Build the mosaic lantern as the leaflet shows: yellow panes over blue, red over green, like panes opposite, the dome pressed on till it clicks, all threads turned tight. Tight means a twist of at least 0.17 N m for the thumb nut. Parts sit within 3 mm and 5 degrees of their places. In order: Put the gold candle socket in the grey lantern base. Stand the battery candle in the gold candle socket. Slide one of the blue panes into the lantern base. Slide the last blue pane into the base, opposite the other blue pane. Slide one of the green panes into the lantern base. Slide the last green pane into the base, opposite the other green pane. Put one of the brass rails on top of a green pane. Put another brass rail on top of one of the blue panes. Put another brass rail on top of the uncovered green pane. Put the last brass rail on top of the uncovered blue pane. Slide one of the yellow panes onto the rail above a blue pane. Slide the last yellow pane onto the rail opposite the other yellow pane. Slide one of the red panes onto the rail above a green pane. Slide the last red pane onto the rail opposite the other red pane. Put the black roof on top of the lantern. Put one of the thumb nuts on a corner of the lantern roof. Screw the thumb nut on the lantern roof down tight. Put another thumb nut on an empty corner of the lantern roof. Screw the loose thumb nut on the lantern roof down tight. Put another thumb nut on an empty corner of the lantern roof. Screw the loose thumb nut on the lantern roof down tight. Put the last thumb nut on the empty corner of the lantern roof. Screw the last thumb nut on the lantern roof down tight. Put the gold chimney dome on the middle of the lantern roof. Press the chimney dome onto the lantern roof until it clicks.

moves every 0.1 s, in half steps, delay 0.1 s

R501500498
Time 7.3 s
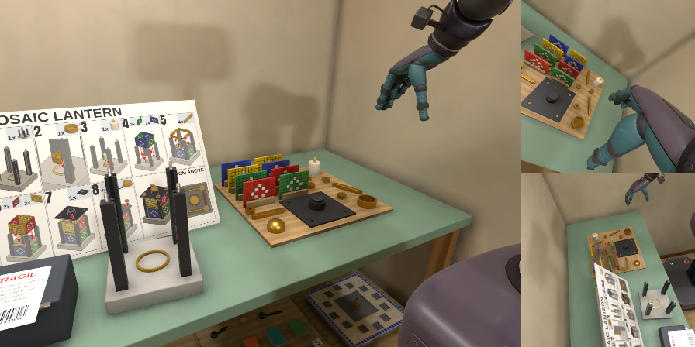C522 R575533422500600500459500591096t515488623i521606624m504606625r487607622l472604602e583444318

B500505502
B501518506
B501534512
B501547516
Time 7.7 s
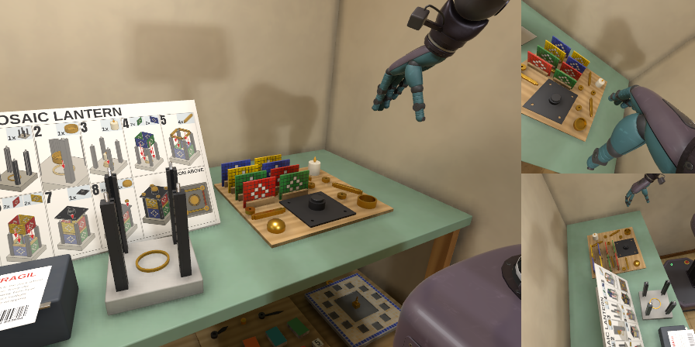C522 R571533420500600500458500591096t515488623i521606624m504606625r487607622l472604602e580444317

B501551517
B501545515
B500532511
hold
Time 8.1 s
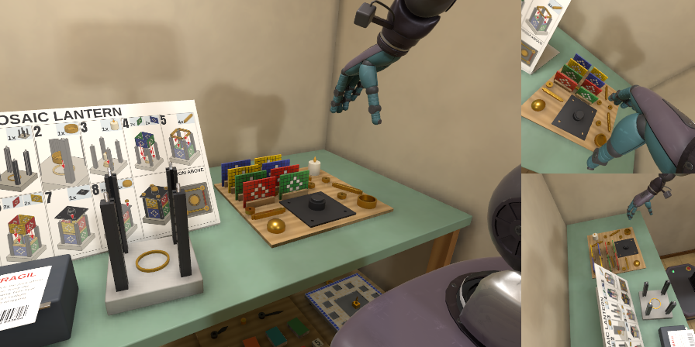C522 R545533411501600500454500589096t515488623i521606624m504606625r487607622l472604602e562444309

hold
hold
hold
hold
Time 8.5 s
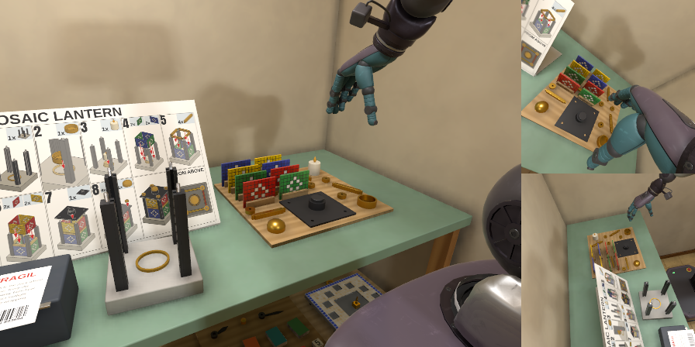C522 R545533411500600500454500589096t515488623i521606624m504606625r487607622l472604602e559444307

hold
R501498498
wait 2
R501500498m500499500
Ri498500500m500485500r500492501l500499501
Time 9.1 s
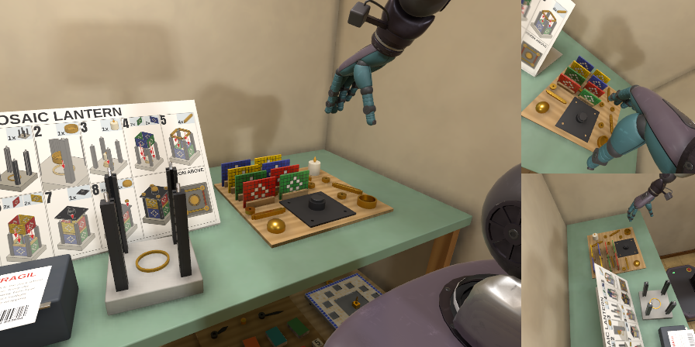C522 R544533410500600500454500589096t515488623i521606624m504606625r487607622l472604602e559444307

Ri496500500m500453485r500462496l502480507
Ri495500500m501445465r502437471l505448498
Rm502459453r502447450l507438471
Ri498500500m502483464r502474452l505459452
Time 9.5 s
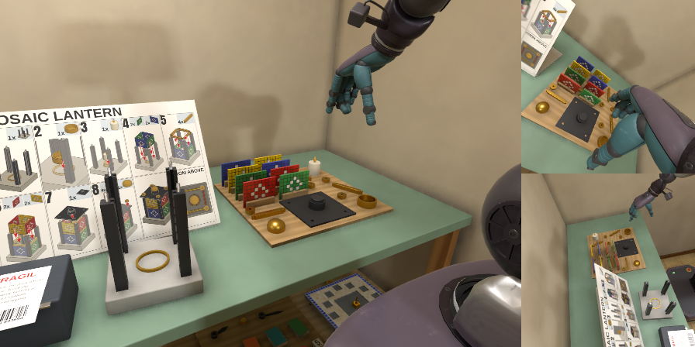C522 R544533410500600500454500589076t515488623i517605624m505553601r488552606l475565607e559444307

Rm501495483r501496473l502486462
Rl500500483
Rm500499499
R505504503t500511501i500489501r500500499l501501498
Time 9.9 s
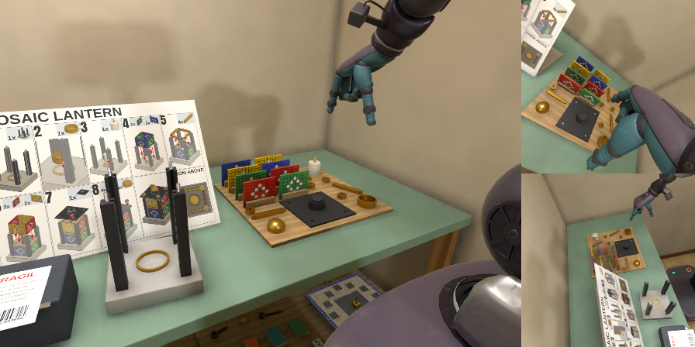C522 R544533410500600500454500589072t515488623i515605624m506544575r490540567l478538562e559444307

R511516509499498497500r500500499
R522536522499498490500t500514501i500487501
R534560537496496479500t500512500i500488500l500500499
R543578549495494469500t500506500i500494500
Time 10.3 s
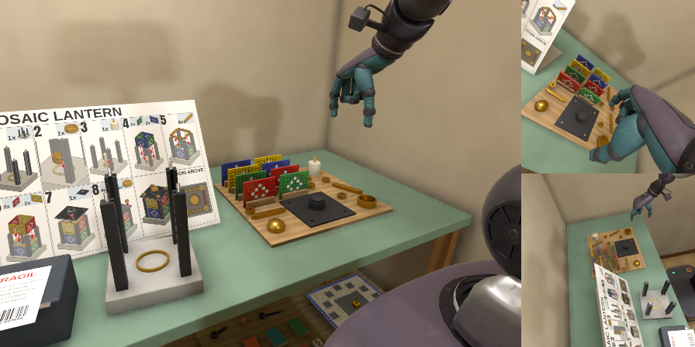C522 R546535411502600500453501588054t515499624i516593625m506543575r490540566l479539560e558444310

R549590555493492461500t500506500i500495500
R552596557495492465500t500504500i500497500m500500499
R556600559499492474500t500509500i500491500m500500497r500500498l500500498
R558600558506492490500t500502500i500497500m500500499r500500499l501500500
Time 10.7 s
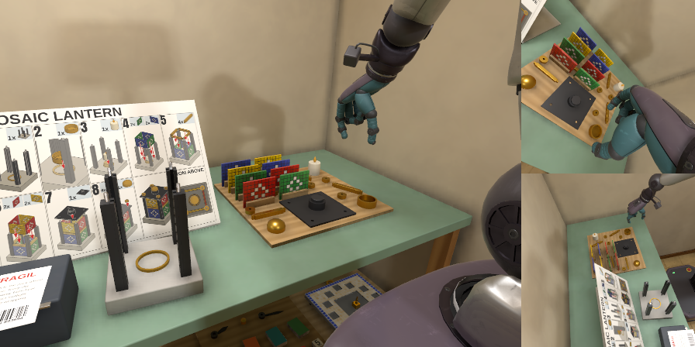C522 R553549420520598496451513586041t515508624i516585625m506543574r490540566l479539560e555447325

R562602556512494507500t500499500i500502500m500500501r500500501l500500501
R563602554515494518500r500500501l500500501
R562604549517496522500
R553602543515496518500
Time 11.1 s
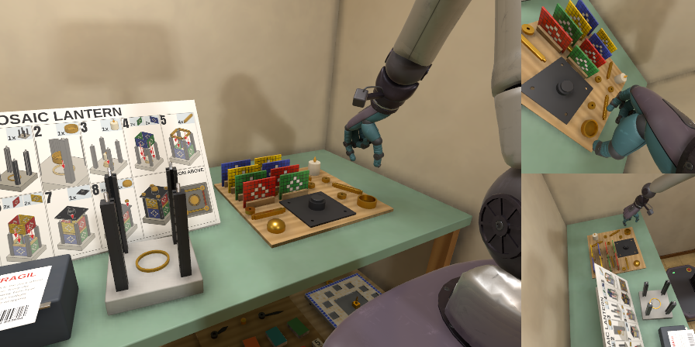C522 R564567431520598502447509584039t515510624i516584625m506543574r490540566l479539560e567456345

R539594532512498512500
R524578522
R511558509
R505536503
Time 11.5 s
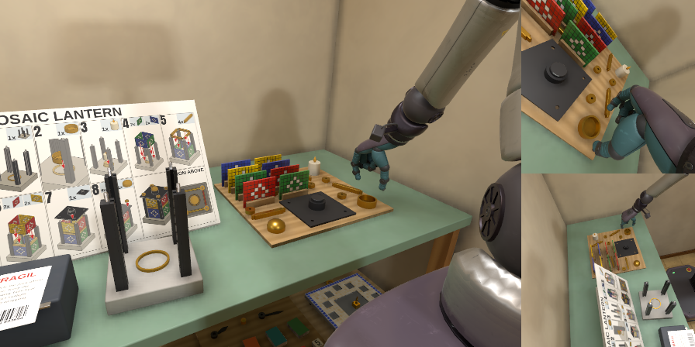C522 R570583436513599507446501584040t515509624i516584625m506543574r490540566l478539560e583465354

hold
hold
hold
hold
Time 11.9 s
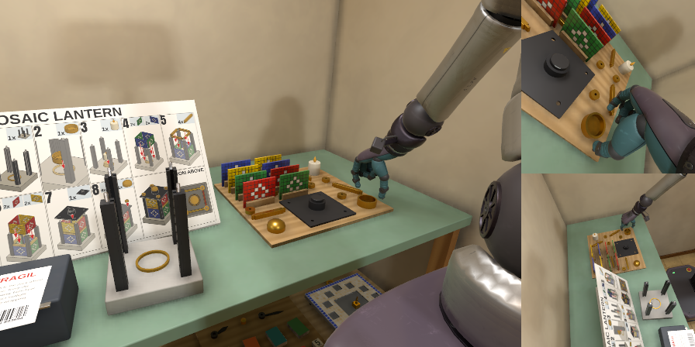C522 R570586437513599508446501584040t515509624i516584625m506543574r490540566l478539560e586467355

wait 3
R500498496
hold
hold
R499498497
hold
hold
R498508499502500501500
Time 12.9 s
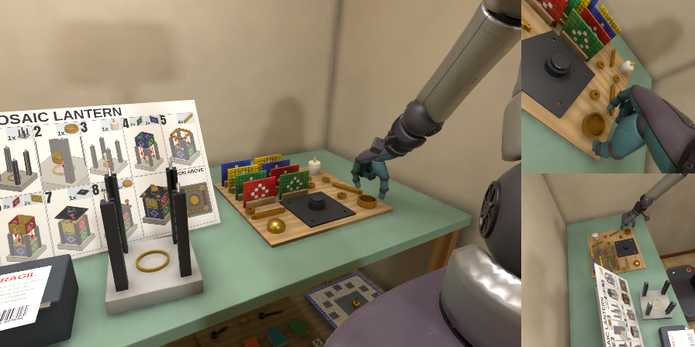C522 R570586436513599508446501584040t515509624i516584625m506543574r490540566l478539560e586467354

R498516499
R498528499
R499534497
R498532499
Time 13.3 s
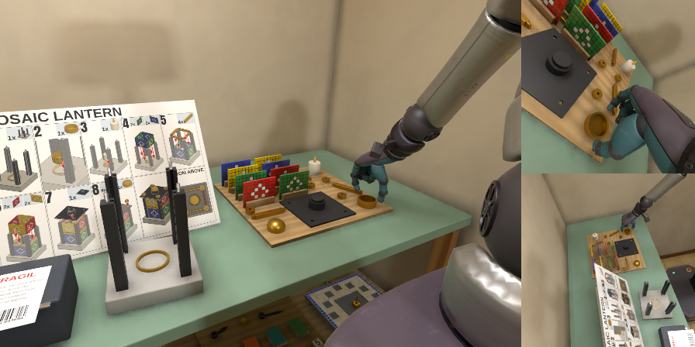C522 R570590437513599508446500584040t515509624i516584625m506543574r490540566l478539560e590470356

R501524498
R499514497
hold
hold
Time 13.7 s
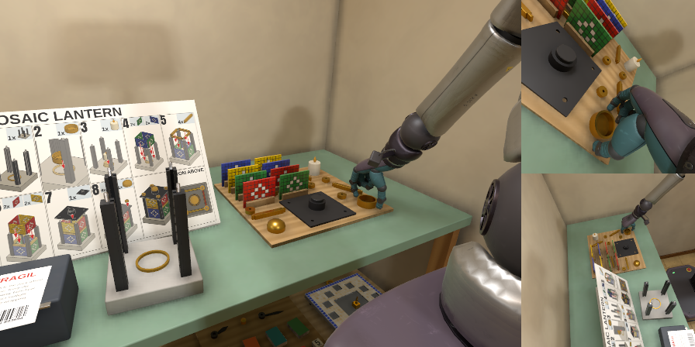C522 R570593437513599509446500584040t515509624i516584625m506543574r490540566l478539560e594473357

Rt500506500i500495500
hold
R501498498i500495500
Rt500504500i500495500
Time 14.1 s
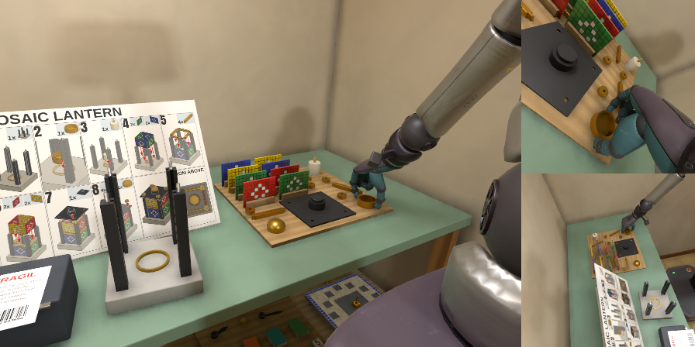C522 R570593436513599509446500584032t515515624i516579625m506543574r490540566l478539560e594473357

Ri500495500
Rt500503500i500495500
Ri500497500
Rt500507499i500493499m500500498r500500498l500500498
Rt501512498i501489498m500500497r500500497l501500497
Rt501513498i501488498m500500497r500500497
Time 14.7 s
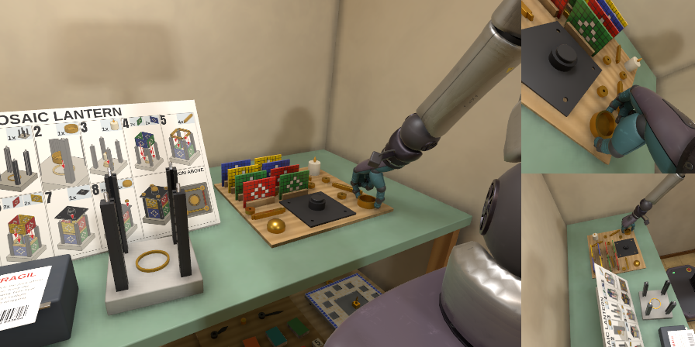C522 R570593436513599509446500584029t515516624i515576625m506543573r490540565l478539559e594473357

Rt501514498i501486498m500500497r500500497l501501497
Rm500500497r500500497
Rm500500497r500500497l501501498
Rm500500497r500500497l500500498
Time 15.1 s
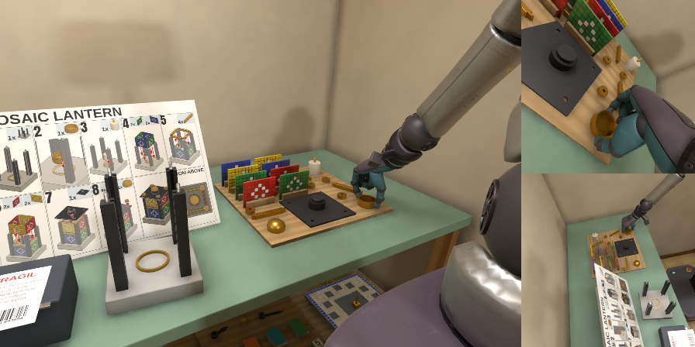C522 R570593437513599509446500584028t515517624i515575625m506543569r490540561l479540555e594473357

hold
Rm500500497r500501497l500500498
hold
Rm500500497l500501498
hold
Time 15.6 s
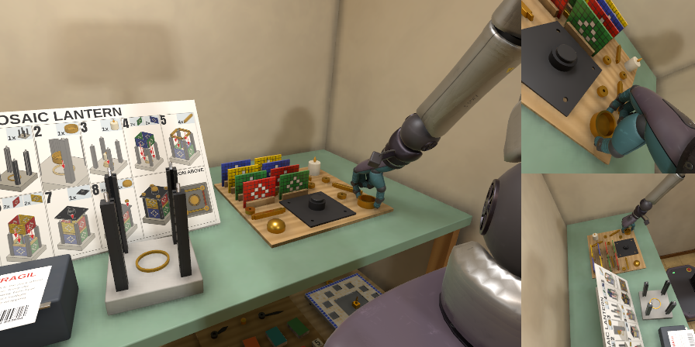C522 R570593437513599509446500584028t515517624i515575625m506544564r490541557l479541552e594473357

R499492497t500514498m500501498r499501499l500501499
R498480496
R484466488
R462452475r500502499l500501500
R435442461499502502500
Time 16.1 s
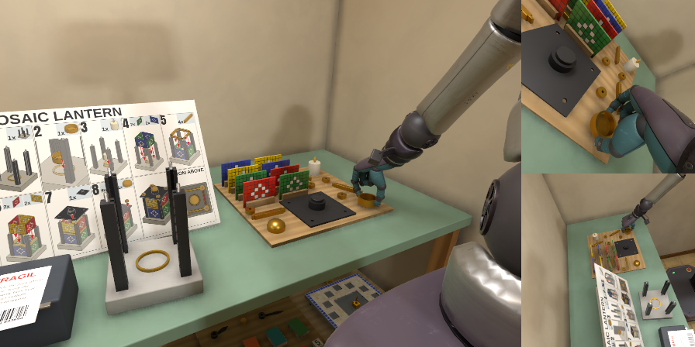C522 R569590436513599509446500584028t514517624i515575625m506544563r490542556l478541551e591469355

R415434447
R401430439497504505500
R395430435496504507500
R393430434495504509500e387438432
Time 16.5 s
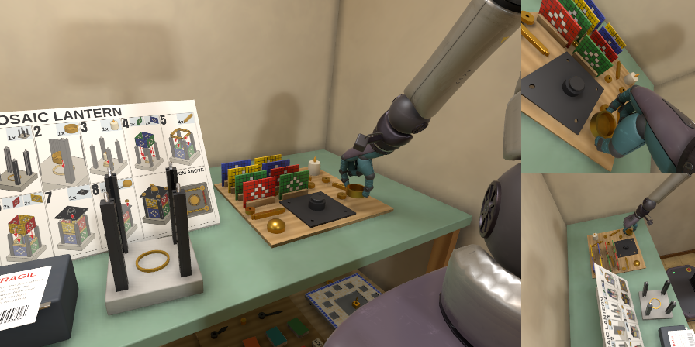C522 R555580428511599508447500585028t514517624i515575625m506544563r490543556l478542551e579459347

R393430434495504509500e384444426
R393432434494504510500
R391434433494504510500
R391436433494504510500
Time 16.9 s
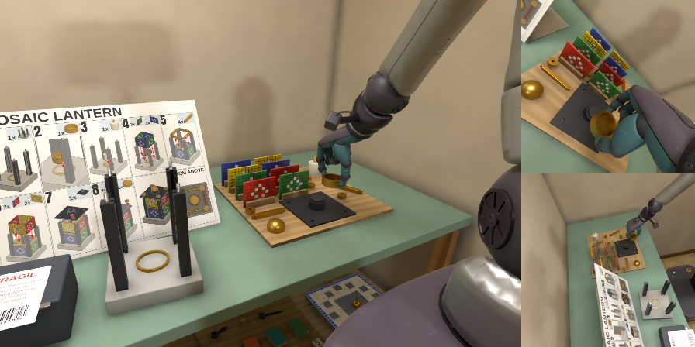C522 R538569417507600505449499586028t514517624i515575625m506544563r490543556l478542551e561450334

R389440432495504509500
R389442432
R386446430497504505500e459484420
R386450430e471488424
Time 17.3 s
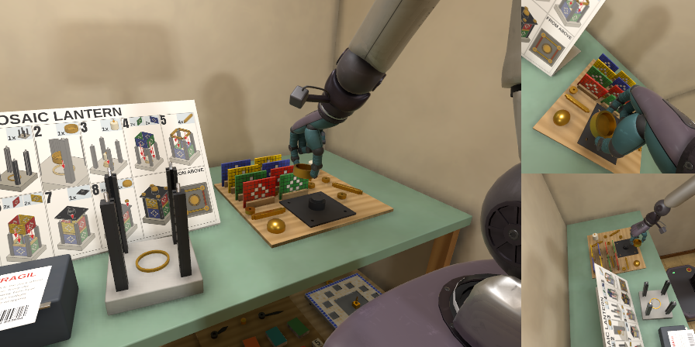C522 R520560407503600502451500587028t514517624i515575625m506544563r490543556l478542551e551446320

R386454430500504500500e479492434
R386458430501504498500e483494443
R386460430503504495500e484498453
R383464430504504493500
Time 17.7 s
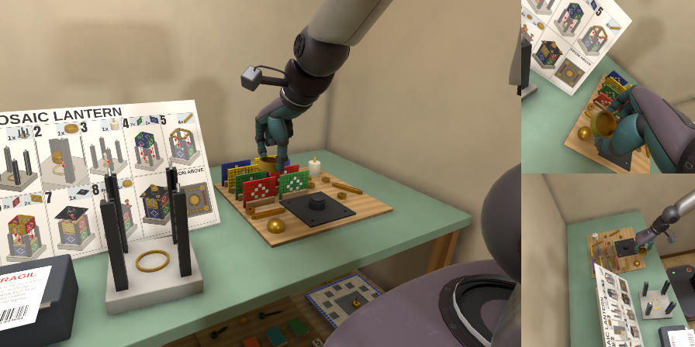C522 R501553395503600502452500588028t514517624i515575625m506544563r490543556l478542551e548445311

R381468429505504491500
R380472428506506490500
R379474426506506490500
R379476426506506490500
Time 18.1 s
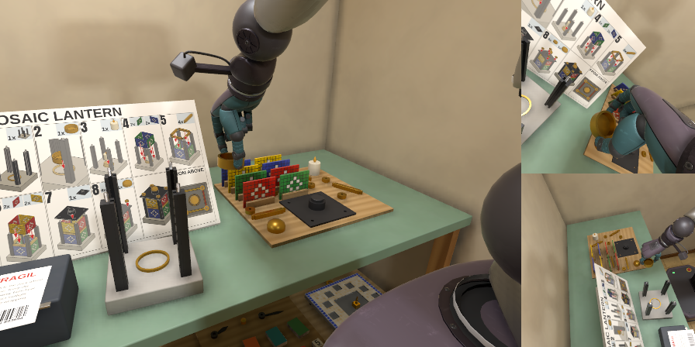C522 R482548384508600504454500589028t514517624i515575625m506544563r490543556l478542551e543446306

R379476426505504491500
R384478429504504493500
R398482437
R420488447
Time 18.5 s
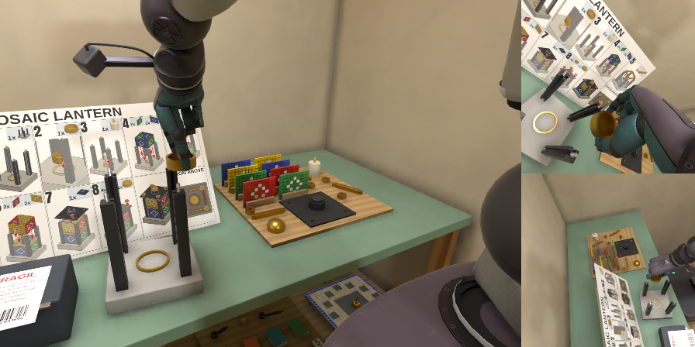C522 R463544373513599507457500590028t514517624i515575625m506544563r490543556l478542551e533448303

R447498464
R470504480
R487504490
hold
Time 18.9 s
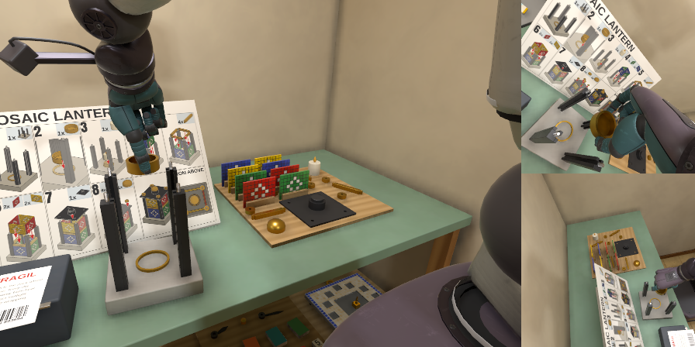C522 R453544367514599507457500590028t514517624i515575625m506544563r490543556l478542551e529450302

hold
hold
R503498499500502500500
hold
R503502499
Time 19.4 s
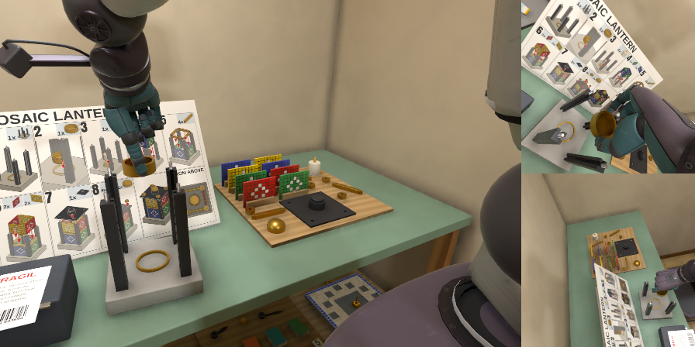C522 R453544367514599507457500590028t514517624i515575625m506544563r490543556l478542551e528450302

R503514502499500502500
R505536503498498503500
R506566506
R505594503
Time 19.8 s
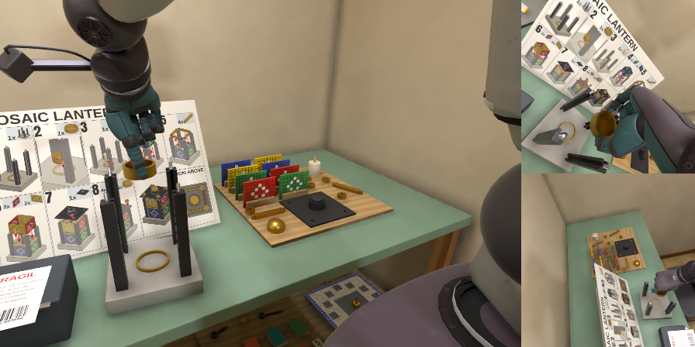C522 R453548367513599506457500590028t514517624i515575625m506544563r490543556l478542551e526451302

R503612502
R503620499
R503622499
R504616498
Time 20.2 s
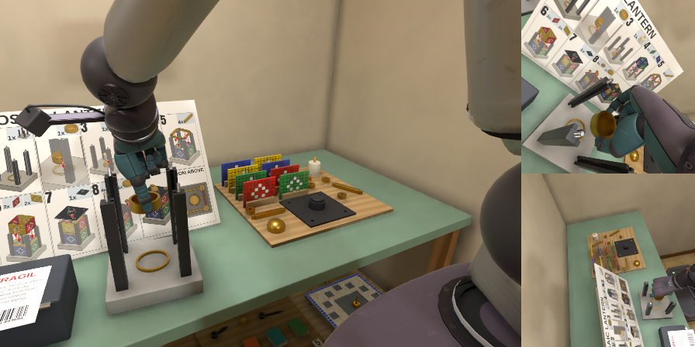C522 R453563368513599506457500590028t514517624i515575625m506544563r490543556l478542551e517455302

R504602498
R505582499
R503558499
R503536499
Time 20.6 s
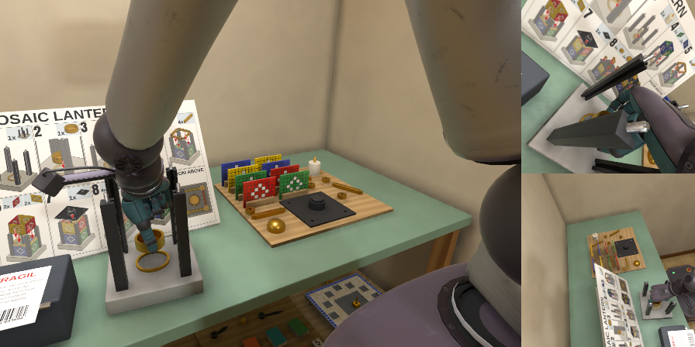C522 R453582368513599506457500590028t514517624i515575625m506544563r490543556l478542551e503465299

hold
hold
hold
hold
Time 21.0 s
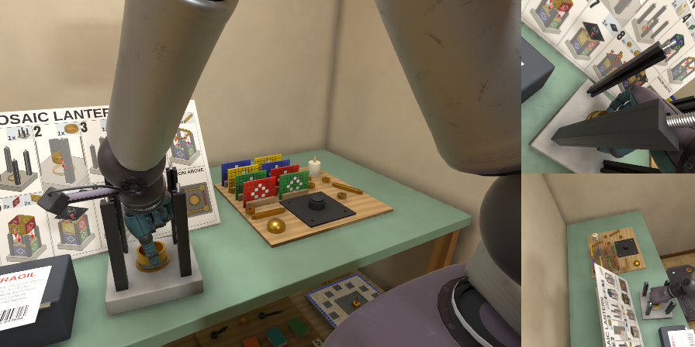C522 R453585368513599506457500590028t514517624i515575625m506544563r490543556l478542551e501467298

hold
R503498499
R504498500t502514498m500501500
hold
hold
R504498500
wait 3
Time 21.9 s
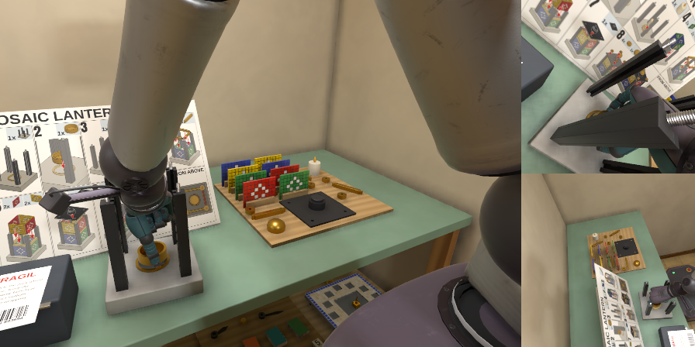C522 R453586368513599506457500590029t515517624i515575625m506545563r490543556l478542551e501467298

hold
R501502498
R501506498
R501508498
R501508498
R503508499
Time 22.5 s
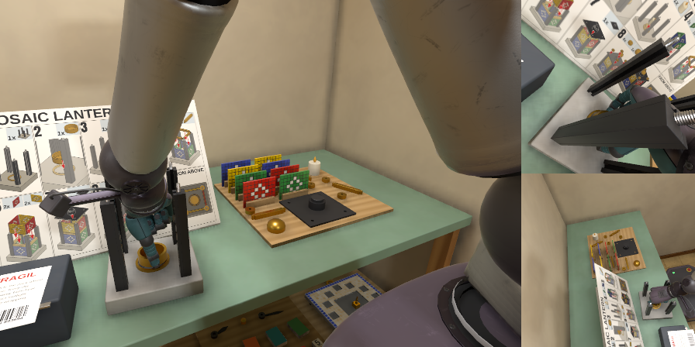C522 R453587368513599506457500590029t515517624i515575625m506545563r490543556l478542551e500468298

R503508499
hold
hold
hold
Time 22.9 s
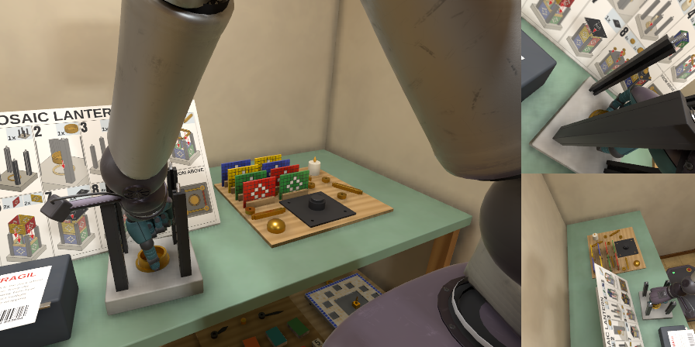C522 R453588368513599506457500590029t515517624i515575625m506545563r490543556l478542551e499469298

Rt500508499i501492499
Rt500501500i500499500
Rt500498500i500502500
Rt500496500i500504500
Rt500494500i500507500m500499502r500499501l500499501
Rm500499505r500499502l500500503
Rt500497500m500500506r500498506l500499504
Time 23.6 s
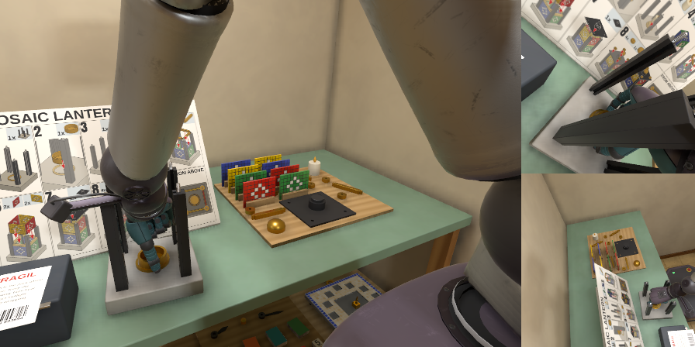C522 R453588368513599506457500590038t515511625i515582626m506544565r490542557l478542552e499469298

Ri500501500m500500506r500499504l501498506
R503492499t500501500m500500505r500499507
R503478499m500499505r500499505l500500502
R503454499r500499503l500500502
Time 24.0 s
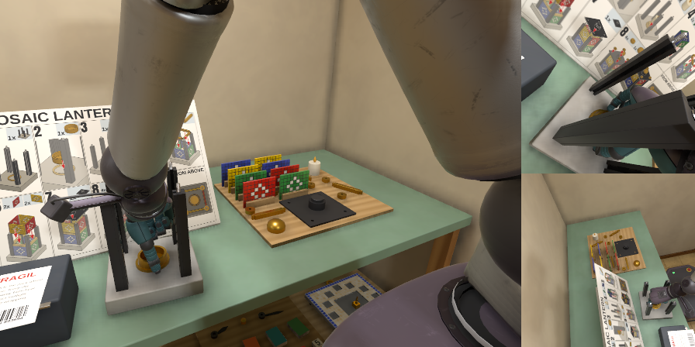C522 R453587368513599506457500590038t515511625i515583626m506544572r490541564l478540558e500468298

R503424499r500500502
R503394499r500500501l501499502
R504372500
R509358505i500499500
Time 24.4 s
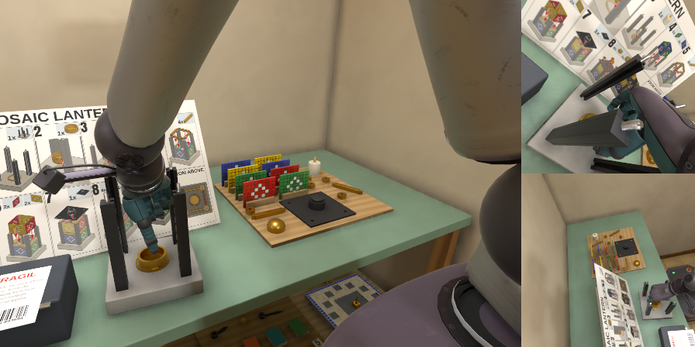C522 R453573368513599506457500590038t515511625i515583626m506544574r490540566l479539560e510460300

R518356517t501505500i501494500m500500499r500500499l500500499
R529362534t501500500i500499500m500500501r500500499l500500499
R545378557501498498500t500506500i500495500m500500499
R563402577t500501500i500498500m500500501r500500501
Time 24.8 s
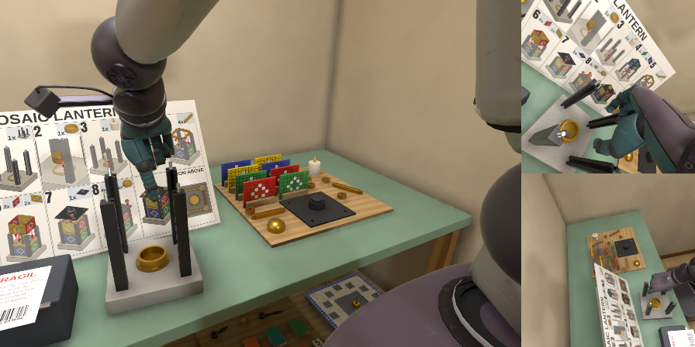C522 R456553371512599506457500590034t515513625i515580626m506544574r490540565l478539559e523452303

R577434597501496498500t500505499i501493499m500500499r500500499
R586466610t500499500i500501500m500500501r500500501l500500501
R590496614500496500500
R589516616r500500501
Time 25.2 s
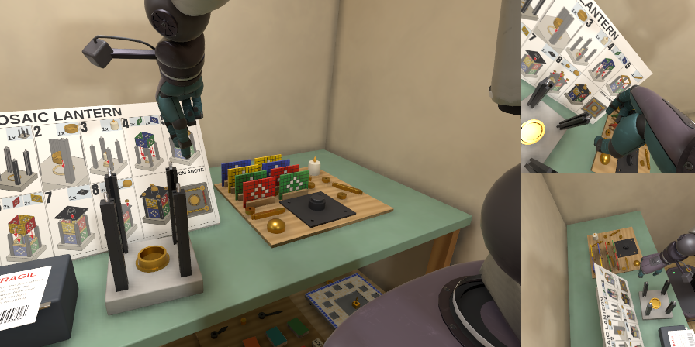C522 R469543389513599507455500589031t515515624i515578625m506544574r490540566l478539560e534448309

R590528614500496500500
R590536614
R590538614502496501500
R590540614
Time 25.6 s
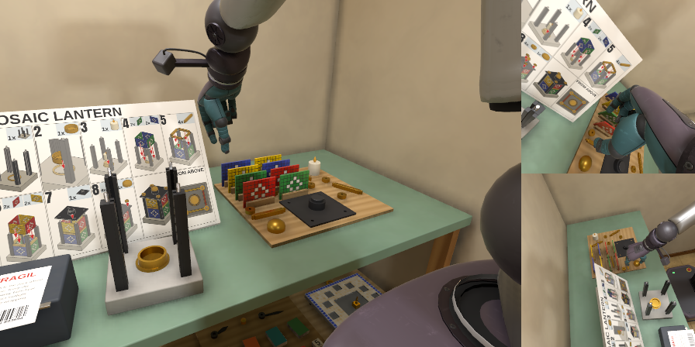C522 R481548405513599506454501589032t515515625i515579626m506544575r490540566l478539560e534449316

R590540614502496501500
R590540614
R590540614502496501500
R590542614
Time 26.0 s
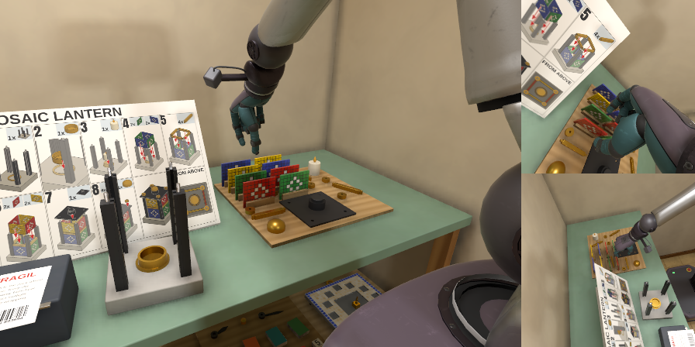C522 R497555426513599507452500587032t515514625i515579626m506544575r490540566l478539560e537453334

R591542613502496501500
R591542613
R589540612500496500500
R588540613
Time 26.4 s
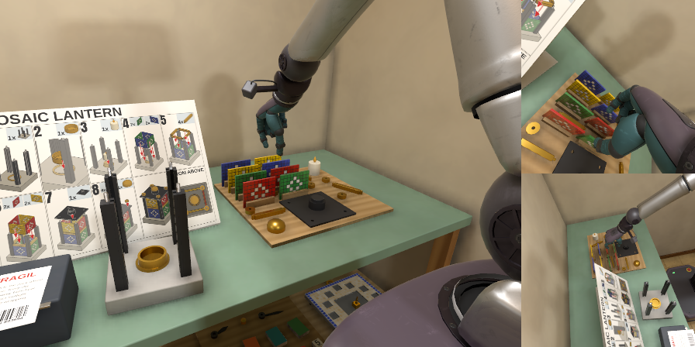C522 R511562445513599507450500586032t515514625i515579626m506544575r490540566l478539560e546460350

R588540613502496501500
R588542613
R589542612502496501500
R588542611
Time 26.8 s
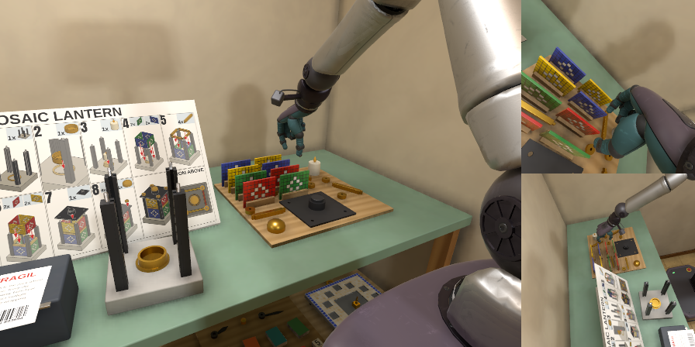C522 R523568461513599508448500586032t515514625i515579626m506544575r490540566l478539560e554468362

R588542611
R584540606503498499500
R575538596503496499500
R562534576
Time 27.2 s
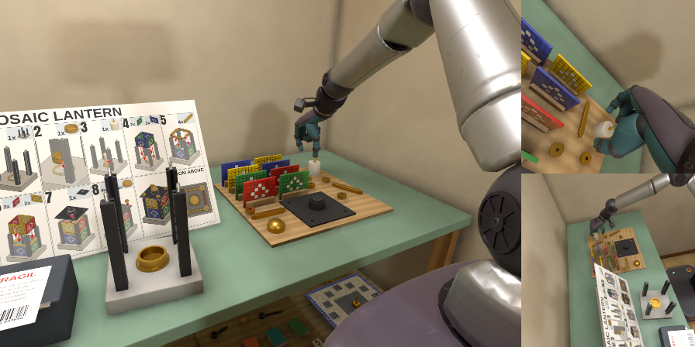C522 R539576481513599508447500585032t515514625i515579626m506544575r490540566l478539560e565486377

R544528552
R525520529
R512512512
hold
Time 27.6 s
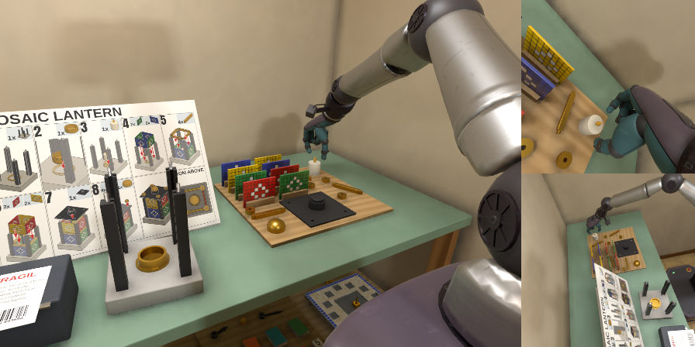C522 R544580488513599508446500584032t515514625i515579626m506544575r490540566l478539560e568495381

R501500498500500500500
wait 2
R495508497
R492520498
R492534498
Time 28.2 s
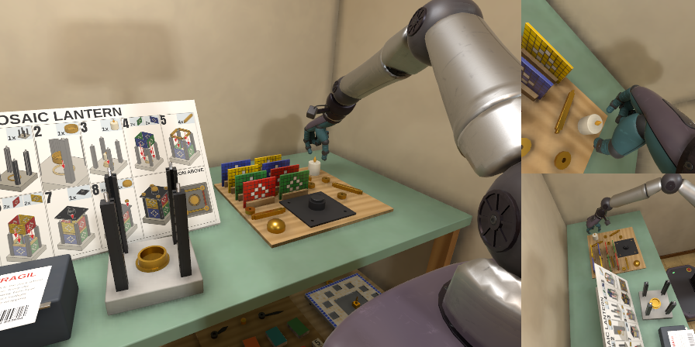C522 R544581488513599508446500584032t515514625i515579626m506544575r490540566l478539560e568496382

R495540497
R499536497
R499528497
R501516498
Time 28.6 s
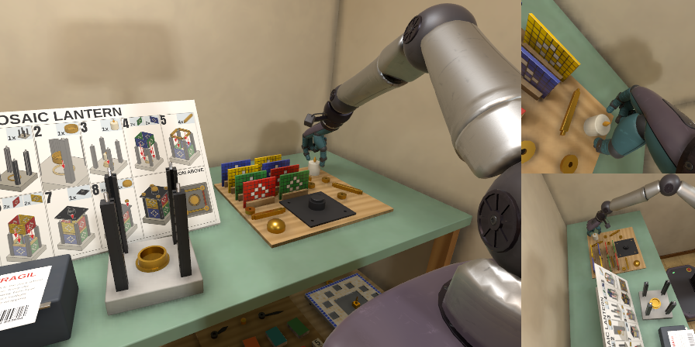C522 R543587488513599508446500584032t515514625i515579626m506544575r490540566l478539560e568499383

hold
hold
Rt500506500i500495500
hold
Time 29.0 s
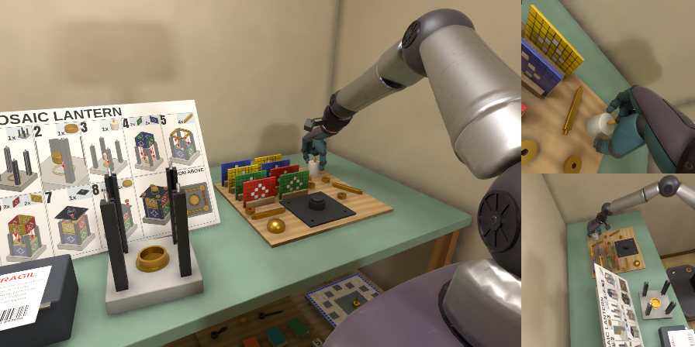C522 R543589488513599508446500584032t515515625i515579626m506544575r490540566l478539560e568500383

Rt500506500i500494500
R499498497t500505500i500494500
Rt500504500i500494500
Rt500504500i500494500
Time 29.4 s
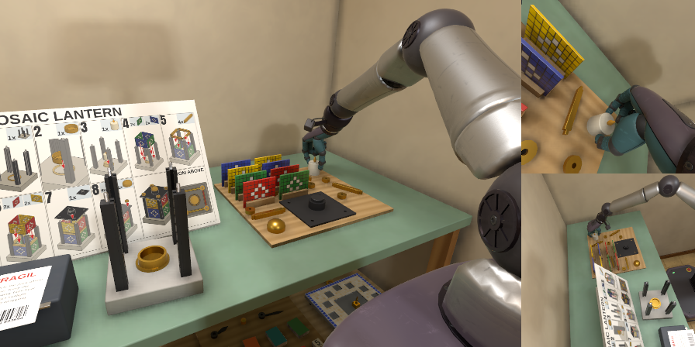C522 R543589488513599508446500584022t515521625i515573626m506544575r490540566l478539560e568500383

Rt500503499i500496499m500500499
Rt500508498i501492498m500500498r500500498l501500498
Rt501513497i502487497m500500497r500500497
Rt501514497m500500497r500500497l501500497
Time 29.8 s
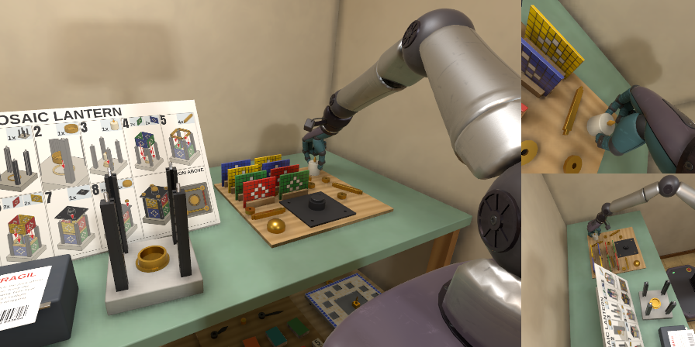C522 R543589488513599508446500584020t515522624i515570625m506544573r490540565l479539559e568500383

Rt501514497i501486497m500500497r500500497l501500497
Rm500500497r500500497
Rm500500497r500500497l501500498
Rm500500497r500500497l500500498
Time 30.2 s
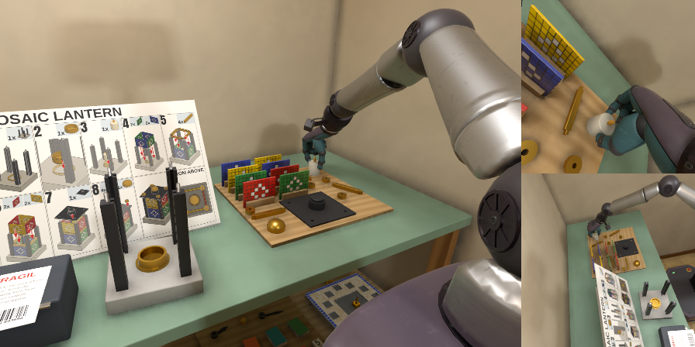C522 R543589488513599508446500584019t515523624i515570626m506544569r490540561l479539555e568500383

hold
Rm500500497r500501497l500500498
hold
Rm500500497l500501498
hold
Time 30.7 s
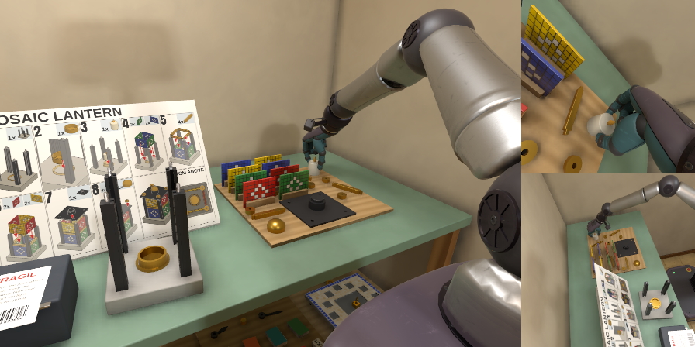C522 R543589488513599508446500584019t515523624i515570625m506544565r490540558l479539553e568500383

Rm500501498r499501499
R499498497
R498498496l500501499
Rr500501499
hold
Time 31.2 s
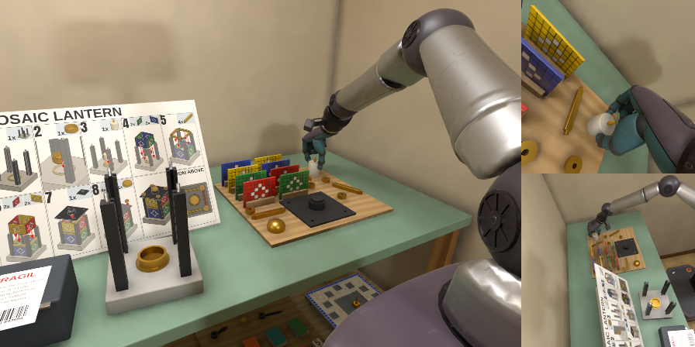C522 R543589488513599508446500584020t515523624i514570625m506545563r490542557l478541551e568500383

hold
R499482497
R497462493
R484432476
R468414453
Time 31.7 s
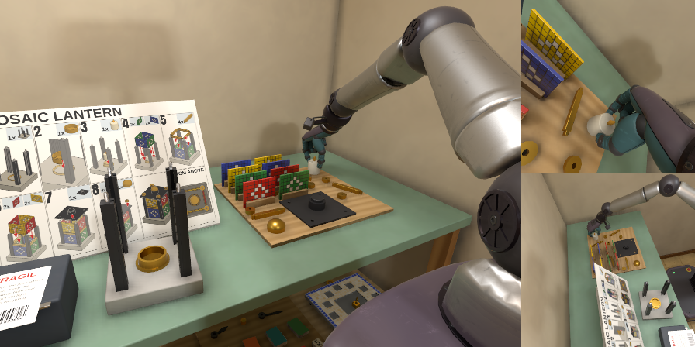C522 R543587488513599508446500584020t515523624i514570625m506545563r490542556l478541551e568499383

R449406430502502501500
R437410411503502502500
R428420401505504503500
R425428395507504504500
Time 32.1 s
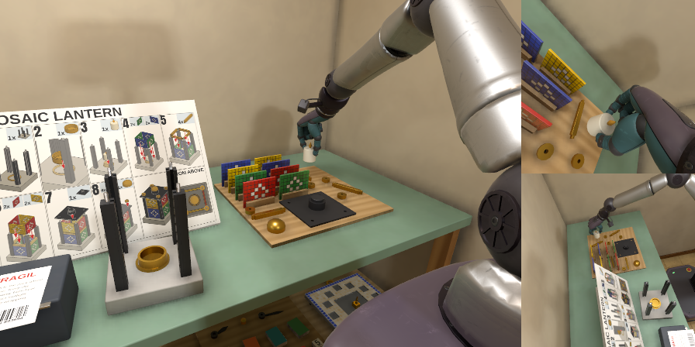C522 R535572477512599510447498584020t515523624i514570625m506545563r490542556l478541551e563479372

R423436391509504505500
R422440388510504506500
R422444386512504507500
R422446386511502509500
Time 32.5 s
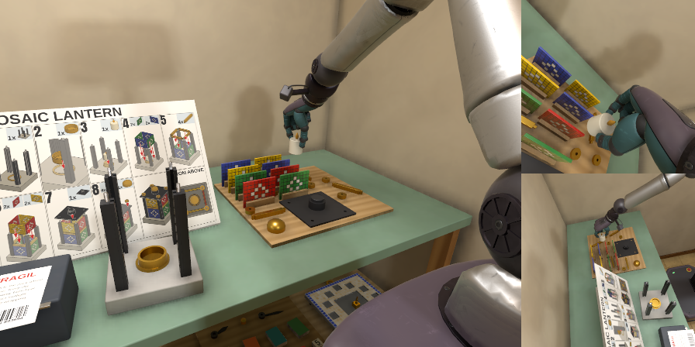C522 R522561460510598515449492585020t515523624i514570625m506545563r490542556l478541551e556464357

R420448385509502508500
R422452386509504505500
R420454387507504504500
R419454389505504503500
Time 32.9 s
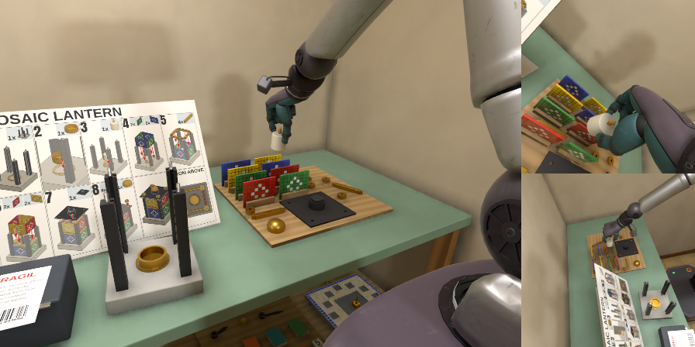C522 R509553442506598521451485586020t515523624i514570625m506545563r490542556l478541551e546454340

R421454390
R419456389500504500500e446478388
R419458386498504499500
R417460385495504497500
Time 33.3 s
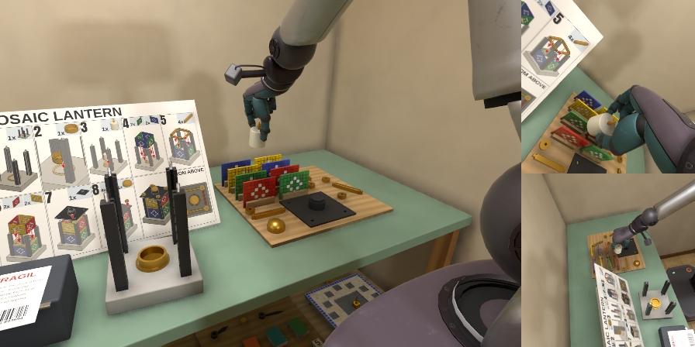C522 R496546425506597522452483586020t515523624i514570625m506545563r490542556l478541551e536450322

R416462387493504496500
R414464386490504494500
R414468386487504495500t500513497r500501499l500501500
R413472385487504495500
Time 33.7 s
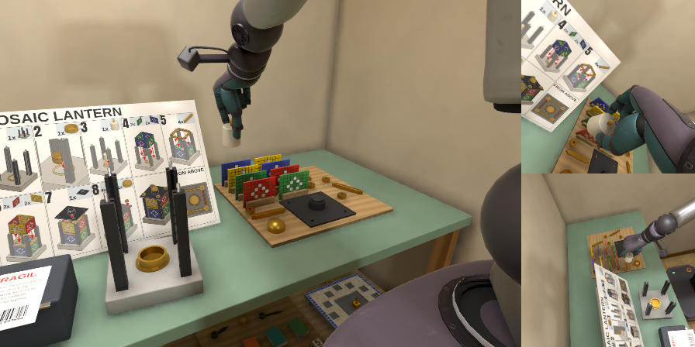C522 R482540406508598518454488588020t515523624i514570625m506545563r490542556l478541551e534448308

R415480384487504495500
R414486383488504493500
R416494383488504493500
R417498385
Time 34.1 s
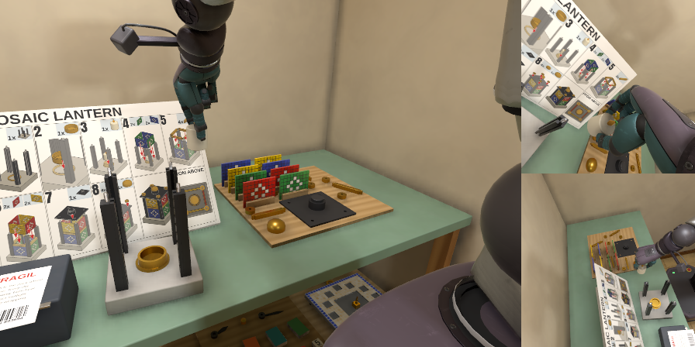C522 R468537388512599511456495590020t515523624i514570625m506545563r490543556l478542551e532449301

R425502395492502498500
R434506407494502499500
R454508433
R472512458
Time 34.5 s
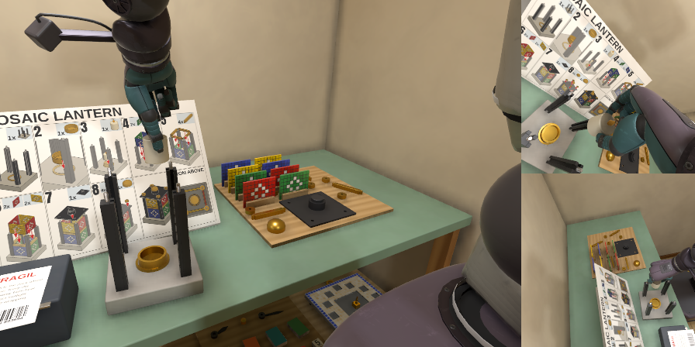C522 R455538371514599507457499590020t515523624i514570625m506545563r490543556l478542551e529450297

R489510479
R496506491
hold
hold
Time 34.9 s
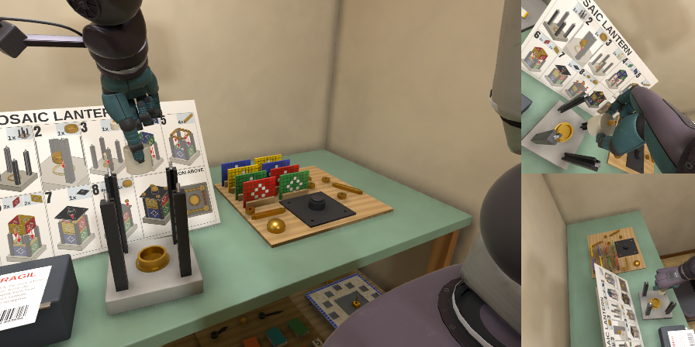C522 R453540367514599506458500591020t515523624i514570625m506545563r490543556l478542551e528451296

hold
hold
hold
R504498500
R506498501
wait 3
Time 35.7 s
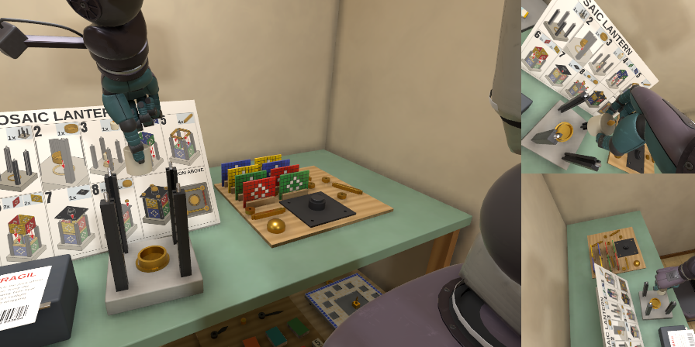C522 R453540367514599506458500591020t515523624i514570625m506545563r490543556l478542551e528450296

hold
R503514502501500503500
R505536503500500504500
R505572503500500504500
R504604500
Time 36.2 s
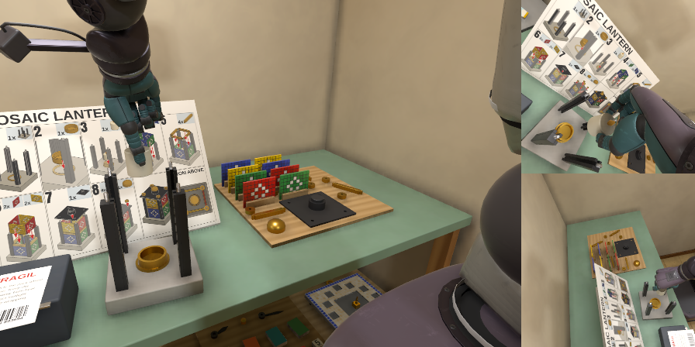C522 R453543368513599506457500590020t515523624i514570625m506545563r490543556l478542551e526451296

R503626499
R503634499
R504626500
R504610500
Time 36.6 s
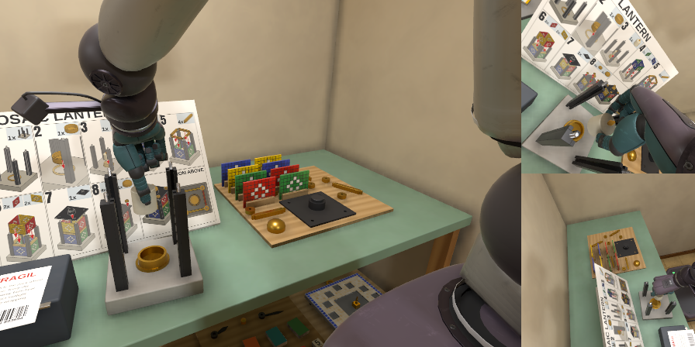C522 R453563368512599506457500590020t514523624i514570625m506545563r490543556l478542551e513458295

R504582500
R503554499
R503528499
hold
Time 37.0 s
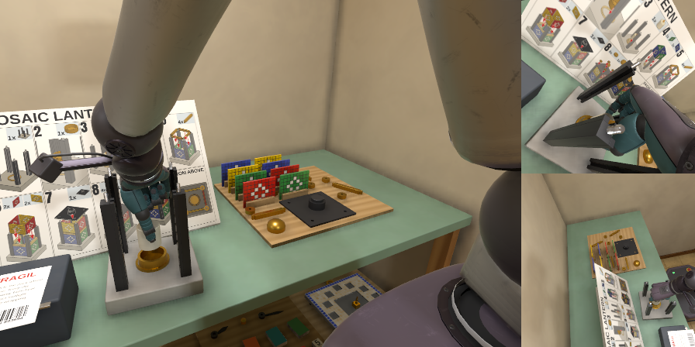C522 R453576368512599506458500591020t514523624i514570625m506545563r490543556l478542551e505464294

hold
hold
hold
R503502499
R504506498
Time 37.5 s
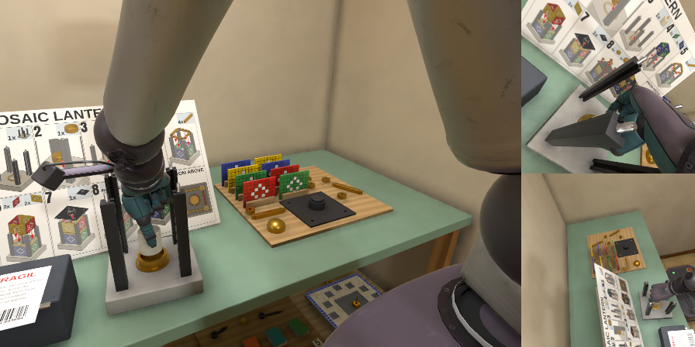C522 R453577368512599506457500591020t514523624i514570625m506545563r490543556l478542551e505464294

R504510498
R503512499
R503512499
R503512499
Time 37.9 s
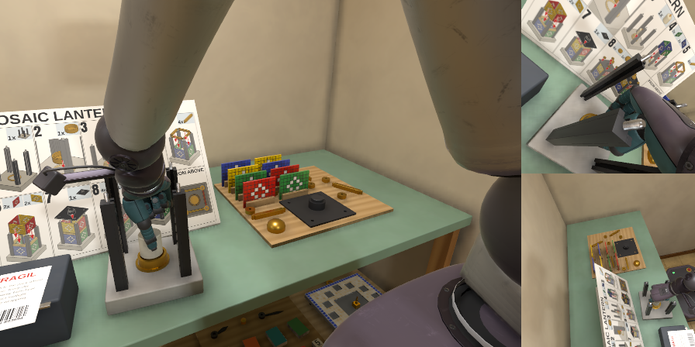C522 R453579368512599506457500591020t514523624i514570625m506545563r490543556l478542551e503466293

R503512499
R503512499
R503512499
R503512499
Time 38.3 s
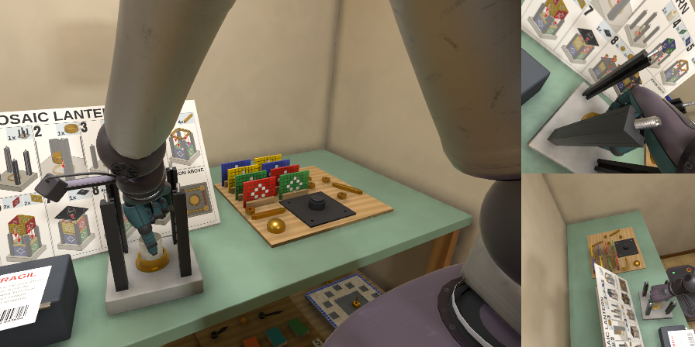C522 R453582368512599506457500591020t514523624i514570625m506545563r490543556l478542551e502467293

hold
hold
hold
Rt501510498i502490497
Rt500503499i500496499
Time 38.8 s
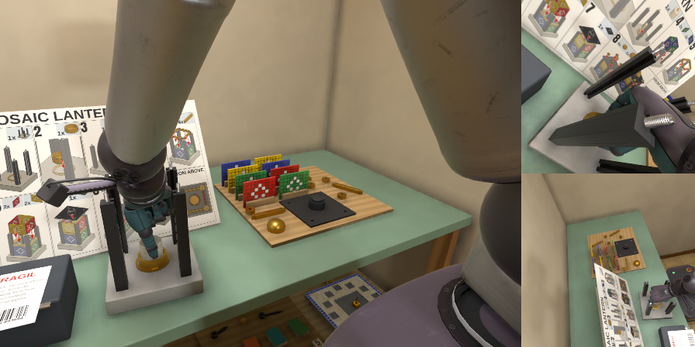C522 R453583368512599506457499590020t514523624i514570625m506545563r490543556l478542551e501468293

Rt500499500i500501500
Rt500497500i500503500
Rt500495500i500505500
Rt500494500i500507500m500499505r500498504l501498503
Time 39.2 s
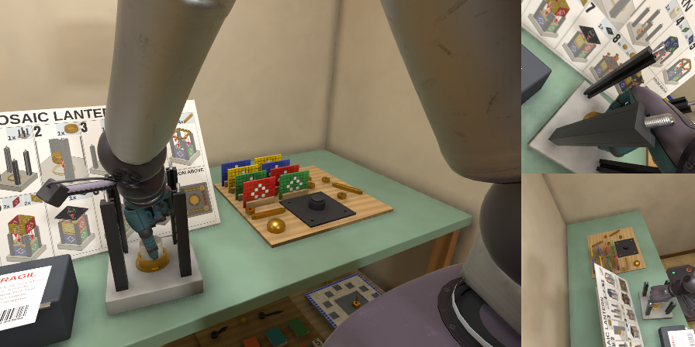C522 R453583368512599506457500590025t514519624i515573625m506545563r490543556l478542551e501468293

Rt500497500i500505500m500498507r500499503l501497505
Rt501499500m500499509r500498507l500499503
R503496499i501500500m500500506r500499504l500499505
R503484499m500501504
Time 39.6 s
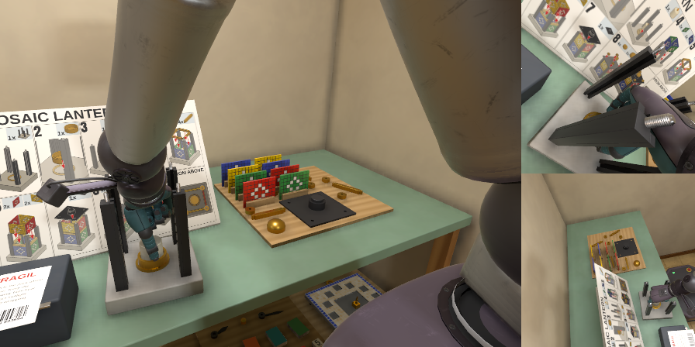C522 R453583368512599506457500590030t515516624i515578625m506543572r490540562l478540555e501468293

R503464499r500500502l501499504
R503436499r500500502
R503410499m500500501r500500502
R504384505r500500502
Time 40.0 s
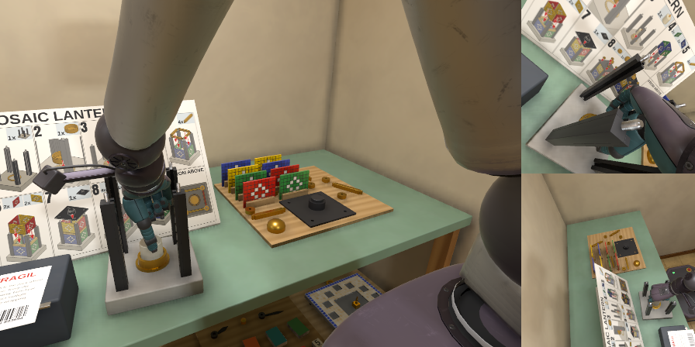C522 R453575368512599506458499591030t515516624i515578625m506544574r490540564l479539559e506463294

R507368516t500506500i500494500
R513362536t500512500i500488500
R520366556502500501500i500488500
R527382579t500510500i500490500
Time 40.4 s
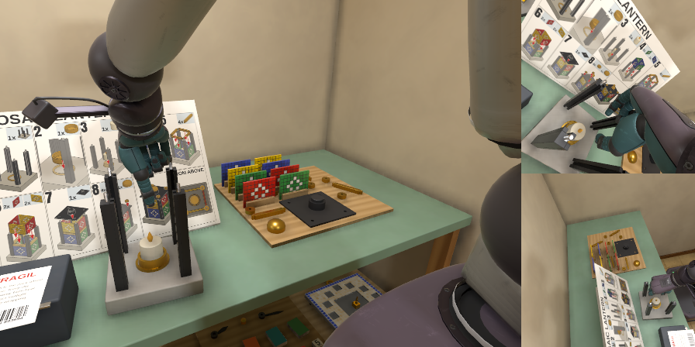C522 R454553372512599506457499590015t515526624i515568626m506544574r490540566l479539559e520454298

R534398599t500502500i500495500
R538416616501500503500t500502500i500497500
R542432625502500504500t500500499i500498500
R544448633t500505499i500494498m500500499r500500499l500500499
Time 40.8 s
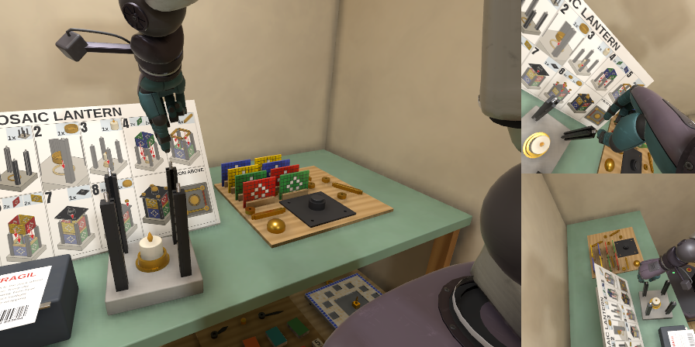C522 R459540387511599507457499590009t515529624i516562626m506544574r490540566l479539559e526451303

R545460636502500504500t500501500i500498499m499500500r500500501l500500501
R547472640502500504500t500504499i501495498m500500499r500500499l500500499
R546478642t500508498i501492498m500500497r500500497l501500497
R548488643502498504500t501510497i502491497r500500497l501500497
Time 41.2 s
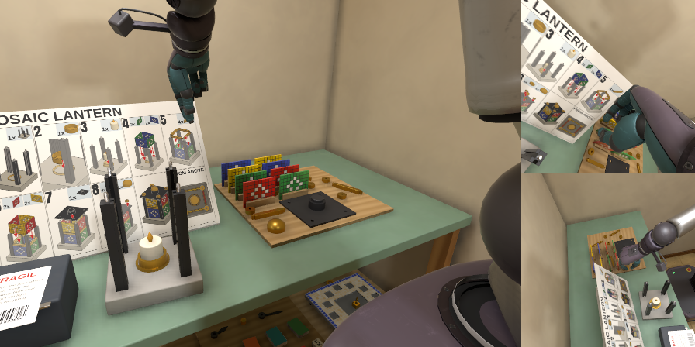C522 R465534409509599508457497590003t515533623i516557624m506544574r490540565l479539559e526452314

R546500642502500504500m500500497r500500497l501501497
R547516640504500505500t499494503i498510503m500500502r500500502l500500502
R546530637t499493503m500500503
R546550630502500504500l500500503
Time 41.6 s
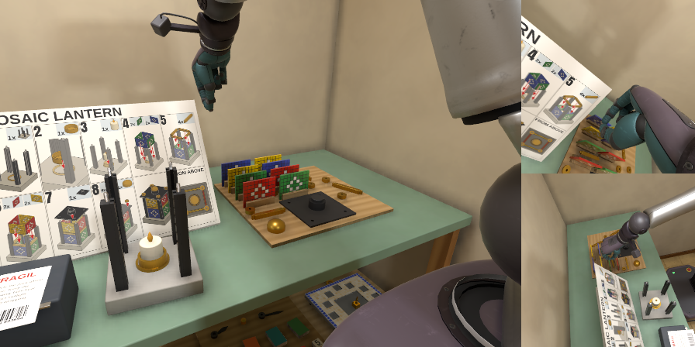C522 R472534432508599509457495590000t515536623i517556624m506544572r490540563l479539557e524456328

R541566622502500504500r500500502
R538588611502500504500m500500501l500500501
R534602599502500504500
R530614586502500504500
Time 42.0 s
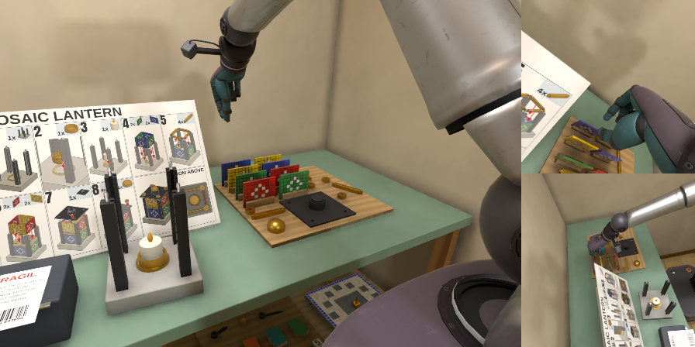C522 R479548454506599509457494590006t515532624i515561625m506544574r490540566l479539560e524467349

R524620573
R519616553
R513606536
R508582519
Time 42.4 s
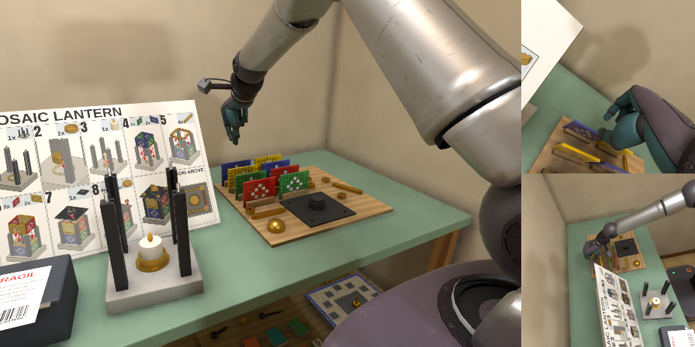C522 R482565464505599510457494590006t515532624i515562625m506544575r490540566l479539560e523476359

R505556508
R503530502
hold
hold
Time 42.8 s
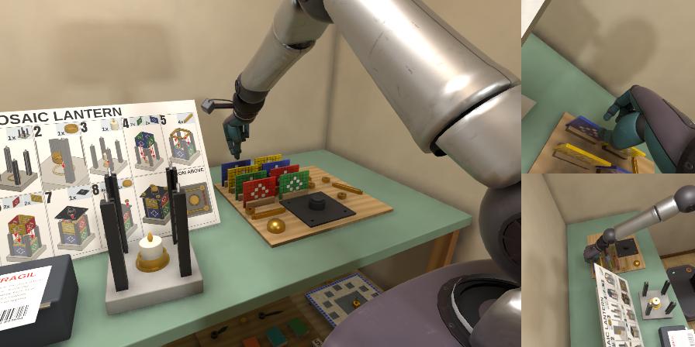C522 R483574466505599510457493590006t515532624i515562625m506544575r490540566l479539560e523482364

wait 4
R499498497
hold
hold
hold
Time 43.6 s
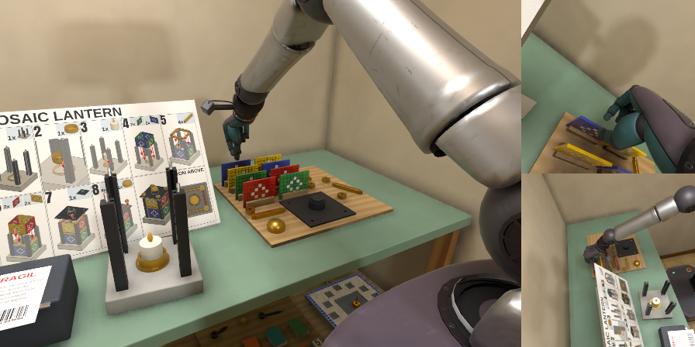C522 R482574466505599510457493590006t515532624i515562625m506544575r490540566l479539560e522482364

hold
R507506500
R509512501
R511524502
R507530500
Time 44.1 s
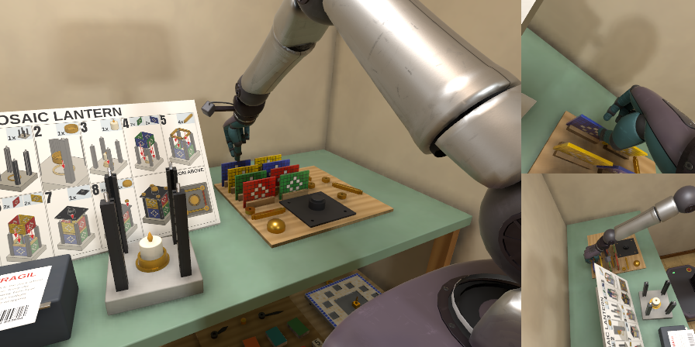C522 R483575466505599510457493590006t515532624i515562625m506544575r490540566l479539560e523483364

R504530498
R503524499
R503514499
hold
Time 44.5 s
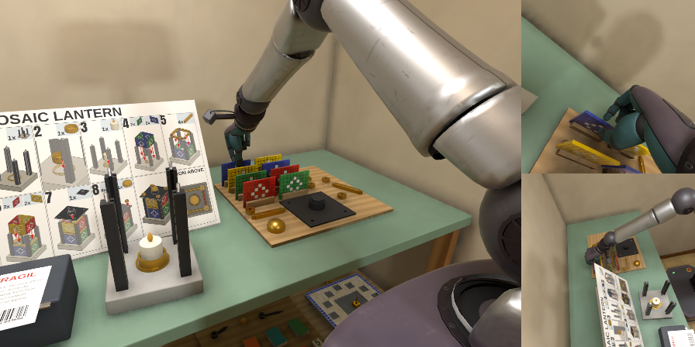C522 R483581466505599510457493590006t515532624i515562625m506544575r490540566l479539560e522485366

hold
Rt500505500i500495500
hold
Rt500505500i501495500
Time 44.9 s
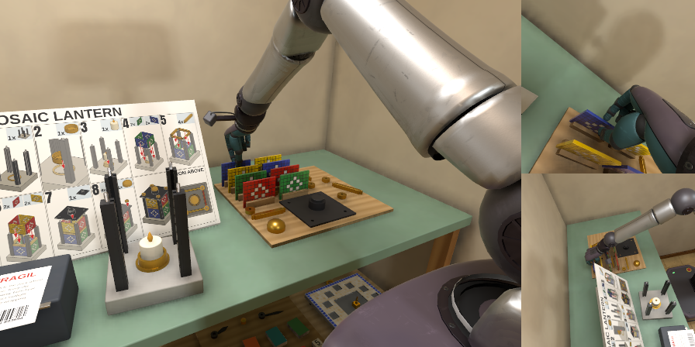C522 R483581466505599510457493590001t515535625i516558626m506544575r490540566l479539560e522485366

Rt500505500i501494500
Rt500505500
Rt500503500i500495500
Rt501504498i501495498m500500499r500500499l500500499
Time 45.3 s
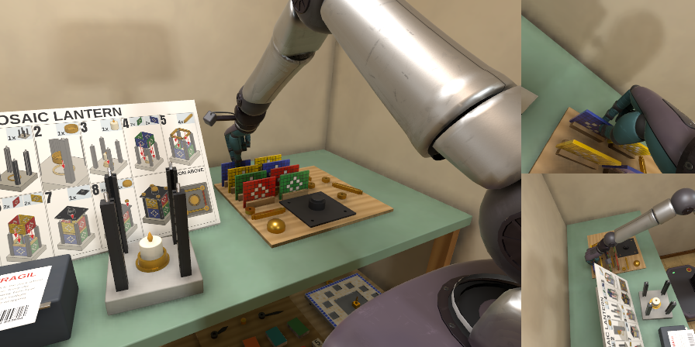C522 R483581466505599510457493590000t515538625i516555627m506544575r490540566l479539560e522485366

Rt501509496i502491496m500500497r500500497l500500497
Rt501510496i501492496l501500497
Ri501495497m500500497r500500497
Rm500500497r500500497l501501497
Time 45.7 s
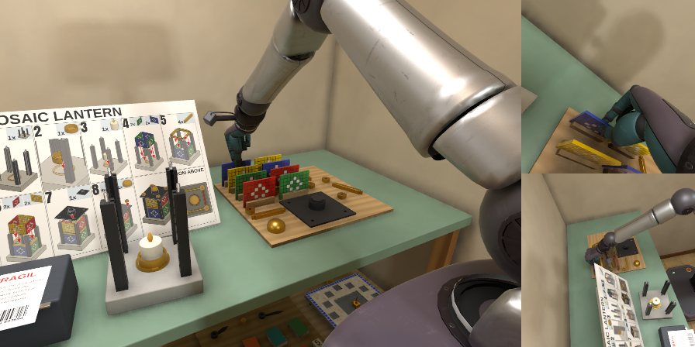C522 R483581466505599510457493590000t515538624i516553626m506544572r490540563l479539557e522485366

Ri501493497m500500497
Rm500500497r500500497l500500498
Rt501508498i501491497m500500497r500500497l500500498
hold
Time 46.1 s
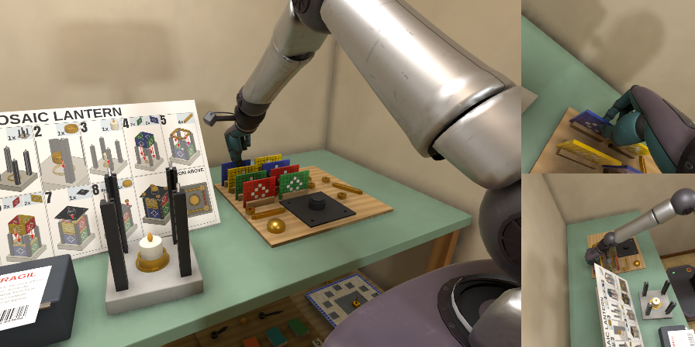C522 R483581466505599510457493590000t515539624i516555625m506544568r491540559l479540554e522485366

R501490498m500500497r499501498l500501498
R501476498
R501452498m500500497r500501498
R502426497
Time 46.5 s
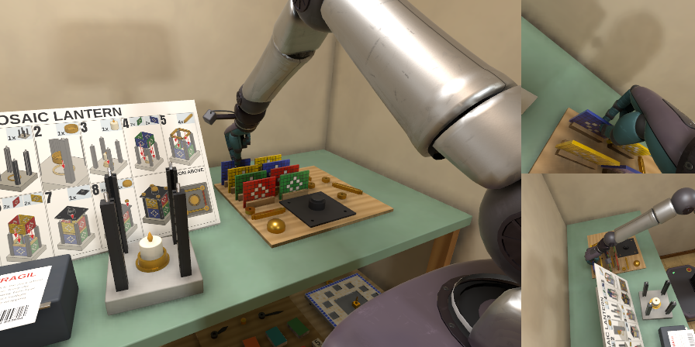C522 R483579466505599510457493590000t515539624i516555626m506544565r490541558l479540552e522485366

R500400496m500501498r500501499l500501499
R501378491
R498364487
R498358480r500502499
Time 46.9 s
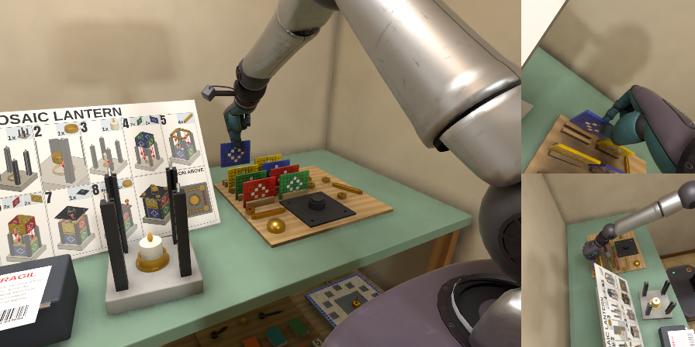C522 R483561465505599511457493590000t515539624i516555626m506545563r490542556l478541551e525476360

R497358470
R494360459500502500500
R491366445
R485374431502502501500
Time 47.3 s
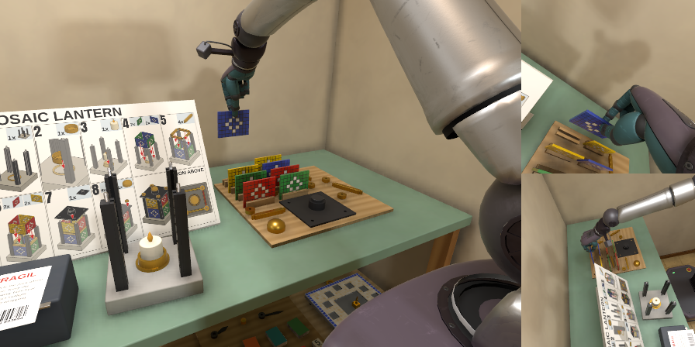C522 R482538460505599511458492590000t515539624i516555626m506545563r490543556l478542551e527467351

R482390413504504500500
R478406396506504501500
R476428381506504501500
R473448370508504502500
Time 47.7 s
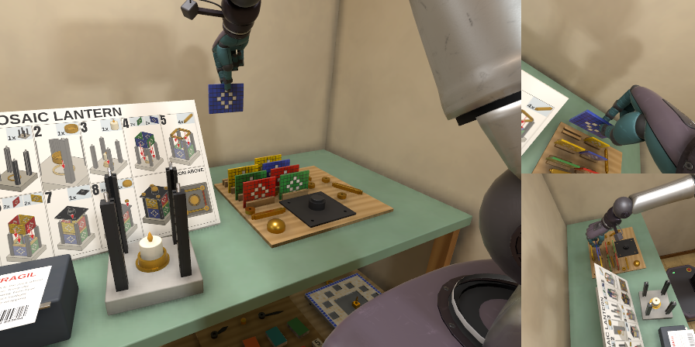C522 R478522444504599514460489591000t515539624i516555626m506545563r490543556l478542551e529457335

R472466364509504501500
R469478360507504500500
R469486360504504500500
R470494359503504499500
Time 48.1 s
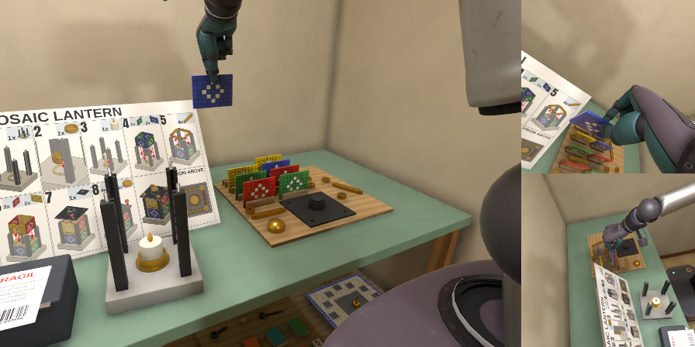C522 R473518422504598518462485591000t515539624i516555626m506545563r490543556l478542551e532450317

R470502359501504498500
R470508359499504497500
R469514360498506496500
R470520363495506497500
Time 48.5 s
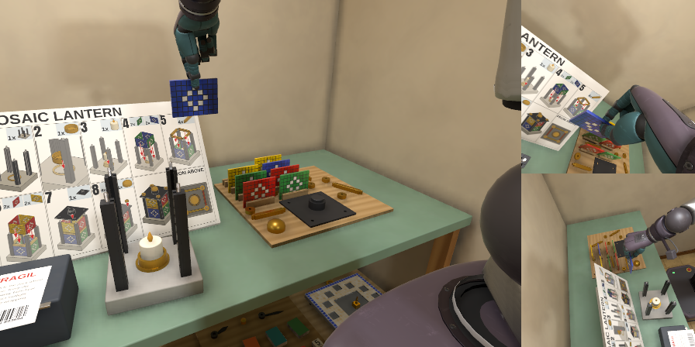C522 R467519400505598519464485592000t515539624i516555626m506545563r490543556l478542551e538447306

R470526363493506496500
R470530366491504495500e514496469
R470534366491504495500
R470536366491504495500
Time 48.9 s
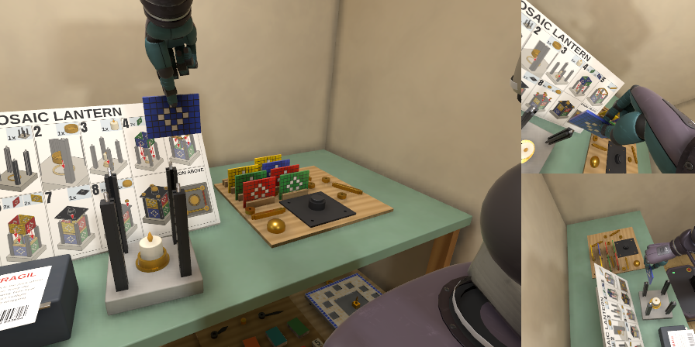C522 R462523378508599515466489593000t515539624i516555626m506545563r490543556l478542551e541446301

R473534374493504496500
R475532390
R483528415497502498500
R490526443
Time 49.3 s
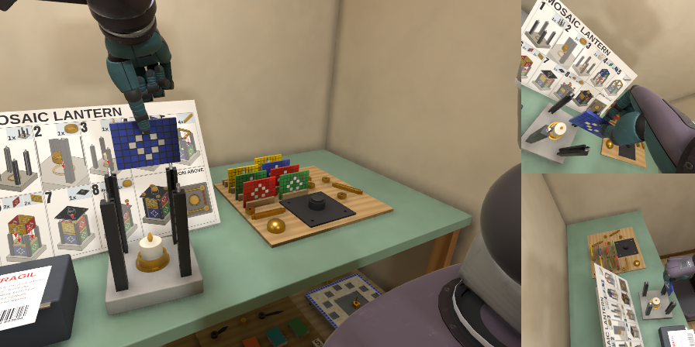C522 R458529359510599512468492594000t515539624i516555626m506545563r490543556l478542551e541446298

R497518470
hold
hold
R501500498500500500500
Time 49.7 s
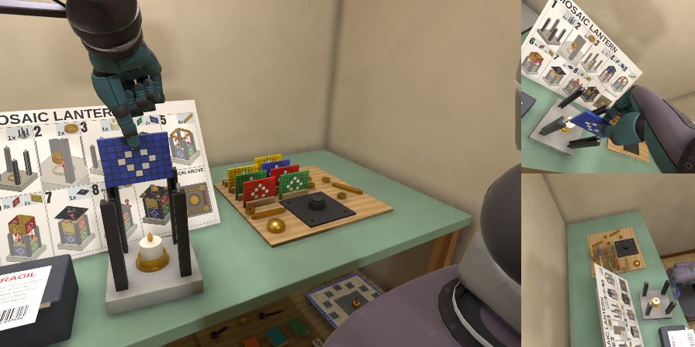C522 R457531355511599511468493594000t515539624i516555626m506545563r490543556l478542551e540447297

hold
hold
hold
R503502499499504497500
R502508501499506495500
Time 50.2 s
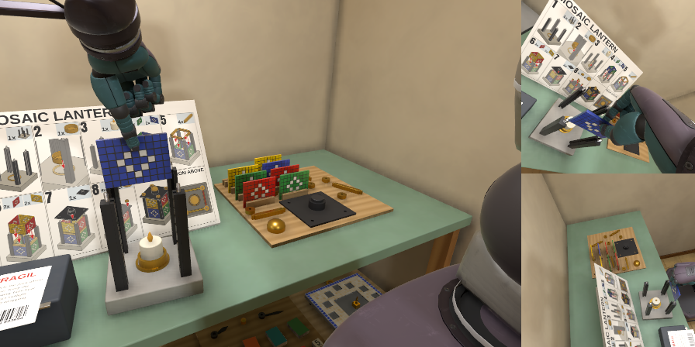C522 R457532355511599511468493594000t515539624i516555626m506545563r490543556l478542551e540447297

R502512501499508495500
R502514501
R504514500
R506514501
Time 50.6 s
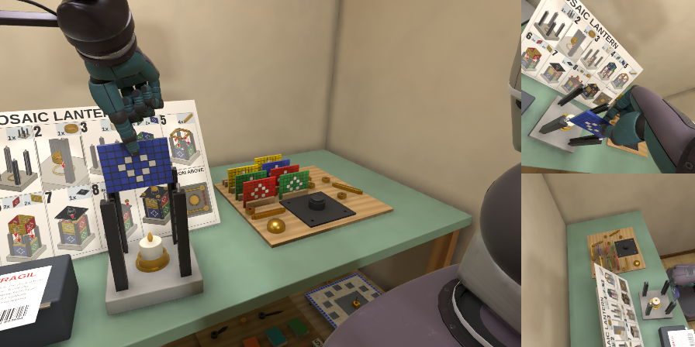C522 R457534355514599510471494596000t515539624i516555626m506545563r490543556l478542551e536448296

R506512501
R504512500
R503510499
R504508498
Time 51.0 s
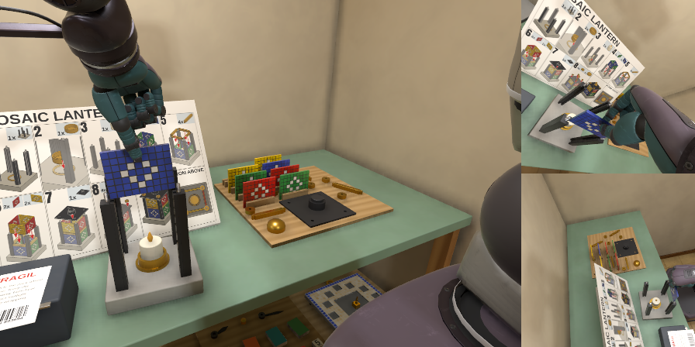C522 R457536356514599510471494596000t515539624i516555626m506545563r490543556l478542551e536448296

R502504497
R498502499
R497502501
R497504501
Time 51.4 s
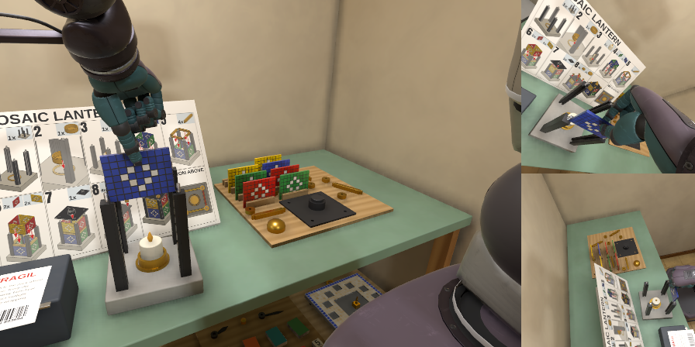C522 R457537355514599510472494596000t515539624i516555626m506545563r490543556l478542551e535448296

R501506498
R504504498
R507504500498500503500
R511502502498500508500
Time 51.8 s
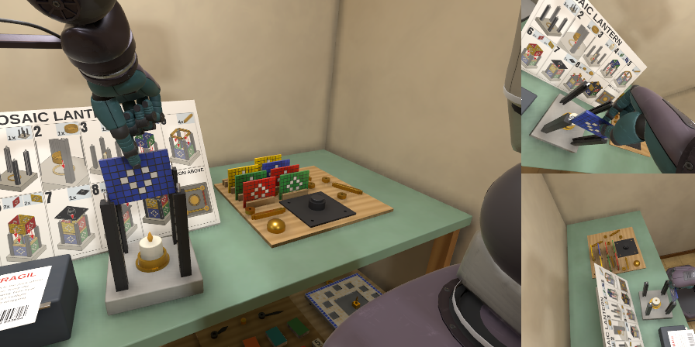C522 R456538355514598510472494596000t515539624i516555626m506545563r490543556l478542551e534448296

R511500504497500510500
hold
R504498500
hold
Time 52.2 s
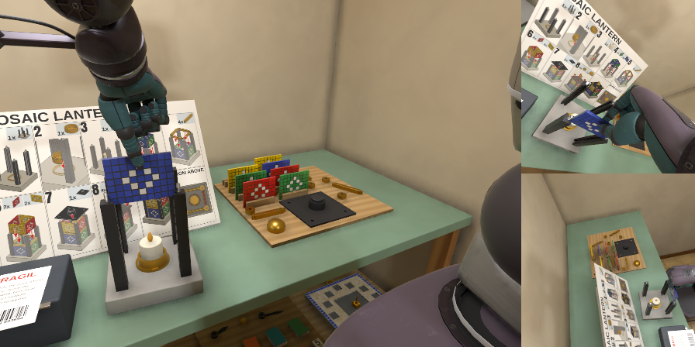C522 R457538356510599509472494596000t515539624i516555626m506545563r490543556l478542551e536447296

hold
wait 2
R504498500
hold
hold
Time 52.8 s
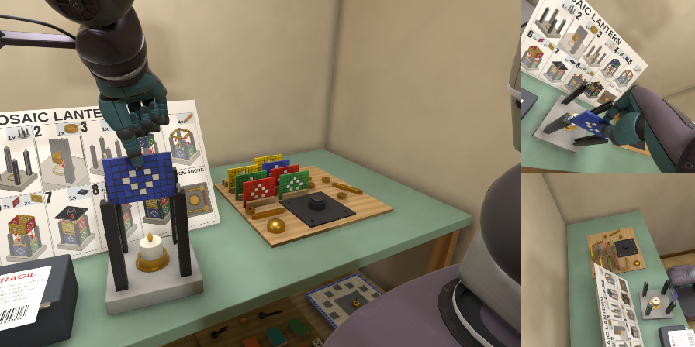C522 R457539356510599509472494596000t515539624i516555626m506545563r490543556l478542551e537447296

R504500500
hold
hold
hold
R503514499
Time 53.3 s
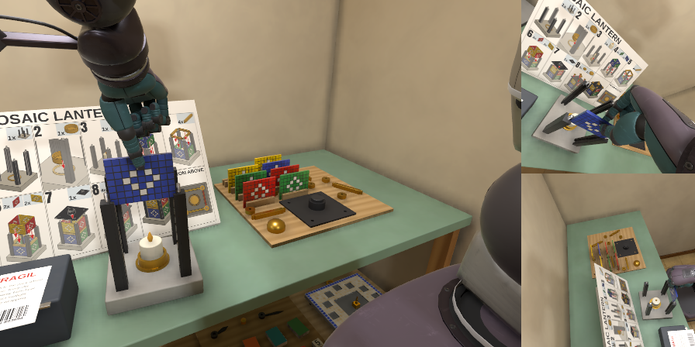C522 R458539356510599509472494596000t515539624i516555626m506545563r490543556l478542551e537447296

R502534501
R502566501495500497500
R501594503490500494500
R501618503484500488500
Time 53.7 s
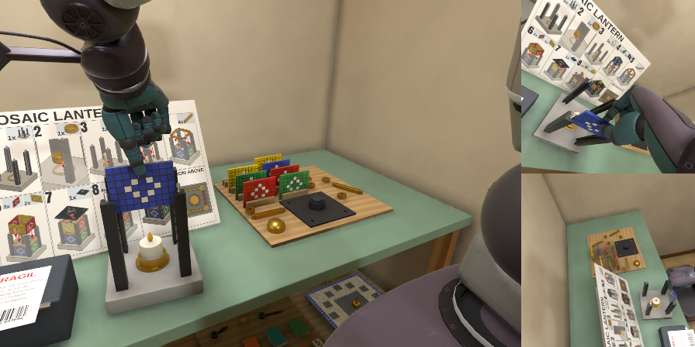C522 R458545356510599507472496596000t515539624i516555626m506545563r490543556l478542551e531449296

R500632504480500486500
R501628503484500488500
R501612503t502508497i501492497
R503584499495500497500
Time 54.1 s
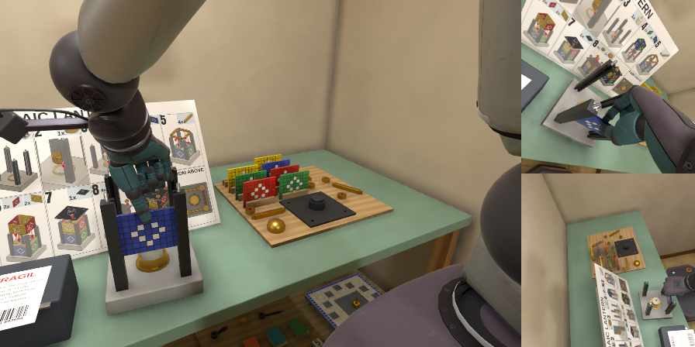C522 R457566356518598498472507596000t515539624i516554625m506545563r490543556l478542551e516456298

R503558499t502507498i501494498
Rt500502500i500498500
R503514499t500499500i500501500
Rt500497500i500503500
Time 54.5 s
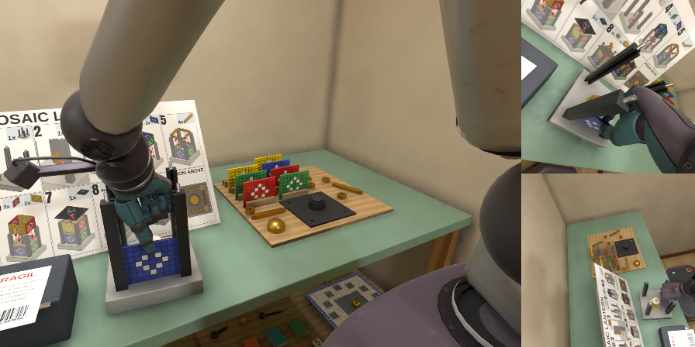C522 R457575356519598497472509596000t515538625i516555626m506545563r490543556l478542551e511459298

Rt500495500i499505500
Rt500495500i499506500m500498503r500498504l500500503
Rt500497500i499504500m500499503l500498504
Rm500499507r500498507l501498508
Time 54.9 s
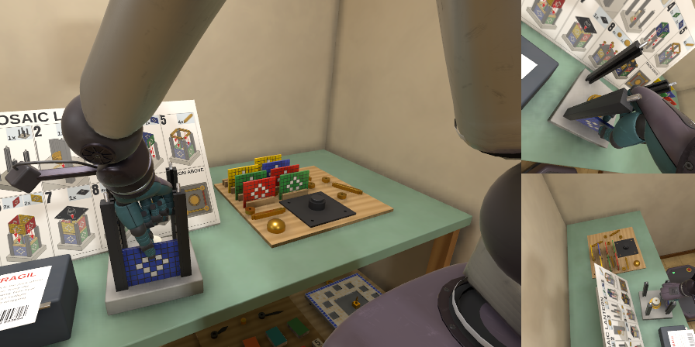C522 R457576356519598497472509596004t515533625i516560626m507544564r490542558l478541553e511459298

Rm500500504r500500504l500499506
Rr500500502l500500503
Rm500499504r500500502l500500501
hold
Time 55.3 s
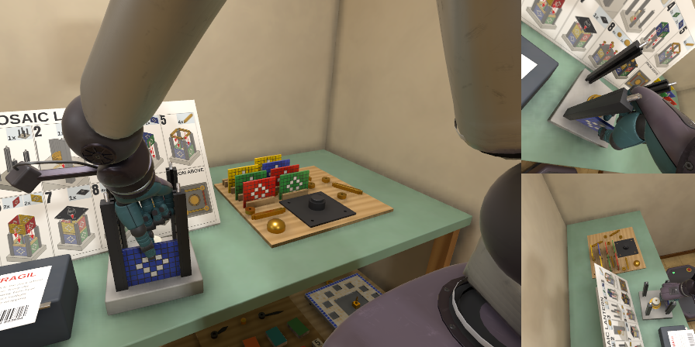C522 R457576356519598497472509596005t515533625i515561626m507544569r490541563l478540559e511459298

hold
R503484499m500501502r500500502
R503466499
R503436499r500499501
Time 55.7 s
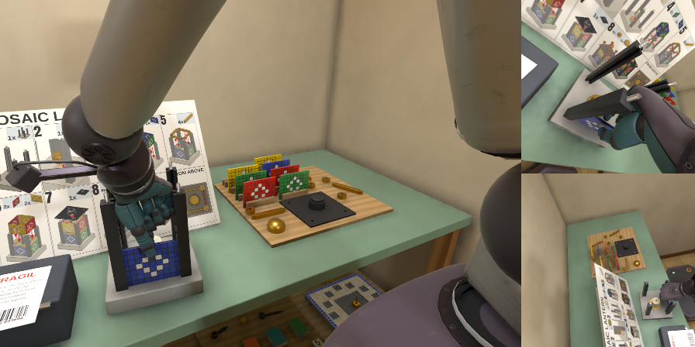C522 R457576356519598497472509596005t515533625i515561626m507543573r490541565l479539559e511459298

R504412500
R508390510500498500500
R517382526502498501500t500499500
R530394555502498501500
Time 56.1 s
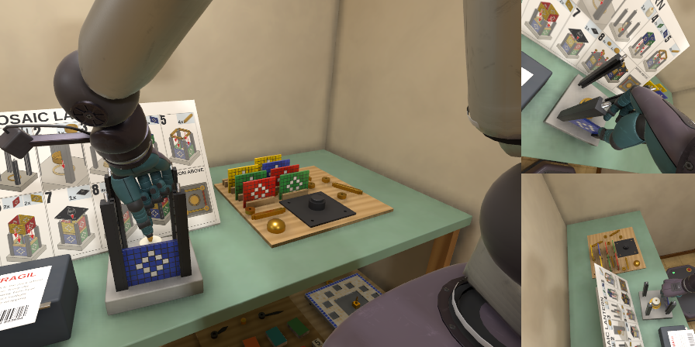C522 R458561357518598497471508595005t515533625i515561626m507544574r491540566l479539559e523452299

R546416583503496502500
R555446607504496500500
R561468620506494501500
R565490625
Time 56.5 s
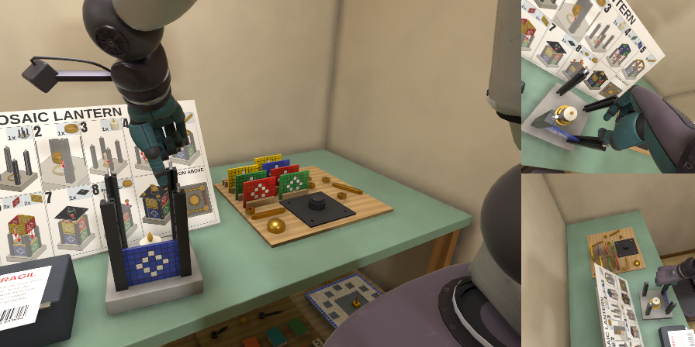C522 R464548370518598499470507595006t515532625i515561626m507544574r491540566l479539559e530449304

R566502628505494503500
R567514626505494503500
R566520628507494504500
R567526626
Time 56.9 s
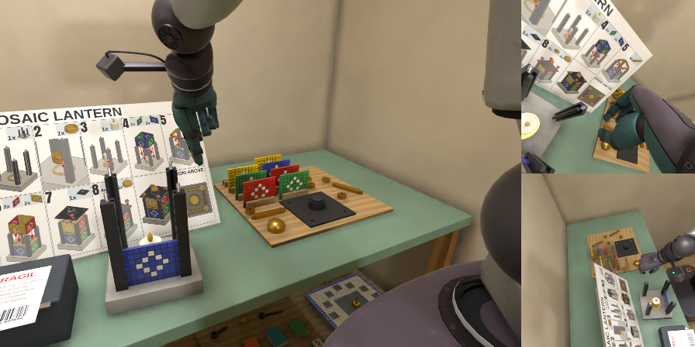C522 R473548388517599501467504594006t515532625i515561626m507544574r491540566l479539559e530450309

R565530625506496501500
R565532625506496501500
R565534625507494504500
R566536623507494504500
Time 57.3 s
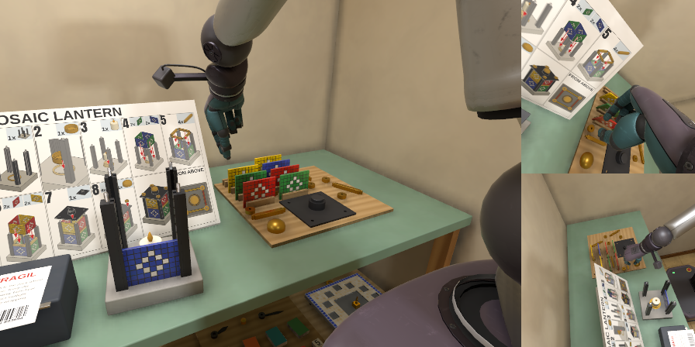C522 R483553409516599504464502593006t515532625i515561626m507544574r491540566l479539559e527452319

R566538623507494504500
R564540622505494503500
R564540622505496503500
R564540622505496503500
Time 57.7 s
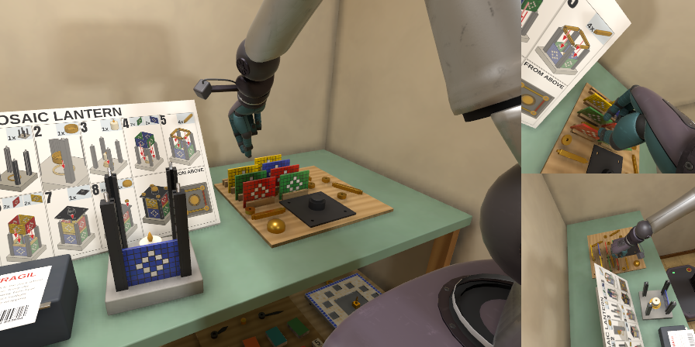C522 R494560432514599508461498592006t515532625i515561626m507544574r491540566l479539559e530458339

R564540622507496504500
R564542622507494504500
R562542619
R558538607505496503500
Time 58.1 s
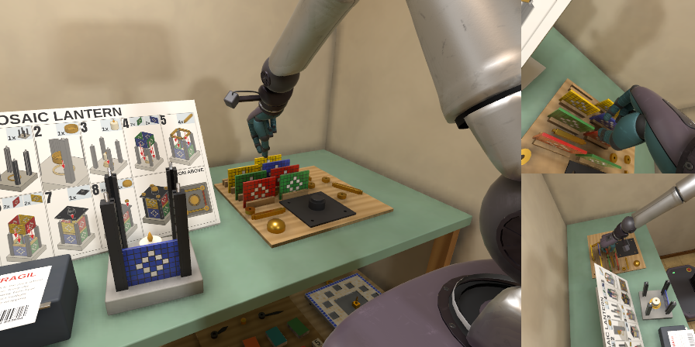C522 R504567452513599511458495591006t515532625i515561626m507544574r491540566l479539559e538467357

R549534590505496503500
R535528563
R521522538
R510514518
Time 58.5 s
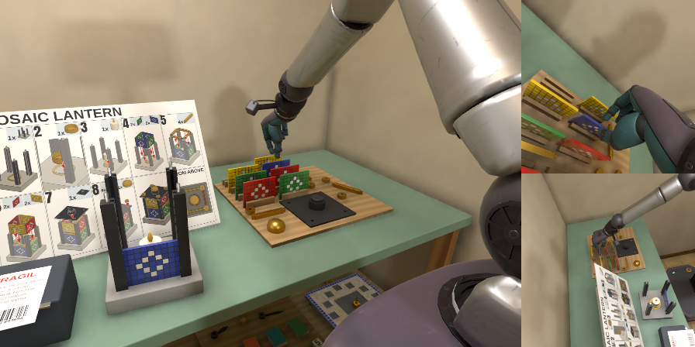C522 R511573466511598513457493590006t515532625i515561626m507544574r491540566l479539559e544475367

R504506505
hold
hold
hold
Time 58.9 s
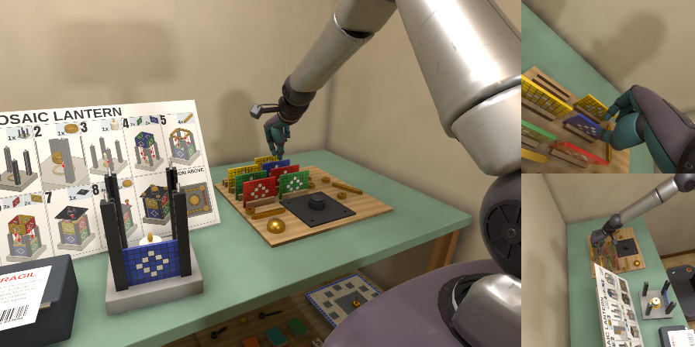C522 R512574468511598514457492590006t515532625i515561626m507544574r491540566l479539559e545475367

hold
hold
R499498497
hold
hold
R499498497
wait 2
R501506498
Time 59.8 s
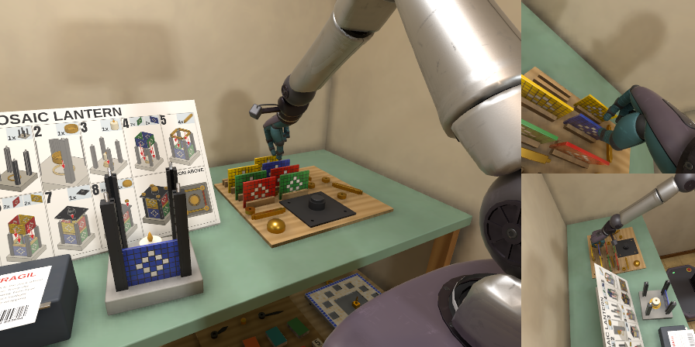C522 R512574468511598514456492590006t515532625i515561626m507544574r491540566l479539559e544475367

R501514498
R501526498
R501532498
R501530498
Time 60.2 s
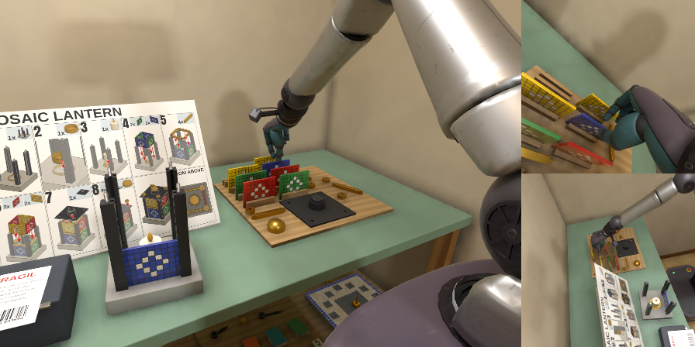C522 R511577468511598514456492590006t515532625i515561626m507544574r491540566l479539559e544476368

R502524497
hold
hold
hold
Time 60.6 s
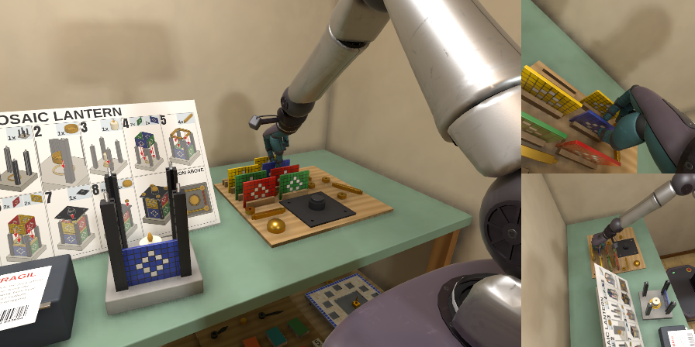C522 R512581467511598514457492590006t515532625i515561626m507544574r491540566l479539559e543478369

Rt501506500i501494500
hold
Rt500506500i501493500
Rt500505500i501494500
Rt500505500
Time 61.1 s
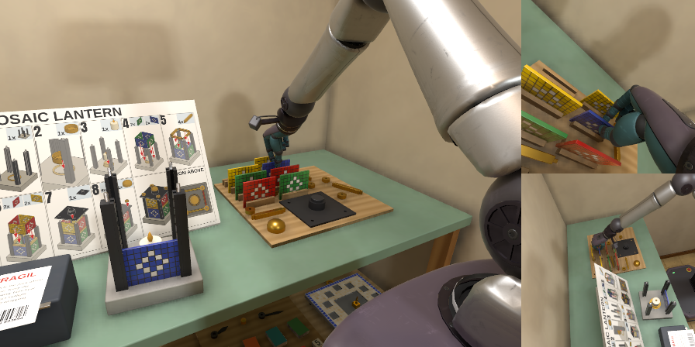C522 R512581467511598514456492590000t515537625i516556626m507544574r491540566l479539559e543478369

Rt500504498i500495498
Rt501508497i501491497m500500498r500501498l500500498
Rt501509496i502490496m500500497r500500497
Rt501510497m500500497l501500497
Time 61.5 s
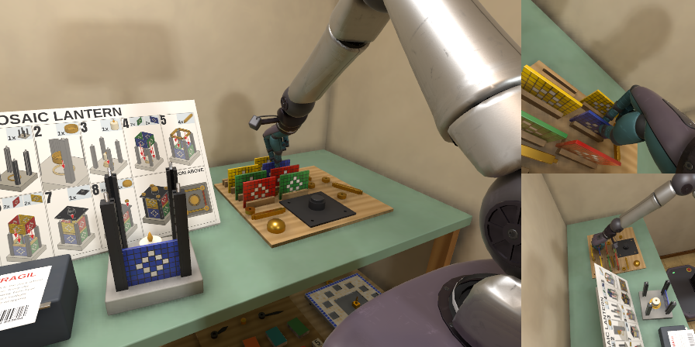C522 R512581467511598514457492590000t515538625i516554626m507544573r491540565l479539558e543478369

Rm500500497r500500497
Rm500500497r500500497l501501498
R501490498i501490497m500500497l500500498
R501478498m500500497r499500497l500500498
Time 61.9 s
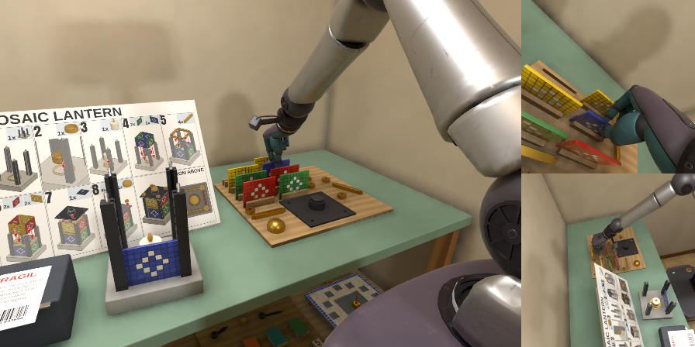C522 R512581467511598514457492590000t515539624i517554626m507544569r491540561l479540555e543478369

R501454498
R501430498m500500497r500501497l500501498
R494406490
R487388478m500500497r500501498l500501498
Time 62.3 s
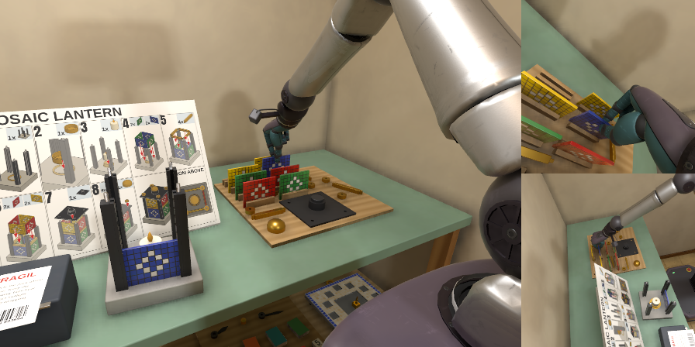C522 R512574467511598514457492590000t515538625i517554626m507544565r490540558l479540553e545474366

R472384458500502500500
R456392437502502501500
R443412417504504500500m500501499r500502499l500501499
R431436401506504501500
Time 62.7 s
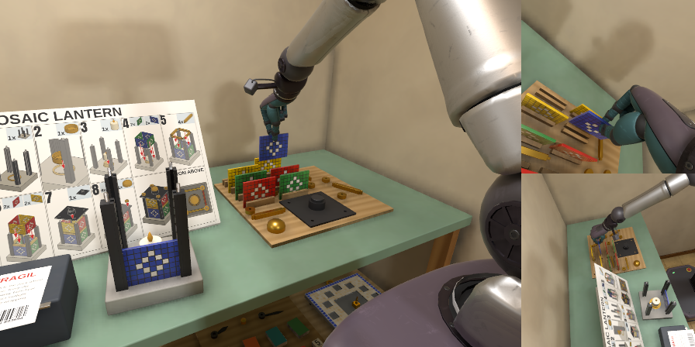C522 R507556461511598515457491590000t515538625i517554626m507544563r490541557l478541551e542464354

R425452392507504500500
R422462388509504501500
R423466387509506501500
R423468387508506502500
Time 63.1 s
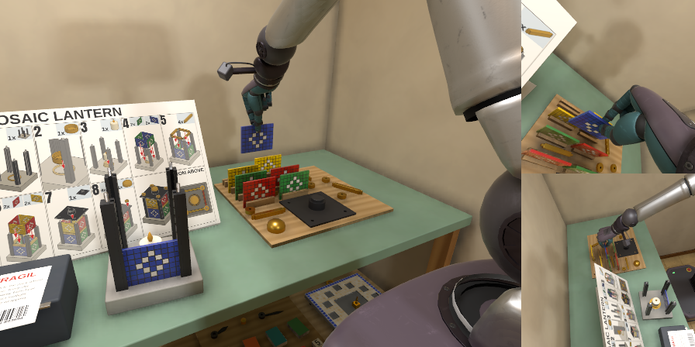C522 R494548444511598519459487590000t515538625i517554626m507545563r490543556l478542551e532456337

R423468387506506501500
R423468387
R422466388501504498500
R422466388499504497500
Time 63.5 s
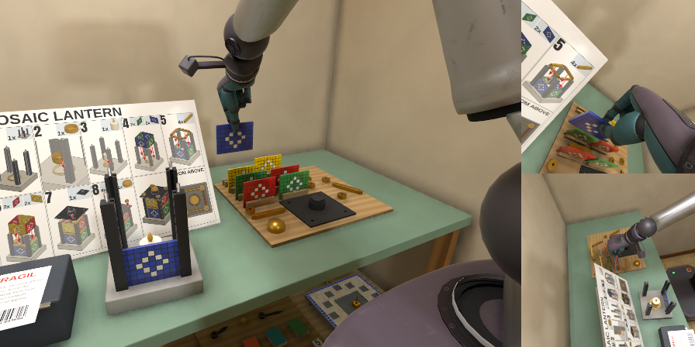C522 R482543426511597522462484591000t515538625i517554626m507545563r490543556l478542551e525454320

R421466390498504496500
R422468388496504495500
R422468388494506494500
R422468388492506493500
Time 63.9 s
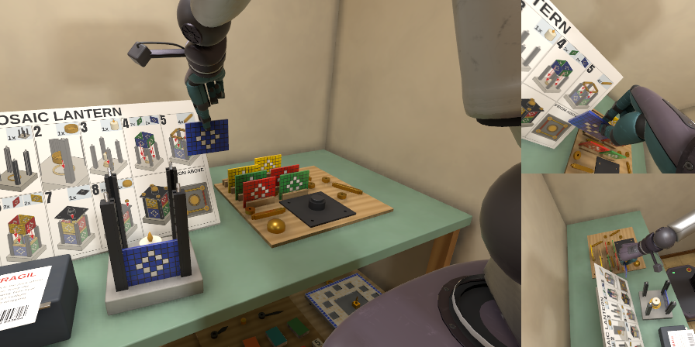C522 R469538408513597520464485592000t515538625i517554626m507545563r490543556l478542551e523452309

R421468390492504493500
R423468391492504493500
R429472397
R438476409495504497500
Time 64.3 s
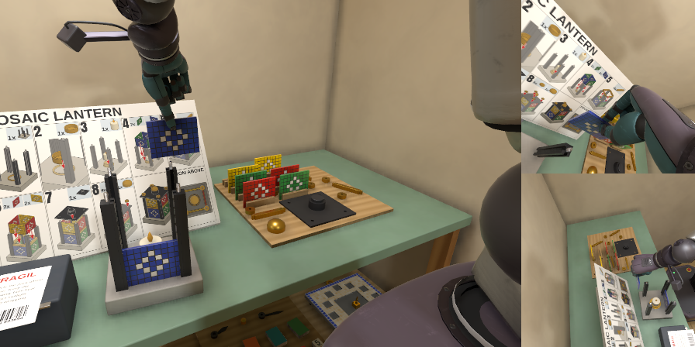C522 R456533390517597516466490594000t515538625i517554626m507545563r490543556l478542551e522453303

R451486429
R469496454498502499500
R486502473
R496502488
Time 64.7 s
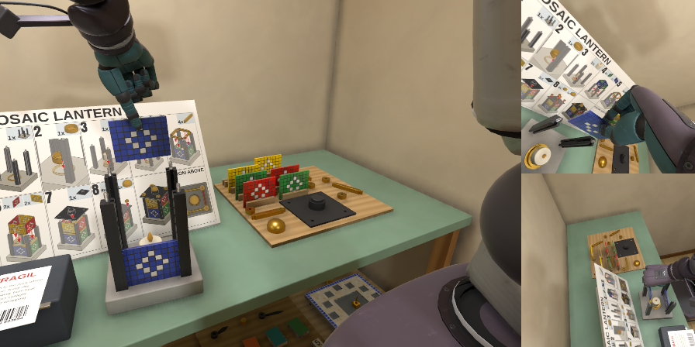C522 R448531380518597515467492594000t515538625i517554626m507545563r490543556l478542551e520453300

hold
hold
hold
hold
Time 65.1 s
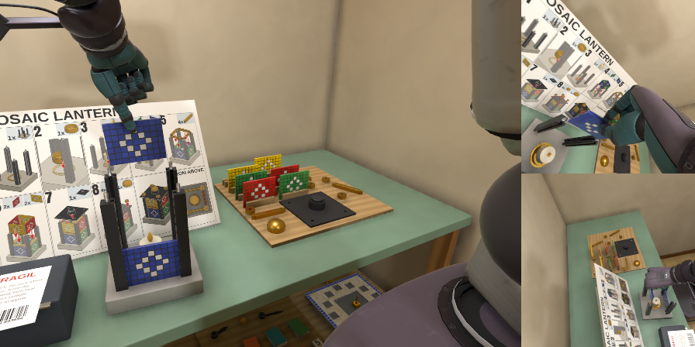C522 R447532378519597515468492594000t515538625i517554626m507545563r490543556l478542551e520454300

hold
R505498499
R507498500t502510497
hold
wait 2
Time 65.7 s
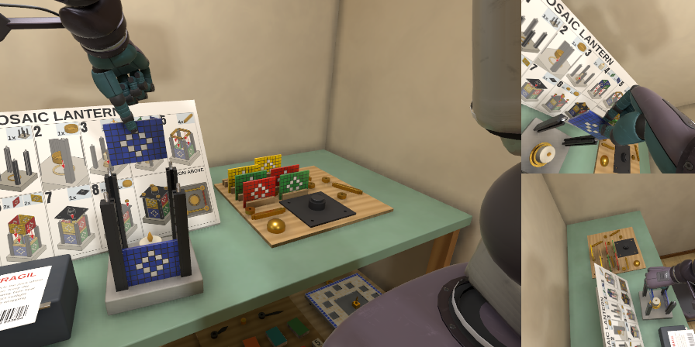C522 R448532379519597515467492594000t516538625i517554626m507545563r490543556l478542551e520454300

R503498499
R502502501503502499500
R500506500504502500500
R500510500
R501512498
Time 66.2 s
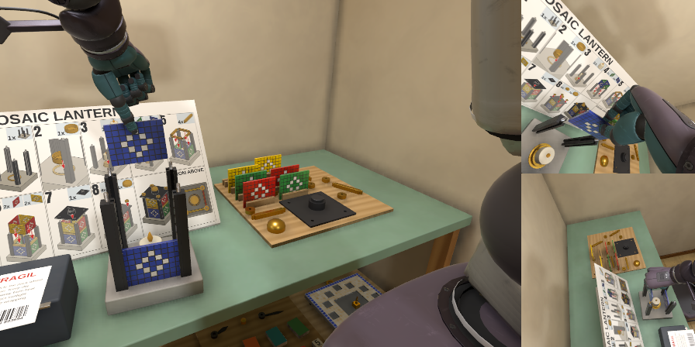C522 R447533379519597516468490594000t516538625i517554626m507545563r490543556l478542551e519454299

R503514499
R504514500
R504514500
R504512500
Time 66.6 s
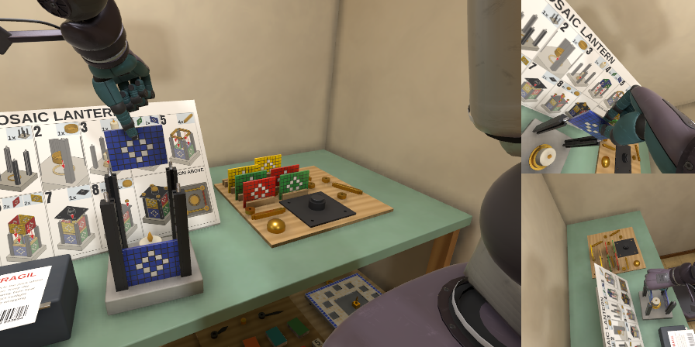C522 R447535379519597516468490594000t516538625i517554626m507545563r490543556l478542551e518455299

R505510499
R505506496
R502502497
R498500499
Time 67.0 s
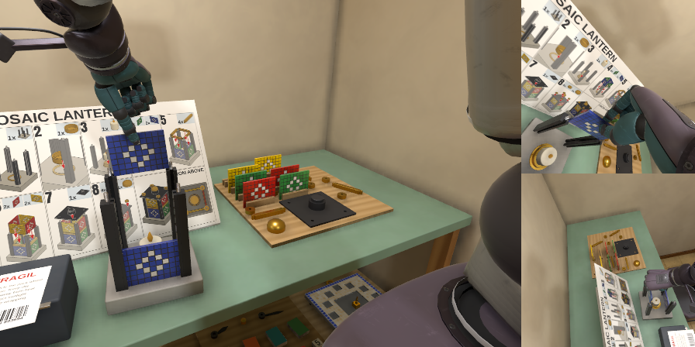C522 R448537379519597516468490594000t516538625i517554626m507545563r490543556l478542551e518455299

R497502501
R500504500
R501504498
R505504496
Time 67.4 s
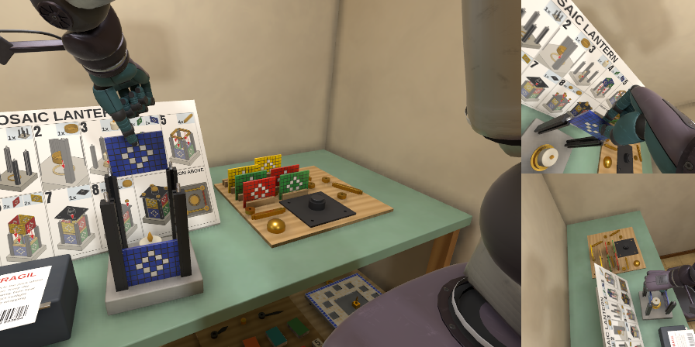C522 R447538379519597516468490594000t516538625i517554626m507545563r490543556l478542551e517455299

R508502498500500504500
R511502502498500508500
R510500503497500510500
hold
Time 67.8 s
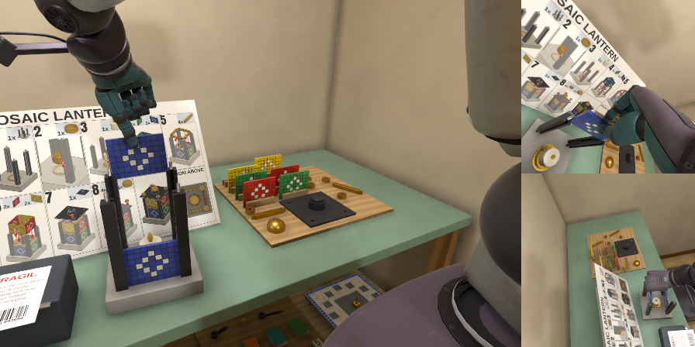C522 R448538379516597516469490594000t516538625i517554626m507545563r490543556l478542551e518455299

R504498500
hold
hold
R504514500
R504534500
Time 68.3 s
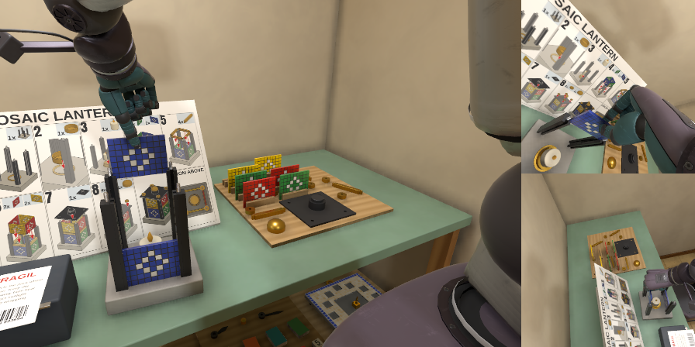C522 R448538379514598515469490594000t516538625i517554626m507545563r490543556l478542551e519454299

R503568499497500498500
R502594501490500497500
R502618501482500494500
R502630504478500494500
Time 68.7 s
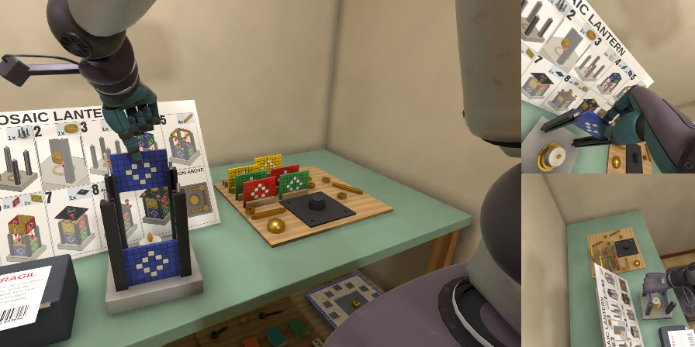C522 R448550379516598512469493595000t516538625i517554626m507545563r490543556l478542551e512458301

R502626504481500496500
R502612501488500497500
R503584499
R504556498t501507498i501493498
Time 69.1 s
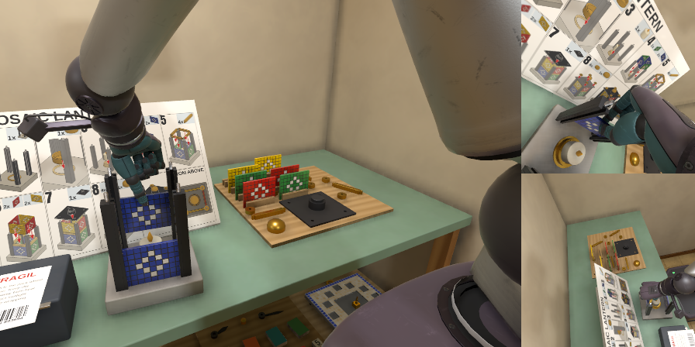C522 R448570379519598503469503595000t516538625i517553626m507545563r490543556l478542551e503465306

R503530499t500503499i500498499
Rt500499500i500501500
R503504499t500497500i500503500
Rt500495500i500505500
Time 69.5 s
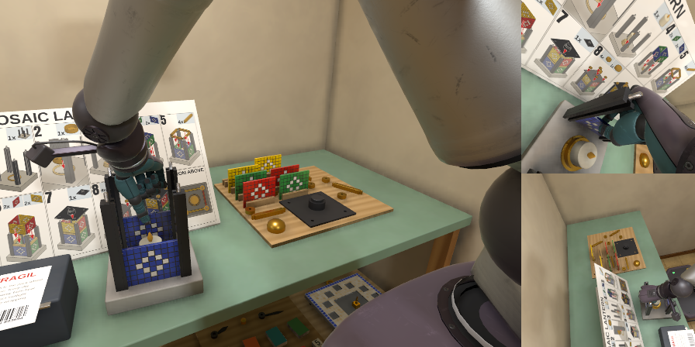C522 R448575379519598502468504595000t516537625i516554626m507545563r490543556l478542551e501467306

Rt500494499i499508499m500499505r500500503l500498504
Rt500497499i499505499m500499504r500499504l500499503
Rm500499508r500498507l501498506
Rt500501500r499499504l500500503
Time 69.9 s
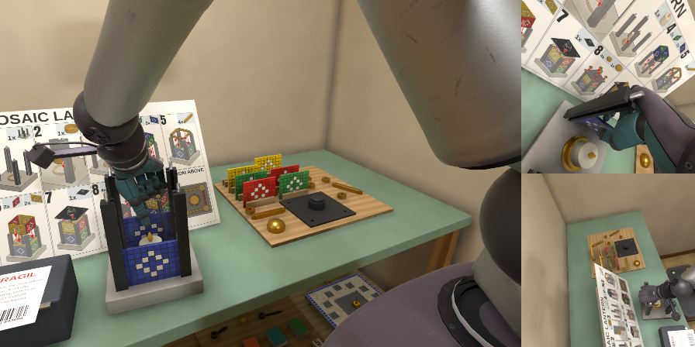C522 R448576379519598502469504595006t515532624i516561625m507544566r490542558l478541553e501467306

Rm499501504r499501503l500500503
Rm499500502r500500502l500500502
Rm500500502r500500502
Rm500500502
Rm500500502r500499501l501500501
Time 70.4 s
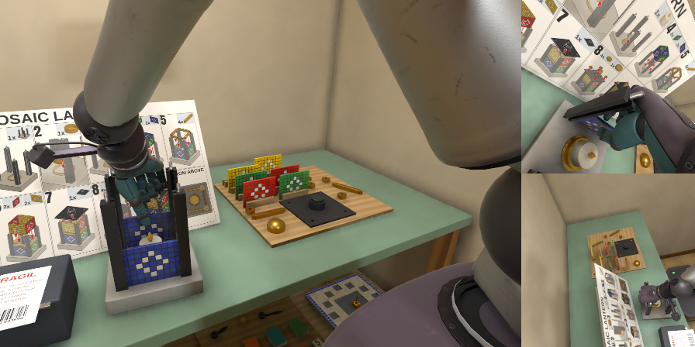C522 R448576379519598502469504595005t515533624i516561625m506543574r490541565l479540559e501467306

Rr500499501
R503490499l500499501
R503478499r500500501l500499501
R503454499r500500501
R503430499
R505404503
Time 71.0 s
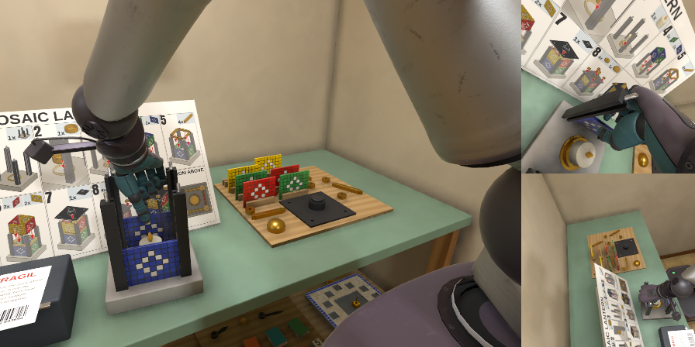C522 R448572379519598502469504595005t515533624i516561625m506543574r490540566l478539560e504465306

R512384507
R525378520t500499500
R547384538502498501500
R568404557502496501500
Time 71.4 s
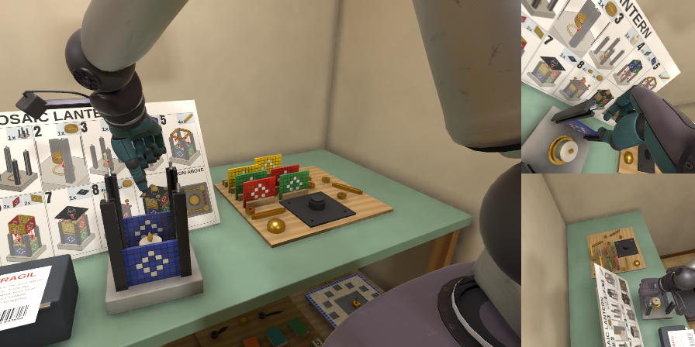C522 R450554381518598502469504595005t515532624i516561625m506543574r490540566l478539560e514457307

R587430573503496502500
R598458582503496502500
R604480588503496502500
R607496590503494502500
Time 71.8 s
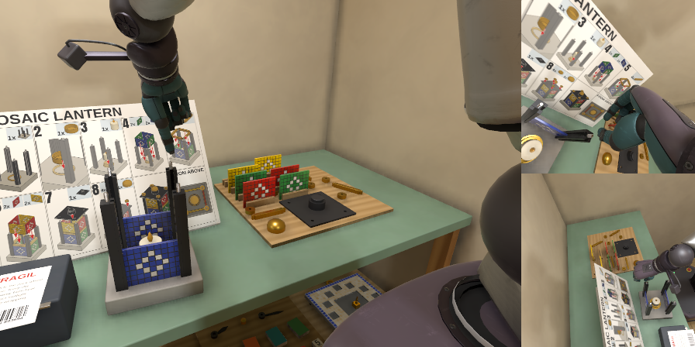C522 R463543393517598504466502594006t515532624i516561625m506543574r490540566l478539560e524452310

R607508590505494503500
R607520590505494503500
R606526589505496503500
R604534588505496503500
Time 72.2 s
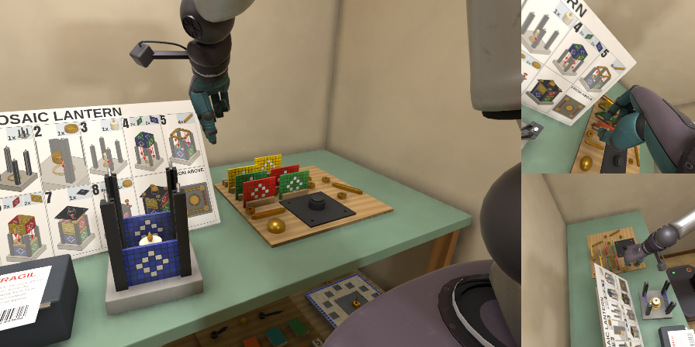C522 R478544406516598506464500593006t515532624i516561625m506543574r490540566l478539560e529451315

R603542585505496503500
R601548584505494503500
R600556583
R598562582505496503500
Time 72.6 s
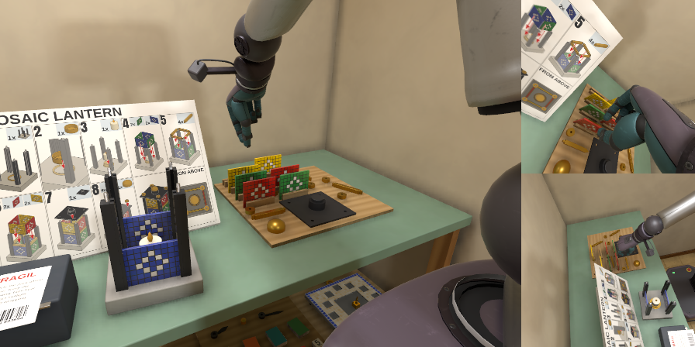C522 R494551420515599509461497592006t515532624i516561625m506543574r490540566l478539560e532452324

R596566581505496503500
R596566578504496505500
R594566577504496505500
R586564570502496504500
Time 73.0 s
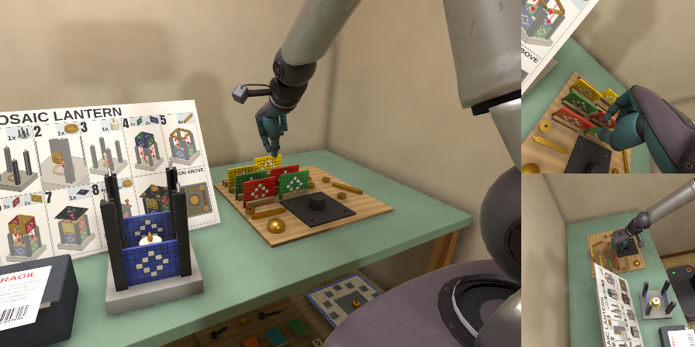C522 R511562435513598512459495591006t515532624i516561625m506543574r490540566l478539560e540456343

R575558561503496502500
R558548546
R538536530503498502500
R521524515
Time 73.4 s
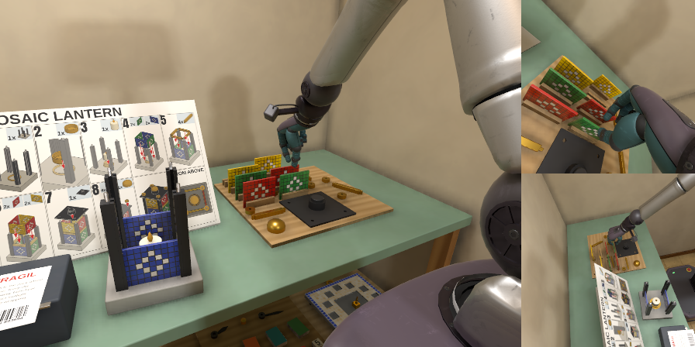C522 R522572445512598513457493590006t515532624i516561625m506543574r490540566l478539560e550462354

R509514505
hold
hold
hold
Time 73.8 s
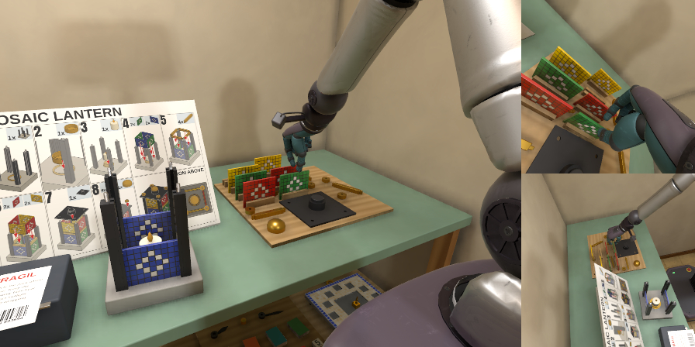C522 R524574446511598514457492590006t515532624i516561625m506543574r490540566l478539560e551463355

hold
hold
R499498497
hold
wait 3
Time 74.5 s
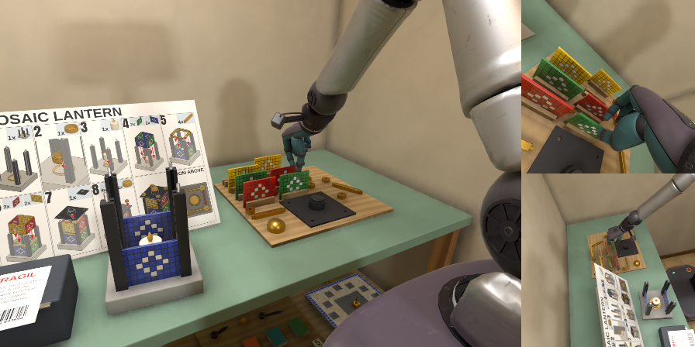C522 R523574446511598514457492590006t515532624i516561625m506543574r490540566l478539560e550463355

R498506499
R498514499
R498526499
R501532498
R501530498
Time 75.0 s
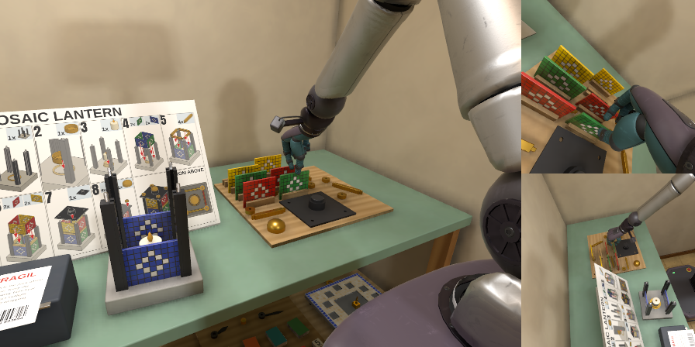C522 R523578446511598514457492590006t515532624i516561625m506543574r490540566l478539560e549464357

R501522498
hold
hold
hold
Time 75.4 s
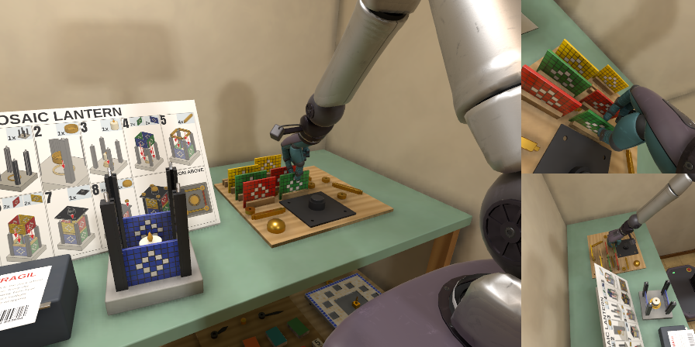C522 R523581446511598514457492590006t515532624i516561625m506543574r490540566l478539560e548466359

Rt500505500i500496500
hold
Ri500496500
Rt500504500i501496500
Rt499504500i500496500
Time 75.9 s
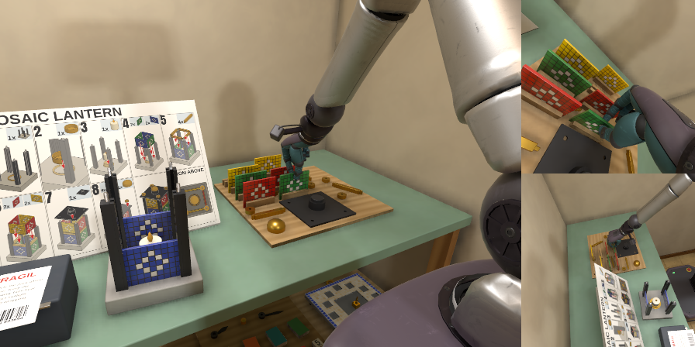C522 R523581446511598514457492590000t515536624i516557625m506543574r490540566l478539560e548466359

Ri500496500
Rt500501499i500499499
Rt501505498i501495498m500500499r500500499l500500499
Rt501508497i501492497m500500497r500500497l501500497
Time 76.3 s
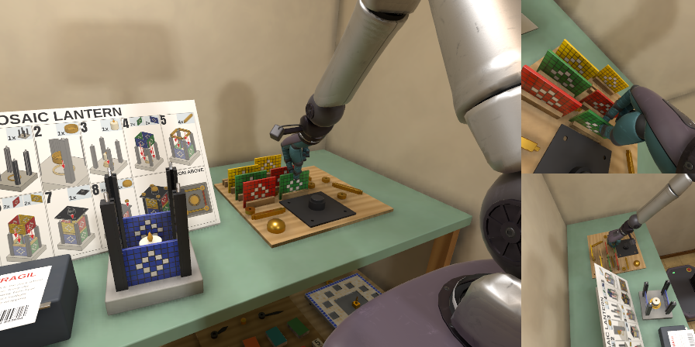C522 R523581446511598514457492590000t515538624i516555625m506543574r490540566l478539560e548466359

hold
Rm500500497r500500497l501501497
Rm500500497r500500497l501501497
Rm500500497
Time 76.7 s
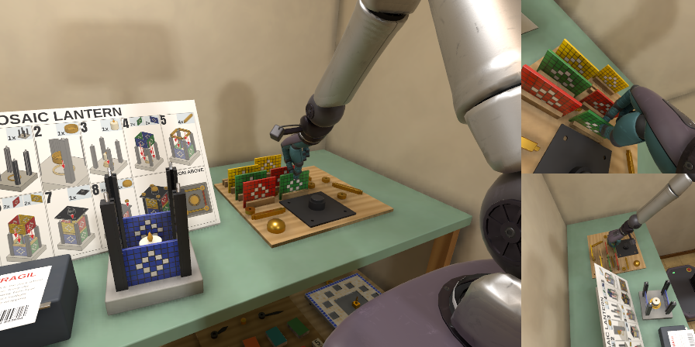C522 R523581446511598514457492590000t515538624i516554625m506544571r490540563l479539556e548466359

Rm500500497r500500497l500500498
hold
R501490498m500500497r500501497l500500498
R501476498
R499452497m500500497r500501498l500501498
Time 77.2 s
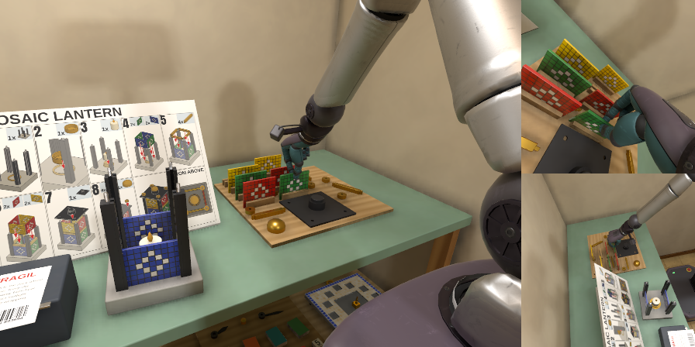C522 R523580446511598514457492590000t515538624i516554625m506544566r490541559l479540553e549465358

R499424495
R494398487500494500500
R487380476500488500500m500501498r500501499l500501499
R472380458501478498500
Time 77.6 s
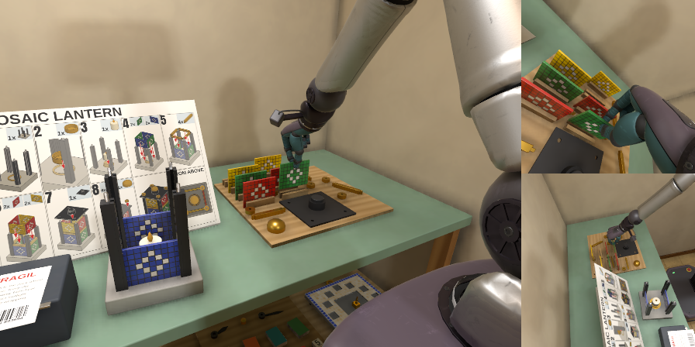C522 R522568445510598514455492589000t515538624i516554625m506544564r490541557l478541552e553459351

R456394437501466498500
R442418421501458498500r499501499
R437442411501452498500
R434458407501450498500
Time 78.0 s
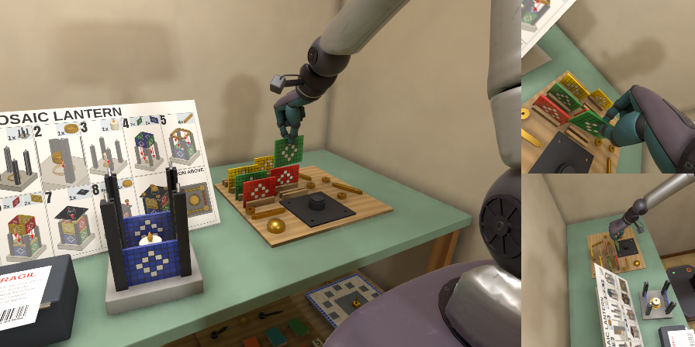C522 R515552436509598517440492580000t515538624i516554625m506545563r490542556l478542551e563453340

R433466406501450498500
R432468408501450498500
R433470406500448500500
R433470406500448500500
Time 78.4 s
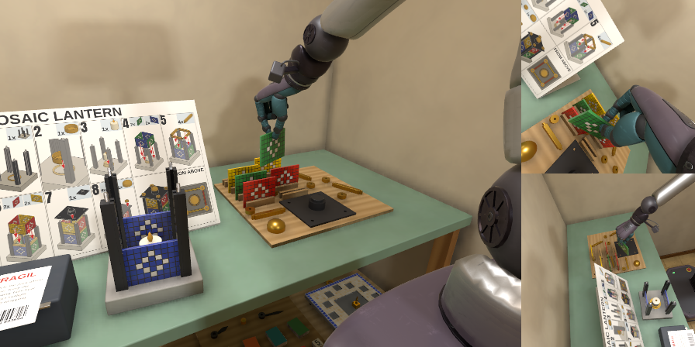C522 R504546421505598520420492560000t515538624i516554625m506545563r490543556l478542551e570451335

R434468407500448500500
R433468406500450500500
R432468408502450501500
R432468408502450501500
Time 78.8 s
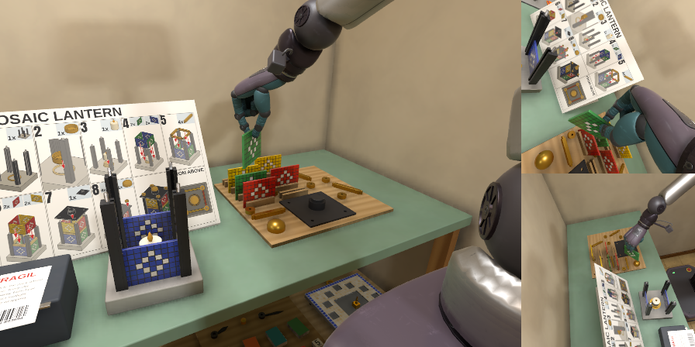C522 R493542406500598521407493535000t515538624i516554625m506545563r490543556l478542551e576452334

R434470407502450501500
R434470407502450501500
R434470407502450501500
R434468407502450501500
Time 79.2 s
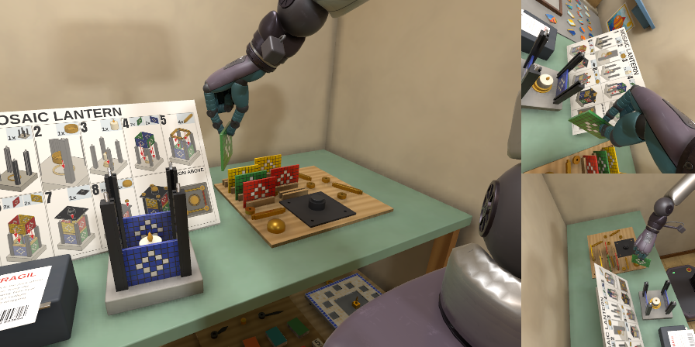C522 R483537394495597522401492511000t515538624i516554625m506545563r490543556l478542551e578453335

R436470408502450501500
R440472413502452501500
R446476423500458500500
R457484439500468500500
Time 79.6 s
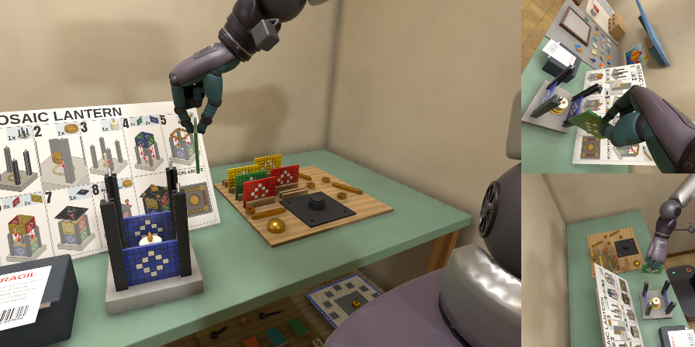C522 R471532377488597520402492480000t515538624i516554625m506545563r490543556l478542551e579455341

R472496458500478500500
R487502476
hold
R500500496499498502500
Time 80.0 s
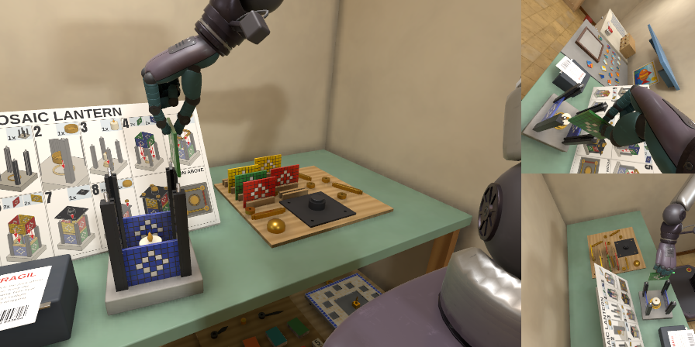C522 R466532371486597519405492468000t515538624i516554625m506545563r490543556l478542551e577456344

hold
hold
hold
hold
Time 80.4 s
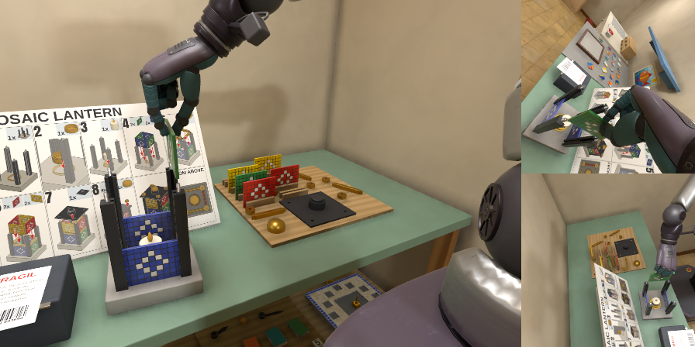C522 R465532371485597518406492468000t515538624i516554625m506545563r490543556l478542551e577457344

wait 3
R503498499
hold
hold
R503502499
R503506499502502501500
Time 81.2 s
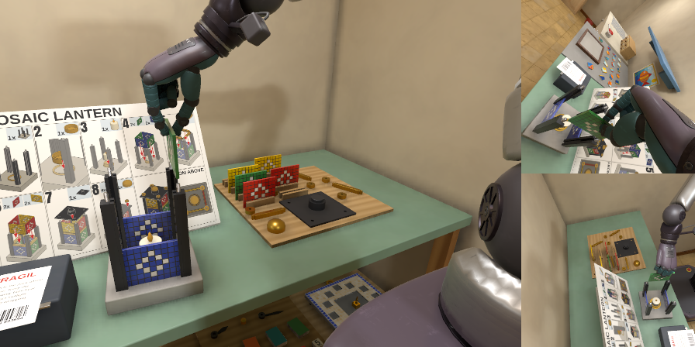C522 R465532371485597518406492468000t515538624i516554625m506545563r490543556l478542551e577457344

R503510499
R504512498501502503500
R503512499
R503514499
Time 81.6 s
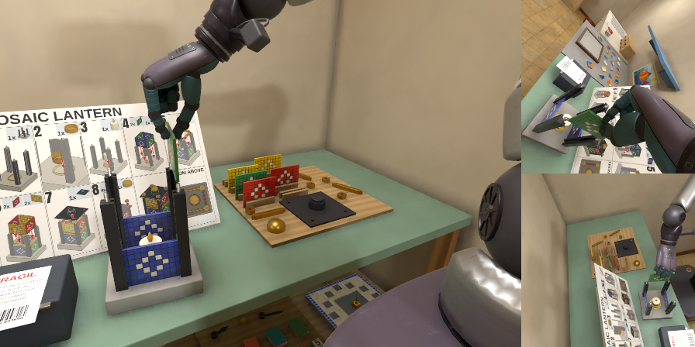C522 R466534371485597519405491469000t515538624i516554625m506545563r490543556l478542551e578457345

R502514501
R500514500
R503512499
R504508500
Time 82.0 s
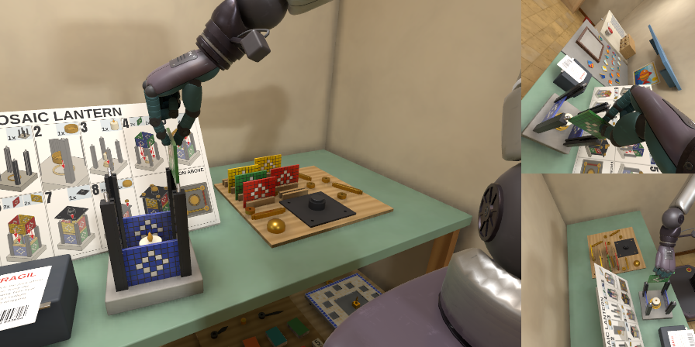C522 R465536371484597519405491469000t515538624i516554625m506545563r490543556l478542551e577458346

R505504499
R503502495
R501502494
R500504493
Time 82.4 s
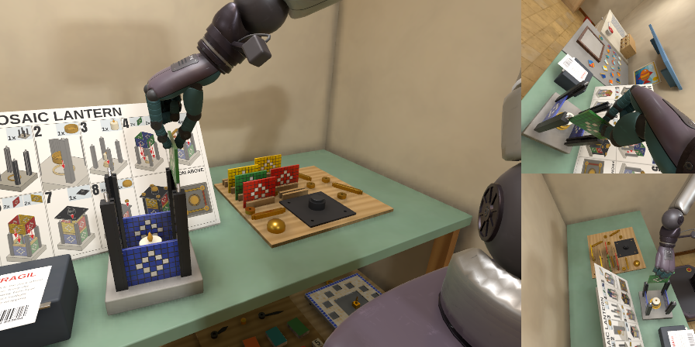C522 R466537371484597519405491469000t515538624i516554625m506545563r490543556l478542551e577458346

R502504497
R504504498
R503504502498500499500
R501504505493500496500
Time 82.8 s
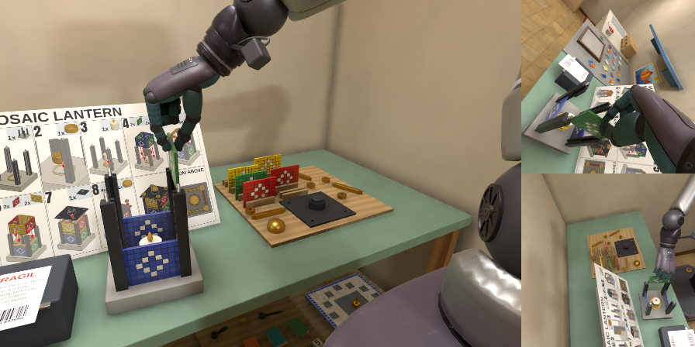C522 R466538371484597519405491469000t515538624i516554625m506545563r490543556l478542551e577458347

R499502506491500495500t502508498
hold
hold
hold
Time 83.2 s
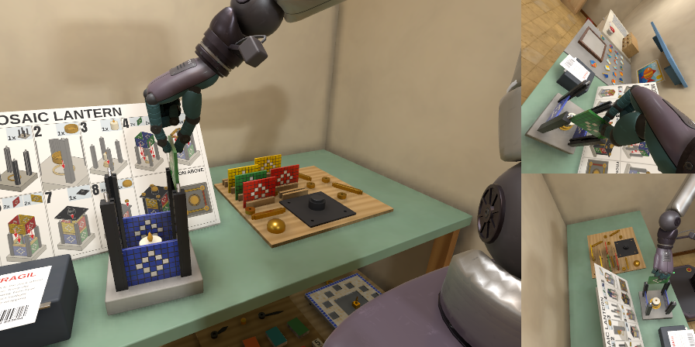C522 R465539371487598515405492469000t516539624i516554625m506545563r490543556l478542551e576459349

hold
R501514498
R501534498
R501566498502500497500
R500594500503502490500
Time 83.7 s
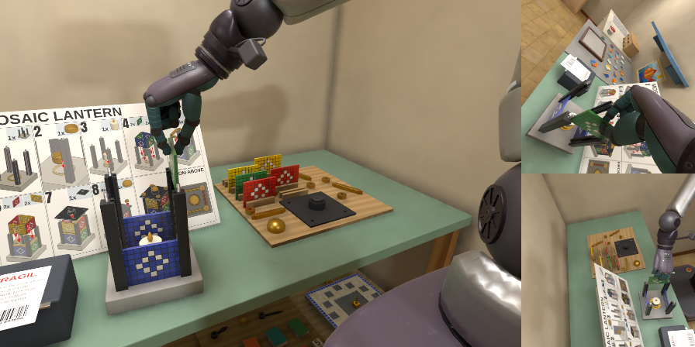C522 R465542371487598515405492469000t516539624i516554625m506545563r490543556l478542551e575460351

R498618499505502484500
R498630496508500479500
R498626496506500482500
R500610496505500487500
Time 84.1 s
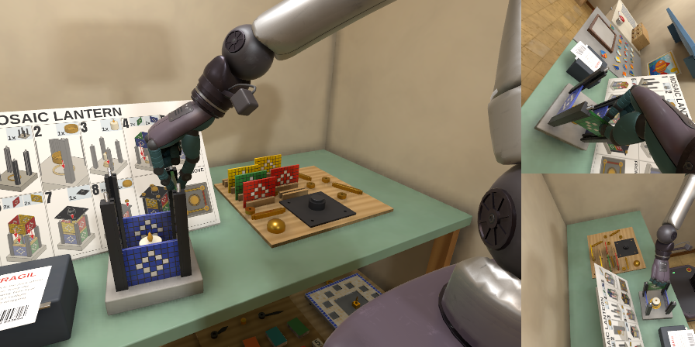C522 R465561372496598517405501470000t516539624i516554625m506545563r490543556l478542551e564463356

R502582497
R504556498t501506498i501495498
R503530499t500502499i500498499
R503514499t500499500i500501500
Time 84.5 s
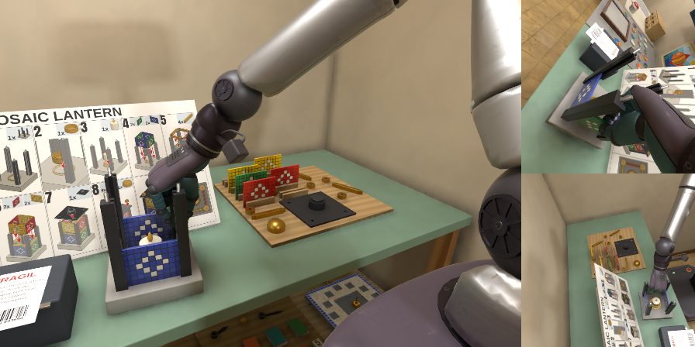C522 R465574371500598519405506470000t516538624i516554625m506545563r490543556l478542551e558466360

Rt500497500i499503500
Rt500496500i499505500
hold
Rm500500502r500498502l500499501
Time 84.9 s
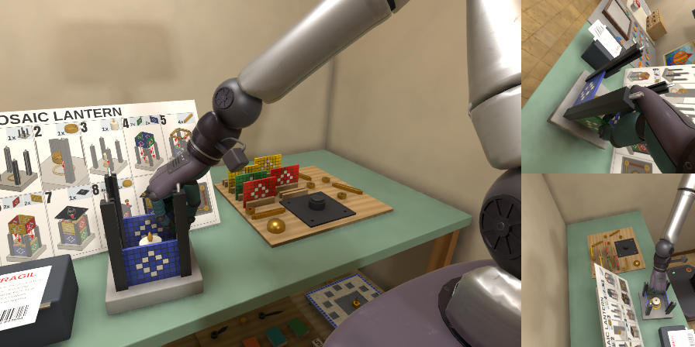C522 R465576371500598519405506470002t516535624i516558625m506545563r490543556l478542551e557466360

Rt500499500m500499507r500498506l501498505
Ri500501500m500499505r500500505l500499504
Rm500498505r500500503l500499503
Rm500498504r500500502l500500502
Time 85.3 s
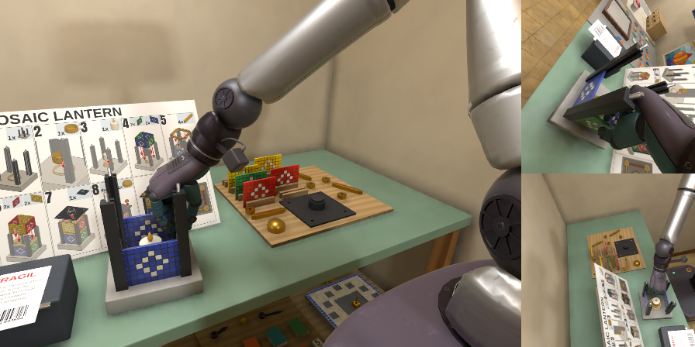C522 R465576371500598519405506470004t516533624i516560625m506544568r490541561l478540555e557466360

Rm500499504r500500502
Rr500500502l501500502
Rm500501502r500500502
Rr500500502l501500502
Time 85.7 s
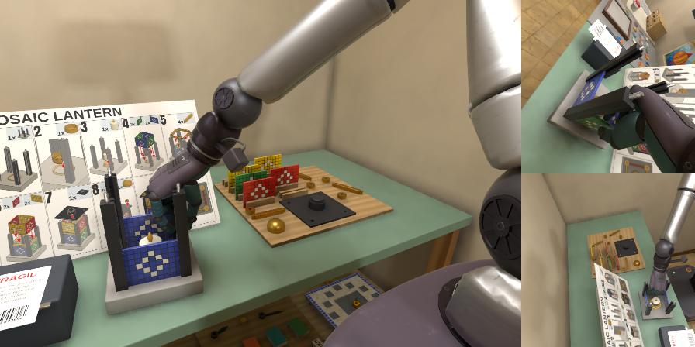C522 R465576371500598519405506470003t516533624i516561625m507543573r490541564l479540558e557466360

R503490499r500500502
R503476499m500501501
R503450499r500499501l500499501
R501422498
R504396505500502500500
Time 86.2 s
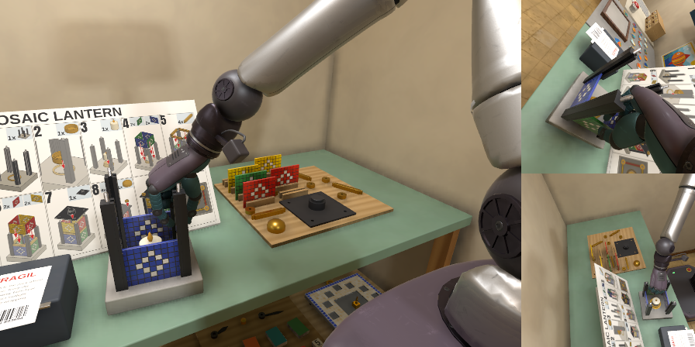C522 R465569372500598519405506470004t516533624i516561625m507544574r490540566l479539559e560464357

R507378511499506502500
R515380530499518502500t499498500i499501500
R524396554498530503500
R531424572498542503500i500501500
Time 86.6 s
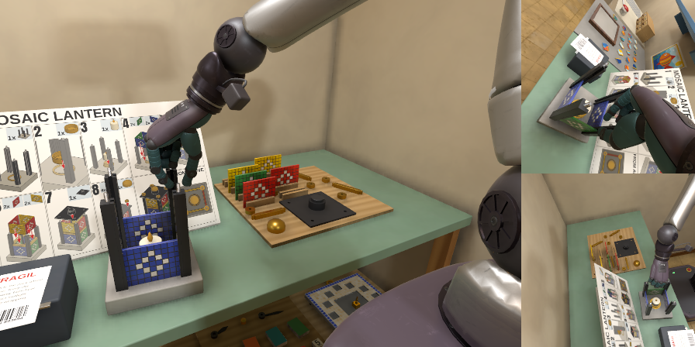C522 R467551376500598519403505477006t515532624i515561625m507544574r490540566l478539560e566457348

R534454583498546503500
R537480587500550504500
R538498588500550504500
R538512588500550504500
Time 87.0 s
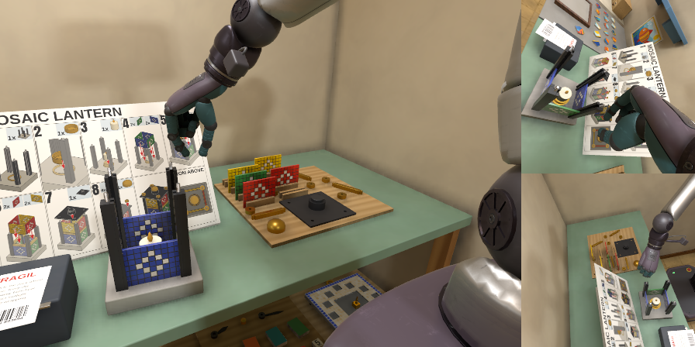C522 R472546389503598517400502504006t515531624i516561625m507544574r490540566l478539560e566454342

R538520588501550505500
R537528590501550505500
R538534588501552505500
R538538588502550504500
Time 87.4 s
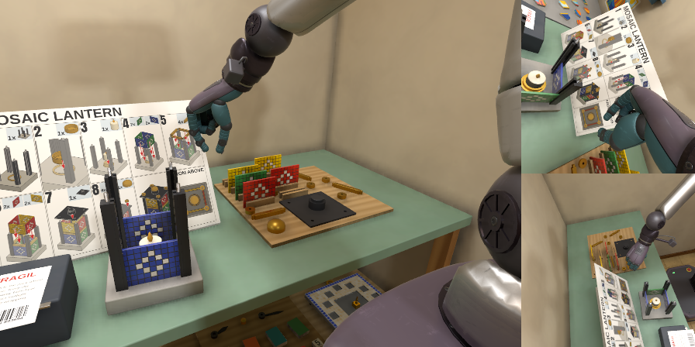C522 R478550404505599516405499532006t515531624i516561625m507544574r490540566l478539560e562454342

R537542587502550504500
R537546587502550504500
R536548589504550505500
R538550588504550505500
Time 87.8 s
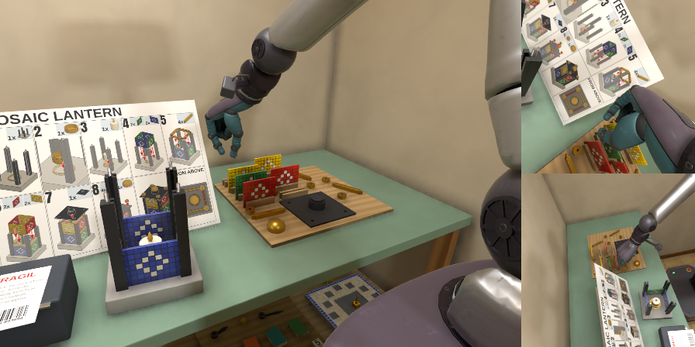C522 R483556417507599515416498554006t515531624i516561625m507544574r490540566l478539560e556455344

R537550590505550503500
R538552588503550502500
R537552587505550503500
R535550582505548503500
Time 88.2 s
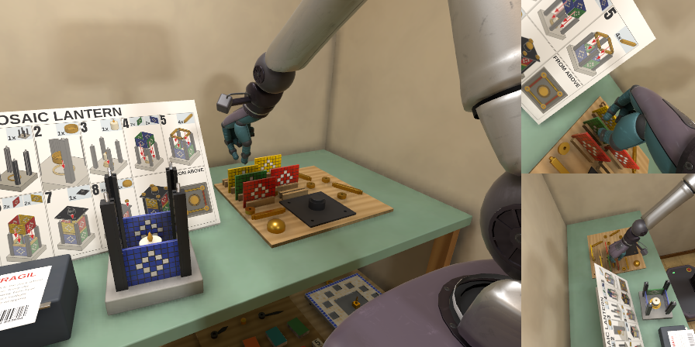C522 R489565431509599514434495575006t515531624i516561625m507544574r490540566l478539560e544458347

R530546574505542503500
R525538557503534502500
R517530538503522499500
R509520520503512499500
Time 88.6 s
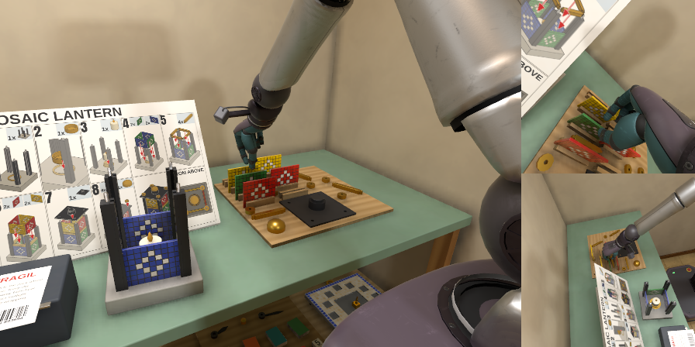C522 R494573443510599513454493589006t515531624i516561625m507544574r490540566l478539560e528466350

R505512508
hold
hold
hold
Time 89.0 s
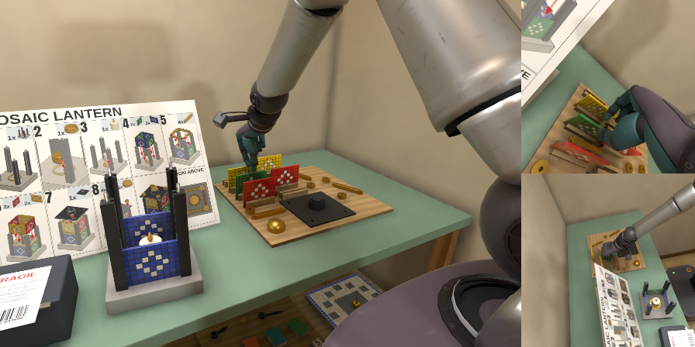C522 R494574445511598514456492590006t515531624i516561625m507544574r490540566l478539560e526467351

hold
R503506499
R503516499
R503526499
R501530498
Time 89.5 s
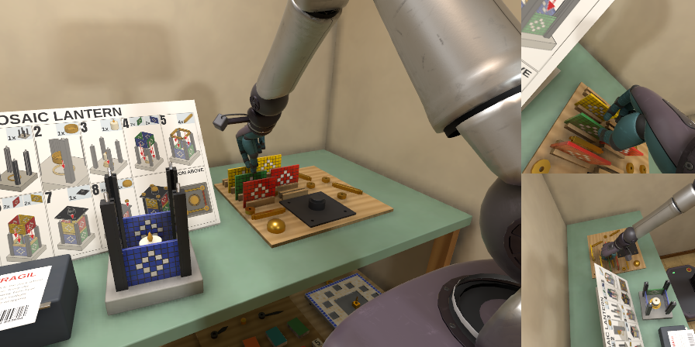C522 R494576445511598514456492590006t515531624i516561625m507544574r490540566l478539560e525468352

R501528498
R504522498
hold
R503504499
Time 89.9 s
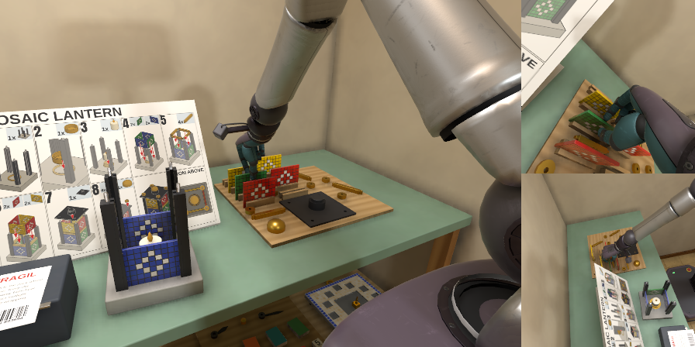C522 R494581444511598514456492590006t515531624i516561625m507544574r490540566l478539560e524470353

hold
Rt500505500i500496500
hold
Rt500505500i500496500
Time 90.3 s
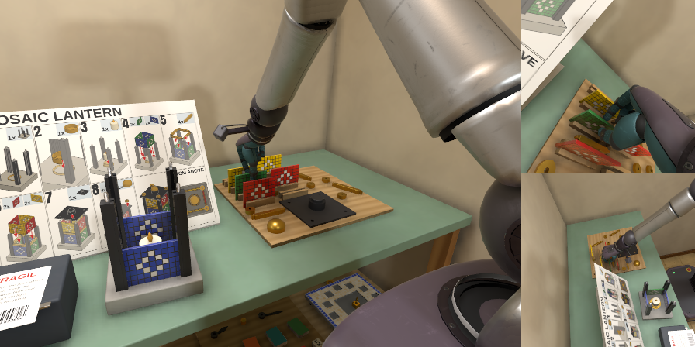C522 R494581445511598514456492590003t515534624i516560625m507544574r490540566l478539560e524470353

Rt500505500i500496500
Rt500505500i500496500
Rt500505500i500496500
Rt500502499i500498499
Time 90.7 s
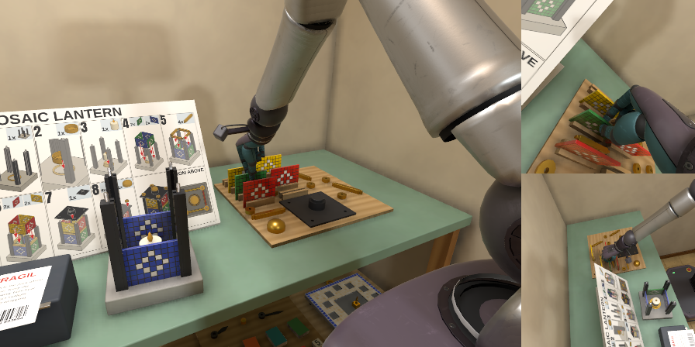C522 R494581445511598514456492590000t515539625i516556626m507544574r490540566l478539560e524470353

Rt501506497i501494497m500500498r500500499l501501499
Rt501508497i502491497m500500497r500500497l501500497
Rt501508497m500500497
Rm500500497r500500497l501500497
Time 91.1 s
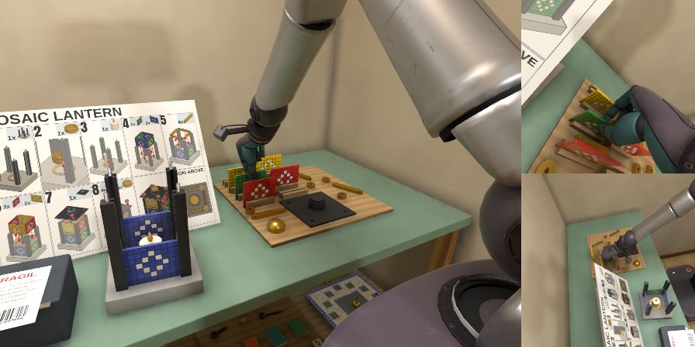C522 R494581445511598514456492590000t515539624i517555625m507544572r490540564l479539558e523470353

Ri501493497m500500497r500500497l501501497
Rm500500497
Rm500500497r500500497l500500498
Rm500500497r500501497l500500498
R503490499
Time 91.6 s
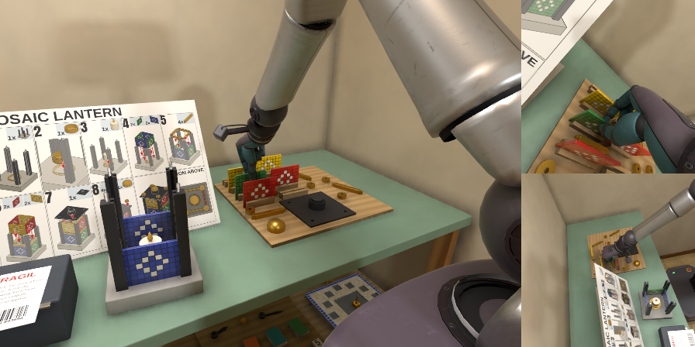C522 R494581445511598514456492590000t515539624i517555625m507544567r490540560l479539554e523470353

R503476499m500500497r500501498l500501498
R500458496
R497440489500498500500
R489424475500490500500m500501498r500501499l500501499
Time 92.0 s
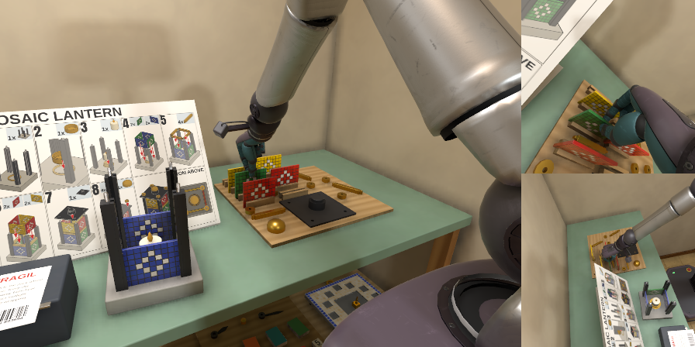C522 R494578445511598514456492590000t515539624i517555625m507544564r490541557l479540552e524469352

R476410455500478500500
R463400436500468500500
R455394424501462498500r499501499l500501500
R451394415501458498500
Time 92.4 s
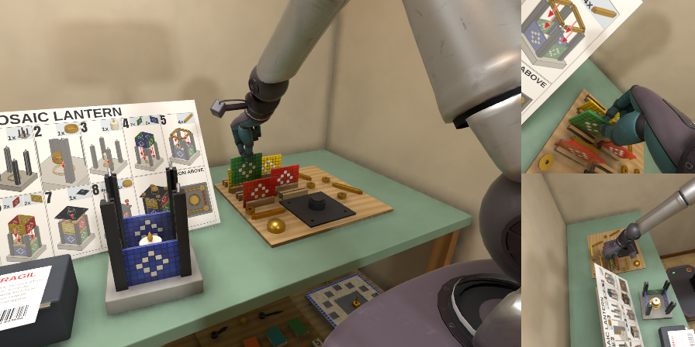C522 R491565439510598515448492585000t515539624i517555625m507545563r490542557l478541551e532461346

R448394411501456498500
R448398408501454498500
R446400407501454498500
R444408406501452498500
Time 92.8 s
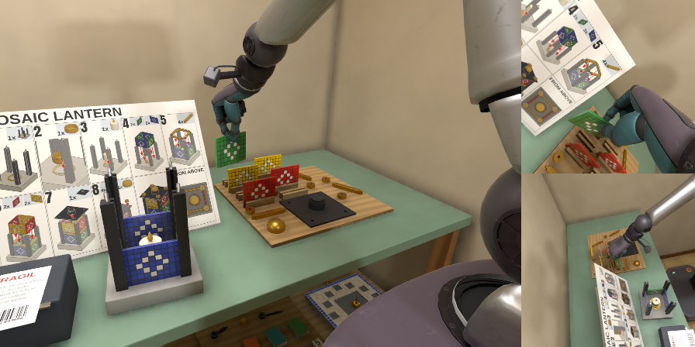C522 R481547424507598518427492568000t515539624i517555625m507545563r489543556l478542551e547452335

R442414402500452500500
R440424401500450500500
R441434400500450500500
R441448400500450500500
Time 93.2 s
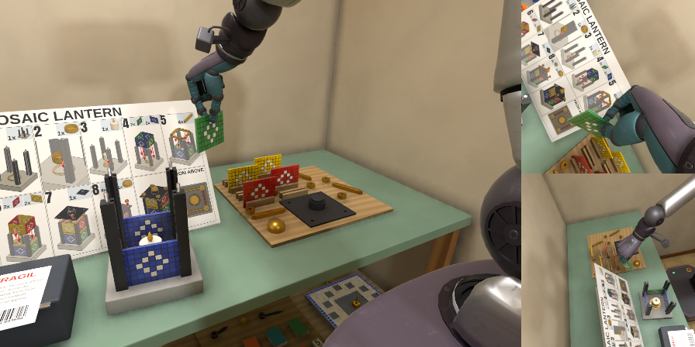C522 R472533408502598520412492546000t515539624i517555625m507545563r489543556l478542551e554449330

R441460400502450501500
R441472400502450501500
R443484401502450501500
R443494401500450500500
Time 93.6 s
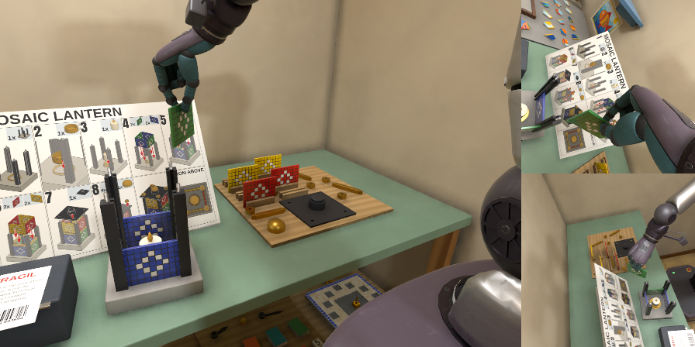C522 R461527392497598522402492520000t515539624i517555625m507545563r489543556l478542551e557448328

R443504401500452500500
R443510401502452501500e499512537
R443512401502452501500e493516543
R448514408502454501500
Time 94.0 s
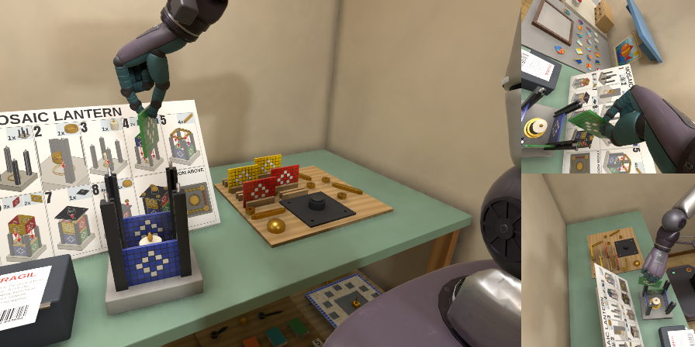C522 R451528376491597521401492493000t515539624i517555625m507545563r489543556l478542551e557450333

R453512418502458501500
R463514436502468501500
R477514456500478500500
R488512477
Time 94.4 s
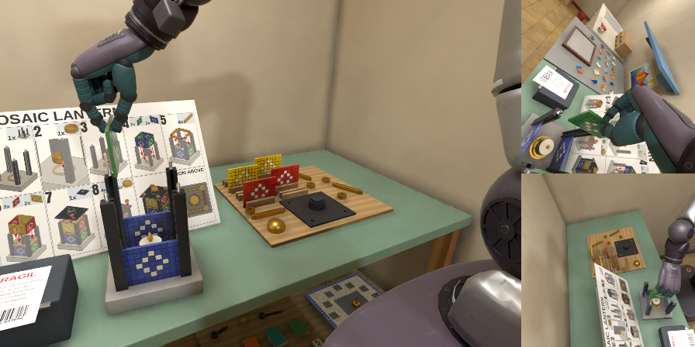C522 R444530365487597520404493473000t515539624i517555625m507545563r489543556l478542551e555452337

R497508489499494502500
hold
hold
hold
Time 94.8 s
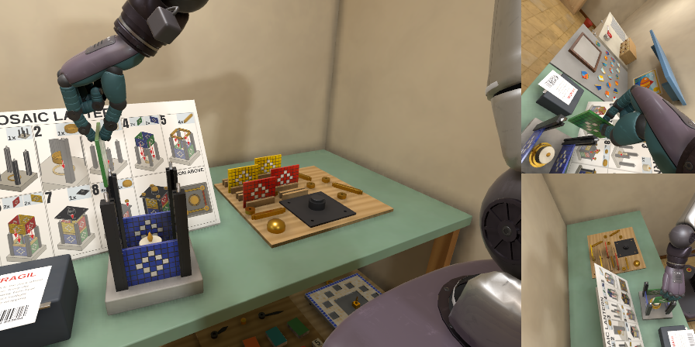C522 R442532362486597519406492467000t515539624i517555625m507545563r489543556l478542551e554453340

Rt502508498
R504502500501504503500
R506506501501508505500
R506510501501508505500
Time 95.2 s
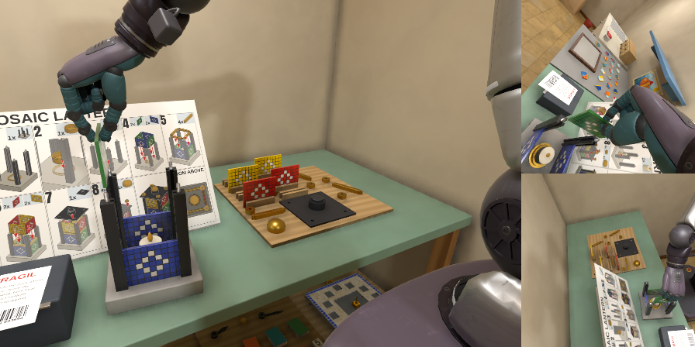C522 R442532362485597519406492468000t516539624i517555625m507545563r489543556l478542551e555453340

R504512500
R503514499
R502514501
R500514500
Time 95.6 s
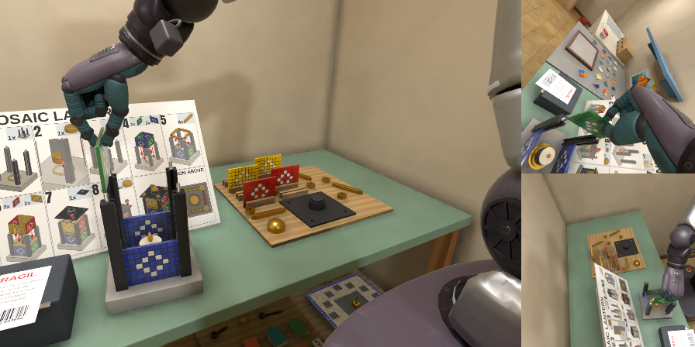C522 R442534362484597520405490471000t516540624i517555625m507545563r489543556l478542551e555453340

R502512501
R503510499
R506506501
R505504499
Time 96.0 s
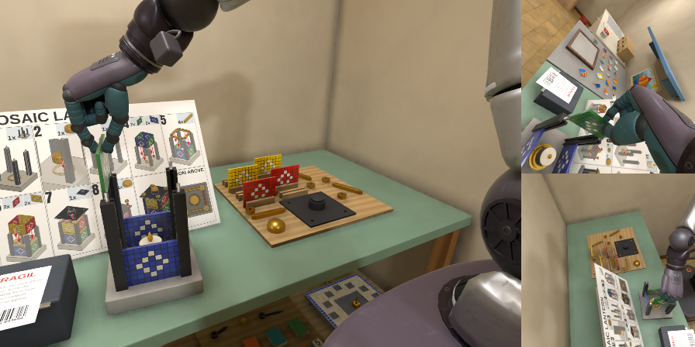C522 R442537362484597520405490471000t516540624i517555625m507545563r489543556l478542551e554453341

R505502496
R501502494
R501504494
R503506495
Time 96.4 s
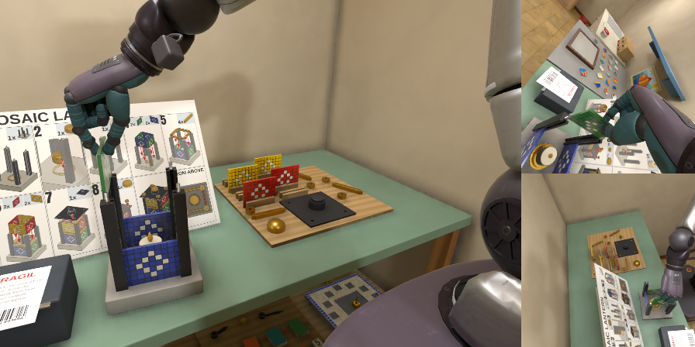C522 R442537362483597520405490471000t515540624i517555625m507545563r489543556l478542551e554453341

R503498499
hold
hold
hold
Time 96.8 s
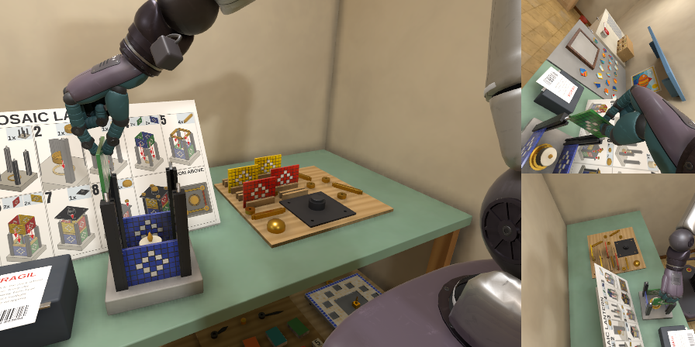C522 R442537362484597520405490471000t515540624i517555625m507545563r489543556l478542551e554453341

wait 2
R503492499
R503486499
R502482501
R502482501
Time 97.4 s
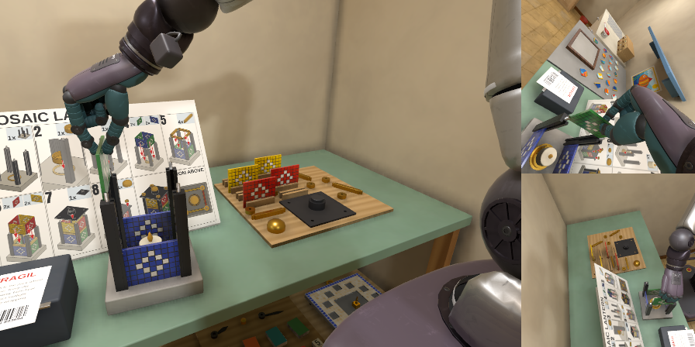C522 R442536362484597520405490471000t516540624i517555625m507545563r489543556l478542551e554453341

hold
R503492499
hold
hold
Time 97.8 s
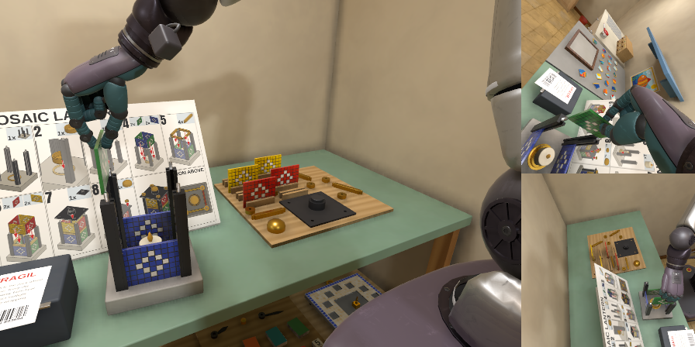C522 R442535362484597520405490471000t516540624i517555625m507545563r489543556l478542551e554453340

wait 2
R503502499503496499500
R504506500504494498500
R503510499502494497500
R504512500
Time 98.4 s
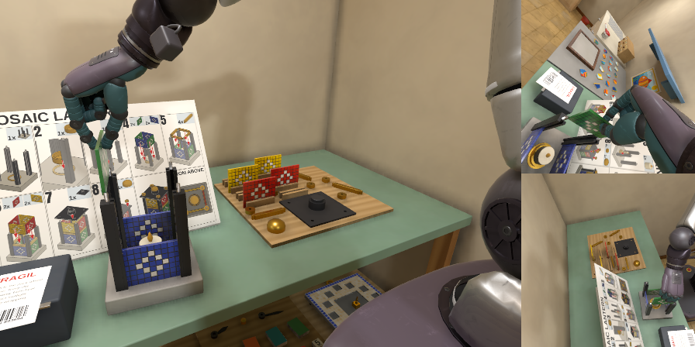C522 R442535362484597521406491468000t516540624i517555625m507545563r489543556l478542551e554453341

R504510500501498498500
R507506500
R505502496
R503500495
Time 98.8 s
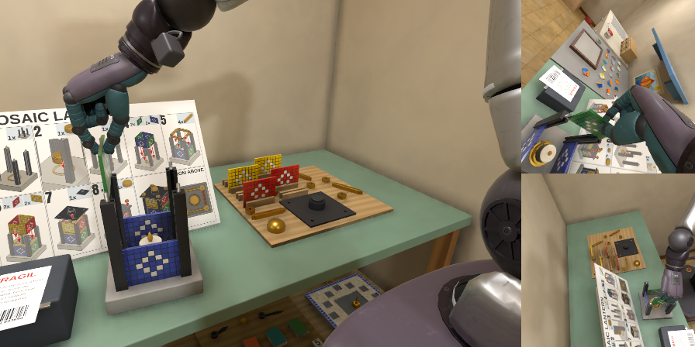C522 R442537363485597521406492468000t516540624i517555625m507545563r489543556l478542551e554454342

R501502494
R502504497
R504506498
R504504500
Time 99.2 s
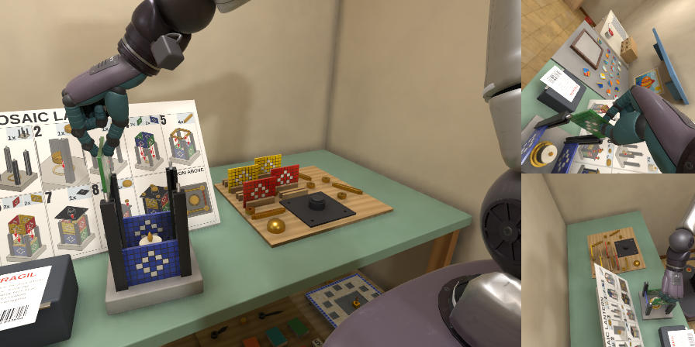C522 R442538362485597521406492468000t516540624i517555625m507545563r489543556l478542551e553454342

R502502504496500500500
R500502507490500497500
hold
hold
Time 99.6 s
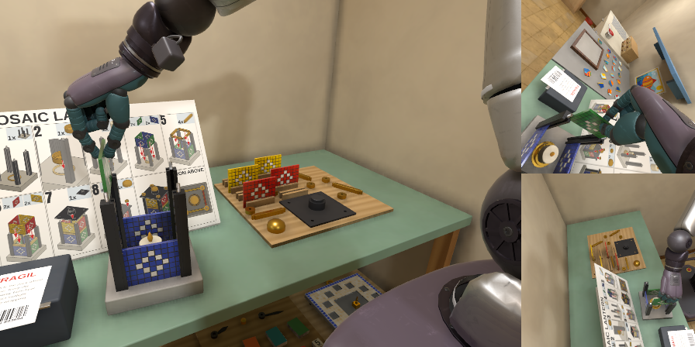C522 R442539363486597517406492468000t516540624i517555625m507545563r489543556l478542551e553455344

hold
hold
R503514499
R502534501
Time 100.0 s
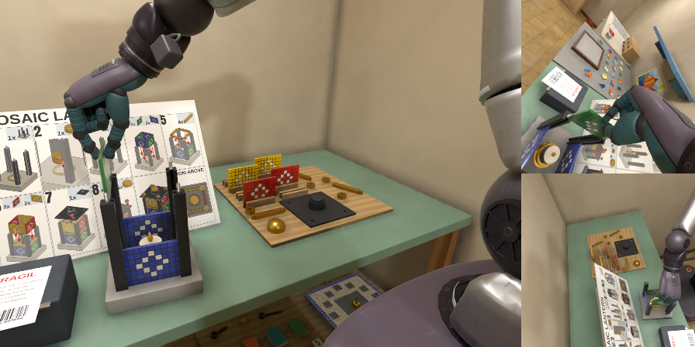C522 R442539363486598517406492468000t516540624i517555625m507545563r489543556l478542551e553455344

R501566498500500496500
R501594498503500490500
R499618497506500482500
R498630496508500479500
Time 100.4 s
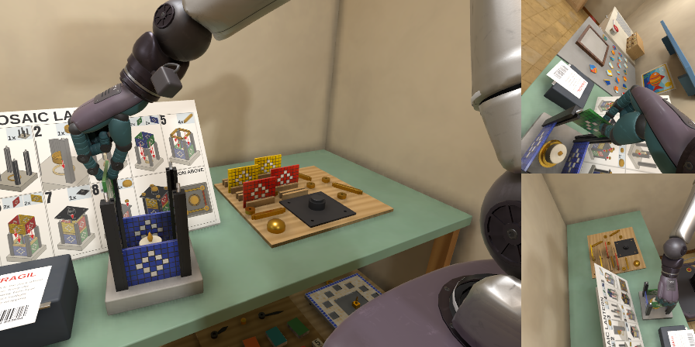C522 R442552363491598518405497468000t516540624i517555625m507545563r489543556l478542551e547458348

R499626497506500482500
R499610497504500489500
R503582499503500495500
R504556498t501506498i501495498
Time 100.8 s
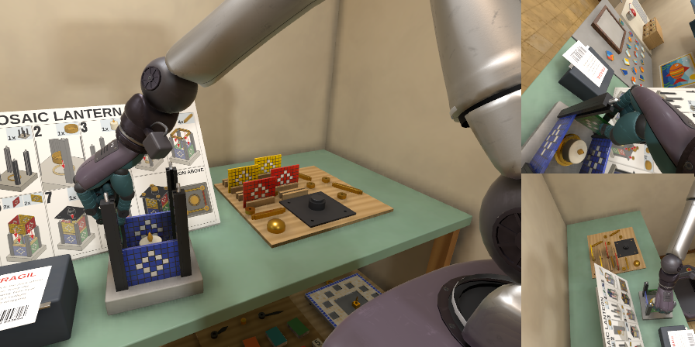C522 R442571363499598520405506468000t516539624i517555625m507545563r489543556l478542551e536464352

R504530498t500502499i500498499
R504514498t500499500i500501500
Rt500497500i500503500
Rt500496500i499504500
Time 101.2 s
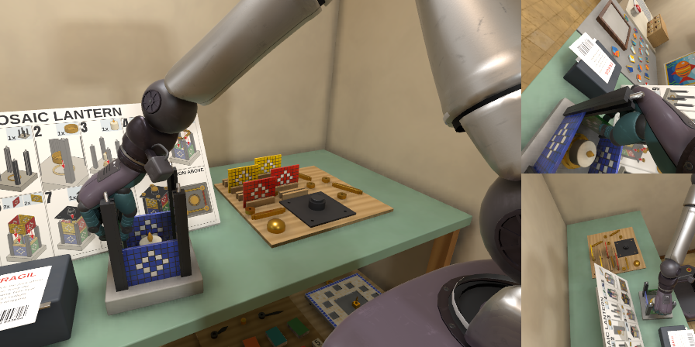C522 R442576363499598521405506468000t516538625i517557625m507545563r489543556l478542551e534465353

hold
Rt500496500m500500502r500498502l500499501
Rm500499507r500498506l501498505
Rm500499505r500500505l500499503
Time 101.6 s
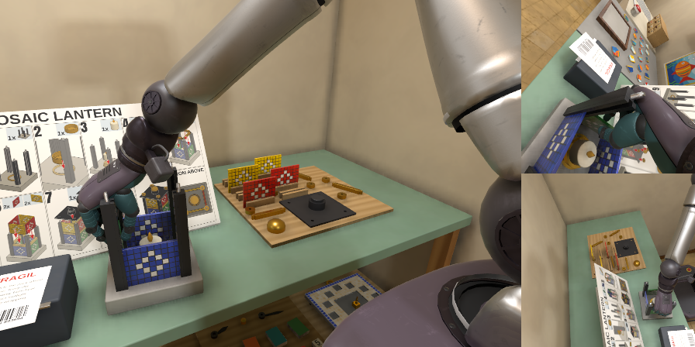C522 R442576363499598521405506468004t516533624i516560625m507544565r490541558l478541553e534466353

Ri500501500m500497505r500500503l501499505
Rm500498504r500500502l501499504
hold
Rr500500502l500499502
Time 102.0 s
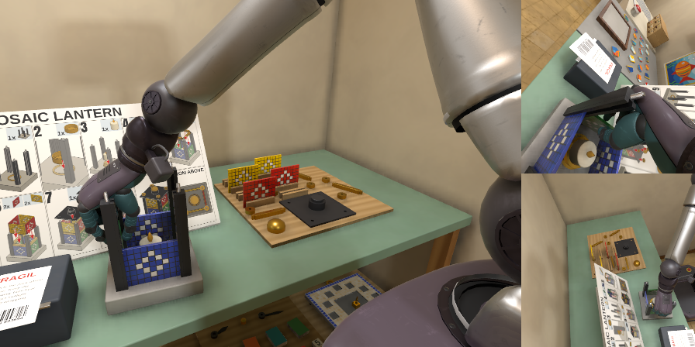C522 R442576363499598521405506468004t516533624i516561625m507542572r490541563l479539558e534466353

Rm499501502r500500502
Rr500500502l500500501
R503490499r500500502
R503476499t499500500m500501501
R503450499m500501501
R503422499m500501501
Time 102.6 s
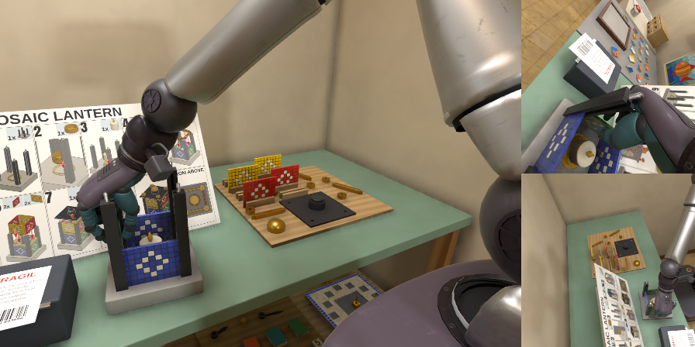C522 R442574363499598521406506468005t515533624i516561625m506543573r490541566l478539559e535464352

R508400507
R514386515
R529386534497498501500t500487500i499513500
R547396558495496501500t500475500i499524500
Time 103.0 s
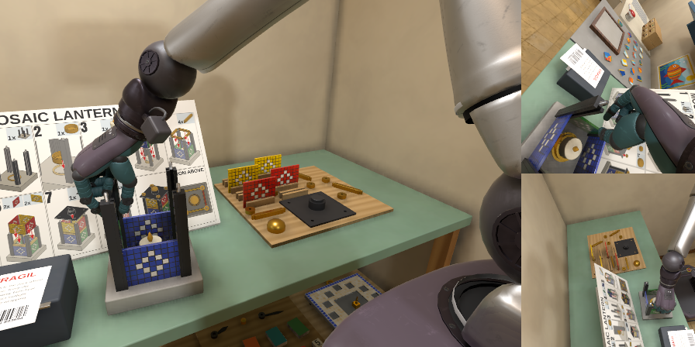C522 R442561364499598521405506468005t515533624i516561625m506544574r490541566l478539559e540460348

R565414583493494500500t500466500i499534500
R578434600493494500500t500470499i500530499
R586458610490494501500
R588482613490494501500t500491499
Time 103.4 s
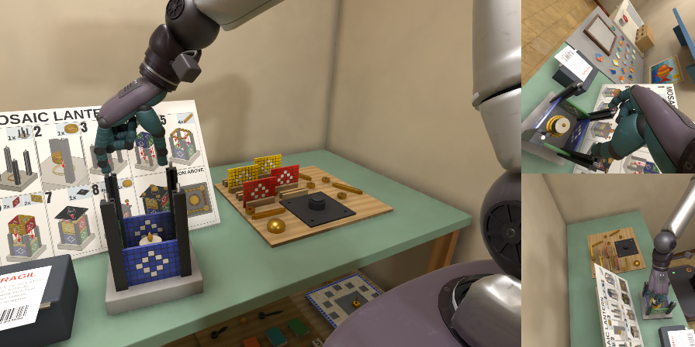C522 R452545377498598518406504465061t515496625i515599625m506544574r490541566l478539559e554458350

R591506617490494501500
R589524616490494501500
R588538613490494501500
R588546611491492499500
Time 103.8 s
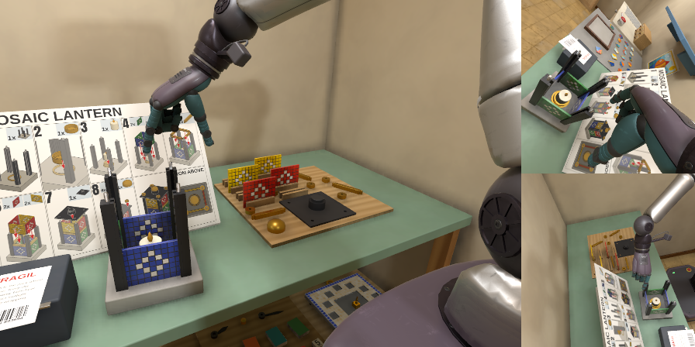C522 R466546396497599512408501462068t515491624i515603624m506544574r490541566l478539559e563465359

R586554610491492499500
R585558607491494499500
R582564605493494500500
R580568604493494500500
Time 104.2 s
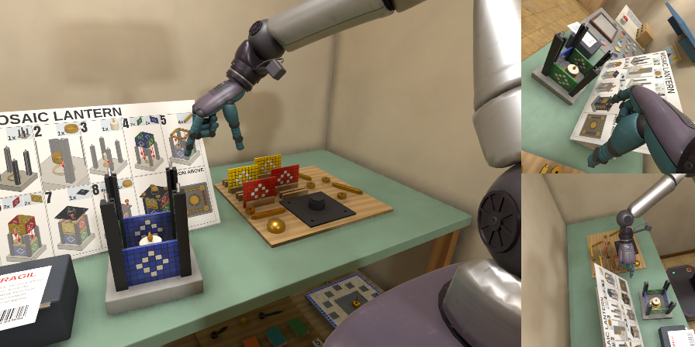C522 R480554413496600506409499458068t515491624i515603624m506544574r490541566l478539559e568476370

R578572600493494500500
R576576599493494500500
R574584595493494500500
R568592589493494500500
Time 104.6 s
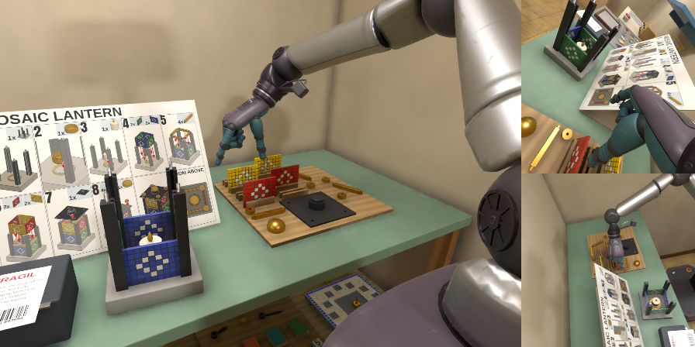C522 R492566430495600502411497455068t515491624i515603624m506544574r490541566l478539559e569491379

R560596575494496499500
R545594557496496500500
R530580536
R517562519
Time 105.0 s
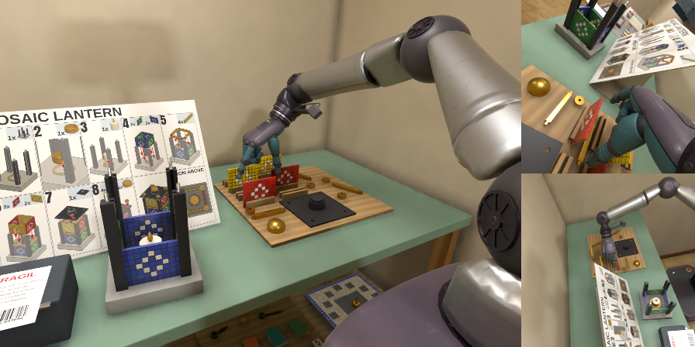C522 R501580441495600498412495453068t515491624i515603624m506544574r490541566l478539559e568504385

R506540506
hold
R501506498
hold
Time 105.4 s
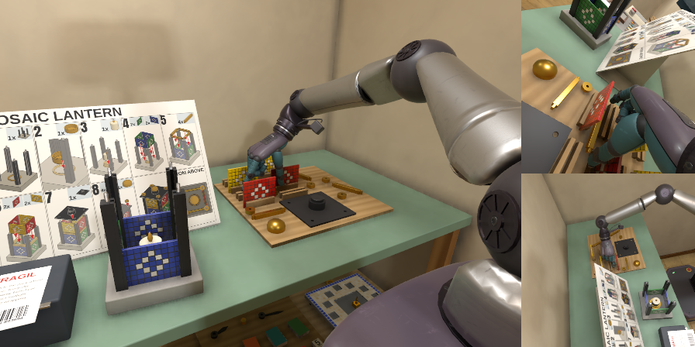C522 R503588444495600498412495452068t515491624i515603624m506544574r490541566l478539559e566511387

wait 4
R499498497
hold
hold
R499512497
R501524498
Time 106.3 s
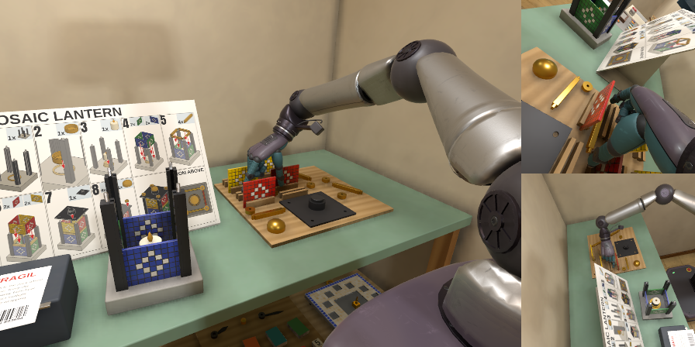C522 R503588444495600498412495452068t515491624i515603624m506544574r490541566l478539559e566511387

R502534497
R501532498
R501520498
R501510498
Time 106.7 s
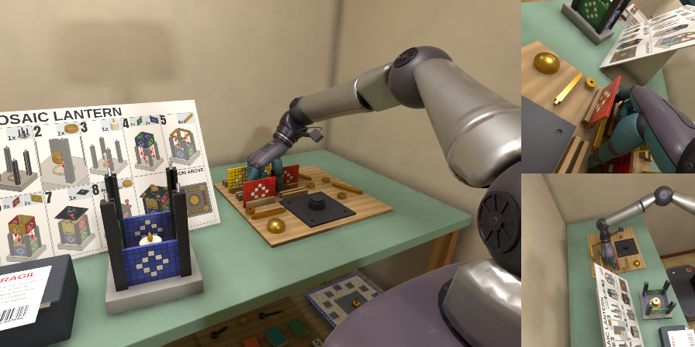C522 R503594443495600498412495452068t515491624i515603624m506544574r490541566l478539559e566514388

hold
Rt500506501i500493501
Ri500492501
Ri500493500
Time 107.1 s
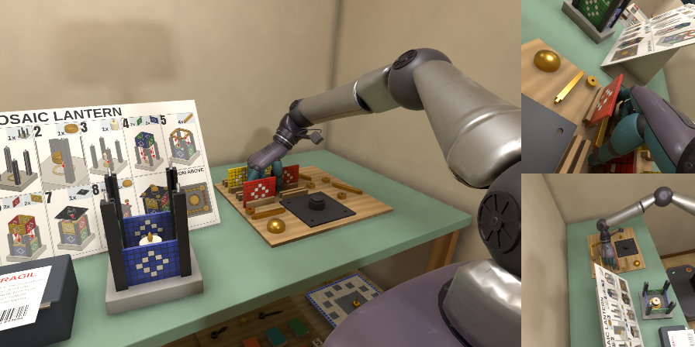C522 R503594443495600498412495452064t515493624i515599625m506544574r490541566l478539559e566514388

Rt500502501i500498501
Rt501508502i500493502m500500499r500500499l501500499
Rt501515502i500487502m500500497r500500497l501500497
Rt501517502i501485501
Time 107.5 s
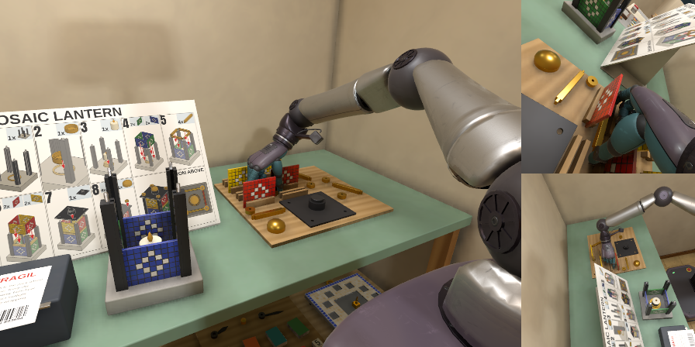C522 R503594443495600498412495452062t515494625i515596626m506544574r490541565l479539559e566514388

Rm500500497r500500497
R499500497498500499500t500513501i500490500m500500497r500500497l501501498
R499502495t500512500i500493500m500500497l501501498
Rt500512500i501493500m500500497r500500497l500501498
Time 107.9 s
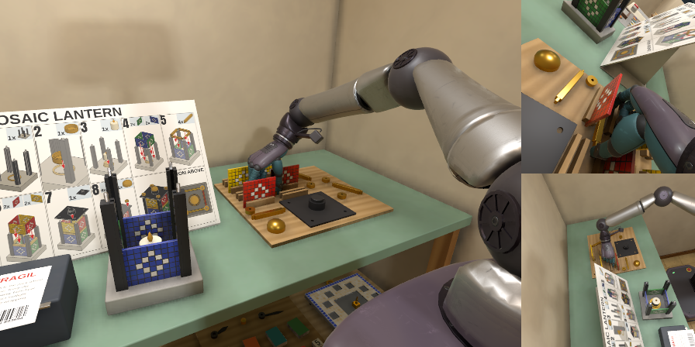C522 R503594444496600498412496453044t515504626i515582627m506544569r490541561l479540555e566514388

Rt500511499i501493499m500500497l500500498
Rt501512499i502493499m500500497r500501497l500500498
R499498497500500500500t501517498i502488498m500500497l500501498
Rt501517498i502488498m500500497r500501498l500501498
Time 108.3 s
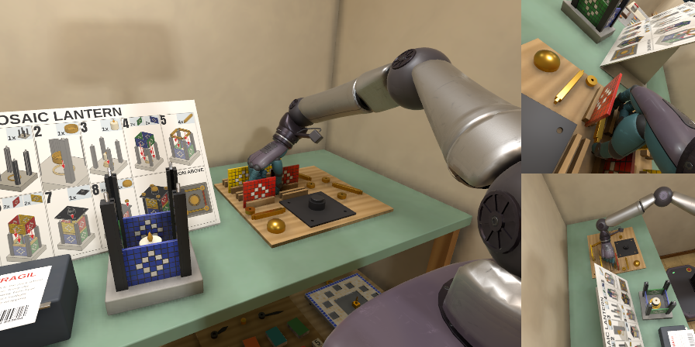C522 R503594444497600498412496453037t516509625i515577626m506544565r490541558l478540553e566514388

Rt500517498i501487498m500501498r500501498
Rt501514498i501489498m500501498l500501499
Rt501511498i501490498r500501499
Rt501507499i501494499
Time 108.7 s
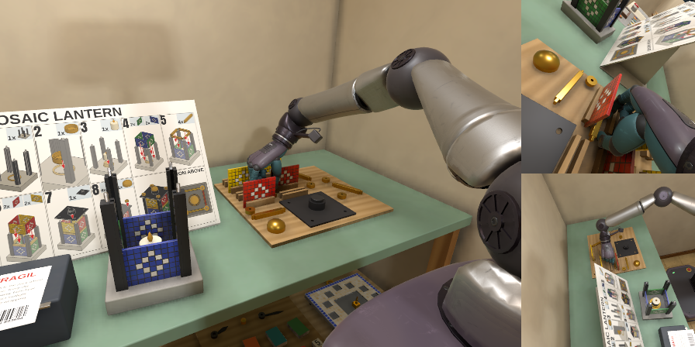C522 R503594444497600498412496453012t515527623i516563623m506545563r490542556l478542551e565513388

Rt500493503i499508503m500499503r500500502l500499501
Rt500474504i498528504m500500505r500499504l501498505
Rt501467502i499536502m500499507r500498508
Rt501466498i500534497m500500506r500499505
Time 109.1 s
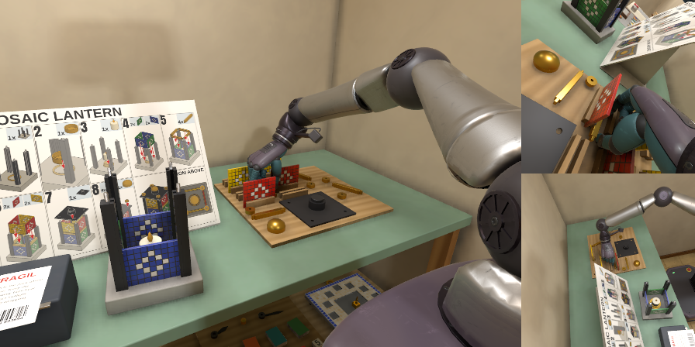C522 R503594444497600498412496453041t515509626i515586627m506544567r490541560l479540555e565513388

Rt501476496m500500506l500500502
Rt500490498i501511497m500500505r500500502l500500502
R501498498t499500500i500502500
Ri500498501r500500502l500500502
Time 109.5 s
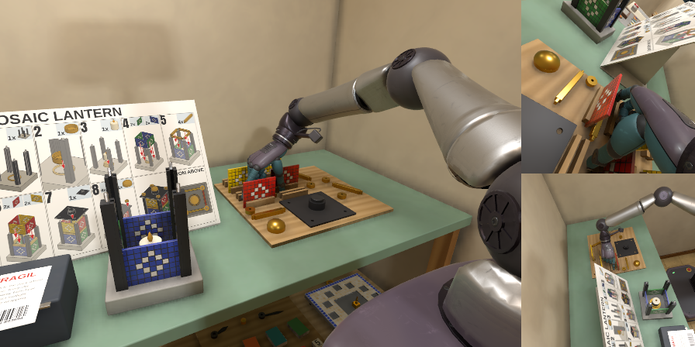C522 R503594444497600498412496453072t516488623i516606623m506544574r490541564l478540557e565514388

Rr500500502
Rt500501500
Rl501499501
hold
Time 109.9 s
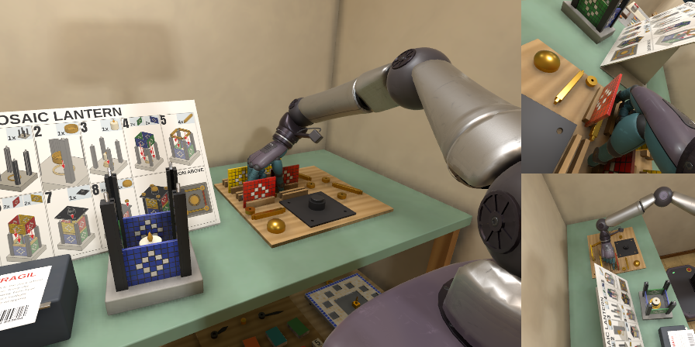C522 R503594444497600498412496453068t515491624i515603625m506544574r490541566l478540559e566514388

hold
R499488497
R498476496499498502500
R498466496
R499466497
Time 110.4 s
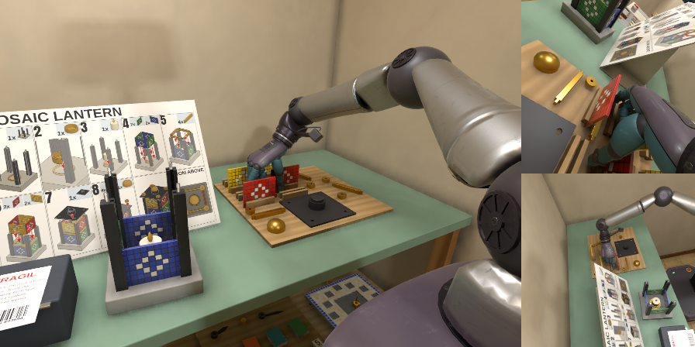C522 R503592444496600497412495452068t515491624i515603625m506544574r490540566l479539560e566512387

R499476497
hold
hold
hold
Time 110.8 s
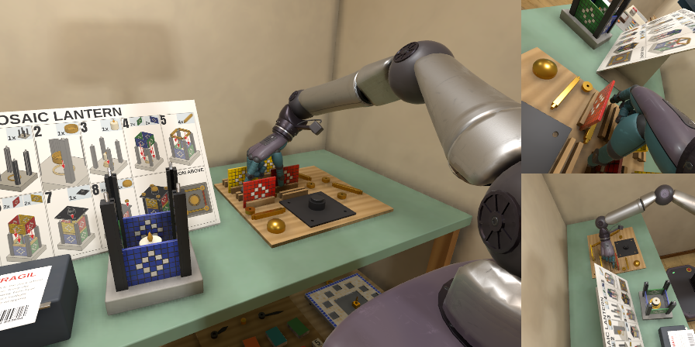C522 R502588443496600497412495452068t515491624i515603625m506544574r490540566l479539560e566511387

hold
R500500496498500496500
R497502493494500494500
R494504490492502490500
R493504489488502488500
R493504489487502487500
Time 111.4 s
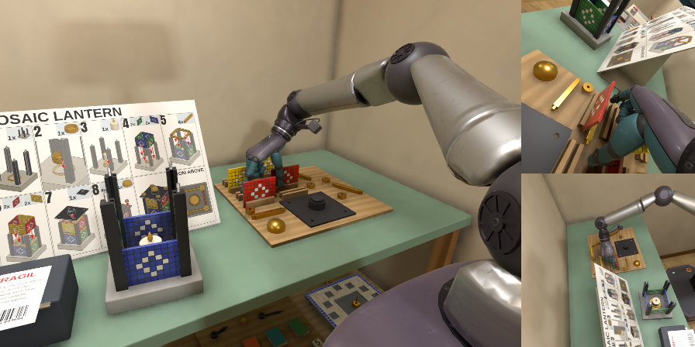C522 R502589443499600494412496453068t515491624i515603625m506544574r490540566l479539560e563512387

R493506489488500488500
R494510490490500489500
R496512491493500491500
R497514493
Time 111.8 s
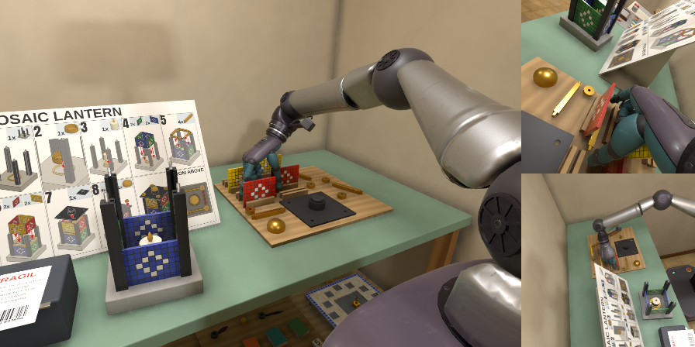C522 R501590441506599487412499453068t515491624i515603625m506544574r490540566l479539560e558515388

R499512497
R501514498
R501514498
R501514498
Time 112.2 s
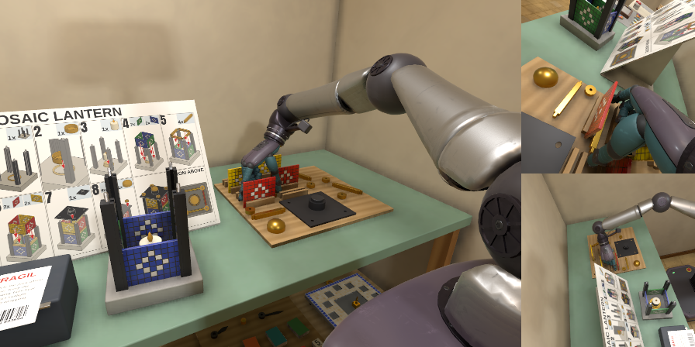C522 R501593441507599486412500453068t515491624i515603625m506544574r490540566l479539560e557516388

R499512497
R496508495
R492502493
R489500491
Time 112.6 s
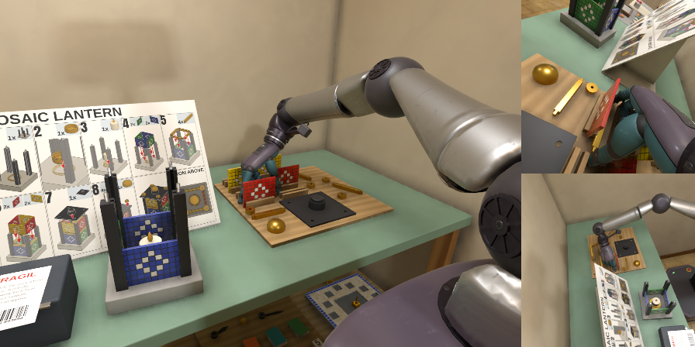C522 R501595440507599486412500453068t515491624i515603625m506544574r490540566l479539560e557517388

R487498490
R487498490
R487498490
R489498491
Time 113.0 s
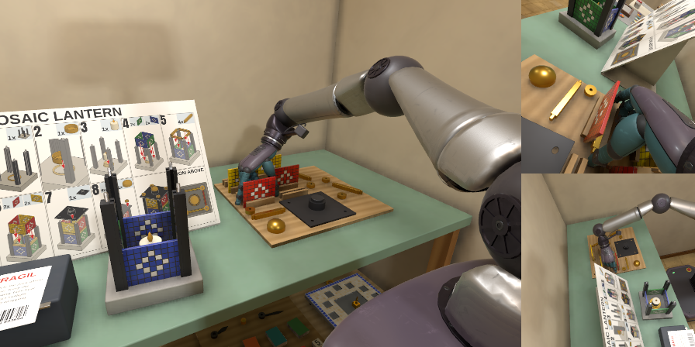C522 R499595439507599486412500453068t515490624i515603625m506544574r490540566l479539560e556516388

R491498492
R498498496
R502498497
R507498497
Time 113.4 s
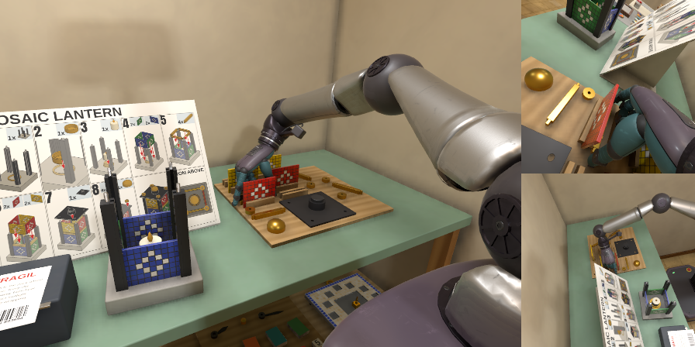C522 R497595439507599486412500453068t515490624i515603625m506544574r490540566l479539560e556516388

R508500495
hold
hold
hold
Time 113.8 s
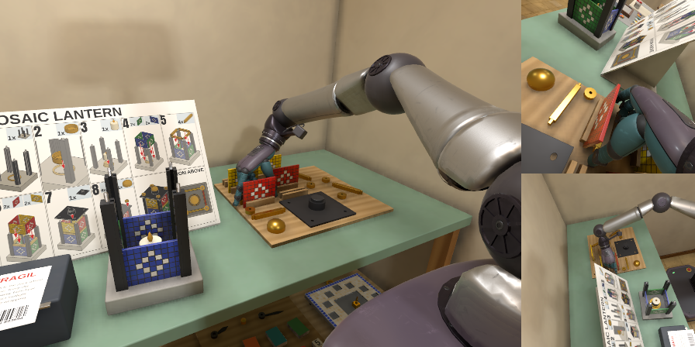C522 R498595438507599486412500453068t515491624i515603625m506544574r490540566l479539560e557516388

hold
Rt500508501i500493501
hold
Ri500493500
Rt500503501i500497501
Rt500508502i500493502m500500498r500500498l500500499
Rt500513502i500487503m500500497r500500497l500500497
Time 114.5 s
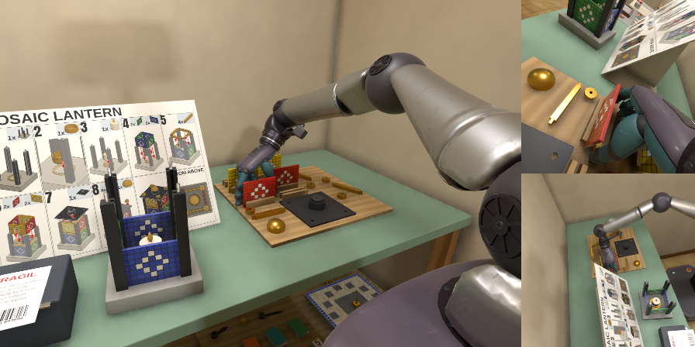C522 R498595438507599486412500453061t515495624i515598625m506544574r490540566l479539560e557516388

Rt500515502i500486502m500500497
Rm500500497r500500497l501500497
Rm500500497r500500497l501501497
Rm500500497
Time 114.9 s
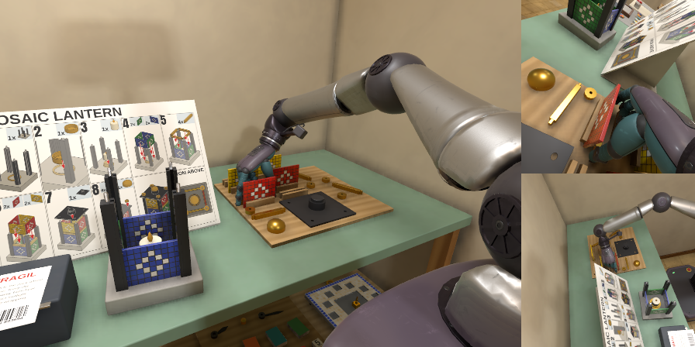C522 R498595438507599486412500453060t515496625i515597626m506544570r490540563l479539556e557516388

Rm500500497r500500497l500500498
Rm500500497l500500498
Rm500500497r500500497l500500498
R501490498
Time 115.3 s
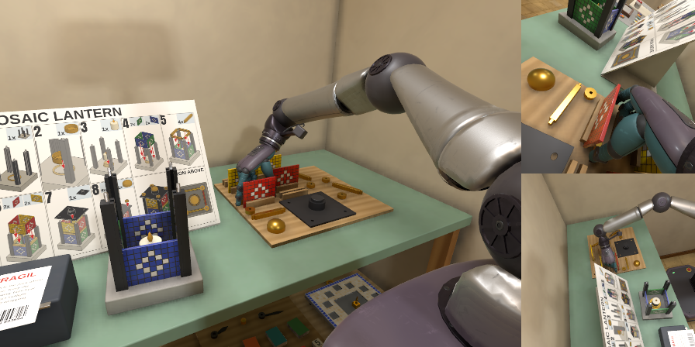C522 R498595438507599486412500453060t515496625i515597626m506544566r491540559l479540553e557516388

R501476498m500500497r499501498l500501499
R501448498
R502416497
R502402497m500501499r500501499l500501499
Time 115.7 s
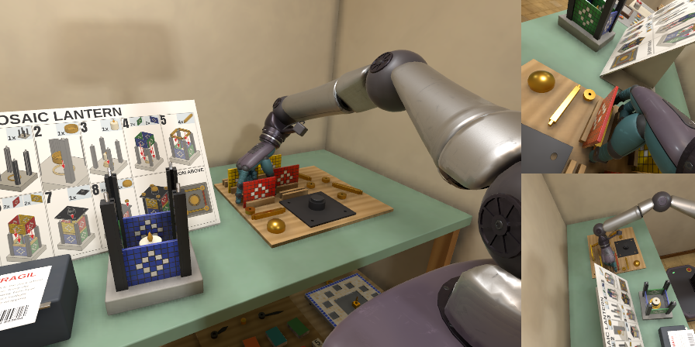C522 R498592438507599486412500453060t515496625i515597626m506544564r490541557l479541552e557514388

R500406496
R496424479498496499500
R489446452498492499500r500501499
R481470419500486500500
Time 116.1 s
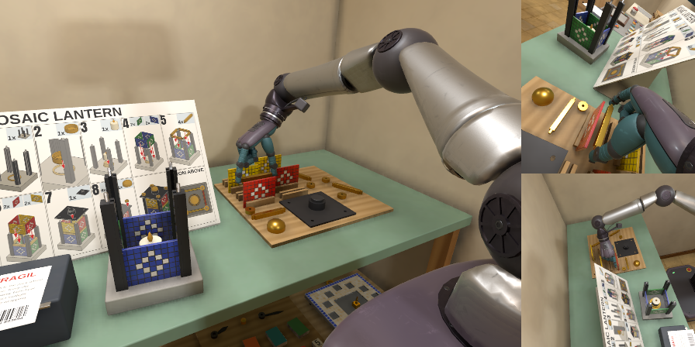C522 R498576437507599486412500452060t515496625i515597626m506545563r490542556l478542551e558504385

R472496390500484500500
R468522374500480500500
R465542367500480500500
R467556368499480502500
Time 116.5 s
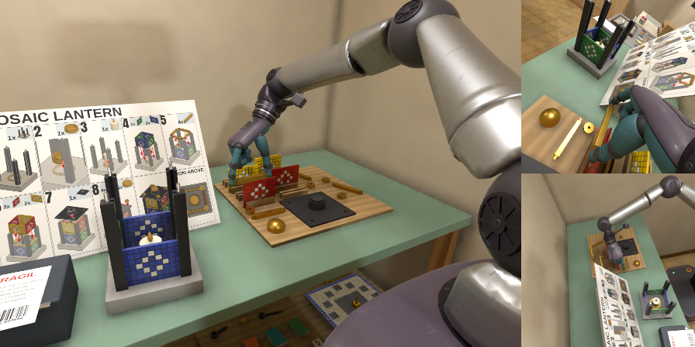C522 R493576420509599487417500444060t515496625i515597626m506545563r490542556l478542551e562494381

R467564371499480502500
R471564380499482502500
R473560393500484500500
R479550418500486500500
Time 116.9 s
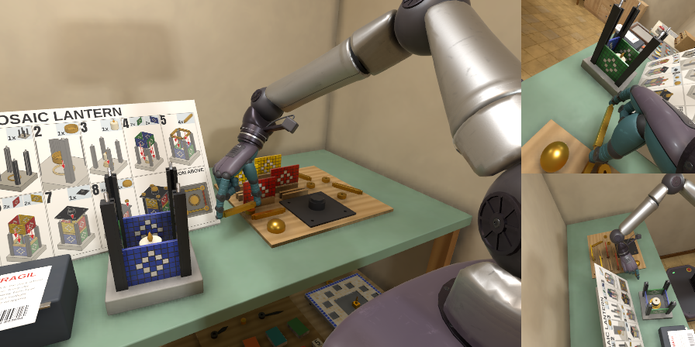C522 R488586400510599488423500436060t515496625i515597626m506545563r490542556l478542551e561492380

R487540443
R495526469
R499514486
hold
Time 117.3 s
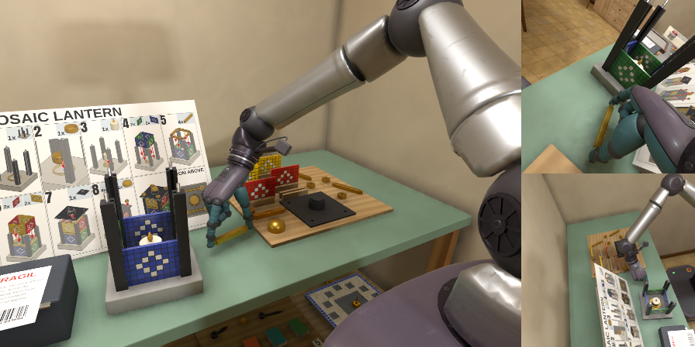C522 R486593391511599488427500432060t515496625i515597626m506545563r490542556l478542551e560493380

hold
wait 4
R502498501
hold
hold
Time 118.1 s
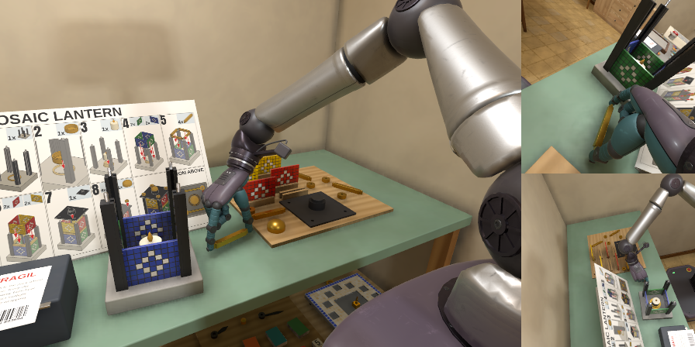C522 R486593391511599488427500432060t515496625i515597626m506545563r490542556l478542551e560493381

hold
R501500498
R502504497502498501500
R502508497
R502512497502496501500
R502512497
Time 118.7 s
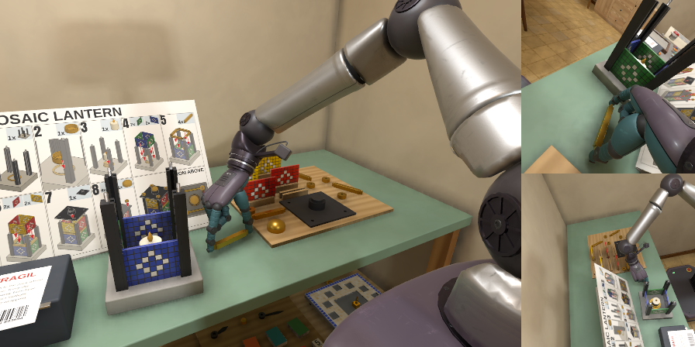C522 R486594391510599489427500431060t515496625i515597626m506545563r490542556l478542551e560493381

R501512498
R501510498
R501508498
hold
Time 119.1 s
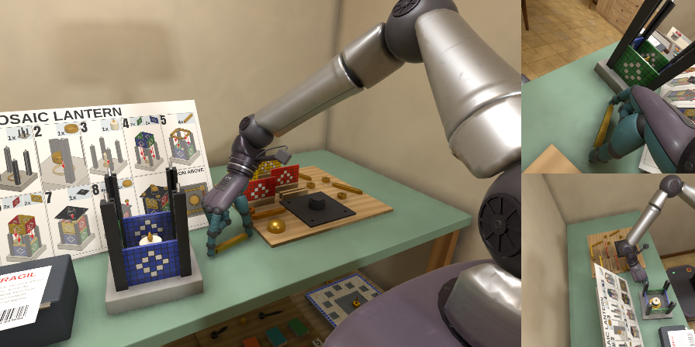C522 R486596391510599489428500431060t515496625i515597626m506545563r490542556l478542551e559495381

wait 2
Rt500511501i500490501
Rt500504501i500497501
Rt500499500i500501500
Rt500497500i500503500
Rt500496499i500503499
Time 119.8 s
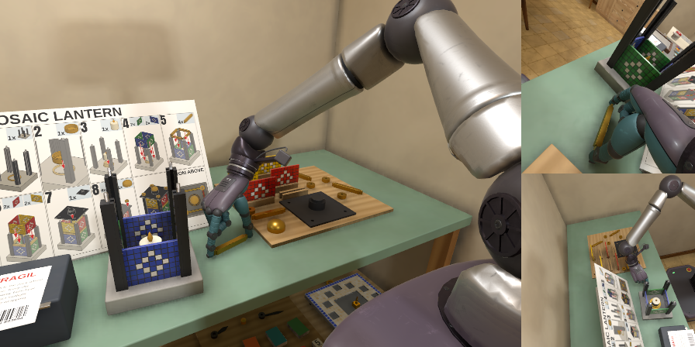C522 R486597391510599489428500431063t515494625i515599626m506545563r490542556l478542551e559495382

hold
Ri500501500m500499503r500499502l500499501
hold
Ri500504499l500499501
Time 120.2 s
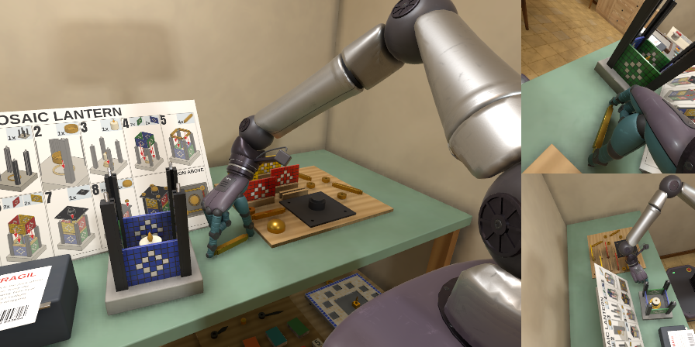C522 R486597391510599489428500431066t515491624i515599626m506545563r490542556l478541551e559495382

Rm500500504r500498503l501498502
Rt500499500m500500506r500498503l501499505
Rm500500506r500499506
Rm500500505l500500503
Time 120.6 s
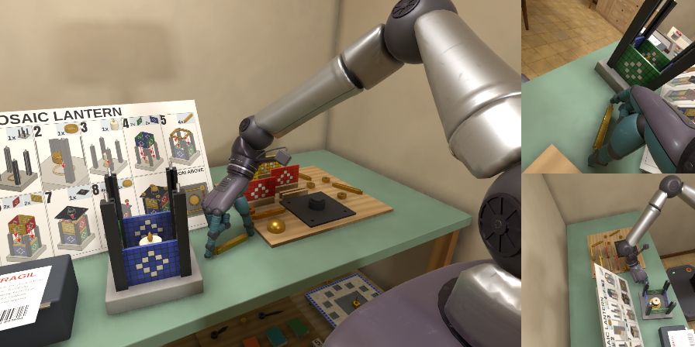C522 R486597391510599489428500431068t515490624i515603625m506544570r490540560l479539555e559495382

Rl500500502
R503496499m500500502r500500502l500500502
R503484499
R503472499501502503500r500501502l500500502
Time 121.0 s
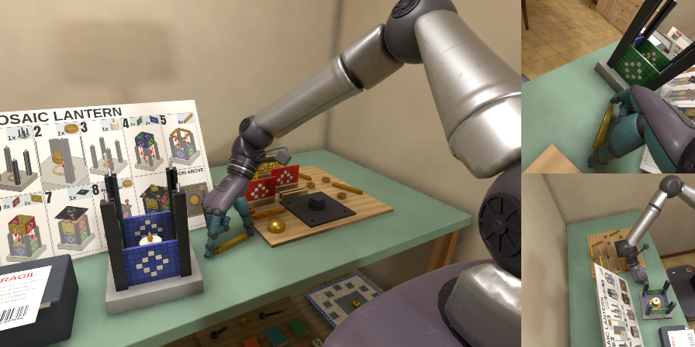C522 R486597391510599489428500431069t515490624i515603625m506544573r490540564l479539558e559495382

R501464498501510503500
R501466498502520504500t500508501i500494501
R502470497504532505500t500514501i500488501
R502472497506542506500t500513500i500488500
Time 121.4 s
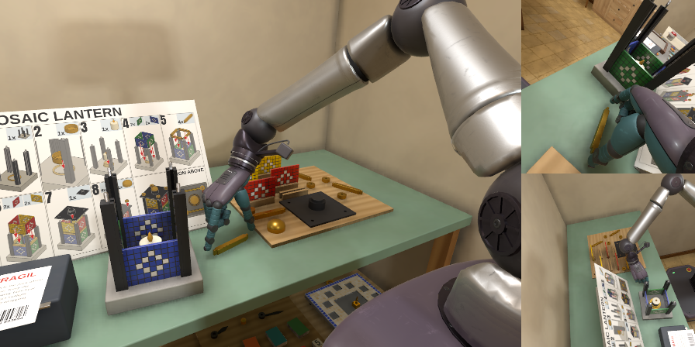C522 R486592391509599490425500434066t515492624i515601625m506544574r490540566l478539560e562491380

R504476498506546506500t500510500i500490500
R504478498508548507500t500511500i500489500
R504482498509550505500t500514500i500488500
R502482497509550505500i500489500
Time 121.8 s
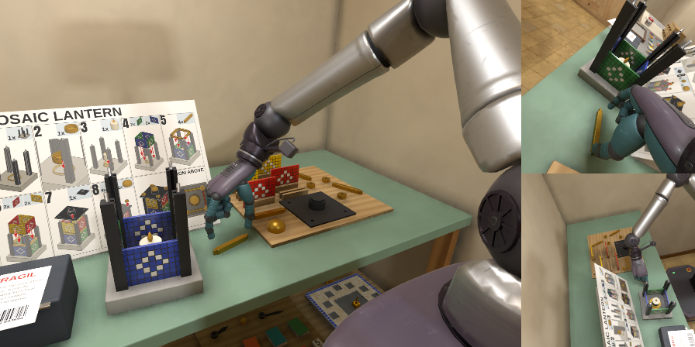C522 R486588391503600492410499457039t515510625i515584626m506544574r490541566l478539560e569483374

R502484497509550505500t500510500i500488500
R502486497509550505500t500508500i500488500
R502488497510550503500t500509500i500494500
R502492497510550503500t501505500i500494500
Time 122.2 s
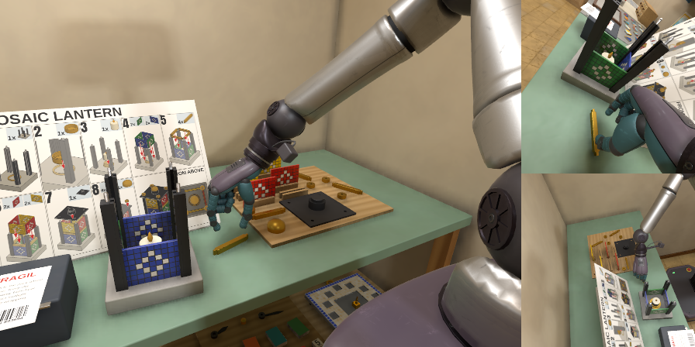C522 R486586391499600496401498483019t514523625i515569626m506544574r490541566l478539560e572476369

R500494496511550502500t501504500
R500496496511550502500i500496499
R500498496510550499500t501507498i501492498m500500499r500500498l501500499
R500502496510550499500t500502500i500499500m500500501r500500499l501500500
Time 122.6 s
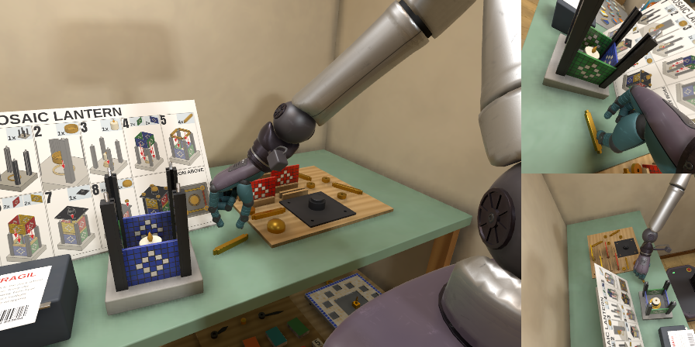C522 R485585391497600502400497508012t515527625i515565626m506544574r490541566l478539560e571471365

R500504496510550499500m500500501
R500506496510550499500m500500501r500500501
R499508497510550499500
R499508497511550497500
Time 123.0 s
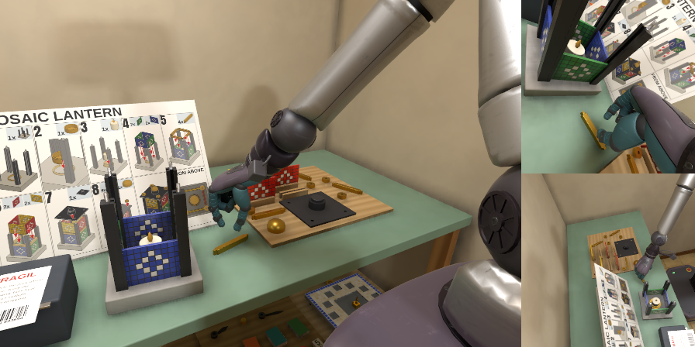C522 R485586390499600508408497539010t515529625i515564626m506544575r490540566l479539560e561464358

R499510497509550496500
R499510497510548494500
R500510496508544495500
R501512498508538495500
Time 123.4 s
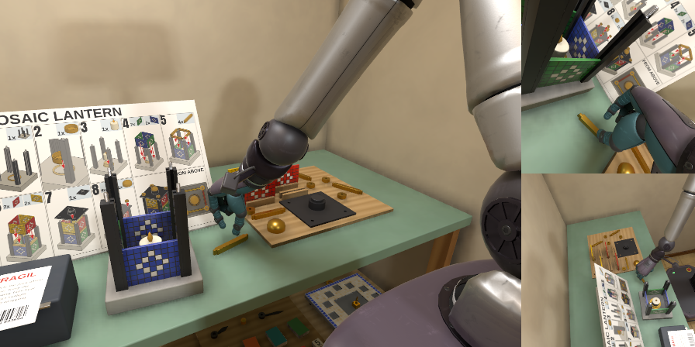C522 R485588390504599512422496562010t515529625i515564626m506544575r490541566l479539560e547461352

R501514498505528496500
R501514498504518498500
R501510498
hold
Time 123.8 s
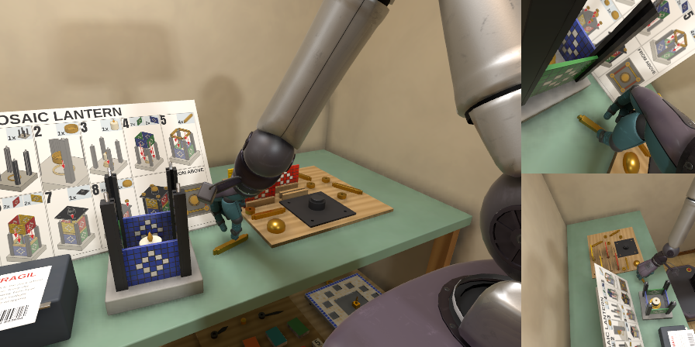C522 R485590390508599514432495573010t515529625i515564626m506544575r490541566l479539560e541462351

hold
hold
R503514499
R503526499
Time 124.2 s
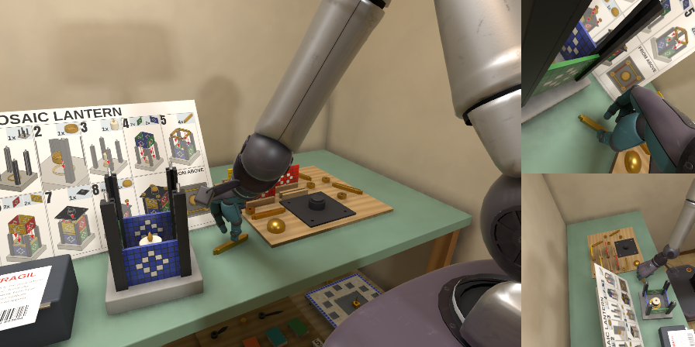C522 R485591390508599514433495574010t515529625i515564626m506544575r490541566l479539560e540462352

R504534500
R503530499
R503520499
hold
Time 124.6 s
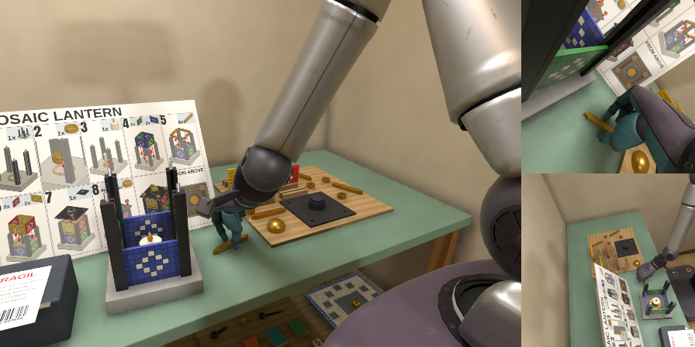C522 R485596390508599514433495574010t515529625i515564626m506544575r490541566l479539560e539466356

hold
R503502499t500507500i501494500
hold
Ri500494500
Rt500507500i500494500
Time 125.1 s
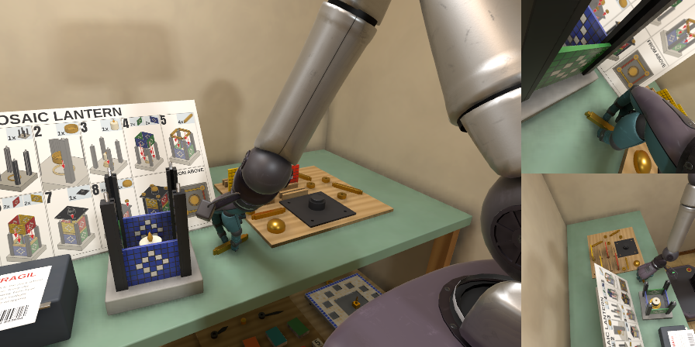C522 R485596390508599514433495574004t515533625i516559626m506544575r490541566l479539560e539466357

Rt500507499i500494500
Rt501504499i501497499
Rt501508497i501492497m500500499r500500499l500500499
Rt502514495i502487495m500500497r500500497l500500497
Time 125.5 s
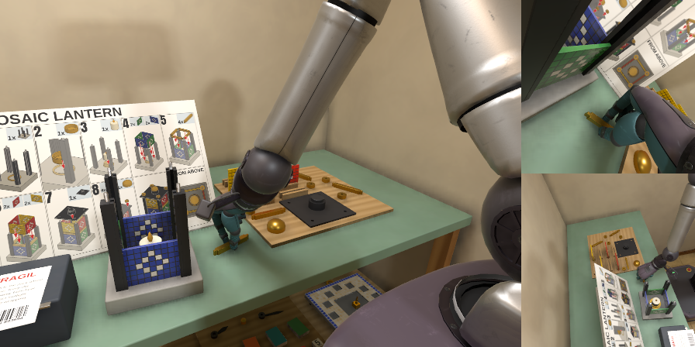C522 R485596390508599514433495574001t514534625i516557626m506544575r490541566l479539560e539466357

Rt502517494i502485494
Rm500500497r500500497l501500497
Ri503485494m500500497r500500497l501500498
Rm500500497l501500498
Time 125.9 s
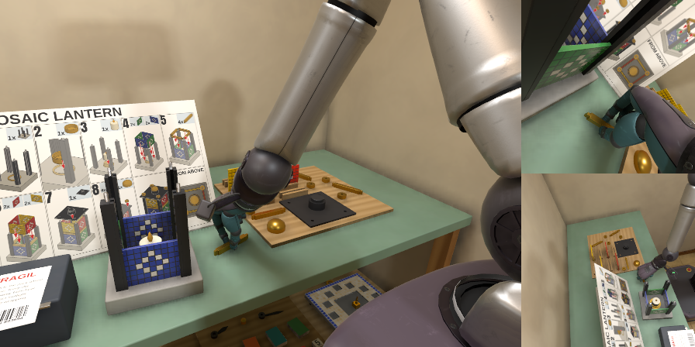C522 R485596390508599514433495574000t514535625i516556626m506544571r490540563l479539556e539466357

Rm500500497r500500497l500500498
hold
Rt503516495m500500497r500500497l500500498
R503494499
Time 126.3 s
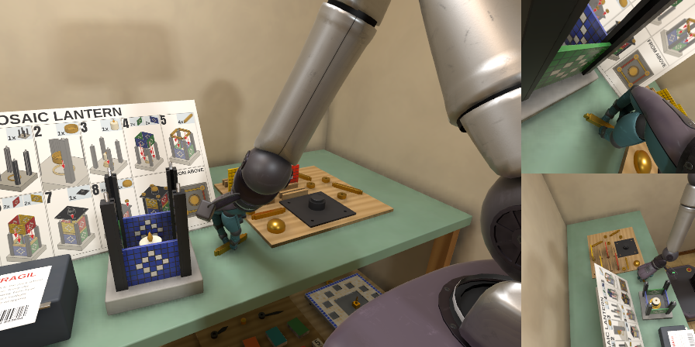C522 R485596390508599514433495574000t514535625i517556626m506544568r491540560l479539554e539466357

R501482498m500500497r499501498l500501498e509488489
R498458496500496500500
R492428490502490501500t503512496i501489496m500501497r499501499
R483400485502484501500t502508498i500493498r500501499l500501499
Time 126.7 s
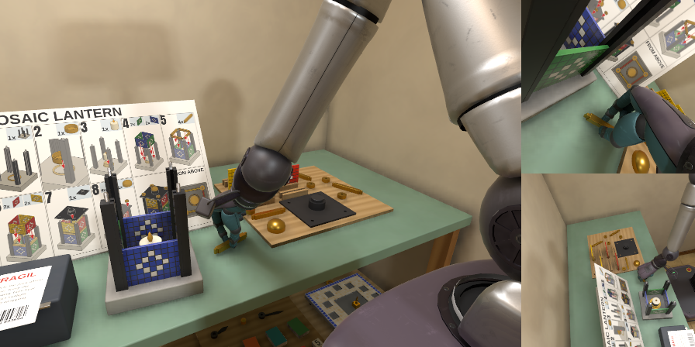C522 R485593390508599514432495573000t515535625i517556626m506544564r490541557l479540552e541463352

R477380479502478504500m500501500r500502499l500501500
R472368476501476505500m500500501r500501500
R469364474502472508500m500500502
R467364473502470513500
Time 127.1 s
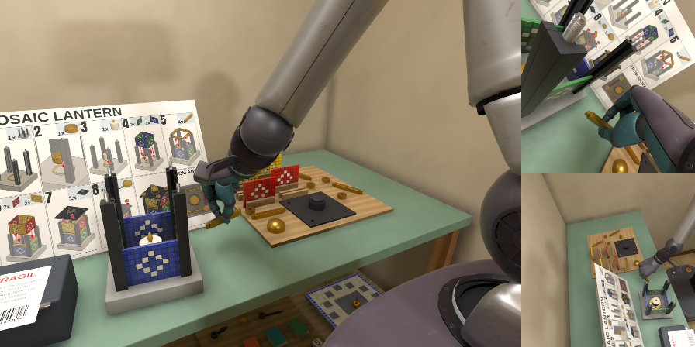C522 R481574387505599516424493565001t515535625i516557626m506545564r490542557l478541552e545451333

R462368470502466515500
R458380468500462519500e564478443
R455398466499456521500t501510497i501490496e562488474
R452416464499454518500t502511497i502488496m500500499e550496497
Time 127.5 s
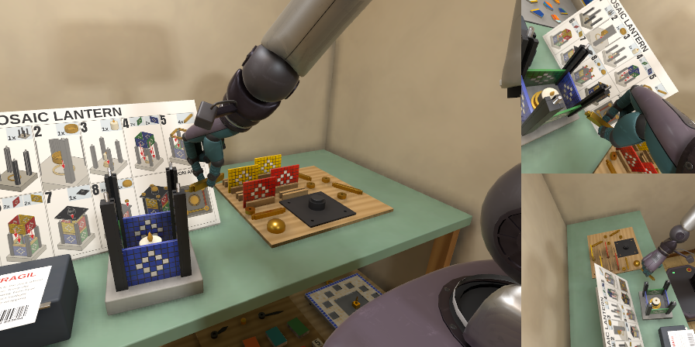C522 R474554382493598517414486549001t515535625i516557626m506545565r490542557l478541552e554446321

R448434462500452516500t501513496i502487495r500501499e533500511
R444450462501452510500t502514495i503486495m500500498l500500499e513504517
R442468461502452504500t502516495i503485494e496506523
R440482460507454497500t502514495i502487495
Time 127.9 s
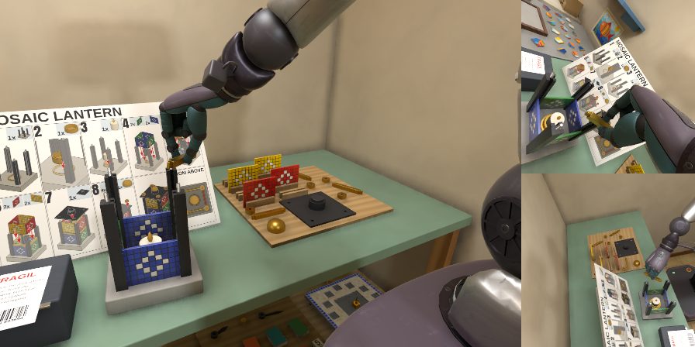C522 R465543376482597514406479525000t515535625i517556626m506545563r490543556l478541551e558447323

R443492459511456490500t501509498i500491497
R445498460514460485500t501508498i500492498m500500501
R448500462517462482500r500500501l501500501
R448502462519462483500m500500502
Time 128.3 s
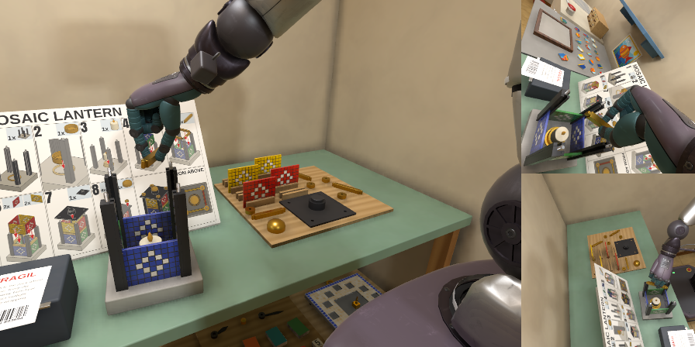C522 R455542370484598515401484500001t515535625i516557626m506545563r490543556l478541551e552448326

R449502460520460486500i501491497r500499501
R451504461518460490500
R455504466513464494500
R465506472509470496500
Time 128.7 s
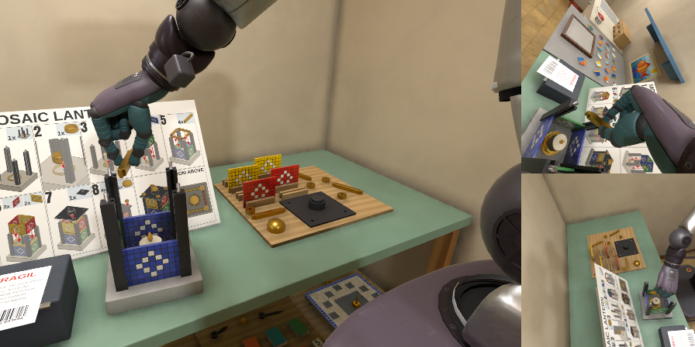C522 R447543364488597522403493477001t515535625i516556626m506545565r490542557l479541552e547449329

R478508482505480499500
R490510489
hold
R499502497499498502500
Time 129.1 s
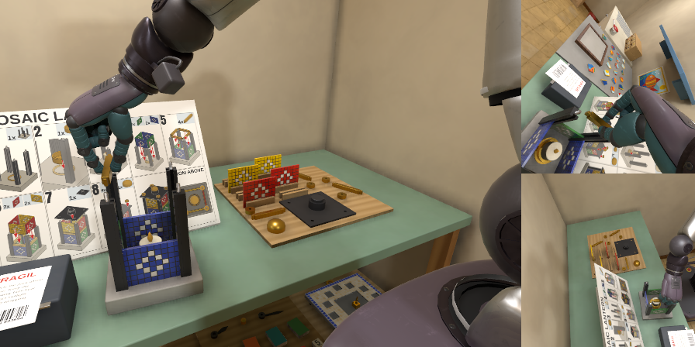C522 R442544362486596524406495466001t515535625i516556626m506545565r490542557l479541552e544451332

hold
R503498499
R503498499500500500500
hold
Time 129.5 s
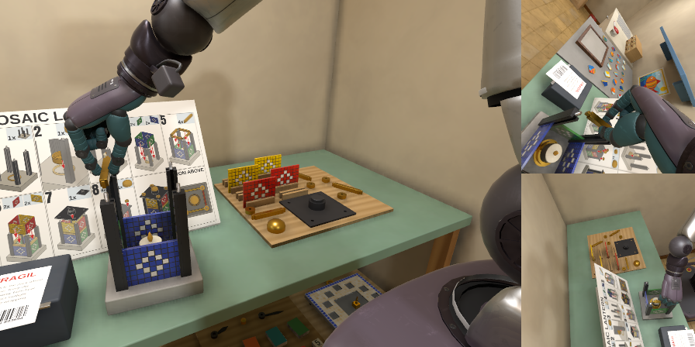C522 R442545361486596523406495466001t515535625i516556626m506545565r490542557l479541552e544451332

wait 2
R503502499502498501500
R503506499
R503510499502498501500
R503512499502498501500
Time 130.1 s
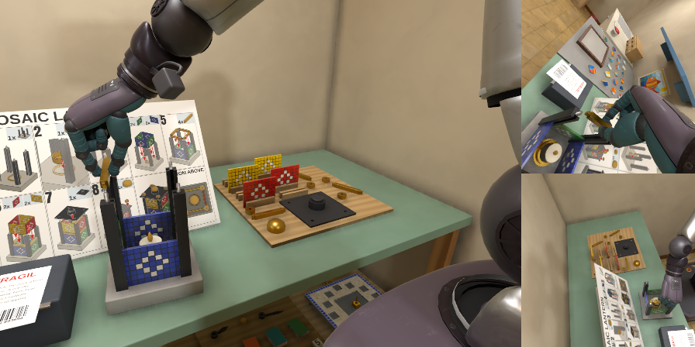C522 R442546362486596524407495465001t515535625i516556626m506545565r490542557l479541552e544451333

R503514499
R502514501
R502514501
R502514501
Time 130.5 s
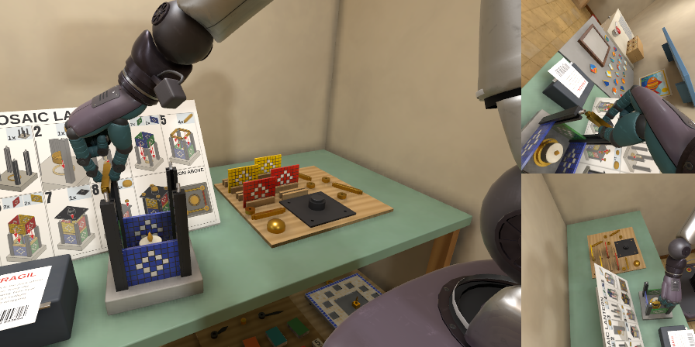C522 R442548362485596524407495464001t515535625i516556626m506545565r490542557l479541552e544452334

R504510500
R506506501
R505504499498500499500
R502504497
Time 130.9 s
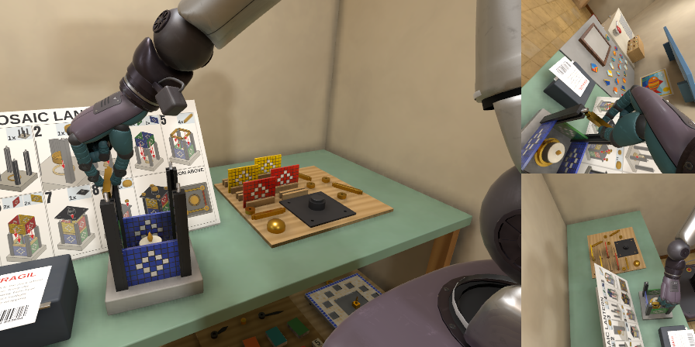C522 R442550362485596524407495464001t515535625i516556626m506545565r490542557l479541552e543453336

R500504496494500499500
R501504498492500498500
R503502499492500498500
R504502500492500498500
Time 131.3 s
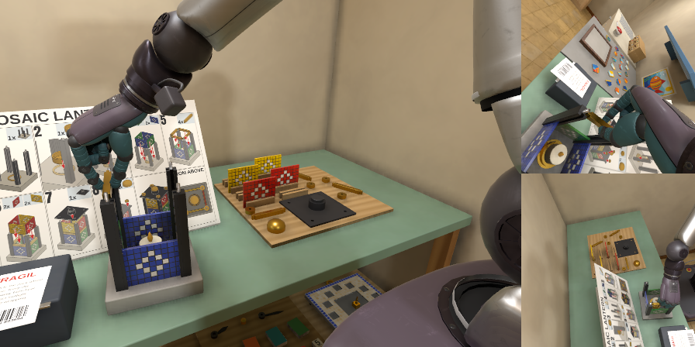C522 R442551362487597521407495464001t515535625i516556626m506545565r490542557l479541552e543453337

R503500502494500499500
R503500502494500499500
R502500501497500498500t500508498i502491497m500499500l500500501
hold
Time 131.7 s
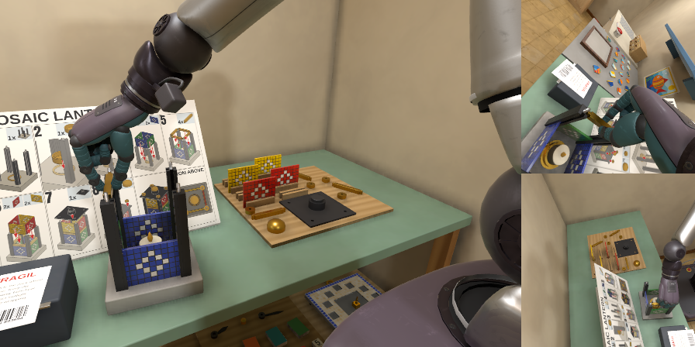C522 R442551362487598517407494465001t515535625i516556626m506545565r490542557l479541552e542454338

R501498498498500499500
hold
hold
hold
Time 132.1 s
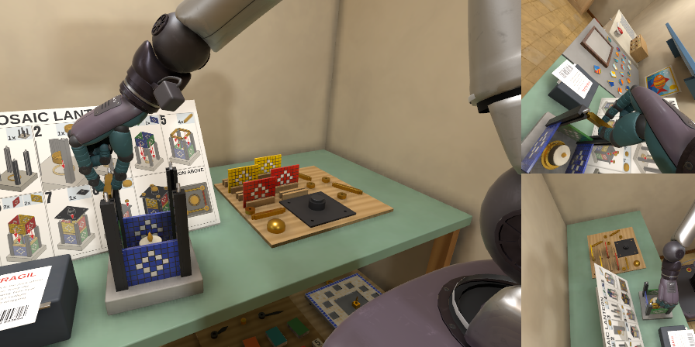C522 R442551362488598516407495465001t515534625i517556626m506544565r490542558l478541553e542454338

R503510499
R503526499
R503556499
R503576499
R503584499
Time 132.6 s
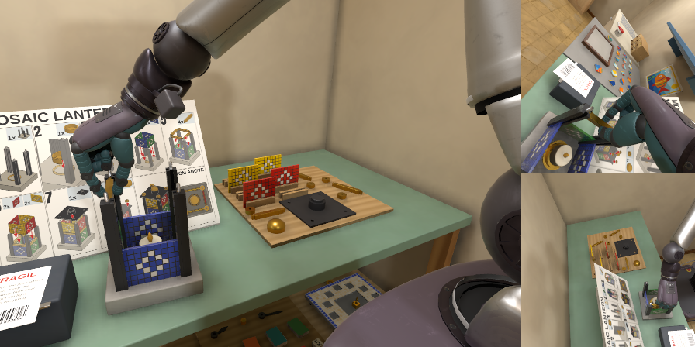C522 R442557362488598516407495465001t515534625i517556626m506544565r490542558l478541553e540457343

R503578499
R504560498
R504542498t500507498i500494498
R503522499t500502499i500498499
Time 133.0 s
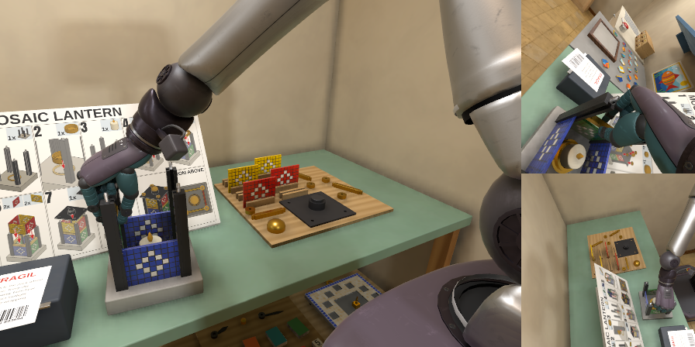C522 R442569362488598516407495465001t515534625i517556626m506544565r490542558l478541553e538462350

Rt500499500i500501500
Rt500497500i500503500
Rt500495500i500505500
Rt500493499i499508499m500500502r500498503l500498502
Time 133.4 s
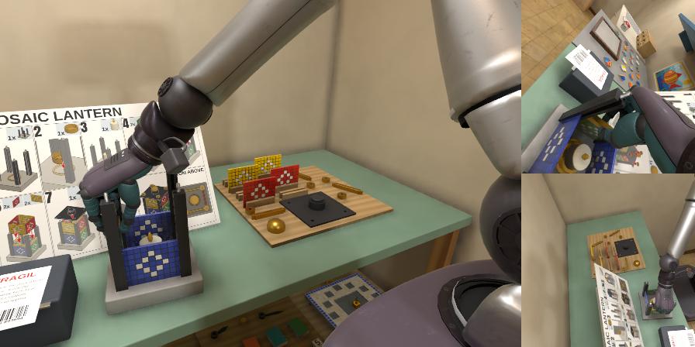C522 R442571362488598517407495465004t515532625i516558626m506544565r490542558l478541553e537463351

Rt500497499i499506499r500497504l500498503
Rt500500499i499503500m500499507r500499506l500499502
Rt500502500l501500502
Rm500500505r500501503
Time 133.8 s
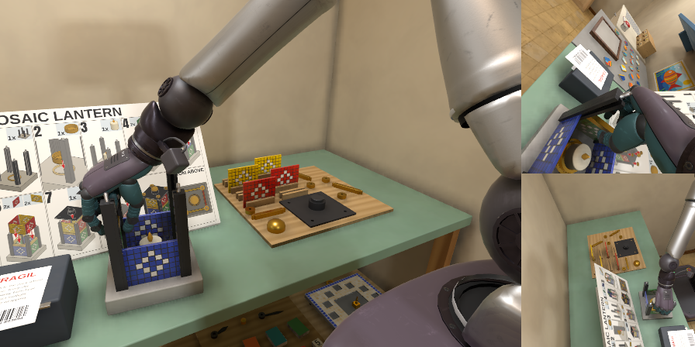C522 R442571362488598517407495465011t515528624i515564625m507544568r490539562l478539555e537463351

Rr500500502l500500502
Rm500500502r500500502l500500502
hold
Rl500500502
hold
R503490499
R503476499l501500501
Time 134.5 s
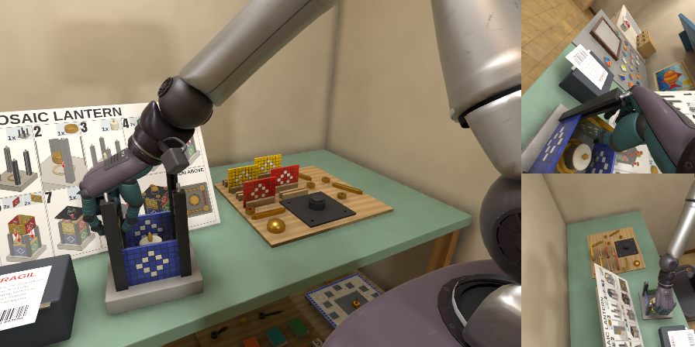C522 R442571362488598516407495465009t515529624i515564626m507543574r490540566l478539559e537463351

R504448500
R505416503500502500500
R515392514500510500500
R527382533500522500500
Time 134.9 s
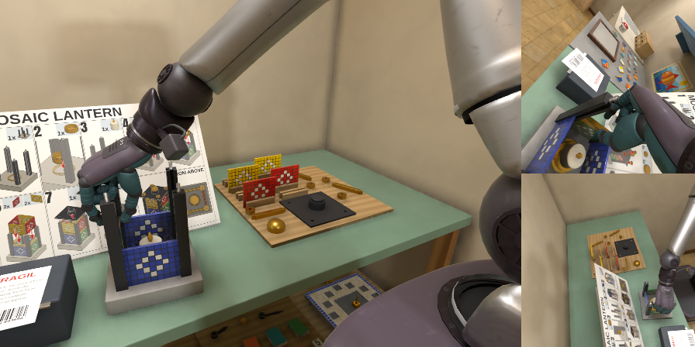C522 R442565362488598517407495465009t515529624i515564626m507543574r490540566l479539560e539460347

R542396551500534500500
R552420566500544500500
R556446573498548499500
R559466577498550499500
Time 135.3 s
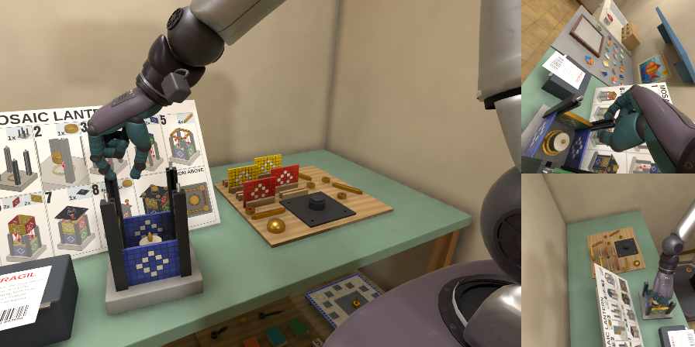C522 R447548369491598518402495480009t515529624i515564626m507543574r490540566l479539560e545452334

R559480577500552500500
R561490578500552500500
R559498577500552500500
R561502578500552500500
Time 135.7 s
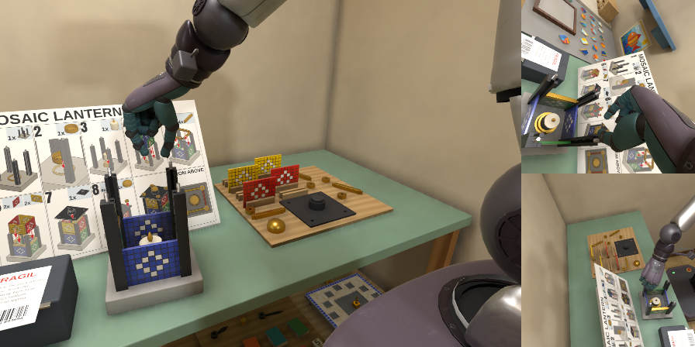C522 R458544383497598519401495512009t515529624i515564626m507543574r490540566l479539560e547449327

R559508577500552500500
R561510578500550500500
R561514578500550500500
R560516580500550500500
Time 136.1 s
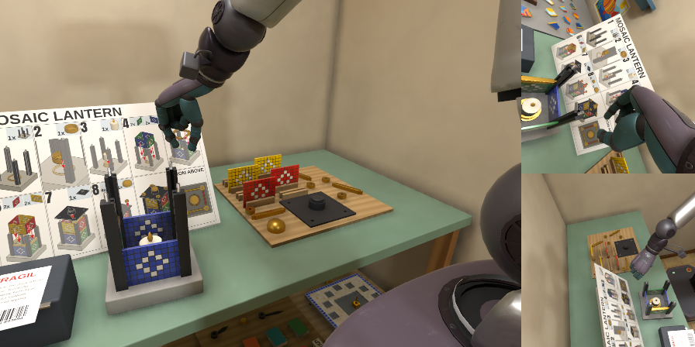C522 R467545396503598518408495540009t515529624i515564626m507543574r490540566l479539560e544449325

R560518580500552500500
R558520579500552500500
R561520578502552501500
R561522578502552501500e433520499
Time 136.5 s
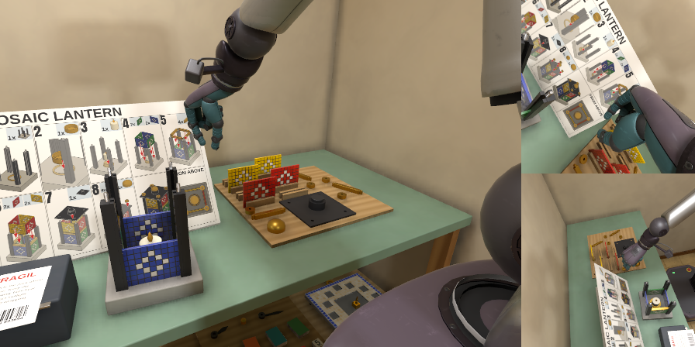C522 R475548407507598517421495561009t515529624i515564626m507543574r490540566l479539560e540450325

R561522578500550500500
R560522580500550500500
R560524580501550498500
R560526580501552498500
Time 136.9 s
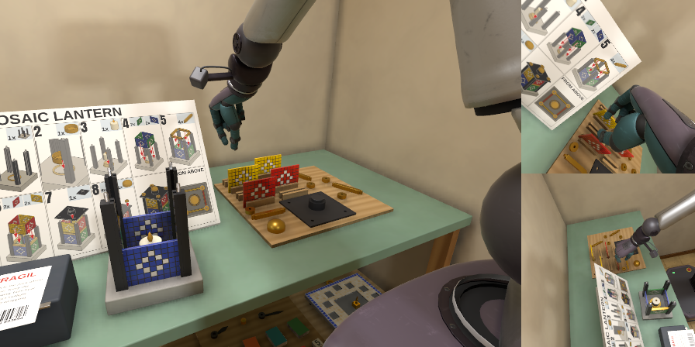C522 R485552420511598513442495581009t515529624i515564626m507543574r490540566l479539560e530453326

R559528577501552498500
R560528580502552501500
R561530578502552501500
R561530581502552501500
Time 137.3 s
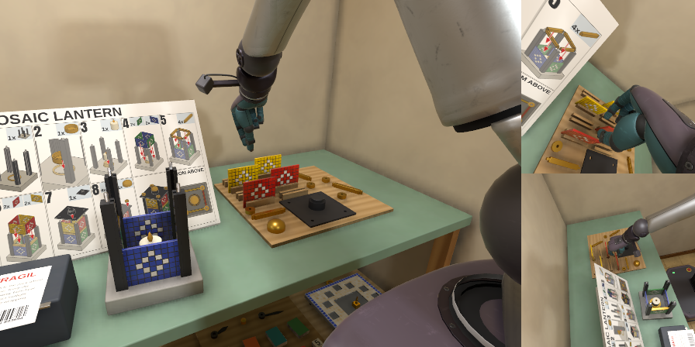C522 R495557435515598509471495596009t515529624i515564626m507543574r490540566l479539560e514463331

R561534578500552500500
R560534580500550500500
R560538580500550500500
R561540581502550501500
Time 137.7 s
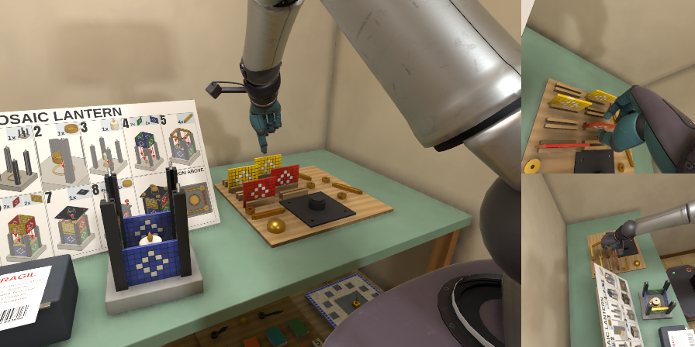C522 R504563447517599504500496600009t515529624i515564626m507543574r490540566l479539560e505475340

R561544578502552501500
R562548579502552501500
R561552578502552501500
R562556579500550500500
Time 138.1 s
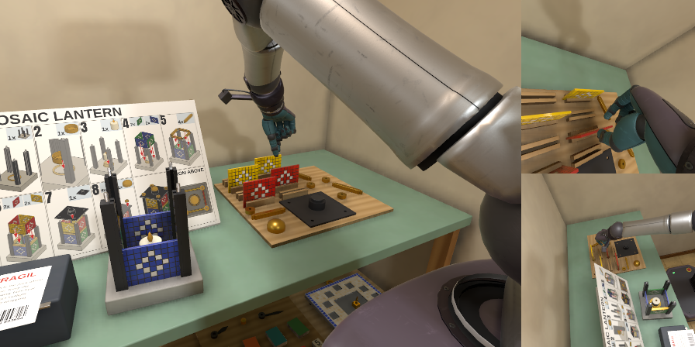C522 R514570460517599500528495596009t515529624i515564626m507543574r490540566l479539560e500491352

R561560578500550500500
R562560579500550500500
R556560573502548501500
R552554566502544501500
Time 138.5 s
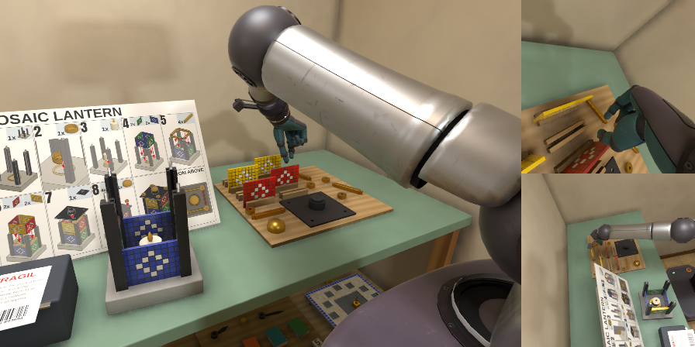C522 R522578472516599495551496586009t515529624i515564626m507543574r490540566l479539560e503505363

R540548550502534501500
R530538532502522501500
R518526517500512500500
hold
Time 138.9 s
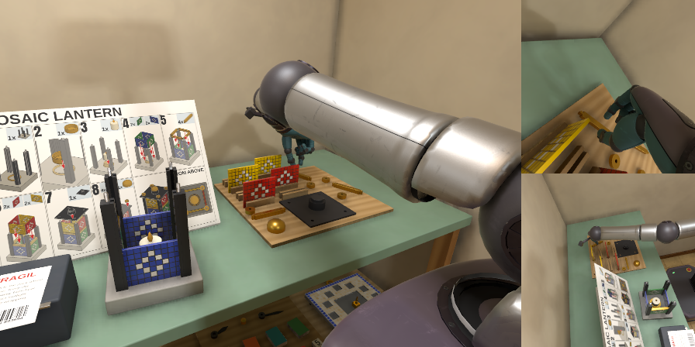C522 R529587481515599493568495573009t515529624i515564626m507543574r490540566l479539560e513520375

hold
R501500498
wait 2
R502512497
R502524497
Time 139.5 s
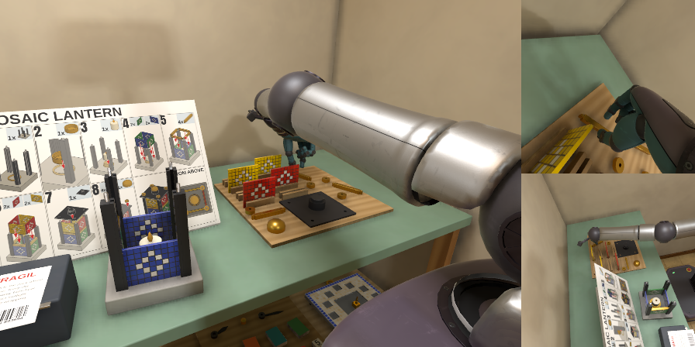C522 R530588482515599492570495572009t515529624i515564626m507543574r490540566l479539560e515523377

R502532497
R501530498
R503520499
hold
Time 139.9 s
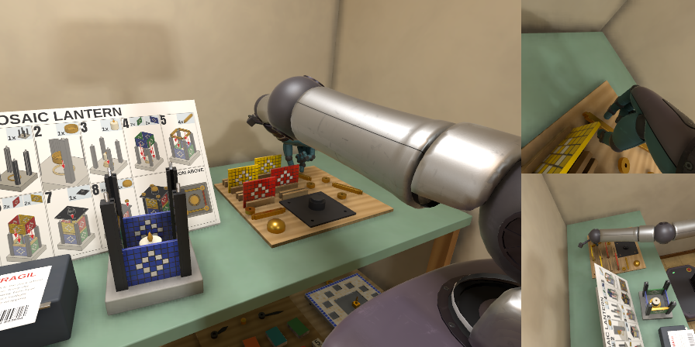C522 R530593482515599492570495572009t515529624i515564626m507543574r490540566l479539560e516526377

hold
Rt501505500i501494500
hold
Rt501506500i501493500
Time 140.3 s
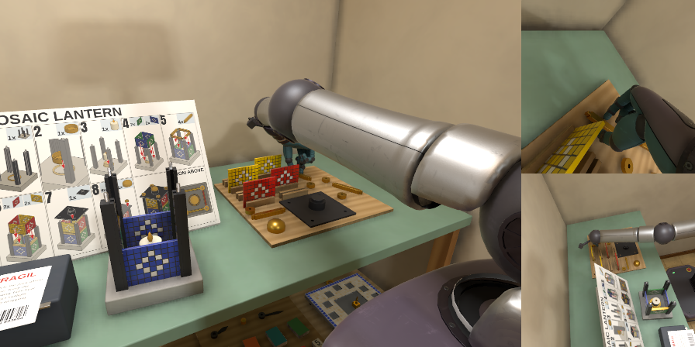C522 R530594482515599492570495572007t514530625i516562626m507543574r490540566l479539560e516526377

Rt500506500i500493500
Rt500506500i500493500
Rt500502499i500496499
Rt501507497i501492496m500501499r500500499l500500499
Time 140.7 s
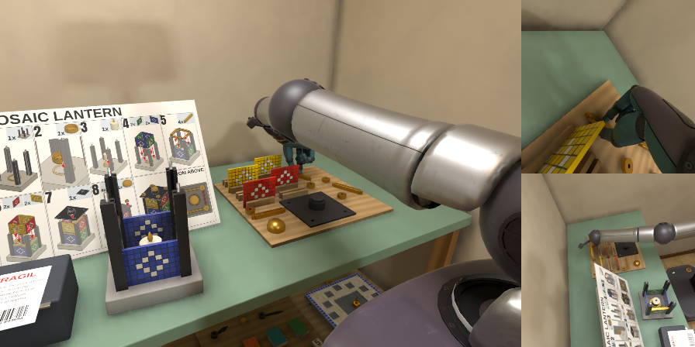C522 R530594482515599492570495572001t514534625i516556627m507543574r490540566l479539560e516526378

Rt502513495i502487494m500500497r500500497l500500497
Rt502518494i503485493
Ri502486495m500500497r500500497l501500497
Rt502516495m500500497r500500497l501501498
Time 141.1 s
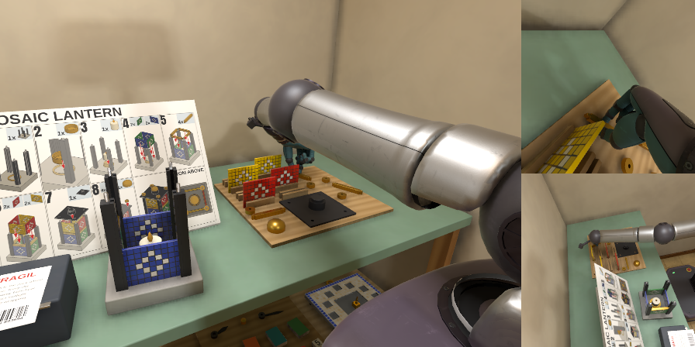C522 R530594482515599492570495572000t514535624i516555626m507543571r490540563l479539557e516526377

Rm500500497r500500497l501501498
Ri503485494m500500497r500500497l500500498
hold
Rm500500497r500501497l500500498
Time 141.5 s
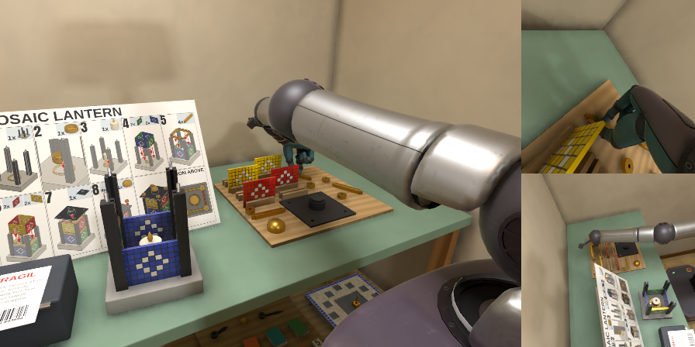C522 R530594482515599492570495572000t514535624i517555626m507543567r490540560l479540554e516526377

R502492497
R502476497m500500497l500501498
R499446495t503515495m500501498r499501498
R493410489500498500500
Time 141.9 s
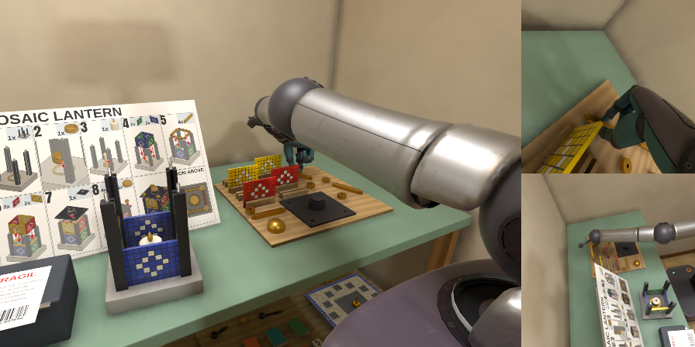C522 R530592482515599492570495572000t514535624i517555626m507544564r490541558l479541552e516525377

R482384475500494500500e468428467
R469374458500488500500m500501499r500502499l500501499
R455380438499482497500
R441394423499476497500
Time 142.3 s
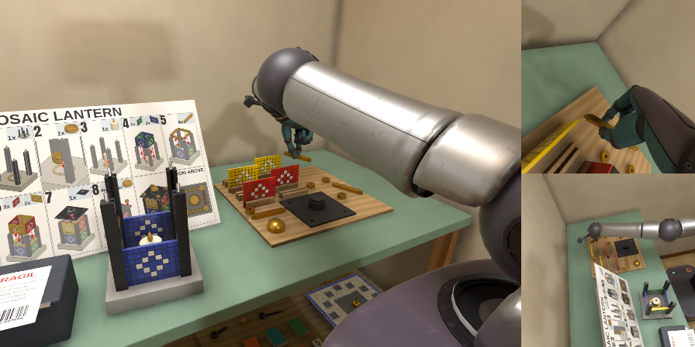C522 R526573477515599493566495575000t515535624i517555626m507545563r490543556l478542551e508510369

R430414407498472496500
R422434397498470496500
R416450391498468496500
R413462388498466496500
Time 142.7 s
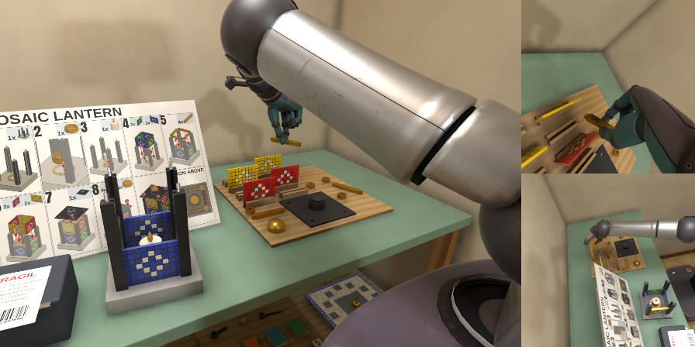C522 R514560462518598495553495585000t515535624i517555626m507545563r490543556l478542551e498495352

R412470387497466498500
R413474385498464496500e470442382
R413476385499466497500e478448384
R413476385499466497500e487452385
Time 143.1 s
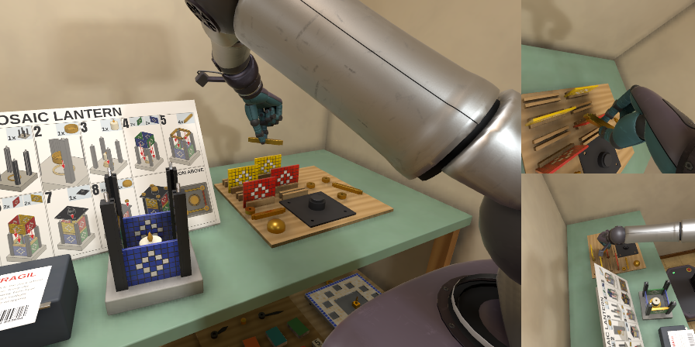C522 R501556446520598497537495593000t515535624i517555626m507545563r490543556l478542551e494486337

R413476385498466496500e496456390
R413476385498466496500e502460394
R414474386498464496500e509462398
R414474386499464497500
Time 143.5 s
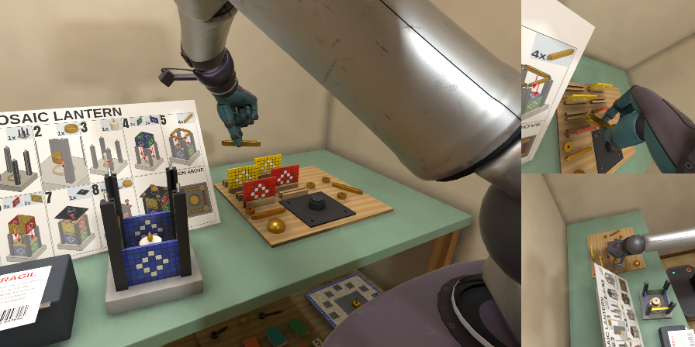C522 R484552425522597502516495599000t515535624i517555626m507545563r490543556l478542551e493477314

R414474386499464497500
R412476387499466497500t504515495
R413476385499466497500
R413476385500466496500
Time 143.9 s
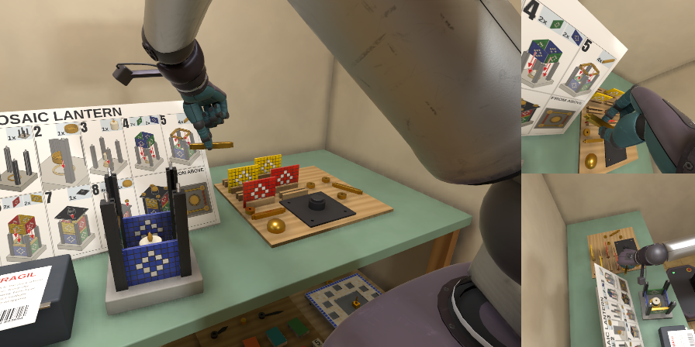C522 R472549409523597506498494600000t515535624i517555626m507545563r490543556l478542551e495473302

R413476385500464496500
R414476386500466496500
R419478394499468497500
R427482403499472497500
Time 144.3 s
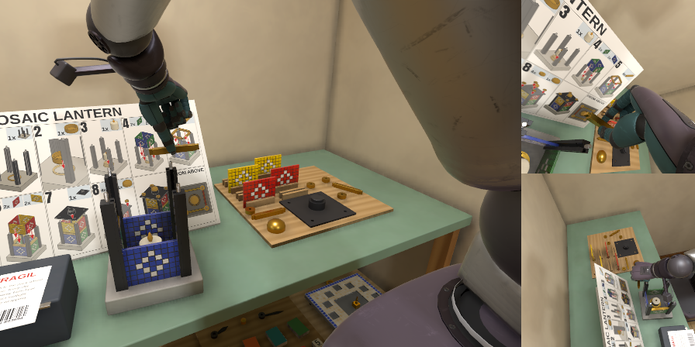C522 R456545389524596511477494597000t516535624i517555626m507545563r490543556l478542551e501469287

R445490425499476497500
R462500450
R481504473500492500500
hold
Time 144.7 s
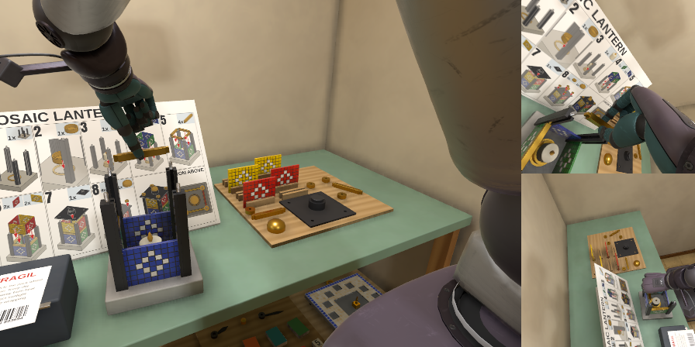C522 R448544380524596514467495594000t516535624i517555626m507545563r490543556l478542551e503468283

R499502495499498502500
hold
hold
hold
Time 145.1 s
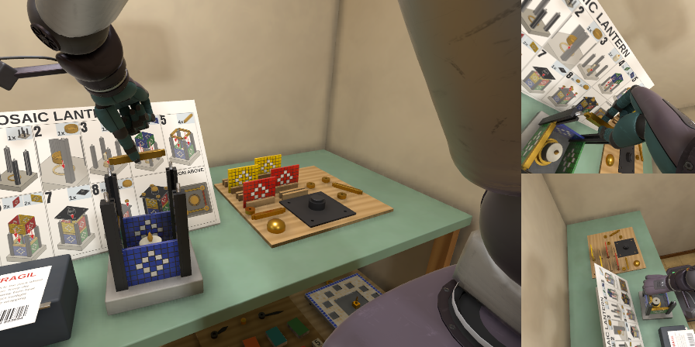C522 R447545379523596514466495594000t516535624i517555626m507545563r490543556l478542551e503468283

R504500500500502500500
R503504502500504500500
R505510503500506500500
R503512502
R504514500
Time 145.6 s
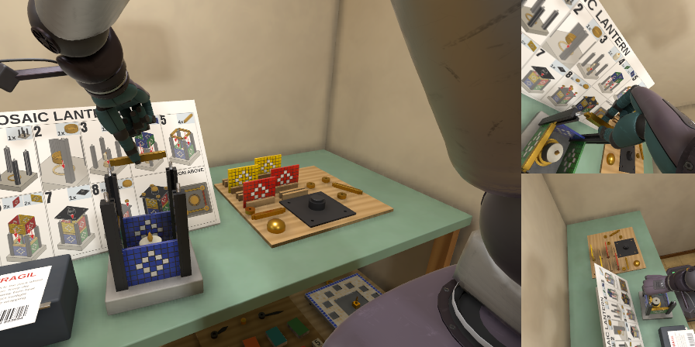C522 R447546379524596513468495595000t516535624i517555626m507545563r490543556l478542551e502469283

R504512500
R504514500
R504512500
R504512500
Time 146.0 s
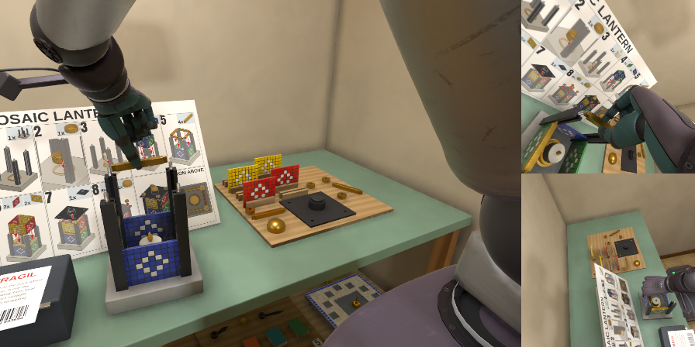C522 R448548379524596513469495595000t516535624i517555626m507545563r490543556l478542551e501470283

R504508498
R505506496
R502504497501500503500
R500504500500502504500
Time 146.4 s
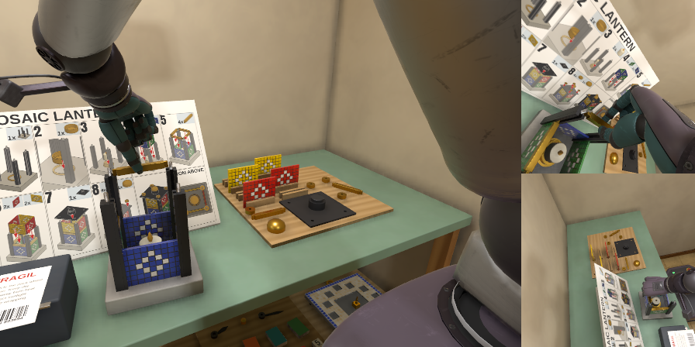C522 R448550379524596513469495595000t516535624i517555626m507545563r490543556l478542551e500471283

R499504502498502508500
R502504501498500508500
R504502498498500508500
R505502496498500508500
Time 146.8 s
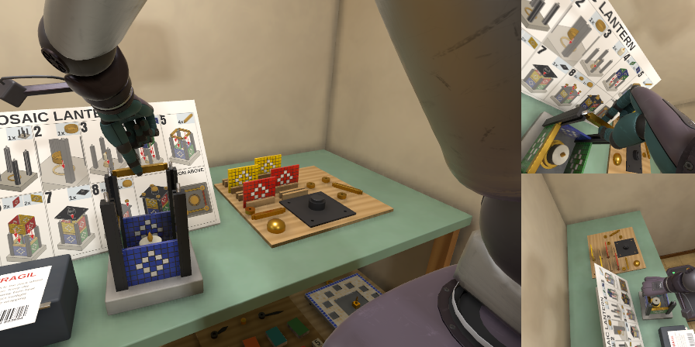C522 R447551379520597512469495595000t516535624i517555626m507545563r490543556l478542551e501470283

R504500498496500507500
R504500500496500507500
hold
hold
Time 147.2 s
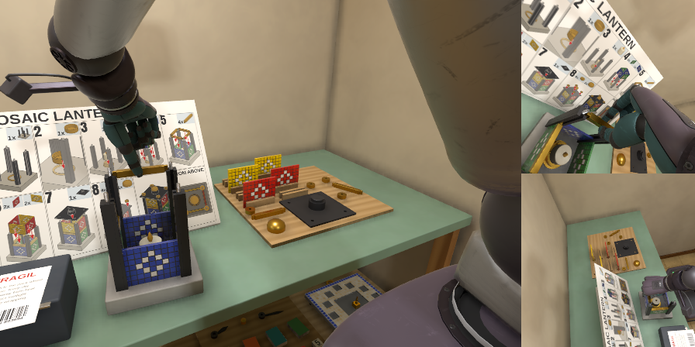C522 R448551379517598510470496595000t516535624i517555626m507545563r490543556l478542551e502469284

hold
R503500499
R503510499
R503526499
R503554499
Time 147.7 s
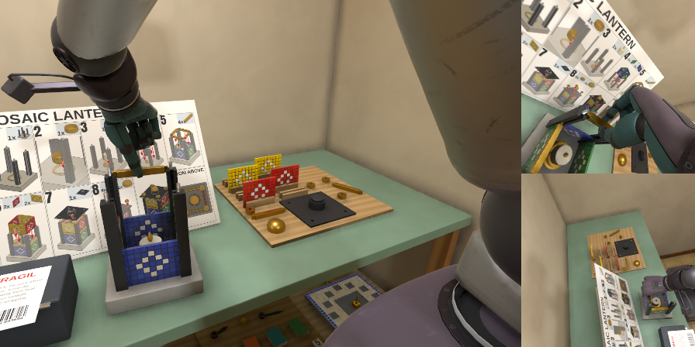C522 R448552379516598510470496595000t516535624i517555626m507545563r490543556l478542551e501469284

R503576499
R503584499
R503580499
R503560499
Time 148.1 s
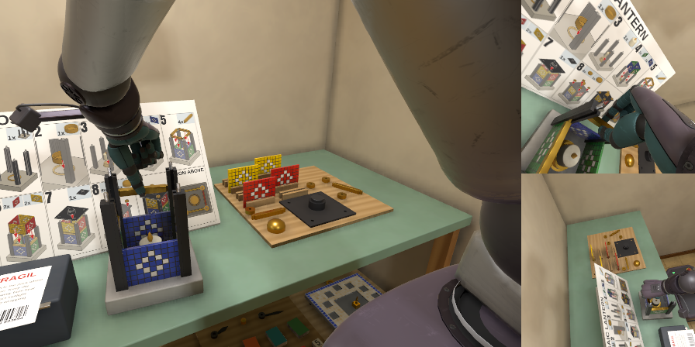C522 R448562379517598510470496595000t516535624i517555626m507545563r490543556l478542551e497473285

R503542499t502511497i501489496
R503522499t500504499i500496499
Rt500499500i500501500
Rt500497500i500503500
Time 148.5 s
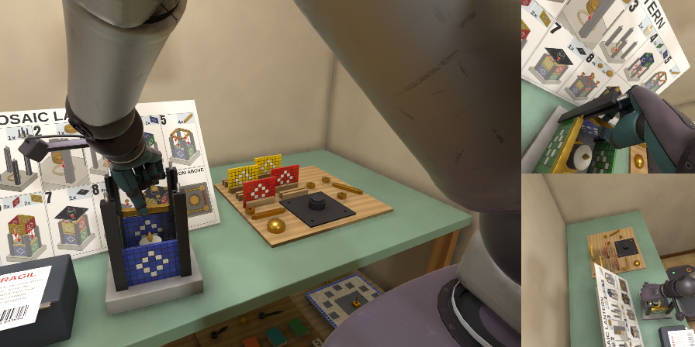C522 R448571379516598510470496595002t515534625i517556626m507545563r490543556l478542551e494477285

Rt500495500i500505500
Rt500494500i499509499m500498503r500498504l500498504
Rt500497500i499506500m500499503r500499503l500499503
Rt500500499m500499507r500498507l501498506
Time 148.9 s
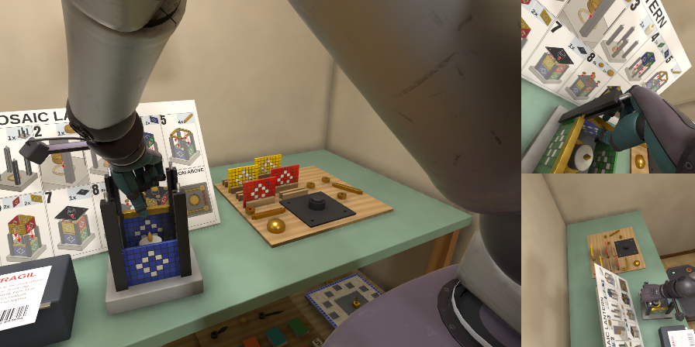C522 R448571379516598510470496595010t515529625i516563626m507544564r490542558l478541553e494477285

Rt500502500i499500500m500500504r500499504l500500503
Rt500501500r500500504l500500503
Rm500500502r500500502l500500502
Rr500500502
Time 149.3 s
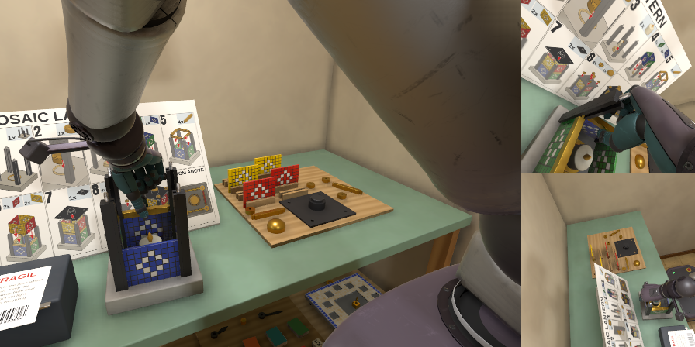C522 R448571379516598510470496595010t515530624i515564626m507543570r490541564l478540558e494477285

Rm499500502r500500502
Rm499500502r500500502l501500501
Rm500500502r500499501
R503492499m500500502r500499501l500499501
R503478499m500500502
R503452499
R503424499
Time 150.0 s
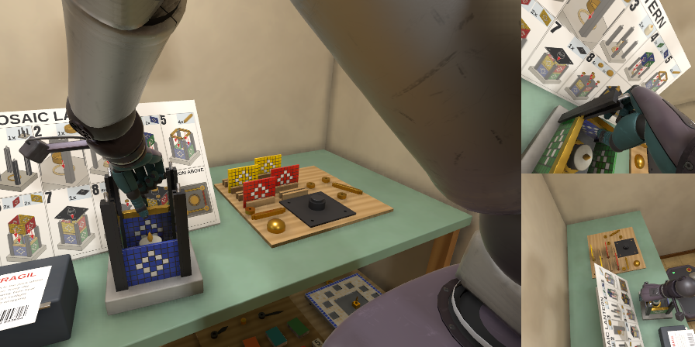C522 R448570379516598510470496595009t515530624i515564626m506543573r490540566l478539560e495476285

R510398503l501500500e542458492
R523382512500498500500
R541382525500496500500
R563398540
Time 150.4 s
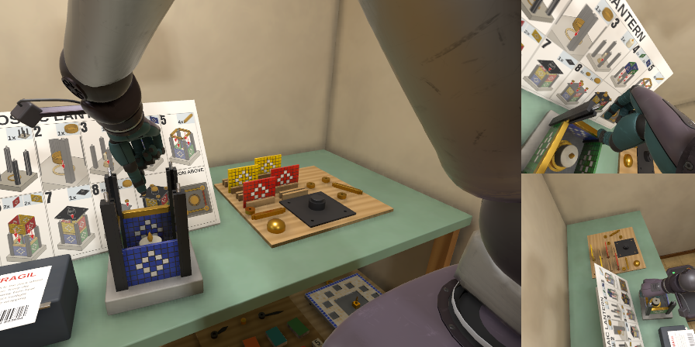C522 R448556380516598510469495595009t515530624i515564626m506543574r490540566l479539560e500470284

R580430553500494500500
R595468564501494503500
R600506567501494503500
R602538568499494502500
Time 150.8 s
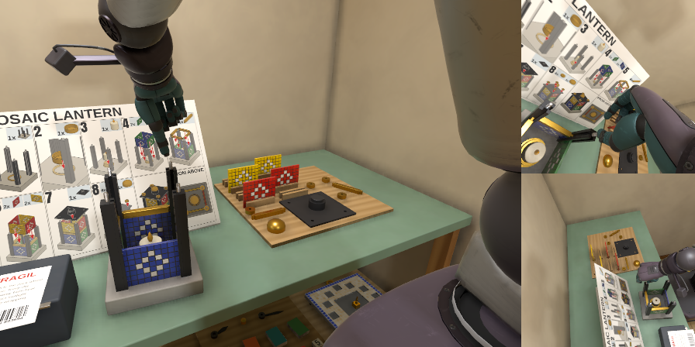C522 R461543389515598510466495594009t515530624i515564626m506543574r490540566l479539560e512459291

R600560567500494500500
R597576565500494500500
R592584560501494503500
R589590558501494503500
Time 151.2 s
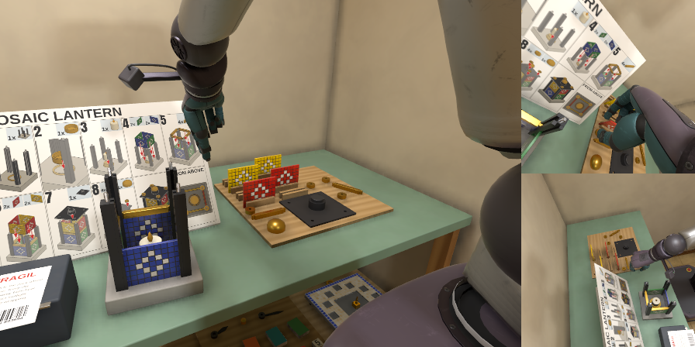C522 R475551399515598510463496593009t515530624i515564626m506543574r490540566l479539560e514457299

R588592555501494503500
R586594556501494503500
R584596555501494503500
R582596554501494503500
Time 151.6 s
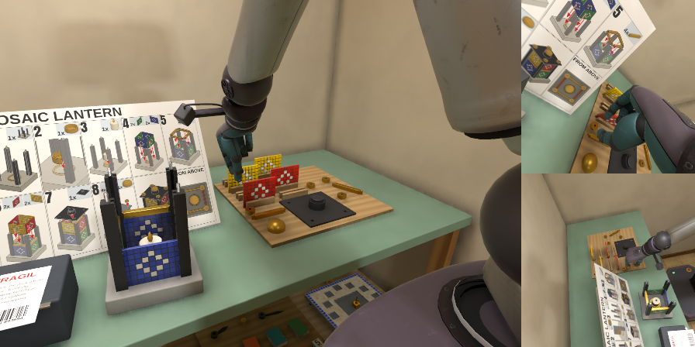C522 R491568409513599511460495591009t515530624i515564626m506543574r490540566l479539560e517458321

R578588549
R569578544499496502500
R553562532
R534546520
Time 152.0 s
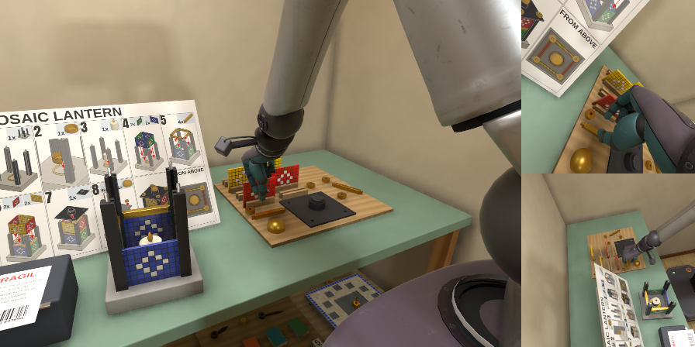C522 R502583417513599511457495590009t515530624i515564626m506543574r490540566l479539560e522462339

R520530510502498501500
hold
hold
hold
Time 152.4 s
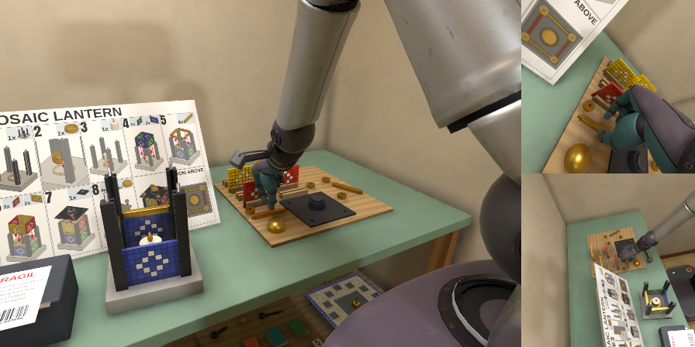C522 R505588419512599512456495590009t515530624i515564626m506543574r490540566l479539560e523464343

R501500498
hold
R501502498
R501512498
R500524500
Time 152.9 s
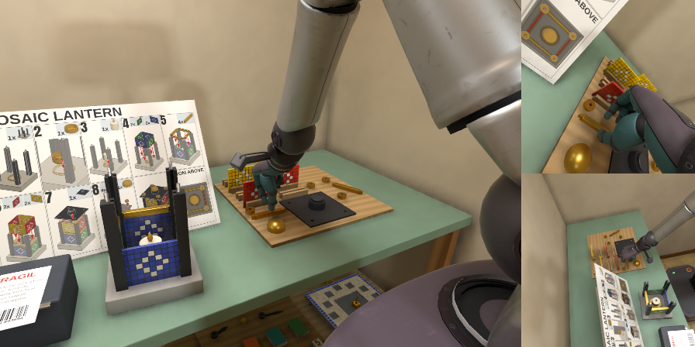C522 R505589419512599512456495590009t515530624i515564626m506543574r490540566l479539560e523464343

R500532500
R502532501500502500500
R503522499
hold
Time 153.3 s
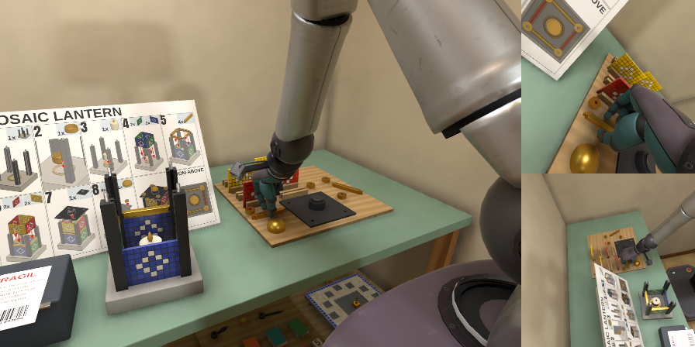C522 R505594419512599511457495590009t515530624i515564626m506543574r490540566l479539560e520467346

hold
Rt500505500i500494500
hold
Rt500505500i501494500
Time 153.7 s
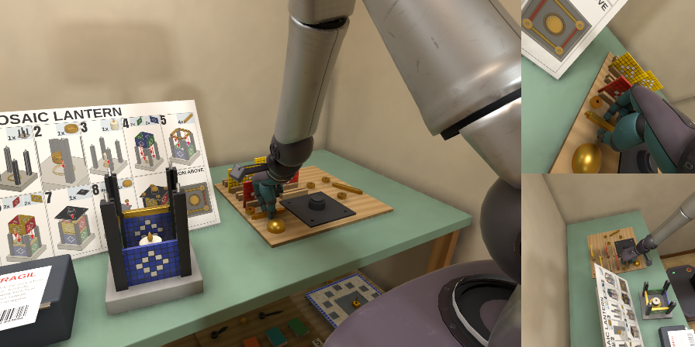C522 R505594419512599511457495590005t515532625i515560626m506543574r490540566l479539560e520467346

Rt500505500i501494500
Rt501505500i501494500
R503502499t500504500i500498500
Rt501506498i501493497r500500499
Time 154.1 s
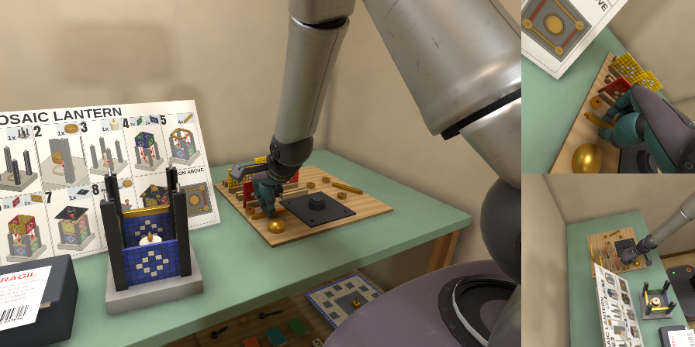C522 R505594419512599511457495590001t515534625i516557627m506543574r490540566l479539560e520467346

Rt502511496i502488495m500500497r500500497l500500498
R503502499t502516494i503484493
Rt502515495i502486495m500500497r500500497l501500497
Rt502516495i502486495m500500497r500500497
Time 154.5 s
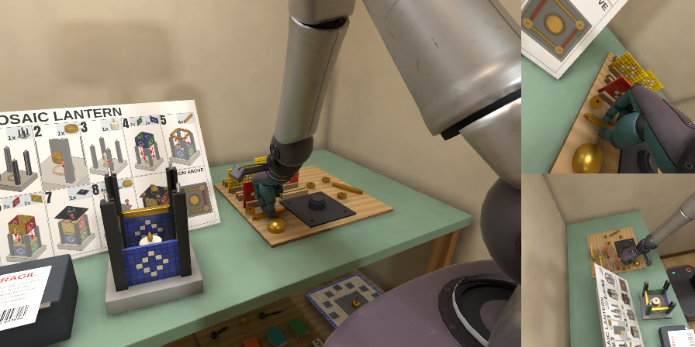C522 R505594419512599511457495590000t514534624i517555625m506543571r490540564l479539558e520468346

Rm500500497r500500497l501501497
Rm500500497r500500497
hold
Rm500500497r500501497l500500498
R503494499
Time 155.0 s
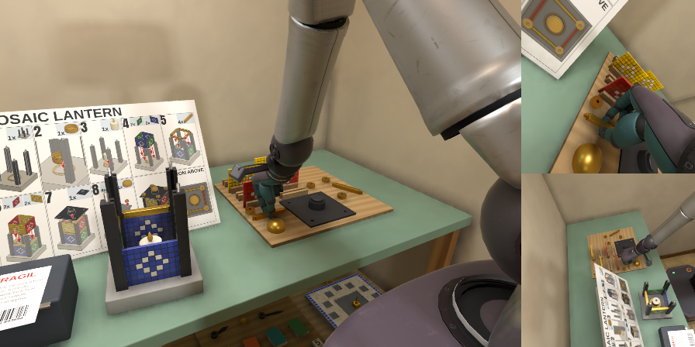C522 R505594419512599511457495590000t514535625i516555626m506544567r490540559l479540554e520468346

R501482498500498500500
R496464491500492500500m500501497r499501498l500501498
R484446476500480500500
R474432461499468497500
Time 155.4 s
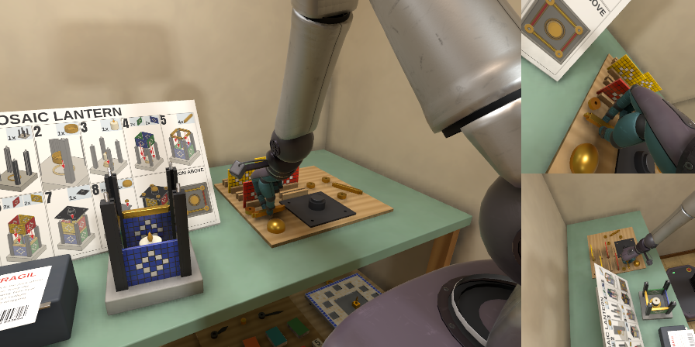C522 R505591419512599512455495589000t514535624i516555626m506544564r490541557l479540552e521466345

R464424451498460496500t502514496i502488496r500502499l500501499
R457420447497454493500t502509497i501492497
R457420444497452493500t502507498i501493498
R455420443498450492500t502509497i502491497l500500501
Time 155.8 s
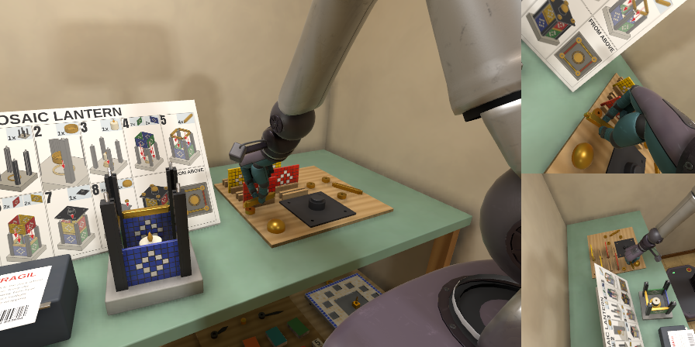C522 R498578410512598513434498575001t515535625i516556626m506545563r490543556l478542551e536456338

R455422443498450492500t502511497i502490497
R455422443498450492500t502512496i502488496
R455422443498450492500t502513496i502487495
R456424441499450495500t502515495i502486494l500500499
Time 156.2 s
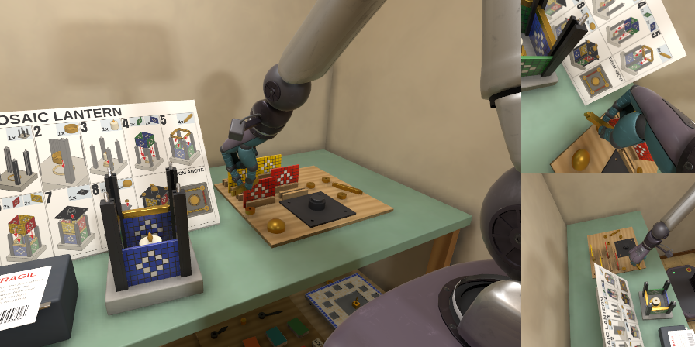C522 R490566401513598516416502554000t515535624i517556626m506545563r490543556l478542552e552451335

R456426441502450497500i502485494
R457430439503450499500
R456432441503450502500
R457438439504450505500
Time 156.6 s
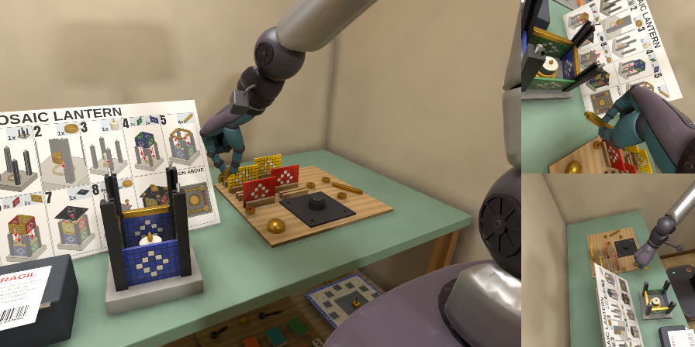C522 R483554392510597521404503529000t515535624i516556626m506545563r490543556l478542551e563450334

R456442441503450507500
R459450440502450508500
R458456442501452510500
R459468443501452510500
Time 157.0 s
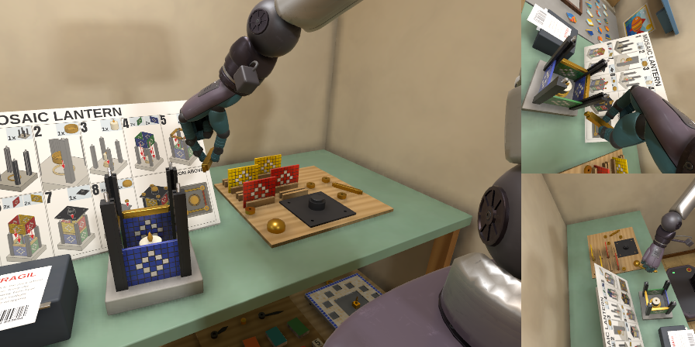C522 R476547384502597524400500505000t515535624i516556626m506545563r490543556l478542551e569451336

R459478443501452510500
R462488447502454508500
R466494452501458505500t501511497i502490497
R471500462502468504500t501507498i501493498
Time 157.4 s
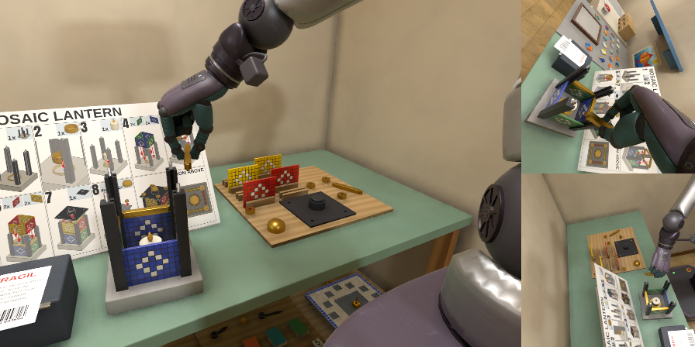C522 R468543374489596524403495476000t515535624i516556626m506545563r490543556l478542551e576458346

R481508473501478503500m500500501r500500501l501500501
R491510483r500499501
Rm500500502l501500502
R502502497500498500500
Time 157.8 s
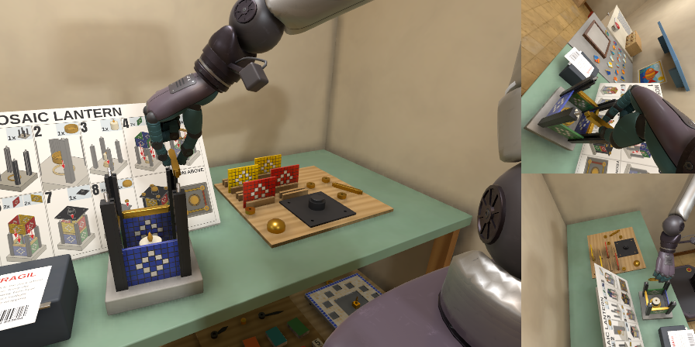C522 R465544371486596523406495467001t515535624i516556626m506545564r490542557l478541552e576460350

hold
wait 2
R500502500
R500506500
R500510500499498502500
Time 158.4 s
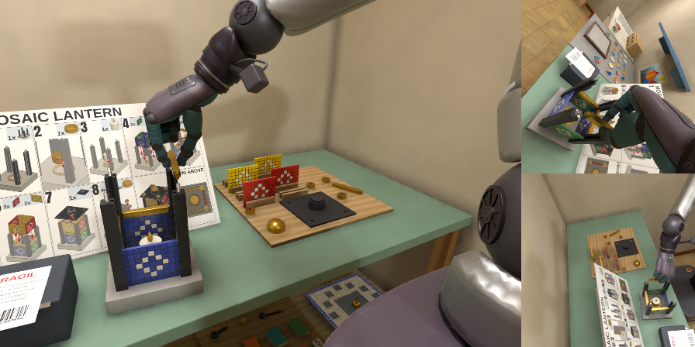C522 R465545371486596523406495466001t515535624i516556626m506545565r490542557l478541553e576461351

R500512500
R501512498
R501514498500500500500
R501514498
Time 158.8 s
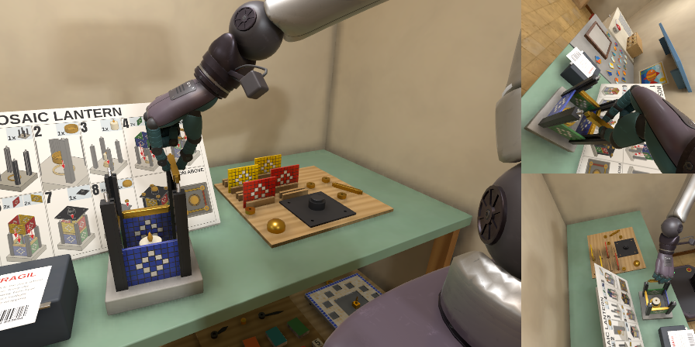C522 R465547371485596523406494465001t515535624i516556626m506545565r490542557l478541553e575462352

R500514500
R502512501
R504508500
R505506499
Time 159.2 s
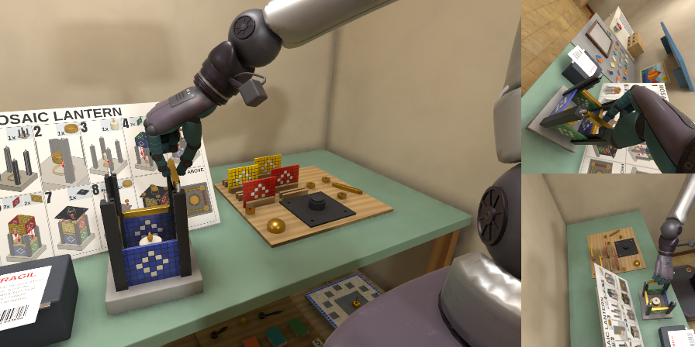C522 R465549371486596523406494466001t515535624i516556626m506545565r490542557l478541553e575462353

R504504498498500499500
R502504497497500498500
R499504497495500497500
R501504498492500498500
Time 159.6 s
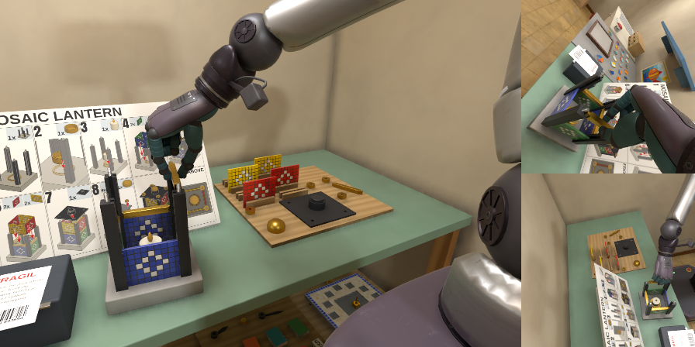C522 R465550371486597522406494466001t515535624i516556626m506545565r490542557l478541553e574463354

R503502499492500498500
R503502502492500498500
R502500501494500499500
R500500500494500499500
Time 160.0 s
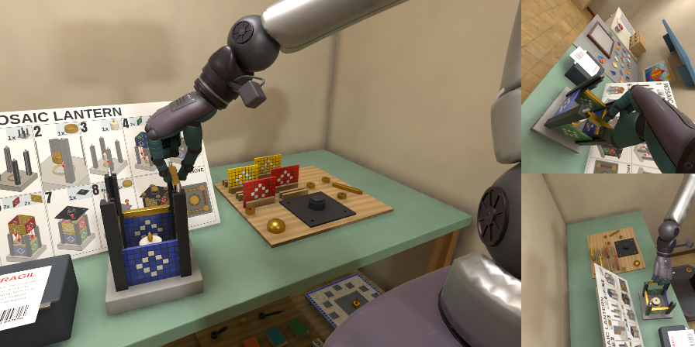C522 R465551371488598517406494466001t515535624i516556626m506545565r490542557l478541553e574464356

R500500500
R500500500498500499500
hold
R501498498
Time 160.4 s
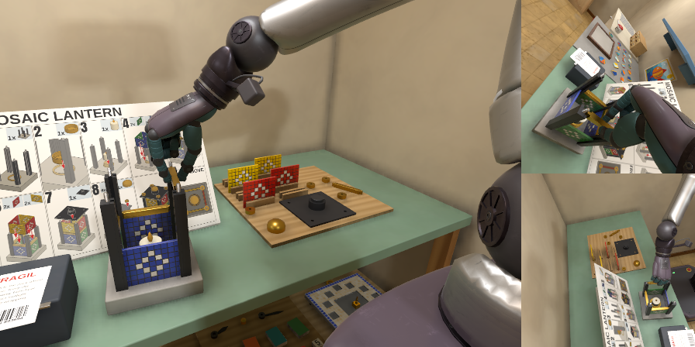C522 R465551371489598515406494466001t515535624i516556626m506545565r490542557l478541553e574465357

hold
hold
R503508499t500507498r500500501
R503520499
R503546499
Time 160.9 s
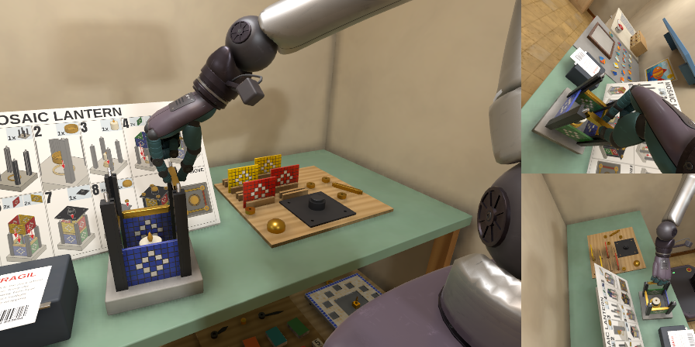C522 R465552371489598515406494466001t515535624i516556626m506545565r490542558l478541553e574465357

R501570498
R501584498
R501584498
R503566499
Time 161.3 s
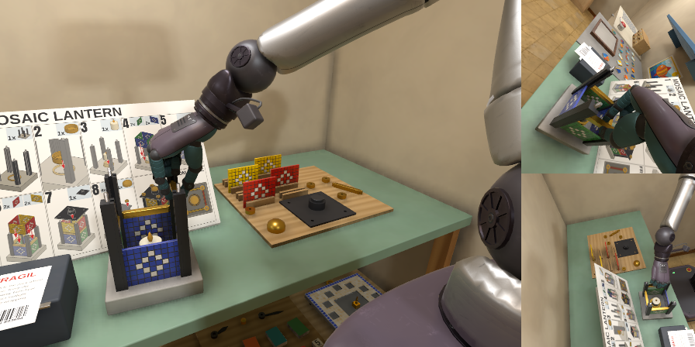C522 R465561371489598515406494466001t515535624i516556626m506545565r490542558l478541553e571468361

R504546498
R503526499t500503499i501497499
R501514498t500499500i500501500
R501504498t500497500i500503500
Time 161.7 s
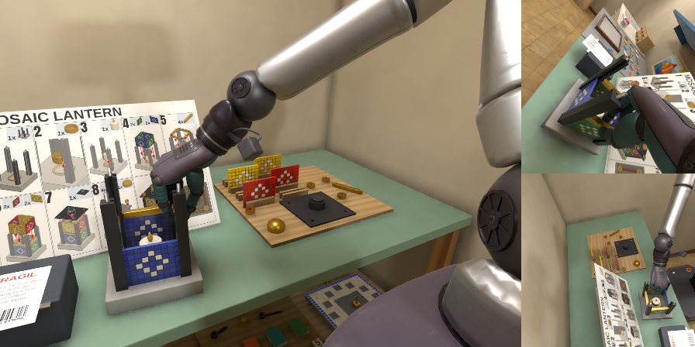C522 R465571371489598515406494466002t515534624i516557626m506545565r490542558l478541553e569472366

Rt500496500i499504500
Rt501494500i499508500m500500502r500500502l500500502
Rt500497500i499506500m500501504r500498503
Rt500499500m500499506r500497504l501498503
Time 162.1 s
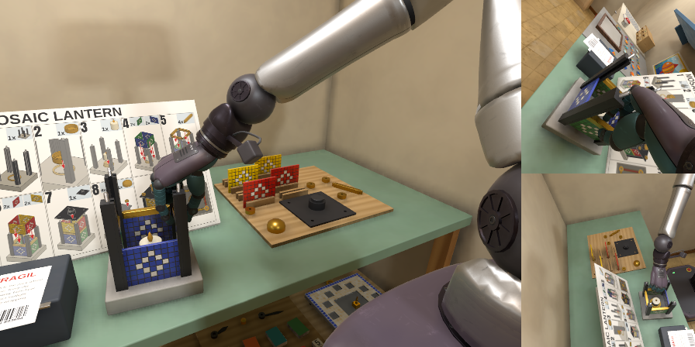C522 R465571371489598515406494466008t515530625i516561626m506545566r490542558l478541553e568472366

Rt500501500m500499505r500498504l501498503
Rm500500502r500499503l500499502
Ri500499499m500500502r500500502l500500502
Rm500500502r500500502l500500502
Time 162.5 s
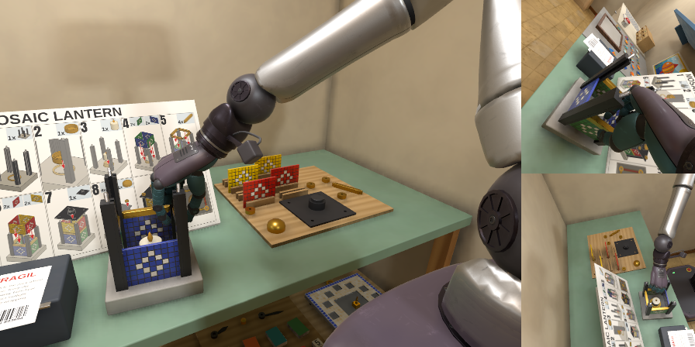C522 R465571371489598515406494466010t515529625i515564625m506544572r490539564l478540558e568472366

hold
Rm500500502r500501501
Rr500501501l500500501
R503494499
R503482499
R503462499
R503438499500502500500
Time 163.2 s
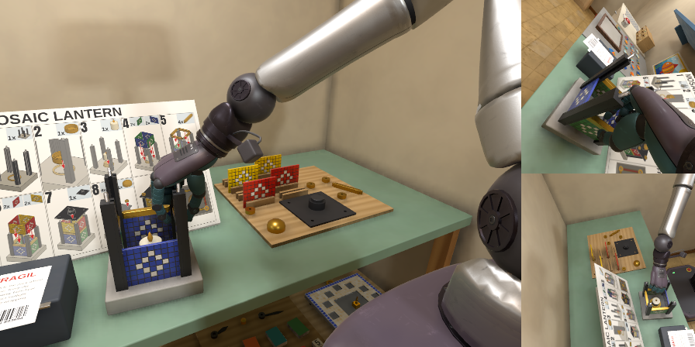C522 R465570371489598515406494466010t515529625i515564625m507544574r490540566l478540560e569471365

R509424505500506500500
R522424518500518500500
R539436532500528500500
R552456545499540497500
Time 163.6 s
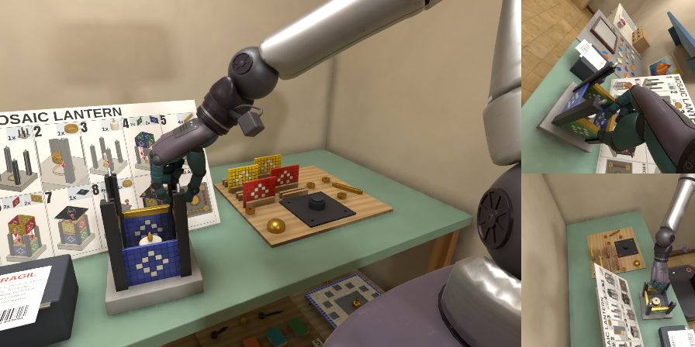C522 R466560372489598516405494469010t515529625i515564625m507544574r490540566l478540560e572467360

R560476552499546497500
R563492554499548497500
R564504557499550497500
R564510557500550496500
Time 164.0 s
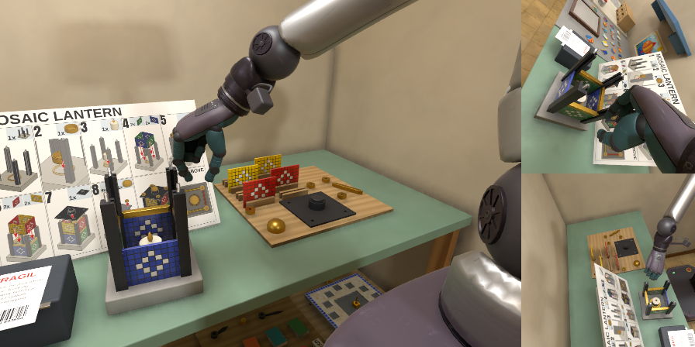C522 R476555381495598518400496495010t515529625i515564625m507544574r490540566l478540560e576458346

R564514557500550496500
R564516557500550496500
R564520557499548495500
R564522557499548495500
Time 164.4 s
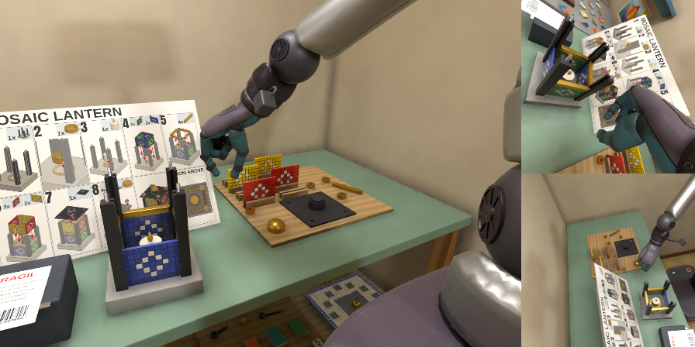C522 R485557389501598518402498520010t515529625i515564625m507544574r490540566l478540560e573454340

R564522557499550495500
R564522557499550495500
R564522557498550496500
R563520558499550497500
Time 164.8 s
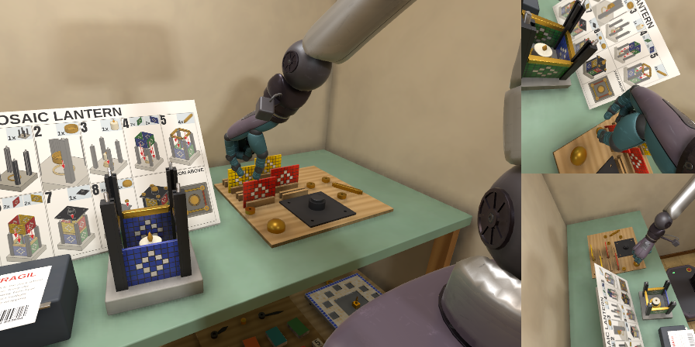C522 R497561400510599514413501549010t515529625i515564625m507544574r490540566l478540560e563451335

R565522560499550497500
R566522558499550497500
R566522558499550497500
R566522558500550500500
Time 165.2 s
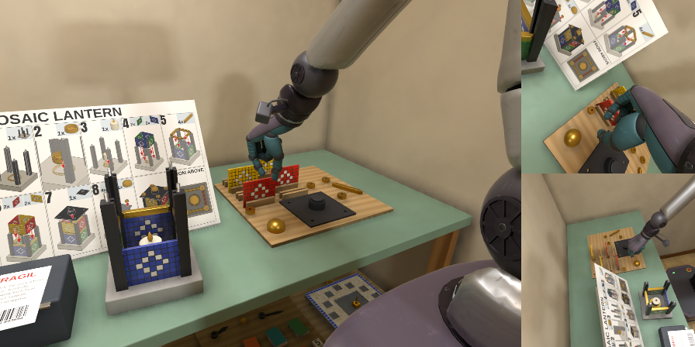C522 R506565408514599510427503569010t515529625i515564625m507544574r490540566l478540560e557450335

R566522558500548500500
R567522559502548501500
R567522559503548499500
R566524558503550499500
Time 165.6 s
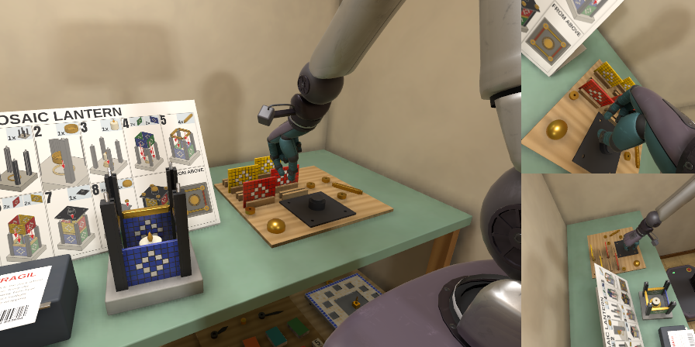C522 R518569419515599505452503588010t515529625i515564625m507544574r490540566l478540560e545453337

R566524558503550499500
R566522558504550500500
R566522558504550500500
R566524558504550500500
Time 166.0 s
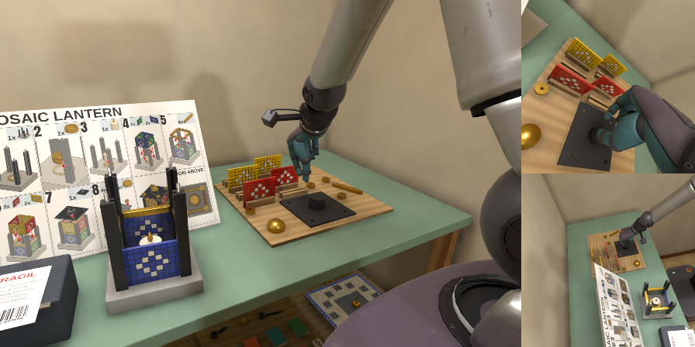C522 R528573428516599502478502598010t515529625i515564625m507544574r490540566l478540560e534458341

R566524558506550501500
R566524558507548500500
R567524556507548500500
R567524556505548499500
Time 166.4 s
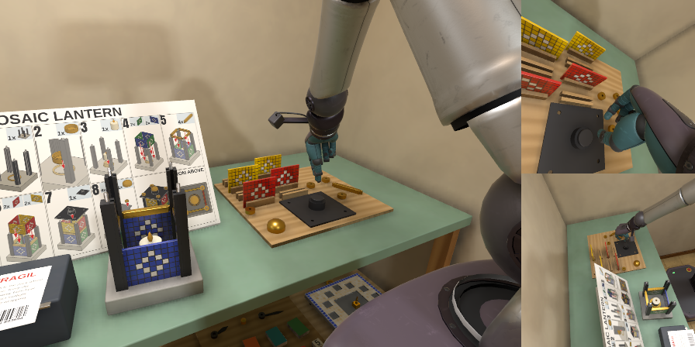C522 R538577438516599500506499600010t515529625i515564625m507544574r490540566l478540560e524466347

R564524557505550499500
R566524558504550498500
R564524557504550498500
R564524557503548499500
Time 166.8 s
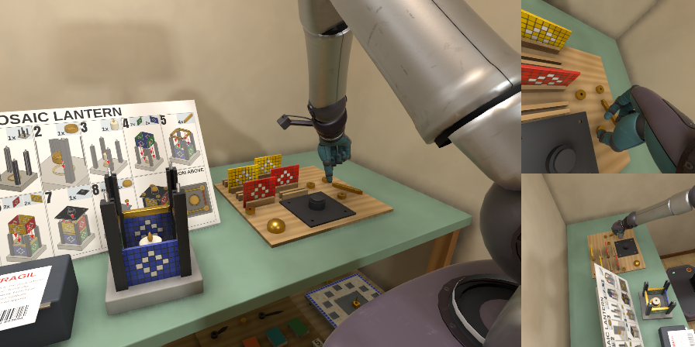C522 R549581447516599498533497594010t515529625i515564625m507544574r490540566l478540560e516478355

R563526554503548499500
R557524548503542499500
R548522540503536499500
R532520528503524499500
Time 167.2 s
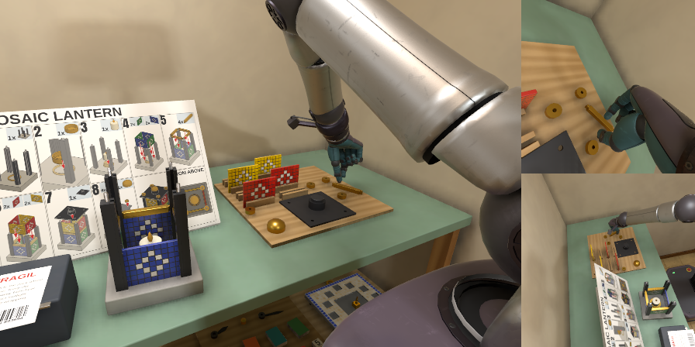C522 R557585455515599495554496584010t515529625i515564625m507544574r490540566l478540560e513487362

R521518515500514500500
R512512507500506500500
R506504501
hold
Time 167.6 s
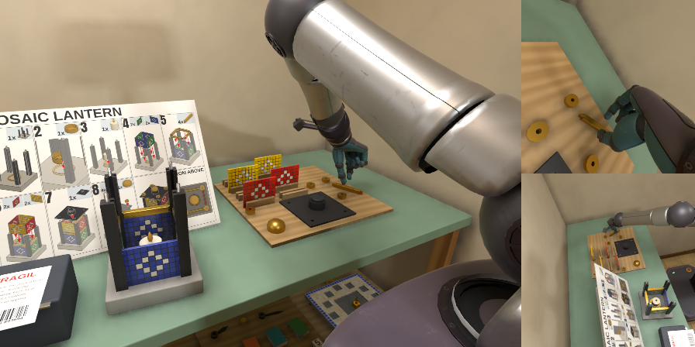C522 R562588459515599494563495578010t515529625i515564625m507544574r490540566l478540560e514494366

hold
R501512498
R501524498
R501532498
R500530500
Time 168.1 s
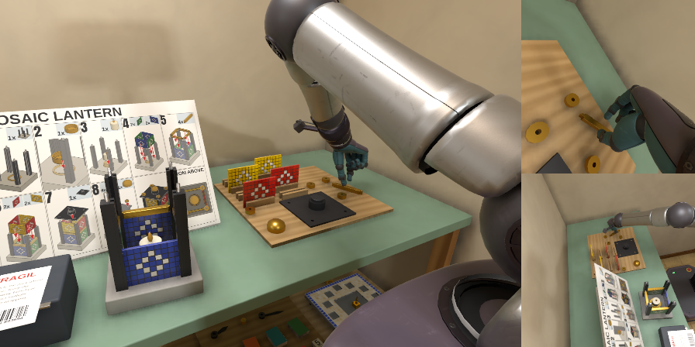C522 R562591459515599494563495578010t515529625i515564625m507544574r490540566l478540560e513496367

R501520498
hold
hold
R501502498t500506500i500496500
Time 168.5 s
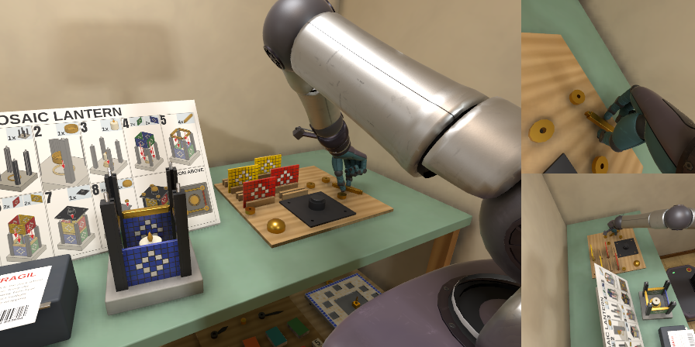C522 R562594459515599494563495578010t515529625i515564625m507544574r490540566l478540560e513497368

hold
Rt500506500
Rt501506499i501496500
Rt501506499i501496500
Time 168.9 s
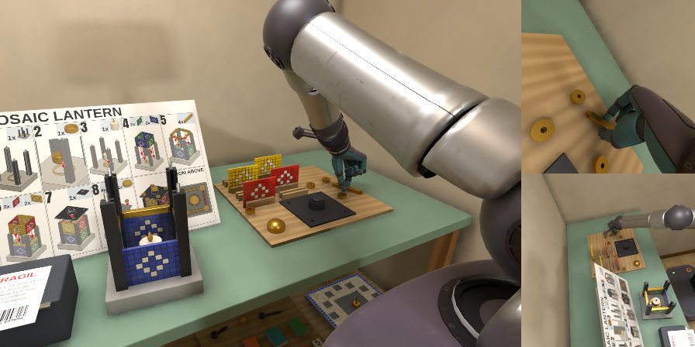C522 R561594459515599494563495578003t514535625i516560625m507544574r490540566l478540560e513497368

Rt501506499i501496500
Rt501504499i500497499
Rt502509497i501492497m500500497r500500498l501500498
Rt502514495i502487495r500500497
Rt502514495m500500497l501500497
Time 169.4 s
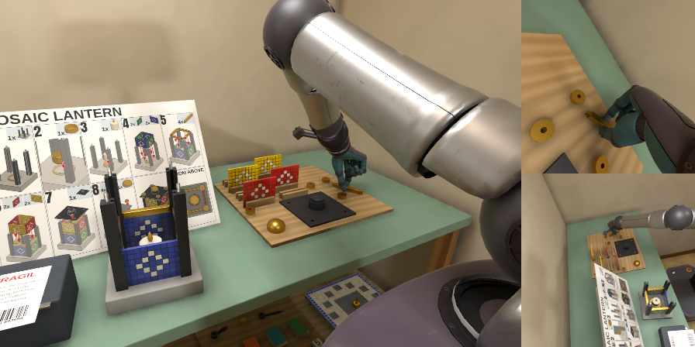C522 R562594459515599494563495578000t515536624i516558625m507544573r490540565l479540559e513498368

Rt502515495i502487495m500500497r500500497
Rt502514495m500500497r500500497l500500498
Rm500500497r500500497l500500498
hold
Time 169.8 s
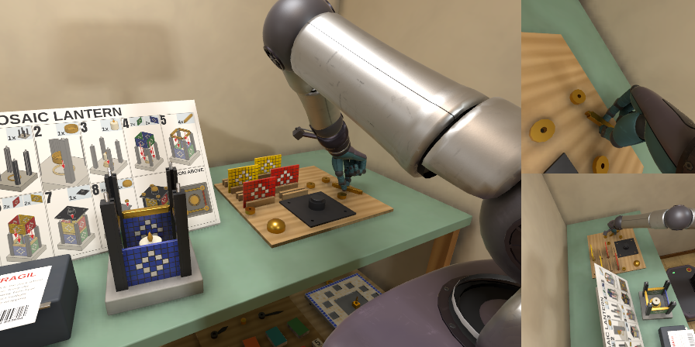C522 R562594459515599494563495578000t515537624i516558625m507544569r490540561l479540555e513498368

Rm500500497r500500497l500501498
hold
Rm500500497r500501497l500501498
R501494498
R502482497m500500497l500501498
R488468486500496500500m500501498r499501499
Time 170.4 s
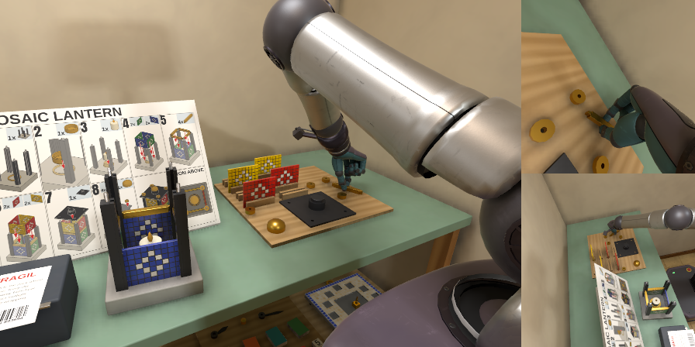C522 R562594459515599494563495578000t515537624i516558625m507544565r491541557l479541552e513497367

R469454465500490500500
R443446443498484499500
R426442425497480498500r500502499
R414438414497476498500
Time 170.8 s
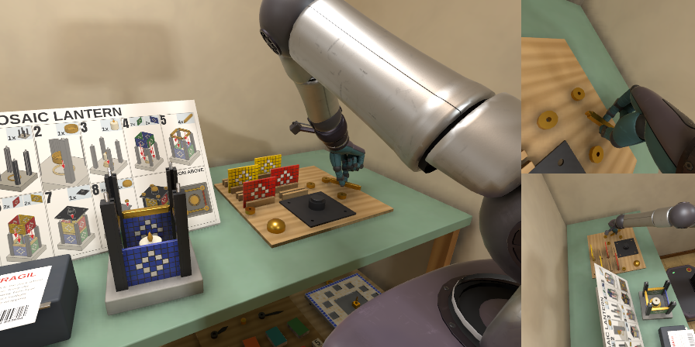C522 R556587453515599494558496581000t515537624i516558625m507545563r490542556l478542551e509488359

R410438409494474499500
R408440408493474500500
R408440408493474500500
R408442408492474502500
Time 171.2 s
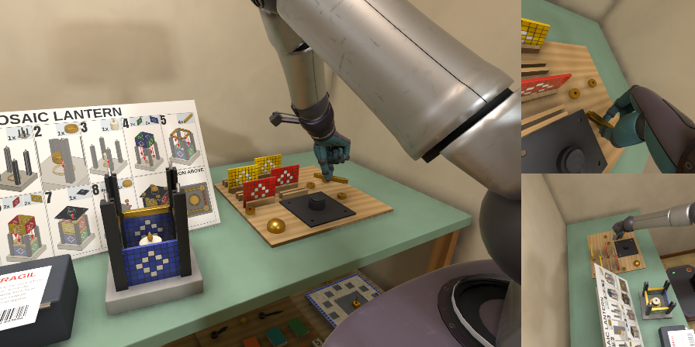C522 R543578441517598494548497588000t515537624i516558625m507545563r490543556l478542551e506479346

R409442406493474500500
R409442406493474500500
R409442406491474499500
R409442406492474498500
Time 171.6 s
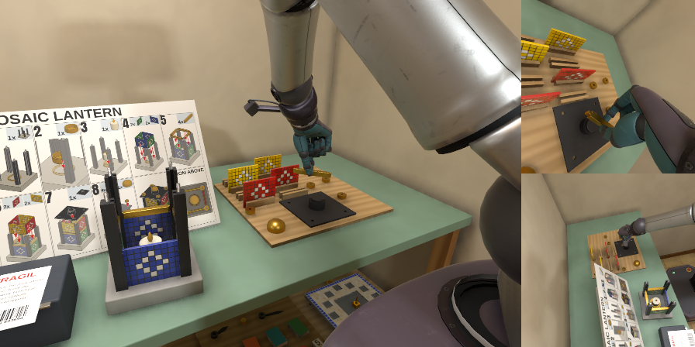C522 R528569426518598493535500594000t515537624i516558625m507545563r490543556l478542551e506468329

R409444406494474499500
R409444406497474498500
R407446405497474498500
R407448405499474497500
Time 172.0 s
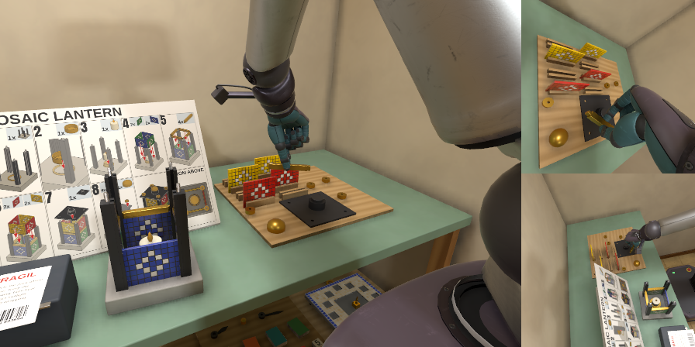C522 R513560411520598493520503598000t515537624i516558625m507545563r490543556l478542551e510461312

R406450404502474497500
R406452404502472497500
R405454401504472498500
R405458401504472498500
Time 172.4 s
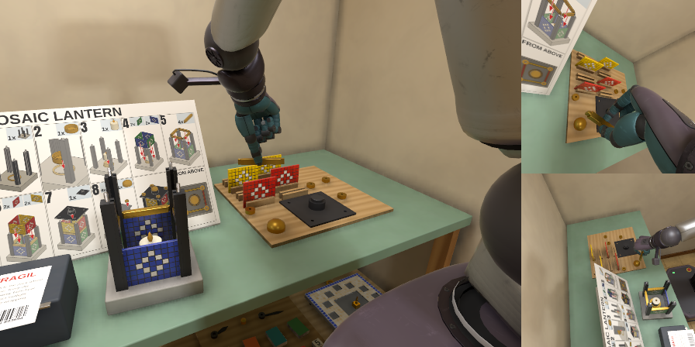C522 R495551394523597497504502600000t515537624i516558625m507545563r490543556l478542551e517456295

R404462399507472497500
R404468399507472497500
R403474398507472497500
R403482398505472499500e509508445
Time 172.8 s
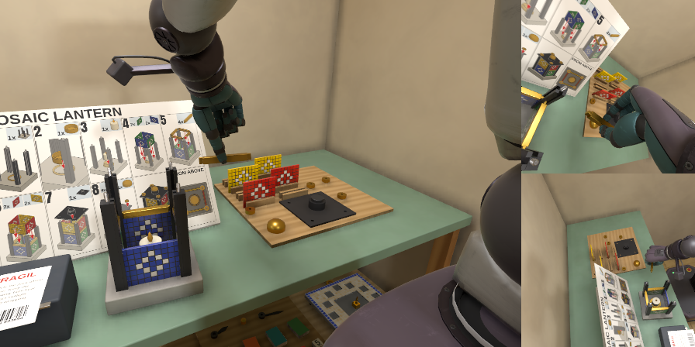C522 R480545378524597505488498599000t515537624i516558625m507545563r490543556l478542551e522455285

R403488398505472499500
R409494404505474499500
R418498414503476499500
R438502435501482498500
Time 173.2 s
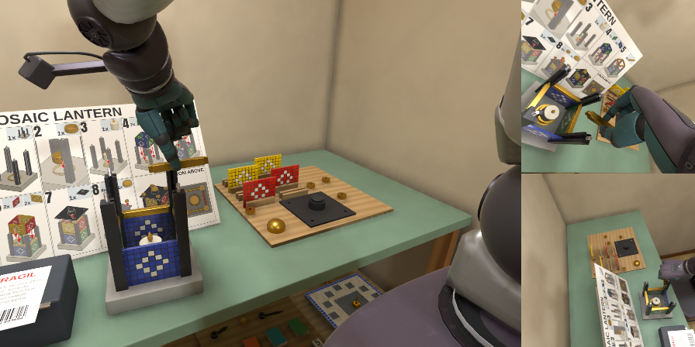C522 R464543362524596512473495596000t515537624i516558625m507545563r490543556l478542551e522457277

R460508458500488500500
R479510476
hold
hold
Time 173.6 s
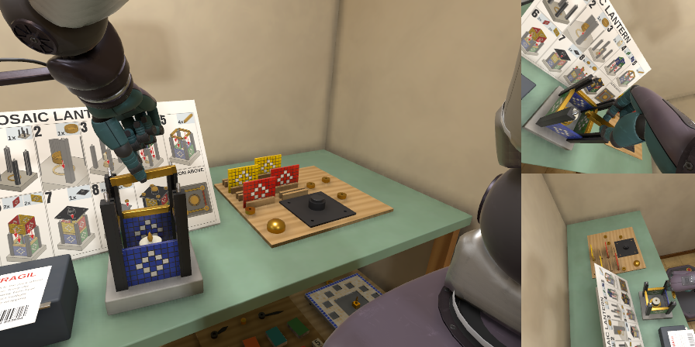C522 R457544356524596514467495594000t515537624i516558625m507545563r490543556l478542551e521458275

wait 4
R503498502
hold
hold
R504502500
R503506499499502502500
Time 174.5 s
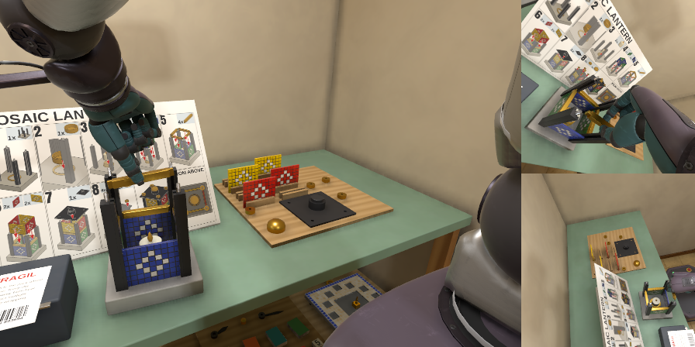C522 R456544355523596514466495594000t515537624i516558625m507545563r490543556l478542551e521458275

R502510501
R502512501
R502514501
R504514500
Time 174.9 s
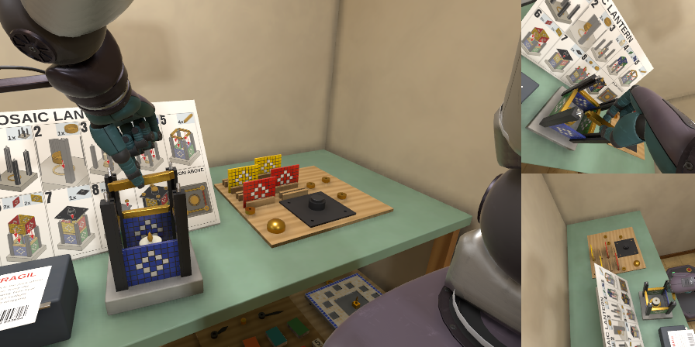C522 R456546356523596513467495594000t515537624i516558625m507545563r490543556l478542551e520459275

R504514500
R504514500
R504512500
R504510498
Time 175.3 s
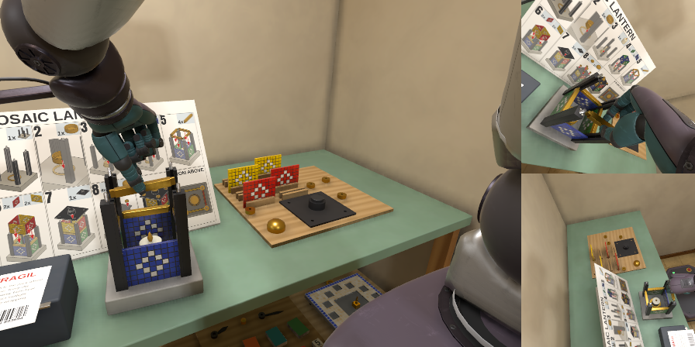C522 R457548356523596513467495594000t515537624i516558625m507545563r490543556l478542551e519459274

R504506498
R501504498499500502500
R500504500500500504500
R501504503499500506500
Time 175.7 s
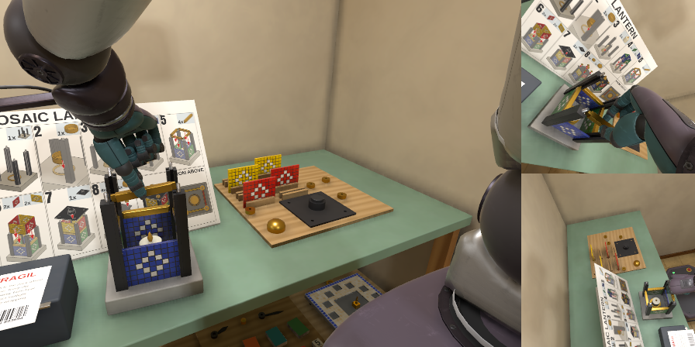C522 R457550355523597513467495594000t515537624i516558625m507545563r490543556l478542551e518460274

R502504501498500508500
R503502499498500508500
R505502499498500508500
R505500499498500508500
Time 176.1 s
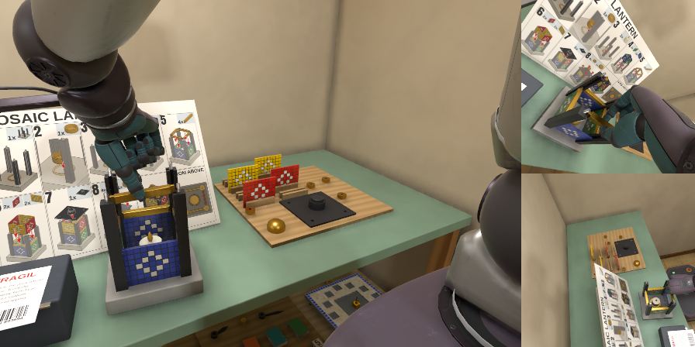C522 R456551355519598512467495594000t515537624i516558625m507545563r490543556l478542551e519459274

R506500501
R503498502498500503500
Rt501513496i502486495
hold
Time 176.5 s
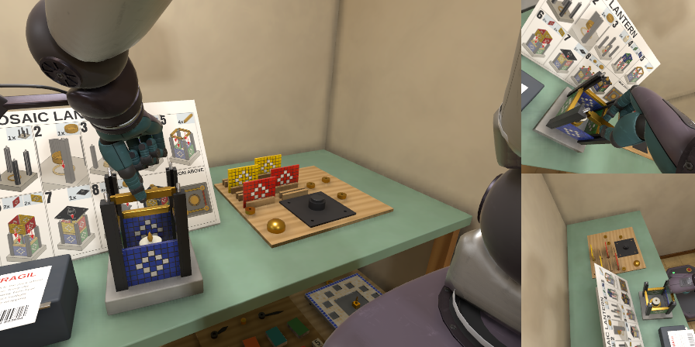C522 R457551355516598511468495594000t515537624i516558625m507545563r490543556l478542551e520459275

hold
R503512499
R503528499
R503556499
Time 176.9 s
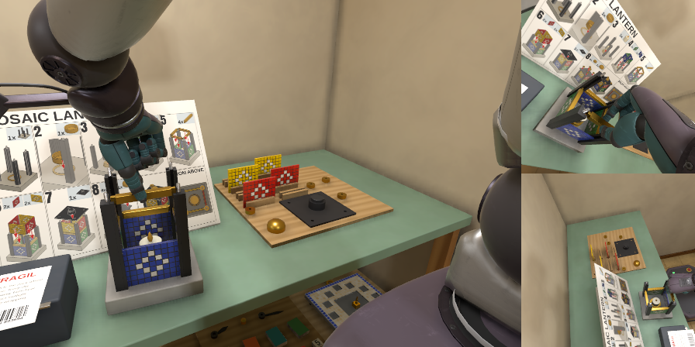C522 R457552356516598510468495594000t514537624i516557625m507545563r490543556l478542551e519459275

R503578499
R504586500
R503580499
R503560502
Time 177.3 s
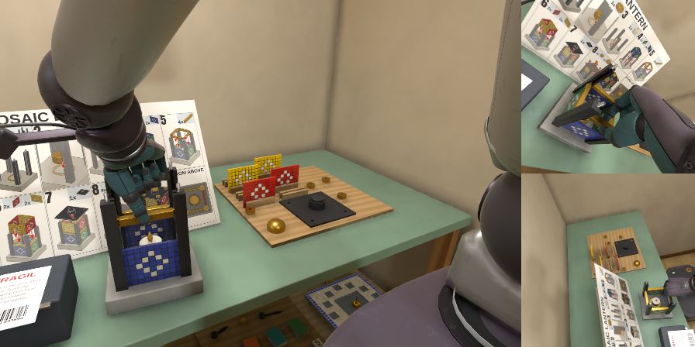C522 R457564355516598510468495594000t514537624i516557625m507545563r490543556l478542551e511465273

R503542499t502510497i502490496
Rt501504499i501496499
R503510499t500499500i500501500
Rt499497500i499503500
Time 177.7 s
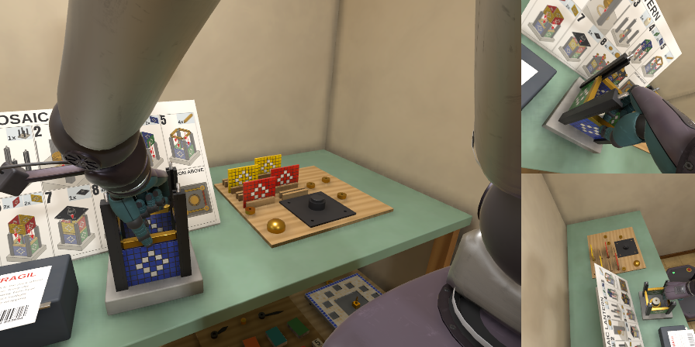C522 R457571356516598510468495594001t514536625i516558625m507545563r490543556l478542551e508468273

Rt500495500i499505500
Rt500494500i499506500m500498503r500498504l501498502
Rt501496500i500503500m500499503l501497503
Ri500501500m500499507r500498507l500499504
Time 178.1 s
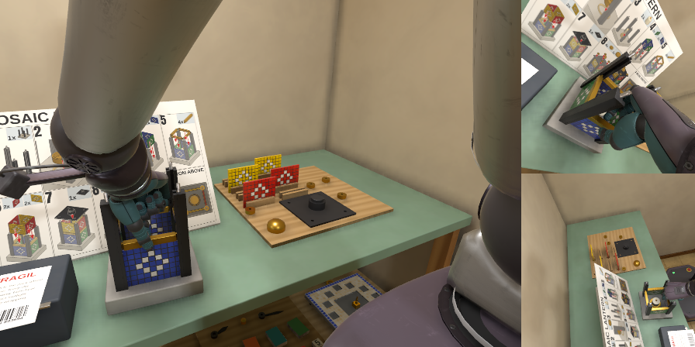C522 R457571356516598510468495594009t514530625i515564625m507544565r490542558l479540552e508468273

Rm500500504r500500504l500499503
Rr500500503
Rm499500502r500500502l500500502
Rr500500502l500500502
Rm500500502r500500502
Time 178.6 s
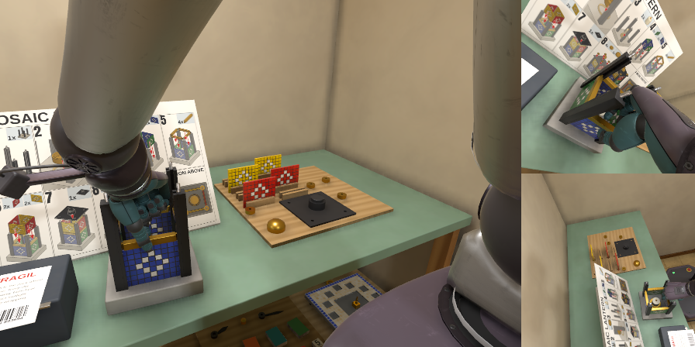C522 R457571355516598510468495594009t515530624i515564625m506543571r490541564l478539557e508468273

Rm500500502r500500502l501500502
Rm500500502
R503490499m500500502
R503476499m500500502l500500501
R503448502
R504418505
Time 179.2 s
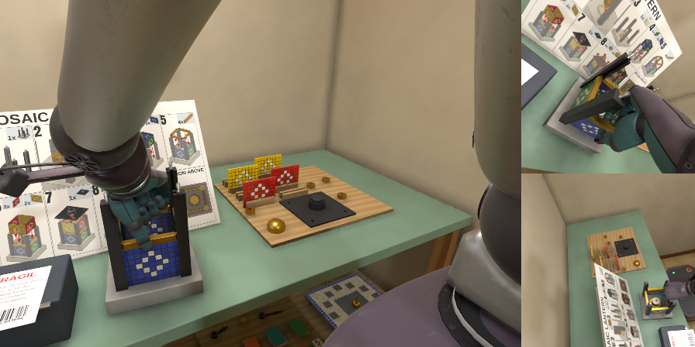C522 R457570355516598510468495594009t515530624i515564625m506543573r490541566l479539559e509467273

R511396521499500502500t500503499i500498499
R522390546499498502500t501508498i501493498m500500499r500500499l500500499
R536404577500498504500t500503500i500498500m500501500r500499500l501500500
R547426605500498504500t500505499i500495499m500500499r500500499l500500499
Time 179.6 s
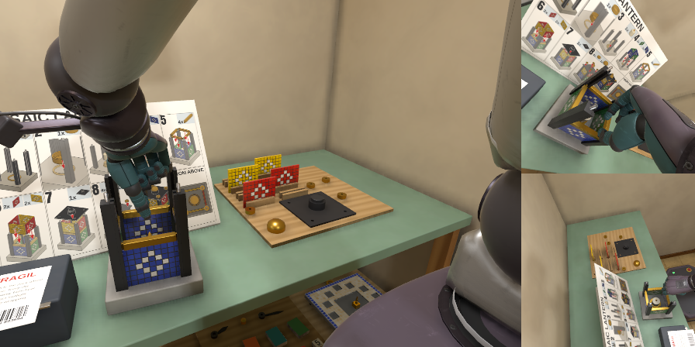C522 R458554359515598510467495594003t515534623i516560624m506543574r490541565l478539559e520458278

R553450622500498504500t501509497i501492497m500500497r500500497l501500497
R557472632500496504500t500499500i500501500m500500501r500500501l500500501
R557490634499496506500t499494502i499505502
R559502635499496506500l500500502
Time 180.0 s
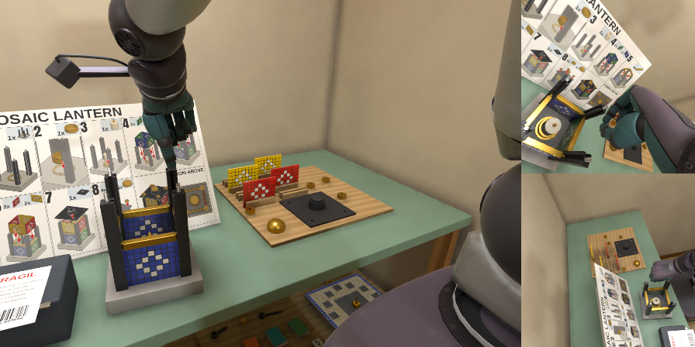C522 R466546379513599510466495594000t516538622i516557623m507543573r490540565l479539558e522453291

R559512635500496507500t500496501
R561518636500496507500
R560524634500496507500
R560528634
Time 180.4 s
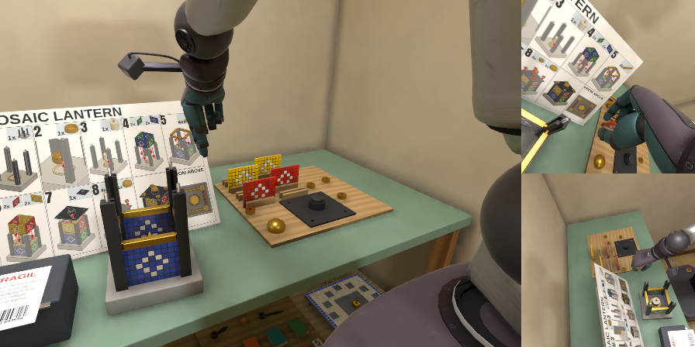C522 R475548401509599509464495593006t515532624i515561625m507544574r490540566l479539560e522453308

R558532633500496507500
R558534633
R559536631500496507500
R559538631499496506500
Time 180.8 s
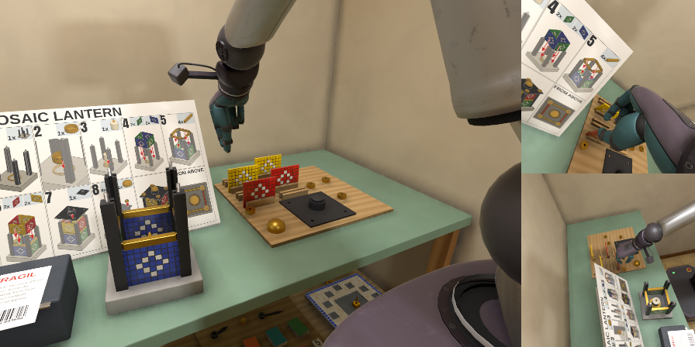C522 R482553420507599509462494592006t515532624i515561625m507544574r490540566l479539560e523455323

R559542631498496508500
R559542631
R558544630500498507500
R558544630500498507500
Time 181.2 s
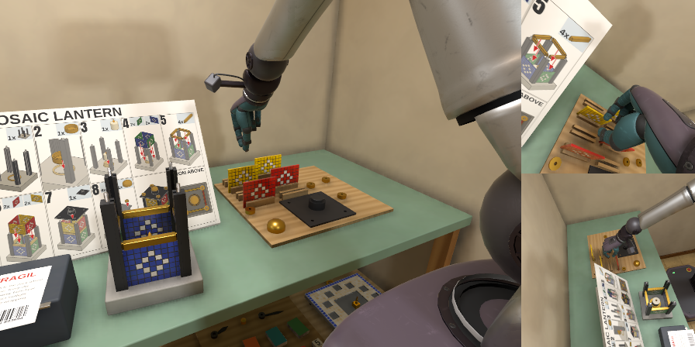C522 R491559441504600507460495592006t515532624i515561625m507544574r490540566l479539560e530461344

R557544627499496509500
R559544628
R554542621499496506500
R548538608
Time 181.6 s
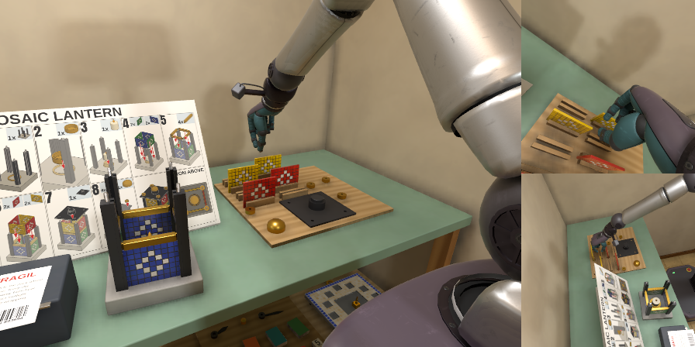C522 R501567465500600507459494591006t515532624i515561625m507544574r490540566l479539560e541475366

R537534583500498504500
R524528554
R514520527
R506510510
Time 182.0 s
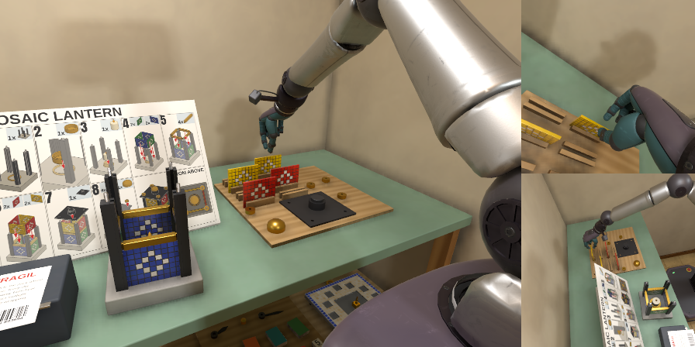C522 R506573477498600506458494590006t515532624i515561625m507544574r490540566l479539560e545484374

hold
hold
R501500498
hold
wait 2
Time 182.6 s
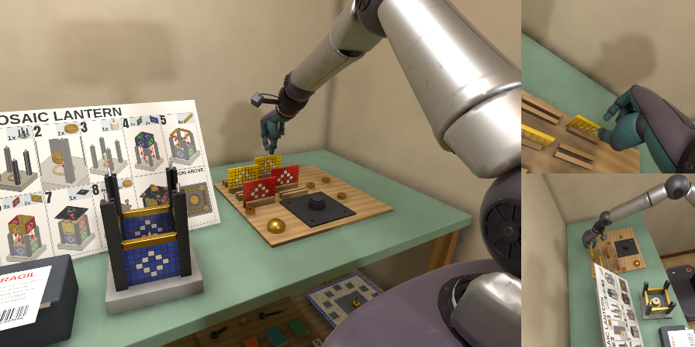C522 R507574479497600506458493590006t515532624i515561625m507544574r490540566l479539560e546486375

R499498497
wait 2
R499506495
R499516495499500502500
R499526495
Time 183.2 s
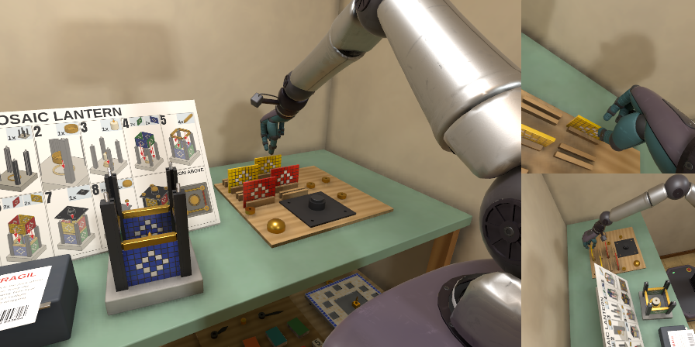C522 R507574479497600506458493590006t515532624i515561625m507544574r490540566l479539560e545486375

R502532497
R501530498
R501522498
R501512498
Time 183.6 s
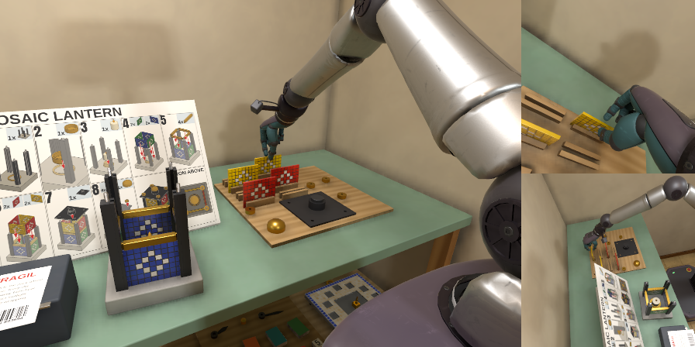C522 R507580478497600506458494590006t515532624i515561625m507544574r490540566l479539560e546488377

hold
hold
Rt500505500i501496500
hold
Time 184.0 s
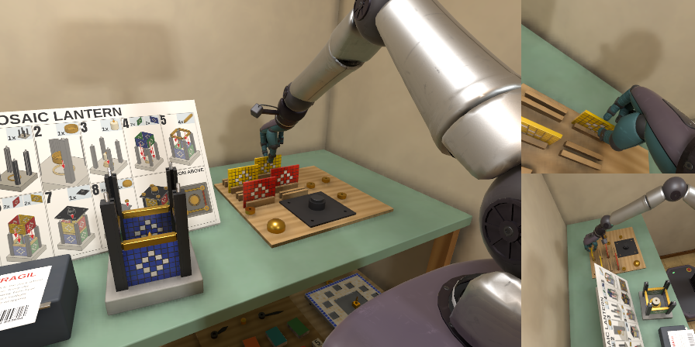C522 R507581478497600506458493590006t515532624i515561625m507544574r490540566l479539560e546489377

Ri501495500
Rt500504500i500495500
Rt500504500i500495500
Rt500504500i500495500
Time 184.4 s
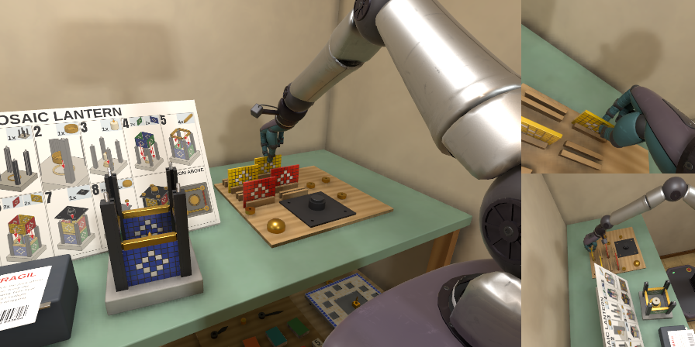C522 R507581478497600506458493590000t515537624i516556626m507544574r490540566l479539560e546489377

Rt500502499i501497499r500500499
Rt500506498i501493497m500500497r500500497l500500498
R501500498t501508497i502492496l501500497
Rt501510497i502491497m500500497r500500497
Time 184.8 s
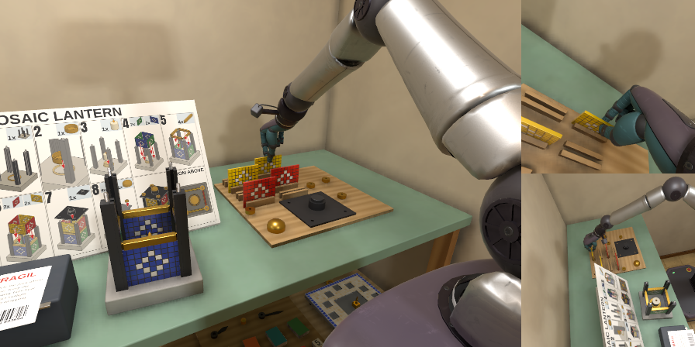C522 R507581478497600506458493590000t515538624i516554625m507544573r490540565l479539559e546489377

Rm500500497r500500497l501501497
Ri501491497m500500497r500500497
Rm500500497r500500497l500500498
Rt501508497m500500497r500500497l500500498
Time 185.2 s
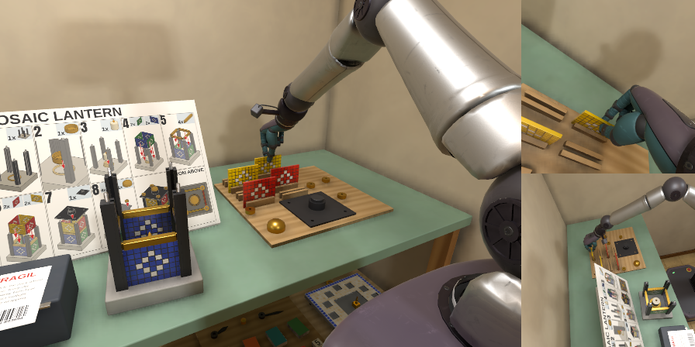C522 R507581478497600506458493590000t515539624i517554626m507544569r491540561l479540555e546489377

hold
R501490498m500500497r500501497l500501498
R501476498
R500450496m500500497l500501498
R498422492m500501498r499501499
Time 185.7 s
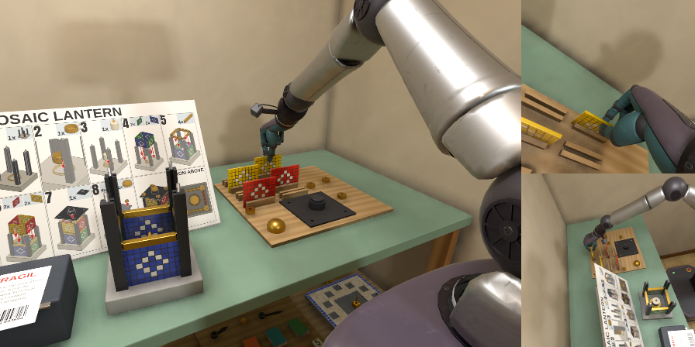C522 R507580478497600506458493590000t515538624i517554626m507544565r491541557l479540552e546488377

R491396483
R483378466
R471374448503502499500m500500499r500502499l500501500
R460378427
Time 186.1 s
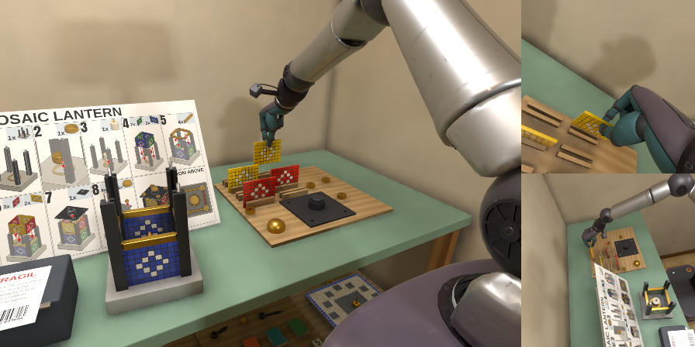C522 R505563475497600506458493590000t515538624i517554626m507545563r490542557l478541551e545477369

R452388413504504500500
R446400403504504500500
R441410395506504501500
R438418389506504501500
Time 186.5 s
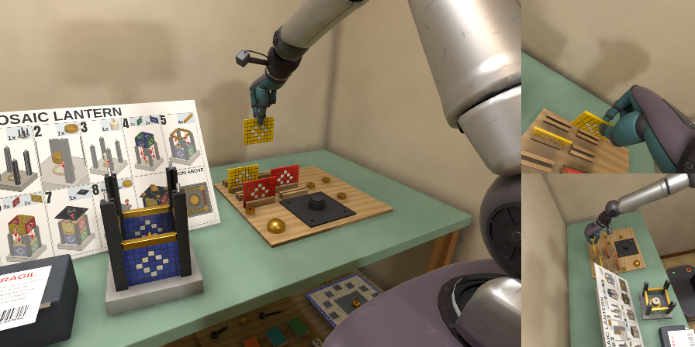C522 R497546462497600509460490591000t515538624i517554626m507545563r490543556l478542551e540463353

R436426385508504502500
R435434382508504502500
R433442378506504501500
R431448377505504499500
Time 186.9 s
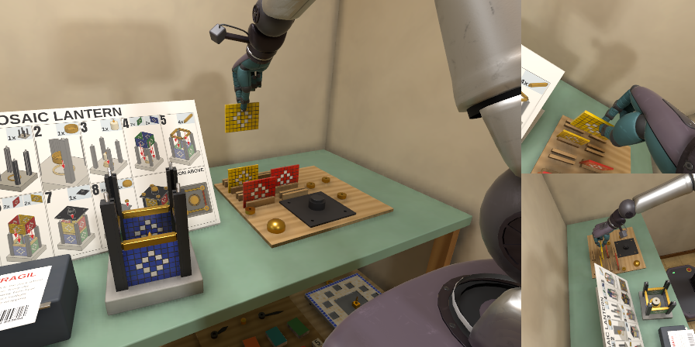C522 R486534444496599514462486591000t515538624i517554626m507545563r490543556l478542551e536454335

R430458375
R429466374499504497500
R429476374497504498500
R427484373495506497500
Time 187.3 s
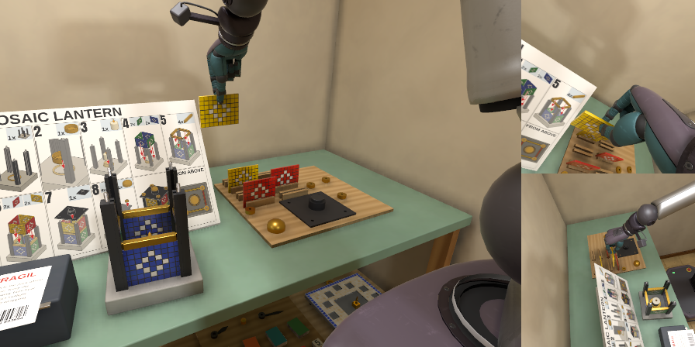C522 R474527424497599515464485592000t515538624i517554626m507545563r490543556l478542551e533450319

R427494373493506496500
R427502373491506495500
R429508374491504495500
R429512374491504495500e479504453
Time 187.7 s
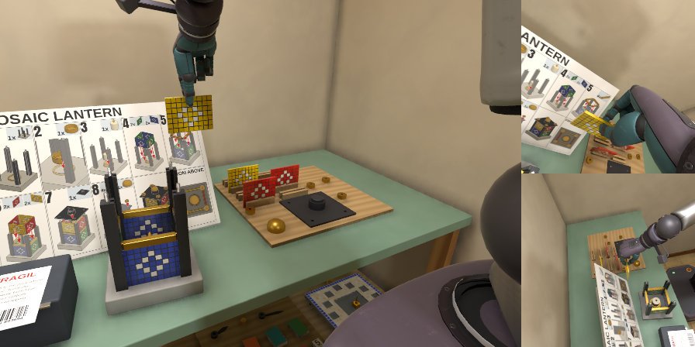C522 R462527403499599512466489594000t515538624i517554626m507545563r490543556l478542551e531449309

R432514380494504494500
R439514391
R452514416
R471516443498502499500
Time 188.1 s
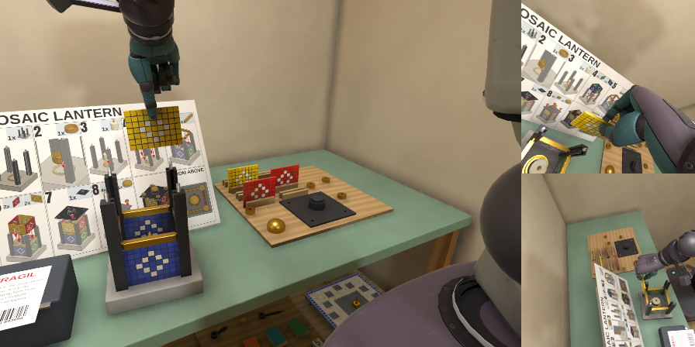C522 R451529384502600509468492594000t515538624i517554626m507545563r490543556l478542551e528450303

R486514468
hold
hold
hold
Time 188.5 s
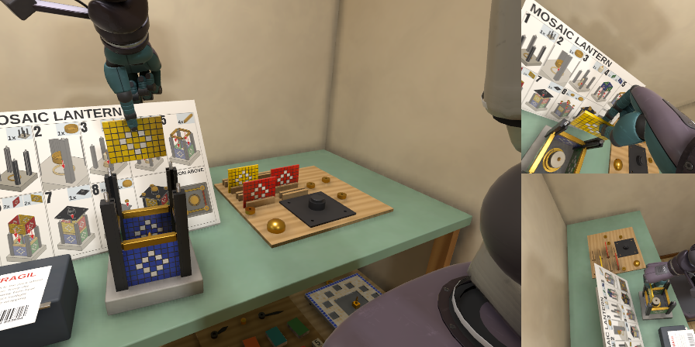C522 R448531379503600508469493595000t515538624i517554626m507545563r490543556l478542551e527451302

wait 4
R504498500
hold
hold
R504500500
R504504500503504499500
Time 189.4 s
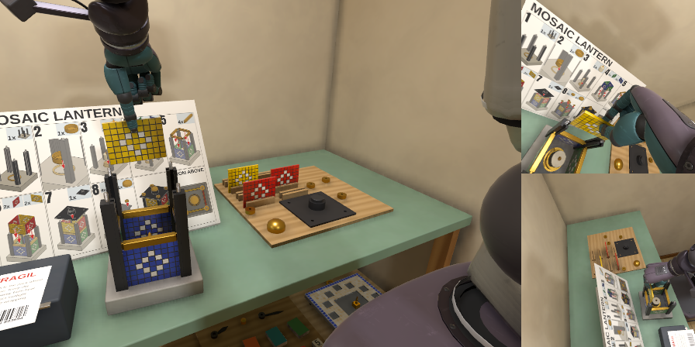C522 R448532379503600508469493595000t515538624i517554626m507545563r490543556l478542551e527451302

R504508500
R503512499503504499500
R503512499
R504512500
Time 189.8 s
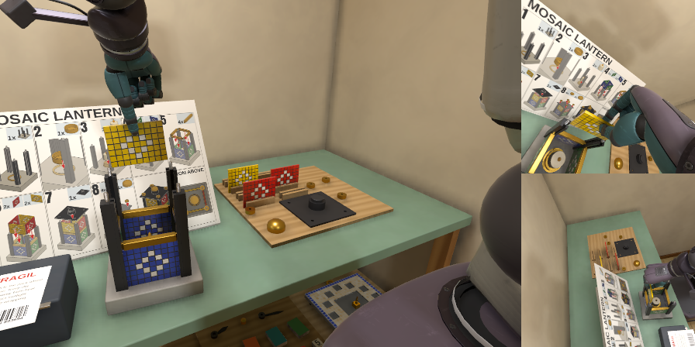C522 R448533379503600509470492595000t515538624i517554626m507545563r490543556l478542551e525451301

R504512500
R504512500
R504512500
R505510499
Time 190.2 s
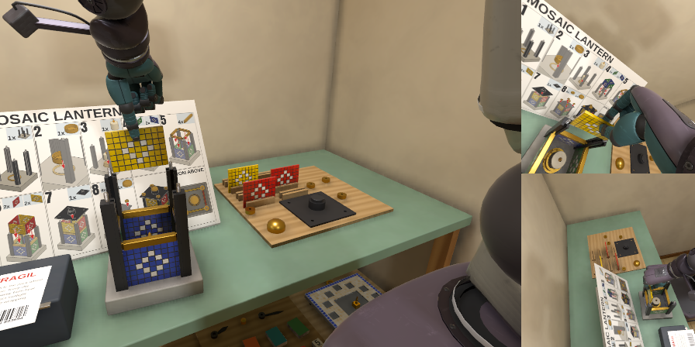C522 R448536379503599509471492595000t515538624i517554626m507545563r490543556l478542551e524452301

R504506498
R501504498
R498502499
R498502499
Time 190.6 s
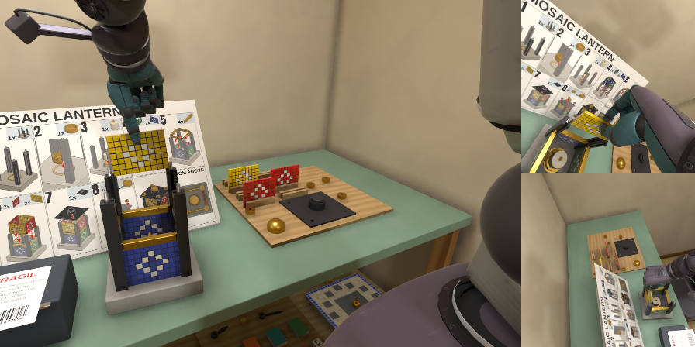C522 R448537379503599509471492595000t515538624i517554626m507545563r490543556l478542551e523452301

R498504499
R501504498
R504504498
R510502499499500506500
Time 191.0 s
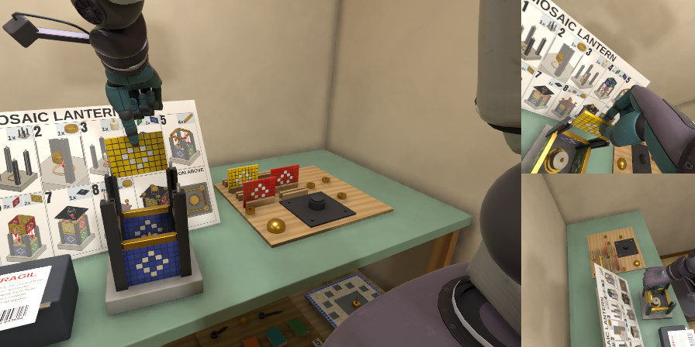C522 R448538379503599509471492595000t515538624i517554626m507545563r490543556l478542551e523452301

R513500501497500510500
hold
R508498502
hold
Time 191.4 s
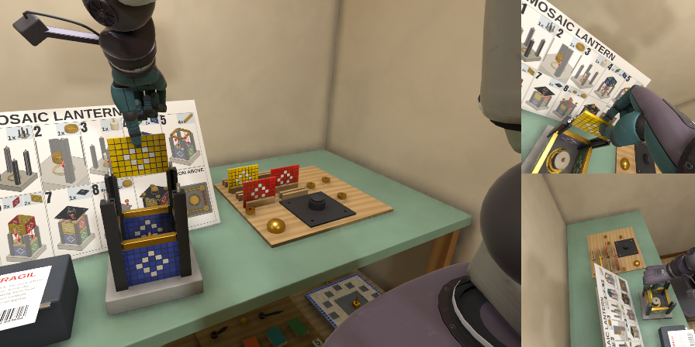C522 R449538379499600508471492595000t515538624i517554626m507545563r490543556l478542551e525451301

hold
R503498499
hold
R503504499t502509497
R503516499
R503536499
R503556499
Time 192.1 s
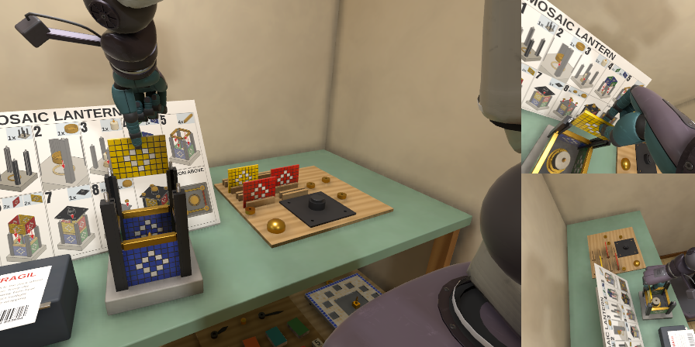C522 R449540380499600508471492595000t516538624i517554626m507545563r490543556l478542551e523452301

R503568499
R503568499
R503556499
R504540498i501492497
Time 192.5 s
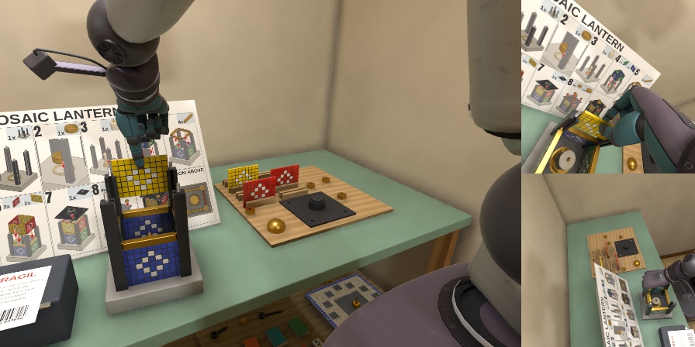C522 R449551380499600508471492595000t516538624i517554625m507545563r490543556l478542551e517455301

R504524498t501504499i501496499
Rt500499500i500501500
Rt500497500i500502500
Rt500496500i499504500
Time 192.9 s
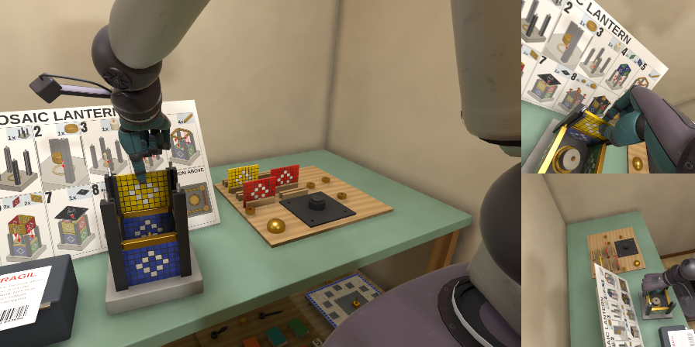C522 R449555379499600508471492595000t516537624i517555626m507545563r490543556l478542551e515456301

R503498499t500496500i499504500
Rt500498500i499504500m500500502r500499501l500499501
Rt500499500r500500503l500500503
Ri500502500m500499507r500498506l500499504
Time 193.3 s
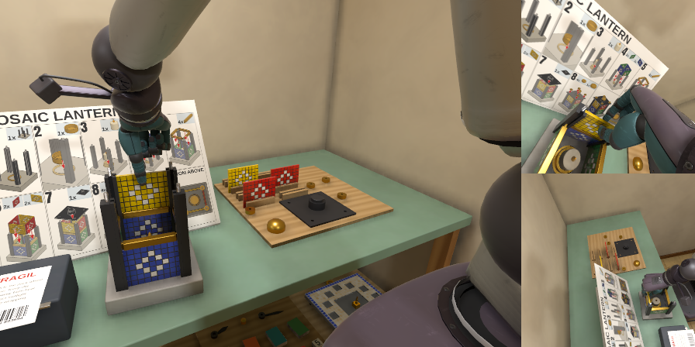C522 R449555379499600508471492595004t515534624i516559626m507545564r490543557l478541552e515456301

Rm500499504r500499503l501497504
Ri500501500m500499507r500497504l501498504
Rm500500505r500498504l501499504
Rm499500505
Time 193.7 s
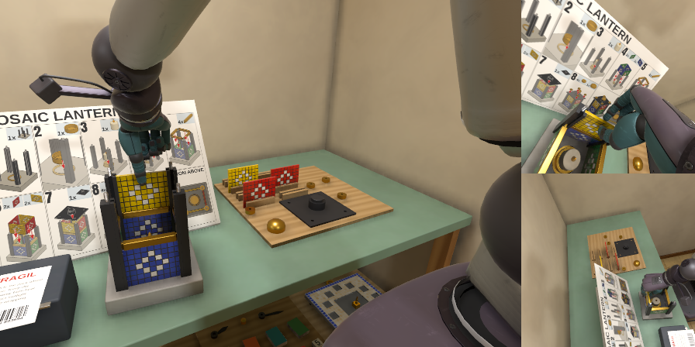C522 R449555379499600508471492595004t516534624i516561626m507543569r490541561l479539556e515456301

hold
Rt499499500r500501501l500500501
R503496499r500501501
R503482499
R505468503r500500501
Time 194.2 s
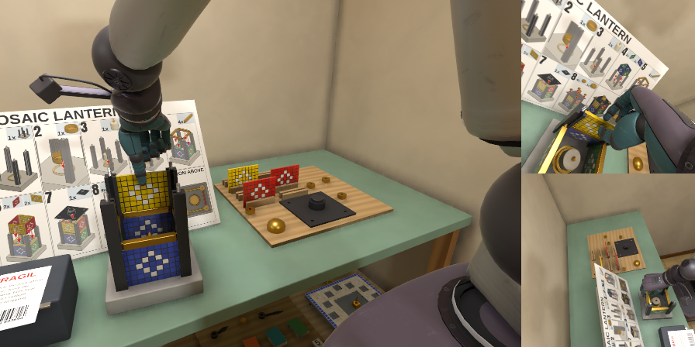C522 R449555379499600508471492595005t515533624i516561626m506543574r490540565l479539560e516456301

R514458520
R527460541499498502500t500499500i499501500
R542464574498496503500
R556468601498494503500
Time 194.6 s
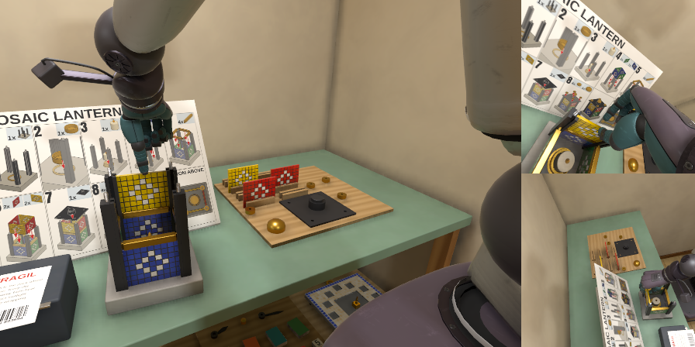C522 R451549383499600508471492595006t515532624i515561626m506543574r490540566l479539560e520454304

R568470620500494504500
R573472627500494504500
R574476630500492504500
R574480630498492503500
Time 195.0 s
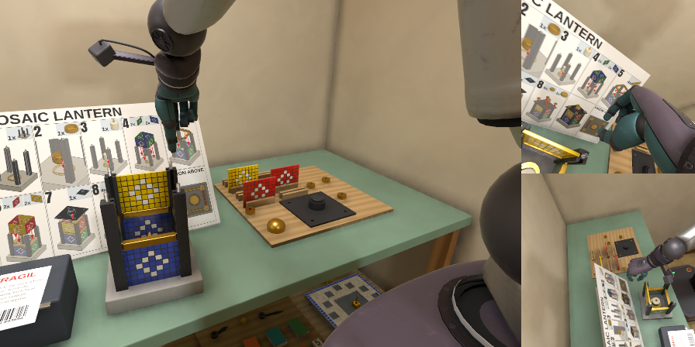C522 R461545402497600507467493594006t515532624i515562626m506543574r490540566l479539560e526452316

R575490631498492503500
R574502630499494506500
R575520628499494506500
R572538625500494504500
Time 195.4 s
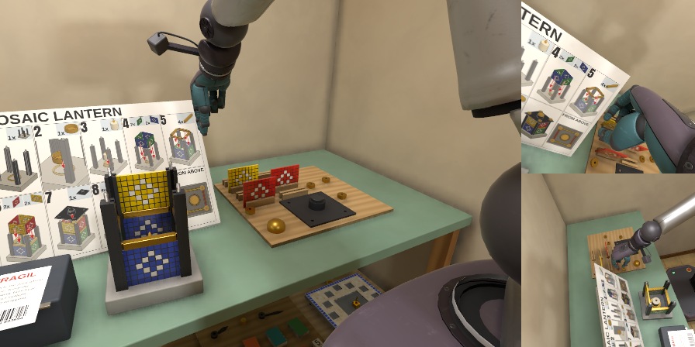C522 R472544423495600505464493593006t515532624i515562626m506544574r490540566l479539560e531454332

R568560617500494504500
R560580606500494504500
R556598594498494503500
R549606583
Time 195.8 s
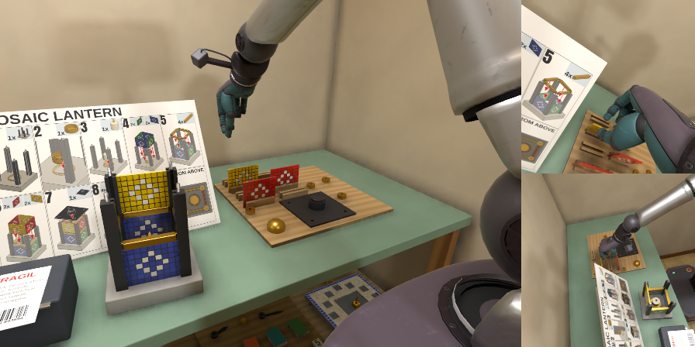C522 R481552440493600504461493592006t515532624i515562626m506544574r490540566l479539560e535460345

R542602570501496503500
R533588557501498503500
R525566540501498503500
R516546524
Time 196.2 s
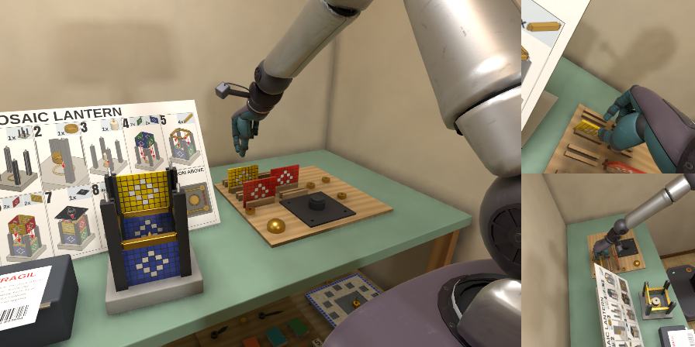C522 R488570453492600503458494591006t515532624i515562626m506544574r490540566l479539560e541472363

hold
hold
hold
R501502498
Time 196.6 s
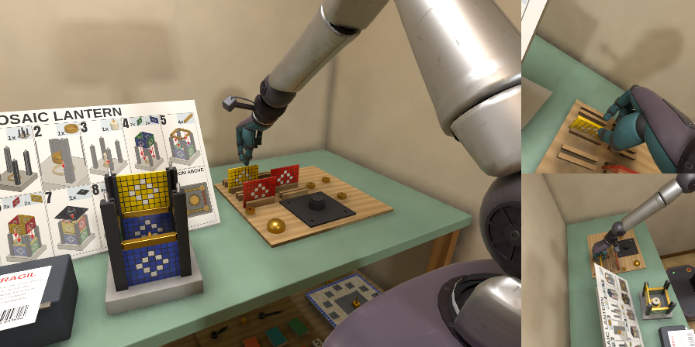C522 R490574456491600503458494591006t515532624i515562626m506544574r490540566l479539560e542474366

R501508498
R499516497
R499524497
R501530498
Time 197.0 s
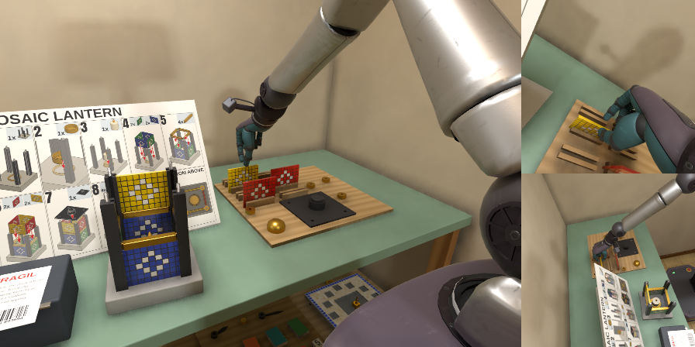C522 R489576456491600503458493591006t515532624i515562626m506544574r490540566l479539560e541475366

R501528498
R501522498
hold
hold
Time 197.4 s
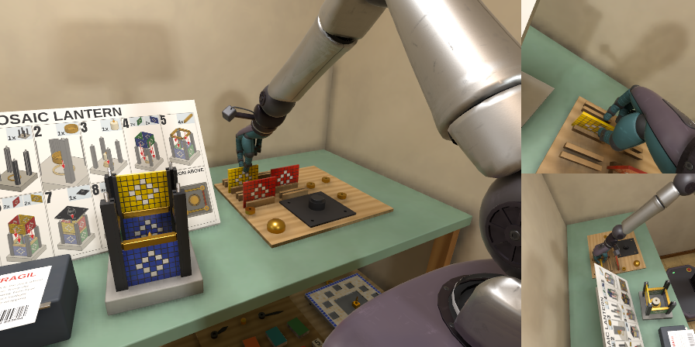C522 R489580456491600503458494591006t515532624i515562626m506544574r490540566l479539560e541477368

hold
Rt501505500i501494500
hold
Rt500505500i501494500
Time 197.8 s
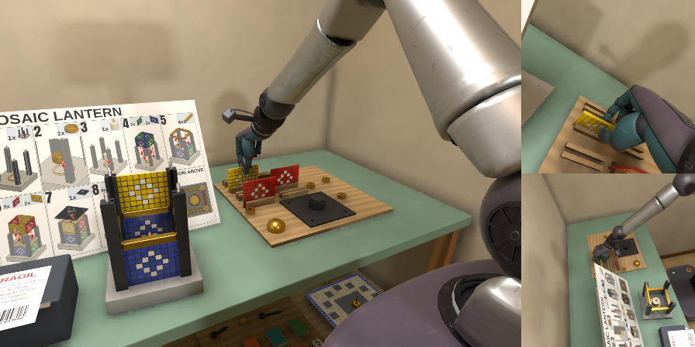C522 R489581456491600503458493591005t515532624i515561626m506544574r490540566l479539560e541477368

Rt500504500i501494500
Rt500504500i501494499
Rt500502500i500497499
Rt500504498i500495498r500500499
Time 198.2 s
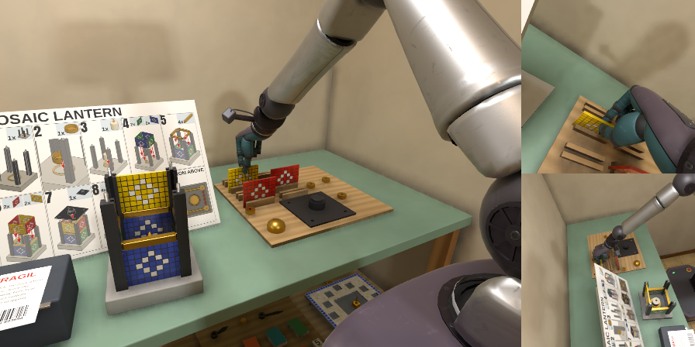C522 R489581456491600503458493591000t515537625i517554626m506543574r490540566l479539560e541477368

Rt501509497i501491497m501500497r500500497l500500497
Ri502490497l501500497
R503498499m500500497r500500497
Rm500500497r500500497l501501497
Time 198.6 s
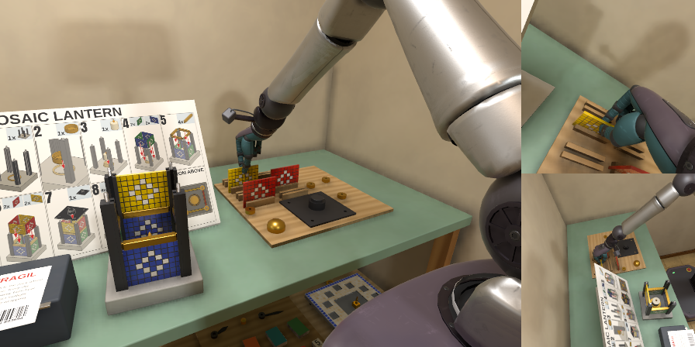C522 R489581456491600503458493591000t515538624i516553626m506544572r490540564l479539557e541477368

Rm500500497r500500497
Rm500500497r500500497l500500498
Rm500500497r500500497l500500498
hold
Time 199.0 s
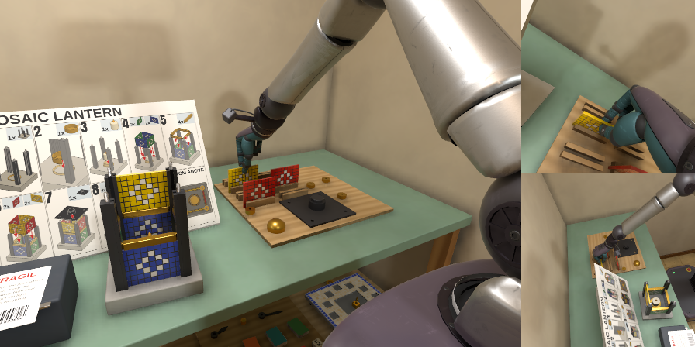C522 R489581456491600503458493591000t515538624i517553626m506544567r491540559l479540554e541477368

R501492498m500500497r500501498l500501498
R501478498
R502454497
R500426496t501509497m500501498r499501499l500501499
R500400488
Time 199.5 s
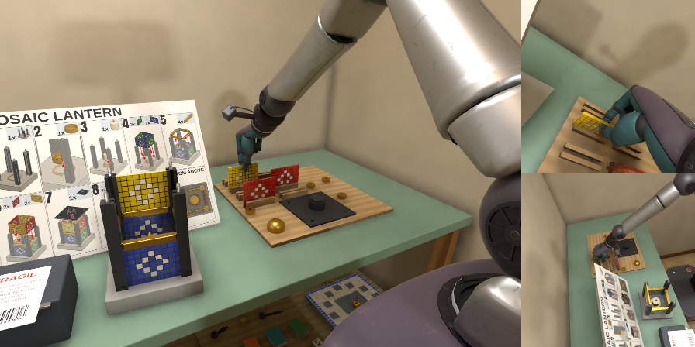C522 R489578456491600503458493591000t515538624i517553626m506544565r491541558l479541552e541476367

R496382479
R491372464r500501499
R484372449500502500500
R478378431
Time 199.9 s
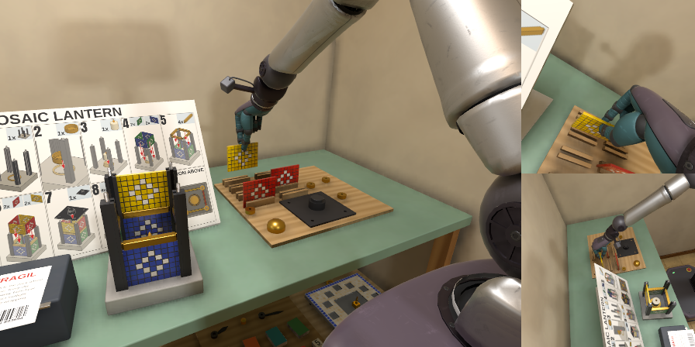C522 R488559452491600503458493591000t515538624i517553626m506545563r490542556l478542551e542465356

R475386417501504498500
R471400404
R469412393499504497500
R465428383499504497500
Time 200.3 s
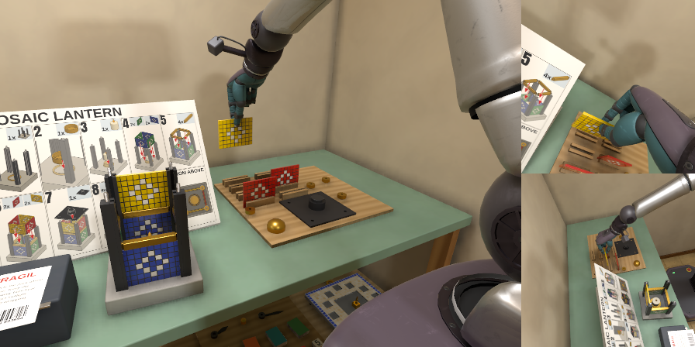C522 R484541439491600504460493591000t515538624i517553626m506545563r490542556l478542551e541455339

R463442375499504497500
R460454371501504498500
R461466367501504498500
R461474367501506498500
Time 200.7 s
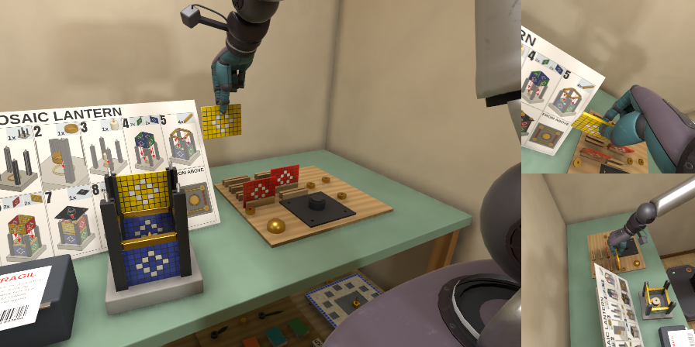C522 R477532419493600505462493592000t515538624i517553626m506545563r490542556l478542551e541449323

R460482364
R460490364499506497500
R460494364
R460498364499506497500
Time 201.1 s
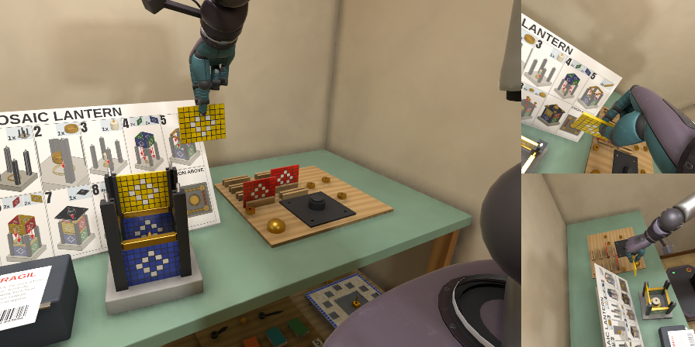C522 R471529397494600505465493593000t515538624i517553626m506545563r490542556l478542551e545446311

R460500364
R460502364501504498500
R459502366501504498500
R462502373499504497500
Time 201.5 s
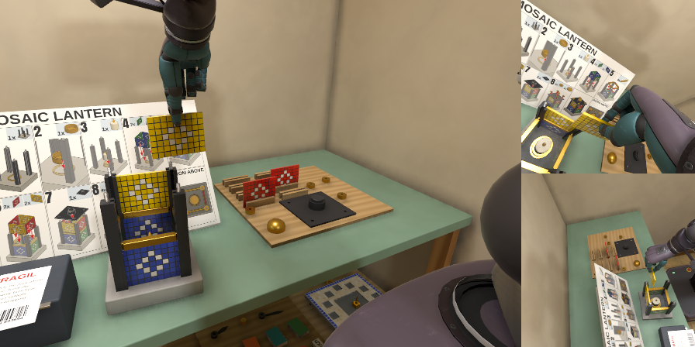C522 R464529376495600506467493594000t515538624i517553626m506545563r490542556l478542551e549445306

R466504389498504499500
R475506413498504499500
R485510442
R493510468
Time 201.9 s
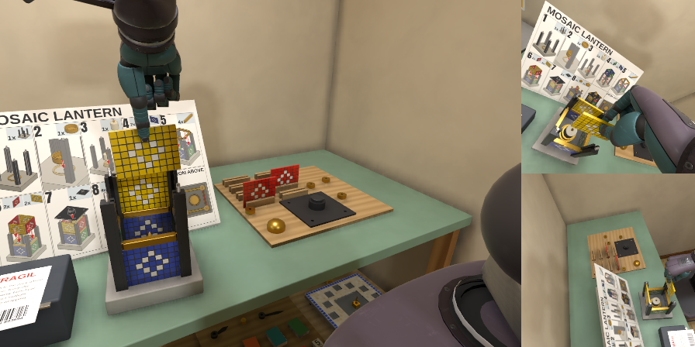C522 R458530358496600506469493595000t515538624i517553626m506545563r490542556l478542551e548445304

R499508486500500500500
hold
R503500499
hold
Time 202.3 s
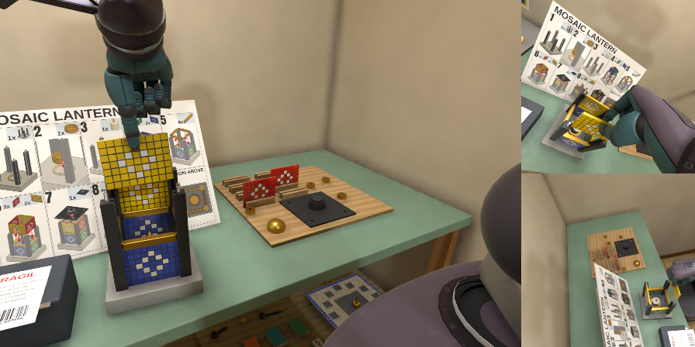C522 R457532356496600506469493595000t515538624i517553626m506545563r490542556l478542551e548445304

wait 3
R503502499503506499500
R504508500504510500500
R503512499504510500500
R502514501
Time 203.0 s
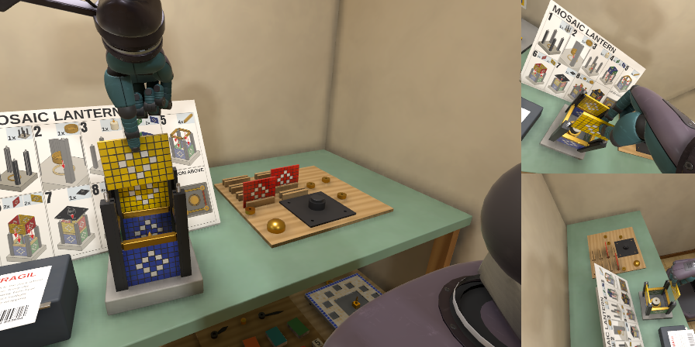C522 R457532356497600507471492596000t515538624i517553626m506545563r490542556l478542551e547445304

R503512502
R504512500
R504512500
R504514500
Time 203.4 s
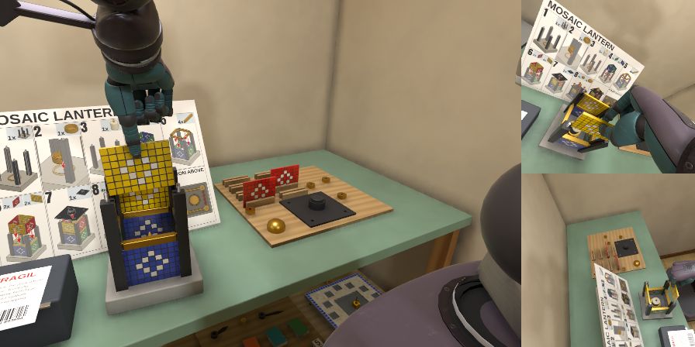C522 R457535356497600508474491596000t515538624i517553626m506545563r490542556l478542551e545445304

R504512498
hold
R502504497
R498500499
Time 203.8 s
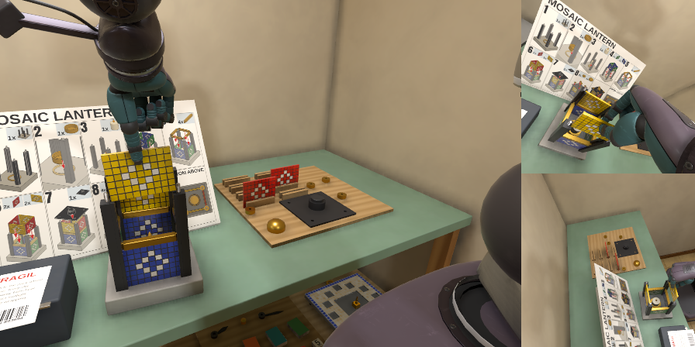C522 R457537356497600508474491596000t515538624i517553626m506545563r490542556l478542551e545445304

R497502501t502509497r500501499
R499504502
R503506499
hold
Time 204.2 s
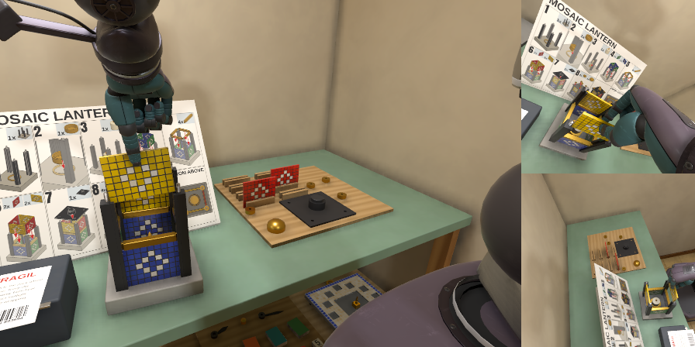C522 R457537356497600508474491596000t516538624i517553626m506545563r490543556l478542551e544446305

R508502498500500504500
R511502502497500510500
hold
hold
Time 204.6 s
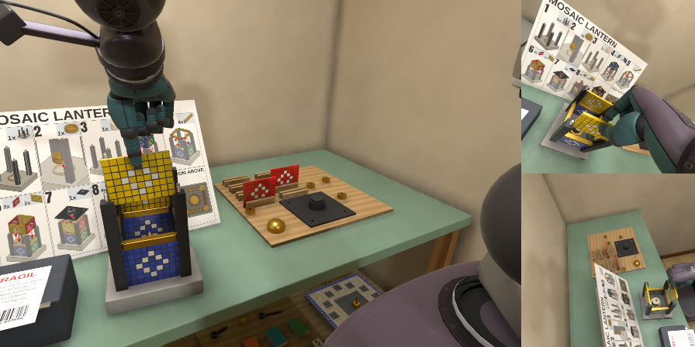C522 R458538356494600507474491596000t516538624i517553626m506545563r490543556l478542551e545445304

hold
hold
R504508500
R504522500
R504546500
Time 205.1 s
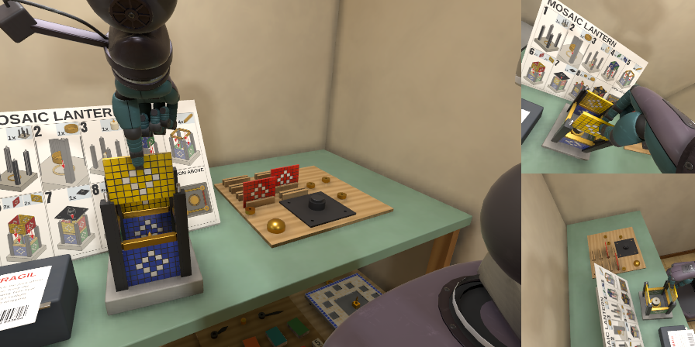C522 R458539356493599507474492596000t516538624i517553626m506545563r490543556l478542551e545445305

R503564499
R503572499
R503566499
R503550499
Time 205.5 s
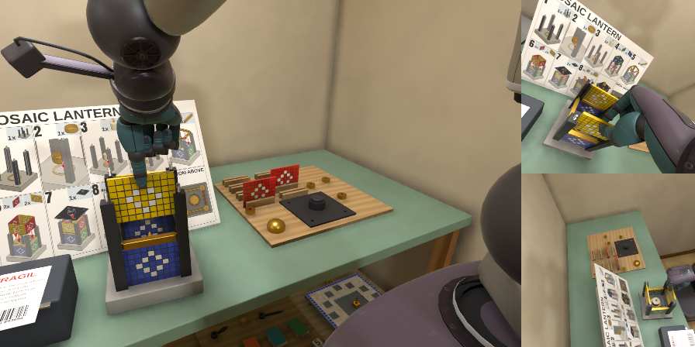C522 R458548356493600507474492596000t516538624i517553626m506545563r490543556l478542551e540446305

R503534499t502506498i501494498
R503518499t500502499i500498499
R503508499t500499500i500501500
Rt500497500i500503500
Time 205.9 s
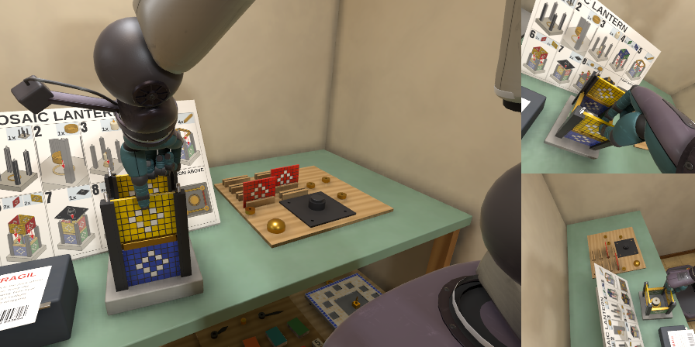C522 R458555356493600507474492596000t516538624i517554626m506545563r490543556l478542551e535448306

Rt500495500i499505500
Rt500494500i499508499m500501503r500498504l500499501
Rt500498500i499505499m500499504r500499503l500498505
Ri499503500m500499508r500498507l500499504
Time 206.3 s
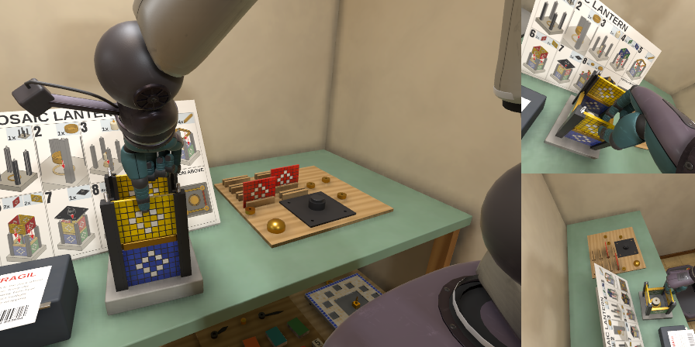C522 R458555356493599507474492596006t515532624i516560625m506545565r490542557l478541552e535448306

Rt500501500m500499505r500499504l500499503
Rm500501504l500500502
Ri500499500m500500502r500500502
Rm500500502l501500502
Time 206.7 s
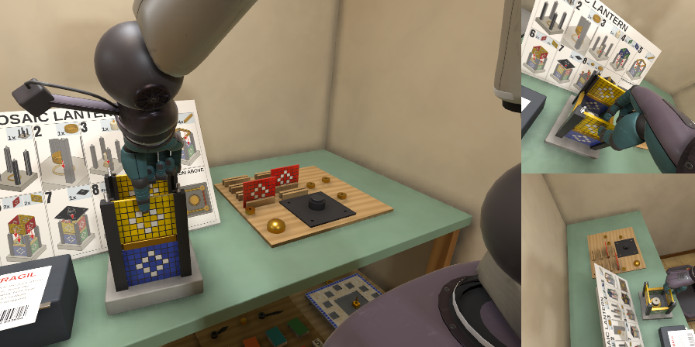C522 R458555356493599507474492596005t515532624i516561626m506544572r490540563l478540557e535448306

Rm500500502r500500502
Rm500500502r500500502l500500502
Rr500500502l500500502
R503490499
R503476499
R508462507
R516456524
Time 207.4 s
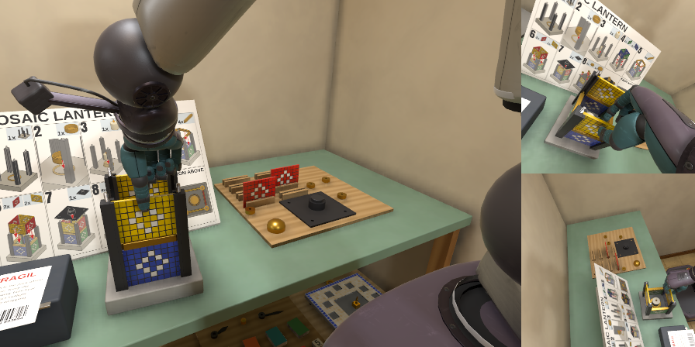C522 R458553356493600507474492596005t515532624i516561626m507544574r490540566l478540560e537447305

R531454549500498500500t500499500i500501500
R550456581498496499500
R565462606495494497500
R574470621493494496500
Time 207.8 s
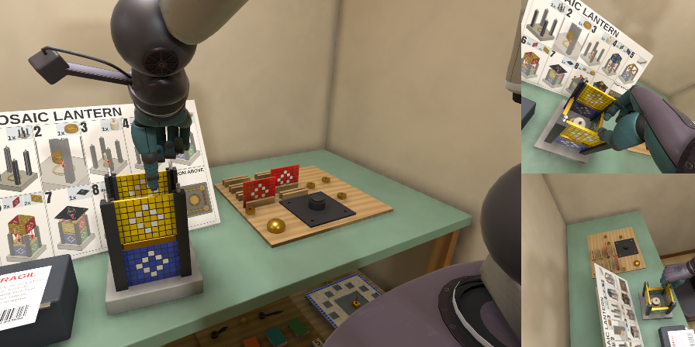C522 R461547362493600506473492596006t515532624i516561626m507544574r490540566l478540560e542446306

R578484628493494496500
R578498628493494496500
R579512629493494496500
R578522628493492496500
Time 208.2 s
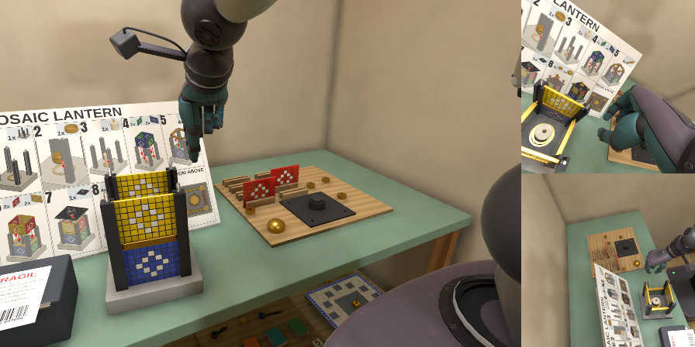C522 R475544385496600501470497595006t515532624i516562626m507544574r490540566l478540560e545446311

R579532626
R577536625498492499500
R578542623501494498500
R578546623503494499500
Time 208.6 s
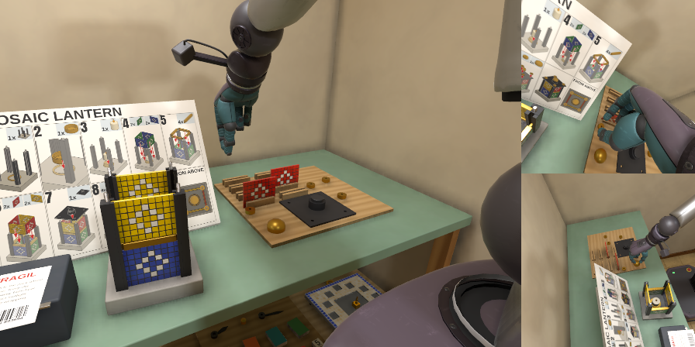C522 R487549405497600498466501594006t515532624i516562626m507544574r490540566l478540560e543448323

R575550620505494499500
R576552618507494500500
R575552617509494501500
R575554617508494502500
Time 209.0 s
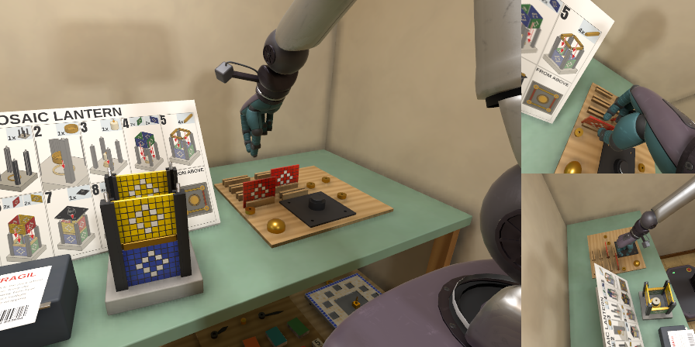C522 R499558425498600500463499593006t515532624i516562626m507544574r490540566l478540560e546454340

R575554617510494503500
R576554615508494502500
R571552608508494502500
R563548598
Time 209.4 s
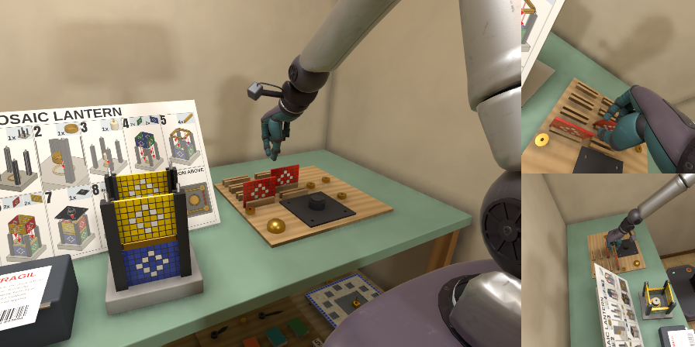C522 R510567444497600504460495591006t515532624i516562626m507544574r490540566l478540560e556463357

R550540576504496500500
R533532550
R517522526
R508512510
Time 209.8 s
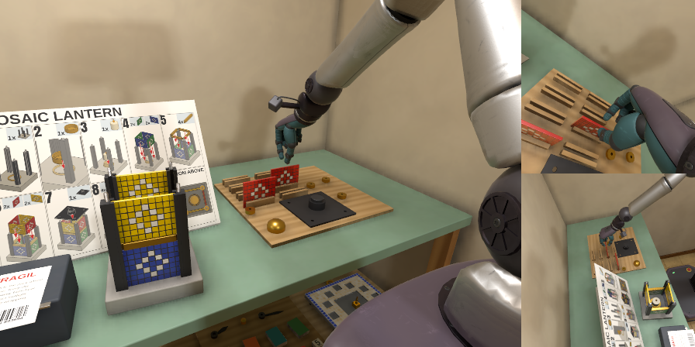C522 R518573456497600506458493590006t515532624i516562626m507544574r490540566l478540560e563471365

hold
hold
hold
hold
hold
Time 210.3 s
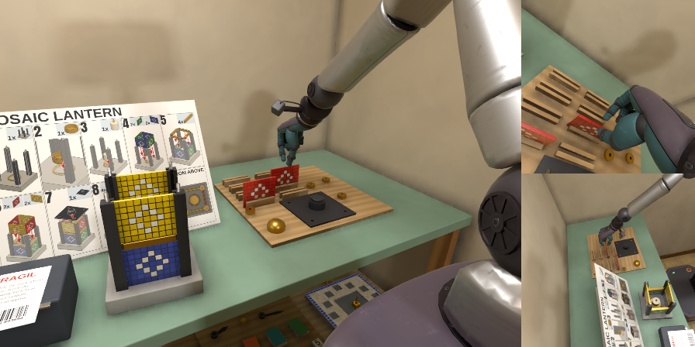C522 R518575457497600506458493590006t515532624i516562626m507544574r490540566l478540560e563472366

hold
R498498496
hold
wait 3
R500512500
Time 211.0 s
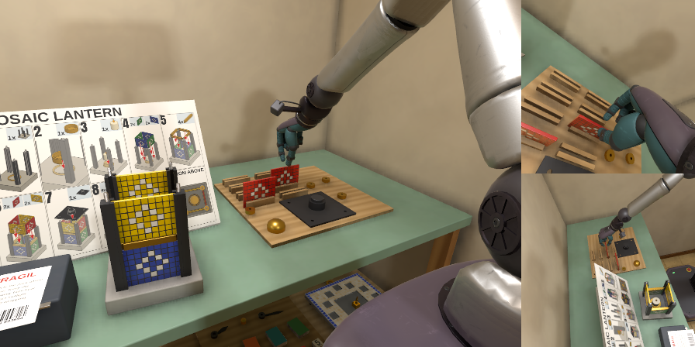C522 R518575457497600506458493590006t515532624i516562626m507544574r490540566l478540560e562471366

R500524500
R501534498
R501534498
hold
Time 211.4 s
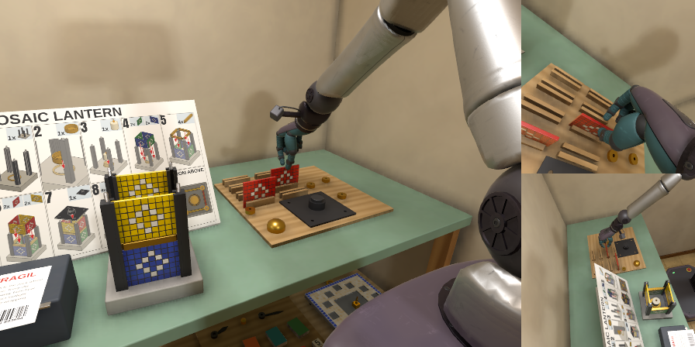C522 R518578457497600506458493590006t515532624i516562626m507544574r490540566l478540560e562473367

R501512498
hold
Rt500505500i501495500
hold
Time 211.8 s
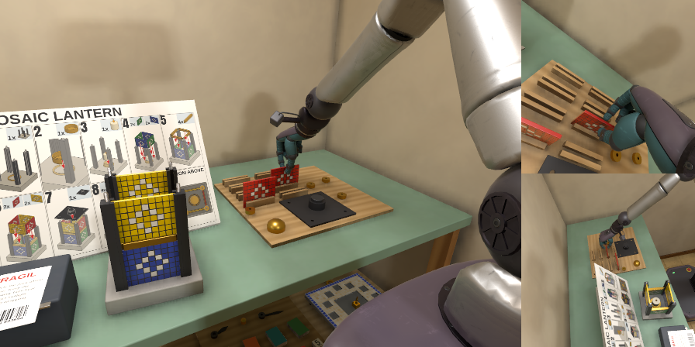C522 R518581457497600506458493590005t515532624i516561626m507544574r490540566l478540560e562474368

Ri500494500
Rt500504500i500494500
Rt499504500i500494500
Rt500504500
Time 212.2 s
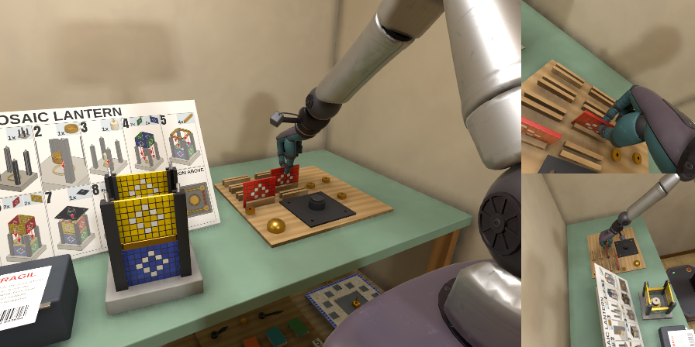C522 R518581457497600506458493590000t515537625i516555626m507544574r490540566l478540560e562474368

Rt500503499i501495498
Rt501508497i502492497m500500498r500500498l501500498
Rt501510496i501492497m500500497r500500497
Ri501494498m500500497l501500497
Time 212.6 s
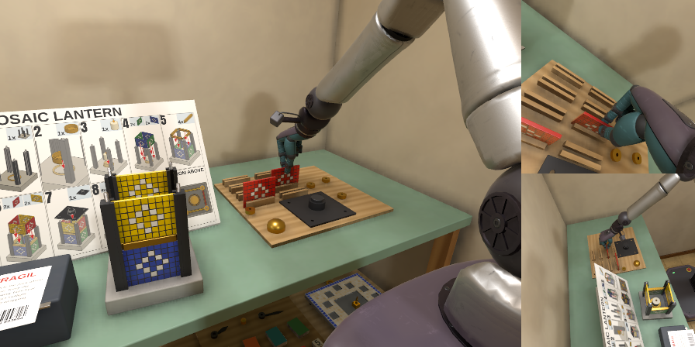C522 R518581457497600506458493590000t515536625i517551625m507544572r490540564l479540558e562474368

Rt501510497m500500497r500500497
Ri501495498m500500497r500500497l500500498
Rm500500497r500500497l500500498
hold
Rm500500497r500500497l500501498
R499490497
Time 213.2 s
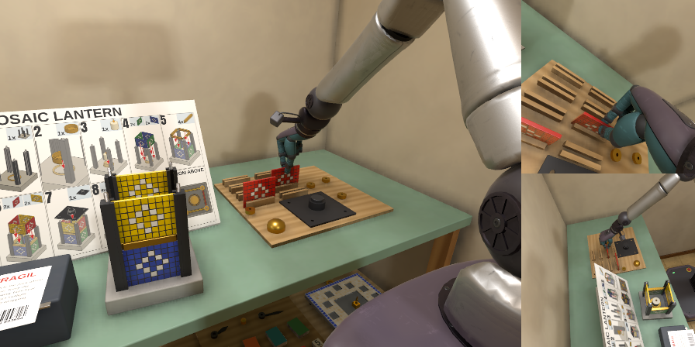C522 R518581457497600506458493590000t515536625i517551625m507544567r491540560l479540554e562474368

R499478497m500500497r500501497l500501498
R499456495
R498432492500496500500i501496498m500501498l500501498
R488412477500490500500m500501498r499501499
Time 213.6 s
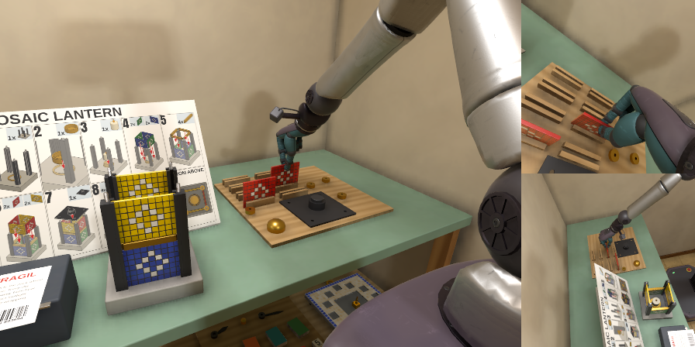C522 R518576457497600506457493590000t515535625i517551625m507544564r491541557l478541552e562472366

R475404452500478500500
R459406429501466498500
R447416413501458498500t502511496i500496498r500502499
R442428405501454498500
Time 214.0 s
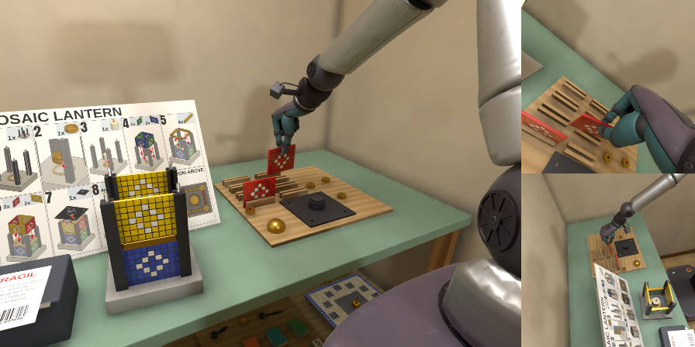C522 R513562450497600506447493584000t515536625i517551625m507545563r490542556l478542551e566466360

R440438401500452500500e554480465
R439446399500452500500e551488470
R439450399500452500500
R439454399500452500500
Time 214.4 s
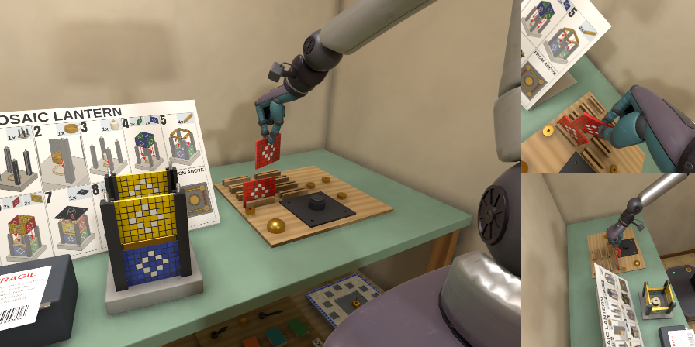C522 R502552432496600506424493565000t516536624i517551625m507545563r490543556l478542551e576461352

R439456399500450500500
R441458400502450501500
R441460400502450501500
R441462400502452501500
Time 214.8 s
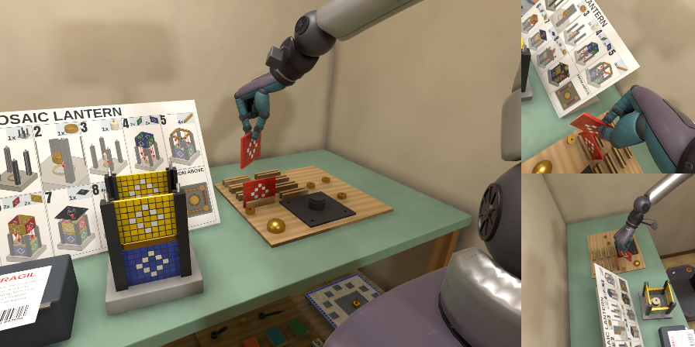C522 R492545416494600506410493542000t516536624i517551625m507545563r490543556l478542551e581460348

R439462399500452500500
R439464399500452500500
R441464400500452500500
R441466400500452500500
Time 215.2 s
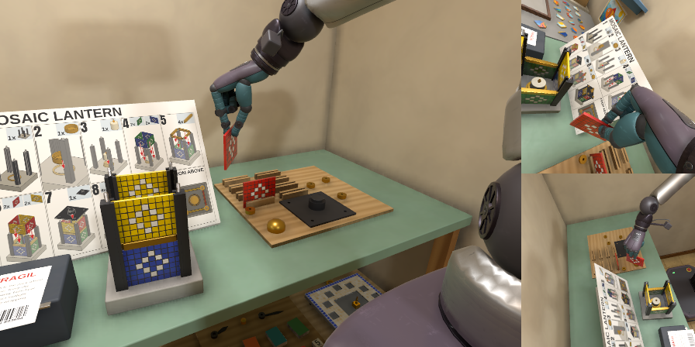C522 R482539400493600505402493516000t516536624i517551625m507545563r490543556l478542551e582461348

R441464400502452501500
R441466400502452501500
R443466401502452501500
R446470407500456500500
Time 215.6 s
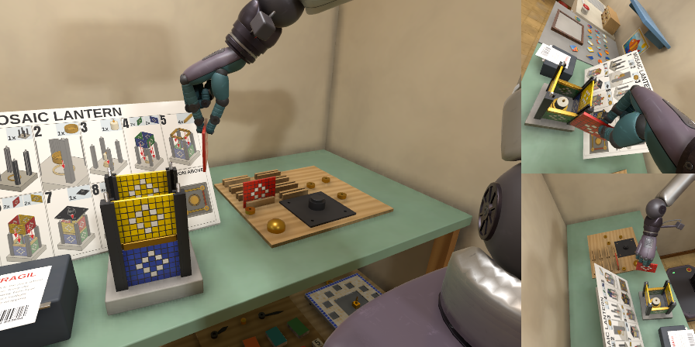C522 R473534384492600504401493490000t516536624i517551625m507545563r490543556l478542551e580461350

R453474418500462500500
R463484436500470500500
R476494458502480501500
R488502477500488500500
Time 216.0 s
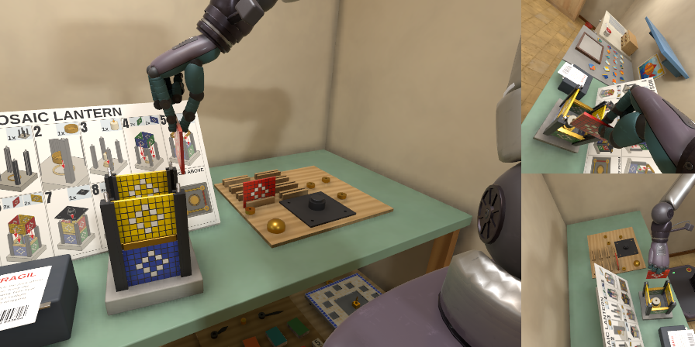C522 R466531373492600503405493471000t516536624i517551625m507545563r490543556l478542551e577463353

R497502489
hold
hold
hold
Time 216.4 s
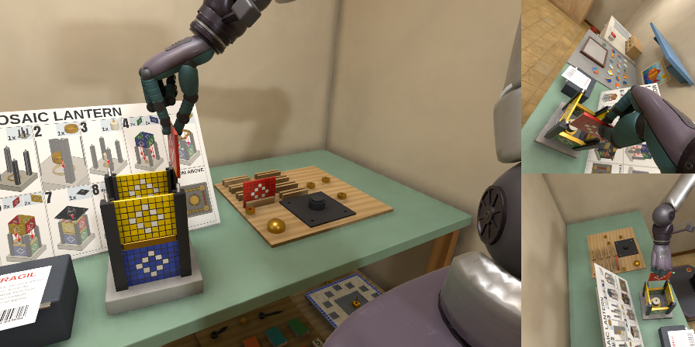C522 R465531371492600503405493469000t516536624i517551625m507545563r490543556l478542551e576463354

hold
hold
R503500499
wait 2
R501500498502502501500
R499504497503504499500
R499508497
R499512497
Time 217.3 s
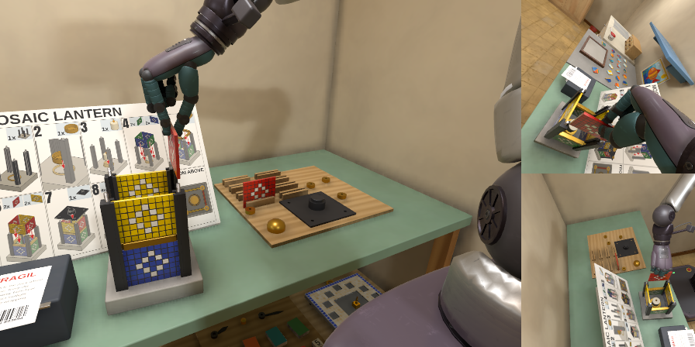C522 R465532372492600503405493470000t516536624i517551625m507545563r490543556l478542551e576463354

R501514498
R501514498
R500512500
R500512500
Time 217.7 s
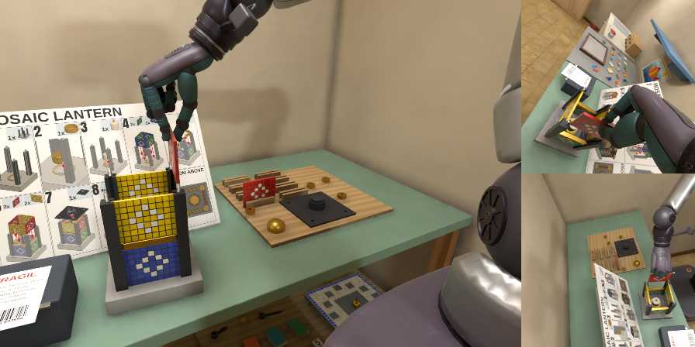C522 R465535371492600504405494470000t516536624i517551625m507545563r490543556l478542551e575463354

R502512501
R504510500
R505506499
R503502495
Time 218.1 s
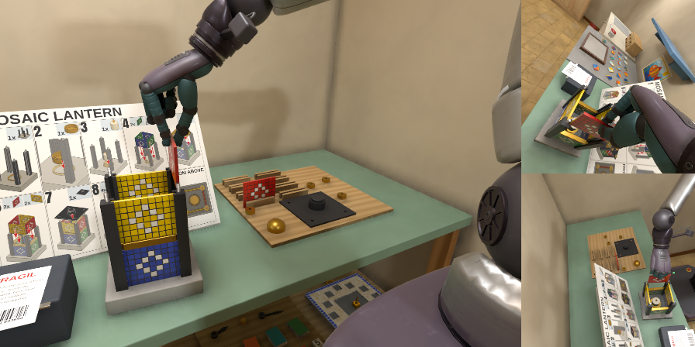C522 R465537372492600504405494470000t516536624i517551625m507545563r490543556l478542551e575464355

R501502494
R501502494
R502504497
R504504498
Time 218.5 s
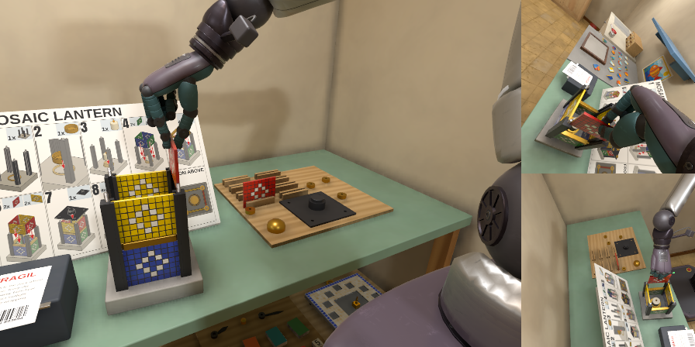C522 R465537371492600504405494470000t516536624i517551625m507545563r490543556l478542551e575463355

R503504502498500499500
R500504504492500498500
R499502506490500497500
hold
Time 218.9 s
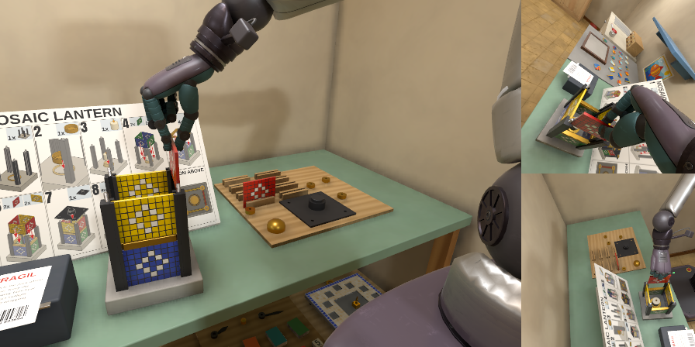C522 R465538371493600503405494471000t516536624i517551625m507545563r490543556l478542551e575464356

hold
hold
hold
R501510498
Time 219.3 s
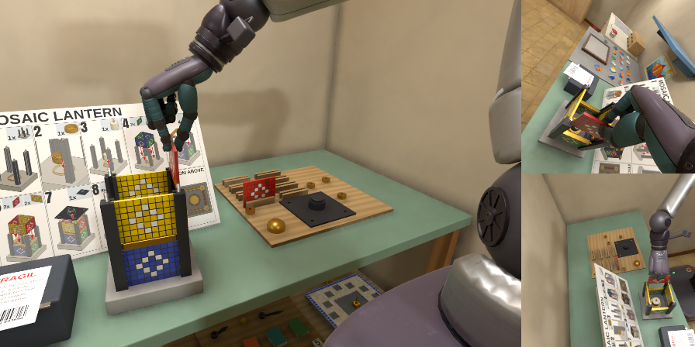C522 R464538372494600499405494471000t516536624i517551625m507545563r490543556l478542551e574465357

R500522500
R501546498
R501562498
R503570499
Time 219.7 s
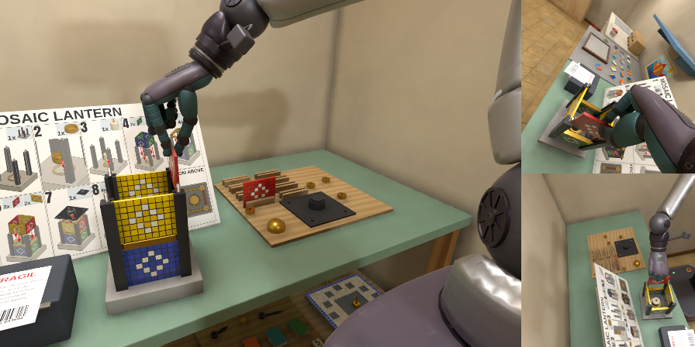C522 R464543372494600499405494471000t516536624i517551625m507545563r490543556l478542551e573467360

R503566499
R503550499
R501534498t502508498i500497499
Rt501503499i500499500
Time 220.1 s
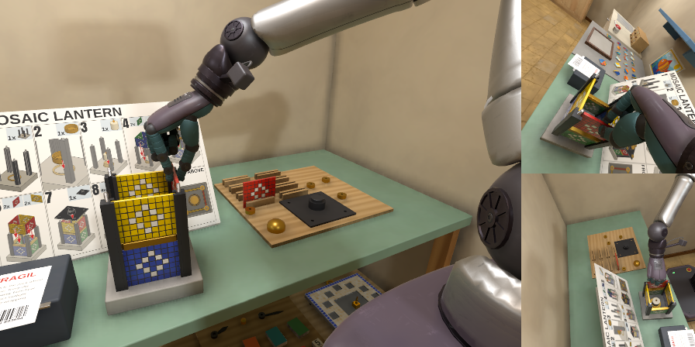C522 R464553372494600499405494471000t516536624i517551625m507545563r490543556l478542551e572470363

R502508497t500499500i500501500
Rt500497500i500503501
Rt500495500i499505501
R503498499t500492499i498517501m500499505r500498504l501498502
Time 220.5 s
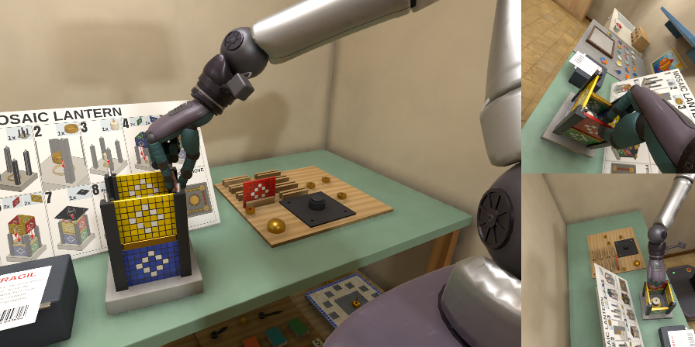C522 R464555372494600499405494471001t515533625i517552626m507545563r490543556l478542551e572471364

Rt500496500i498514501m500499506l501497503
Rt500501500i499508500r500498507l500499504
Rt500505500i500498498r500500504l500499503
Rm500500502r500500502
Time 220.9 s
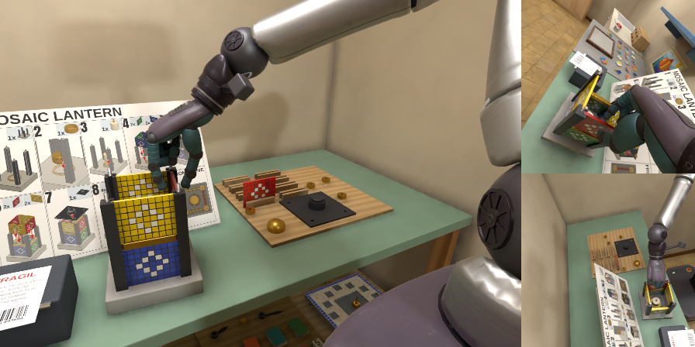C522 R464555372494600499405494471011t515529624i515565627m507544568r490541561l478540555e572471364

Ri500497499r500500502l500500502
Rm500500502l500500502
Rm500500502r500500502
Rr500500502l501500502
Rm499500502
R501490498m499500502r500499501l501500502
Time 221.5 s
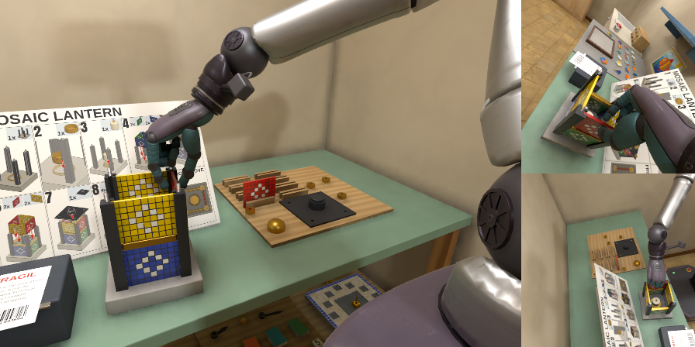C522 R464555372494600499405494471005t515532624i515561626m507544572r490541565l479539559e572471364

R501478498l500500501
R505466503500504500500m500500502
R511462513500510500500
R520466528500520500500t500499500i500501500
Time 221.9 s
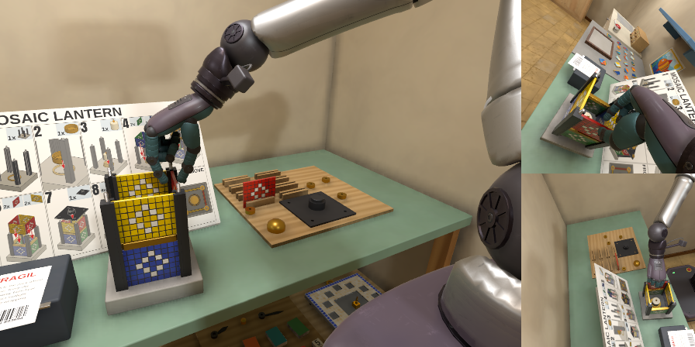C522 R465551373494600499404494473005t515533624i515561626m506544574r490540566l479539560e573469361

R531474546500532500500
R539482560500542500500
R544492571500548500500
R547500574500548500500
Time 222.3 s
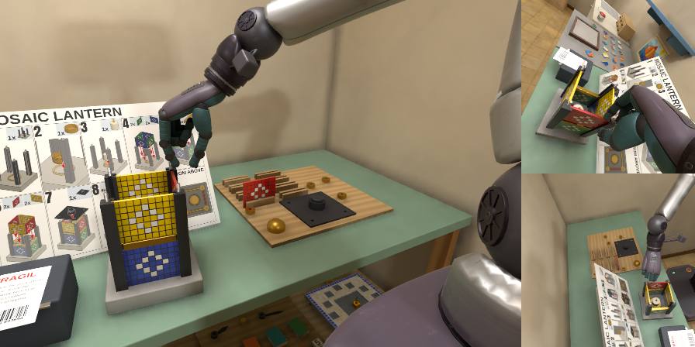C522 R470548381494600501400494492006t515532624i516562625m506544574r490540566l479539560e576464355

R547510574500550500500
R547518574500550500500
R546524574500550500500
R546528574502550501500
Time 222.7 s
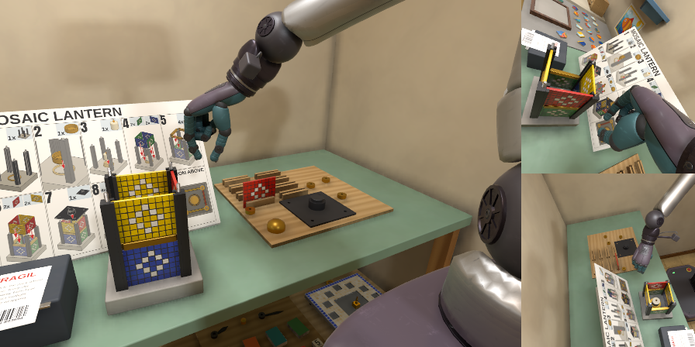C522 R477550394494600501402494520006t515532624i516562625m506544574r490540566l479539560e576460350

R545532573502550501500
R545536573502550501500
R545538573500550500500
R546540574500550500500
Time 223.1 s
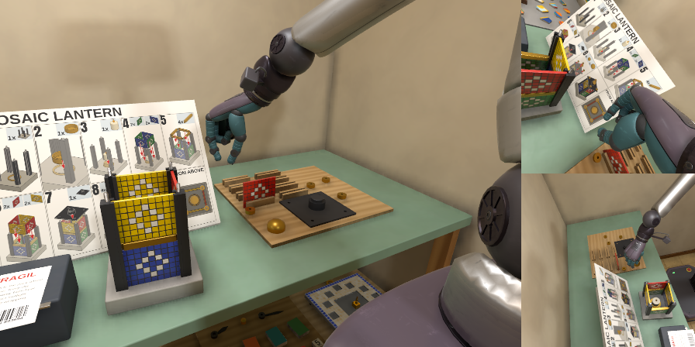C522 R484556406495600503412494547007t515532624i516562625m506544574r490540566l479539560e571458348

R546542574502550501500
R546542574502550501500
R545544573502550501500
R545544573500550500500
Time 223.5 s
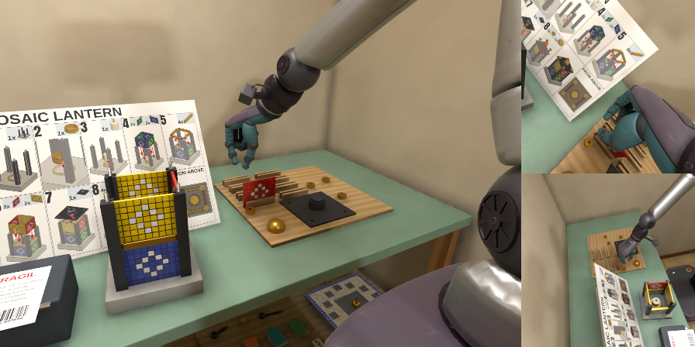C522 R491563418495600504428493569007t515532624i516562625m506544574r490540566l479539560e563458349

R545546573501550498500
R542542570503546499500
R539538560503542499500
R530532548503532499500
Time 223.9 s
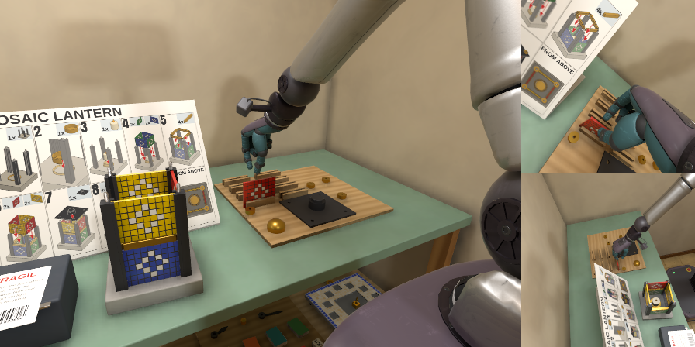C522 R498570430496600505449493586007t515532624i516562625m506544574r490540566l479539560e550459351

R521528531501522498500
R511520516501512498500
R506512506
hold
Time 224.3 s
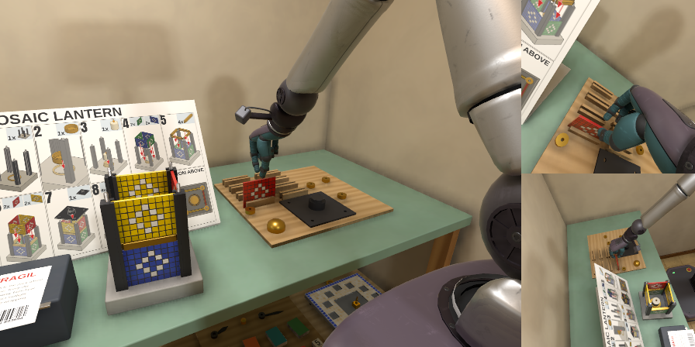C522 R500574434497600506457493590007t515532624i516562625m506544574r490540566l479539560e544461352

hold
hold
R501514498
R501526498
R501534498
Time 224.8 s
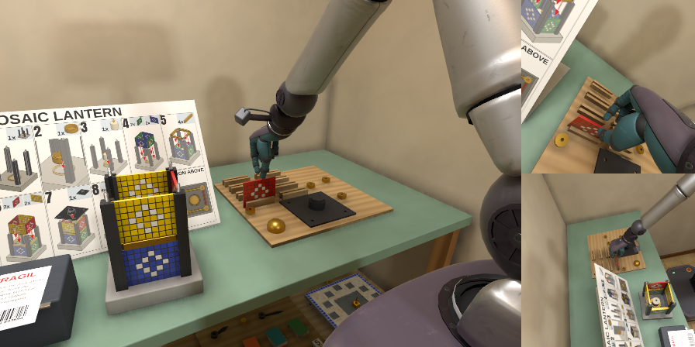C522 R501575434498600506458493590007t515532624i516562625m506544574r490540566l479539560e543462353

R503532499
R503522499
hold
hold
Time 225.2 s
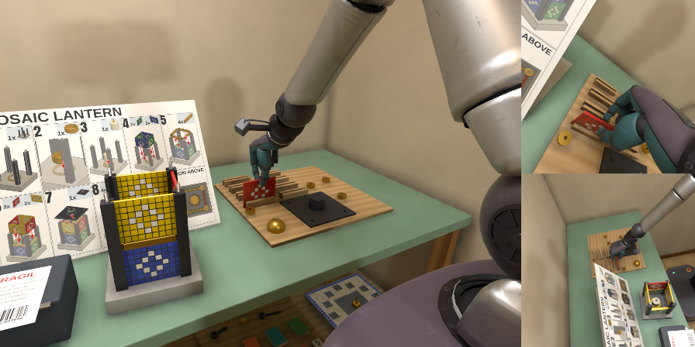C522 R501581434498600506457494590007t515532624i516562625m506544574r490540566l479539560e542464355

Rt500504500i501495500
hold
Rt499504500i500495500
Rt499504500i500495500
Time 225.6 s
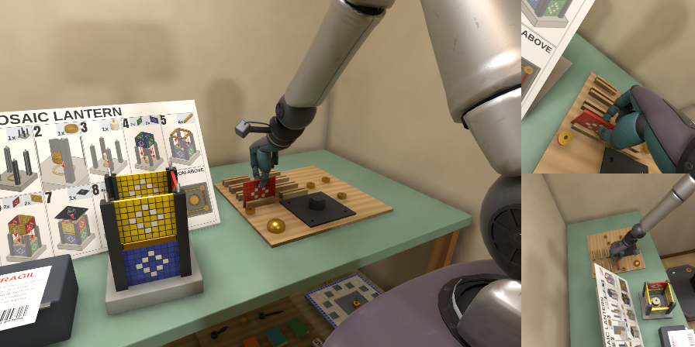C522 R501581434498600506457493590001t515535624i516558626m506544574r490540566l479539560e542464355

Rt500504500i500495500
Rt500504500i501494499
Rt500501500i500497499
Rt501505498i501494498m500500498r500500499l500500499
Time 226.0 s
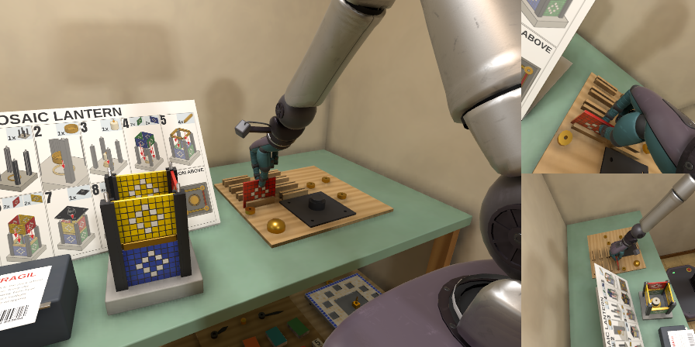C522 R501581434498600506457493590000t515537625i516554626m506544574r490540566l479539560e542464355

Rt501509497i501491497m500500497r500500497l501500497
Rm500500497
Rt501509497i502491497m500500497r500500497l501501497
Rm500500497r500500497l501500497
Rm500500497l500500498
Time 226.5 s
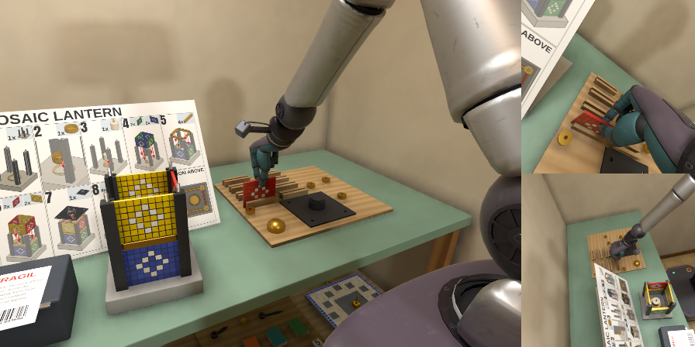C522 R501581434498600506457493590000t515538624i517553626m506544570r490540562l479540556e542464355

Rm500500497r500500497l500500498
hold
R501490498m500500497r500501497l500501498
R501478498
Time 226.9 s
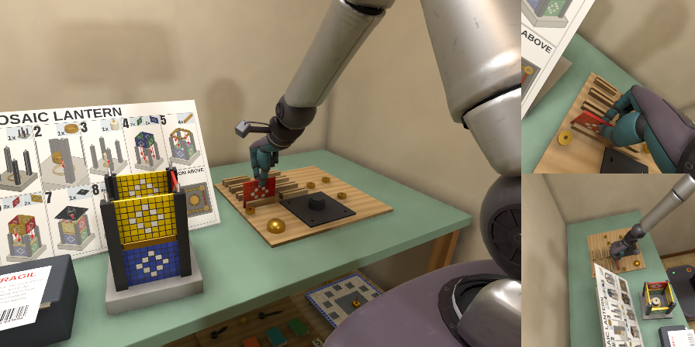C522 R501581434498600506457493590000t515538624i517553626m506544567r491540559l479540553e542464355

R499460495m500500497l500501498
R496448491502496501500m500501497r499501499
R486434477502488501500
R471418462500478500500
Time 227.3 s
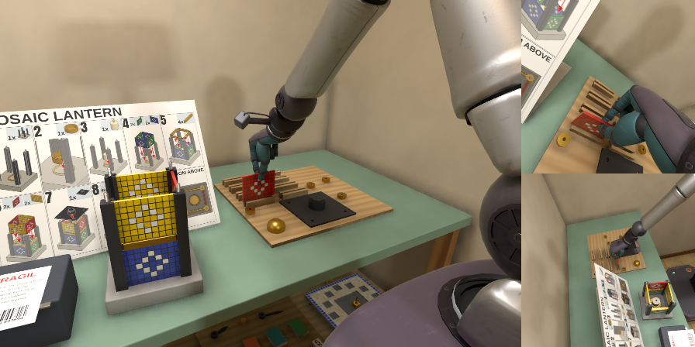C522 R500574433497600507456493589000t515538624i517553626m506545563r490541557l478541552e544461351

R457406444500468500500r500501499l500501499
R448398432500462500500
R444394427500458500500
R440392425501456498500
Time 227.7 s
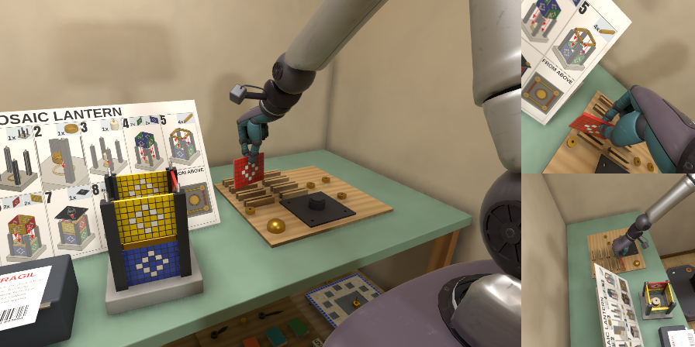C522 R493560425496600506442493581000t515538624i517553626m506545563r490542556l478542551e551456345

R439392422501454498500
R436396420501454498500
R435402417500452500500
R434410416500452500500
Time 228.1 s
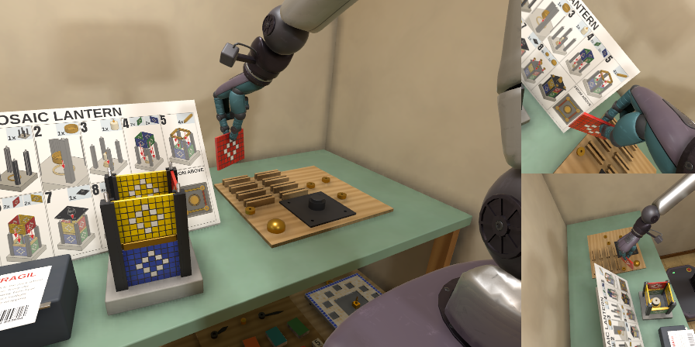C522 R482542411496600506422493562000t515538624i517553626m506545563r490542556l478542551e561451336

R435420414500450500500
R432432415500450500500
R433444413500450500500
R433456413500450500500
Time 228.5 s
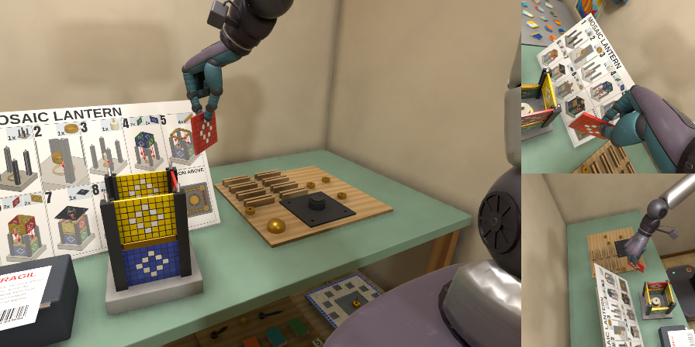C522 R470530397495600506408493538000t515538624i517553626m506545563r490542556l478542551e563450333

R435470414502452501500t502508498r500501500
R435482414502452501500
R432494415502452501500e492518544
R433504413500450500500
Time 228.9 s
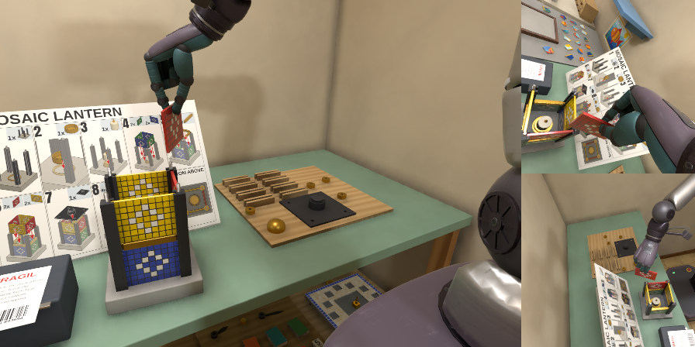C522 R459527384494600505401493511000t515538624i517553626m506545563r490543556l478542551e562451337

R432508415502450501500
R435512414502450501500
R439512419501454503500
R447514429499460502500
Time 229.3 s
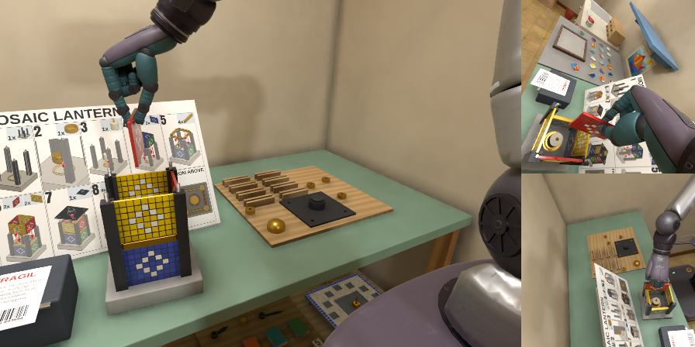C522 R448528370492600504402493484000t515538624i517553626m506545563r490543556l478542551e558456346

R460514446499470502500
R473516463500480500500
R487512478502488501500
hold
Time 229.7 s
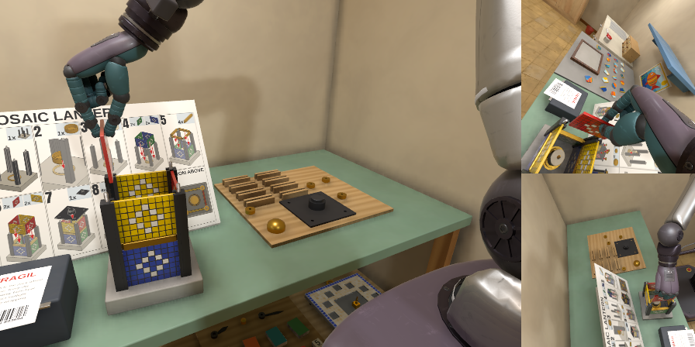C522 R442531363492600503405493470000t515538624i517553626m506545563r490543556l478542551e554459351

hold
hold
R503498499
hold
R503498499499502502500
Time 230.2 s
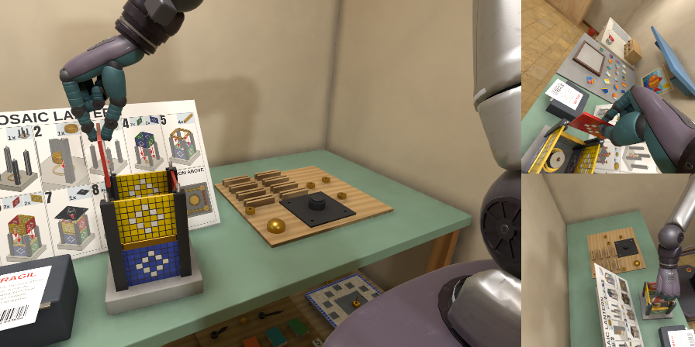C522 R442532362491600503405493469000t515538624i517553626m506545563r490543556l478542551e554459351

R503502499500508504500t503509497
R504508500500516507500
R504510500
R504512500501510503500
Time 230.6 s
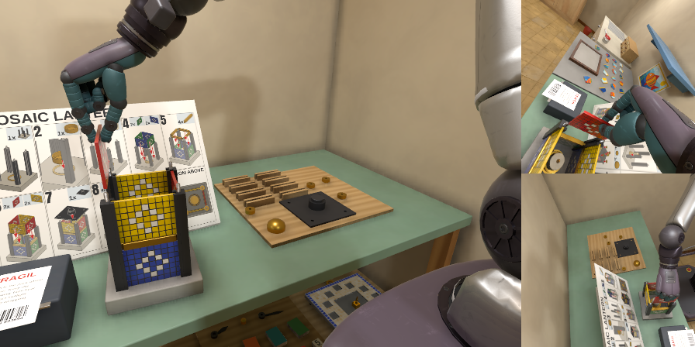C522 R442533363489599503404490475000t516538624i517553626m506545563r490543556l478542551e555458350

R502512501
R502514501
R502514501
R502514501
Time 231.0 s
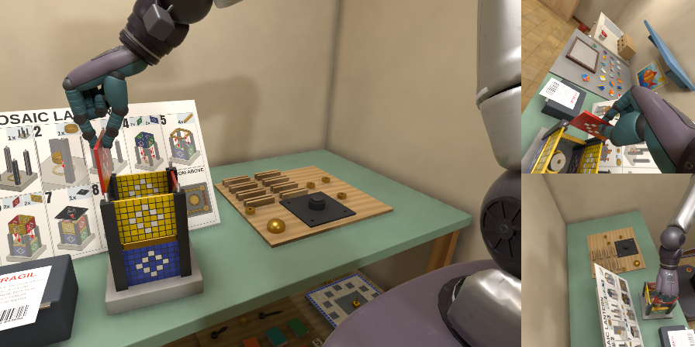C522 R442535363489599504403490476000t516538624i517553626m506545563r490543556l478542551e555458350

R504510500
R504506500
R504502498
R503500495
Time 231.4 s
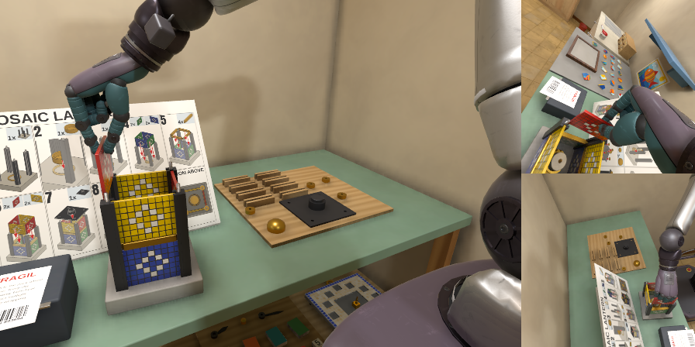C522 R442537363489599504403490476000t516538624i517553626m506545563r490543556l478542551e554459351

R501502494
R503504495
R505506496
R505508499
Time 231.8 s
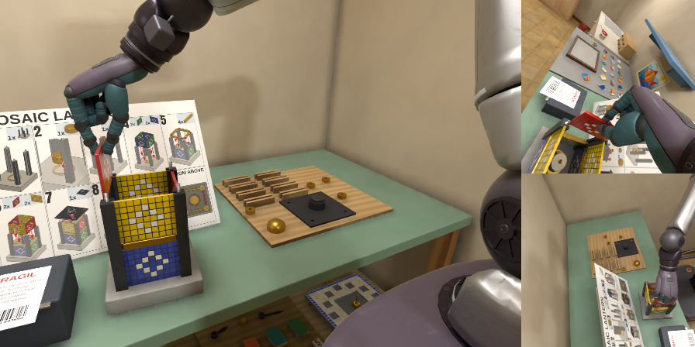C522 R442537363489599504403490476000t515539624i517554626m506545563r490543556l478542551e554459350

R503496499
hold
hold
R502498497
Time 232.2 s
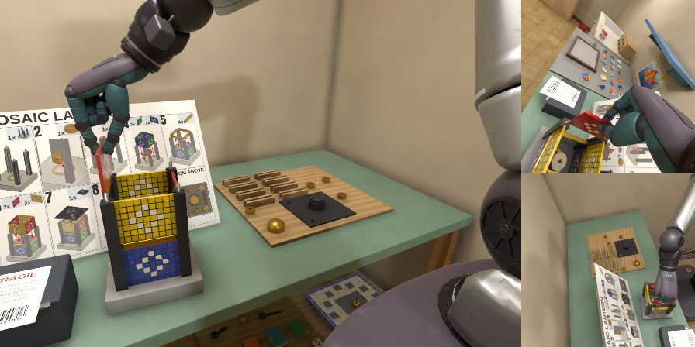C522 R442537363489599504403490476000t516538624i517554626m506545563r490543556l478542551e554459351

hold
hold
R503492499
R503486499
R502482501
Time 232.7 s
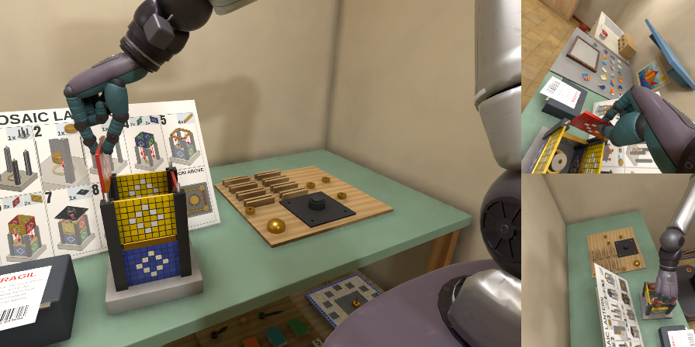C522 R442536363489599504403490476000t516538624i517554626m506545563r490543556l478542551e554459350

R502482501
hold
hold
hold
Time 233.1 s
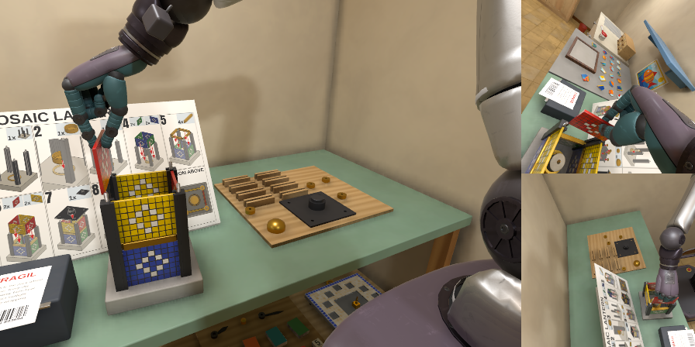C522 R441534363489599504403490476000t516538624i517554626m506545563r490543556l478542551e555458350

hold
R503500499502496501500
R504502500501488503500
R504506500501486503500
R504510500
R503510499
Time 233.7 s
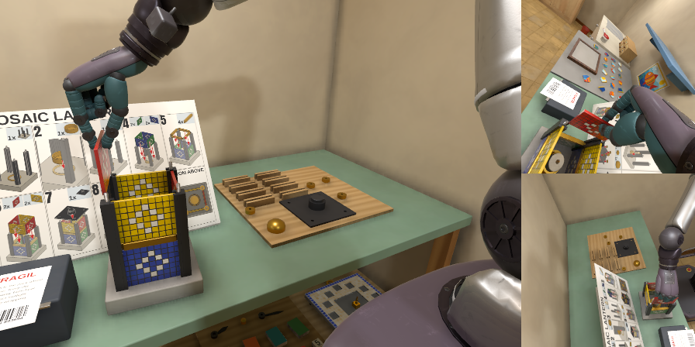C522 R442535363488599504405489471000t516538624i517554626m506545563r490543556l478542551e555460353

R505508499
R505506499
R505502496
R501502494t501508498
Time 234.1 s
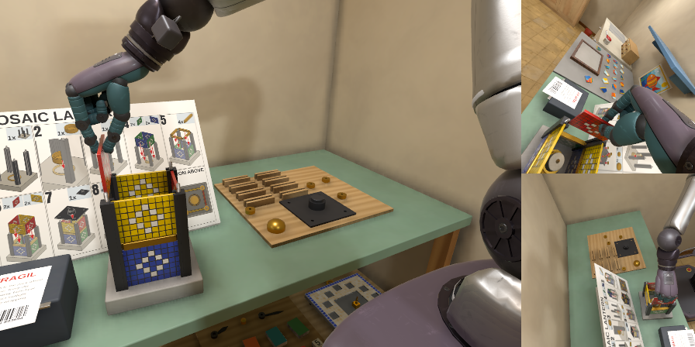C522 R442537363487599503405489470000t516538624i517554626m506545563r490543556l478542551e555461353

R501502494
R502504497
R505504499
R505504503498498499500
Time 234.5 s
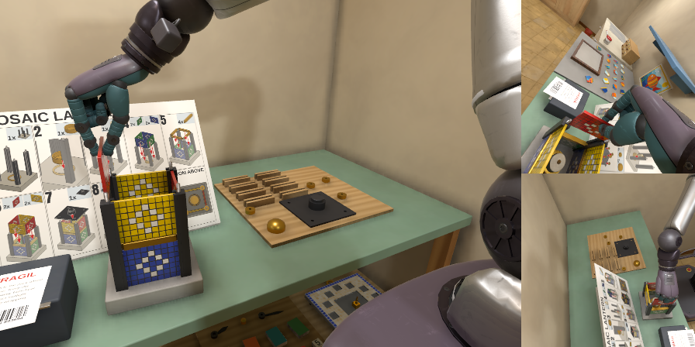C522 R442538363487599503405489470000t516538625i517554626m506545563r490543556l478542551e555461353

R501502505494500499500
R498502508490500497500
R499502506
R503498499500500500500
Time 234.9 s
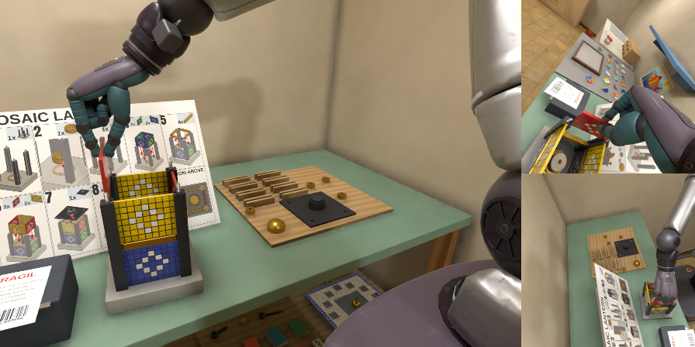C522 R442538363489599500405489470000t516538625i517553626m506545563r490543556l478542551e554462355

hold
R507500497505500503500
R504500498
R503500499502500501500
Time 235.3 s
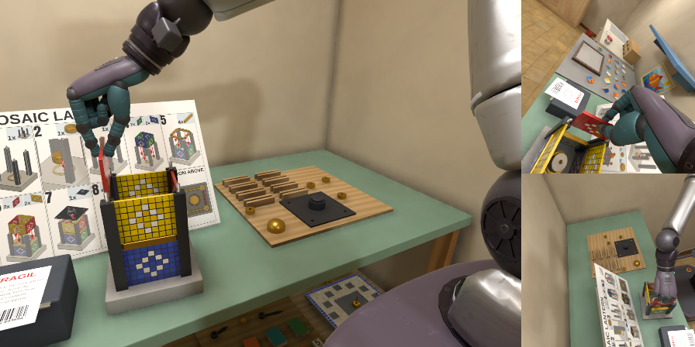C522 R442538363488599501405489470000t516538625i517553626m506545563r490543556l478542551e555462355

hold
hold
R503494499502500501500
R503486499
R503478499503500502500
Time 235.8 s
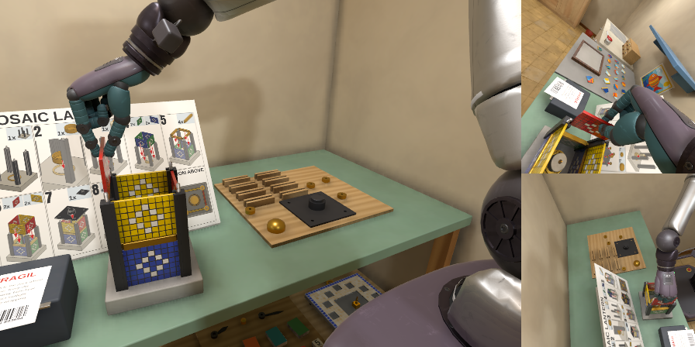C522 R442538363488599502405489470000t516538625i517553626m506545563r490543556l478542551e555462354

R502474497
hold
R501488498502500501500
R503494499
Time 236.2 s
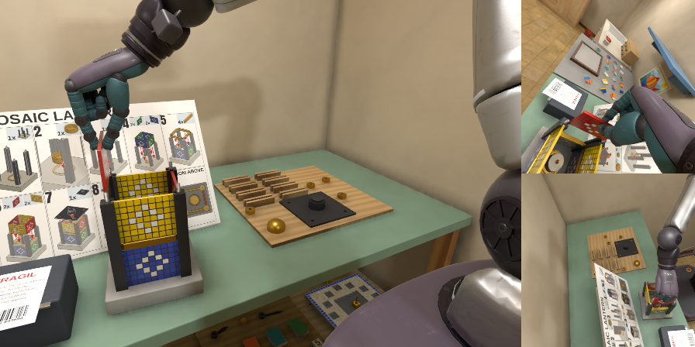C522 R442535363487599503405489470000t516538625i517553626m506545563r490543556l478542551e556460353

hold
hold
hold
R503498499501500498500
R503502499500502496500
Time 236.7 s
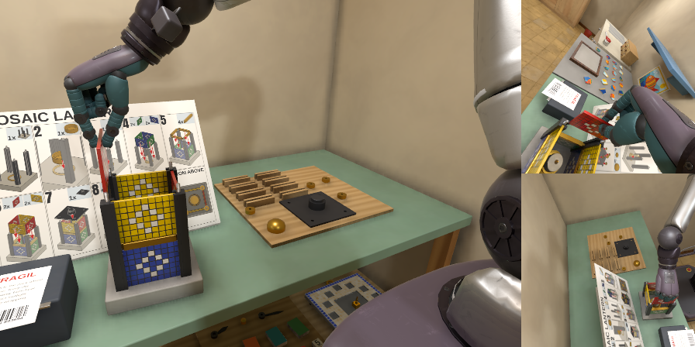C522 R442534363487599503405489470000t516538625i517553626m506545563r490543556l478542551e556460352

R501506498500504496500
R501510498
R501512498
R504510500
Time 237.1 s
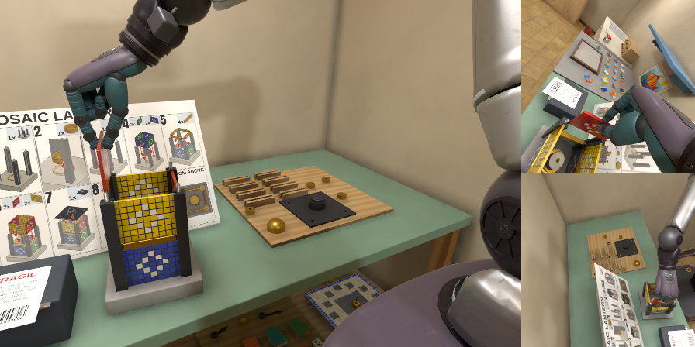C522 R441536363489599504405491471000t516538625i517553626m506545563r490543556l478542551e554460352

R506506501
R505502499
R503500495
R501502494
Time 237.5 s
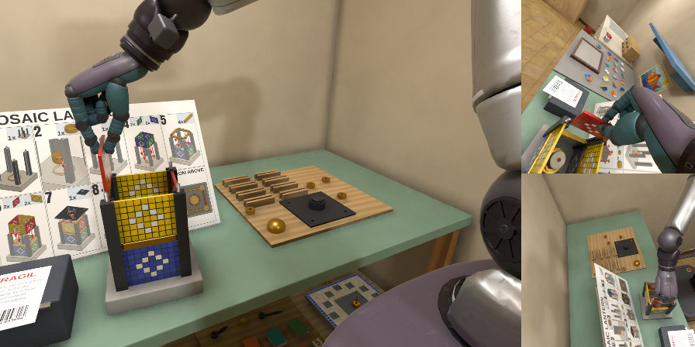C522 R442537363489599504405491471000t516538625i517553626m506545563r490543556l478542551e554460352

R503504495
R504506498
R504506500498500499500
R501504505495500497500
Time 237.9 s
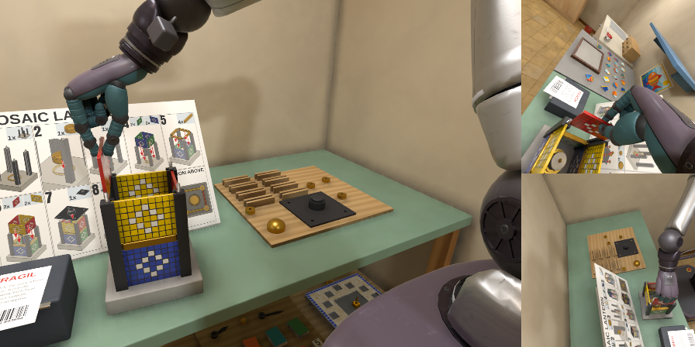C522 R442538363489599504405491471000t516538625i517553626m506545563r490543556l478542551e554460352

R500502507490500497500
hold
R501498503
hold
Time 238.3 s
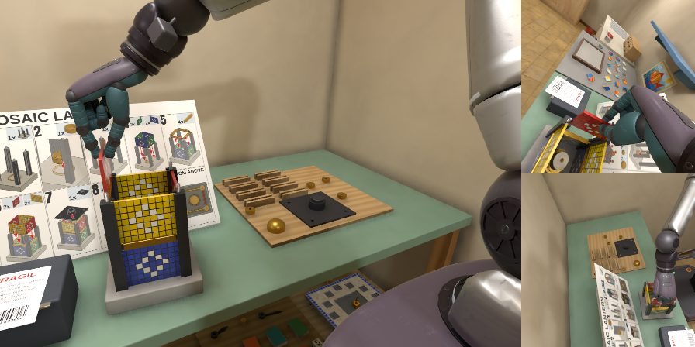C522 R441539364491600500404491472000t516538625i517553626m506545563r490543556l478542551e553462354

hold
hold
R503508499
R503522499
R503544499
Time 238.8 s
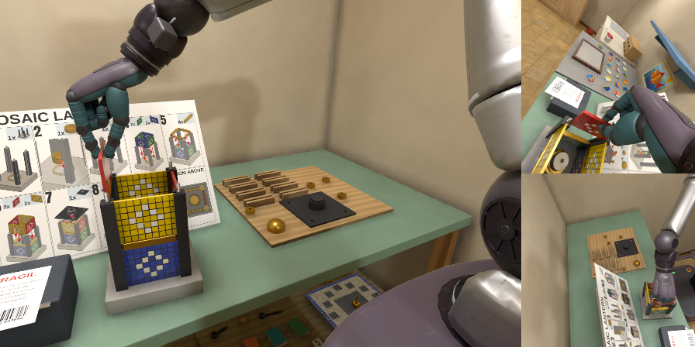C522 R441540364491600499404491472000t516538625i517553626m506545563r490543556l478542551e553462355

R503562499
R503570499
R503566499
R504550498t501509497
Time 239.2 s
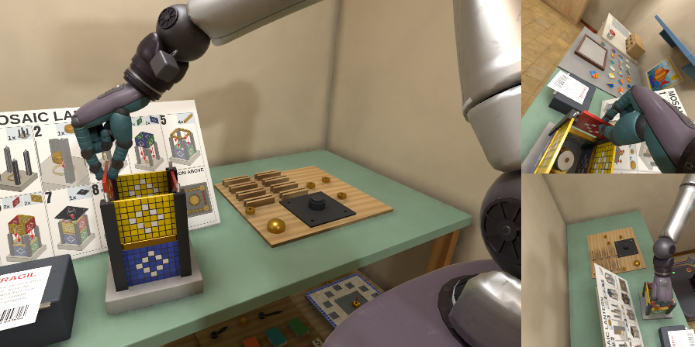C522 R441550364491600499404491472000t516538625i517553626m506545563r490543556l478542551e551466359

R503534499t501507498i500494498
Rt500502499i500498499
R503508499t500499500i500501500
Rt500497500i500503500
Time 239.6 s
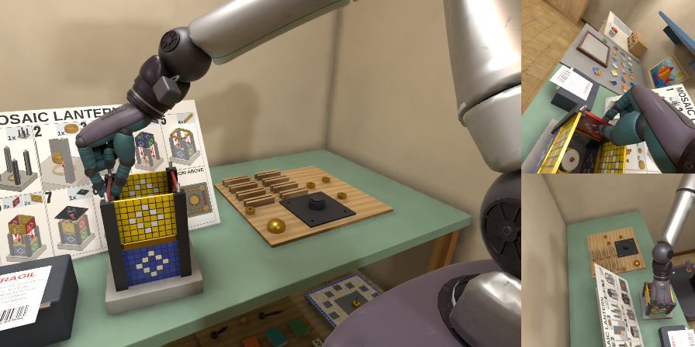C522 R441555364491600499404491472000t515537625i517555626m506545563r490543556l478542551e550468361

Rt500495500i500505500
Rt500494500i499507500m500499505r500499502l500498504
Rt500497500i499505500m500499504r500498506l500499503
Rm500499507r500499504l501498506
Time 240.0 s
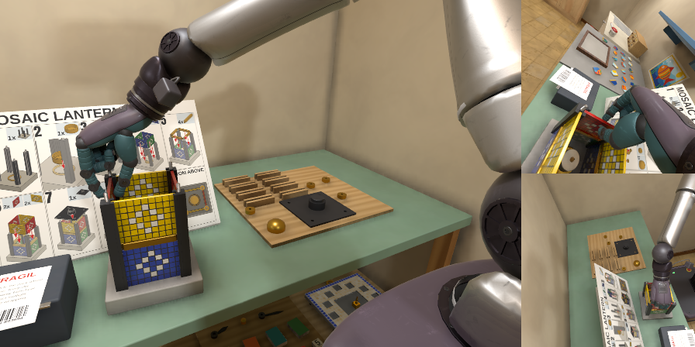C522 R441555364491600499404491472006t515532625i516561626m506544566r490542559l478540553e550468361

Rt500501500i499500500m500500504r500499503l501499503
Rm500501504r500500502l500500502
Rm500500502l500500502
Rm500500502r500500502l501499502
Rm500500502r500500502l501499503
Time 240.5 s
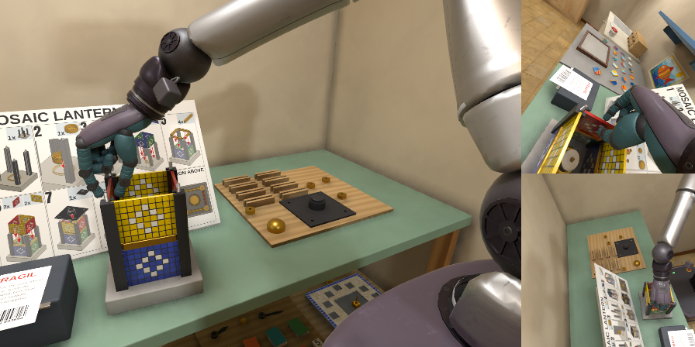C522 R441555364491600499404491472005t515533625i515561626m506544572r490541563l479539558e550468361

Rm500500502r500500502
Rr500500502
R503490499m500500501
R504476498r500499501
R510464503500502500500
R520458510500504500500
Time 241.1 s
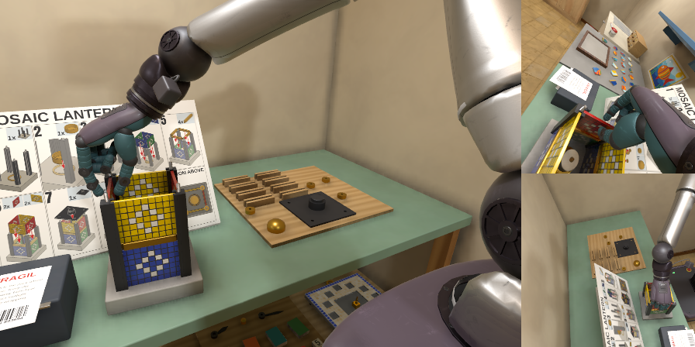C522 R441553364491600500404491472005t515533625i515561626m506544574r490540566l479539560e551466360

R542456527501510498500t500489500i500511500
R568454545499516497500t500481500i500519500
R594458561499522497500
R609464572499526497500i500510499
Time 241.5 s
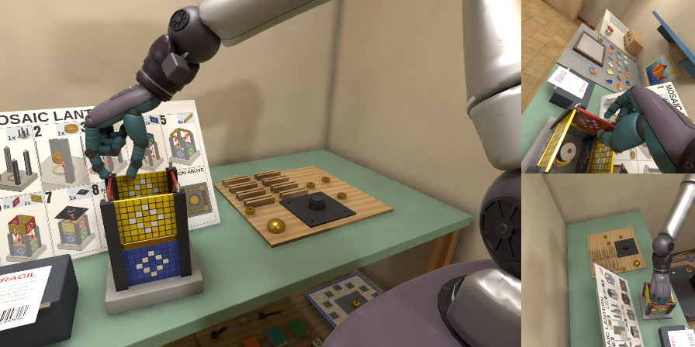C522 R448546368492600500403492477025t515520625i515574626m506544574r490540566l479539560e559462355

R615478576499528497500
R616494579499528497500
R614512578499528497500
R614526578499528497500
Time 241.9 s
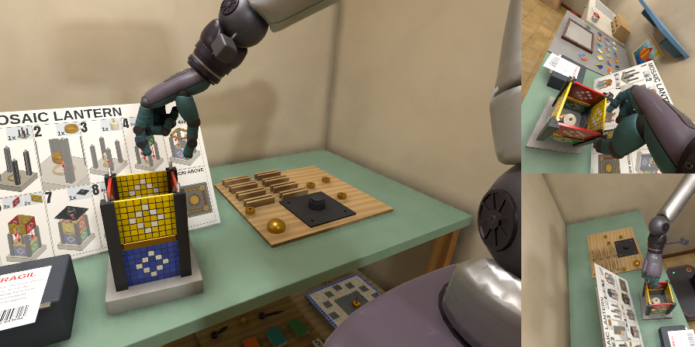C522 R466543381493600501401493493034t515514625i515580625m506544574r490540566l479539560e571459349

R613536577500528496500
R611544576500528496500
R609550574499528497500
R608556573499528497500
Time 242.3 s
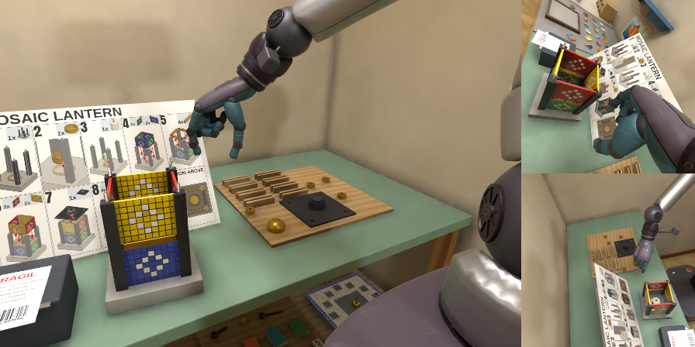C522 R484549394495600502401495509034t515514625i515580625m506544574r490540566l479539560e579459348

R607560571499526497500
R607562571499526497500
R605564570499526497500
R605566570498526496500
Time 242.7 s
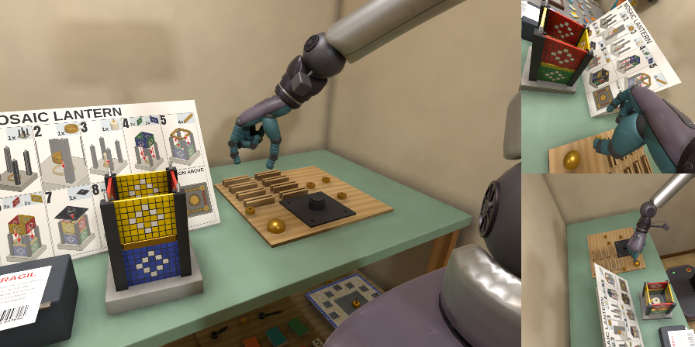C522 R501559405496600501403496523034t515514625i515580625m506544574r490540566l479539560e587463350

R602566570499526497500
R602566570499526497500
R602566568499526497500
R602566568499526497500
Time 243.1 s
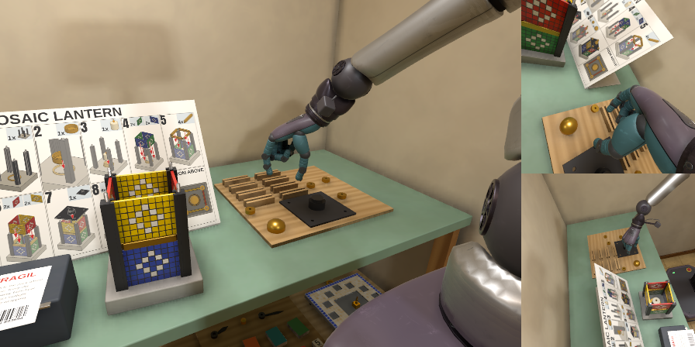C522 R518570417498600501407498537034t515514625i515580625m506544574r490540566l479539560e593469354

R593564563499524497500
R585558557499522497500
R563548542499516497500
R543536526
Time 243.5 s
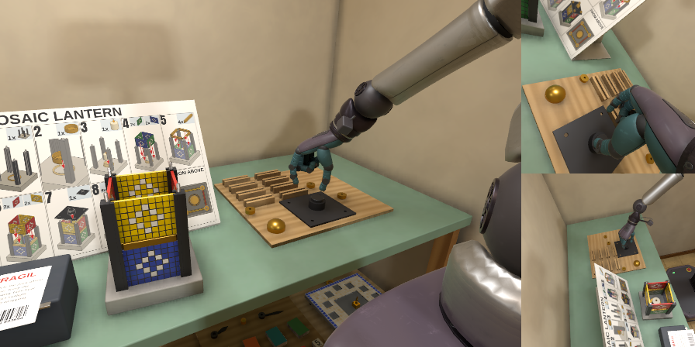C522 R531579427499600500412499548034t515514625i515580625m506544574r490540566l479539560e597475357

R522524513501506498500
hold
hold
hold
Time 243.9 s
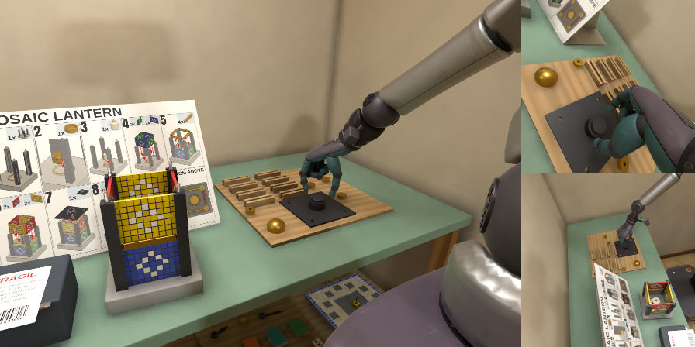C522 R537584430500600500415500552034t515514625i515580625m506544574r490540566l479539560e599478359

hold
hold
hold
R498498496
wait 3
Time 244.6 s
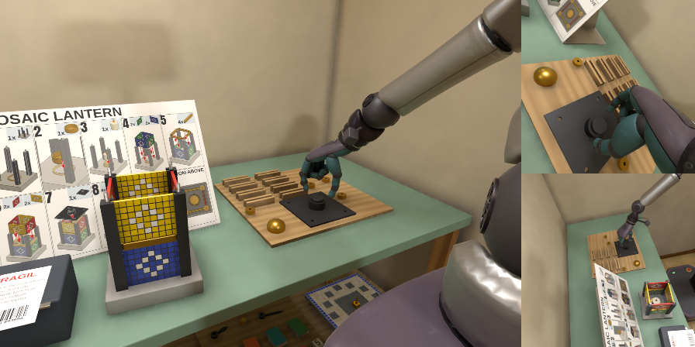C522 R537584430500600500415500552034t515514625i515580625m506544574r490540566l479539560e598478359

R499498497
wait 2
R498508499
R498520499
R498534499
R501540498
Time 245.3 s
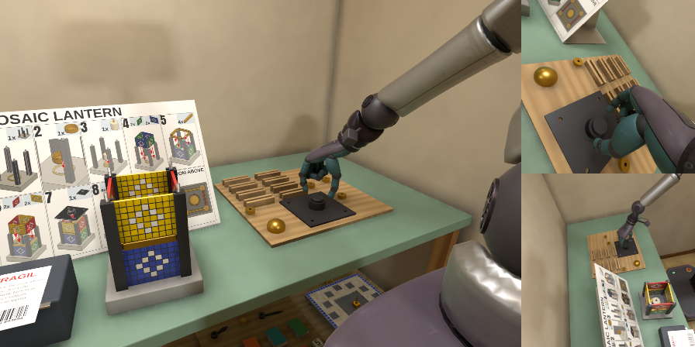C522 R536586430500600500415500552034t515514625i515580625m506544574r490540566l479539560e598479361

R501536498
R501528498
hold
hold
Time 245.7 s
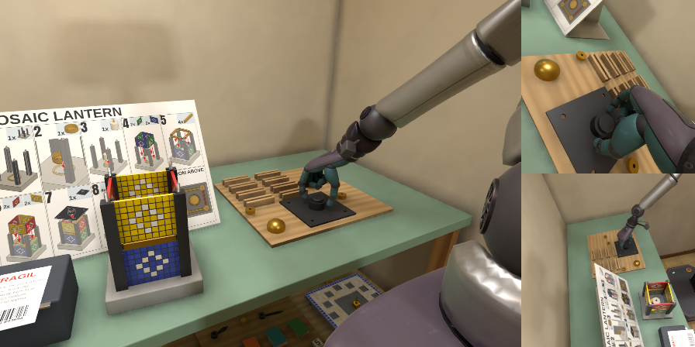C522 R536592430500600500415500552034t515514625i515580625m506544574r490540566l479539560e599483363

hold
Rt500506500i500495500
hold
Rt500506500
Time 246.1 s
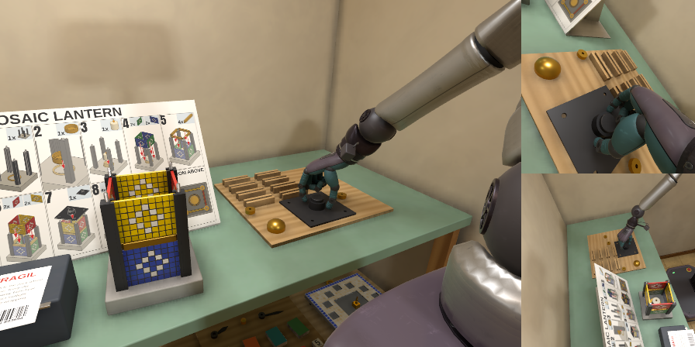C522 R536592430500600500415500552028t515518625i515577625m506544574r490540566l479539560e599483363

Rt500504500i500496500
Rt499500500i500496500
Rt500499500i500496500
Rt500501499i499500500
Rt500508498i500494499m500499499r500500499l500501499
Rt501515497i501488497m500500497r500500497l500500497
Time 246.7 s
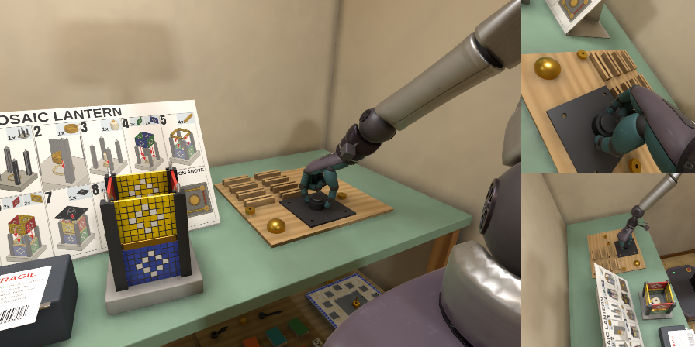C522 R536592430500600500415500552024t515519624i515573625m506544574r490540566l479539559e599483363

Rt501518496i502483496l501500497
Rt501517497m500500497r500500497l501500497
Rm500500497r500500497l501501497
Rm500500497r500500497
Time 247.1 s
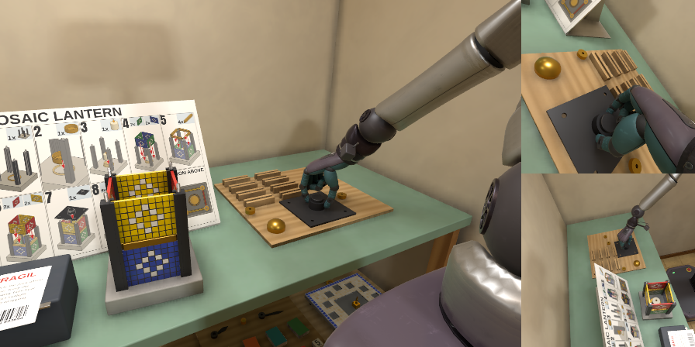C522 R536592430500600500415500552022t515521624i515572625m506544570r490540562l479539556e599483363

Rm500500497r500500497l500500498
Rm500500497r500500497l500500498
hold
Rm500500497r499501498l500501498
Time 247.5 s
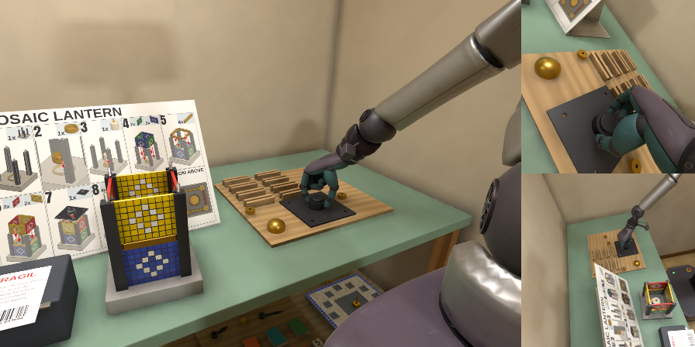C522 R536592430500600500415500552022t515521624i515572625m506544566r491540558l479540553e599483363

hold
hold
R501484498m500501498r500501499l500501499
R499470497
R490454489
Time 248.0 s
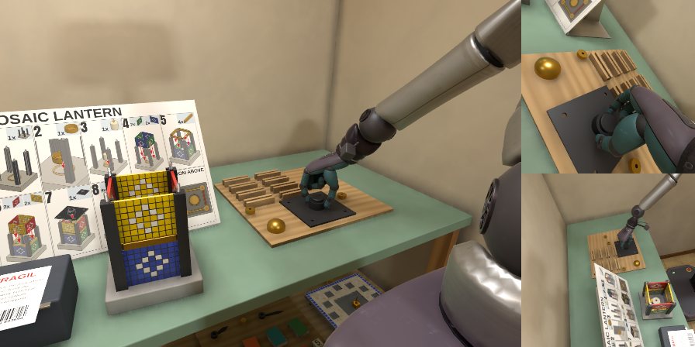C522 R536591430500600500415500552023t515521624i515572625m506545563r490541557l478541551e599482363

R476444478r500502499
R451430461500502500500
R428420445
R413412434500504500500
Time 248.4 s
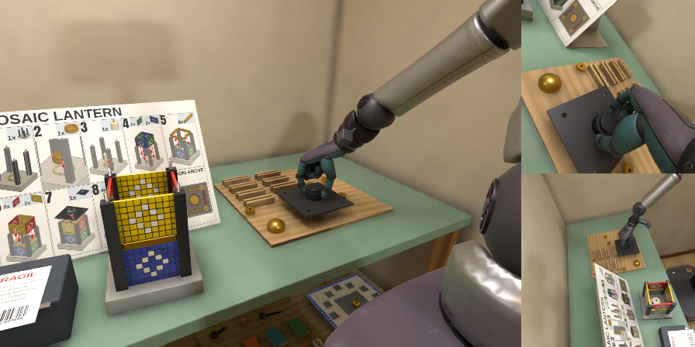C522 R532583427500600500415500553023t515521624i515572625m506545562r490543556l478541551e597476359

R408412429500504500500
R406414428500506500500
R406414428
R404414427500504500500
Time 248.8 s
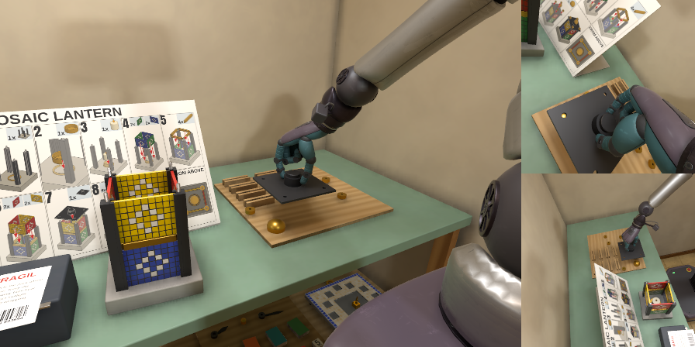C522 R517569416500600500417500555023t515521624i515572625m506545562r490543556l478541551e586463350

R405414425500504500500
R405416425
R405420425499504502500
R402422425499504502500
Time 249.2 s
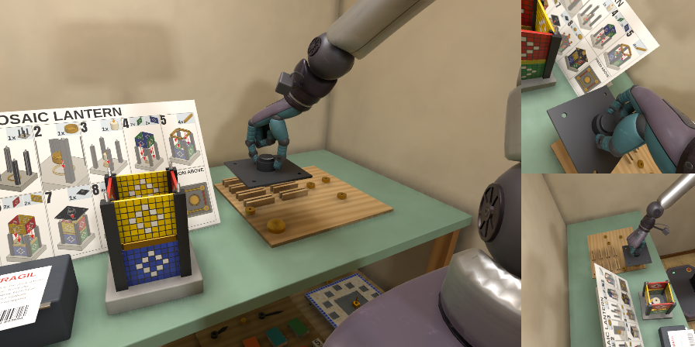C522 R502556404500600501418500557023t515521624i515572625m506545562r490543556l478541551e573453338

R402426423499504502500
R398430421500504500500
R398436421500504500500
R395444419500506500500
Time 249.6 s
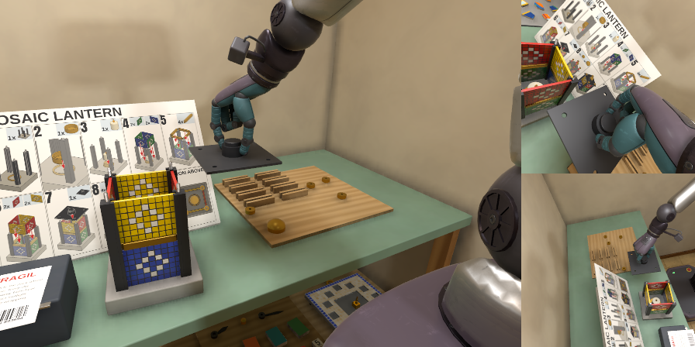C522 R485544392500600500419500559023t515521624i515572625m506545562r490543556l478541551e563447325

R391456417
R390476416500506500500
R391496417
R402508423499504502500
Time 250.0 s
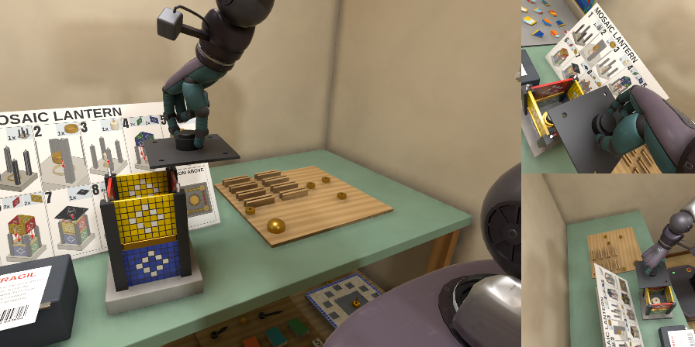C522 R465538377501600500421500561023t515521624i515572625m506545562r490543556l478541551e554446319

R416516434501504503500
R442516454
R466516471
R488510486
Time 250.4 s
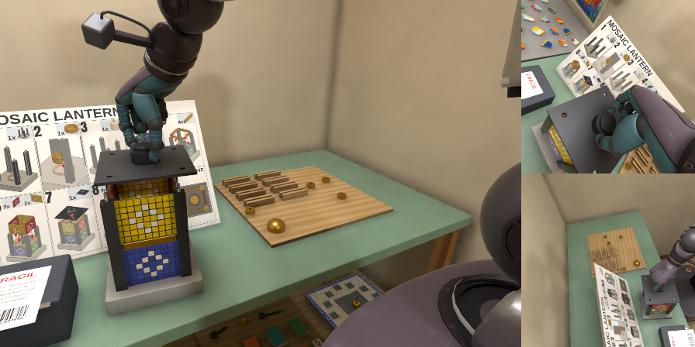C522 R453542369500600500422500563023t515521624i515572625m506545562r490543556l478541551e548447321

hold
R502500497
hold
R503498499
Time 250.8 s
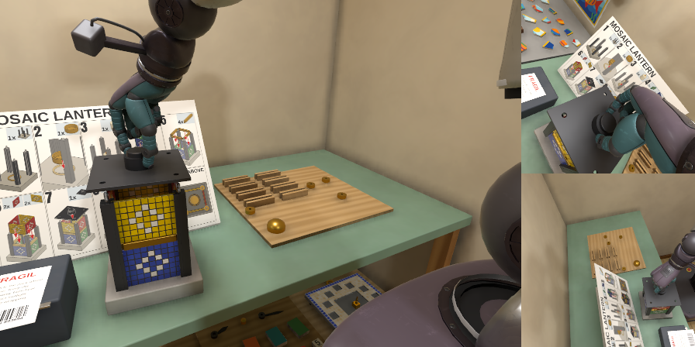C522 R453542368500600500422499563023t515521624i515572625m506545562r490543556l478541551e547447321

hold
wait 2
R506496501
hold
hold
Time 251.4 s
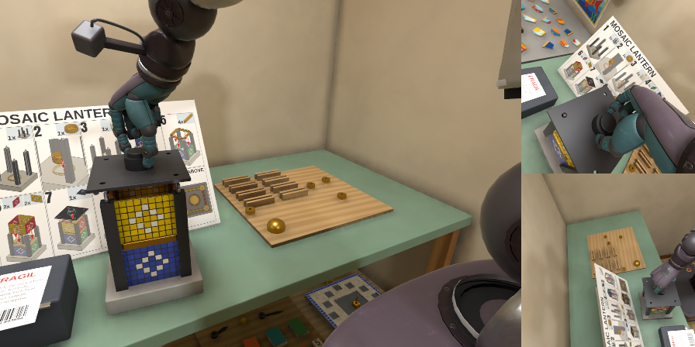C522 R453543368500600500422500563023t515521624i515572625m506545562r490543556l478541551e547447321

hold
hold
R504500498
R504502498497500501500
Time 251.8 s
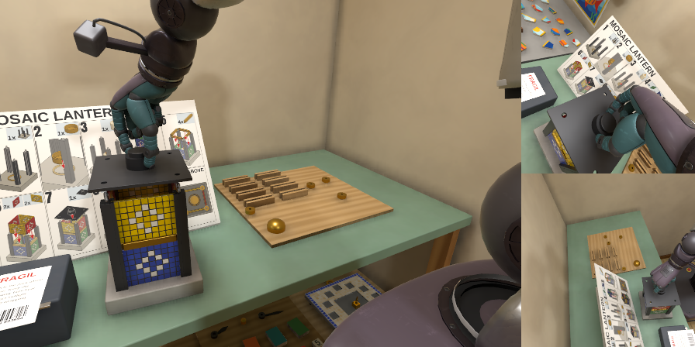C522 R453543368500600500422500563023t515521624i515572625m506545562r490543556l478541551e547447321

R504506498
R504508498
R504510498
R504512498
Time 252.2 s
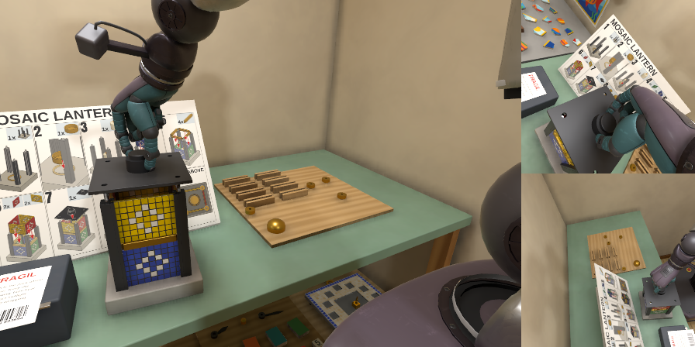C522 R453544368500600499422500563023t515521624i515572625m506545562r490543556l478541551e546447322

R503510499
R503510499
R503510499
R503510499
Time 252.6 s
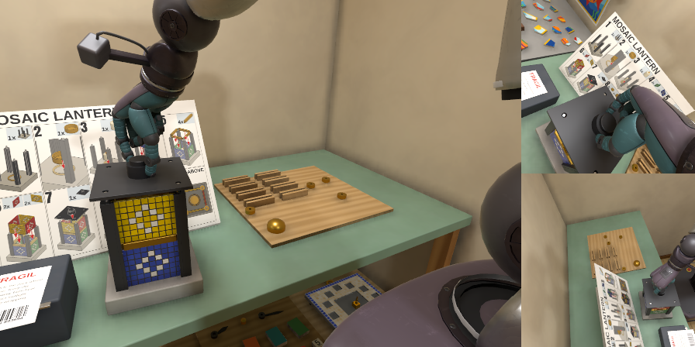C522 R453546368500600499422500563023t515521624i515572625m506545562r490543556l478541551e545448322

R503510499
R503510499
R503508499
hold
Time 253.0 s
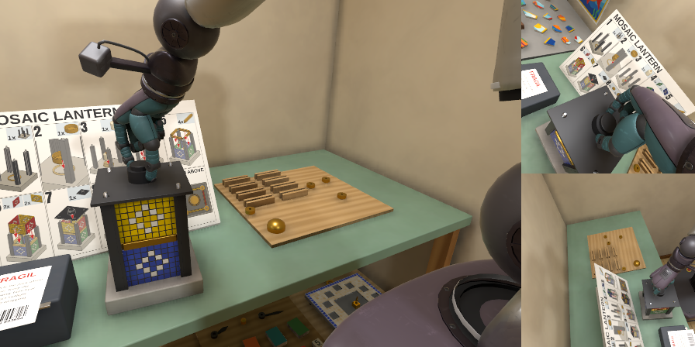C522 R453548368499600499422500563023t515521624i515572625m506545562r490543556l478541551e545448323

hold
hold
R503496499
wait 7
R503498499t500513498i502488498
Rt500504499i501496499
Rt500499500i500501500
Rt500497500i500503500
Rt500495500i499505500
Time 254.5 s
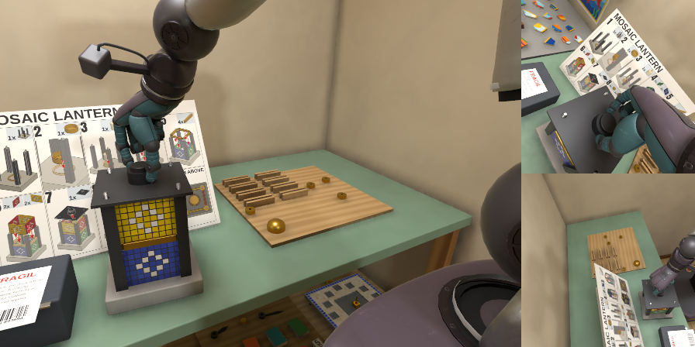C522 R453548368499600499422500563025t515519624i515574625m506545562r490543556l478541551e544448323

Rt500494500i500506500m500499505r500498504l500500503
Rt500496500i500504500m500499506r500499504l500499503
Rm500500507r500498507l501498506
R505496499m500500506
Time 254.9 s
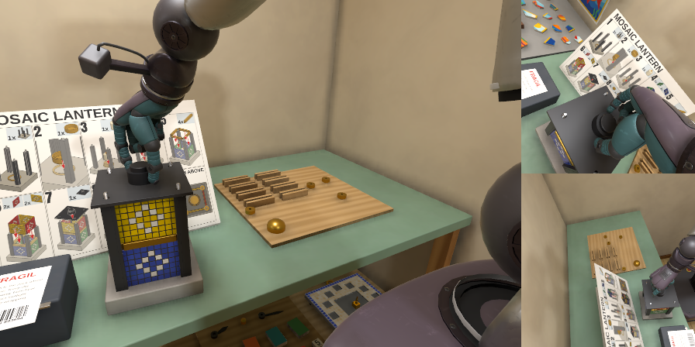C522 R453548368499600499422500563033t515514624i515579625m506544567r490541559l478541554e544448323

R505486499m500500505r500500504l500500503
R505474499m500499504r500500502l500500502
R510464503r500500502l500500502
R519458511500498500500t500505500i500495500m500500501r500499502
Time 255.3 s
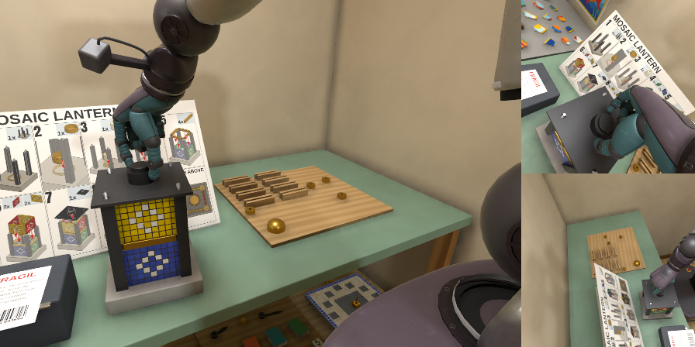C522 R454546368500600499422500563033t515514624i515579625m506543574r490541565l479539559e546447322

R546462532
R573472553500498500500t500505500i500495500
R598484570500498500500t500504500i500496500
R611492580500496500500t500502500i500499500
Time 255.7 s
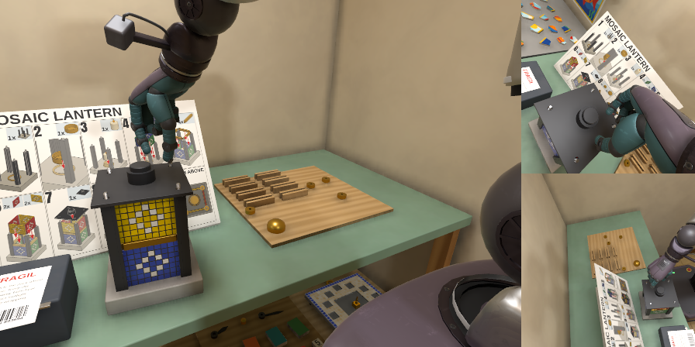C522 R463541375500600499421500562025t515519624i515573625m506544574r490540566l479539559e553446320

R616504583t501507499i501493499m500500498r500501499l500500499
R617514586t500502500i500498500m499500500r500501500l500499500
R616528583500496500500t501508499i501492499m500500498r500500498l500500499
R616536583t499498501i499502501m500500501r500500501l500500501
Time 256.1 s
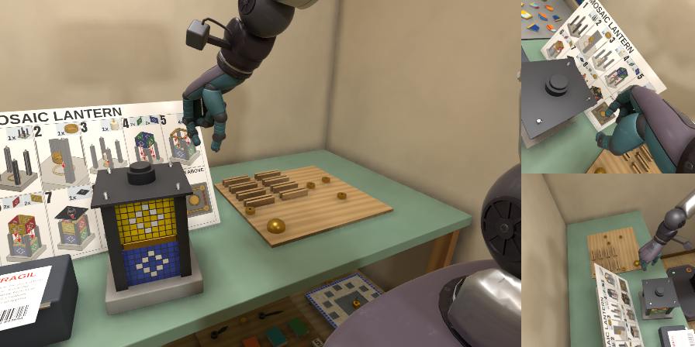C522 R481543389500600499420500561018t515524624i516569625m506543573r490540565l478539559e560446322

R614544582
R612548581503496499500m500500502
R611554580e568530569
R609556579
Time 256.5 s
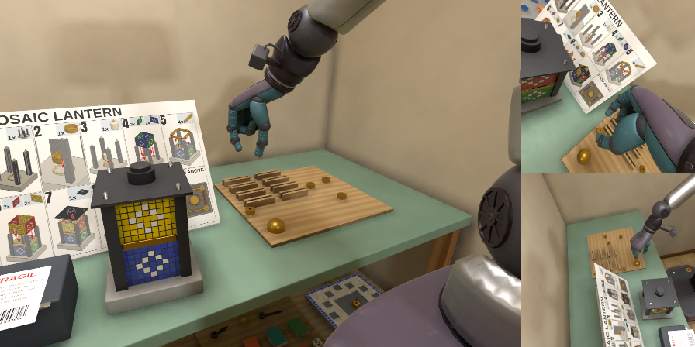C522 R497549400500600499419500559021t515522625i515571626m506543574r490540566l478539560e566448328

R609558579500498500500
R608560576500498500500
R608562576500496500500
R607564575
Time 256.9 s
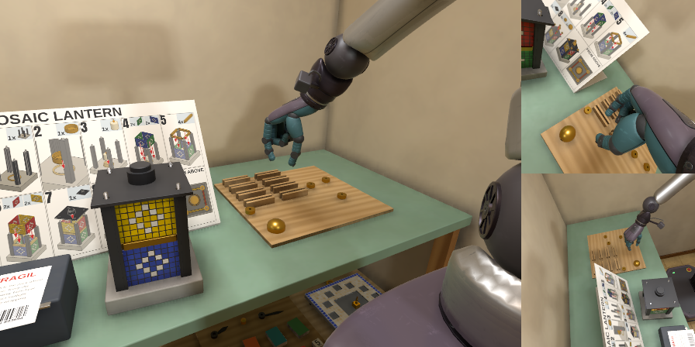C522 R516560415500600499418500558021t515522625i515571626m506543574r490540566l478539560e581457343

R607564575
R605566574501498498500
R604566576
R602566575503496499500
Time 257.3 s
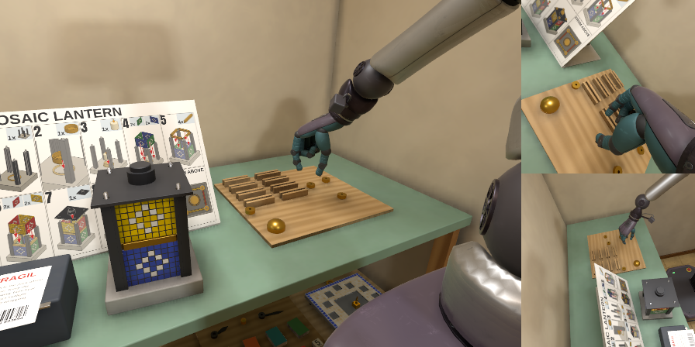C522 R533571427500600499417500556021t515522625i515571626m506543574r490540566l478539560e592467352

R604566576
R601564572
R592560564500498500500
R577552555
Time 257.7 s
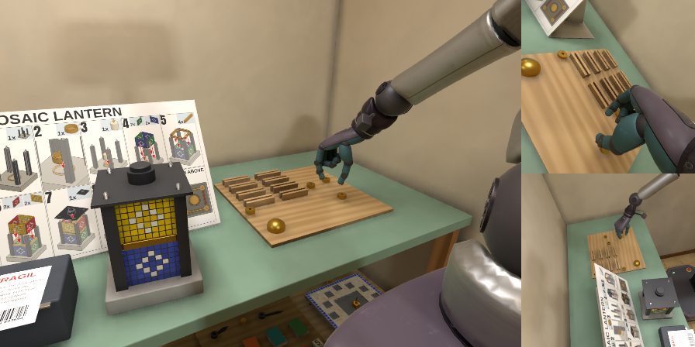C522 R549581440500600500417500555021t515522625i515571626m506543574r490540566l478539560e602480359

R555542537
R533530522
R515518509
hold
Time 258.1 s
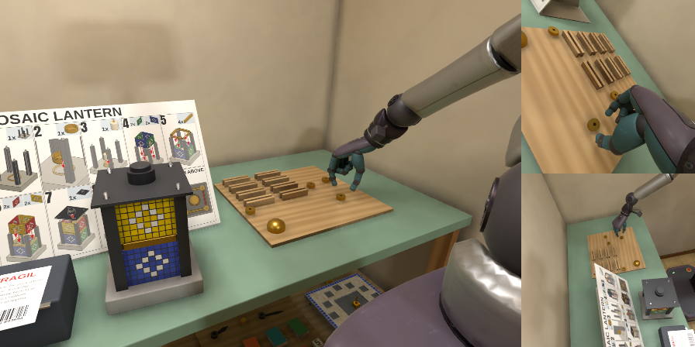C522 R556587445500600499416500555021t515522625i515571626m506543574r490540566l478539560e605487363

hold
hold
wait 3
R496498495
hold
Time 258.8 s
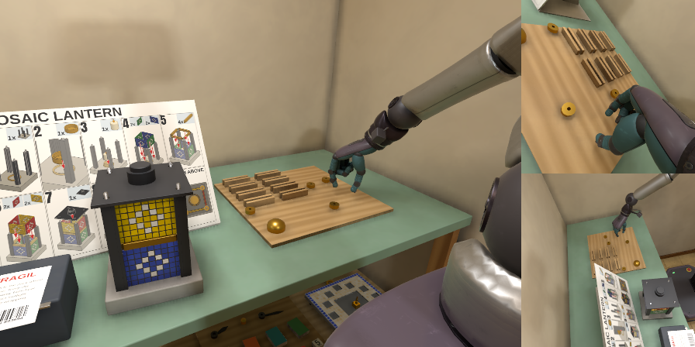C522 R557588445500600500416500555021t515522625i515571626m506543574r490540566l478539560e605488363

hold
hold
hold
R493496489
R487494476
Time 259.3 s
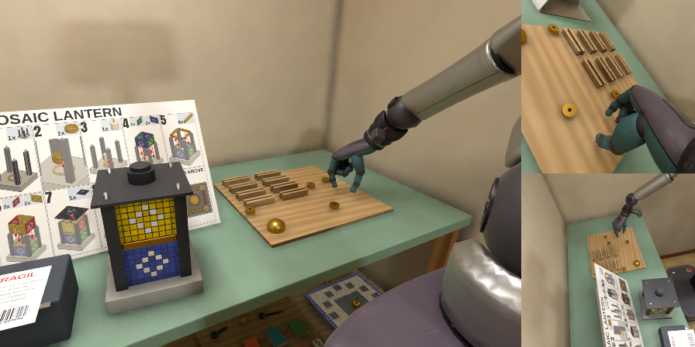C522 R556588445500600500416500555021t515522625i515571626m506543574r490540566l478539560e605487363

R474490454
R462490438
R459490432
R462494438500498500500
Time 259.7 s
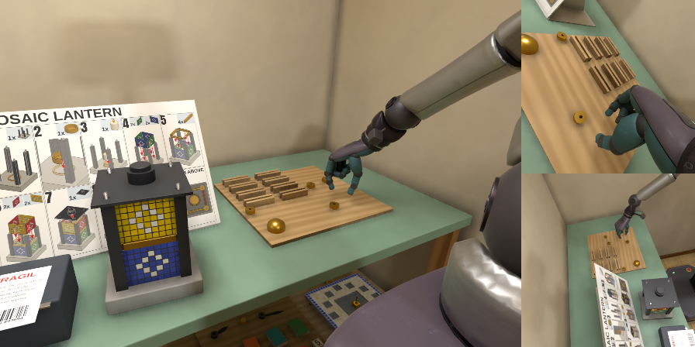C522 R551587437500600500416500555021t515522625i515571626m506543574r490540566l478539560e604482359

R474502454
R484508472
R494508487
hold
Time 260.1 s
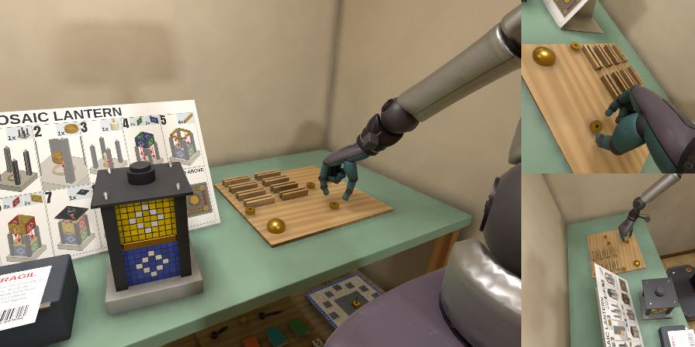C522 R548587431500600500416500554021t515522625i515571626m506543574r490540566l478539560e604480358

hold
hold
hold
R499514497
R499526497
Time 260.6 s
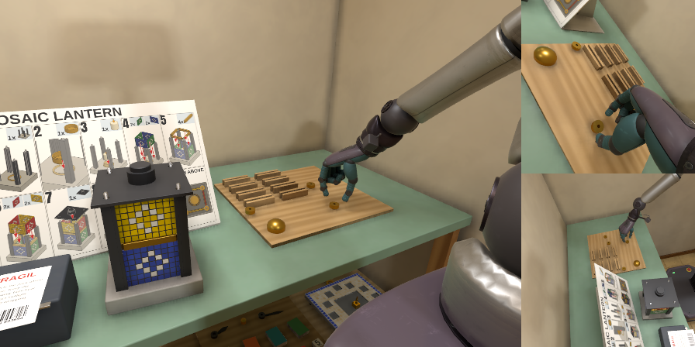C522 R548588431500600500416500554021t515522625i515571626m506543574r490540566l478539560e604481358

R499536497
R499534497
R501522498
hold
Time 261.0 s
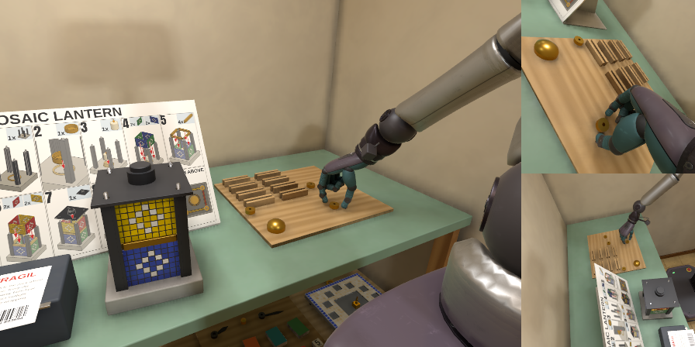C522 R548594431500600500416500554021t515522625i515571626m506543574r490540566l478539560e605484360

hold
Rt500508500i500494500
hold
Rt500508500i500494500
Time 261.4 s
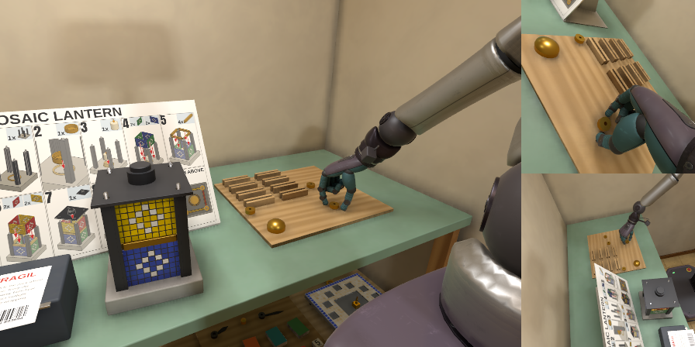C522 R548594431500600500416500554014t515527625i515567626m506543574r490540566l478539560e605485360

Rt500506500i500494500
Rt500502499i500498499
Rt501506498i501494498m500500499r500500499l501500499
R499500497t501511497i502490497m500500497r500500497l501500497
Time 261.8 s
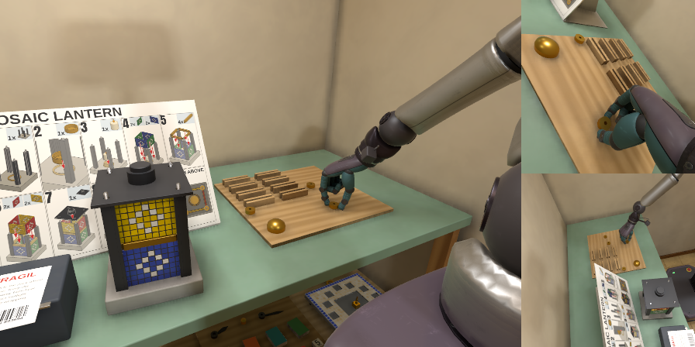C522 R548594431500600500416500554011t515529625i515565625m506543574r490540566l478539560e605485360

Rt501513496i502488497
Rm500500497r500500497l501500497
Rm500500497r500500497l501500498
Rm500500497l500500498
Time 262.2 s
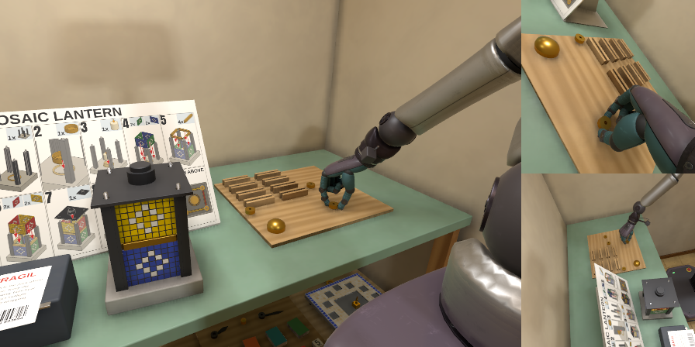C522 R548594431500600500416500554009t514531624i516565625m506544570r490540562l479539556e605485361

Rt502511497m500500497r500500497l500500498
hold
Rm500500497r500500497l500501498
hold
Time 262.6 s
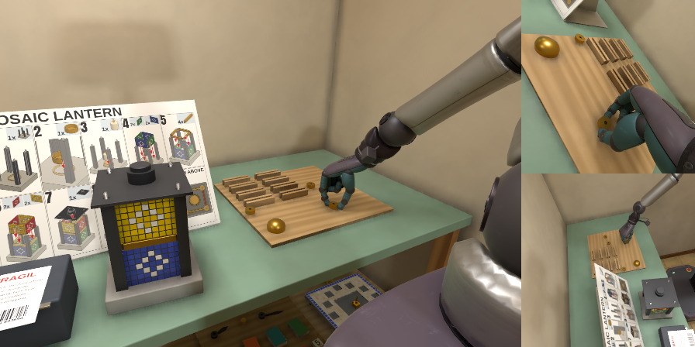C522 R548594431500600500416500554009t515531624i516565625m507544568r491540560l479539554e605485361

R499492497m500500497r499501498l500501498
R498480496
R487466487500498500500
R469456470500492500500m500501498r500501499l500501499
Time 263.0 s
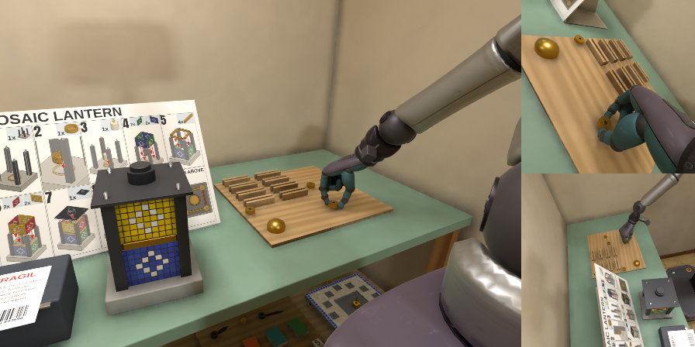C522 R547592431500600500416500554009t515531624i516565625m507544564r490541557l479541552e605483360

R448448450500484500500
R428442434500478500500
R416438422500474500500r500501499
R410436416500472500500
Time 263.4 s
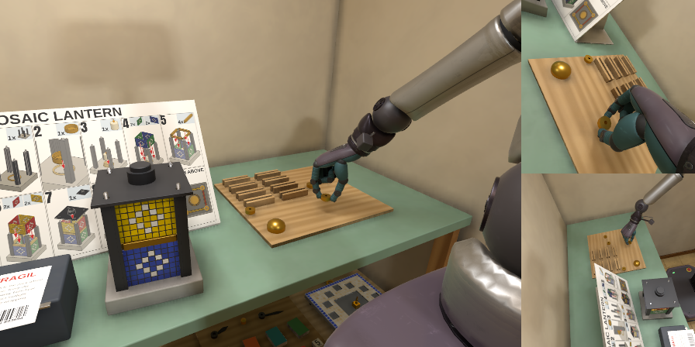C522 R537583422500600500411500545009t515531624i515565625m507545563r490542556l478542551e601476355

R409436415500472500500
R407438414500472500500
R407438414500470500500
R407438414500470500500
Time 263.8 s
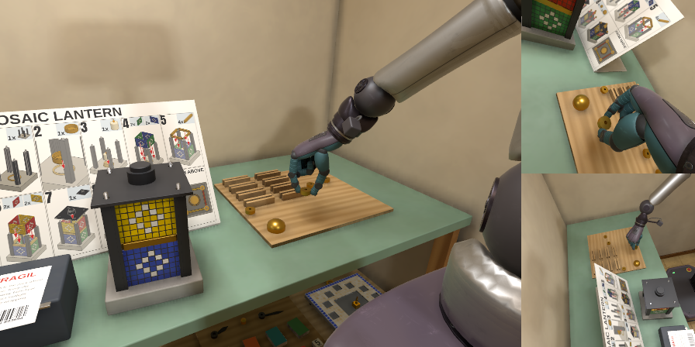C522 R524574410500600500405500532009t515531624i515565625m507545563r490542556l478542551e597470351

R408438412499470502500
R408440412499472502500
R407440414499472502500
R407440414500472500500
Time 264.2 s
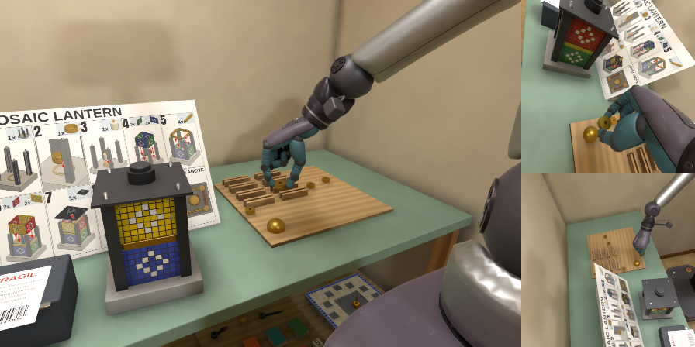C522 R509565396500600500401500516009t515531624i515565625m507545563r490542556l478542551e591463347

R409438415500472500500
R410438413500472500500
R410438413499472502500
R410440413499472502500
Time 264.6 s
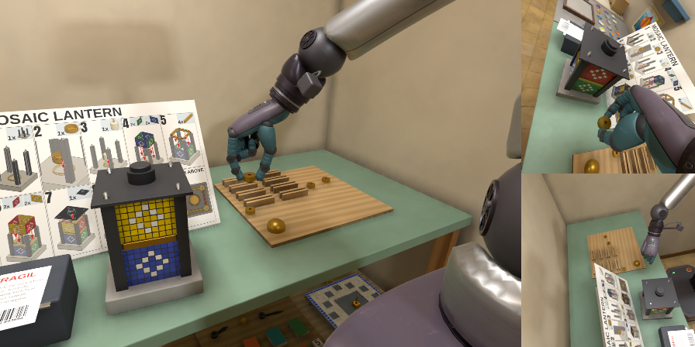C522 R492554381500600501400500499009t515531624i515565625m507545563r490542556l478542551e582457342

R409440415499470502500
R410440416500470500500
R414444421500472500500
R425452430500476500500
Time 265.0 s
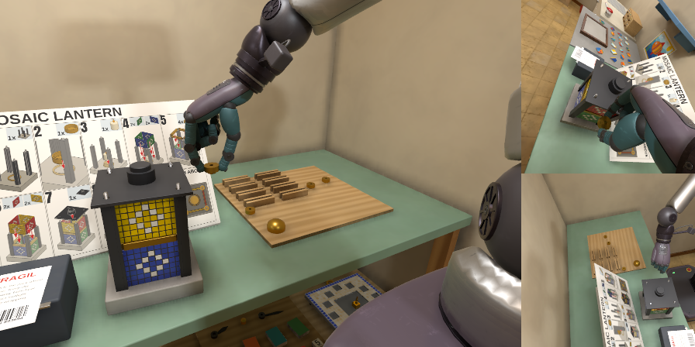C522 R477544368500600501402500482009t515531624i515565625m507545563r490542556l478542551e575454340

R442466445499482502500
R463484464
R482496480499494502500t503511497r500501500
R493502491500498500500
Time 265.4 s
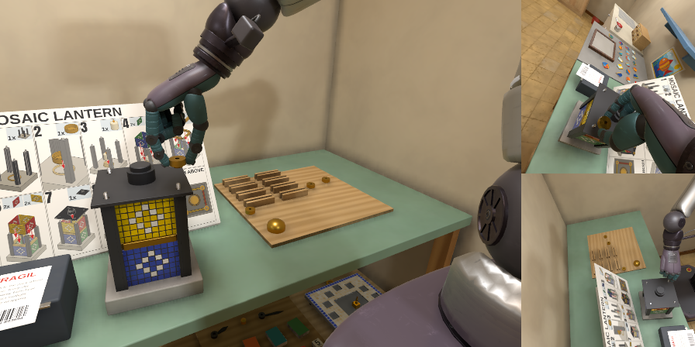C522 R469540361500600500403500475009t515531624i515565625m507545563r490543556l478542551e571454341

hold
hold
hold
hold
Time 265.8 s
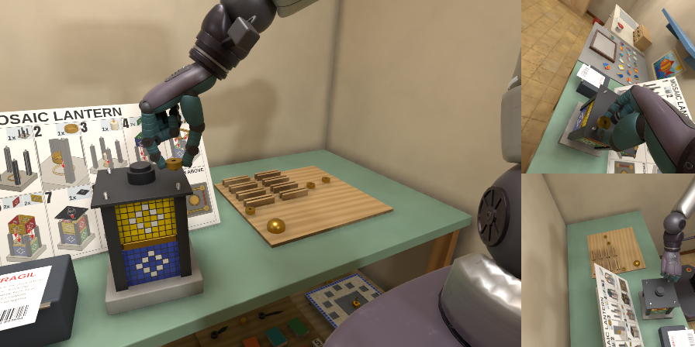C522 R469541361500600500403500474010t516530624i515565625m507545563r490543556l478542551e570454342

hold
R505498499
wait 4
R503502499
R503506499t500511497i501488496
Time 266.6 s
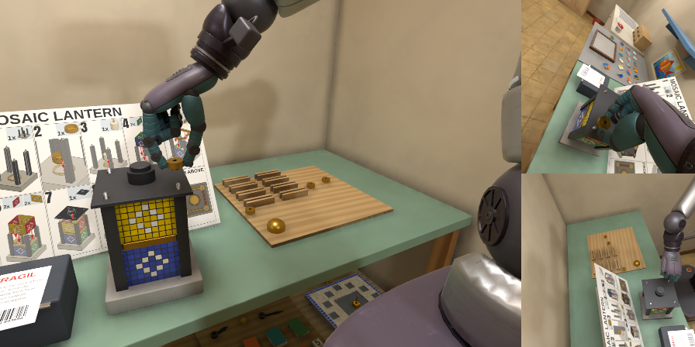C522 R469541361500600500403500474010t516530624i515565625m507545563r490543556l478542551e571454341

R504510500
R503512499
R503512499
R503512499
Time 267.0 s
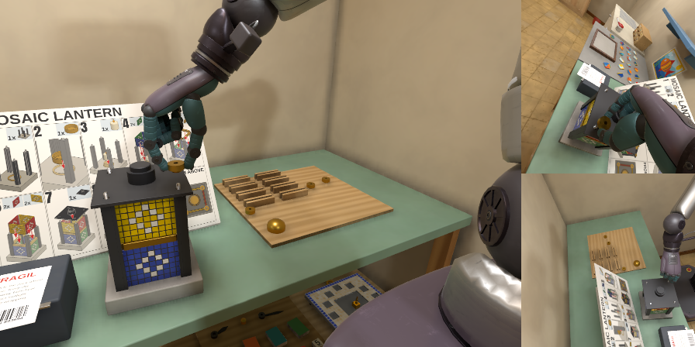C522 R469542361500600500403500474009t515530624i515564625m507545563r490543556l478542551e571455342

R503512499
R504514500
R503514499
R503514499
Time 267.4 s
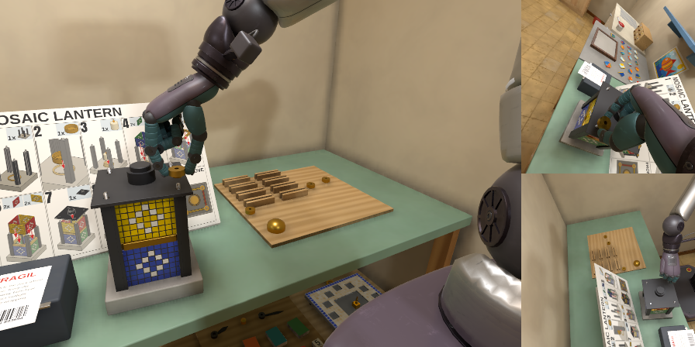C522 R470545361500600500403500474009t515530624i515564625m507545563r490543556l478542551e570455344

R502512497
R504512498
R504512498
R503512499
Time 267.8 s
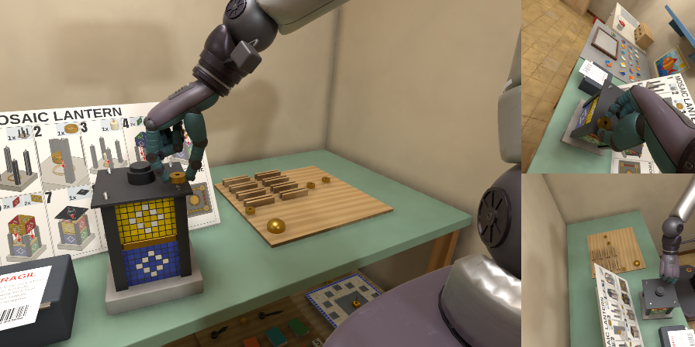C522 R470547361500600500403500474009t515530624i515564625m507545563r490543556l478542551e570456345

R501510498
hold
R503502499
R503498499
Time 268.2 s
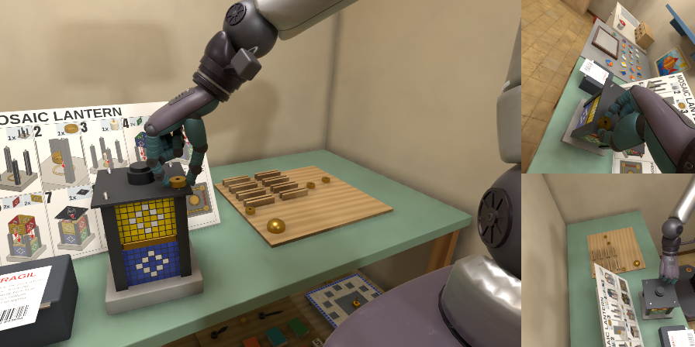C522 R470549361500600500403500474009t515530624i515564625m507545563r490543556l478542551e570456346

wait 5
R503500499500516500500
R503500499500534500500
R503498499500552500500
R503498499500562500500
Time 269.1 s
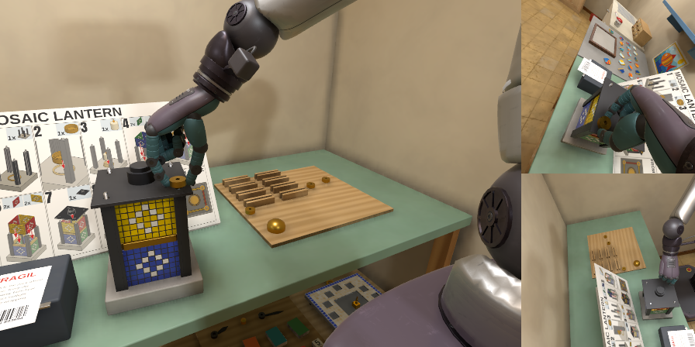C522 R470549361500600500401500484009t515530624i515564625m507545563r490543556l478542551e568453340

R503498499502562501500
R503498499502556501500t501509498i502491498
R503498499502538501500t500503499i500497499
Rt500499500i500501500
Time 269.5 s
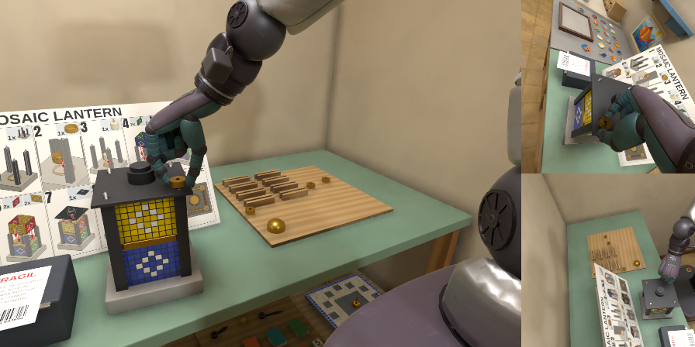C522 R470548361500600500401500517010t515530624i516564625m507545563r490543556l478542551e563448326

Rt500497500i499503500
Rt501497500i500503500
hold
Rt500498500m500499503r500499502l500499501
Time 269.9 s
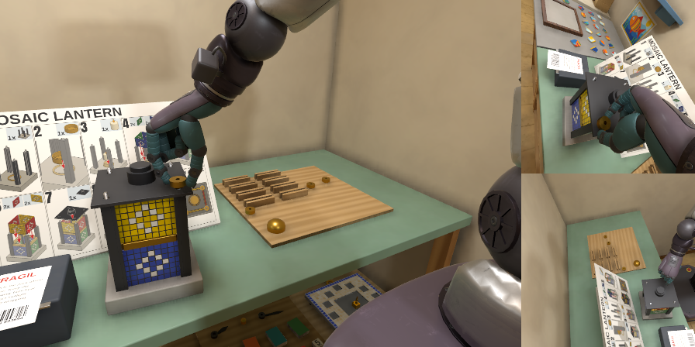C522 R470548361500600500403500523015t515526624i515567625m507545563r490543556l478542551e562447325

Rt500498500m500499507r500497504l501497503
Rm500498507r500497505l501498505
Ri500501500m500500506r500499506l500499503
Rm500500505r500500504l500500502
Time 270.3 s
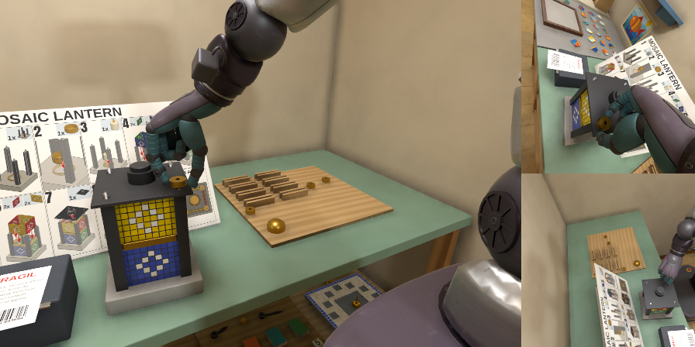C522 R470548361500600500403500523016t515525624i515568625m507543570r490540562l479539555e562447325

Rm500501503r500501503l500500502
Rm500500502r500500502
Rm499500502r500500502
Rl500500502
R504498498
R508498495
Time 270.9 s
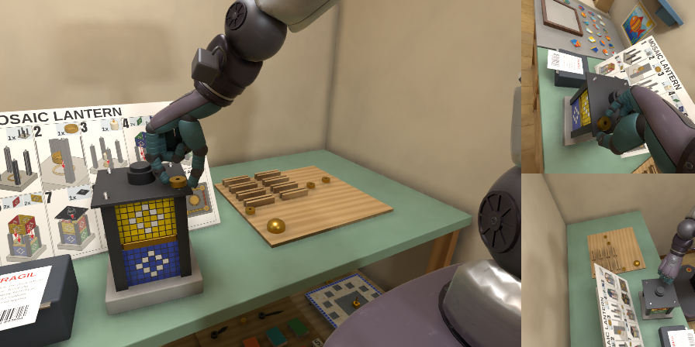C522 R470548361500600500403500522017t515525624i515569625m506543574r490540566l478539558e562447325

R514498499l501500501
R523498509
R530498516
R536498514i500499500
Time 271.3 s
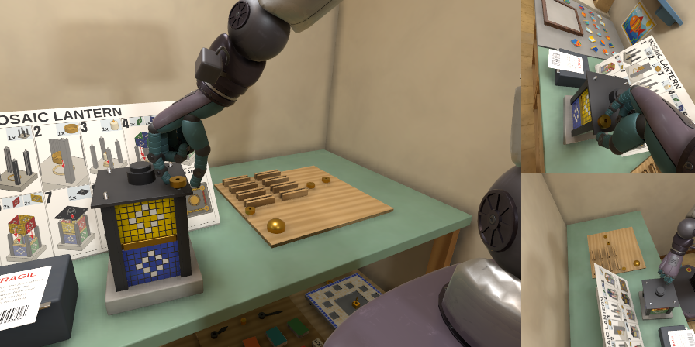C522 R471548361500600501403500522017t515525624i515571625m506543574r490540566l479539559e564447324

R541500506i500497500
R541500494i500495500
R536500482i500493500
R526500469i501492499
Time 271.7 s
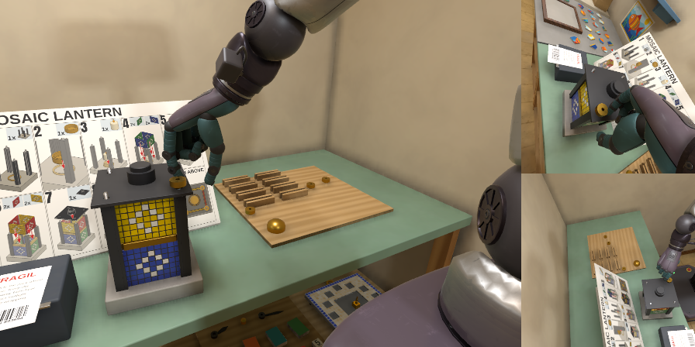C522 R477548363500600501403500523019t515525624i514574626m506543575r490540566l479539559e567446321

R512500461i501492499
R497500454i501494499
R481500461
R470500473i500501500
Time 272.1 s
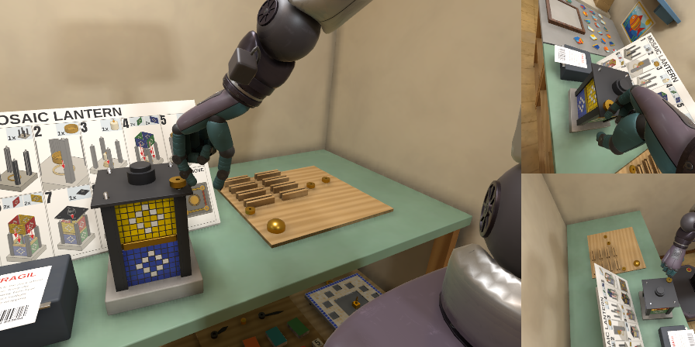C522 R479548357500600501403500523015t515525624i515565625m506543574r490540566l479539559e567445315

R467500489i500503500
R465500507i500503500
R473498521i499503500
R482498534i499504501
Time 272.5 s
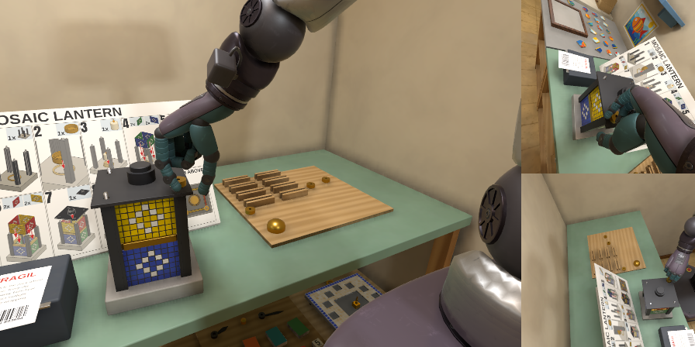C522 R473548355500600500403500522015t515525624i516566625m506543575r490540566l479539559e564446319

R496498537
R510498541i498504501
R523500535
R533500522
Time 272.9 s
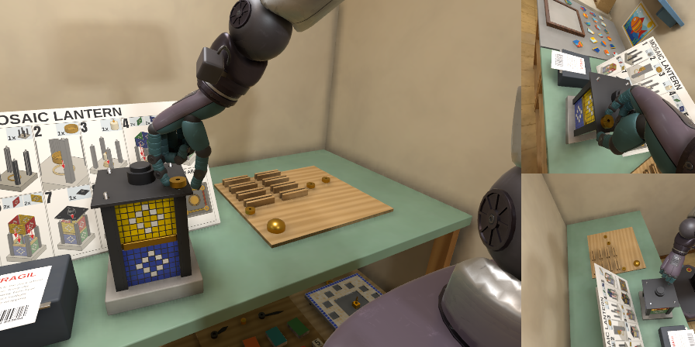C522 R472548361500600500402500522019t515525624i515573626m506543575r490540566l479539559e564447324

R539500509i500496499
R539500493i500496499
R535500481
R526500469i501495499
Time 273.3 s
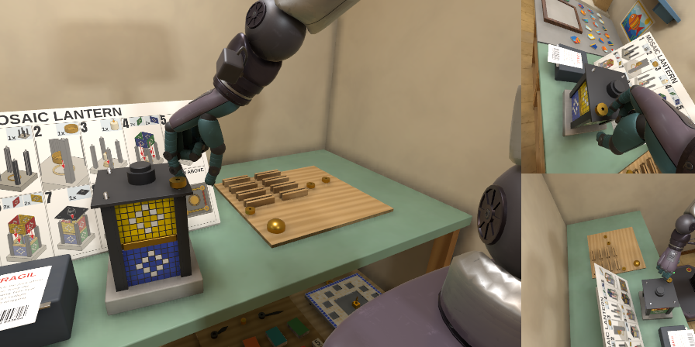C522 R476548363500600500403500523018t515525624i514572626m506543575r490540566l479539559e567447322

R512500461
R496500456i501496500
R481500461
R470500473
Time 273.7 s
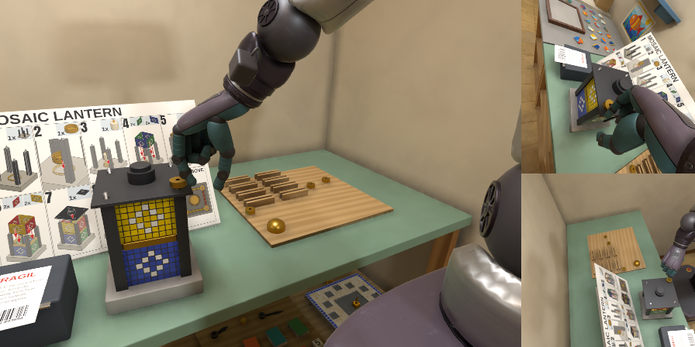C522 R479548357500600501403500523015t515525624i515565625m506543574r490540566l479539559e567445315

R465498488i500502500
R464498506
R471498522i499502500
R483500532i499503501
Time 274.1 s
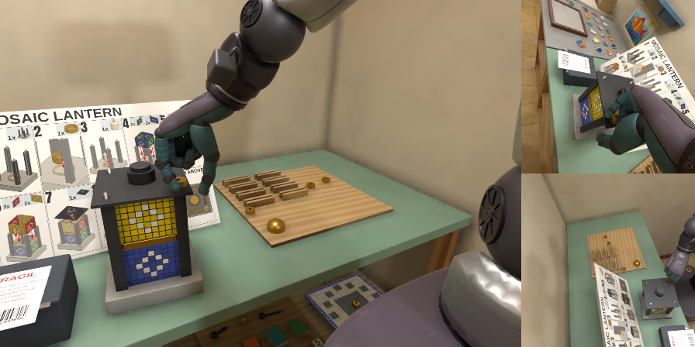C522 R473548355500600500403500522015t515525624i516566625m506543575r490540566l479539559e564446319

R496498537
R510498541i498504501
R523500535
R534500525
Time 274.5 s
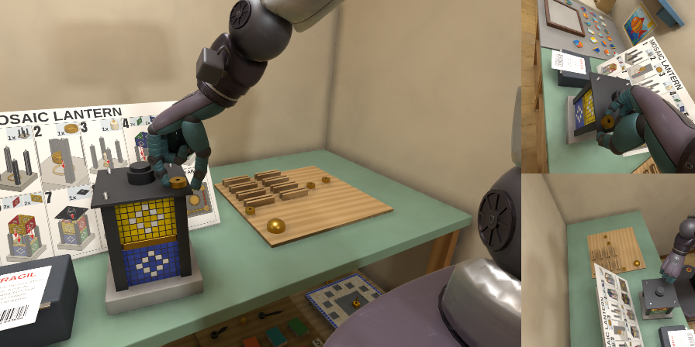C522 R472548361500600500402500522018t515525624i515573626m506543575r490540566l479539559e564447324

R539500509i500496499
R539500493i500496499
R535500481i500495499
R526498469i501495499
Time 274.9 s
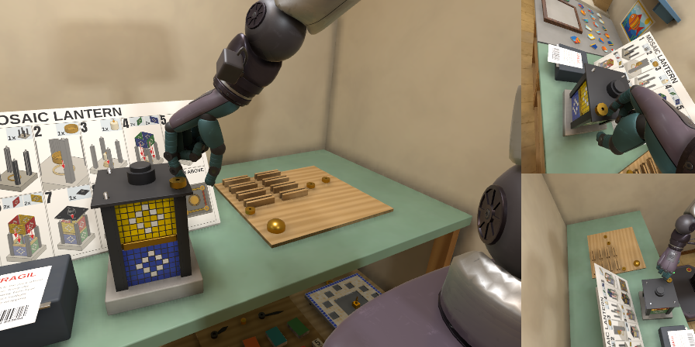C522 R477548363500600500403500523018t515525624i514571626m506543575r490540566l479539559e567446321

R512500461
R496500456i501496499
R481500461
R470500473i500501500
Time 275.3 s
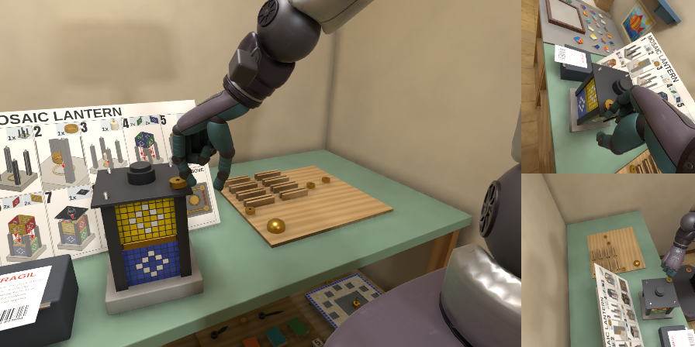C522 R479548358500600501403500523015t515525624i515565624m506543574r490540566l479539559e568446316

R464500490i500502501
R465498507i499503501
R471498522
R482498534i499503500
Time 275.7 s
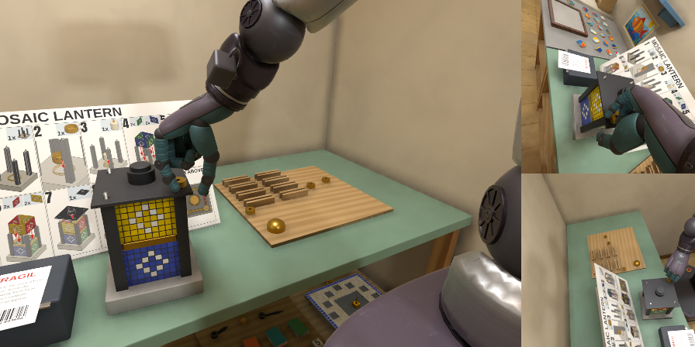C522 R474549355500600500403500522015t515525624i516566625m506543574r490540566l479539559e565446318

R488498535
R493500528i499503501
R494500518
Ri499499500
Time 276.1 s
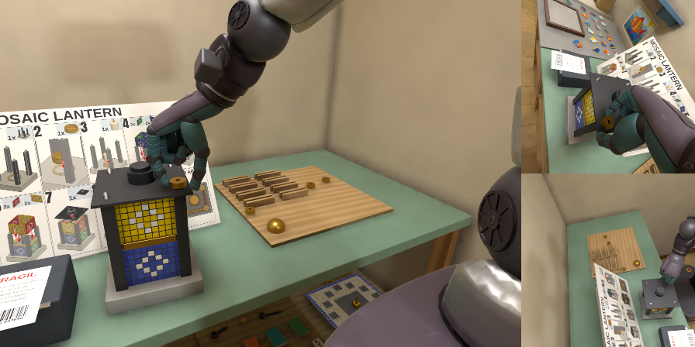C522 R470549360500600500403500522017t515525624i515571626m506543575r490540566l479539559e563447324

hold
R501498498i500498499
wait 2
R505498499
R510496499
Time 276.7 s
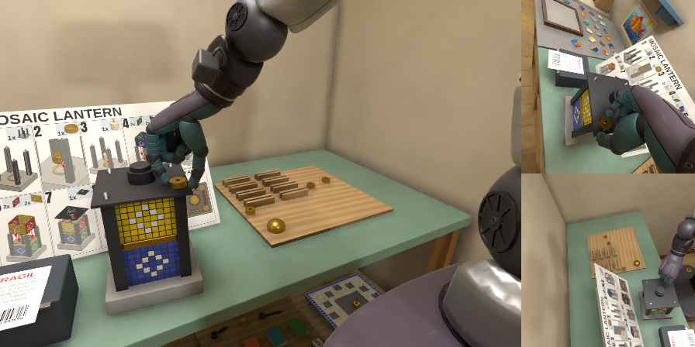C522 R470549361500600500403500523017t515525624i515569625m506543574r490540566l479539559e563447324

R518496506
R524498514
R532500517i500499500
R537500513
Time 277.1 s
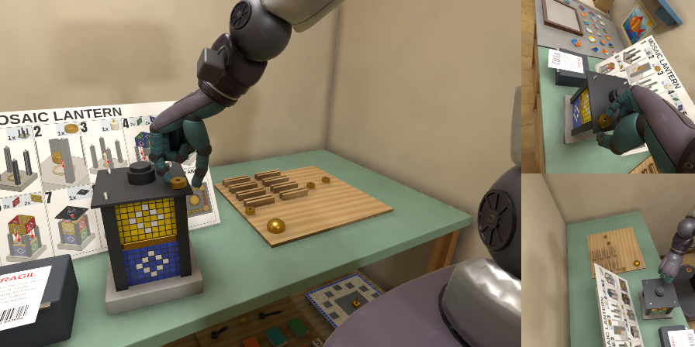C522 R472548362500600501403500523018t515525624i515571625m506543575r490540566l479539559e565447324

R541500501i500496500
R539500489i500494500
R531500475
R522500464i501492499
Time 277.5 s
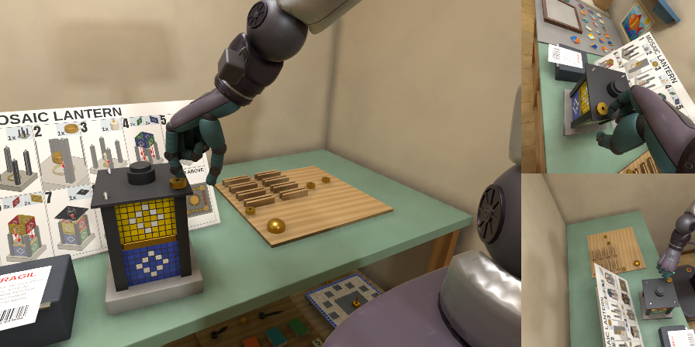C522 R478548363500600501403500523018t515525624i514573626m506543574r490540566l479539559e568446320

R504500458
R491500457i501496499
R475500469i501500500
R467500481i500502500
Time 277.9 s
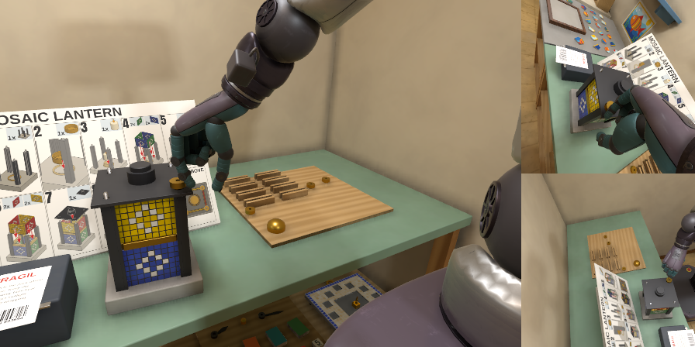C522 R478548357500600501403500523014t515524624i516564625m506543574r490540566l479539559e567445316

R464500497i499504500
R467498513i499503500
R476498528i499504501
R490498536
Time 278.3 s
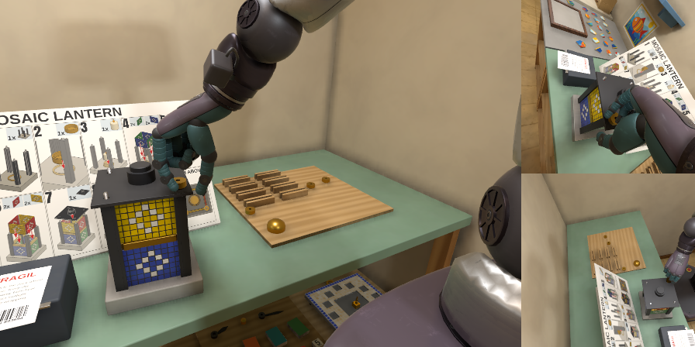C522 R472549356500600500403500522015t515525624i516566625m506543575r490540566l479539559e564446320

R504498540i499504501
R517500538i498502500
R529500529
R537500515i499497499
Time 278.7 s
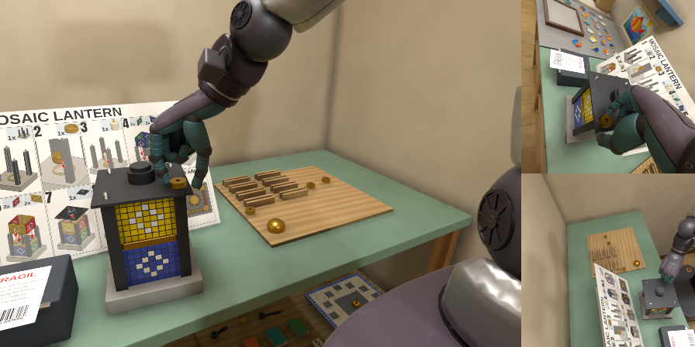C522 R472548361500600500403500522019t515525624i515573626m506543575r490540566l479539559e564447324

R539500500i500496499
R538498488
R529498475i501495499
R519500465
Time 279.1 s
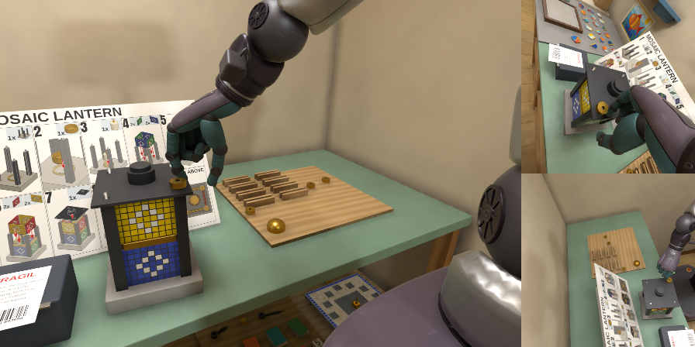C522 R478549363500600501403500523018t515525624i514572625m506543575r490540566l479539559e568446320

R504500458i501495500
R491500457
R476500467
R466500480i500502500
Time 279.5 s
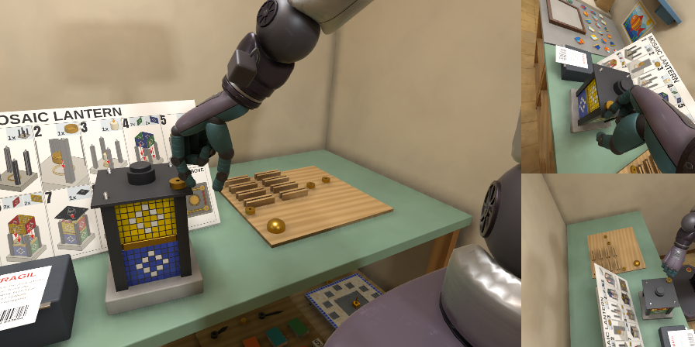C522 R478549356500600501403500523015t515524624i515566625m506543574r490540566l479539559e567445316

R463498499i500502500
R466498514i499503500
R476498528
R488500535
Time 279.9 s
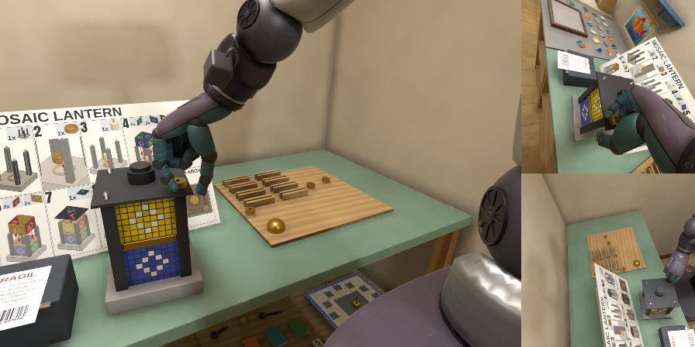C522 R472549356500600500402500522015t515525624i516566625m506543575r490540566l479539559e564446320

R504498540i499504501
R517498538
R529498529
R535500519
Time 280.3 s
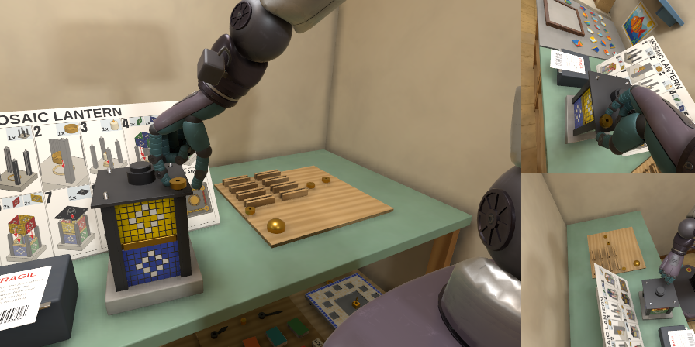C522 R472549361500600500402500522019t515525624i515573626m506543575r490540566l479539559e564447324

R531500514i499495499
R521500512i500495499
R511498509i500494499
Ri500498500
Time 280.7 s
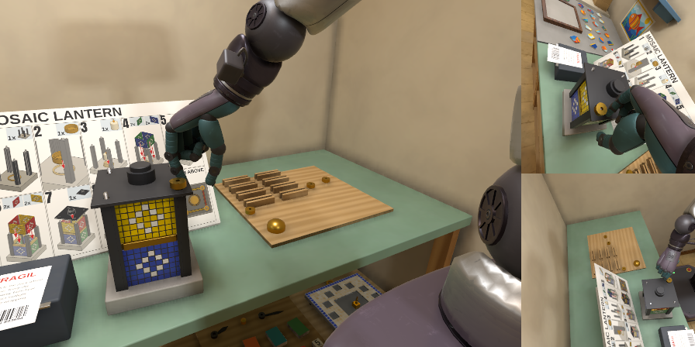C522 R476549364500600500403500523017t515525624i515569625m506543574r490540566l479539559e567447324

R503498502
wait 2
R501500498
R501500494
R502500492
R506498490
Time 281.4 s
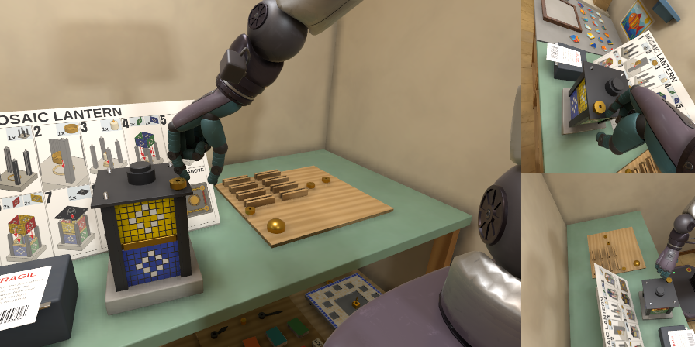C522 R476549365500600500403500522017t515524624i515569626m506543574r490540566l479539559e567447324

R509498489
R512498488
R514500488
R514500488
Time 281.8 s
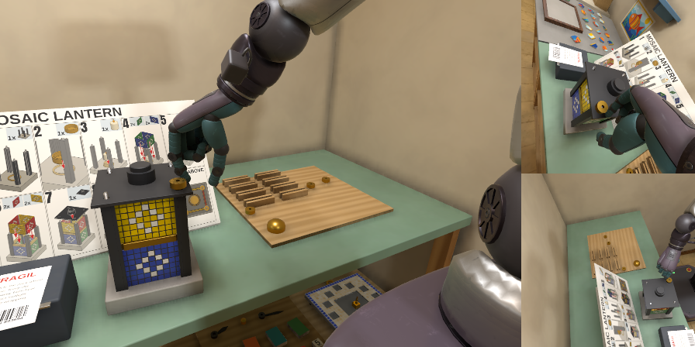C522 R477549363500600501403500523017t515524624i515569626m506543574r490540566l479539559e567447322

R512500484i501499499
R508500484
R507500481i501498500
R505500480
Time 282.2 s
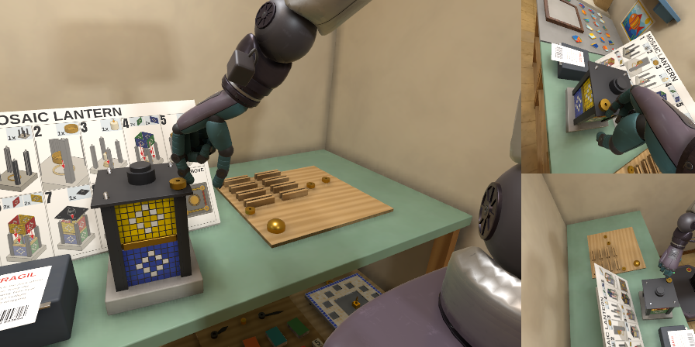C522 R479549361500600501403500523016t515524624i515568625m506543574r490540566l479539559e568446319

R503500479
R500500481
R497500482i500502500
R493500484i500503500
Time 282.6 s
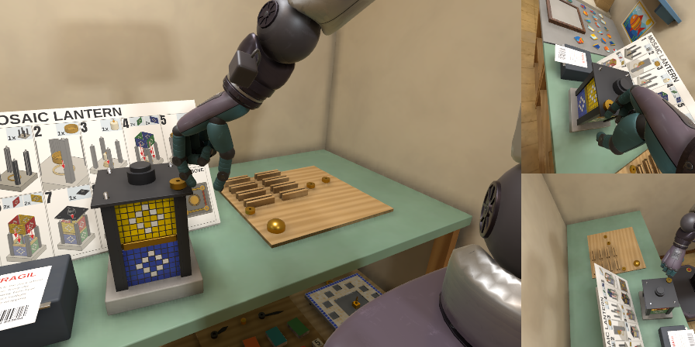C522 R479549359500600501403500523015t515524624i515566625m506543574r490540566l479539559e568446317

R493500484i500504500
R493498484i500505501
R492498486i500506501
R490498489
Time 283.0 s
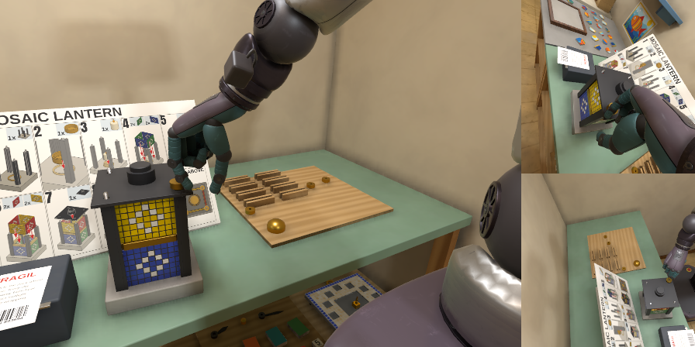C522 R478549356500600501403500523015t515525624i516566625m506543575r490540566l479539559e567445316

R487500495i499505501
R486500496
R486500496
R485498498
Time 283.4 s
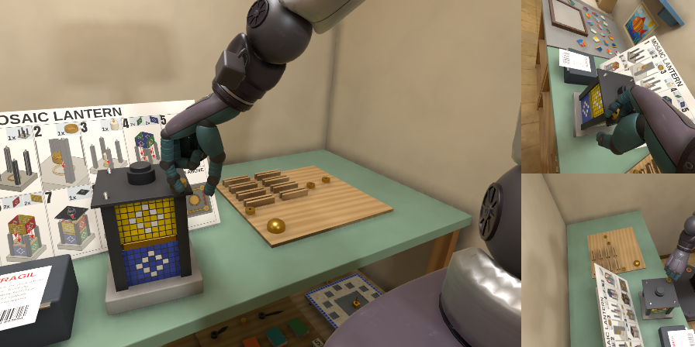C522 R476549355500600500403500522017t515525624i516569625m506543575r490540566l479539559e566445316

R487498502
R488498504i499502500
R490498508
R490500508i499499500
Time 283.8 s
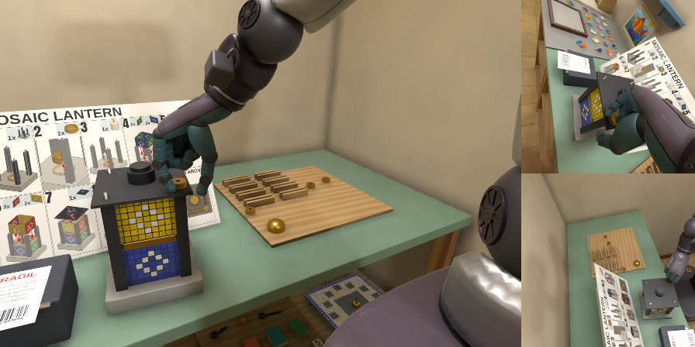C522 R473549355500600500403500522018t515525624i515571626m506543575r490540566l479539559e564446318

R491500511
R493500512i499499500
R495498516
R500498516
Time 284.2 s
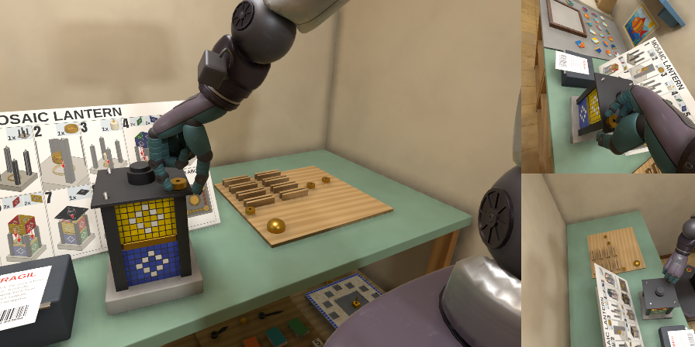C522 R472549356500600500403500522017t515525624i515569626m506543574r490540566l479539559e564446321

R501498517
R503498499i499499499
hold
hold
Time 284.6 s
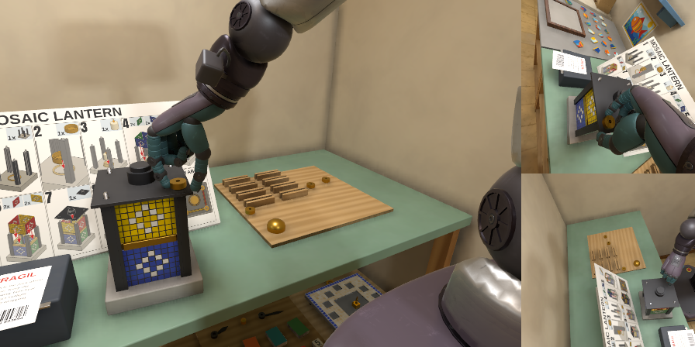C522 R471549358500600500402500522018t515525624i515571626m506543575r490540566l479539559e563447322

Ri500497499
hold
Ri500496499
Ri500496500
R498498496i500495500
R491496495t500498500i500497500
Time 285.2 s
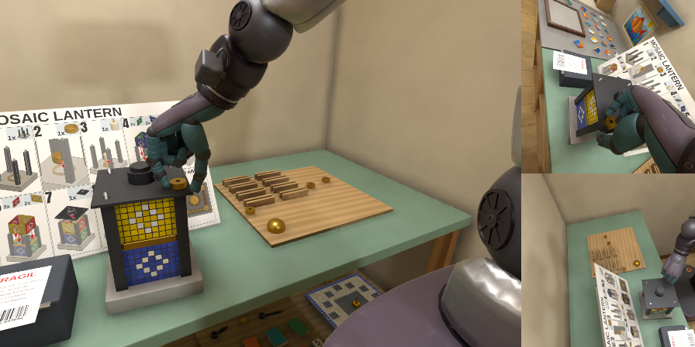C522 R471549357500600500403500522017t515525624i514570626m506543575r490540566l479539559e563446321

R490492506
R494488522500498500500i500500499
R497490524500480500500i500502500
R501494517500458500500
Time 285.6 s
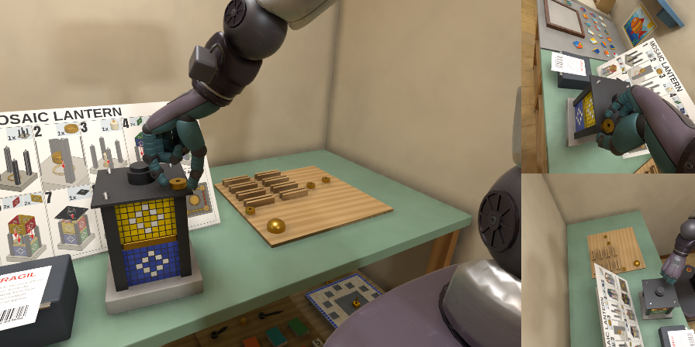C522 R469548359500600501402500522018t514523624i515568625m506543574r490540566l479539559e563446322

R502496508499432502500
R503496502499414502500
R503496502499410502500
R503498502500418500500
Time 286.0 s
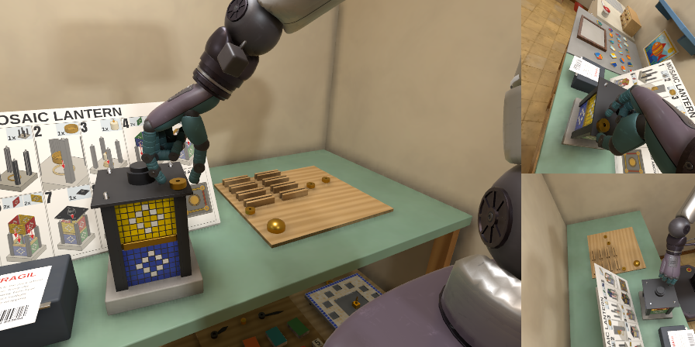C522 R469547360500600500401500485019t514523624i515570625m506543575r490540566l479539559e568452338

R503500499500444500500
R501500498500470500500
hold
hold
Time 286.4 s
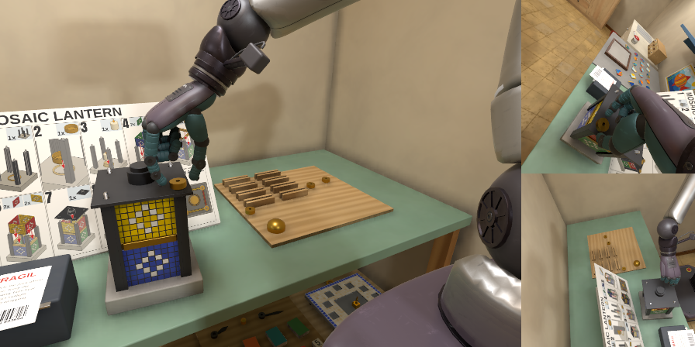C522 R470547360500600500411500455019t514523624i515570625m506543575r490540566l479539559e570461352

R503498499
hold
R503502499t501503500i501498500
R503508499t501508499i501493499m500500498r500500499l500500499
R501512498t501505500i500495500m500501500r499500500l500500501
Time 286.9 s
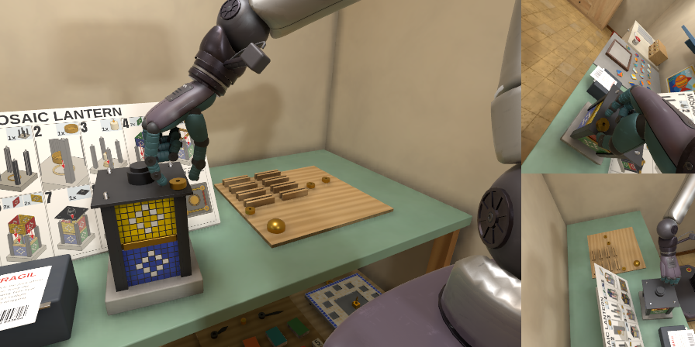C522 R470548360500600500411500455015t515526624i516568625m506543574r490540566l479539559e570461353

Rt500504500l500500501
Rt499502500i499502500m500500501r500500501l500500501
R503500499t500503500
Rt500505499i500494499l500500499
Rt502517495i503481495m500500497r500500497l500500498
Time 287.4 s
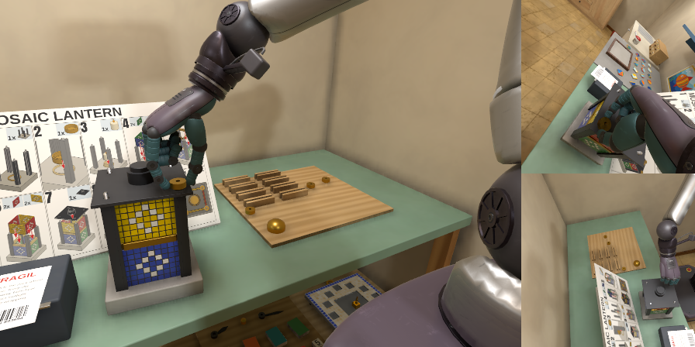C522 R470549361500600500411500455011t515529624i515567625m506543574r490540566l479539560e570461353

Rt503527489i505471489l501500497
Rt503529487i505471487m500500497r500500497
Rt503530487i506471487m500500497r500500497l501501497
Rm500500497r500500497
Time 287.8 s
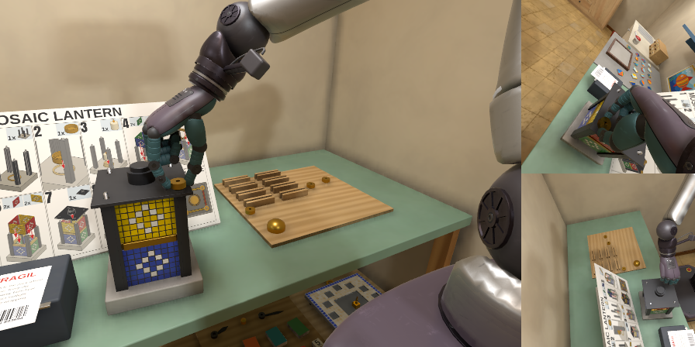C522 R470549361500600500411500455007t516531624i515563625m506543571r490540563l479539557e570461353

Rm500500497r500500497l500500498
Rm500500497r500500497l500500498
hold
Ri506470487m500500497r500501497l500501498
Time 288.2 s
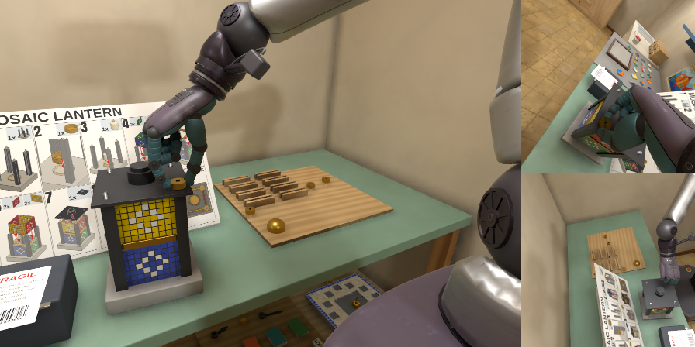C522 R470549361500600500411500455007t516532624i515563625m506544567r490540559l479540554e570461353

hold
R501498498500508500500m500500497l500501498
R501498498500518500500m500501498r499501499
R501498498500526500500
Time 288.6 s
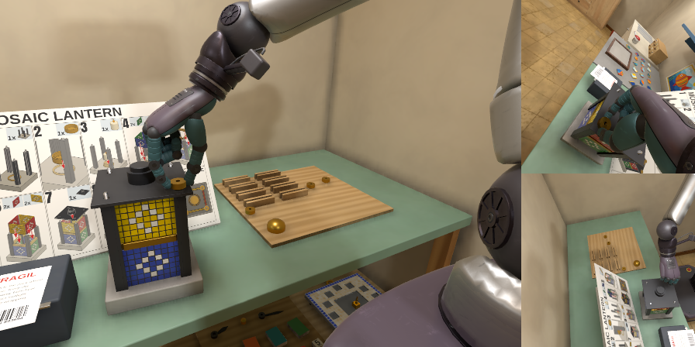C522 R469549361500600500410500457007t516531624i515563625m506544564r490541557l478541552e570461353

R501498498500530500500
R503498499500530500500m500501499r500501499l500501499
R503498499500530500500
R503498499500530500500
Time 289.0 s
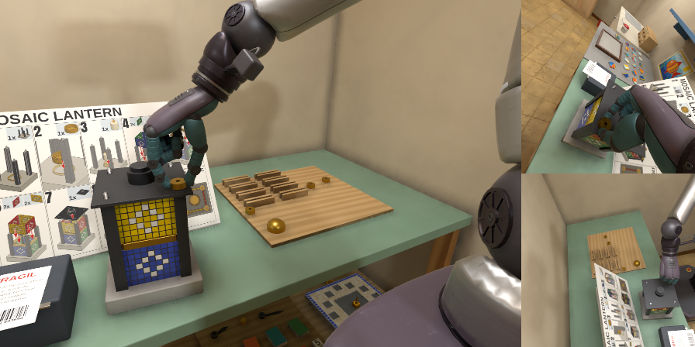C522 R470549360500600500404500472008t514531624i515563625m506545563r490542556l478542551e570458348

R503498499500532500500
R502498501502532501500
R502498501502532501500
R503498499502532501500
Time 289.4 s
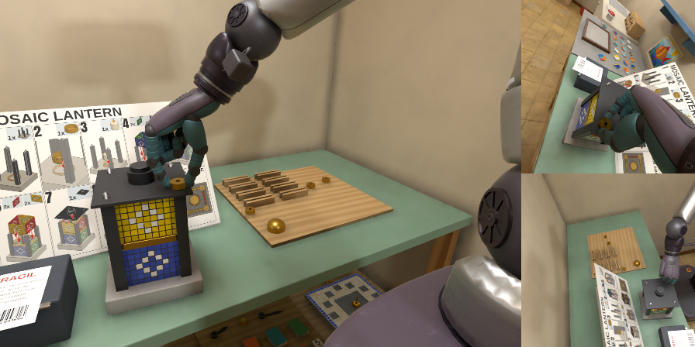C522 R470549360500600500401500489008t514531624i515563625m506545562r490542556l478542551e569454341

R503498499500532500500
R503498499500532500500
R502498501500530500500
R502498501500530500500
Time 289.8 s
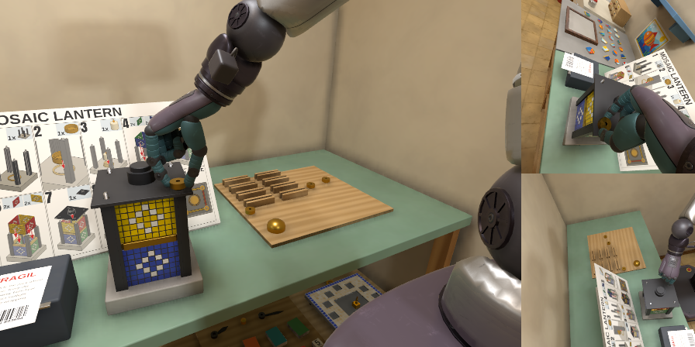C522 R470549360500600500400500509008t513531624i515563625m506545562r490542556l478542551e565449332

R502498501500530500500
R503498499500532500500
R503498499500532500500
R503498499500532500500t507530488r500501500
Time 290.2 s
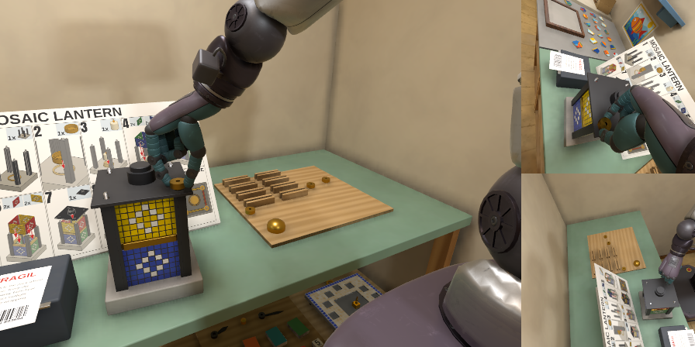C522 R469549360500600500403500526008t512531624i515562625m506545562r490542556l478542551e562447324

R502498501500530500500
R502498501500526500500
R503498502502520501500
Rt508531487i505472487
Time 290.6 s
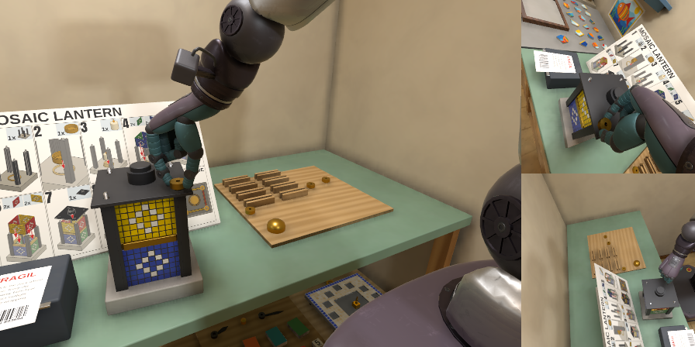C522 R469549360500600500408500540008t512531624i515562625m506545562r490543556l478542550e559445318

R504498500
R504498500500504500500
R503498499
Rt509531487
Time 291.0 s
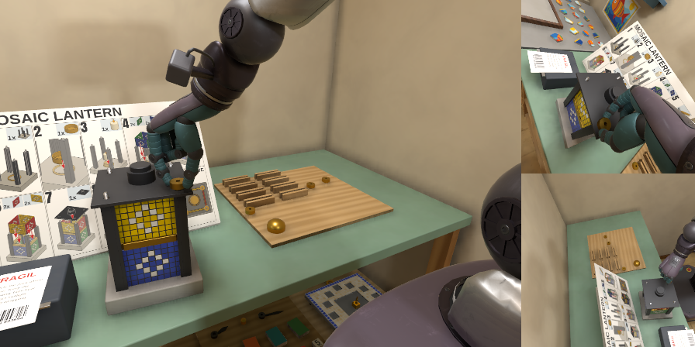C522 R469549361499600500409500542008t513531624i518562625m506545562r490543556l478542550e558445316

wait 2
Rt505518494i501483494
Rt500502500i500498500
Rt500498500i500502500
Rt500496500i500504500
Rt501492500i500507500m500499502r500499502l500499501
Rt502493500i499508500m500498507r500498503l500499503
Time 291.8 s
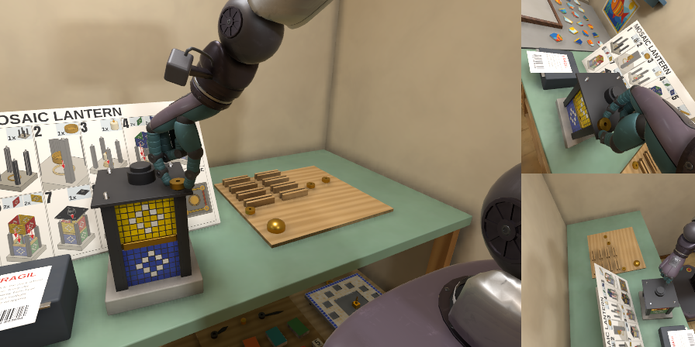C522 R469549361500600500410500543013t513527624i518566625m506545562r490543556l478542551e558445316

Rt502496500i498504500m500498507r500498507l501498506
Rt501500500m500499507r500500504l501499504
Rt501501500m500500505r500499503
Rm500501504r500500502l500500502
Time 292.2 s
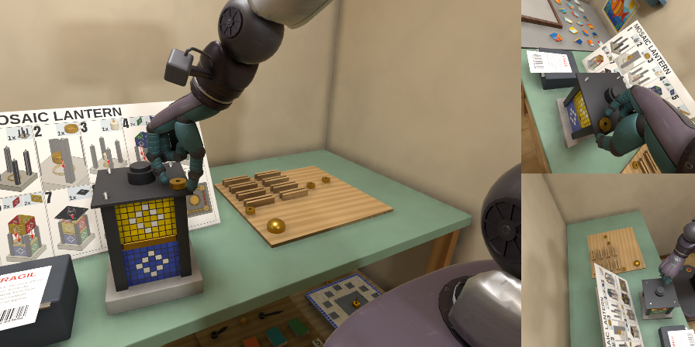C522 R469549361500600500410500543020t514522624i516571625m506543571r490541562l478540556e558445316

Ri499500500m500500502
Rm500500501r500500502
Rm500500501r500500502l500500502
hold
R503498499r500499501
R503492499r500499501l501499501
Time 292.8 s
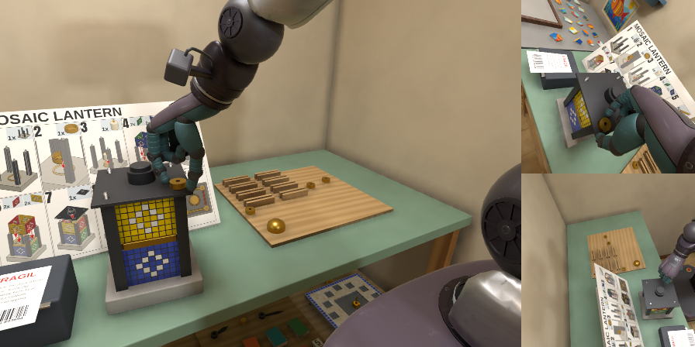C522 R469549361500600500410500543020t515523624i515571626m506543574r490541565l478540559e558445316

R503488499500496500500
R503488499501478498500
R503492499501454498500
R503496499500428500500
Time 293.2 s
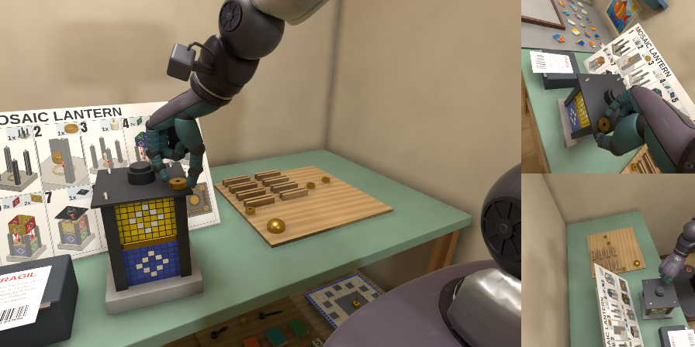C522 R469547360500600500407500538020t515523624i515571626m506543574r490540566l479539560e559445316

R503498499499410502500
R502496501499398502500
R502496501499394502500
R503496502499392502500
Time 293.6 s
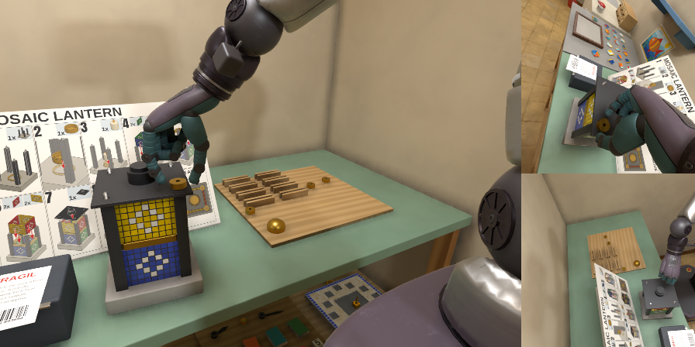C522 R469547360501600500401501489020t515523624i515571626m506543574r490540566l479539560e566450333

R504498500499392502500
R504500500500392500500
R503500499500394500500
R503500499500402500500
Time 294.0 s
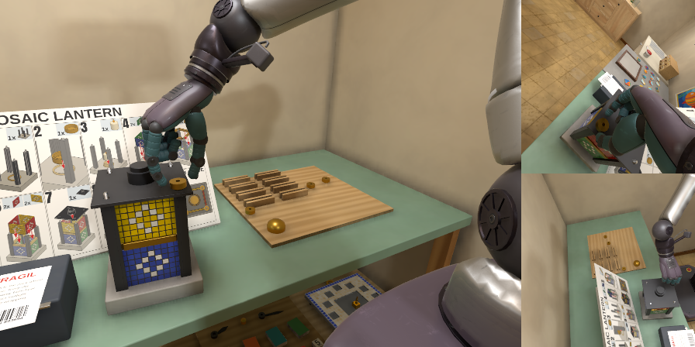C522 R470547361500600501429500429020t515523624i515571626m506543574r490540566l479539560e567466359

R501500498500414500500
R501500498500440500500
hold
hold
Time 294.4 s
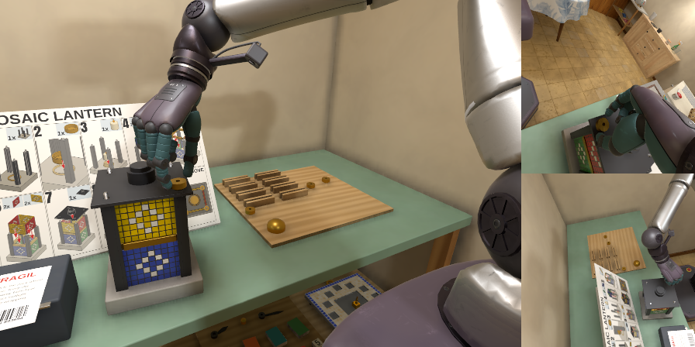C522 R469547361499600500460500408020t515523624i515571626m506543574r490540566l479539560e561473367

hold
hold
R503506499t500502500i500497500
R501510498t500505499i500494499
R501510498t500504500i500495500
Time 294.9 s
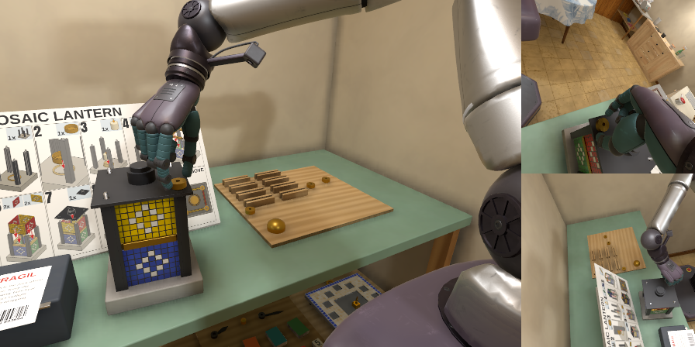C522 R469547361499600500463500407019t515523624i515571626m506543574r490540566l479539560e560474368

R501506498t500503500i500495500
Rt500502501
Rt500503500i500495500
Rt500504500i500499500
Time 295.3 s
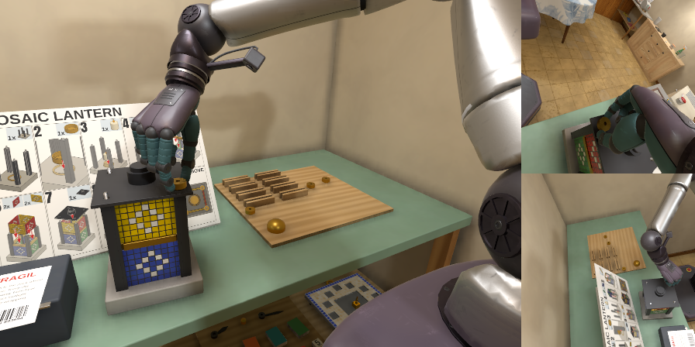C522 R469549360500600500463500407012t515528624i515565626m506543574r490540566l479539560e559474368

Rt500505500
Rt501511497i502488496m500500499r500500499l500500499
Rt502522492i504476491m500500497r500500497l500500497
Rt503530487i506467485l501500497
Rm500500497r500500497
Rm500500497r500500497l501501497
Rm500500497
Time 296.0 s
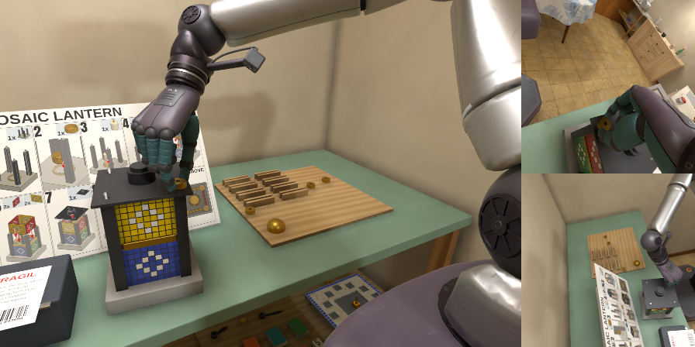C522 R469549360500600500463500407007t515531624i516562625m506544571r490540563l479539557e559475368

Rt504530487m500500497r500500497l500500498
Rm500500497r500500497l500500498
hold
Rm500500497r500501498l500501498
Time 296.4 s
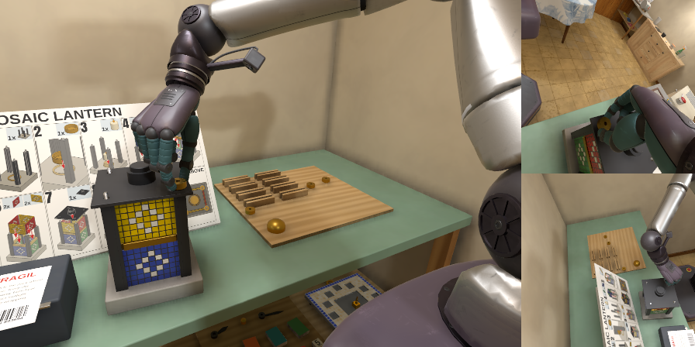C522 R469549361499600500463500407007t515531624i516562625m507544566r490540559l479540553e559475368

R503498499501506498500
R503498499501514498500
R503498499500524500500m500501498r499501499l500501499
R503498499500528500500
R503498499500532500500
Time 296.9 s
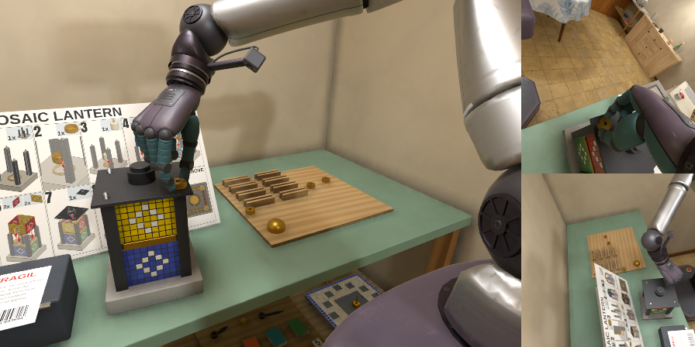C522 R469549360500600500456500410008t514531624i516562625m507544564r490541557l478541552e561473367

R503498499500532500500t506530487r500501499
R503498499500532500500
R502498501500532500500t509530487i505470486r500501499
R502498501500532500500
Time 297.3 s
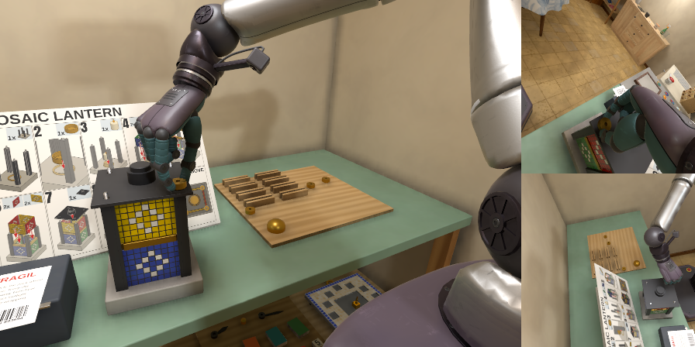C522 R470549360501600500441500419008t511531624i516562625m507545563r490542556l478541551e564469363

R502498501502532501500
R503498499502528501500
R503498499502522501500
R502498501500516500500t511530487r500501500
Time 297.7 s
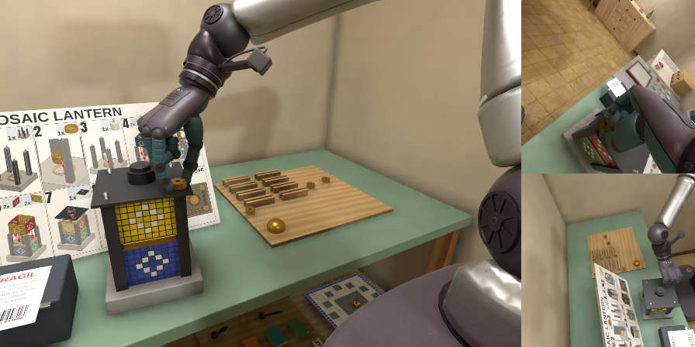C522 R470549360500600500429500429008t511531624i516562625m507545563r490542556l478541551e566467360

R502498501500512500500
R502498501500512500500
R503498499502512501500
R503498499502512501500
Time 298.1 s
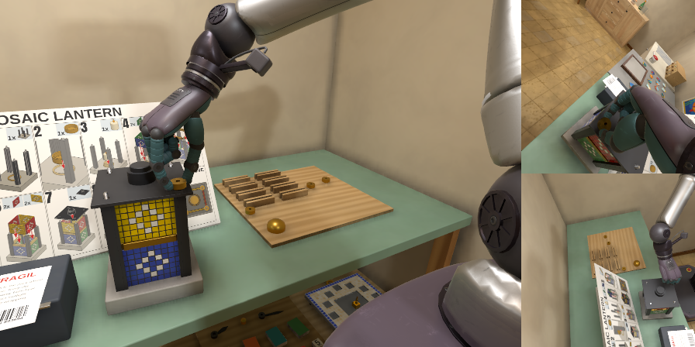C522 R469549360501600500424500435008t512531624i516562625m507545563r490543556l478541551e567465359

R503498499502512501500t511531487
R503498499500510500500
R502498501500510500500
R502498501500512500500t512531487
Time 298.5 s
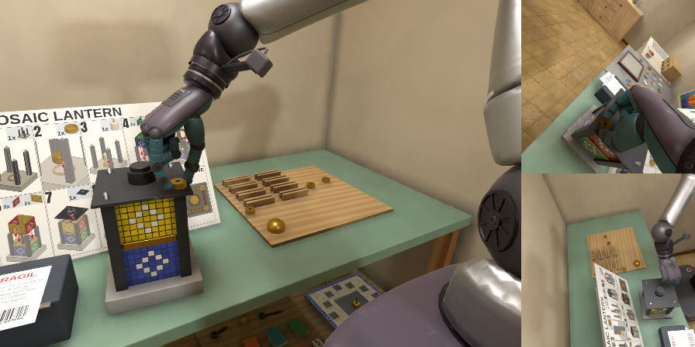C522 R469549360500600500420500440008t512531624i516562625m507545563r490543556l478541551e568464357

R503498499500512500500
R503498499500512500500
R503498499500512500500
R503498499502512501500t513531487i505470487
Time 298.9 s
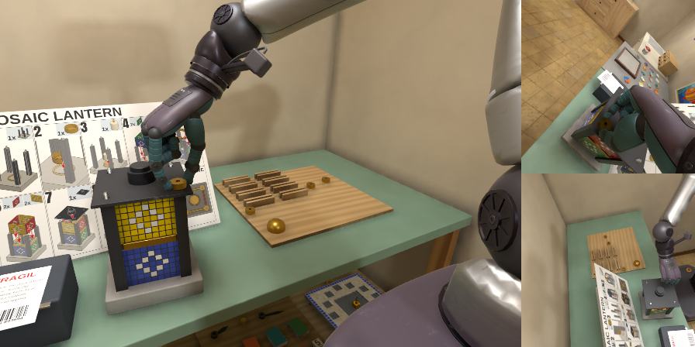C522 R469549360500600500417500444008t513531624i516562625m507545563r490543556l478541551e568463355

R503498499500498500500
hold
hold
R503498499500500500500
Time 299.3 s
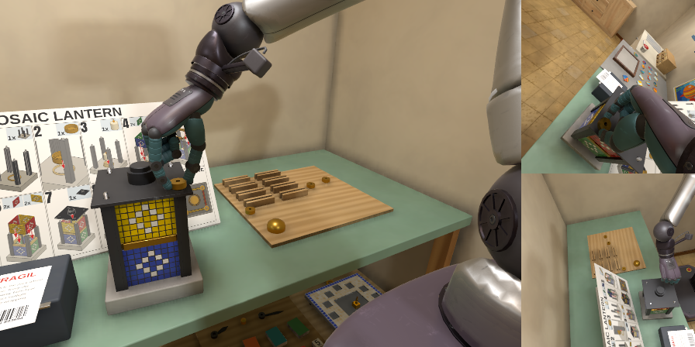C522 R469549360500600500417500444008t514530624i516563625m507545563r490543556l478541551e568463355

hold
hold
R503500499500508500500t513532486i505471487
R503500499502512501500
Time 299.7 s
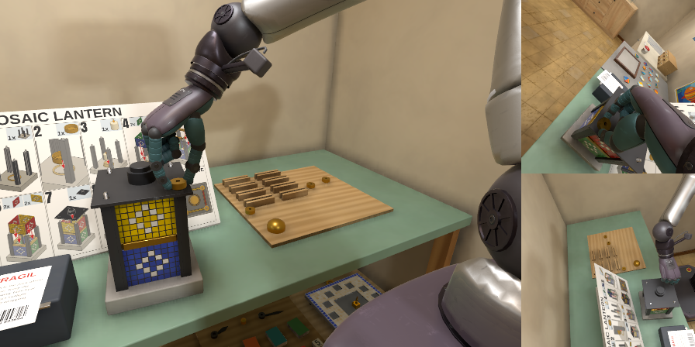C522 R469549360500600500417500445008t514530624i516563625m507545563r490543556l478541551e568463355

R504500498502512501500
hold
hold
hold
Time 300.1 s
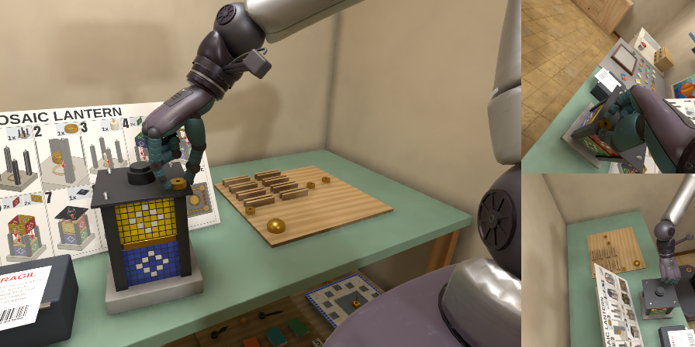C522 R469549360500600500414500448008t514530624i516563625m507545563r490543556l478541551e568461354

Rt511525490i503476490
Rt505510497i501490497
Rt500499500i501501500
Rt500497500i501503500
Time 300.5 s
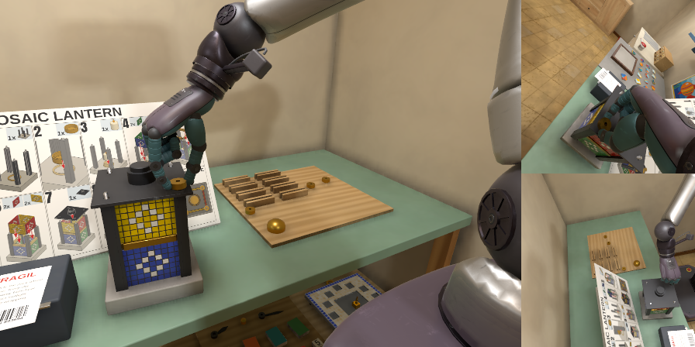C522 R469549360500600500414500448010t513530624i515563625m507545563r490543556l478541551e568461354

Rt501496500i501505500
Rt502493500i500508500m500499505r500498504l501498502
Ri499507500m500500506r500499503l500498505
Rt501497500i499503500m500500506r500497504l500498505
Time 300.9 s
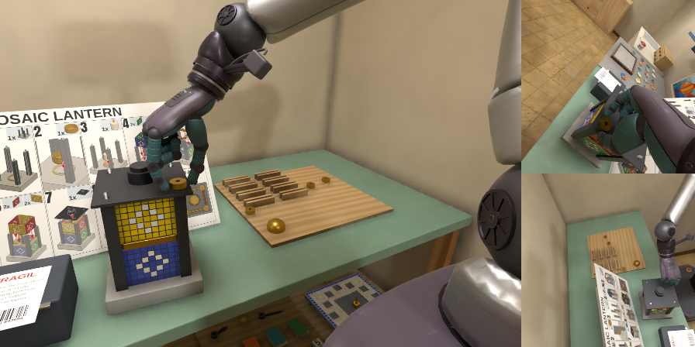C522 R470549360500600500414500449020t514523624i516571626m507544567r490541559l479540553e568461353

Ri499499500m500500506r500499505l500500503
Rm500499505l501500502
Rr500501503l501500502
Rr500500502
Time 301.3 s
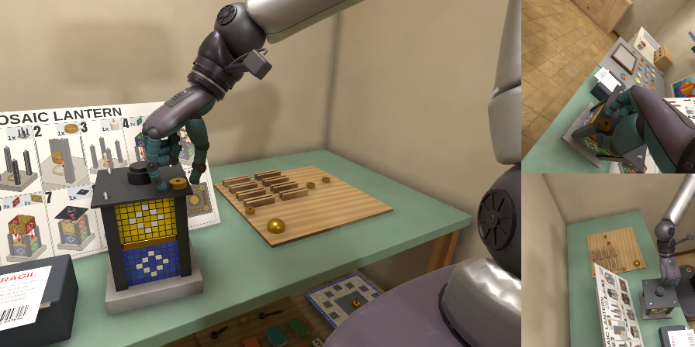C522 R470549360500600500414500449020t515522624i515571626m507543573r490541564l479539558e568461353

Rr500500502l500500502
Rm499500501
hold
R503492499
R503478499
R509468508500502500500
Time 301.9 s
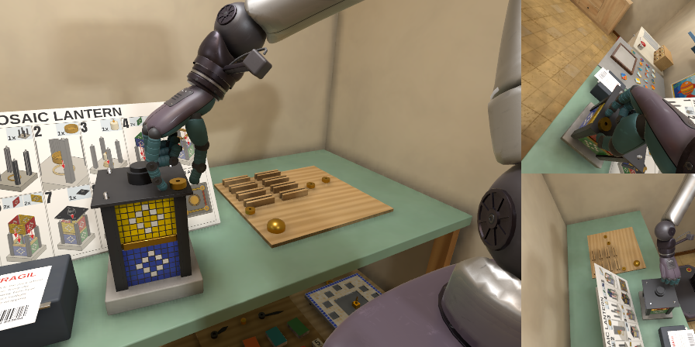C522 R470548360500600500414500449020t515522624i515571626m506543574r490540566l479539559e569461353

R521466524500506500500
R539472551500514500500i500501500
R561478581500520500500
R577486602500524500500
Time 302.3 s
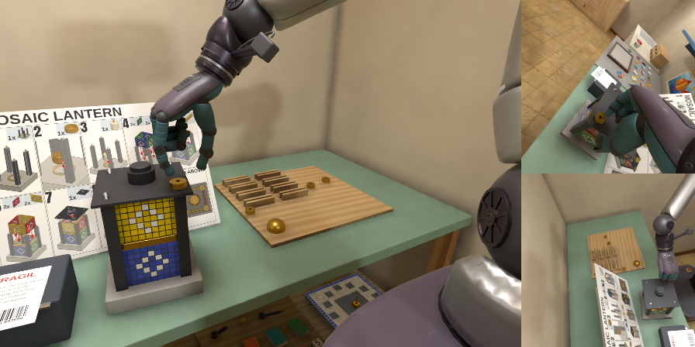C522 R474543367500600500411500454020t515522624i515571626m506543574r490540566l479539559e573459350

R587494612500526500500
R589504616500528500500
R589516616500528500500
R588526613500526500500
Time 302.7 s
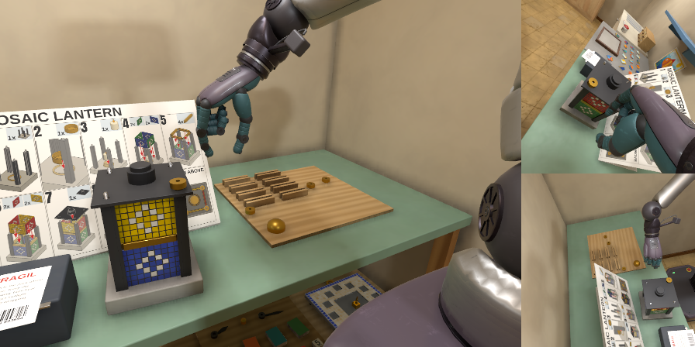C522 R488543386500600500405500468021t515522624i515572626m506543574r490540566l479539559e580461350

R588534613501526498500
R587540612501526498500
R585544611501528498500
R584548609500528500500
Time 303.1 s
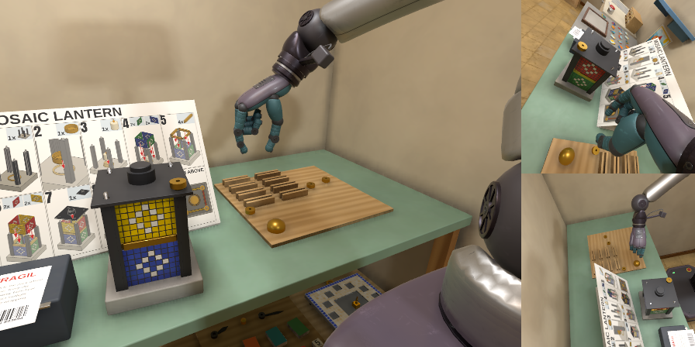C522 R500549402500600500402500480021t515522624i515572626m506543574r490540566l479539559e585464353

R583550607500526500500
R583552607500526500500
R583554607503526499500
R583556607503526499500
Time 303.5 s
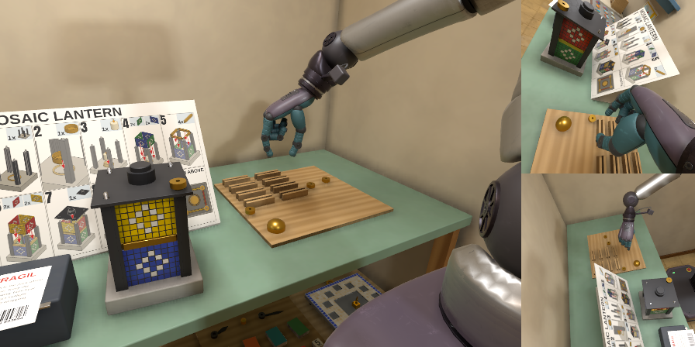C522 R515558422500600499400500497021t515522624i515572626m506543574r490540566l479539559e590473360

R581558606503526499500
R581560606500526500500
R579560605500526500500
R579560605500526500500
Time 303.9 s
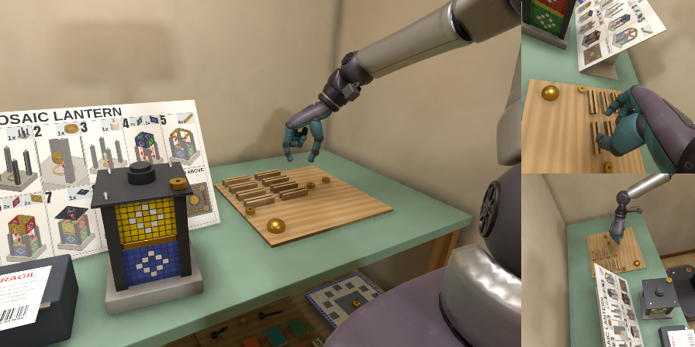C522 R528568440500600499401500512021t515522624i515572626m506543574r490540566l479539559e593483367

R580560604501524498500
R580560604501524498500
R578560603503524499500
R574558598503524499500
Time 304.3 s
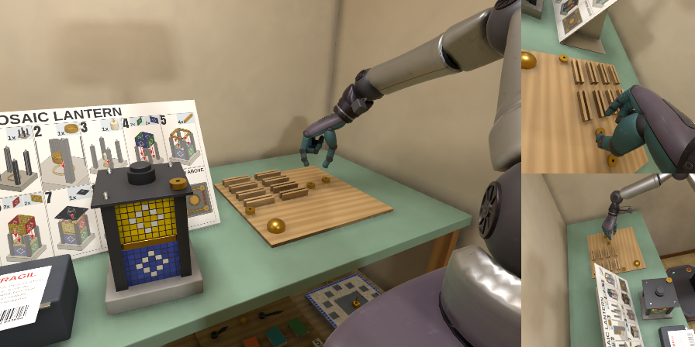C522 R541578457500600499403500525021t515522624i515572626m506543574r490540566l479539559e593495375

R567552587503522499500
R554544569501518498500
R534536544501512498500
R518524525
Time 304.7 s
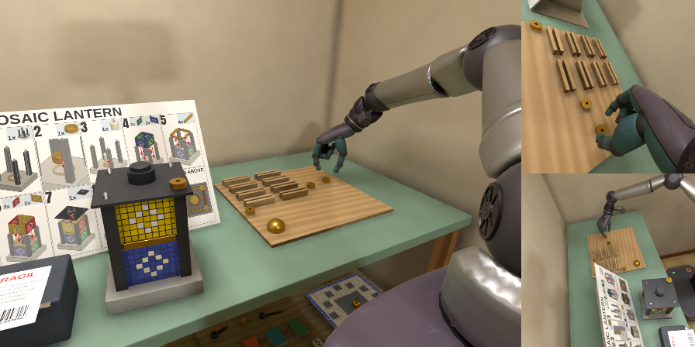C522 R551586470500600499407500536021t515522624i515572626m506543574r490540566l479539559e591507380

R508514510
hold
hold
hold
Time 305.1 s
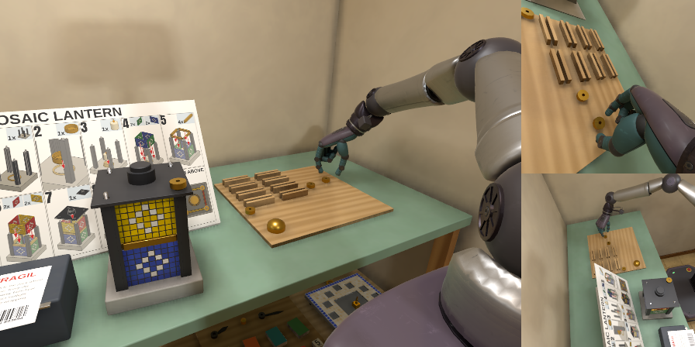C522 R552588471501600500407501537021t515522624i515572626m506543574r490540566l479539559e590509381

hold
hold
R498496496
R495496497
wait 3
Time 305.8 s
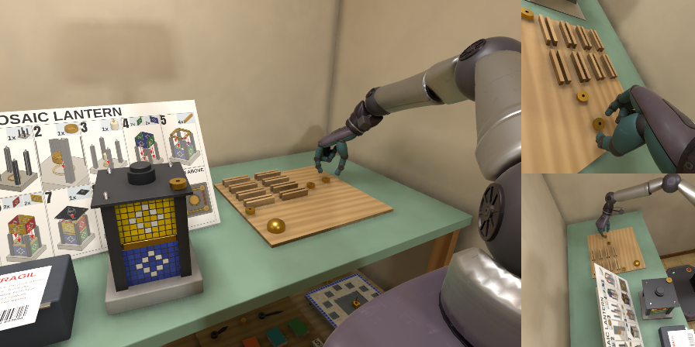C522 R551588471501600500407501537021t515522624i515572626m506543574r490540566l479539559e590509381

hold
R496504500
R493512500501500503500
R493524500
R495532501
R498530499
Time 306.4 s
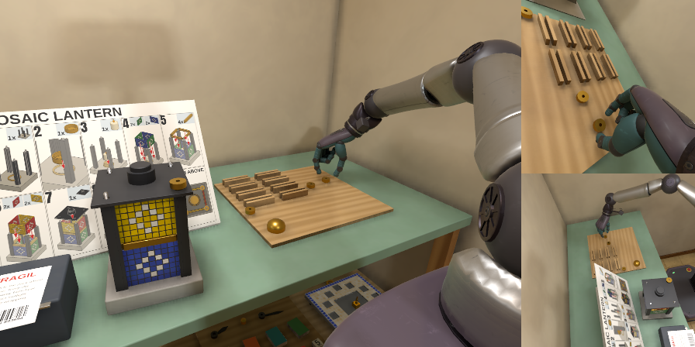C522 R550589472500600500407500536021t515522624i515572626m506543574r490540566l479539559e590511382

R498524499
R499512497
hold
hold
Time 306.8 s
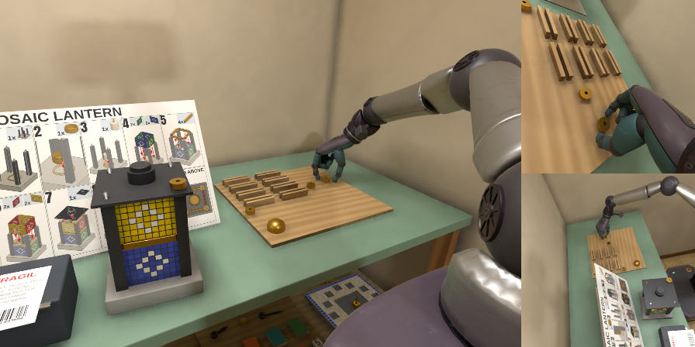C522 R550594472499600500407499537021t515522624i515572626m506543574r490540566l479539559e589513383

Rt500504501i499494500
hold
Rt500504500i500494500
Rt500506500i501493500
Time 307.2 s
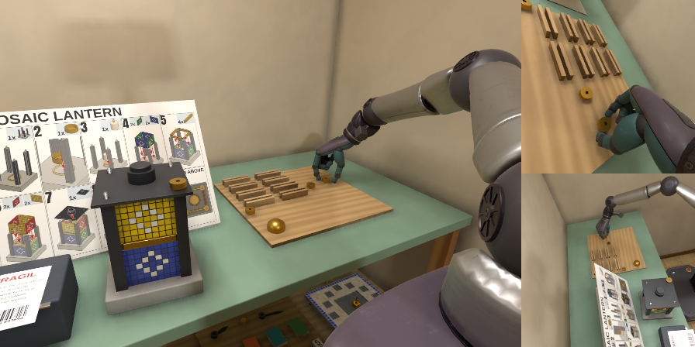C522 R550594472499600500407499537015t515525625i515567626m506543574r490540566l479539559e589514383

Rt500506500i501494500
Rt500505500
Rt500504498i500495498
Rt501508497i501490497m500500498r500500498l500500498
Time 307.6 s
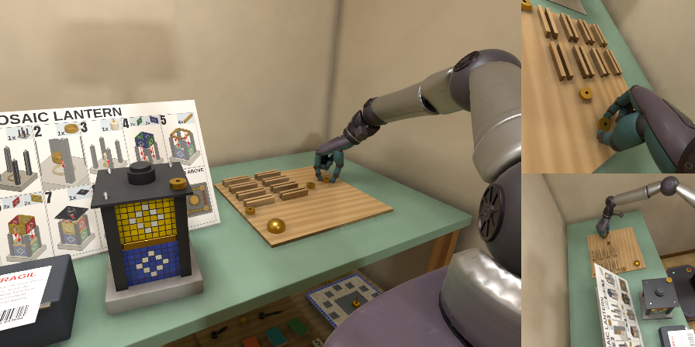C522 R550594472499600500407499537011t515528625i515564626m506543574r490540566l479539559e589513382

Rt502512496i502487495m501500497r500500497l501500497
Ri502488497
Rm500500497r500500497l501501497
Rm500500497r500500497
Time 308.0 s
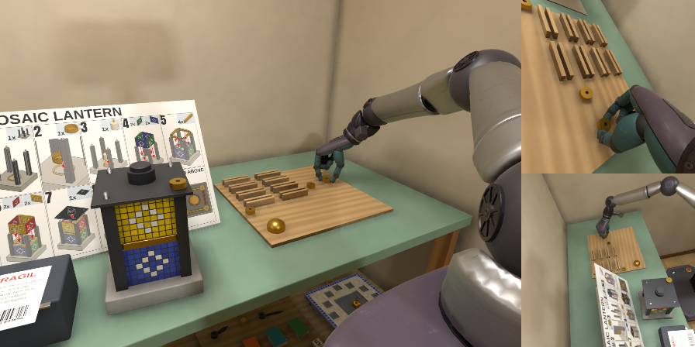C522 R550594472499600500407499537009t515529624i516562626m507543571r490540563l479539556e589514382

Rm500500497l500500498
Ri501488496m500500497r500500497l500500498
hold
R499492497m500500497r500501497l500501498
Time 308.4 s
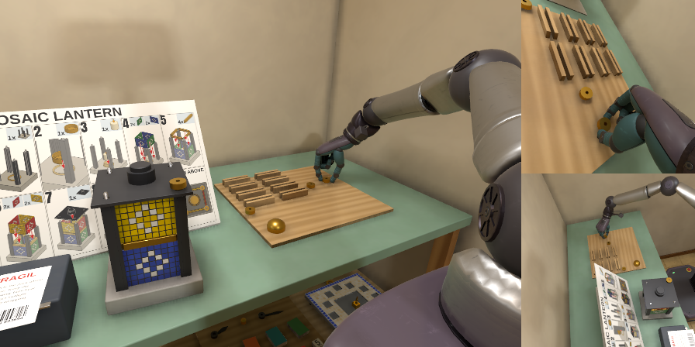C522 R550594472499600500407499537009t515529624i515562626m507543568r490540559l479540554e589514382

R498480496
R484466484500498500500m500500497l500501498
R464454462r499501499l500501499
R441448439500496500500
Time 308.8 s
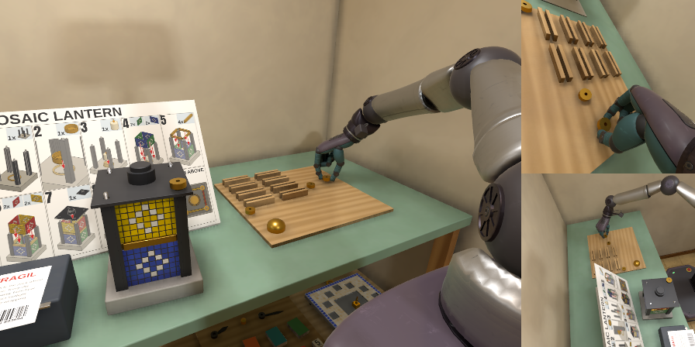C522 R550592472499600500407499536010t515528624i515562626m507544565r490541557l479541552e590512382

R423444422501494498500m500501499r499501499
R412442410500494500500
R406440407500494500500
R406440404500494500500
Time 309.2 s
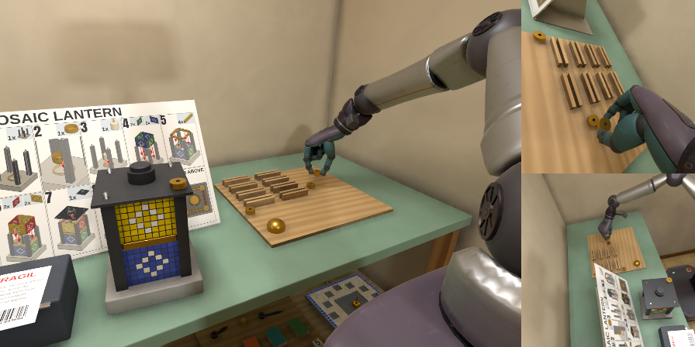C522 R537582459500600500406500533010t515528624i515562626m507544563r490542556l478541551e590494375

R404442403500492500500e484422460
R402444402e480428460
R404444403500494500500
R404444403500494500500
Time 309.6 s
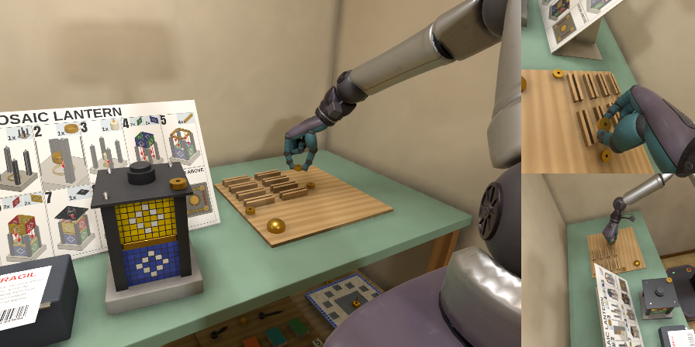C522 R522573444500600501405500530010t515528624i515562626m507545563r490542556l478542551e587482368

R404444403500492500500
R404444403499492502500
R404444403499492502500
R405444401
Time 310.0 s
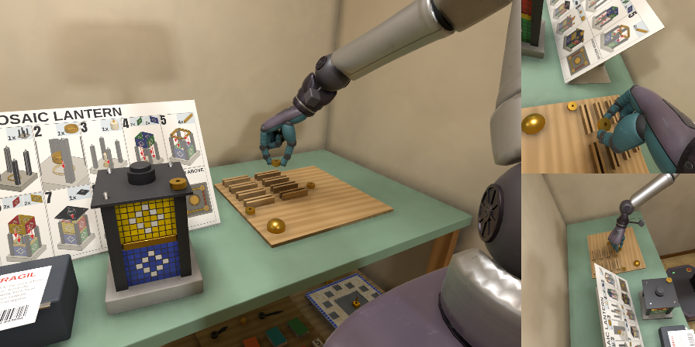C522 R508566431500600501404500527010t515528624i515562626m507545563r490542556l478542551e583474363

R404444403500494500500
R405444401498494499500
R406444404498492499500
R406444404
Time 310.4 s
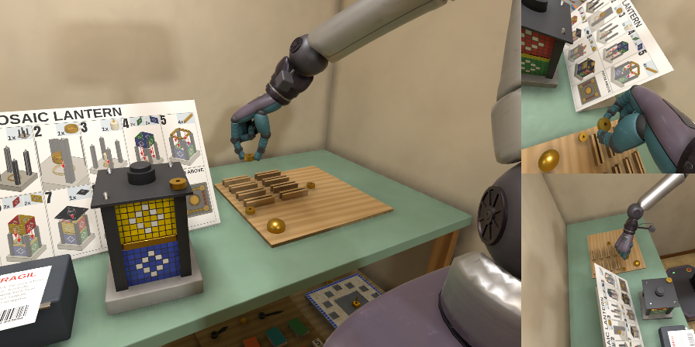C522 R490556413500600500403500523010t515528624i515562626m507545563r490542556l478542551e573463354

R406444404500494500500
R406444404499494502500
R406446404499492502500
R412450410
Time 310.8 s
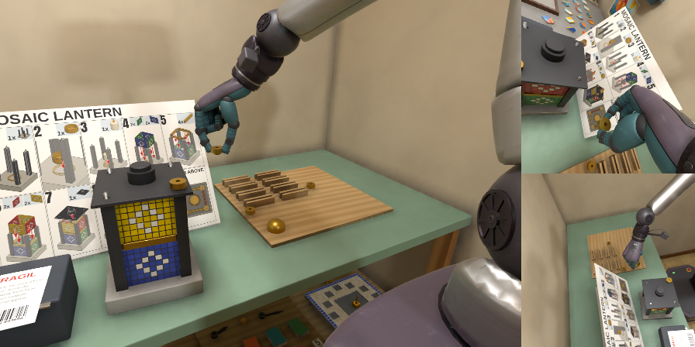C522 R475547398500600500402500520010t515528624i515562626m507545563r490542556l478542551e565457347

R421456418500494500500
R440468436
R460484458
R479498476
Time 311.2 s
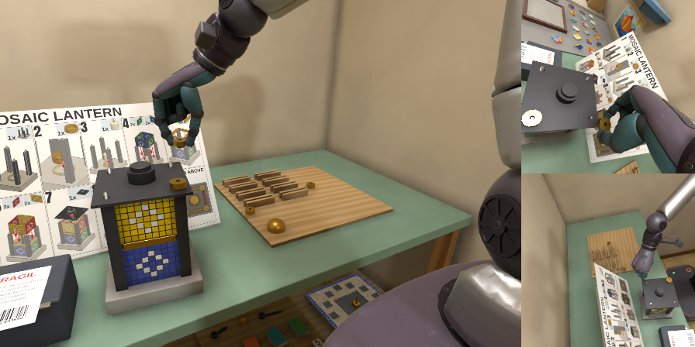C522 R462540386500600500401500517010t515528624i515562626m507545563r490542556l478542551e559454342

hold
hold
hold
hold
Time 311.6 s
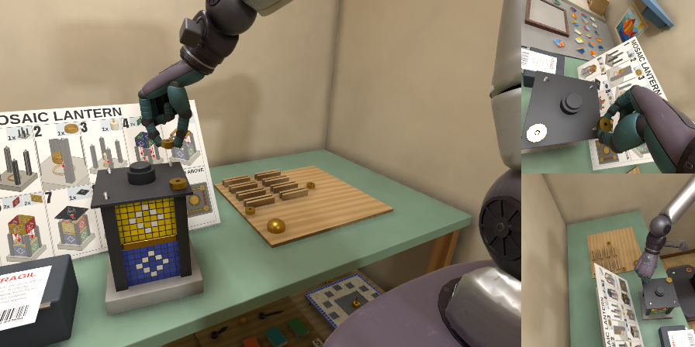C522 R460541384500600500401500517010t515528624i515562626m507545563r490542556l478542551e558454342

hold
hold
R504498500
R506500501
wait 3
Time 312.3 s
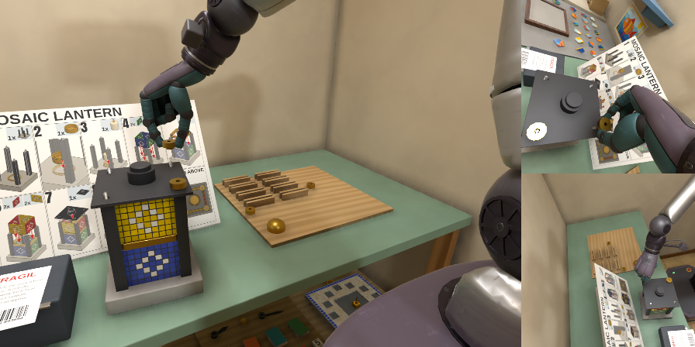C522 R460541384500600500401500517010t515528624i515562626m507545563r490542556l478542551e558454342

hold
R502502497
R502506497
R502510497
R503512499
R503512499
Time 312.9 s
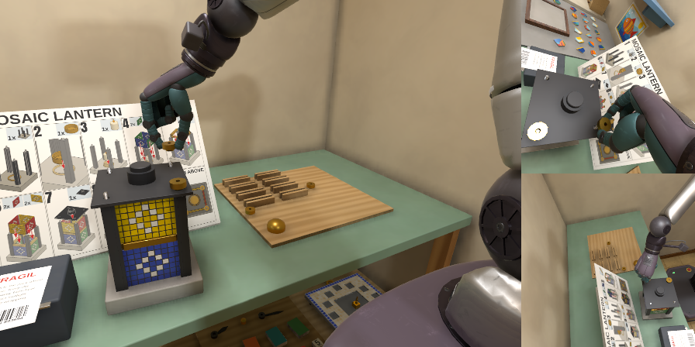C522 R460542384500600500401500517010t515528624i515562626m507545563r490542556l478542551e558454342

R503512499
R503512499
R503514499
R503514499
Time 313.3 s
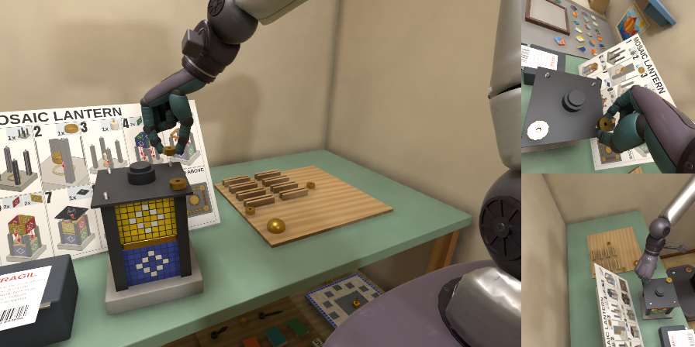C522 R460544384500600500401500516010t515528624i515562626m507545563r490542556l478542551e558455343

R503514499
R503512499
R503512499
R501512498
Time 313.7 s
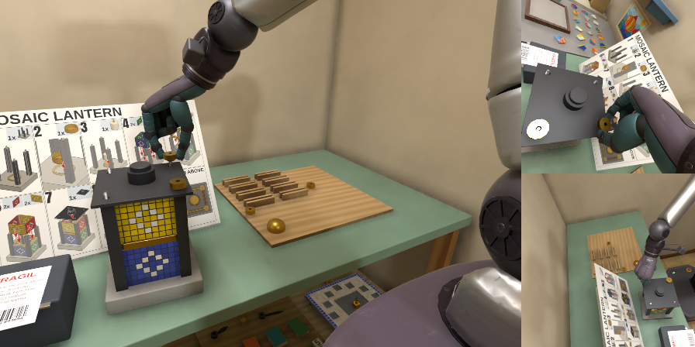C522 R460547384500600500401500517010t515528624i515562626m507545563r490542556l478542551e557455344

R501512498
R503496499
hold
hold
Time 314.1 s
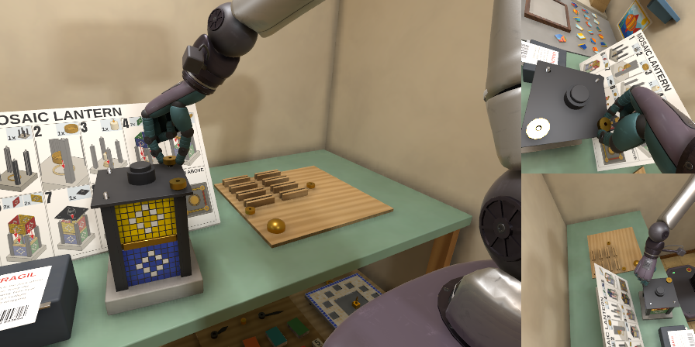C522 R460548384500600500401500516010t515529624i515562626m507545563r490542556l478542551e557456345

hold
hold
hold
R504490498
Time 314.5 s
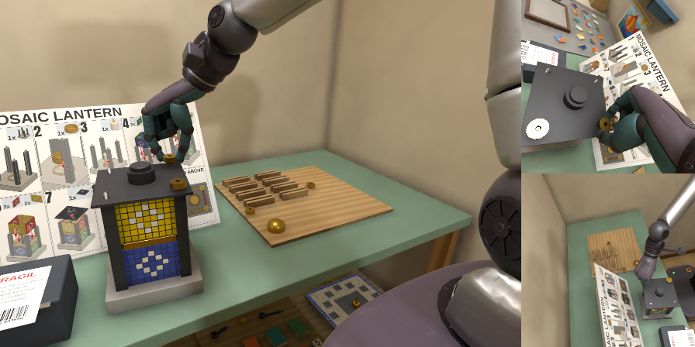C522 R460547384500600500401500517010t515529624i515562626m507545563r490542556l478542551e557455345

R501482498
R502472497
R504468498
R503470499
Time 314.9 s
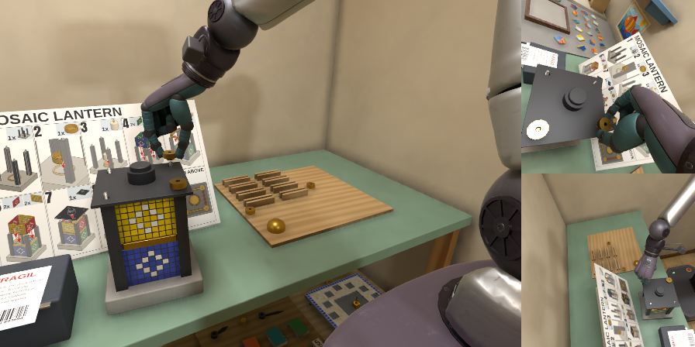C522 R460544384500600500401500517010t515529624i515562626m507545563r490542556l478542551e558454343

R503474499
R503482499
hold
hold
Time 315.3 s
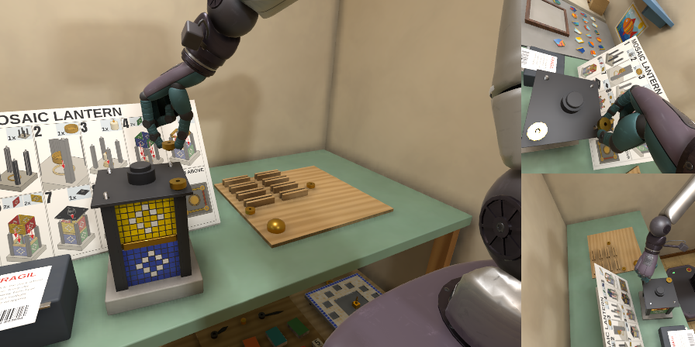C522 R460541384500600500401500517010t515529624i515562626m507545563r490542556l478542551e558454341

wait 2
R501500498
R501504498
R501510498
R503512499
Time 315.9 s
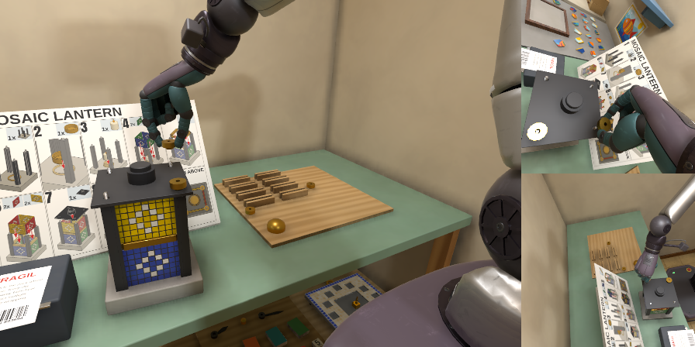C522 R460541384500600500401500517010t515529624i515562626m507545563r490542556l478542551e558454342

R503514499
R502514501
R503514499
R502514501
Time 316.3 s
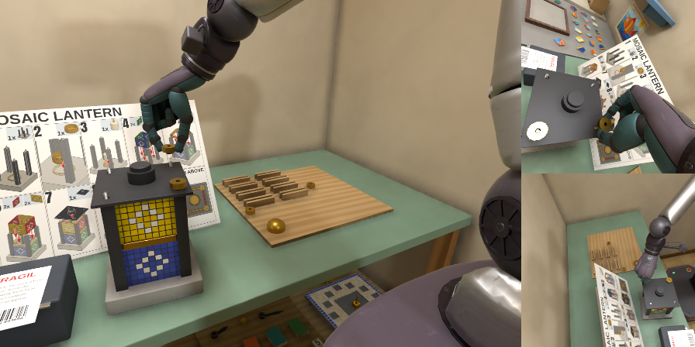C522 R460543384500600500401500517010t515529624i515562626m507545563r490542556l478542551e558454343

R503514499t500511497i502488496m500501499r500501499
R503514499
R503512499
R501512498
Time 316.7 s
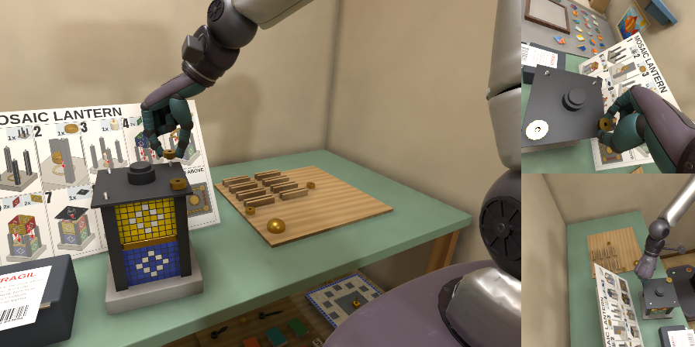C522 R460546384500600500401500517011t514528624i515562625m507545562r490543556l478542551e557455344

R501512498
R501514498
R503510499
R503506499
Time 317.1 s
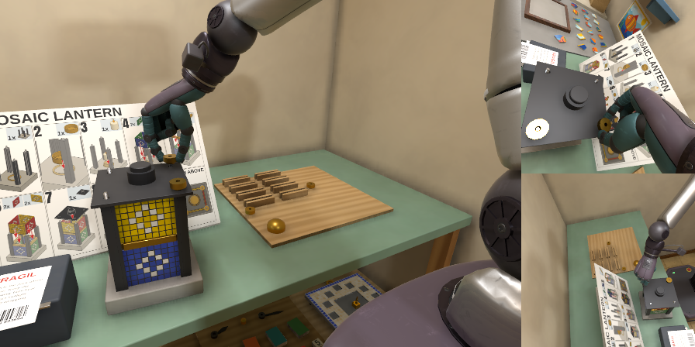C522 R460548384500600500401500517011t514528624i515562625m507545562r490543556l478542551e557456345

R503498499
Rt503512498
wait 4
R503500499502516501500
R503500499500534500500
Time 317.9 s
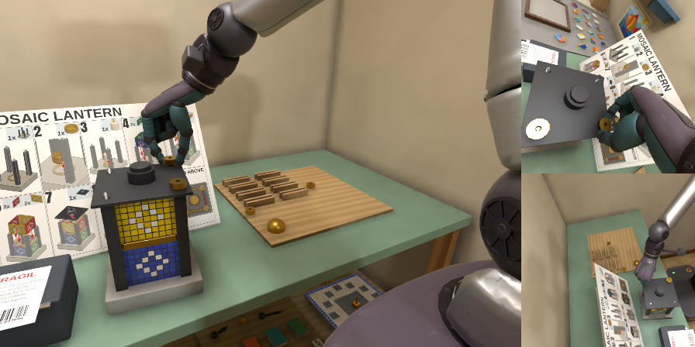C522 R460548384500600500401500516011t515528625i516562625m507545562r490543556l478542551e557456345

R504500498500552500500
R503500499500562500500
R503500499502562501500
R503498499502556501500t502509498i501492498
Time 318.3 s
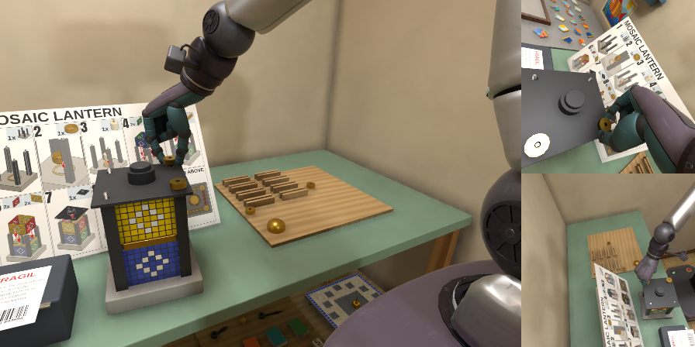C522 R460549384500600500410500543010t514528625i516562625m507545562r490543556l478542551e549451333

R503498499502538501500t500503499i500497499
Rt500499500i500501500
Rt501497500i500503500
Rt501495500i500505500
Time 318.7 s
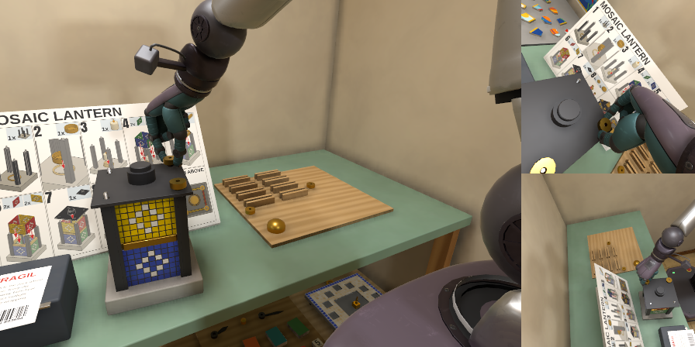C522 R460548384500600500420500560013t514527625i515563625m507545562r490543556l478542551e545449327

R503498499500502500500
Rt500499500i500503500m500499503r500499502l500499502
Ri500502500m500498507r501497503l500499504
Rm500498507r500498506l500499503
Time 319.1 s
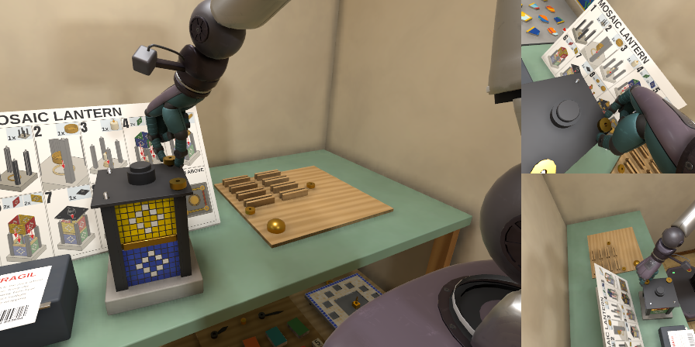C522 R460548384500600500421500561018t514523625i515568625m507545564r490542557l478541552e545449326

Rt501501500m500499507r500499504l501499505
Rm500500502
Rm499500502r500500502l501499504
Rm499500502r500500502l500500502
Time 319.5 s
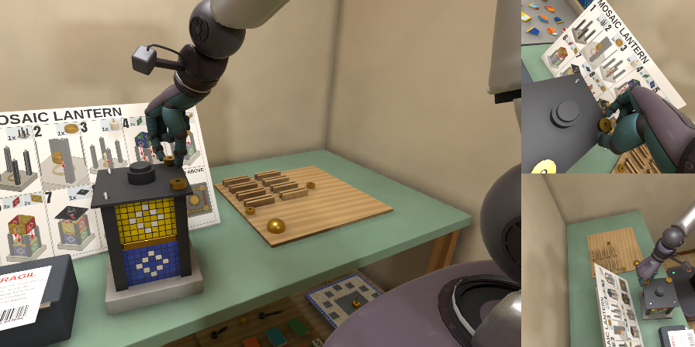C522 R460548384500600500421500561017t515524625i515569625m507543571r490540562l479539558e545449326

Rr500500502
Rm500500502r500500502l500500501
R505498496m500501502r500500502
R511498493r500500502
R520496493
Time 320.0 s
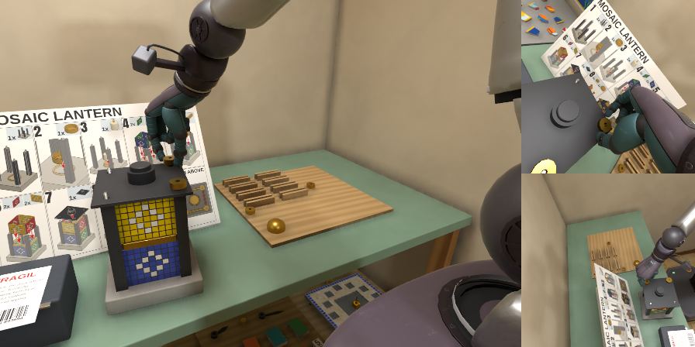C522 R460548384500600500421500561017t515524625i515569625m506543574r490540565l478539560e545449326

R528496500
R536498503
R539500500
R540500491
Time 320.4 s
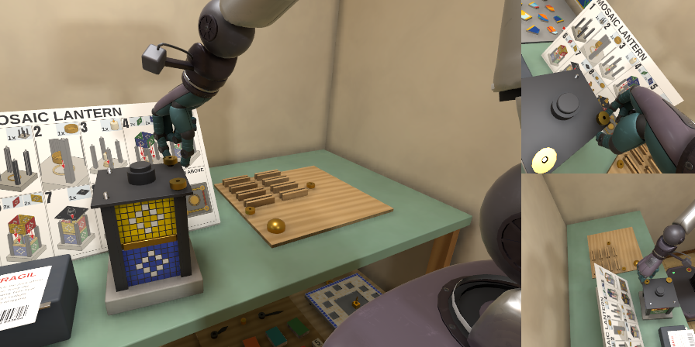C522 R464548384500600500421500561019t515524625i515572626m506544575r490540566l478539560e547448325

R537500480i500494499
R526500469i500493499
R511500462i500492499
R494498459i501493499
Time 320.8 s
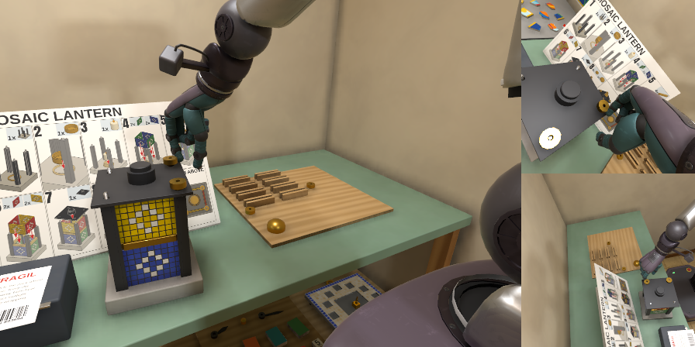C522 R469548382500600500421500562018t515524625i514571625m506544574r490540566l478539560e551447322

R479500462i501495500
R467500473500498500500
R462500489i500501500
R465498507i500503500
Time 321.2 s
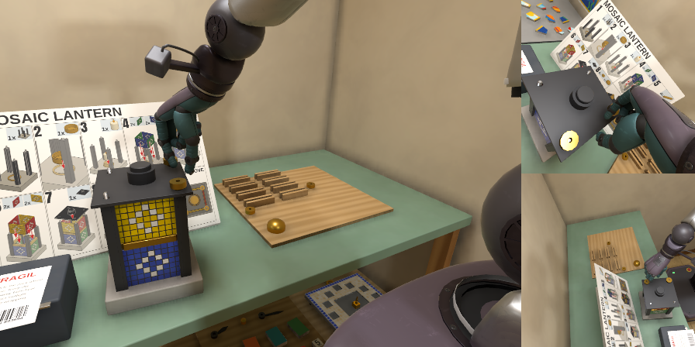C522 R465548376500600500421500561015t515524625i515565625m506544574r490540566l478539560e549447320

R472498520i500503500
R484498530i499504501
R499500537i499504501
R514498534i499504501
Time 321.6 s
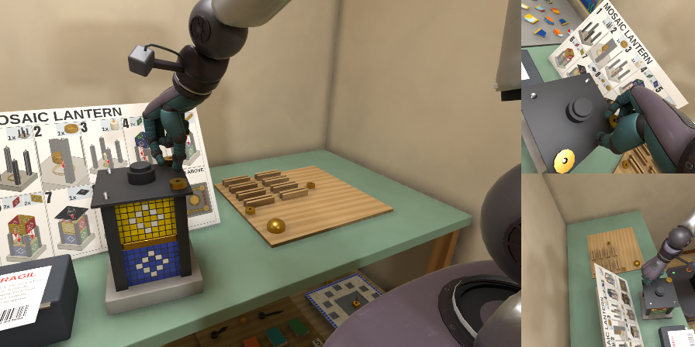C522 R461548380500600500421500561016t515525625i516567625m506544575r490540566l478539560e546448324

R527498533
R536498522i499501500
R540500507i499498499
R540500491i499497499
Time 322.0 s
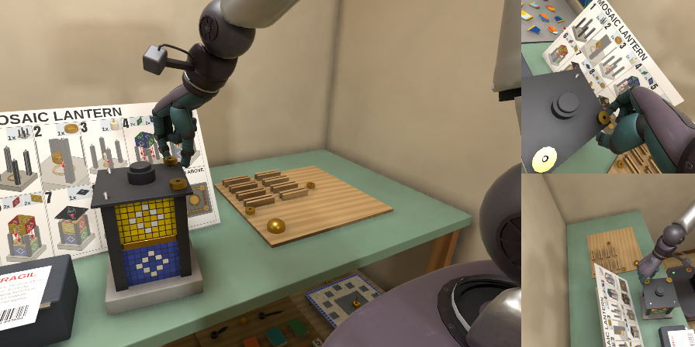C522 R465548384500600500421500561019t515525625i515573626m506544575r490540566l478539560e548448325

R534500478i500496499
R523498469i500495499
R510498464i501495499
R496498460i501494499
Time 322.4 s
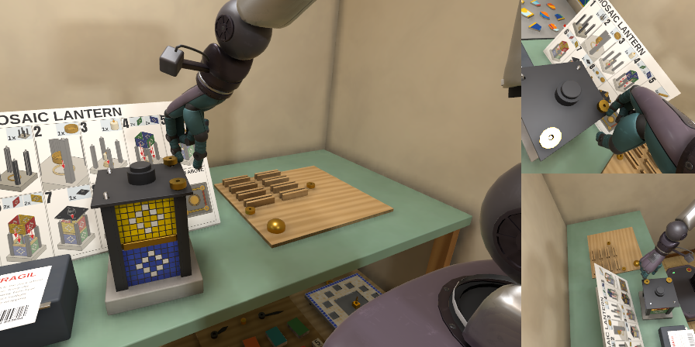C522 R469548381500600500421499562018t515524625i514571625m506544575r490540566l478539560e551447321

R479500462i501495499
R468500472
R461500488i500501501
R464500506i500502501
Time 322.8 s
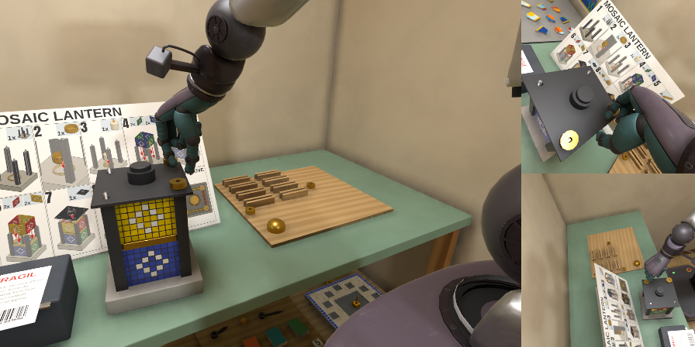C522 R465548376500600500421500561016t515524625i515566624m506544574r490540566l478539560e549447320

R471500522i500502501
R485498533i500502500
R499498537i499503500
R514498534
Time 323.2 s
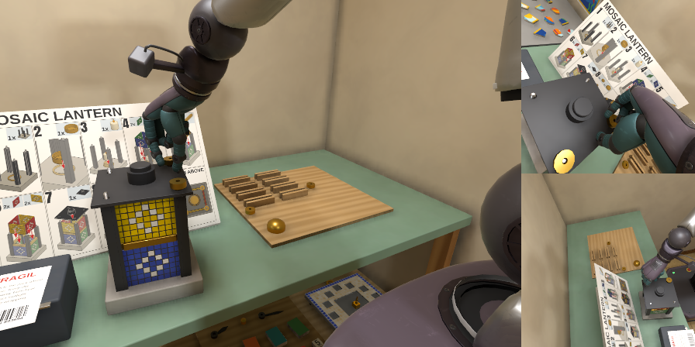C522 R461549380500600500421500561016t515525625i516567625m506544575r490540566l478539560e546448324

R528498531
R537498520
R540498507
R539498493i499496500
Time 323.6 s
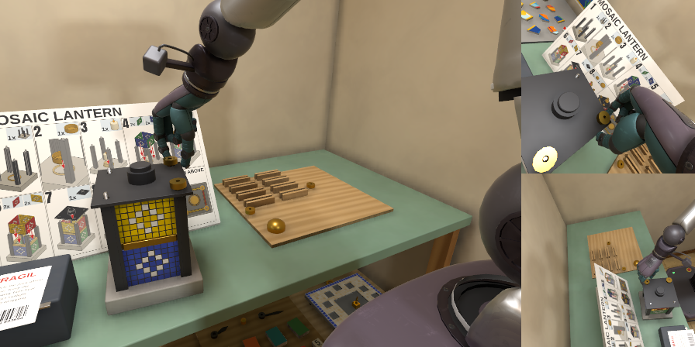C522 R465548384500600500421500561019t515525625i515573626m506544575r490540566l478539560e548448325

R534500478i500495500
R523500469i500495500
R511500462i501493499
R496500460i501492499
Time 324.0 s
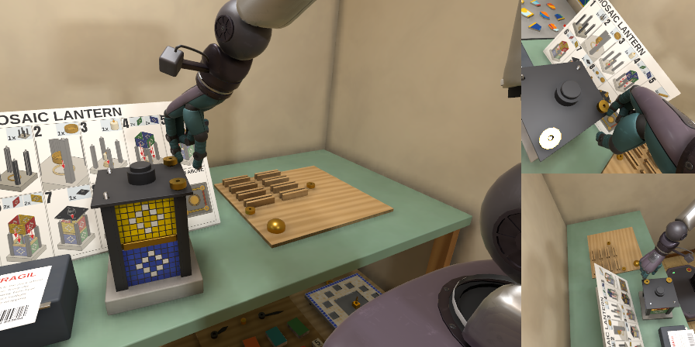C522 R469548382500600501421499561019t515525625i514572626m506544574r490540566l478539560e551447323

R480500460
R468500472
R462500489i500501500
R465498507i500503500
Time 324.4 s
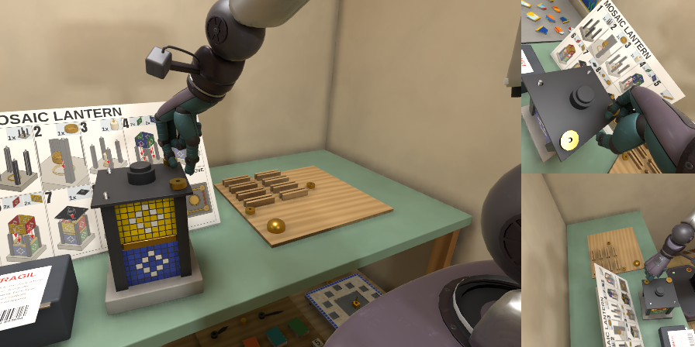C522 R465549376500600500421500561015t515524625i515565625m506544574r490540566l478539560e549447320

R473498521i500503500
R483498532i500504501
R499498537i499505501
R505498535
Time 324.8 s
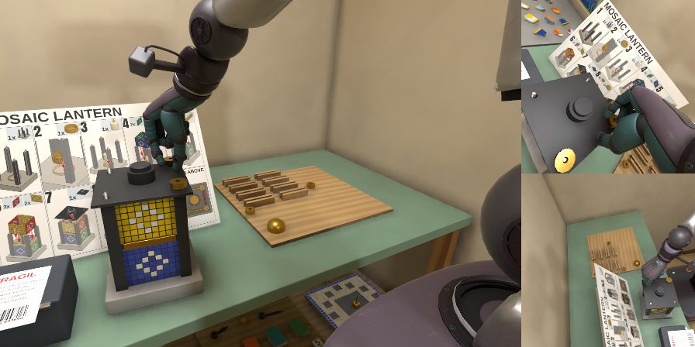C522 R461549380500600500421500561016t515525625i516567625m506544575r490540566l478539560e546448324

R504498528
R501498517i499501500
R499498506i499500500
Ri500499500
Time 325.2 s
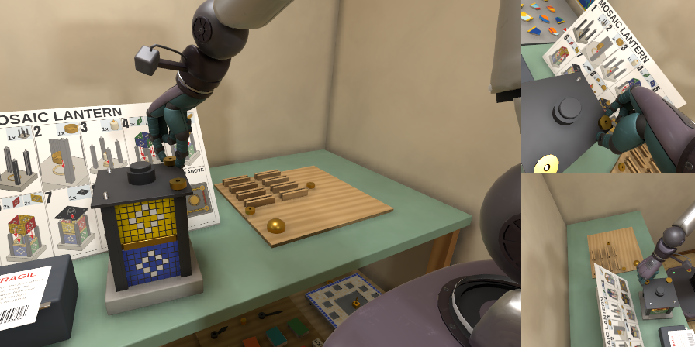C522 R461549384500600500421500561018t515525625i515571626m506544575r490540566l478539560e546449326

Ri500498500
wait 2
R505498499
R511498497
R521498501
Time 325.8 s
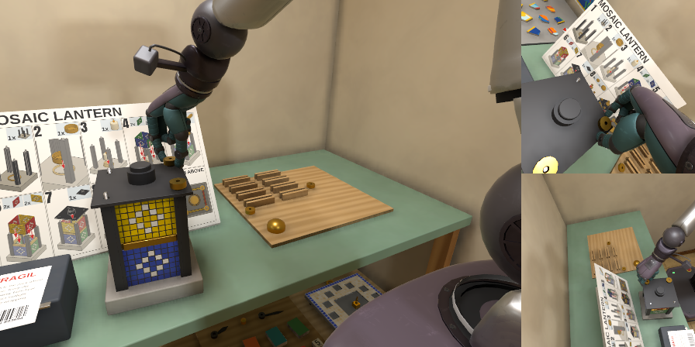C522 R461549384500600500421500561017t515525625i515569626m506544574r490540566l478539560e546449326

R530498504
R537498504
R541500497i500498499
R539500486i500496499
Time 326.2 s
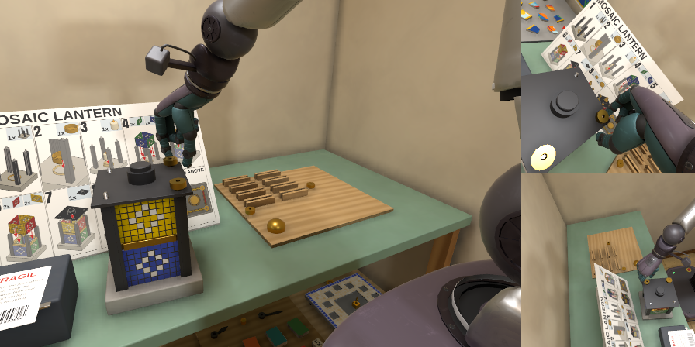C522 R466548384500600500421499561019t515525625i515573626m506544575r490540566l478539560e549448325

R531500475i501494499
R517498464i501493499
R503498460
R487498460i501494499
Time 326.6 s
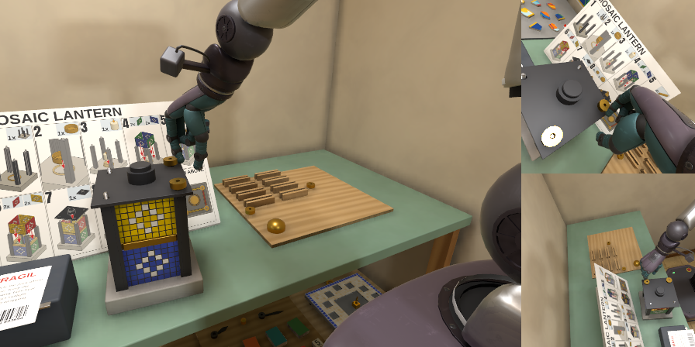C522 R469548380500600501421499561016t515524625i515567625m506544574r490540566l478539560e551447321

R473500467
R465500481i500501500
R464500497i500503501
R468498514
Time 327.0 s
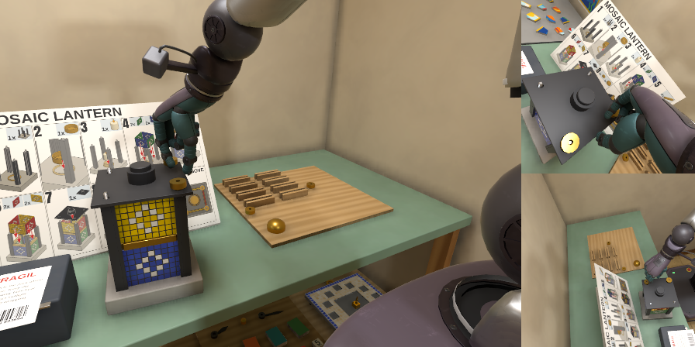C522 R464549376500600500421500561016t515525625i516566625m506544574r490540566l478539560e549447321

R476498528
R490498536i499503500
R506498536
R522498534i498504500
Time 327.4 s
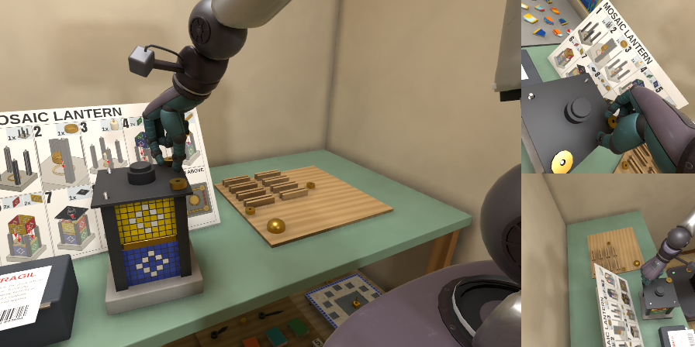C522 R461549380500600500420500561017t515525625i516568625m506544575r490540566l478539560e546448325

R533498527
R540500515
R539500500
R536498487i500496500
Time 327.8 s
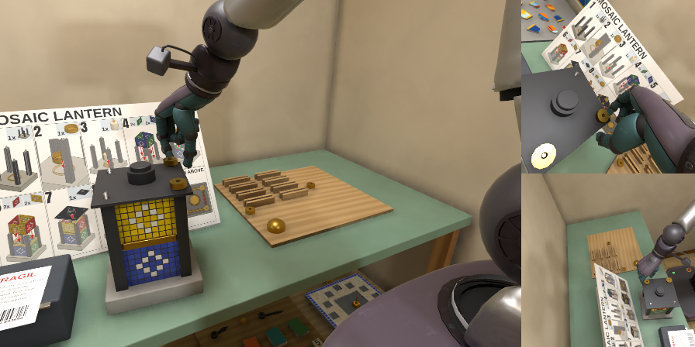C522 R466549384500600500421500561019t515525625i514573626m506544575r490540566l478539560e549448325

R530498473
R518498466i500495500
R503500460i501494499
R488500462
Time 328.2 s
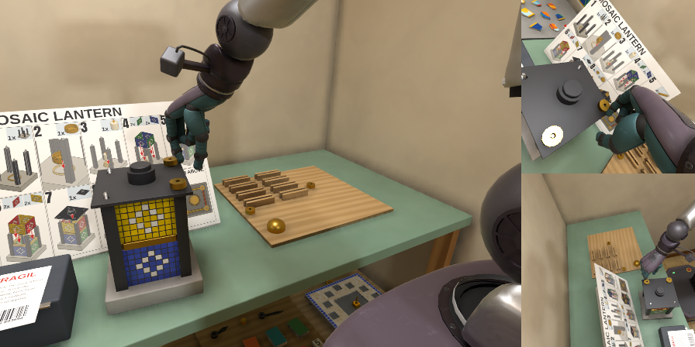C522 R470548380500600501421499561017t515525625i514569626m506544574r490540566l478539560e551447321

R474500466i501497499
R465500481
R462500498i500501500
R467498516i500503501
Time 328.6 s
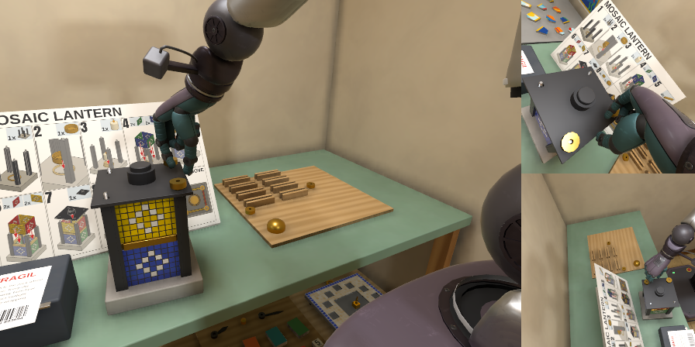C522 R464549376500600500421500561016t515525625i516566625m506544574r490540566l478539560e549447321

R476498528
R493498535i499504501
R506498536i499503501
R522498534i498504500
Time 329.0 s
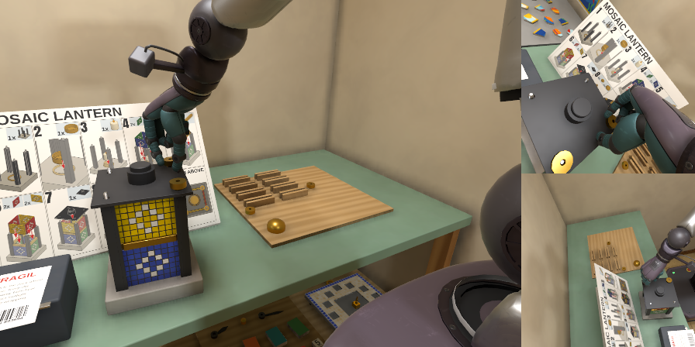C522 R461549380500600500420500561017t515525625i516568626m506544575r490540566l478539560e546448325

R532498528
R540500515
R539500500
R536498487i500496500
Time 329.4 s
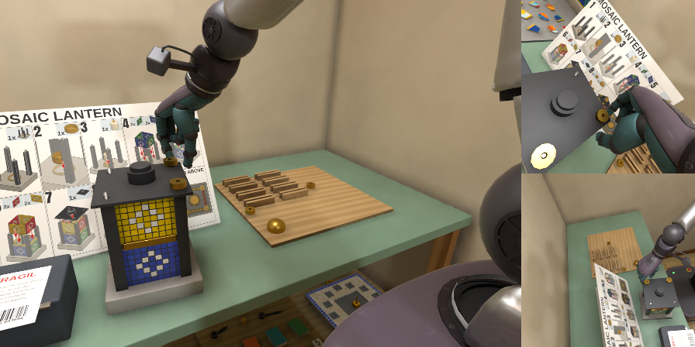C522 R465549384500600500421500561019t515525625i514573626m506544575r490540566l478539560e548448326

R530500476
R526498480i501495500
R523500486i501495499
Ri501494499
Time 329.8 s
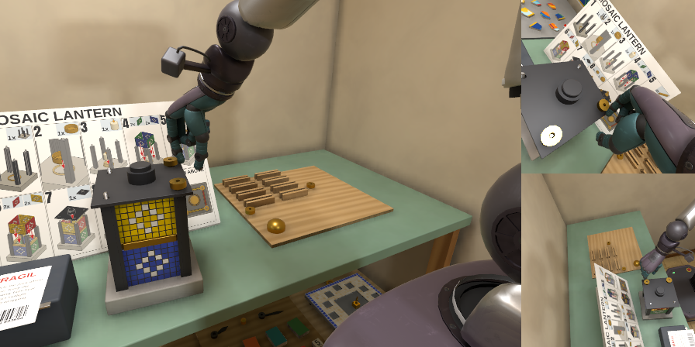C522 R470549381500600500421500561017t515525625i515569626m506544574r490540566l478539560e552447322

Ri500498500
R504498500i500501500
hold
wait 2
R501498498
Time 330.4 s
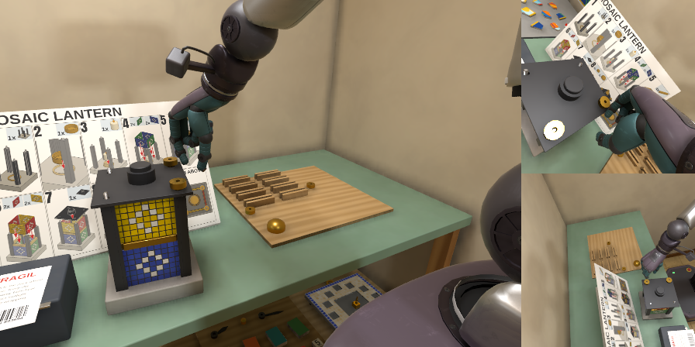C522 R471549381500600500421500561017t515525625i515568625m506544575r490540566l478539560e552447322

R498498499
R496498495
R495498492
R496498488
R495498485
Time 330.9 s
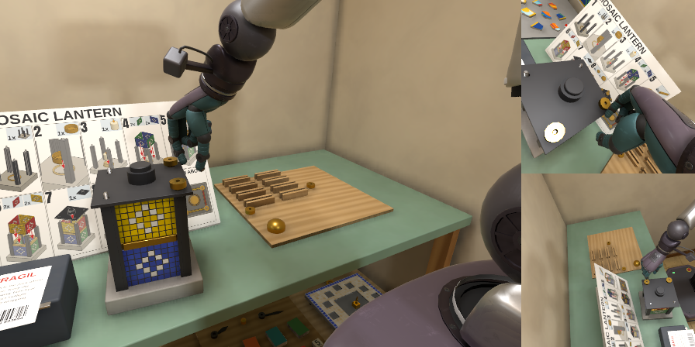C522 R470549381500600500421500561017t515525625i515568625m506544575r490540566l478539560e552447322

R496498484
R494498483
R493500484i500502501
R489500487
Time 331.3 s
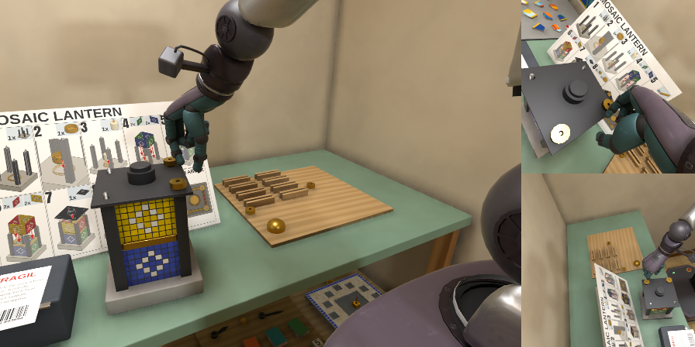C522 R469548379500600500421500561016t515525625i515567625m506544575r490540566l478539560e551447321

R488500488
R486500489
R487500490i500504501
R486500492
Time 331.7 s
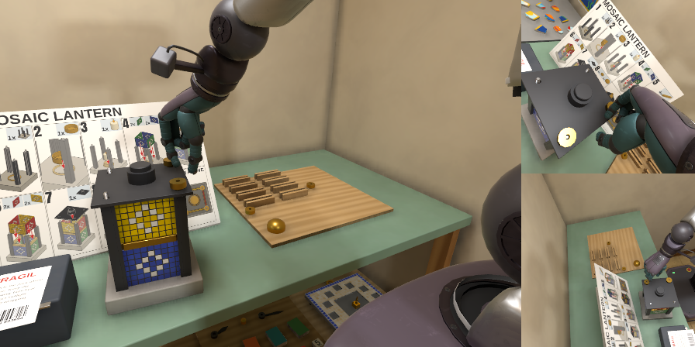C522 R467548377500600500421500561016t515525625i515566625m506544574r490540566l478539560e550447320

R488500497i500505500
R487500499
R486500503i499505500
R486500503i499506501
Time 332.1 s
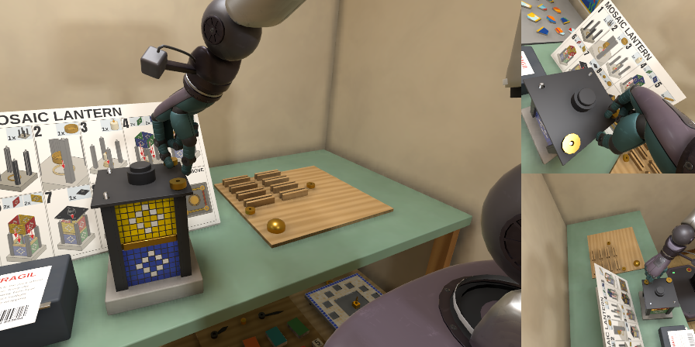C522 R465549376500600500421500561017t515525625i516568625m506544575r490540566l478539560e549447321

R488500504
R489498507i499504500
R492498509
R496498511i499502500
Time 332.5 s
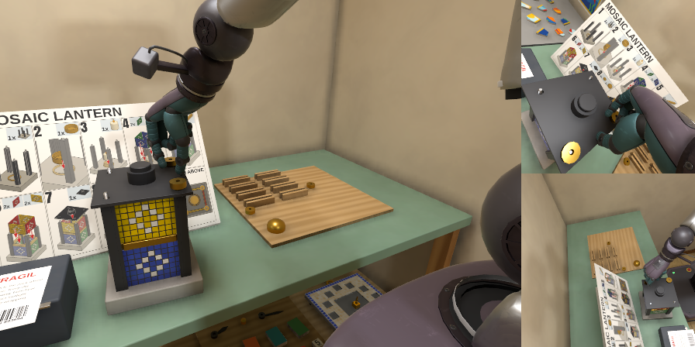C522 R462549377500600500421500561018t515525625i515571625m506544575r490540566l478539560e547447322

R497498512i499501500
R496498514
R498498515i499499500
R502498515i499498500
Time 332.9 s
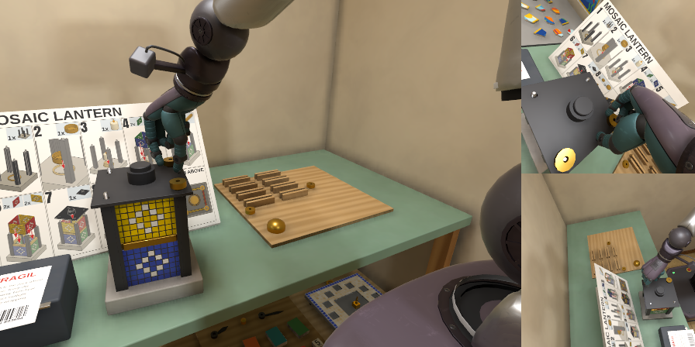C522 R461549379500600500421500561018t515525625i515572625m506544575r490540566l478539560e546448324

R506498513
R510498515i499498500
R509498512i500497500
R511500513i500496500
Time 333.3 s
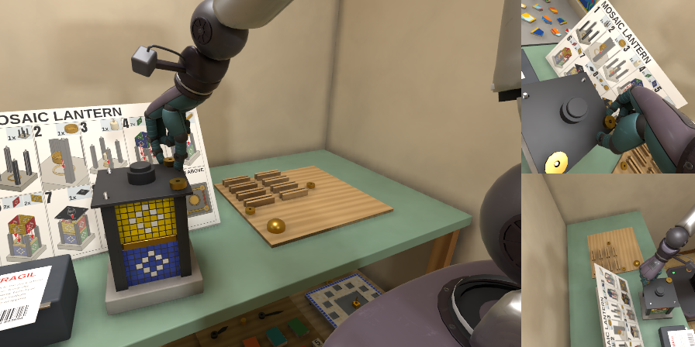C522 R461549381500600500421500561019t515525625i514572626m506544575r490540566l478539560e546448325

R512500512i500495500
R515500509i500495499
R516498508i500494499
R519498507
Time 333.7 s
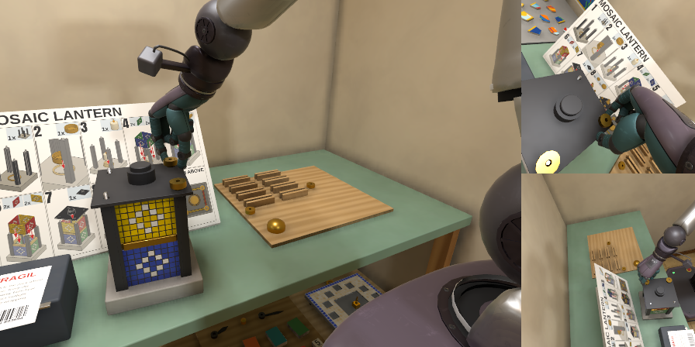C522 R463549383500600500421500561018t515525625i515571626m506544574r490540566l478539560e547449326

R519498504
R519498500i501493499
R518498497i501493498
R519498495
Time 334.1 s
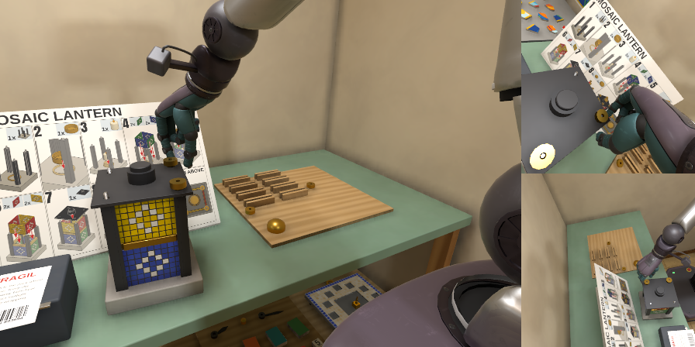C522 R465549384500600500421500561018t515525625i514570626m506544574r490540566l478539560e549448326

R519500492
R518500490i501494499
R514498488
R511498486
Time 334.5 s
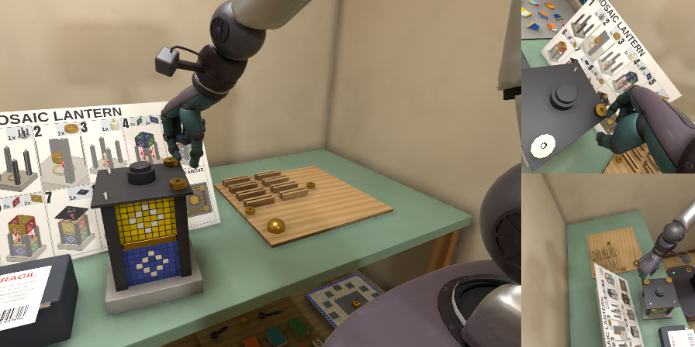C522 R467549384500600500421500561017t515525625i515568625m506544574r490540566l478539560e550448325

R509498485
R509500485i500499500
R509500485i500501500
R505498484i500502500
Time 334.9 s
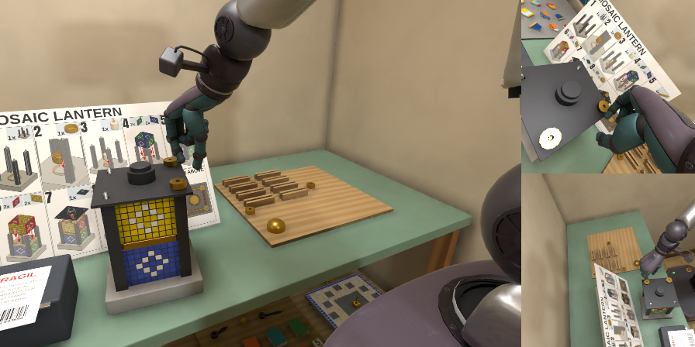C522 R469549382500600500421500561015t515525625i515564624m506544574r490540566l478539560e551447323

R501498482i500502501
R499498483i500503501
R499500483i500503501
R498500485i500504501
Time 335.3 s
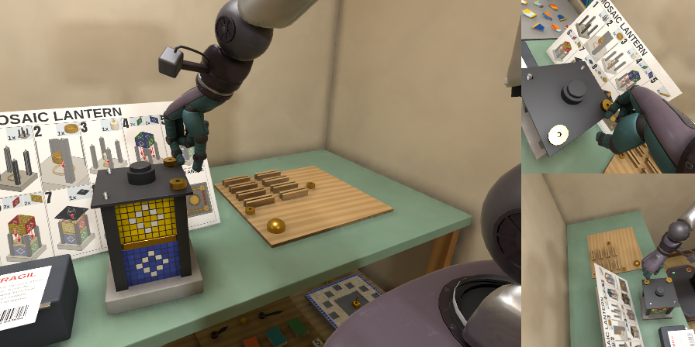C522 R469549379500600500421500561015t515525625i515566625m506544575r490540566l478539560e551447321

R494500487
R490498489i500504500
R487500490
R487500490i499505500
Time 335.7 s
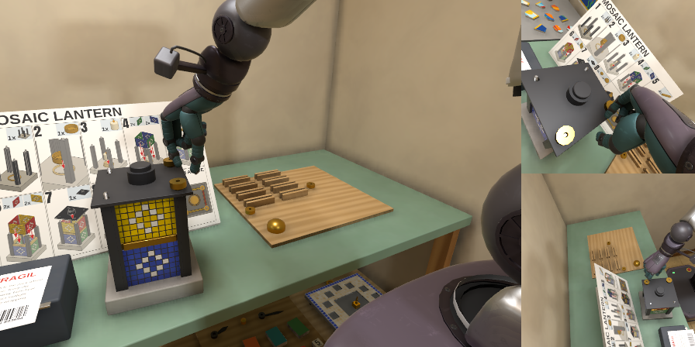C522 R468549377500600500421500561016t515525625i516566625m506544575r490540566l478539560e551447320

R487500490
R487500495i499506501
R487500499i499506501
R486498503i499506501
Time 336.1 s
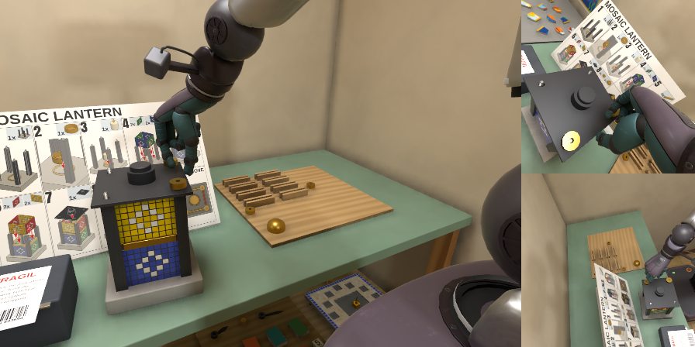C522 R466549376500600500421500561016t515525625i515567625m506544575r490540566l478539560e549447320

R503498499
Ri499507501
Ri499507501
hold
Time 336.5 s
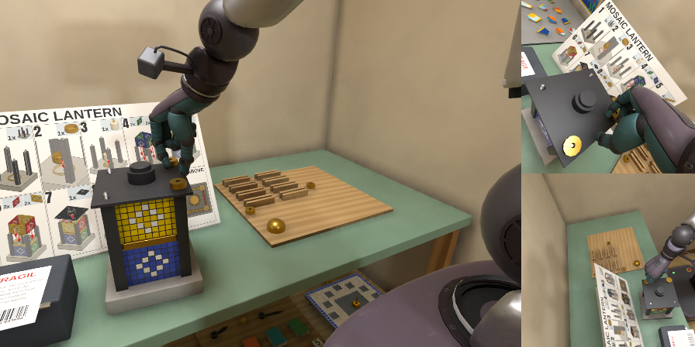C522 R465549375500600500421500561017t515525625i515570625m506544575r490540566l478539560e549447320

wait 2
Ri499503501
R505498496
R501498491
R488498493i498502500
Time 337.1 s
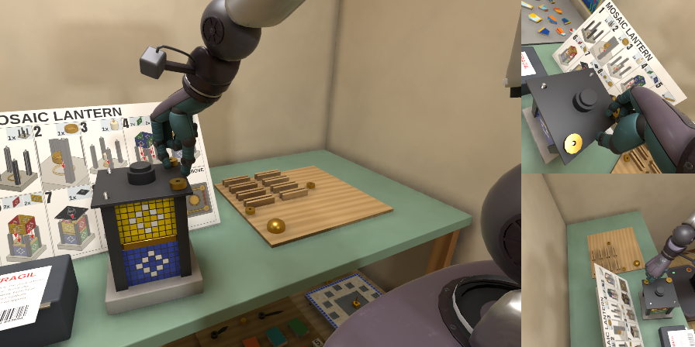C522 R465549375500600500421500561019t515525625i515572626m506544575r490540566l478539560e550447320

R473498502i499499499
R466498522i500497499
R470498538t500498500i501499499
R486492547
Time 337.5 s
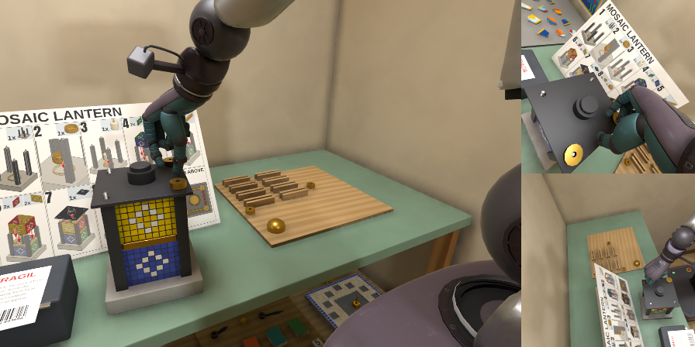C522 R461549377500600500421500561018t515524625i515570625m506544575r490540566l478539560e546448323

R504488549
R512488535499510502500
R511490521500518500500
R505494508500518500500
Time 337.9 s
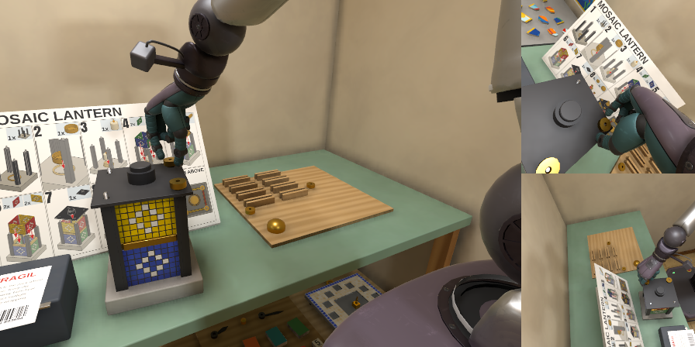C522 R461547384500600500423500564020t515523625i515571625m506544575r490540566l478539560e546449325

hold
R503498499
hold
hold
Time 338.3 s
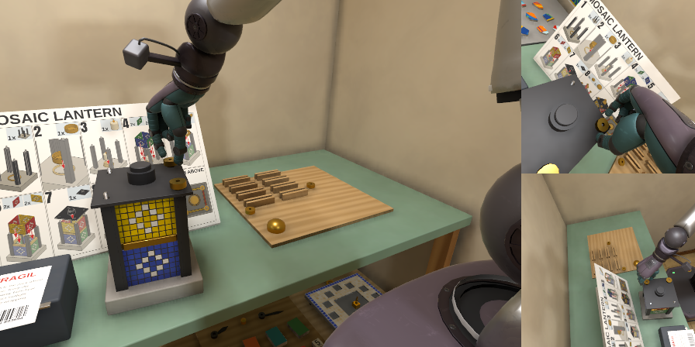C522 R461547384500600500426500568020t515523625i515571625m506544575r490540566l478539560e544448324

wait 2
R503506499t500501500
R503512499t500507499i500495499m500500499r500500499
R503512499t500505500i500496500r500500501
Rt500505500r500500501
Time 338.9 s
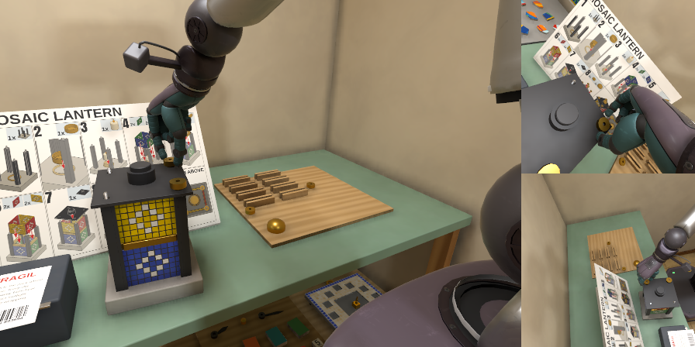C522 R461549384500600500426500568014t515527624i515568625m506544574r490540566l478539560e544449324

R504502498t500503500i500498500m500500501r500500501
Rt500504500i500496500m500500501
Rt500499500
hold
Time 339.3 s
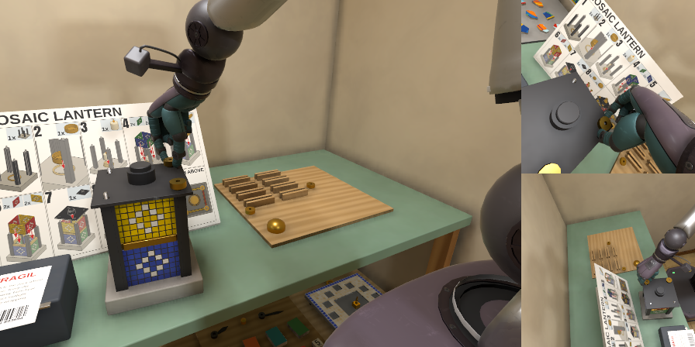C522 R461549384500600500426500568012t515528625i515566625m506544574r490540567l478539560e544449324

Rt501511497i501491498m500500499r500500498l501500499
Rt502524492i503480493m500500497r500500497l501500497
Rt503528490i504476490r500500497
Rt503526490i504475490m500500497r500500497l501500497
Rt504527489i504474489m500500497r500500497l500500498
Rt504528489i504474489m500500497r500500497l500500498
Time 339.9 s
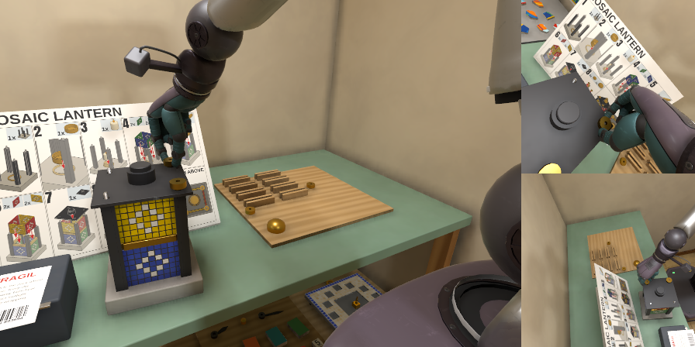C522 R461549384500600500426500568007t515532624i516564625m506544571r490540563l479539556e544449324

Ri503473488m500500497r500500497l500500498
Rt506530487i500471486m500500497r500500497l500501498
Rm500500497l500501498
Rt508530487i501471487m500500497r500501498l500501498
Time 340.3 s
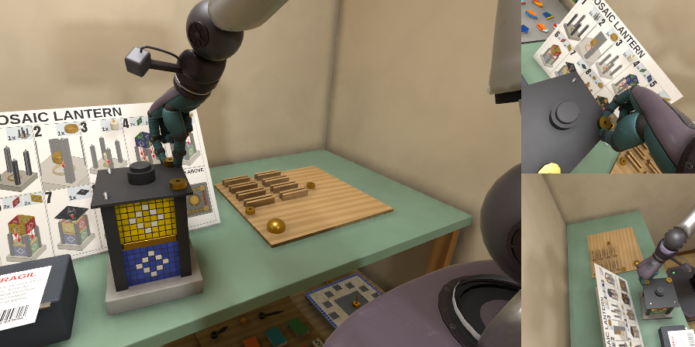C522 R461549384500600500426500568007t512532624i518563625m506544567r490540559l479540553e544449324

Rt508531487i504472487m500500497r500501498l500501498
R503498499500506500500
R501498498500516500500
R501496498502524501500m500501499r499501499l500501499
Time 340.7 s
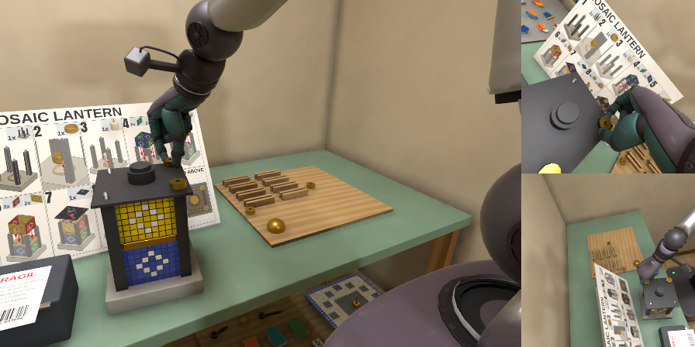C522 R461549384500600500427500569007t516532624i515563625m506544564r490541557l478541551e543449324

R501496498502530501500
R501498498502532501500
R503498499500532500500i505472488r500502499
R503498499500532500500
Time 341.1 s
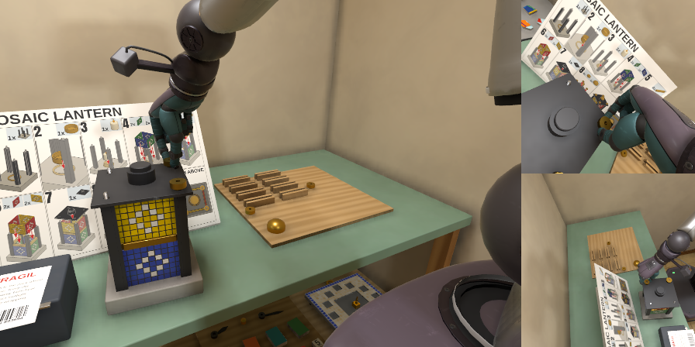C522 R461549384500600500439500579008t516532624i515563625m506545563r490542556l478542551e539448319

R503498499500532500500
R501498498502532501500
R501498498502532501500
R500498500500532500500
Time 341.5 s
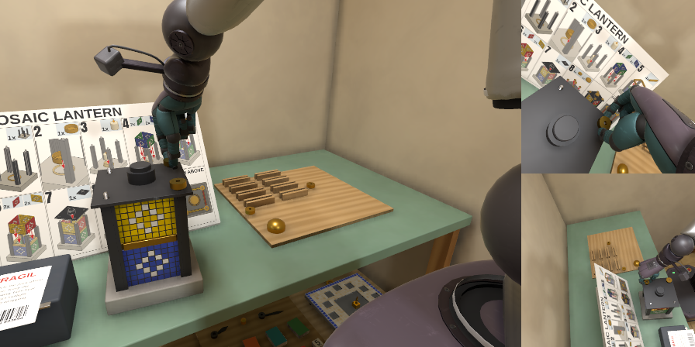C522 R461549384500600500452500588008t515532624i517564625m506545563r490543556l478542550e537449317

R500498500500532500500
R500498500500532500500
R502498501500532500500
R502498501500530500500
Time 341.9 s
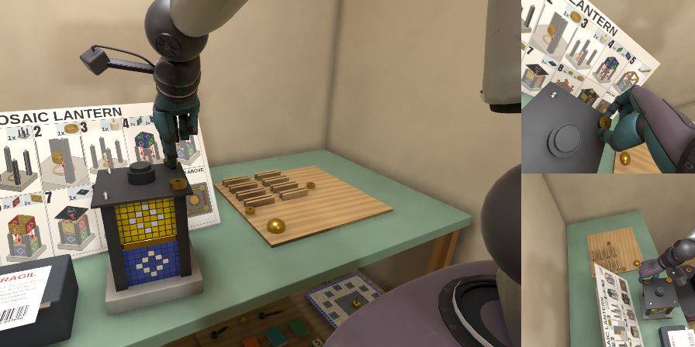C522 R461549384500600500470500595008t514532624i517564625m506545563r490543556l478542550e532450315

R502498501500530500500
R503498499502532501500
R503498499502532501500
R503498499500532500500
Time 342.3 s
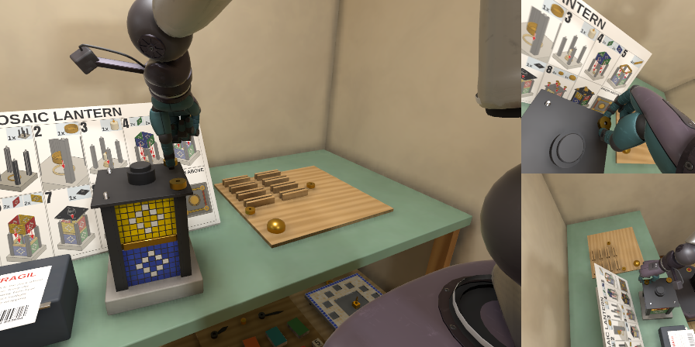C522 R461549384500600500487500599007t514532624i517564625m506545563r490543556l478542550e529451314

R502498501499532502500t508530487i503471487
R502498501500532500500
R502498501500532500500
R502498501500532500500t509531486
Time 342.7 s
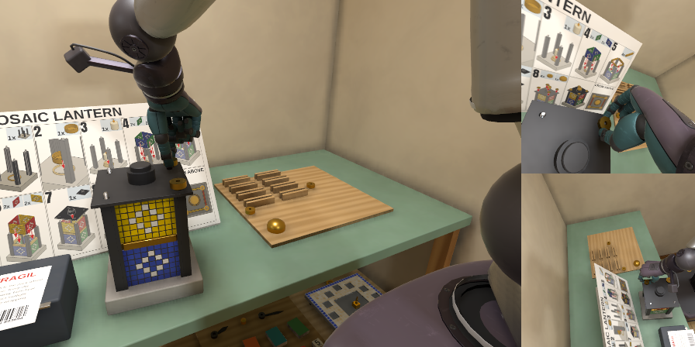C522 R461549384500600500504500600008t513532624i517563625m506545563r490543556l478542550e525452313

R503498499500532500500
R503498499500532500500
R502498501500532500500
R502498501500532500500t510531486
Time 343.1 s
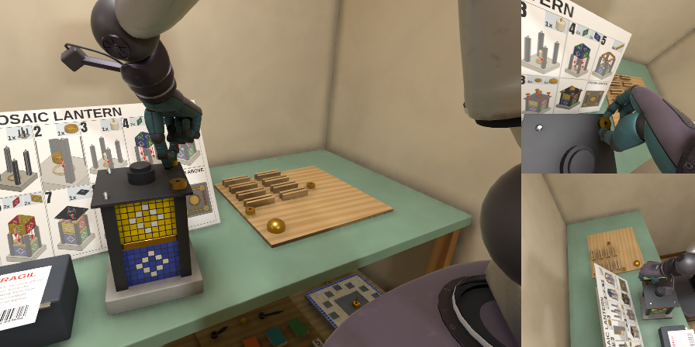C522 R461549384500600500521500598008t513532624i518564625m506545563r490543556l478542550e522454313

R503498499500532500500
R503498499500528500500
R503498499500522500500t512531486i503472487
R503498499500514500500
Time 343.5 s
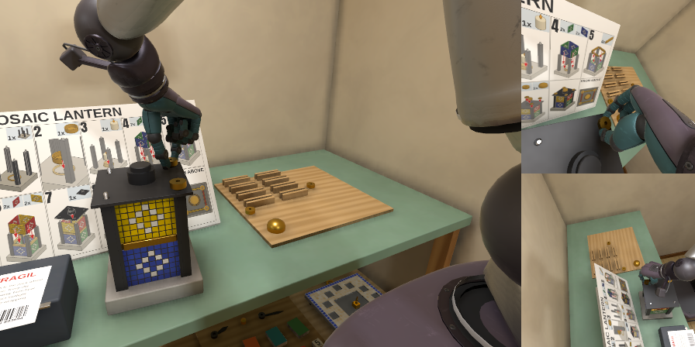C522 R461549384500600500537500593008t513532624i518564625m506545563r490543556l478542550e518456313

hold
Ri504473488
R504498500
hold
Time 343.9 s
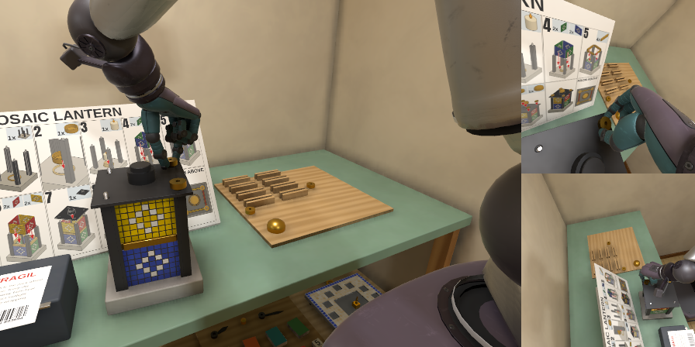C522 R461549384500600500541500591008t514532624i517564625m506545563r490543556l478542550e517456313

Rt511531486i503472487
R502498501500506500500
R502498501500516500500
R503498499500524500500t512532486i504473489
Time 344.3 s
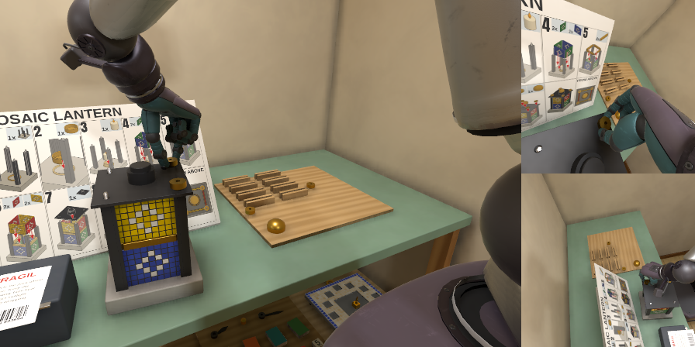C522 R461549384500600500543500590008t514531624i516564625m506545563r490543556l478542550e517456314

R503498499500522500500
hold
hold
hold
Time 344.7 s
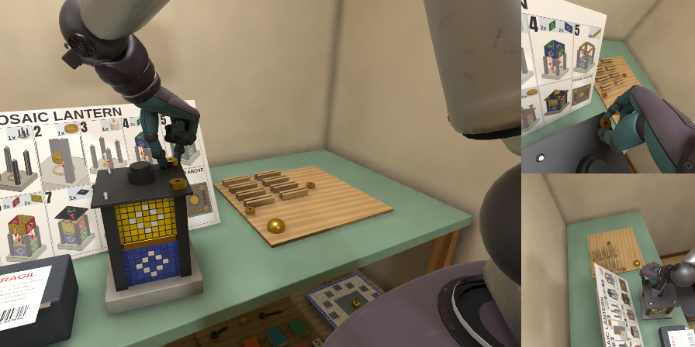C522 R461549384500600500551500586008t514531624i516564625m506545563r490543556l478542550e515458314

Rt511528489i504475490
Rt505514496i501488496
Rt500499500i500501500
Rt500498500i500503500
Rt501496500i500505500
Rt502492500i500507500m500499504r500499502l500499501
Rt502492500m500498507r500498506l501498505
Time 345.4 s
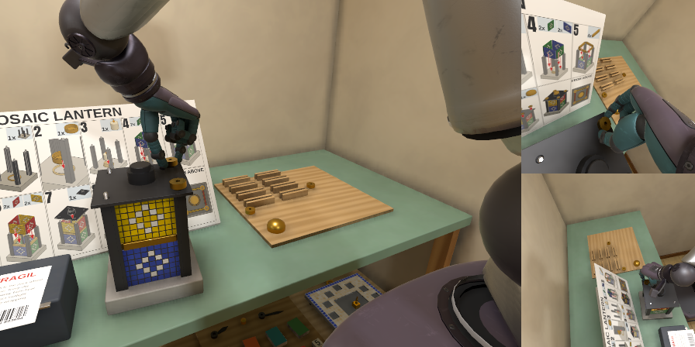C522 R461549384500600500551500586014t514527624i516568625m506545563r490543556l478542551e515458314

Rt501496500i500501500m500498507r500499504l500498504
Rm500500506r500497504l501498506
Rt500501500m500501505r500498504
Rl501499504
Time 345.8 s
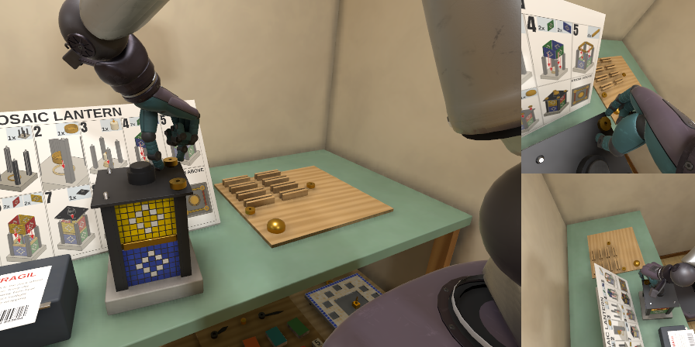C522 R461549384500600500551500586020t515522624i516571625m506543571r490540561l478539556e515458314

hold
Rr500500502
hold
Rr500501501
R503494499r500501501
R503482499
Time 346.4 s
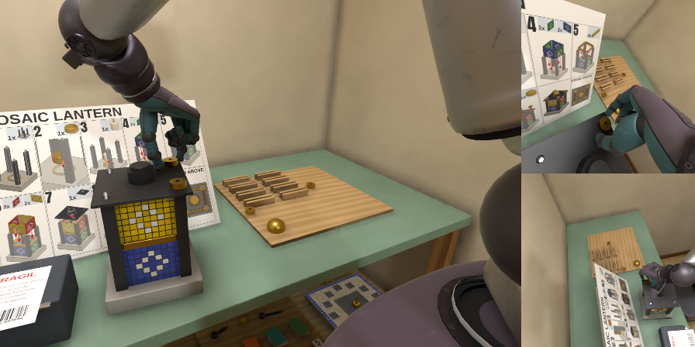C522 R461549384500600500551500586020t515522624i516571625m506544574r490540565l479539559e515458314

R506470501499498502500
R512466507499490502500
R519468516499482502500t500499500i500501500
R529476526499470502500
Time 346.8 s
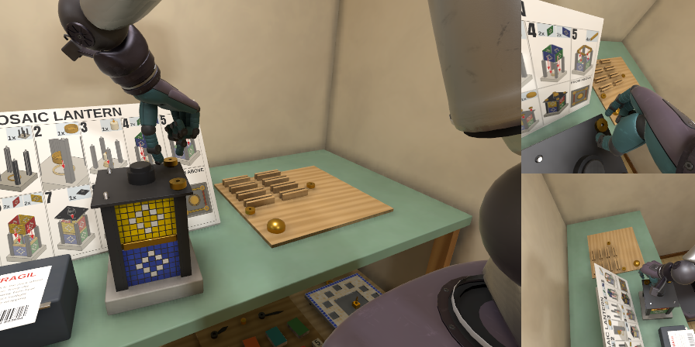C522 R461545384500600500549500587020t515522624i516571625m506544574r490540566l479539559e518456314

R533484534499460502500
R539494540496454502500i499500500
R540504542495452501500
R540514542493452503500
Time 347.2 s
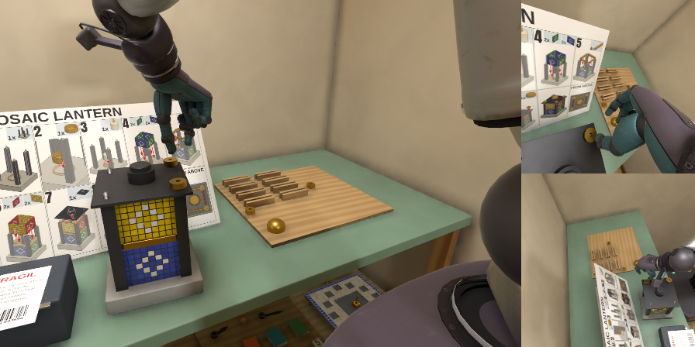C522 R466543390499600498529502596021t515522624i515572625m506544574r490540566l479539559e526452315

R540524542493452503500
R541534541495452501500
R542540543495452501500
R540548542496452500500
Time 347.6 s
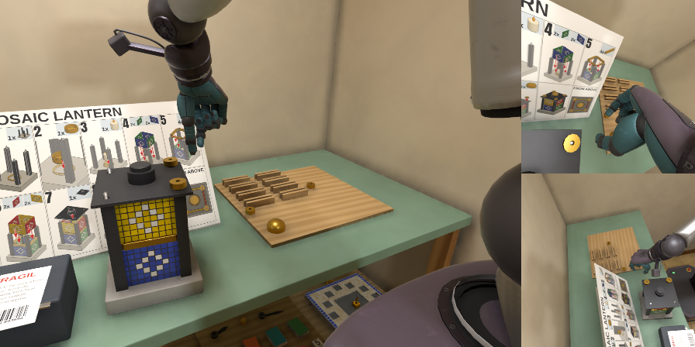C522 R471546396500600494506506600021t515522624i515572625m506544574r490540566l479539559e530451318

R540552542496452500500
R540556542499452502500
R541558541502452501500
R541560541503452502500
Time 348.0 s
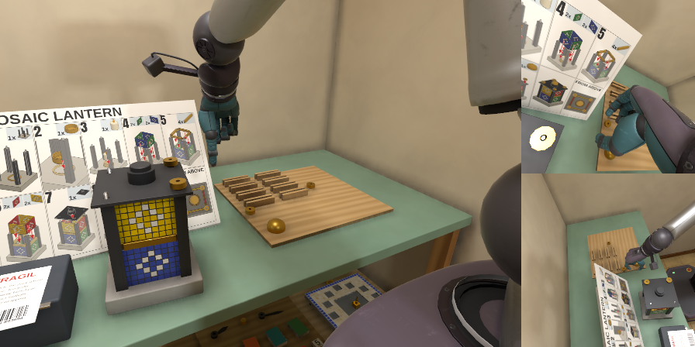C522 R478556404502600492476509597021t515522624i515572625m506544574r490540566l479539559e534452327

R542564539505450503500
R541566541507450504500
R544568540507452504500
R541568541507452504500
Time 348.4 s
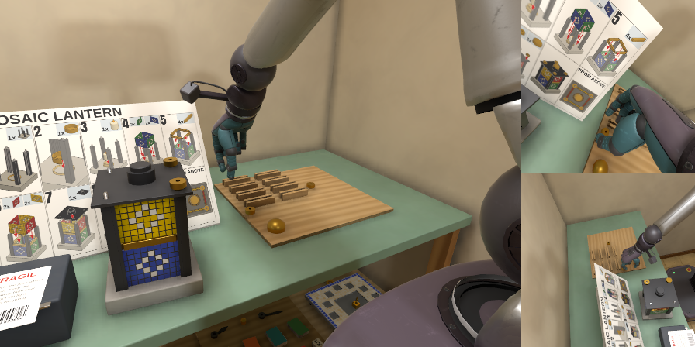C522 R483565409503600494453507588021t515522624i515572625m506544574r490540566l479539559e539454336

R541568541506452506500
R539568540506452506500
R539564540505454508500
R535558535503458507500
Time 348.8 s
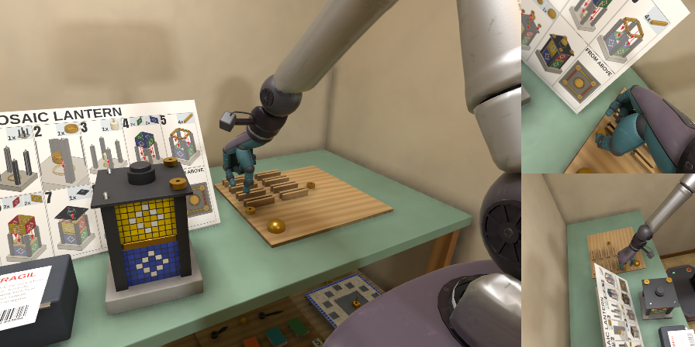C522 R490578417502600499429503570021t515522624i515572625m506544574r490540566l479539559e558465359

R529550529502466504500
R521538519502476504500
R512528512
R507516504
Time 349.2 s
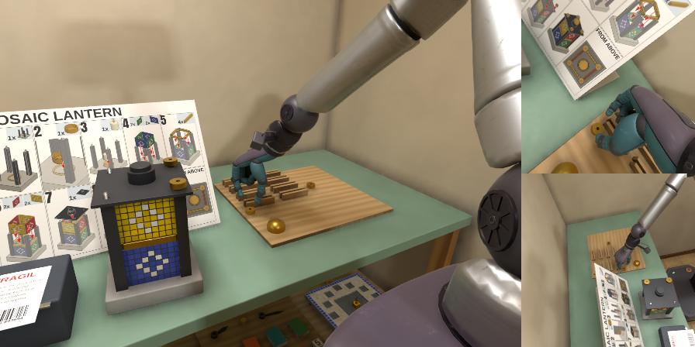C522 R495586422500600500417500556021t515522624i515572625m506544574r490540566l479539559e572476369

hold
R501502498
hold
hold
hold
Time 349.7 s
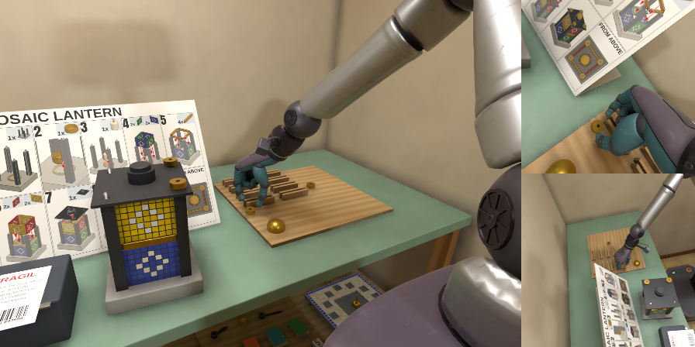C522 R495588422499600500416499555021t515522624i515572625m506544574r490540566l479539559e572477369

hold
hold
R499500497
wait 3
R501512498
R502524497
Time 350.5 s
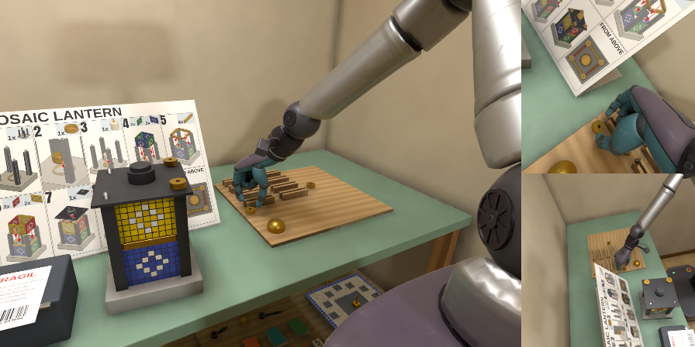C522 R495588422499600500416499555021t515522624i515572625m506544574r490540566l479539559e572477370

R502534497
R503532499
R501522498
hold
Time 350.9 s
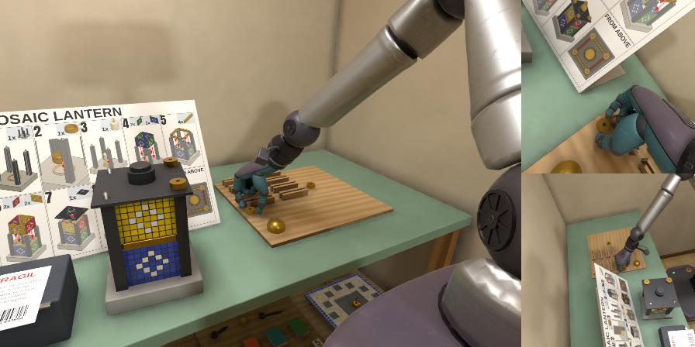C522 R495593422499600500416500555021t515522624i515572625m506544574r490540566l479539559e571479371

hold
Rt500505500i500496500
hold
Rt500505500i500496500
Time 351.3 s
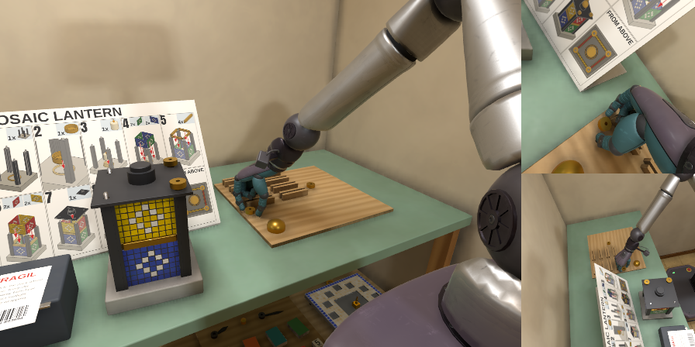C522 R495594422500600500416499555017t515525624i515569625m506544574r490540566l479539559e570480372

Rt500504500i500496500
Rt500504500i500496500
Rt500504500i500495500
Rt500504500i501495500
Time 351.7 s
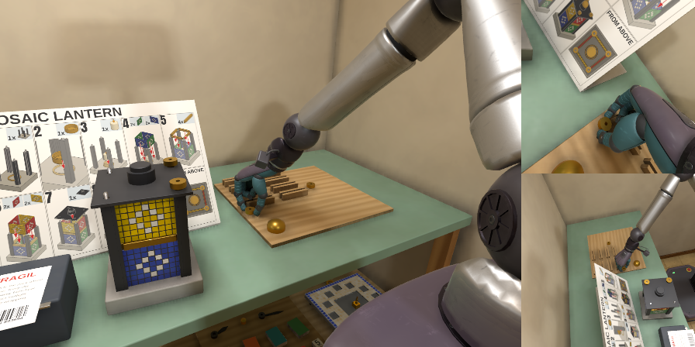C522 R495594422500600500416500555011t515528625i515565625m506544574r490540566l479539559e570480372

Rt500502499i500498499
Rt500506498i501494498m500500499r500500499l500501499
Rt500511497i501490497m500500497r500500497l501500497
Rt501511497
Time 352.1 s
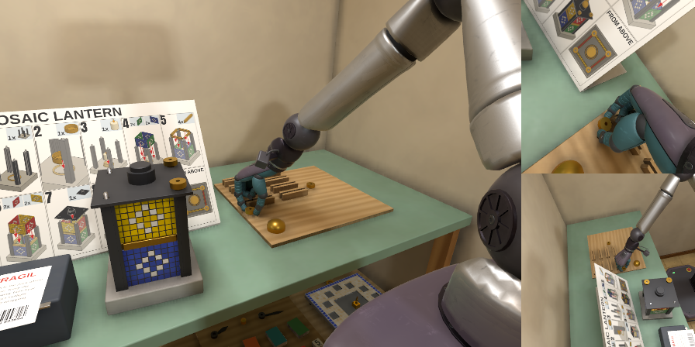C522 R495594422500600500416500555010t515529624i515564625m506544574r490540565l479539559e570480372

Rt501511497i501490497m500500497r500500497l501500497
Rt502511497m500500497r500500497l501500497
Rm500500497
Rm500500497r500500497l500500498
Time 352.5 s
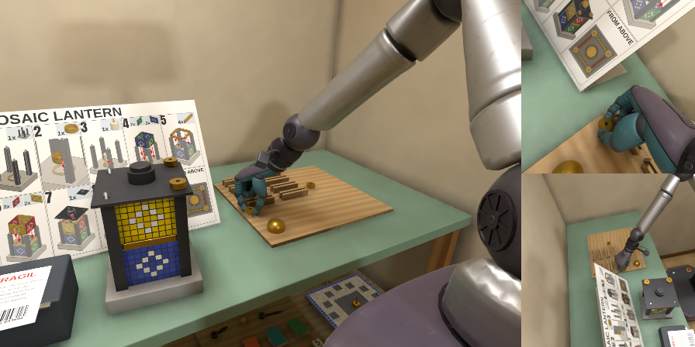C522 R495594422499600500416499555009t515530624i515564625m507544569r490540561l480539555e570480372

hold
Rm500500497r500501497l500501498
R501492498
R501480498500498500500m500500497
R494462490500496500500m500500497r499501499l500501499
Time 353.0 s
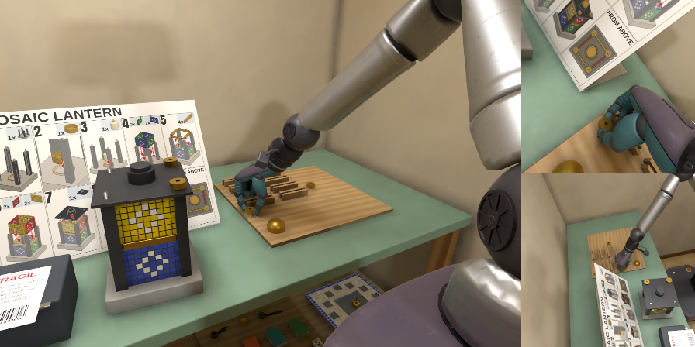C522 R495594422499600500416499555009t515530624i515564625m507544566r491541558l479540552e570480372

R485440475500492500500
R473420456500486500500
R462404442500480500500m500501500r500501499l500501499
R457394432500478500500e519458456
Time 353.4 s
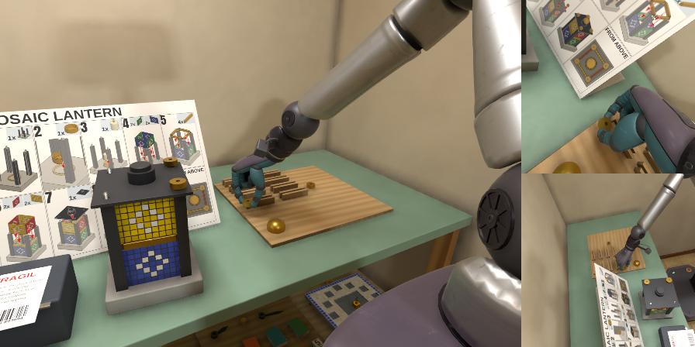C522 R492584418499600500414499551009t515530624i515564625m507544563r490541557l479541552e573474367

R452390427498476499500
R452390425498476499500
R450390424500474500500
R449394421500474500500
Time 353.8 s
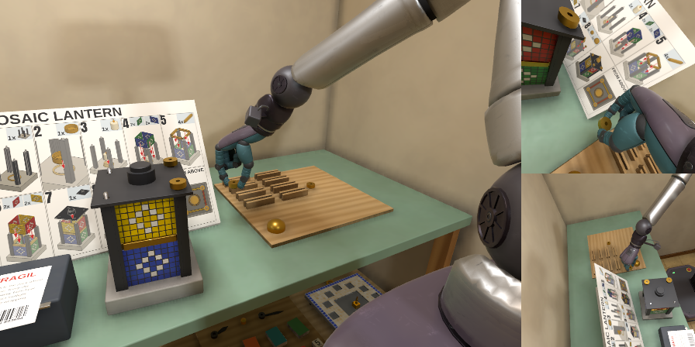C522 R484567407500600500408500539009t515530624i515564625m507545563r490542556l478542551e575467359

R446398419500472500500
R442404414498470499500
R439410410498468499500
R436420404497468501500
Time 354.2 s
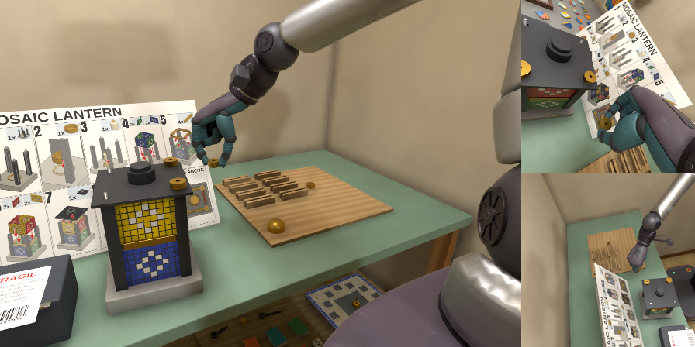C522 R475551394500600501403500524009t515530624i515564625m507545563r490542556l478542551e575462353

R433430397499466502500
R429446392499464502500
R425464388500462500500e461502514
R423480387500462500500e452508522
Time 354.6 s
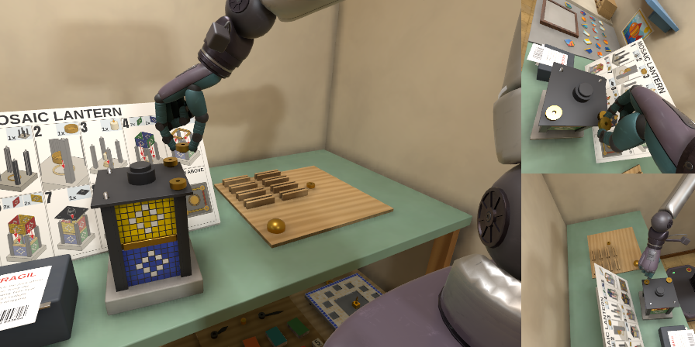C522 R464540377500600500400500505009t515530624i515564625m507545563r490542556l478542551e571461352

R424494385500462500500
R429500392500464500500
R436504404499468502500
R452508425499474502500
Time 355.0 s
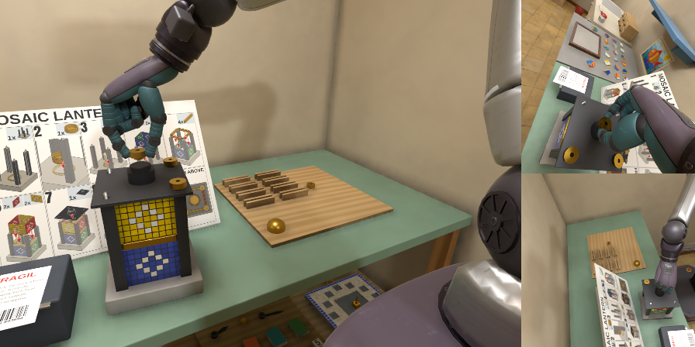C522 R452539360500600500401500484009t515530624i515564625m507545563r490542556l478542551e561463356

R470512449
R486512473500490500500
R496508488500496500500
hold
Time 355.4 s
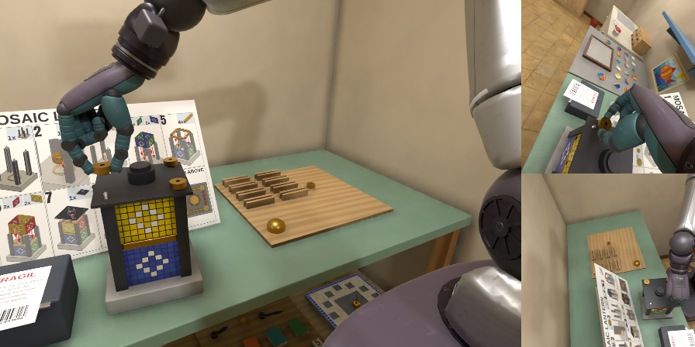C522 R446541351500600500403500474009t515530624i515564625m507545563r490542556l478542551e557464358

hold
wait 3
R504496500
hold
hold
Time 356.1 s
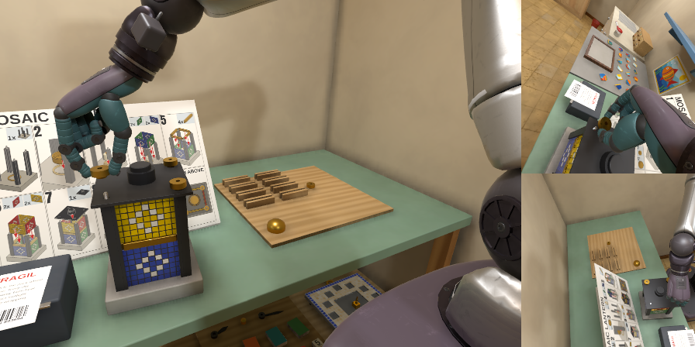C522 R446541351500600500403500474009t515530624i515564625m507545563r490542556l478542551e557464358

R504498500
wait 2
R503500499
R503504499
R503508499
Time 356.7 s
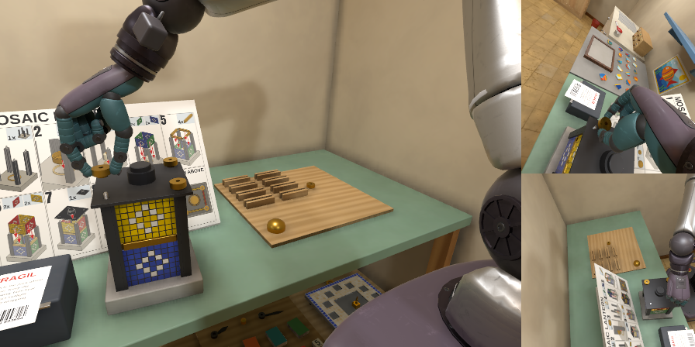C522 R446541352500600500403500474009t515530624i515564625m507545563r490542556l478542551e557464358

R503512499
R504514498
R504514498
R504514498
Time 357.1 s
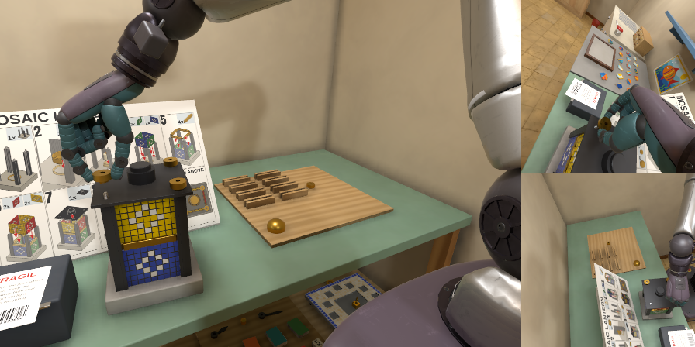C522 R446543352500600500403500474009t515530624i515564625m507545563r490542556l478542551e556465359

R503512499
R503514499
R503512499
R503514499
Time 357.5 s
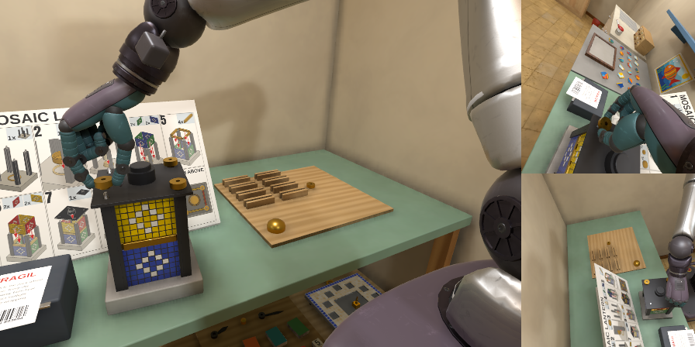C522 R446546352500600500403500474009t515530624i515564625m507545563r490542556l478542551e556466359

R503512499
R503512499
R503512499
R503510499
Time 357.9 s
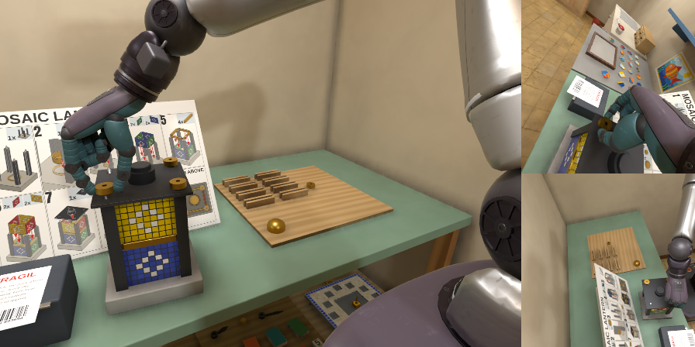C522 R446548352500600500403500474009t515530624i515564625m507545563r490542556l478542551e555466360

hold
hold
R503498499
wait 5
R503498499500516500500
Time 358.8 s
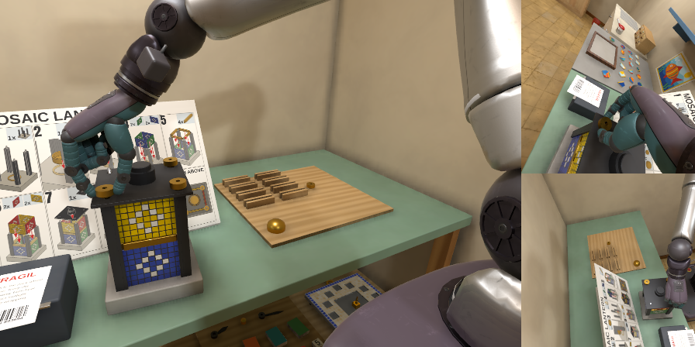C522 R446549352500600500403500474009t515530624i515564625m507545563r490542556l478542551e555466360

R503498499500532500500
R504500498500552500500
R504500498502562501500
R504500498502562501500
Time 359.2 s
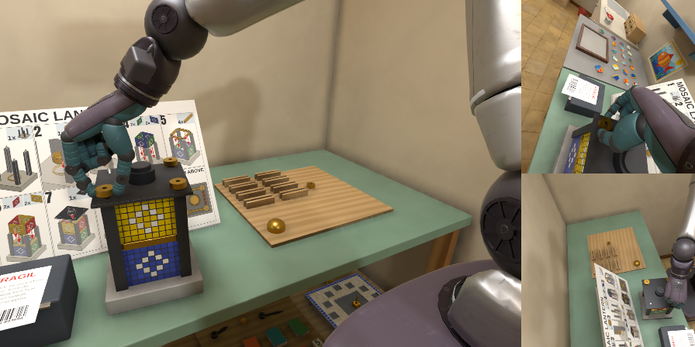C522 R446549351500600500400500497009t515530624i515564625m507545563r490542556l478542551e553458349

R503498499502556501500t502508498i501492498r500501500
R503498499500538500500t501503500i500497500
Rt500499500i500501500r500499500
Rt500497500i500503500r500499500
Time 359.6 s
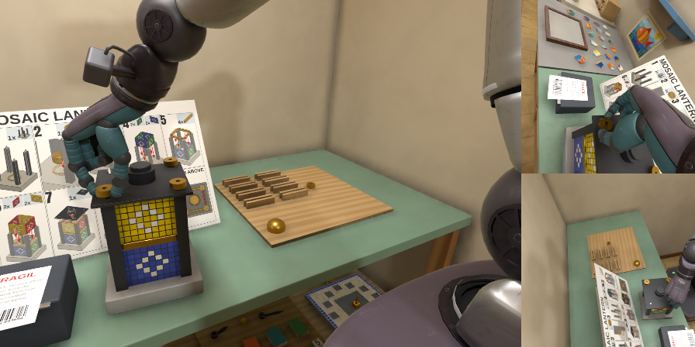C522 R446549351500600500402500522011t514529624i515565625m507545563r490542556l478542551e549451335

Rt501497500
hold
Rt501498500m500499503r500499502l500499501
Ri500501500m500499506r500498503l500498505
Rm500498507r500499506l501498505
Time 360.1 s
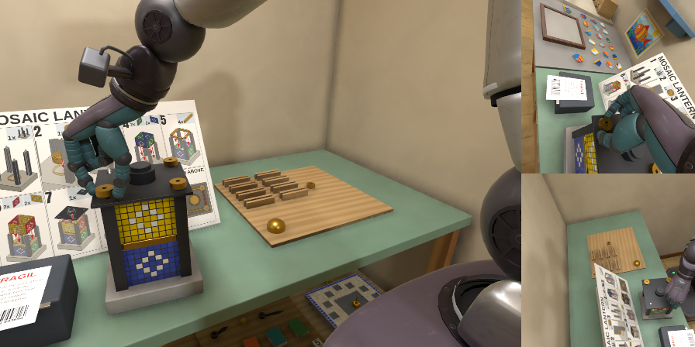C522 R446549351500600500402500522015t515526624i515567625m507544565r490541557l478541551e548451335

Rt500499500i500501500m499500506l501498504
Rm499500505r500500503l501500504
Rm500500502r500500502l500500503
Rm500500502r500500502l500500503
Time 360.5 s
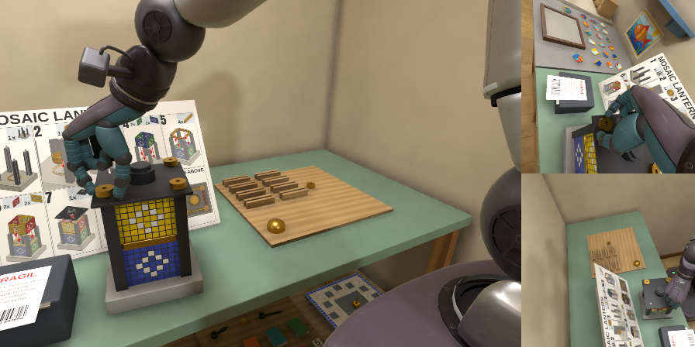C522 R446549351500600500402500522016t515525624i515569625m506543572r490540563l479539557e548451335

Rm500500502r500500502
Rr500500502
R505496499
R510496499
R517496503
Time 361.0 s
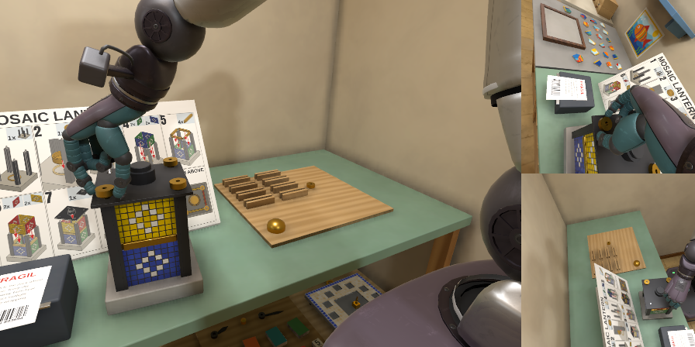C522 R446549351500600500402500522016t515525624i515569625m506543574r490540566l479539560e548451335

R525496513
R532498517
R537498515
R540500507
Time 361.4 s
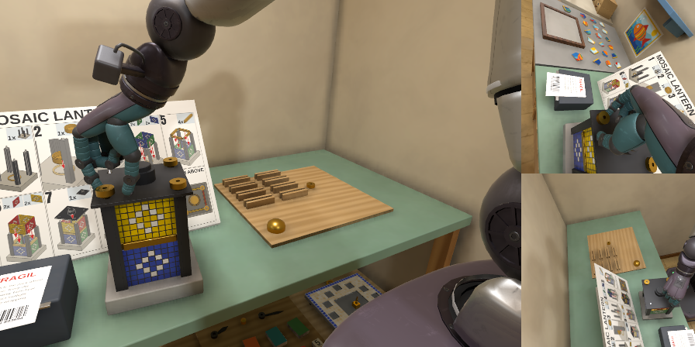C522 R450548354500600500402500522018t515525624i515573626m506543574r490540566l479539560e552451335

R541500494i500494499
R536500482500500500500
R526498469i501492499
R512498461
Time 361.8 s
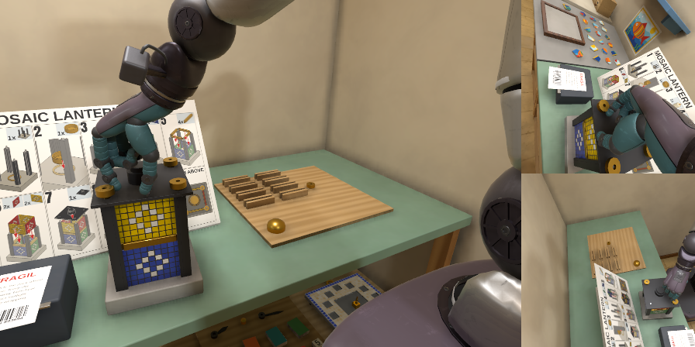C522 R456548353500600500403500523016t515525624i514570625m506543574r490540566l479539560e556449331

R496500456i501495500
R483500462
R471500474i500502500
R467498489i500504500
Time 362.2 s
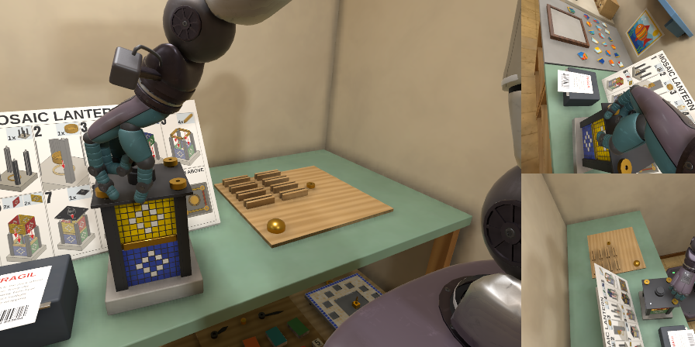C522 R454548346500600500402500522014t515525624i515565625m506543574r490540566l479539560e554448328

R465498507
R473498521
R483498532
R497498536i499503501
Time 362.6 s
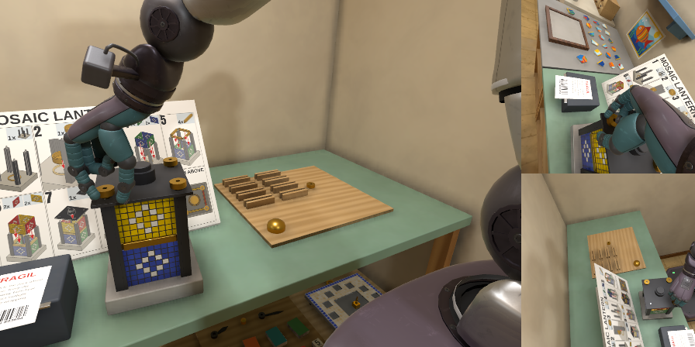C522 R448548348500600500402500522015t515525624i516567625m506543574r490540566l479539560e550450332

R511498539i498503501
R524500533
R535500523
R539500509i499495499
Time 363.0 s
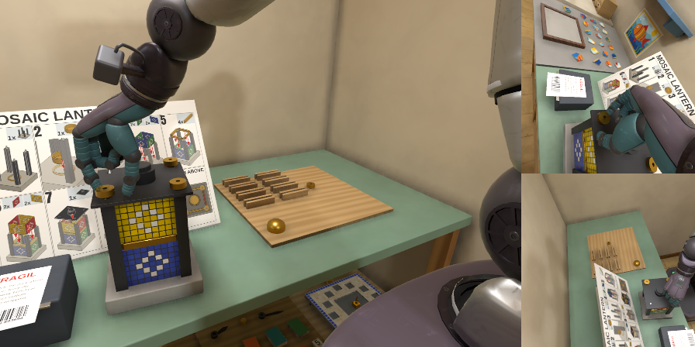C522 R450548354500600500402500522019t515525624i514574626m506543574r490540566l479539560e552451334

R541500494i500494499
R535498481i500494499
R526498469
R512498461i501493499
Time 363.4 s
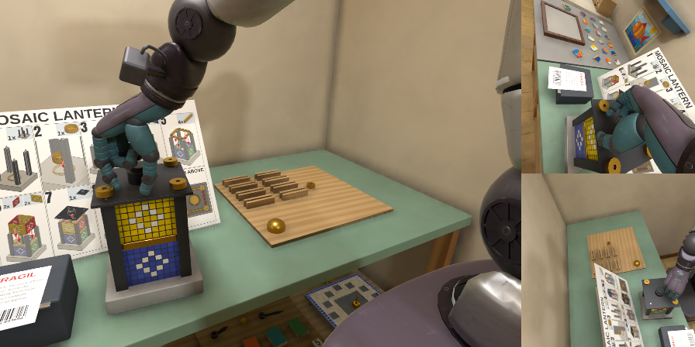C522 R456548353500600500403500523017t515525624i514570625m506543574r490540566l479539560e556449331

R498500457
R483500462
R470500475i500501500
R466498491i500503500
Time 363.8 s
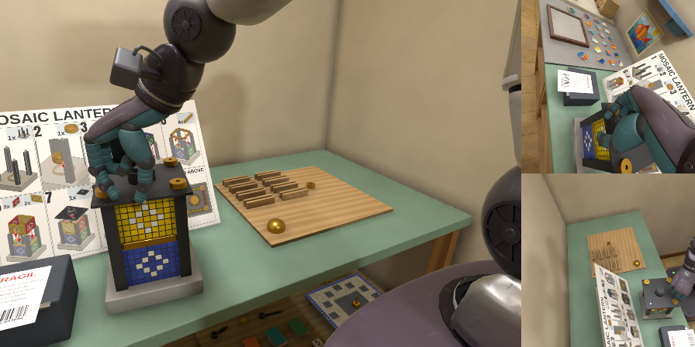C522 R454548346500600500402500522015t515525624i515566625m506543574r490540566l479539560e554448328

R465498507i500503500
R473498521
R483498532i499504501
R496498537i499505501
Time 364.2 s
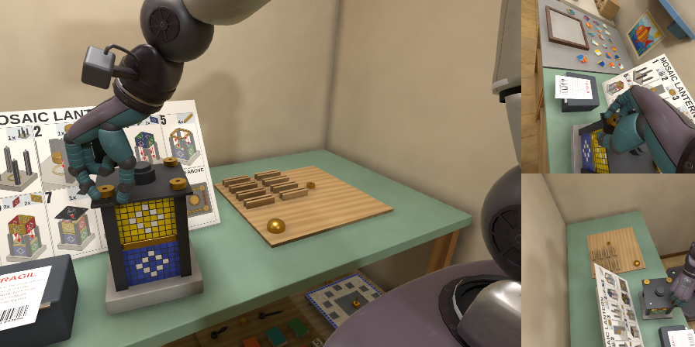C522 R448548348500600500402500522015t515525624i516566625m506543574r490540566l479539560e550450332

R510500541i498505501
R524500533
R535500523
R538498506i500497500
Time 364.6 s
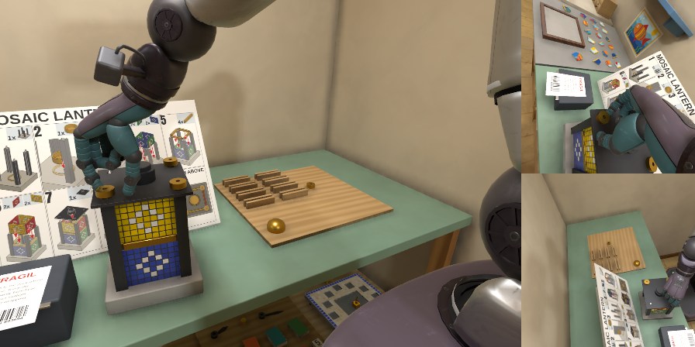C522 R450548354500600500402500522018t515525624i514573626m506543574r490540566l479539560e552451334

R539498493i500496500
R533498480i500495499
R526500469i501494499
R512500461i501493499
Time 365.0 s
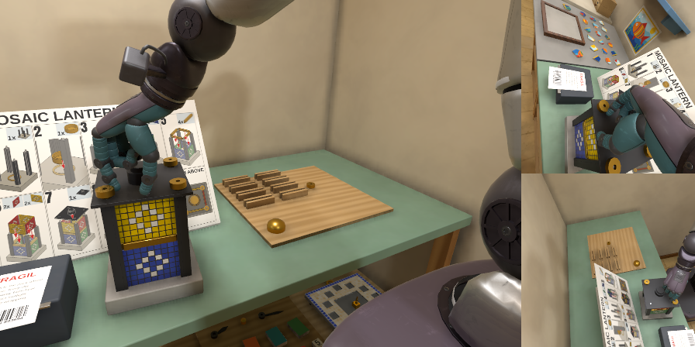C522 R456548353500600500403500523017t515525624i514571626m506543574r490540566l479539560e556449331

R498500457i501494499
R481500461
R469500474i500500501
R466498491i500502500
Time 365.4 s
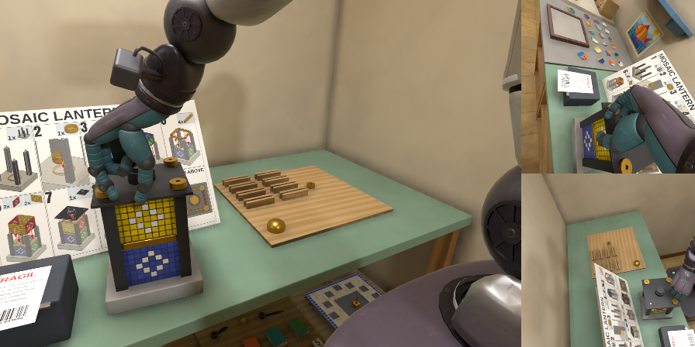C522 R454549346500600500402500522014t515525624i515565625m506543574r490540566l479539560e554448328

R465498507i500503500e474510524
R473498521i500503500e482512531
R483498532i499506501e489512533
R489498533
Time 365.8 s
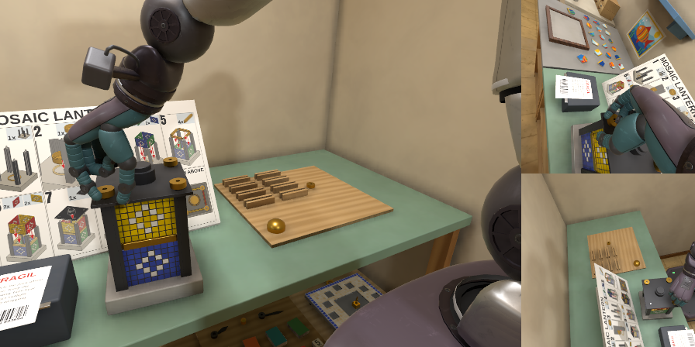C522 R448549348500600500402500522015t515525624i516566625m506543574r490540566l479539560e550450332

R493498528i498506501
R494500518
R496498507i499500500
Ri500498500
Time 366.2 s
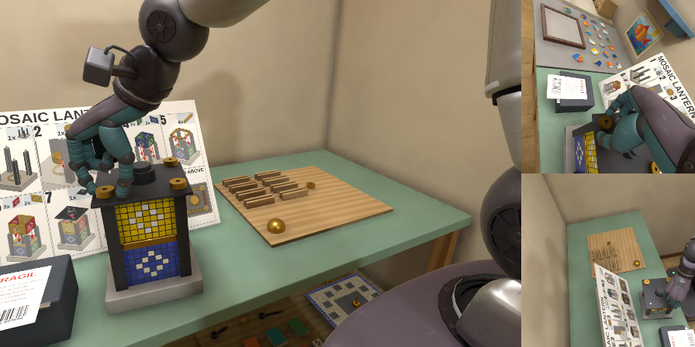C522 R447549352500600500402500522018t515525624i515572626m506543574r490540566l479539560e549451335

Ri500497500
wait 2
R505498499
R510498499
R519498507
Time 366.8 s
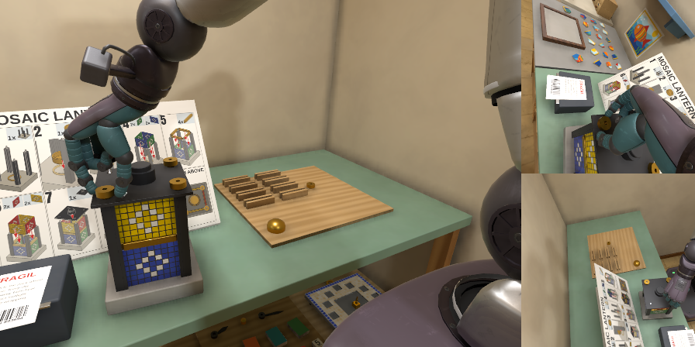C522 R447549352500600500402500522016t515525624i515569626m506543574r490540566l479539560e549451335

R527498514
R534498518
R538500511
R541500501i500495499
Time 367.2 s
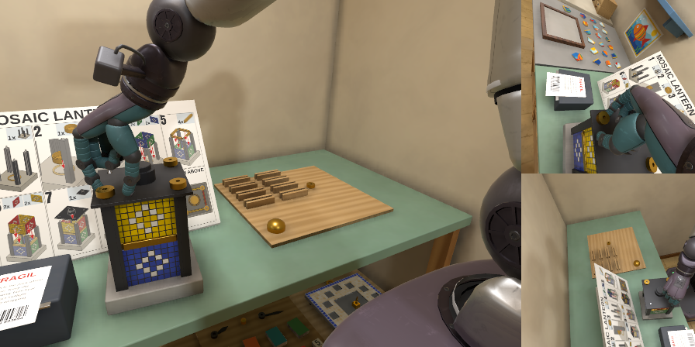C522 R450548354500600500402500522018t515525624i514573626m506543574r490540566l479539560e553451335

R539500489
R531498475i501493498
R520498463i502493498
R504498458i501494499
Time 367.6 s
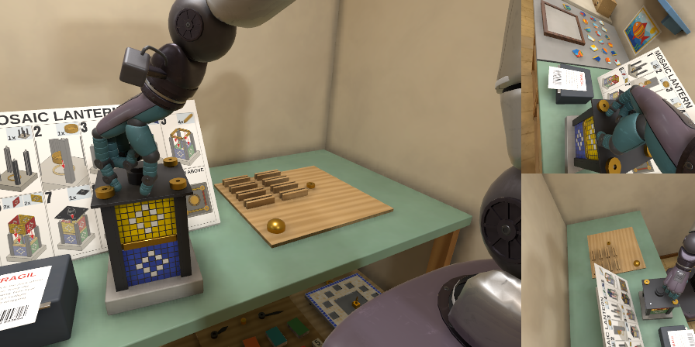C522 R456548353500600500403500523016t515525624i514569625m506543574r490540566l479539560e556449331

R490500459i501497500
R476500470i500501501
R468500483i499503501
R464498497i499503501
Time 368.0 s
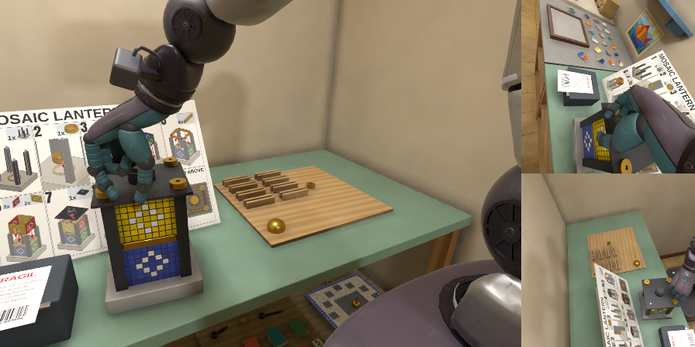C522 R454549346500600500402500522015t515525624i516566625m506543574r490540566l479539560e553448329

R467498513
R477500526i499503500
R490498536
R505498538i499504500
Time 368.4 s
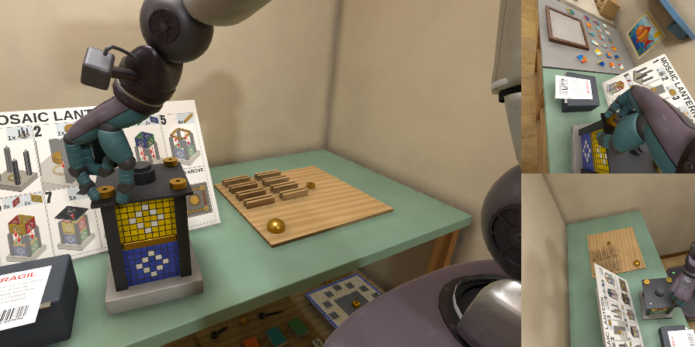C522 R448549348500600500402500522015t515525624i516567625m506543574r490540566l479539560e550450333

R519498539
R530498527
R536500517i499497500
R539500500i500495500
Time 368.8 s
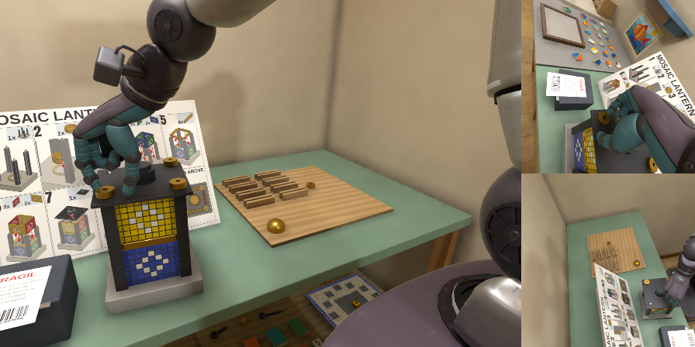C522 R450549354500600500402500522018t515525624i514573626m506543574r490540566l479539560e553451335

R538500488
R530498473i501493499
R519498465
R503498460i501494499
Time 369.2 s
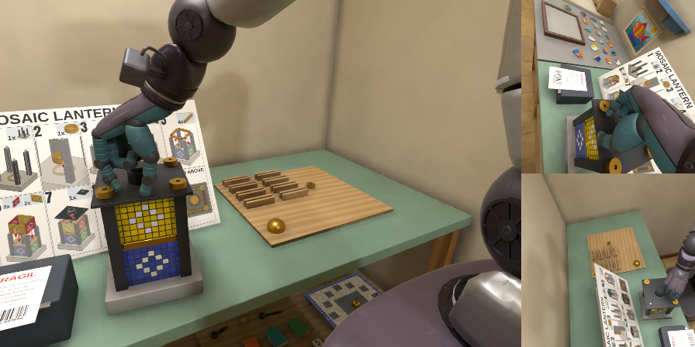C522 R456549353500600500403500523017t515525624i514570626m506543574r490540566l479539560e556449331

R490500459
R476500470
R469500482i500502500
R466498498
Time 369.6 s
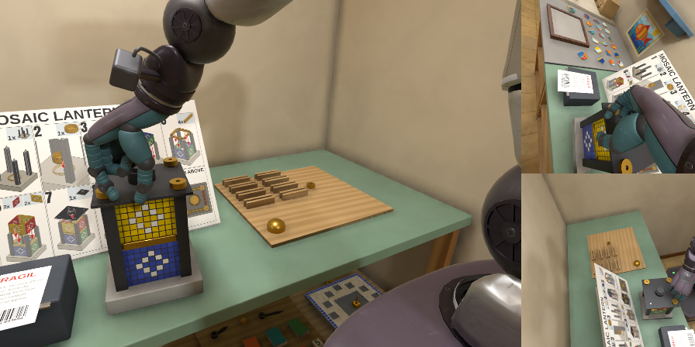C522 R454549347500600500402500522014t515525624i515565625m506543574r490540566l479539560e554448329

R468498514i500503500
R476498528i499504501
R488498535i499504501
R504498540
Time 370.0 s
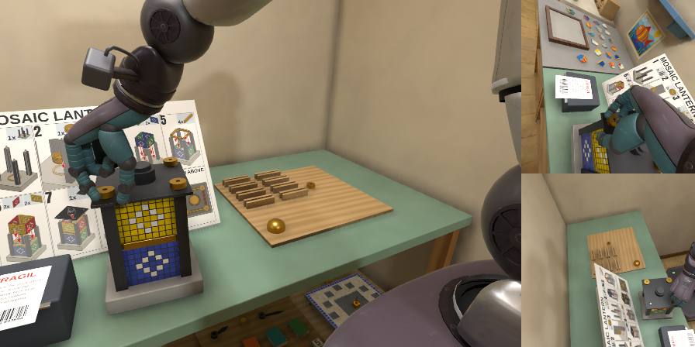C522 R448549348500600500402500522015t515525624i516567625m506543574r490540566l479539560e550450332

R519498539
R530500527i499499500
R534500518i499497500
R531500511i500496499
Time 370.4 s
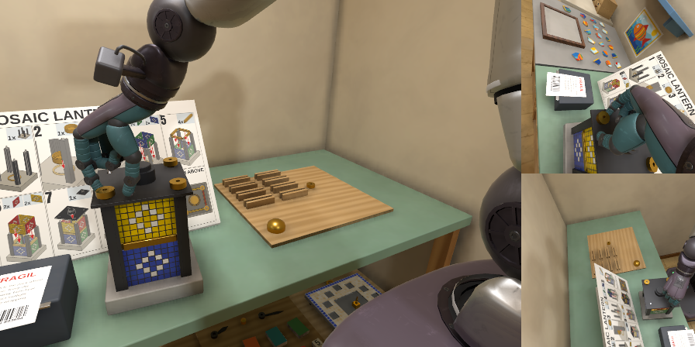C522 R450549354500600500402500522018t515525624i514573626m506543574r490540566l479539560e552451335

R521498512i500495499
Ri500494499
Ri500497500
Ri500499500
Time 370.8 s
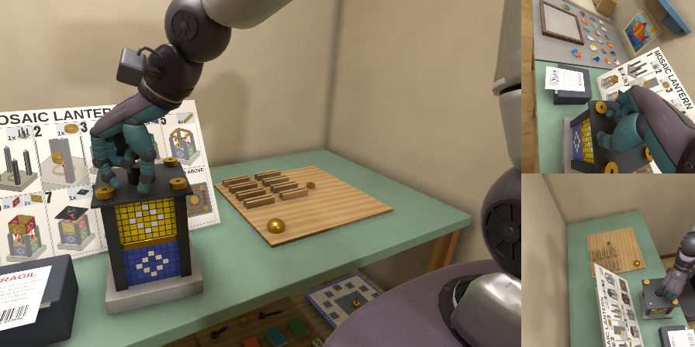C522 R453549356500600500402500522016t515525624i515568625m506543574r490540566l479539560e554451335

Ri500501500
R503498499
hold
R502498497
R501498494
R503498490
R506498490
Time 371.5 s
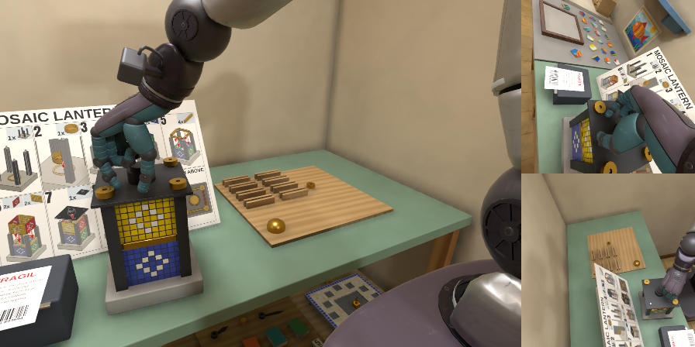C522 R453549355500600500402500522016t515525624i515569625m506543574r490540566l479539560e554451335

R512498488
R513498489
R516500489
R514500488
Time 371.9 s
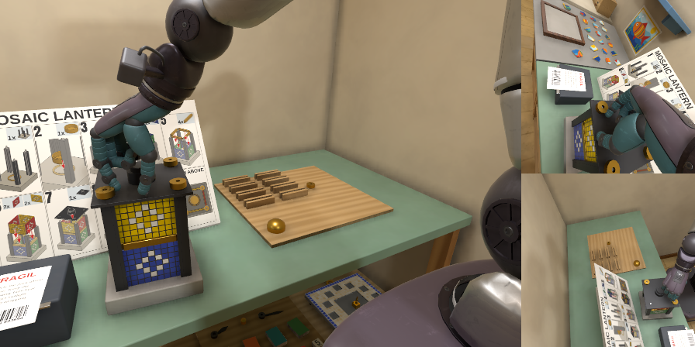C522 R454549354500600500403500522017t515525624i514570625m506543574r490540566l479539560e555450333

R512500484i501498500
R507498484i501497500
R507498481
R502498501i501498500
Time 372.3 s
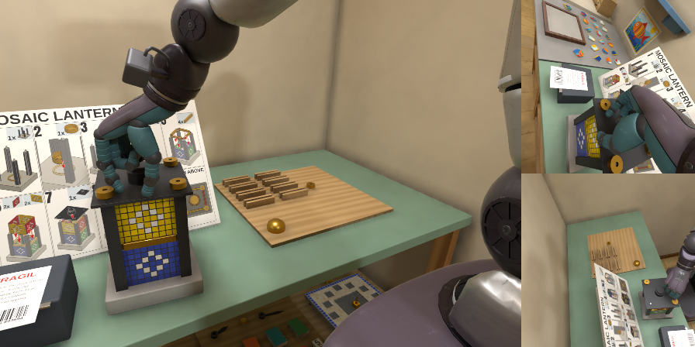C522 R456549352500600500403500523016t515525624i514569625m506543574r490540566l479539560e556449331

Ri501499500
Ri501500500
R500500504
Ri500502500
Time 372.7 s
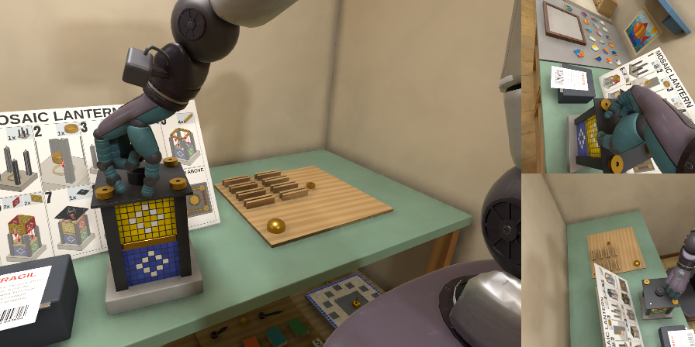C522 R456549353500600500402500522015t515525624i516566625m506543574r490540566l479539560e556449332

Ri499503500
R503500499
R506500501i499504501
R507498500i499505501
R508498495
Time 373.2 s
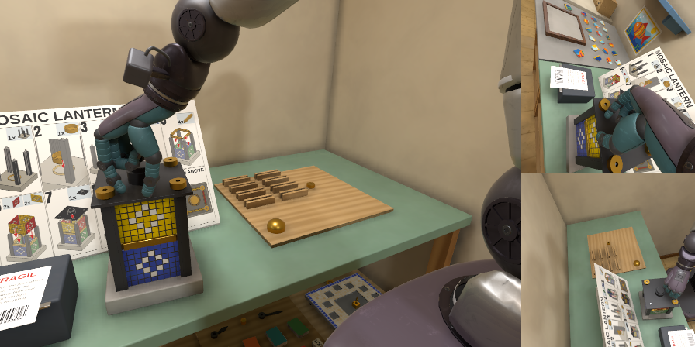C522 R456549353500600500402500522016t515525624i515568625m506543574r490540566l479539560e556449332

R504498489
R504500486
R501500482
R501500482
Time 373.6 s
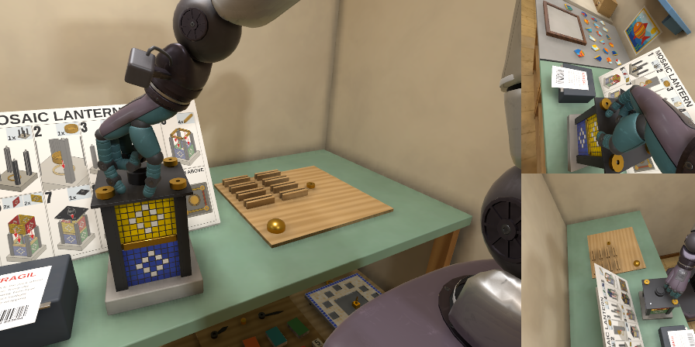C522 R456549352500600500403500522016t515525624i514569625m506543574r490540566l479539560e556449331

R500500481
R503498499500500500500
R504500505
hold
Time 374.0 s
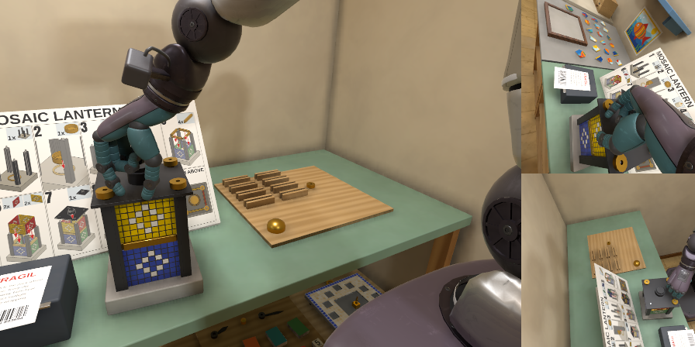C522 R456549350500600500403500523016t515525624i515568625m506543574r490540566l479539560e556449330

hold
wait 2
R505498499i500503500
R508498498
R509500496
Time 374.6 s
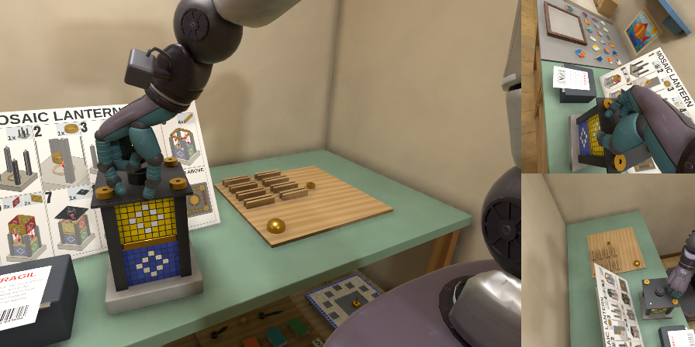C522 R457549351500600500403500522016t515525624i515569625m506543574r490540566l479539560e557449330

R506500494
R502500489i499499500
R499498486i500498500
R498498485i500498500
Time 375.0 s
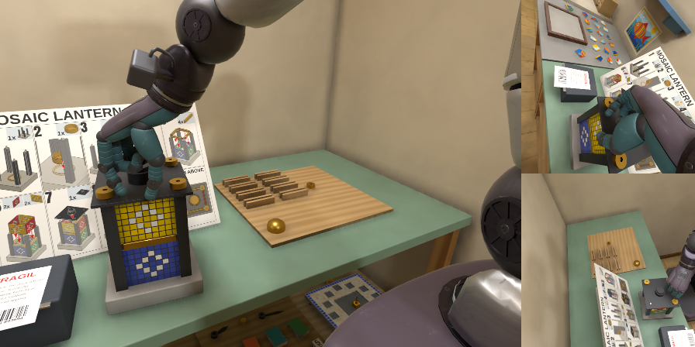C522 R457549351500600500403500523017t515525624i515571625m506543574r490540566l479539560e557449330

R498498485
R497498486
R494498487
R493498489
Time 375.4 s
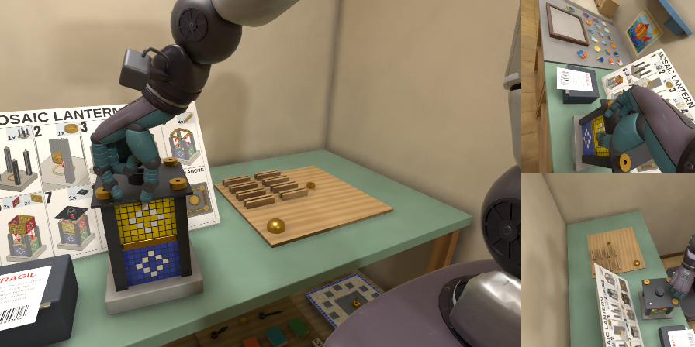C522 R456549348500600500403500522016t515525624i515569625m506543574r490540566l479539560e556448328

R490498489
R490498489
R489500491
R490500494
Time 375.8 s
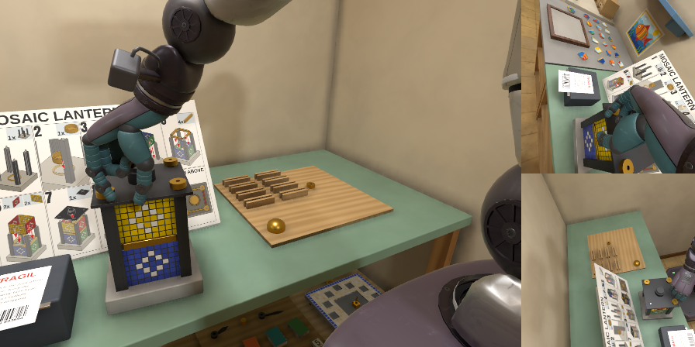C522 R455549347500600500403500522016t515525624i515568625m506543574r490540566l479539560e554448328

R489500498
R489498503
R487498502
R488498504
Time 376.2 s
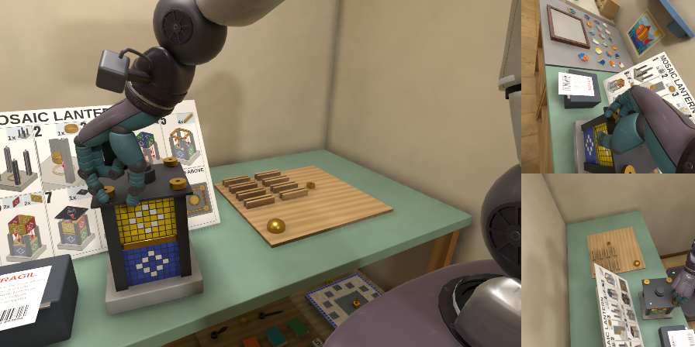C522 R452549346500600500403500522016t515525624i515568625m506543574r490540566l479539560e552448329

R488498504
R490498508
R493498512i499504501
R494498515
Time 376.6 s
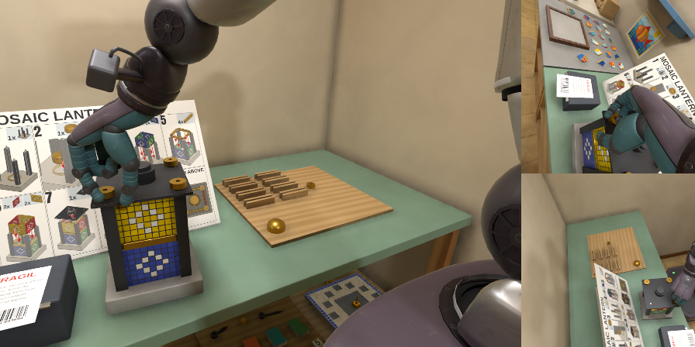C522 R450549347500600500403500522015t515525624i516566625m506543574r490540566l479539560e551449330

R497498517i498505501
R504498500500500500500
Ri497504500
hold
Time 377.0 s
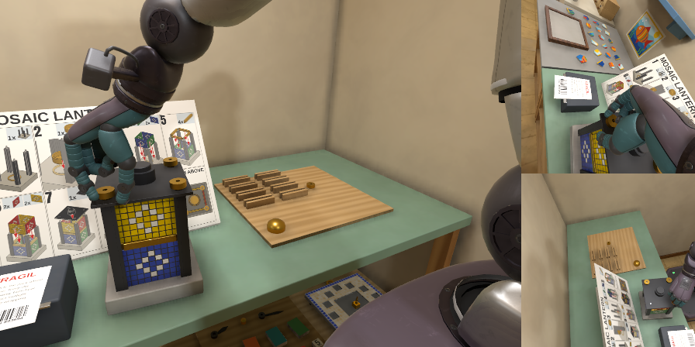C522 R449549347500600500402500522017t515525624i515570626m506543574r490540566l479539560e550449331

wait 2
Ri499499499
R503500502i500498499
R500498496i500497500
R496498491
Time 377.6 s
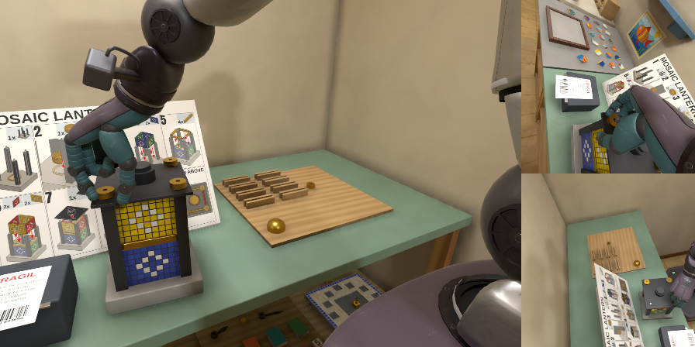C522 R449549347500600500402500522017t515525624i515571625m506543574r490540566l479539560e550449331

R491496495i500497500
R487498506t500498501i500499500
R487494522t500498500i500501500
R491488539
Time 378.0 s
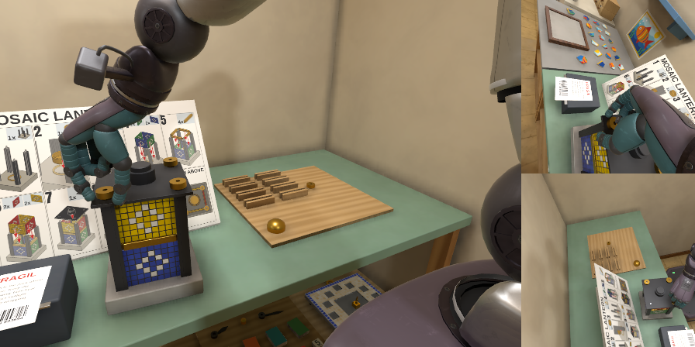C522 R447549347500600500402500522018t515524625i515570626m506543574r490540566l479539560e549449330

R497488536500508500500
R502490524500518500500
R503496507500518500500
hold
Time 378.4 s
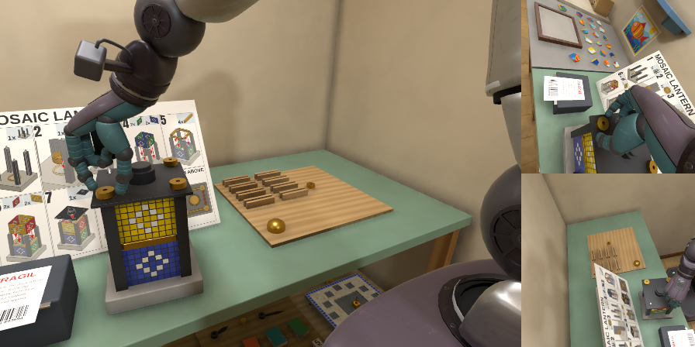C522 R446547352501600500404501528019t515523624i515571626m506543574r490540566l479539560e548450331

R503498499
hold
hold
hold
R502504497t500502500i500498500
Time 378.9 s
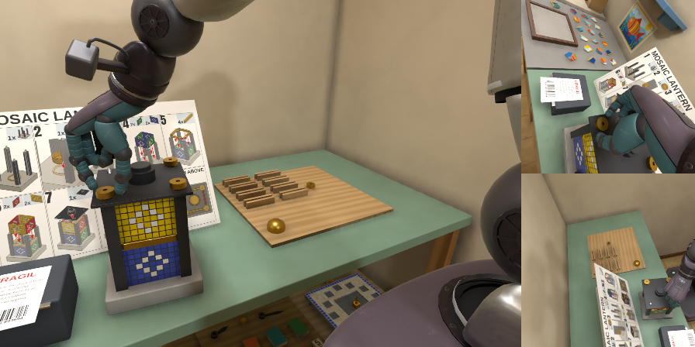C522 R446547352501600500405501531019t515523624i515571626m506543574r490540566l479539560e547449330

R503510495t501505500i501493499m500500499
R503510495t500504500i500494500m500501500
R502506497t500504500i500495500
Rt500503500i500498500m500500501
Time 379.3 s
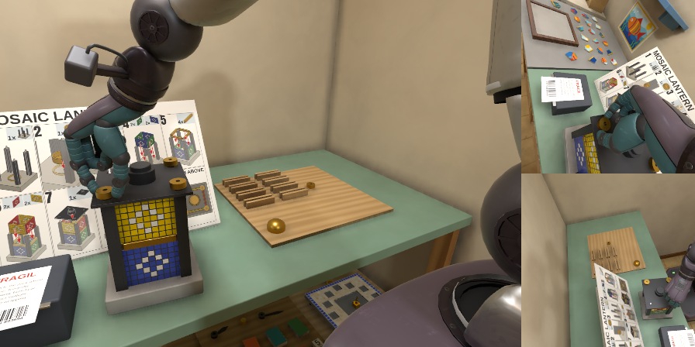C522 R446549352501600500405501530012t515527624i515566626m506544574r490540566l479539560e546450330

Rt500503501i500501500
Rt500505499i501493498
Rt502516495i503481494m500500497r500501498l500501498
Rt503527489i505471488r500500497l501500497
Rt504530487i506469486m500500497l501500497
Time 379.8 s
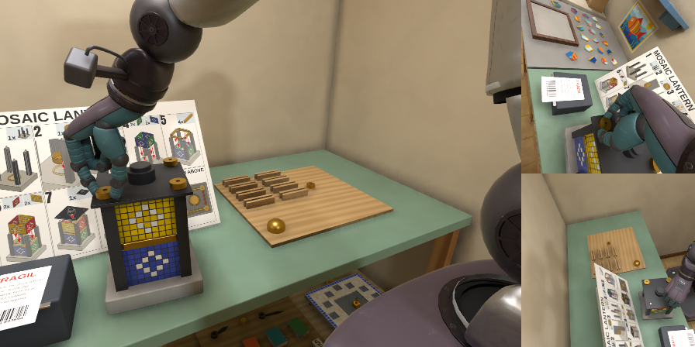C522 R446549352501600500405501530008t515530624i516563625m506543572r490541564l479539558e546450330

Rt504530487m500500497r500500497l501500497
Rm500500497r500500497
Rm500500497l500500498
Rm500500497r500500497l500500498
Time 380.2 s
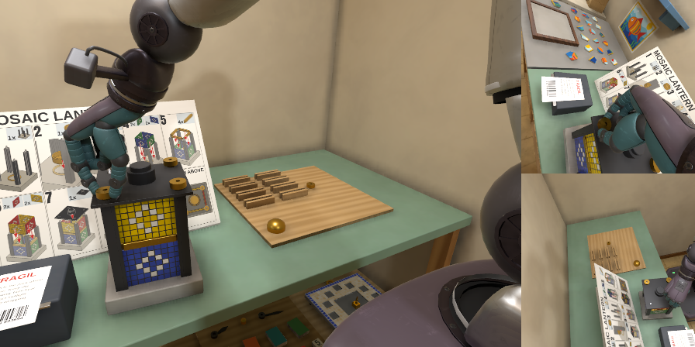C522 R446549352501600500405501530008t515531624i515563625m506544569r491540560l479539555e546450330

hold
Rm500500497r500501497l500501498
R503498499500506500500
R503498499500514500500m500500497l500501498
R503498499502524501500r499501499
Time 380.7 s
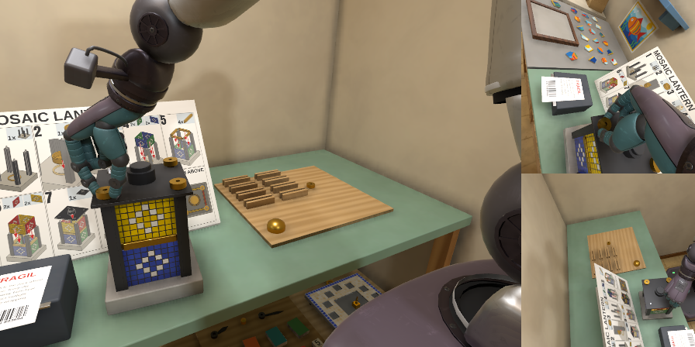C522 R446549352501600500405501532008t515531624i515562625m507544565r491541557l479540552e546449329

R503496499502528501500
R503496499502530501500m500501499r499501499l500501499
R503496499499532502500
R503496499500532500500
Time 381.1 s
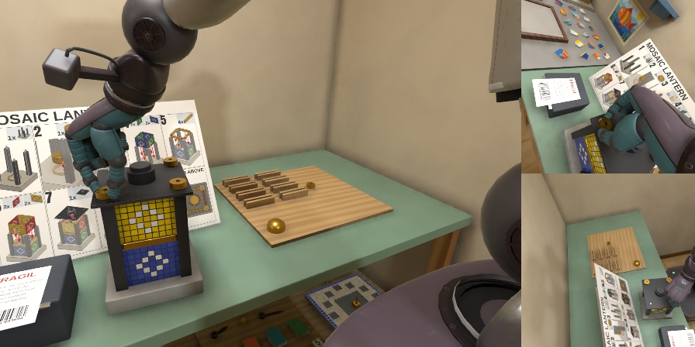C522 R446549352500600500411500546008t515531624i515562625m507544563r490542556l478541551e543448322

R503496499500532500500
R503498499500530500500
R503498499502530501500
R503498499502532501500
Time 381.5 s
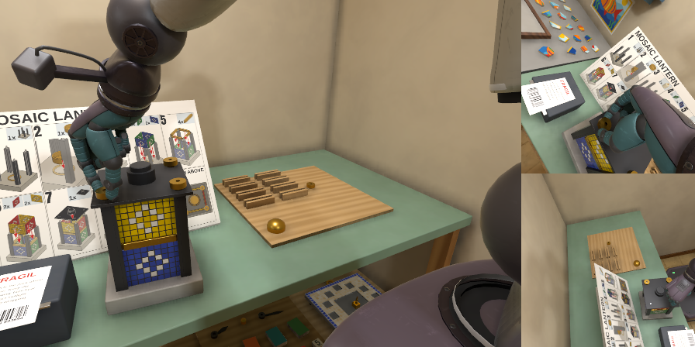C522 R446549352500600500420500561008t515531624i515563625m507545563r490542556l478542551e541448318

R503496499500532500500
R503496499500532500500
R503498499500530500500
R504498498500530500500
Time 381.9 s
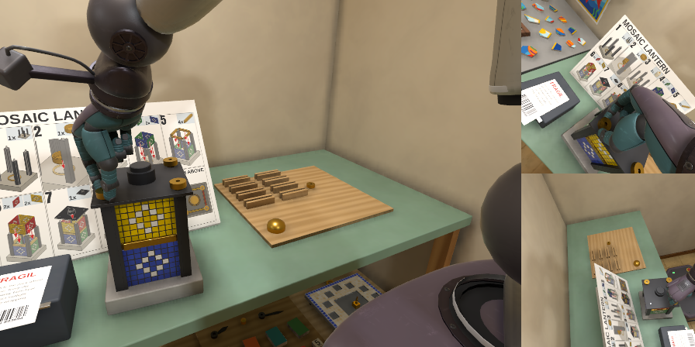C522 R446549352500600500432500574008t515531624i515562625m507545563r490542556l478542551e539448316

R503498499500532500500
R503498499500532500500
R503498499500532500500
R504498498500530500500
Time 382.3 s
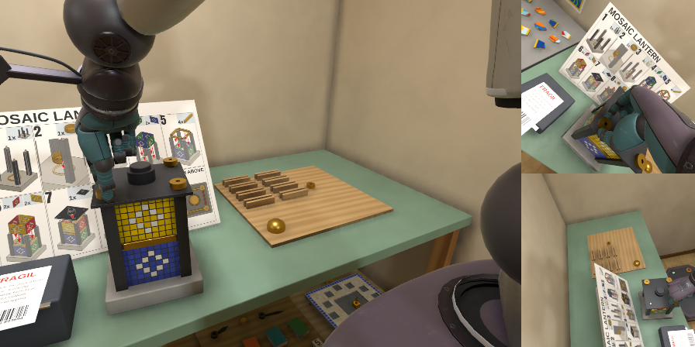C522 R446549352500600500446500584008t515531624i515563625m507545563r490542556l478542551e536448314

R503498499500530500500
R504498498500530500500
R503498499500532500500
R504498498500532500500
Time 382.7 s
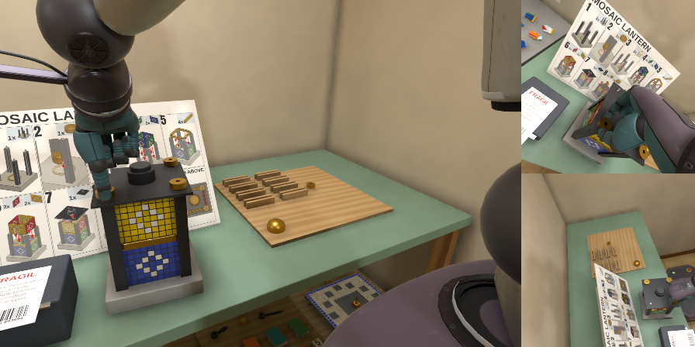C522 R446549352500600500461500592008t515531624i515563625m507545563r490542556l478542551e533449314

R503496499500532500500
R504498498500530500500
R503498499500530500500
R504498498500530500500
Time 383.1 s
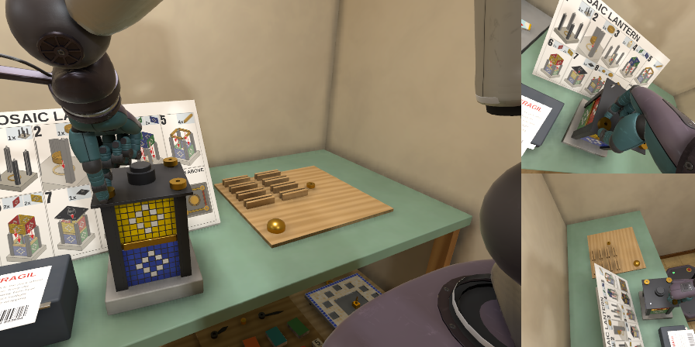C522 R446549352500600500476500597008t515531624i515563625m507545563r490542556l478542551e530450314

R503498499500532500500
R503498499500532500500
R503498499500532500500
R504498498500532500500
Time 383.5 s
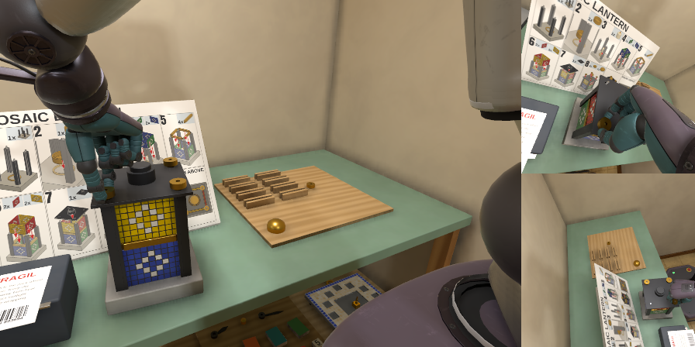C522 R446549352500600500495500600008t515531624i515563625m507545563r490542556l478542551e526452313

R504498498500530500500
R504496498500526500500
hold
hold
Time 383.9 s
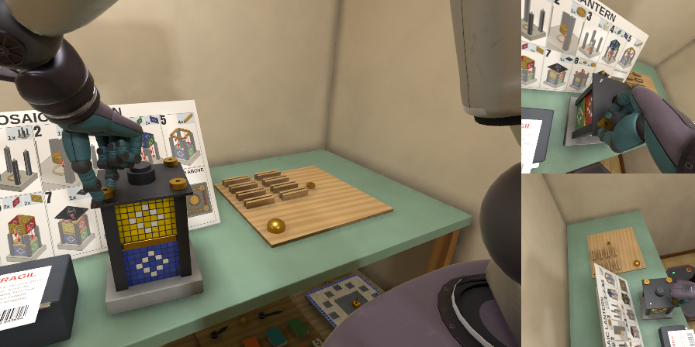C522 R446549352500600500510500600008t515531624i515563625m507545563r490542556l478542551e523453313

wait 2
Rt502515496i503483495r500501500
Rt499500500i500499500r500500499
Rt500498500i500502500r500499500
R503498499t500496500i500504500r500499500
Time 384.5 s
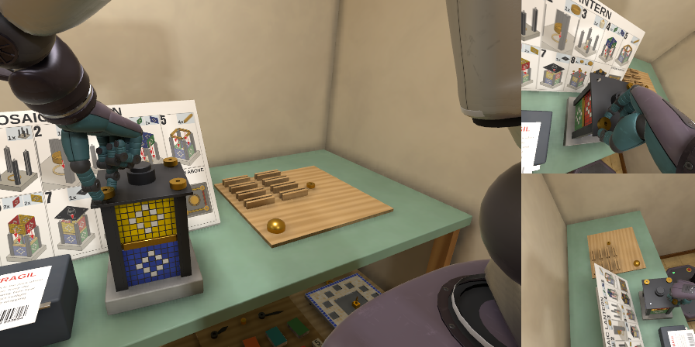C522 R446549352500600500513500599010t515529624i515564626m507545563r490542556l478542551e522453313

Rt500493500i500506500m500500502r500499502l500499501
Ri500506499m500500506r500501504l500499503
Ri500503500r500499505l501497504
Rm500500506l501499505
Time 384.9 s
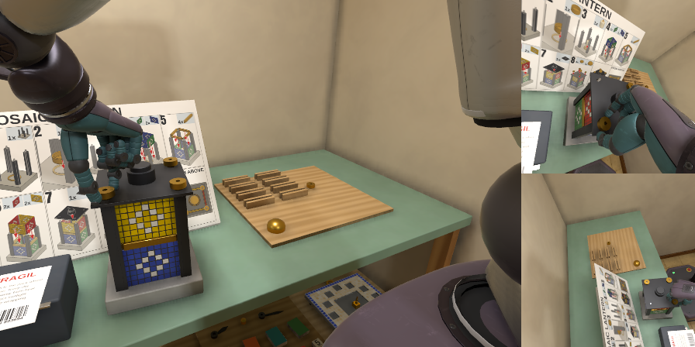C522 R446549351500600500513500599020t515523624i515571625m507544567r490541558l478540553e522453313

Rm500499505r500499506
Rt501500500m500499505l500500503
Rr500501503
Rr500500502l500500502
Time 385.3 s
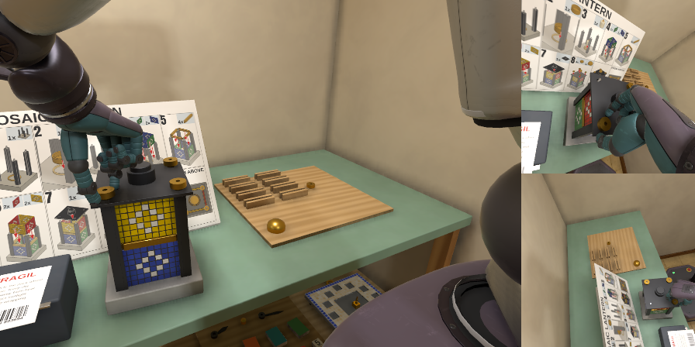C522 R446549352500600500513500599020t515522624i515571626m507543573r490540565l478539557e522453313

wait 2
R503492499l501500501
R501486498500496500500
R501486498500480500500
R503490499500458500500
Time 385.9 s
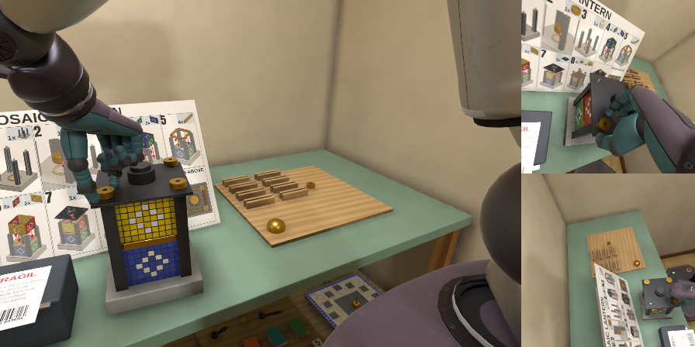C522 R446548352500600500513500599020t515522624i515571626m507543574r490540566l479539559e523453313

R505496499500432500500
R505496499500416500500
R504498498500406500500
R503498499500404500500
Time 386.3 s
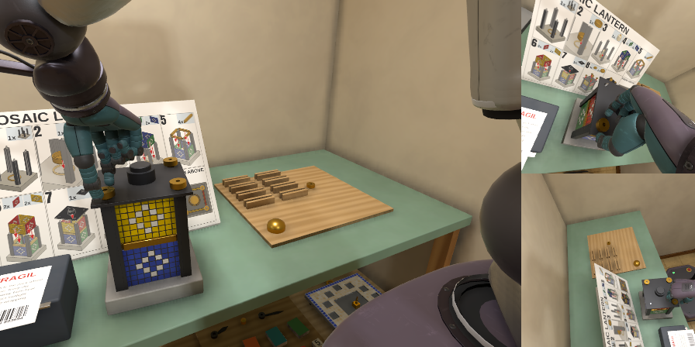C522 R446547351500600500476500597020t515522624i515571626m507543574r490540566l479539560e532449313

R503498499500402500500
R504498498499402502500
R503498499499404502500e547496542
R503498499501408503500
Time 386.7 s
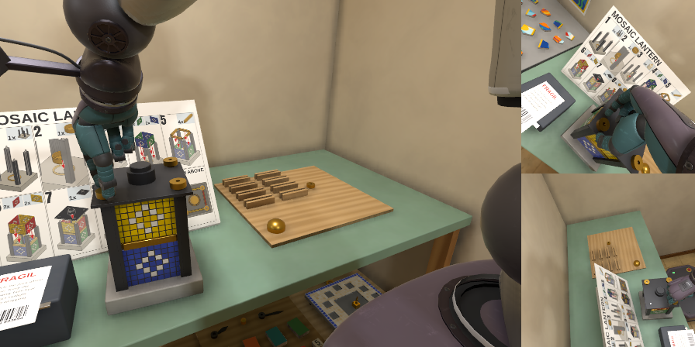C522 R446547351501600499429501570020t515522624i515571626m507543574r490540566l479539560e541447316

R501496503501416503500
R502496501501424503500t500502501i500498500
R502500501501444503500t500503500i500495499r500500499
R502508501t500501500i500498500r500501500
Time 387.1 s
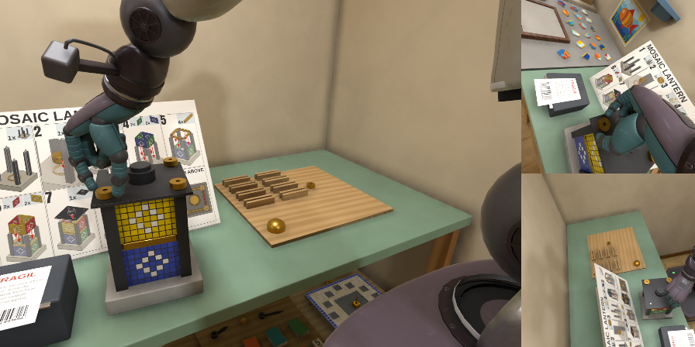C522 R446547351501600501405501531019t515523624i515570626m507543574r490540566l479539560e547449328

Rt500501500r500501500
R501506498497496501500r500500501
R504502498r500499500
hold
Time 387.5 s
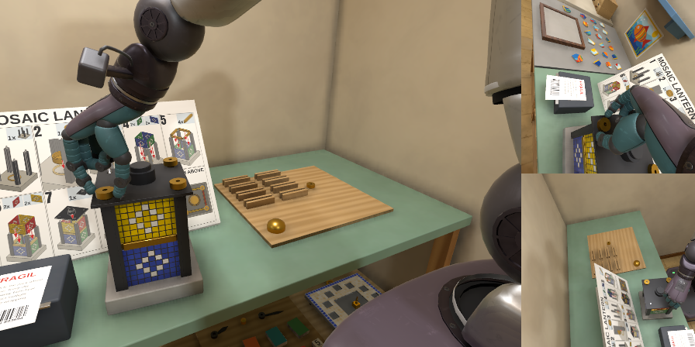C522 R446549351500600501402500522017t516525624i515569626m507543574r490540567l479539560e547450332

Rr500500499
hold
hold
R508498498
R513496498
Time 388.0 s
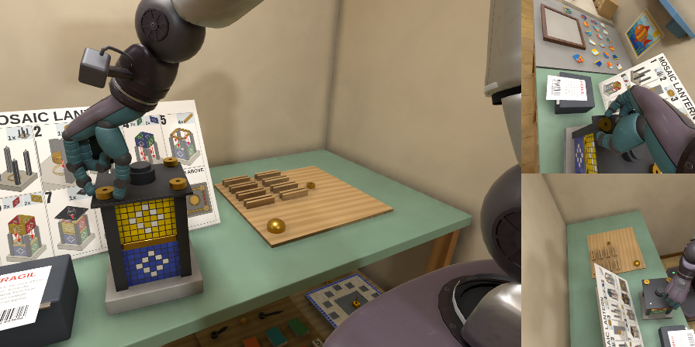C522 R446549351500600500402500522017t516525624i515569626m507543574r490540566l479539560e547450332

R517496503
R516496508
R515498509
R514498511
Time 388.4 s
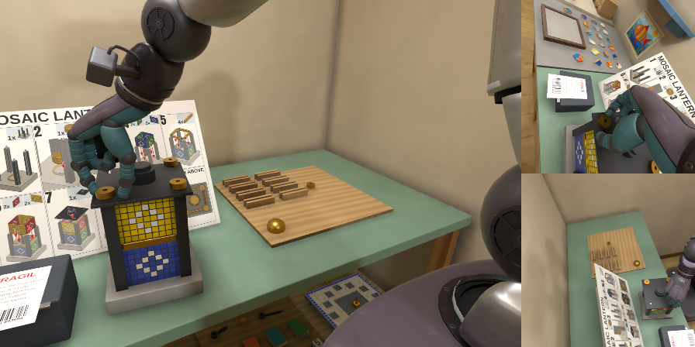C522 R448549352500600500402500522018t516525624i515572626m507543574r490540566l479539560e549450332

R515500509i500496499
R518500506
R519500504i500495499
R520498502i500494499
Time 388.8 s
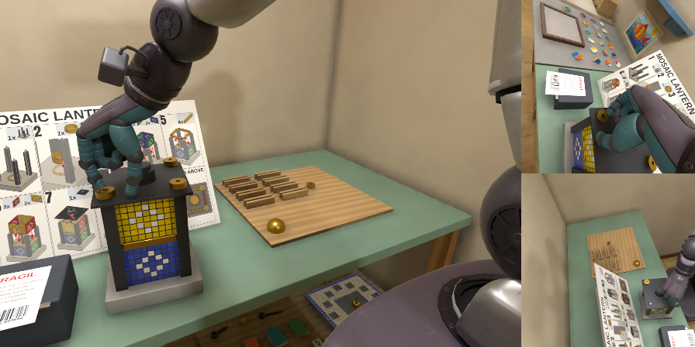C522 R450549354500600500402500522019t516525625i515573626m507543574r490540566l479539560e550450332

R503498499
Ri501491499
Ri501492499
Ri501493499
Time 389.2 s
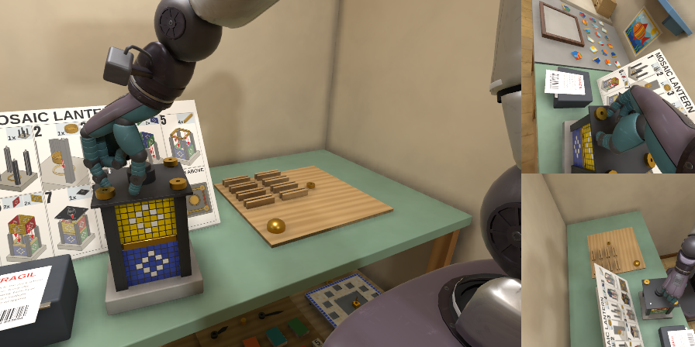C522 R450549354500600500403500522017t516525625i514569625m507543574r490540566l479539560e550450332

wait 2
Ri501495499
R499498502
R497496505t499498500i501497499
R485492494i501498499
R477486477502502501500i501500500
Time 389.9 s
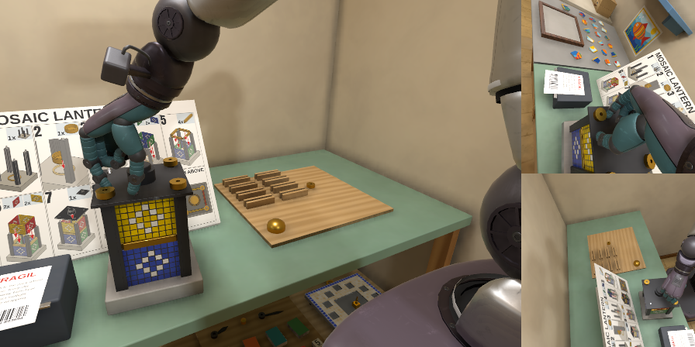C522 R450549355500600500402500522017t515524625i515567625m507543574r490540566l479539560e550450333

R477488472502510501500i501501500
R486492480500518500500i500501500
R496496491500516500500i500502500
Ri499503501
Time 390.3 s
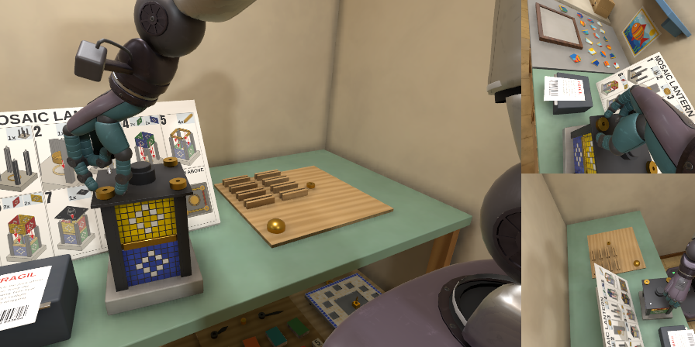C522 R446547351500600500404500528018t515523625i516568625m507543574r490540566l479539560e546449328

hold
hold
hold
R504506500t500503500i500498500
R505510503t500506500i500494500
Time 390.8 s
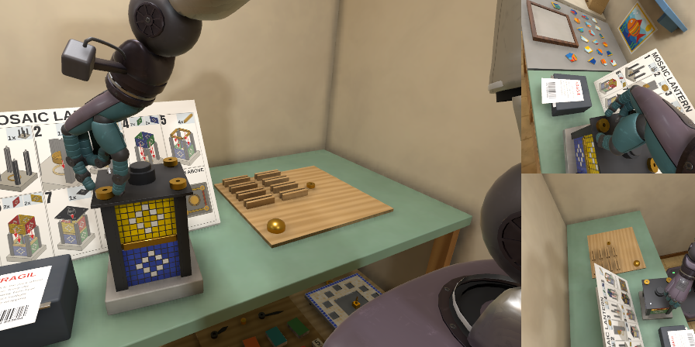C522 R446547351500600500405500530019t515523625i515570626m507543574r490540566l479539560e546449327

R505512503t500506500i500494500
Rt500505500i500494500
Rt500505500i500498500
Rt501511497i502487496m499500499r500500499l500500499
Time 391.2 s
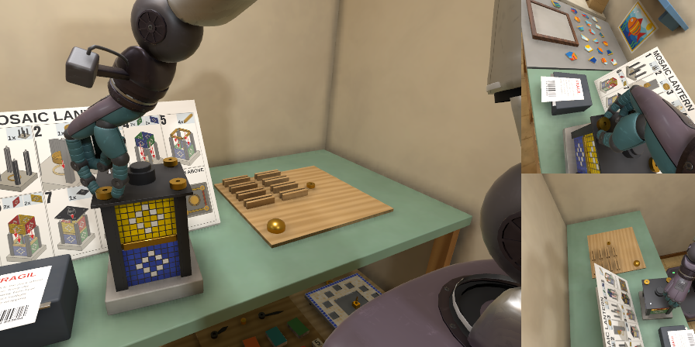C522 R446549352500600500405500530011t515529625i515565626m507543574r490540566l479539560e546449328

Rt503523492i504476491m500500497r500500497l500500497
Rt504531486i506468485
Rm500500497r500500497l501500497
Rt504531487i506468486m500500497r500500497l501501498
Rm500500497l501501498
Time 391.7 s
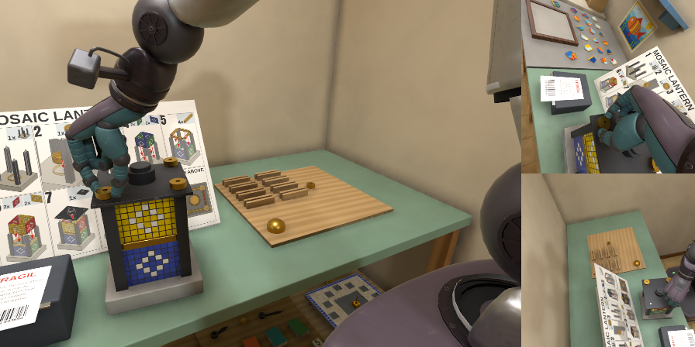C522 R446549352500600500405500530008t515531624i515563625m507544571r490540563l479539557e546449328

Rm500500497r500500497l500500498
hold
Ri506469485m500500497r500501497l500500498
R503498495500506500500
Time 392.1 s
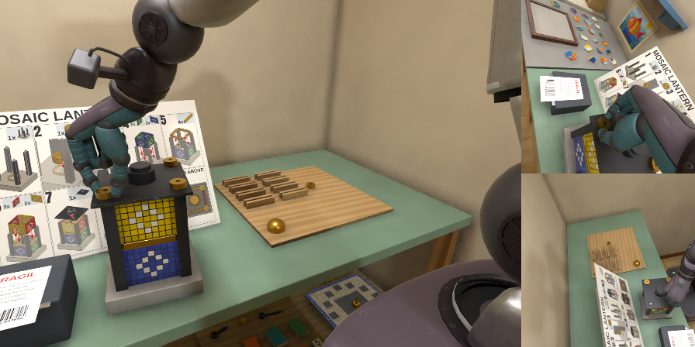C522 R446549352500600500405500530008t515531624i515563625m507544567r491540559l479540554e546449328

R503498495500514500500m500500497l500501498
R503498495500522500500m500500497r499501498
R503498495500528500500
R502496497500530500500
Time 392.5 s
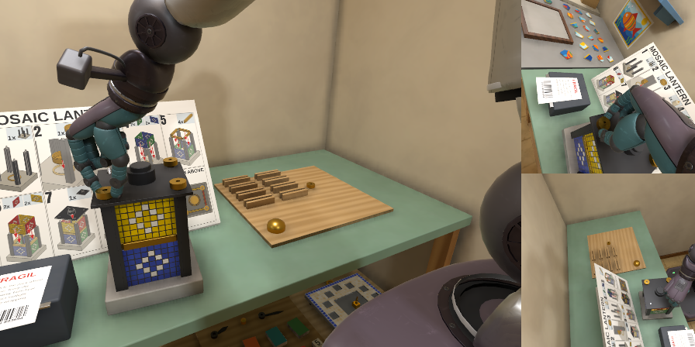C522 R446549352500600500407500538008t513531624i515563625m507544564r490541557l479541552e545448325

R502496497500532500500t507531487m500501499r500502499l500501499
R502496497500532500500
R502496497500532500500
R502496497502532501500
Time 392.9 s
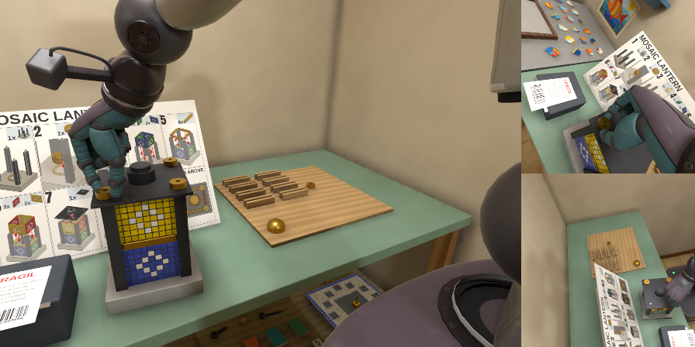C522 R446549352500600500416500555008t511531624i516562625m507545562r490543556l478542551e541447318

R502496497502532501500
R502496497502532501500t511531487i505470486
R502496497499532502500
R502496497499532502500
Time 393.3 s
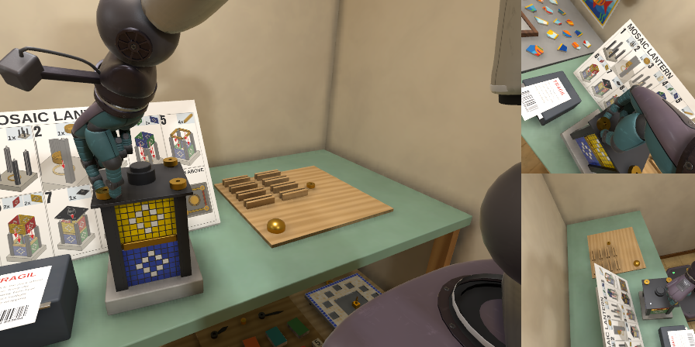C522 R446549352500600500427500569007t510531623i516562625m507545562r490543556l478542551e539447314

R502496497500532500500
R502498497500532500500t513531487
R500498496500532500500
R500496496500528500500
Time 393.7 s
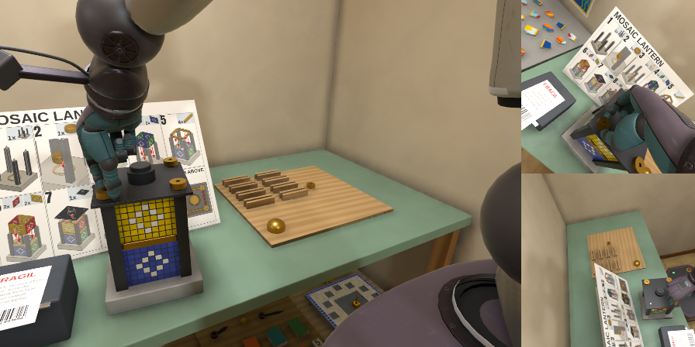C522 R447549352500600500440500580007t510532624i516562625m507545562r490543556l478542551e537448313

R500496496500522500500
R500496496500516500500
R500498496500514500500t514531486
R500498496499512502500
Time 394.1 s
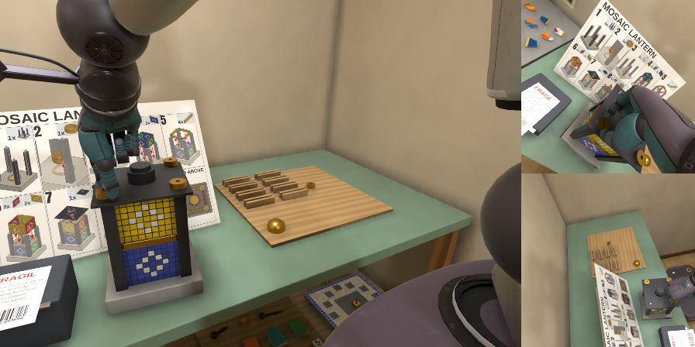C522 R447549352500600500449500586007t510532623i516562625m507545562r490543556l478542551e535448312

R499496497499512502500
R499496497499510502500t515531487
R498496496500512500500
R498496496500512500500
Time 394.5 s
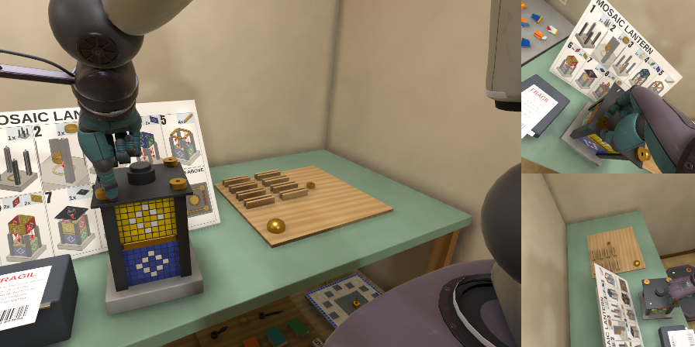C522 R447549352500600500453500589007t511532624i517562625m507545562r490543556l478542551e535448312

R498498496500512500500
R498498496499512502500t516531486
R498498496499510502500
R498498496499514502500
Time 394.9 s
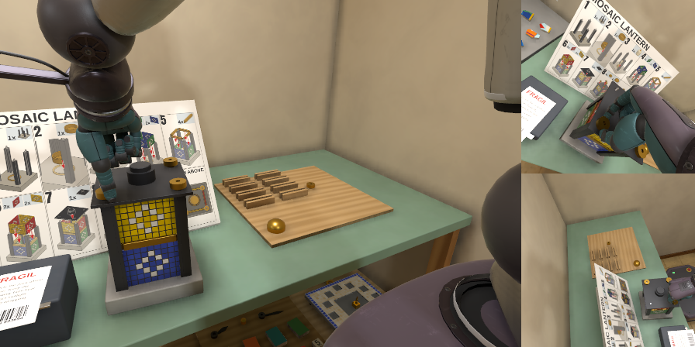C522 R447549352500600500459500591008t513531624i517562625m507545562r490543556l478542551e533449312

R499498497500520500500
R499498497500528500500
R499498497500530500500
R499498497500528500500
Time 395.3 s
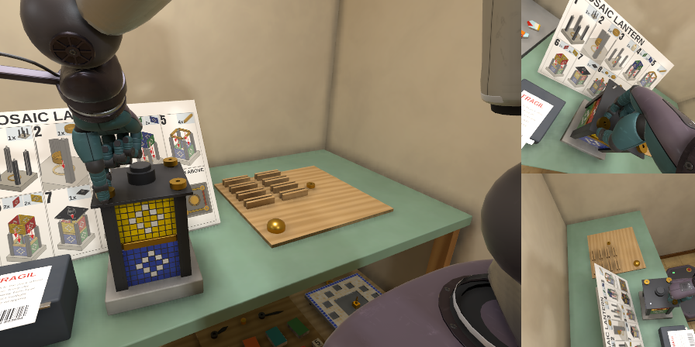C522 R447549352500600500471500596008t518530624i516562625m507545562r490543556l478542551e531450311

R501498498500522500500
R501498498500518500500t509532486i505471486
R501498498502514501500
R501498498499514502500
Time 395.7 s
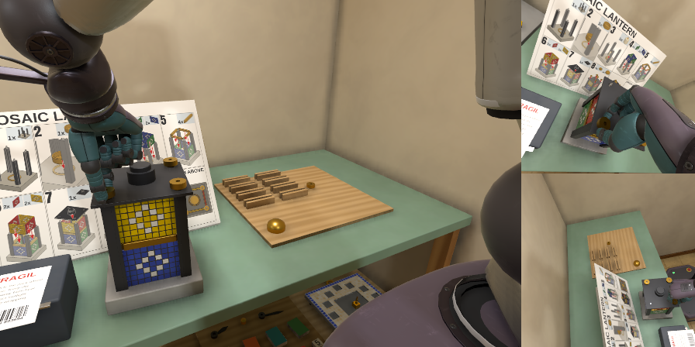C522 R446549352500600500481500598008t517530624i515562625m507545562r490543556l478542551e528450311

R501498498499512502500
R503498499500498500500
hold
hold
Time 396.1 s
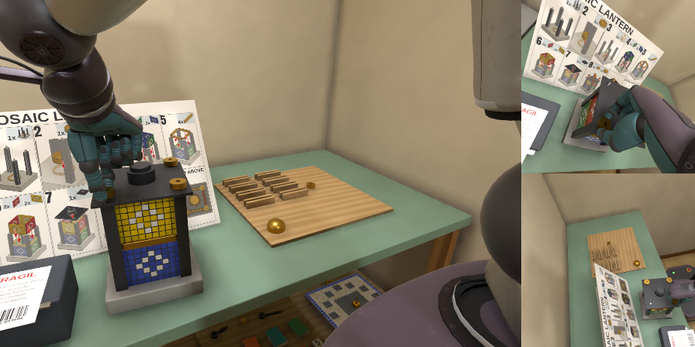C522 R446549352500600500482500598008t517530624i515562625m507545562r490543556l478542551e528450311

Rt509532486i506471487
hold
R503498499500504500500
R503498499500510500500
R501498498500518500500
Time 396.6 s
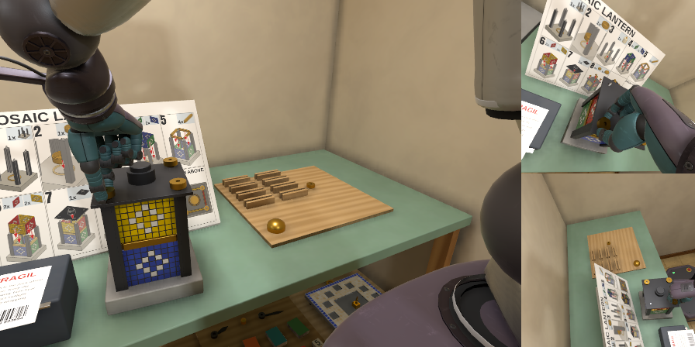C522 R446549352500600500482500598008t517530624i515562625m507545562r490543556l478542551e528450311

Rt508532486
R502498497499512502500
hold
hold
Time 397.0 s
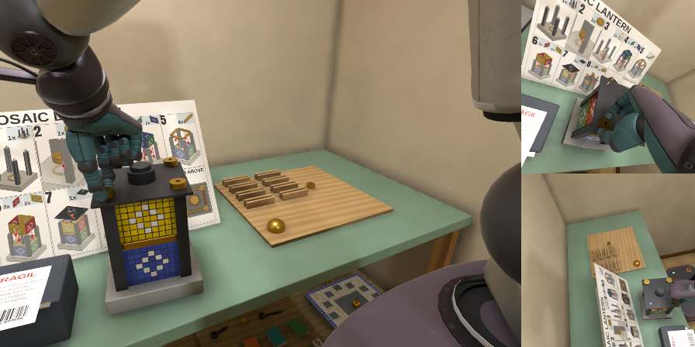C522 R446549352500600500489500599008t515531624i515562625m507545562r490543556l478542551e527451311

hold
Rt507524491i504477491
Rt503508498i501492498
Rt500499500i500501500
Rt501497500i500503500
Rt501495500i500504500
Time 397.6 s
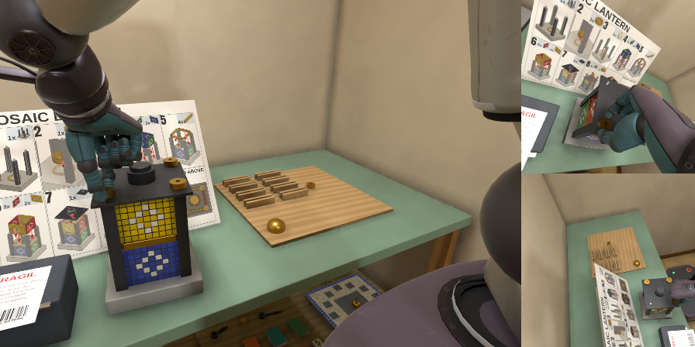C522 R446549351500600500489500599011t514529624i515565626m507545562r490543556l478542551e527451311

R504498500t501491500i500507500m500499505r500498504l500498504
Rt500494500i500507499m500499506r500499504l500499503
Rt500497500i500503499m499500507r500498507l501498506
Rm499500506l501500503
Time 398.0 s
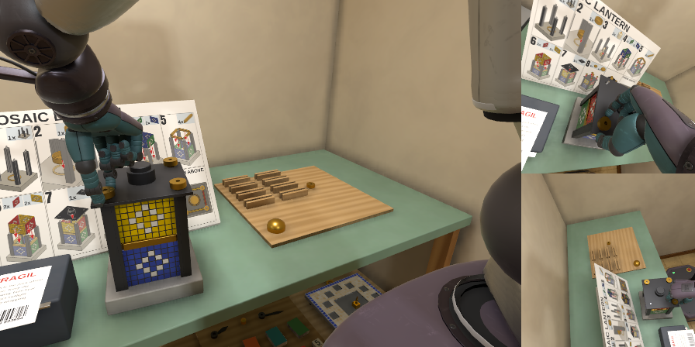C522 R446549351500600500490500599021t515522624i515572625m507544568r490541560l478540555e527451311

Rt500501500i500499500m500500505r500500504l500500503
Rm500500502r500500502l500500502
Rm500500502r500500502
hold
Rr500500501l500500501
Rm500500501
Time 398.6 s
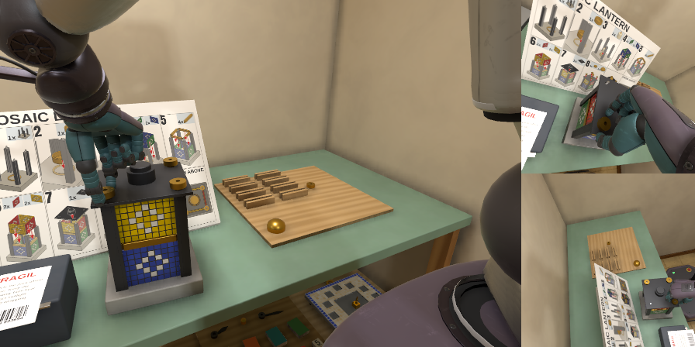C522 R446549352500600500490500599020t515523624i515572625m506543574r490541565l478540559e527451311

R503490499
R503476499l501499501
R508460507
R519450518500498500500
R540450542500494500500t500499500
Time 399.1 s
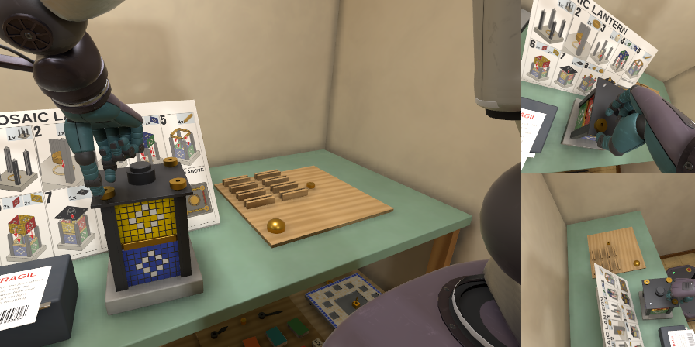C522 R447544353500600500489500599020t515523624i515572625m506543574r490541566l479539560e530450311

R563460570498490499500
R582476593498488499500
R591490605496488500500
R594504607496488500500
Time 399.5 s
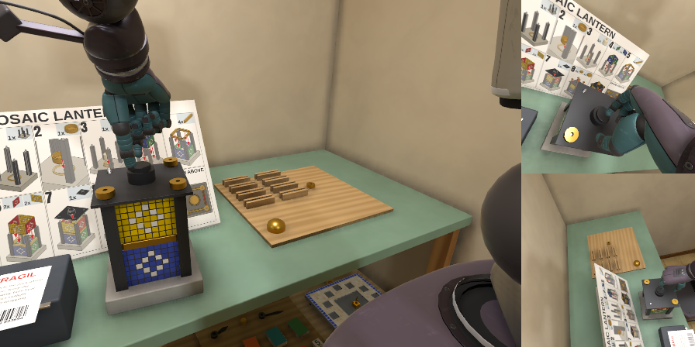C522 R456539363500600499485501599021t515522624i515572625m506543574r490541566l479539560e537448311

R594514607494486499500
R594524607494486499500
R593532606494488499500
R591538605494488499500
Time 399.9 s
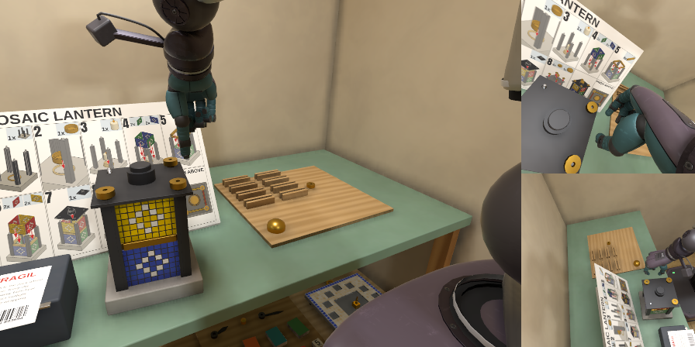C522 R472543383502600495476505597021t515522624i515572625m506543574r490541566l479539560e544446314

R591542605496488500500
R592546604496488500500
R590548603497488501500
R590550603500488500500
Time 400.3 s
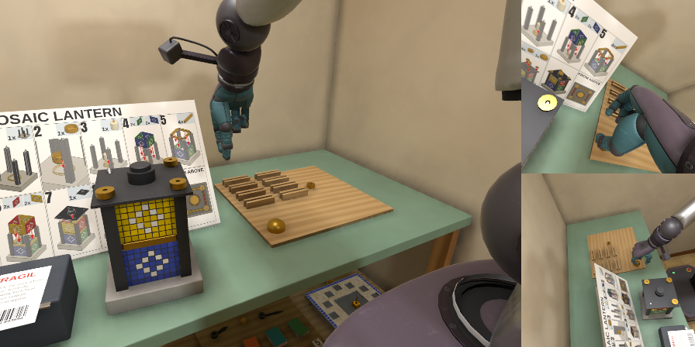C522 R487550399503600492470509595021t515522624i515572625m506543574r490541566l479539560e544448322

R588552602502488501500
R589554600502488501500
R589556597503488502500
R589556597505488503500
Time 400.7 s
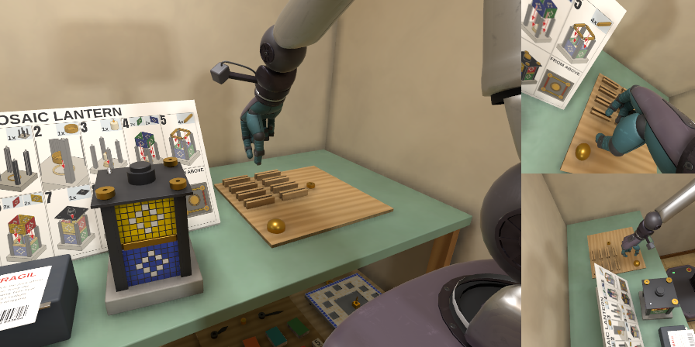C522 R500559416503600492463508593021t515522624i515572625m506543574r490541566l479539560e547451335

R589558597508486502500
R588556599508488502500
R589558597508488502500
R587558596507488504500
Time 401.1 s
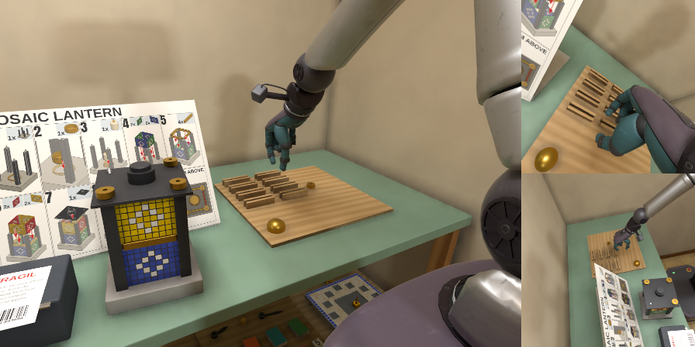C522 R514569432502600496457505590021t515522624i515572625m506543574r490541566l479539560e557458350

R587558596507488504500
R586558598507488504500
R585560595505488503500
R579556589505490503500
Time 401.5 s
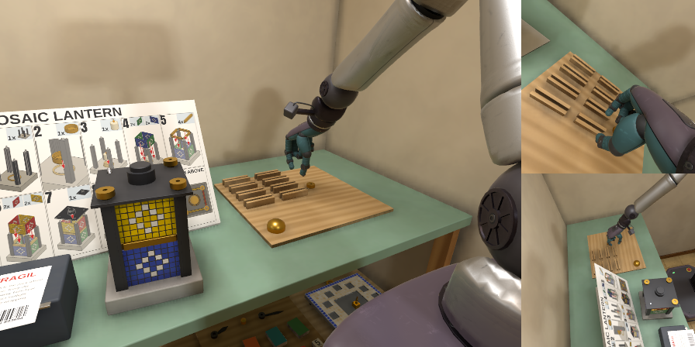C522 R528578448501600499450502587021t515522624i515572625m506543574r490541566l479539560e573471364

R571550580503490502500
R555542561
R536534538502496501500
R519522518
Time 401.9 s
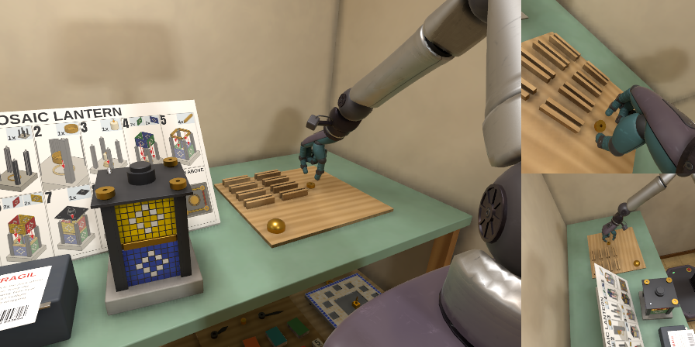C522 R538586460500600500446500584021t515522624i515572625m506543574r490541566l479539560e583483371

R508512507
hold
hold
hold
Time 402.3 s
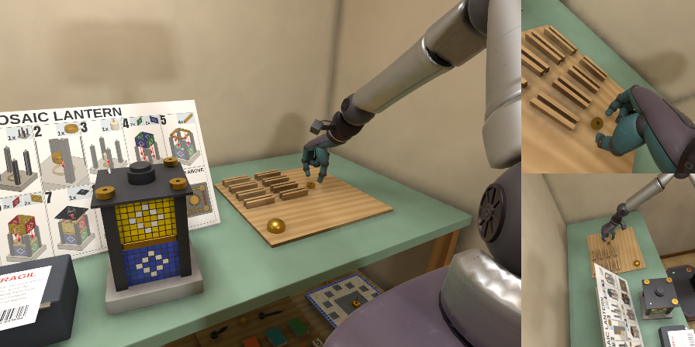C522 R539588461500600500446500584021t515522624i515572625m506543574r490541566l479539560e584485372

R499498497
hold
R498496496
R498498496500498500500
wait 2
R499498497
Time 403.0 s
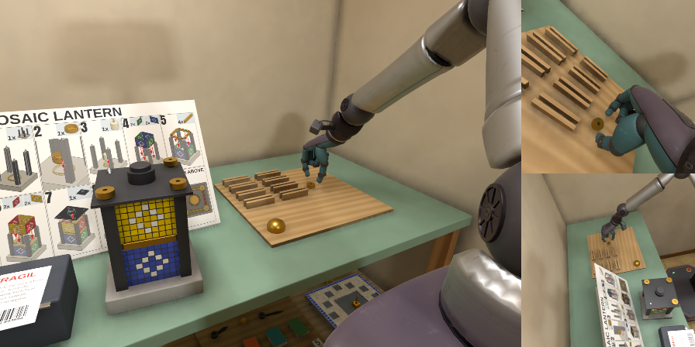C522 R538588461500600500446500584021t515522624i515572625m506543574r490541566l479539560e584485372

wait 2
R496504500
R493512503
R493524503
R496532502
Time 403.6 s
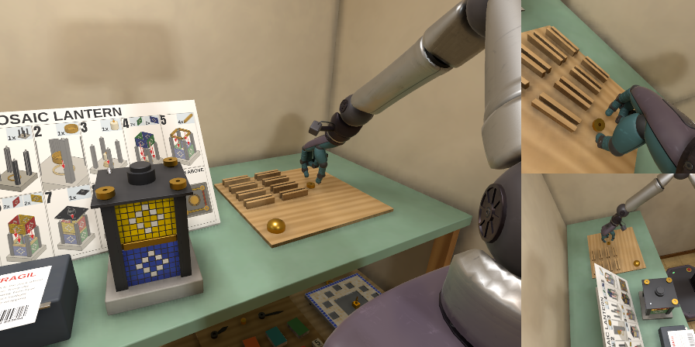C522 R537589461500600500446500584021t515522624i515572625m506543574r490541566l479539560e584486373

R498530499
R498522499
R499512497
hold
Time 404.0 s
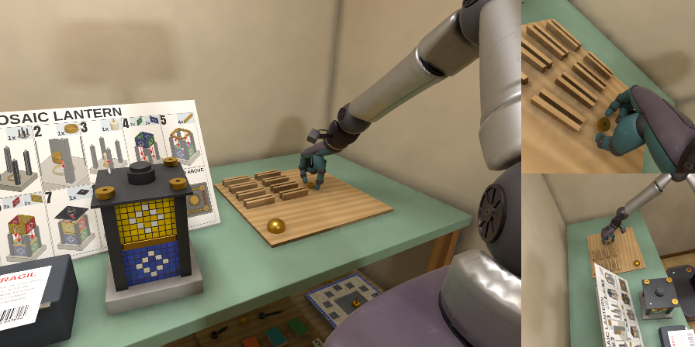C522 R537594461500600500446500584021t515522624i515572625m506543574r490541566l479539560e583489375

hold
Rt500504500i500497500
hold
Rt500504500i500497500
Rt500504500i500497500
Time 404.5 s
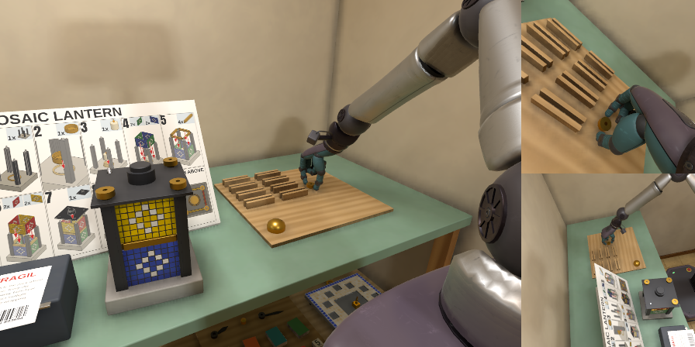C522 R537594461500600500446500584017t515525624i515569625m506543574r490541566l479539560e583489375

Ri500497500
Rt500503500i500497500
Rt500504500i500497500
Ri500497500
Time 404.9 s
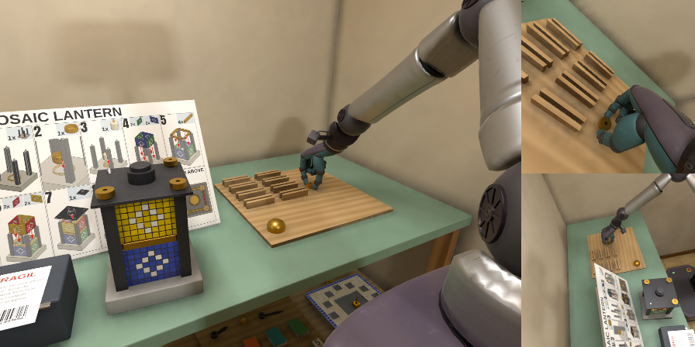C522 R537594461500600500446500584011t515529624i516566625m506543574r490541566l479539560e583489375

Rt500499500i500501500
Rt500503499i500496499m500500499l500500499
Rt500508498i501492498m500500497r500500497l500500498
Rt501511497i501489497l501500497
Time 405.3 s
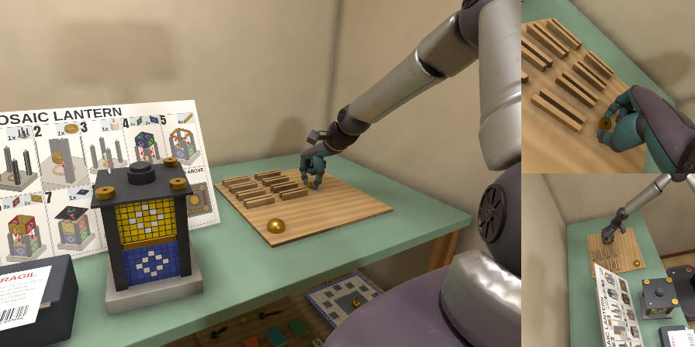C522 R537594461500600500446500584010t515530624i516565625m506543573r490541565l479539559e583489375

Rm500500497r500500497
Rt500510497m500500497r500500497l501501497
Rm500500497
Rm500500497r500500497l500500498
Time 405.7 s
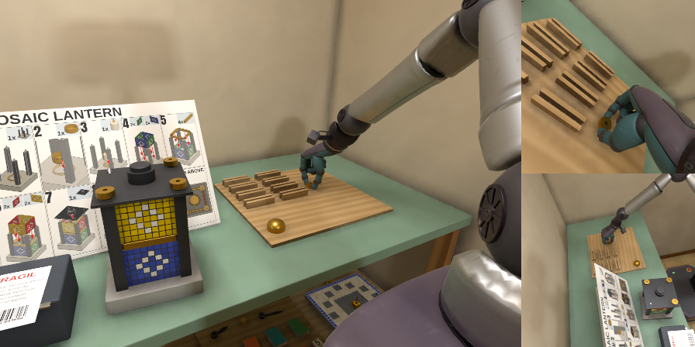C522 R537594461500600500446500584009t515531624i515565625m506544569r490541561l479540555e583489375

Rm500500497r500500497l500500498
hold
Rm500500497r500501497l500501498
R501490498
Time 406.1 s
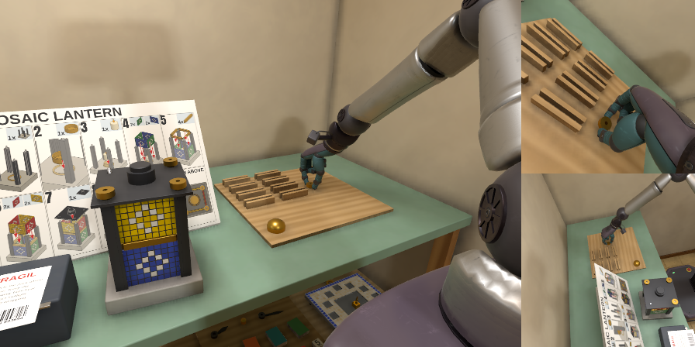C522 R537594461500600500446500584009t515531624i515565625m506544566r490541558l479540553e583489375

R499478497
R488460488m500501498r499501499l500501499
R470442473500498500500
R449430453500496500500
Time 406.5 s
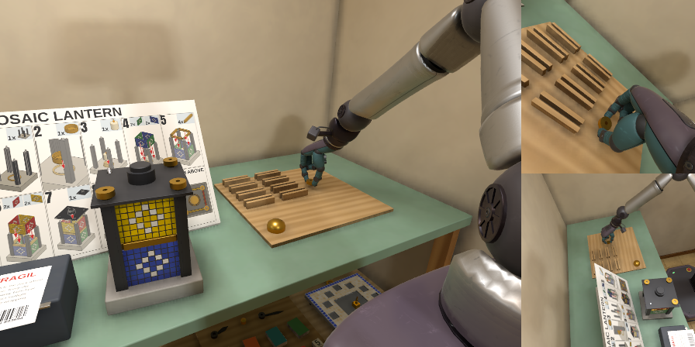C522 R537590461500600500446500584009t515531624i515565625m507544563r490542557l479541552e583487374

R428422436500494500500
R417422425500494500500
R410424421
R409426418500494500500e447430445
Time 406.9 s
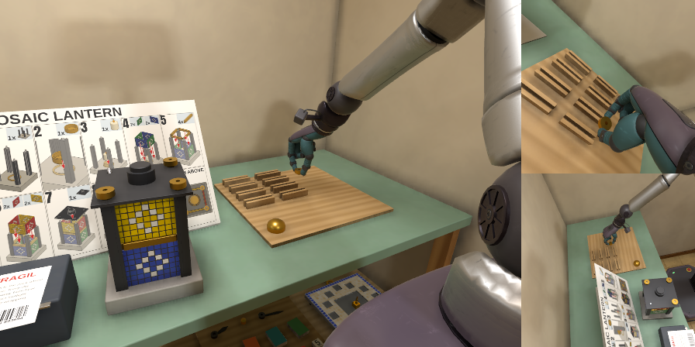C522 R523577450500600500443499582009t515531624i515565625m507545563r490542556l478541551e575473365

R408428417498494499500e446436442
R408430417498494499500
R406432416498494499500
R404434415500494500500
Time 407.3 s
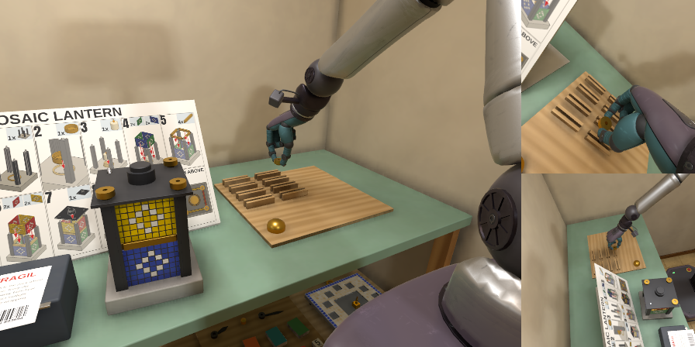C522 R508566437500600500441500580009t515531624i515565625m507545563r490542556l478541551e566462355

R404436415500494500500
R403440412500494500500
R402444414500494500500
R402448411499494502500
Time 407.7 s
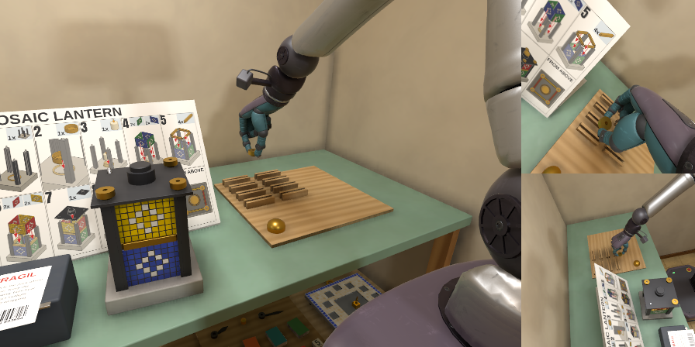C522 R492556423500600500438500578009t515531624i515565625m507545563r490542556l478541551e557455344

R399450412499494502500
R400454410499494502500
R398458409500494500500
R398462409500494500500
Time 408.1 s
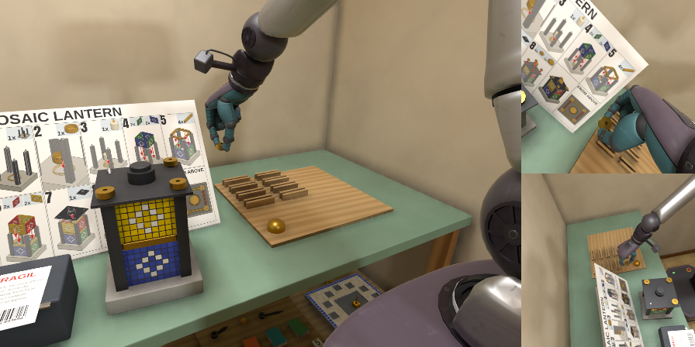C522 R476549409500600500435500576009t515531624i515565625m507545563r490542556l478541551e549451335

R398466409500494500500
R397470408500492500500
R398472406
R398474406500492500500
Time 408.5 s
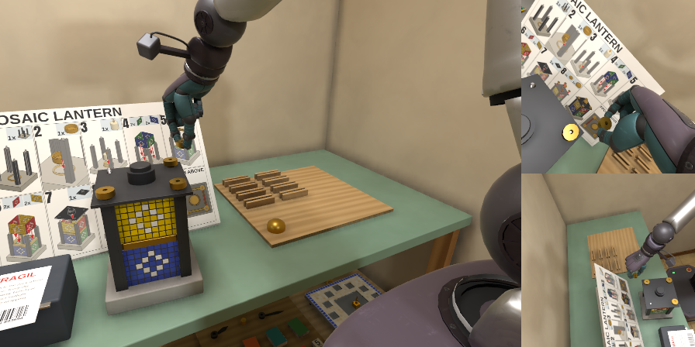C522 R461544396500600500433500574009t515531624i515565625m507545563r490542556l478541551e544450330

R398474409500494500500
R405478413500494500500
R415482424
R435490440499496502500
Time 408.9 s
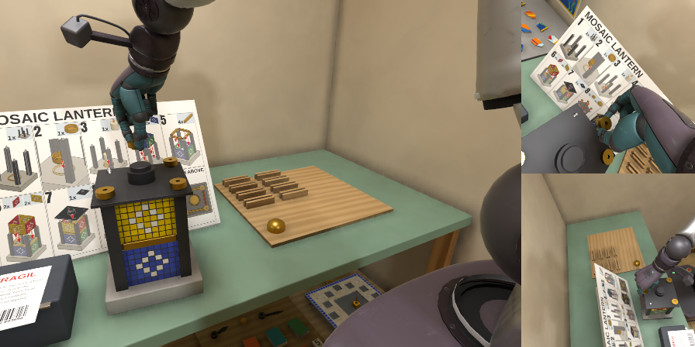C522 R443540380500600500430500572009t515531624i515565625m507545563r490542556l478541551e535451325

R458498461e477506503
R478502478e487506506
hold
R500502496
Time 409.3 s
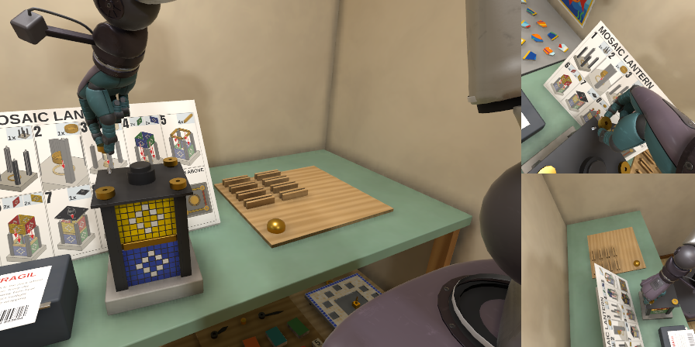C522 R437540375500600500429500571009t515531624i515565625m507545563r490542556l478541551e533452325

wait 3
R503498499
hold
R504498500
R506498501
hold
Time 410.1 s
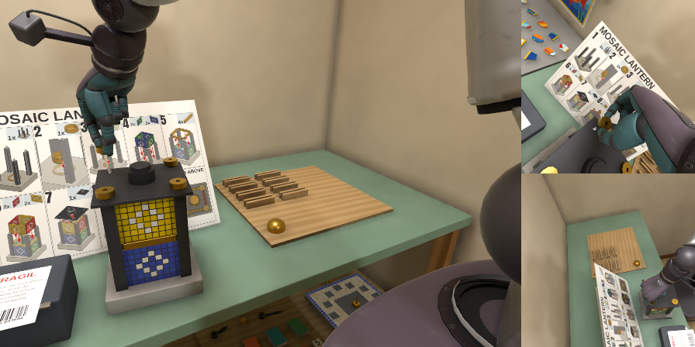C522 R437541375500600500429500571009t515531624i515565625m507545563r490542556l478541551e533452325

hold
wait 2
R504502498
R504506498
R504510498
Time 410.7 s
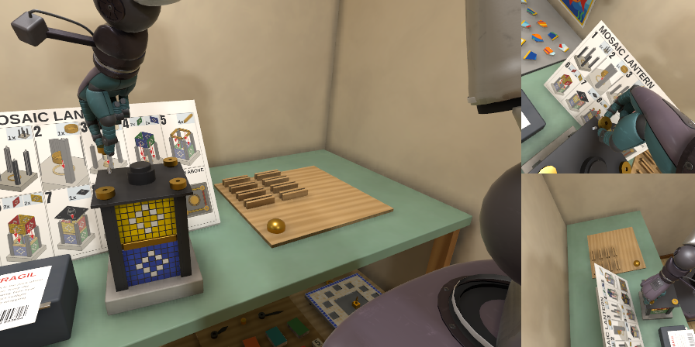C522 R437541375500600500429500571009t515531624i515565625m507545563r490542556l478541551e533452325

R504512498
R504514498
R504514498
R504514498
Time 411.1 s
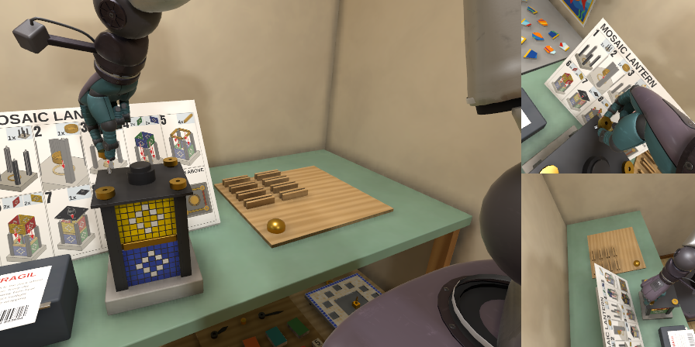C522 R437543375500600499429500571009t515531624i515565625m507545563r490542556l478541551e532452326

R503512499
R503512499
R503512499
R503512499t499509498i502490498r500501499l500501499
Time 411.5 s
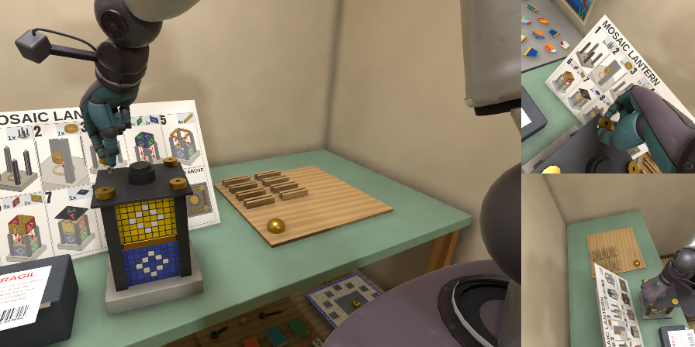C522 R437545375500600500429500571009t515531624i515565625m507545563r490542556l478541551e531452326

R504512498
R504512498
R504512498
R503508499
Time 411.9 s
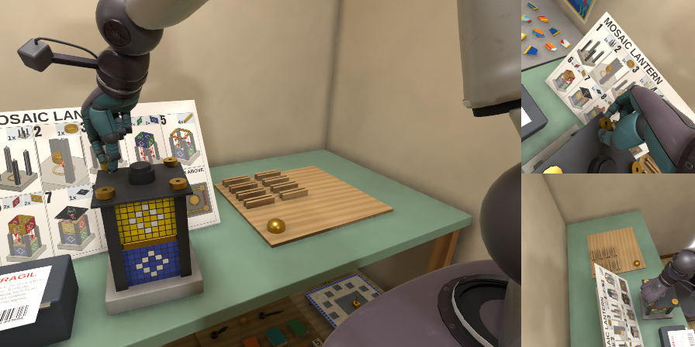C522 R437548375500600500429500571009t514531624i516565625m507545563r490543556l478542551e530453326

hold
R503498499
hold
Rt502509498i501490497
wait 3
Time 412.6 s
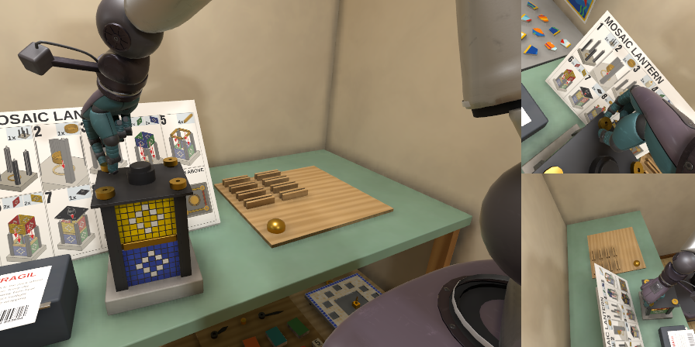C522 R437548375500600500429500571009t514530624i516564625m507545563r490543556l478542551e530453326

R503498499500516500500
R503498499500534500500
R504498498501552498500
R504498498503562499500
R504498498502562501500
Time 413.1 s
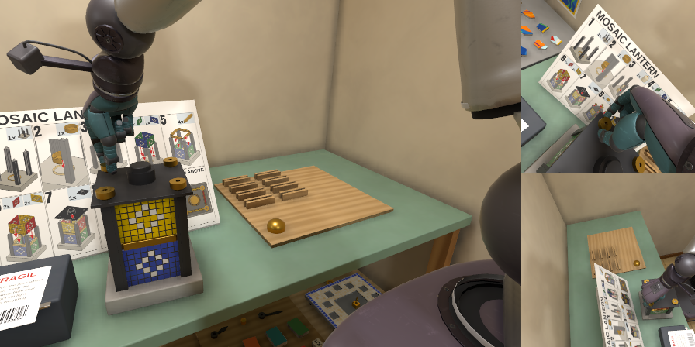C522 R437548375500600499440500580009t514530624i516564625m507545563r490543556l478542551e527453323

R503498499502556501500t502507498i501492498
R503498499500538500500t500502499i500497499
Rt500499500i500501500
R503498499500508500500t500497500i500503500
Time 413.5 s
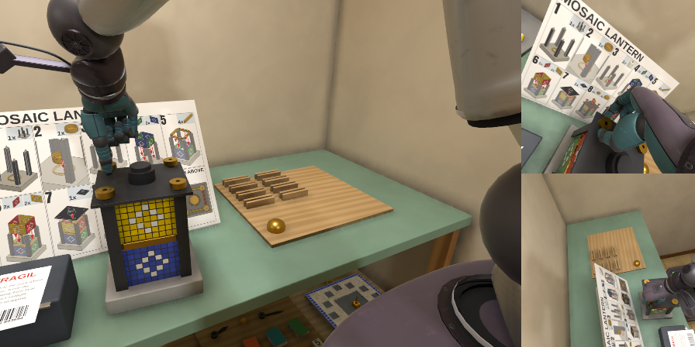C522 R437548375500600500469500595010t514530624i516565625m507545563r490543556l478542551e521455318

Rt500497500i500503500
hold
Rt500497500i500501500m500499502r500499502l500499501
Rm500499506r500499504l500498504
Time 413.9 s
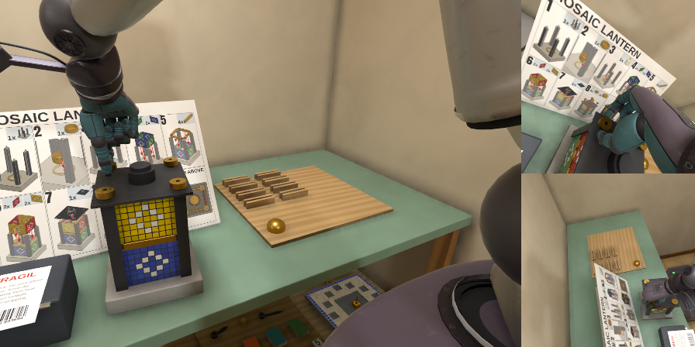C522 R437548375500600500471500596015t514527624i515569625m507544563r490542556l478542551e520455318

Rt501498500m500498507r500498507l501497504
Rm500499507l501499505
Rm500500505r500500503
Rm500501504r500500502l500500503
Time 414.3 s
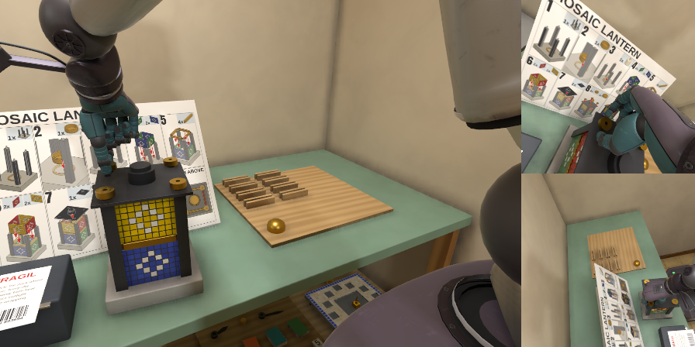C522 R437548375500600500471500596016t515525624i516569625m507543572r490541563l478540556e520455318

Ri499500500r500500502
R504498498r500500502l500500502
R506498494r500500502
R512498491l501500501
R523496488
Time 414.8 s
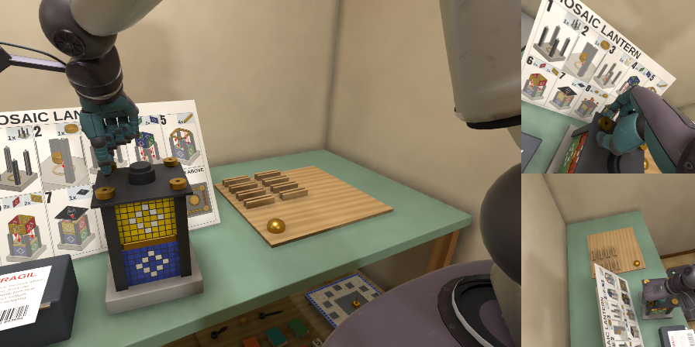C522 R437548374500600500471500596017t515525624i515569625m507543574r490541565l478540559e521455317

R533498484
R536498479
R526498471i501497500
R517498464
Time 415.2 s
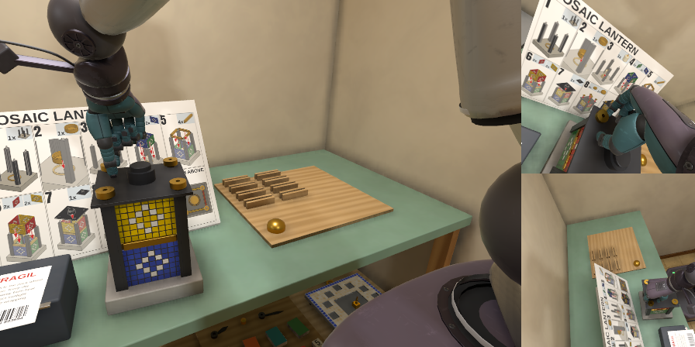C522 R442548372500600500471500596018t515525624i514573626m507543574r490541566l479539559e525453315

R502500462i501495499
R487498464i501494499
R474500470
R463500480i501496499
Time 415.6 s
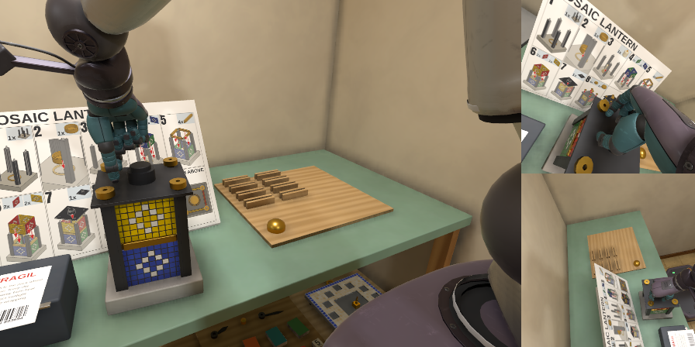C522 R442548367500600500472500596016t515525624i515567625m507543574r490541566l479539559e525452313

R460500497i501500500
R466500514i500501500
R476498528i500503501
R490498536i499503501
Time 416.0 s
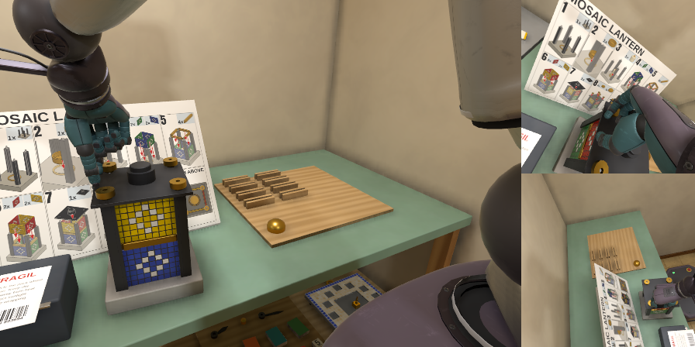C522 R436548366500600500471500596015t515525624i516566625m507543574r490541566l479539559e520455315

R506498536
R522498534i499503500
R533498522
R542498511
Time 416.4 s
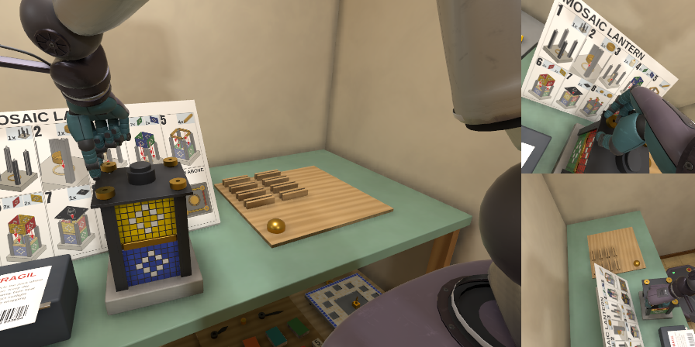C522 R435548372500600500470500596017t515525624i516569625m507544574r490541566l479539559e520455317

R543498498
R539498486i499497500
R528498472i499496500
R516498465i500495500
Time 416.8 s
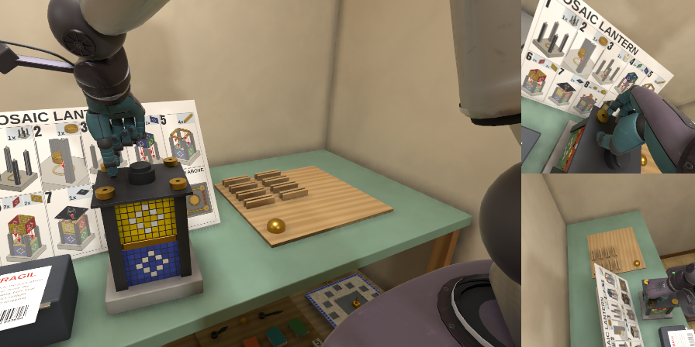C522 R441548373500600500471500596019t515525624i515572626m507544574r490541566l479539559e524453316

R502500462
R487498464i501494499
R475500471
R463500480
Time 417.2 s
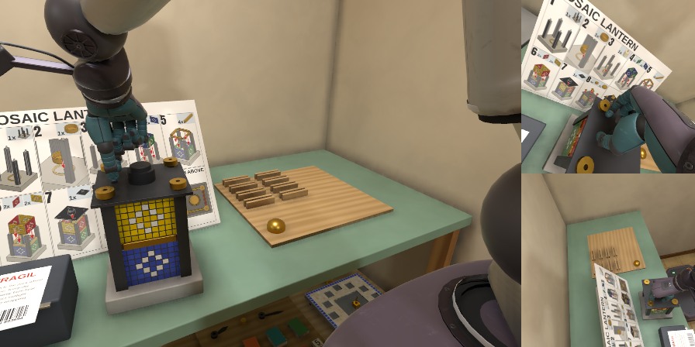C522 R443548368500600500471500596017t515525624i514570626m507543574r490541566l479539559e525452313

R460500497
R466500514i500502500
R478498529i500502500
R492498537i500503500
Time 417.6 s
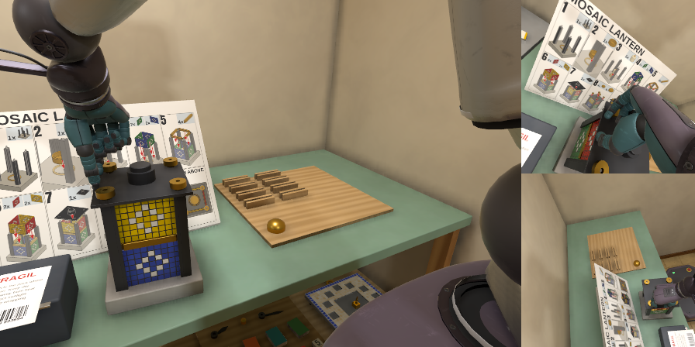C522 R436548366500600500471500596015t515525624i515566625m507543574r490541566l479539559e520455315

R506498536i500503501
R522498534i499505501
R534498525
R543498514i498504501
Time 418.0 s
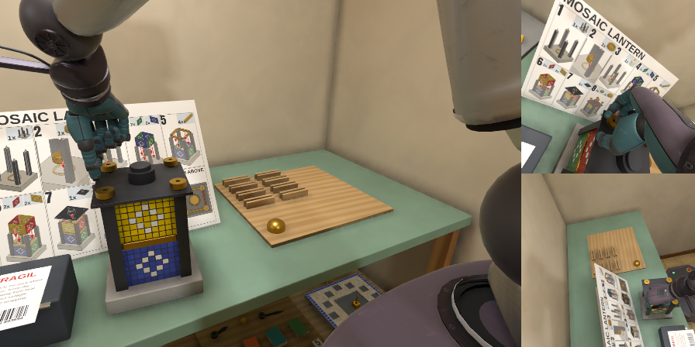C522 R435548371500600500470500596016t515525624i516567625m507544574r490541566l479539559e520455316

R543498498
R540498484i499498500
R527498474i500497499
R516498465i500496499
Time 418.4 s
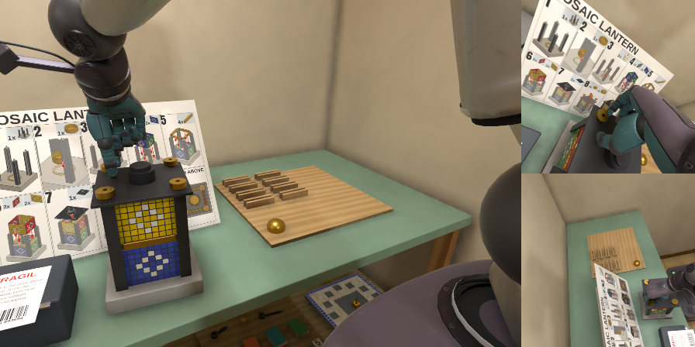C522 R442548372500600500471500596019t515525624i514573626m507543574r490541566l479539559e524453315

R501500463i501496499
R487498464i501495499
R473498470
R463498480i501495500
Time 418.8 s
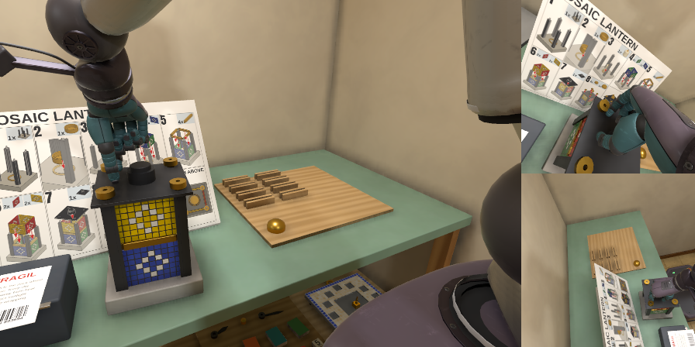C522 R443548367500600500472500596017t515525624i515569625m507543574r490541566l479539559e524452313

R460500497
R466500514i500501501
R476498528i500502500
R492498537
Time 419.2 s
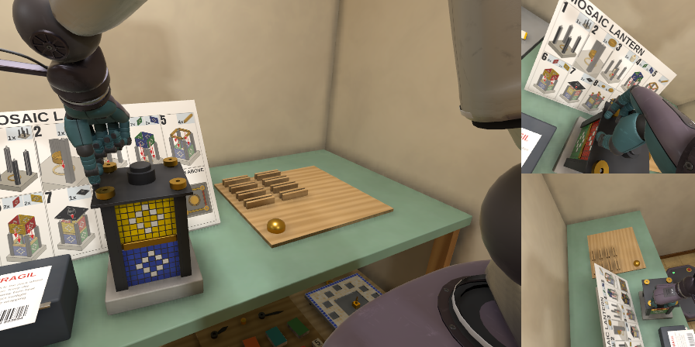C522 R436548366500600500471500596016t515525624i515566625m507543574r490541566l479539559e520455314

R506498536i500502500
R522498534
R526498527i499504500
R523498523i498504500
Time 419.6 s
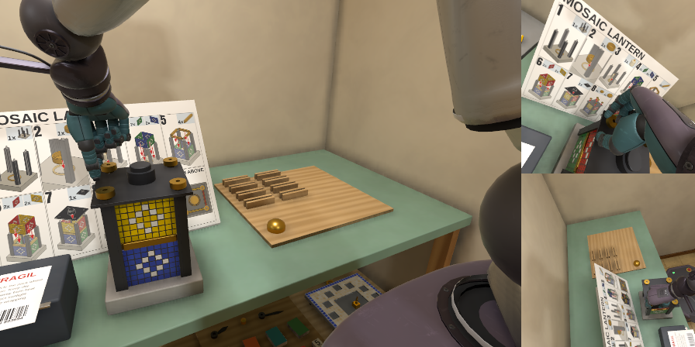C522 R435548372500600500470500596016t515525624i516568625m507544574r490541566l479539559e520455316

R513498517i498501500
Ri499499500
Ri500498500
hold
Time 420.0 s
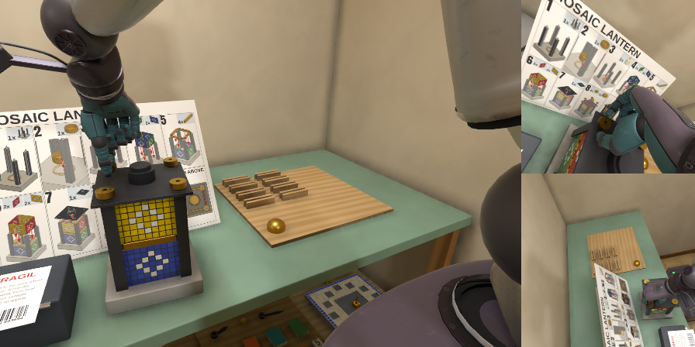C522 R437548375500600500471500596018t515525624i514571625m507543574r490541566l479539559e520455317

hold
R505498496
R508498491
R519498488
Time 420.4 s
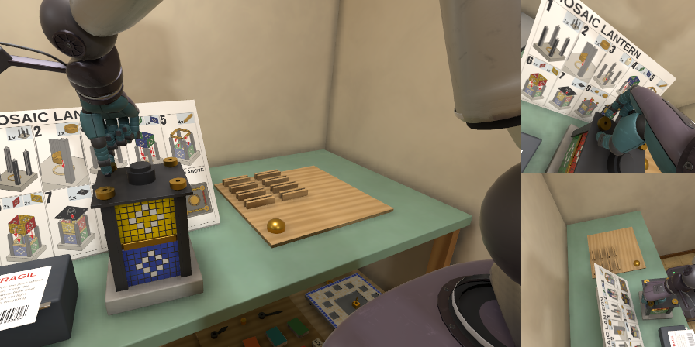C522 R437548375500600500471500596017t515525624i515570625m507543574r490541566l479539559e520455317

R529498487
R534498483
R532498477i501497500
R522498467
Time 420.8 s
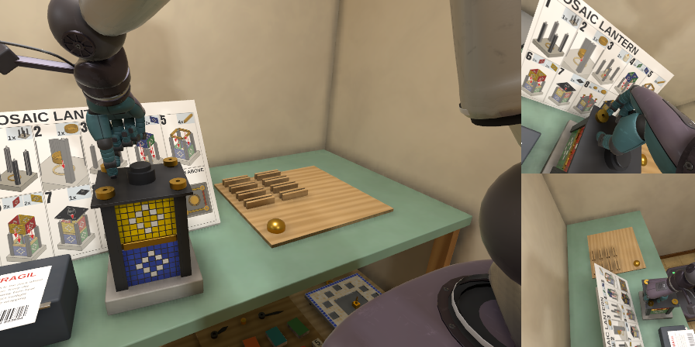C522 R442548372500600500471500596018t515525624i514572626m507543574r490541566l479539559e524453315

R511498462i501495499
R495500462i501494499
R480500467i501493499
R468500476
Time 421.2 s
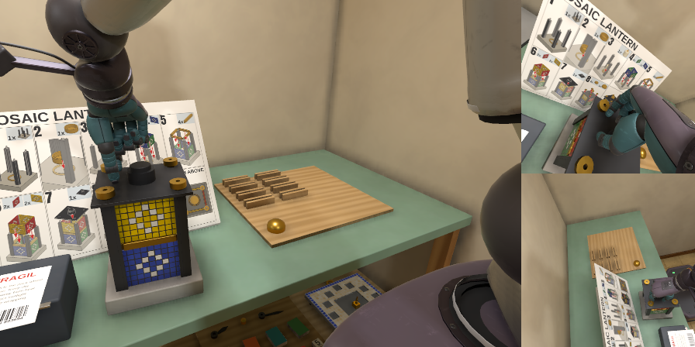C522 R443548367500600500471500596017t515525624i515569625m507543574r490541566l479539559e525452313

R461500488e474514512
R464500506i500501500
R473498521i500503500
R485496533
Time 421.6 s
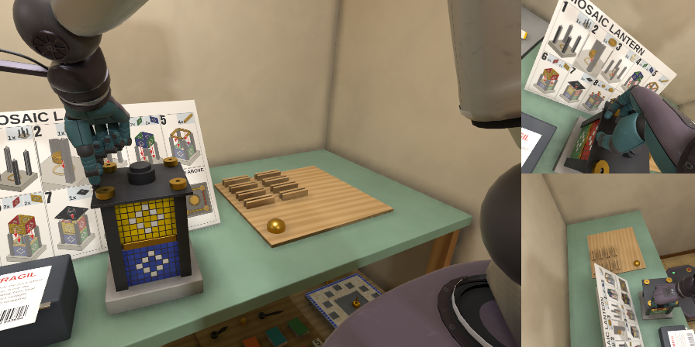C522 R436549366500600500471500596015t515525624i516566625m507543574r490541566l479539559e521454315

R496498537
R513498536i499504501
R526498530i499504501
R538498518i498504501
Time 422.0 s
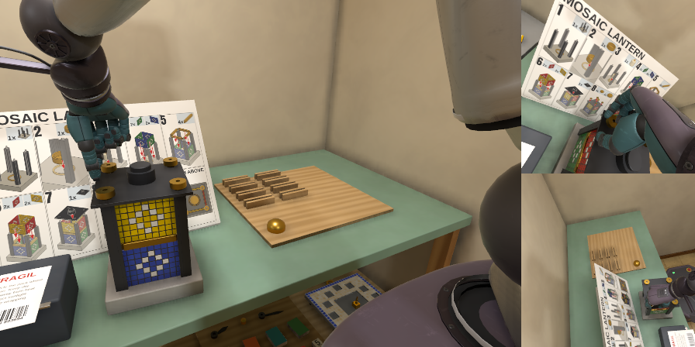C522 R435548372499600500470500595017t515525624i516568625m507544574r490541566l479539559e520455317

R545500506i498503500
R541498490i499499500
R534500478i499497500
R521498468i500497500
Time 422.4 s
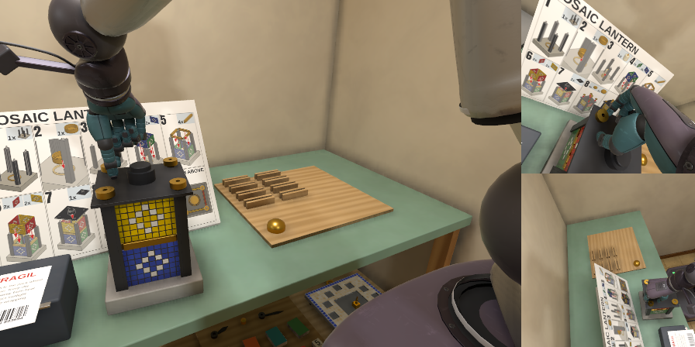C522 R441548372500600500471500596019t515525624i514573626m507544574r490541566l479539559e523453317

R510500464i500495499
R494498464i501495499
R482498468i501494499
R469498474i501494499
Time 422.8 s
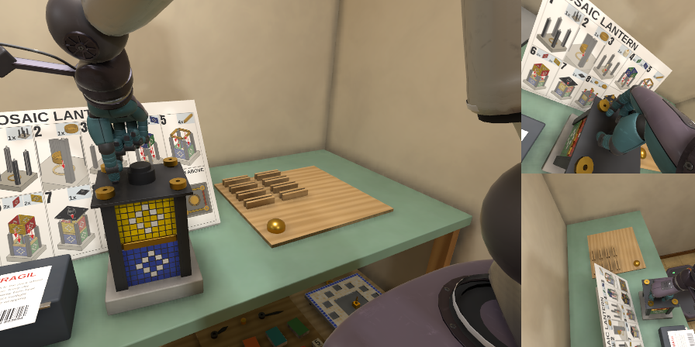C522 R443549367500600500472500596017t515525624i514569625m507543574r490541566l479539559e525452314

R459498487
R462500505
R471500522i500502500
R485498533i500503501
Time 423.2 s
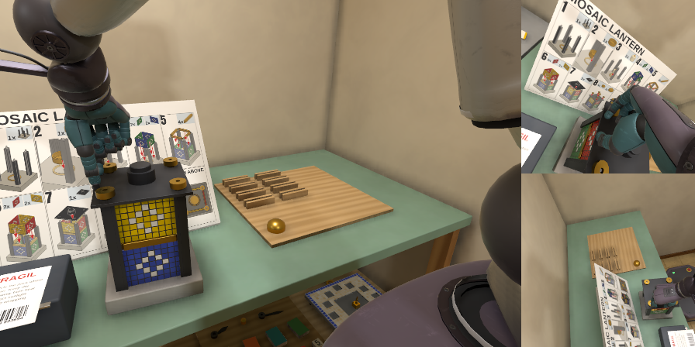C522 R436549366500600500471500596015t515525624i515566625m507543574r490541566l479539559e522454314

R499498537
R514498534i499504501
R528498531
R539498521i499505500
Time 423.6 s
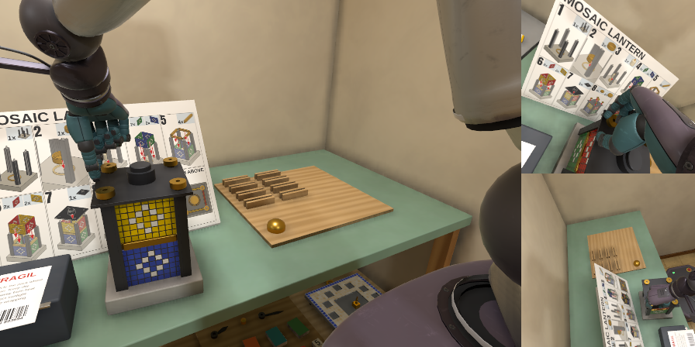C522 R435549371499600500470500595016t515525624i516568625m507543574r490541566l479539559e520455317

R546498509i498503500
R543498491
R534500478i499497500
R521500468i500497500
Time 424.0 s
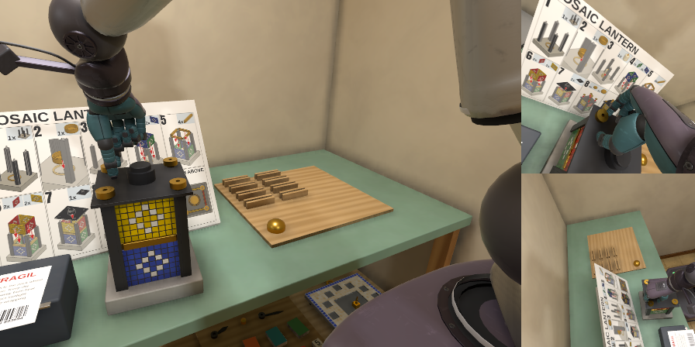C522 R442548372500600500471500596019t515525624i514573626m507543574r490541566l479539559e524453316

R512500465i501495499
R510498471
R512498477i501494499
Ri501495500
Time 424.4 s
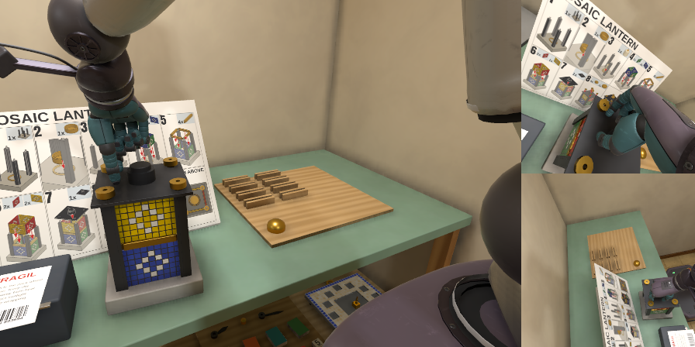C522 R443549368500600500471500596018t515525624i514571625m507543574r490541566l479539559e526452314

hold
Ri500501500
R504498500
hold
hold
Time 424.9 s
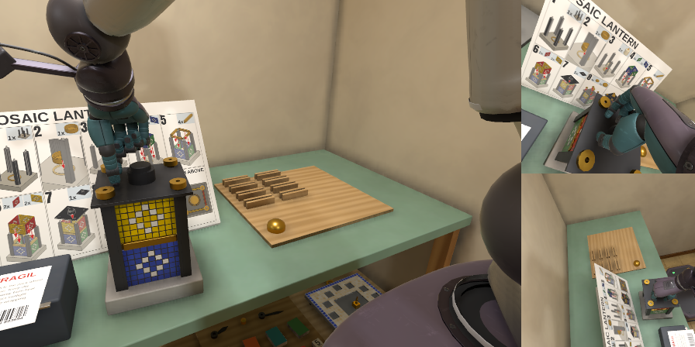C522 R444549367500600500471500596017t515525624i515569625m507544574r490541566l479539559e526452313

R502498501
R499498502
R496498502
R492498498
R491498495
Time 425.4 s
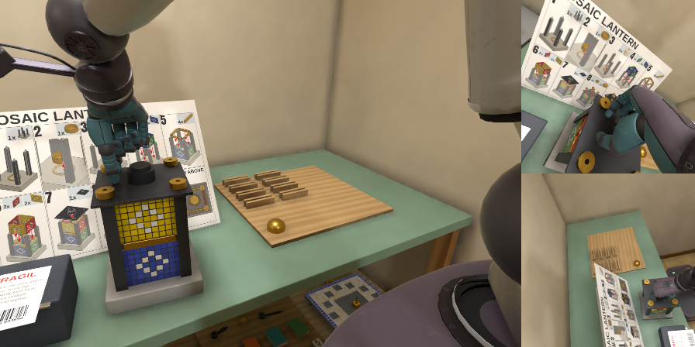C522 R443549367500600500471500596017t515525624i515569625m507544574r490541566l479539559e526452314

R489498491
R489498491
R486498492
R485500494i500501501
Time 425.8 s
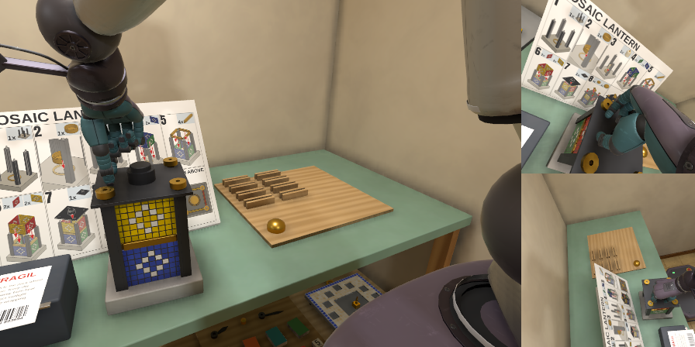C522 R442548366500600500471500596016t515525624i515567625m507544574r490541566l479539559e525452314

R484500495
R485500498i500503501
R487500499
R486500501i500505501
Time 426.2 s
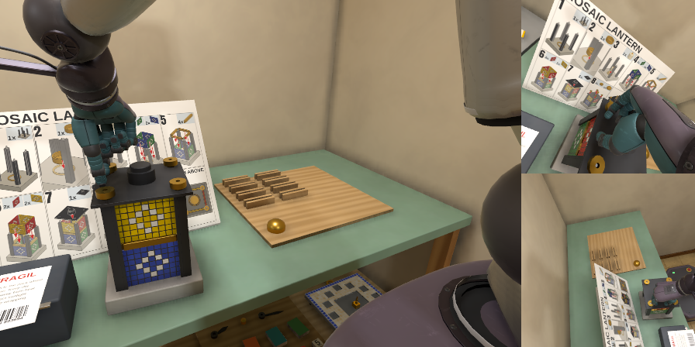C522 R439548365500600500471500596015t515525624i515566625m507543574r490541566l479539559e523453314

R487500502
R487500506
R490498508i500505500
R493498512i500505500
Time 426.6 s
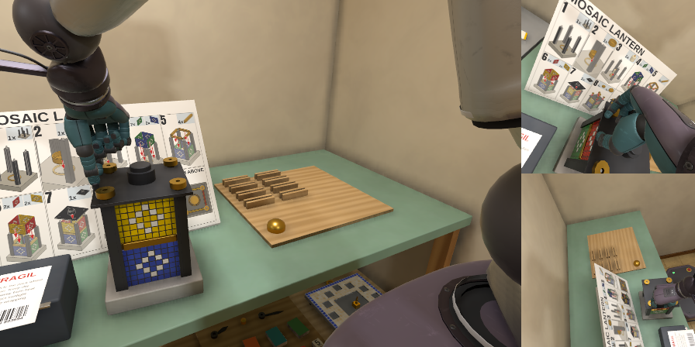C522 R436549366500600500471500596016t515525624i516568626m507543574r490541566l479539559e521454314

R495498513i500505500
R495498513
R497498512
R501498514i499504500
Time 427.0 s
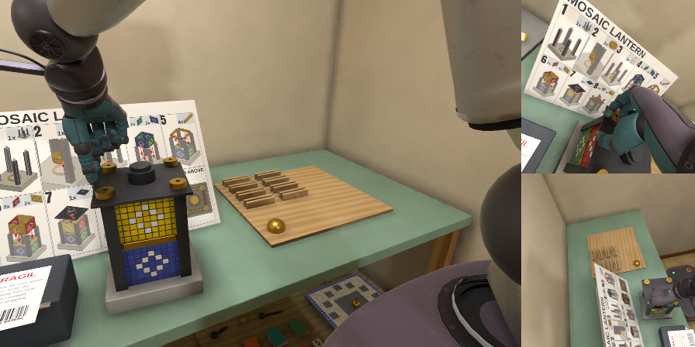C522 R435549368500600500471500596018t515525624i516570625m507544574r490541566l479539559e520455315

R503498514
R505498515i498501500
R506498513
R506498513i499499500
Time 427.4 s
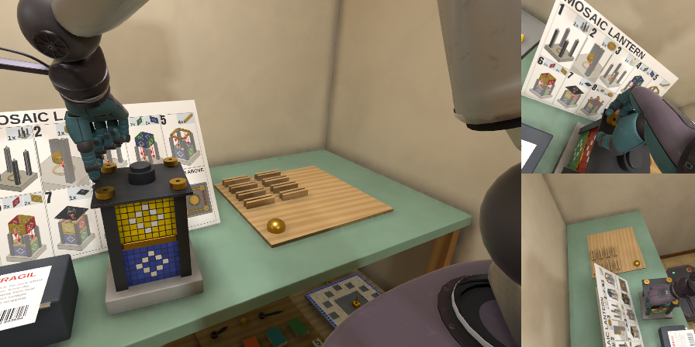C522 R435549370500600500471500596018t515525624i515571625m507543574r490541566l479539559e520455316

R512498512i499499500
R514498511
R517500510i499499500
R518500509
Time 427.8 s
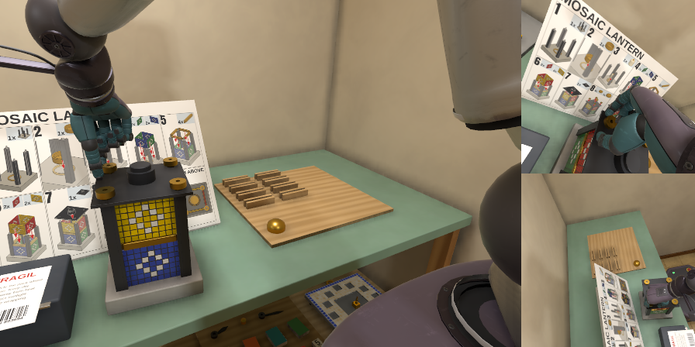C522 R436549372500600500471500596018t515525624i515571626m507543574r490541566l479539559e520455317

R519498507i500497500
R520498502i500496500
R521498501
R520500498i500495500
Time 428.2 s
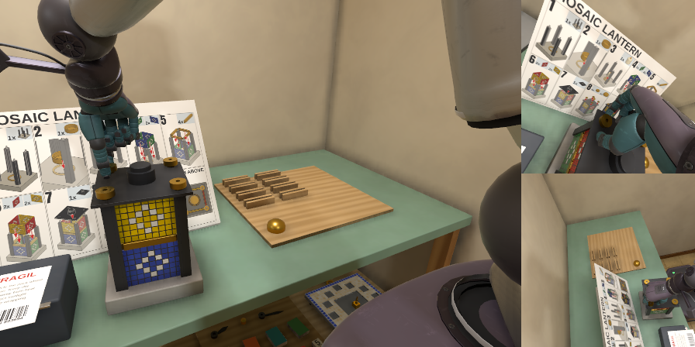C522 R438549373500600500471500596018t515525624i515572626m507543574r490541566l479539559e522454317

R521500496i500494499
R520500493
R518498490i500493499
R514498488i501494499
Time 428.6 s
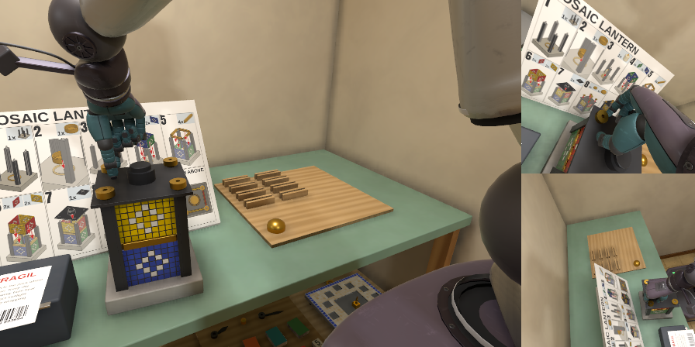C522 R441549373500600500471500596018t515525624i514570626m507543574r490541566l479539559e523454316

R512498484i501494499
R512498484i501494499
R510498483i501495499
R506498482
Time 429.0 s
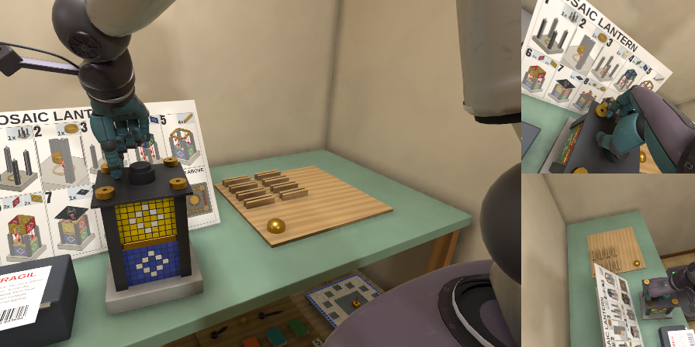C522 R443549371500600500471500596016t515525624i515568626m507543574r490541566l479539559e525453315

R503498483
R501498482i501497499
R500498481
R498498480i501498499
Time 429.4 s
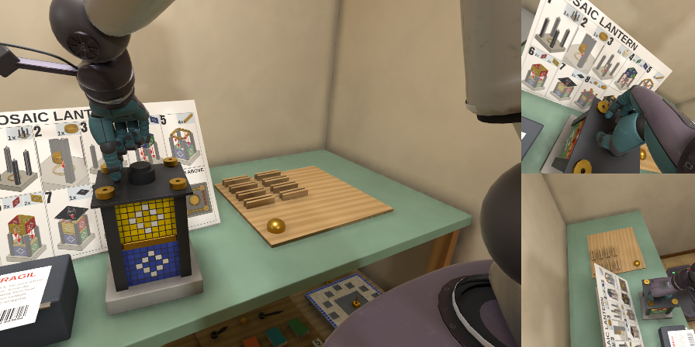C522 R443549369500600500471500596016t515525624i515566625m507543574r490541566l479539559e525452314

R494498483i501499500
R492498486
R491500488i500502501
R492500490
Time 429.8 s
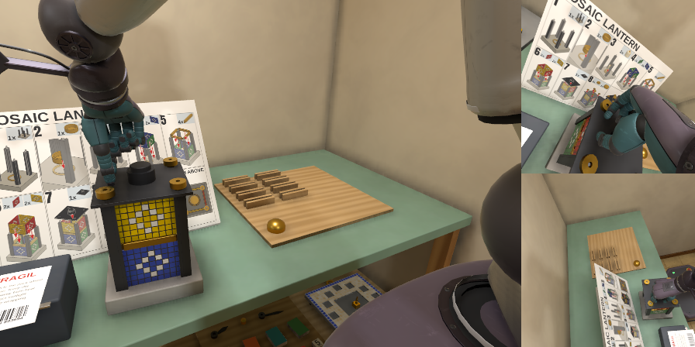C522 R442549366500600500471500596015t515525624i516565625m507543574r490541566l479539559e525452314

R490498489i499503500
R488498493i499504500
R486498496
R487500499i500504501
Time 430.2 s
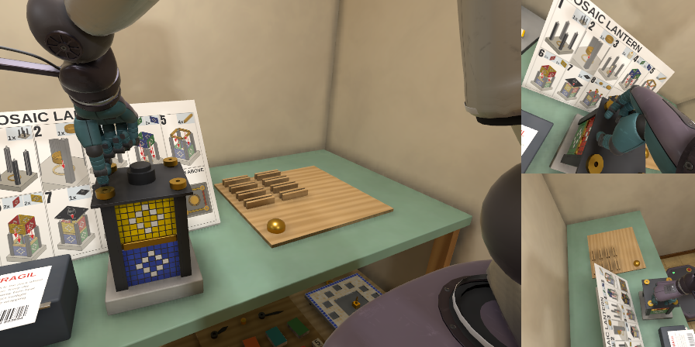C522 R439548365500600500471500596016t515525624i515567625m507544574r490541566l479539559e523453313

R487500502i500504501
R489500503
R490498506i499505501
R490498508
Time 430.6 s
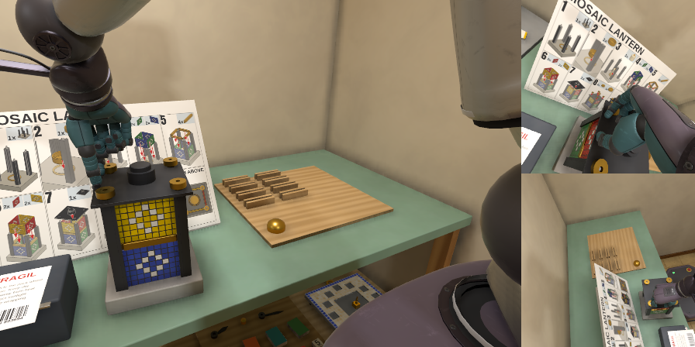C522 R437549365500600500471500596016t515525624i515567625m507544574r490541566l479539559e522454314

R491498511
R493500512i499505501
R494500515i499506501
R496500514i499506501
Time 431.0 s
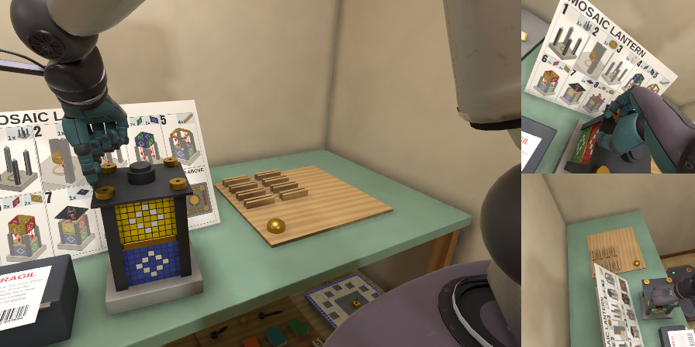C522 R435549367500600500471500596016t515525624i515568626m507544574r490541566l479539559e520455315

R501498514
R502498515
R506498517
R508498519i499504500
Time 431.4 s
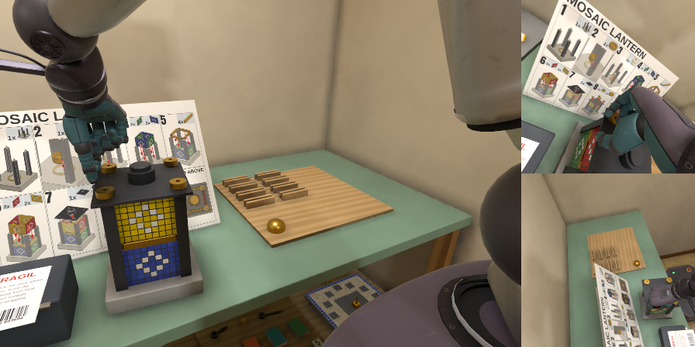C522 R434549369500600500471500596017t515525624i515569626m507544574r490541566l479539559e519455316

R509498517
R512498514i499503500
R514498511
R516498508i500499499
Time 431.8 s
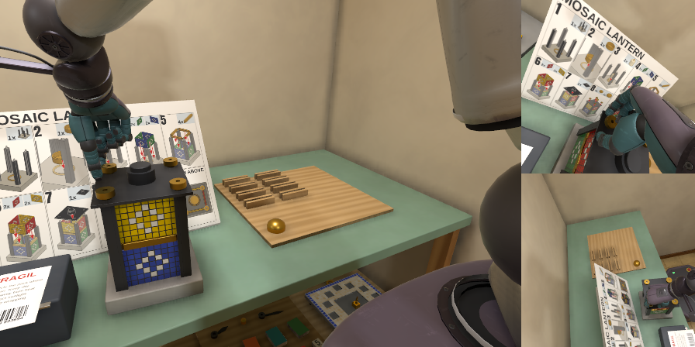C522 R436549372500600500471500596019t515525624i514573626m507544574r490541566l479539559e520455317

R515498506i500498499
R516498507i500497499
R518498506i500496500
R520498502i500496500
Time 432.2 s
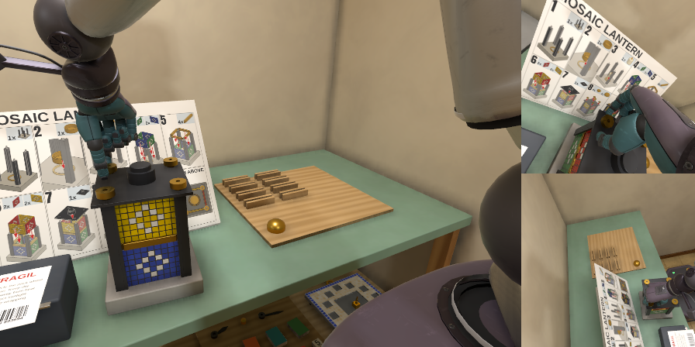C522 R437549373500600500471500596019t515525624i515572625m507544574r490541566l479539559e521455317

R522498499i500495500
R521498496
R519498495i500493499
R517498491
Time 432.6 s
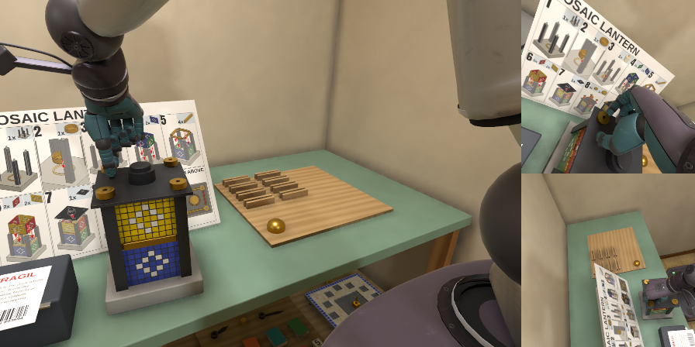C522 R440549373500600500471500596018t515525624i514571626m507543574r490541566l479539559e523454316

R513498489i501493499
R513498487
R513498487i501493499
R512500484i501492499
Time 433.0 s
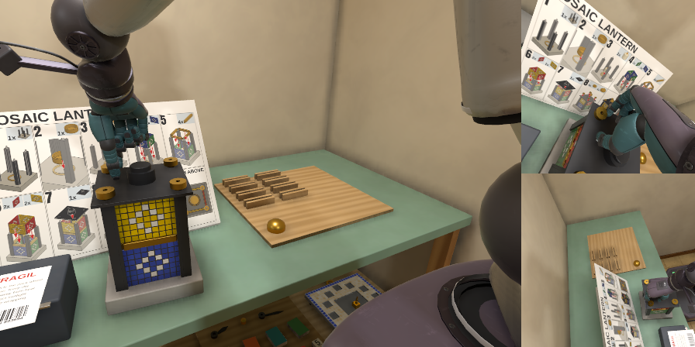C522 R442549372500600500471500596018t515525624i514571626m507543574r490541566l479539559e524453315

R509500482
R504498481i501494499
R501498482i501497499
R501498482i501498499
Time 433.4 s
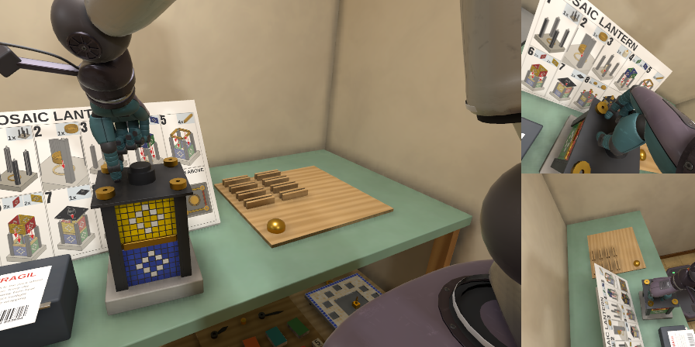C522 R443549369500600500471500596015t515525624i515565625m507543574r490541566l479539559e525452314

R499498483i501499500
R497498486i500502500
R496498488i499504501
R493498489i499504501
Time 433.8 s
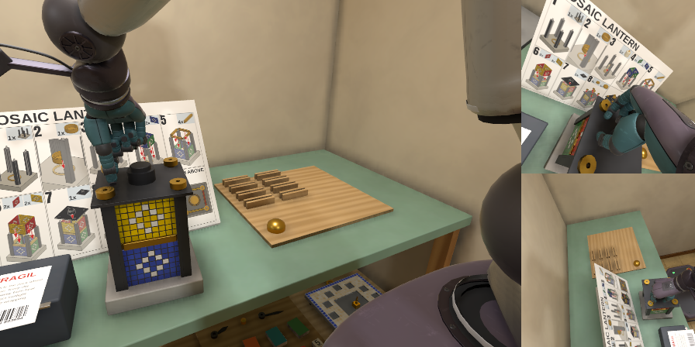C522 R442549367500600500471500596015t515525624i516565624m507544574r490541566l479539559e525452314

R490498489i499505501
R487500490
R486500492
R504498500500500500500i500504500
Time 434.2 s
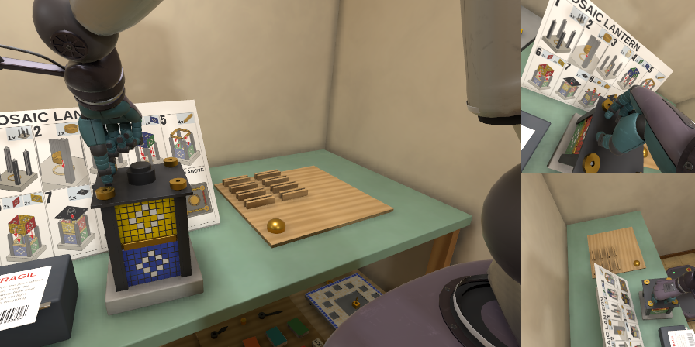C522 R441548365500600500471500596016t515525624i515567625m507544574r490541566l479539559e524453313

Ri500505501
hold
Ri499505501
Ri499505501
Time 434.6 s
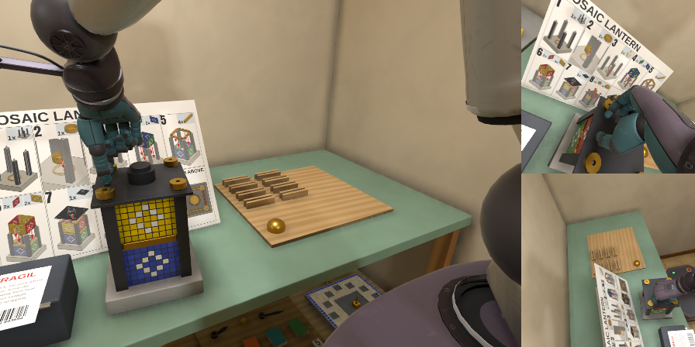C522 R441548366500600500471500596016t515525624i516567625m507544574r490541566l479539559e525452313

hold
R504500500i499506500
R509500493i499506500
R502498489
R477498488i499505501
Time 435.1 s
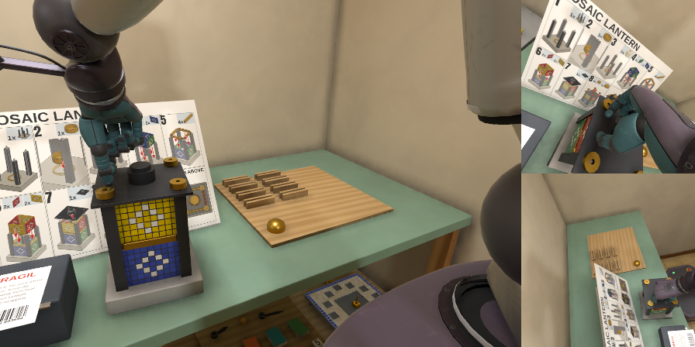C522 R442548365500600500471500596017t515525624i515570625m507544574r490541566l479539559e525452313

R454498496
R443498513i500501501
R457500533
R480498549i500499500
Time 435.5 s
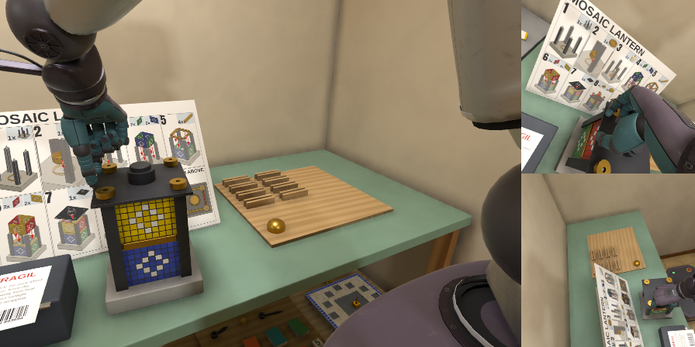C522 R435548365500600500471500596019t515525624i514572626m507543574r490541566l479539559e521454314

R504496551t500498500i501499499
R523490547i501498499
R532488536502492501500
R527488521502470501500
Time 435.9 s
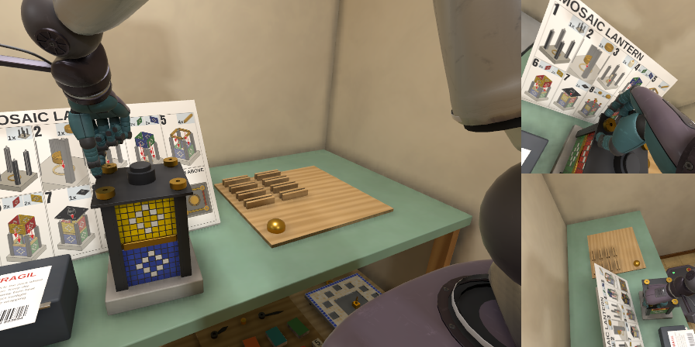C522 R436548374500600500471500596019t515523624i515571625m507543574r490541566l479539559e520455317

R518494509500446500500
R508496502500422500500
R504498500500412500500
R503498499499412502500
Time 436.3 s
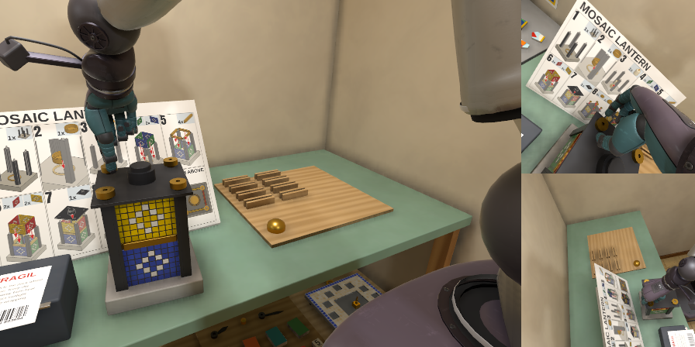C522 R438547375501600500439501579020t515523624i515571625m507543574r490541566l479539559e528453322

R503496499501426503500
R503496499501452503500
hold
hold
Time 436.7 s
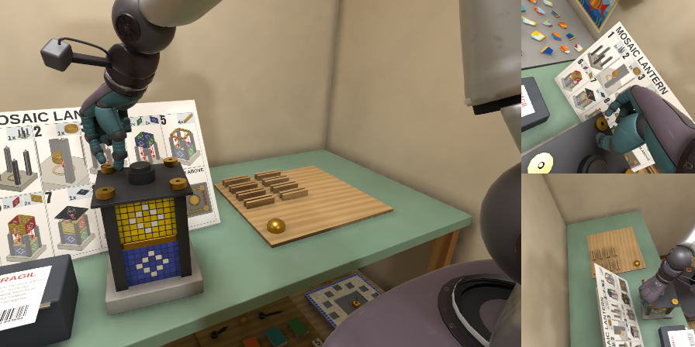C522 R438547375500600501417500555020t515523624i515571625m507543574r490541566l479539559e534453331

hold
hold
R503506499t500502500i500498500
R501512498t500504499i500496499
R501512498t500504500i500496500
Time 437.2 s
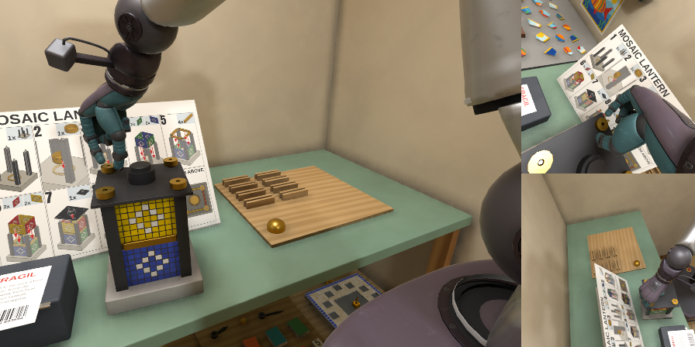C522 R438547375500600500416500555019t515523624i515570625m507543574r490541566l479539559e534453331

Rt500503500i500496500
Rt500502501
Rt500503500i500496500
Rt500504500i500496500
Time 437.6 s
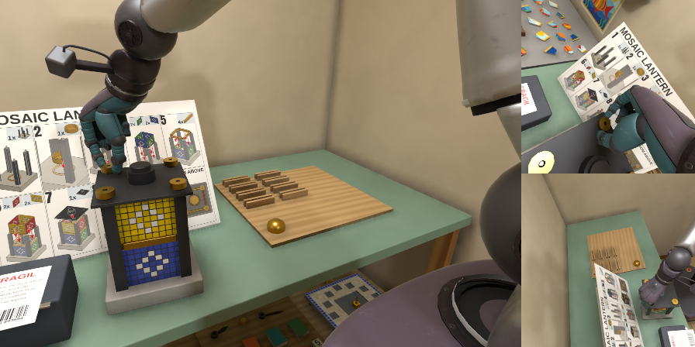C522 R437549375500600500416500555011t515528624i515565625m507543574r490541566l479539559e533454332

Rt500504500i500498500
Rt500505499i500494499
Rt502517495i503483494m500500498r500500498l500500498
Rt503528489i505472488m500500497r500500497
Rt503530487i505470486m500500497l501500497
Rt503531487i506470486m500500497r500500497
Rm500500497r500500497l501501498
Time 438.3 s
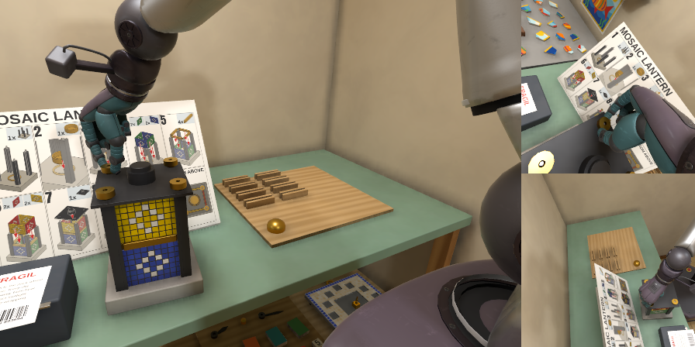C522 R437549375500600500416500555007t516531624i516563625m507544570r490540563l479539556e533454332

Ri505470486m500500497l500500498
Rm500500497r500500497l500500498
hold
Rm500500497r500501497l500501498
R501498498500506500500
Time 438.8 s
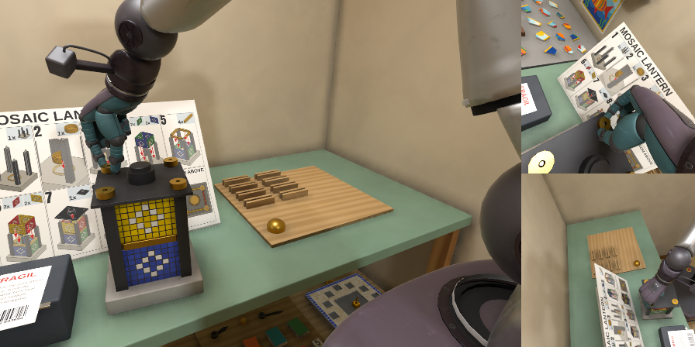C522 R437549375500600500416500555008t515531624i516563625m507544567r490540559l479540554e533454332

R501498498500514500500m500500497r500501498l500501498
R501498498500524500500
R503498499500528500500
R503498499500530500500m500501499r499501499l500501499
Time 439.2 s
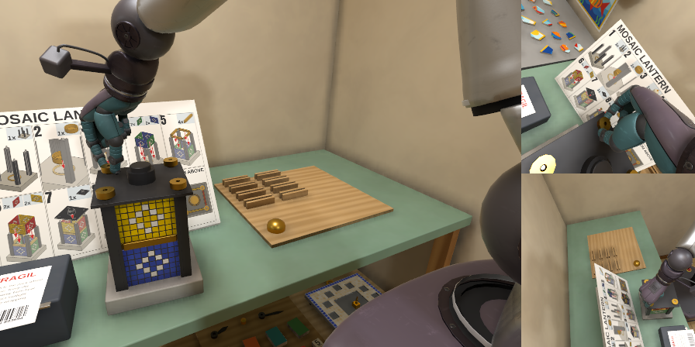C522 R437549375500600500421500561007t514531624i516562625m507544563r490541557l478541552e531453328

R503498499500532500500
R503498499500532500500
R503498499500532500500
R504498500500530500500t508530487r500501500
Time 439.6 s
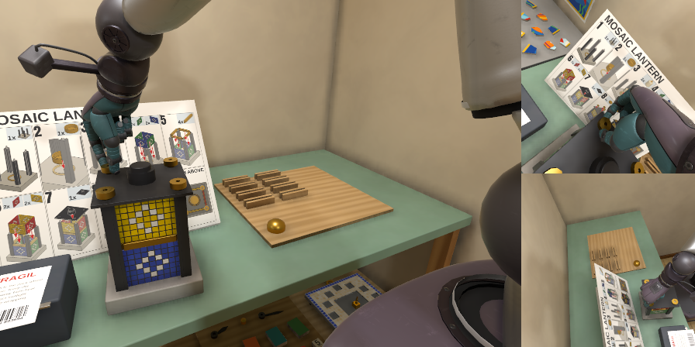C522 R437549375500600500433500574008t511531624i516562625m507545563r490542556l478542551e527453323

R504498500500532500500
R504498500500532500500
R504498500500532500500t510530487
R504498500500532500500
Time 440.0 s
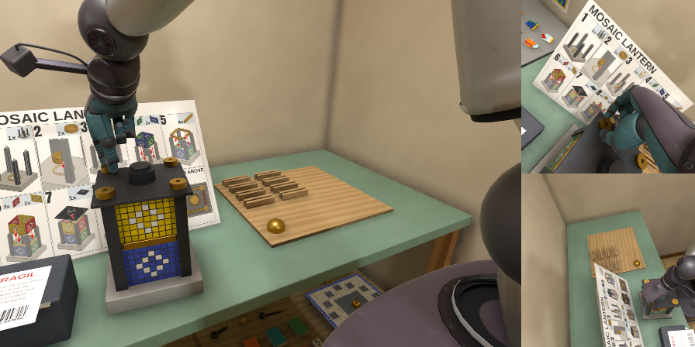C522 R437549375500600500447500585007t511531624i517562625m507545563r490543556l478542551e524454319

R504498500500532500500
R503498499501532498500t511531487
R503498499501530498500e481508493
R503498499500528500500
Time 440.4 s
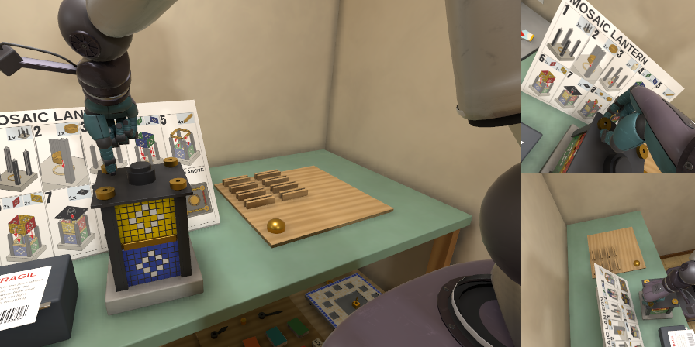C522 R437549375500600500462500593008t511531624i517562625m507545563r490543556l478542551e521455317

R504498498500522500500
R504498498500516500500t512531487i504471487
R504498498500512500500
R503498499500512500500t513531487
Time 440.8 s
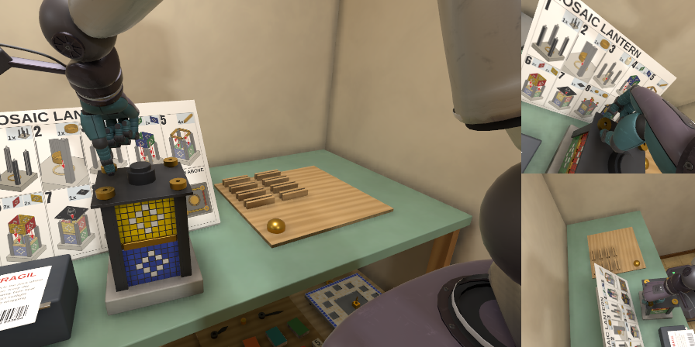C522 R437549375500600500473500596007t511531624i517562625m507545563r490543556l478542551e519455317

R503498499500512500500
R503498499500512500500
R504498498500510500500t514531486
R504498498500512500500
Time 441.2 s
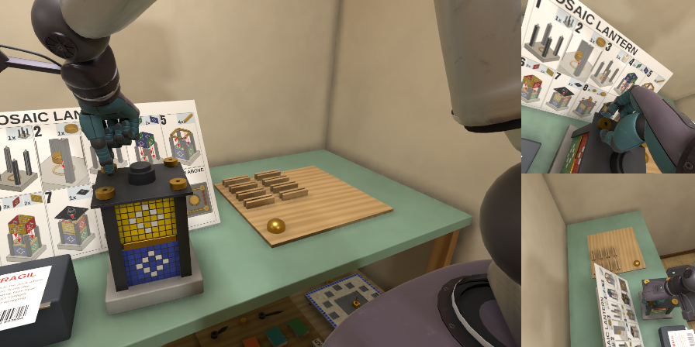C522 R437549375500600500479500598007t511531624i517562625m507545563r490543556l478542551e518456316

R504498498500512500500
R503498499500512500500
R503498499500512500500t515531486
R503498499500514500500
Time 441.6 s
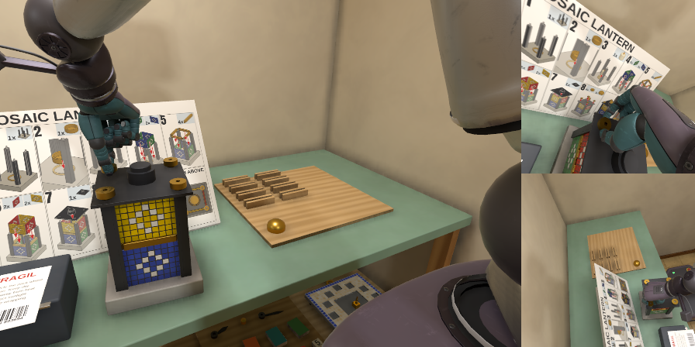C522 R437549375500600500485500599007t511531624i517562625m507545563r490543556l478542551e517457315

R503498499500522500500
R503498499500526500500
R503498499500498500500t516532486
hold
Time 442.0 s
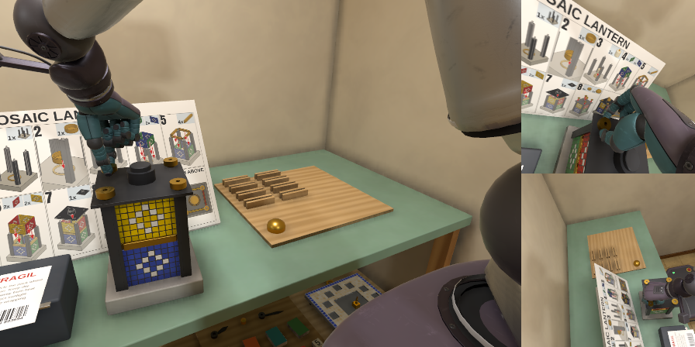C522 R437549375500600500495500600007t512531624i517562625m507545563r490543556l478542551e515458315

hold
hold
hold
R501498498500510500500t516532485i504472487
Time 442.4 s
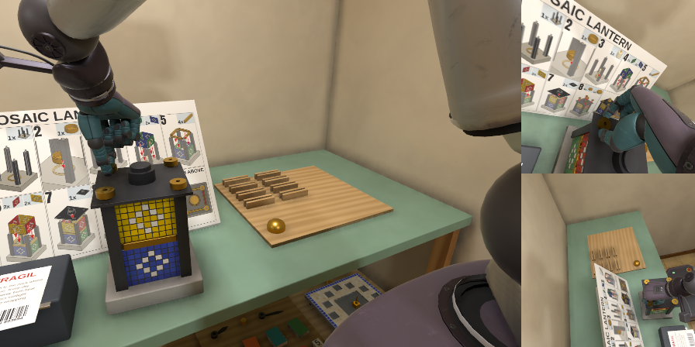C522 R437549375500600500488500599008t513531624i517562625m507545563r490543556l478542551e516457315

R501498498500518500500
R501498498500518500500
Ri505473488
hold
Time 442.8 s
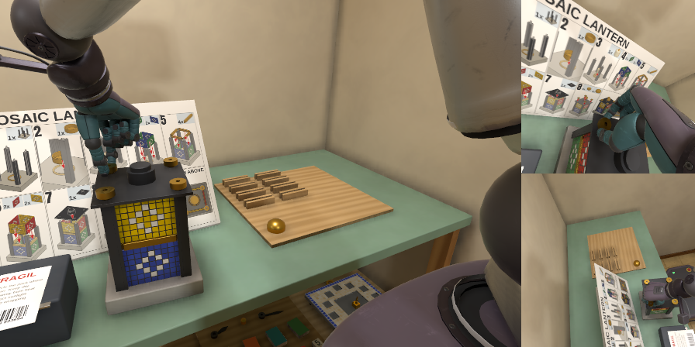C522 R437549375500600500495500600008t516530624i515562625m507545563r490543556l478542551e514458315

hold
Rt512532485i504472487
R501498498
Rt506517495i501485495
Rt501500500i501500500
Rt501498500i501502500
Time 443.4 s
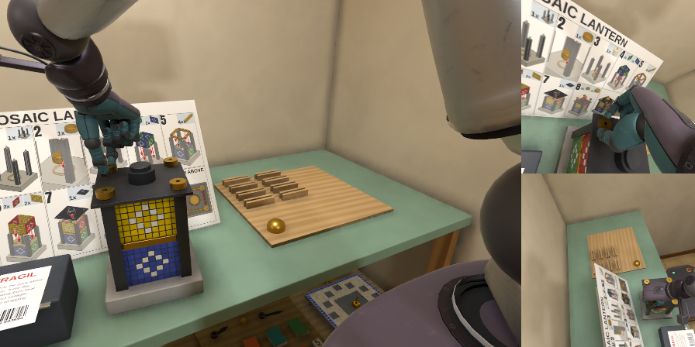C522 R437549375500600500496500600009t516530624i516563625m507545563r490543556l478542551e514458315

Rt502496500i501504500
Rt501492500i500507500m500499503r500499502l500499501
Ri499508500m500499506r500498504l501497503
Rt498496500i498504500r500499503l500499504
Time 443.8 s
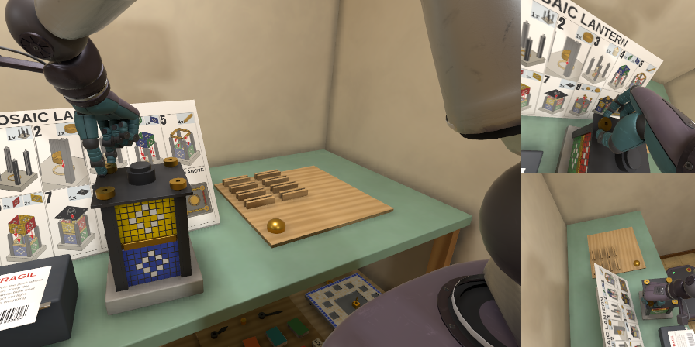C522 R437549375500600500497500600018t517524624i517569625m507544564r490542557l478541551e514458315

Rt498500500i498500500m499500506r500499506l500499503
Rt499501500m499500506l500501504
Rr500499505l501499504
Rr500500502l501499504
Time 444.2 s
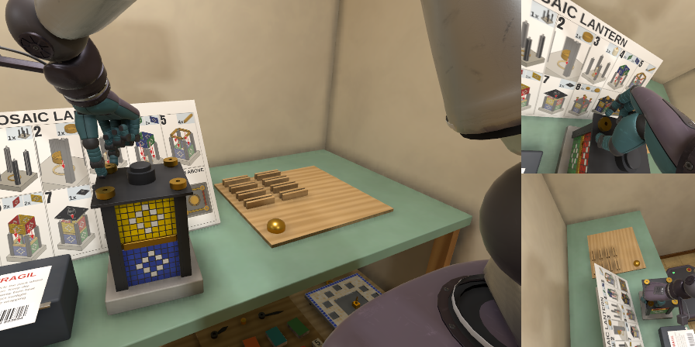C522 R437549375500600500497500600020t515522624i515571626m506543572r490541564l478540556e514458315

Rr500500502
Rm500500501
hold
R503496499
R503484499
R506470501
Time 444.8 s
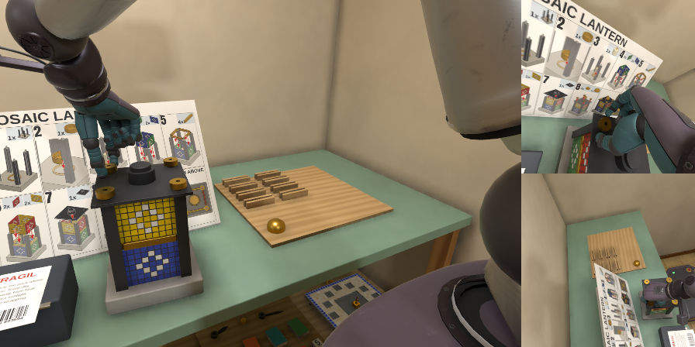C522 R437549375500600500497500600020t515523624i515571626m506543574r490540566l479539559e514458315

R522456506499494502500
R542450516499488502500t500494500i500506500
R573450530496480500500t500490500i500510500
R598456540494472499500
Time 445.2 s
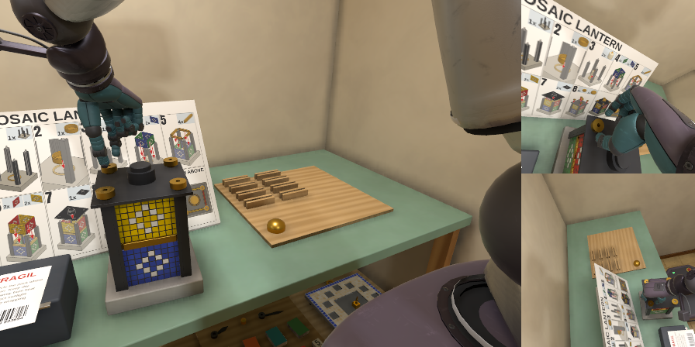C522 R440542376499600500493500600024t515520624i515574626m506543574r490540566l479539559e521454315

R616478548492466498500
R625508551489464498500
R625538551489464498500
R621560551492464498500
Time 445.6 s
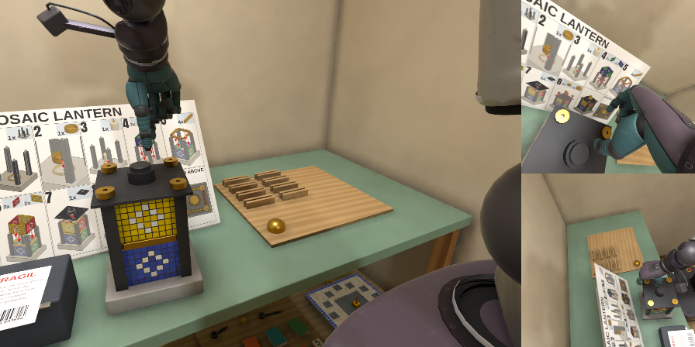C522 R459540384501600495475505597035t515513624i515581626m506543574r490540566l479539559e536449316

R616574548496466500500
R612582546500468500500
R610590542503470502500
R608594541505470503500
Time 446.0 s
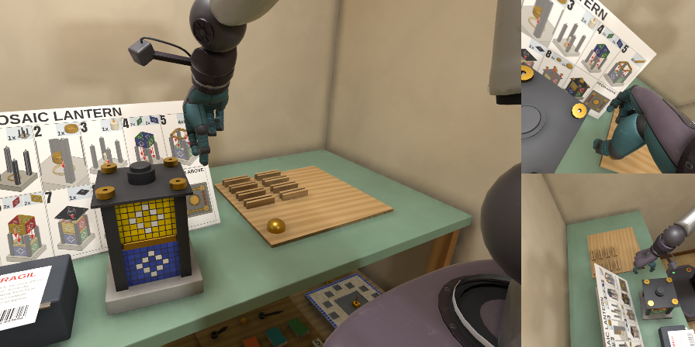C522 R475550391503600492459508591035t515513624i515581626m506543574r490540566l479539559e541448319

R606596540507470504500
R605598539509470505500
R602596540509472505500
R599594538509472505500
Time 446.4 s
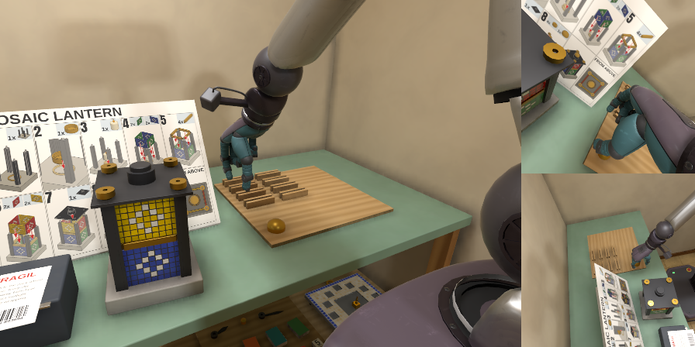C522 R493568399502600496442504582035t515513624i515581626m506543574r490540566l479539559e549451335

R589584534506476506500
R579574528504478505500
R557558522502484504500
R537542513
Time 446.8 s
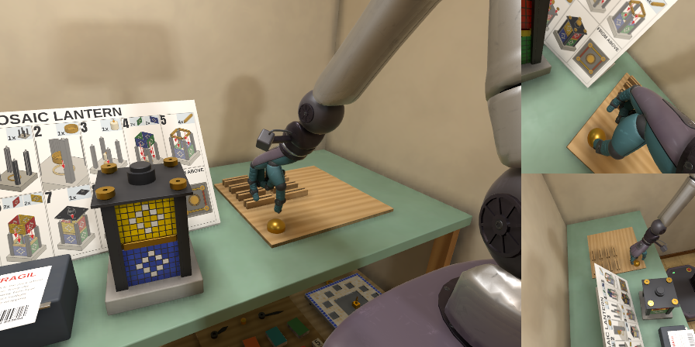C522 R507582404500600500432500573035t515513624i515581626m506543574r490540566l479539559e565459351

R518526506
hold
hold
hold
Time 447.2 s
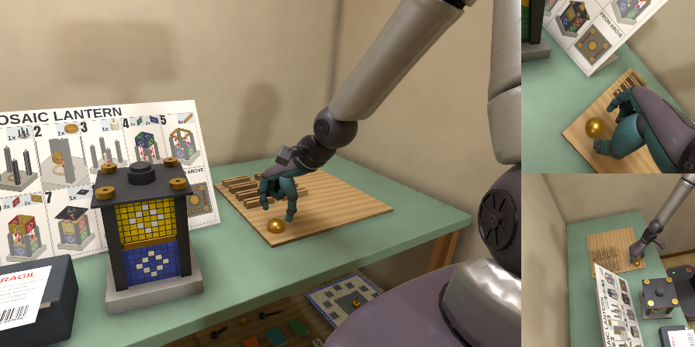C522 R510586406500600500430500571035t515513624i515581626m506543574r490540566l479539559e568462354

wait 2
R501508498
R501518498
R501530498
R501536498
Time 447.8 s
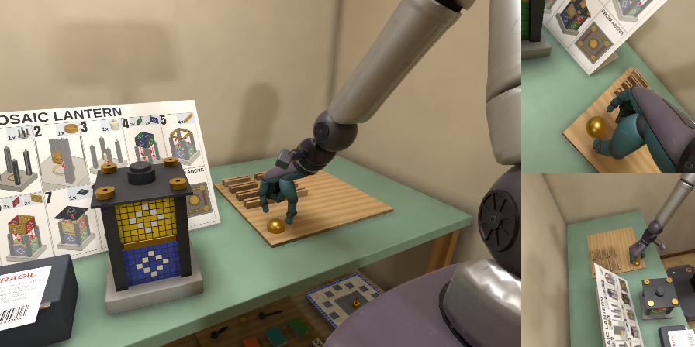C522 R510589406500600500430500571035t515513624i515581626m506543574r490540566l479539559e566463356

R501534498
R501528498
hold
hold
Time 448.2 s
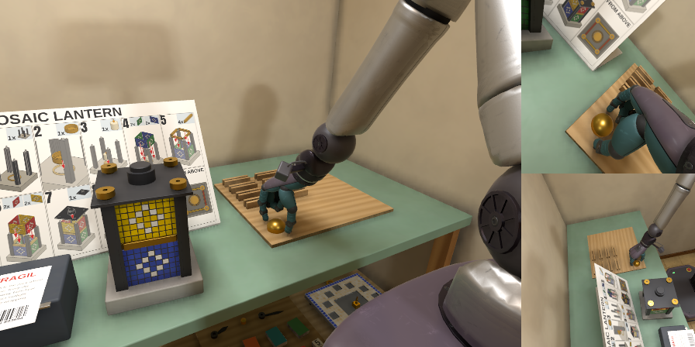C522 R510594406500600500430500571035t515513624i515581626m506543574r490540566l479539559e564465359

hold
Rt500506500i500495500
hold
Rt500506500i500495500
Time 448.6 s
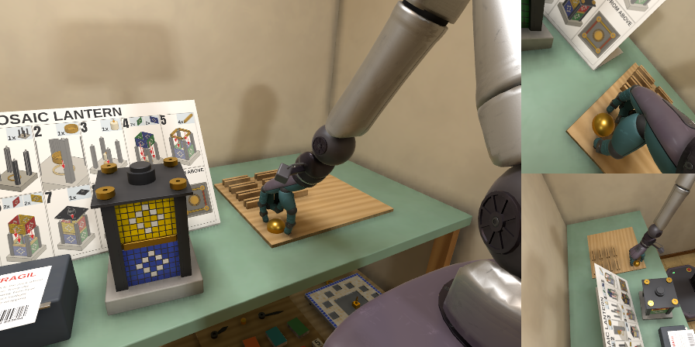C522 R510594406500600500430500571029t515517624i515577626m506543574r490540566l479539559e564465359

Rt500504500i500495500
Rt500504500i500495500
Rt500504500i500495500
Rt500502499i500497499
Rt500506499i500493499m500500498r500500498l500500499
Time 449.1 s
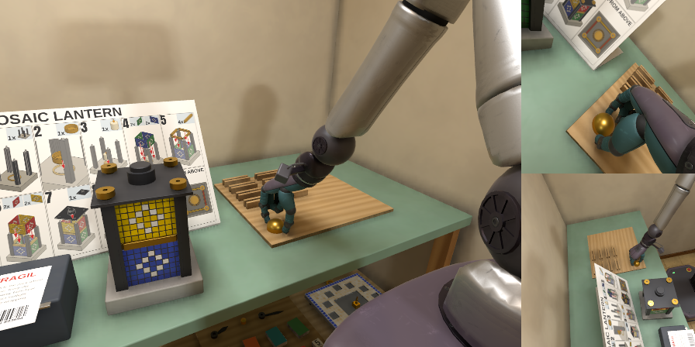C522 R510594406500600500430500571024t515520625i515574626m506543574r490540566l479539559e564465359

Rt500510498i501489498m500500497r500500497l501500497
Rt500511498i501489498m500500497
Rt501513498i501488498m500500497r500500497l501501497
Rm500500497r500500497l501500497
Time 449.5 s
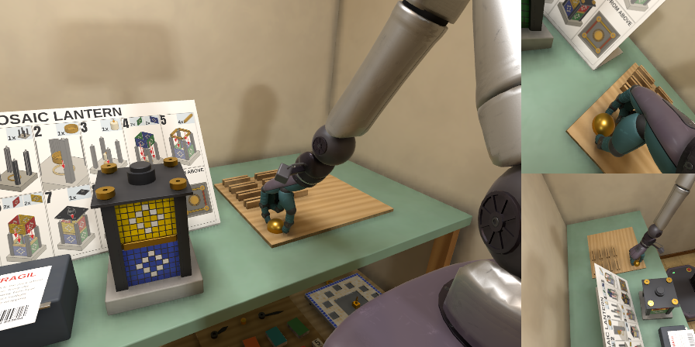C522 R510594406500600500430500571023t515520624i515572625m506543571r490540563l479539557e564465359

Rm500500497l500500498
R501500498m500500497r500500497l500500498
hold
Rt501512498m500500497r500501497l500501498
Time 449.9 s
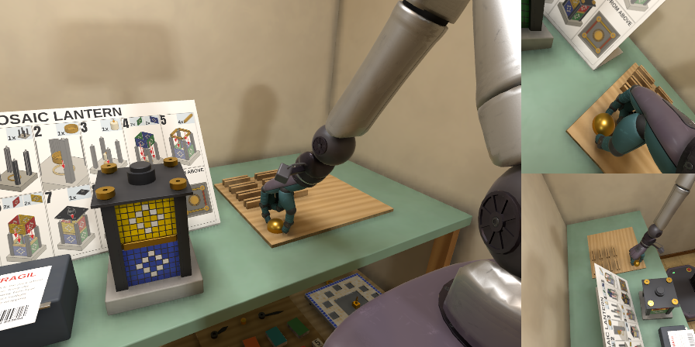C522 R510594406500600500430500571022t515521624i515572625m506543567r490540559l479540553e564465359

hold
Rm500500497r500501498l500501498
hold
hold
R499500497m500501499r500501499l500501499
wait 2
R501500498
hold
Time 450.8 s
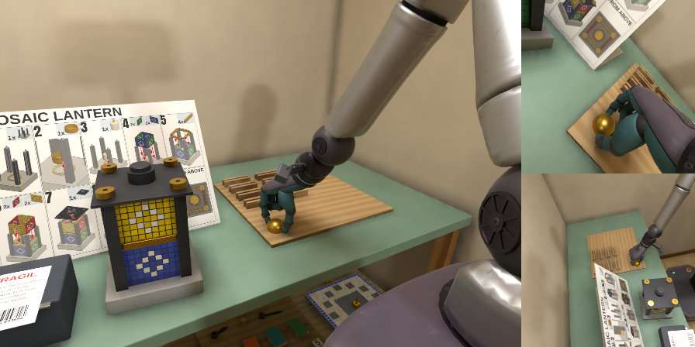C522 R510594405500600500430500571023t515521624i515572625m506544563r490542556l478542551e564465359

hold
R501486498
R496468495
R480440486500502500500
R463416473500504500500
R443400459500506500500
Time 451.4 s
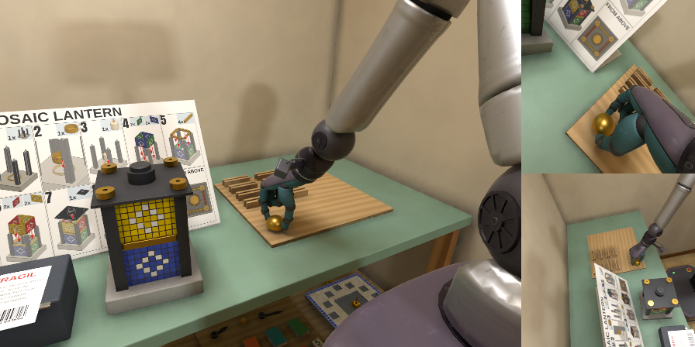C522 R509590405500600500430500571023t515521624i515572625m506544563r490542556l478542551e564463356

R430394449500506500500
R422394444500508500500
R417394444500508500500
R415396443500510500500
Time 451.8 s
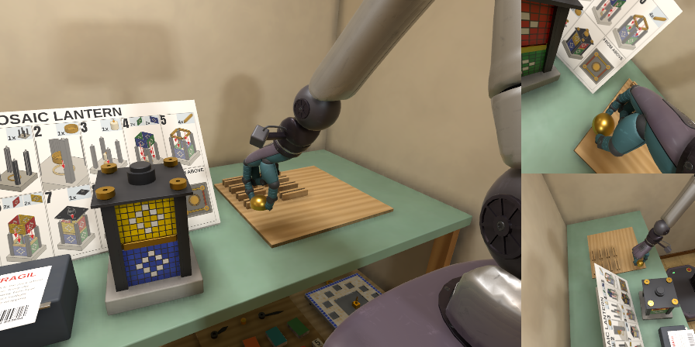C522 R497572397500600500433500574023t515521624i515572625m506544563r490542556l478542551e555451335

R414396442500508500500
R413398439500510500500
R413400439500510500500e491484422
R410406437500510500500
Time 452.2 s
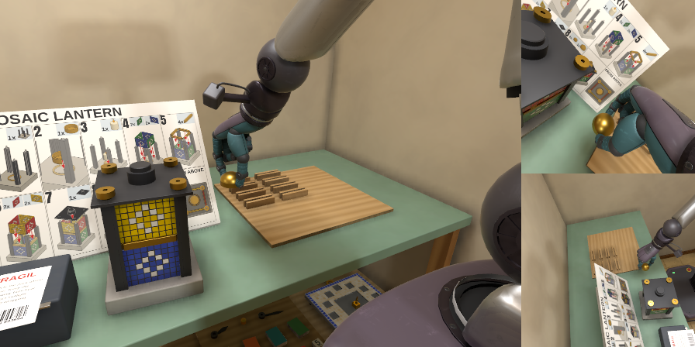C522 R483556388500600500437500577023t515521624i515572625m506544563r490542556l478542551e549446318

R408412436500510500500
R403424433500510500500
R399438431499510502500t500512498m500501500r499501499
R404458434499510502500
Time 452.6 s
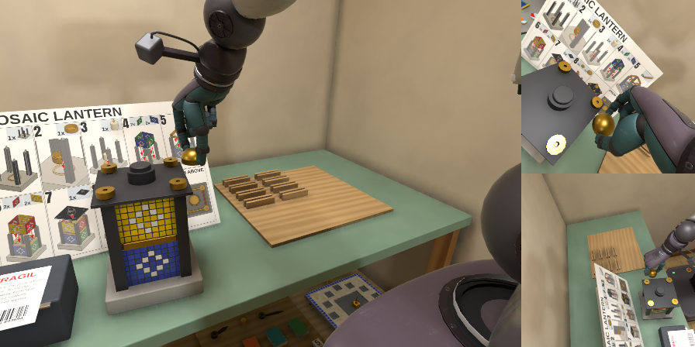C522 R468542377501600500441500581023t515521624i515572625m506544563r490542556l478542551e548445313

R416476441499510502500
R441494458
R464506474500504500500
hold
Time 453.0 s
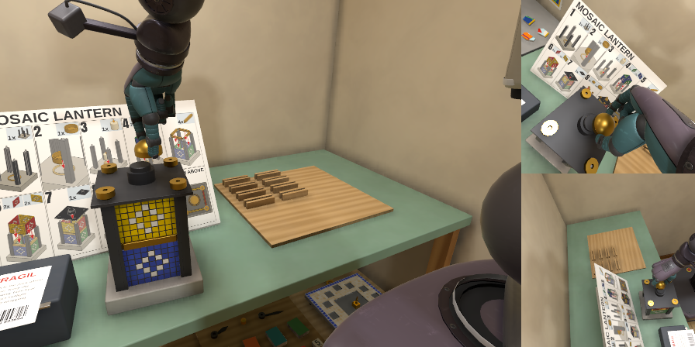C522 R455538369500600500445500584023t515521624i515572625m506545563r490543556l478542550e544446313

R496504495
hold
hold
hold
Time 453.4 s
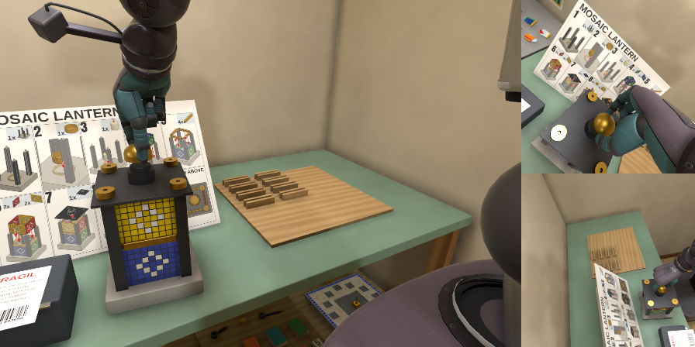C522 R453540368500600500446500584023t515521624i515572625m506545563r490543556l478542550e542447314

hold
hold
R505498499
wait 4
R502502501
R502506501
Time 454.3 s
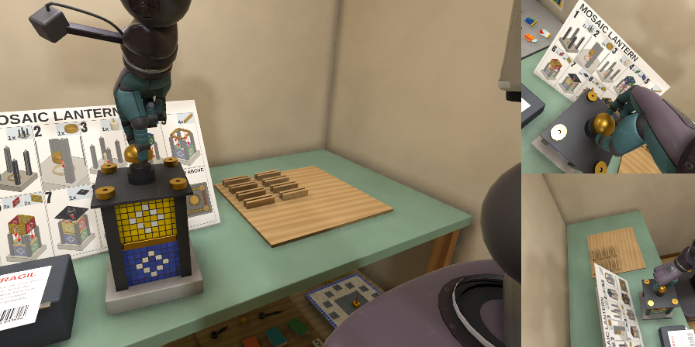C522 R453540368500600500445500584023t515521624i515572625m506545563r490543556l478542550e542447314

R502508501
R502510501
R504510500
R504512500
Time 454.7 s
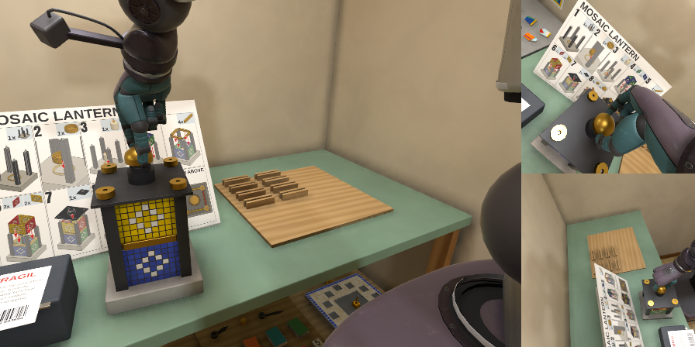C522 R453541368500600500445500584023t515521624i515572625m506545563r490543556l478542550e542447314

R503512499
R503510499
R503510499
R503508499
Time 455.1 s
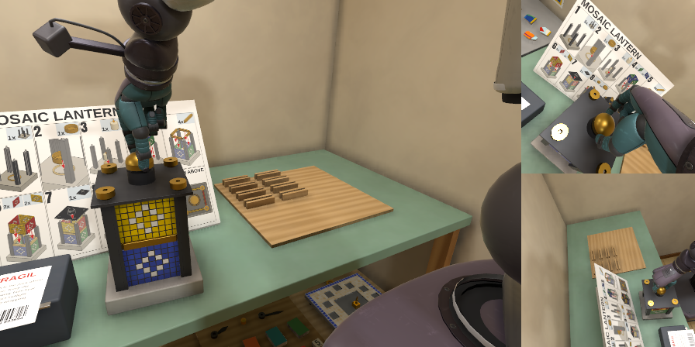C522 R453543368500600500445500584023t515521624i515572625m506545563r490543556l478542550e541447315

R503506499
hold
hold
Rt500509498i502491498
Rt500503500i501497500
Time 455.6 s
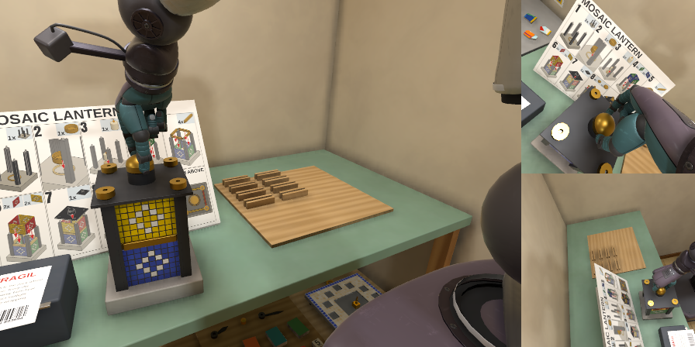C522 R453544368500600500445500584023t515521624i515572625m506545563r490543556l478542550e540447315

Rt500499500i500501500
Rt500497500i499503500
Rt500495500i499505500
Rt501495500i500505500m500499505r500498504l500499504
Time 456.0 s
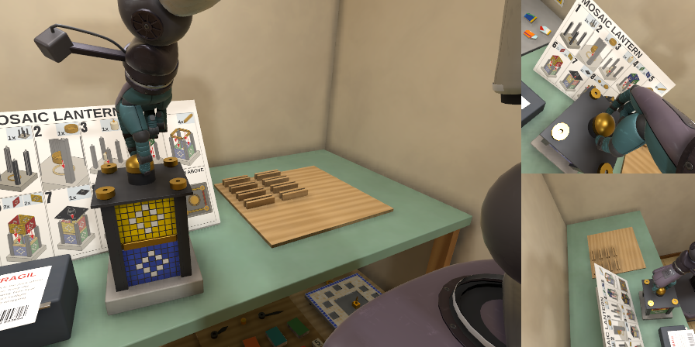C522 R453544368500600500446500584027t514518624i515575626m506545563r490543556l478542550e540447315

Rt501497500m500498507r500499503l500499503
Ri501501500m500498507r500498507l501498506
R503496499t500501500m500500506r500499504l500500503
R503490499m500500504l500500503
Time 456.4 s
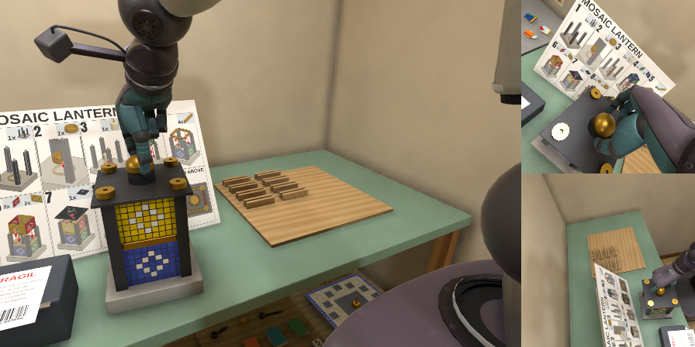C522 R453544368500600500445500584032t515515624i515579626m506543571r490540562l478540556e540447315

R503480499t500506500i500495500m500500503r500500504l501499504
R504472498m500500502l501499503
R504466498t500505500i500495500
R504468498t500504500i500494500
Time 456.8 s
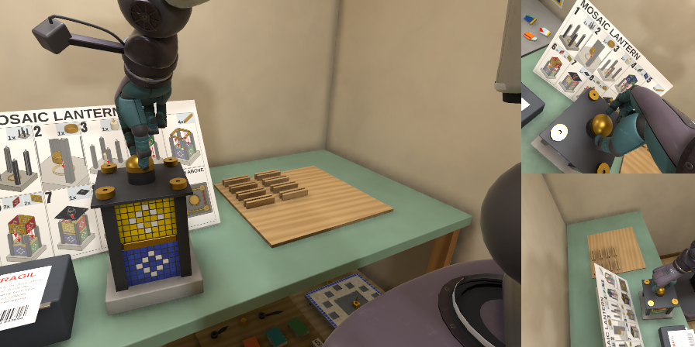C522 R453541368500600500446500584024t515520624i515574626m506543574r490540566l479539559e542447314

R504474498t500504500i500494500
R503482499t500504500i500494500
Rt500504500i500494500
Rt500504500i500494500
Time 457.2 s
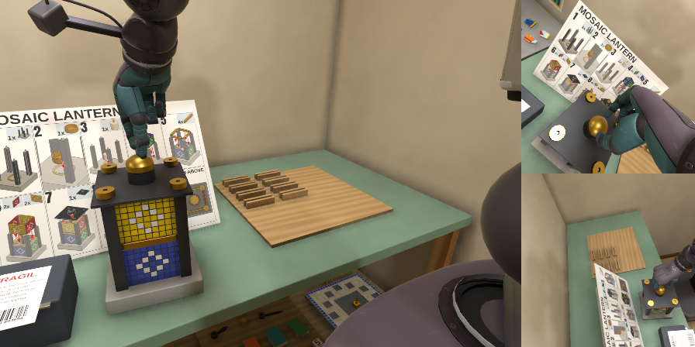C522 R453538368500600500445500584016t515524625i515567626m506543574r490540566l479539559e543446313

Rt500505500i500494500
Rt499505500i500493500
Rt500505500i501493500
Rt500505500i501493500
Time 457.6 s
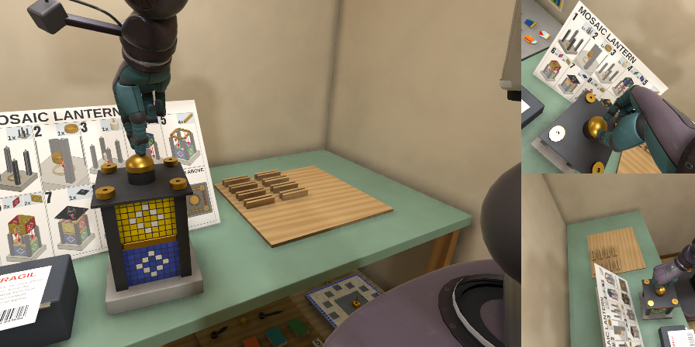C522 R453538368500600500445500584006t515530625i516559626m506544574r490540566l479539559e543446313

Rt500505500i501493500
Rt500505500i501493499
R503502499t500505500
R503506499t500505500
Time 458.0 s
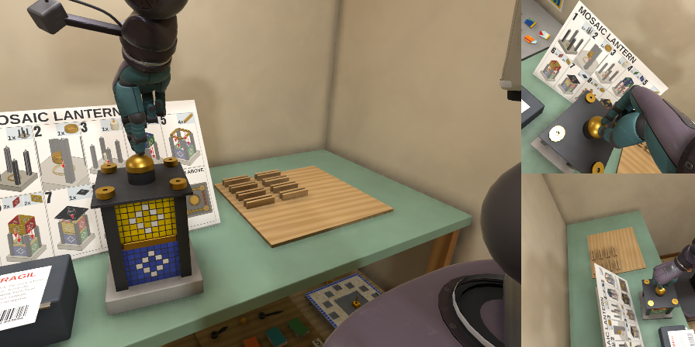C522 R453538368500600500445500584000t515536625i517551625m506544574r490540566l479539559e543446313

R503508499t500505500
R504510498t500506500
R504510498t500505498i500496499m500500499
R504512498t500506497i500494498m500500497r500500498l500500498
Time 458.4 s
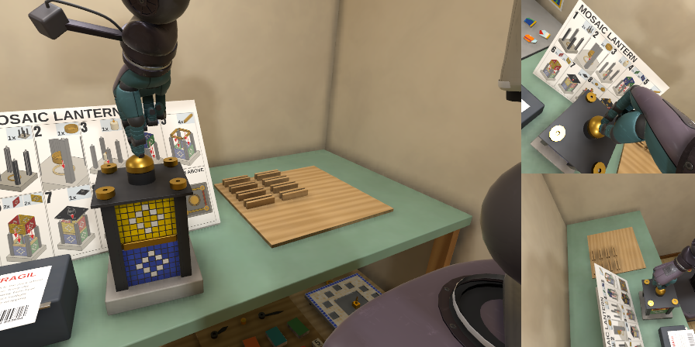C522 R453539368500600500446500584000t515540625i517551626m506544574r490540566l479539559e543446314

R503516499t501510496i502490496r500500497
R503520499t501513495i502488495m500500497l501500497
R504524498t501513496m500500497r500500497
R505528499m500500497r500500497l501501498
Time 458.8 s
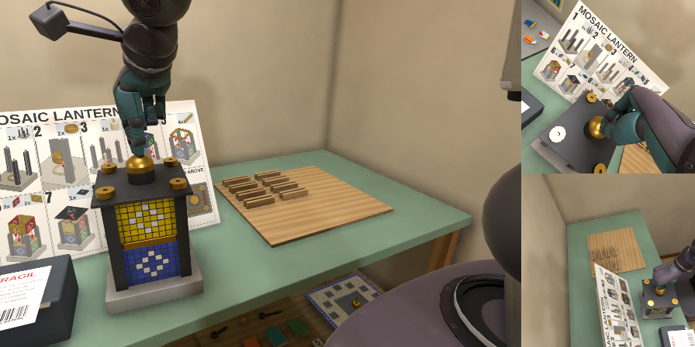C522 R453539368499600500446499584000t515539624i517550625m506544570r490540563l479539557e542447314

R504530498m500500497l501501498
R500500500500500500500m500500497r500500497l500500498
R501500498m500500497l500500498
Rm500500497r500501497l500500498
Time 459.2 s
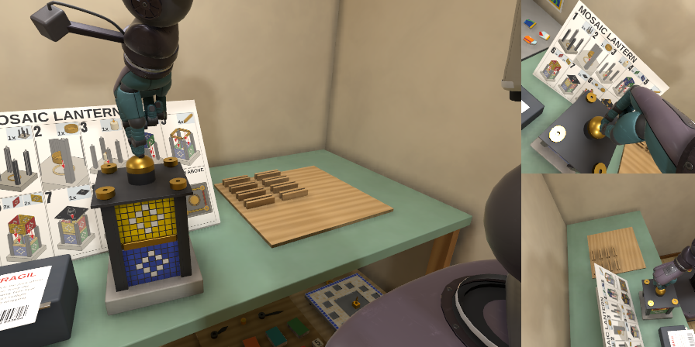C522 R453539368499600500446499584000t514540625i517550625m506544566r490540559l479540554e542447314

Ri502489496m500500497l500501498
Rm500501498r500501498l500501498
Rm500501498r500501498
R504500500498500499500l500501499
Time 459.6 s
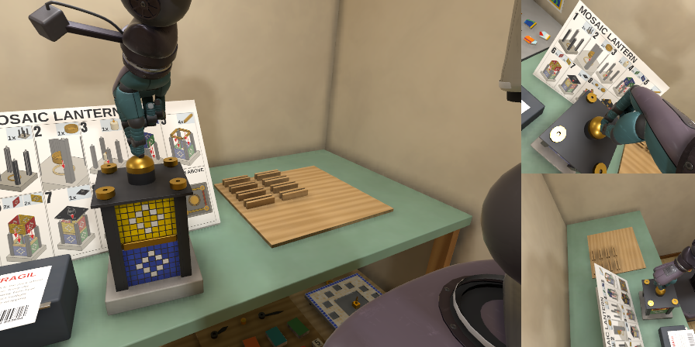C522 R453539368499600500445499584000t514540624i517550625m506545563r490541557l478541552e542447314

R505490499r500501499
R505476499r500502499
R504460498
R504448493
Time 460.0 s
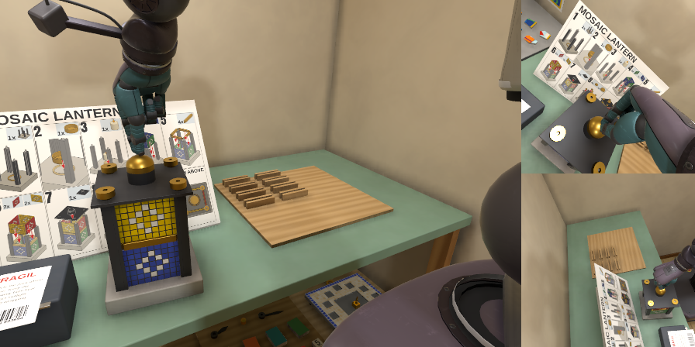C522 R453537368500600500446500584000t514540624i517550625m506545563r490543556l478542551e544446313

R511450474t502505498i501496498m500500502r500499502l500500501
R519456449t501487501i498517503m500499506r500497503
R527466416t501476501i498531501m500497508r500499506l501498504
R534472392t500471500i498531500m500499508r500498508l501498507
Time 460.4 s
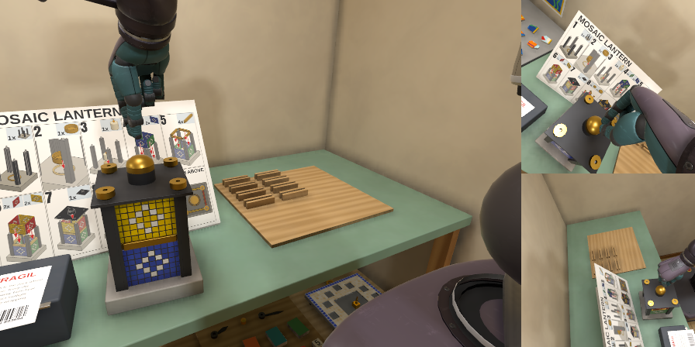C522 R455529361500600500446500584009t515530625i516564628m506543568r490541559l478541553e550445309

R538476378t500479499i499520498l501498506
R542480376m500501504r500499504l500499504
R538482385
R533486401
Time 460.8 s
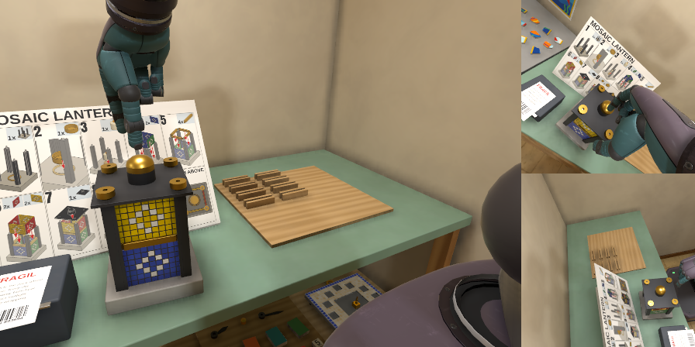C522 R461526342499600500446500584039t515510624i515584626m506543574r490540565l478539559e560444302

R525488427
R517492447
R510496471
R506498485
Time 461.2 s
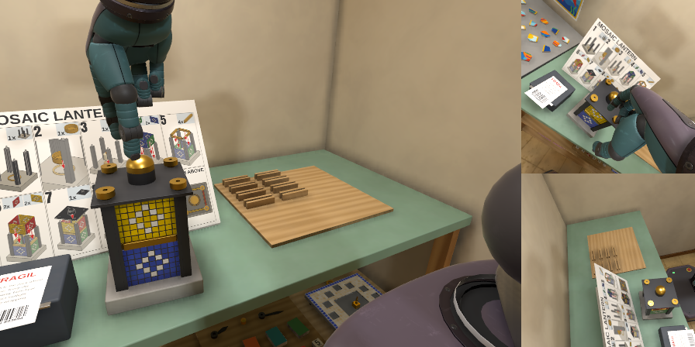C522 R464524331500600500446500584040t515509624i515584626m506543575r490540566l478539559e565444300

hold
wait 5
R502498504
hold
hold
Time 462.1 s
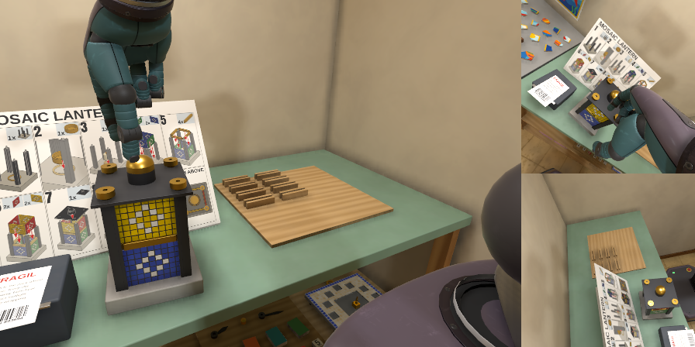C522 R464524331500600500446500584040t515509624i515584626m506543575r490540566l478539559e565444300

hold
hold
hold
R503500499
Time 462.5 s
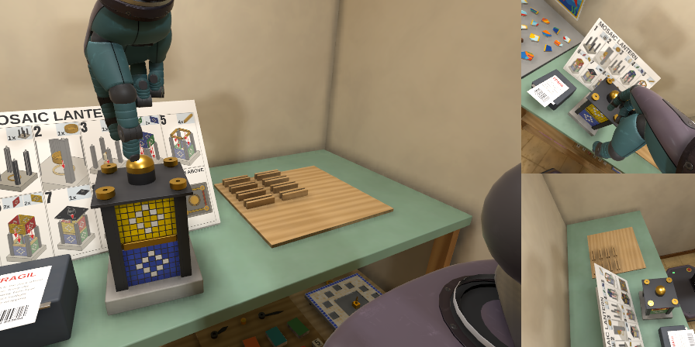C522 R464524331500600500446500584040t515509624i515584626m506543575r490540566l478539559e565444300

hold
hold
hold
hold
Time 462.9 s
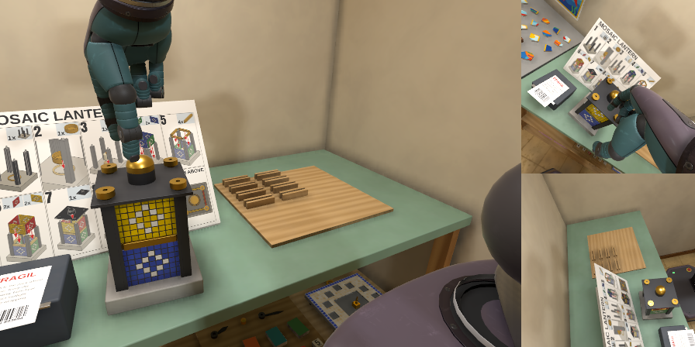C522 R464524331500600500446500584040t515509624i515584626m506543575r490540566l478539559e565444300

done
